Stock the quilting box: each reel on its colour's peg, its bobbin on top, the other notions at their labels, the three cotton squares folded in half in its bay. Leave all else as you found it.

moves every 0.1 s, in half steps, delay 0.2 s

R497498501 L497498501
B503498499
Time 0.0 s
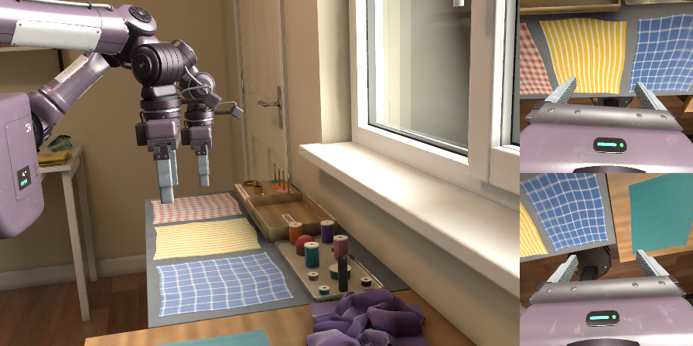C513 R459558488500600500509500400110e396481445 L465573576500600500509500400110e407492624

B512494497
B523489494
B532484491
B539480489
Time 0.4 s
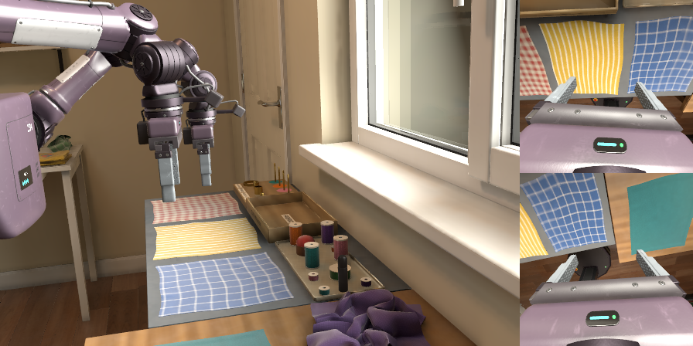C513 R463557486501600500508500400110e401481443 L469573573500600500508500400110e413492621

B542478488
B542478488
B539480489
B533483491
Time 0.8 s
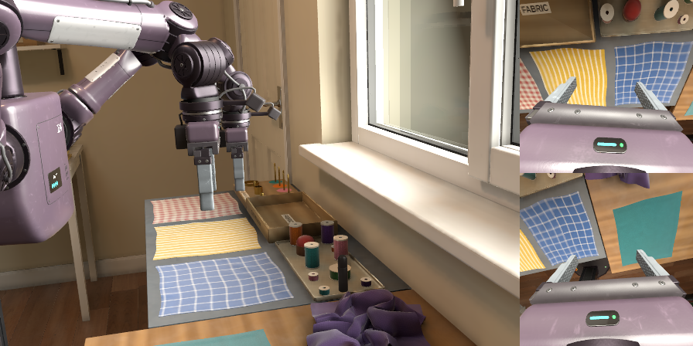C513 R482558473500600500504500400110e416481433 L491574560499600500504500400110e435492611

B524488493
B513493496
hold
hold
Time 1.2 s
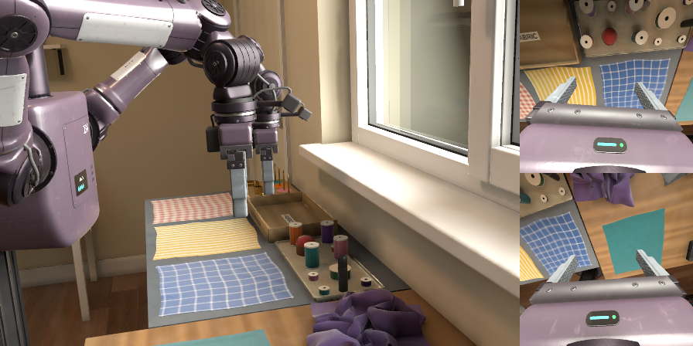C513 R492558464500600500502500400110e425481426 L503574552499600500502500400110e448492604

hold
hold
hold
hold
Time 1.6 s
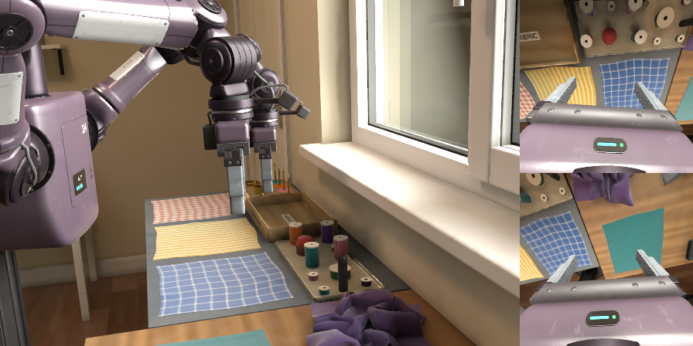C513 R490557465500600500502500400110e425481427 L501573552500600500502500400110e448492604

hold
hold
hold
hold
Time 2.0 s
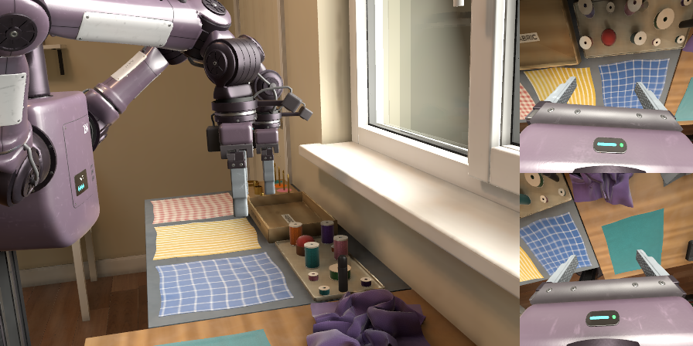C513 R491558465500600500502500400110e425481427 L502573552500600500502500400110e448492604

L501502498499500497500
L503506493500500494491
L507510488500502489500
L508516484500502485481
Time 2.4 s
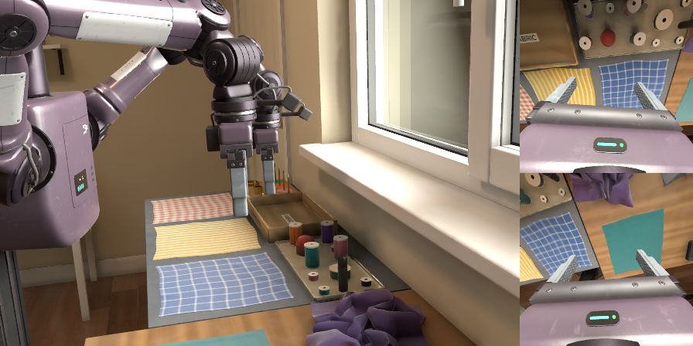C513 R491558465500600500502500400110e425481427 L503574551502600500502500400110e448492604

L515522478499502480500
L518526471501504477469
L520528465500504474500
L524530462498504471484
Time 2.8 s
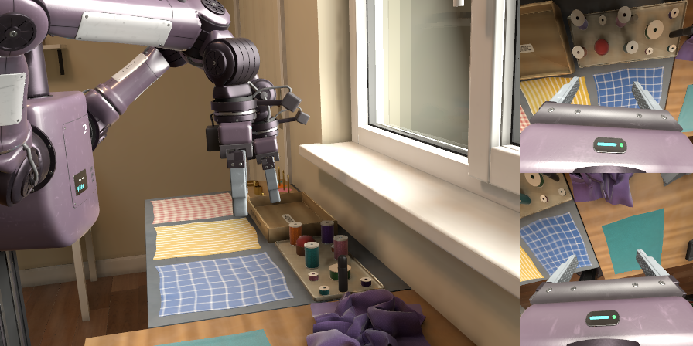C513 R491557465500600500502500400110e425481427 L506579546516599500500500400084e450494604

L522528466499504470500
L519526469498504471490
L517524472498504478500
L516524476499502480495e521528491
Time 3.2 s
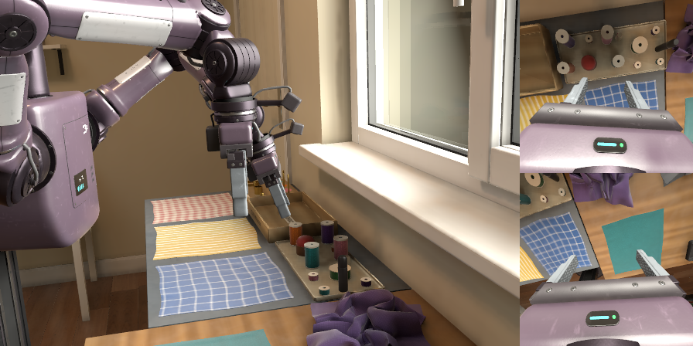C513 R491557465500600500502500400110e425481427 L511586538537593499497500400058e453497601

L518526481498502482500e527542496
L519528486499502487500e527546498
L518528492499502491500e524544499
L514526497500500496497e519542501
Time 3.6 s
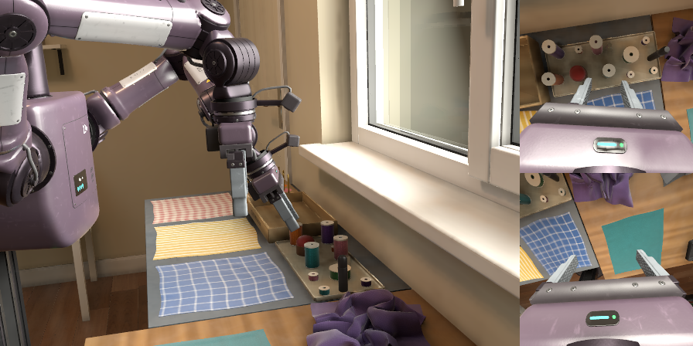C513 R491557465500600500502500400110e425481427 L516592534548588498495500400053e458504600

L509518499e513530501
L504510500
L502502501
hold
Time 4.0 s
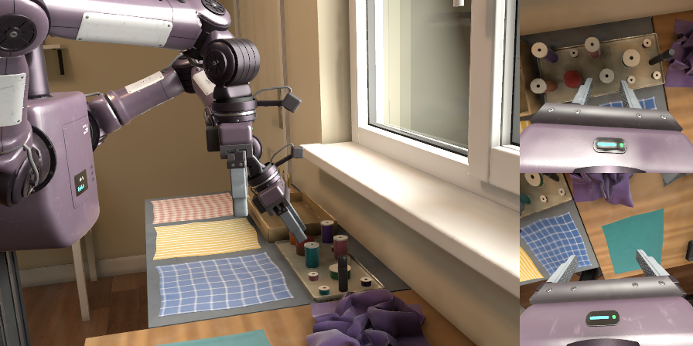C513 R491557465500600500502500400110e425481427 L519596533550587498495500400050e461510600

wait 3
L497498501
hold
hold
L499502502
L502506501500500500497
L506514500
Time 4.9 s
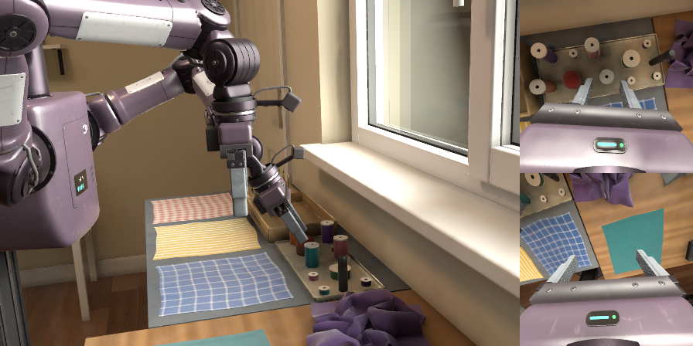C513 R491557465500600500502500400110e425481427 L519596533550587498495500400050e461510600

L511520500
L513524501
L513524501500500500496
L513520501
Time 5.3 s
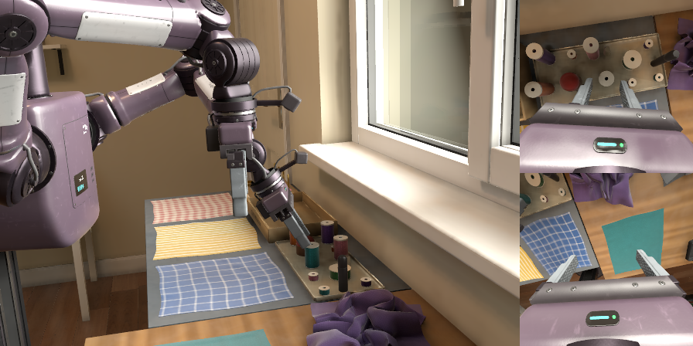C513 R491557465500600500502500400110e425481427 L521600533550587498495500400047e462513599

L508516501
L504512501e506518502
L502506501
L502502501
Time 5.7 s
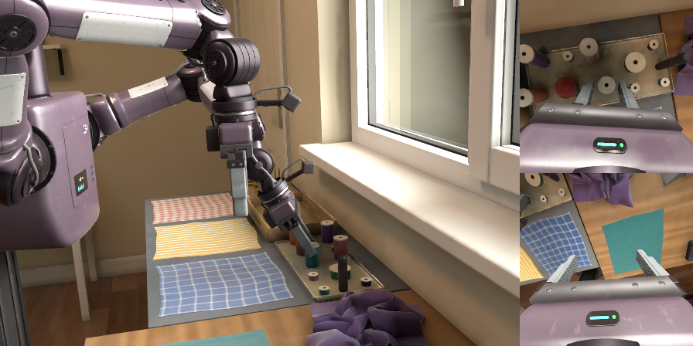C513 R491557465500600500502500400110e425481427 L524605533550587498495500400044e463517598

hold
hold
hold
L497498501500502500496
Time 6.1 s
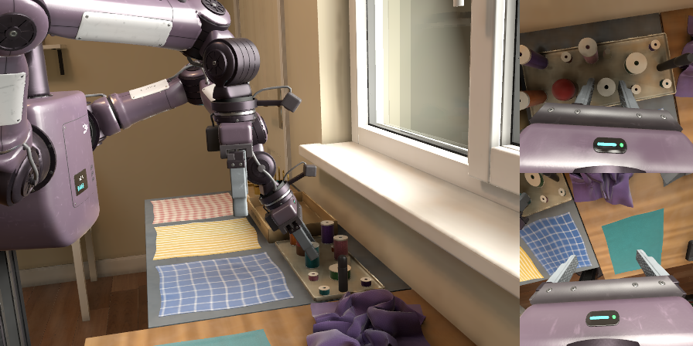C513 R491558465500600500502500400110e425481427 L524606532550587498495500400044e464517598

hold
hold
hold
hold
L499498502498498499496
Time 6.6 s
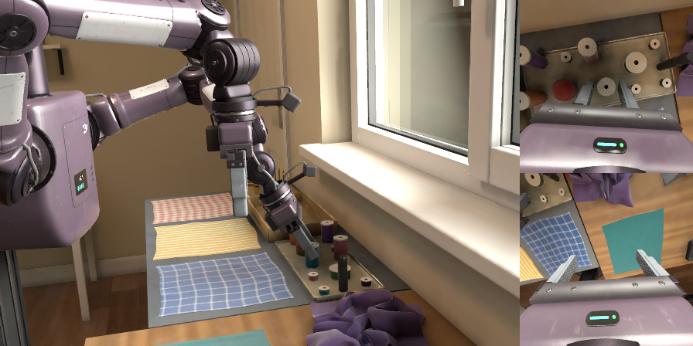C513 R491557465500600500502500400110e425481427 L524606532549587497494500400040e464517598

hold
L497500501500500500496
hold
L497498501501500498496
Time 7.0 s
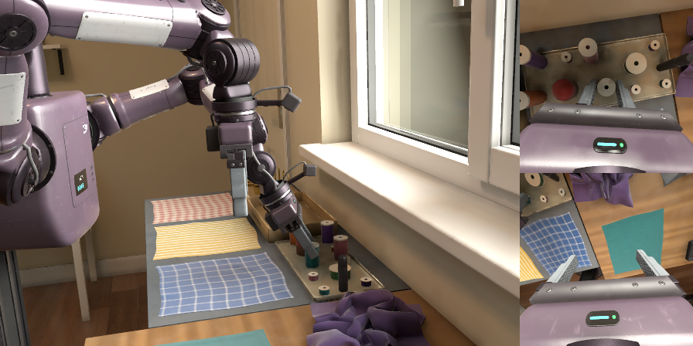C513 R491557465500600500502500400110e425481427 L524606532550587497495500400032e464517598

hold
L497498501500500500496
hold
L499498502500500500496
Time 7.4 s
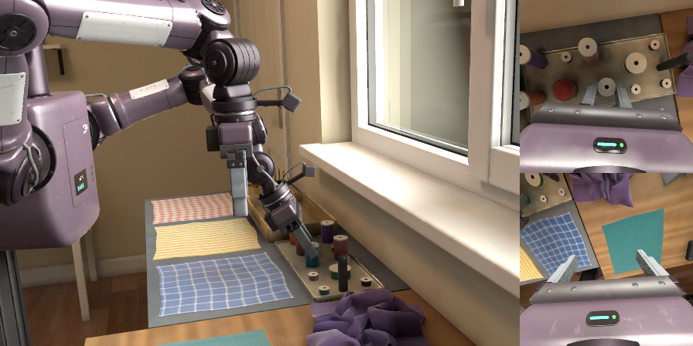C513 R491557465500600500502500400110e425481427 L524606532550587498495500400029e464517598

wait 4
L497492501
L497482501
L497468503
L497456503
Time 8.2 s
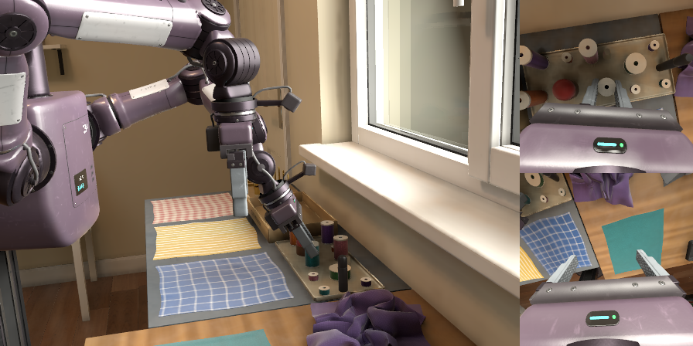C513 R491558465500600500502500400110e425481427 L524604532550587498495500400028e463517598

L499444504
L497438507e487470506
L496444516e485470511
L497454525500498500500
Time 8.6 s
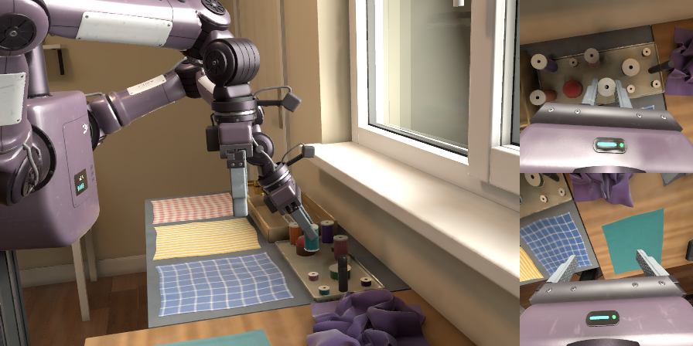C513 R491558465500600500502500400110e425481427 L524593533550587497495500400028e461511600

L494464536500496500500
L492474548500494500500
L493482562500492500500
L491490576500490500500e473498552
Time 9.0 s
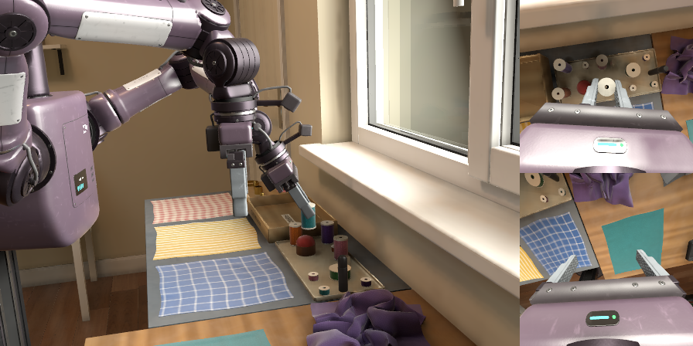C513 R491558465500600500502500400110e425481427 L523585541550587499498500400028e457507606

L489492586500488500500e468500558
L487492592500488500500e465506561
L488494594500488500500e460508562
L488494596500488500500e459512559
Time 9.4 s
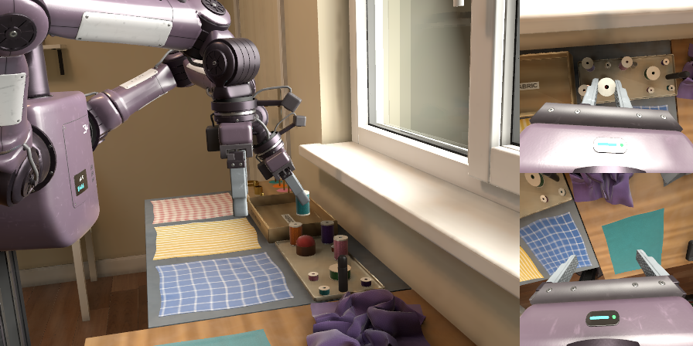C513 R491557465500600500502500400110e425481427 L521582559550586503506500400028e450508620

L488494596500488500500e456512556
L487494594500488500500
L487494592500488500500
L489494593502490501500
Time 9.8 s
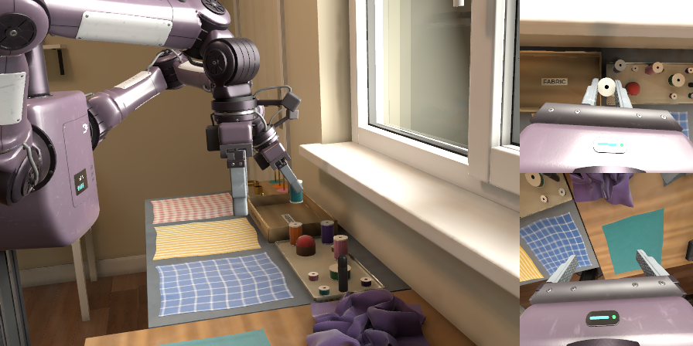C513 R491557465500600500502500400110e425481427 L519582578550586506514499401028e442509630

L488494594502490501500
L488494594500488500500e454518535
L491494593500488500500e453516531
L491494593500488500500e457522528
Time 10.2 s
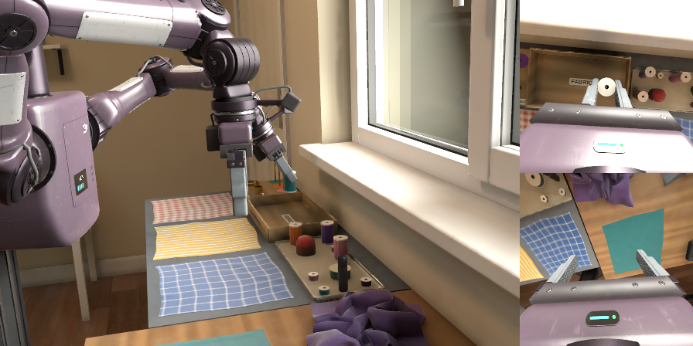C513 R491557465500600500502500400110e425481427 L516581601549587511523499403028e428515643

L489496593500490500500e460524525
L488496594502490501500
L489496593503490499500
L492496591501490498500
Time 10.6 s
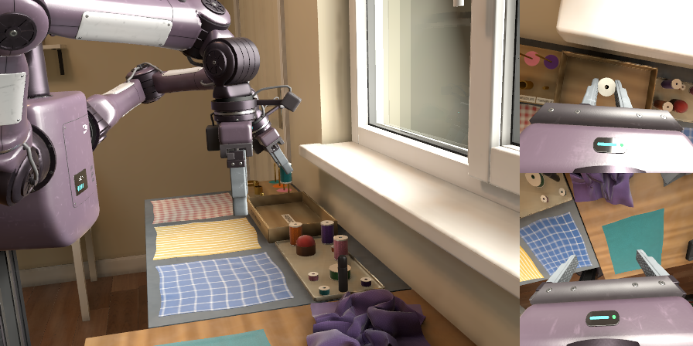C513 R491557465500600500502500400110e425481427 L514580623547587515531500405028e418521649

L491496593500490500500
L491498593500490500500
L492498591502490501500
L492498591502490501500
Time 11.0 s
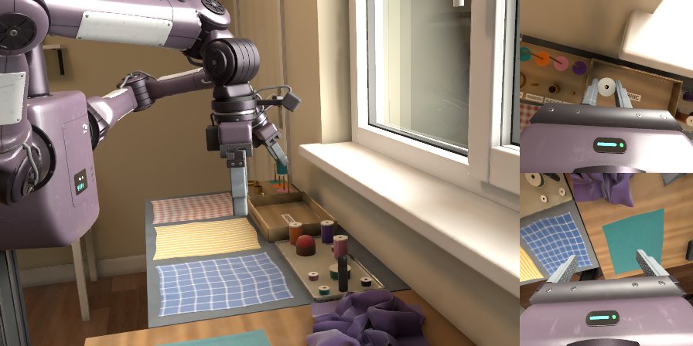C513 R491557465500600500502500400110e425481427 L513580644546587518538499407028e410526652

L494496592501490498500
L492496591501490498500e493500502
L492498591502490501500
L492496591500490500500
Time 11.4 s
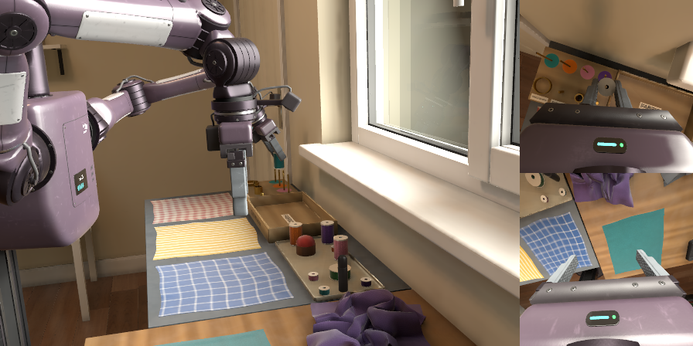C513 R491557465500600500502500400110e425481427 L511580665545587522544499410028e407529653

L492498590501492498500
L493498588503492499500
L494502581502494501500
L495504573500494500500
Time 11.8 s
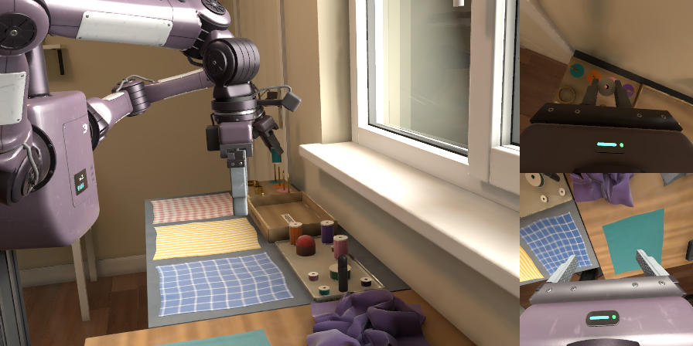C513 R491557465500600500502500400110e425481427 L510580686543587525550499413028e408528653

L495506562
L497506551503498499500e520488493
L497506540
L498502532
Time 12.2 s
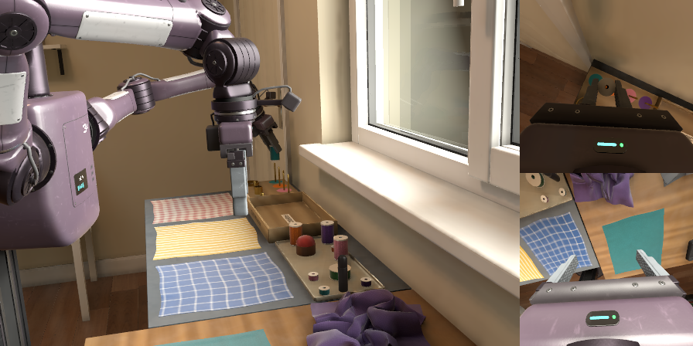C513 R491557465500600500502500400110e425481427 L509582700542587526552500415028e412526651

L497504523
L497500514
hold
L498498499
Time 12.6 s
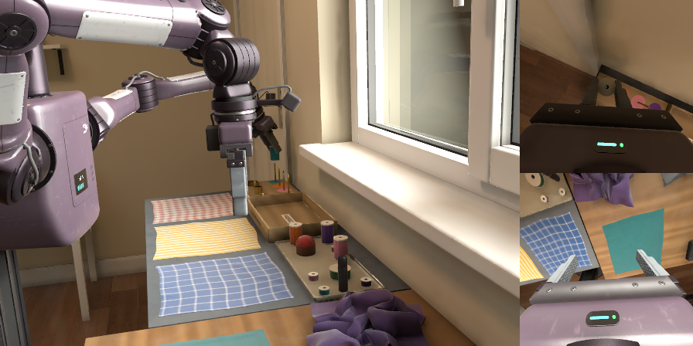C513 R491557465500600500502500400110e425481427 L509583706543587526553500415028e415526651

hold
hold
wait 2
L498496495
L496494494
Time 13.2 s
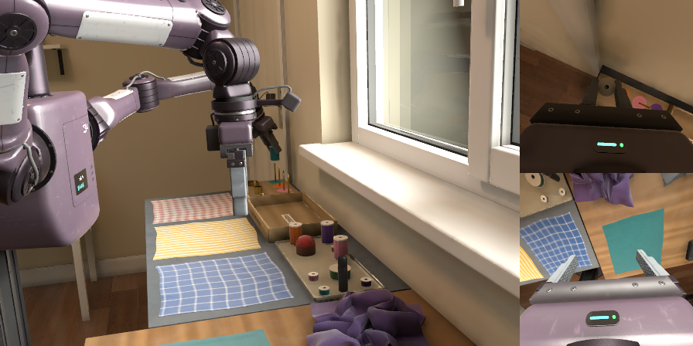C513 R491557465500600500502500400110e425481427 L509584706543587526553500415028e415526650

hold
hold
L499498497
hold
L497498497
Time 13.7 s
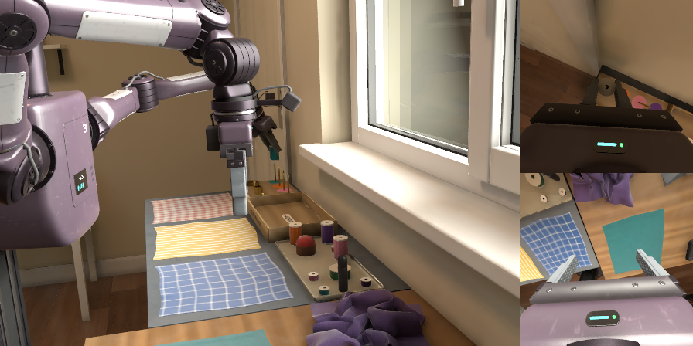C513 R491557465500600500502500400110e425481427 L509583706543587526553500415028e415526651

L495502496
L495504496
L497506497
L497508497
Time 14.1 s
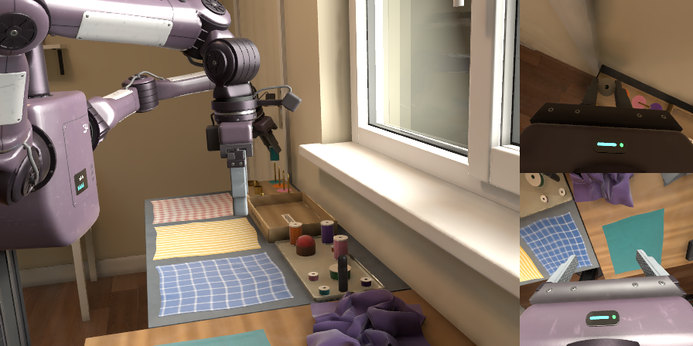C513 R491557465500600500502500400110e425481427 L509584706543587526553500415028e415526651

L497508497
L497508497
L497508497
L496508499
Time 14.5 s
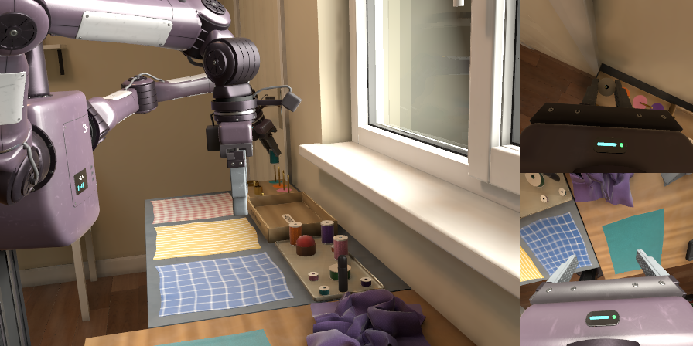C513 R491557465500600500502500400110e425481427 L509586705543587526553500415028e414527651

L498508499
L499508497
L497508497
L497508497
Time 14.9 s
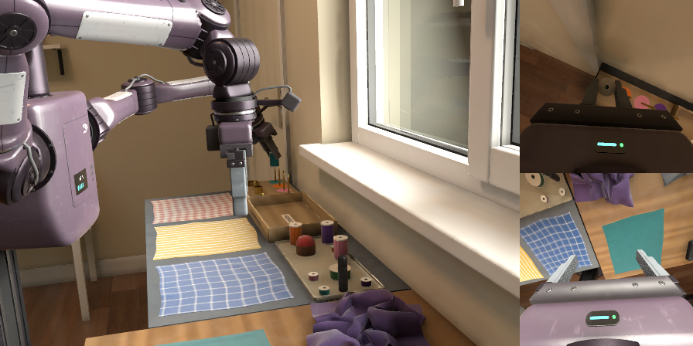C513 R491557465500600500502500400110e425481427 L509589706543587526553500415028e414528651

L496508499
L499508497
L499508497
L499506497500500500500
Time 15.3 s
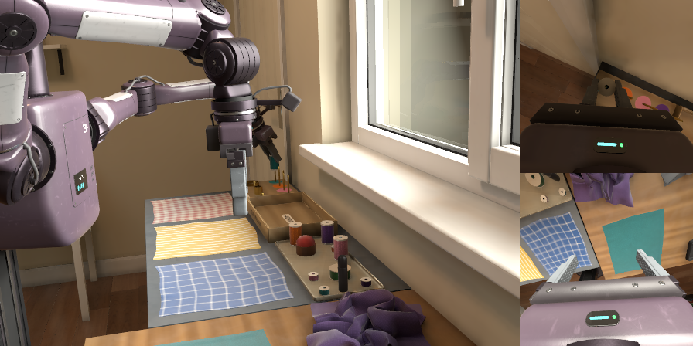C513 R491557465500600500502500400110e425481427 L509591706542587526553500415028e414529651

L496508499
L496508499
L497508497
L499506497
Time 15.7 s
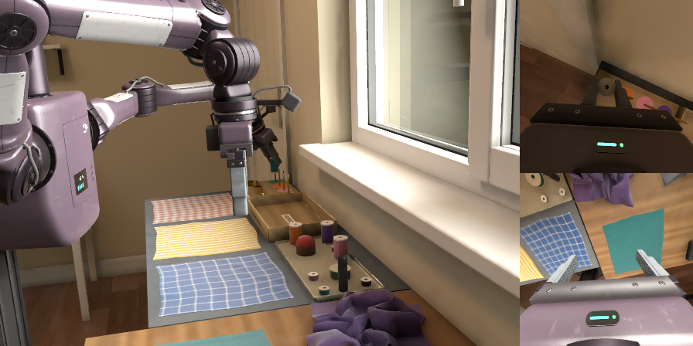C513 R491557465500600500502500400110e425481427 L509593706542587526553500415028e414529651

L499508497
L497508497
L496508499
L498508499
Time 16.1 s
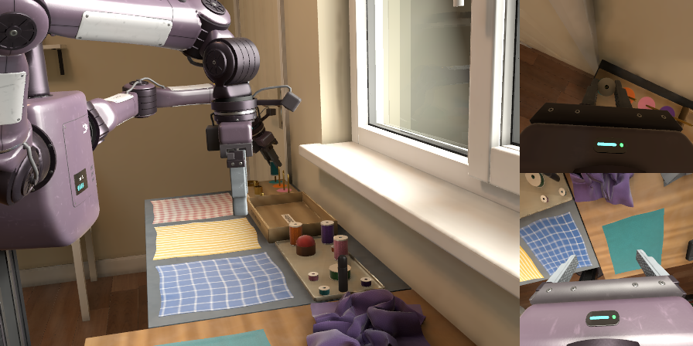C513 R491557465500600500502500400110e425481427 L509596705542587526553500415028e414530652

L499508497
L499506497
L496508499
L496508499
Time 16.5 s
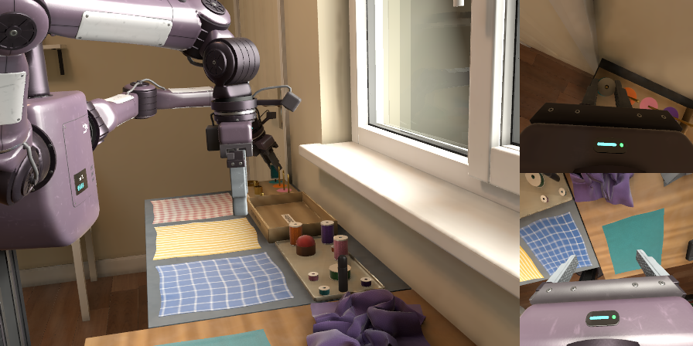C513 R491557465500600500502500400110e425481427 L509599705542587526553500415028e414531652

L497506497
L499504497
L499502497
L497500497
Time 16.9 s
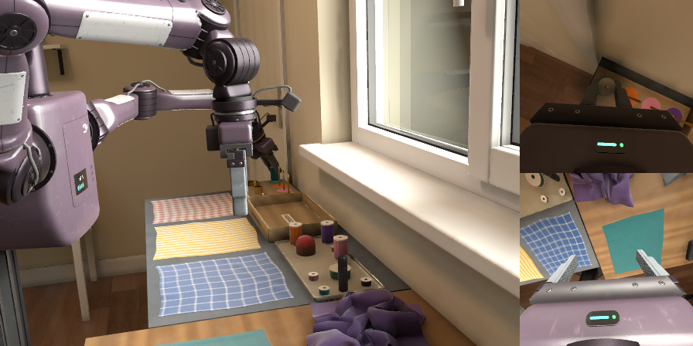C513 R491557465500600500502500400110e425481427 L509601705542587526553500415028e414531652

hold
hold
hold
L498498499500500500514
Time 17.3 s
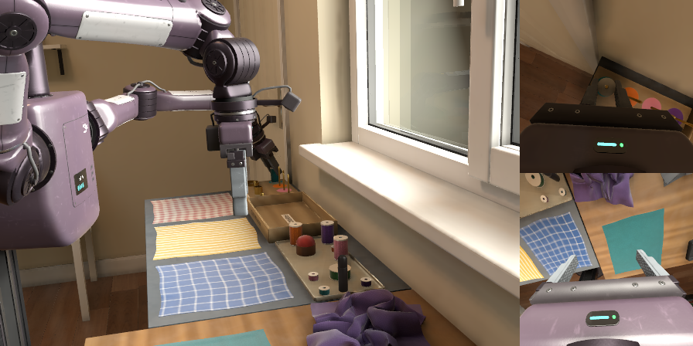C513 R491557465500600500502500400110e425481427 L509601705542587526553500415028e414531652

hold
hold
hold
hold
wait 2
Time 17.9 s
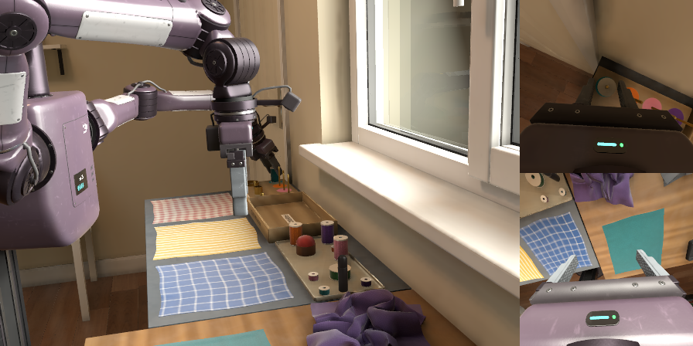C513 R491557465500600500502500400110e425481427 L509602706542587526553500415042e414531652

hold
L495490496
L491480494
L487468490
L482460486
L481456482
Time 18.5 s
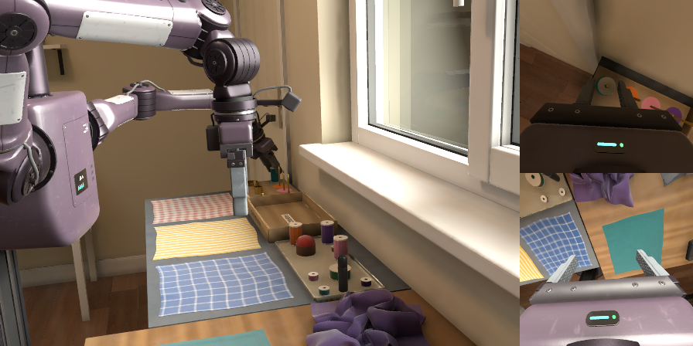C513 R491557465500600500502500400110e425481427 L508599705542587526553500415042e411531652

L484456476
L487464467500504500500
L490474460500506500500
L495484447500506500500
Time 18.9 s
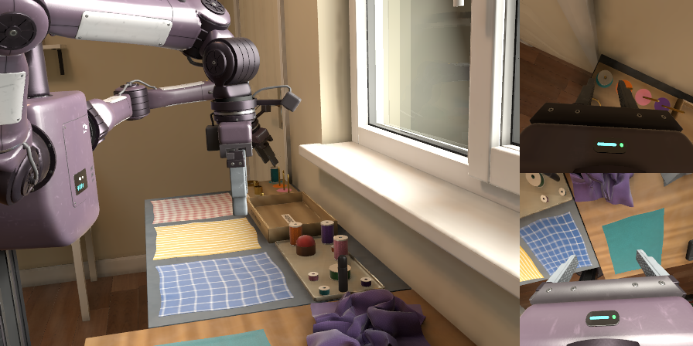C513 R491557465500600500502500400110e425481427 L504590701543587526552500415042e406532653

L499492433500508500500
L502494419500510500500
L503494411500512500500
L503496406500514500500
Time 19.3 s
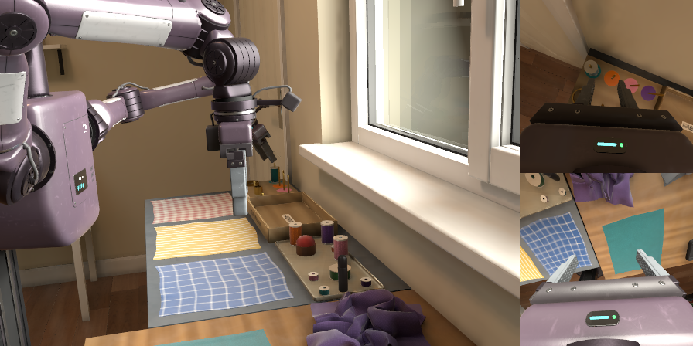C513 R491557465500600500502500400110e425481427 L504587688544586524547500412042e401534654

L502496404499514502500
L504496403497512501500
L504496403498512499500
L502496404500514500500
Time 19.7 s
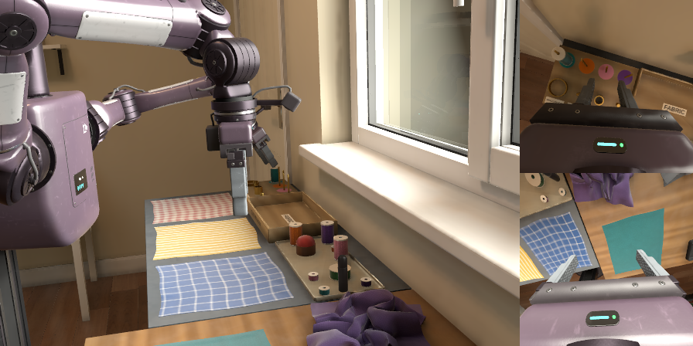C513 R491557465500600500502500400110e425481427 L505586667546587519538500408042e400535654

L502496404500514500500
L503498405500512500500
L503500405500512500500e526478493
L503500405500512500500
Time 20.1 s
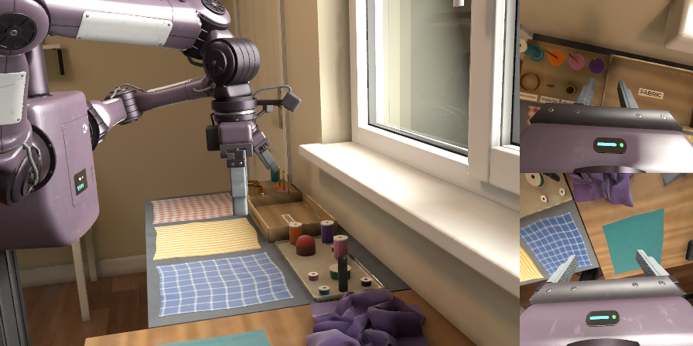C513 R491557465500600500502500400110e425481427 L506586646548587515529500404042e403533654

L503498405498510499500
L502504404497510501500
L502502404500512500500
L502504404500512500500e548472482
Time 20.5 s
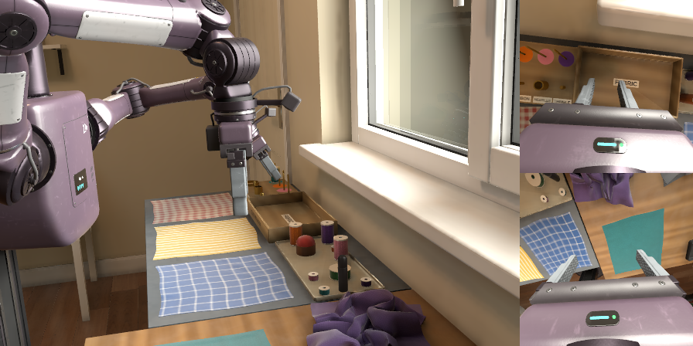C513 R491557465500600500502500400110e425481427 L507587625549587511521500402042e410529652

L503504405500510500500e555468476
L503504406500510500500e556468473
L501506406500510500500e557472469
L501506406498510499500e560476463
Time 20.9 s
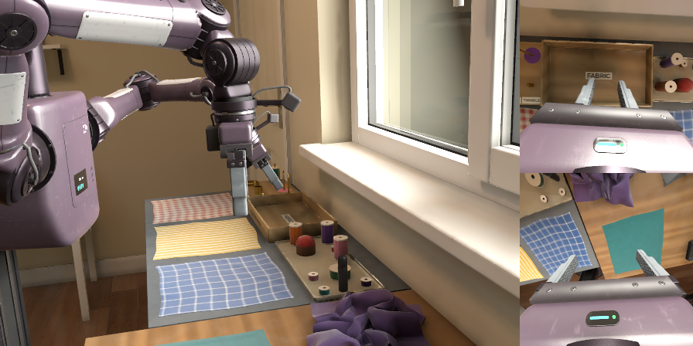C513 R491557465500600500502500400110e425481427 L509588604549587507513500401042e422522647

L502506408498510499500e559478461
L503506417500508500500e557480460
L502506425500508500500e550484460
L503510439500506500500
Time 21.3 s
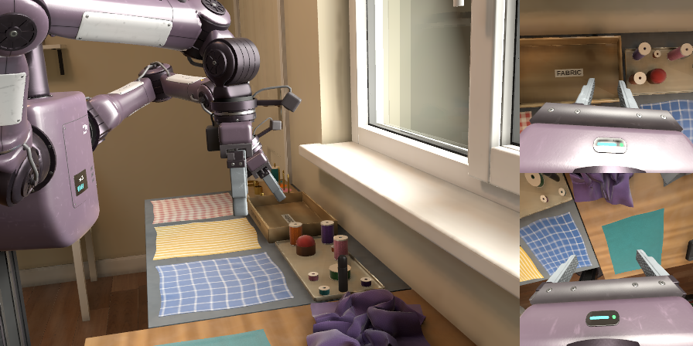C513 R491557465500600500502500400110e425481427 L509590583550587503506500400042e435517639

L505514450500506500500
L511520461
L517528474498502499500
L521536485498502499500
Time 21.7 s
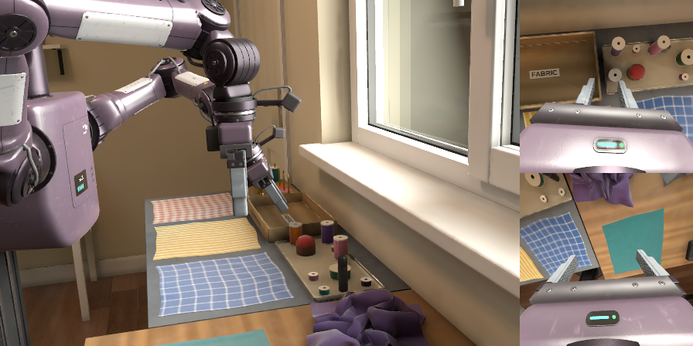C513 R491557465500600500502500400110e425482427 L511593570550587501501500400042e443516632

L522540494
L518534498
L514528501e513508490
L510520502
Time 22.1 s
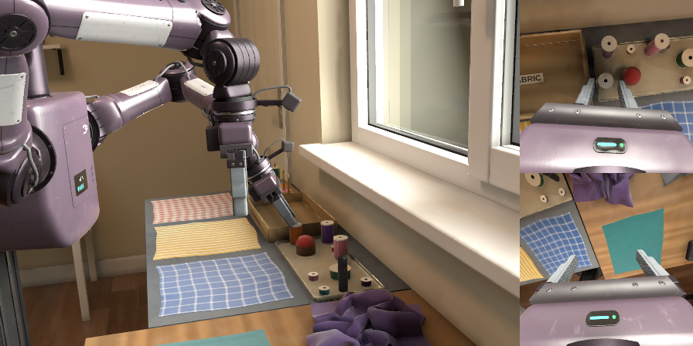C513 R491557465500600500502500400110e425482427 L516601567550587500501500400042e447520629

L506512500
hold
hold
L498498499
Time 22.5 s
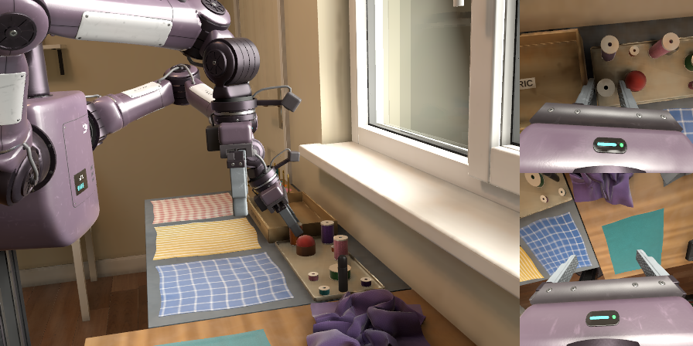C513 R491557465500600500502500400110e425481427 L518605567550587500501500400042e449520628

hold
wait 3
L499500504
hold
L497498501
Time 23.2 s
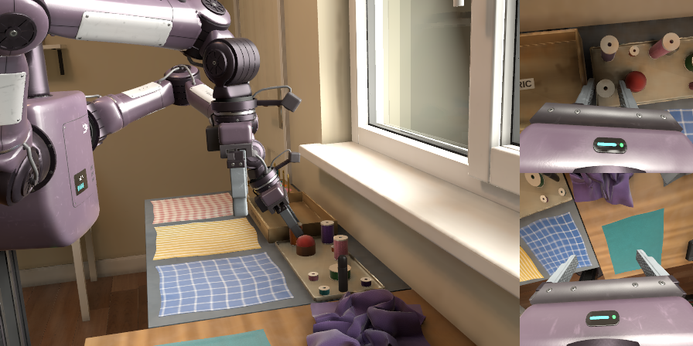C513 R491557465500600500502500400110e425481427 L518606567550587500501500400042e448520628

hold
L498498499
L498498499500500500496
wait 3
L498500499500500500496
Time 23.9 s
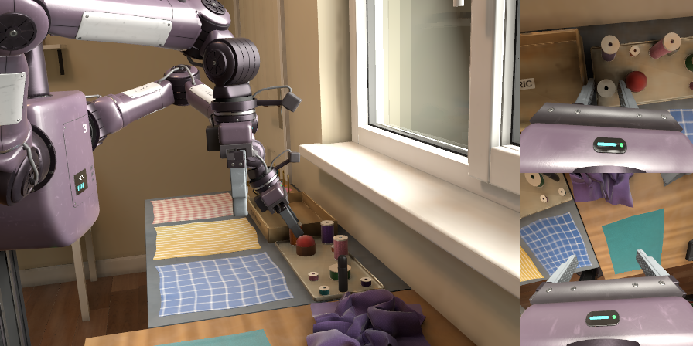C513 R491557465500600500502500400110e425481427 L518606567550587500501500400042e448520628

hold
L497498501500500500496
hold
L499498502500500500496
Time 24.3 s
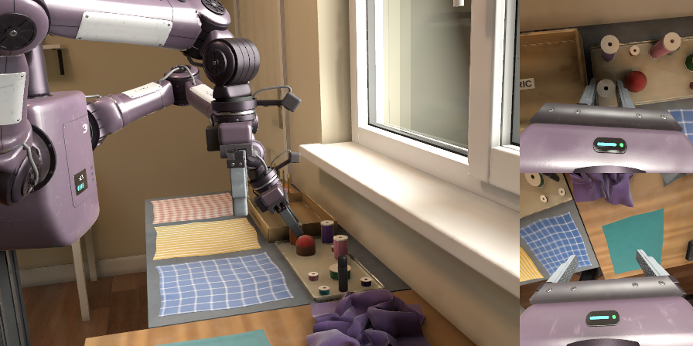C513 R491557465500600500502500400110e425481427 L518606567550587500501500400031e448520628

hold
L498498499501500498496
hold
hold
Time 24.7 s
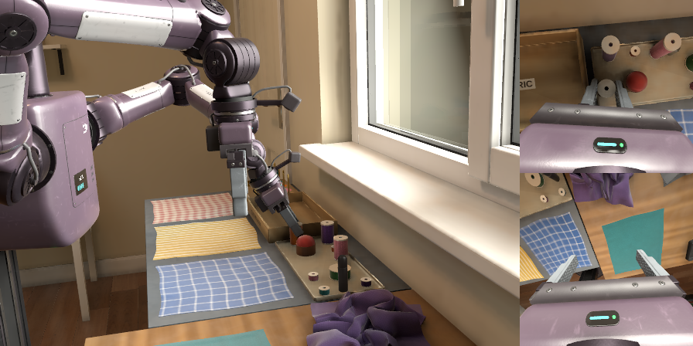C513 R491557465500600500502500400110e425481427 L518606568550587500501500400030e448520628

hold
L498492499
L498482499
L497468501
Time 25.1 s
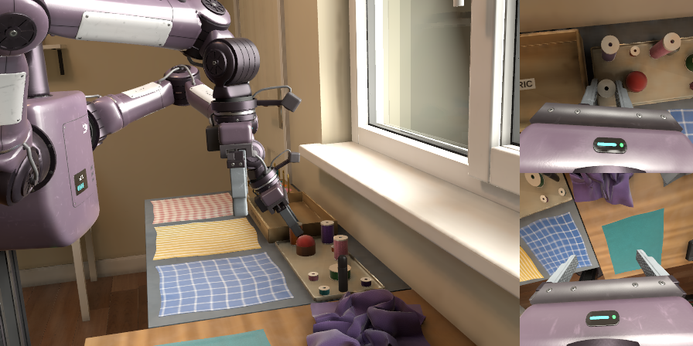C513 R491557465500600500502500400110e425481427 L518605568550586500501500400030e448520628

L497456501
L499446504
L499442508e489476500
L498448516499498502500e485478505
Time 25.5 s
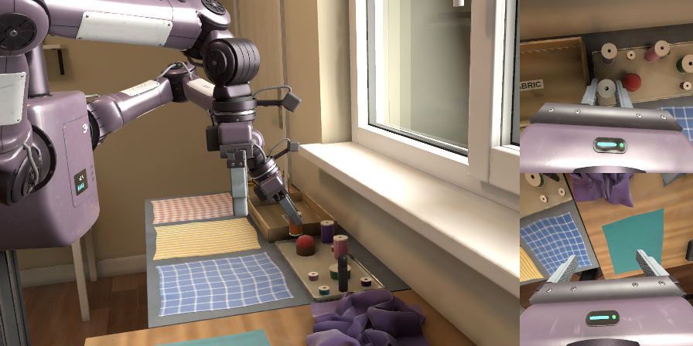C513 R491557465500600500502500400110e425481427 L518596568550586500501500400030e446517629

L495460528499496502500e482488512
L496470543500494500500e477496521
L495478556501494498500e469502529
L494484571500492500500e463508533
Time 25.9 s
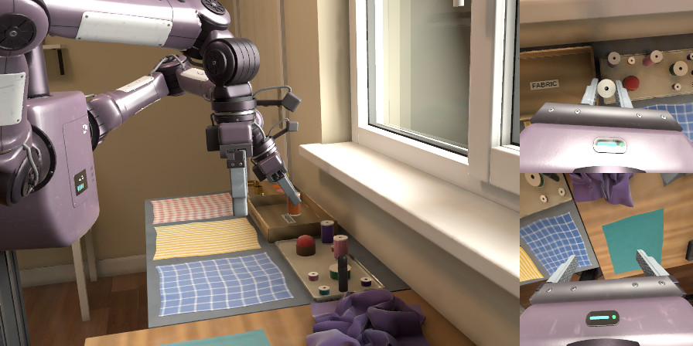C513 R491557465500600500502500400110e425481427 L518587574550587501503500400030e441514632

L491486582500488500500e457512537
L491488589500488500500e456516536
L492488591502488501500e456518534
L493488594502488501500e455518532
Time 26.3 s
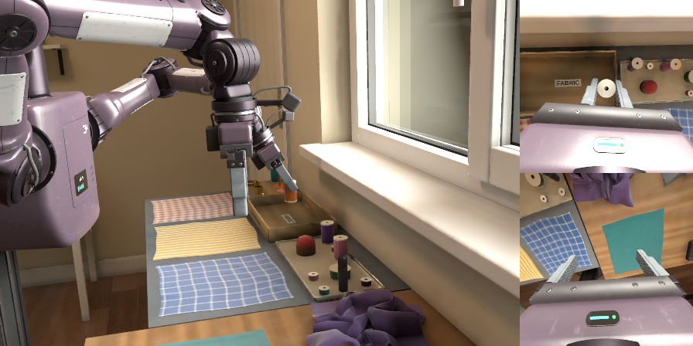C513 R491557465500600500502500400110e425481427 L516584592550587505511499401030e431516641

L493486594500488500500e457518526
L491488593500488500500e458520524
L491490593503488499500e462518519
L493490594503488499500
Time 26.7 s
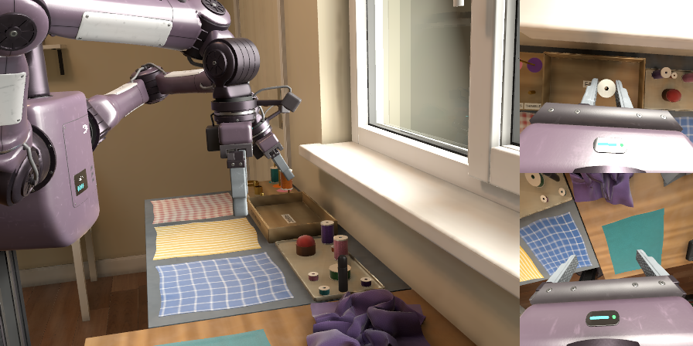C513 R491557465500600500502500400110e425481427 L515581613549587509520499402030e421521648

L495490593500488500500
L495492593500488500500
L493496594500488500500
L495496593500488500500
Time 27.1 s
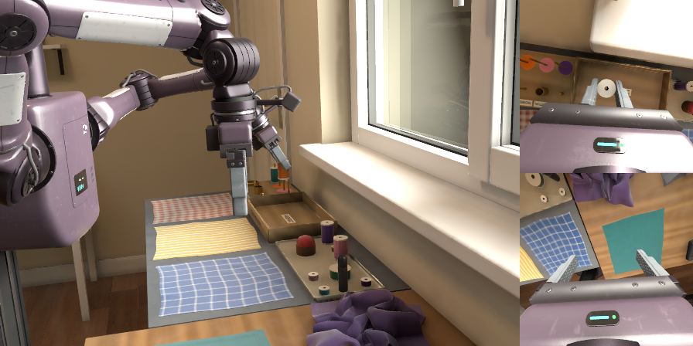C513 R491557465500600500502500400110e425482427 L514580634548587514528500404030e413526651

L495494593502488501500
L495496593503488499500
L498498592501490498500e493500502
L498498592500490500500e498496499
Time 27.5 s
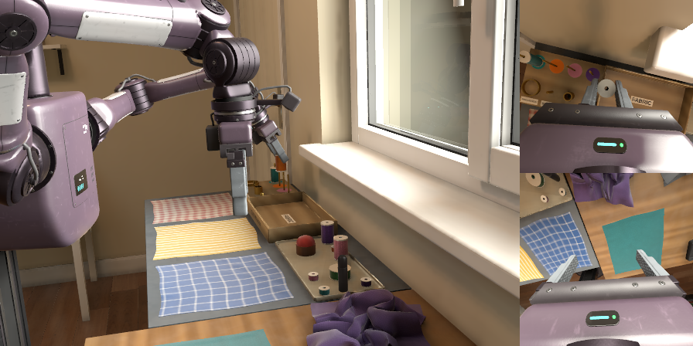C513 R491557465500600500502500400110e425482427 L513580655546587518537500407030e409529652

L497496589502490501500e510494497
L496502580502492501500e510498497
L496504574501494498500e510494497
L496506563501496498500e510496497
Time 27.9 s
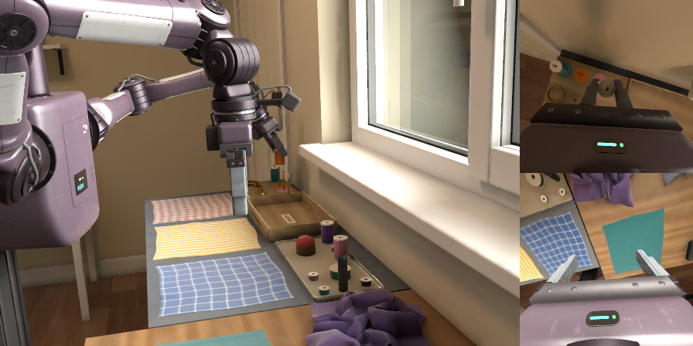C513 R491557465500600500502500400110e425481427 L513580675544587521543500410030e409528652

L498504553503496499500
L497508540
L498506532
L497504523500500500500
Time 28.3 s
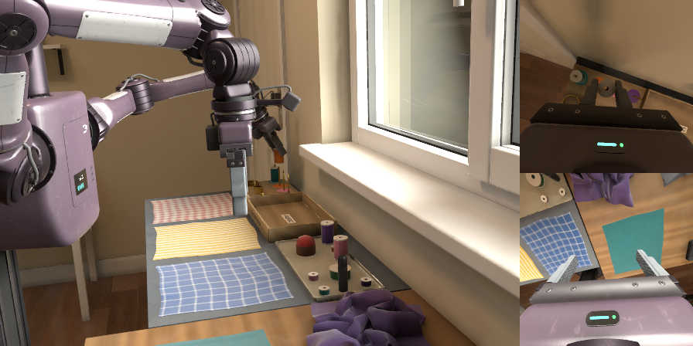C513 R491557465500600500502500400110e425481427 L513582687544587523545500411030e411528652

L497502514
hold
hold
hold
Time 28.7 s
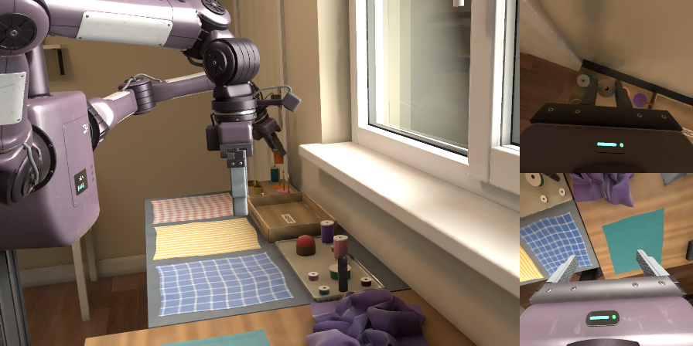C513 R491557465500600500502500400110e425481427 L513583692544587523545500411030e412528652

hold
hold
L497496497
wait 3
L499498497
L497502497
L497506497501500498500
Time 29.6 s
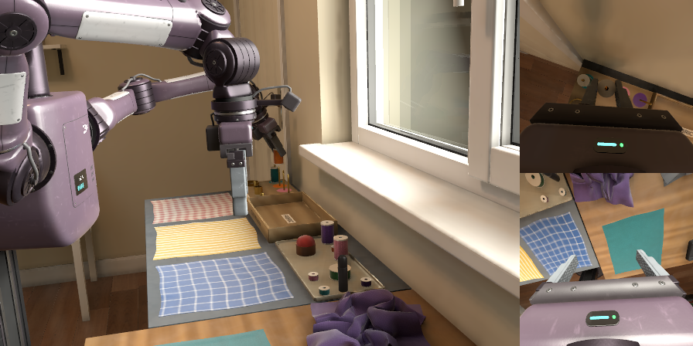C513 R491557465500600500502500400110e425481427 L513583692544587523545500411030e412528652

L496508499
L496508499
L497508497
L499508497
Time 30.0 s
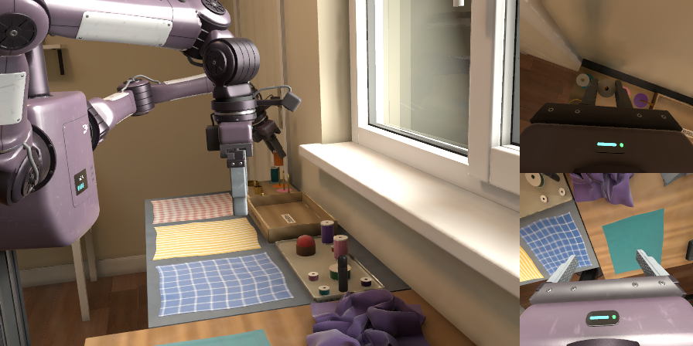C513 R491557465500600500502500400110e425481427 L512585692545586523545500411030e411529652

L499508497
L497508497
L496508499
L498508499
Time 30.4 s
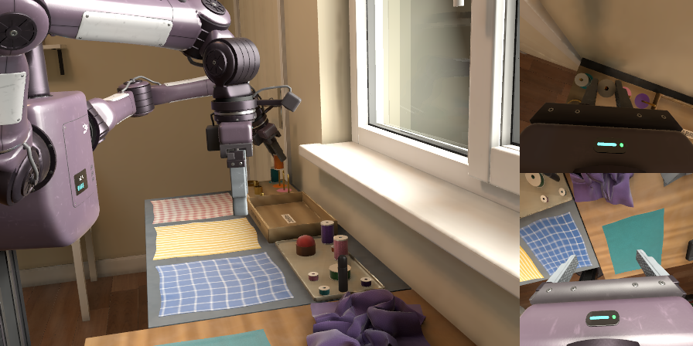C513 R491557465500600500502500400110e425481427 L512588691545587523545500411030e411529652

L499508497
L499508497
L496508499
L496508499
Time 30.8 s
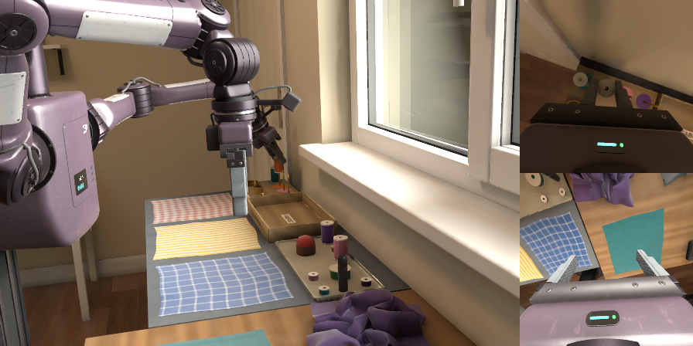C513 R491557465500600500502500400110e425481427 L513590691545586523545500411030e411530652

L498508499
L499508497
L497508497
L496508499
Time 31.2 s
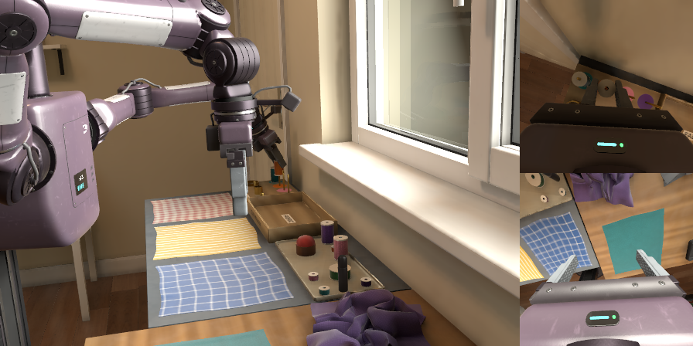C513 R491557465500600500502500400110e425481427 L513593692545586523545500411030e411531652

L498508499
L499508497
L499508497
L496508499
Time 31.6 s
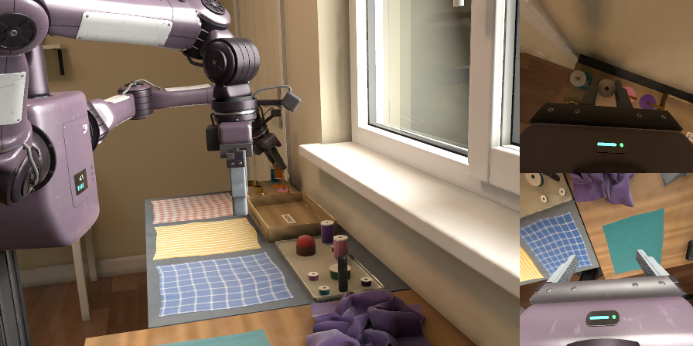C513 R491557465500600500502500400110e425481427 L513595692545586523545500411030e411531652

L496508499
L499508497
L499508497
L499508497
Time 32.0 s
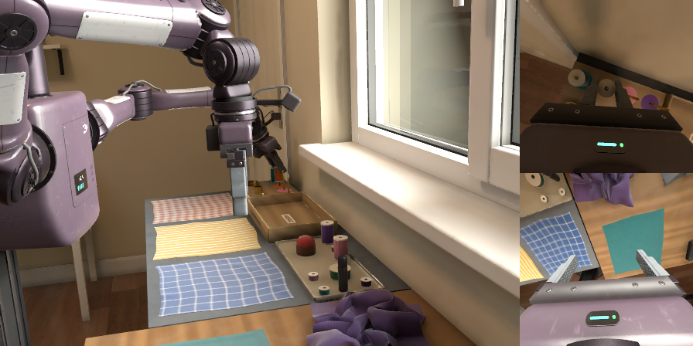C513 R491557465500600500502500400110e425481427 L512598692545587523545500411030e411532652

L496508499
L496508499
L499506497
L499502497
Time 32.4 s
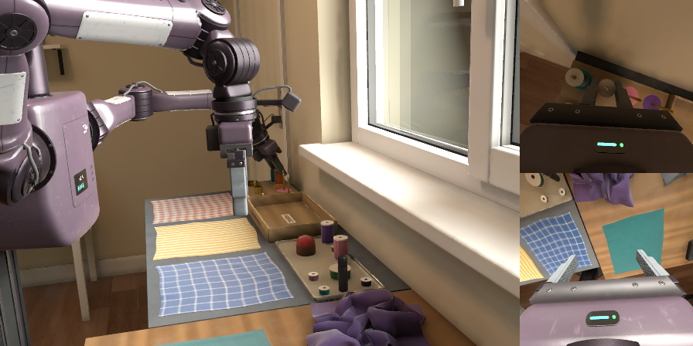C513 R491557465500600500502500400110e425481427 L512600692545587523545500411030e411532653

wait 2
L498498499500500500512
hold
L497496497
L497496497
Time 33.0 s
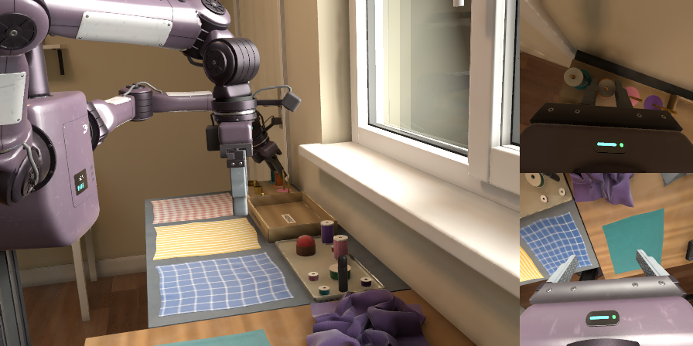C513 R491557465500600500502500400110e425481427 L512601692545587523545500411030e411532652

hold
hold
hold
hold
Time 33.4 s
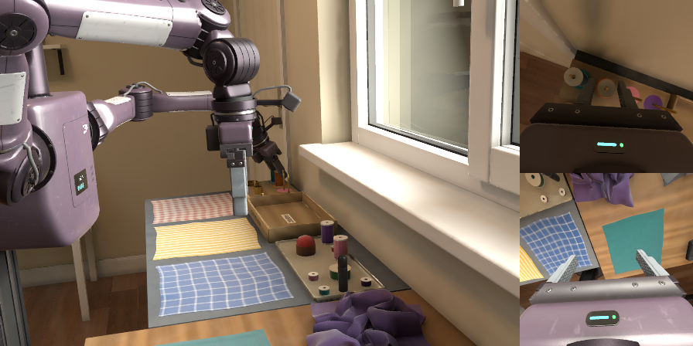C513 R491557465500600500502500400110e425481427 L512601692545587523545500411042e411532653

L495490496
L491482494
L488470493
L484462492
L483458484
L483456478
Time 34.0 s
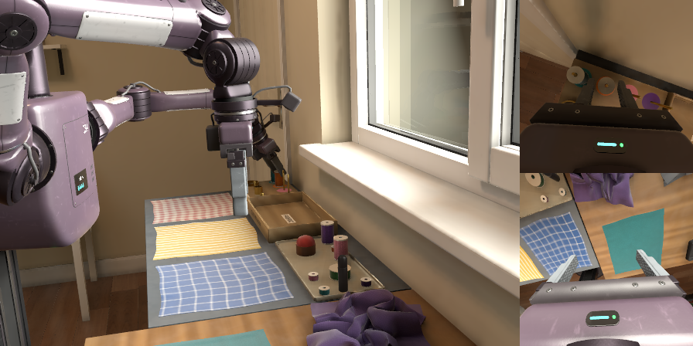C513 R491557465500600500502500400110e425481427 L511597691545586523545500411042e408532653

L488464471500502500500
L495476464500504500500
L502484451500504500500
L507492440500506500500
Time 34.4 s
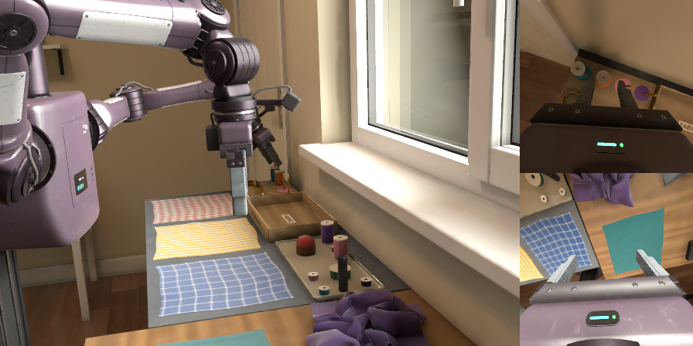C513 R491557465500600500502500400110e425481427 L508589686545586522544500410042e404533654

L510496426500506500500
L512494416500506500500e510486496
L512494410500508500500
L515492409498510499500
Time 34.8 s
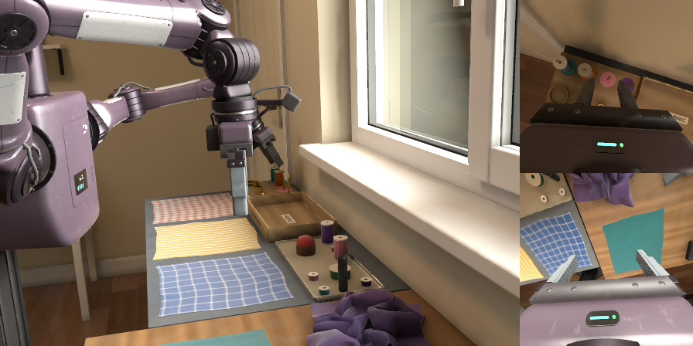C513 R491557465500600500502500400110e425481427 L510587671546586521541500409042e405532654

L513498408497510501500
L513496406500508500500
L513496406500508500500
L515496409500508500500
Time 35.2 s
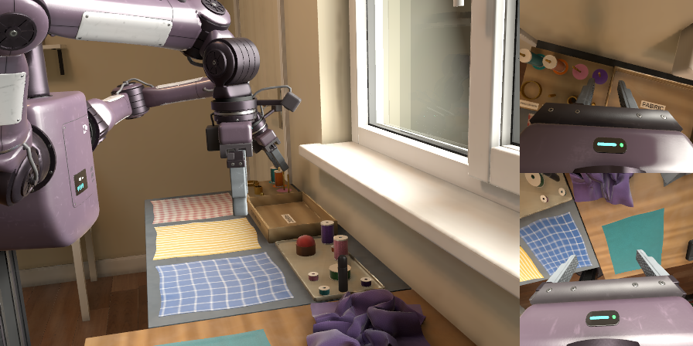C513 R491557465500600500502500400110e425481427 L513587651547587517535500406042e409529653

L513496408500508500500e538472485
L513498408500510500500
L513496408500510500500
L513498406498508499500
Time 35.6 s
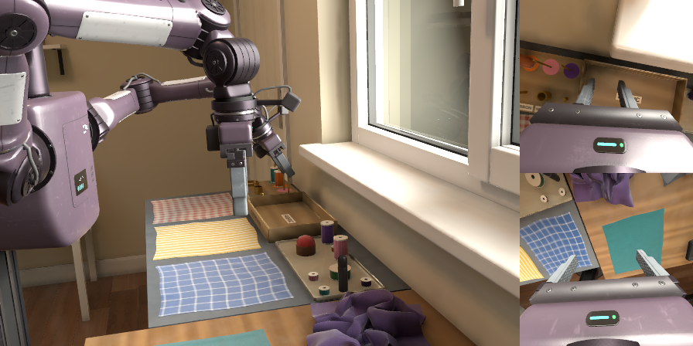C513 R491557465500600500502500400110e425482427 L517586631548586515529500404042e417524650

L515500407498508499500
L515500407500508500500
L513502408500510500500e555478464
L513502408500510500500e552476460
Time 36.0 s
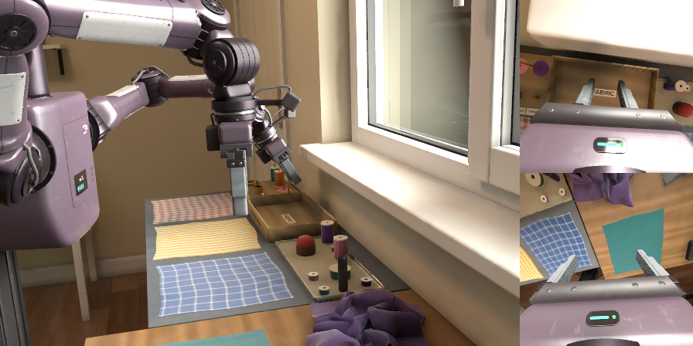C513 R491557465500600500502500400110e425482427 L520586613549586511523500403042e425521646

L512502410500508500500e554480457
L512504410500508500500e555486453
L515504409500508500500e554488450
L513504408500508500500e552488445
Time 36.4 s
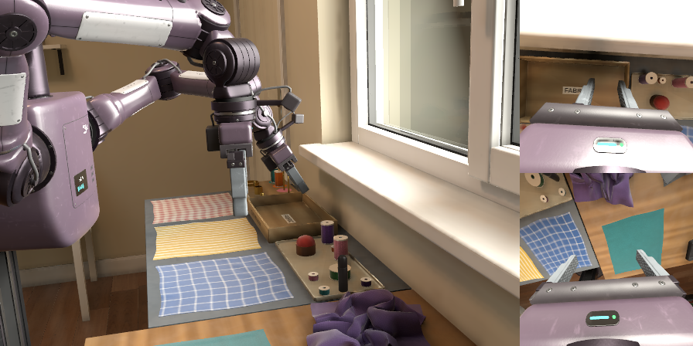C513 R491557465500600500502500400110e425481427 L524587590549587508516500401042e440516635

L513504408498508499500e548492444
L512504410498510499500e547496441
L514504411500510500500e544496438
L512506415501508498500
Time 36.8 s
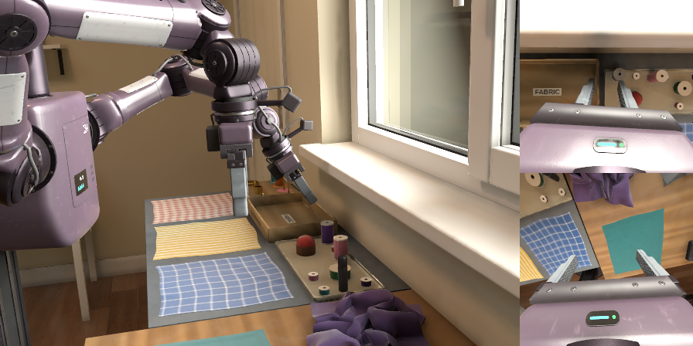C513 R491558465500600500502500400110e425481427 L528589570550587505510500400042e450514622

L509506422500506500500
L510504431500506500500
L512508442498506499500
L512514453498506499500
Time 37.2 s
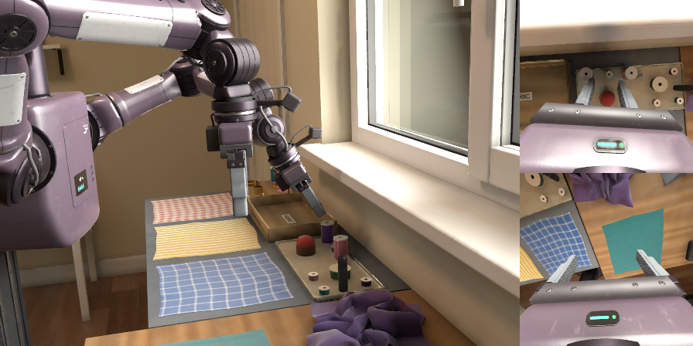C513 R491557465500600500502500400110e425481427 L531590551550587502504500400042e458514609

L515520467e517508464
L518528477501502498500
L520536487
L521538495
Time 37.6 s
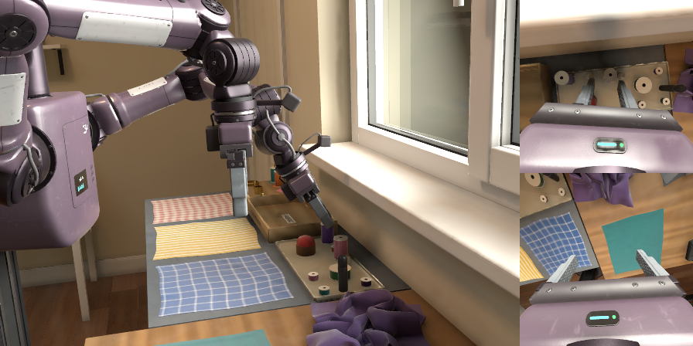C513 R491557465500600500502500400110e425481427 L535595542550587500501500400042e462516601

L519534501
L514528501
L510520502
L506510502
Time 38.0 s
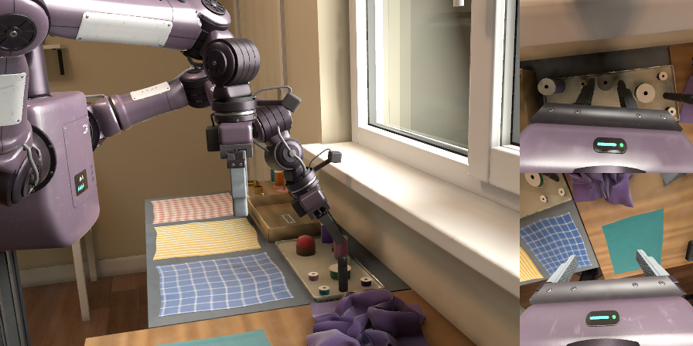C513 R491558465500600500502500400110e425481427 L539603540550586500500500400042e464521598

L502504501
hold
hold
hold
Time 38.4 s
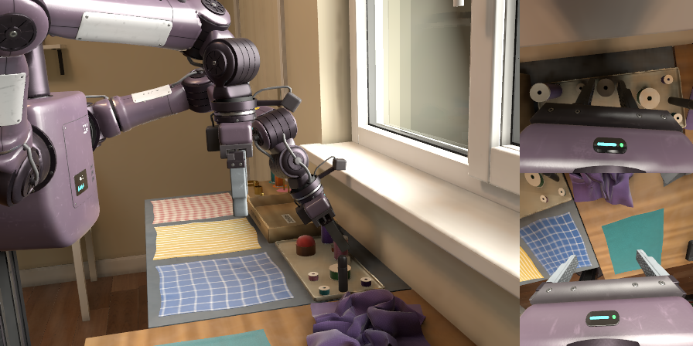C513 R491557465500600500502500400110e425481427 L541605540550586500500500400042e465522598

hold
hold
L498498506
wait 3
L497498501500500500496
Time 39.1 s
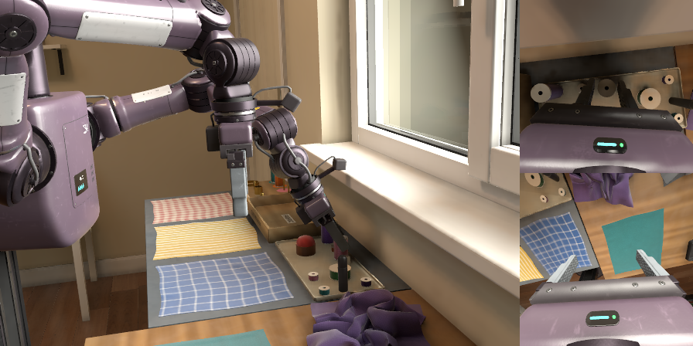C513 R491557465500600500502500400110e425481427 L541605541550586500500500400042e465522598

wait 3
L499498502500500500496
L499498502500500500496
L497500501500500500496
L497500501500500500496
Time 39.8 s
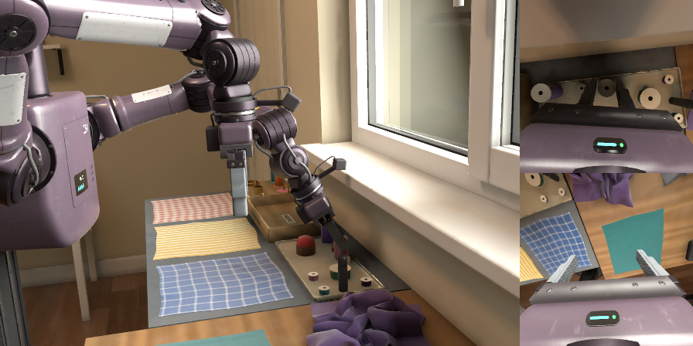C513 R491557465500600500502500400110e425481427 L541605541550586500500500400036e465522598

L497498501500500500496
hold
L497498501498500499496
hold
L497498501500500500505
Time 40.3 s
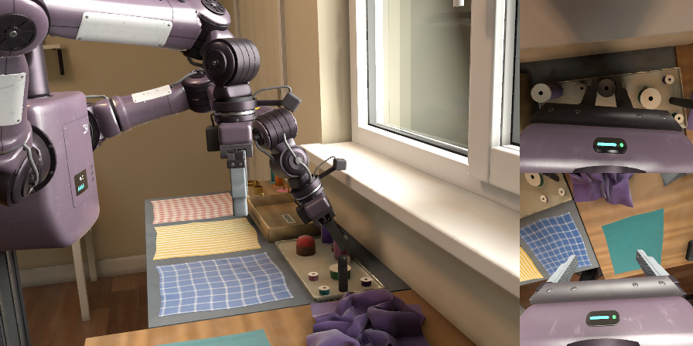C513 R491557465500600500502500400110e425481427 L541605541550587501500500400030e465522598

hold
hold
L499498502
hold
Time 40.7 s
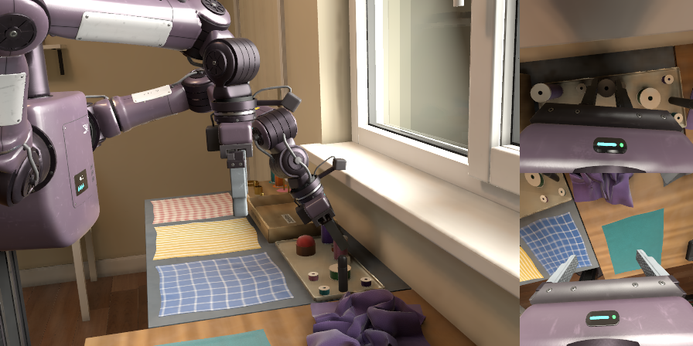C513 R491557465500600500502500400110e425481427 L541605541550586500500500400030e465522598

L497496501
L497488501
L497476503
L493464502e496482499
L487456501e493474502
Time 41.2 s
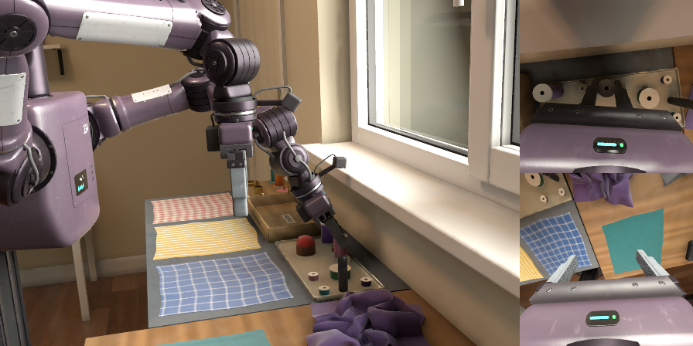C513 R491558465500600500502500400110e425481427 L541603541550586500500500400030e464521599

L477452504
L471452508
L471458512
L476464523
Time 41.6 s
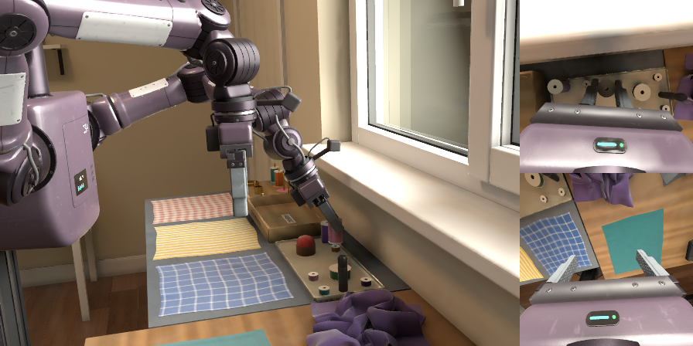C513 R491557465500600500502500400110e425481427 L537593541550586500500500400030e462515602

L478472534500498500500
L478478549500496500500
L479484565500494500500e475492548
L478488577500494500500e468494554
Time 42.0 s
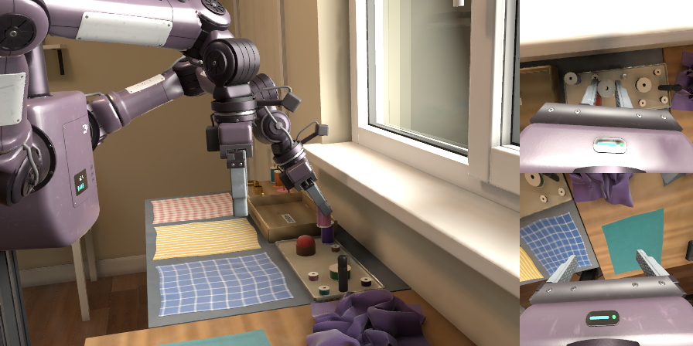C513 R491558465500600500502500400110e425481427 L532586549550586501502500400030e458512610

L479490586500494500500e463500561
L479490591500492500500e460506562
L476490592499492502500e457510560
L476492592499494502500e452508556
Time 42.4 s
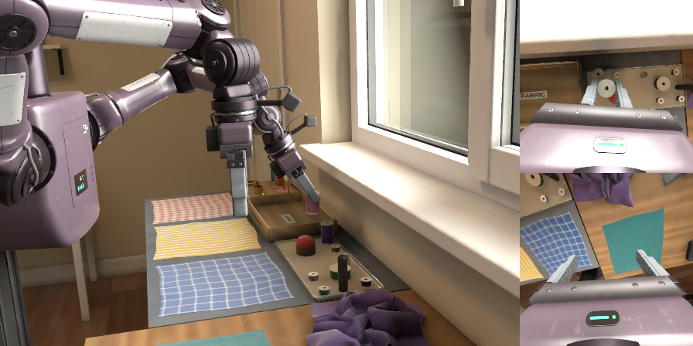C513 R491557465500600500502500400110e425481427 L527584567551586503507500400030e449512623

L479490591500494500500
L478490588502492501500
L477490590502492501500
L479490591500492500500
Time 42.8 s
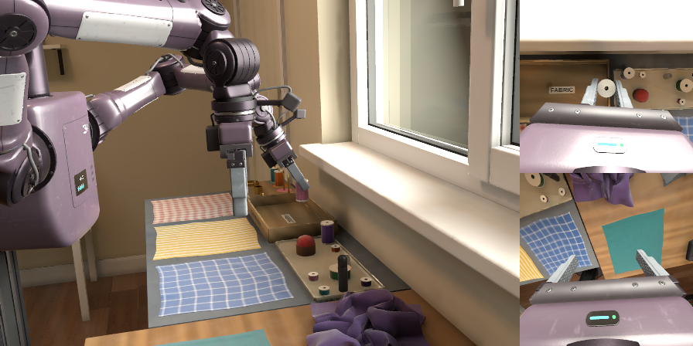C513 R491557465500600500502500400110e425481427 L522582587550587506512500401030e437514636

L481492591500492500500
L481492591500492500500e451518532
L484492590500492500500e453514527
L485492591503490499500
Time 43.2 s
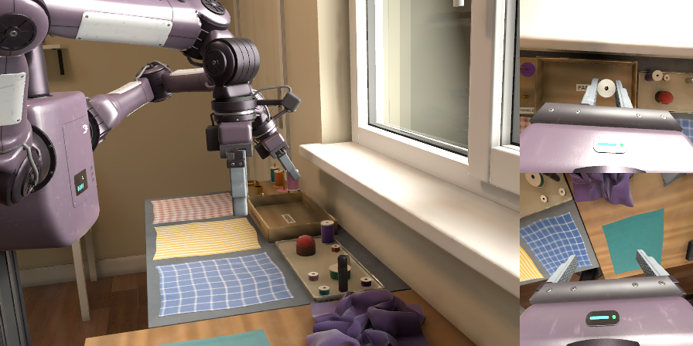C513 R491557465500600500502500400110e425481427 L518581608549587508518499402030e425519645

L488494590503490499500
L490494591500490500500
L492494591500488500500
L494496592500488500500
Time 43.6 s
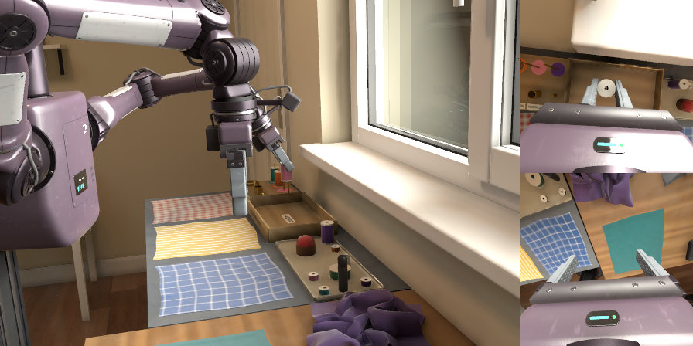C513 R491557465500600500502500400110e425481427 L516580629548587512525499403030e415524650

L494498592500488500500
L496498591502488501500
L497498589503488499500e493500502
L499500584501490498500
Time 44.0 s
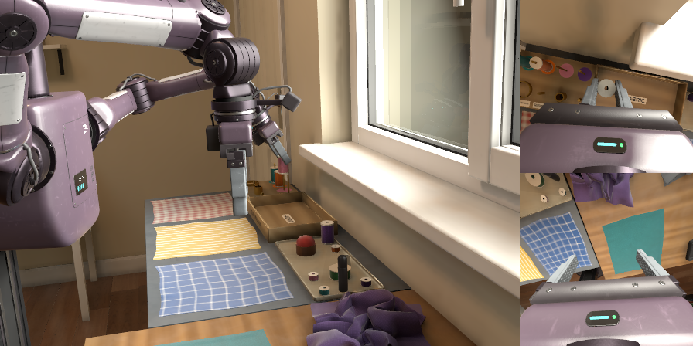C513 R491557465500600500502500400110e425481427 L515580650547587516534499406030e411528652

L499502577500492500500
L499506566502494501500
L499508556503496499500
L501508546
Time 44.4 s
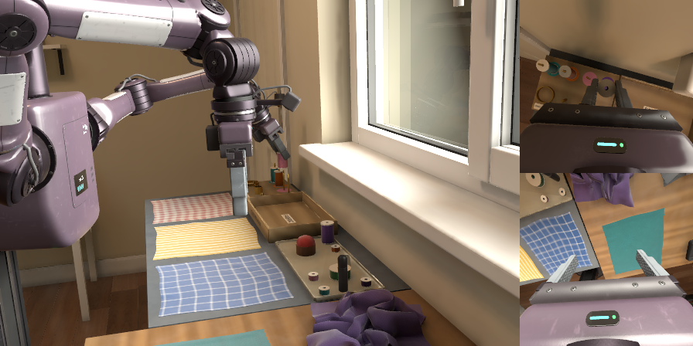C513 R491557465500600500502500400110e425482427 L515581667546587519539500408030e410528652

L500506537
L500504528
L500502517
L499500508
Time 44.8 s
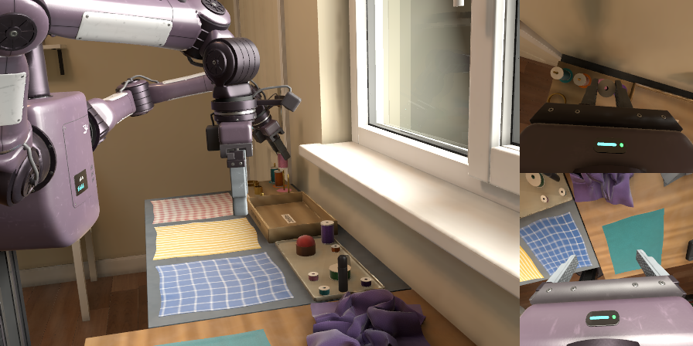C513 R491557465500600500502500400110e425482427 L515583677546587520540500408030e411529652

hold
hold
hold
hold
hold
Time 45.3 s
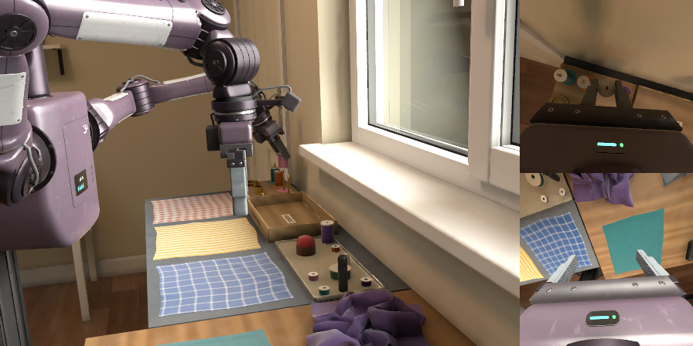C513 R491557465500600500502500400110e425482427 L516583678546587520540500408030e411529652

L498496495
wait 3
L497500497
L497502497500498500500
L496504499
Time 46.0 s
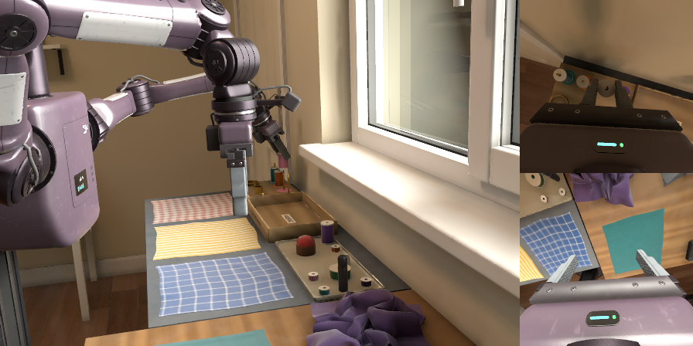C513 R491557465500600500502500400110e425482427 L516583677546587520540500408030e411529652

L496506499
L496508499
L499510497
L499510497
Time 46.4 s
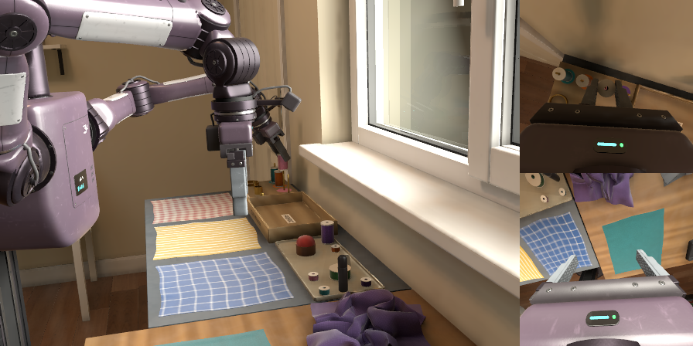C513 R491557465500600500502500400110e425482427 L515585677546587521541500409030e410529652

L497508497
L496508499
L498508499
L499510497
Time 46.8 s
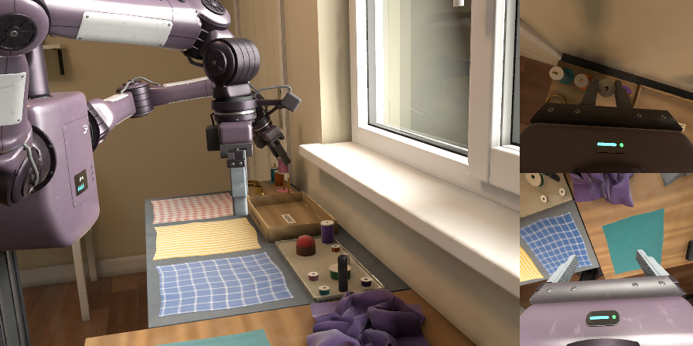C513 R491557465500600500502500400110e425482427 L515588677546587521541500409030e410530652

L499510497
L496508499
L496508499
L499508497
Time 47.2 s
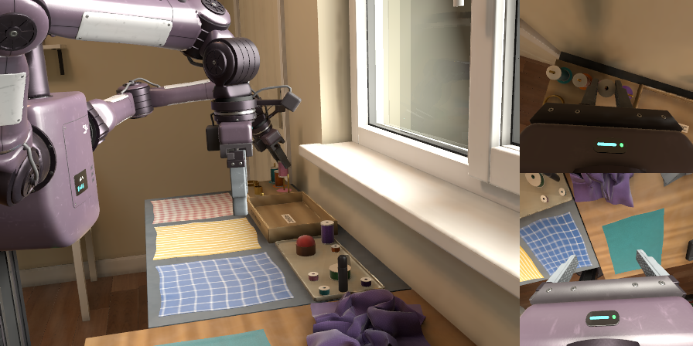C513 R491557465500600500502500400110e425482427 L515590677546587521541500409030e410531652

L499508497
L499508497
L496508499
L496508499
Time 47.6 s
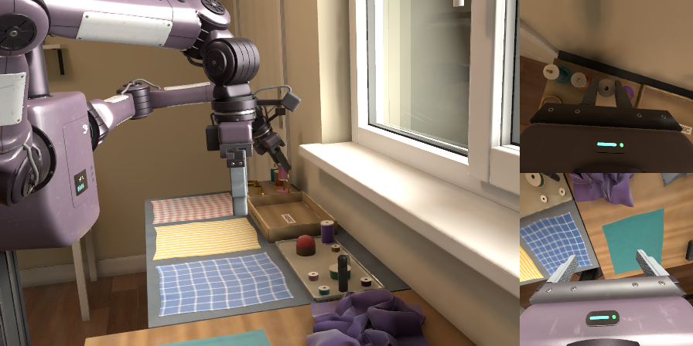C513 R491557465500600500502500400110e425482427 L515593677546587521541500409030e410531653

L498508499
L499508497
L499510497
L498510499
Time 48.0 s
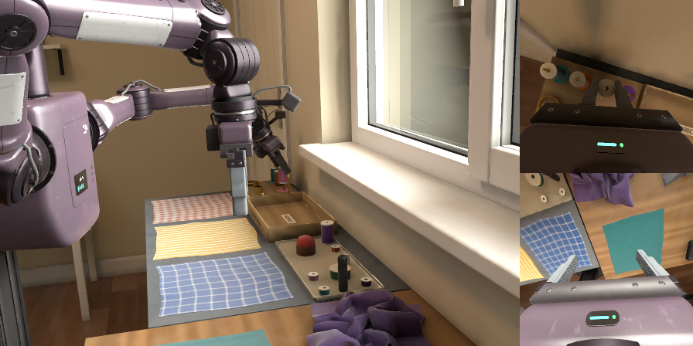C513 R491557465500600500502500400110e425482427 L515595677546587520541500409030e410532653

L498508499
L499506497
L497508497e505492498
L497508497
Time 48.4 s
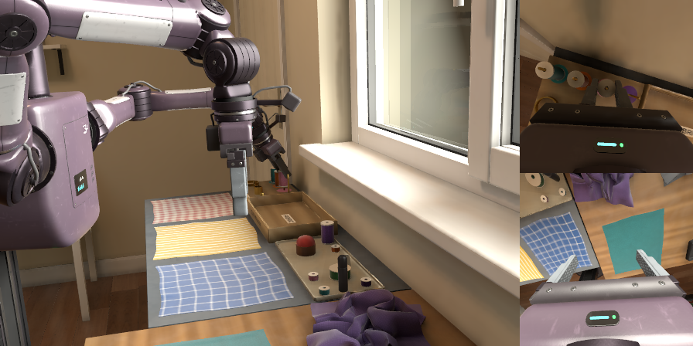C513 R491557465500600500502500400110e425482427 L515598677546587520541500409030e410532653

L498506499
L496508499
hold
L499498497
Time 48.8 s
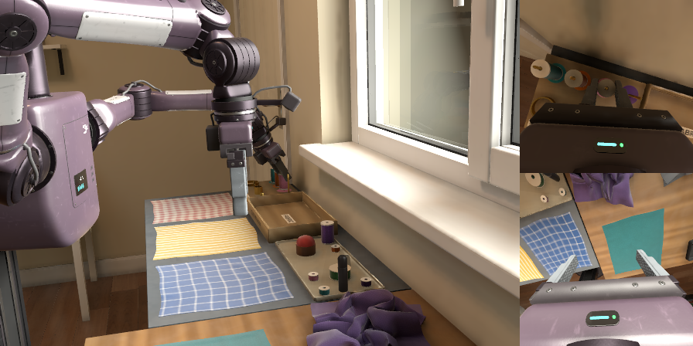C513 R491557465500600500502500400110e425482427 L515600677546587520541500409030e410532653

hold
hold
L498498499500500500512
hold
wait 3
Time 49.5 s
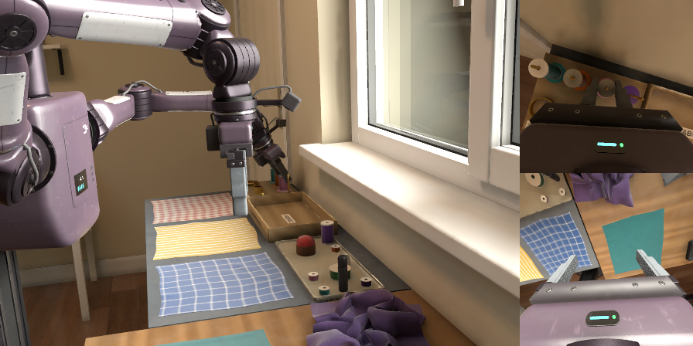C513 R491557465500600500502500400110e425482427 L515601677546587520541500409030e410532653

hold
hold
hold
L495490496
L491482494
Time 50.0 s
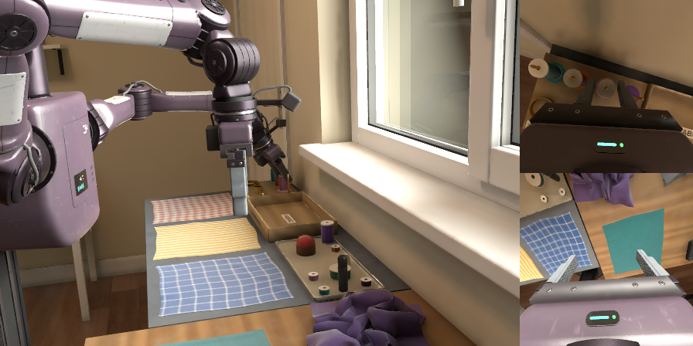C513 R491557465500600500502500400110e425482427 L515601677546587520541500409042e410532653

L486470492
L482460491
L482456486
L482458480
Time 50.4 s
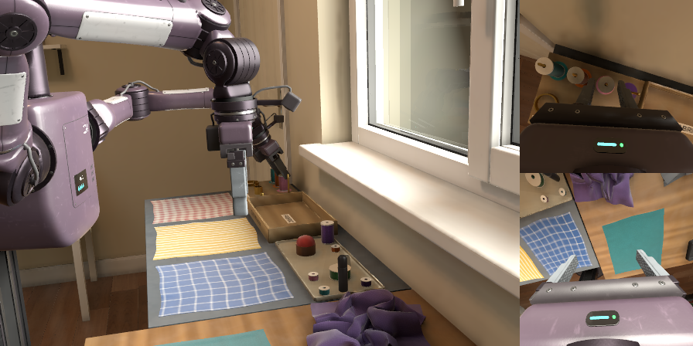C513 R491557465500600500502500400110e425482427 L513595676546587520541500409042e407532653

L487466473500502500500
L495474464
L502484451500504500500
L507490440
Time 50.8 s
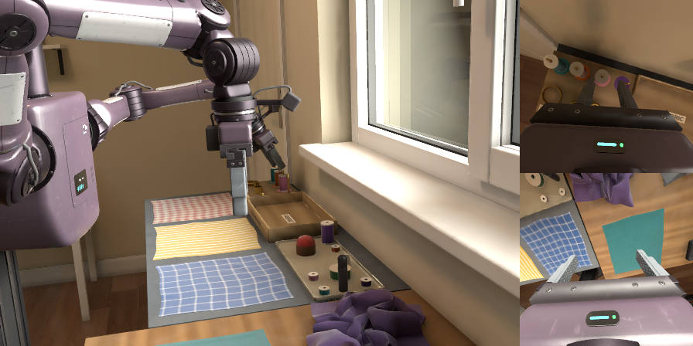C513 R491557465500600500502500400110e425482427 L511588670546587520540500408042e405532654

L509494428500506500500
L512494416500508500500
L512496410500508500500
L513496408500508500500e530474490
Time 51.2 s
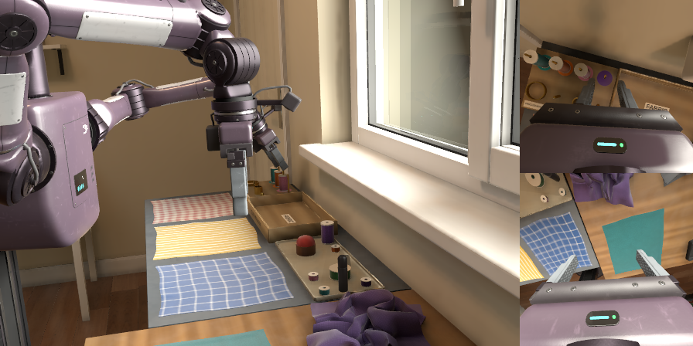C513 R491557465500600500502500400110e425482427 L513586655547586518536500407042e408531653

L515496407500508500500e535472488
L515494407500508500503
L513500406500508500500
L513500408498508499500
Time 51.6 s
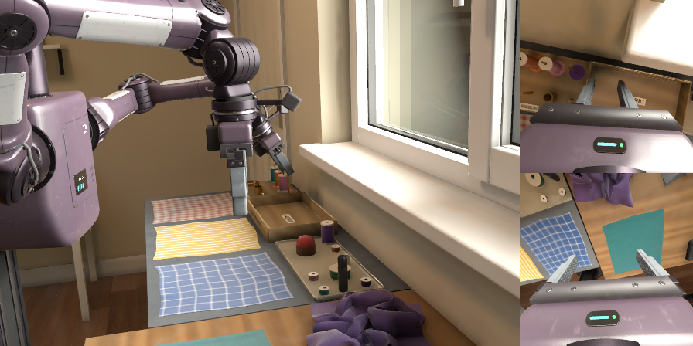C513 R491557465500600500502500400110e425481427 L517586635548586515530500405042e415526651

L513500408498508499500
L513502406500510500500e552474471
L513502406500510500500e554474468
L513502408500510500500e555480464
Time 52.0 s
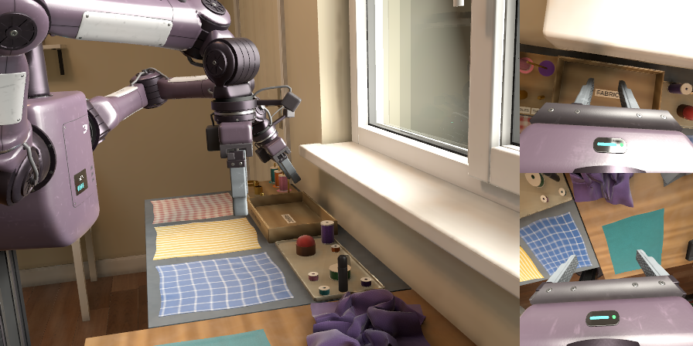C513 R491557465500600500502500400110e425481427 L520587614549586512524500403045e425521646

L513506408500510500500e553484463
L513508408500510500500e555488459
L514508411498510499500e551488458
L513508413498508499500e551488453
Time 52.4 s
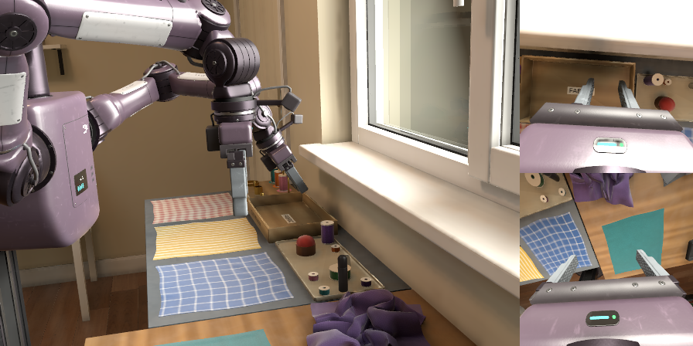C513 R491557465500600500502500400110e425481427 L524588594549587509517500401045e436517638

L510506420500508500500
L511506429500508500500
L510510442500506500500
L512514453500506500500
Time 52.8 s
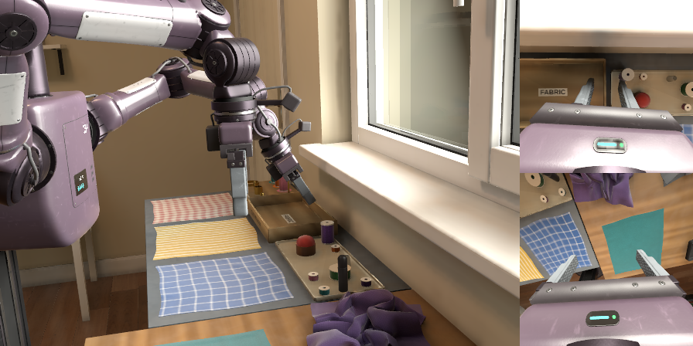C513 R491557465500600500502500400110e425481427 L527590576550587505511500401045e447516628

L515522467
L520530478499504497500
L522536487e519514480
L521538495
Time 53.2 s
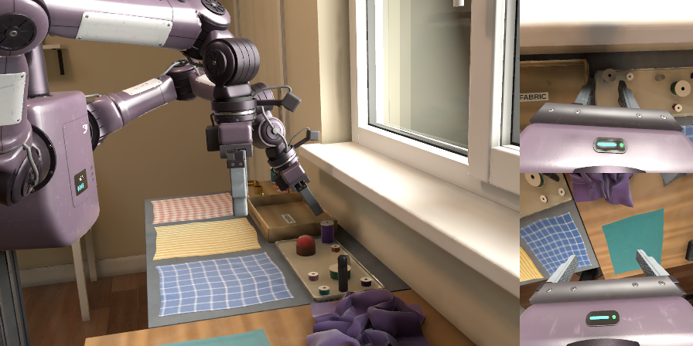C513 R491557465500600500502500400110e425481427 L531596568550587504507500400045e452518622

L518534498500500500500
L514528503
L510518502
L506510500
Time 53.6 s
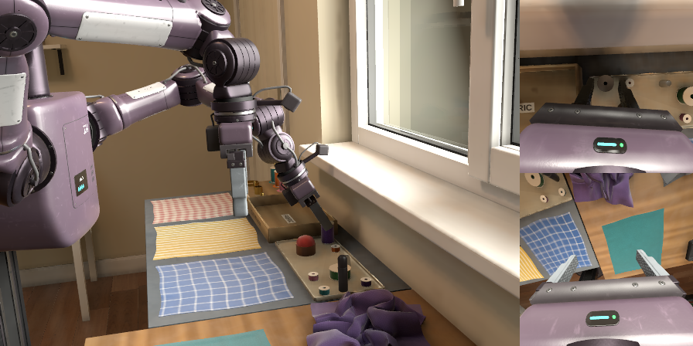C513 R491557465500600500502500400110e425482427 L535604567550587504507500400045e455521619

L502504501
hold
hold
hold
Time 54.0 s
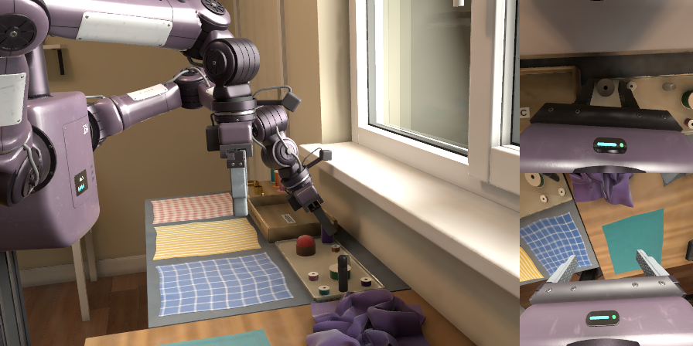C513 R491557465500600500502500400110e425482427 L537605567550586504507500400045e456522619

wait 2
L497498501
L499500504
hold
L497498501
hold
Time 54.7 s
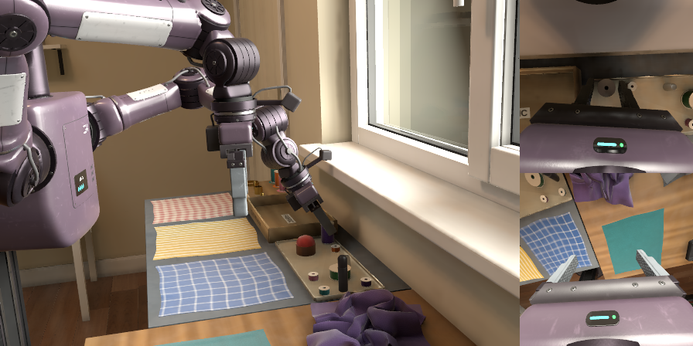C513 R491557465500600500502500400110e425482427 L537605568550586503507500400045e456522619

L498498499500500500496
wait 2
L498498499500500500496
hold
L497498501500500500496
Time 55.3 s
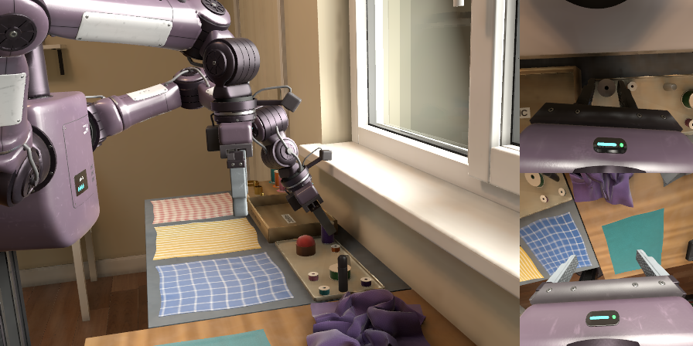C513 R491557465500600500502500400110e425482427 L537605568550587504507500400037e456522619

hold
L497498501500500500496
hold
L498498499500500500496
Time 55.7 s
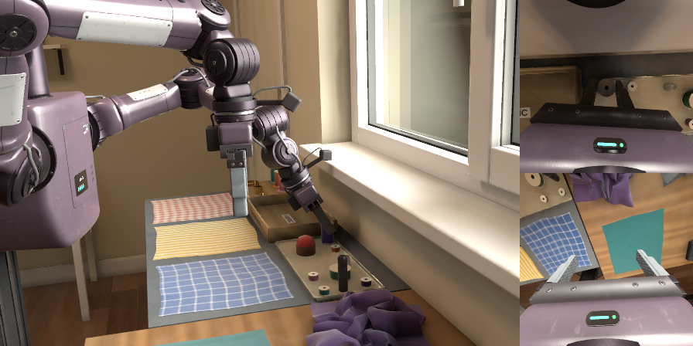C513 R491557465500600500502500400110e425482427 L536605568550587504507500400030e456522619

hold
L498498499500500500496
hold
hold
hold
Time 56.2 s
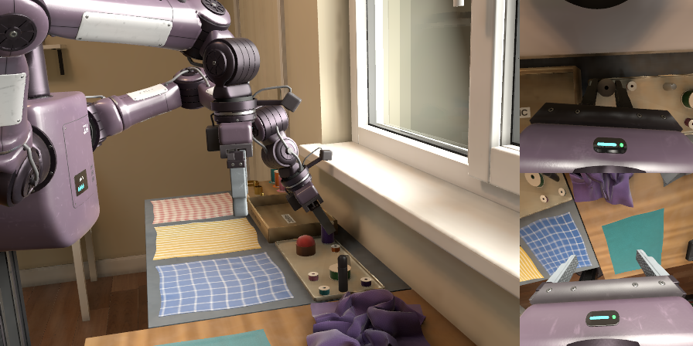C513 R491557465500600500502500400110e425482427 L536605567550587504507500400030e456522619

hold
L499492502
L497484501
L495472502
L491462505
L484456509e487478510
L476456512e484478513
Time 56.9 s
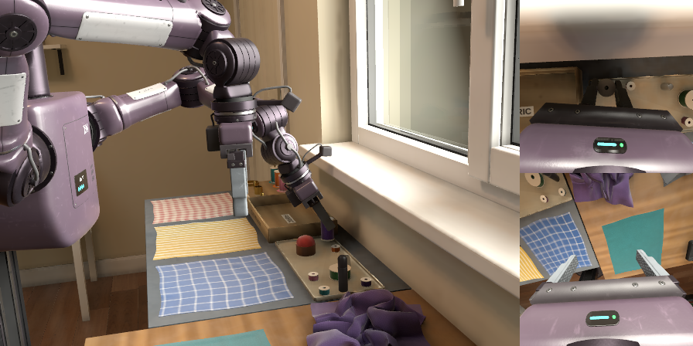C513 R491557465500600500502500400110e425482427 L536601568550587504507500400030e454520620

L474460518e479484520
L473468526500498500500e478488523
L474472537
L475474552500496500500
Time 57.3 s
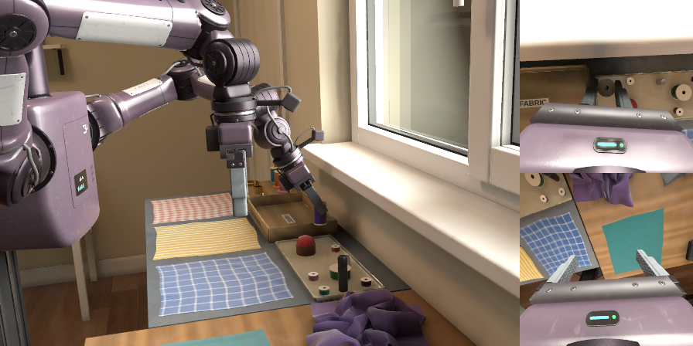C513 R491557465500600500502500400110e425481427 L531592571550587504507500400030e449515625

L477478568500492500500
L477482579500492500500
L476486583500492500500e451506543
L477484585500492500500e450506538
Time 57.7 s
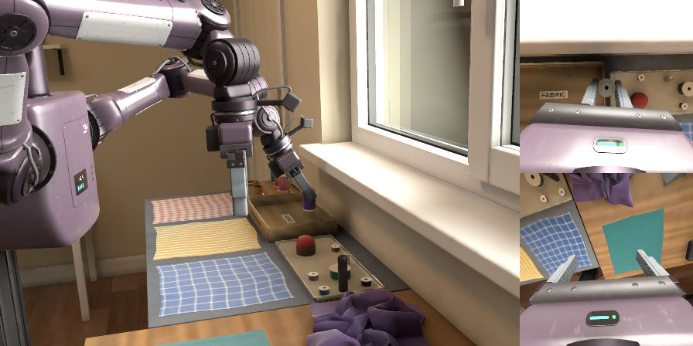C513 R491557465500600500502500400110e425481427 L526587584550586506512500401030e440516635

L477482585500492500500e451512537
L477484585500490500500e455514532
L479486584500490500500
L481488585502490501500
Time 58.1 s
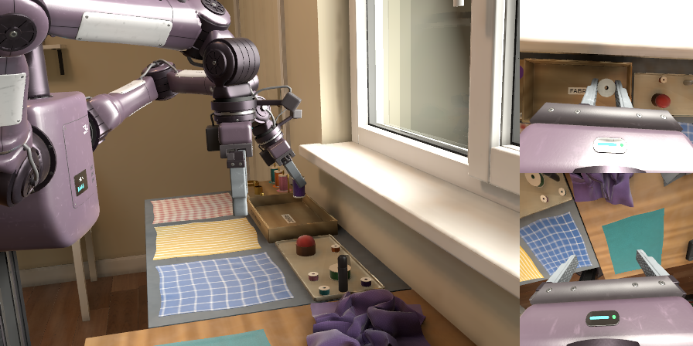C513 R491557465500600500502500400110e425482427 L521584603550586508518499402030e428519644

L485488587502490501500
L487488587500490500500
L489492588500490500500
L493494588501490498500
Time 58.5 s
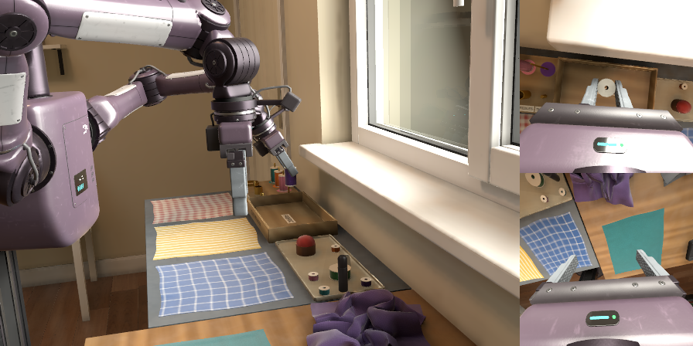C513 R491557465500600500502500400110e425482427 L518581622548587512525500403030e418523649

L496494587501488498500e480506507
L497496583502488501500
L501498574502490501500
L499504566
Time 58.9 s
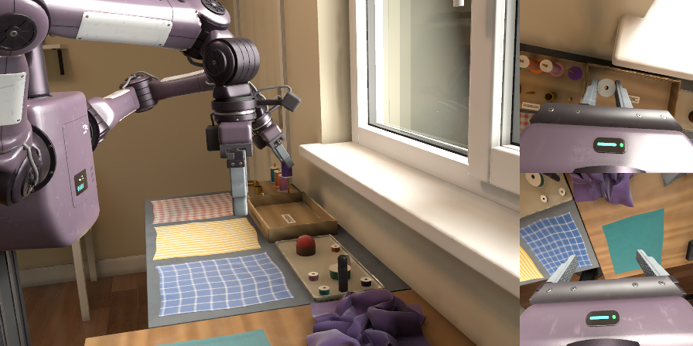C513 R491557465500600500502500400110e425482427 L517580642548587516533499406030e413526651

L501504556501496498500
L502504548
L502504538
L502504529
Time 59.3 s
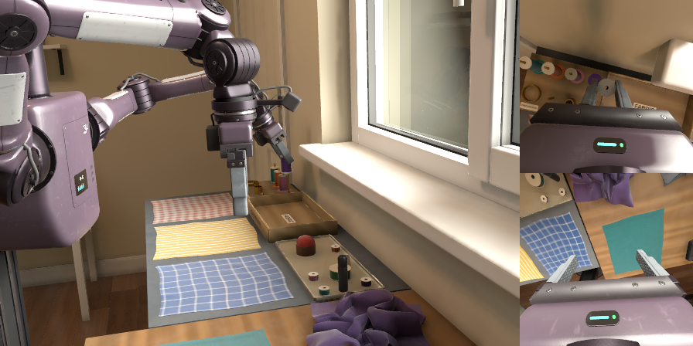C513 R491557465500600500502500400110e425482427 L517582657547587518537499407030e412527652

L499502519
L498500510500498500500
L499498504
hold
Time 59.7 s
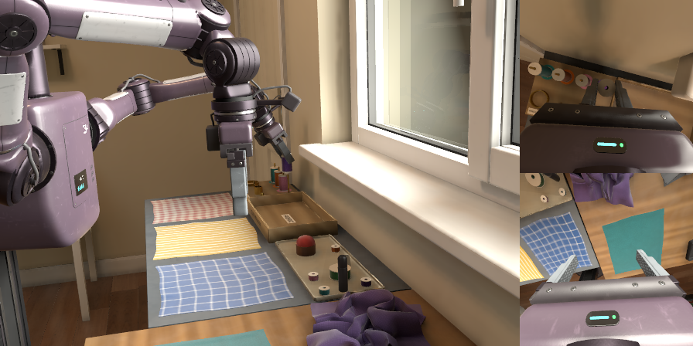C513 R491557465500600500502500400110e425482427 L518583663547587518537499407030e412528652

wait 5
L500498496
L500502496
L500506496
L499508497502502501500
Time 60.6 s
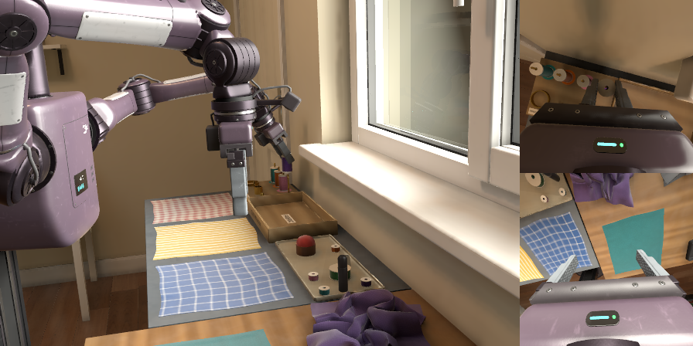C513 R491557465500600500502500400110e425482427 L518583663547587518538499407030e412528652

L496508499
L496508499500500500500
L499508497
L499508497
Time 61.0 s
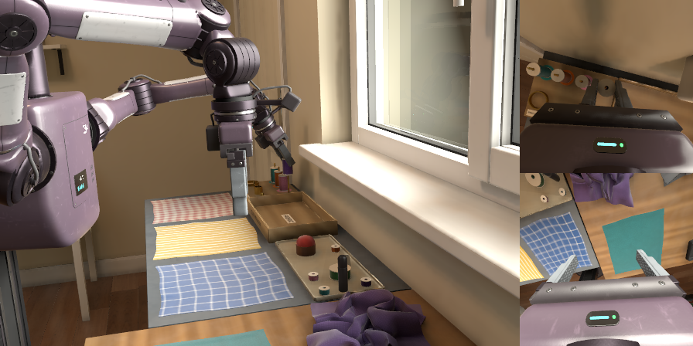C513 R491557465500600500502500400110e425482427 L518586663546587519537500407030e412528652

L499508497
L496508499
L496508499
L498508499
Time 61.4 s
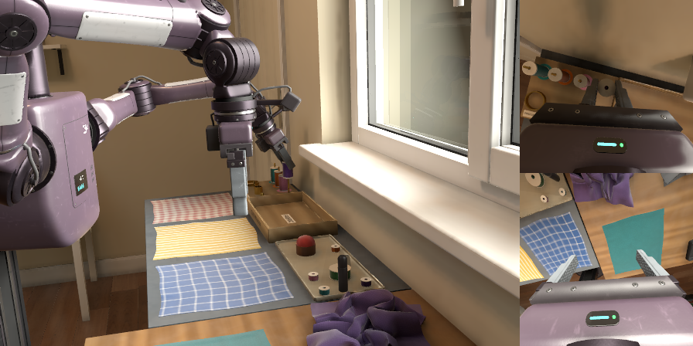C513 R491557465500600500502500400110e425482427 L518588663546587519537500407030e412529652

L499508497
L499508497
L496508499
L496508499
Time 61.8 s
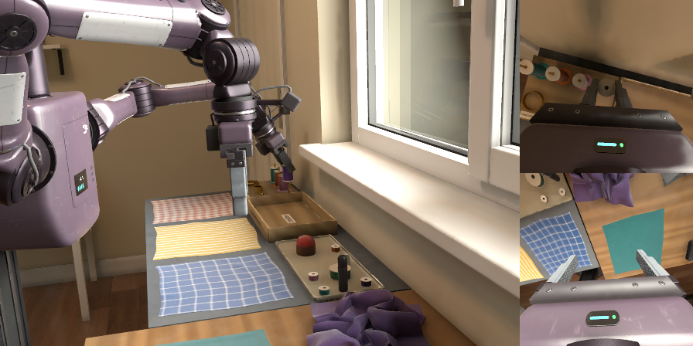C513 R491557465500600500502500400110e425482427 L518590663546587519537500407030e412530652

L498508499
L499508497
L499508497
L499508497
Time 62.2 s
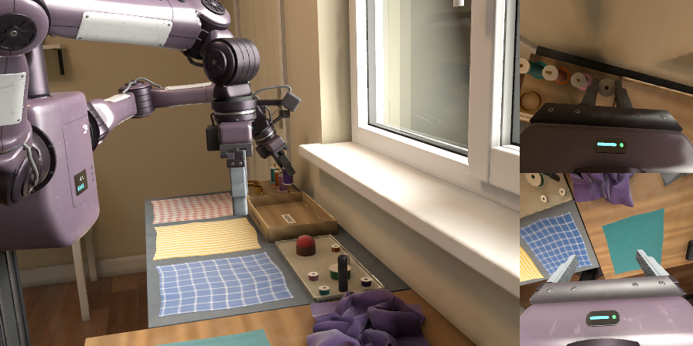C513 R491557465500600500502500400110e425482427 L518593663546587519537500407030e412530652

L496508499e503496499
L496510499e503496499
L499508497e505494498
L499508497e505496498
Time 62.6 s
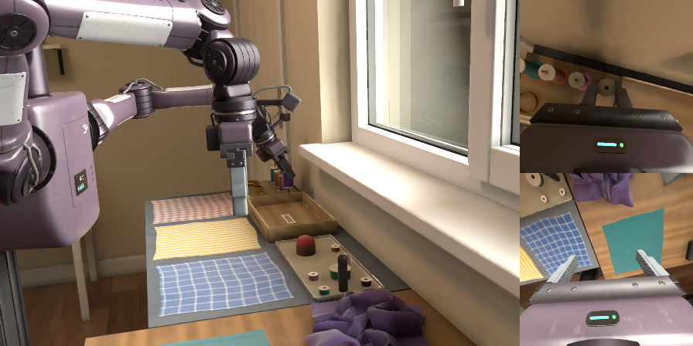C513 R491557465500600500502500400110e425481427 L518595663546587519537500407030e412530652

L499506497e503500499
L496508499
L496508499
L499510497
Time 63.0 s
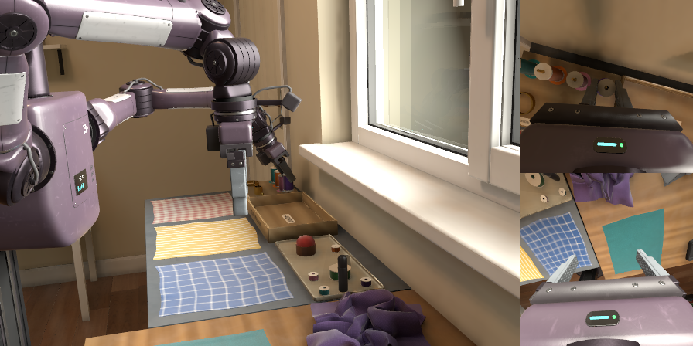C513 R491557465500600500502500400110e425481427 L518598663546587519537500407030e412530652

L499508497
L498504499
L496502499
hold
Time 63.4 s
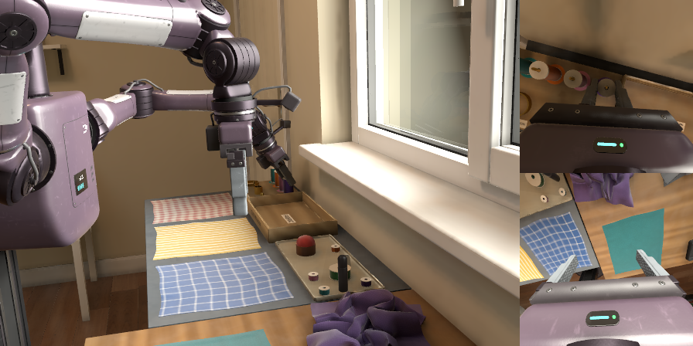C513 R491557465500600500502500400110e425481427 L518600663546587519537500407030e412530652

hold
hold
L499498497500500500512
hold
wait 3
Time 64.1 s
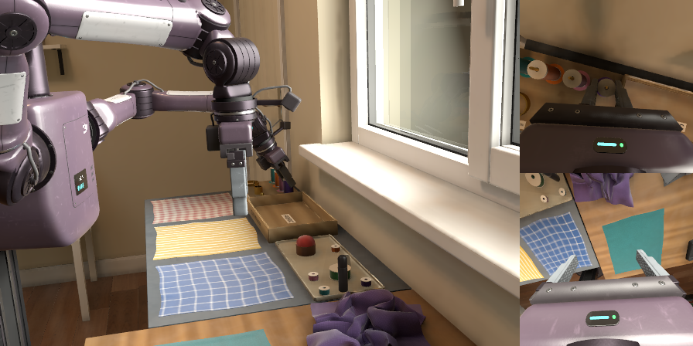C513 R491557465500600500502500400110e425481427 L518601663546587518537500407030e412531652

hold
hold
hold
L494490498
L491482496
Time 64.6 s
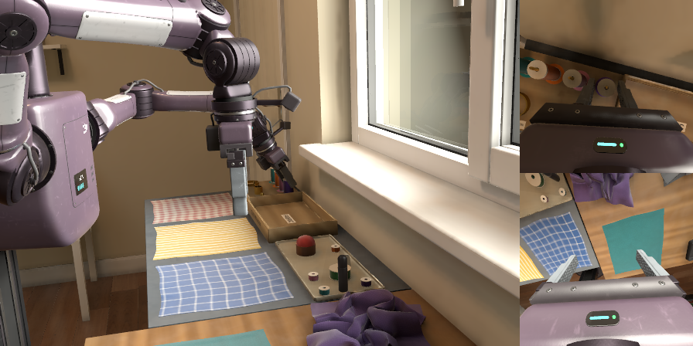C513 R491557465500600500502500400110e425481427 L518601663546587518537500407042e412531652

L487470495
L484460492
L483458484
L485462479
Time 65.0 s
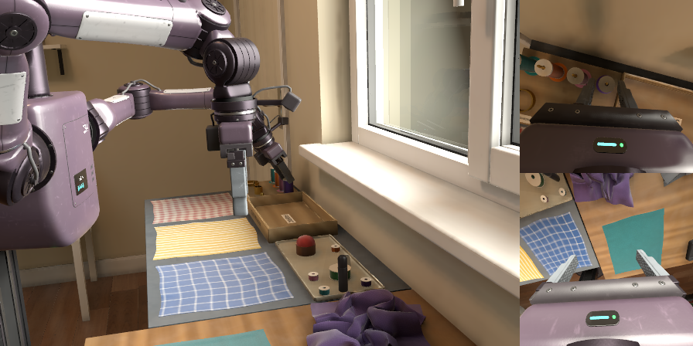C513 R491557465500600500502500400110e425481427 L516595662546587518537500407042e409531653

L490470470500502500500
L497480460500504500497
L502488445500506500500
L508496432500506500500
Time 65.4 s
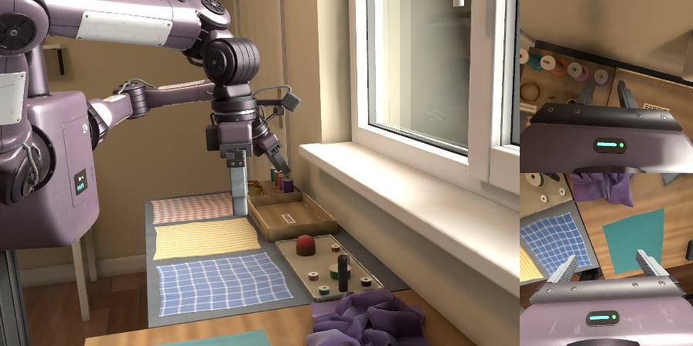C513 R491557465500600500502500400110e425481427 L514589655547587518536500407042e408530653

L510498420500506500500
L512496410500508500496e535478488
L513498406500508500500e541472484
L513498406500508500500
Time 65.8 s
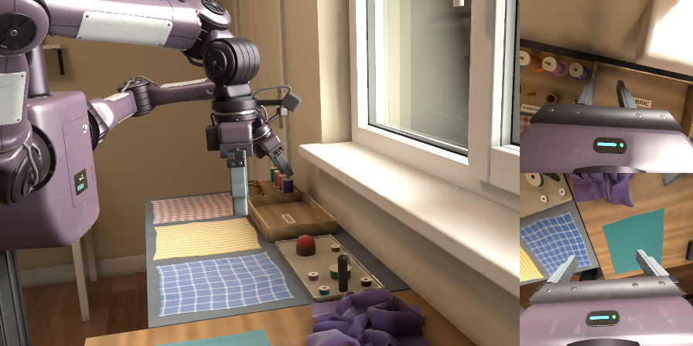C513 R491557465500600500502500400110e425481427 L516588638548587515531500405035e413527651

L512500406500508500500
L512500404500510500496
L513500406500510500500
L513500406500510500500e551476469
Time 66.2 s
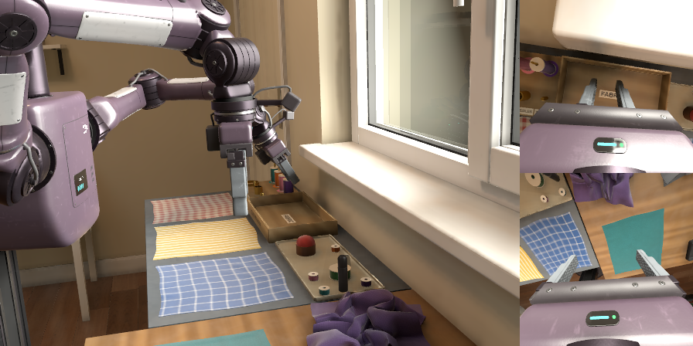C513 R491557465500600500502500400110e425481427 L520589617548587513525500403031e423523647

L512504406500510500500e553476463
L513502406498510499500e555482459
L513504406498510499500e554486457
L513506406500510500500e555488453
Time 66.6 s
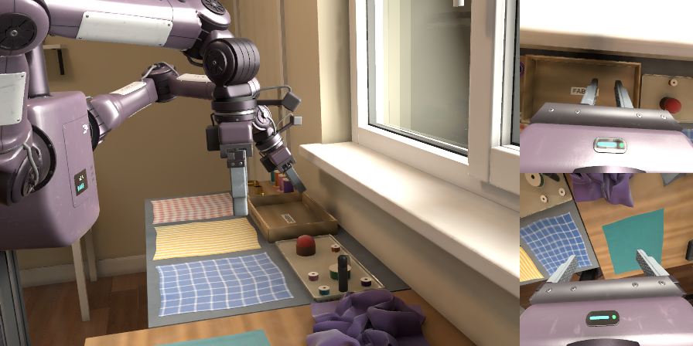C513 R491557465500600500502500400110e425481427 L523589597549587509518500402031e435518639

L512508406500512500500e555492449
L513506408501512498500e552494445
L511506412500510500500e547496446
L512506416498510499500e543496446
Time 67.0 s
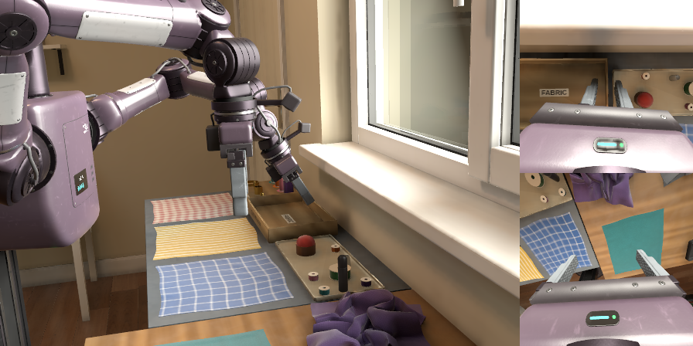C513 R491558465500600500502500400110e425481427 L527591576550587505509501400031e446516628

L512508427498510499500
L511512440500508500500
L512518453500506500500
L514526465
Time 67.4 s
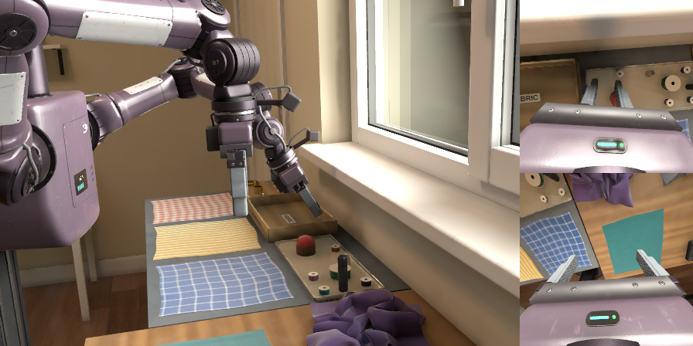C513 R491557465500600500502500400110e425481427 L530594559550587501502500400031e455515618

L518534477499502497500
L518540488
L517536496500502500500
L513528499e510512485
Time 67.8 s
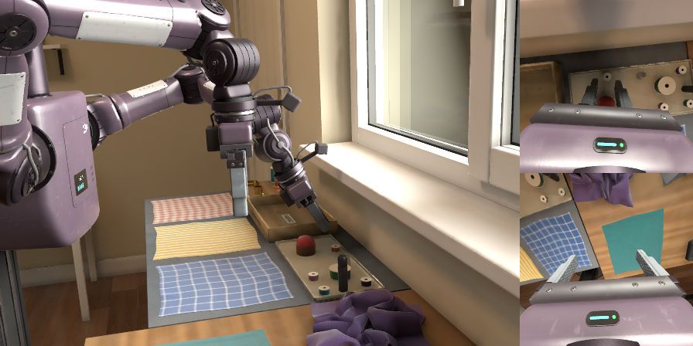C513 R491557465500600500502500400110e425481427 L534601553550586500501500400031e459520612

L508520501
L504512501
hold
hold
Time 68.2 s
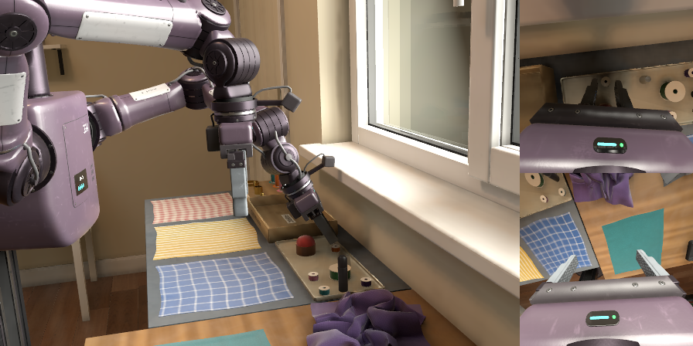C513 R491557465500600500502500400110e425481427 L536607553550587500500500400031e460522610

hold
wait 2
L499500504
hold
hold
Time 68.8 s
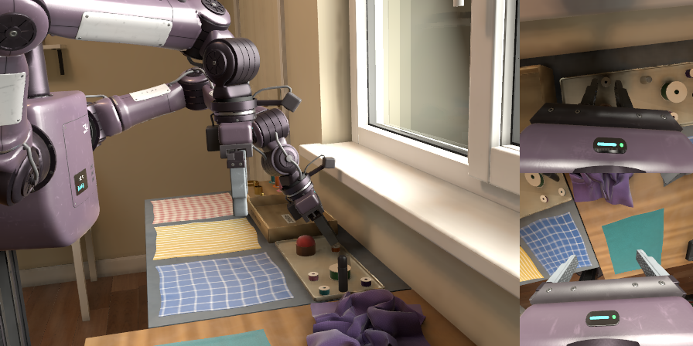C513 R491557465500600500502500400110e425481427 L537607553550586500500500400031e460522610

hold
L500500500
L502504501
L504510500
L504512500
L504510500
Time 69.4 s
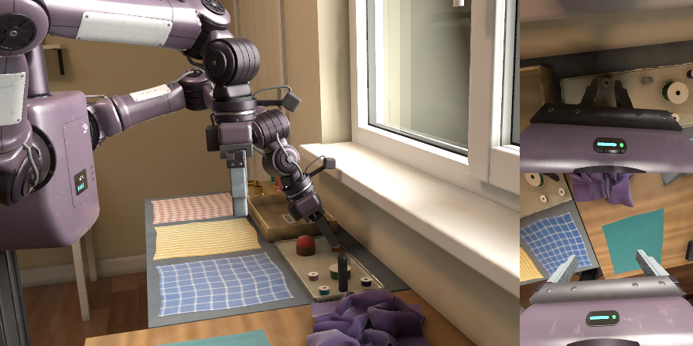C513 R491557465500600500502500400110e425481427 L537608554550587500500500400031e461523610

L506508500
L504506500
L500506500
hold
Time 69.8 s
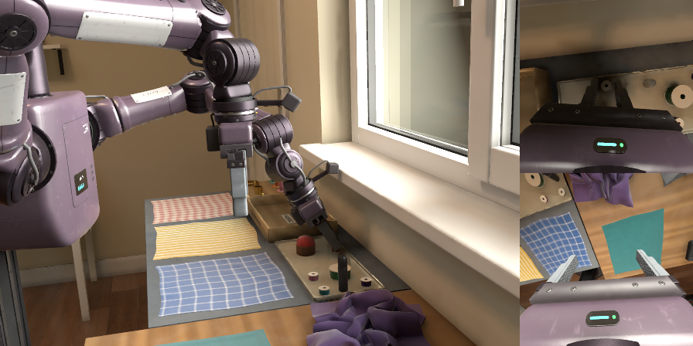C513 R491557465500600500502500400110e425481427 L539610553550586500500500400031e461524609

hold
hold
L500498500500500500497
hold
L497498501
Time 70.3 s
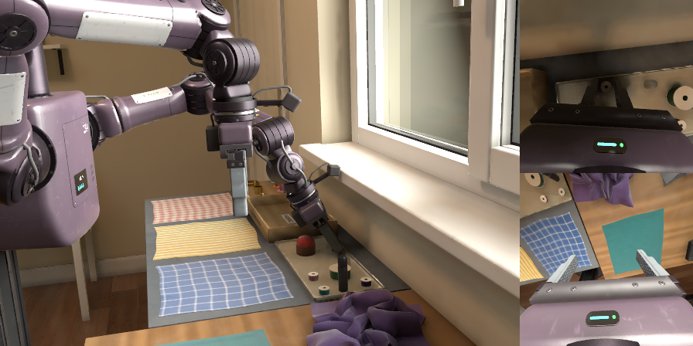C513 R491557465500600500502500400110e425481427 L539611553550586500500500400031e462525609

hold
hold
L498498499500500500497
hold
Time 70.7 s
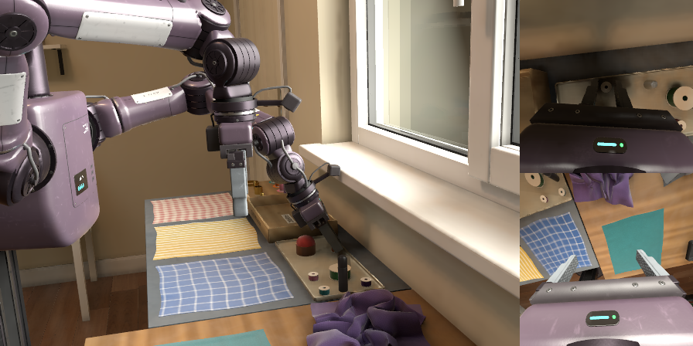C513 R491557465500600500502500400110e425481427 L539611553550587500500500400028e462525609

L497498501500500500497
hold
L499498502500500500497
hold
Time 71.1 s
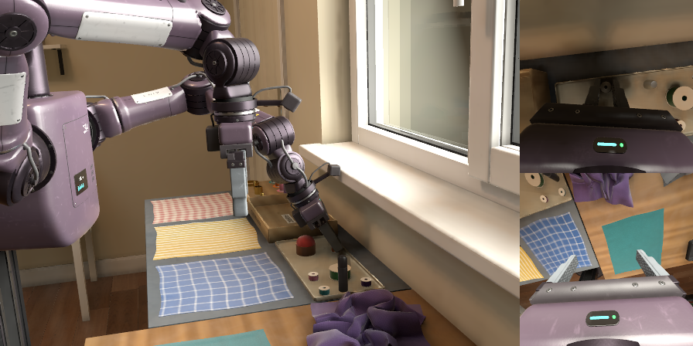C513 R491557465500600500502500400110e425481427 L539611553550587500500500400022e462524609

L498500499500500500497
hold
L497498501498500499497
hold
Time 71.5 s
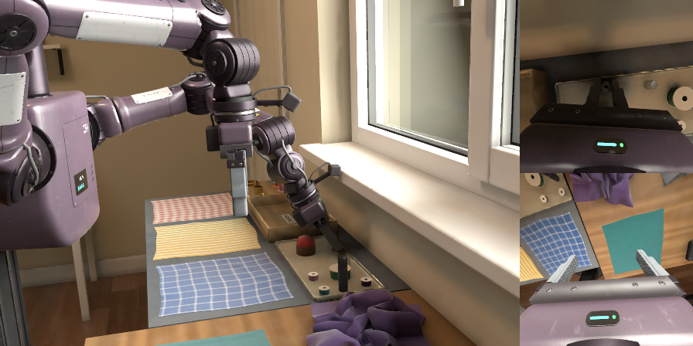C513 R491557465500600500502500400110e425481427 L539611553550587500500500400020e462525609

L497498501500500500497
hold
hold
hold
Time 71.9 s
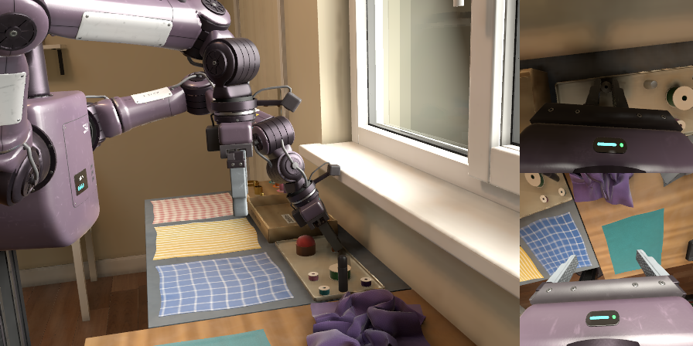C513 R491557465500600500502500400110e425481427 L539611553550587500500500400020e462525609

L497492501
L496482500
L493470502
L488462504e494482504
L480456512e489476511
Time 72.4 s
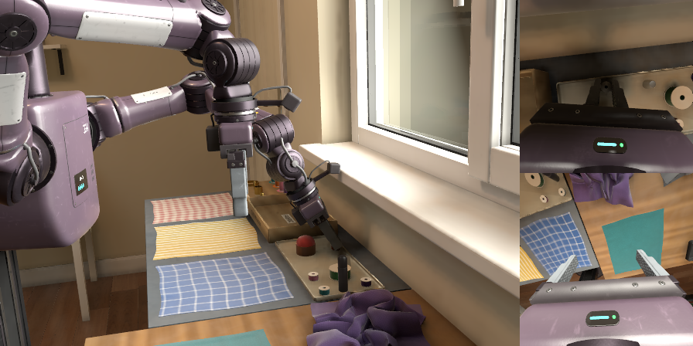C513 R491557465500600500502500400110e425481427 L539609553550587500500500400020e461523610

L474454518e483476521
L469454524e481480527
L469458531500498500500e477482532
L471464540500496500500e473484535
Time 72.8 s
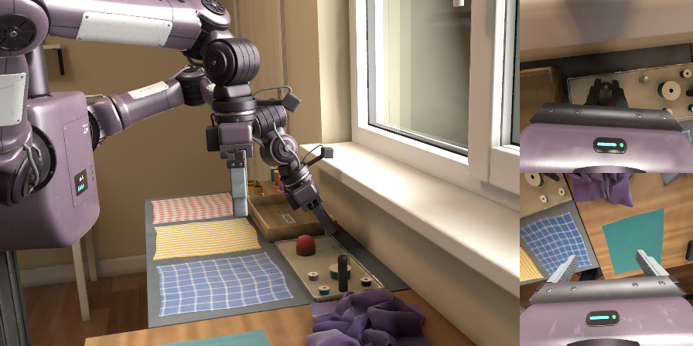C513 R491557465500600500502500400110e425481427 L534599556550587500500500400020e457517615

L474472550500494500500
L474480565500492500500
L476486577500492500500
L478488584500490500500
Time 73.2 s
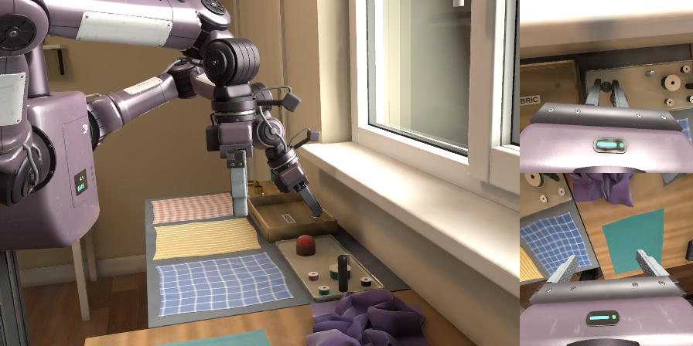C513 R491557465500600500502500400110e425481427 L528592566550586502503500400020e449515625

L476490587500490500500e454504546
L475490589502490501500
L476490587500488500500
L476490587500488500500
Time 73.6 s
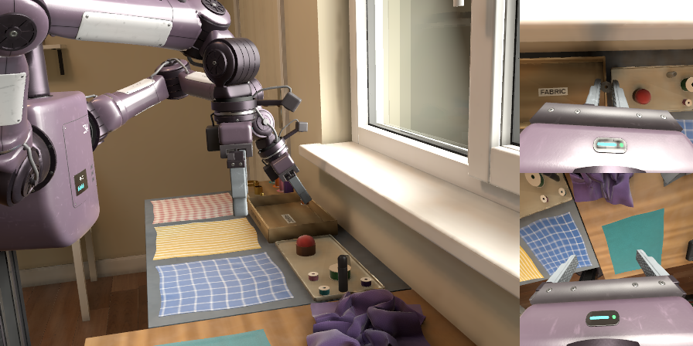C513 R491558465500600500502500400110e425482427 L523590585550586505511500401020e438517636

L478488588500488500500
L479488586500488500500e451510530
L479490586502490501500
L481492587502490501500
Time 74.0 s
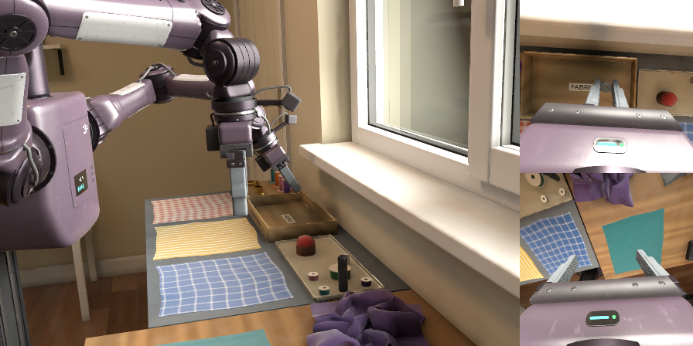C513 R491557465500600500502500400110e425482427 L518587604549586509520499402020e426521645

L482492590500488500500
L484492590500490500500
L486494589500490500500
L487496587500490500500
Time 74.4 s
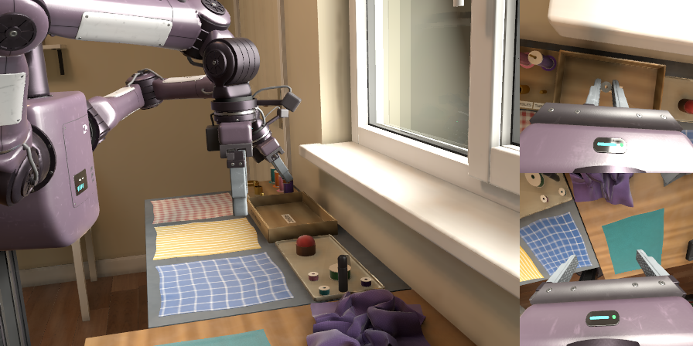C513 R491557465500600500502500400110e425481427 L514586624548587513528500404020e415526651

L489496588502490501500
L491496589502490501500
L493496588501490498500
L495496588501490498500
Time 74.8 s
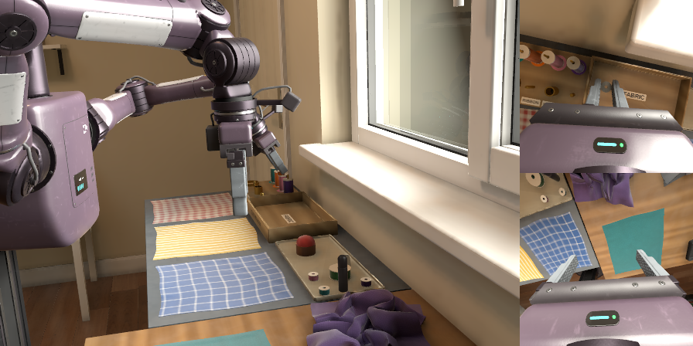C513 R491557465500600500502500400110e425481427 L512585645547587517534500406020e408530653

L495498588500490500500e494496500
L496498587500490500500
L497498585503492499500
L496504576502494501500
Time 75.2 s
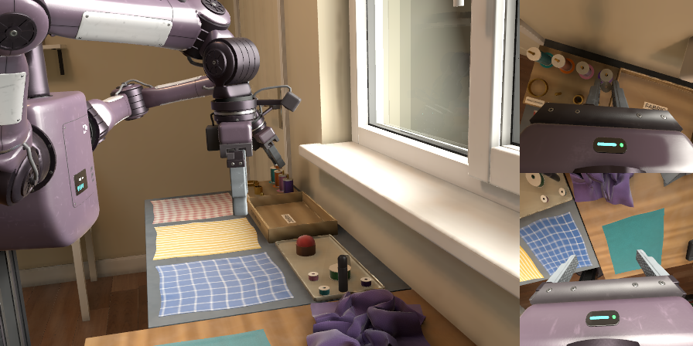C513 R491557465500600500502500400110e425481427 L511585665546587520541499409020e406531653

L497504568
L499504558501496498500
L500506549
L502504539
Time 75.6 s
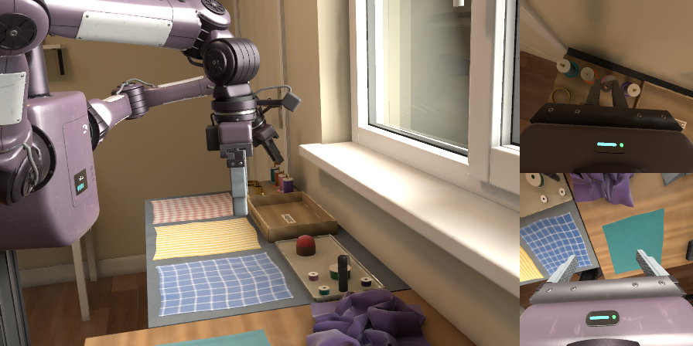C513 R491557465500600500502500400110e425481427 L511586680545587522544500410020e407531653

L499504530
L499502519
L500502511
L498500506
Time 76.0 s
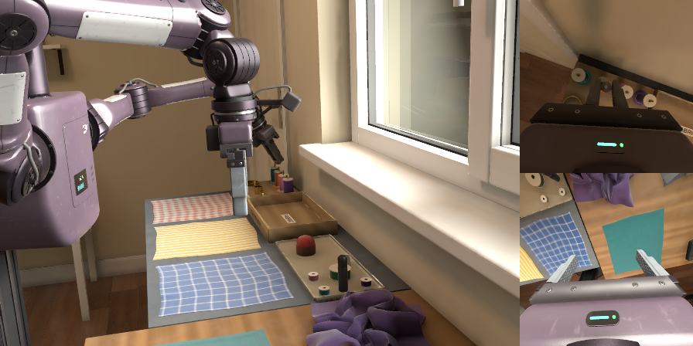C513 R491557465500600500502500400110e425481427 L511588690545586522546499411020e409530653

hold
hold
hold
hold
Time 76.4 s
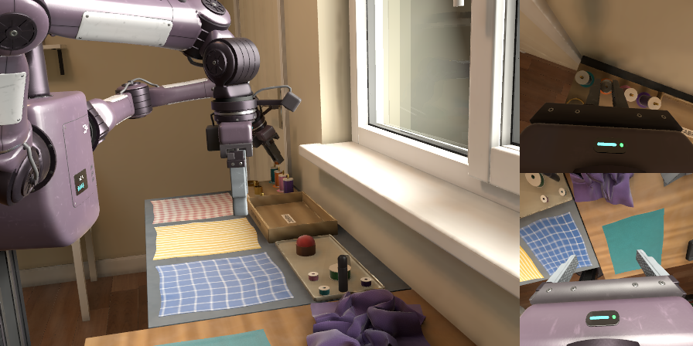C513 R491557465500600500502500400110e425481427 L511589692545586523546500411020e409530653

hold
L498496495
hold
L500496496
L499498497
hold
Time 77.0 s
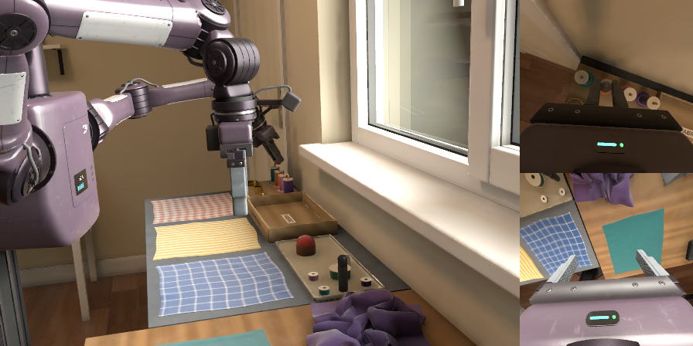C513 R491557465500600500502500400110e425481427 L511589691545586523546500411020e409530653

hold
L498500499
L500502500
L500504500501500503500
L499506497
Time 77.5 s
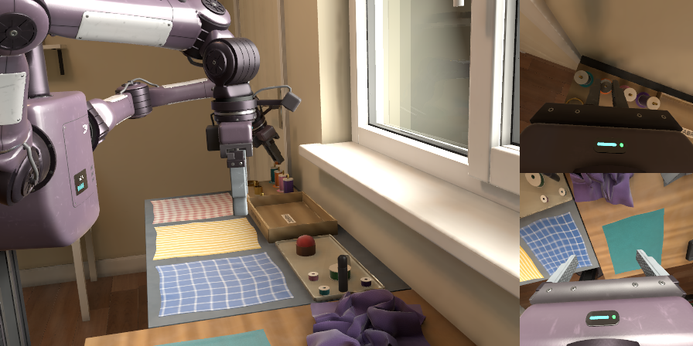C513 R491557465500600500502500400110e425481427 L511589691545586523546500411020e409530653

L499506497
L498506499
L498506499
L496508499
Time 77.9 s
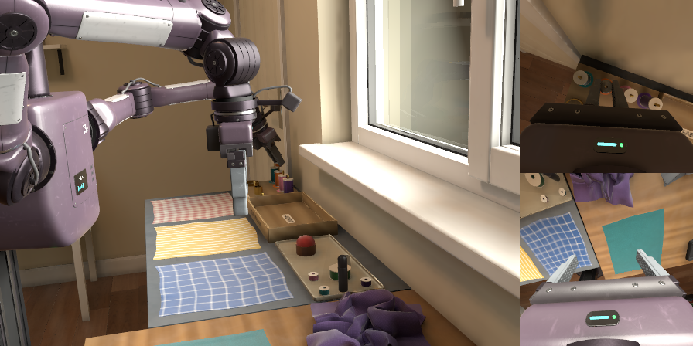C513 R491557465500600500502500400110e425481427 L512591691544587523546500411020e411530652

L496508499
L498506499
L498506499
L496504499
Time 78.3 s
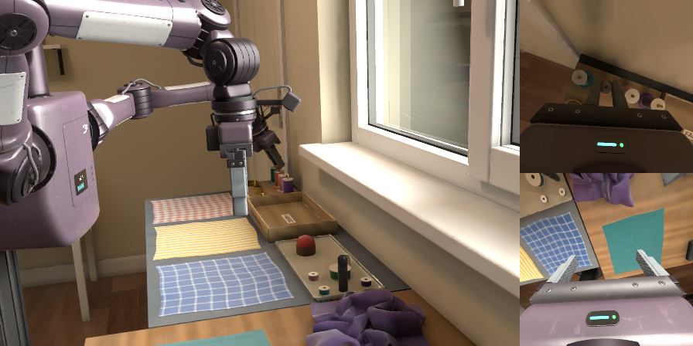C513 R491557465500600500502500400110e425481427 L512593691544587523546500411020e410531652

hold
hold
hold
L498498499500500500511
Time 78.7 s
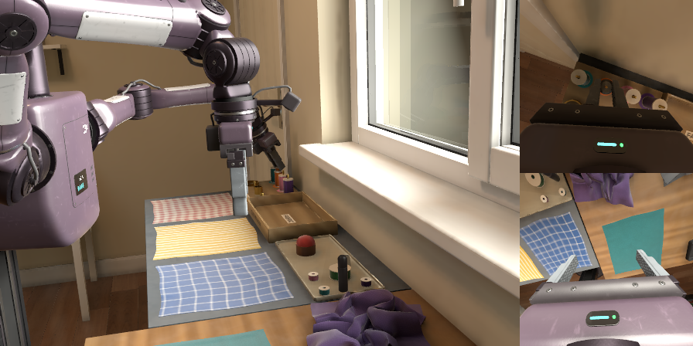C513 R491557465500600500502500400110e425481427 L512594691544587523546500411020e410531653

hold
hold
hold
hold
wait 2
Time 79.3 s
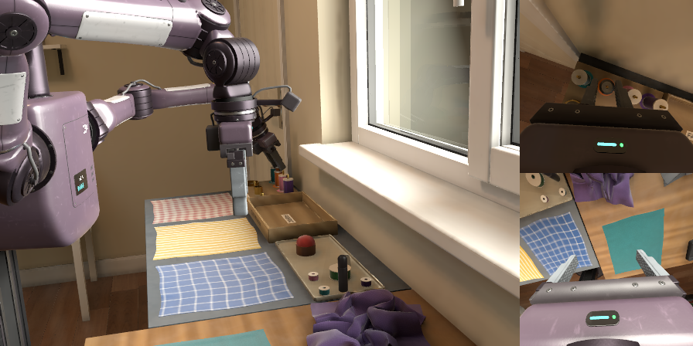C513 R491557465500600500502500400110e425481427 L512594692544587523546500411031e410531652

hold
L495490496
L492482493
L487470490
L483460489
L483458483501502498500
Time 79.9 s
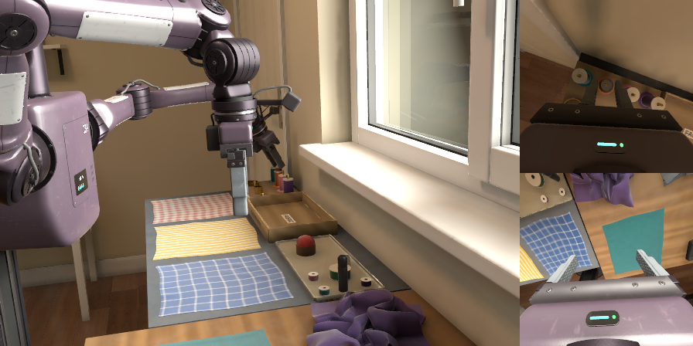C513 R491557465500600500502500400110e425481427 L510591691544587523546500411031e409531653

L485462477
L487472467500502500500
L494482457500504500500
L498492445500506500500
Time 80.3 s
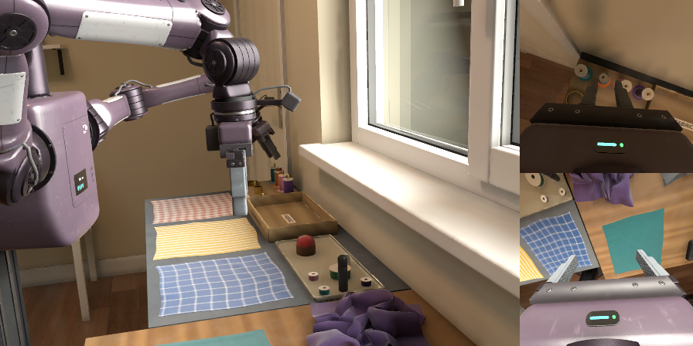C513 R491557465500600500502500400110e425481427 L507583686545586522544500410031e405532654

L501498434500506500500
L501504421499508502500
L504506409500510500500
L503504405500510500500e506490496
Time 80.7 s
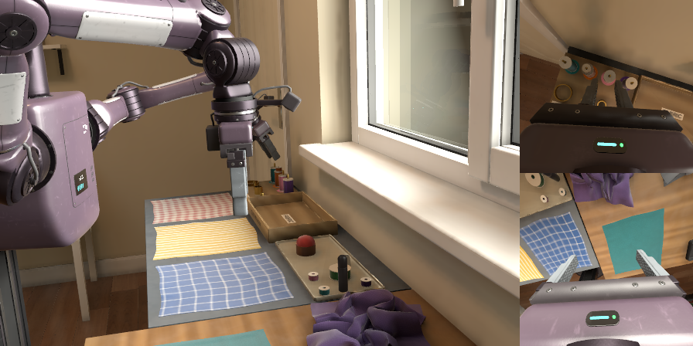C513 R491557465500600500502500400110e425481427 L508583671546587520540500408031e403533654

L503504405500508500500
L505502405500508500500
L503508406499510502500
L503506405498510499500
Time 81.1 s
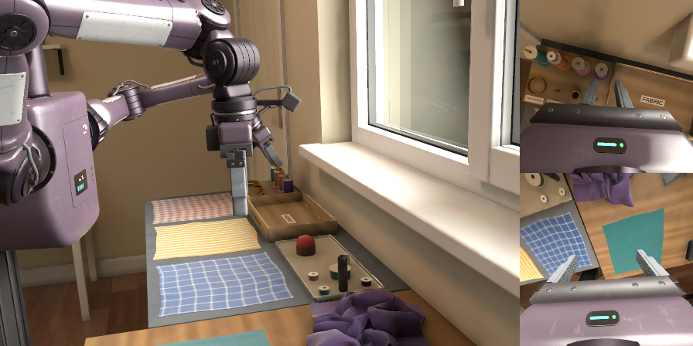C513 R491557465500600500502500400110e425482427 L509584651547586518534501406031e405531653

L502504404498510499500
L503504405500510500500
L503506405500510500500e537470487
L503504405500512500500e541470484
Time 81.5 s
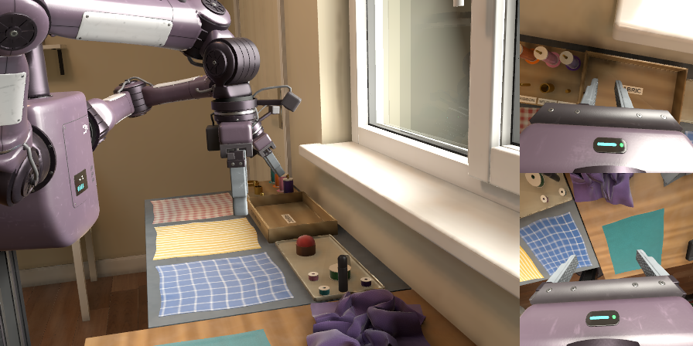C513 R491557465500600500502500400110e425482427 L510586629548587514527501404031e411528652

L503502406500512500500e546478482
L501504406498510499500e547476478
L501506406498510499500
L501504406500512500500
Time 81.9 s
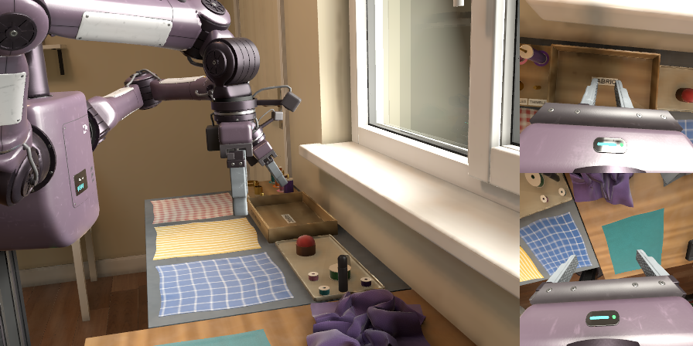C513 R491557465500600500502500400110e425481427 L511588608549586510519500402031e420522648

L501504406500512500500
L502504404500512500500
L501506406500512500500e556476456
L501504406500514500500e553474452
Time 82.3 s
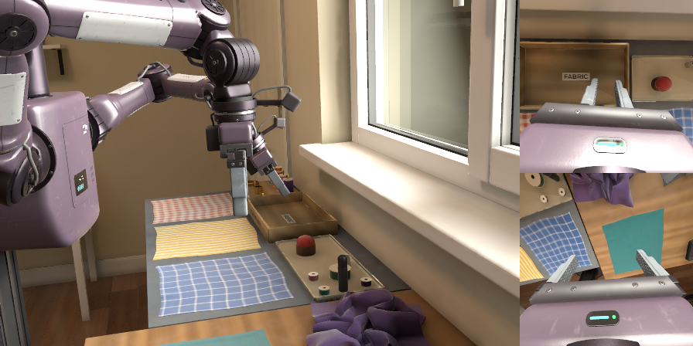C513 R491557465500600500502500400110e425481427 L512589587550587505510501401031e433518641

L501504406498514499500
L501504406498512499500
L501504406500512500500
L499504405500514500500e549488436
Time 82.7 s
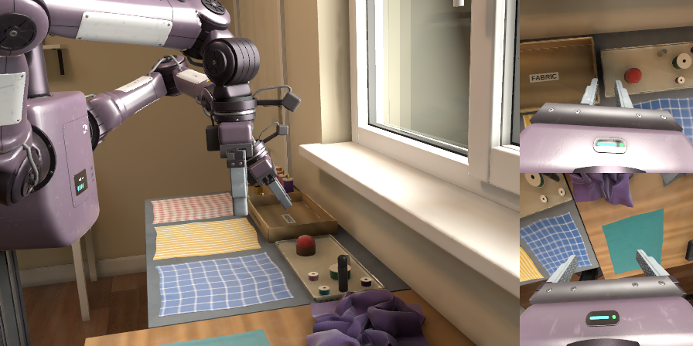C513 R491557465500600500502500400110e425481427 L513590566550586500500500400031e444514629

L499504405500514500500e543488435
L500504408500514500500e542494433
L499504409498512499500e537500433
L498504413498512499500e532502435
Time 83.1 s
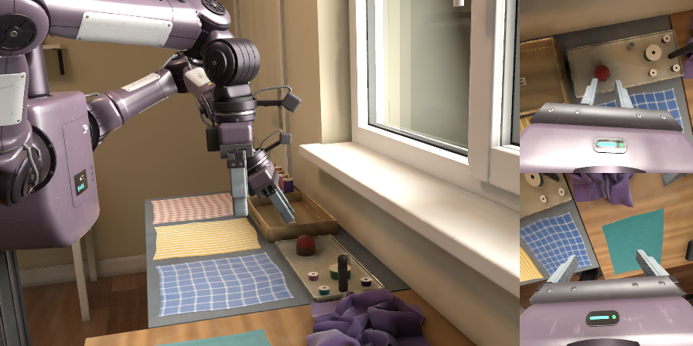C513 R491557465500600500502500400110e425481427 L513592545550587495490501401031e455511615

L498504418500512500500e528502436
L501504427500510500500
L503510439498508499500
L507518451499508497500
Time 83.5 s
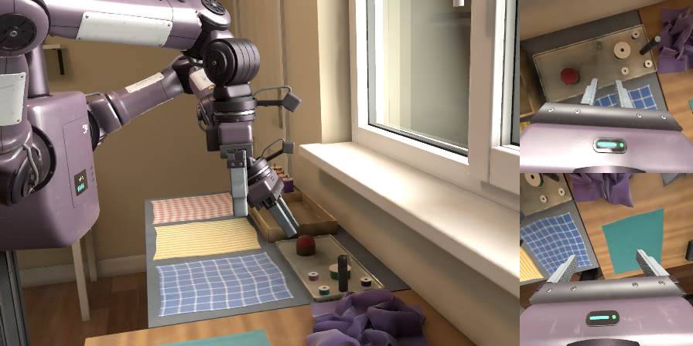C513 R491557465500600500502500400110e425481427 L514593526549587491482501402031e461511601

L508526462
L514532475500504500500
L517538485
L516536493e508518484
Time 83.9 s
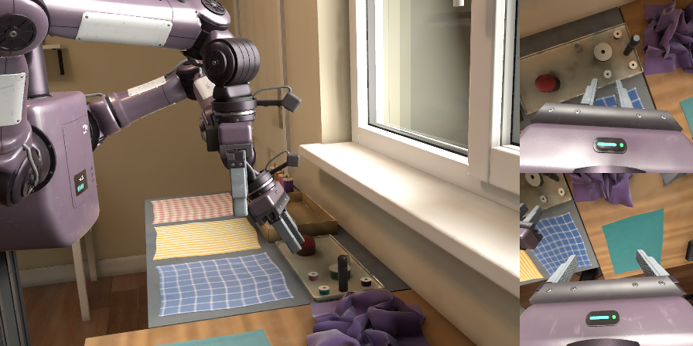C513 R491557465500600500502500400110e425481427 L516599517549587489477500403031e464515593

L512528496
L507518498
L503512499
L501506503
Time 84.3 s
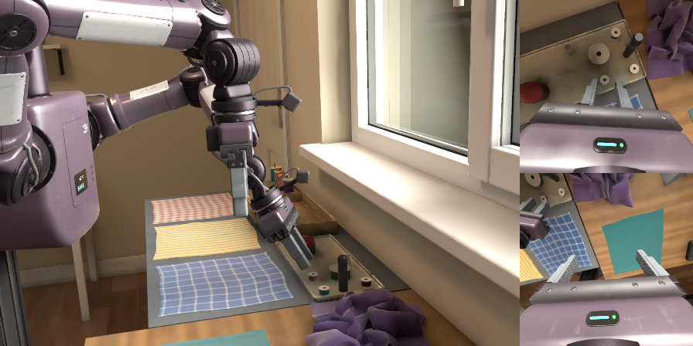C513 R491558465500600500502500400110e425481427 L519606516549587489477500403031e466519590

hold
L499498502
hold
hold
L499500502
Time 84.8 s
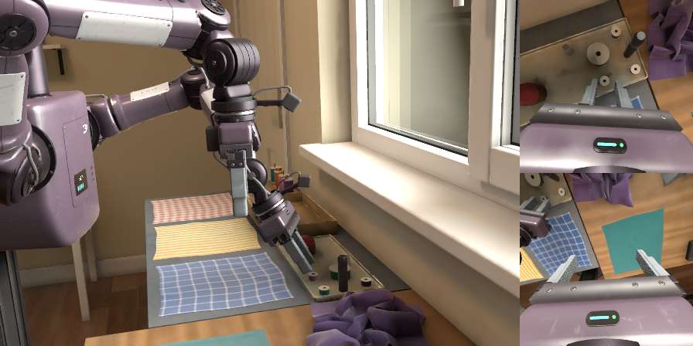C513 R491557465500600500502500400110e425481427 L520607516549586489477500403031e466519590

L504504501
L506510502
L507512503
L508512501
L506510500498498499500
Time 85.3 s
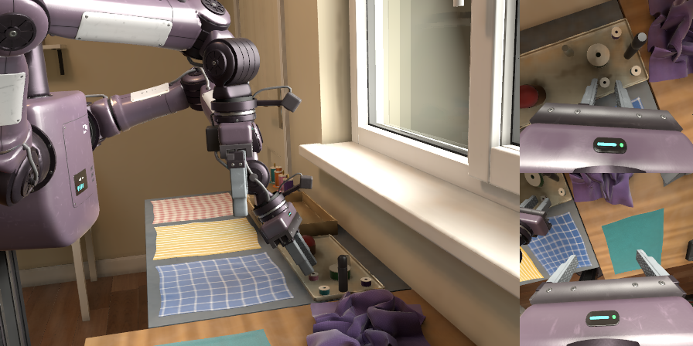C513 R491557465500600500502500400110e425481427 L521608516549586489477500403031e466521589

L504508501
L503504503
L501502503
hold
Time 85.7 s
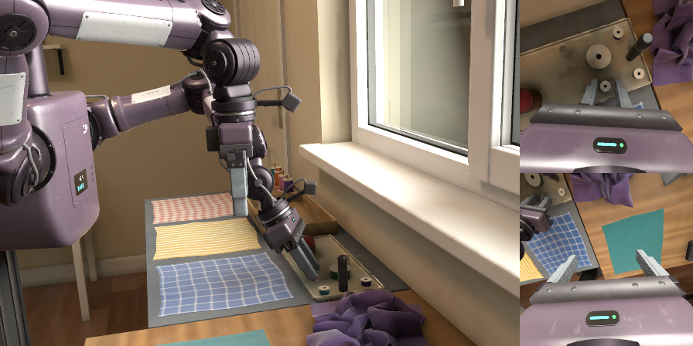C513 R491558465500600500502500400110e425481427 L523611516549586489478500402031e467522589

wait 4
L497498503
hold
L499498504
hold
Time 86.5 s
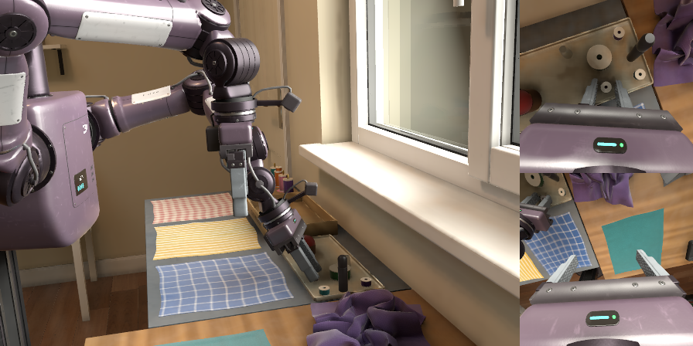C513 R491557465500600500502500400110e425481427 L523611516549586489478500402031e467522589

hold
L499498502500500500497
hold
L497498501
L497498501500500500497
hold
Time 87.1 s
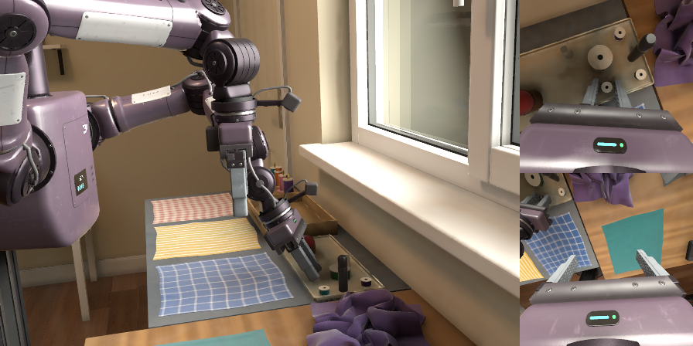C513 R491558465500600500502500400110e425481427 L523611516549586489478500402028e467522589

L497498501500500500497
hold
L497500501500500500497
hold
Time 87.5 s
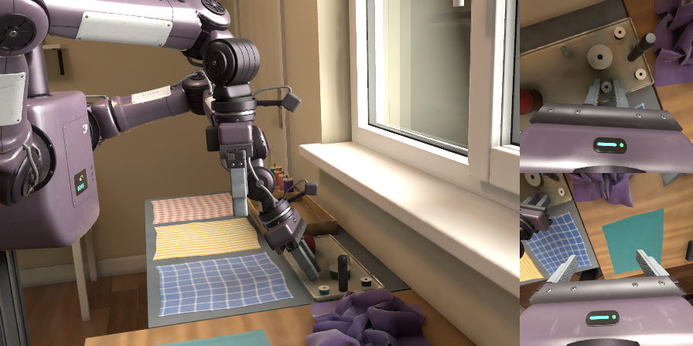C513 R491558465500600500502500400110e425481427 L523611516549586489478500402022e467522589

L499500502500500500497
hold
L499500502500500500497
L497500503500500500497
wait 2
L499500502
hold
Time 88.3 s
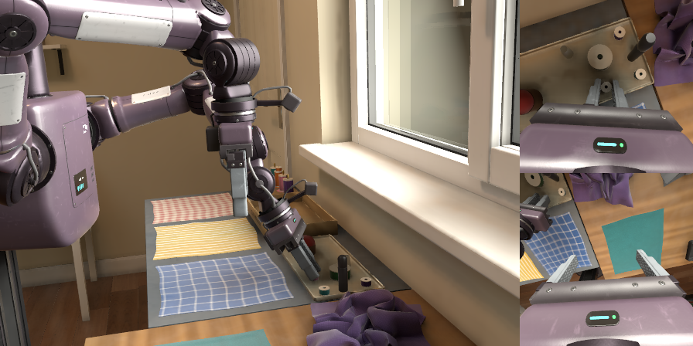C513 R491557465500600500502500400110e425481427 L523611516549586489478500403020e467522589

L499500502500500500497
hold
L497498501
L497492501
L497482501
L495468502e495482502
L493456506e493476508
L493450517e491474518
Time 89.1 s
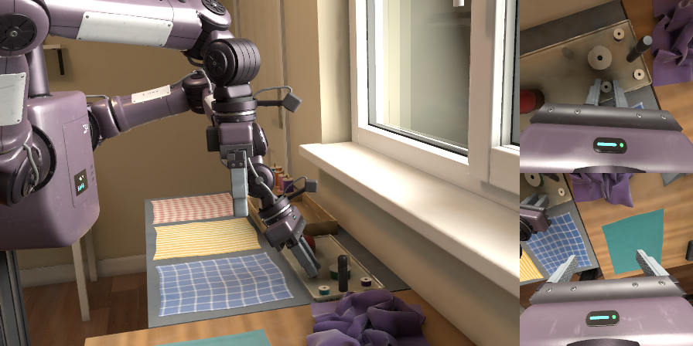C513 R491558465500600500502500400110e425481427 L523608516549587489478500403020e466520590

L496448526e488472525
L495454535
L494460543500498500500
L495466556500494500500
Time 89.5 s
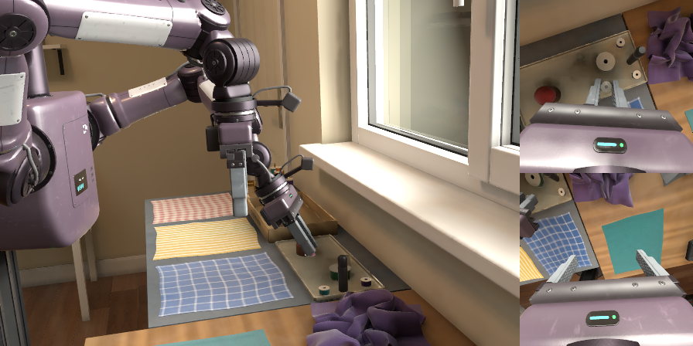C513 R491558465500600500502500400110e425481427 L522597521549586489478500403020e463514595

L495474567499492502500
L496482580500490500500e475492559
L494490592500488500500e471494562
L493490594500486500500e468500565
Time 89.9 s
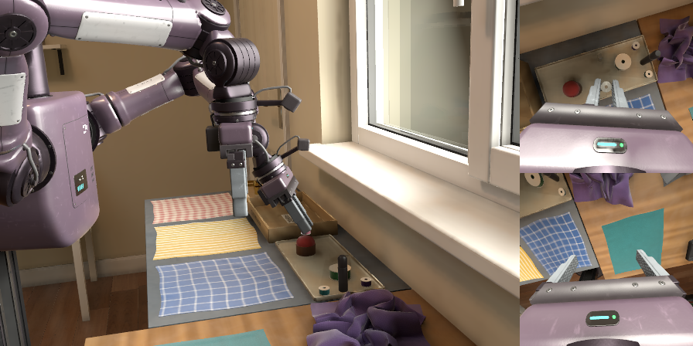C513 R491558465500600500502500400110e425482427 L521591536549587492483500401020e458512607

L494492597500486500500e467506560
L495492595500486500500e463506561
L495490595500486500500e461506555
L495490595500486500500e458506552
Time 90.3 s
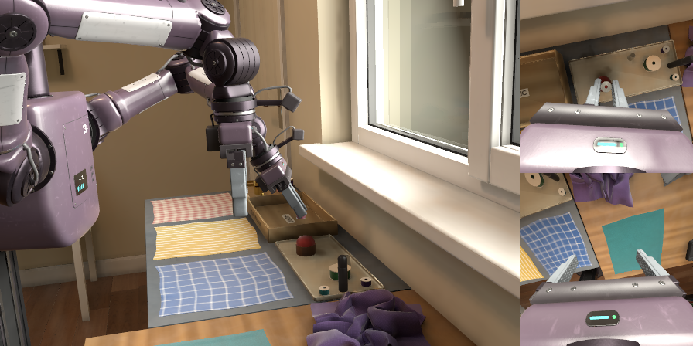C513 R491557465500600500502500400110e425481427 L520589557550586496494499400020e450512622

L493490594500486500500
L493490594502488501500
L495492595502488501500
L495492595500486500500
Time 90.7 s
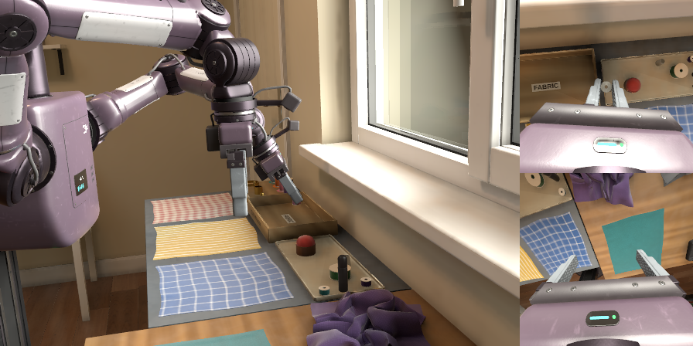C513 R491557465500600500502500400110e425481427 L519587578550587502504500400020e440514634

L493492594500486500500e454510535
L494492592500488500500
L494492592500488500500
L493496594502486501500
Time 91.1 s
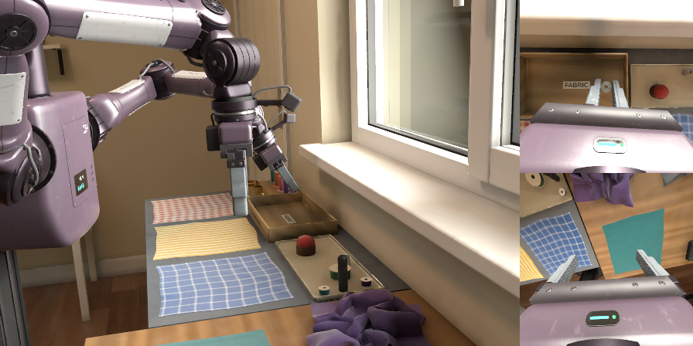C513 R491557465500600500502500400110e425481427 L518586599550587506514499401020e428518643

L493496594502486501500
L494496592500488500500
L494496592500488500500
L493496594503488499500e469514513
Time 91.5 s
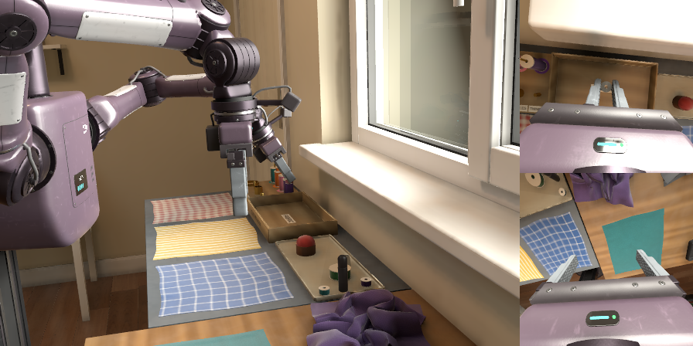C513 R491557465500600500502500400110e425481427 L517585620548587511523499403020e419523649

L494498592503490499500e472510510
L494498592500490500500e477510508
L492498591500488500500
L492498591500488500500
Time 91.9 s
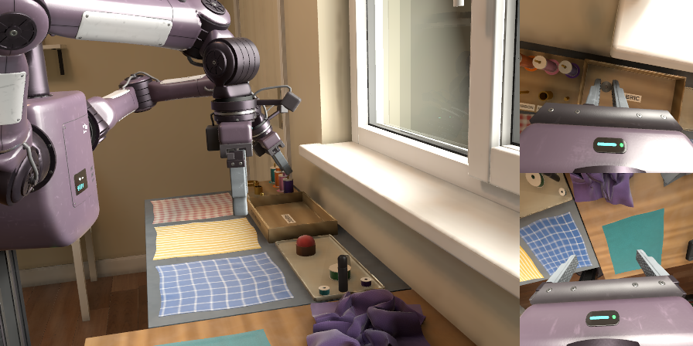C513 R491557465500600500502500400110e425481427 L516585639547587515530500405020e413526651

L493500588500490500500
L496502580503492499500
L496504574503494499500
L499504562500496500500
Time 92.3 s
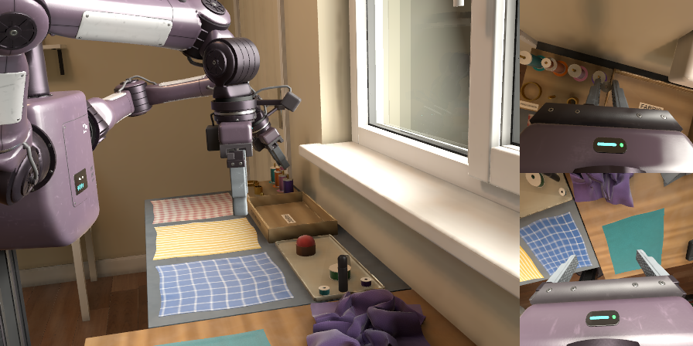C513 R491557465500600500502500400110e425481427 L514586661546587519538500408020e409529653

L499506551500496500500
L501506541
L500506532
L498504521
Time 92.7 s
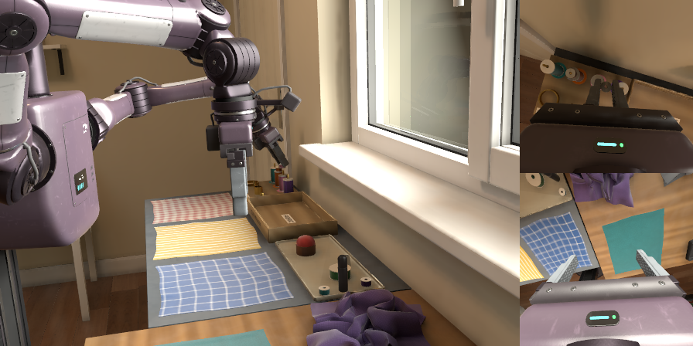C513 R491557465500600500502500400110e425481427 L514588674545587520541499409020e409530653

L499500513
hold
L498498499
hold
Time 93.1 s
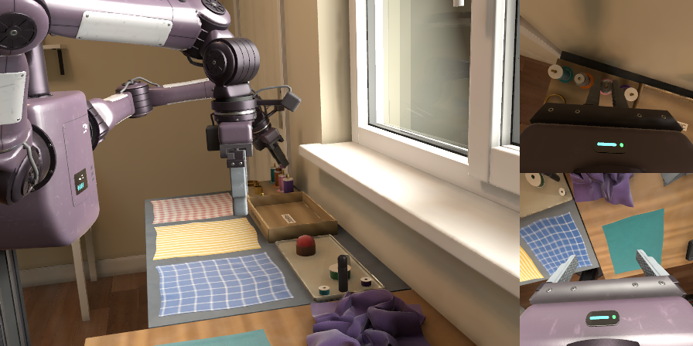C513 R491557465500600500502500400110e425481427 L515589678545587520541500409020e410530652

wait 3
L498498495
hold
L497496497
hold
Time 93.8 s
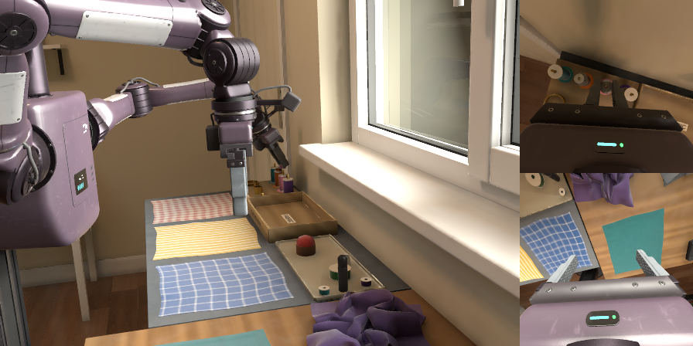C513 R491557465500600500502500400110e425481427 L515589677545587520541500409020e410530653

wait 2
L499500497
L500502496
L500504496
L499504497503500499500
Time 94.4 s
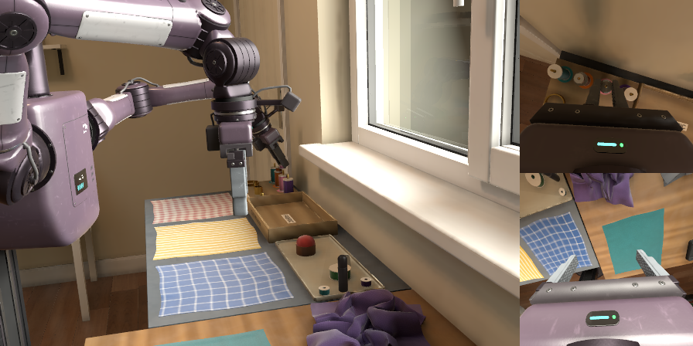C513 R491557465500600500502500400110e425481427 L515589677545587520541500409020e410530653

L498506499
L498506499
L499506497
L499506497
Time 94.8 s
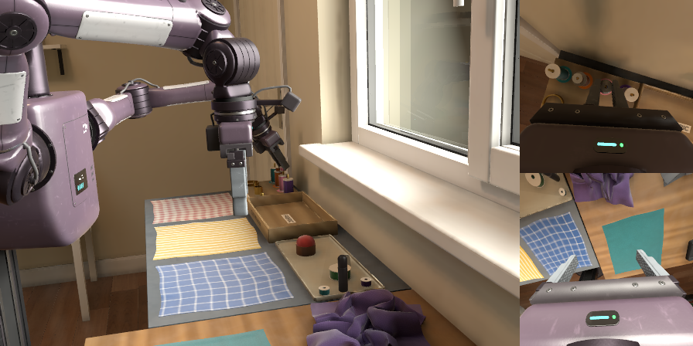C513 R491557465500600500502500400110e425481427 L515591677546586521541500409020e409530653

L498506499
L498506499
L497506497
L497504497
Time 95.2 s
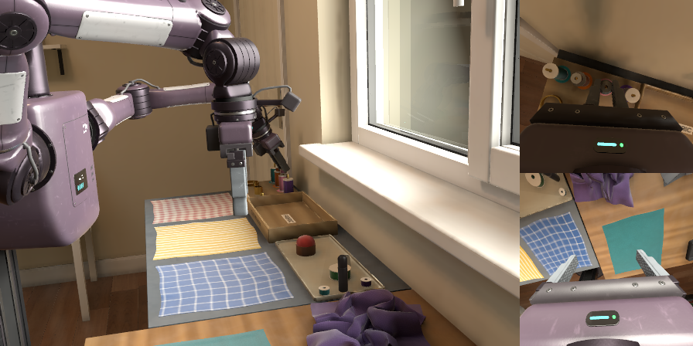C513 R491557465500600500502500400110e425481427 L515593677546586521541500409020e410531653

hold
hold
L498498499500500500508
hold
L499498497
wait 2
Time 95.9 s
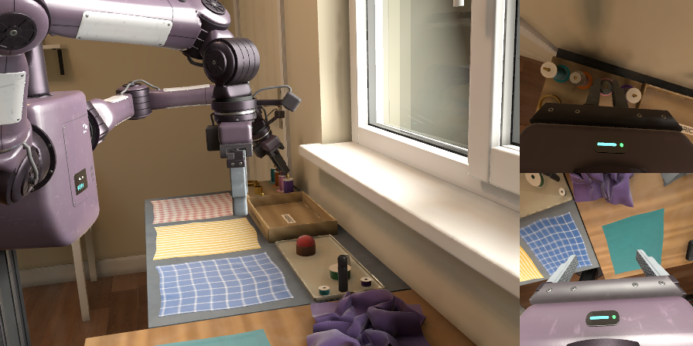C513 R491557465500600500502500400110e425481427 L515594677546586521541500409020e409531653

hold
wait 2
L494490498
L491482496
L488470493
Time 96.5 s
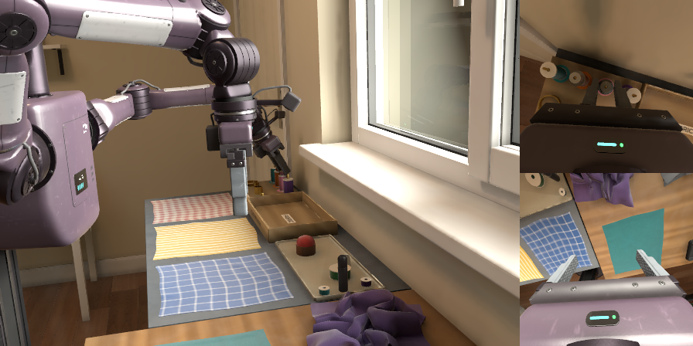C513 R491557465500600500502500400110e425481427 L515594677546587521541500409028e409531653

L482462491
L480460486500502500500
L484462476
L488472470500502500500
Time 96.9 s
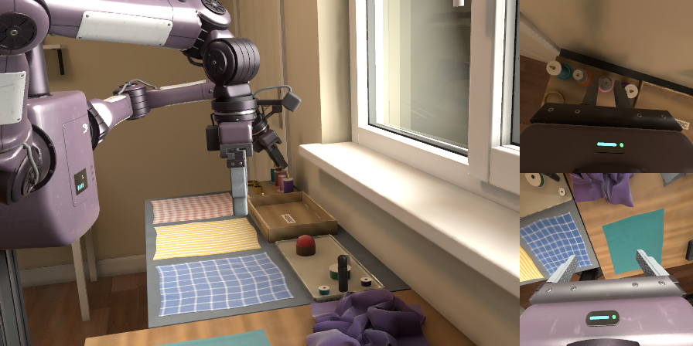C513 R491557465500600500502500400110e425481427 L512587675546586521541500409028e406531653

L494482461500504500500
L497492447500508500500
L501498434500510500500e503490497
L503502422500510500500
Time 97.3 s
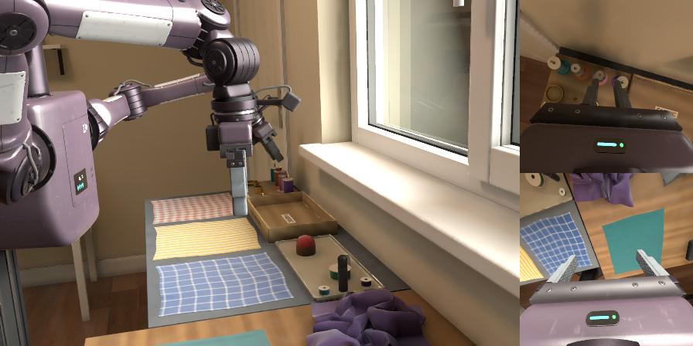C513 R491557465500600500502500400110e425481427 L510583669546586520539500408028e405532654

L504502413501512498500
L503506406500512500500
L503504406498512499500
L503504405498514499500
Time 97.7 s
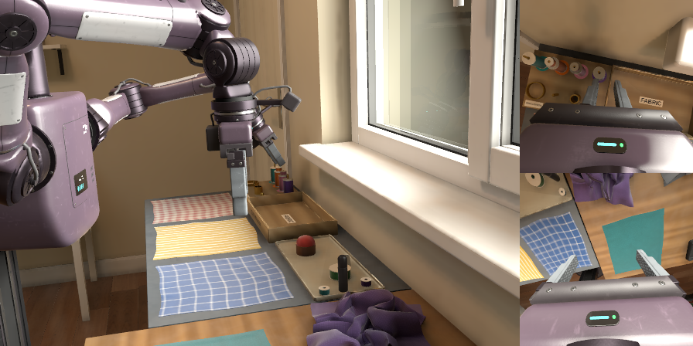C513 R491557465500600500502500400110e425482427 L511584650548586516530501405028e406530653

L503504405500514500500
L503506405500514500500e532476489
L505504405500514500500e535476488
L503504406500514500500e541476484
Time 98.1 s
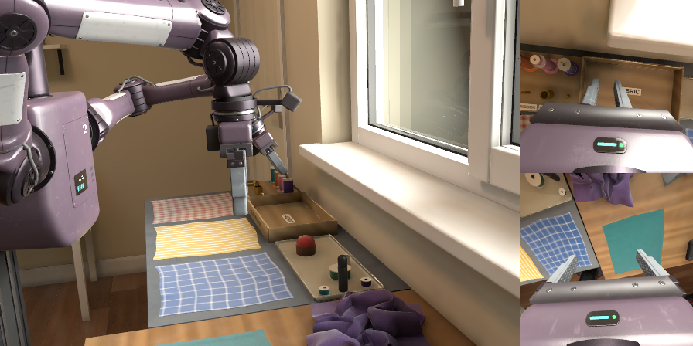C513 R491557465500600500502500400110e425481427 L513585629550586511520500402028e412527652

L503506405498514499500e542476482
L503504406498514499500e546476477
L501504406500514500500e549476474
L501504406501514498500e550478471
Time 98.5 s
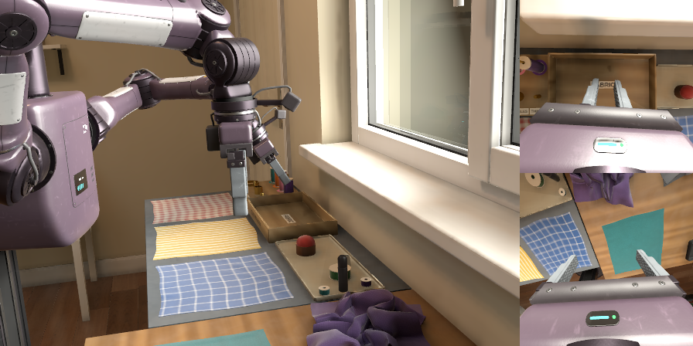C513 R491557465500600500502500400110e425481427 L514586608551586505510500400028e420521648

L503504405499516497500e552480467
L503504406498516499500e553482463
L501504406500516500500e552482462
L501504406500516500500e554484457
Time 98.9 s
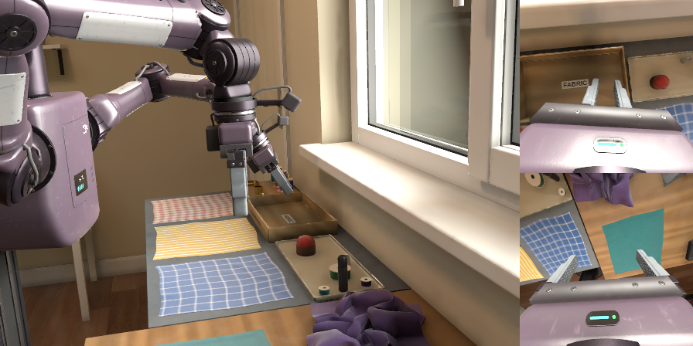C513 R491557465500600500502500400110e425481427 L515588587552586499499500400028e431517641

L501504406498516499500e551484453
L503504406498516499500
L501504406500518500500
L501504406501518498500
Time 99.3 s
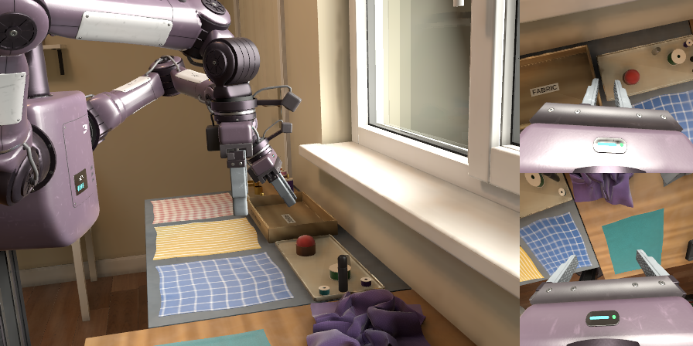C513 R491557465500600500502500400110e425481427 L516589566551586493486500401028e443513631

L500504408499518497500e542492443
L500502408498518499500
L500502408500518500500
L501504406500518500500
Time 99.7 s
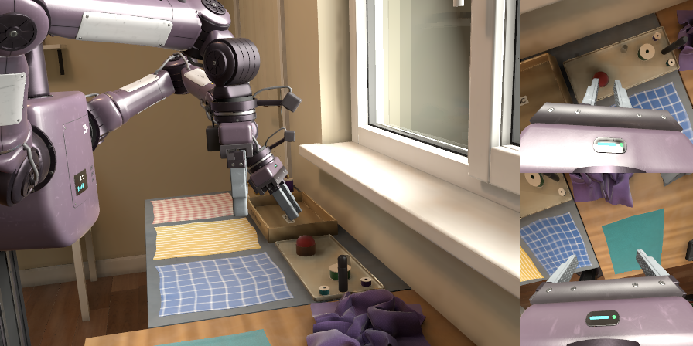C513 R491558465500600500502500400110e425481427 L517591545550585486473500404028e452511618

L501504406499518497500e533502433
L499504411499516497500e528500436
L499504416498516499500e524504439
L500506425498514499500
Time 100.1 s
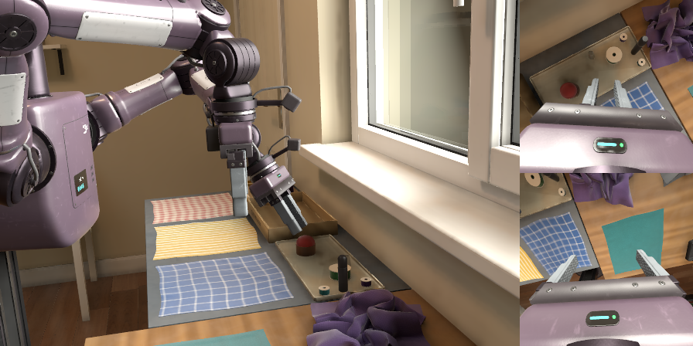C513 R491558465500600500502500400110e425482427 L517592527548585480462500408028e458512607

L502508436500512500500
L506516447500510500500
L509526456499508497500
L512534470
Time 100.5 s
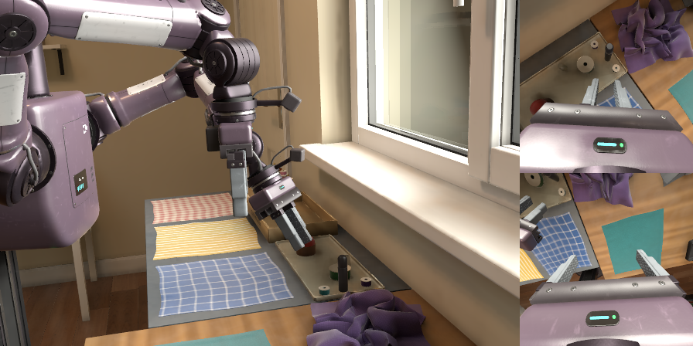C513 R491558465500600500502500400110e425481427 L518594508546585474451500413028e464514592

L514536480500502500500e510522470
L514534486e508520475
L512528492e507520483
L508520497e504514491
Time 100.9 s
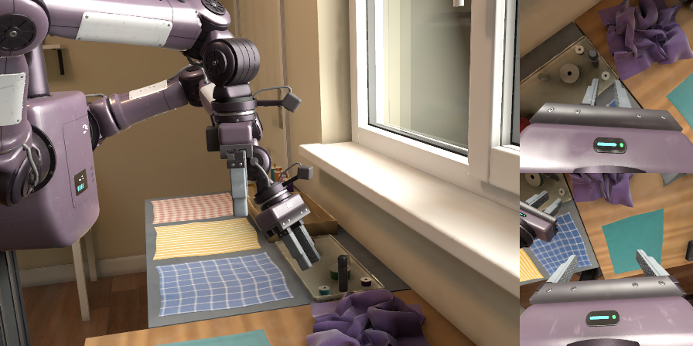C513 R491558465500600500502500400110e425481427 L521602501545585473448500414028e466519586

L504510500
L500504500
hold
hold
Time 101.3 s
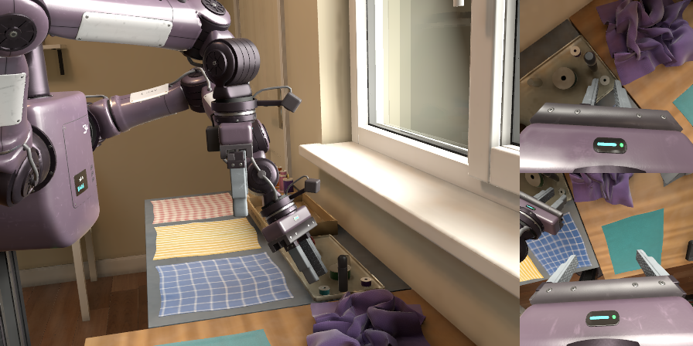C513 R491558465500600500502500400110e425481427 L523606500545585473448500414028e467521584

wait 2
L498500506
hold
L498498506
hold
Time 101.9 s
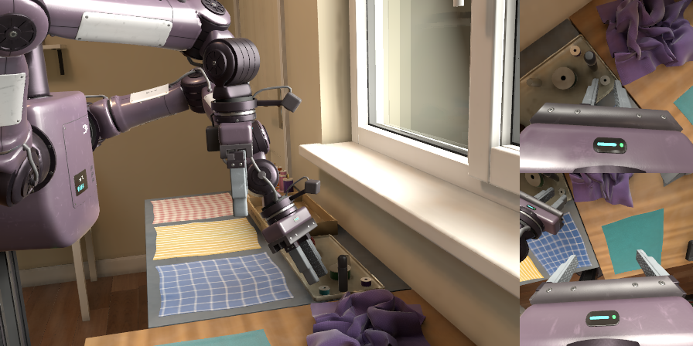C513 R491557465500600500502500400110e425481427 L523606500545585473448500414028e467521585

hold
hold
L500502500
L503506499
L505510498
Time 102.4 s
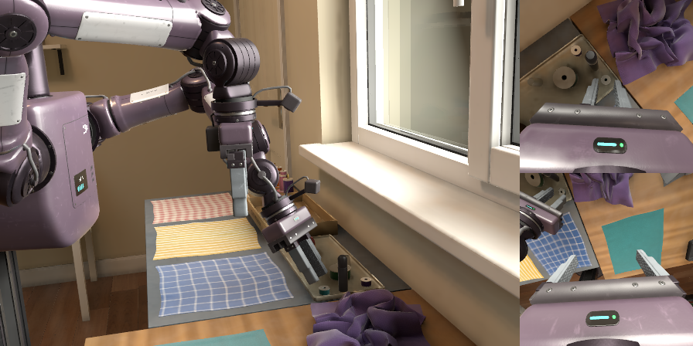C513 R491557465500600500502500400110e425481427 L523606500545585473448500414028e467521585

L509512495498500499500
L509514495
L508512497
L503508497
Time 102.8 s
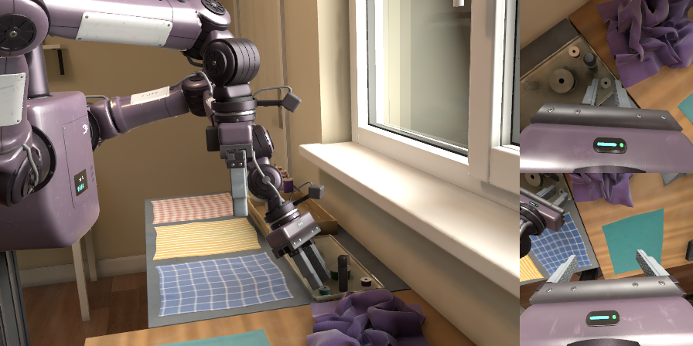C513 R491558465500600500502500400110e425481427 L525609499545585472448500414028e467523583

L503504499
hold
hold
hold
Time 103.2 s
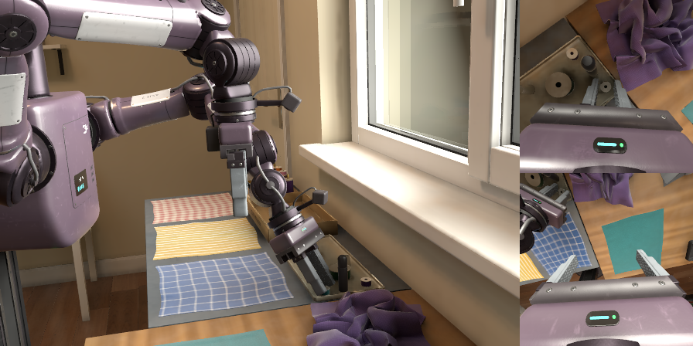C513 R491558465500600500502500400110e425481427 L526611498545585472448500414028e468524582

L499498504500500500497
hold
L497498501
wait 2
L499498502500500500497
hold
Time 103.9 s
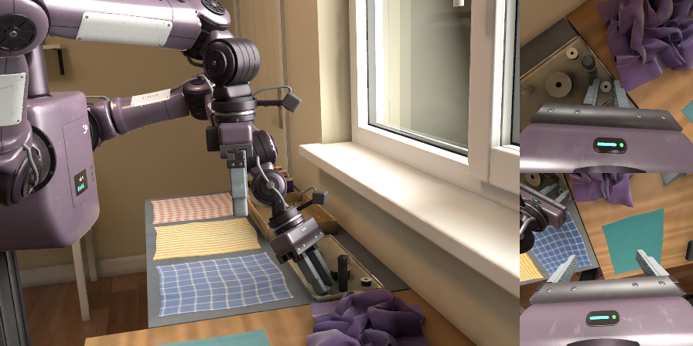C513 R491557465500600500502500400110e425481427 L526611499545585472448500414025e468524582

L497500501500500500497
hold
L497498501500500500497
hold
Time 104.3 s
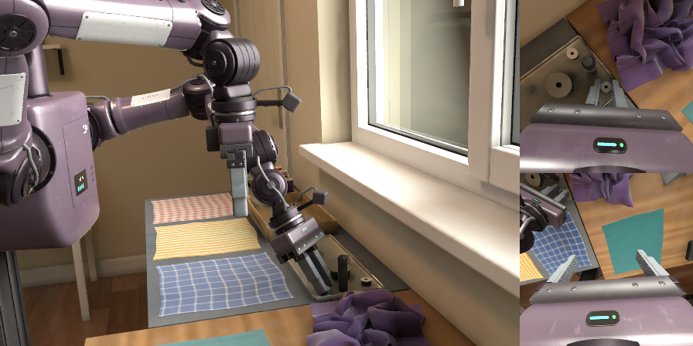C513 R491557465500600500502500400110e425481427 L526611498545585473448500414020e468524582

L499498502498500499497
L499498502498500499497
hold
L497500503500500500497
hold
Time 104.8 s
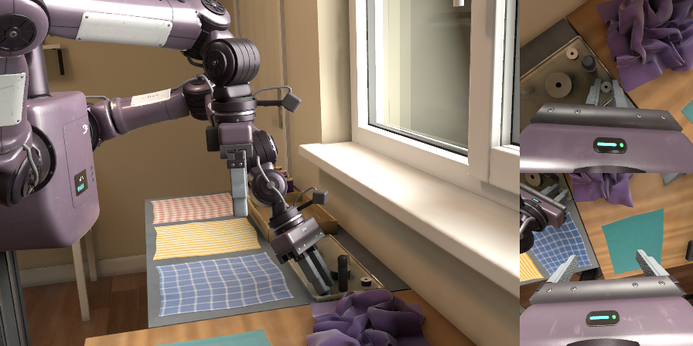C513 R491557465500600500502500400110e425481427 L526611499545585472448499414019e468525582

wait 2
L497492503
L494482504
L490470509
L485460516e494474515
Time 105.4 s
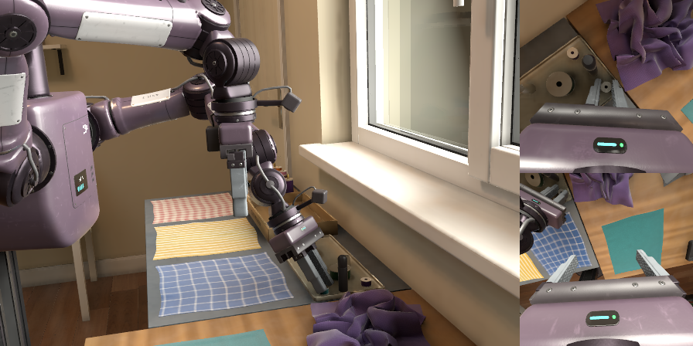C513 R491558465500600500502500400110e425481427 L526609499545585472448500414019e468524583

L480452524e490468524
L478450534e489470534
L479454541500498500500
L482460546500496500500
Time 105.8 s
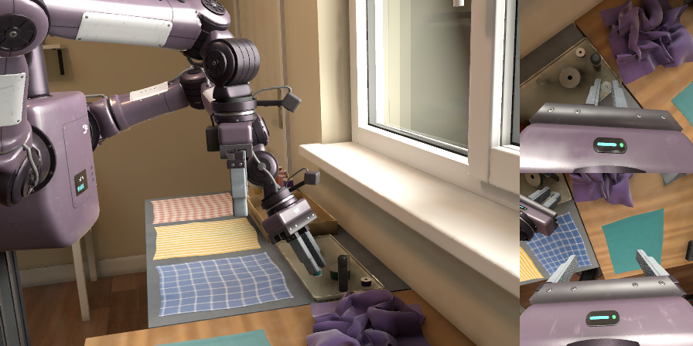C513 R491558465500600500502500400110e425482427 L522600504546585472448500414019e465517590

L486470557500492500500
L490478569500490500500
L494486581500486500500e478488556
L496488591500484500500
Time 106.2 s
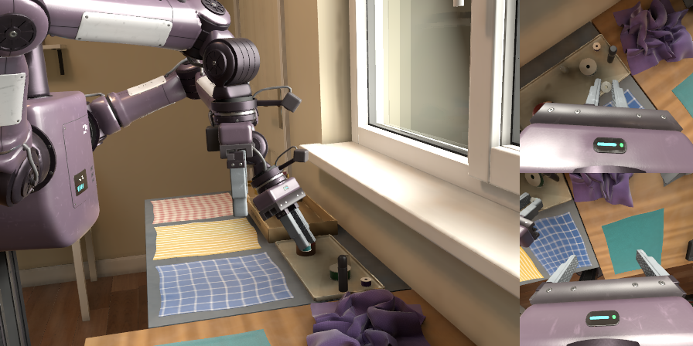C513 R491558465500600500502500400110e425481427 L519593516547584475453500412019e461513601

L495490593500484500500
L497492595502482501500
L496492597502482501500e465496557
L495492595500482500500
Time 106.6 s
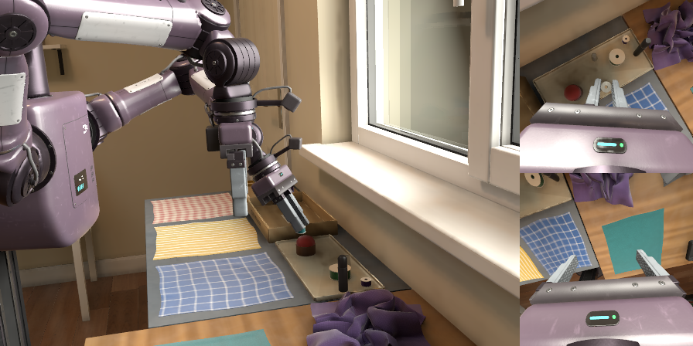C513 R491557465500600500502500400110e425481427 L519591537550585481465500406019e455512615

L495490595500482500500
L495490595500484500500
L497490595500484500500e455504549
L497492595502482501500
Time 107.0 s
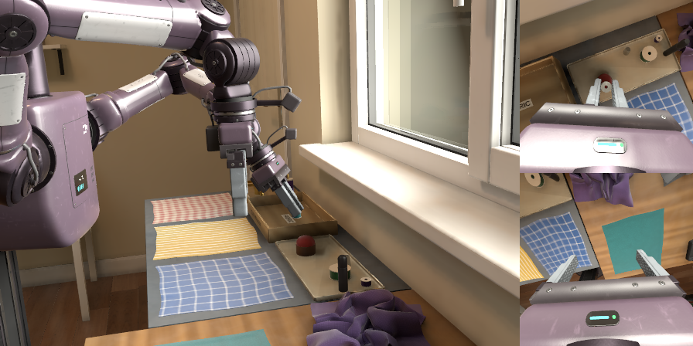C513 R491557465500600500502500400110e425481427 L518589558552584488478500403019e445514629

L495492595502482501500
L495492595500482500500
L495490595500482500500
L495490595500482500500e455514532
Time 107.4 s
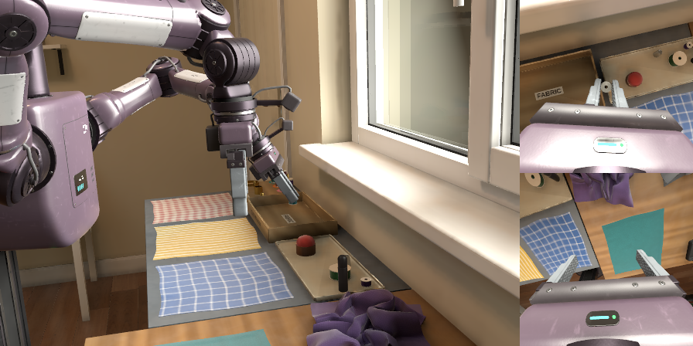C513 R491557465500600500502500400110e425481427 L517587579553585495491500400019e434516639

L495492595500484500500e454514529
L495492595500484500500e455518527
L493494594502484501500
L493494594503484499500
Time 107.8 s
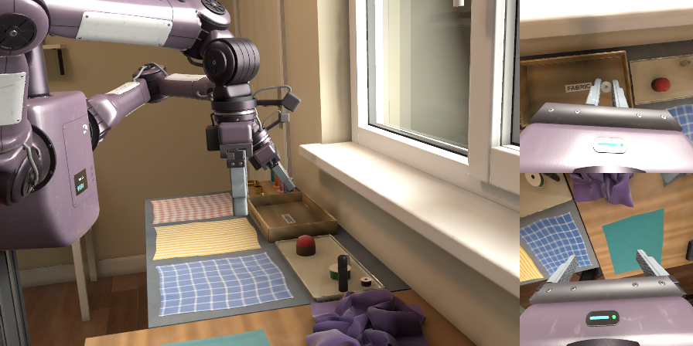C513 R491557465500600500502500400110e425481427 L516586601553585501504499400019e422520647

L491494593501484498500
L491494593500484500500
L491494593502484501500
L492496591502486501500
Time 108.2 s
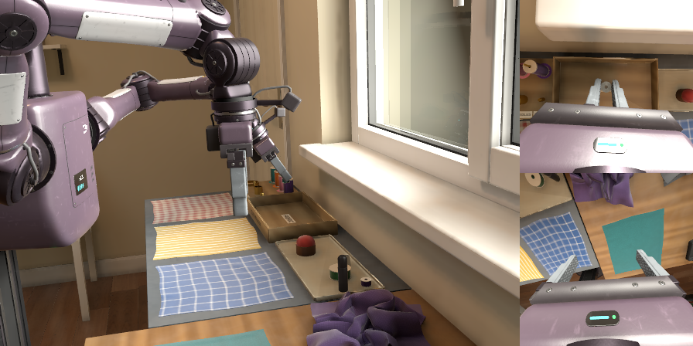C513 R491557465500600500502500400110e425481427 L514585622553585508516500401019e413526651

L489498593500486500500
L489498593500486500500
L489496593500486500500
L490496591501486498500
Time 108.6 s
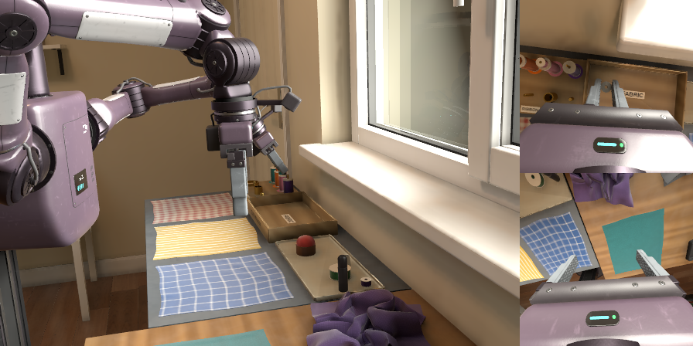C513 R491557465500600500502500400110e425481427 L512585643551585514527500404019e406531653

L490498591503486499500
L489498593502486501500
L489496593500486500500
L490496591500486500500
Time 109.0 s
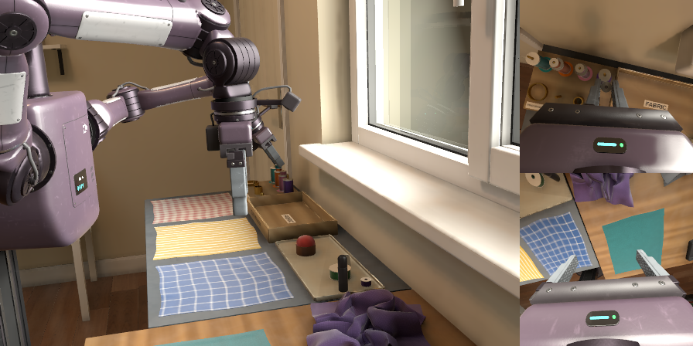C513 R491557465500600500502500400110e425481427 L510585665549585519537500407019e403533654

L490498591503486499500e507490498
L491498589503486499500e510486496
L492500581500490500500
L495502573500492500500
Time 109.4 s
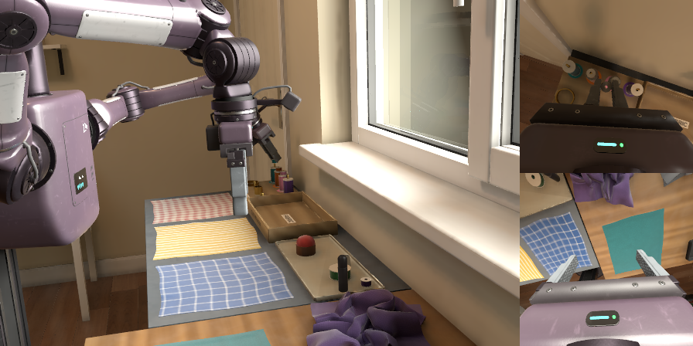C513 R491557465500600500502500400110e425481427 L508585685547585524546500411019e403532654

L497506561
L497506551503496499500
L499506540
L500504532
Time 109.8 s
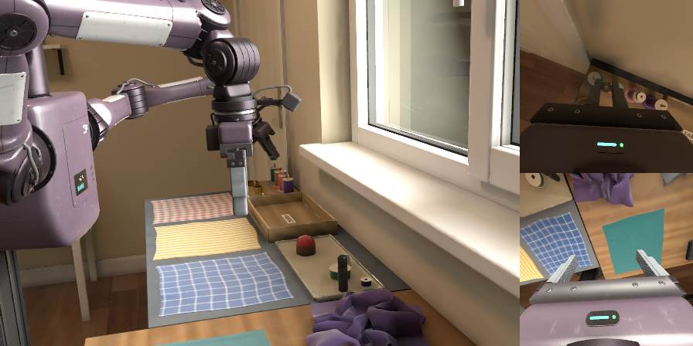C513 R491557465500600500502500400110e425482427 L508587700546585526550500413019e407530653

L500502522
L497502512500500500500
L496500505
hold
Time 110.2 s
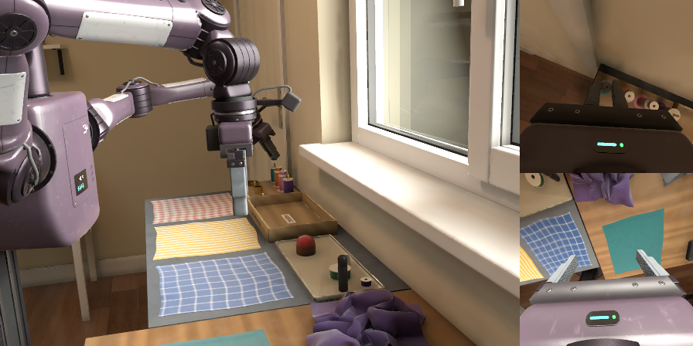C513 R491557465500600500502500400110e425482427 L508588706546585527550500413019e410530652

hold
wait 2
L498496495
hold
hold
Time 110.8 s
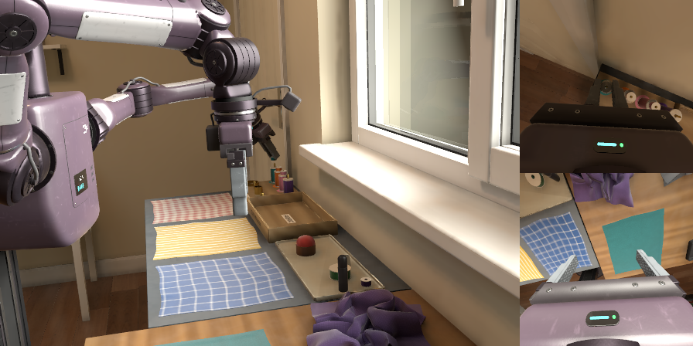C513 R491557465500600500502500400110e425482427 L508588705546585527550500413019e410530652

hold
L499498497
L499500497
L499504497
L499506497
L500506500
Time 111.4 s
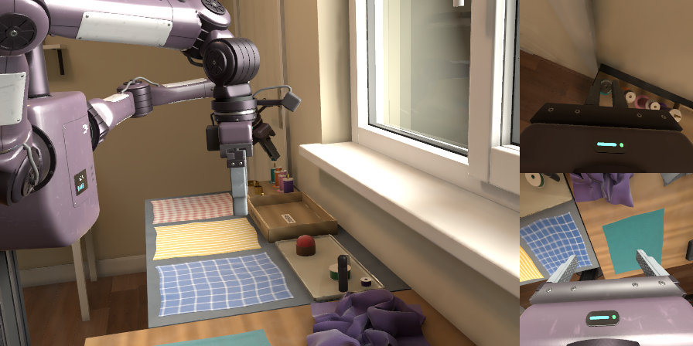C513 R491557465500600500502500400110e425482427 L508589705546585527550500414019e410530652

L498504499
L499504497
L497506497
L497506497
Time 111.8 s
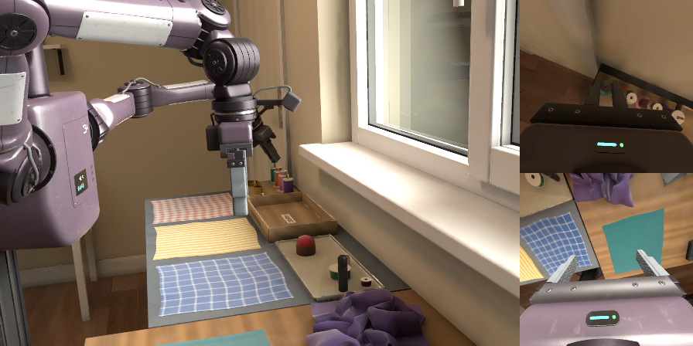C513 R491557465500600500502500400110e425482427 L509590706546585527550500414019e411530652

L498506499
L498506499
L497506497
L497504497
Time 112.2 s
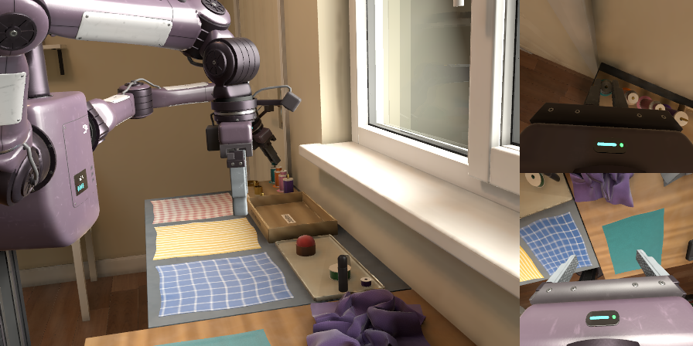C513 R491557465500600500502500400110e425482427 L509593706546585527550500414019e411531652

L497502497
L499502497
hold
hold
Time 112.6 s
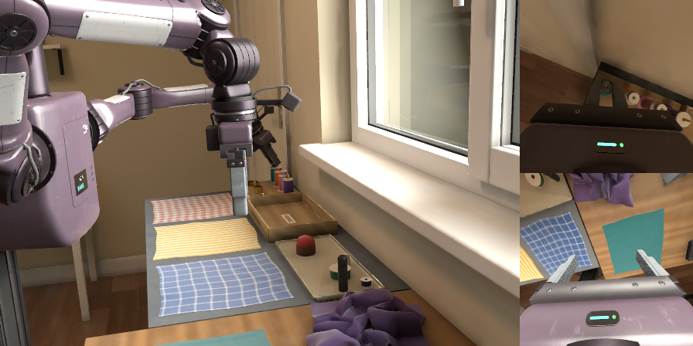C513 R491557465500600500502500400110e425482427 L509594705546585527550500414019e410531652

L496498499500500500509
hold
hold
hold
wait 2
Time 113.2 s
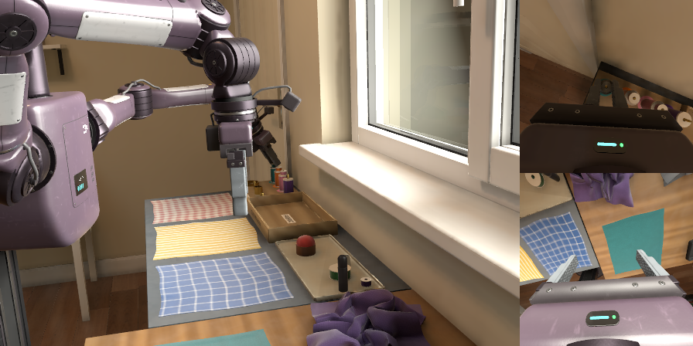C513 R491557465500600500502500400110e425482427 L509594705546585527550500413028e410531652

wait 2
L497490497
L493484495
L488476493
L485468490
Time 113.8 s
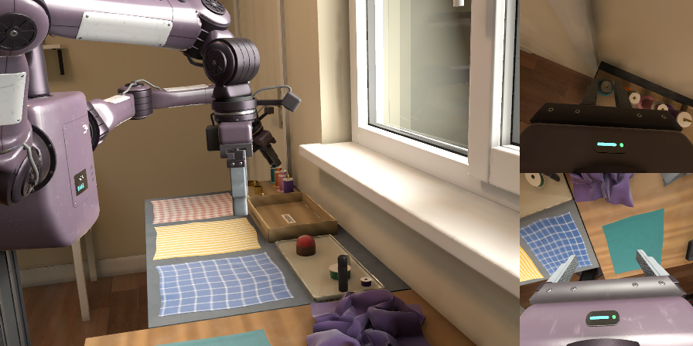C513 R491557465500600500502500400110e425482427 L508593705546585527550500413028e410531653

L484462485
L482462480500502500500
L488468471
L491478464500502500500
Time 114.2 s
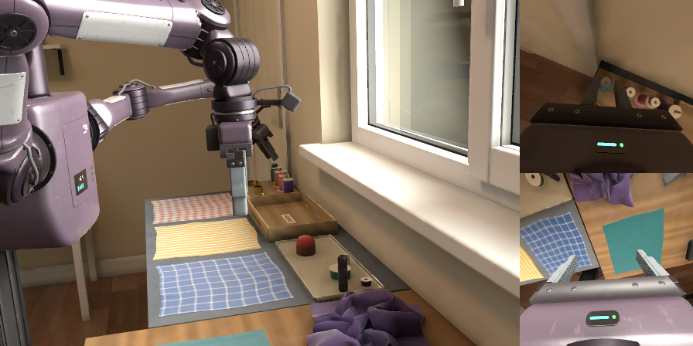C513 R491557465500600500502500400110e425482427 L505587703546585527550500413028e405532653

L497488454500504500500
L501498444500506500500
L503502432500508500500
L505504422500508500500
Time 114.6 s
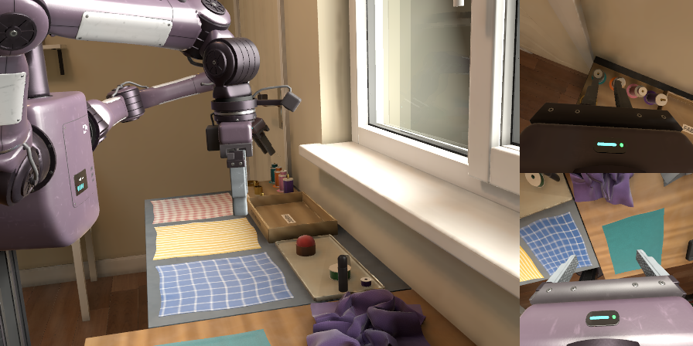C513 R491557465500600500502500400110e425482427 L504583694547585525548500412028e402534654

L506504414500508500500
L506506410500510500500
L506506408500510500500
L507506406499508502500
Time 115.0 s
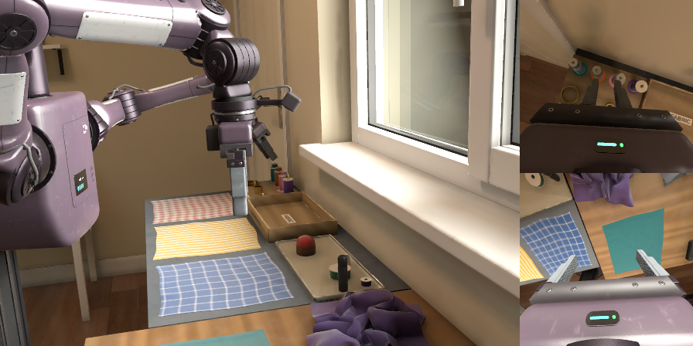C513 R491557465500600500502500400110e425482427 L506584677548584523542500409028e400535654

L507506406500510500500
L507506406498510499500
L507506406498510499500
L507506406500510500500e528480494
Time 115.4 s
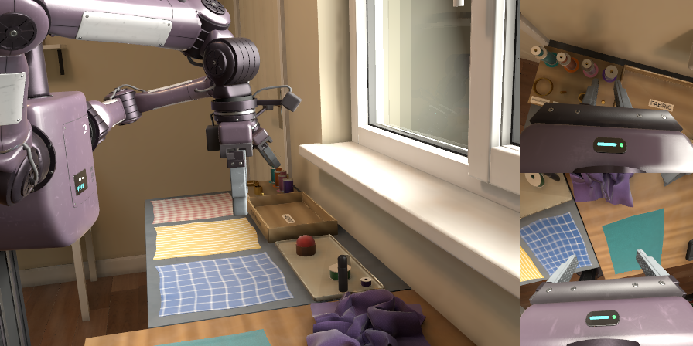C513 R491557465500600500502500400110e425482427 L508586656550585519535501406028e402534654

L506508408500510500500e531474493
L508506409500510500500e538478491
L509506407500510500500e543480489
L509506407498512499500e546478486
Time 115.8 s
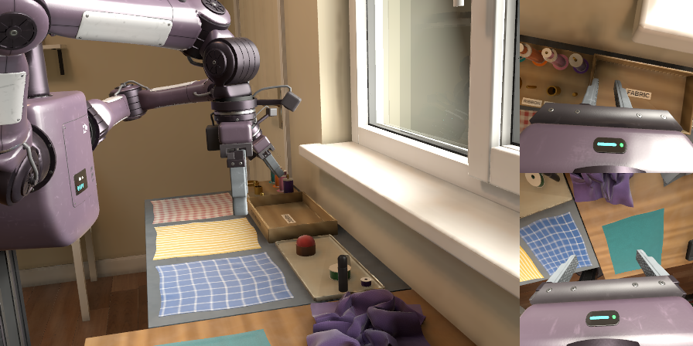C513 R491557465500600500502500400110e425481427 L510588638551585516529500404028e406531653

L511506407498512499500e548472482
L511506407500512500500
L512504406500512500500
L513506408500512500500
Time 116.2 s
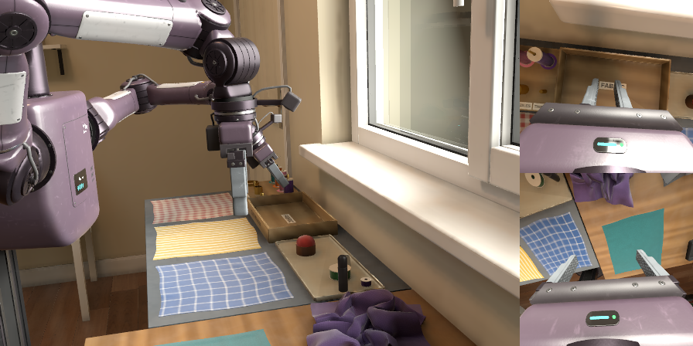C513 R491557465500600500502500400110e425482427 L513590615552585511520500402028e418525649

L513508408500512500500
L513506406500512500500e560476462
L515506407500514500500e560478457
L516506410498514499500e556484456
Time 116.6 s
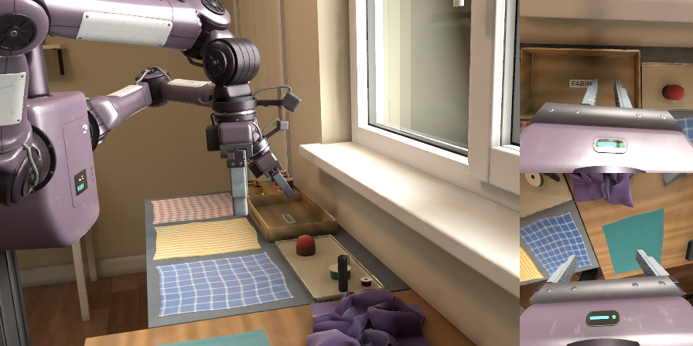C513 R491557465500600500502500400110e425481427 L516592595553585507511501401028e431520642

L516506410498514499500
L516506410500514500500
L515506409500514500500
L516506410500514500500e551496441
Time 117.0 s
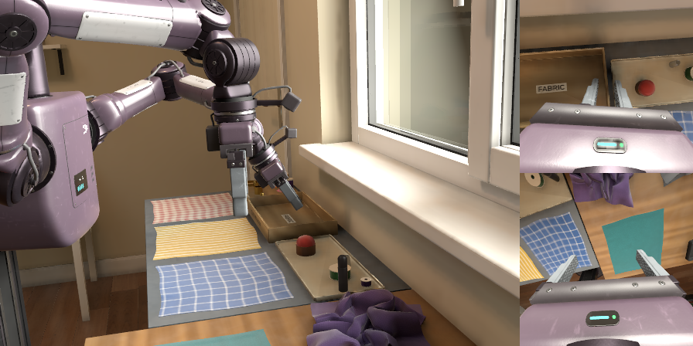C513 R491557465500600500502500400110e425481427 L521594574553585501501500400028e444517631

L516508410500516500500e546492439
L519508409498520499500
L522508412498522499500
L524510413500526500500
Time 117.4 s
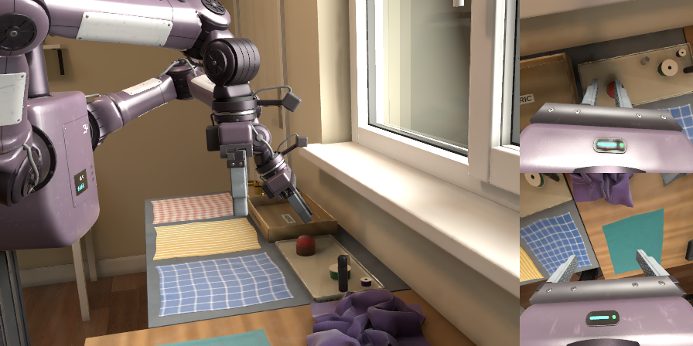C513 R491557465500600500502500400110e425481427 L525596554552585495489501401028e454516618

L527512416500530500500e530510445
L528512423499532497500e524508451
L525512430499532497500
L523512436500532500500
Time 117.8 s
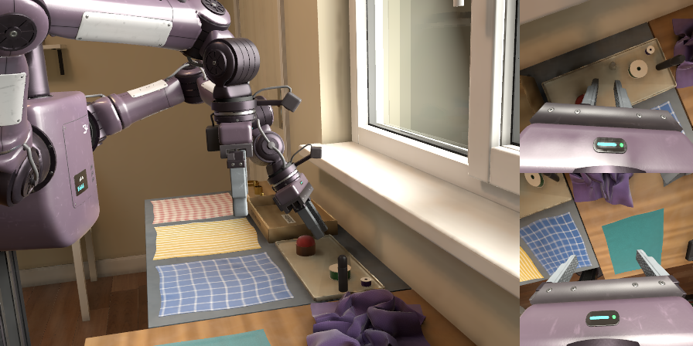C513 R491558465500600500502500400110e425482427 L531599534550585484468500405028e461518606

L524510441500530500500
L521512446498526499500
L521512452498522499500
L521514459500520500500e511512455
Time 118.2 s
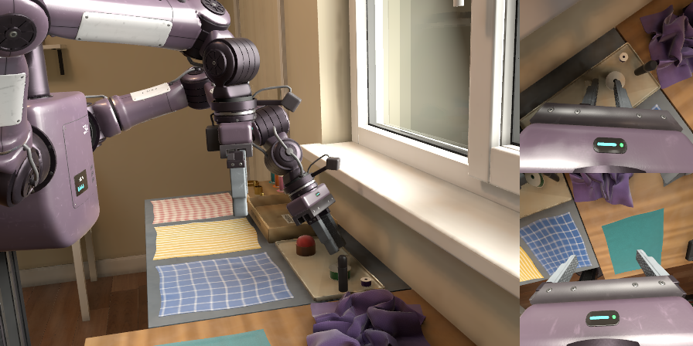C513 R491557465500600500502500400110e425482427 L537602520545585472447500415028e465522597

L519514462500518500500
L517512468498514499500
L515512478499510497500
L513508484501508498500
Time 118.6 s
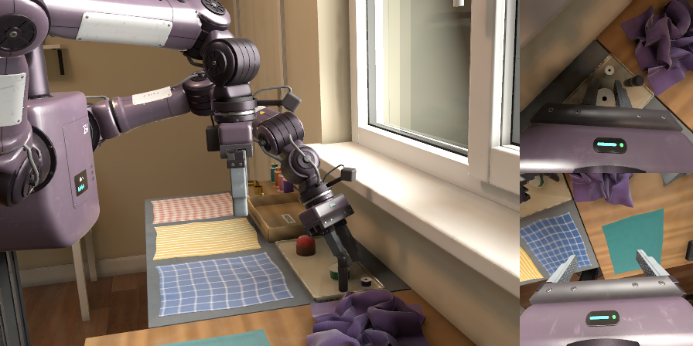C513 R491557465500600500502500400110e425482427 L542605510540585466435500424028e467525588

L507506488500506500500
L504504491
L503500499500502500500
hold
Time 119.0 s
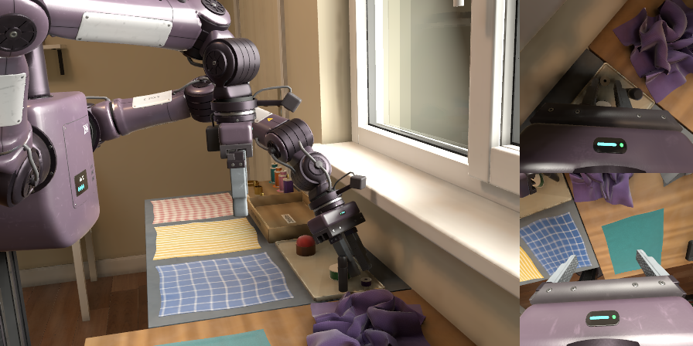C513 R491558465500600500502500400110e425482427 L545608506538585464431500428028e468527584

hold
L497498501
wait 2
L497498503
L498500506
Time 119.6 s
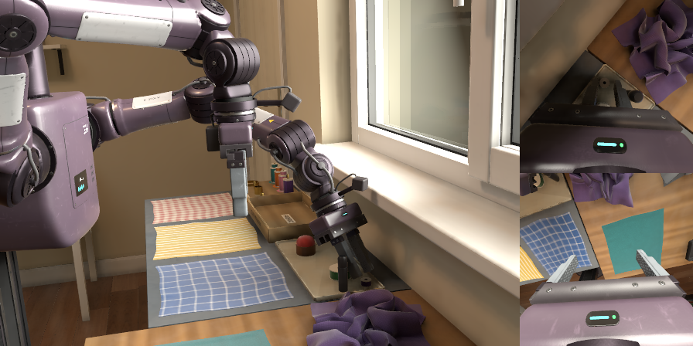C513 R491557465500600500502500400110e425482427 L545608506538585463430500428028e468527584

hold
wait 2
L497500501
L500502500
L503506497498500499500
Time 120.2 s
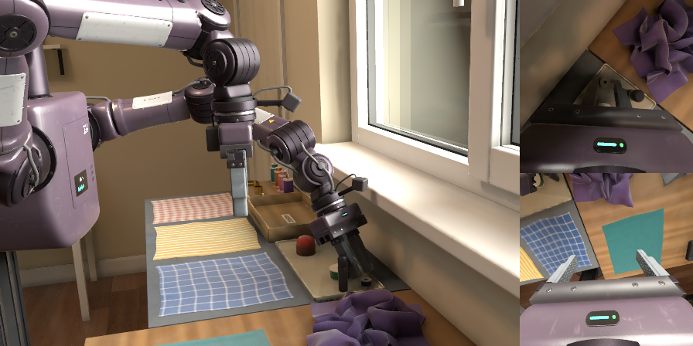C513 R491558465500600500502500400110e425482427 L545608507538585463430500428028e468527584

L503508497
L503508497
L503506499500498500500
L500504500
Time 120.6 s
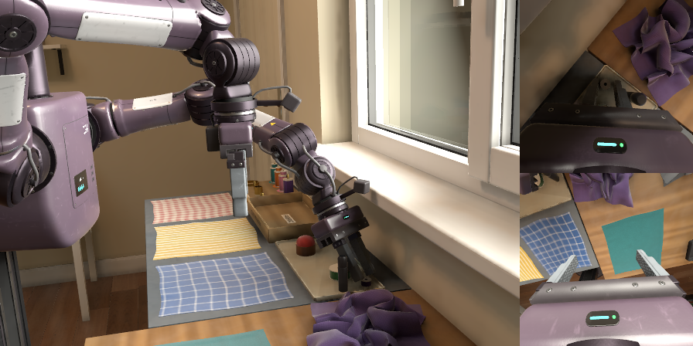C513 R491558465500600500502500400110e425482427 L546610506538585463430500428028e468529583

L500502500
hold
hold
hold
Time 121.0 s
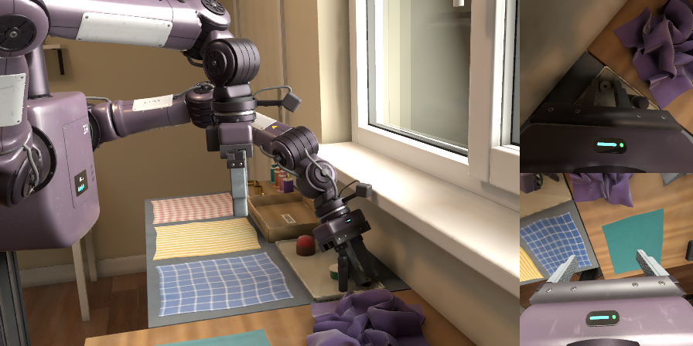C513 R491557465500600500502500400110e425482427 L547611505538585463431500428028e468529582

L497498501498500499497
hold
hold
L497498501500500500497
L497500501500500500497
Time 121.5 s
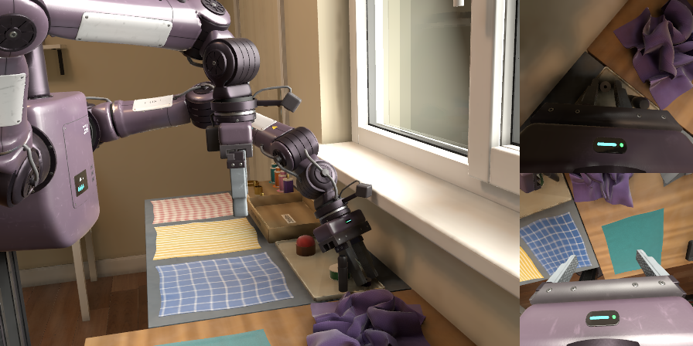C513 R491557465500600500502500400110e425482427 L547611505538584463431499428025e468530582

L497498503501500498497
L499498504501500498497
L499498502500500500497
hold
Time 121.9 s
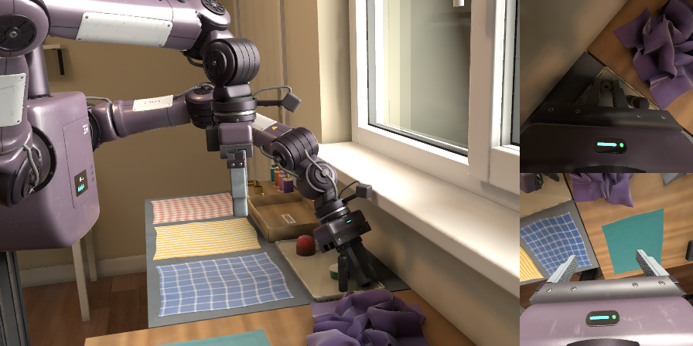C513 R491558465500600500502500400110e425482427 L547611505539584463431500428020e468529582

L497498501500500500497
L497498503500500500497
L497498503500500500497
hold
hold
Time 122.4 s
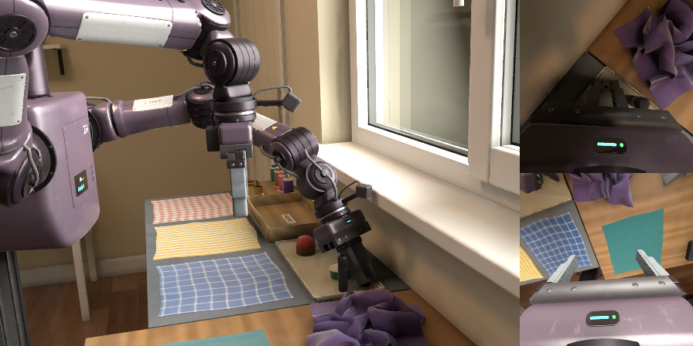C513 R491557465500600500502500400110e425482427 L547611505538585463431500428020e468530582

L497492503
L494486504
L490478509
L488474515500498500500
L483476521500492500500e496482522
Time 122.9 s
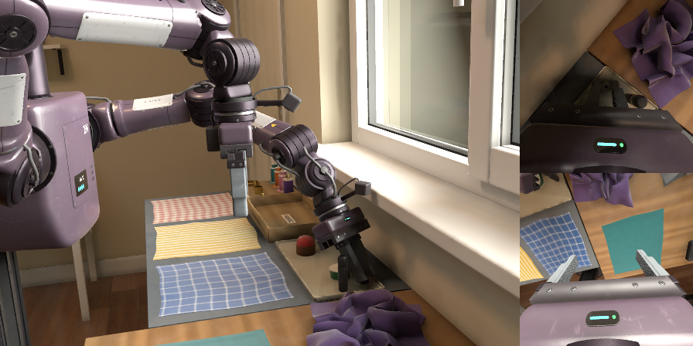C513 R491558465500600500502500400110e425482427 L546609506538585463431500428020e468528584

L479480531500488500500e493478529
L473480541500486500500
L469480550500482500500
L468478558500476500500
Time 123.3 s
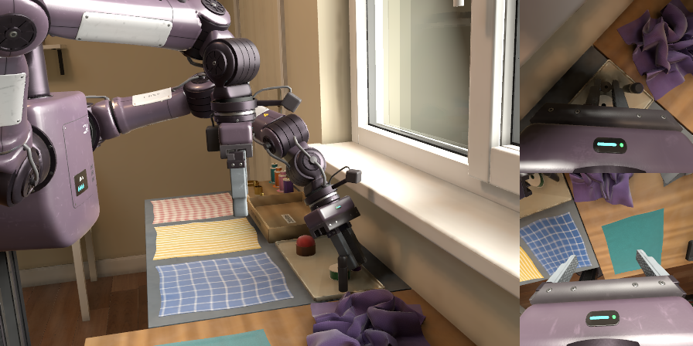C513 R491558465500600500502500400110e425482427 L542604512541585467437500422020e466523591

L468480565500472500500
L469484567500470500500
L470486570499468502500e485488539
L470484570499468502500e480482539
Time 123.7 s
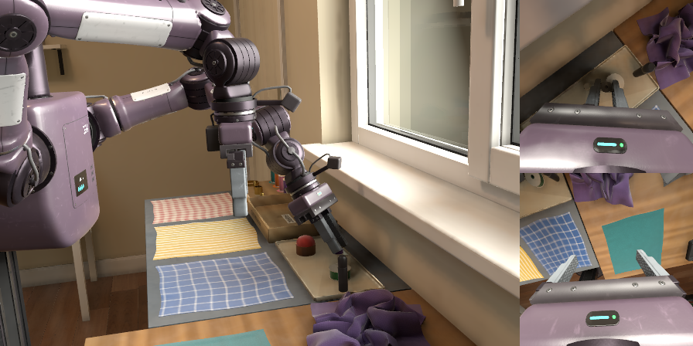C513 R491557465500600500502500400110e425482427 L536600524547584474452500412020e464521601

L469486572500468500500
L471486579502468501500
L472486586502472501500
L475484589500476500500e467492549
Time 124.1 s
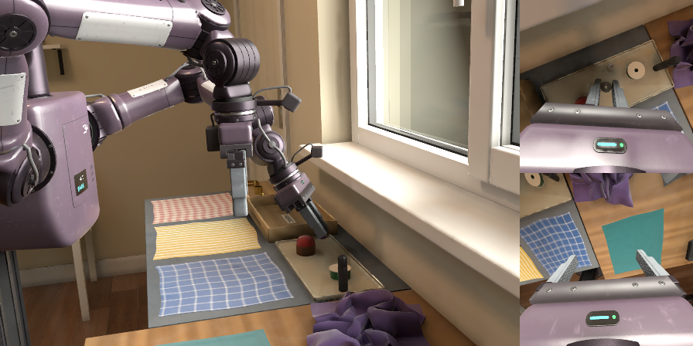C513 R491557465500600500502500400110e425481427 L528597542552585488478500402020e458517613

L477486590500478500500e465494551
L482488590500482500500e462500552
L484488588500486500500e458504552
L484488590502486501500e457506548
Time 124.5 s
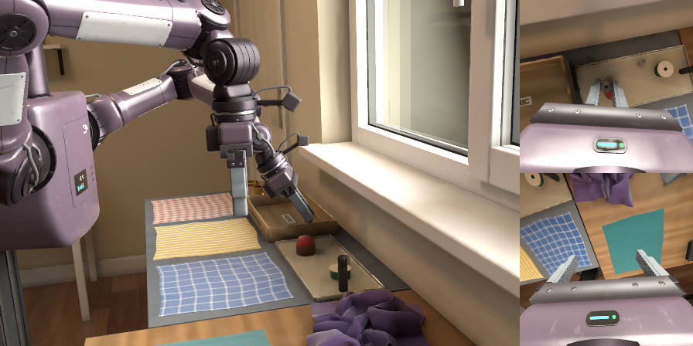C513 R491557465500600500502500400110e425481427 L524594562554584497494500400020e449516626

L484488590500486500500e454508546
L484488590500488500500e449508547
L484488590499488502500
L484488588500486500500
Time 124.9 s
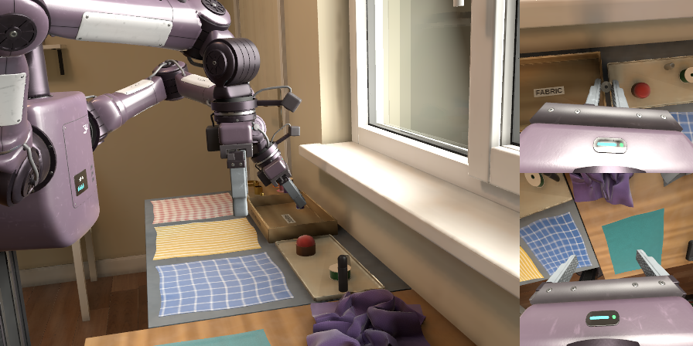C513 R491557465500600500502500400110e425482427 L520591582553585502505500400020e437518637

L484488588502486501500
L486488589502486501500
L489488588500486500500
L491490589500488500500e457512522
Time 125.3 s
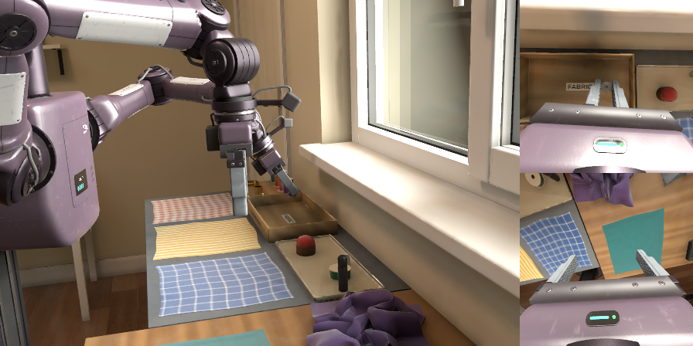C513 R491557465500600500502500400110e425481427 L517589603552585508515500401020e426522646

L492490590500488500500
L494492590500486500500
L495494588502486501500
L498494587503488499500
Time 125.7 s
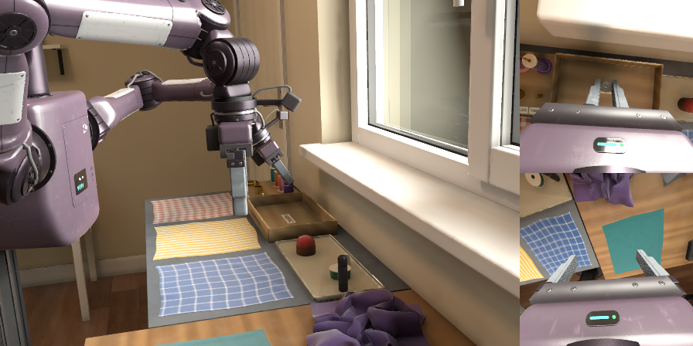C513 R491557465500600500502500400110e425481427 L516587620551585512523499403020e418525649

L498494585501488498500
L500494582500490500500
L500496575500492500500
L502498565500492500500
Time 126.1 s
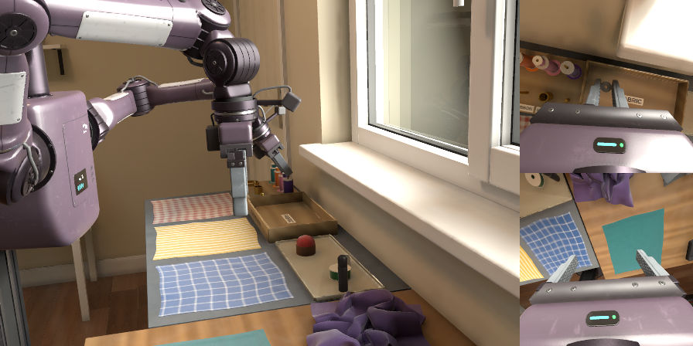C513 R491557465500600500502500400110e425481427 L516586642550585517533499406020e410529652

L501502558502494501500
L502502548503496499500
L503504542
L502504533e501492498
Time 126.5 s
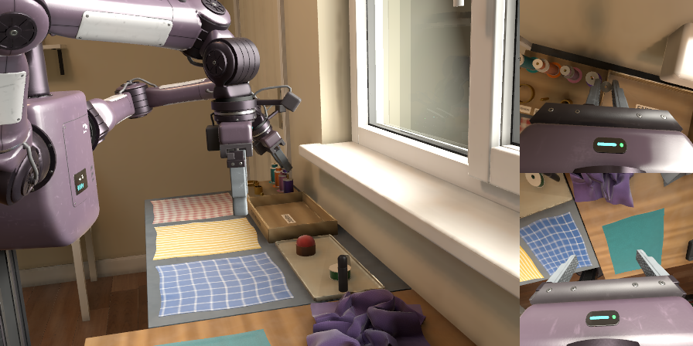C513 R491557465500600500502500400110e425481427 L517587656549585519537500407020e409531653

L501504524e505490498
L502498516e507498498
L501500509
L498500506
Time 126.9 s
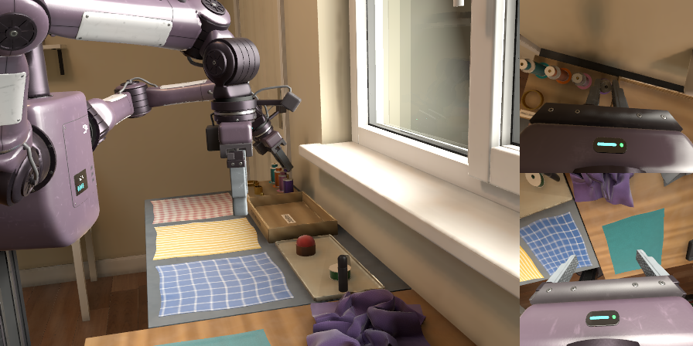C513 R491557465500600500502500400110e425481427 L517588662549585520537500407020e409530653

hold
hold
hold
hold
L499496497
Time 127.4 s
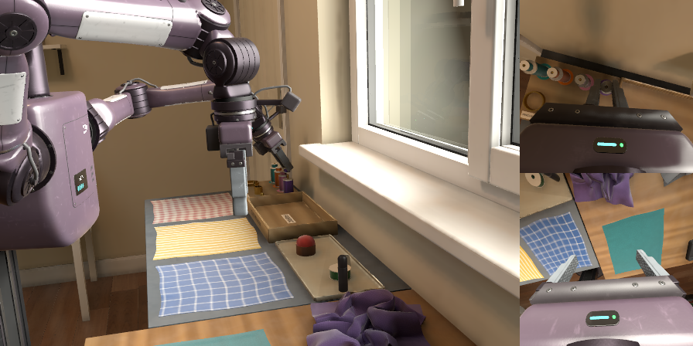C513 R491557465500600500502500400110e425481427 L517589663549585520537500407020e409530653

L500496494
hold
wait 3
L498500499
L498504499
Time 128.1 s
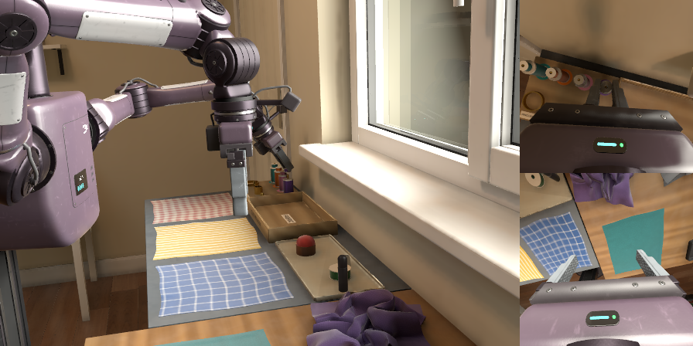C513 R491557465500600500502500400110e425481427 L518589663549585520537500407020e409530653

L498506499
L498506499
L498506499
L496508499
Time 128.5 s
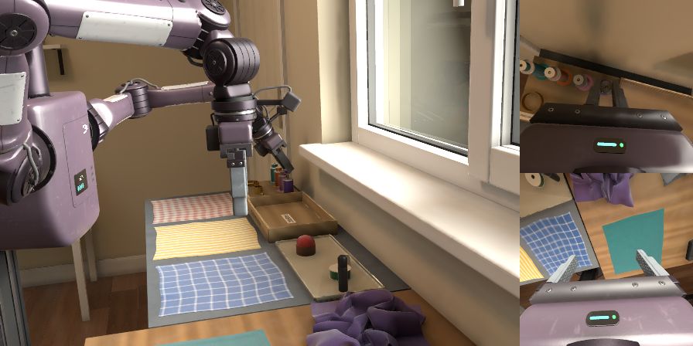C513 R491557465500600500502500400110e425481427 L518590663550585520537500407020e409530653

L497508497
L499508497
L498506499
L498504499
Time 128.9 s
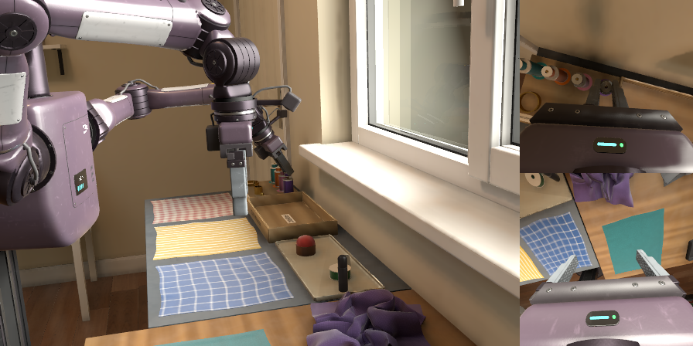C513 R491557465500600500502500400110e425481427 L518592663549585520537500407020e409531653

L496504499
hold
hold
L498498499
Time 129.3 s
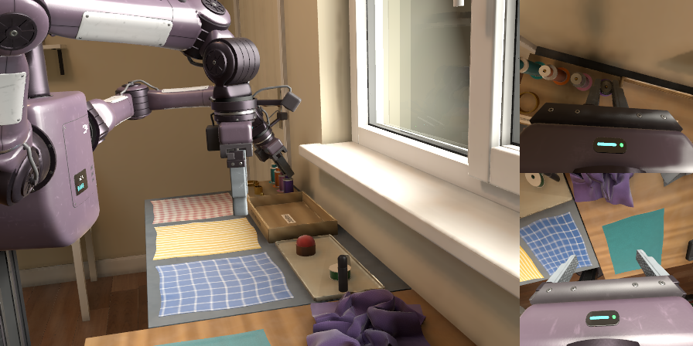C513 R491557465500600500502500400110e425481427 L518594663550585520537500407020e409531653

hold
hold
L499498497499500502511
hold
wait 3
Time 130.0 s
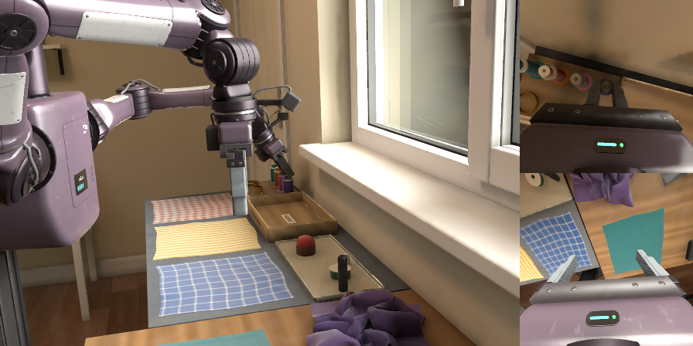C513 R491557465500600500502500400110e425481427 L518594663549585519537500407022e410531653

hold
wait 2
L494490498
L489482496
L484470492501500498500
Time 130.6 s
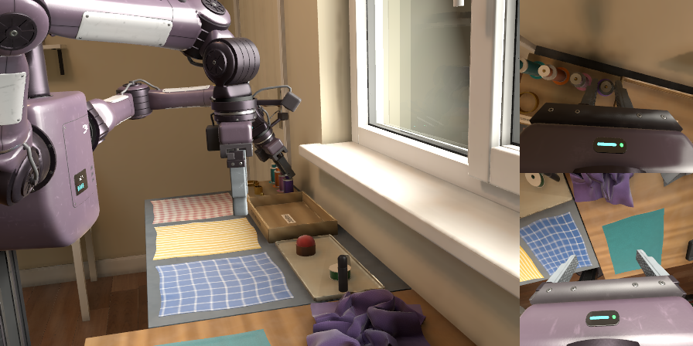C513 R491557465500600500502500400110e425481427 L518593663549585519537500407031e409531653

L482460491
L482460486
L485466479
L491476468500502500500
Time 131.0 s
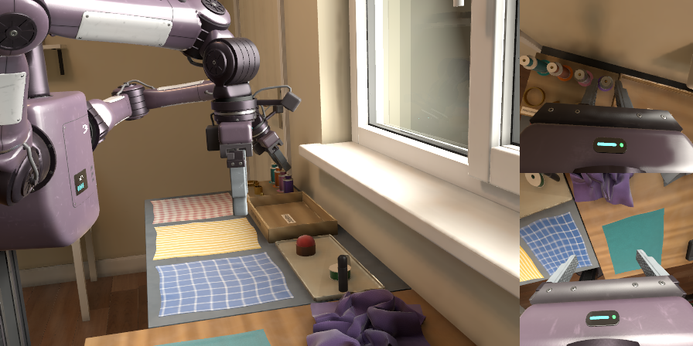C513 R491557465500600500502500400110e425481427 L514586661550585520537500407031e406531653

L495484459500504500500
L501494449500504500500
L506504436500506500500
L511508423502508501500e524480493
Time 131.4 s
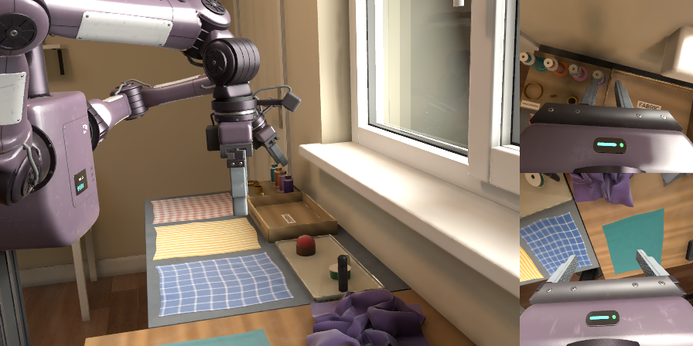C513 R491557465500600500502500400110e425481427 L513583652550585518535499406031e407531653

L513510413502508501500
L513508408500508500500
L512512406499510502500
L512510404499510502500
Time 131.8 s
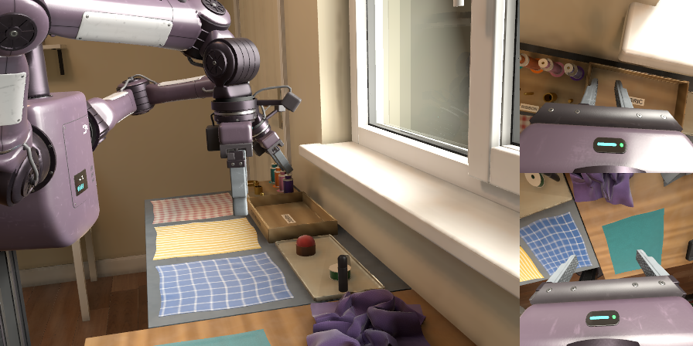C513 R491557465500600500502500400110e425482427 L516585634551585516530500405031e413527651

L512510404498508499500e550476477
L512510406500510500500e552474473
L513508408500510500500e556478468
L513508406500510500500e560482463
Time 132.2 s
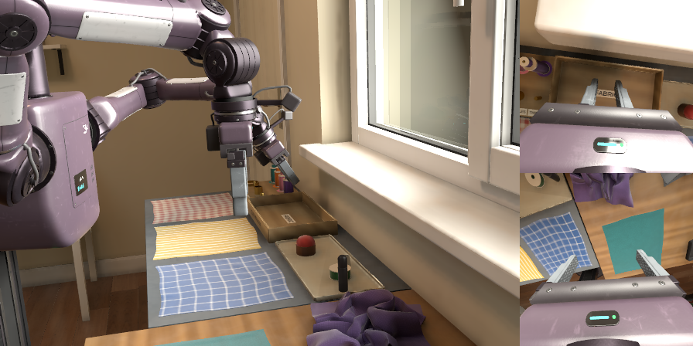C513 R491557465500600500502500400110e425481427 L520588613551585512523501403031e424522646

L513506406500510500500e559482461
L512504406499510502500e558484456
L512504406499512502500e558488452
L512504406500512500500e555488449
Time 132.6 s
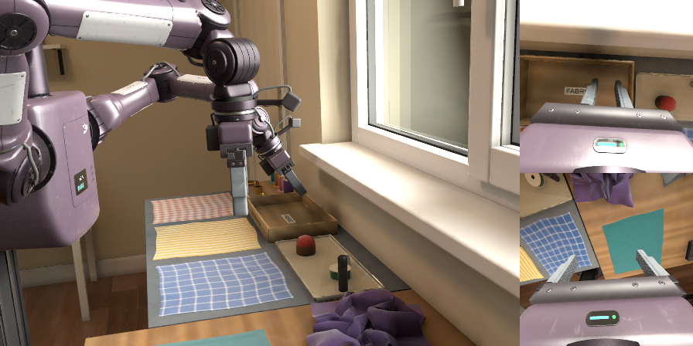C513 R491557465500600500502500400110e425481427 L523590592551585509515501401031e437518638

L512502406500512500500e552486445
L512502406499512502500e551492443
L513502406498512499500e547494441
L513500406498512499500
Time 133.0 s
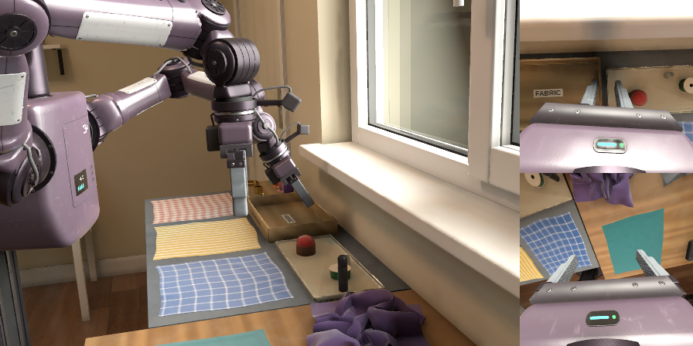C513 R491557465500600500502500400110e425481427 L526591574551586505508501400031e445515629

L513500408500512500500
L511500412500512500500
L509500418499510502500e531500437
L509504428499508502500e525500441
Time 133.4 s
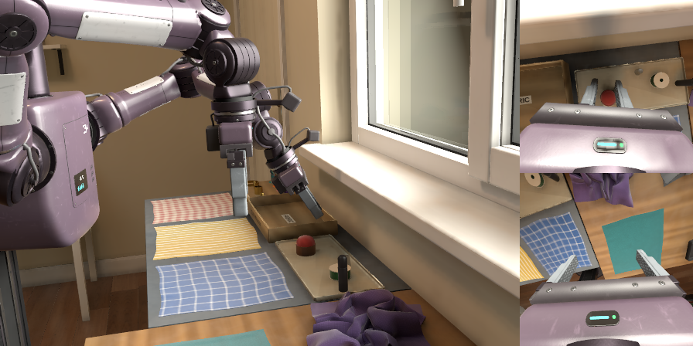C513 R491557465500600500502500400110e425481427 L530592550551586499497501400031e457515612

L511506440500508500500e523506449
L512514453500508500500e519512458
L515524463e517516464
L518534475
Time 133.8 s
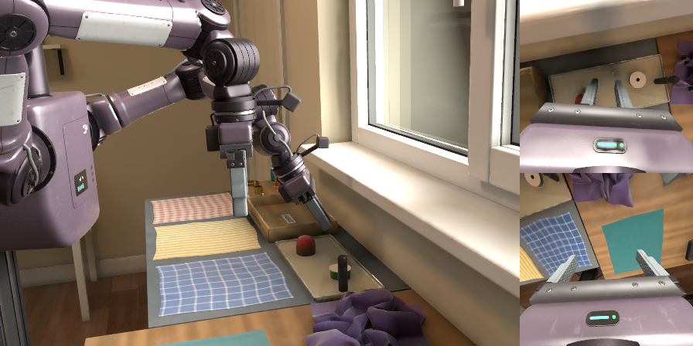C513 R491557465500600500502500400110e425481427 L533594536550587496491501400031e462515601

L519538486501502498500
L516536493
L513528499
L508518501498500499500
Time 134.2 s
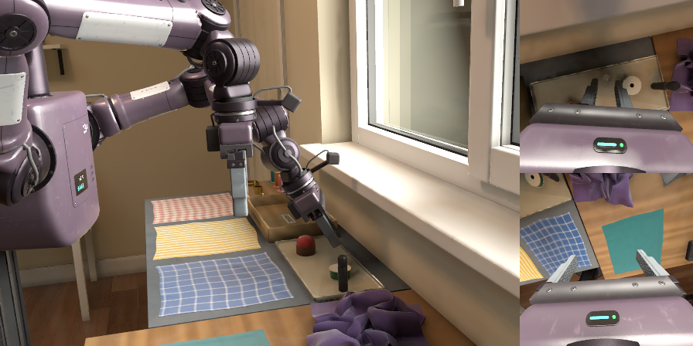C513 R491558465500600500502500400110e425481427 L537602532550587496490501401031e465520595

L504512501
L501506503
hold
hold
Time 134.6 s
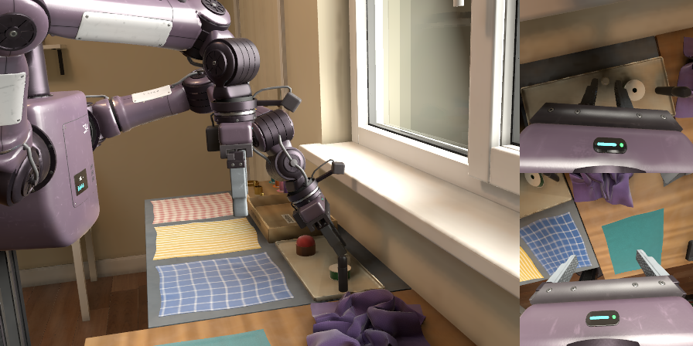C513 R491557465500600500502500400110e425481427 L539605532550586495490501400031e466522595

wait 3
L499498504
hold
L497498503
hold
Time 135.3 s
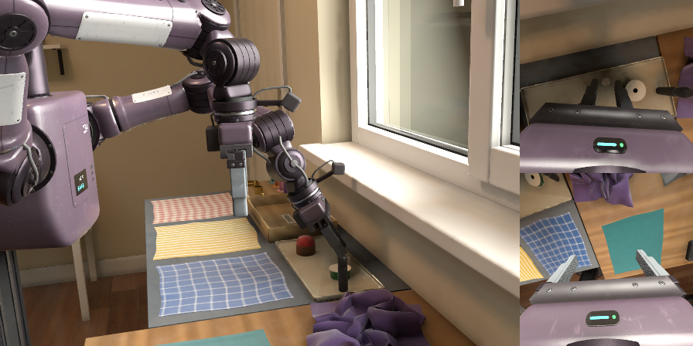C513 R491557465500600500502500400110e425481427 L539606532550586495490500400031e466522595

hold
L500502500
L504508501
L506512500
L508514501500502500500
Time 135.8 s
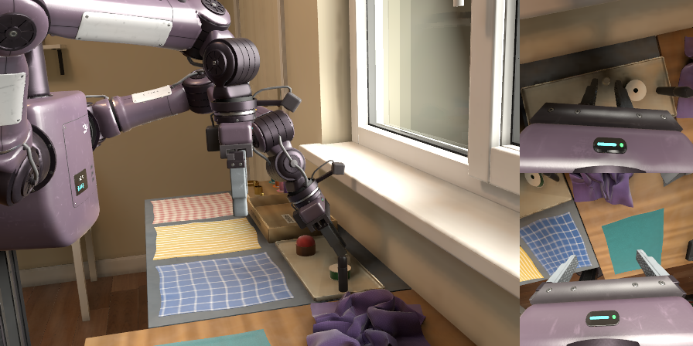C513 R491557465500600500502500400110e425481427 L539606532550586495490500400031e466523595

L506516500
L506514500
L504508500
L502506501
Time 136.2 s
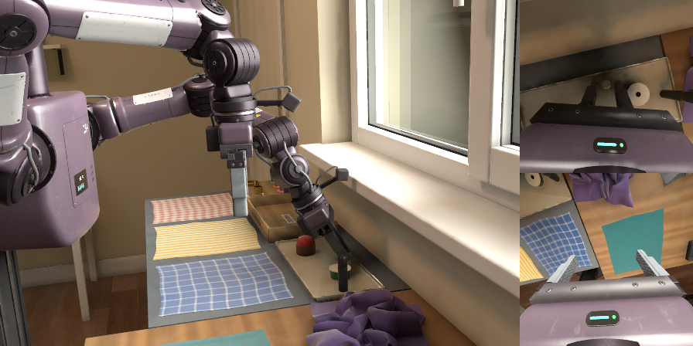C513 R491558465500600500502500400110e425481427 L541610532550587495489501401031e467525594

hold
hold
L497498501497500501500
hold
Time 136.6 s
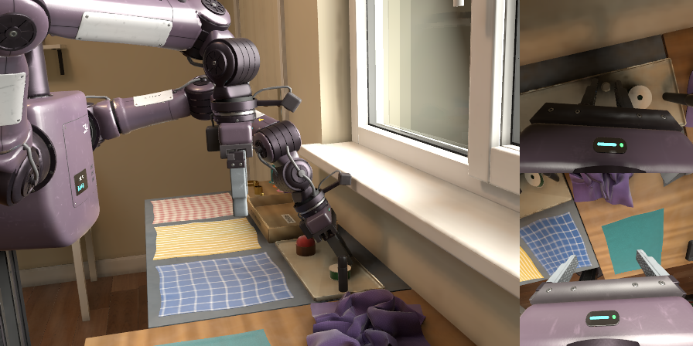C513 R491557465500600500502500400110e425481427 L542611532550587495489501401031e467526593

L499498502500500500500
Le501498492
hold
hold
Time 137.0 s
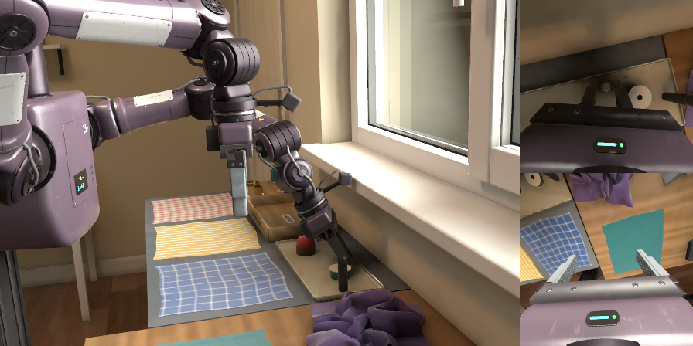C513 R491557465500600500502500400110e425481427 L542611532549587494489500401031e467526593

L497498501500500500497
hold
hold
hold
hold
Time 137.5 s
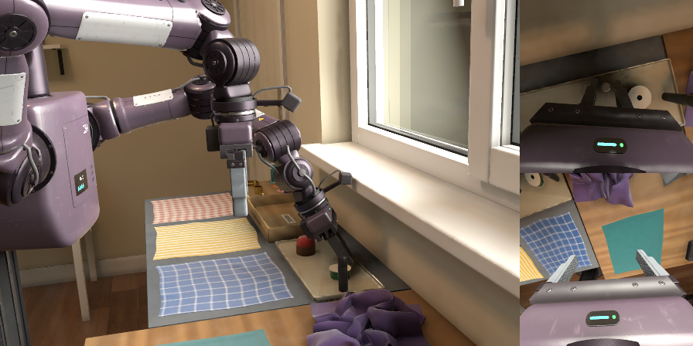C513 R491557465500600500502500400110e425481427 L542611532549587495489500401031e467525593

L497498501500500500497
hold
L497498501500500500497
hold
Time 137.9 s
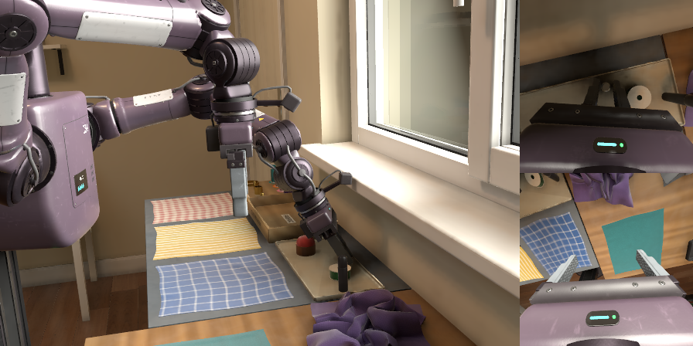C513 R491557465500600500502500400110e425481427 L542611532549587495489500401025e467525593

L499500502500500500497
hold
L497498501498500499497
hold
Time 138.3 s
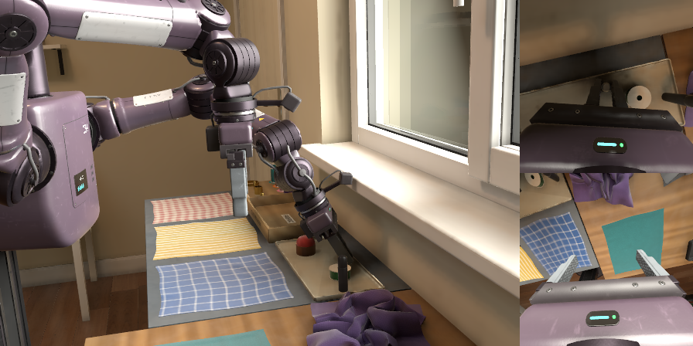C513 R491557465500600500502500400110e425481427 L542611532549587495489500401019e467526593

L497498503500500500497
hold
hold
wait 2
L497492501
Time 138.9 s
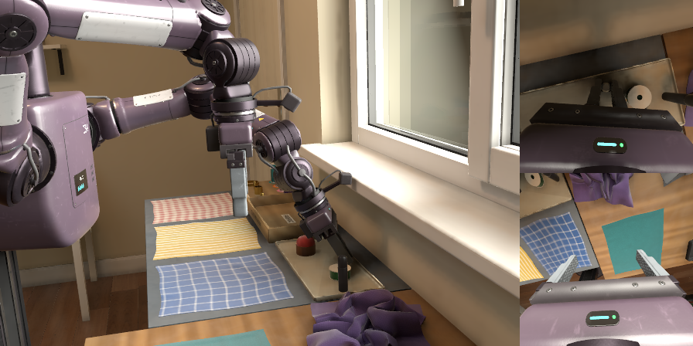C513 R491557465500600500502500400110e425481427 L542611532549587494489500401018e467525593

L496482500
L493472502
L489464506
L482458512
L477460521e489474522
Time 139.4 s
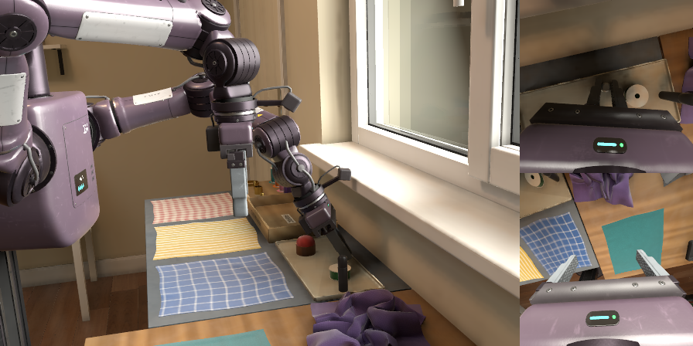C513 R491558465500600500502500400110e425481427 L541607532549587494489500401018e466523595

L474464528
L471470536500498500500
L472476549500494500500
L473480562500492500500
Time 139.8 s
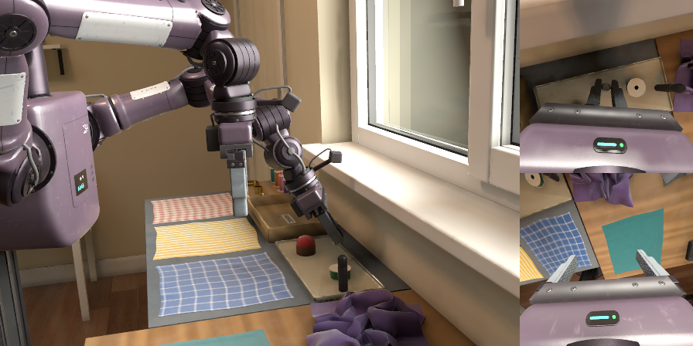C513 R491557465500600500502500400110e425481427 L536598537549587495489500401018e462518602

L473488578500492500500e473494558
L475492585500490500500e467494560
L474494588500488500500e463496561
L474494588500488500500
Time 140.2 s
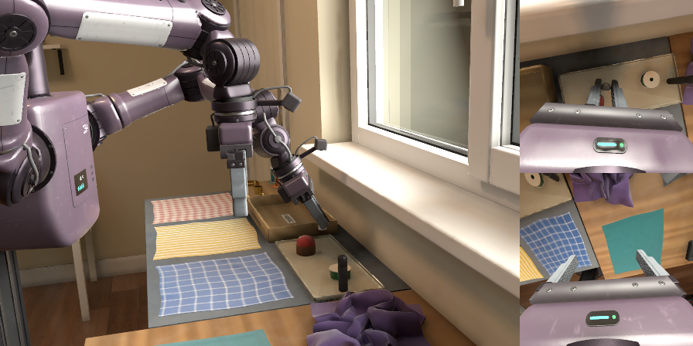C513 R491558465500600500502500400110e425481427 L530595552550587497495500400018e456516616

L476494587500488500500
L476494587500488500500
L474494588500490500500
L474496588502490501500e451506547
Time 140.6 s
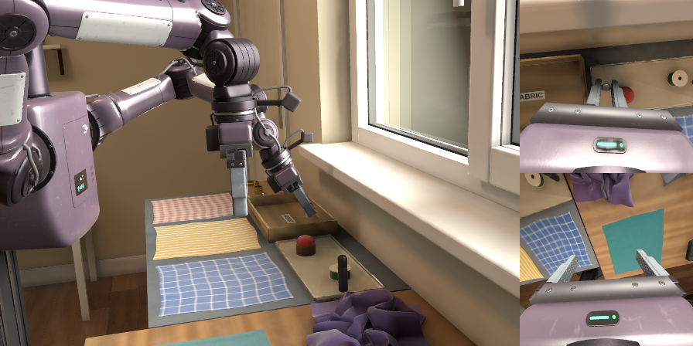C513 R491557465500600500502500400110e425481427 L525594571550586502504499400018e446517630

L474498587502488501500e451506543
L472496586500488500500e449514542
L472498586500490500500e444518542
L472500586500490500500
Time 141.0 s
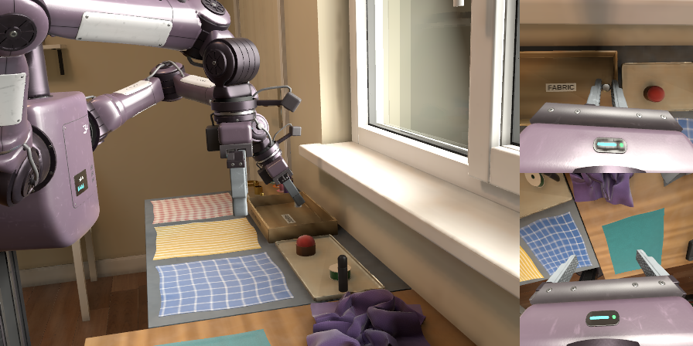C513 R491557465500600500502500400110e425481427 L519593591550587506513500401018e433519641

L472500586500490500500
L471500585502490501500
L469500584502490501500
L469502583500490500500
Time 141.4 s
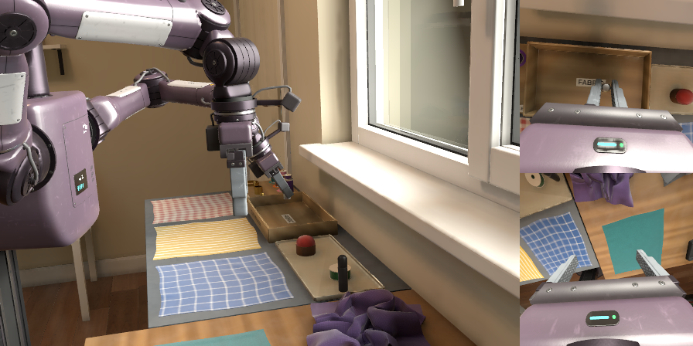C513 R491557465500600500502500400110e425481427 L513593610549587510520499402018e419525649

L469504583500492500500
L469504584501492498500
L469504583501492498500
L470506581502490501500
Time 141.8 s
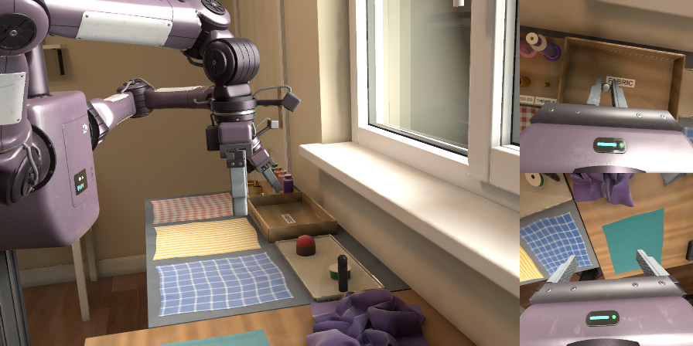C513 R491557465500600500502500400110e425481427 L508594627548587513526499403018e409531653

L474506571502492501500
L478506562500494500500
L480510555
L484512545500496500500
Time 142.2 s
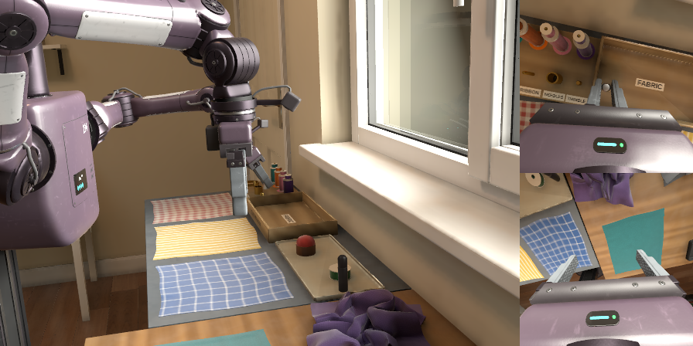C513 R491557465500600500502500400110e425481427 L501596646548586516533500405018e396538655

L489512534
L492512525
L495510517
L496506511
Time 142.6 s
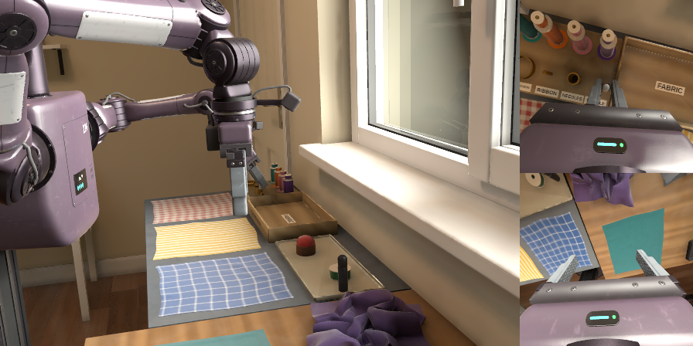C513 R491557465500600500502500400110e425481427 L498599655547587517535499406018e392540655

hold
L498498499
hold
hold
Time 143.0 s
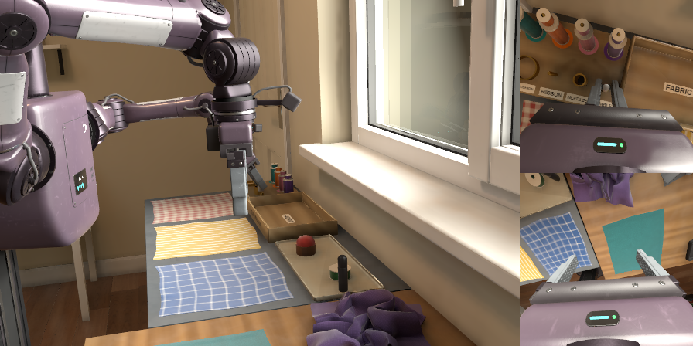C513 R491557465500600500502500400110e425481427 L497601658547587517535500406018e391541655

hold
hold
L498496495
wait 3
L501498498
L500502500
L500506500502502501500
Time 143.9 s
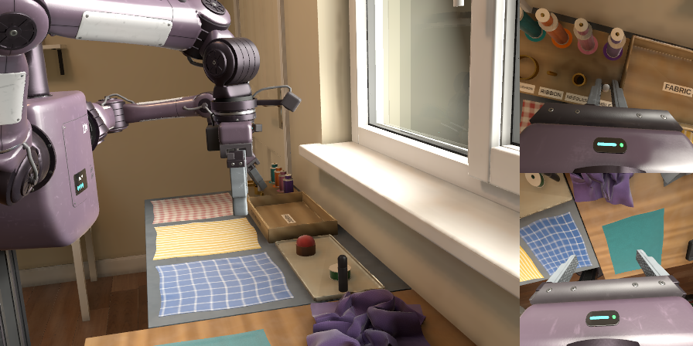C513 R491557465500600500502500400110e425481427 L497601658547587517535500406018e391540655

L498506499
L498506499
L498508499
L499508497
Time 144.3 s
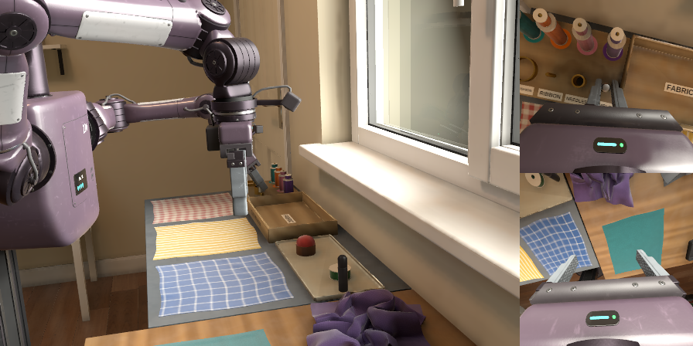C513 R491557465500600500502500400110e425481427 L498602658547587517534500406018e392540655

L499506497
L498506499
L498508499
L498506499
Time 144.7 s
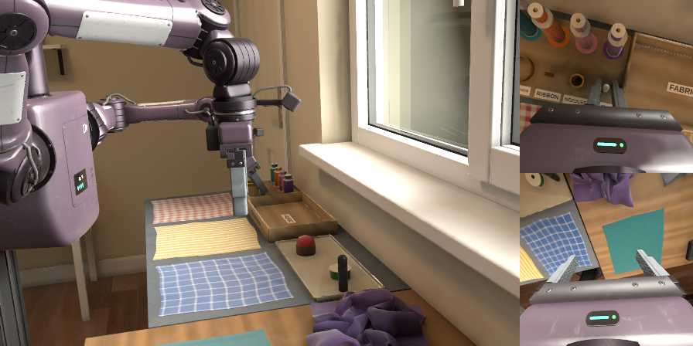C513 R491557465500600500502500400110e425481427 L498604658547587517534500406018e392540655

L499504497
L497502497e500506500
hold
L498498499
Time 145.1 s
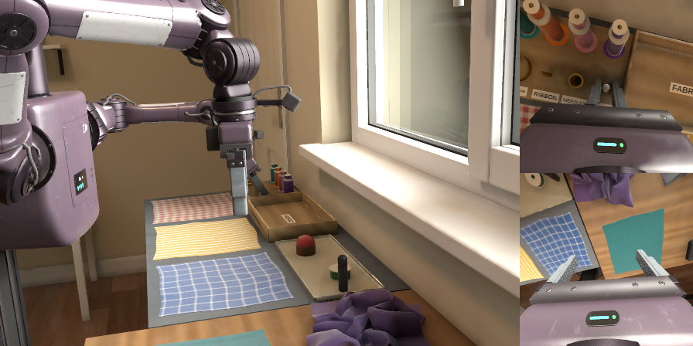C513 R491557465500600500502500400110e425482427 L498606658547587517534500406018e392541655

hold
hold
L499498497500500500509
hold
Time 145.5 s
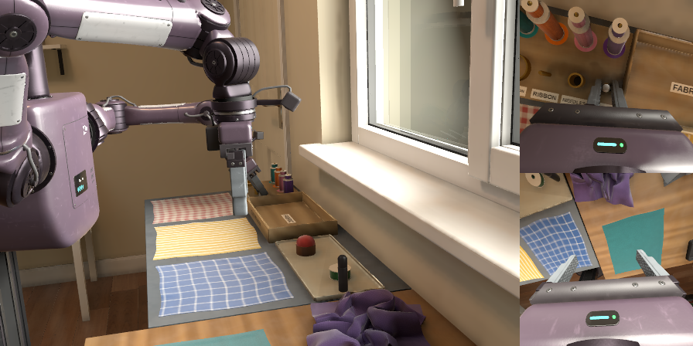C513 R491557465500600500502500400110e425482427 L498606658547587517534500406018e392541655

hold
hold
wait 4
L494490498
L491482496
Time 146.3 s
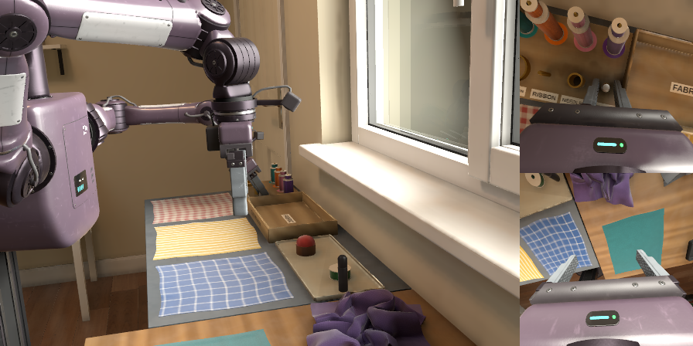C513 R491557465500600500502500400110e425482427 L498606658547587517534500406027e392541655

L487472495
L483462493
L484458487501500498500
L486462481500500500503
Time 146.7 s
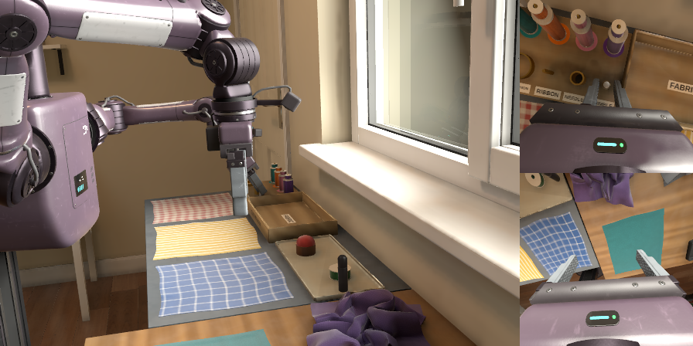C513 R491557465500600500502500400110e425482427 L496603658547587517534500406027e390542654

L493470474500502500500
L501478466500502500505
L508486454500504500500
L517492442500504500504
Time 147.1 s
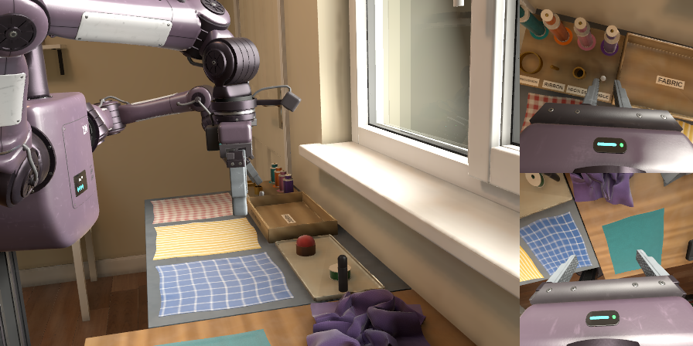C513 R491557465500600500502500400110e425482427 L494595653548586517533500406027e389542654

L521494431500506500500
L525494422500508500504
L526496413500508500500e559464493
L526496412500508500504e565456489
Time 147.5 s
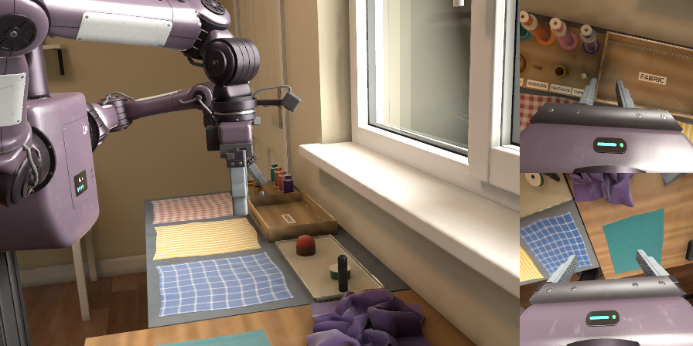C513 R491557465500600500502500400110e425482427 L498593640548586515529500404039e398537655

L528494414500508500500
L526496413500508500503
L525496411500508500500
L525496411500508500504
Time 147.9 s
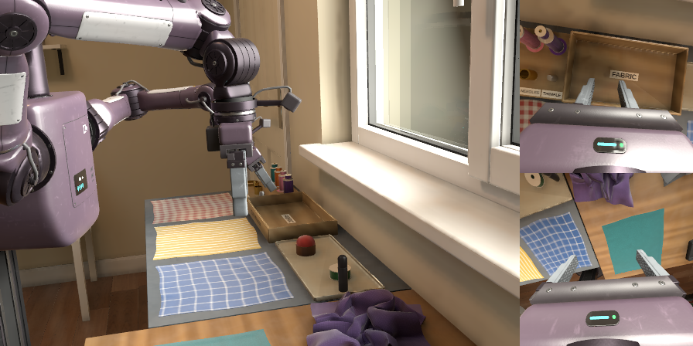C513 R491557465500600500502500400110e425481427 L505593621549586512524501403046e412529652

L525496411500508500500e569462467
L524496413498508499504e570464459
L522494412498508499500
L520496411500510500500
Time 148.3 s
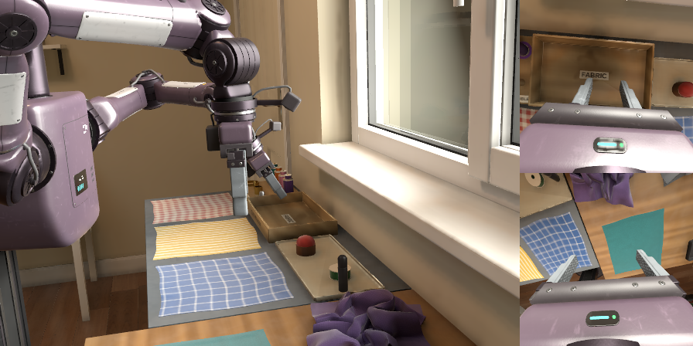C513 R491557465500600500502500400110e425481427 L511592601549587510518501402054e427521645

L520498411500510500500
L520498411501510498500e561480444
L518496410501510498500e555478442
L518496410498510499500
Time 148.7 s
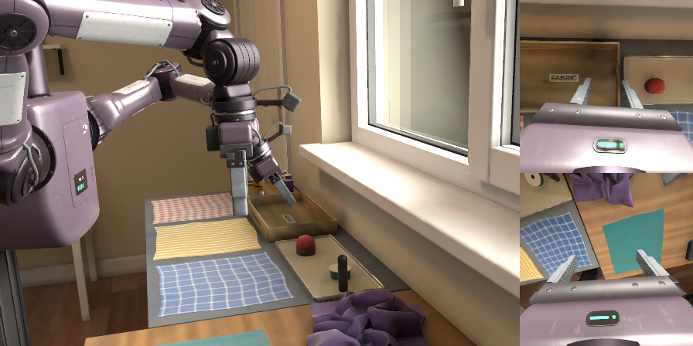C513 R491557465500600500502500400110e425481427 L516592581550587506511500401054e441516634

L516498410498510499500
L514498411500510500500
L514498411500510500500e542490433
L514498411500510500500
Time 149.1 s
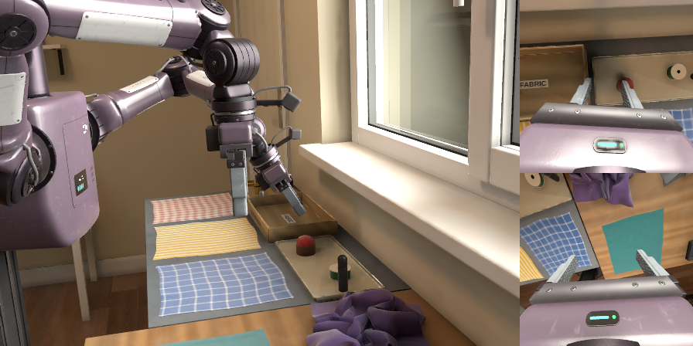C513 R491557465500600500502500400110e425481427 L521592561550586502503501400054e452514620

L514498411500510500500
L511498412498510499500
L511498418498510499500
L512500427500510500500e521502437
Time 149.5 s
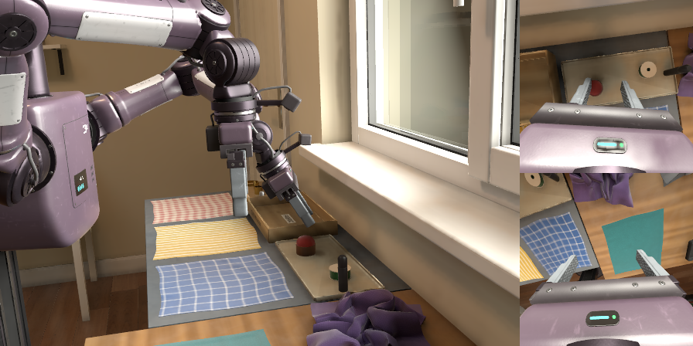C513 R491557465500600500502500400110e425481427 L524592541550587499496501400054e460513605

L512502436501508498500e515500441
L511506444499506497500e514508449
L513516458498506499500e512514459
L514524469
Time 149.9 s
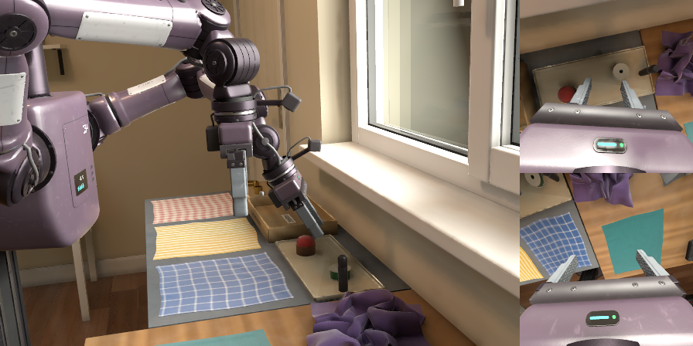C513 R491558465500600500502500400110e425481427 L527592526550587496490501401054e463513594

L516532481500502500500
L518534488
L517534496
L513528499
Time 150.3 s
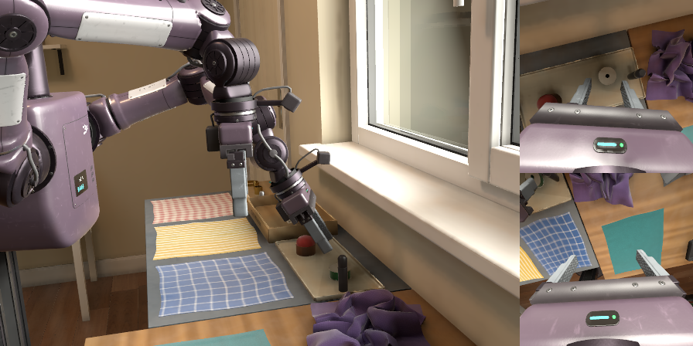C513 R491557465500600500502500400110e425482427 L531599518550587494487501401054e466518586

L508518501
L502510501
L500504500
hold
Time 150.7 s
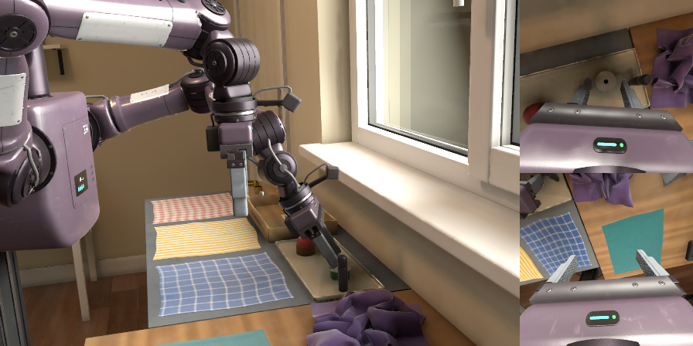C513 R491558465500600500502500400110e425482427 L534605517550587494487501401054e467521584

hold
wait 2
L499498504
L498498506
L498498506
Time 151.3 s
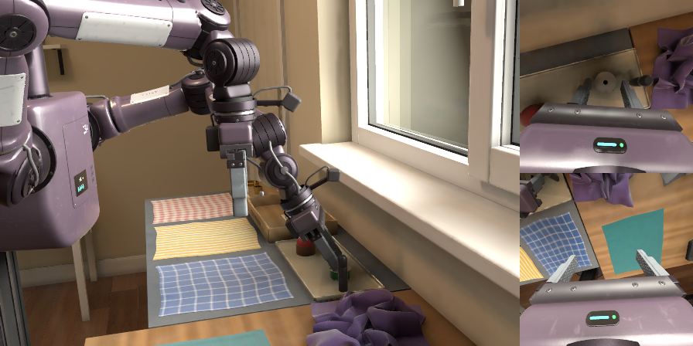C513 R491557465500600500502500400110e425482427 L534605517550587494487500401054e467522584

hold
hold
L499502502
L502506501500502500500
L504510501
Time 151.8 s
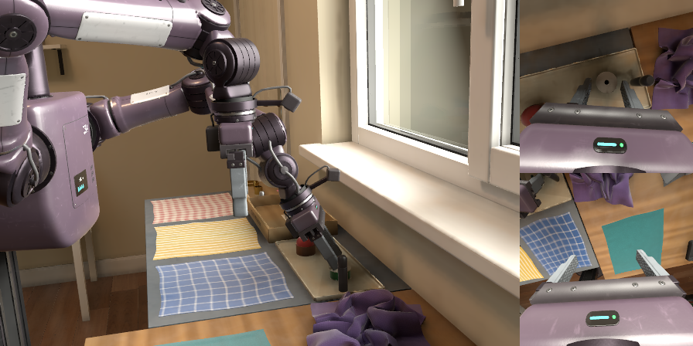C513 R491557465500600500502500400110e425482427 L534605518550586494487500401054e467522585

L504514500
L504514500
L504512500498500499500
L503508499
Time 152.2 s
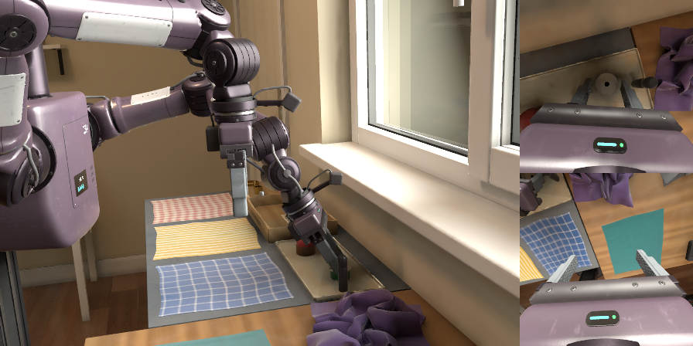C513 R491558465500600500502500400110e425482427 L536608517550587493486501401054e467524584

L500506500
hold
hold
hold
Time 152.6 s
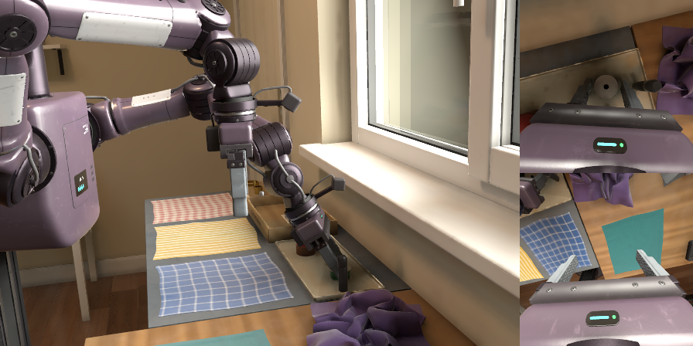C513 R491558465500600500502500400110e425482427 L537610517550586493486500401054e468525583

L499498502500502500496
hold
hold
hold
L497498501500498500496
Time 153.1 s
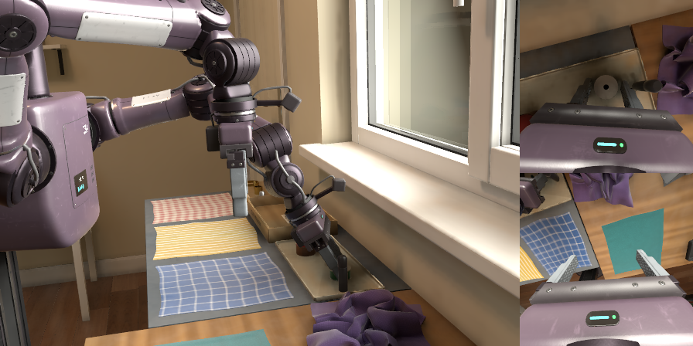C513 R491557465500600500502500400110e425482427 L537610517550586493485500401054e468525583

hold
L497498501500500500496
hold
L499498504500500500496
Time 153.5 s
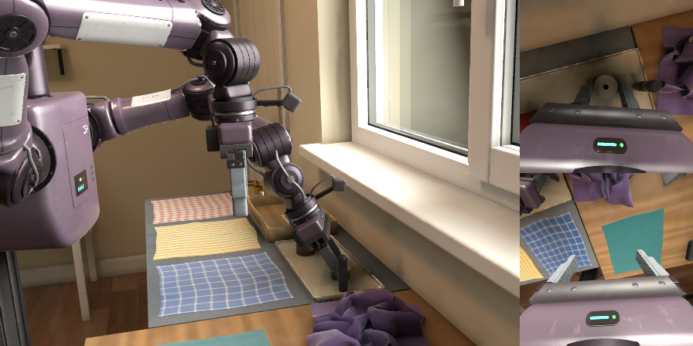C513 R491558465500600500502500400110e425482427 L537610517550587493486500401043e468525583

hold
L497498501500500500496
L497498501
L497498501498500499496
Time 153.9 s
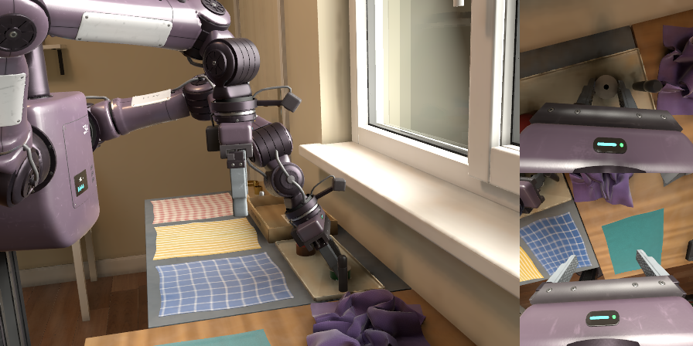C513 R491557465500600500502500400110e425482427 L537610517549587493486500401040e468525583

hold
hold
hold
L497492501500500500506
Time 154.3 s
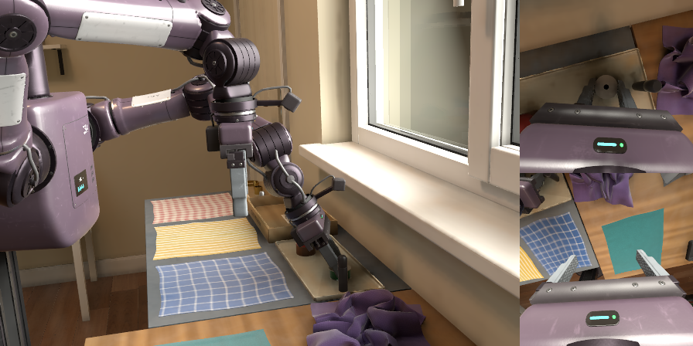C513 R491557465500600500502500400110e425482427 L537610517550586493486500401039e468525584

L495482502e498484495
L494468504e496478499
L494458509
L494456519
L495458530
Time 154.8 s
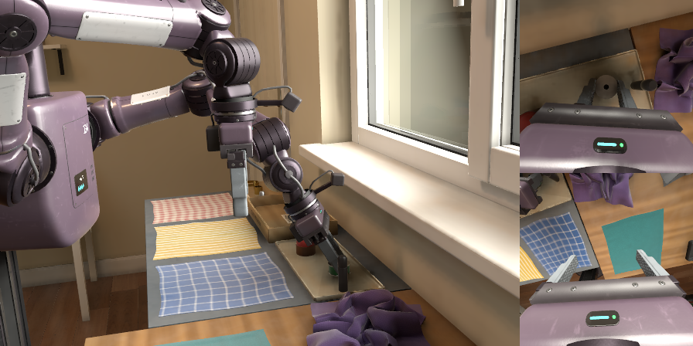C513 R491557465500600500502500400110e425481427 L536605517550586493486500401039e467521585

L492464542
L488468551500496500500
L485476565500494500500
L484484580500492500500e481486559
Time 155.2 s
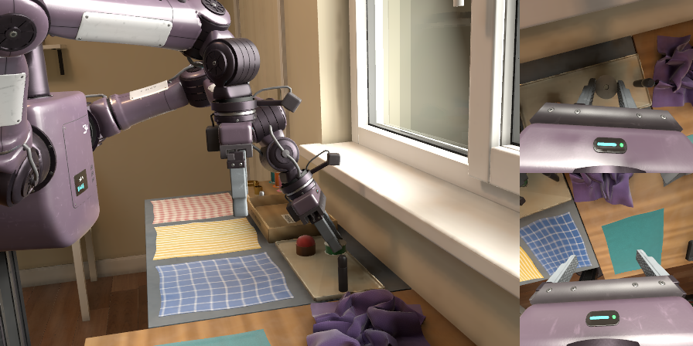C513 R491558465500600500502500400110e425481427 L535597525550586493486500401039e464516593

L480488589500490500500e477488564
L478490593500488500500e473494567
L478492594500488500500e470498565
L478492594502488501500e466500564
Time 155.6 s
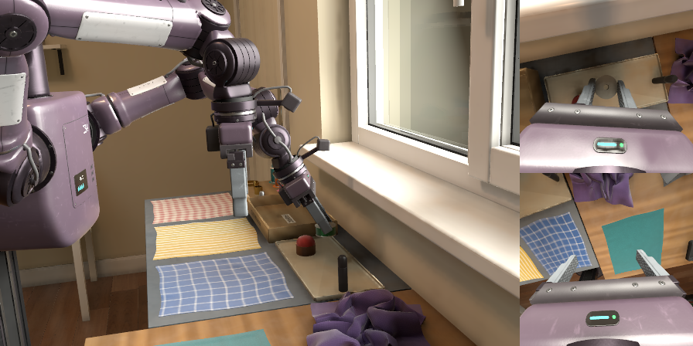C513 R491557465500600500502500400110e425481427 L531593542550586496493500400039e459514609

L476494594502488501500e463500561
L476492592500488500500
L477492590500488500500
L478492593500488500500
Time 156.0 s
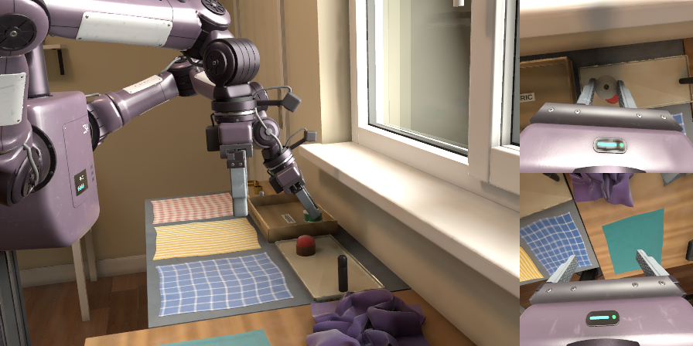C513 R491557465500600500502500400110e425481427 L526592563550586501502500400039e450514624

L478492593500488500500
L476492592502488501500e451508547
L476494592502488501500e448508544
L477494590500488500500e447514541
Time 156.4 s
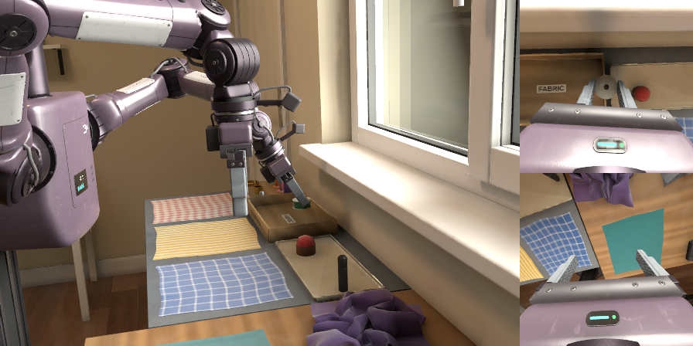C513 R491557465500600500502500400110e425481427 L521590584550586505511500401039e438516636

L476494592500488500500
L475496591500490500500
L475498591500490500500
L473498590502490501500
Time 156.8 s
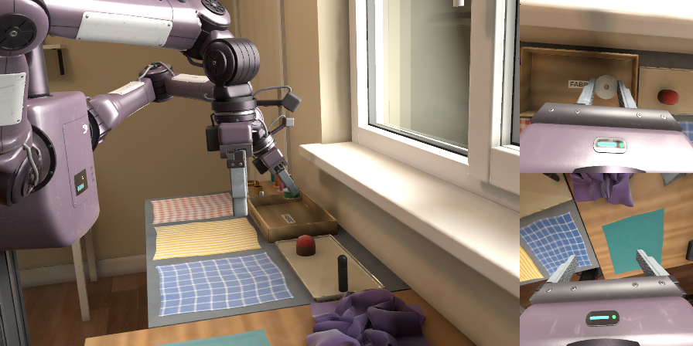C513 R491557465500600500502500400110e425481427 L516589604549586510520500402039e424521646

L473498590502490501500
L474498588500490500500
L474500588500490500500
L472500588500490500500
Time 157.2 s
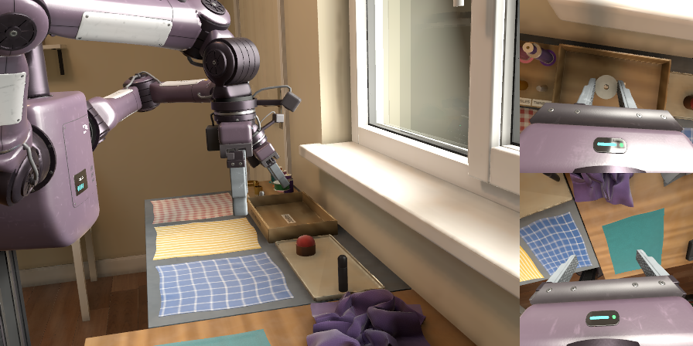C513 R491557465500600500502500400110e425481427 L511589625548587514527500404039e411528652

L471502590502490501500
L471502590503490499500
L472502588501490498500
L472502588500490500500
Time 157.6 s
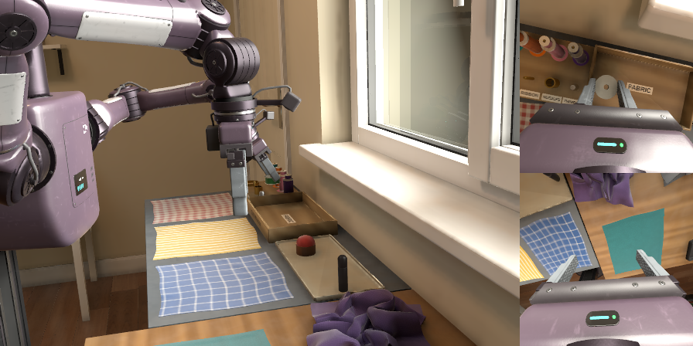C513 R491557465500600500502500400110e425481427 L505590645547587517534500406039e400535654

L472502586500492500500
L471502583502492501500
L473504578502492501500
L476504570500492500500e488514497
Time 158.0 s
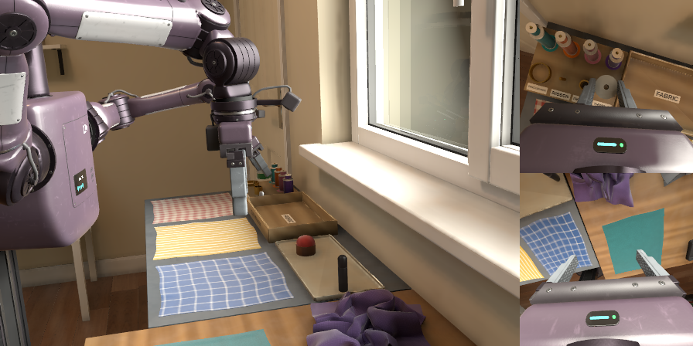C513 R491557465500600500502500400110e425481427 L498591665546587520540500408039e393539655

L481508559e491514496
L485510550503496499500
L489510539
L490514530
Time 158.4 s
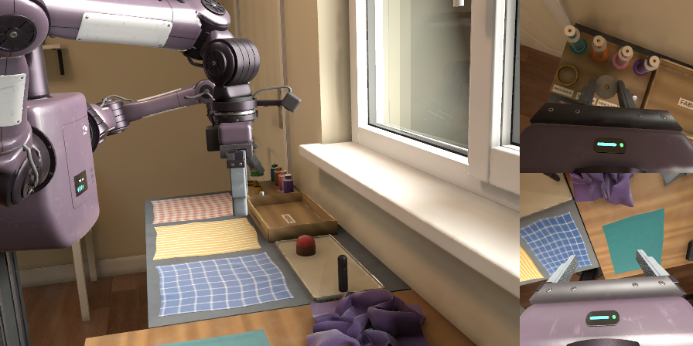C513 R491557465500600500502500400110e425481427 L494593680545587522544500410039e390542654

L494508519500500500500
L496504511
L497500503
hold
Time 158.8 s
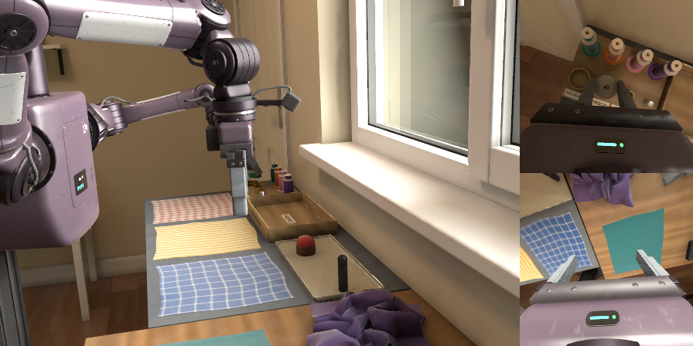C513 R491557465500600500502500400110e425482427 L493596686545586523545500411039e390543654

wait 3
L499498497
L498498495
hold
hold
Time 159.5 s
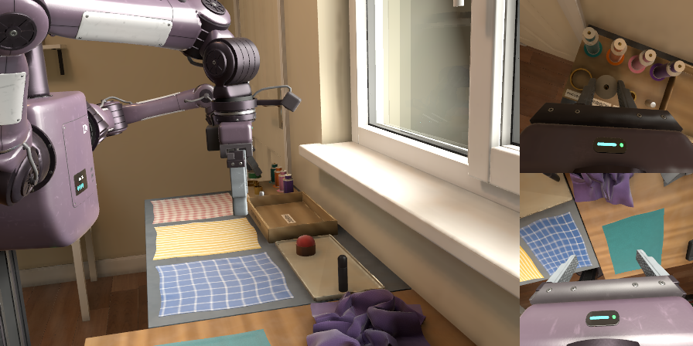C513 R491557465500600500502500400110e425481427 L492596686545586523545500411039e390543654

L499496497
hold
L499498497
L497502497
L496506499
L496508499
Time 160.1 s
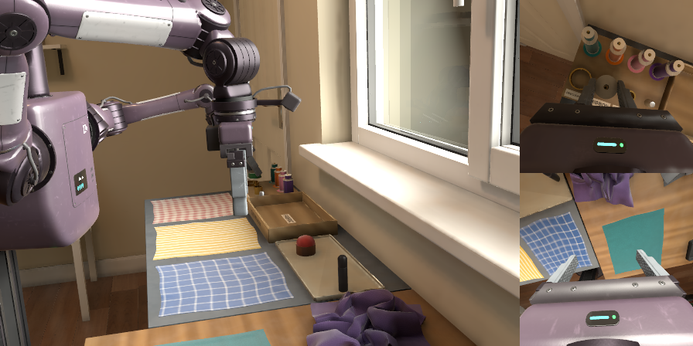C513 R491557465500600500502500400110e425481427 L492597686545586523545500411039e389543654

L496508499498500499500
L497508497
L499508497
L498508499
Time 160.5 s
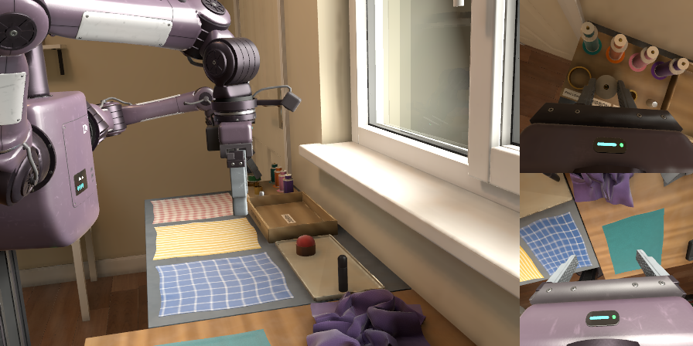C513 R491557465500600500502500400110e425481427 L492599686545587522545499411039e389543654

L498508499
L498508499
L499508497
L497508497
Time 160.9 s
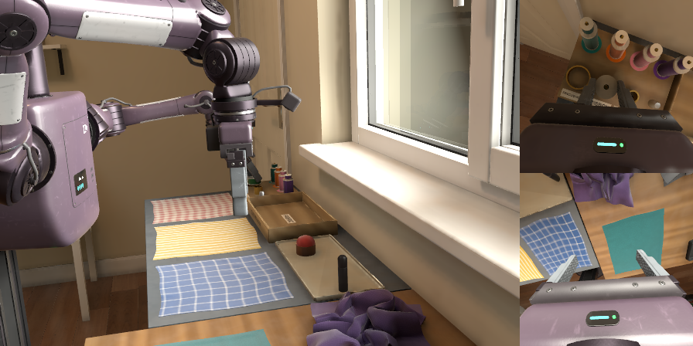C513 R491557465500600500502500400110e425481427 L492601686545587522545499411039e389543654

L496508499
L498508499
L498508499
L499506497
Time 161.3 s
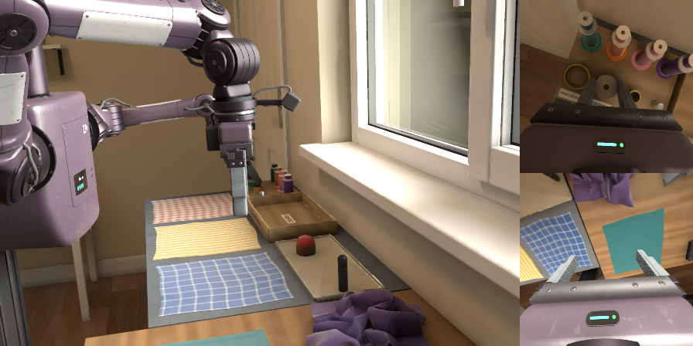C513 R491557465500600500502500400110e425481427 L492604686545587522545499411039e388543654

L499502497
hold
hold
L498498499500500500512
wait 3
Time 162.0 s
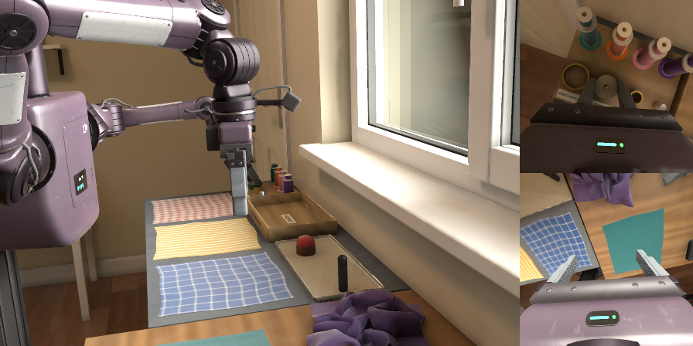C513 R491557465500600500502500400110e425481427 L492605686545587522545499411039e389543654

hold
hold
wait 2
L495490496
L491482494
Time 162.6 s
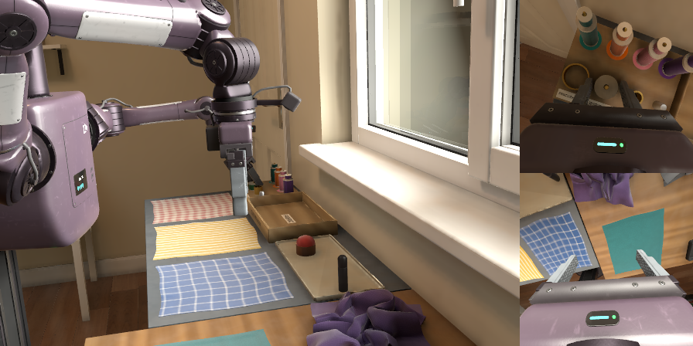C513 R491557465500600500502500400110e425481427 L492605686545587522545499411051e389543654

L486470492
L483462489
L485458483
L489462478
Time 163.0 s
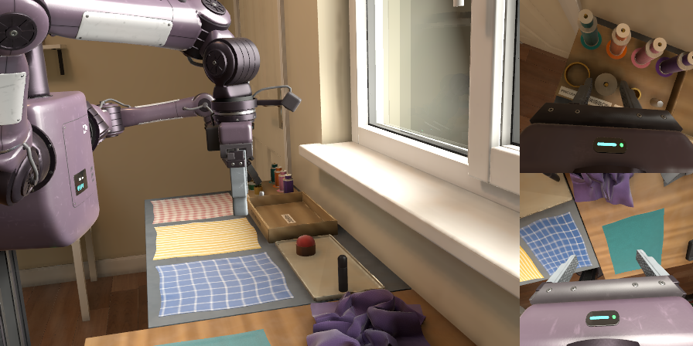C513 R491557465500600500502500400110e425481427 L490601685545587522545499411051e386544654

L494470472e504504500
L502480462502502501500e506504500
L511488451500506500500
L517494440500506500500
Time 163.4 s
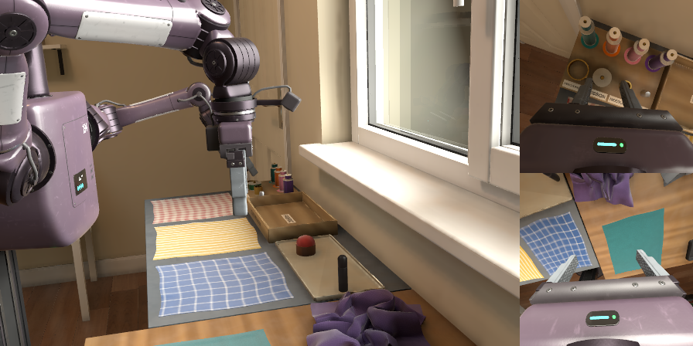C513 R491557465500600500502500400110e425481427 L489594680545587522545500411051e386546654

L522496427500506500500
L526496418500508500500
L526496413500508500500
L526496412500508500500
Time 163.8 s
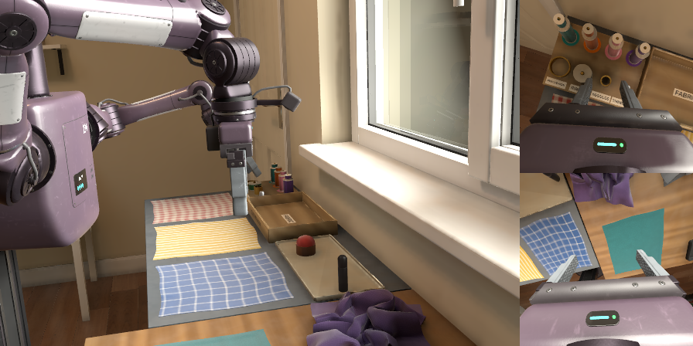C513 R491557465500600500502500400110e425481427 L492593668546587521542500409051e388544654

L526498412500508500500
L526496412500508500500
L525496409500508500500
L524496408498510499503
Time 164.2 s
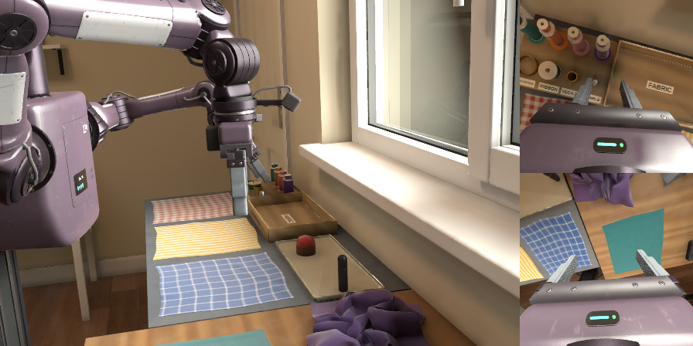C513 R491557465500600500502500400110e425481427 L500592646547587518535501406051e398536655

L521496409498510499500e552460488
L519496409500510500500e555456485
L518494410500510500500
L515498407500510500500
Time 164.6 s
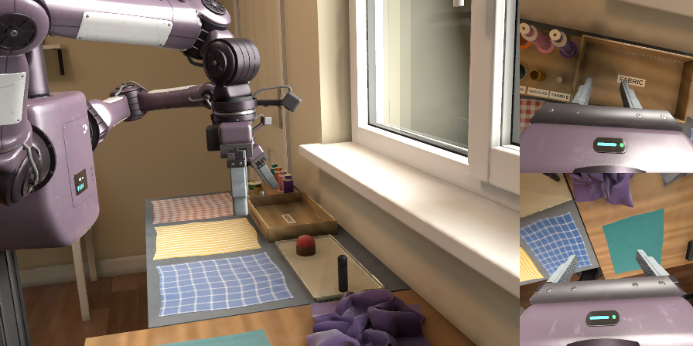C513 R491557465500600500502500400110e425482427 L505592626548587515529500404051e410528652

L513496408500510500500
L511496407500510500500
L509496407500510500500
L507498406498510499500e558470463
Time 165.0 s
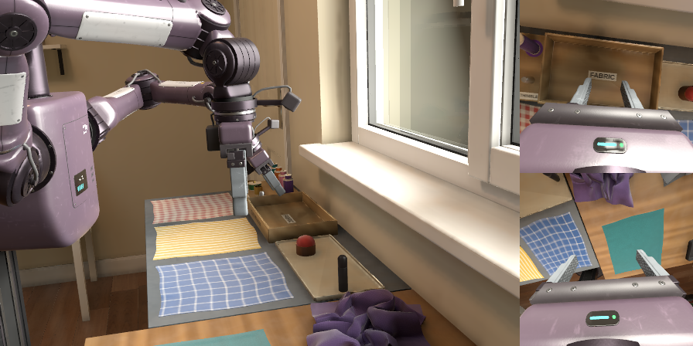C513 R491557465500600500502500400110e425481427 L509592606549587511522501402054e423522647

L505498407498510499500e558470456
L504496409500512500500e558476452
L504496409500512500500e557480449
L504496409500510500500e556484447
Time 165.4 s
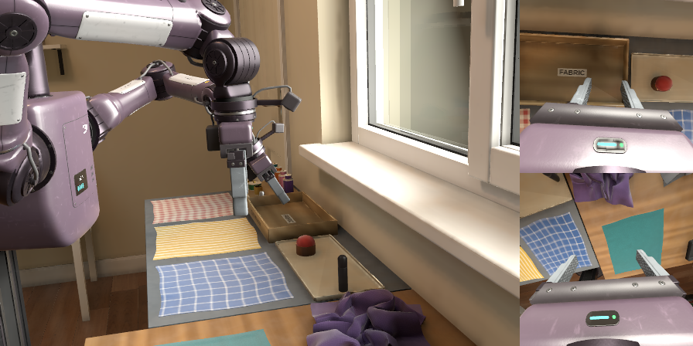C513 R491557465500600500502500400110e425481427 L511591585549587507514500401054e436515637

L503496417500510500500e549486446
L502498423500510500500e541488450
L502500434498508499500e536492454
L504506446498506499500
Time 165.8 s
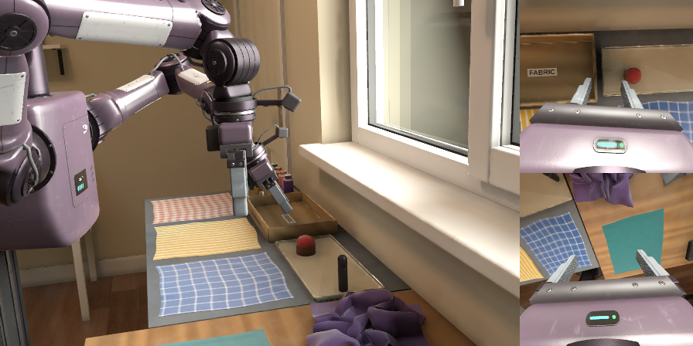C513 R491558465500600500502500400110e425481427 L512591566550587504506501400054e447512626

L510514459500504500500
L512524470500504500500
L514532480
L517536490501502498500
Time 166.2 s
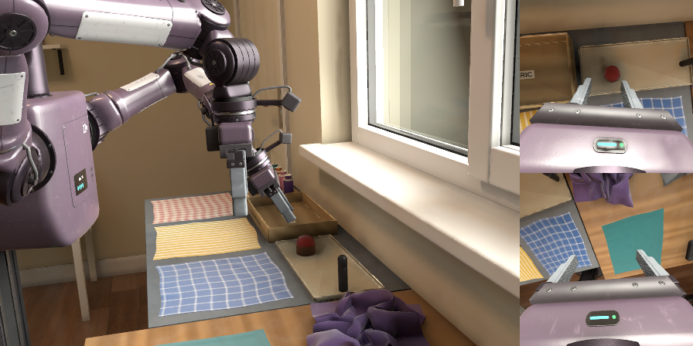C513 R491557465500600500502500400110e425481427 L514594555550587501502501400054e453512618

L515534495
L512528498
L508520501498500499500
L504512501
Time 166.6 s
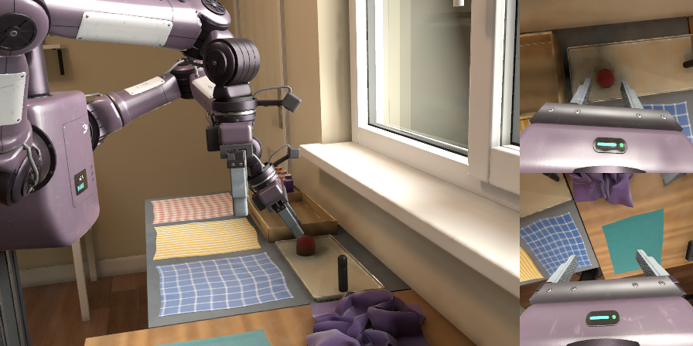C513 R491557465500600500502500400110e425481427 L518601552550587501501501400054e456516616

L501504503
hold
hold
hold
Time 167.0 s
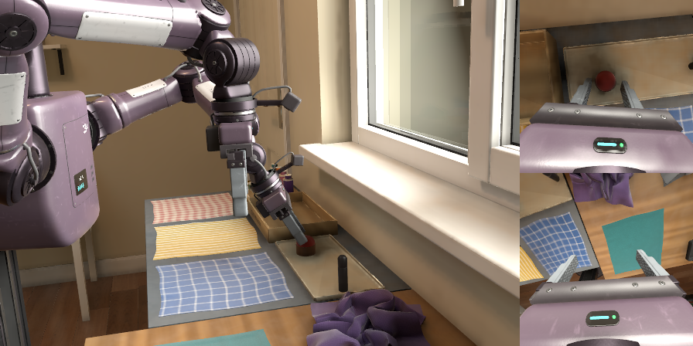C513 R491557465500600500502500400110e425481427 L519604552550587500501500400054e457518616

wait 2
L499500504e500494496
Le500494496
hold
L496498500
hold
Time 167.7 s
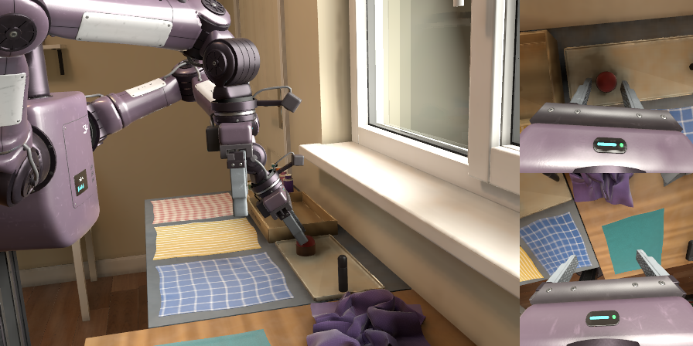C513 R491557465500600500502500400110e425482427 L520604553550586500501500400054e456517615

L500500500
L502504501
L502510501
L506514500
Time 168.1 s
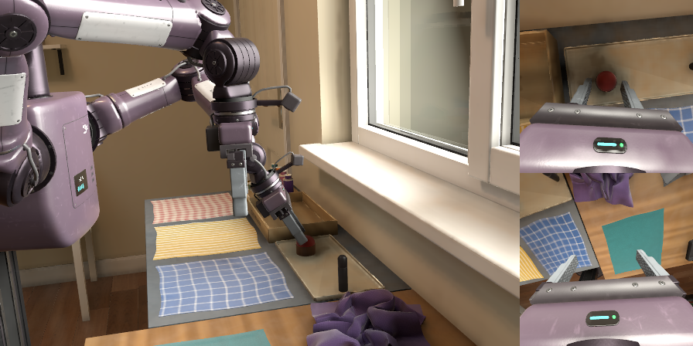C513 R491557465500600500502500400110e425482427 L520604553550586500501500400054e456517615

L506516500
L506514500500502500500
L504510500
L504508501
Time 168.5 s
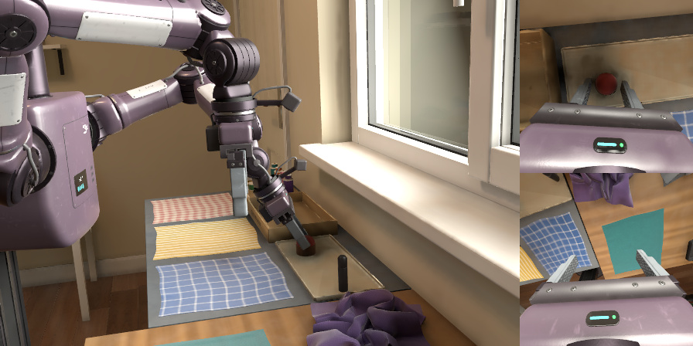C513 R491557465500600500502500400110e425482427 L521607553550587501501500400054e457518615

hold
hold
hold
L498498499500500500495
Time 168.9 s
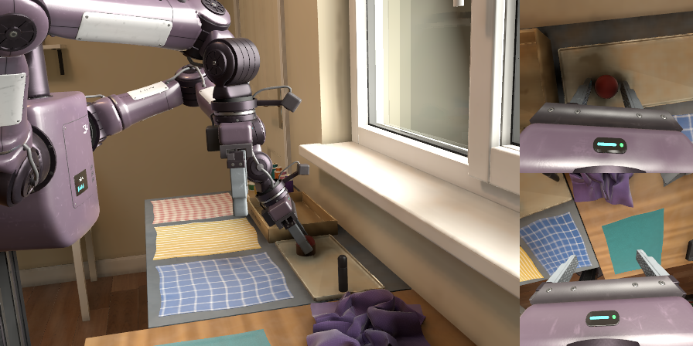C513 R491557465500600500502500400110e425482427 L522609553550587500500500400054e458520614

hold
hold
hold
L497500501500500500495
hold
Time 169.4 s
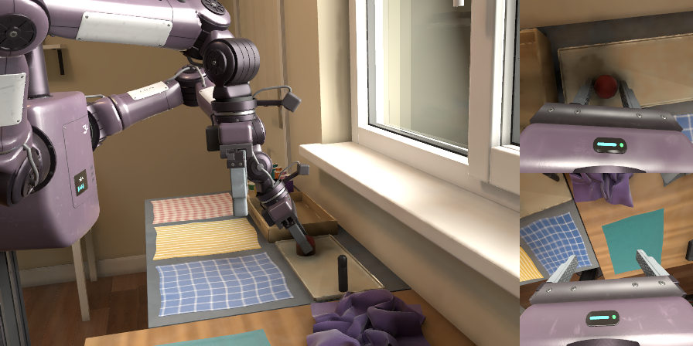C513 R491557465500600500502500400110e425482427 L522609552550587500500500400049e458520614

L499498502500500500495
hold
hold
hold
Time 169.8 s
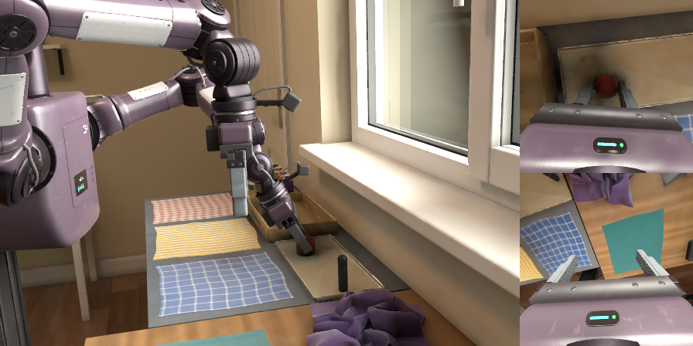C513 R491557465500600500502500400110e425482427 L522610553550587500500501400043e458520614

L497498501500500500495
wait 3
L498492499
L498482499
L497468501
L497460503
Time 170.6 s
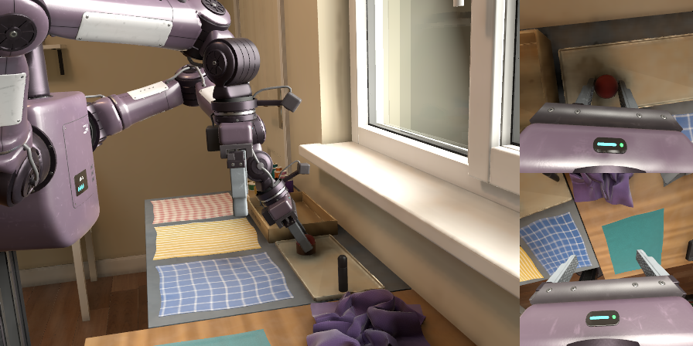C513 R491557465500600500502500400110e425482427 L522608553550587500500501400043e458520614

L497454507500498500500
L496454516e487478510
L494462526500496500500e483480517
L492470536500494500500e480488522
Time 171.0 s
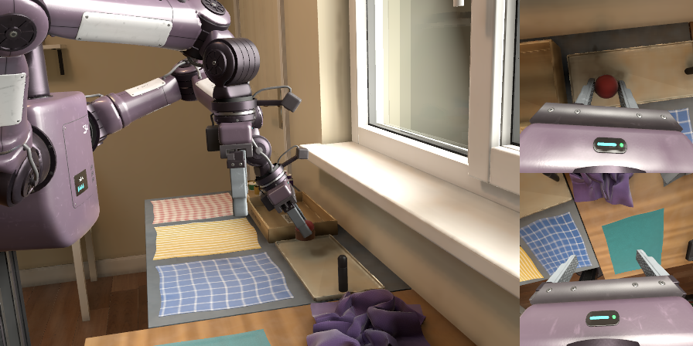C513 R491557465500600500502500400110e425481427 L522598554550587501500500400043e455515616

L492480548500494500500e477496532
L491486561500492500500e471500540
L488490575500490500500e466506547
L486492585501488498500e461510549
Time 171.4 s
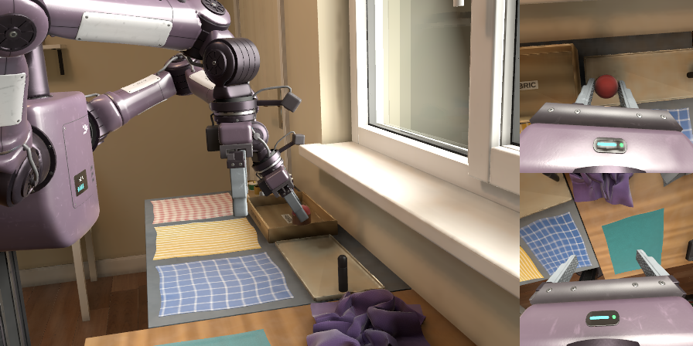C513 R491557465500600500502500400110e425482427 L520594565550587503505500400043e449513624

L486494589501488498500e454510551
L485494591500488500500e454512546
L485492591500486500500e452514545
L485492591500486500500e451516541
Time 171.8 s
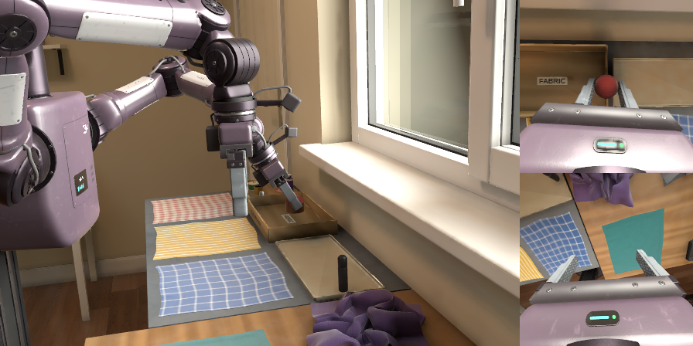C513 R491557465500600500502500400110e425482427 L517592584550586507514500401043e438515636

L484494590500488500500e450522538
L484492588500488500500e450520534
L484494590500488500500e452518528
L482494590500488500500
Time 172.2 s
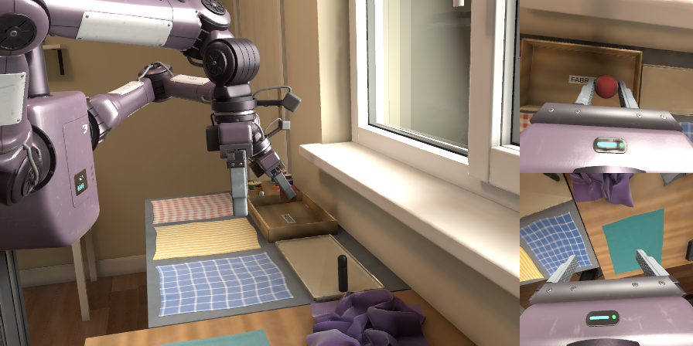C513 R491557465500600500502500400110e425482427 L514591604549587512524500403043e426520645

L480494589501488498500
L480496589503488499500
L480498589502488501500
L479498586500490500500
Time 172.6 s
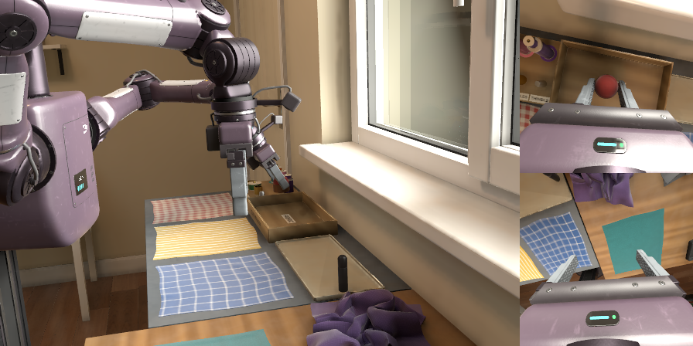C513 R491557465500600500502500400110e425481427 L510590625548586516533500406043e414526651

L477496585500490500500
L474498587500490500500
L474500587500490500500
L474500587501490498500
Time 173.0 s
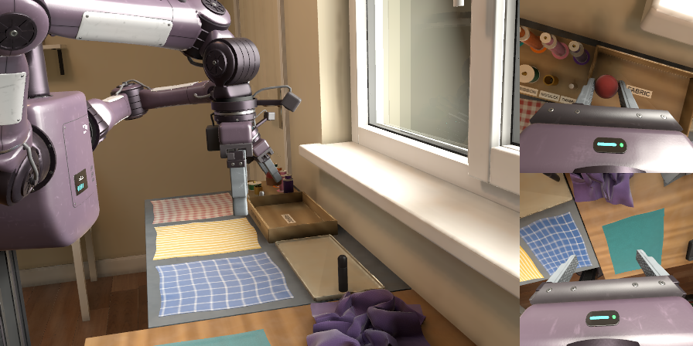C513 R491557465500600500502500400110e425481427 L505590644546587519540499408043e404533654

L472500586503492499500
L471500585502492501500
L471500585500490500500
L472502586500490500500
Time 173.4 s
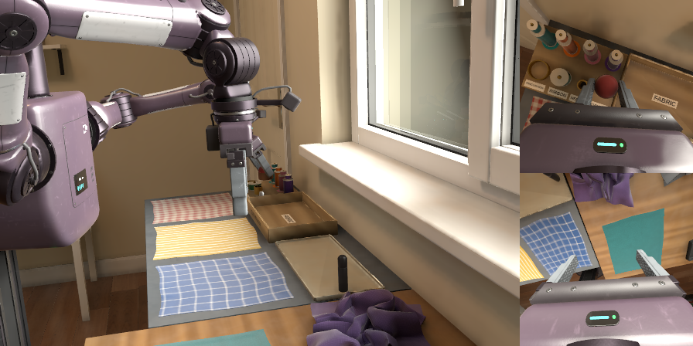C513 R491557465500600500502500400110e425481427 L500591664545586523546500411043e396538655

L474500582502492501500
L475500578502492501500
L476500572501492498500e494510498
L476500566501494498500e497510497
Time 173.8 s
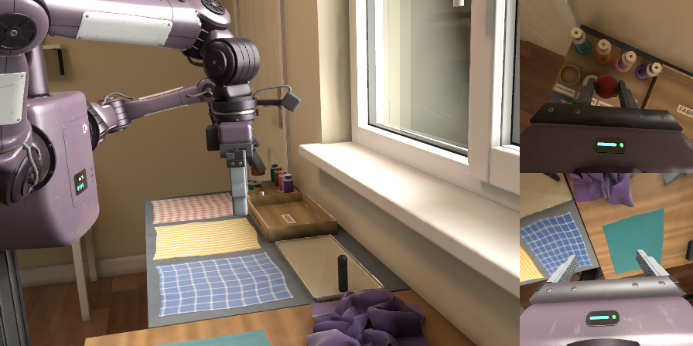C513 R491557465500600500502500400110e425481427 L494592683543587526552500414043e392540655

L480502557500494500500e500502500
L484506545e504498500
L488516536502496501500
L492522527
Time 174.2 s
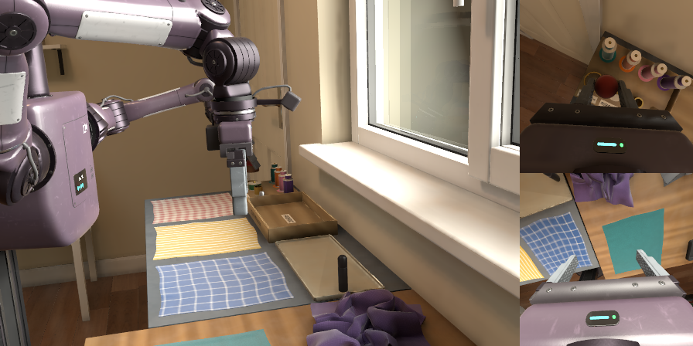C513 R491557465500600500502500400110e425482427 L490593696542587527555499416043e391542655

L493526517
L494524510
L495518507
L497512501
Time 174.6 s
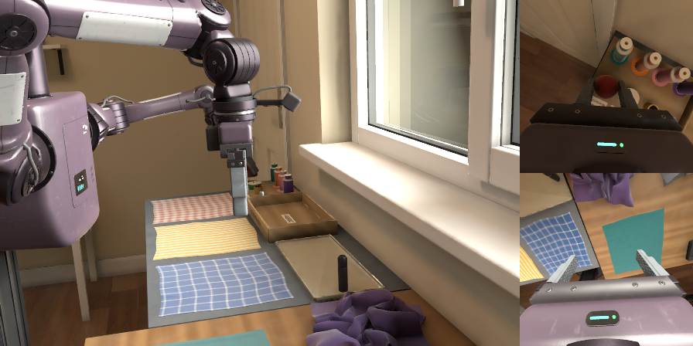C513 R491557465500600500502500400110e425482427 L488599701541587528556500417043e391542654

hold
hold
hold
hold
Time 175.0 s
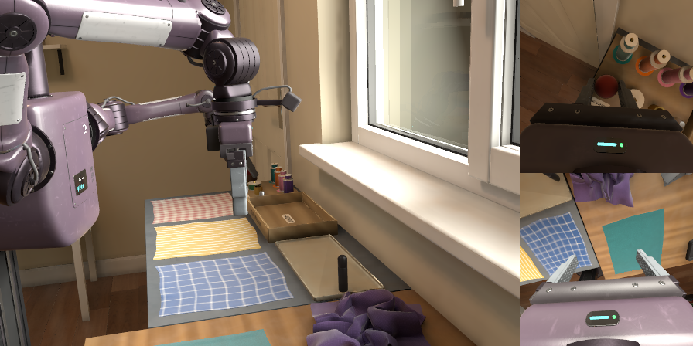C513 R491557465500600500502500400110e425482427 L488601701542587528556500417043e391542654

hold
L497496497
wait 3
L499498497
L499502497
L499504497
L499504497
L498504499
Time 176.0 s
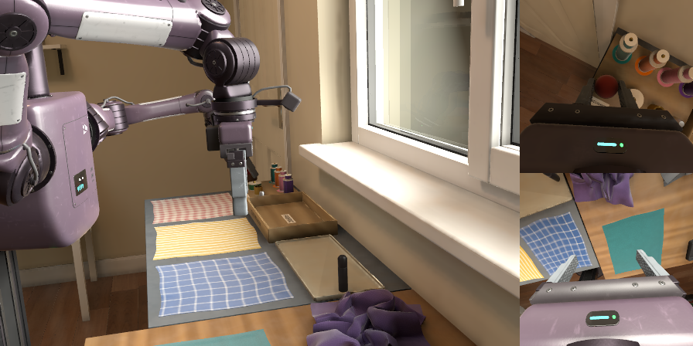C513 R491557465500600500502500400110e425482427 L488602701541587528556500417043e391542654

L498506499
L499506497
L499504497
L499504497
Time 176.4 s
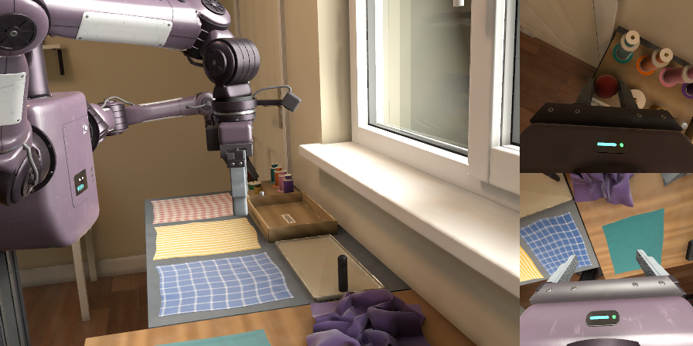C513 R491557465500600500502500400110e425482427 L488603701542587528556500417043e391542654

L496504499
L496502499
hold
hold
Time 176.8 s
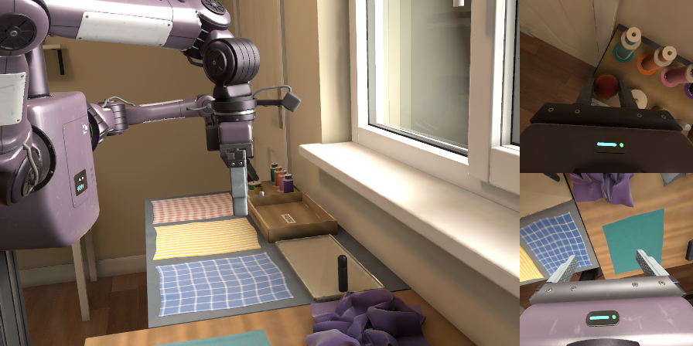C513 R491557465500600500502500400110e425482427 L488605701542587528556500417043e390542654

hold
L499496497500500500510
L499496497500500500508
hold
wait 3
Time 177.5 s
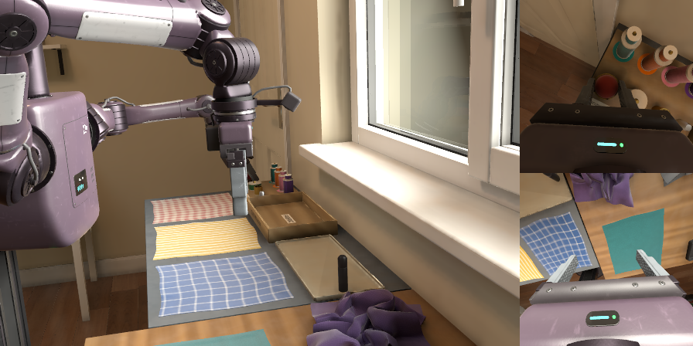C513 R491557465500600500502500400110e425482427 L489605701541587528556500417051e391542654

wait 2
L494490498
L491482494
L487472490
L484462487
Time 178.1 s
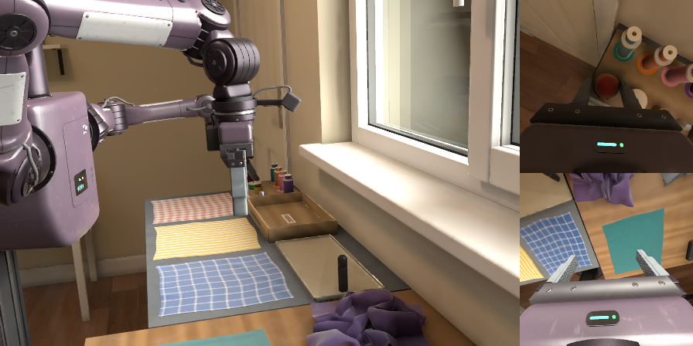C513 R491557465500600500502500400110e425482427 L488604701542587528556500417051e390543654

L486458481
L488462476
L495470468500502500500
L504478458500504500497
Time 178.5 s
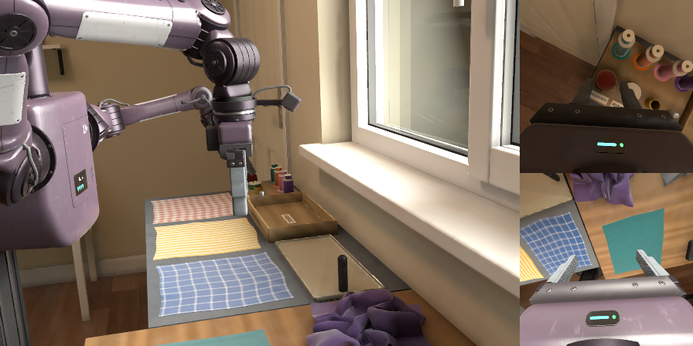C513 R491557465500600500502500400110e425482427 L485596698542587528556500417051e387544654

L511486446500506500500e504504500
L515492435500506500500
L519494424500508500500
L523494415500508500500
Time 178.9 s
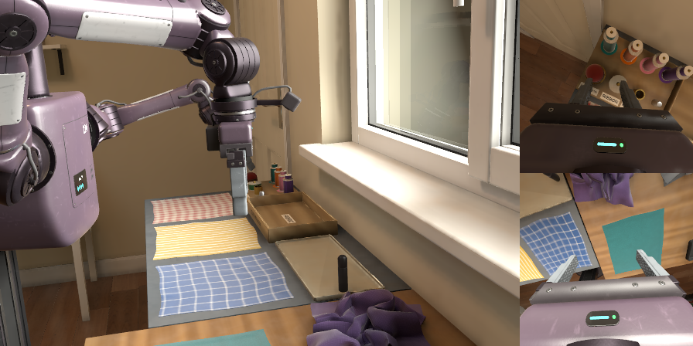C513 R491557465500600500502500400110e425482427 L487592688543586527553500415051e387545654

L525494411500508500496
L525494409500510500500
L525494409498510499500
L525492409498510499496
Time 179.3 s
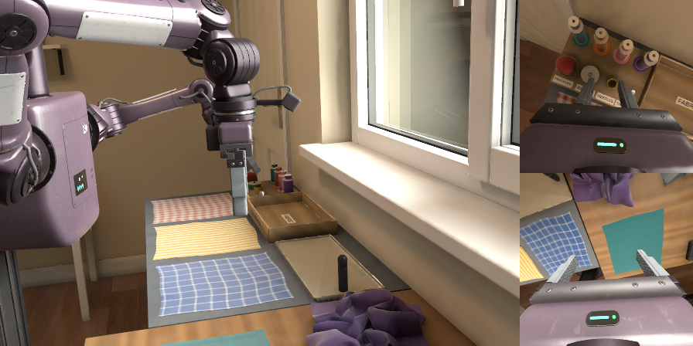C513 R491557465500600500502500400110e425482427 L493591669544586525548500412044e390542654

L525494409500508500500
L525494411500508500500
L525494411500510500500
L525492409500510500495e553460491
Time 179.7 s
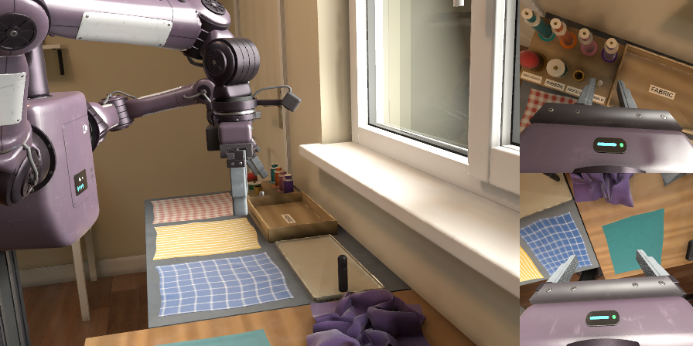C513 R491557465500600500502500400110e425482427 L499591649546586521542500409040e398537655

L524492408500510500500e556454488
L523492410498510499500
L521494409498510499500
L521494409500510500496
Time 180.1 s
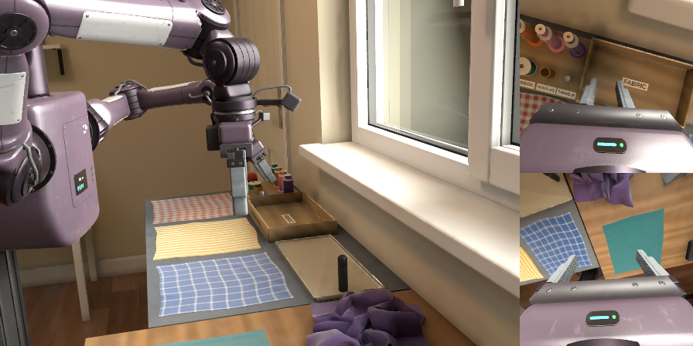C513 R491557465500600500502500400110e425482427 L505589629547586518535500406035e409528652

L522494407500510500500
L520494407500510500500e565460466
L517494408500510500500e563460460
L516492410500510500500
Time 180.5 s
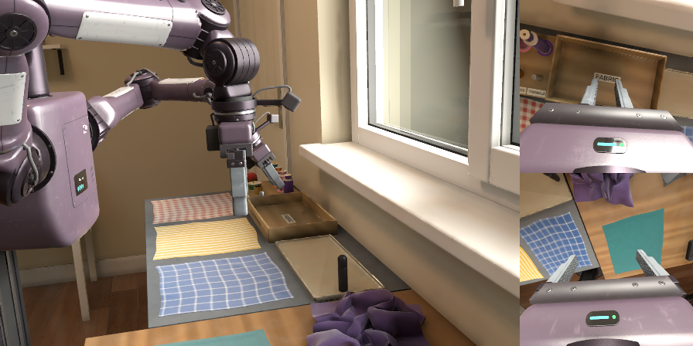C513 R491557465500600500502500400110e425481427 L510589609548587514528500404031e423520646

L515494409498510499500
L515494407498512499500
L513496406500512500500e558476446
L513494408500512500500e553476442
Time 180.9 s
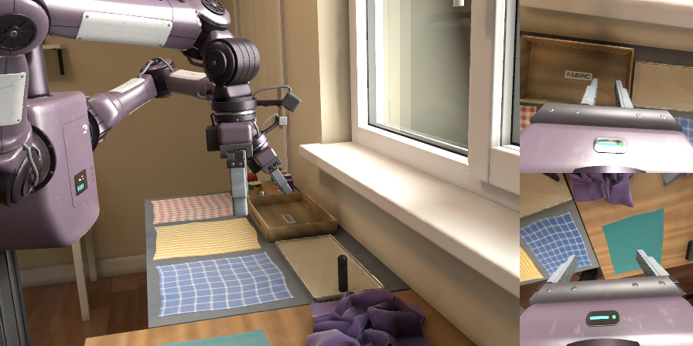C513 R491557465500600500502500400110e425481427 L514588589549587511521500402031e436514637

L511494407500512500500e550480440
L511494407500512500500
L511494407498512499500
L508496409498512499500
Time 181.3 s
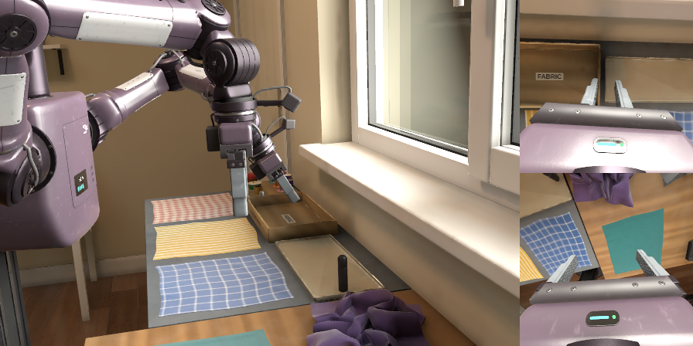C513 R491558465500600500502500400110e425482427 L517587571549587507513500401031e445510627

L508496409500512500500e538492431
L510494409500512500500e533488427
L511494407500512500500
L508494409500512500500
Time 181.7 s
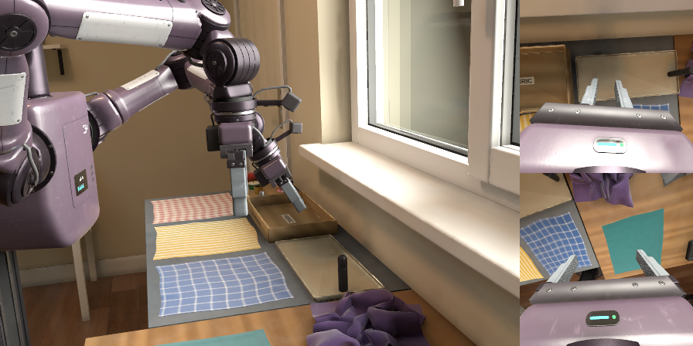C513 R491557465500600500502500400110e425481427 L520586547550587502503500400031e456507609

L508496410499512497500
L509494411499512497500
L510494416500512500500e514500428
L508496421500510500500e509502433
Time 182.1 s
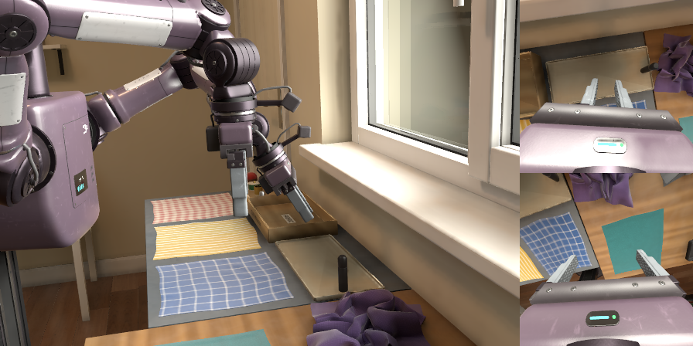C513 R491558465500600500502500400110e425481427 L523585527550587497494500400031e461508593

L507498434498508499500e508506443
L507504445498508499500
L511512457500508500500
L513522467
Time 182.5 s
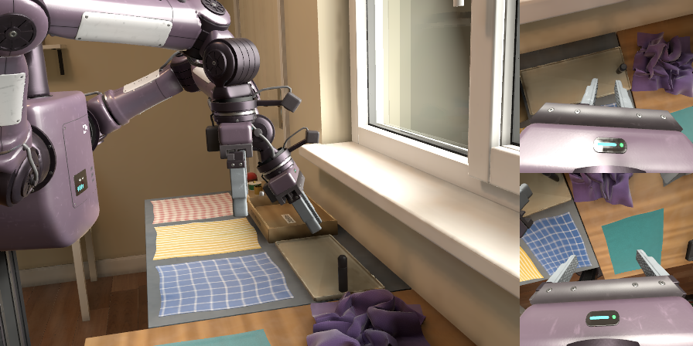C513 R491557465500600500502500400110e425481427 L525585510549587493487500401031e463508580

L518532477498502499500
L519536486499502497500
L515534495e511538489
L512528498e511538494
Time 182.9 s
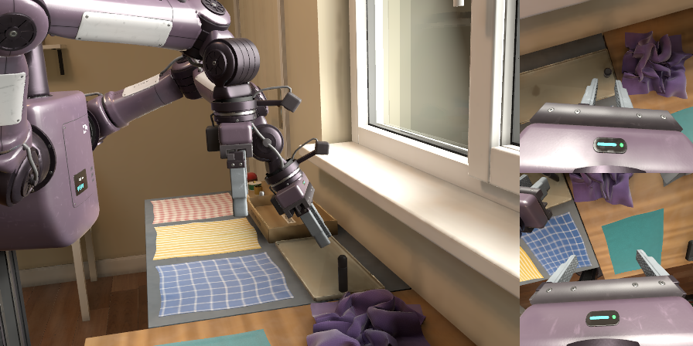C513 R491558465500600500502500400110e425481427 L529591503549587492484500401031e465514573

L508520501
L504512500
hold
hold
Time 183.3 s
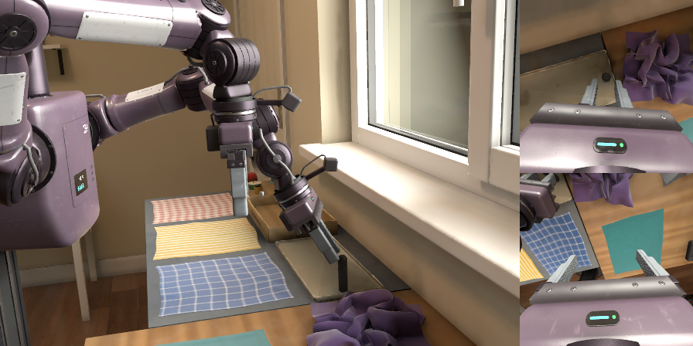C513 R491557465500600500502500400110e425481427 L532597502549587492483500401031e466519572

hold
L499498504
hold
L498500506
L497500507
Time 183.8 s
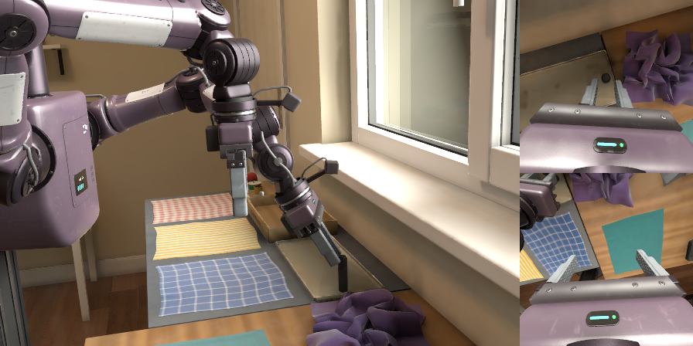C513 R491557465500600500502500400110e425481427 L532598502549587492483500401031e466519572

hold
hold
hold
L500502500
L502506501
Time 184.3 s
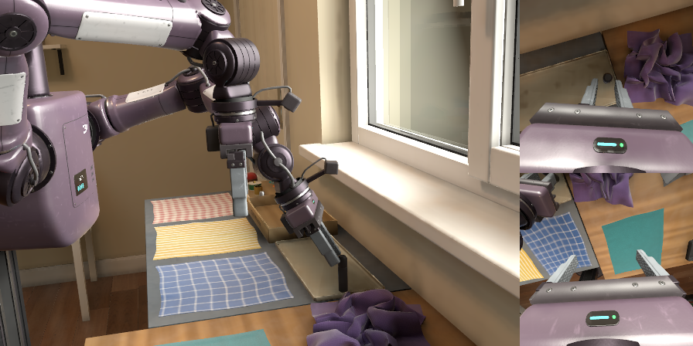C513 R491558465500600500502500400110e425481427 L532598502549587492483500401031e466519573

L504510500
L507514498
L507516498
L507516498
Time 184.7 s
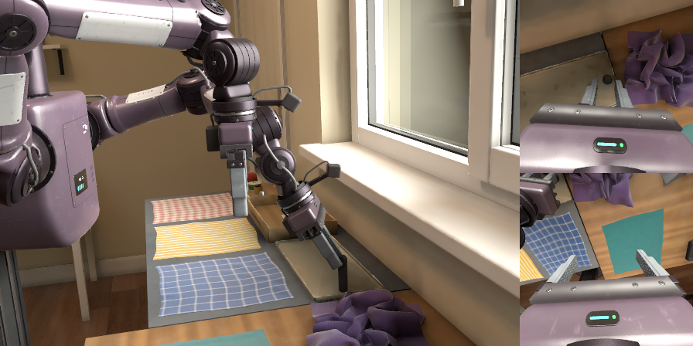C513 R491557465500600500502500400110e425481427 L533600502549587492483500401031e467521572

L507514498
L506514500
L504510501
L502504501
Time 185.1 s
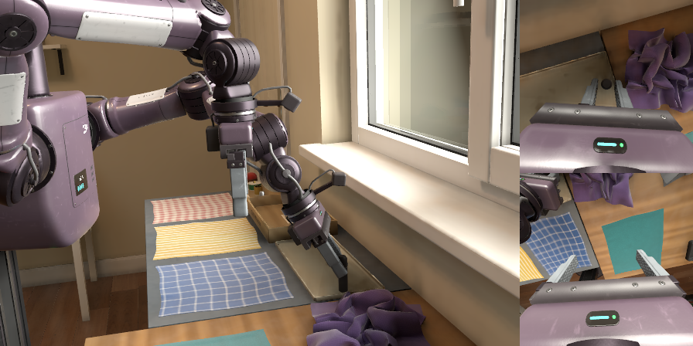C513 R491557465500600500502500400110e425481427 L535604501549587492483500401031e467523570

L500500500
hold
hold
hold
hold
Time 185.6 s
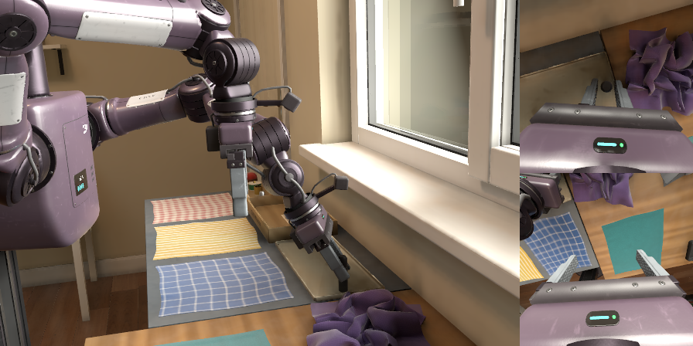C513 R491557465500600500502500400110e425481427 L536605501549587492483500401031e467524570

hold
L497498501
hold
hold
L497498501499500502496
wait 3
L497498503500500500496
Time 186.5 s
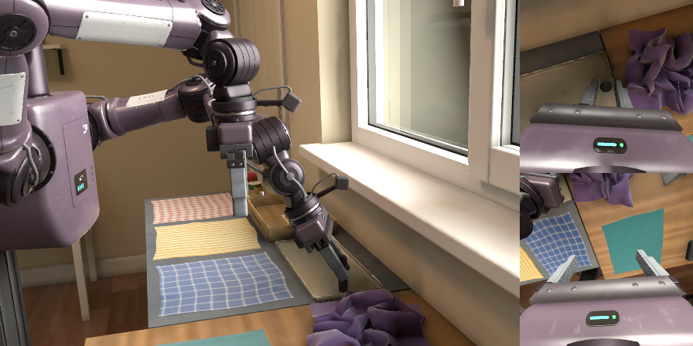C513 R491558465500600500502500400110e425481427 L536605501549587492483500401027e467524569

hold
L499498502499500497496
hold
L497498503500500500496
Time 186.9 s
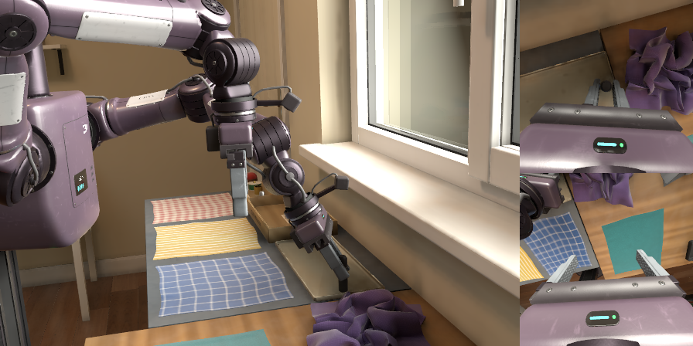C513 R491557465500600500502500400110e425481427 L536605501549587491483500401019e467524570

hold
L499498502500500500496
hold
hold
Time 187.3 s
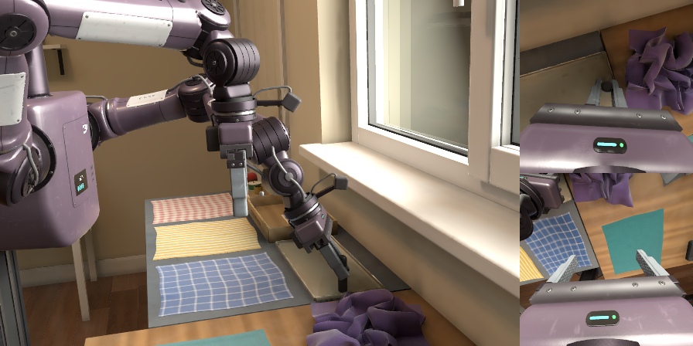C513 R491557465500600500502500400110e425481427 L536605501549587492483500401017e467524570

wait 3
L497490503
L496480505
L497468507
L497460514e496480509
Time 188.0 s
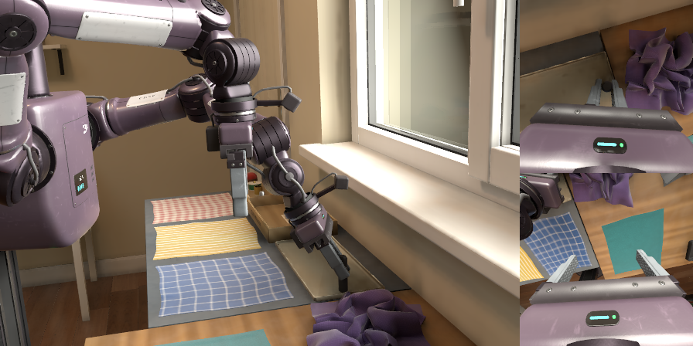C513 R491558465500600500502500400110e425481427 L536604501549587491483500401017e467523570

L493460523e495474517
L492464531500498500500
L491474544500494500500
L489484556500494500500
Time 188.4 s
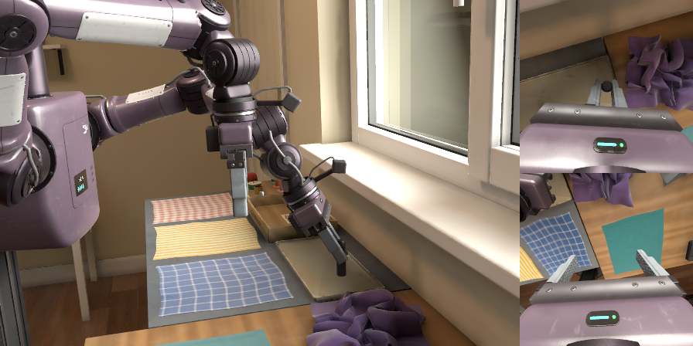C513 R491558465500600500502500400110e425482427 L535596505549587492483500401017e466518575

L487488570500492500500
L485490582500490500500e491486565
L482492590499490502500
L483492592499490502500
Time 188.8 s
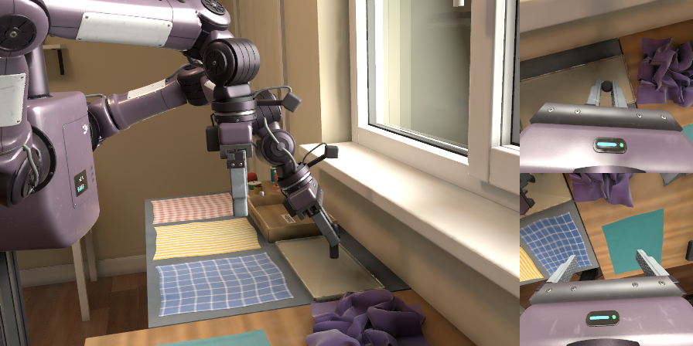C513 R491558465500600500502500400110e425481427 L533592518550586494489500401017e465515588

L483492592500490500500
L482492594500490500500e476496570
L482492594502490501500e471494568
L482490594502490501500e467496567
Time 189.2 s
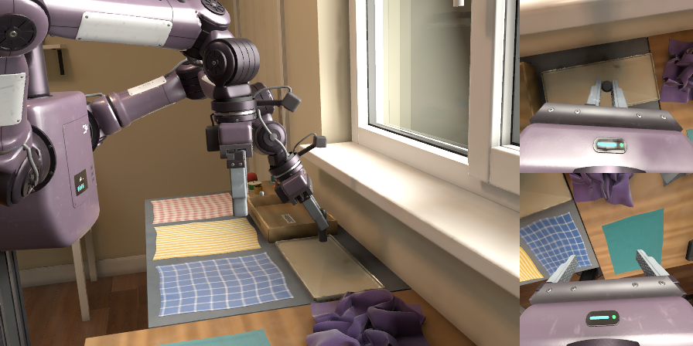C513 R491558465500600500502500400110e425481427 L529591538550587498496499400017e460514606

L482492594500488500500e465502566
L483492592500488500500e462504563
L480492593500490500500e459506561
L480492593500490500500e455508560
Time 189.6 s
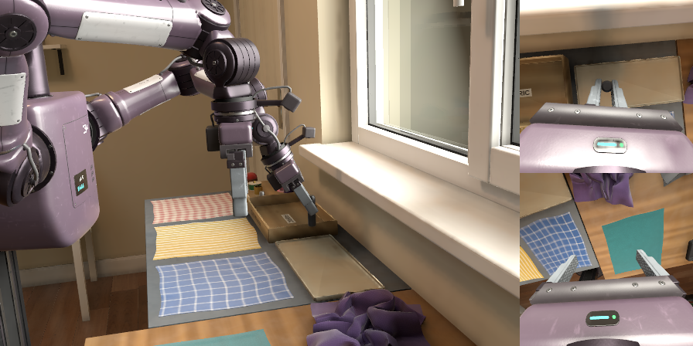C513 R491557465500600500502500400110e425482427 L525589559550587502505500400017e452513621

L481492591500490500500e454510555
L481494591502490501500e454512551
L478494593502490501500e451514547
L476496592500490500500e447518546
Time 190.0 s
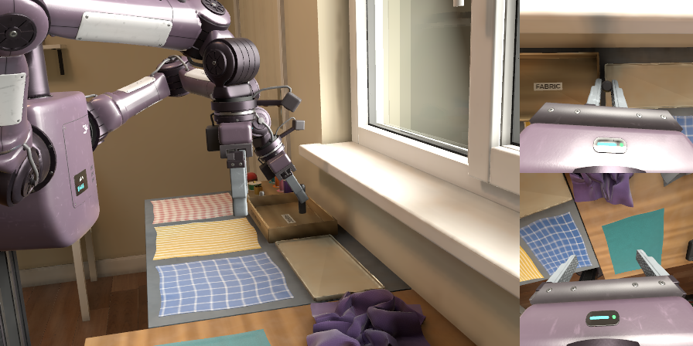C513 R491557465500600500502500400110e425481427 L521588580550587506512500401017e440515634

L477496590500490500500e446520543
L477496590500490500500e446522539
L475498591500490500500e446524534
L475498591500490500500e445524530
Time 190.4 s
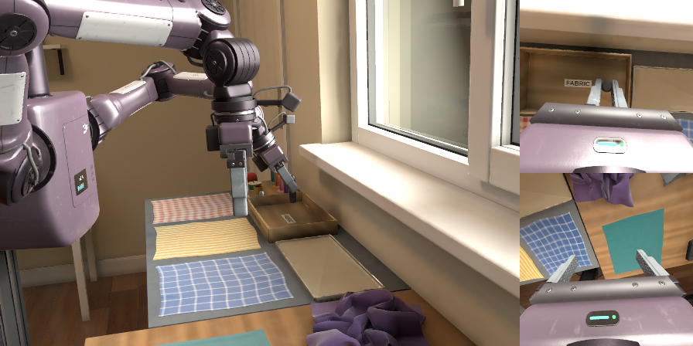C513 R491557465500600500502500400110e425481427 L516587600549587509520500402017e427520644

L474500588500492500500
L474500588502492501500
L473500590502490501500
L471502590500490500500
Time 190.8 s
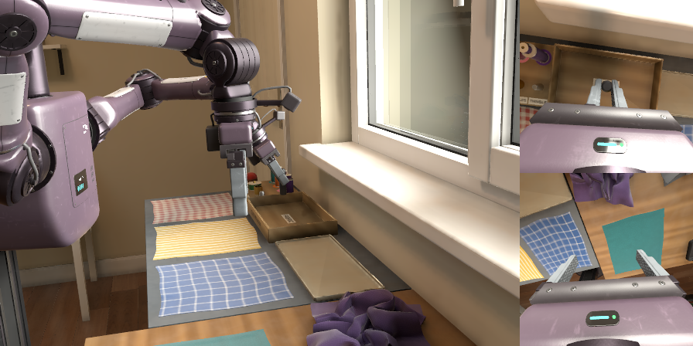C513 R491557465500600500502500400110e425482427 L511587621548587512526499403017e414527651

L472502588501492498500
L472502588501492498500
L471500585502492501500
L471500583502490501500
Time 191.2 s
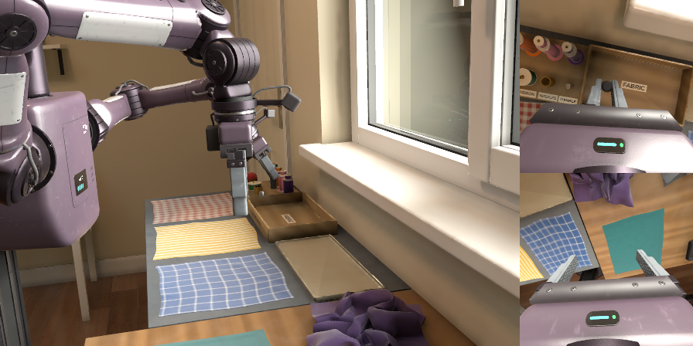C513 R491557465500600500502500400110e425481427 L505588641547587516532499405017e402534654

L475502578500492500500
L478504571500494500500
L480508561502494501500
L485510550
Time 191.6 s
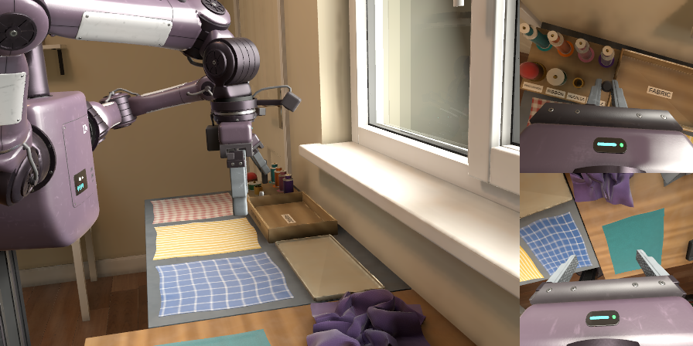C513 R491557465500600500502500400110e425481427 L499589659546587518538499408017e394539655

L489512539
L491512529
L493508519
L496504511
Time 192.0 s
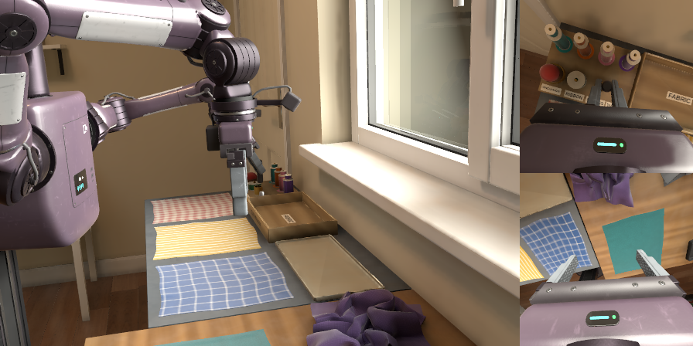C513 R491557465500600500502500400110e425481427 L496592670545587520540500408017e392540655

hold
L498498499
hold
hold
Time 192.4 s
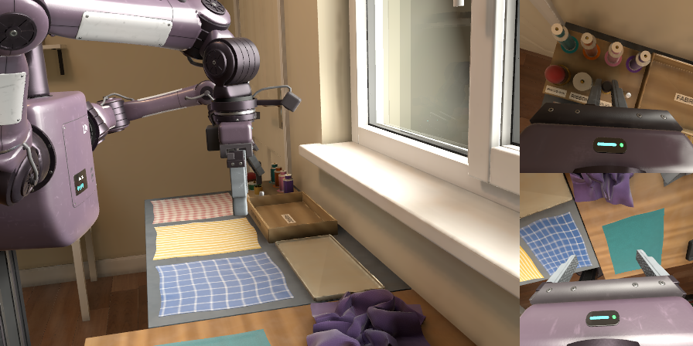C513 R491557465500600500502500400110e425482427 L496593673545587520540500408017e391540655

hold
hold
L498498493
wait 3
L496498499
L494498498499498497500
L494500498
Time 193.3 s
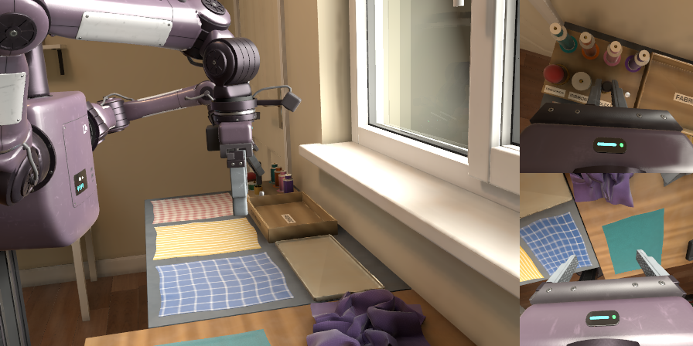C513 R491557465500600500502500400110e425481427 L496593672545587520540500408017e391541655

L494504498
L494506498
L494506498
L497508497
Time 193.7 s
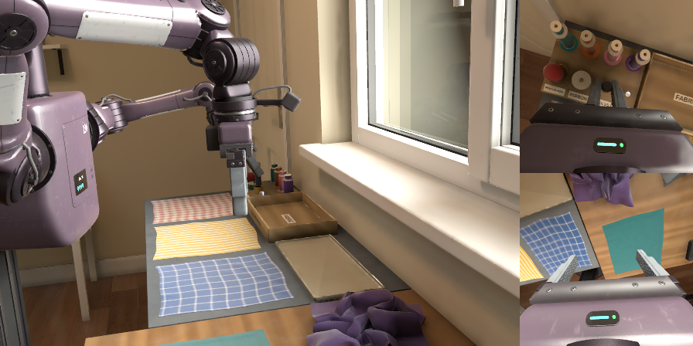C513 R491557465500600500502500400110e425481427 L495594672546587520541499409017e390541654

L499508497e505504498
L498506499e504504500
L498504499e503502499
L497508497
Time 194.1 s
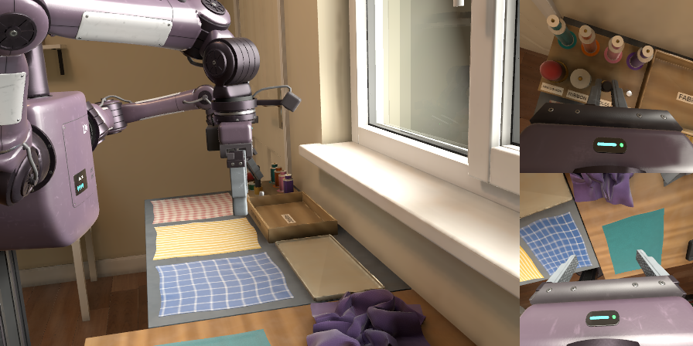C513 R491557465500600500502500400110e425482427 L495597672546587520541499409017e389542654

L499506497
L498506499
L498506499
L499506497
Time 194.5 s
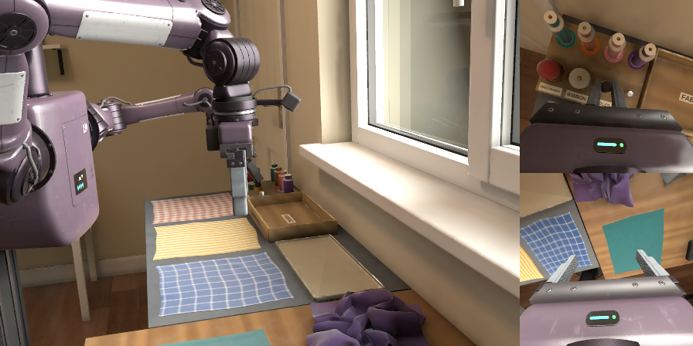C513 R491557465500600500502500400110e425481427 L495599672546587520541499409017e389543654

L499504497
L497502497
L496500499
hold
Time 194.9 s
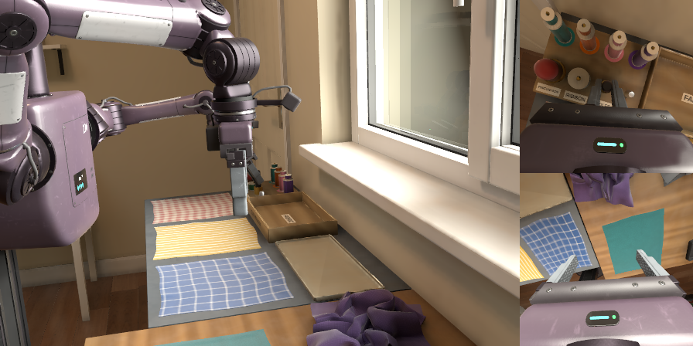C513 R491557465500600500502500400110e425481427 L495600672546587520541499409017e389543654

hold
L499498497
L499498497500500500512
hold
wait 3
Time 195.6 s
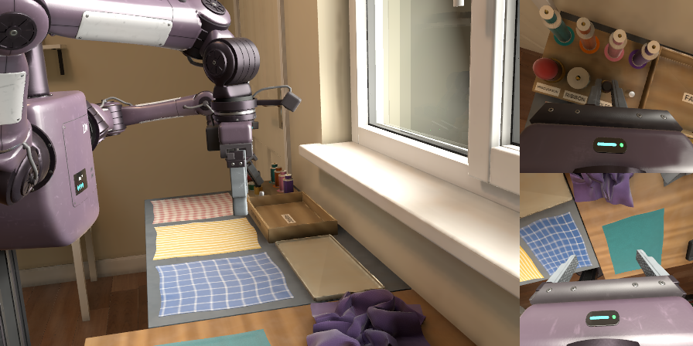C513 R491557465500600500502500400110e425481427 L495601672546587520541499409017e389543654

hold
hold
hold
L494490498
L493482497
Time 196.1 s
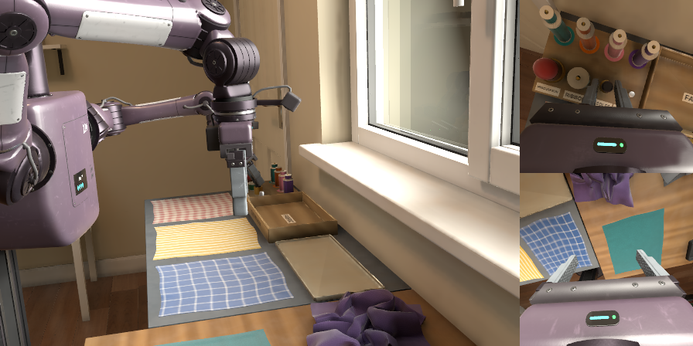C513 R491557465500600500502500400110e425481427 L495601672546587520541499409029e389543654

L488472493
L482462491
L479452487
L476448484500502500500
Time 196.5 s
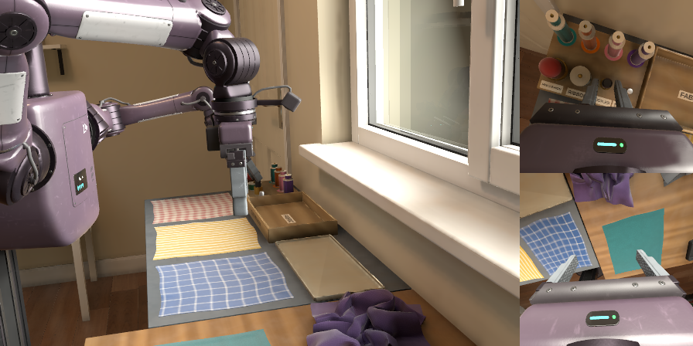C513 R491557465500600500502500400110e425481427 L492595671546587520541499409029e387544654

L477454476501506503500
L479464470500510504503
L482476463500514506500
L485486457500518506500e499480502
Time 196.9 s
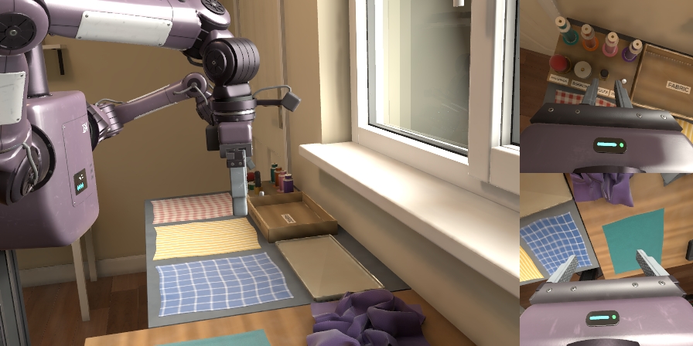C513 R491557465500600500502500400110e425481427 L488585666546587518537500407029e386544654

L486492447500522506500e497472503
Re504502501 L484498438501526509500e499470502
Re504504501 L483500433500528511500e504472501
Re504504501 L484500431500530511503e506472500
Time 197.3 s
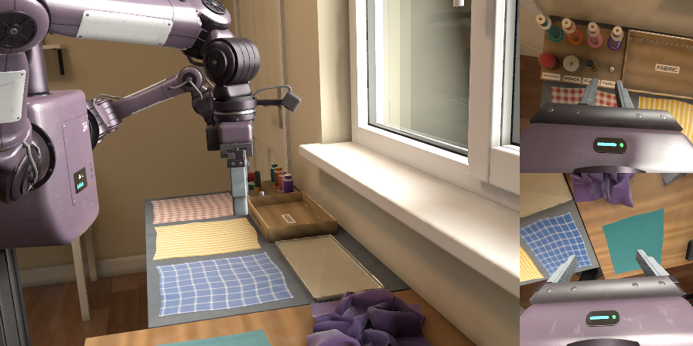C513 R491557465500600500502500400110e426481427 L485584655543590511521502402032e385540654

L483500429500532511500e507474498
Re504500501 L483500429500532511500e511474500
L483498433501530509500e513476499
Re504502501 L483500435501528509503e517480500
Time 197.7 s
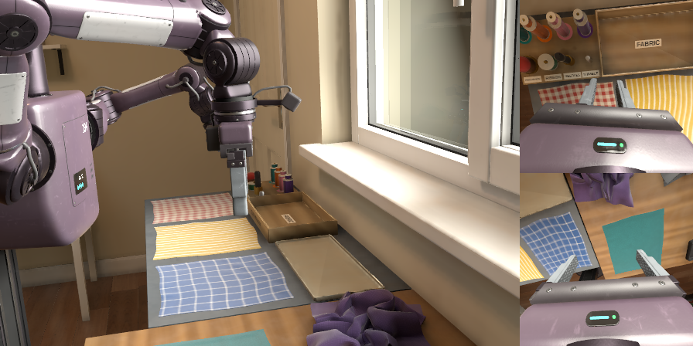C513 R491557465500600500502500400110e426482426 L482584640537593502497503400035e386533654

L484498438501526509500e520482499
L484502442501524509500e522480498
L487502445502524507500e524484499
L488500448502522507500e528492500
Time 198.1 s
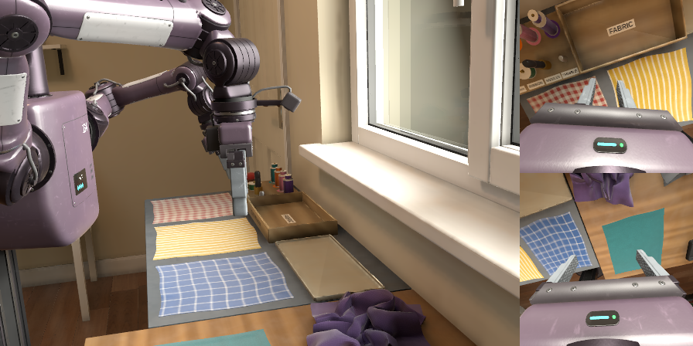C513 R491557465500600500502500400110e426482426 L478584626530595495476503403038e389528654

L489500452502520505500e524488499
L489502452502522505500e518460492
L489500442502526505500e516418481
L487502430503530508500e522400472
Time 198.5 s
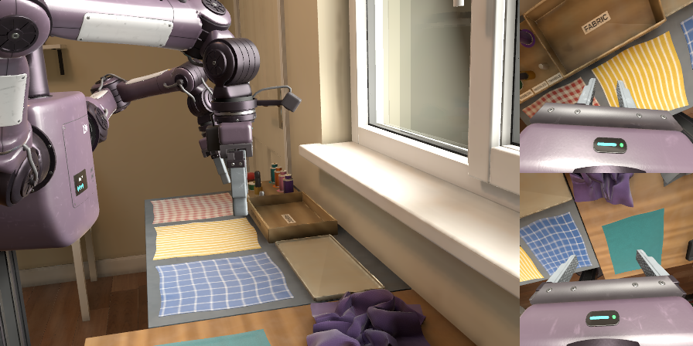C513 R491557465500600500502500400110e426482426 L477585615525597493460503408038e394523653

L485504425503532508500e533412466
L486506426504532506500e539432466
L489506429506530507500e550450471
L489506429506530507500
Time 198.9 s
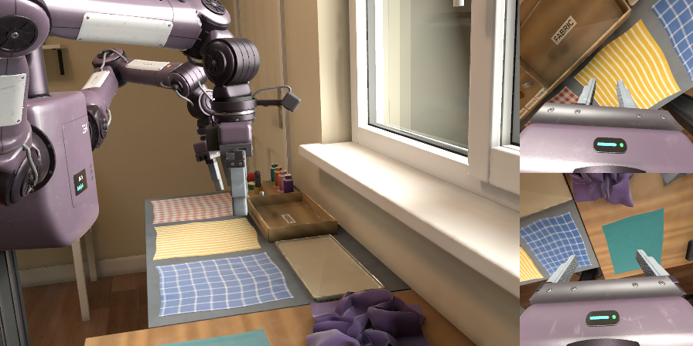C513 R491557465500600500502500400110e426482426 L474586599517598491439503420038e401504646

L490506427504532506500
L490506427505532504500
L490506427507530505500
L489508429507530505500e560468446
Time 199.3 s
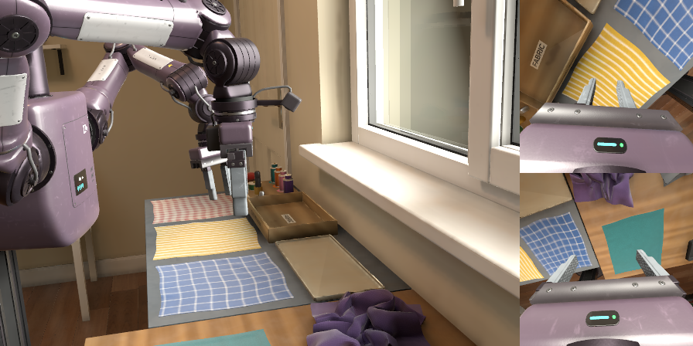C513 R491557465500600500502500400110e426482426 L472588583510599493422503437038e413494637

L491508432507530505500e564488457
L492506434504530506500e566504464
L492506439504526506500e560506463
L491506447505522504500e553508463
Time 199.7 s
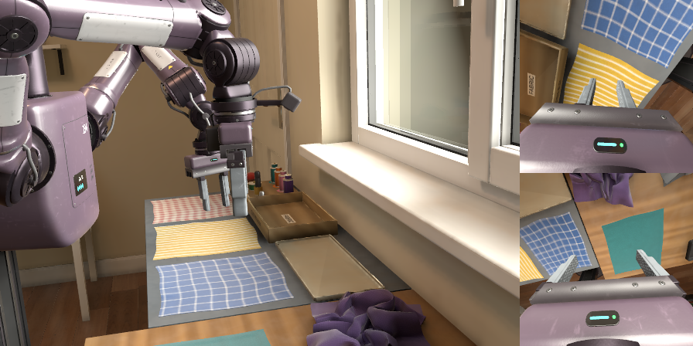C513 R491557465500600500502500400110e426482426 L470590568504600496409502458038e427490627

L492504454503520503500e546512471
L494502461501518503500e542514476
L495502470502514501500e536516480
L496502477502510501500e530518484
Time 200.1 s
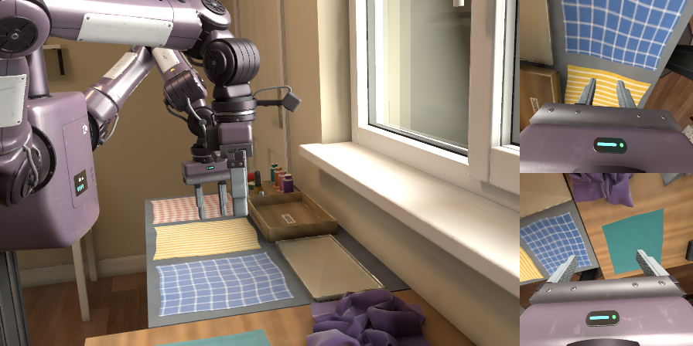C513 R491557465500600500502500400110e426482426 L469591557501600499404501473038e437492620

L496502483502508501500e525520491
L497500490e519518497
L497500497500502500500
hold
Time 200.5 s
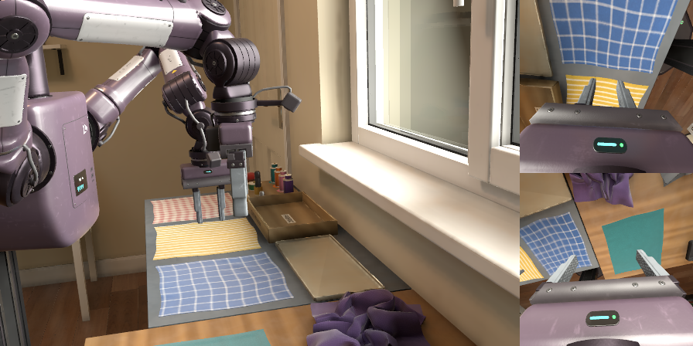C513 R491558465500600500502500400110e426482426 L469592553500600501402500478038e443496618

hold
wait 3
L499500504
hold
hold
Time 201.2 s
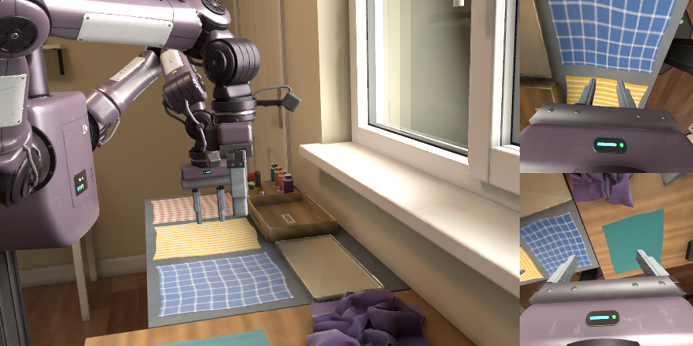C513 R491557465500600500502500400110e426482426 L469592553500600500402500479038e443496618

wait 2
R497500497
R496502490498498499500
R493506480496496499500
R491510468496494500500e491498496
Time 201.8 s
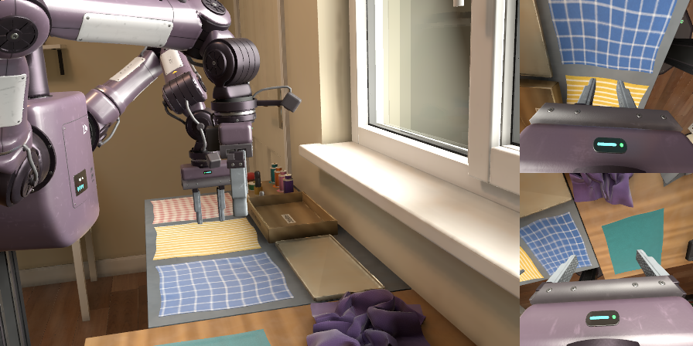C513 R491558464500600500502500400110e425482426 L469592553500600500402500479038e443496618

R488512459494492500500
R485512451494490500500
R481514445494490500500
R481512441494492498500
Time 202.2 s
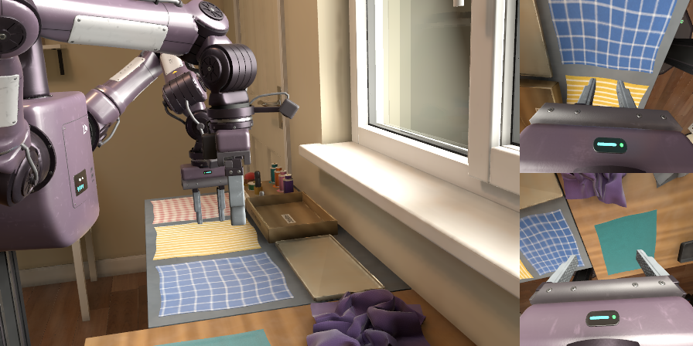C513 R489560457500600496508496400110e422483423 L469592553500600500402500479038e443496618

R479510440499496497500e467508474
R476506441501500496500e462510472
R478502446504502495500e459516469
R481502451509504493500e459524467
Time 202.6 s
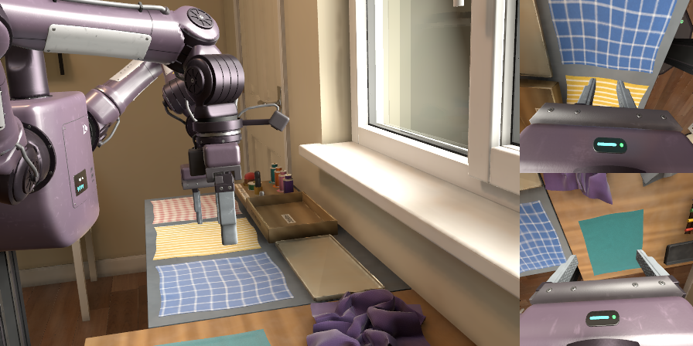C513 R485563443502600494512494401110e413485416 L469592553500600500402500479038e443496618

R481506456512504492500e456530465
R479510461514504493500e458534466
R479514470516502493500e462540466
R480520479516500493500e465548464
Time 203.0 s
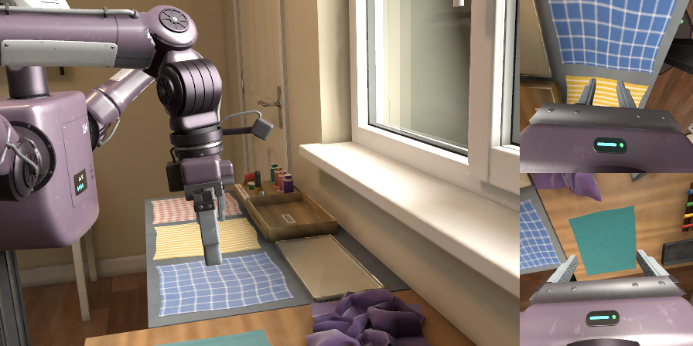C513 R481565432507600502510501401110e402492408 L469592553500600500402500479038e443496618

R481528488517498494500e468554466
R485532500520494493500e473560466
R489534513520490493500e483566467
R492536527520488493500
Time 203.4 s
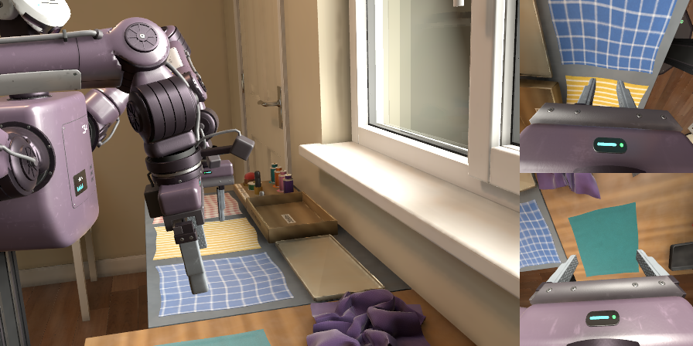C513 R477570428512598516511515402110e394505400 L469592553500600500402500479038e443496618

R496538542521484491500e497574475
R500536554522478489500e506576479
R504532566521474491500e520574482
R508524576521474491500e533572487
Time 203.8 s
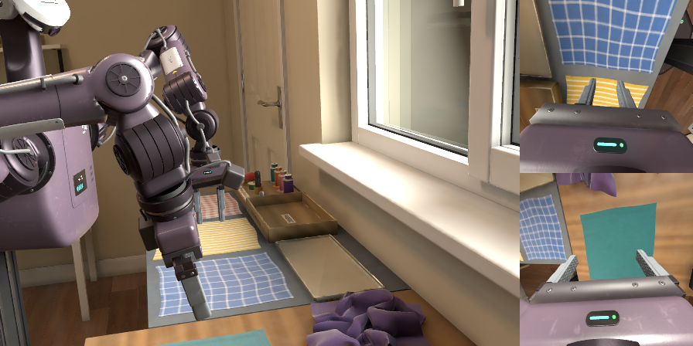C513 R476579435516593534524530408110e393521394 L469592553500600500402500479038e443496618

R512516584520472488500e540568492
R514506589520470488500
R513500593519468490500e558558501
R510496594517466490500e562544505
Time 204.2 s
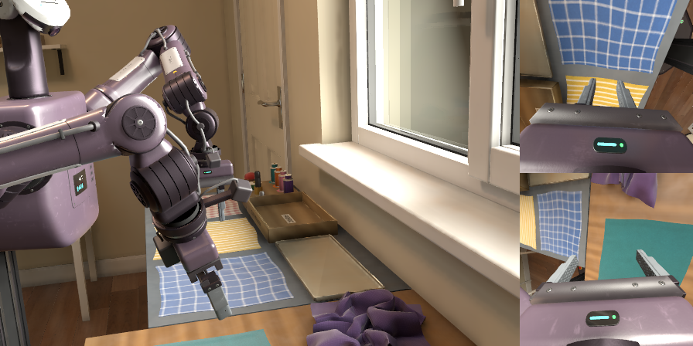C513 R479584452514585551545541421110e401535392 L469592553500600500402500479038e443496618

R507490597513464488500e568532512
R502488598510462487500e571522517
R497486595505462487500e575508521
R492486590501462487500e576494526
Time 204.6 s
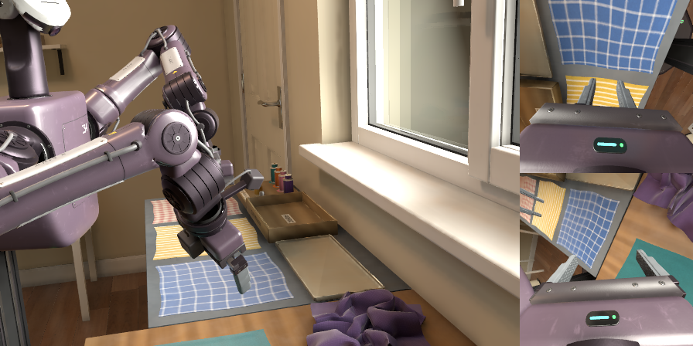C513 R481583473504577563568544441110e416543395 L469592553500600500402500479038e443496618

R487488581499462487500e571490528
R483490575495462485500e570480530
R482492568491462486500e570468534
R482494557488464487500e563458536
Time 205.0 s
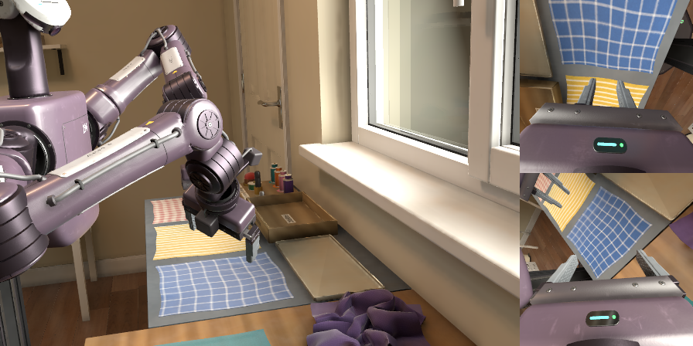C513 R480580492493577563586537465110e432540401 L469592553500600500402500479038e443496618

R482498545486468486500e551454540
R484502535484470487500e547450540
R485504526482470486500e539442541
R489504517482474486500e529440540
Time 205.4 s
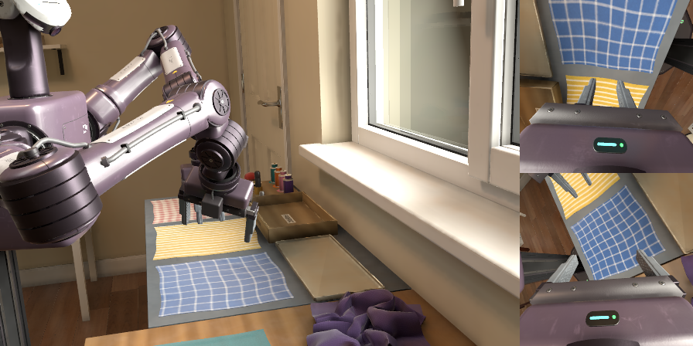C513 R476580504486584552596524487110e444530409 L469592553500600500402500479038e443496618

R493506508479476487500e525440540
R496506500479478487500e519440540
R500506496479482487500e512444539
R504504491479484487500e507444537
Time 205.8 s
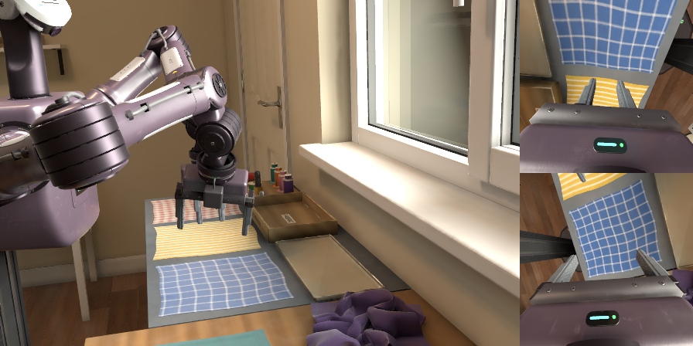C513 R474581507485592535599514504110e449516418 L469592553500600500402500479038e443496618

R506502485479486487500e503448536
R507500483480490490500e500454532
R507500481482492491500e498458532
R508498480484492492500e495460528
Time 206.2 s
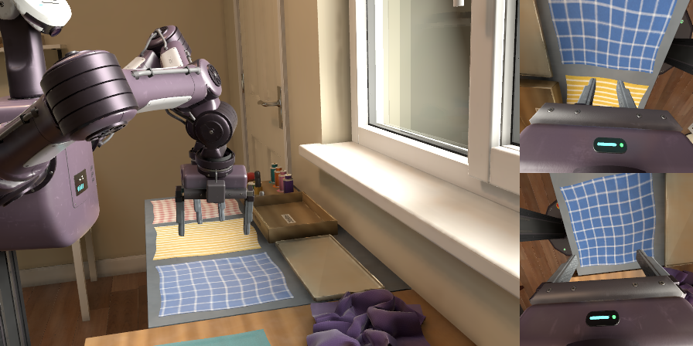C513 R476583504491598519599506514110e449505425 L469592553500600500402500479038e443496618

R508498480486494492500e494466526
R507496481486494492500e496472522
R506496485488496493500e496476520
R505496487491498494500e494480515
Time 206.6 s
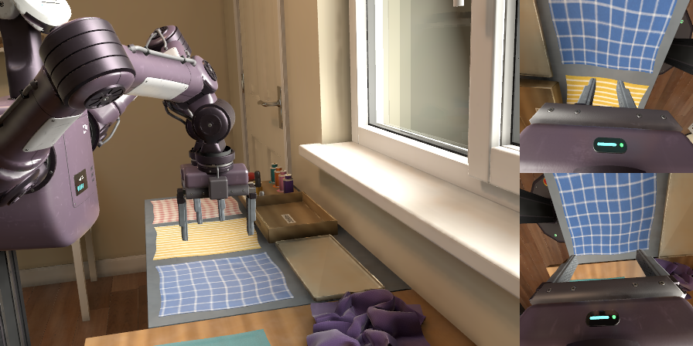C513 R478582500496600507598502519110e447497430 L469592553500600500402500479038e443496618

R504496491494498498500e497488512
R502498494496498499500e499492508
hold
R498498499
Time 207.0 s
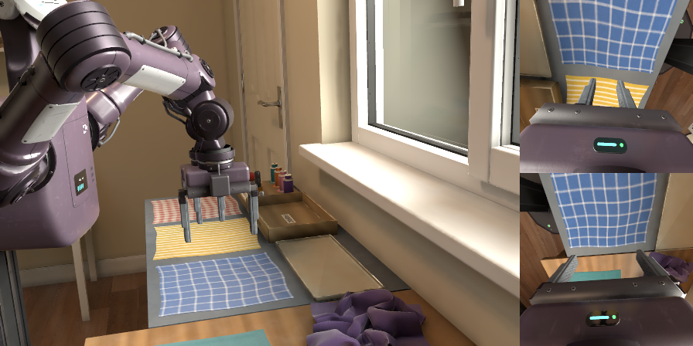C513 R479582498499600501598501521110e446494432 L469592553500600500402500479038e443496618

hold
hold
hold
hold
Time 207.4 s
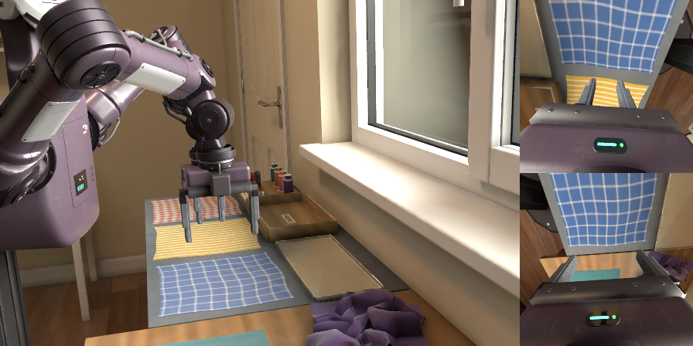C513 R479582497500600500598500521110e446494433 L469592553500600500402500479038e443496618

hold
R496498499
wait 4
L501498503
L503496508501498498500
L506494513501494498500
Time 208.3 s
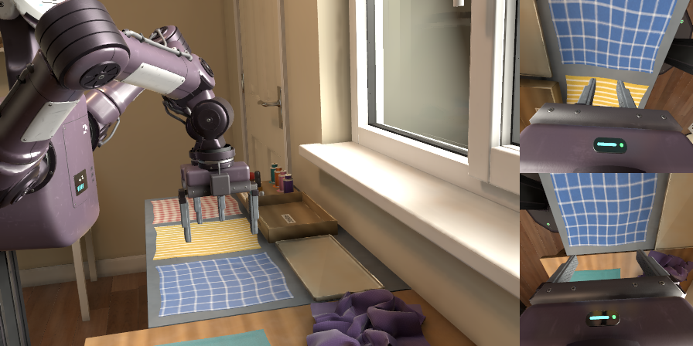C513 R479582497500600500598500521110e446494432 L469592553500600500402500479038e443496618

L510490519501494496500
L514488525502492494500e483490510
L515486532500490494500e478488513
L516484534500488494500e474488518
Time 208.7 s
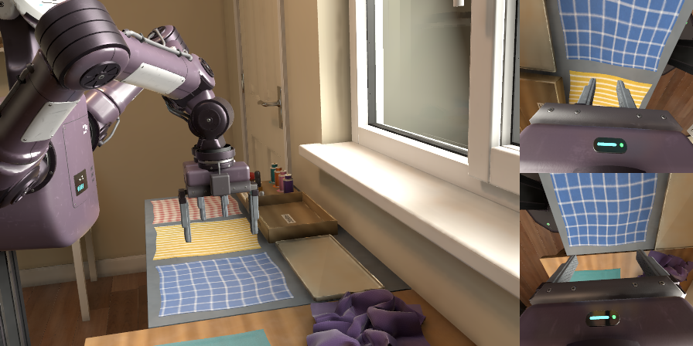C513 R479582497500600500598500521110e446494432 L471590558503600501403503474038e440495621

L517482539500488494500e471490519
L519480544501486492500e468492522
L519478549499484491500e463492524
L517476550497484490500e458492524
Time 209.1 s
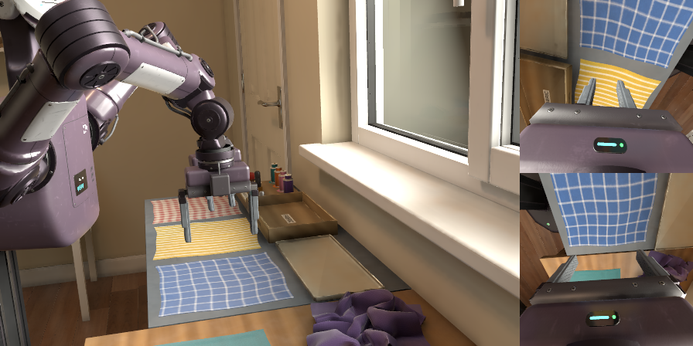C513 R479582497500600500598500521110e446494432 L476586567508600502407508465038e433493625

L516474552497482490500e456494525
L515472553497480490500e454500529
L513472555496480490500e450504528
L509474553494480489500e448506529
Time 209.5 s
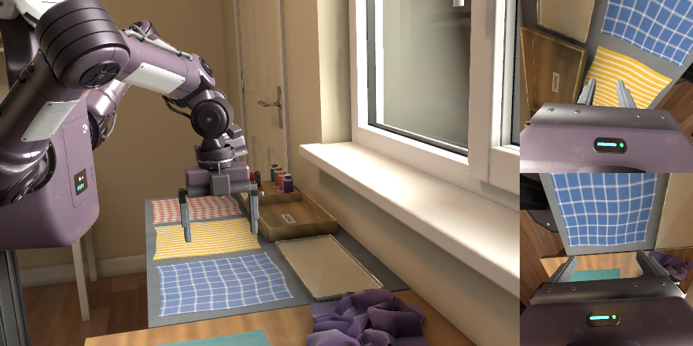C513 R479582497500600500598500521110e446494432 L480581578515599501413513452038e422492632

L505476552491480490500e447512531
L504478549488482491500e447518531
L502480544487482490500e447524531
L500482539485482490500e448528529
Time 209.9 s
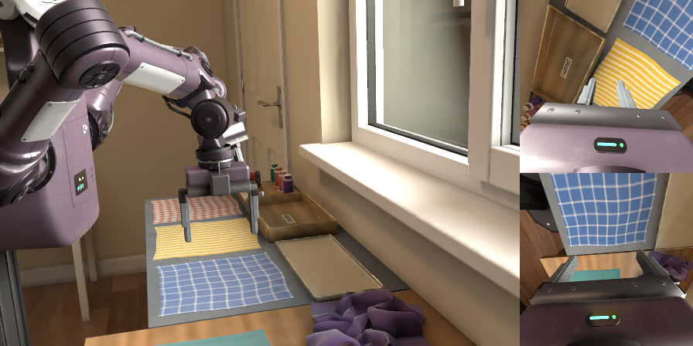C513 R479582497500600500598500521110e446494432 L482576590523597496423515438038e409495640

L498486532484484492500e454536529
L497490523482486491500e459542527
L497494512480488490500e462548526
L499494502478492491500e469552524
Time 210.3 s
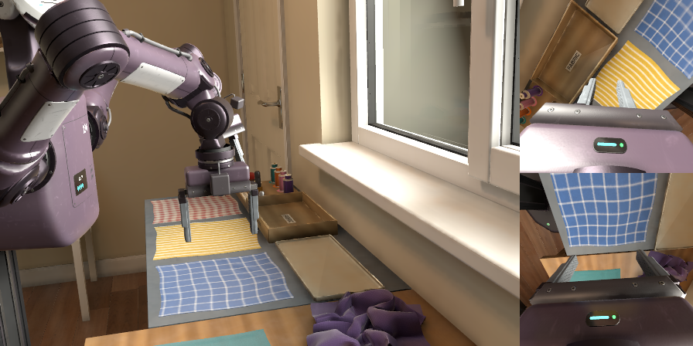C513 R479582497500600500598500521110e446494432 L482573597531594487432512427038e397504647

L500496494477494493500e479556522
L501498481477496493500e486558518
L504500469477502493500e493562519
L504498458477506493500e505564515
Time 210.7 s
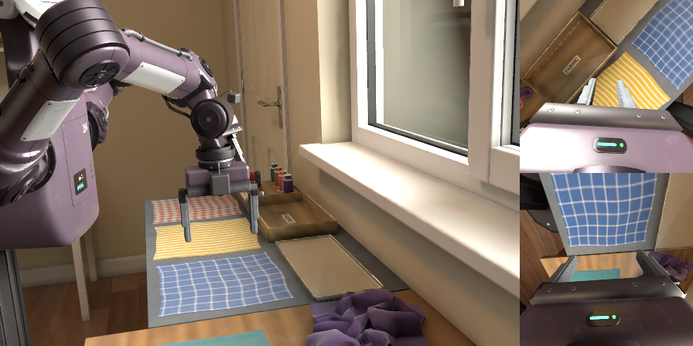C513 R479582498500600500598500521110e446494432 L483572596537588472436502423038e391518652

L505496450477508493500e513564511
L505494439480512492500e524564510
L503490428480516492500
L501486421481518493500e543558500
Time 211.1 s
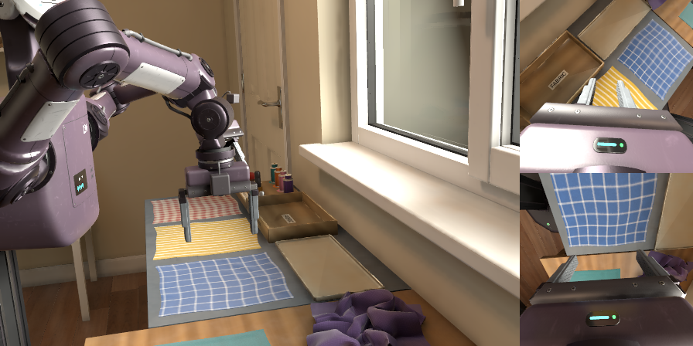C513 R479582498500600500598500521110e446494432 L484572585540580454431493428038e394532654

Re502498501 L499484416483520493500e555554496
L497482411488524493500e561540492
L490480410490526492500e567532488
L483482412494526493500e564522485
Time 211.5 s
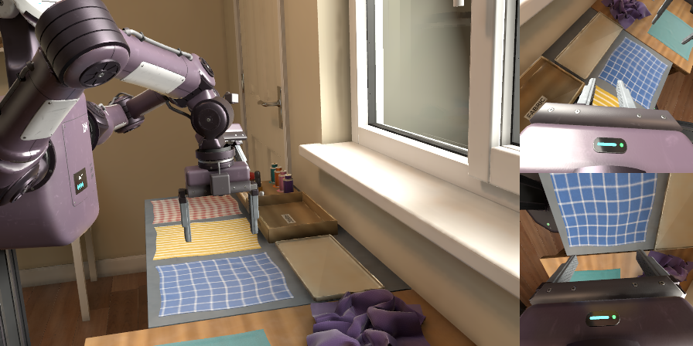C513 R479582498500600500598500521110e446494433 L485569567535571439420488441038e405542654

L477494418499526497500e568506482
L470504430504526500500e561494481
L466516444507524503500e557488482
L465524454512522507500e551478479
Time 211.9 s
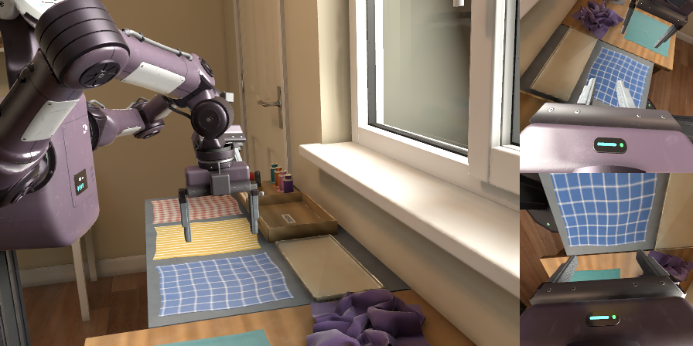C513 R479582497500600500598500521110e446493433 L480567549523570432410490458038e419544650

L465528464515520506500e550472483
L465530473517518505500e542470480
L467532480519518506500e540462479
L472532489522516504500e539460477
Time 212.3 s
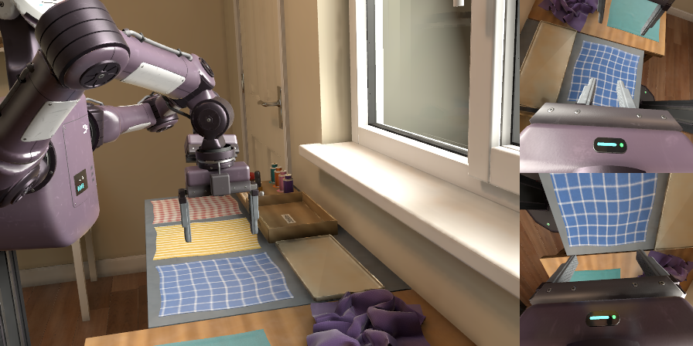C513 R479582497500600500598500521110e446493433 L473574541510578438405489472038e429538646

L477532499523512503500e531458476
L477532508525510503500e527454476
L481528516525510503500e522452477
L486526520525508501500e520454478
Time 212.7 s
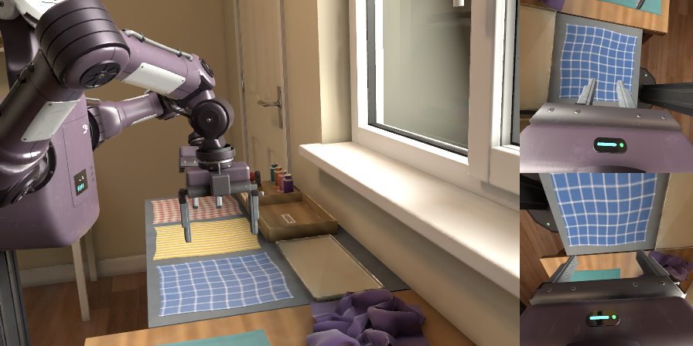C513 R479582497500600500598500521110e446493433 L468581540501587452402490480038e436528641

L490526526525506501500e515452478
L492524531523504501500e508452480
L495518535522502498500e504456480
L499516536522500498500e504458480
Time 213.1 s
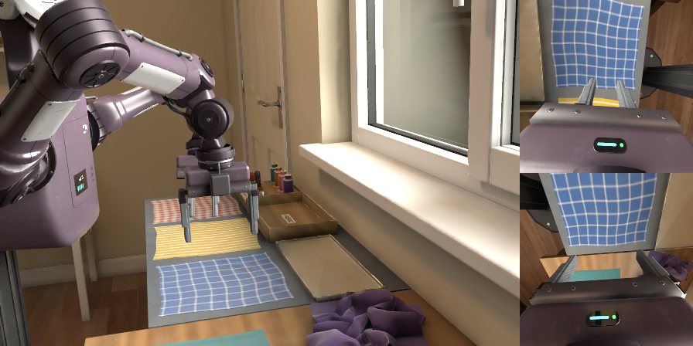C513 R479582497500600500598500521110e446493433 L466587546498595469402492483038e438518637

L500512537522500500500e502460479
L500508537520500499500e499464480
L501506535518498498500e498468484
L502506533515498500500e498470484
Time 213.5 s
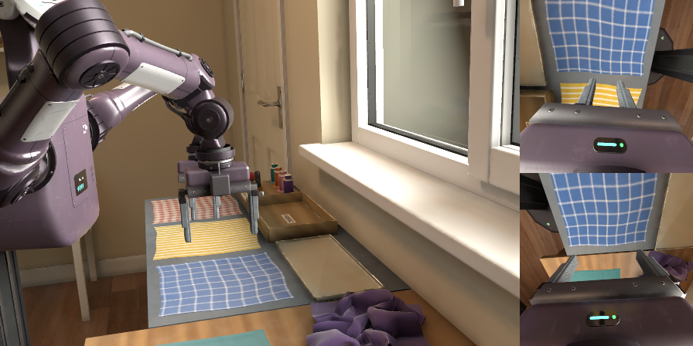C513 R479582497500600500598500521110e446494433 L466591554499599484402496483038e438509633

L501504530513498499500e497474486
L500500528513498499500e498478488
L501500524512498498500e498480488
L502500518509498499500e499484491
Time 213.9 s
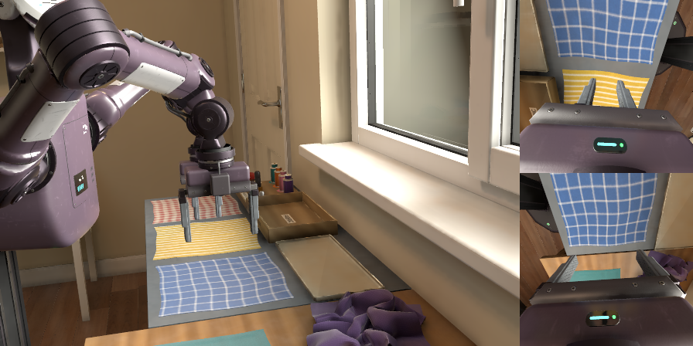C513 R479582497500600500598500521110e446494433 L466592561499600494402498481038e437504631

L499498513e498490493
L499498508503498499500
hold
hold
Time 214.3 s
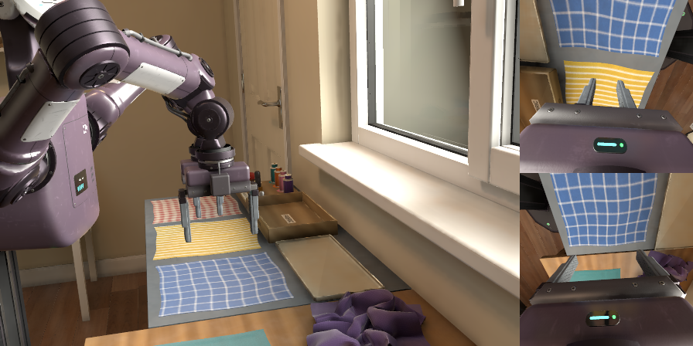C513 R479582497500600500598500521110e446493433 L467592565500600499402500479038e436501629

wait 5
R497504501500500500495 L498502495
R497512501500500500485 L500506489
R498522499 L501510481502500501500
R499528497501500498467 L501514475
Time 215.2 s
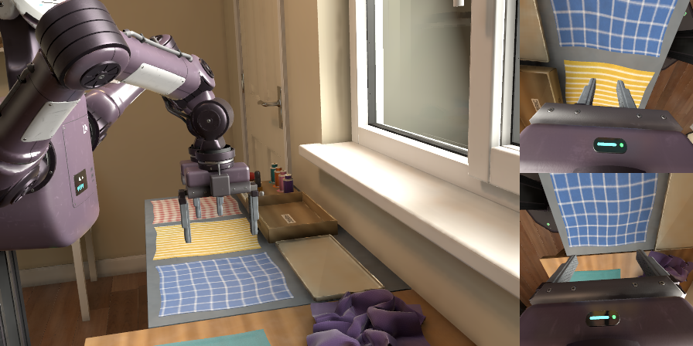C513 R479583498500600500598500521110e447494433 L467592564500600499402500479038e437501628

R499538497 L502520468
R496546499500500500474 L504526463
R496554500 L504530457
R497558501500500500477 L505532455e538506453
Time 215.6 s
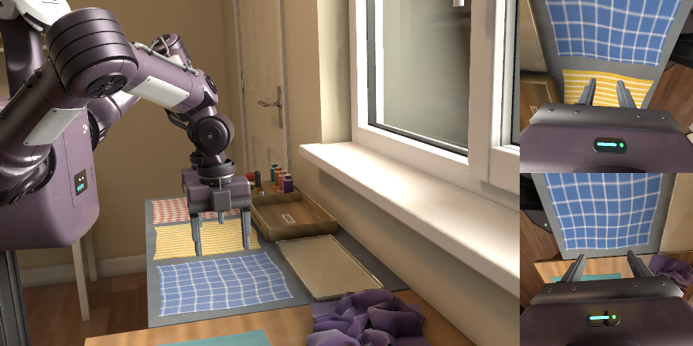C513 R479591497500600500598500521063e450498433 L468597557500600500402500479038e444501622

R498554499 L504532458
R498548499 L503532467
R498542499e515516510 L500534478
R500536500 L499532487
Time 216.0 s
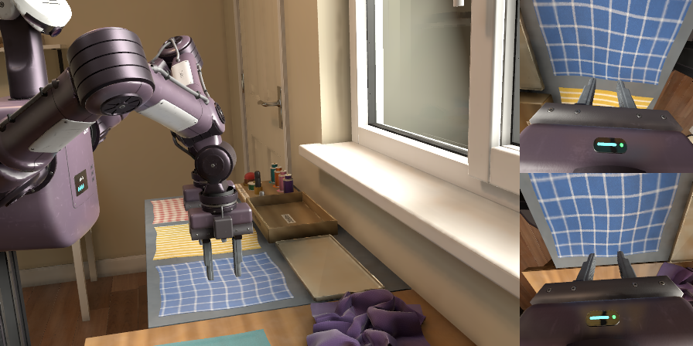C513 R479604497500600500598500521040e454504434 L469605548499600501402500479038e452503613

R499528502 L498526493
R497522501 L499522497
R498516499 L498516499
R498510499 L498510499
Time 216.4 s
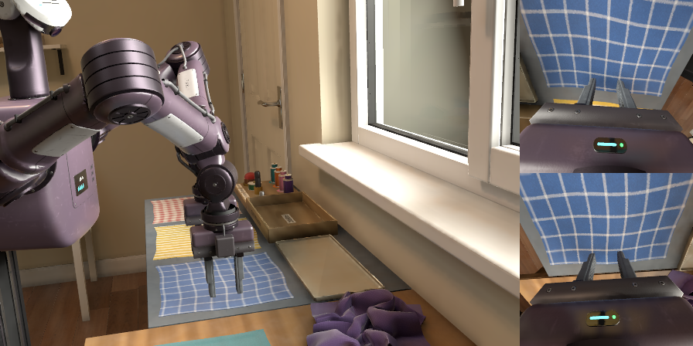C513 R479611497500600500598500521040e457507435 L470611546500600500402500479038e455507610

R497504501
hold
hold
hold
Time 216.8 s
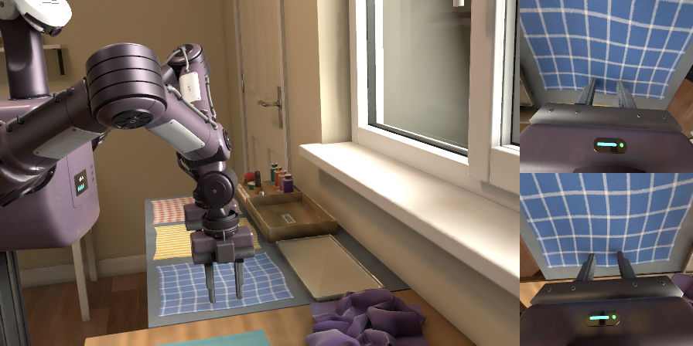C513 R479613497500600500598500521040e457507436 L470613546500600500402500479038e456508609

R498500499 L498500499
R498502499 L498502499
R498504499 L497504501
R500504500 L497504501
R499504502 L497504501
R497502501
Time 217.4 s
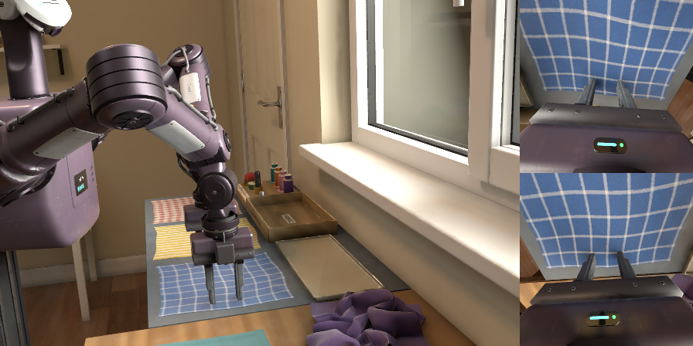C513 R479613497500600500598500521040e457508436 L469613546500600500402500479038e456508609

R498502499 L500502500
R498504499501500498490 L498504499500500500490
R498504499501500498490 L498504499500500500490
R498504499500500500490 L500504500500500500490
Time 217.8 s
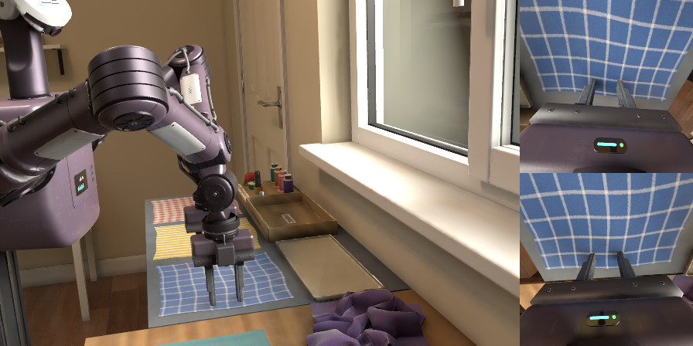C513 R479614497500600500598500521040e458508436 L469614546500600500402500479038e456509609

L500504500500500500490
R498502499 L497504501500500500490
R500502500500500500490 L497502501500500500490
R500502500500500500490 L497502501500500500490
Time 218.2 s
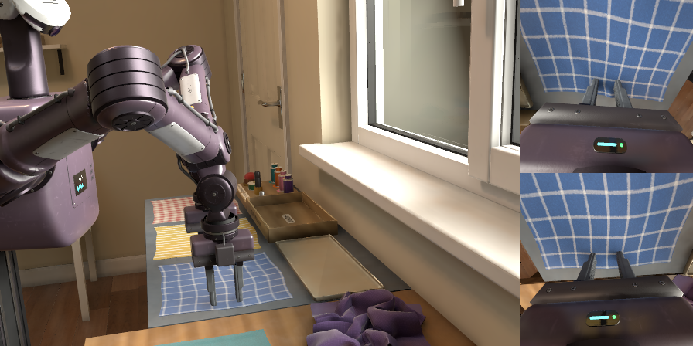C513 R479614497500600500598500521030e458508436 L470614546500600500402500479029e456509609

R498504499501500498490
R498504499501500498490 L497504501500500500490
R498502499500500500494 L497502501500500500490
R500502500500500500494 L499502502500500500495
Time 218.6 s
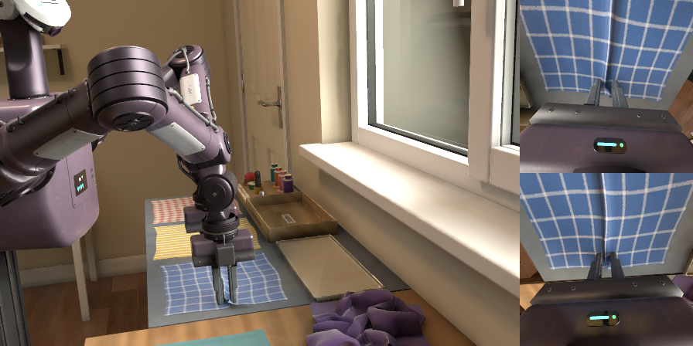C513 R479614497501600500598499521011e458508436 L469614546500600500402500479013e456509609

R500504500 L499504502
L499504502
hold
hold
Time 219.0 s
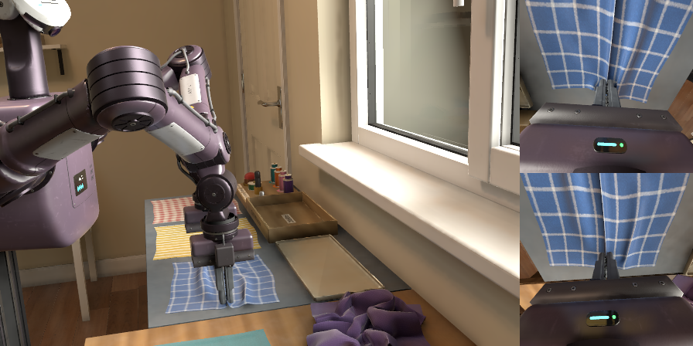C513 R479614497500600500598499521002e458508436 L469614546500600500402500479002e456509609

hold
hold
hold
hold
L499502502
hold
L499504502
hold
hold
hold
hold
R500506500
hold
R500504500
hold
hold
hold
hold
hold
L499502502
hold
L499504502
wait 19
R500502500 L499500502
R500498500 L499496502
R498492499 L499490502
R498486499 L497486501
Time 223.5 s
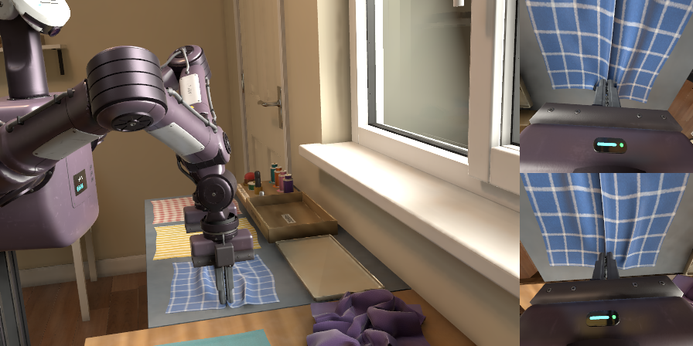C513 R479614497500600500598500521002e458508436 L470614546500600500402500479002e456509609

R498480499 L496482500
R496478499 L497476501
R496474499 L499472502
R498470499 L497470501
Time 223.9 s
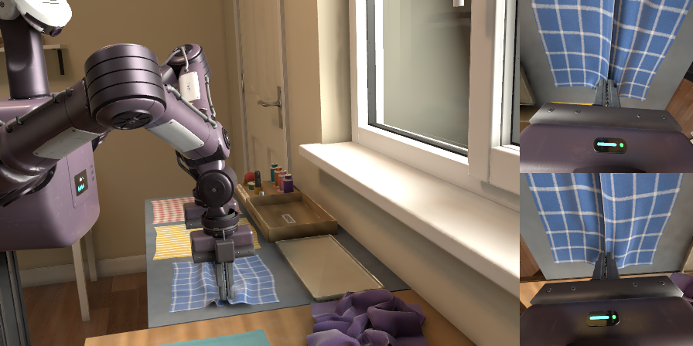C513 R479611497501600500598499521002e456507435 L469611546500600500402500479002e455507610

R500466500 L497468501
R498464499 L499464502
R498462499 L497462501
R498462499 L498462499e488478497
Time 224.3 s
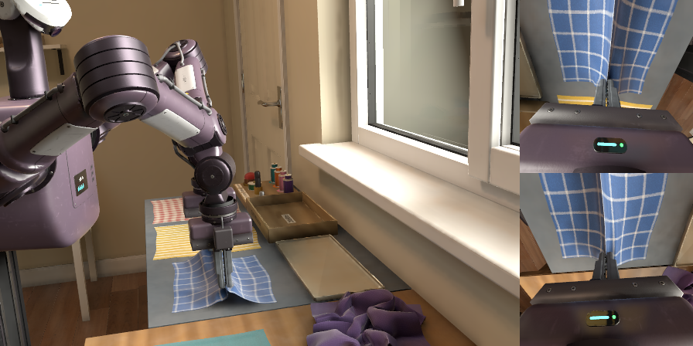C513 R479604497501600501598499521002e454504433 L470604546500600500402500479002e452504612

R498462499 L498464499
R498464499e488480504 L497464501
R498464499 L497464501
R498466499 L497466501
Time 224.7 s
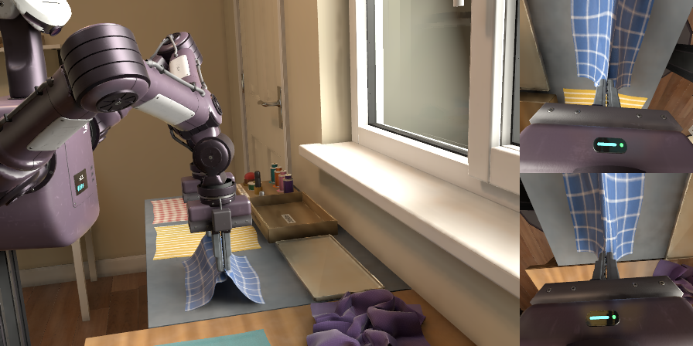C513 R479596497501600501598499521002e451500433 L470595546500600500402500479002e449499613

R498470499 L497470501
R498472499 L498472499
R498474499497502501500 L500474500
R499476502 L499476502
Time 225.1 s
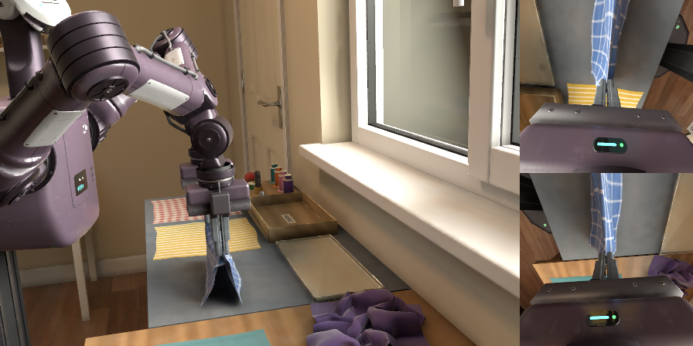C513 R479588497501600501598499521002e448497432 L469588546500600500402500479002e447497614

R499480502500500500500 L497480501e490482494
R498482499 L497482501e487478490
R497486497 L498484499e488482493
R498488499 L498488499e492486493
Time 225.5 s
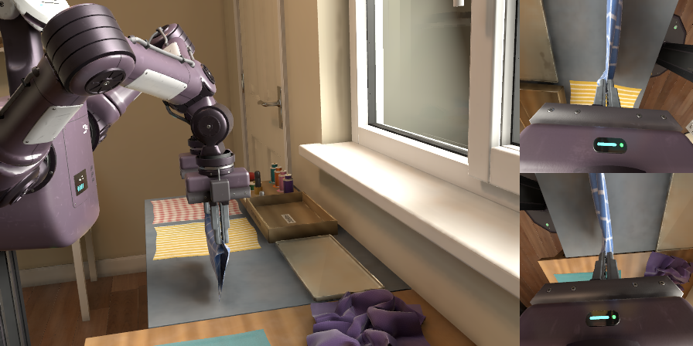C513 R479584498500600500598500520002e447495432 L470583546500600500402500479002e444493613

R497490501 L499492502e494490493
R497492501 L499492502e497496497
hold
hold
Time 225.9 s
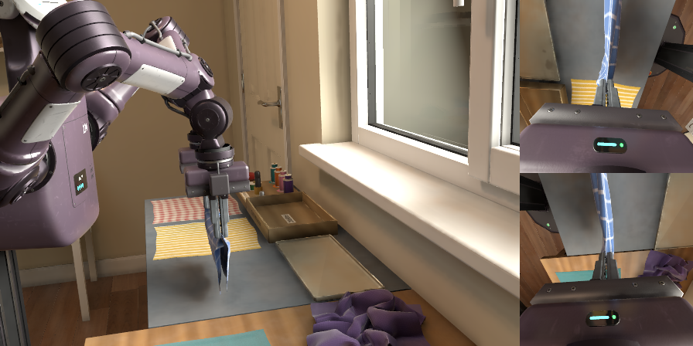C513 R479581497500600500598500520002e446494432 L470581546500600500402500479002e442491613

hold
hold
hold
L497500503
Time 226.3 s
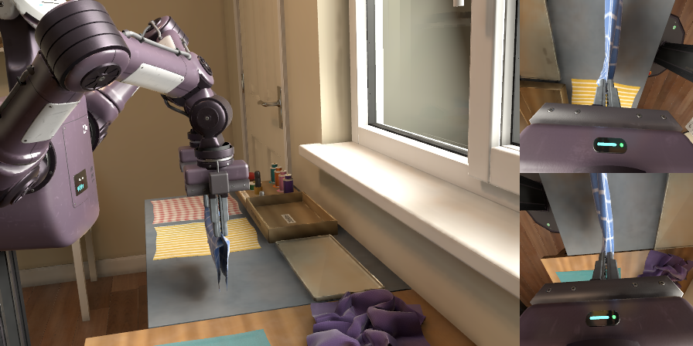C513 R479581497500600500598500520002e446494432 L470581546500600500402500479002e442491613

hold
hold
hold
hold
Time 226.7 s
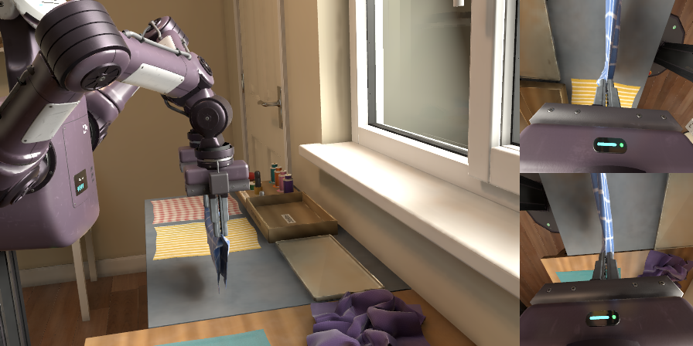C513 R479581498500600500598500520002e446494432 L470581546500600500402500479002e442491613

hold
hold
hold
hold
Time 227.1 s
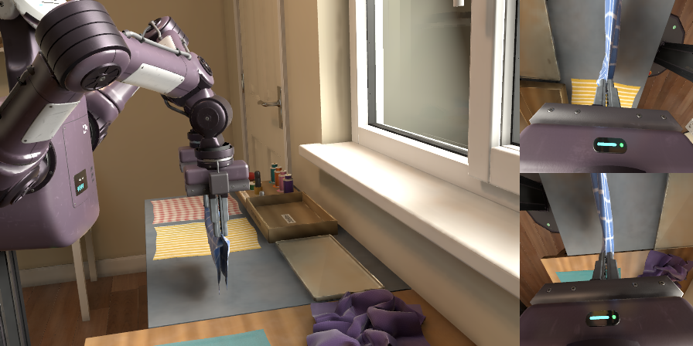C513 R479581498500600500598500520002e446494432 L470581546500600500402500479002e442491613

hold
hold
hold
hold
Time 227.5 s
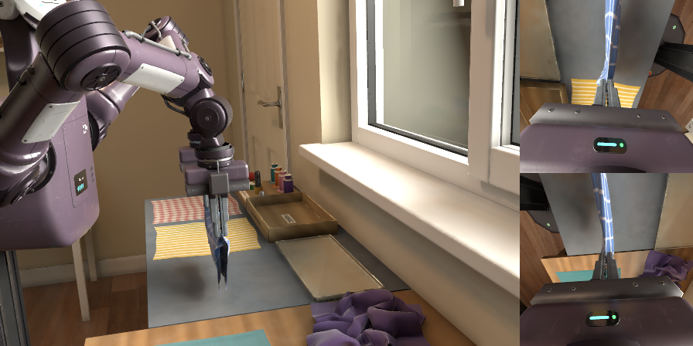C513 R479581498500600500598500520002e446494432 L470581546500600500402500479002e442491613

hold
B500501500
B498507502
B494517506
B490528511
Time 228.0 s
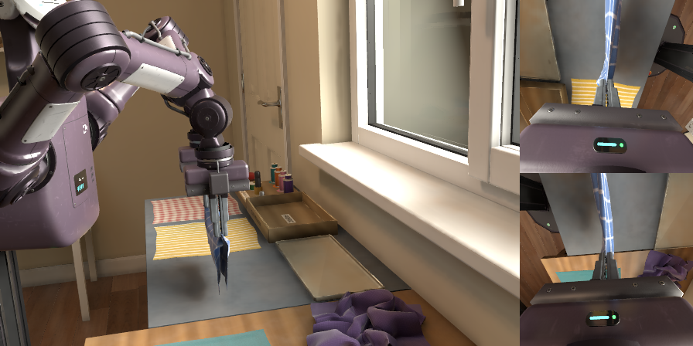C513 R479581498500600500598500520002e446494433 L470581546500600500402500479002e441491614

B487537515
B484546518
R499498502 B481553520
B479557521
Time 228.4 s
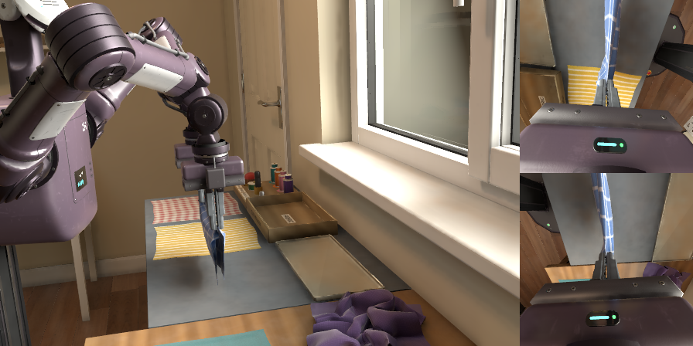C513 R475581512500600500597500523002e445494446 L465581560500600500403500476002e435491627

B479559522
B479559523
B479557523
B481554521
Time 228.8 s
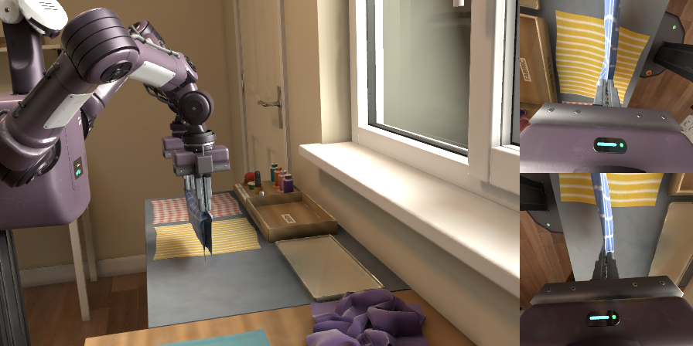C513 R465581547500600500595500530002e438494482 L450581594500600500405500469002e413491662

B483548518
B486540515
B489531512
B493521508
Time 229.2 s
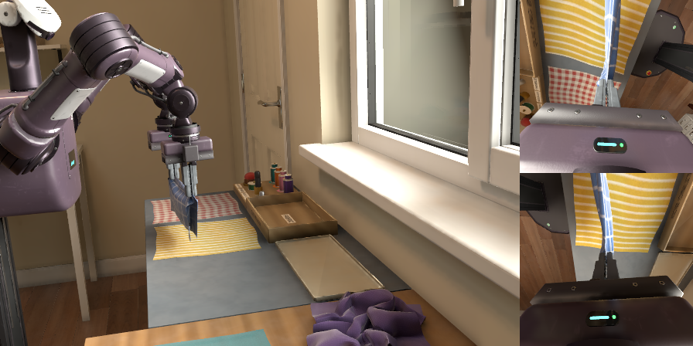C513 R454581576500600500593500536002e432494507 L437581622500600500407500463002e397491685

B496510504
R500500494
hold
hold
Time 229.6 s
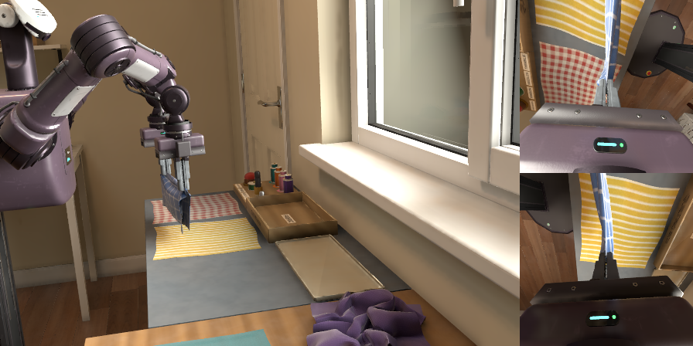C513 R450581585500600500592500538002e430494514 L432581631500600500408500461002e392491691

hold
hold
hold
hold
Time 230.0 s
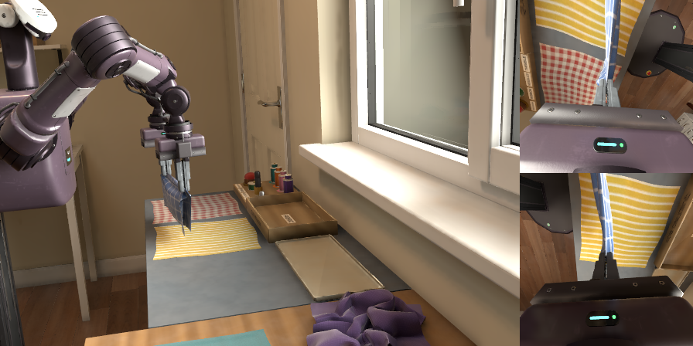C513 R450581584500600500592500538002e430494514 L432581630500600500408500461002e392491691

hold
hold
R500498500 L500500500
R504498500e496492505 L504500500
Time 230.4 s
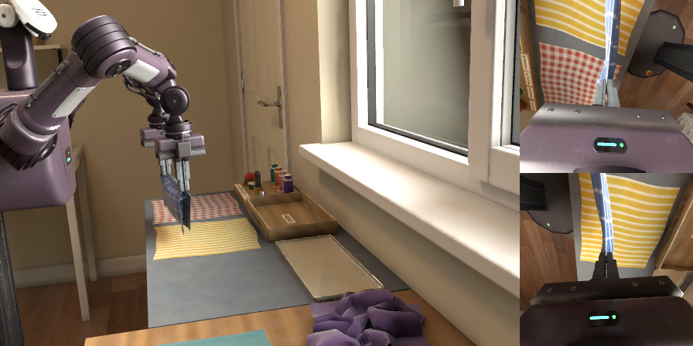C513 R450581584500600500592500538002e430494514 L432581630500600500408500461002e392491691

R509500499501502498500e491486505 L509498499501502498500
R512500498e493488506 L513498501
R514500497501504496500 L517500500501502496500
R519500497500504496500 L520502499501504496500
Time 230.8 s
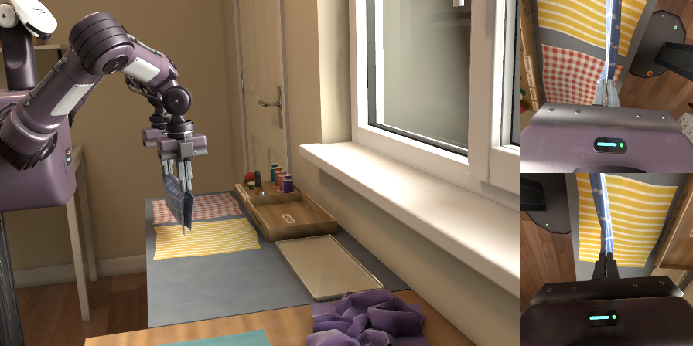C513 R452581584501600501593499537002e429492515 L434581630501600500407501462002e393491690

R521500495500504496500 L524500499501504496500
R526500495501504496500 L528500500501504496500
R530500495502506494500 L532500500501504496500
R532500495500506494500 L537500500502504494500
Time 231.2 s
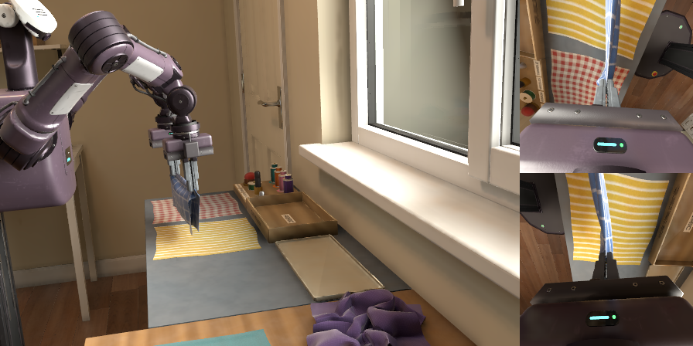C513 R458581584504600502594496534002e429492514 L440581630503600501406504465002e395491688

R536500495500506494500 L539500500502506494500
R539500494501506492500 L543500500502506494500
R541500495501508492500 L548500499502506494500e516498476
R543500494503508493500 L548500499503508493500e514498475
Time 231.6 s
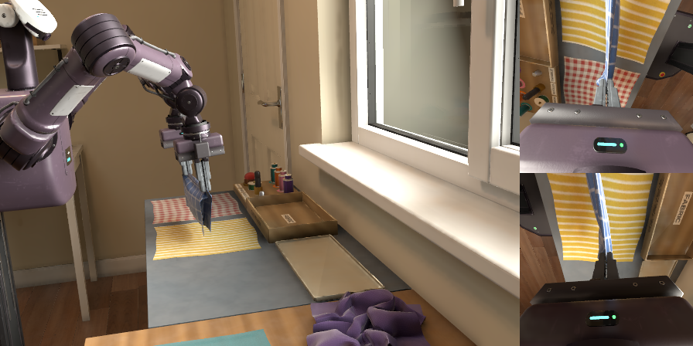C513 R466582583508600502595491530002e430494515 L450581630507600502405507469002e399491684

R545500494504508491500 L547500501503508493500e515500478
R546500497502508490500 L547500501503506493500
R546502499502506490500 L549500502503506493500
R548502499502504490500 L548502504501506492500
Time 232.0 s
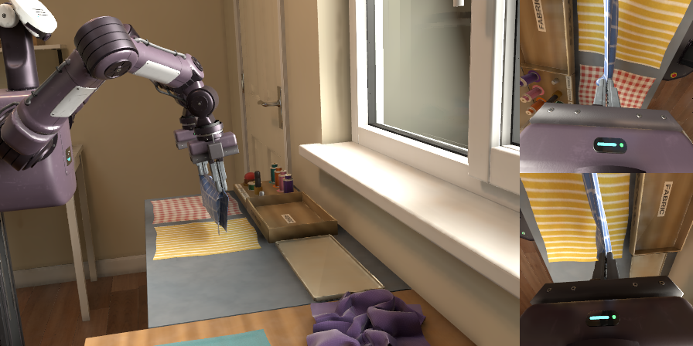C513 R475582582514599504596486524002e431495515 L459582629511599503404512474002e401491680

R547502501501504487500 L548502504502504490500
R548504504501504486500 L549502507504504489500
R547504506503502486500 L548502508504502489500
R546504508503500486500 L548504508503502488500e514506482
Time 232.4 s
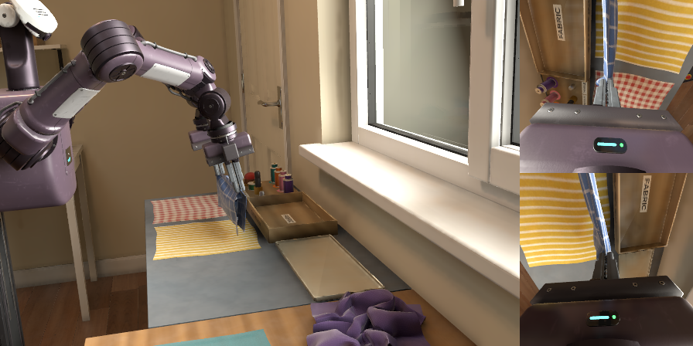C513 R487583583523597505595477520002e433497517 L472583630519598504404519479002e405492675

R546506510501500486500 L549504511503502486500
R545508511501500486500 L549504513504500484500
R543510511503500486500 L549508513502500484500
R541512510503500486500 L547510512502500484500
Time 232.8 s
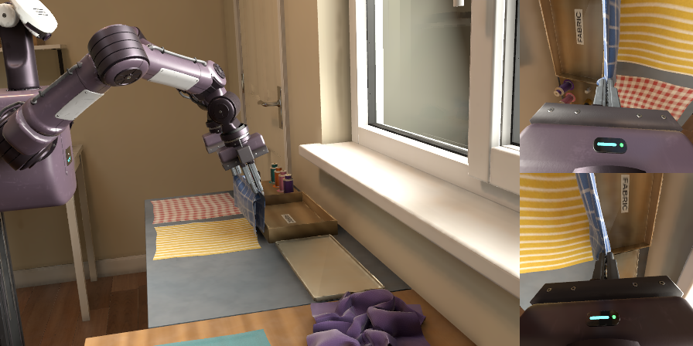C513 R498585584532594507592467520002e436499519 L483584632528596506406529480002e408494672

R541516510501500486500 L546514510504500484500
R539520509501500486500 L545516511504498484500
R538520508503500488500e513516520 L543520511503500486500
R538522508503500493500 L541522510503500488500e517520485
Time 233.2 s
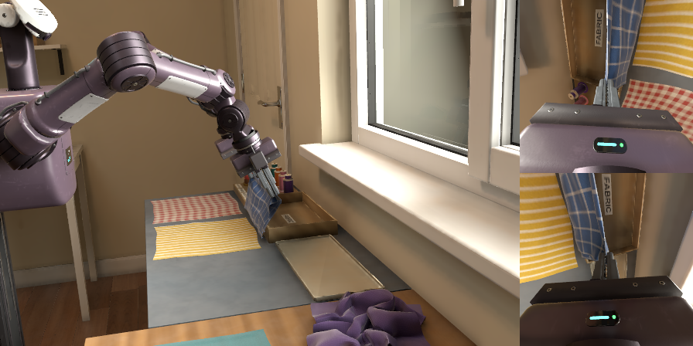C513 R508589587542591509588457519002e439502522 L494587634539592509410540481002e411498671

R536522508502500494500 L539522509502500490500
R532524506500500496500e519532518 L538524508500500494500e523534492
R528524507e518530520 L533526509500500496500e524544499
R528524507 L531526508e522540494
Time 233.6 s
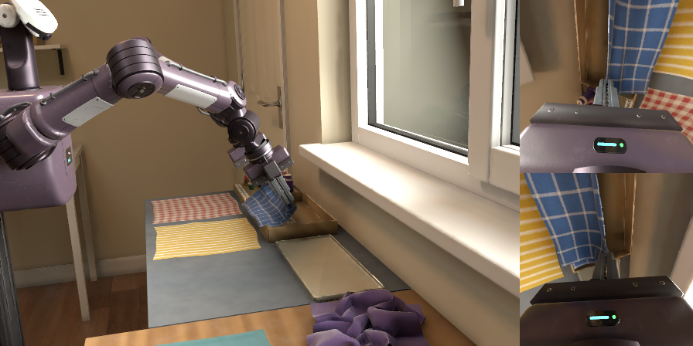C513 R516594588545589510587454519002e442507525 L504593636545589510413546482002e415503669

R525522508501500498500 L529524509
R521520506e515530517 L526524506
R520518504e515536512 L522522504e518536488
R518518503 L520520504e517542494
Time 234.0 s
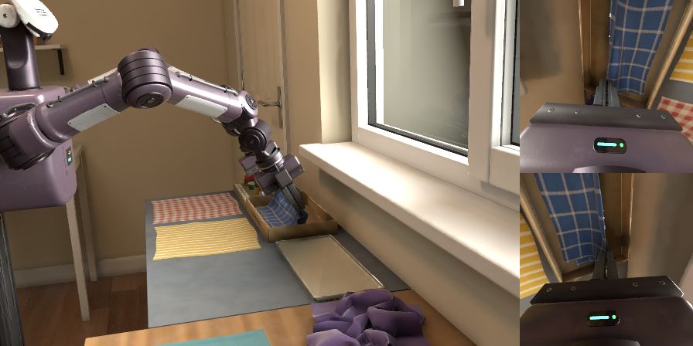C513 R522600590546588510586453519002e444512529 L511599638545589510413546482002e419510667

R516518504 L517520505
R513516505 L517518507
R512514503 L513516505
R512512503 L512514503
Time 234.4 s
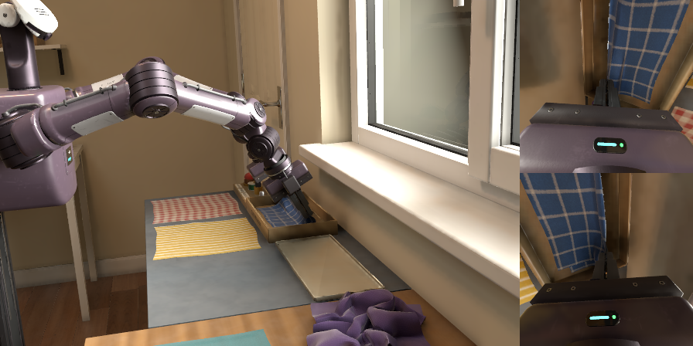C513 R526604591546588510586453518002e446516532 L516604639545589510413546482002e421516666

R510510502 L510514502
R506510502 L509510504
R506508502 L507508503
R504506501 L506506502
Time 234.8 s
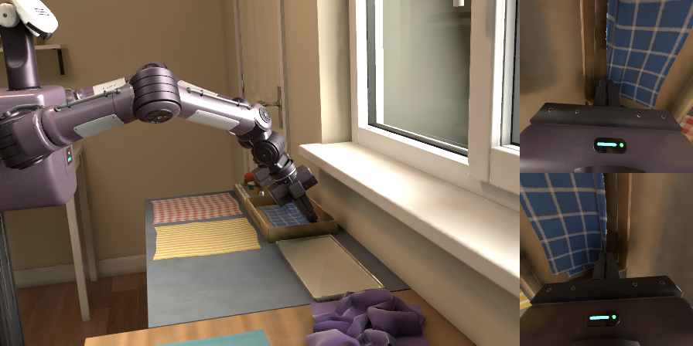C513 R529607591546588510586453518002e447519534 L519607639546589510413547482002e423519663

R504502501 L503504503501500498500e506522496
R502502501 L501502503e507526498
L499502502e504516495
hold
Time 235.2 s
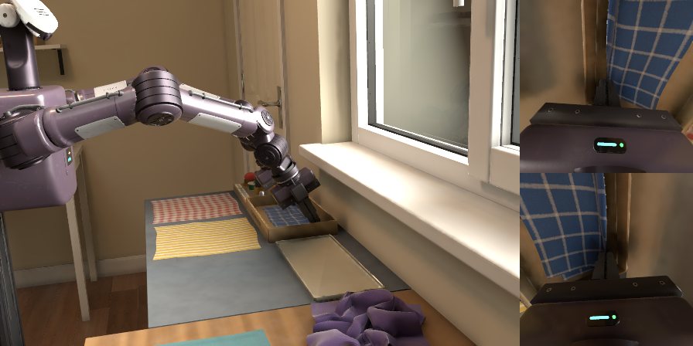C513 R530609591546588510586453519002e447520535 L520609640546588510414547482002e423523663

hold
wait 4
L497496503
hold
hold
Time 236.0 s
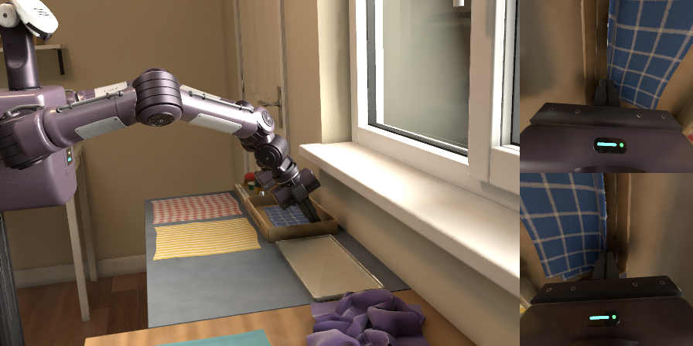C513 R530609591546588510586453519002e448520535 L520609640546588510414547482002e423523663

hold
R498498499500500500518 L497498501500500500518
hold
hold
L496500500
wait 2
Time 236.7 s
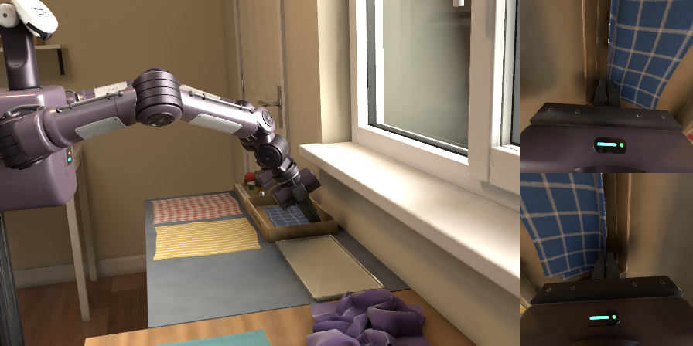C513 R531609591546588510586453519016e448520535 L520608640546588510414547482011e423523663

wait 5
R497496501
hold
R497498501
hold
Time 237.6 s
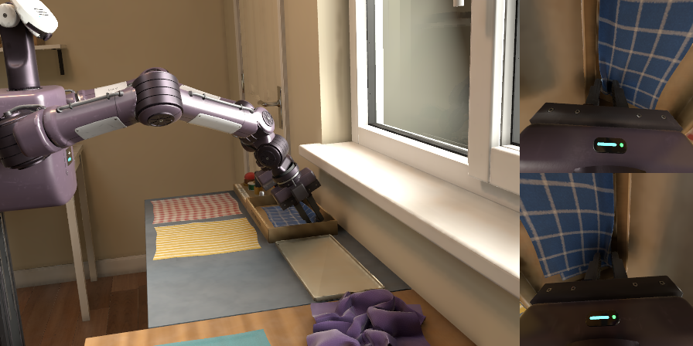C513 R531608591546588510586453519020e447520535 L520609640546588510414547482020e423523663

R496498500 L497496501
R496492500 L497492501
R496486499 L496488500
R496480499 L494480500
R492474499 L491474501
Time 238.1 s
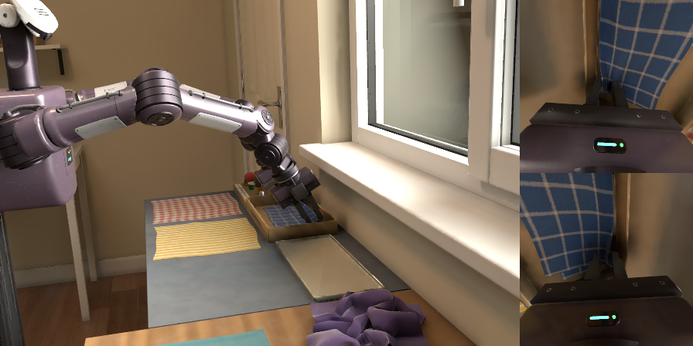C513 R530607592546588510586453518020e447520535 L520607640546588510414547482020e423522664

R484468498 L484470498
R475466497 L475466497
R470468495 L470466495
R466470493499500502500 L465470495499500502500
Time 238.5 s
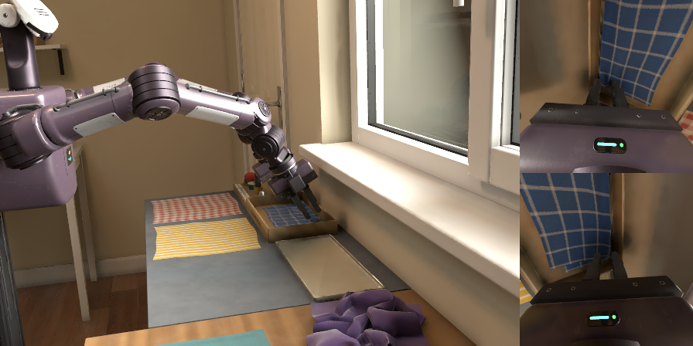C513 R527601591546588510586453519020e446516532 L517601639546588510414547482020e422517666

R466474493498500506500 L465476495500500506500
R468480494498500510503 L469480496498500510503
R472486495497500512500 L472486493497500512500
R472488495497502514505 L474488496497500514505
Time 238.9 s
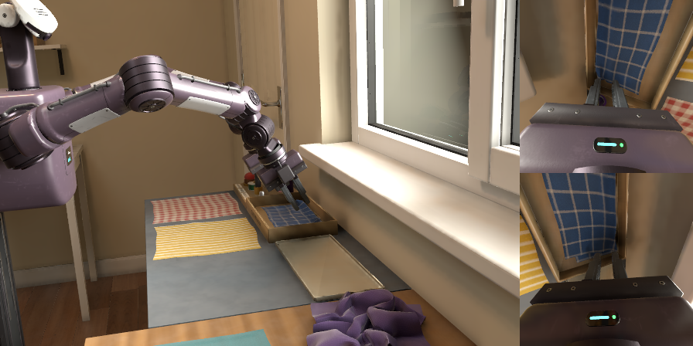C513 R521596590544589509587455519020e444512529 L511596638544589509412545482020e419513669

R472488495496502516500 L472488495495500517500
R472488495497500518500e498490521 L470486495495500517500
R472488495497500518500 L472488493498500516500
R474488496496500516504 L474488496498500516504
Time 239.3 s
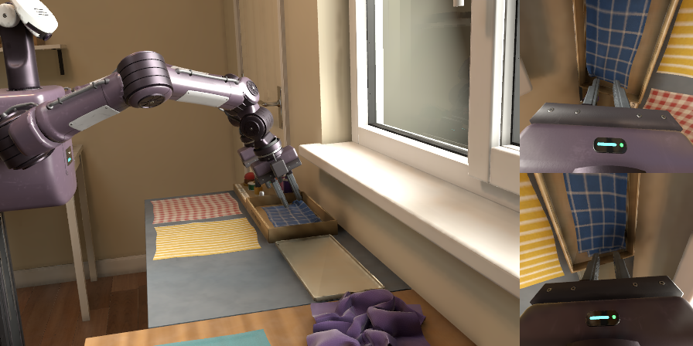C513 R515593588532595507593468519025e443509530 L505593636531595506407532480025e419511668

R478490496497500512500 L477490497497500514500
R480492496497500512500 L480492496498500510500
R484492498496500509500 L482492497499500508500
R486494499497500507500 L486494499499500508500
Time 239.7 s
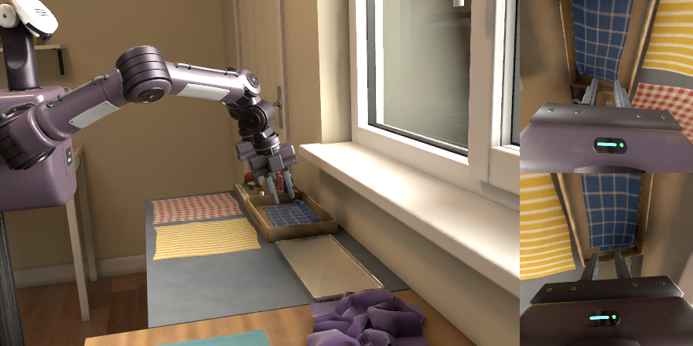C513 R510591587521598505596478520029e443508532 L500591635522598505405522480029e419510666

R488496497 L489496500498500506500
R493498497499500504500 L492498499499500504500
hold
hold
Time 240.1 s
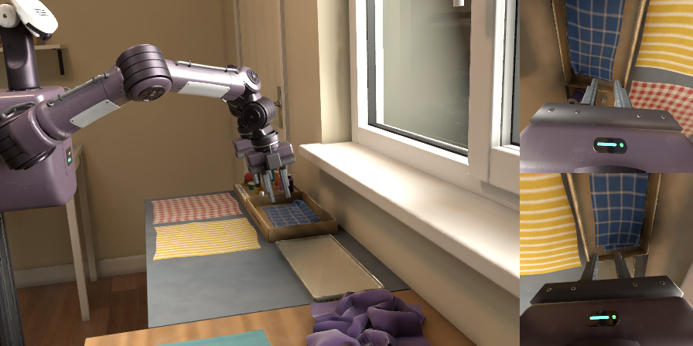C513 R508591587517598503596482520029e443507533 L498590635517598503404517480029e419510665

R497498501
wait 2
R497498501500504500500
R496500500502506501500
R496502500502508501500
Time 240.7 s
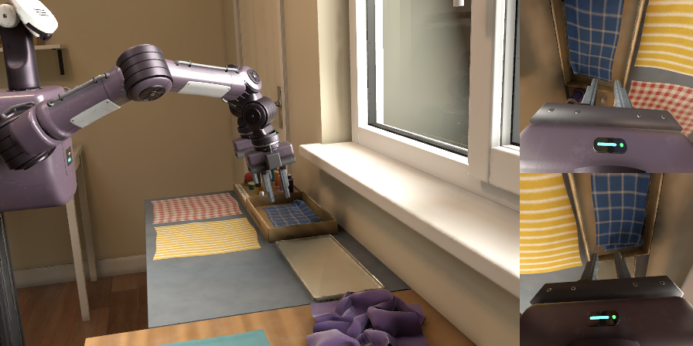C513 R508591587517599503597483520029e443507534 L498590635517598503404517480029e419510665

R498502499500512500500 L496498500
R498502499500516500500
R496504500501520503500
R495506502503524503500
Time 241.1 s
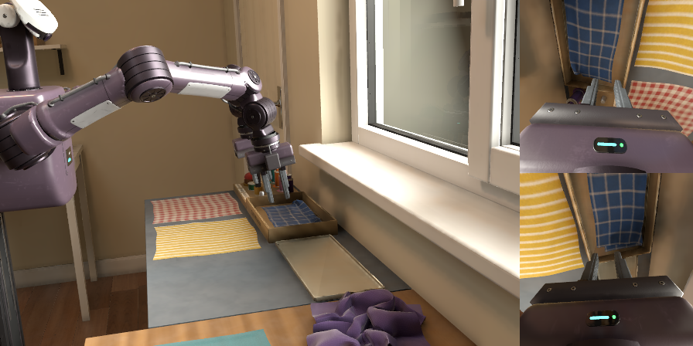C513 R508591587517599502598483512029e443508534 L498590635517598503404517480029e419510665

R495506502503526503500
R496506500501528503500 L497498501
R496506500501530503500
R495508502503530503500
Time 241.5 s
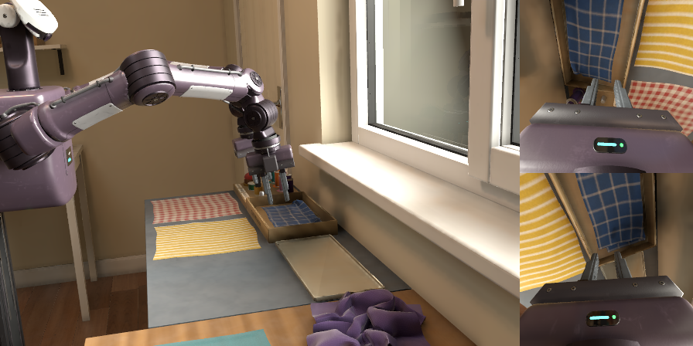C513 R508593587515599501599486493029e444511535 L498590635517598503404517480029e419510665

R495508502503530503500
R496508500501530503500
R496506500501530503500e505508521
R495506502503530503500
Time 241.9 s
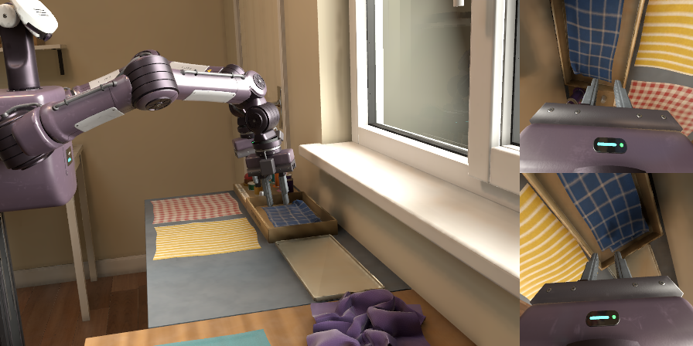C513 R507595588512599500595488470029e445513537 L498590635517598503404517480029e419510665

R495506502503530503500e501502520
R495508502501530503500
R495506502501530503500
R493508502503530503500
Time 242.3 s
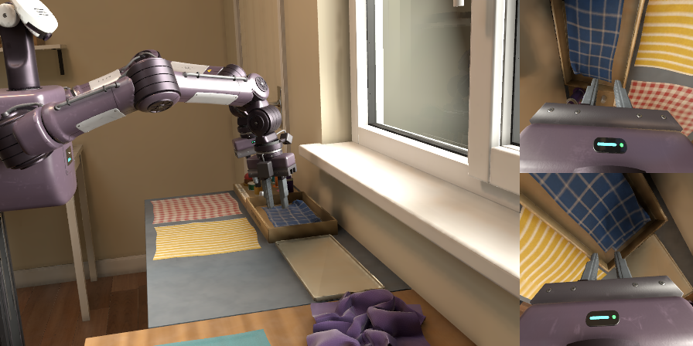C513 R507597588509600499585491448029e446513540 L498590635517598503404517480029e419510665

R496506500503530503500e502508516
R496508500501530503500
R495506502501530503500e501506520
R495508502503530503500
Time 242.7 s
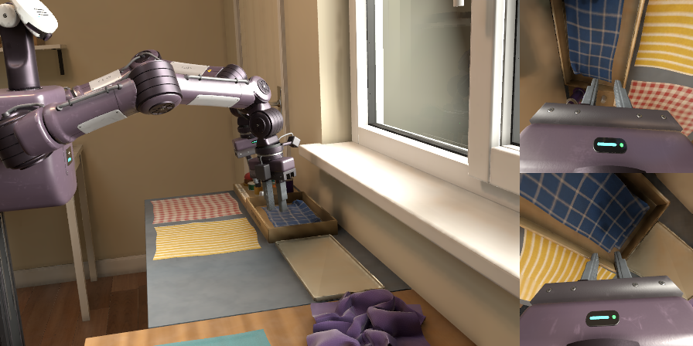C513 R506598588506600498571494430029e446515541 L498590635517598503404517480029e419510665

R495506502503530503500
R494508500503528503500e504510517
R496506500501526503497
R495504502501524503497
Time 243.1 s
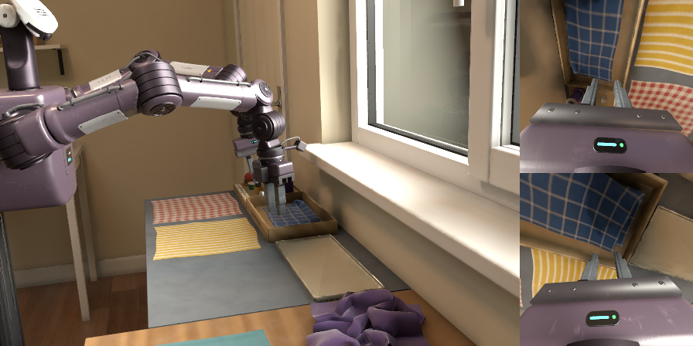C513 R506601589503600499553497415029e446516543 L498590635517598503404517480029e419510665

R495504502501522503500
R496504500502518501497e501504509
R496504500502516501497
R496504500502514501500
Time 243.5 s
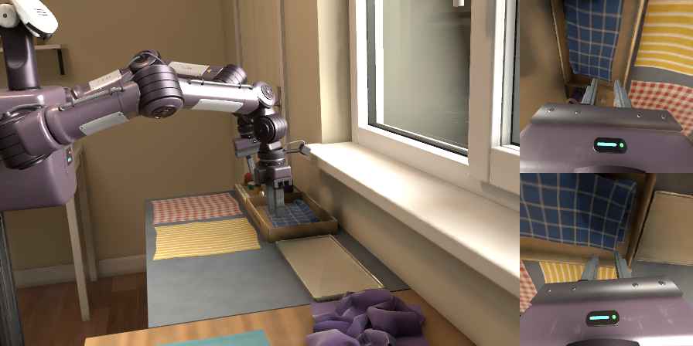C513 R506602589501600499536499407026e447517544 L498590635517598503404517480029e419510665

R496508500499510502500
R496514500499506502500
R497522501500504500500
R498526499
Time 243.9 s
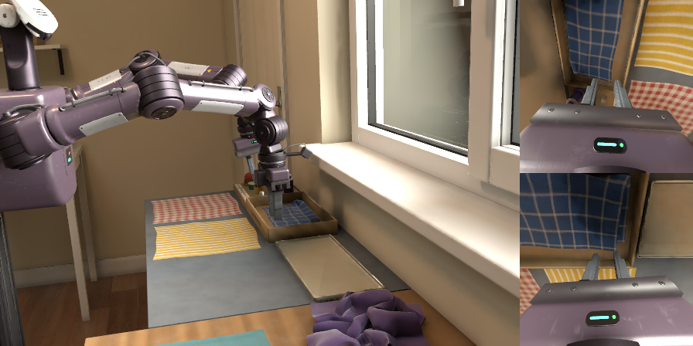C513 R505604589500600500528500404026e447519544 L498590635517598503404517480029e419510665

R496524499
R496518500
R496512500
hold
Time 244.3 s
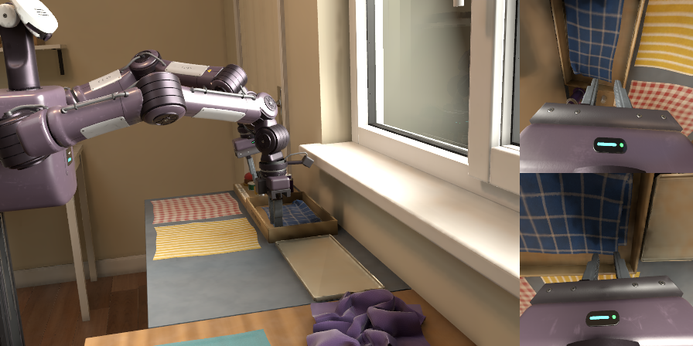C513 R505609589500600500526500404026e448522544 L498590635517598503404517480029e419510665

hold
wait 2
R498502499
hold
R496502500
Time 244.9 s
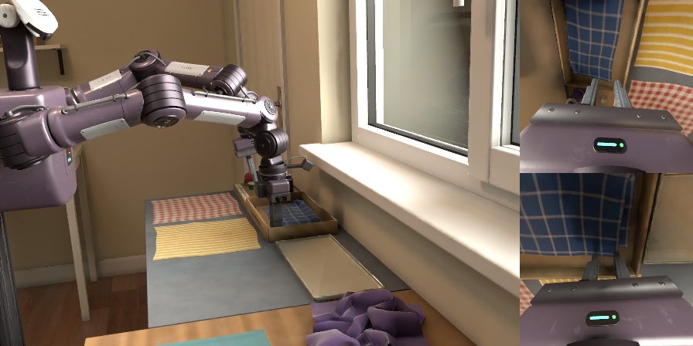C513 R505610589500600500526500404026e448522544 L498590635517598503404517480029e419510665

R496502500
hold
R496500499500502500474
hold
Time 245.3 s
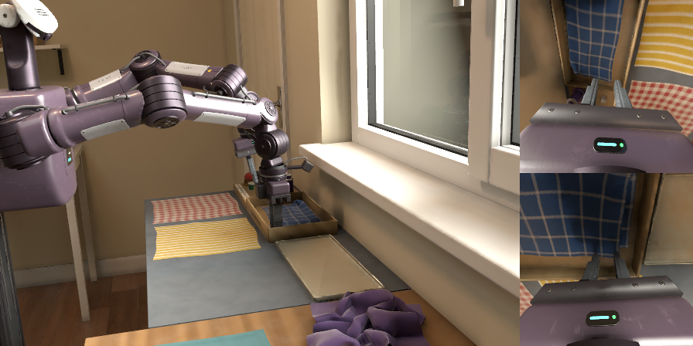C513 R505611590500600500526500404026e448523544 L498590635517598503404517480029e419510665

hold
hold
hold
hold
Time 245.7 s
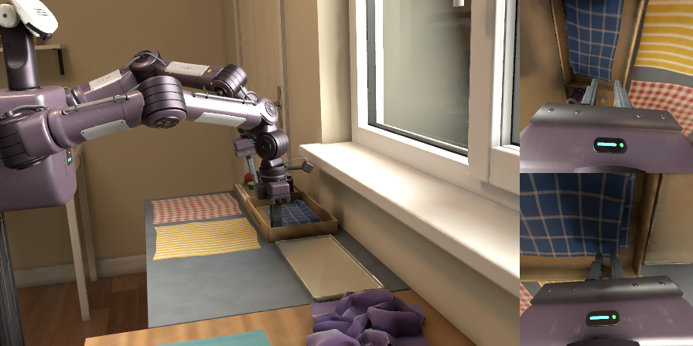C513 R505612589500600500526500403000e448523544 L498590635517598503404517480029e419510665

hold
R498500499
hold
R496500500
R496500500
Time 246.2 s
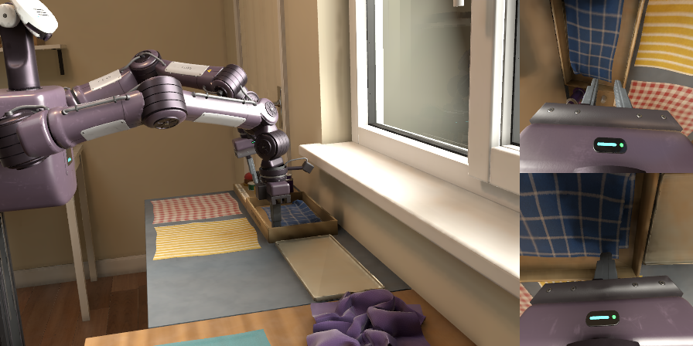C513 R505612589500600500526500403000e448523544 L498590635517598503404517480029e419510665

hold
hold
R496502499
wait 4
R498502495
R498500493
R499500491
R500502489
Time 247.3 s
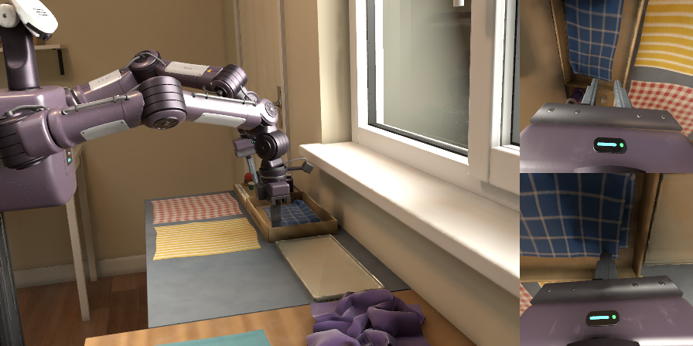C513 R505612589500600500526500403000e448523544 L498590635517598503404517480029e419510665

R500502489
R500502489
R500502489
R499502491500500500500
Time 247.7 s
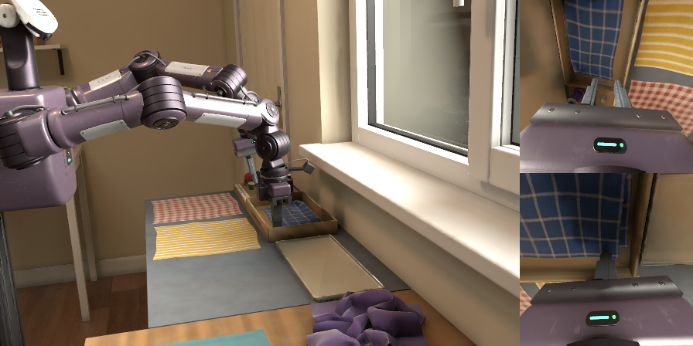C513 R506612587500600500526500403000e448523543 L498590635517598503404517480029e419510665

R498502493
R498502495
hold
R497502497
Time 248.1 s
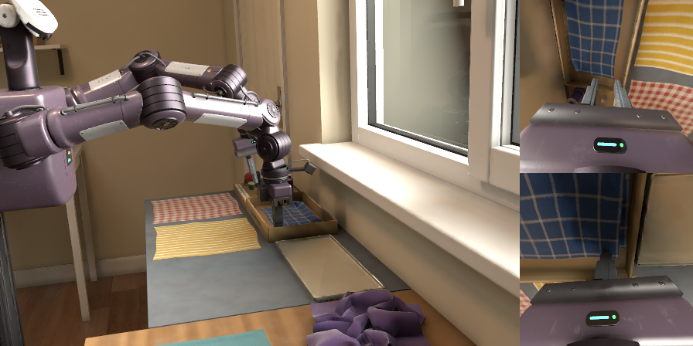C513 R506612586500600500526500403000e448523542 L498590635517598503404517480029e419510665

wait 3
R498496499
R496492499
R496490499
R496488500500500500534
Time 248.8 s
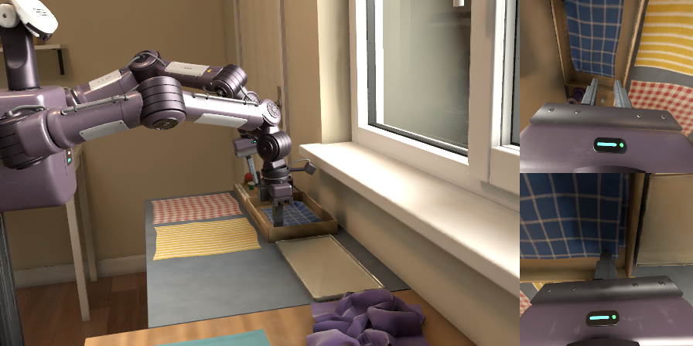C513 R507612586500600500526500403000e448523542 L498590635517598503404517480029e419510665

hold
R496496505
R497498507
R497498507
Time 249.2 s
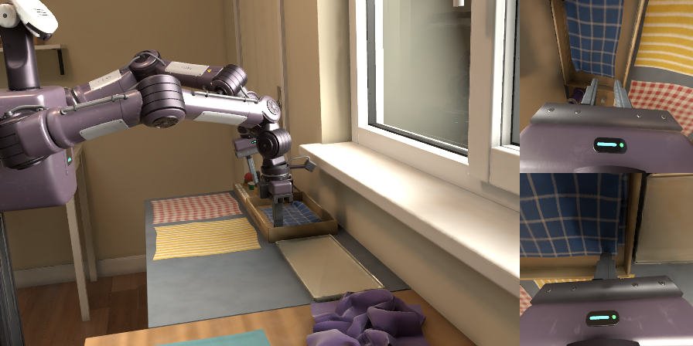C513 R506610586500600500526500403006e448522542 L498590635517598503404517480029e419510665

hold
R496500500
R496502499
R496502499
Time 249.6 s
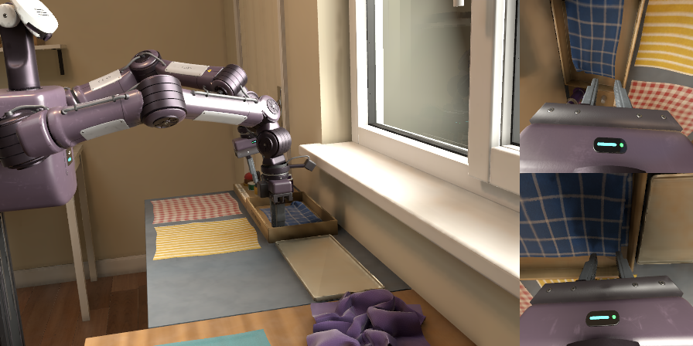C513 R506610587500600500526500403034e448522543 L498590635517598503404517480029e419510665

R498504499
R498504499
R496502499
R496502500
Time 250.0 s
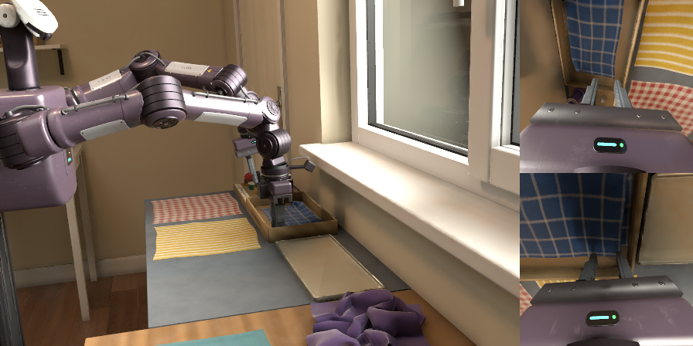C513 R506611587500600500526500403034e448523543 L498590635517598503404517480029e419510665

hold
hold
hold
R496500499
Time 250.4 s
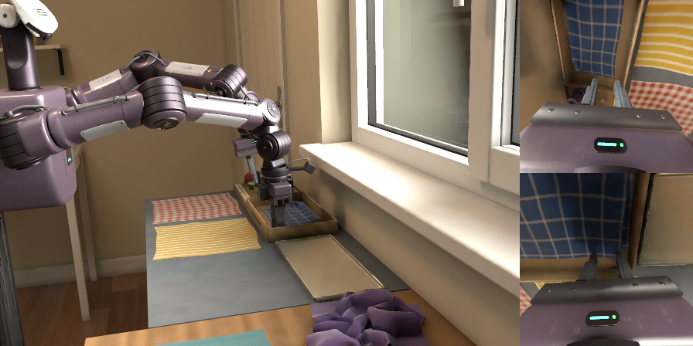C513 R506612587500600500526500403034e448523543 L498590635517598503404517480029e419510665

R496502499
R496504499
R496506499
R496508499
hold
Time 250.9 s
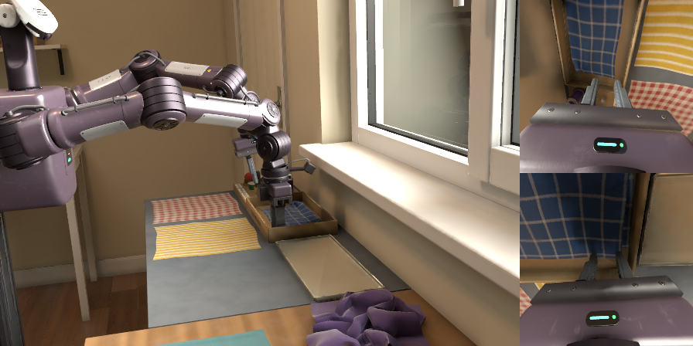C513 R506612587500600500526500403034e448524543 L498590635517598503404517480029e419510665

hold
R496506499
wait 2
R496506499499498502490
R496506499499498502490
R496506499500500500490
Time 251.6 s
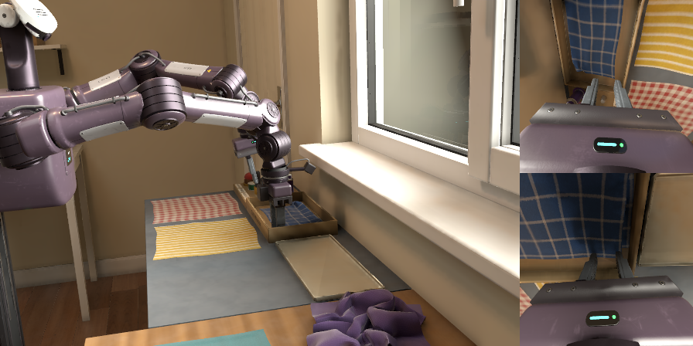C513 R506612587500600500526500403034e448524543 L498590635517598503404517480029e419510665

hold
hold
R496506499499500502490
R496506499497500501490
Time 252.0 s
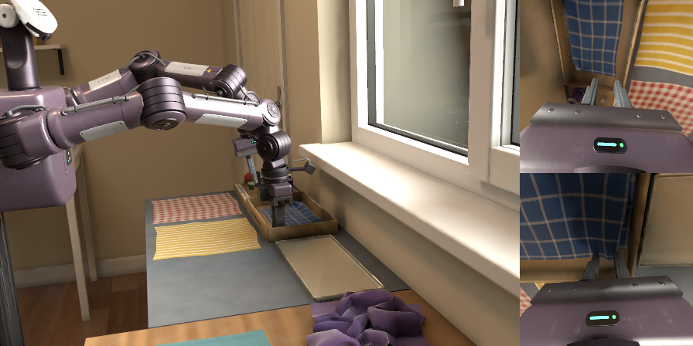C513 R507612587500600501526501403024e448524543 L498590635517598503404517480029e419510665

R494506498498500499490
R494506498500500500500
R497506497499500502493
R496508499499500502493
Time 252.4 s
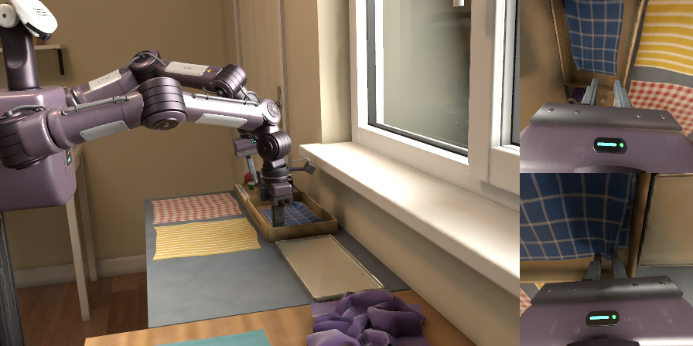C513 R506612587501600500526500403014e448524543 L498590635517598503404517480029e419510665

hold
R494508498500500500495
R494506498
hold
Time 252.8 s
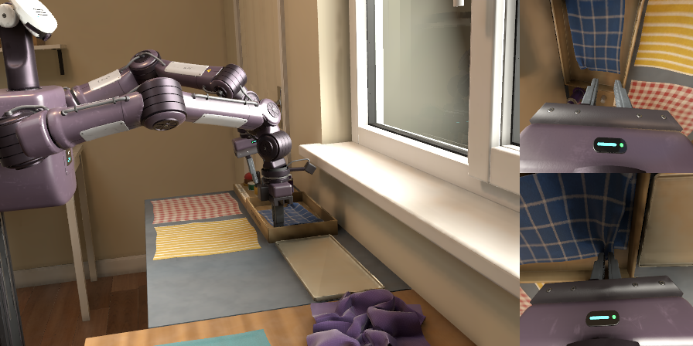C513 R507612587500600500526500403002e448524543 L498590635517598503404517480029e419510665

hold
R494508500
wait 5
R496500499
hold
R496496500497500501500
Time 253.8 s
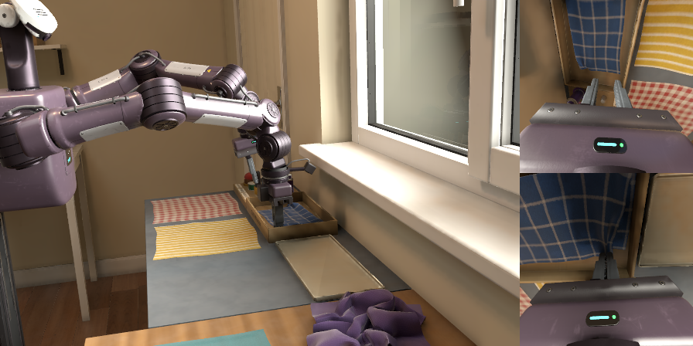C513 R507612587501600501526501403002e448524543 L498590635517598503404517480029e419510665

R496492500
R499486502
R502484501499498502500
R503482499
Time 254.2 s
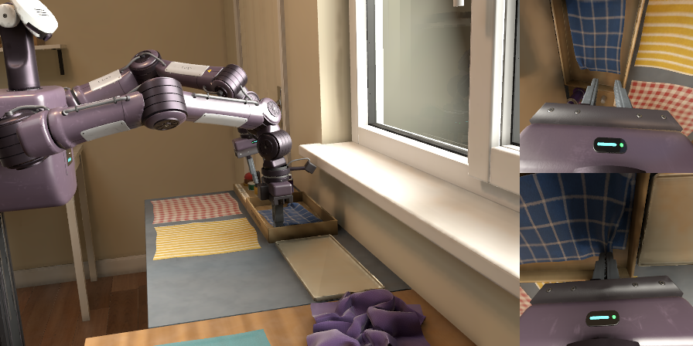C513 R507611587500600500526500403002e448523544 L498590635517598503404517480029e419510665

R504484501500500500500
R504486501
R502486501
R502488501
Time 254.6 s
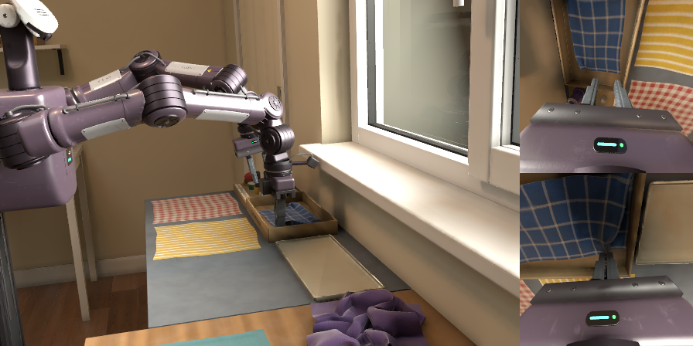C513 R508608588499600500527500404002e448522547 L498590635517598503404517480029e419510665

R500492500
R500494500
R498494499
hold
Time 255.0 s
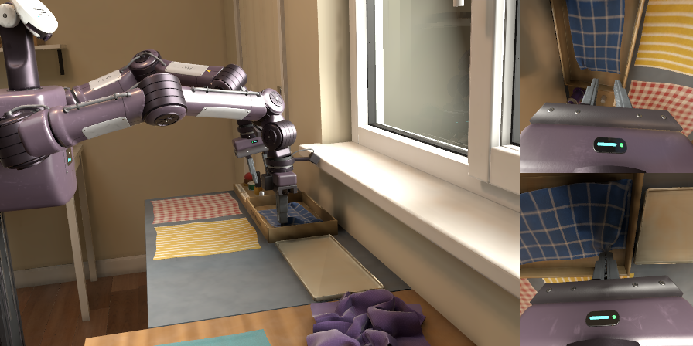C513 R509605588499600500526500404002e447522549 L498590635517598503404517480029e419510665

R496498499
hold
hold
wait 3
R494500498
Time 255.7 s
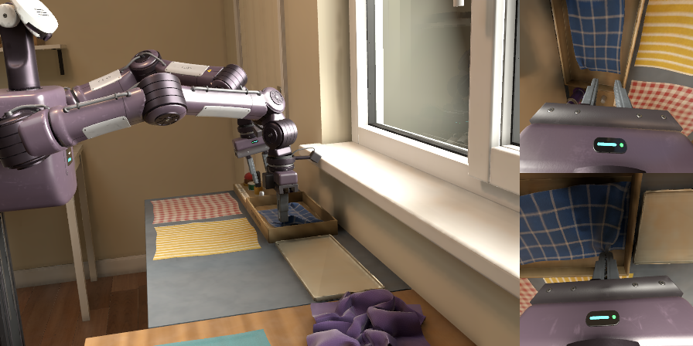C513 R510605588499600499526500404002e447522549 L498590635517598503404517480029e419510665

hold
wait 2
L500502500
L503508499500498500494
L505512498
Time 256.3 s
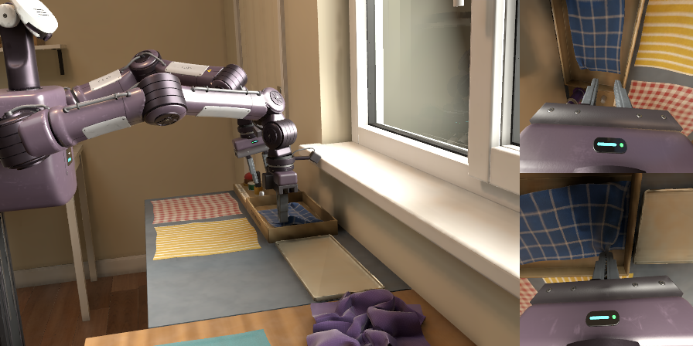C513 R510605588499600500526500404002e447522549 L498590635517598503404517480029e419510665

L510516497500500500486
L514522497
L517528496500500500484
L520532493
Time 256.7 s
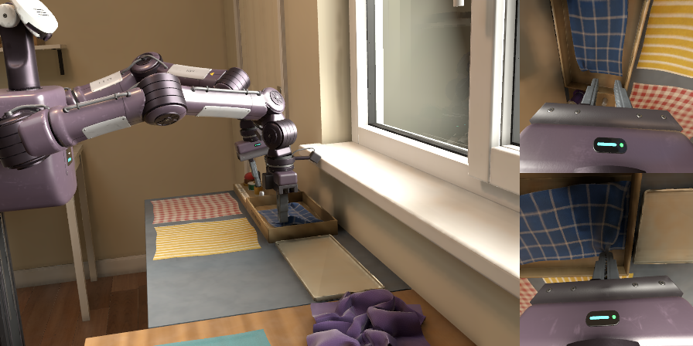C513 R510605588499600499526500404002e447522549 L501594635517599504404517479017e421513662

L520534493501500498495
L517534496
L512532498
L508528497
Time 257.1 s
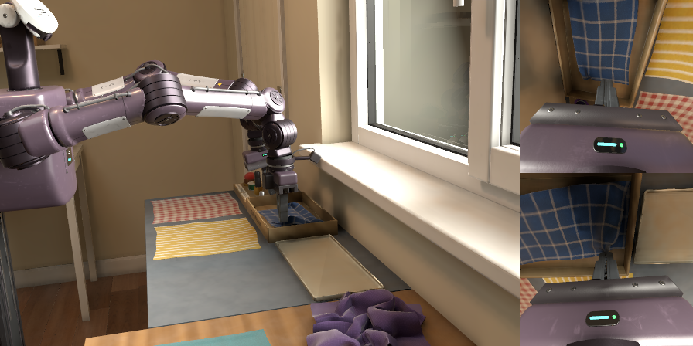C513 R510605588499600499526500404002e447522549 L506601633517599504404517479000e424520655

L503524497
L500522500
L500518500
L499512502
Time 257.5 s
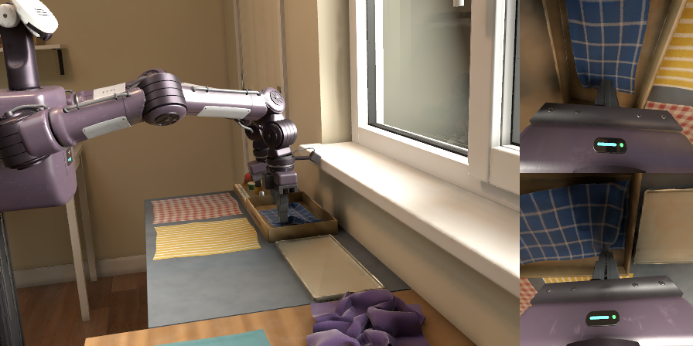C513 R510605588499600500526500404002e447522549 L508608632517598504404517479000e425524653

L497506501
L496502500
hold
hold
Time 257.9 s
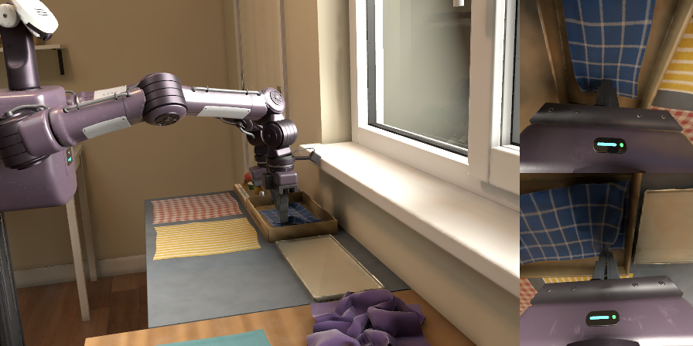C513 R510605588499600500526500404002e447522549 L509610632517598504404517479000e425526652

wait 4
L493498502
hold
hold
hold
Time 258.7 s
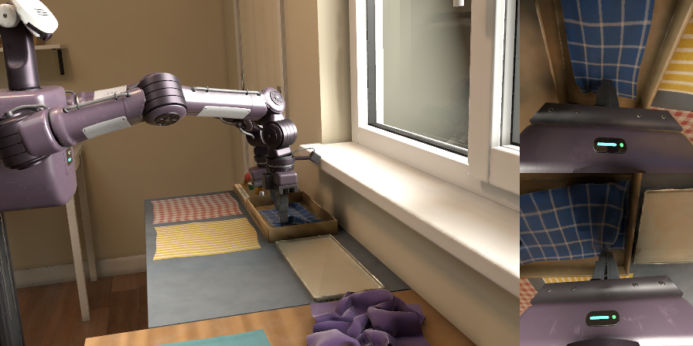C513 R510605588499600500526500404002e447522549 L508610632517598504404517479000e425526652

L496500500
L497502501
L497504503
hold
L496502500
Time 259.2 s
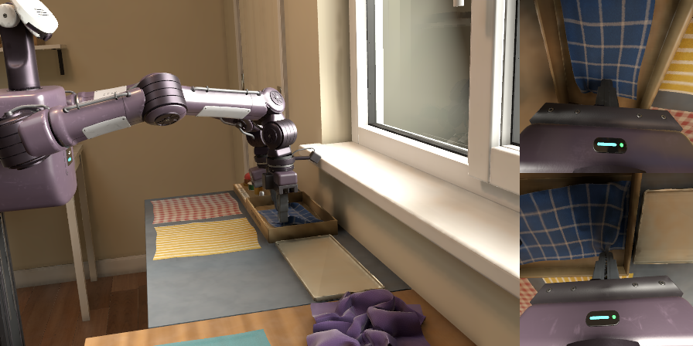C513 R510605588499600500526500404002e447522549 L508611632517598504404517479000e425526652

L496502500
L496502500
L495502502
hold
hold
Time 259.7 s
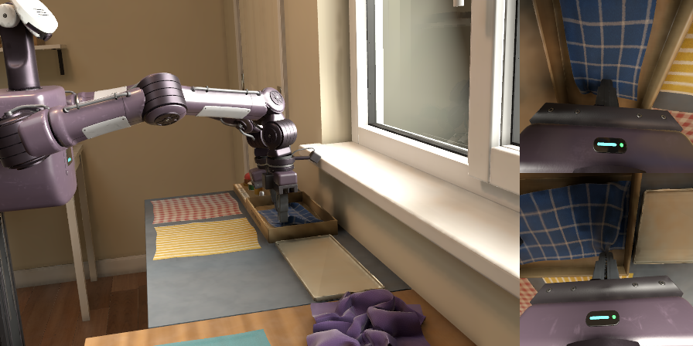C513 R509605588499600500526500404002e447522549 L508611633517598504404518479000e426527652

hold
L496502500
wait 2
R495500502 L497502503
R494500504 L498502506
R495500507 L496502509
R495502507 L496502509
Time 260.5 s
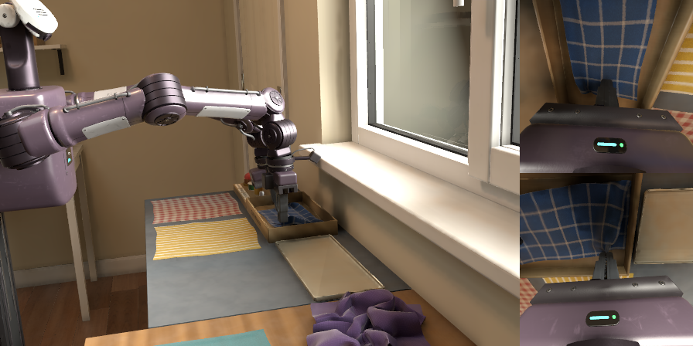C513 R509605588499600500526500404002e447522549 L509611633517598504404518479000e426527652

R495502507 L497502512
R494502509 L497502512
R494502509 L497502512
R494502509 L497502512
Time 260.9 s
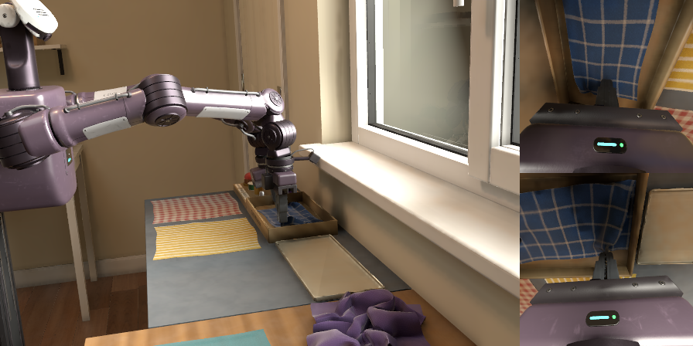C513 R509606590499600499526500404002e447523550 L509611635517598504404518479000e426527652

R494500509 L497504512
R494502509 L497504512
R495502507 L499502514
R495502507 L499502514
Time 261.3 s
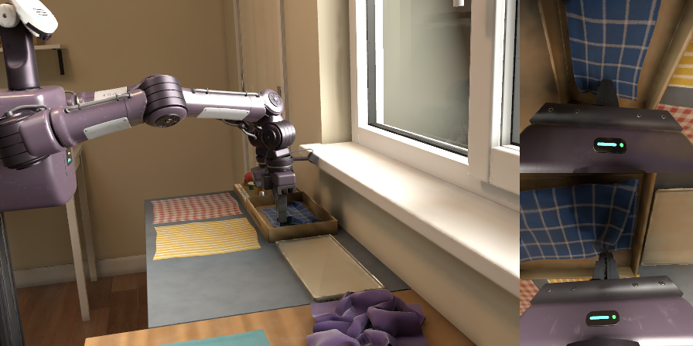C513 R509606592499600499526500404002e447523552 L510611637517598504404518479000e426527653

R495502507 L497504512
R495502507 L496504509
R496500505 L497504507
R494500504 L497504507
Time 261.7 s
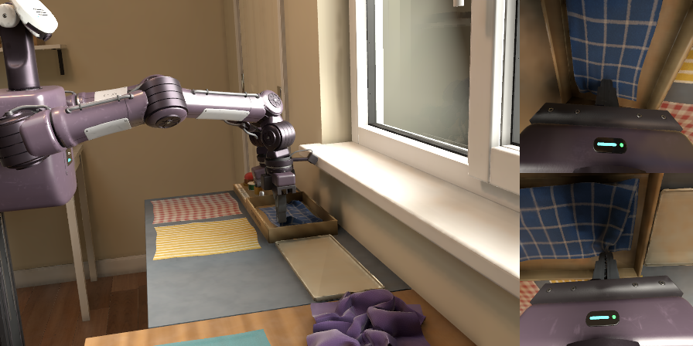C513 R509607593499600500526500404002e447524554 L510611639517598504404518479000e426527654

hold
R496500499
hold
hold
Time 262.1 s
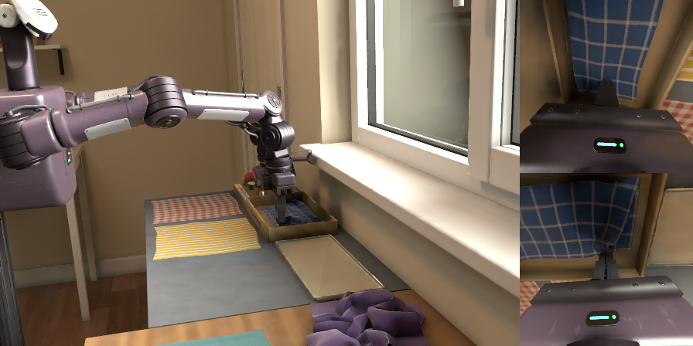C513 R508607594499600500526500404002e447524554 L510611639517598504404518479000e426528654

hold
R498500499
R499500497
R500498494
R503498493
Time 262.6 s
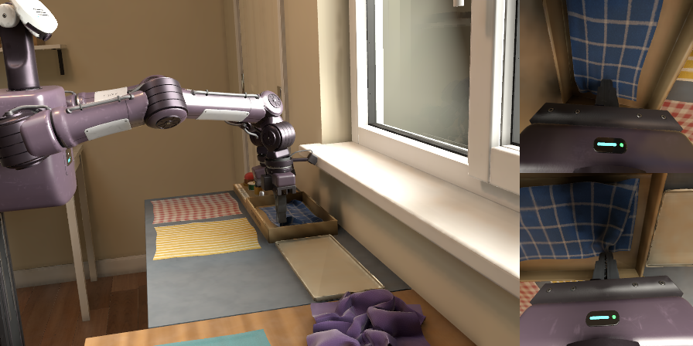C513 R509608594499600500527500404002e447525555 L510611640517598504404518479000e426528654

R503500493501502498500
R500500494
R501500492499500497500
R502500494
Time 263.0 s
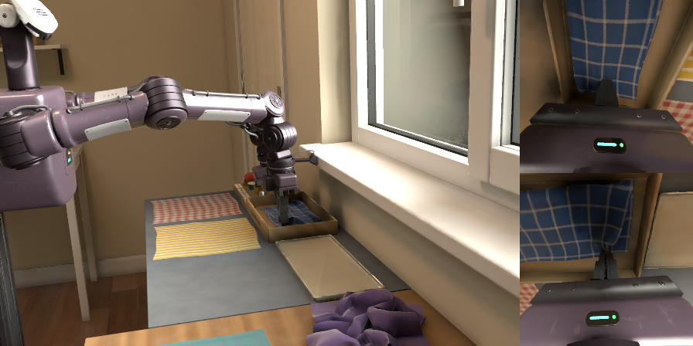C513 R510608592500600500526500403002e447525554 L510611640517598504404518479000e426528654

R500500496
R497498497
R497498497
hold
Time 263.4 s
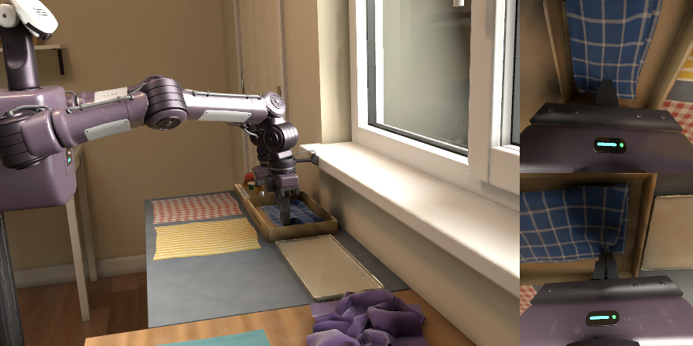C513 R511608592500600499526499403002e447525554 L510611640517598504404518479000e426528654

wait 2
R496500499500500500540
R496500499500500500540
R496498500500500500540
R496498500500500500540
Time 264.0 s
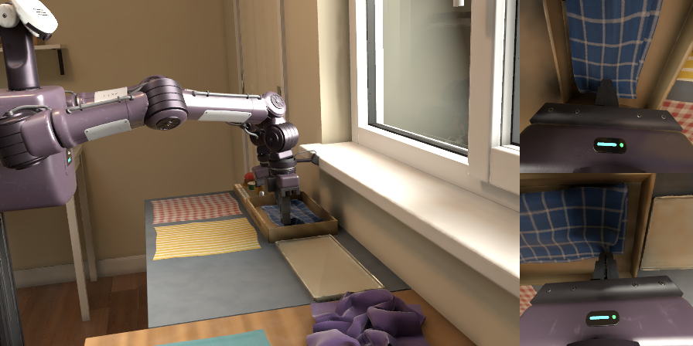C513 R511608591500600500526500403002e447525554 L510611640517598504404518479000e426528654

R496500499500500500540
R496500499500500500527
hold
hold
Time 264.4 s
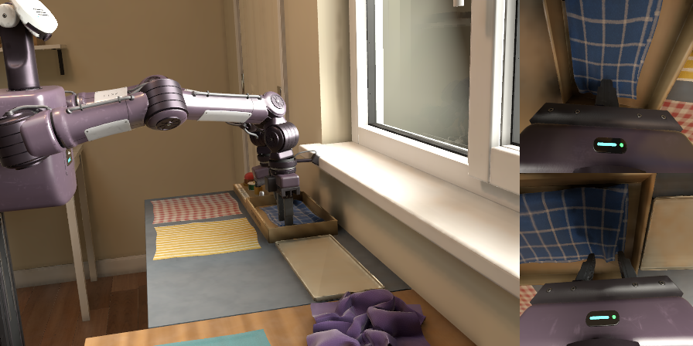C513 R511608591500600500526500403042e447525554 L510611640517598504404518479000e426528654

hold
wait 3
R494498498500502500460
R494498498500502500460
R491500496500500500460
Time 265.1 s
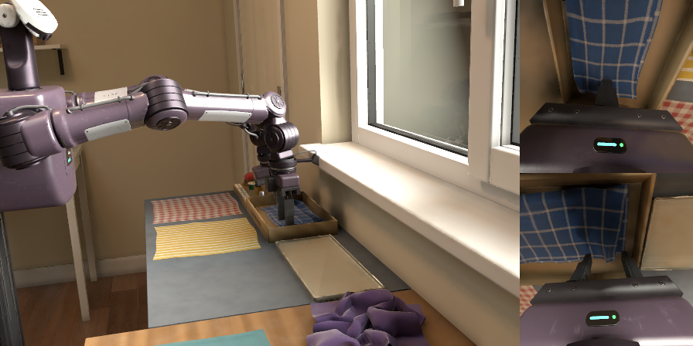C513 R511608592500600500526500403055e447525554 L510611640517598504404518479000e426528654

R488500493
R488500493501500498460
R489500496
R493504497
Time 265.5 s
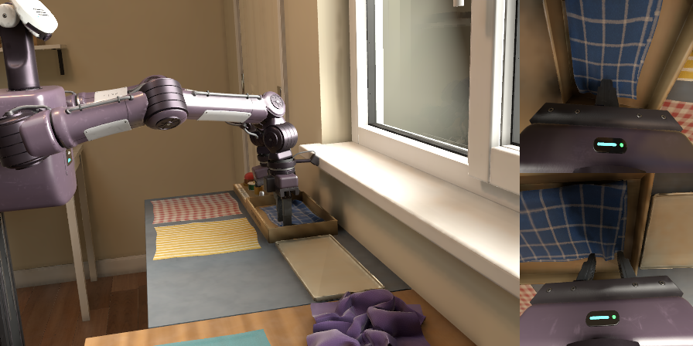C513 R510608590500600500526500403025e448524550 L510611640517598504404518479000e426528654

R494508498
R494510498
R497510497
R498508495
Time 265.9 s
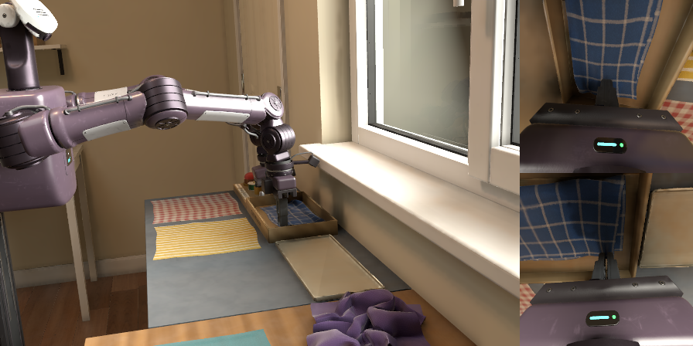C513 R509609590501600500526500403003e448524548 L510611640517598504404518479000e426528654

R497506497
R497504497
R497502497
hold
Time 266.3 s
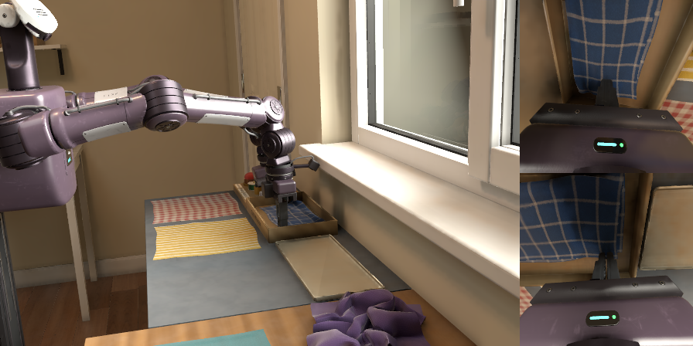C513 R509611589501600500526500403003e448525548 L510611640517598504404518479000e426528654

hold
R496494500 L496500500
R496486500 L496496500
R496478499 L496490500
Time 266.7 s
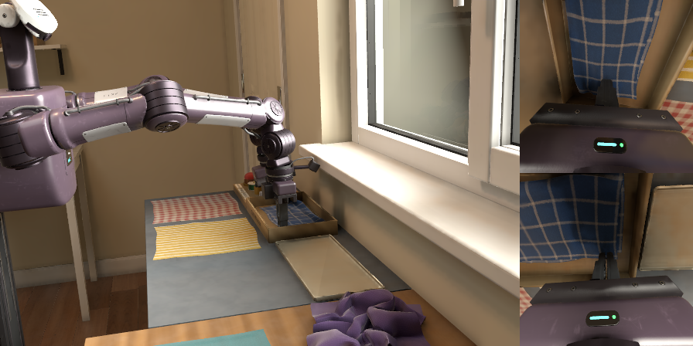C513 R509611589501600500526500403003e448525548 L510611640517598504404517479000e426528653

R496472499500498500505 L494482500
R493472497500494500500 L491476501
R491476496500490500506 L487476499499500502510
R490482494500488500500 L484478498499500502507
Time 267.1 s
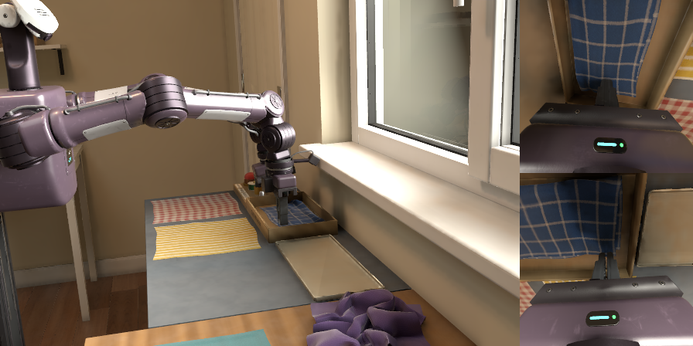C513 R509606589501600500528500404003e448522547 L510608639517598504404517479000e425526654

R488484493499486502504e496486500 L479478494499500502509
R487480490499480502500 L471480491
R485476490500476500505 L466480489499500502509
R481476488500474500500 L461478489
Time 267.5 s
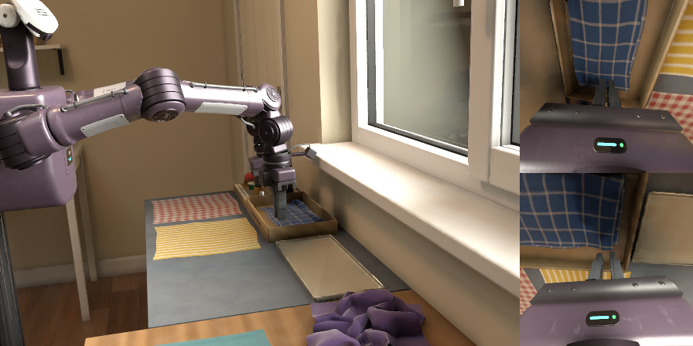C513 R507602587500600500539500408012e447518544 L506604638516599503404516479004e424521658

R478478485500472500504 L458478486499502502505
R474480485500472500500 L454480482500502504500
R469486486500470500500 L450480480500500504504
R465492484500470500500 L446484479499500504500
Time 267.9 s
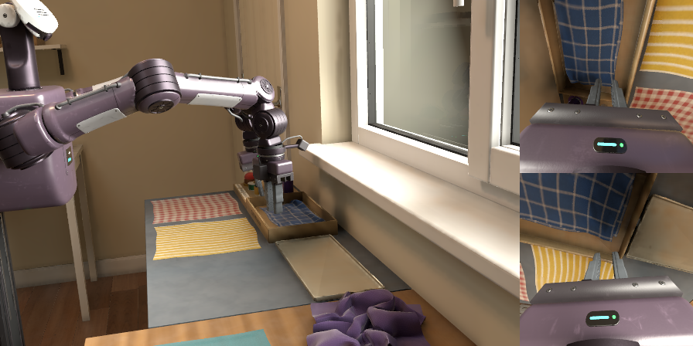C513 R503597584500600500558500418021e445513538 L498599634514599503403514480018e422516664

R460498482500470500504 L443490480498500506503e491486518
R457500483500470500500 L442496479500502506500e488476508
R457502483500470500500 L441500476500502506503e489478506
R457502483499470502500 L441502476498500506500e494490510
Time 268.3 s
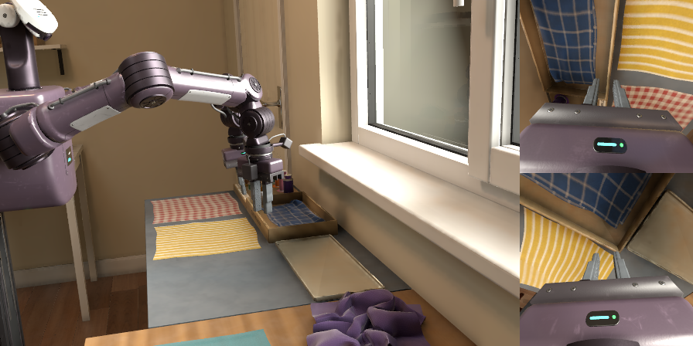C513 R495596580501600500575500434025e443510528 L486597630511599503403511480025e418511669

R457502483499470502503 L445504476498500506500
R457502483500470500500e488490471 L446506479498502506500
R457504483500470500500e487490473 L446506479498502506505e496494505
R457502483500470500500 L448504479e496490500
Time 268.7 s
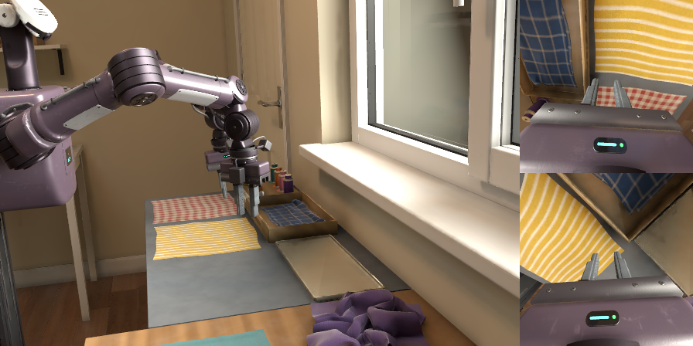C513 R486597576500600500589500453028e441508520 L474598624507600501402507481028e417509673

R457502483500470500504 L454504482500502504503
R457502483499470502500 L457508483500502506500
R457502483499470502500 L462512487
R458502486500472500500 L466518489499500504500
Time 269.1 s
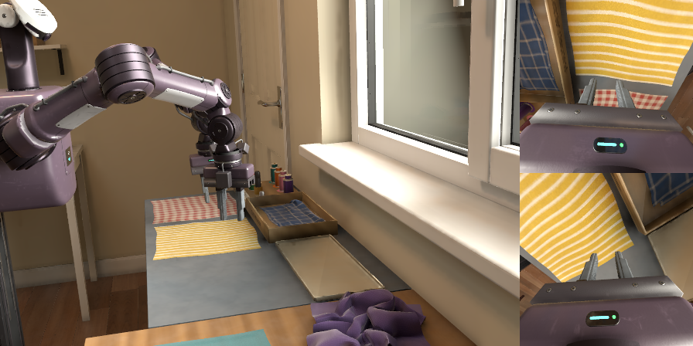C513 R477598572500600500597500475032e438506513 L464599620503600501402503482036e416508674

R458504486500472500504 L470520490
R463510485500474500500 L477524493499500502500
R468516487500476500500 L483528495
R475524492500478500500e500504496 L486528497499500502500
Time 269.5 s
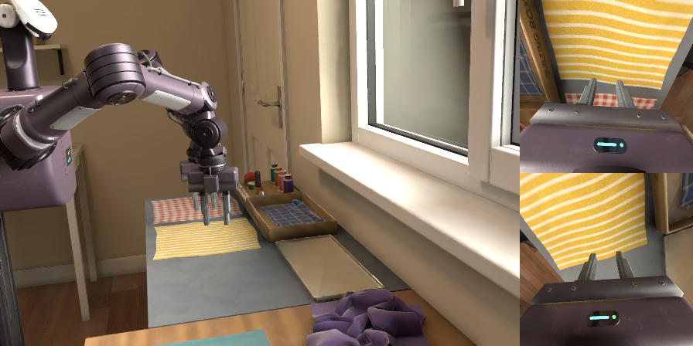C513 R468600569500600500600500497036e435506507 L457604617501600500402501482036e416511675

R478532496499482502500e504506500 L490524498
R482536497500486500500e507512503 L492520499
R486536497500488500500 L496518500
R490530498500492500500 L495516502
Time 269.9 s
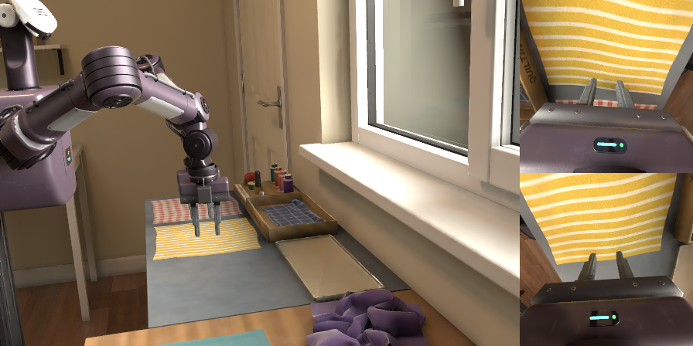C513 R464607567500600500599500511036e435508505 L455610616500600500402500482036e418514675

R494522500500494500500 L495512502499502502500
R496516500 L496508500
R496510500500498500500e506516500 L497504501500500500500
R497504501 L497502501
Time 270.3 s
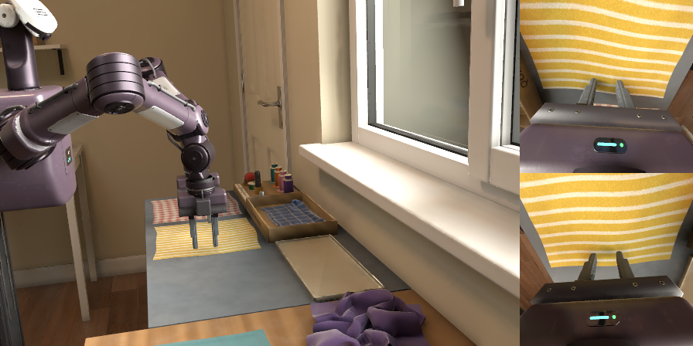C513 R463612567499600500599501517036e436510506 L455613616499600500401499483036e418515675

hold
R497498501
hold
hold
hold
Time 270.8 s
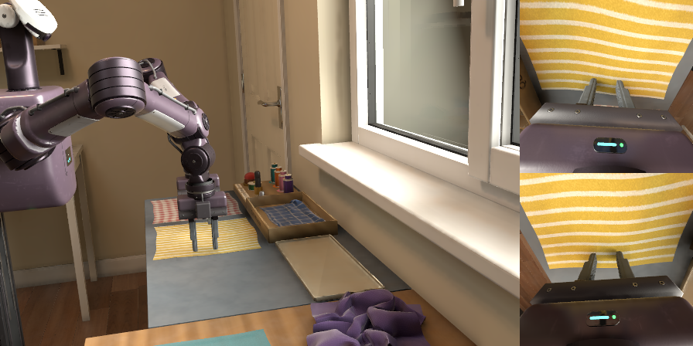C513 R463613567499600500599501517036e436512505 L455613616499600500402499483036e418516675

R499498502 L500498500
R501498503
hold
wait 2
L499500502
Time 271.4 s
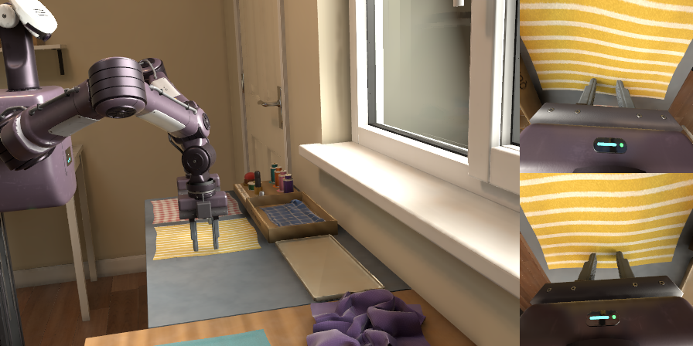C513 R463613567499600500599501517036e436512505 L455613616499600500402499483036e418516674

R496502500499498497500 L499504502
R496506500 L499506504
R496506500 L497506501
R498504499 L497506501
R500506500
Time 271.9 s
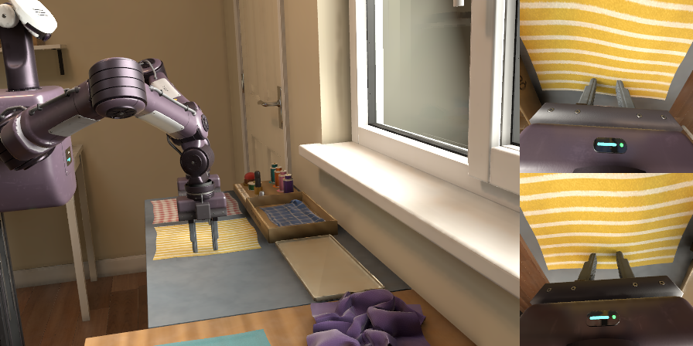C513 R462614567500600500598500518036e437512505 L455614616500600500402500483036e419516674

L497508501
hold
R498504499 L497508501500500500500
hold
R498504499500500500493 L497506501500500500494
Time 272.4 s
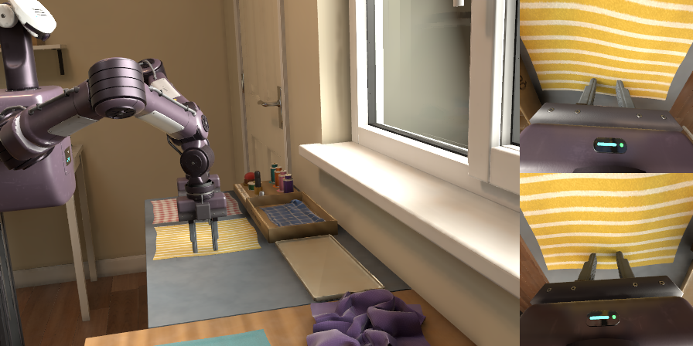C513 R463614567500600500598500518036e437512506 L455614616500600500402500483036e419516674

hold
L497506501500500500494
R498504499500500500504
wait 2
R499504502500500500496 L499506502498500499495
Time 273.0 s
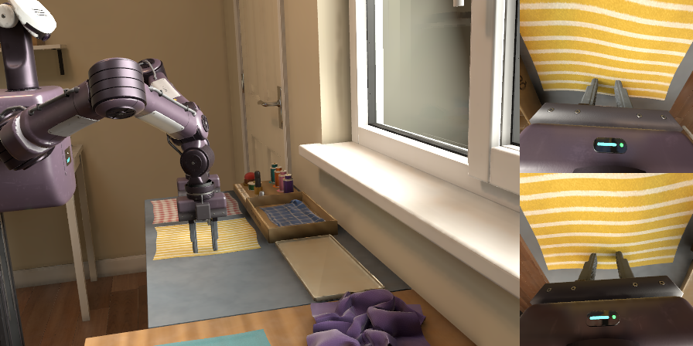C513 R462614567500600500598500518030e437512505 L455614616500600500402500483031e419516674

hold
L497506501500500500495
hold
R498504499
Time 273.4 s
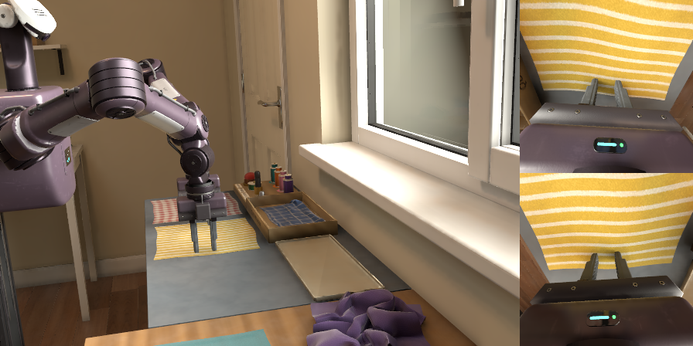C513 R463614567500600500598500518030e437512506 L455614616500600500402500483027e418516675

R499500502 L499500502
hold
hold
R497500501 L497500501
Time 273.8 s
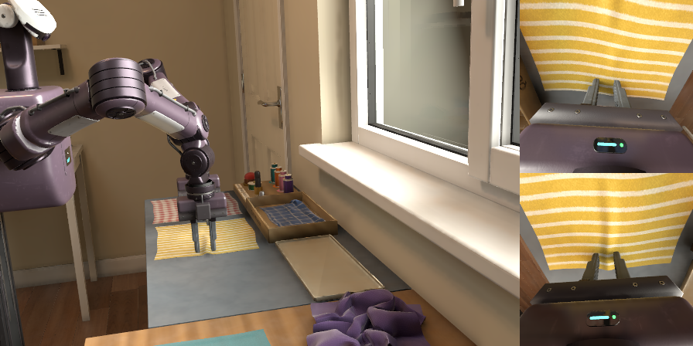C513 R463614567500600500598500518026e437512506 L455614616500600500401500483026e418516674

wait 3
R497502501 L497504501
R497504501 L497506501
L497508501
hold
R497506501
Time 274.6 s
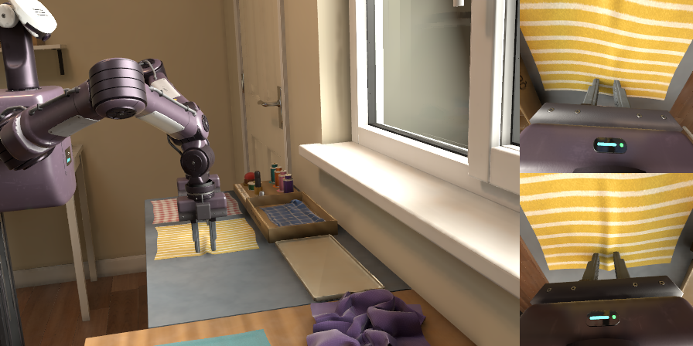C513 R463614567500600500598500518026e437512506 L455614616500600500401500483026e419516675

L497506501
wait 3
R497504501
R497504501500500500490 L497508501500500500474
R497504501500500500490 L497506501
R497504501500500500490
R497506501
hold
R498504499500500500492
R500504500500500500492
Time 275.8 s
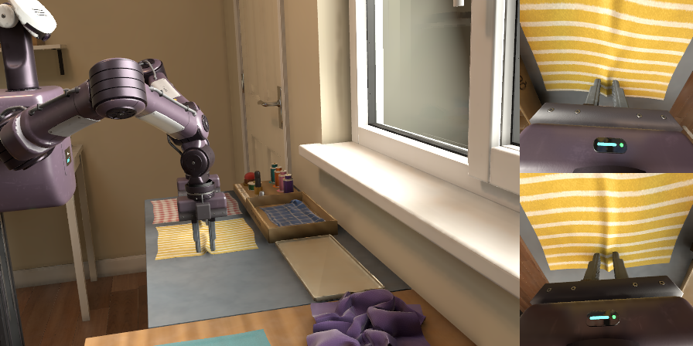C513 R463614567500600500598500518017e437512506 L455614616500600500401500483006e419516674

R500506500500500500492 L499508502
hold
R498504499500500500494 L499506502
hold
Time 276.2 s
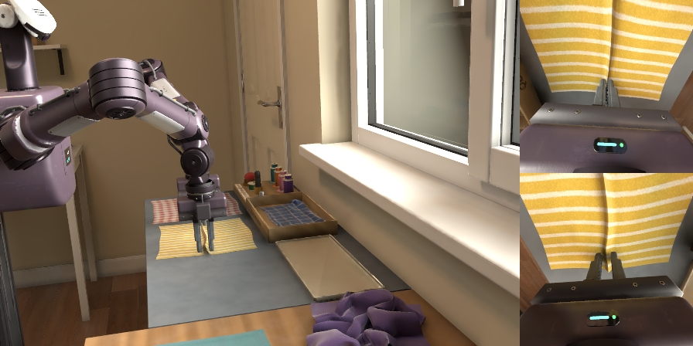C513 R463614567500600500598500518008e437512506 L455614616500600500401500483002e419516674

R498506499
hold
hold
hold
L499508502
hold
R498504499 L499506502
hold
R498506499
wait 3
L499508502
hold
L499506502
hold
hold
R498504499
hold
R498506499
hold
L499508502
hold
hold
L499506502
hold
hold
R498504499
hold
R498506499
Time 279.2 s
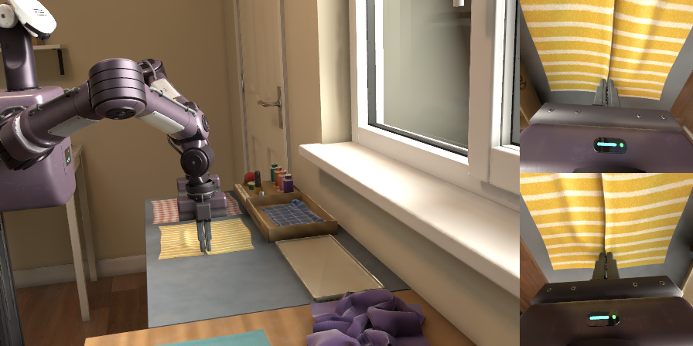C513 R463614567500600500598500518002e437513506 L455614616500600500401500483002e419516674

hold
L499508502
hold
L499506502
hold
hold
hold
R498504499 L499508502
hold
R498506499 L499506502
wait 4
L499508502
hold
hold
R498502499 L499504502
R498498499 L499500502
R497492501 L499494502
R497484501 L497488501
R496478500 L496480500
R496476500 L497476501
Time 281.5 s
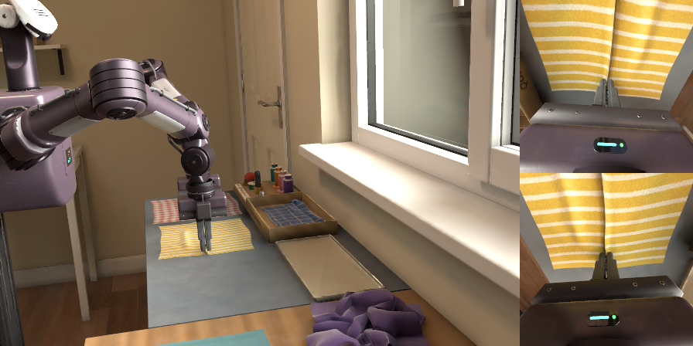C513 R463612567500600500598500518002e436512505 L455613616500600500401500483002e418516675

R499472502 L497472501
R500466500 L497470501
R499462502 L497466501
R497460501 L497462501e490470494
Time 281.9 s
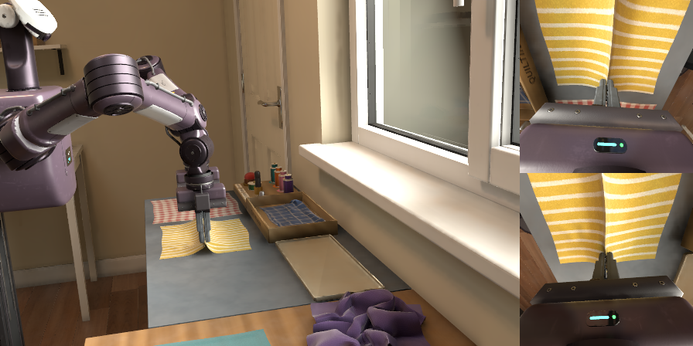C513 R463606567500600500598500518002e435510504 L455607616500600500401500483002e417513675

R497456501 L499458502e485458488
R497454501 L497456501e486464492
R497452501 L498454499e489474496
R499452502e490476504 L497454501e486470492
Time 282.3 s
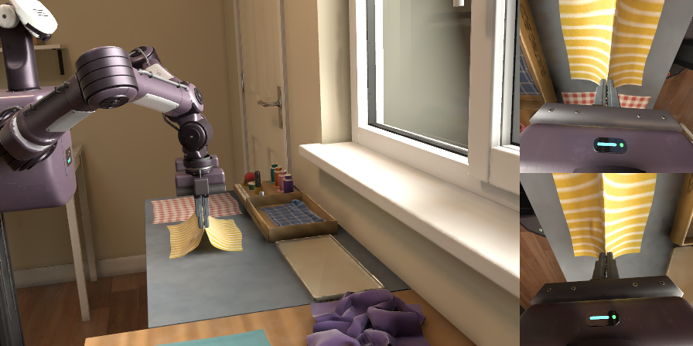C513 R463597567500600500598500518002e432506503 L455598616500600500401500483002e414505674

R499454502e486468509 L497456501e483462489
R501456503e484464513 L499456502e484468492
R505460509e490472515 L502460507e486478497
R513468516500498496500e497482518 L508464512501498498500
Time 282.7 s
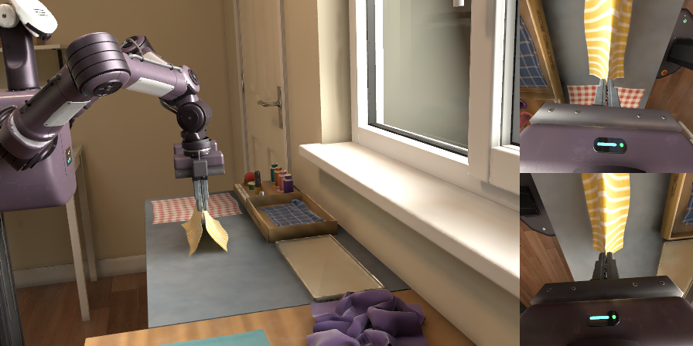C513 R463587567500600500598500518002e428499504 L455588616500600500401500483002e410498673

R520476521500498494500 L516472519500498494500
R525484525500498494500 L519480523501498492500
R526492527500498494500 L519488527501498492500
R526496527503498493500 L521494528502498494500
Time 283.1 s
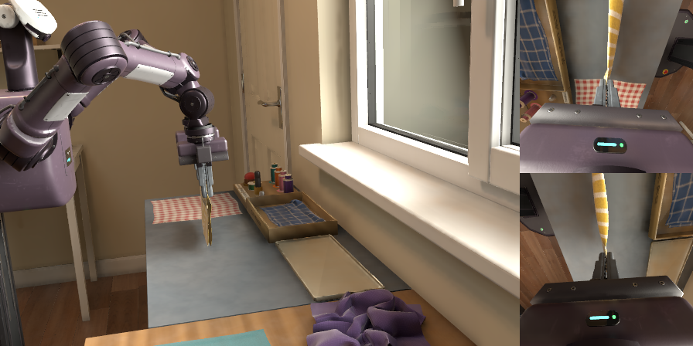C513 R468581571504600500598496519002e428496508 L459582620504600501402504482002e407495674

R523498524503498493500 L520496525502498494500
R520498521500500494500 L518498520501498492500
R519498518500500494500 L516498519
R517498517 L514498519500500494500
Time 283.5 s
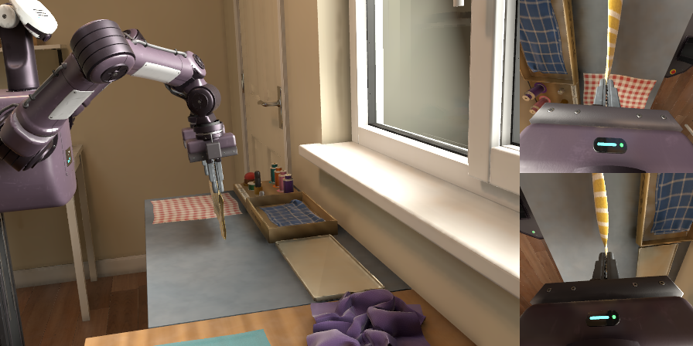C513 R473581577508600501598491520002e431496512 L464581625509600502402509480002e406495676

R513496516501498496500 L511498515
R512496513501498496500 L509498514501498496500
R509498510501500496500 L508498512501498496500
R507500509501500496500 L505498509501500496500
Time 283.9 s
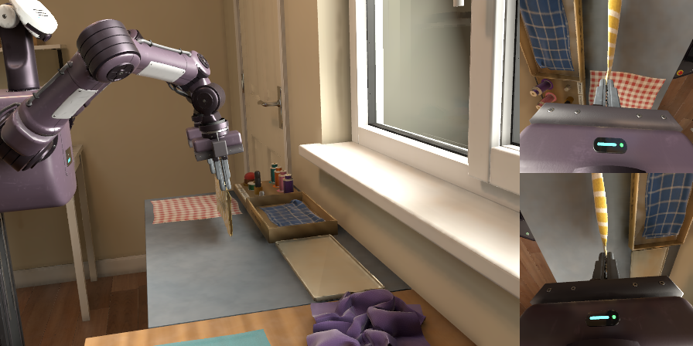C513 R477580580511599502597489521002e432496515 L467581629512599502403512480002e405495678

R506498507 L504498506
R502498505 L502498505
hold
hold
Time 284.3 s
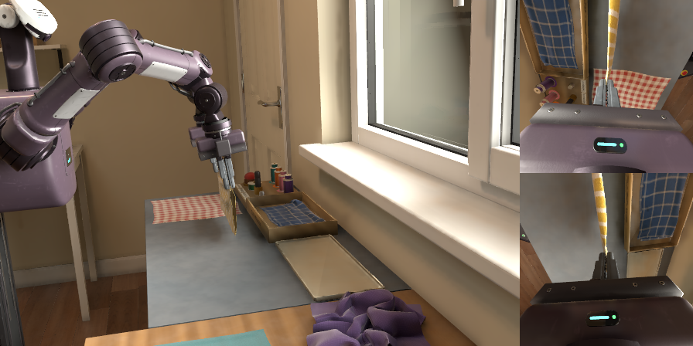C513 R479580582513599503597487521002e433496517 L468581630513599503403514480002e405495678

R498498499
hold
hold
hold
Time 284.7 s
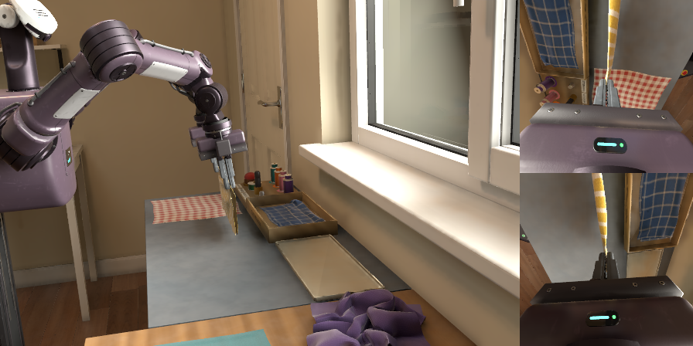C513 R479580582513599503597487521002e433496517 L468581631513599503403514480002e405495678

hold
hold
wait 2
R502500501499500497500 L502500501499500497500
R504500501 L504500501
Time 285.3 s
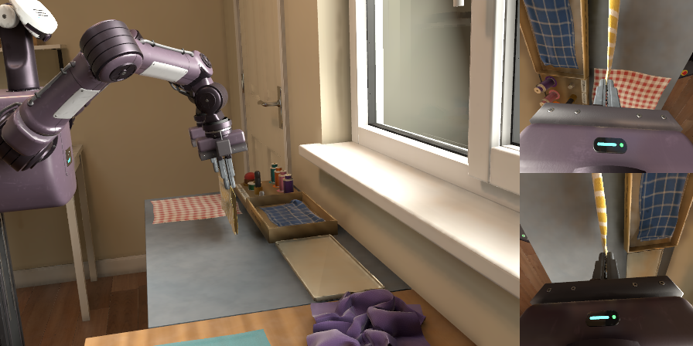C513 R479580582513599503597487521002e433496517 L468581631513599503403513480002e405495678

R506500502501500498500 L507500503501498496500
R510500502501500496500 L511500504502498494500
R514502503500500494500e502498507 L514500503502500494500
R517502505501500492500e503498510 L516500504500500494500
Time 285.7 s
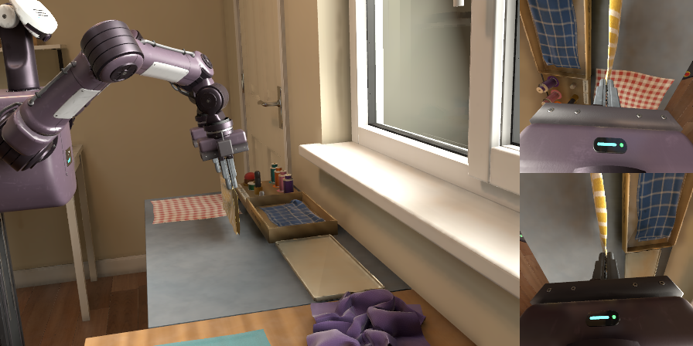C513 R481581582515599503597485521002e433496517 L471581631516599503404516479002e406495678

R519500506501500492500 L519502506501500492500
R522502504501500492500 L524502505501500492500
R526504506502500490500 L526504504501500492500
R530504505502500490500 L530504505502500490500
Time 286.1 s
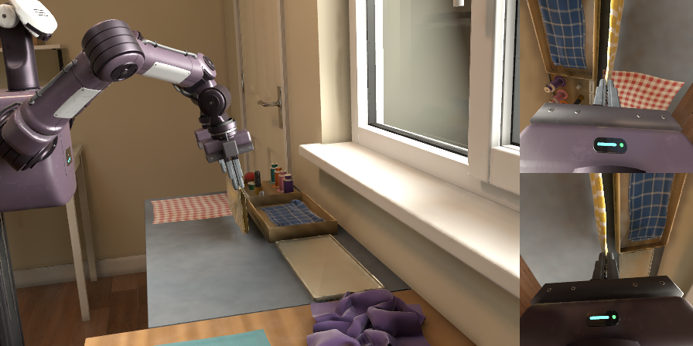C513 R486581583521598504596479520002e433496518 L475582632521598504404521479002e407496678

R532504506502500490500 L531504508503500488500e506502490
R535504510503500488500 L533504509503500488500
R536506508503500486500 L536504508503500486500
R536508508503500486500 L538508508503500486500
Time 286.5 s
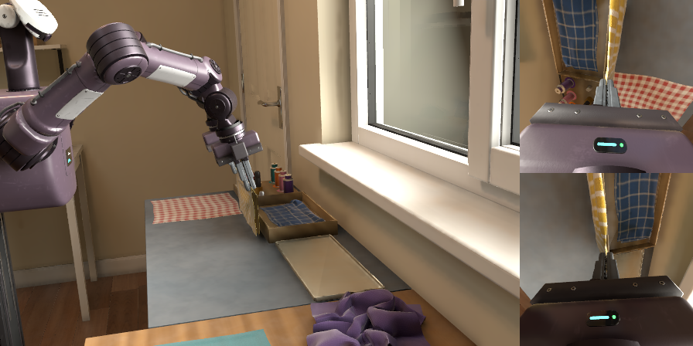C513 R493583585528596505594471520002e435498520 L483583633528596506406529480002e408497676

R536510506503500488500 L536510508503500488500
R536512508503500488500e509508514 L536512508501500487500
R534512507503500488500 L533514509503500488500
R533514509502500490500 L533514509503500488500
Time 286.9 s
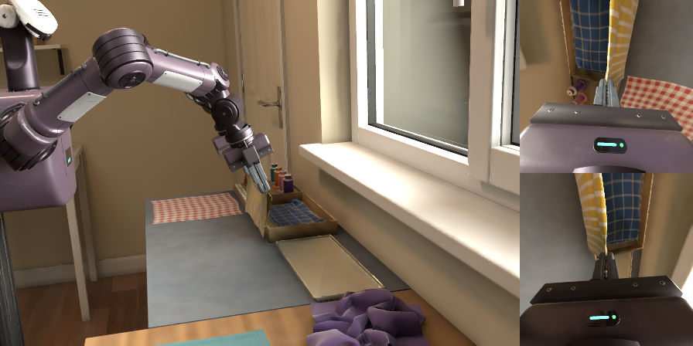C513 R502585586537593507591462519002e437500521 L492585635537593508410538480002e410499675

R531516508502500490500 L531514508502500490500
R532516506502500490500 L531518508501500492500
R530518505 L532518506500500494500
R529520507502500494500 L529520507500500494500
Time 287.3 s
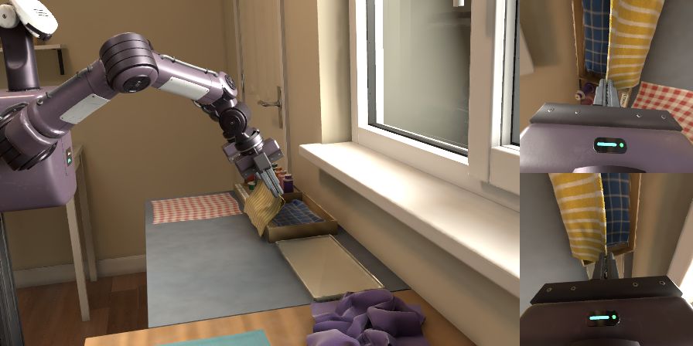C513 R509589588543590509588456519002e438502523 L498589637543590509412544481002e412502674

R528522507 L527520508
R528520507501500496500 L526520506501500496500e516518481
R526520506e517532516 L526520506
R524520505e517534516 L524520505
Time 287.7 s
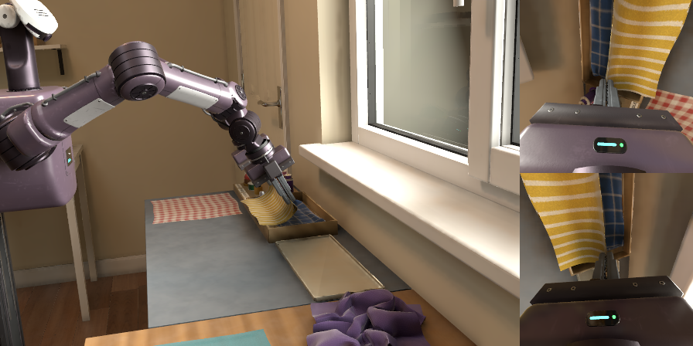C513 R517594590546588510586453518002e442507527 L506594638546588510414547481002e416506671

R522520504 L524520505
R519518506 L521518506
R517516505 L517516505
R517514505 L517514505
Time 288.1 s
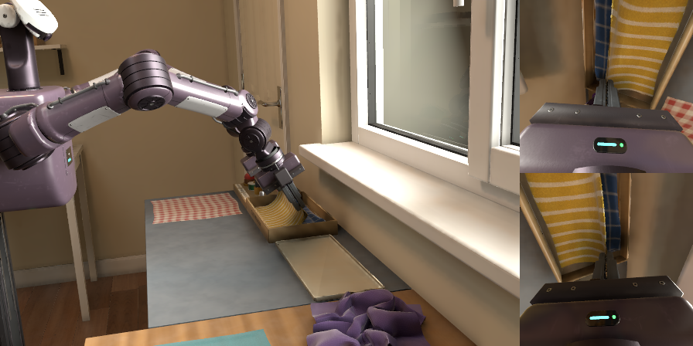C513 R522599591546588510586453518002e444512530 L512599639546588510414548481002e419511668

R516514504 L516514504e514532491
R516512504 L514514503e514534493
R514512503 L513512505
R512508503 L512508503
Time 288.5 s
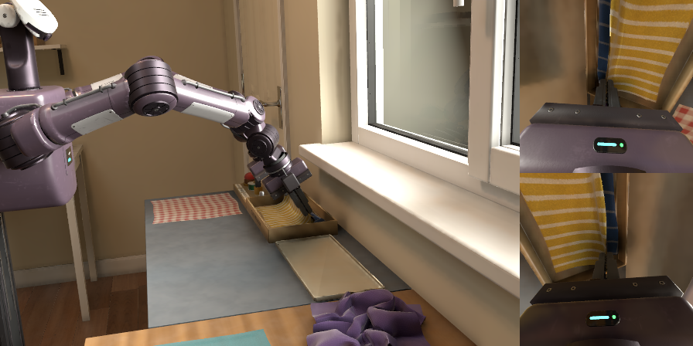C513 R526602592546588510586453518002e446515532 L516602640546588510414547481002e420515667

R510508502 L509508504
R507508503 L507508503
R506506502 L506506502
R504504501 L504504501
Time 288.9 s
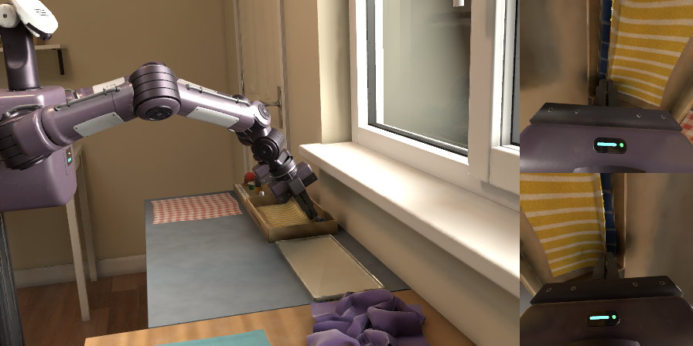C513 R529605592546588510586453518002e447518535 L519605641547588510414548481002e422519665

R502502501 L502504501
R502500501 L501502503
hold
hold
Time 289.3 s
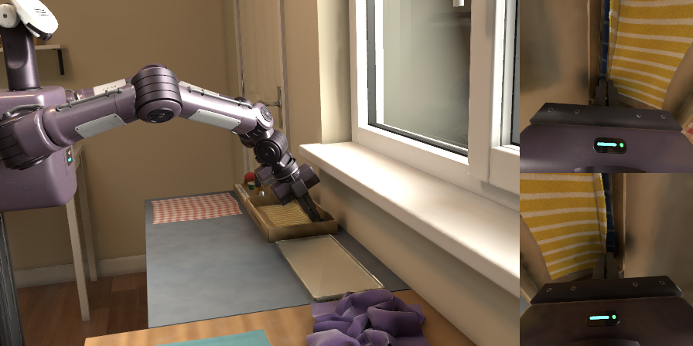C513 R531606592546588510586453518002e447519536 L520606641547588510414548481002e423520664

R497498501 L497498501
hold
hold
hold
R498498499500500500518 L497498501500500500518
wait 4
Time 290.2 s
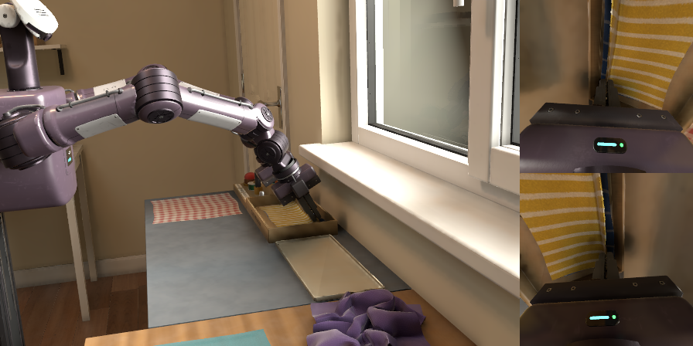C513 R531606593546588510586453518015e447519537 L520606641546588510414548481003e423520664

hold
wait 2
R496492500 L496492500
R496486500 L496486500
R494476500 L494476500
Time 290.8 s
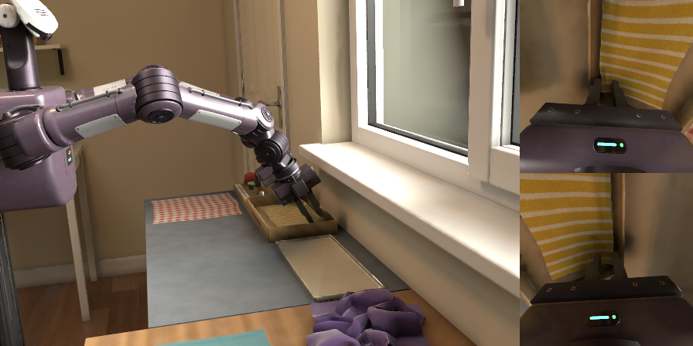C513 R531606593546588510586453518020e447519536 L520606641547588510414548482020e423520664

R490470498 L490470498
R481466494 L482466497
R471464493 L470464495
R460464493499500502500 L459464495499500502500
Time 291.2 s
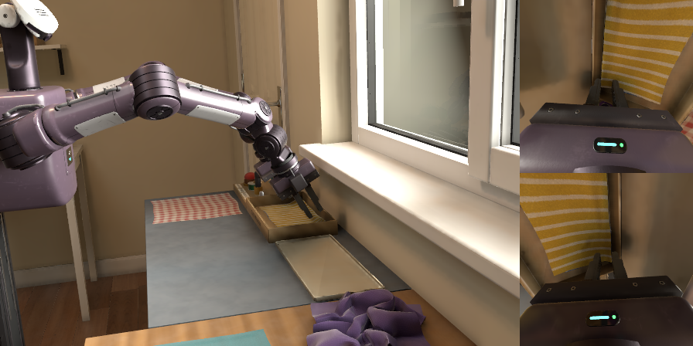C513 R529601592546588510586453518020e446515534 L519601641547588510414548481020e421516666

R450466495499500504503 L449466493499500504503
R439474495497500507500e488474487 L439474497499500508500
R432482497497500512505e488476491 L432482499497500512505
R423488499496500516500 L425488500496500516500e480478522
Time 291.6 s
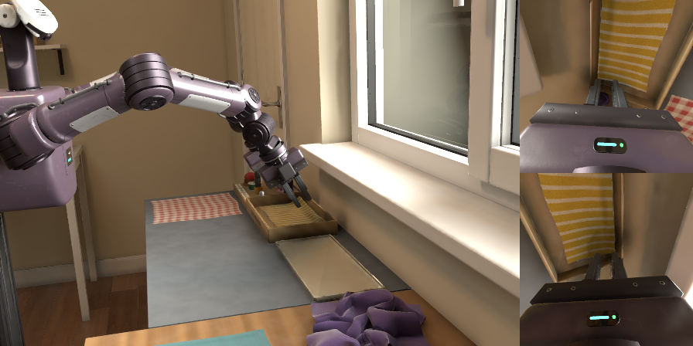C513 R520594591545589509587454518020e443509528 L510594639545589509413546481020e417509672

R416492501494500519508 L416492501496500520503e480480524
R412494506496500522500 L412494506496500522500e480486529
R412496510496500520500 L412496510496500522500e479490532
R414498522496500520500 L415500520496500520500e474492537
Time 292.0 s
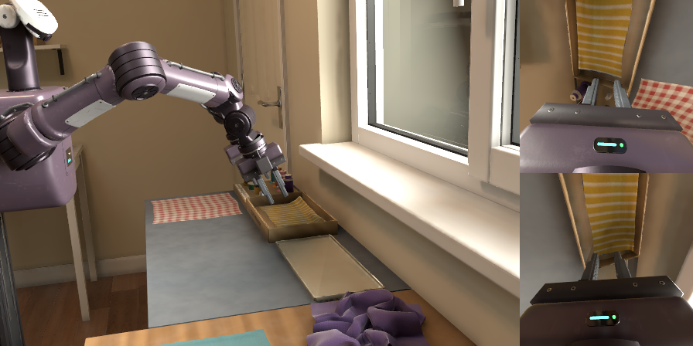C513 R503591591533594507592466520028e440504526 L493591640534594507408534480028e411504679

R418500532494500519500 L419500530495500517500
R425504543496500516500 L425504543496500516500
R432508553497500514503 L432506553497500514503
R438508559497500512500 L436508558497500514500
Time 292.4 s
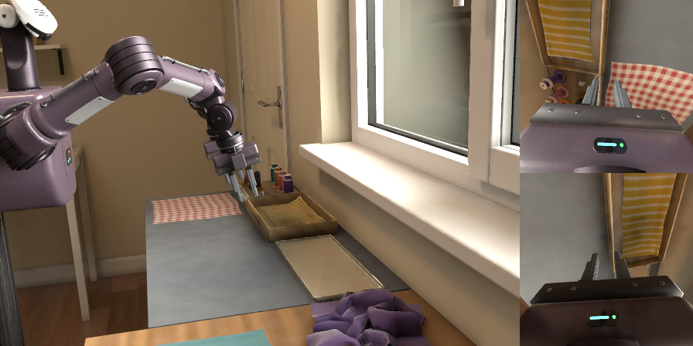C513 R485591596520598504596480520028e440503530 L474591645520598504404521479028e404503690

R443508563498500510500 L441510561497500512500
R446508565498500510500e504504562 L444510564500500511500e460504540
R445510562498500510500 L444508564498500510500e457504537
R445508562499500508500e495504562 L446508560499500508500
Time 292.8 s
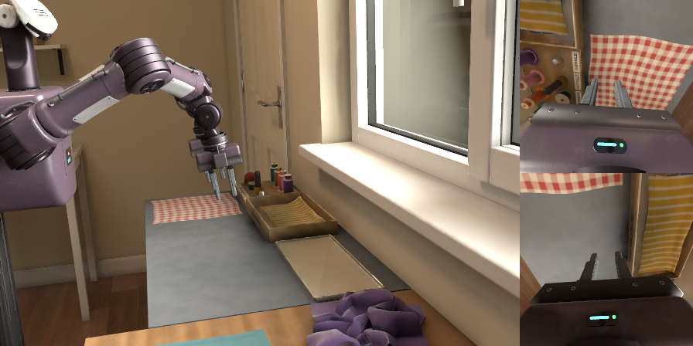C513 R471593610511599502597489521031e442504542 L461593658511599502403511479031e394504701

R448508561499500508500e488496564 L447508558499500508500
R453510554499500508500e487498559 L450508555499500508500
R457514550500498506500 L456514551499500508500
R462522541500500506500 L461522543500500506500
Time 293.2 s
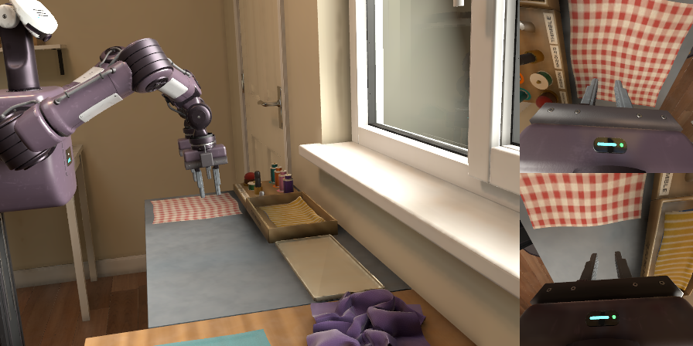C513 R460595624505600500598496521031e439504555 L449595672505600500402505479031e383507709

R469530535500500504500 L469530535500500504500
R474538526501500503500 L477536525
R482540519 L482540519501500503500
R487538512 L485538511
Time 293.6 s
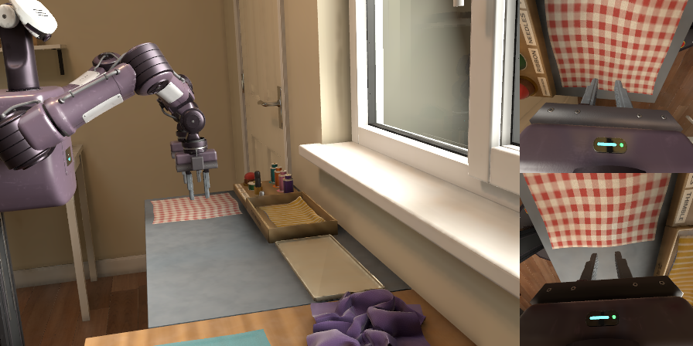C513 R452601633501600499598500521031e439509564 L441601682501600499402501479031e377511714

R490534509 L488534508
R493528506 L493526506
R494522504 L494522504
R495514502 L495514502
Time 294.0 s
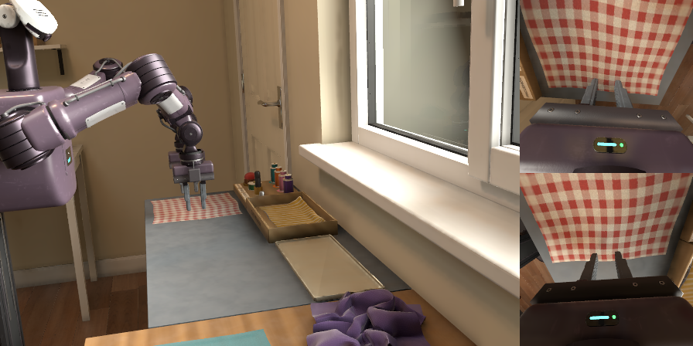C513 R450610636500600500598500521031e440514567 L439610685500600500402500479031e377515716

R496508499 L496508500e502516505
R499504497
L498500499
hold
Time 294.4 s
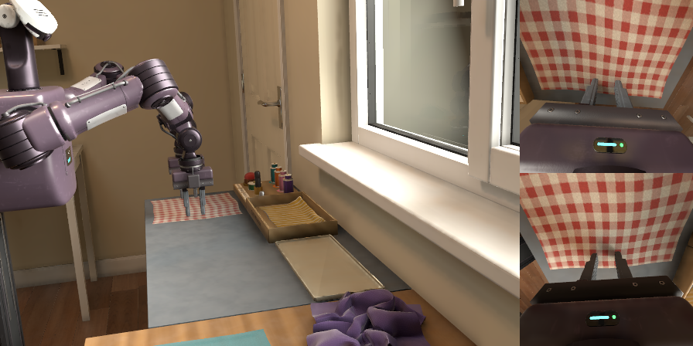C513 R449613637500600500598500521031e440515568 L438613685500600500402500479031e376517717

hold
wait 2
R497498497 L500498496
R498498495
R500498496
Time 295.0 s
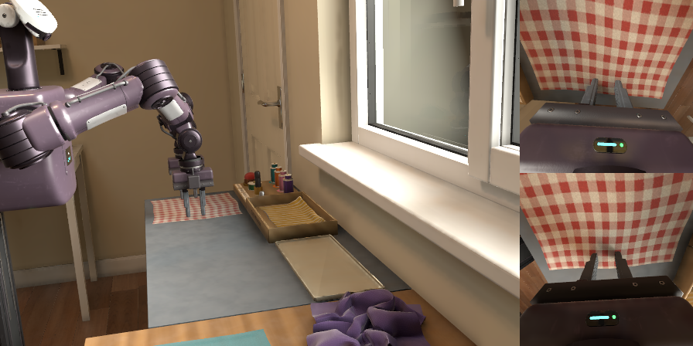C513 R449613637500600500598500521031e440515568 L438613685500600500402500479031e377517717

L499496497
hold
hold
R499500497 L497500497
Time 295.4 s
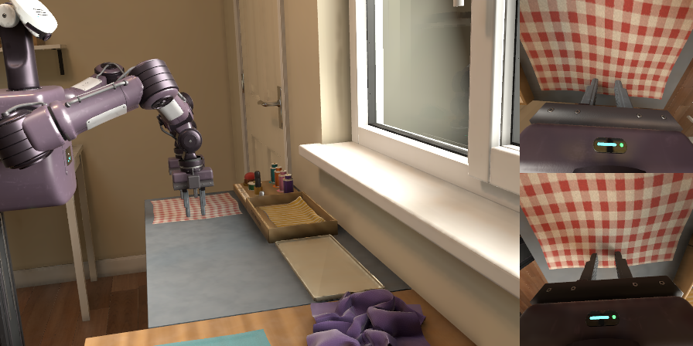C513 R449613637500600500598500521031e440515568 L438613685500600500402500479031e377517717

R501504498 L496502499
R500506500 L496504499
R498506499 L498504499
R498506499502498501497 L499506497
R498506499502498501496 L499506497
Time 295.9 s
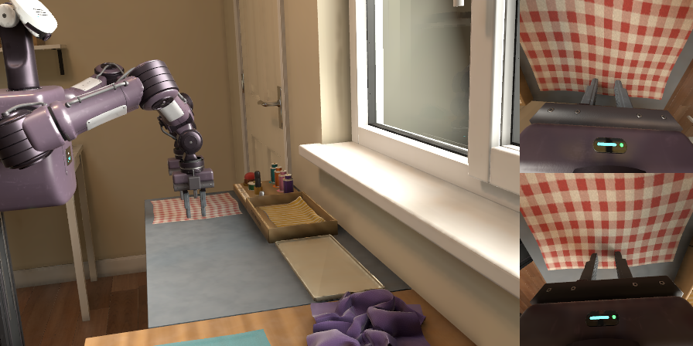C513 R449614637500600500598500521031e440516568 L438614685500600500402500479031e377518717

R498506499500500500508 L499506497
hold
hold
hold
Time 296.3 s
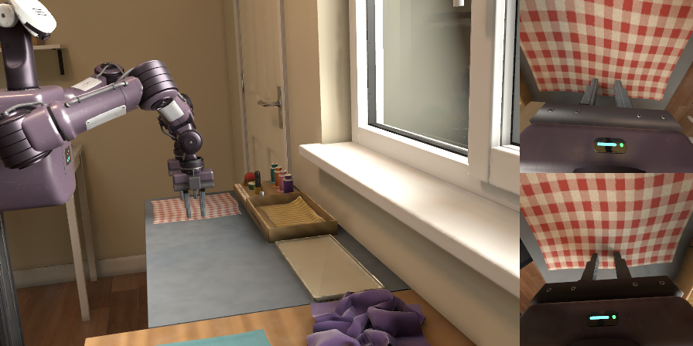C513 R449614637500600500598500521028e440516568 L438614685500600500402500479031e377518717

hold
R499504497
R499504497500500500490 L498504499500500500490
R498504499500500500490 L498504499500500500490
R498504499500500500490 L498504499500500500490
hold
R499506497502500501490
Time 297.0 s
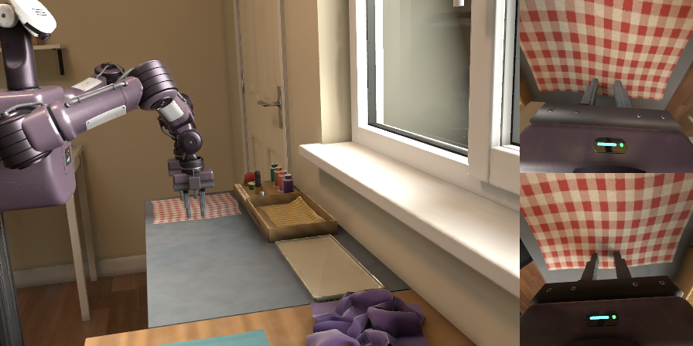C513 R449614637500600500598500521020e440516568 L438614685500600500402500479031e377518717

R499506497502500501490 L499504497500500500490
R499504497500500500494 L499506497500500500490
R499504497500500500495 L498506499500500500490
L498504499
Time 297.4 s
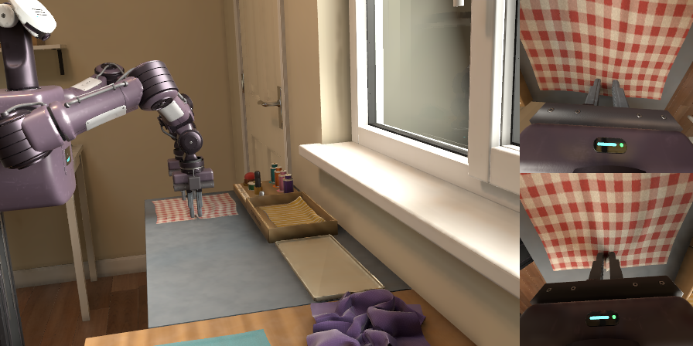C513 R449614637500600500598500521006e440516568 L438614685500600500402500479021e377518717

L496504499500500500494
R498506495 L496504499500500500494
R500506496498500499490
L497506501
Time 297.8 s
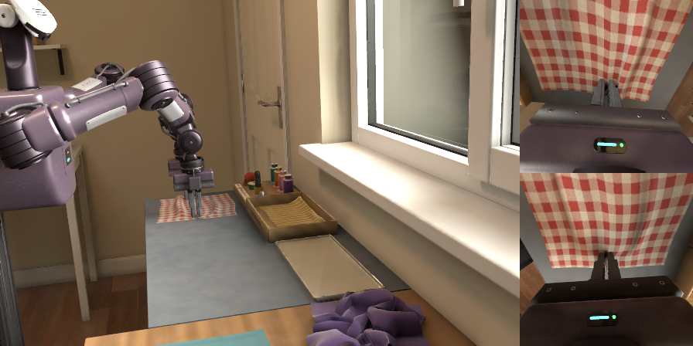C513 R449614637500600501598500521006e440516568 L438614685500600500402500479004e377518717

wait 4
R498504495 L497504501
hold
L497506501
R498506493
hold
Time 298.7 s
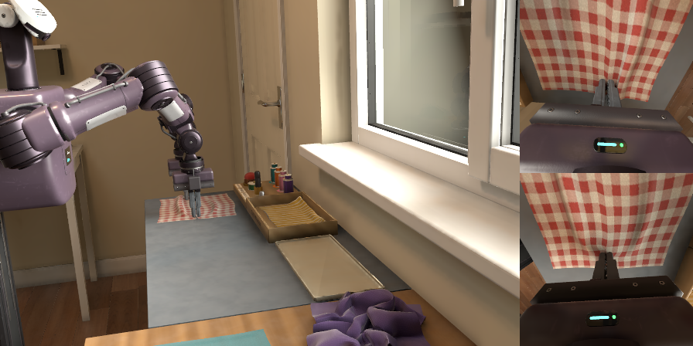C513 R449614637500600501598500521002e440516568 L438614685500600500402500479004e377518717

L497504501
hold
L497506501
hold
hold
hold
L497504501
hold
L497506501
hold
hold
L497504501
hold
L497506501
hold
hold
hold
L497504501
hold
L497506501
hold
hold
hold
L497504501
hold
L497506501
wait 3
L497504501
hold
L497506501
hold
hold
L499498497500500500532
hold
L500500500
hold
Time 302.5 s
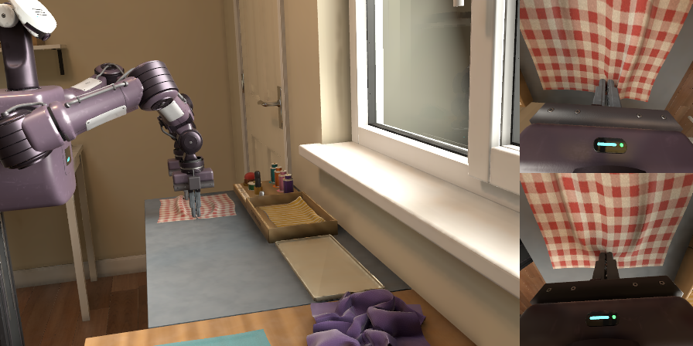C513 R449614637500600500598500521002e440516568 L438614684500600500402500479003e377518717

hold
hold
hold
hold
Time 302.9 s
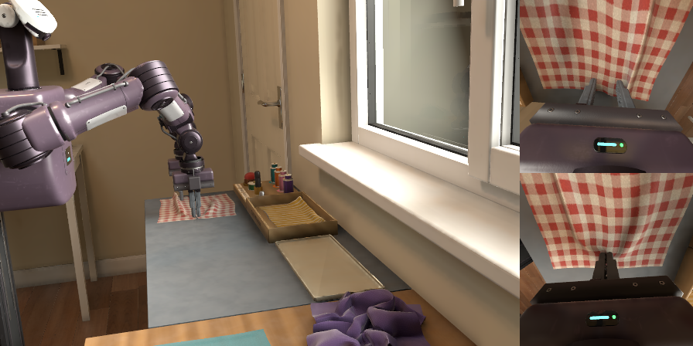C513 R449614637500600500598500521002e440516568 L438614685500600500402500479036e377518717

L498498499
hold
L498494499
L498488499
L498486499
L499490497
hold
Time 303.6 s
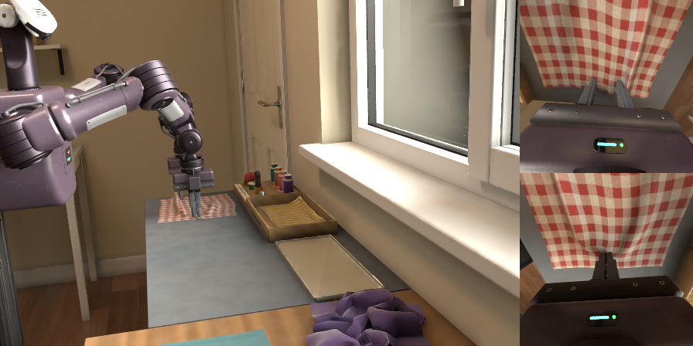C513 R449614637500600500598500521002e440516568 L438612685500600500402500479036e376518717

hold
hold
L498498495500498500497
L497498490502498501500
L496500488
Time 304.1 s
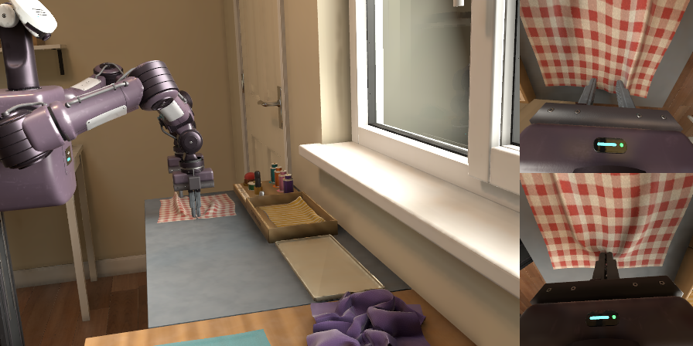C513 R449614637500600500598500521002e440516568 L438612685500600500402500479036e376518717

L496504488
L498506493
L499504497
L499502497
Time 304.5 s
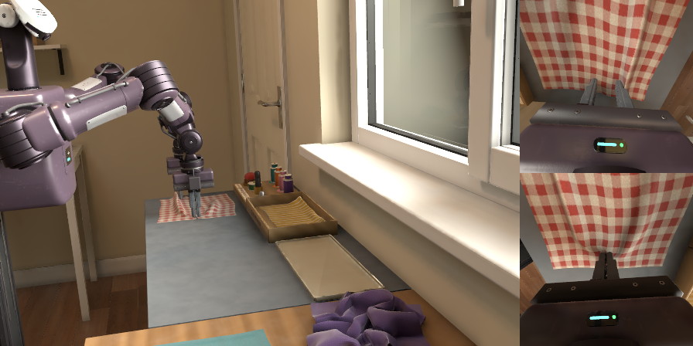C513 R449614637500600500598500521002e440516568 L438613683500600500402500479033e378518716

hold
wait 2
L498500499
L498504499
L499506497500502500500
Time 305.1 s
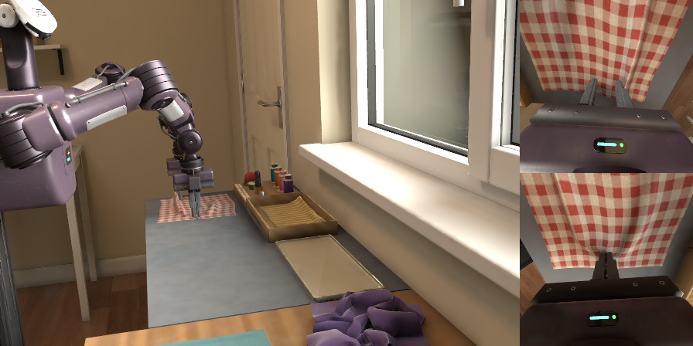C513 R449614637500600500598500521002e440516568 L438613683500600500402500479033e378518716

L501504498
L501504498
L501506498
hold
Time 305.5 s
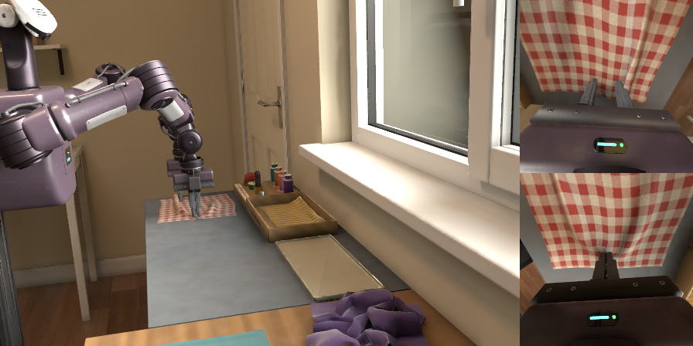C513 R449614637500600500598500521002e440516568 L438614683500600500402500479033e378518716

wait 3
L499504497
hold
L501504498498500499490
hold
L501504498500500500500
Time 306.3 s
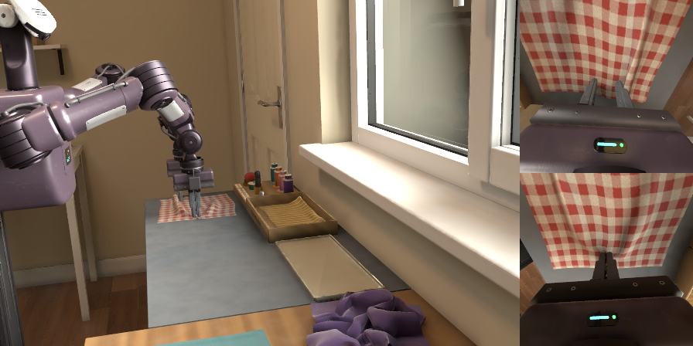C513 R449614637500600500598500521002e440516568 L438614683500600500402500479033e378518717

hold
hold
L496506499500500500497
hold
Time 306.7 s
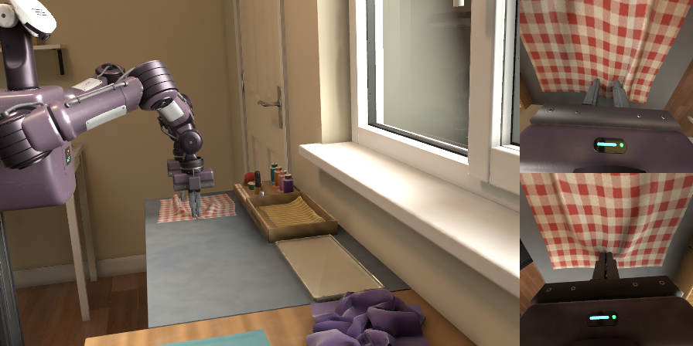C513 R449614637500600500598500521002e440516568 L438614683500600500402500479024e378518716

L496504499
hold
L498506499
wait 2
L496506499500500500490
L496506499500500500490
L496506499500500500490
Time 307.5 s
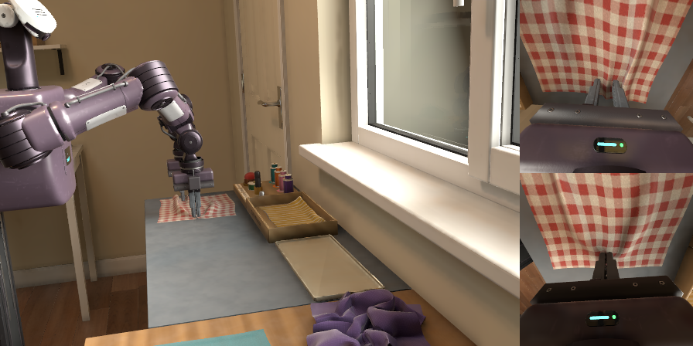C513 R449614637500600500598500521002e440516568 L438614683500600500402500480022e378518717

L498506499500500500490
L498506499500498500494
L498506499500498500494
L498506499500500500494
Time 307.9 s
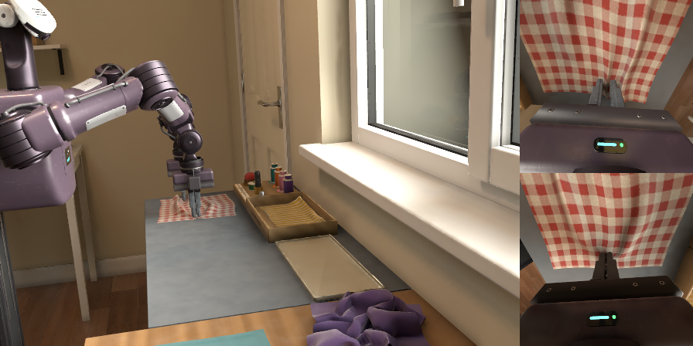C513 R449614637500600500598500521002e440516568 L438614683500600500402500479013e378518717

hold
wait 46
R498502495 L498502499
R498500495 L498500499
R500494496 L498494499500500500495
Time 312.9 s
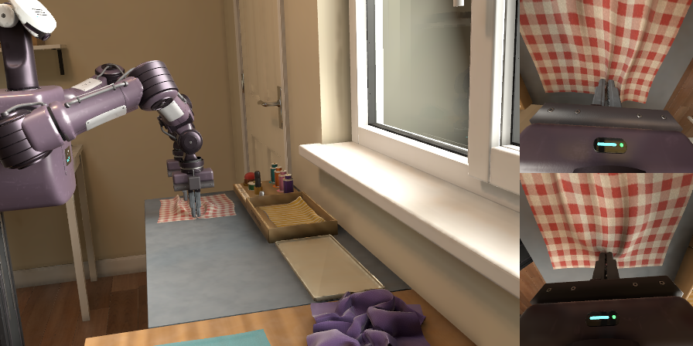C513 R449614637500600500598500521002e440516568 L438614683500600500402500479004e377519717

R500488496 L499488497
R497482497 L499482497
R496480499 L499478497
R498478499 L499478497
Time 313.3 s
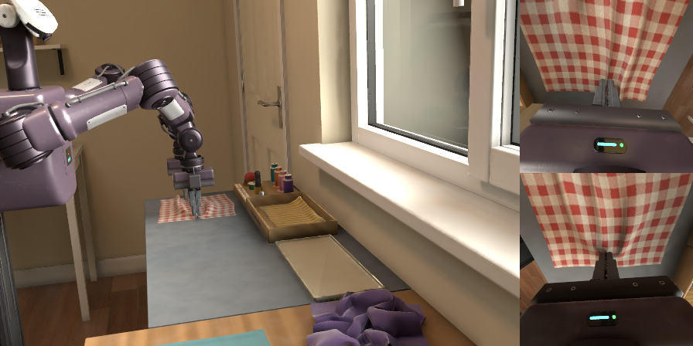C513 R449612637500600500598500521002e440515568 L438612683500600500402500479002e377518717

R498478499 L498478499
R499478497 L498478499
R499480497 L497478497
R498482499 L497482497
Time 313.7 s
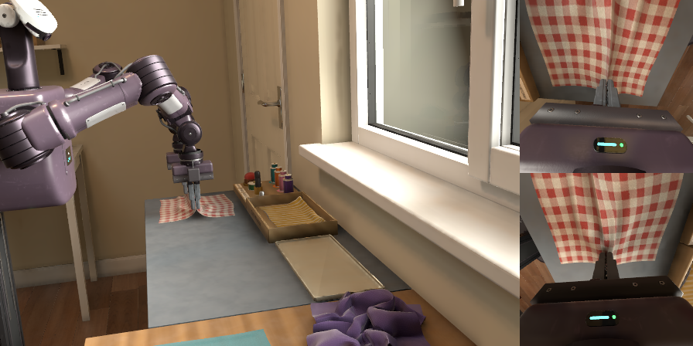C513 R449607637500600500598500521002e439512567 L438607683500600500402500479002e376517717

R498484499 L499484497
R498486499 L498486499
R499488497 L498488499
R499490497 L499490497
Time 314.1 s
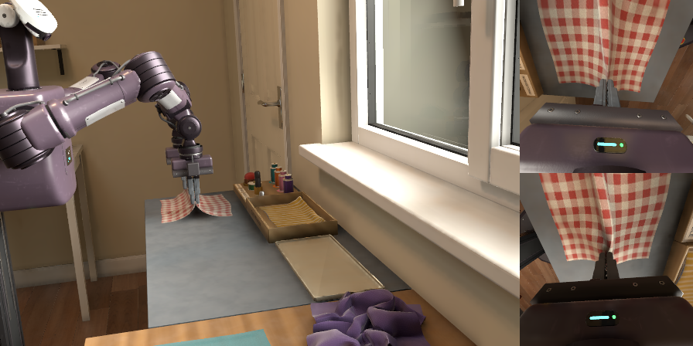C513 R449604637500600500598500521002e439511567 L438604683500600500402500479002e375516717

R499494497 L499492497
hold
hold
hold
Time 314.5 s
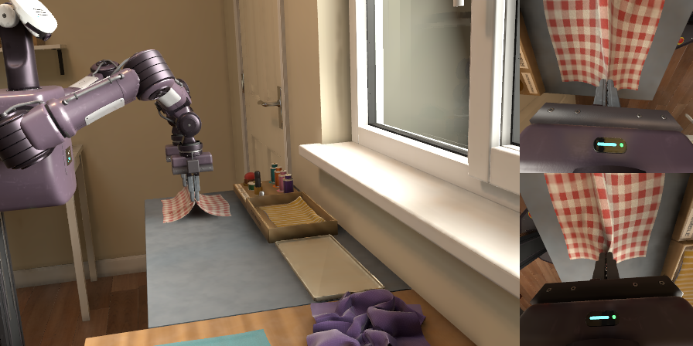C513 R449602637500600500598500521002e439510567 L438602683500600500402500479002e375515717

R497498497
hold
hold
hold
R498496499 L499494497
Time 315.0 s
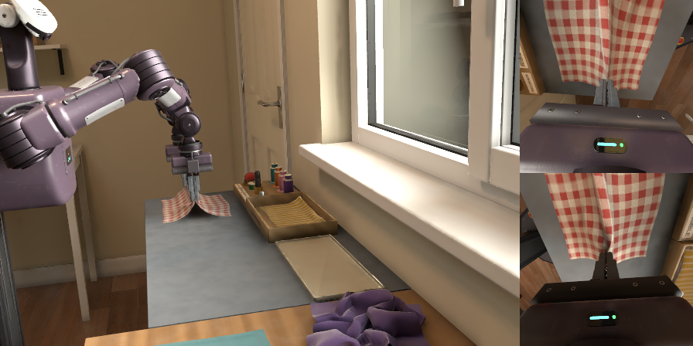C513 R449602637500600500598500521002e439510566 L438602683500600500402500479002e375515717

R498492499 L499490497
R499488497 L499486497
R499484497 L498484499
R499478497 L498480499
R499474497 L499476497
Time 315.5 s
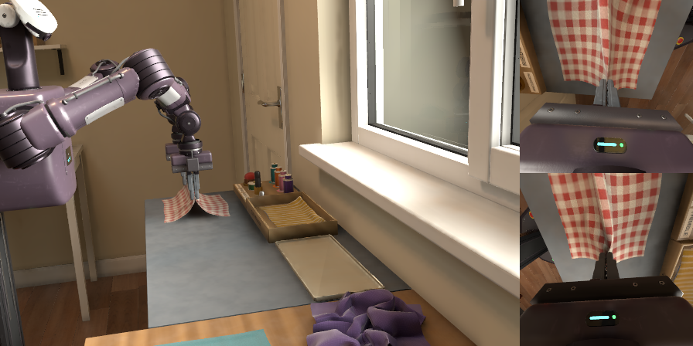C513 R449600637500600500598500521002e438509566 L438600683500600500402500479002e374515717

R499470497e490482503 L499470497e503482493
R499468497e484472502 L499466497e500472489
R497462497e480466503 L499460497502500501500e499468487
R497458497e482472502 L496458499e497466486
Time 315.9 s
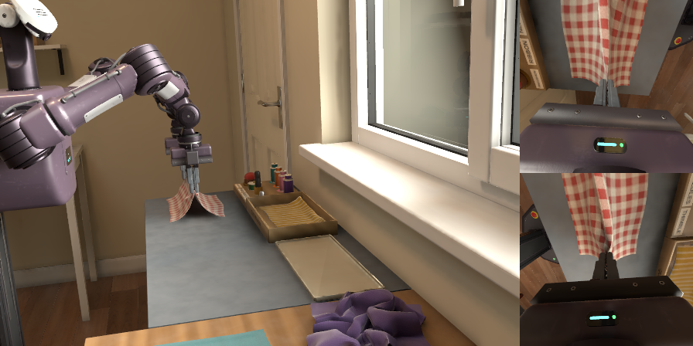C513 R449595637500600500598500521002e436504566 L438595683500600500402500479002e373511716

R500456496e487478501 L498456499e495464485
R500458494e487480499 L500456496e497470486
R504460491e484474496 L504460491e500470483
R507464483e482470491 L507466483e506468481
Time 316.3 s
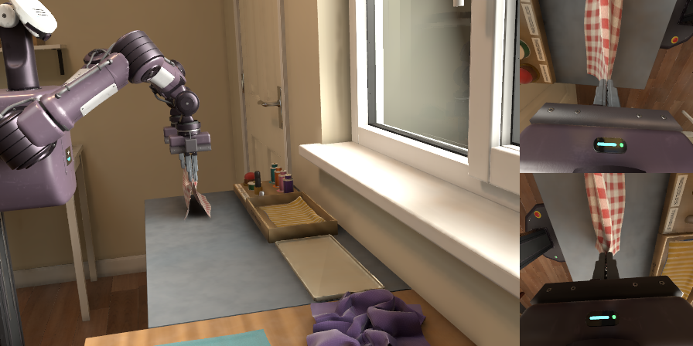C513 R449585637500600500598500521002e433498565 L438586683500600500402500479002e371504713

R510474474e490478483 L512474475501500498500e512474481
R513484467501500498500 L517482468e518482481
R518492460 L519490462501500498500e524486482
R522498455501500496500 L521498457500500496500
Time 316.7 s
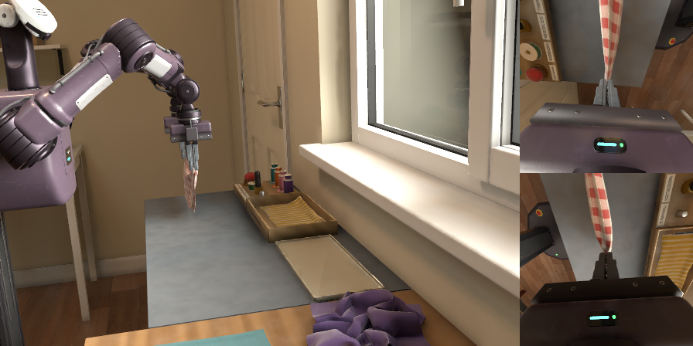C513 R451579633500600500598500521002e431493560 L440579679501600501402501479002e374498709

R524500451500500496500 L523500453500500496500
R524500449500500496500 L526498450501500496500
R526498446501500496500 L527500448501500496500
R527500444501500496500 L528500445500500496500
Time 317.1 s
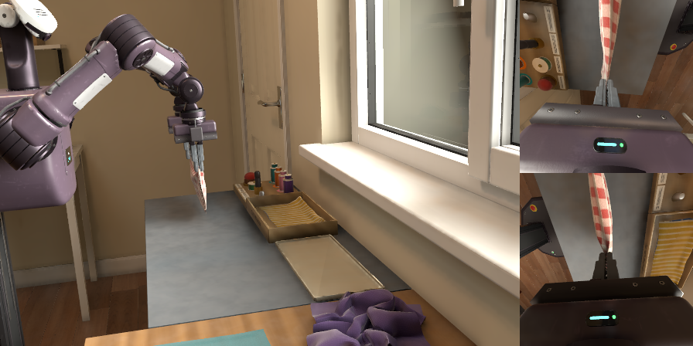C513 R456579625503600500598497521002e432492553 L445579671503600501402503479002e378496706

R527500444500500496500 L528498445500500496500
R526500446500500496500e498494462 L527498448501500496500e538488463
R525500448 L526500450502500494500e536490463
R523498449501500496500 L526500450e535496466
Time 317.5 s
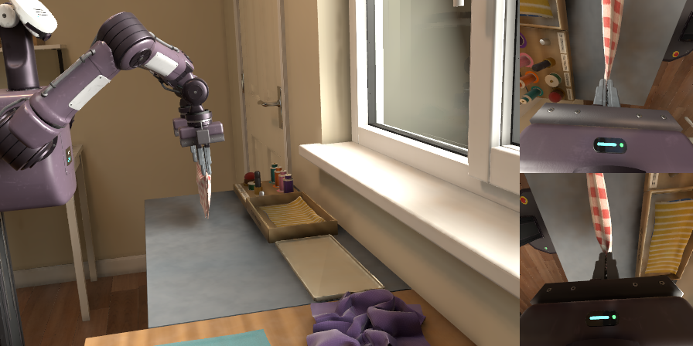C513 R463579612506600501598494521002e433491540 L452579658505600501402506479002e389494697

R521498452 L525500454500500496500e532498468
R521500457500500496500 L522500455
R519500458e504510469 L520498461501500496500
R517498462501500498500 L519498462501500496500
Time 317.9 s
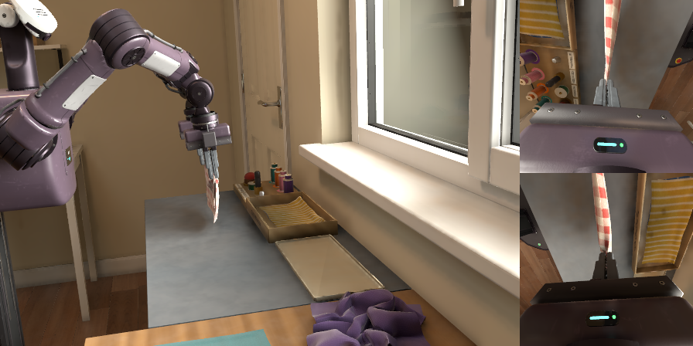C513 R469579601508600502597492521002e433491532 L458579647508600502403509479002e395493690

R517498464501500496500 L518498464
R515498467 L515500467499500497500
R514500471499500497500 L514500471500500496500
R513500473499500497500 L514498475
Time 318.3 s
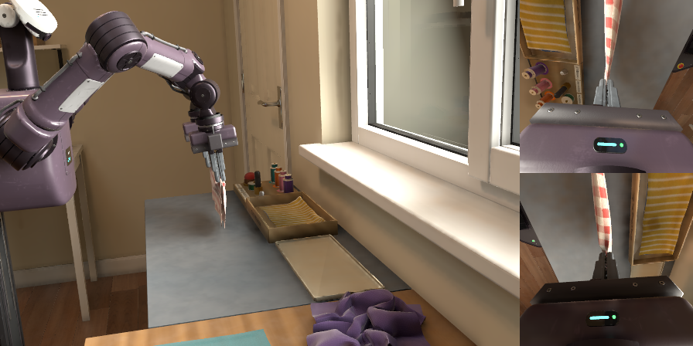C513 R473579593510599503597489521002e432492525 L463579639510599503403510479002e400493684

R510498474 L511498477
R509498478501500498500 L509500478501500498500
R507500481 L507500481
R507500483 L507498483
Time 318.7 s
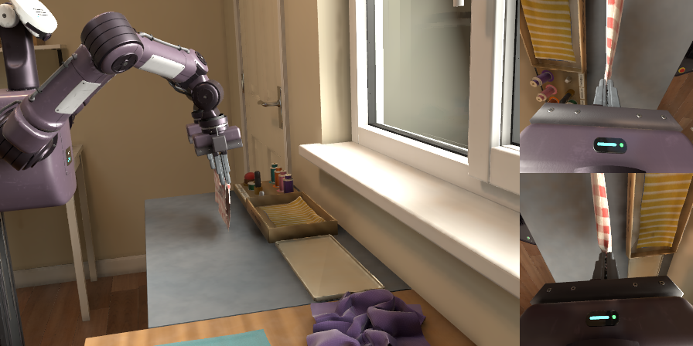C513 R476579587512599503597488521002e432493521 L466579633512599503403512479002e403493680

R505498487 L507498488501500498500
R504498491501500498500 L503500493
R503498493 L502498494
R501498492 L502498494
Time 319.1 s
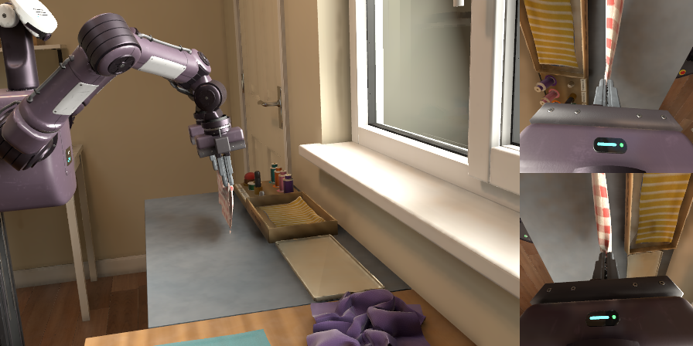C513 R478579583512599503597488521002e431493518 L468579630513599503403513479002e405493677

hold
L498500499
hold
L497498501
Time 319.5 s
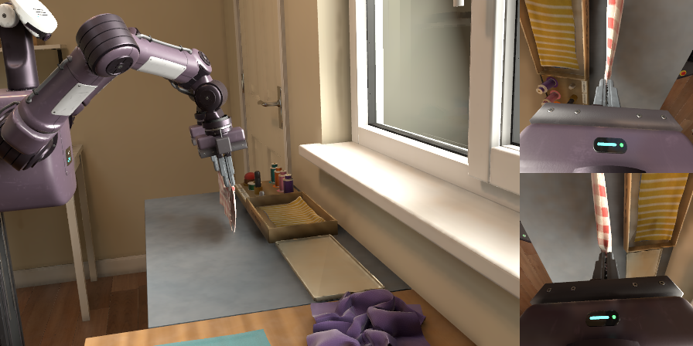C513 R479579582513599503597487521002e431493517 L469579629513599503403513479002e406494676

hold
hold
hold
hold
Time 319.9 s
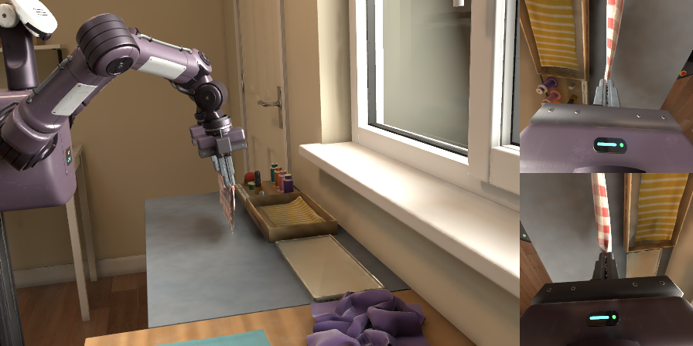C513 R479579582513599503597487521002e431493517 L469579629513599503403513479002e406494676

R497500503 L497500503
hold
hold
hold
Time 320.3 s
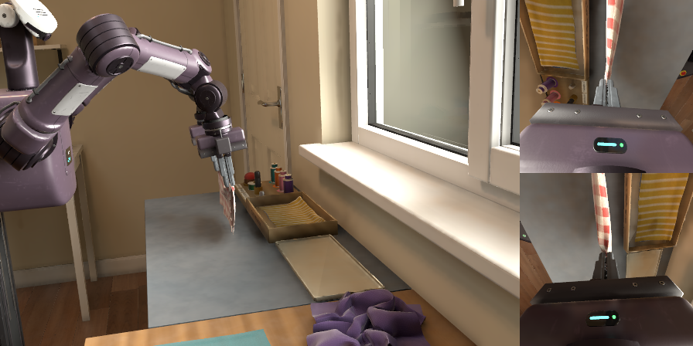C513 R479579582513599503597487521002e431493518 L469579629513599503403513479002e406494676

L497498501
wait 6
R502498501499500497500 L501500503501500498500
R506498502 L504500501
R507500503501500496500 L507500503500500496500
R509502504501500496500 L511500504500500494500e501498496
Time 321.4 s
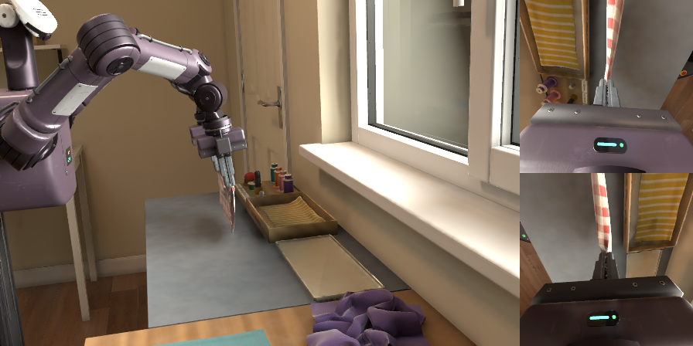C513 R479579582514599503597486521002e431493518 L469579629513599504403514479002e406494676

R514502503500500494500 L513502505502500494500e503498493
R518502503501500492500 L517500505500500494500e505504493
R522502504501500492500 L521502506501500492500
R526502506501500492500 L525502508501500492500
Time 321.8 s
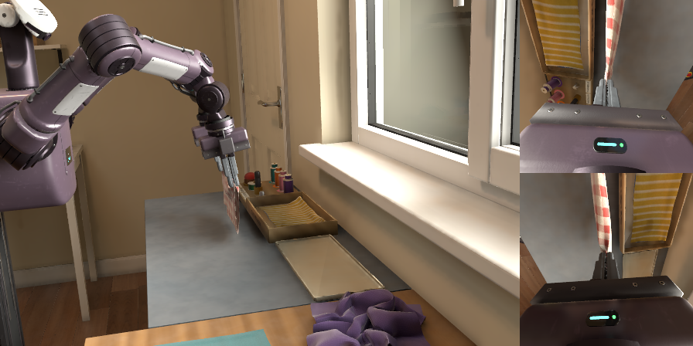C513 R482580583517598504596483521002e432494519 L472580630517598504404518479002e406494676

R528502507502500490500e506500513 L529502507502500490500
R529504507503500488500 L531504508503500488500
R533504509503500488500 L533504509503500488500
R536506508503500488500 L537504510503500488500
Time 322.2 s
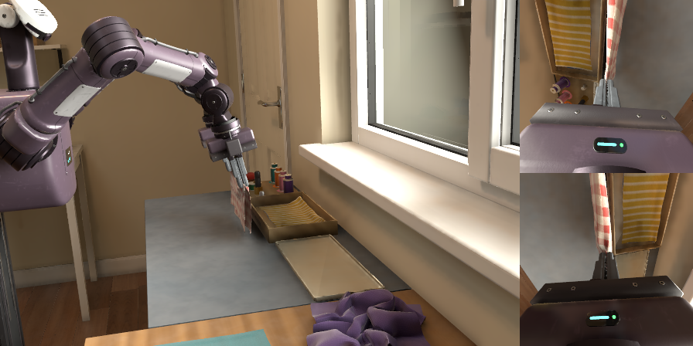C513 R489581585524597505595476521002e433494520 L479581632524597505405524480002e407495675

R538508508503500486500 L539508509503500488500
R538510508501502486500 L538510508503500488500
R535512510501502487500 L536512508503500488500
R533514509503500488500e519528506 L535512510501500487500
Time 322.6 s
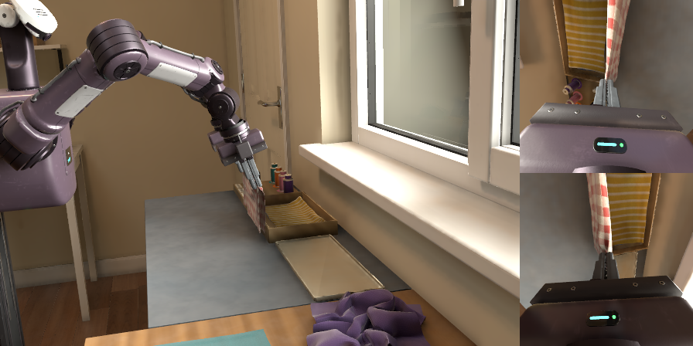C513 R497583587532594507592467520002e435497522 L488583634532595507408533480002e409497674

R534516507503500488500e520532504 L535516510501500487500
R534518507502500490500e516524508 L535518510503500488500
R533518509502500490500e514518514 L531518508502500490500
R529520507501500492500e513518516 L529520507501500492500
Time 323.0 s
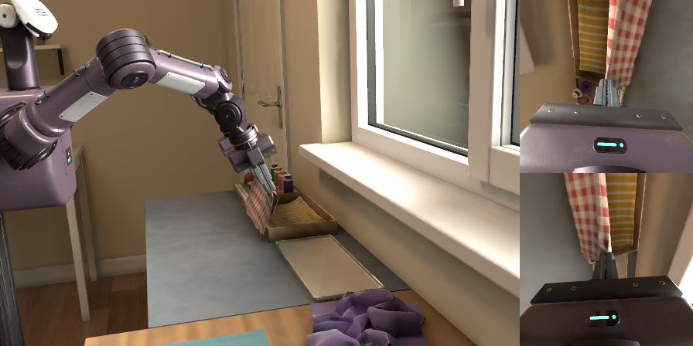C513 R505587588540591508589459519002e438502523 L496586636540591508411541481002e412500673

R529520507502500494500e513518516 L531522508503500493500
R528522505502500494500 L529522507502500494500
R528522505 L528520505500500496500
R528520507 L526522506
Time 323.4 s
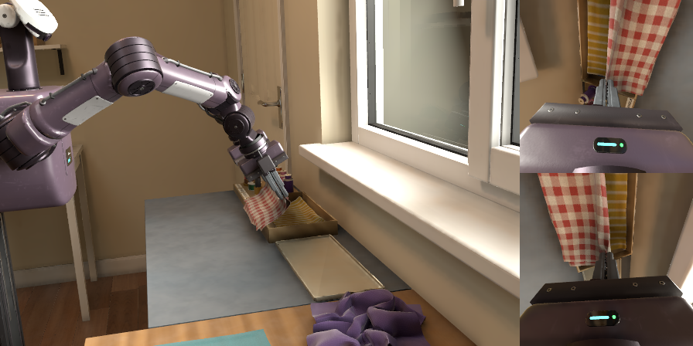C513 R513591590545589510587454518002e441505526 L504591637545589510413546481002e415504671

R526518506 L525520508501500498500
R522518504 L523520507
R519518506 L520518504
R517516505e514534514 L517518505e517532490
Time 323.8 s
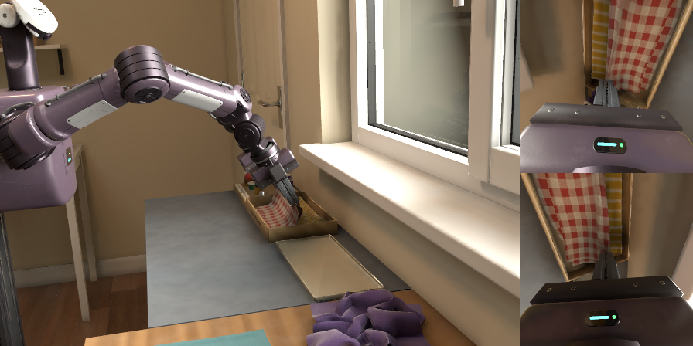C513 R519596591546588510587453518002e443509530 L510596639546588510414547481002e418509668

R516516502 L517516505
R516516502 L516514504
R513512505 L513512505
R509512504 L511512504
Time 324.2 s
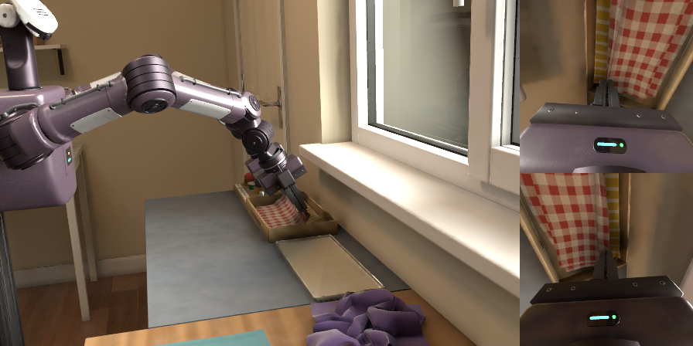C513 R524601592546588510587453518002e446514532 L515601639546588510414547481002e420514666

R510508502 L509510504
R508508501 L507508503
R506508500 L506506502
R504506501 L504506501
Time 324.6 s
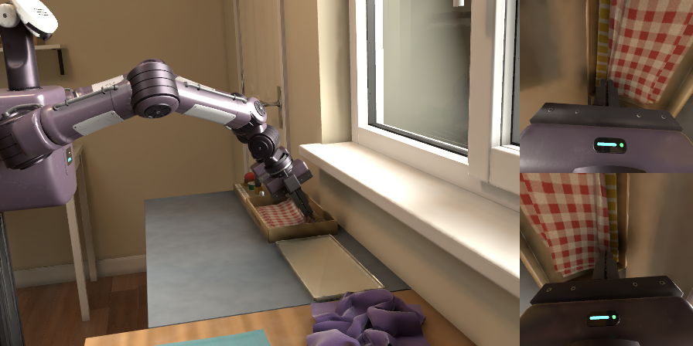C513 R527603593546588510586453518002e446517534 L518603640546588510414547481002e422517665

R504502501 L503504503
R502502501 L501502503
L499500502
hold
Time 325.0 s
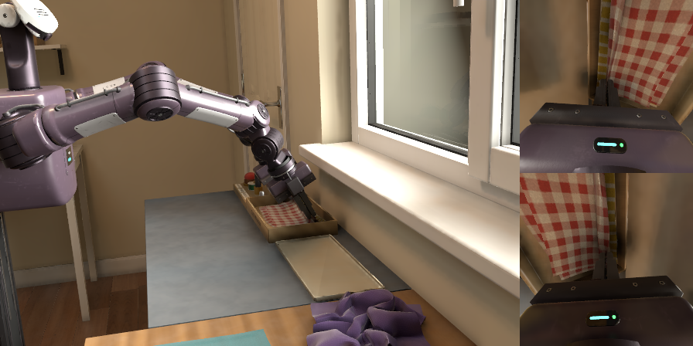C513 R528605593546588510586453518002e447518536 L519605640546588510414547481002e422518664

hold
R498498499498500499518 L497498501500500500518
hold
hold
hold
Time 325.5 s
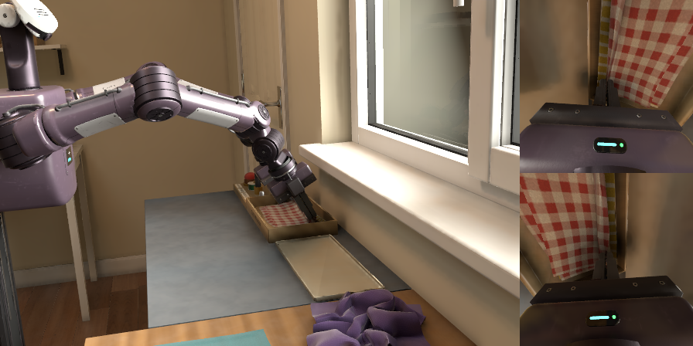C513 R528605593546588509586453519002e447518536 L520605640546588510414547481002e422519664

hold
hold
hold
hold
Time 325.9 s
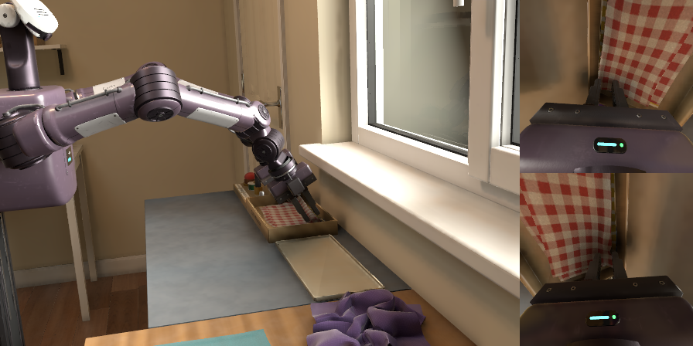C513 R528605593546588509586453519020e447518536 L520605641546588510414547481020e422519664

hold
R496492500 L498494499
R496488500 L496488499
R496480499 L494480500
R492474499 L491474501
R486468499 L483468500
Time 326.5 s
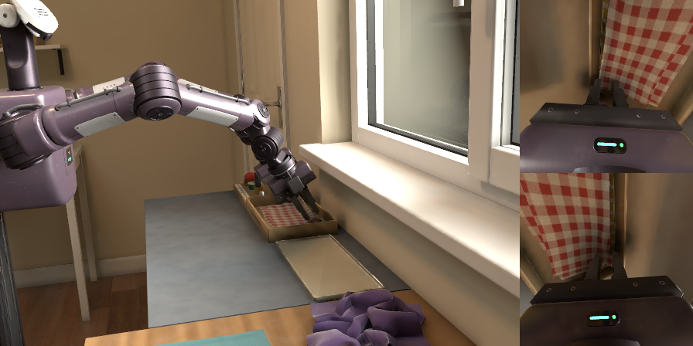C513 R528603593546588509586453519020e447517535 L519603640546588510414547481020e422517664

R478466496 L475466497
R468464494 L468464494
R459464490500500500506 L458464492499500502506
R450464491500500504500 L451464489499500504500
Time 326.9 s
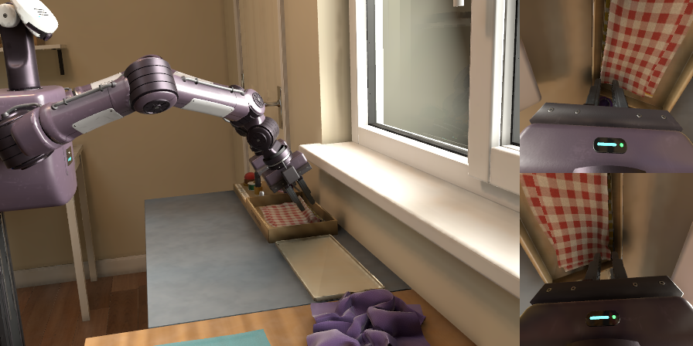C513 R524596592546588509586453519020e445512531 L515596640546588510414547481020e419512667

R446464489499500508518e486472481 L444464491499500508517e482468512
R442464488497500512500e484472487 L440466489497500512500e484470509
R439466486498500516527e485478488 L438468488496500516510e484476507
R437468486498500516500 L437470490498500516500
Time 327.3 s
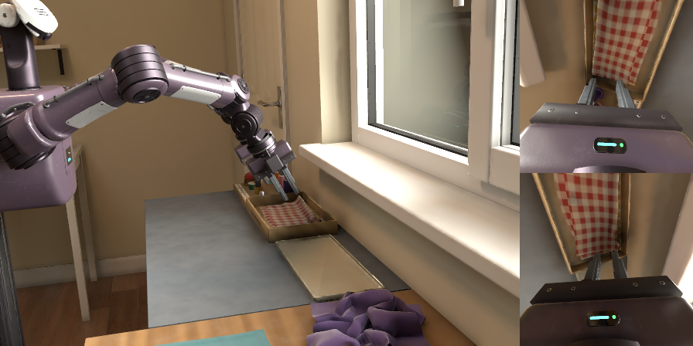C513 R512588590542591509589458519035e441506525 L503588637542591508411542481037e415504672

R438470484496500516515 L435470491498500516515
R437474479496500516500 L432474492496500516500
R438476478497500514515 L432476497497500514515
R439478476497500512500 L434480499497500512500
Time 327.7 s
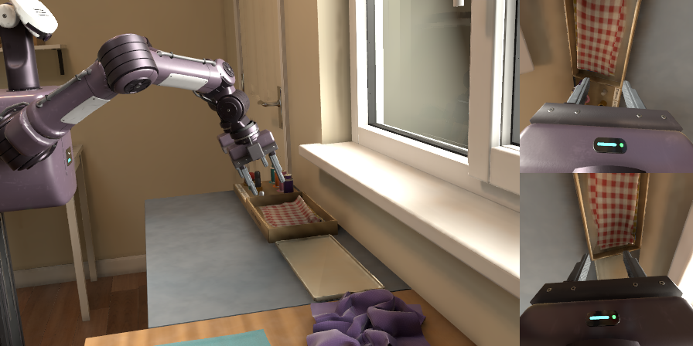C513 R499582586530595507593469520063e437501520 L489582635531595506407531480062e410499675

R441482475497500512512e484488476 L434482499497500512512
R445486476497500512500e485490479 L439484502498500510500
R451486476498500510509e487492480 L444486501498500510509e482486512
R456488480499500508500e483486483 L450488502498500510500e486486509
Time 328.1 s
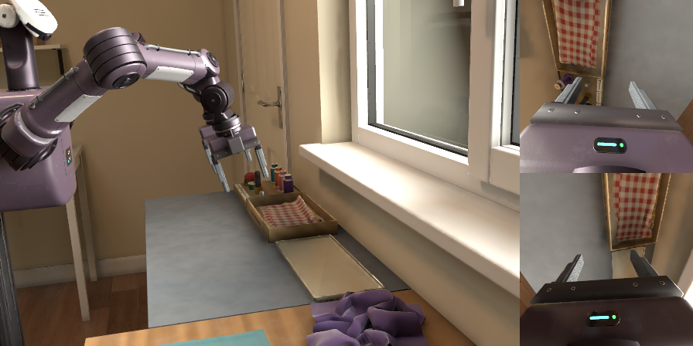C513 R486578580522597505595477520088e433499513 L475578634523597504405523480088e405496681

R460490482499500508507e481480488 L454488501499500508507e484486507
R464490483498500506500e484486492 L461490502500500506500e485488505
R469490486498500506504e490494492 L467492502500500506505e489492506
R477492489 L471494502e490492504
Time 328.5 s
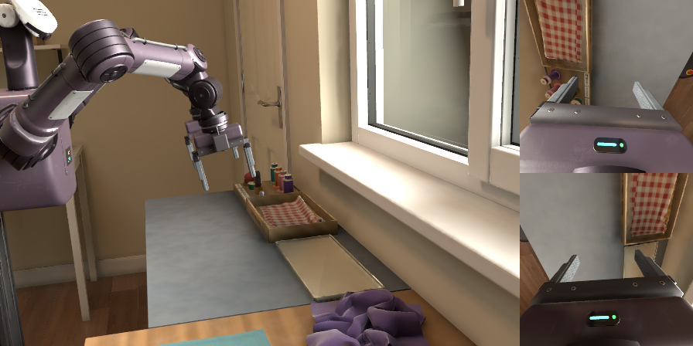C513 R477576576517598504596482520104e429495509 L465575635517598504404517480104e400493683

R481494493499500504500 L478494500499500504500e490490503
R483496493 L483496500
R489496496 L487496501
hold
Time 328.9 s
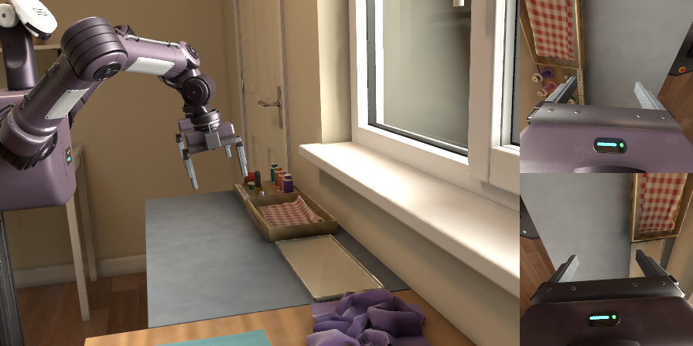C513 R473574574514599503597485521108e427495507 L460574635514599503403514480109e398491685

R496498500
hold
hold
hold
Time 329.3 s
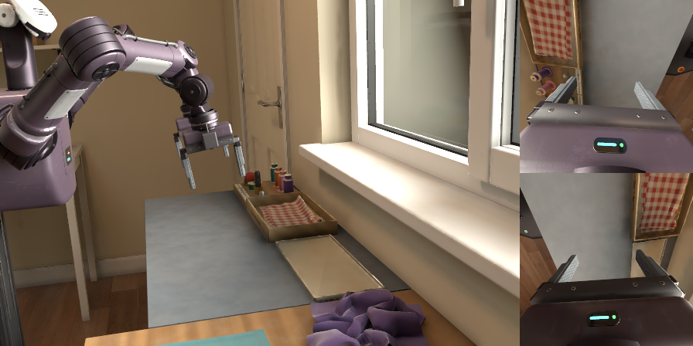C513 R473574573514599503597486521108e427495507 L460574635514599503403514479109e398491685

hold
hold
hold
hold
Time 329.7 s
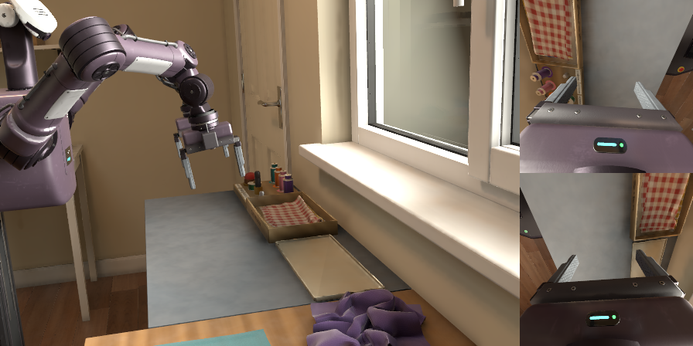C513 R473574573514599503597486521108e427495507 L460574635514599503403514479109e398491685

hold
hold
hold
hold
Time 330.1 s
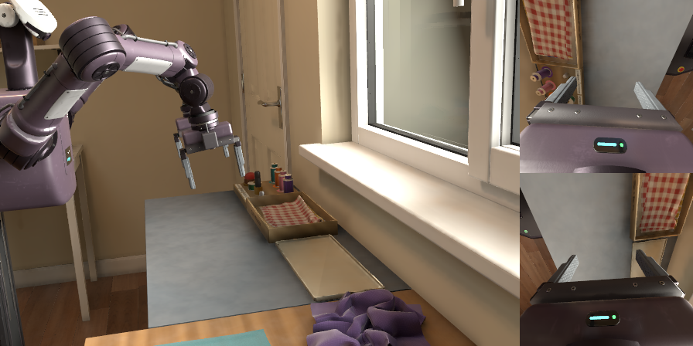C513 R473574573514599503597486521108e427495507 L460574635514599503403514479109e398491685

done
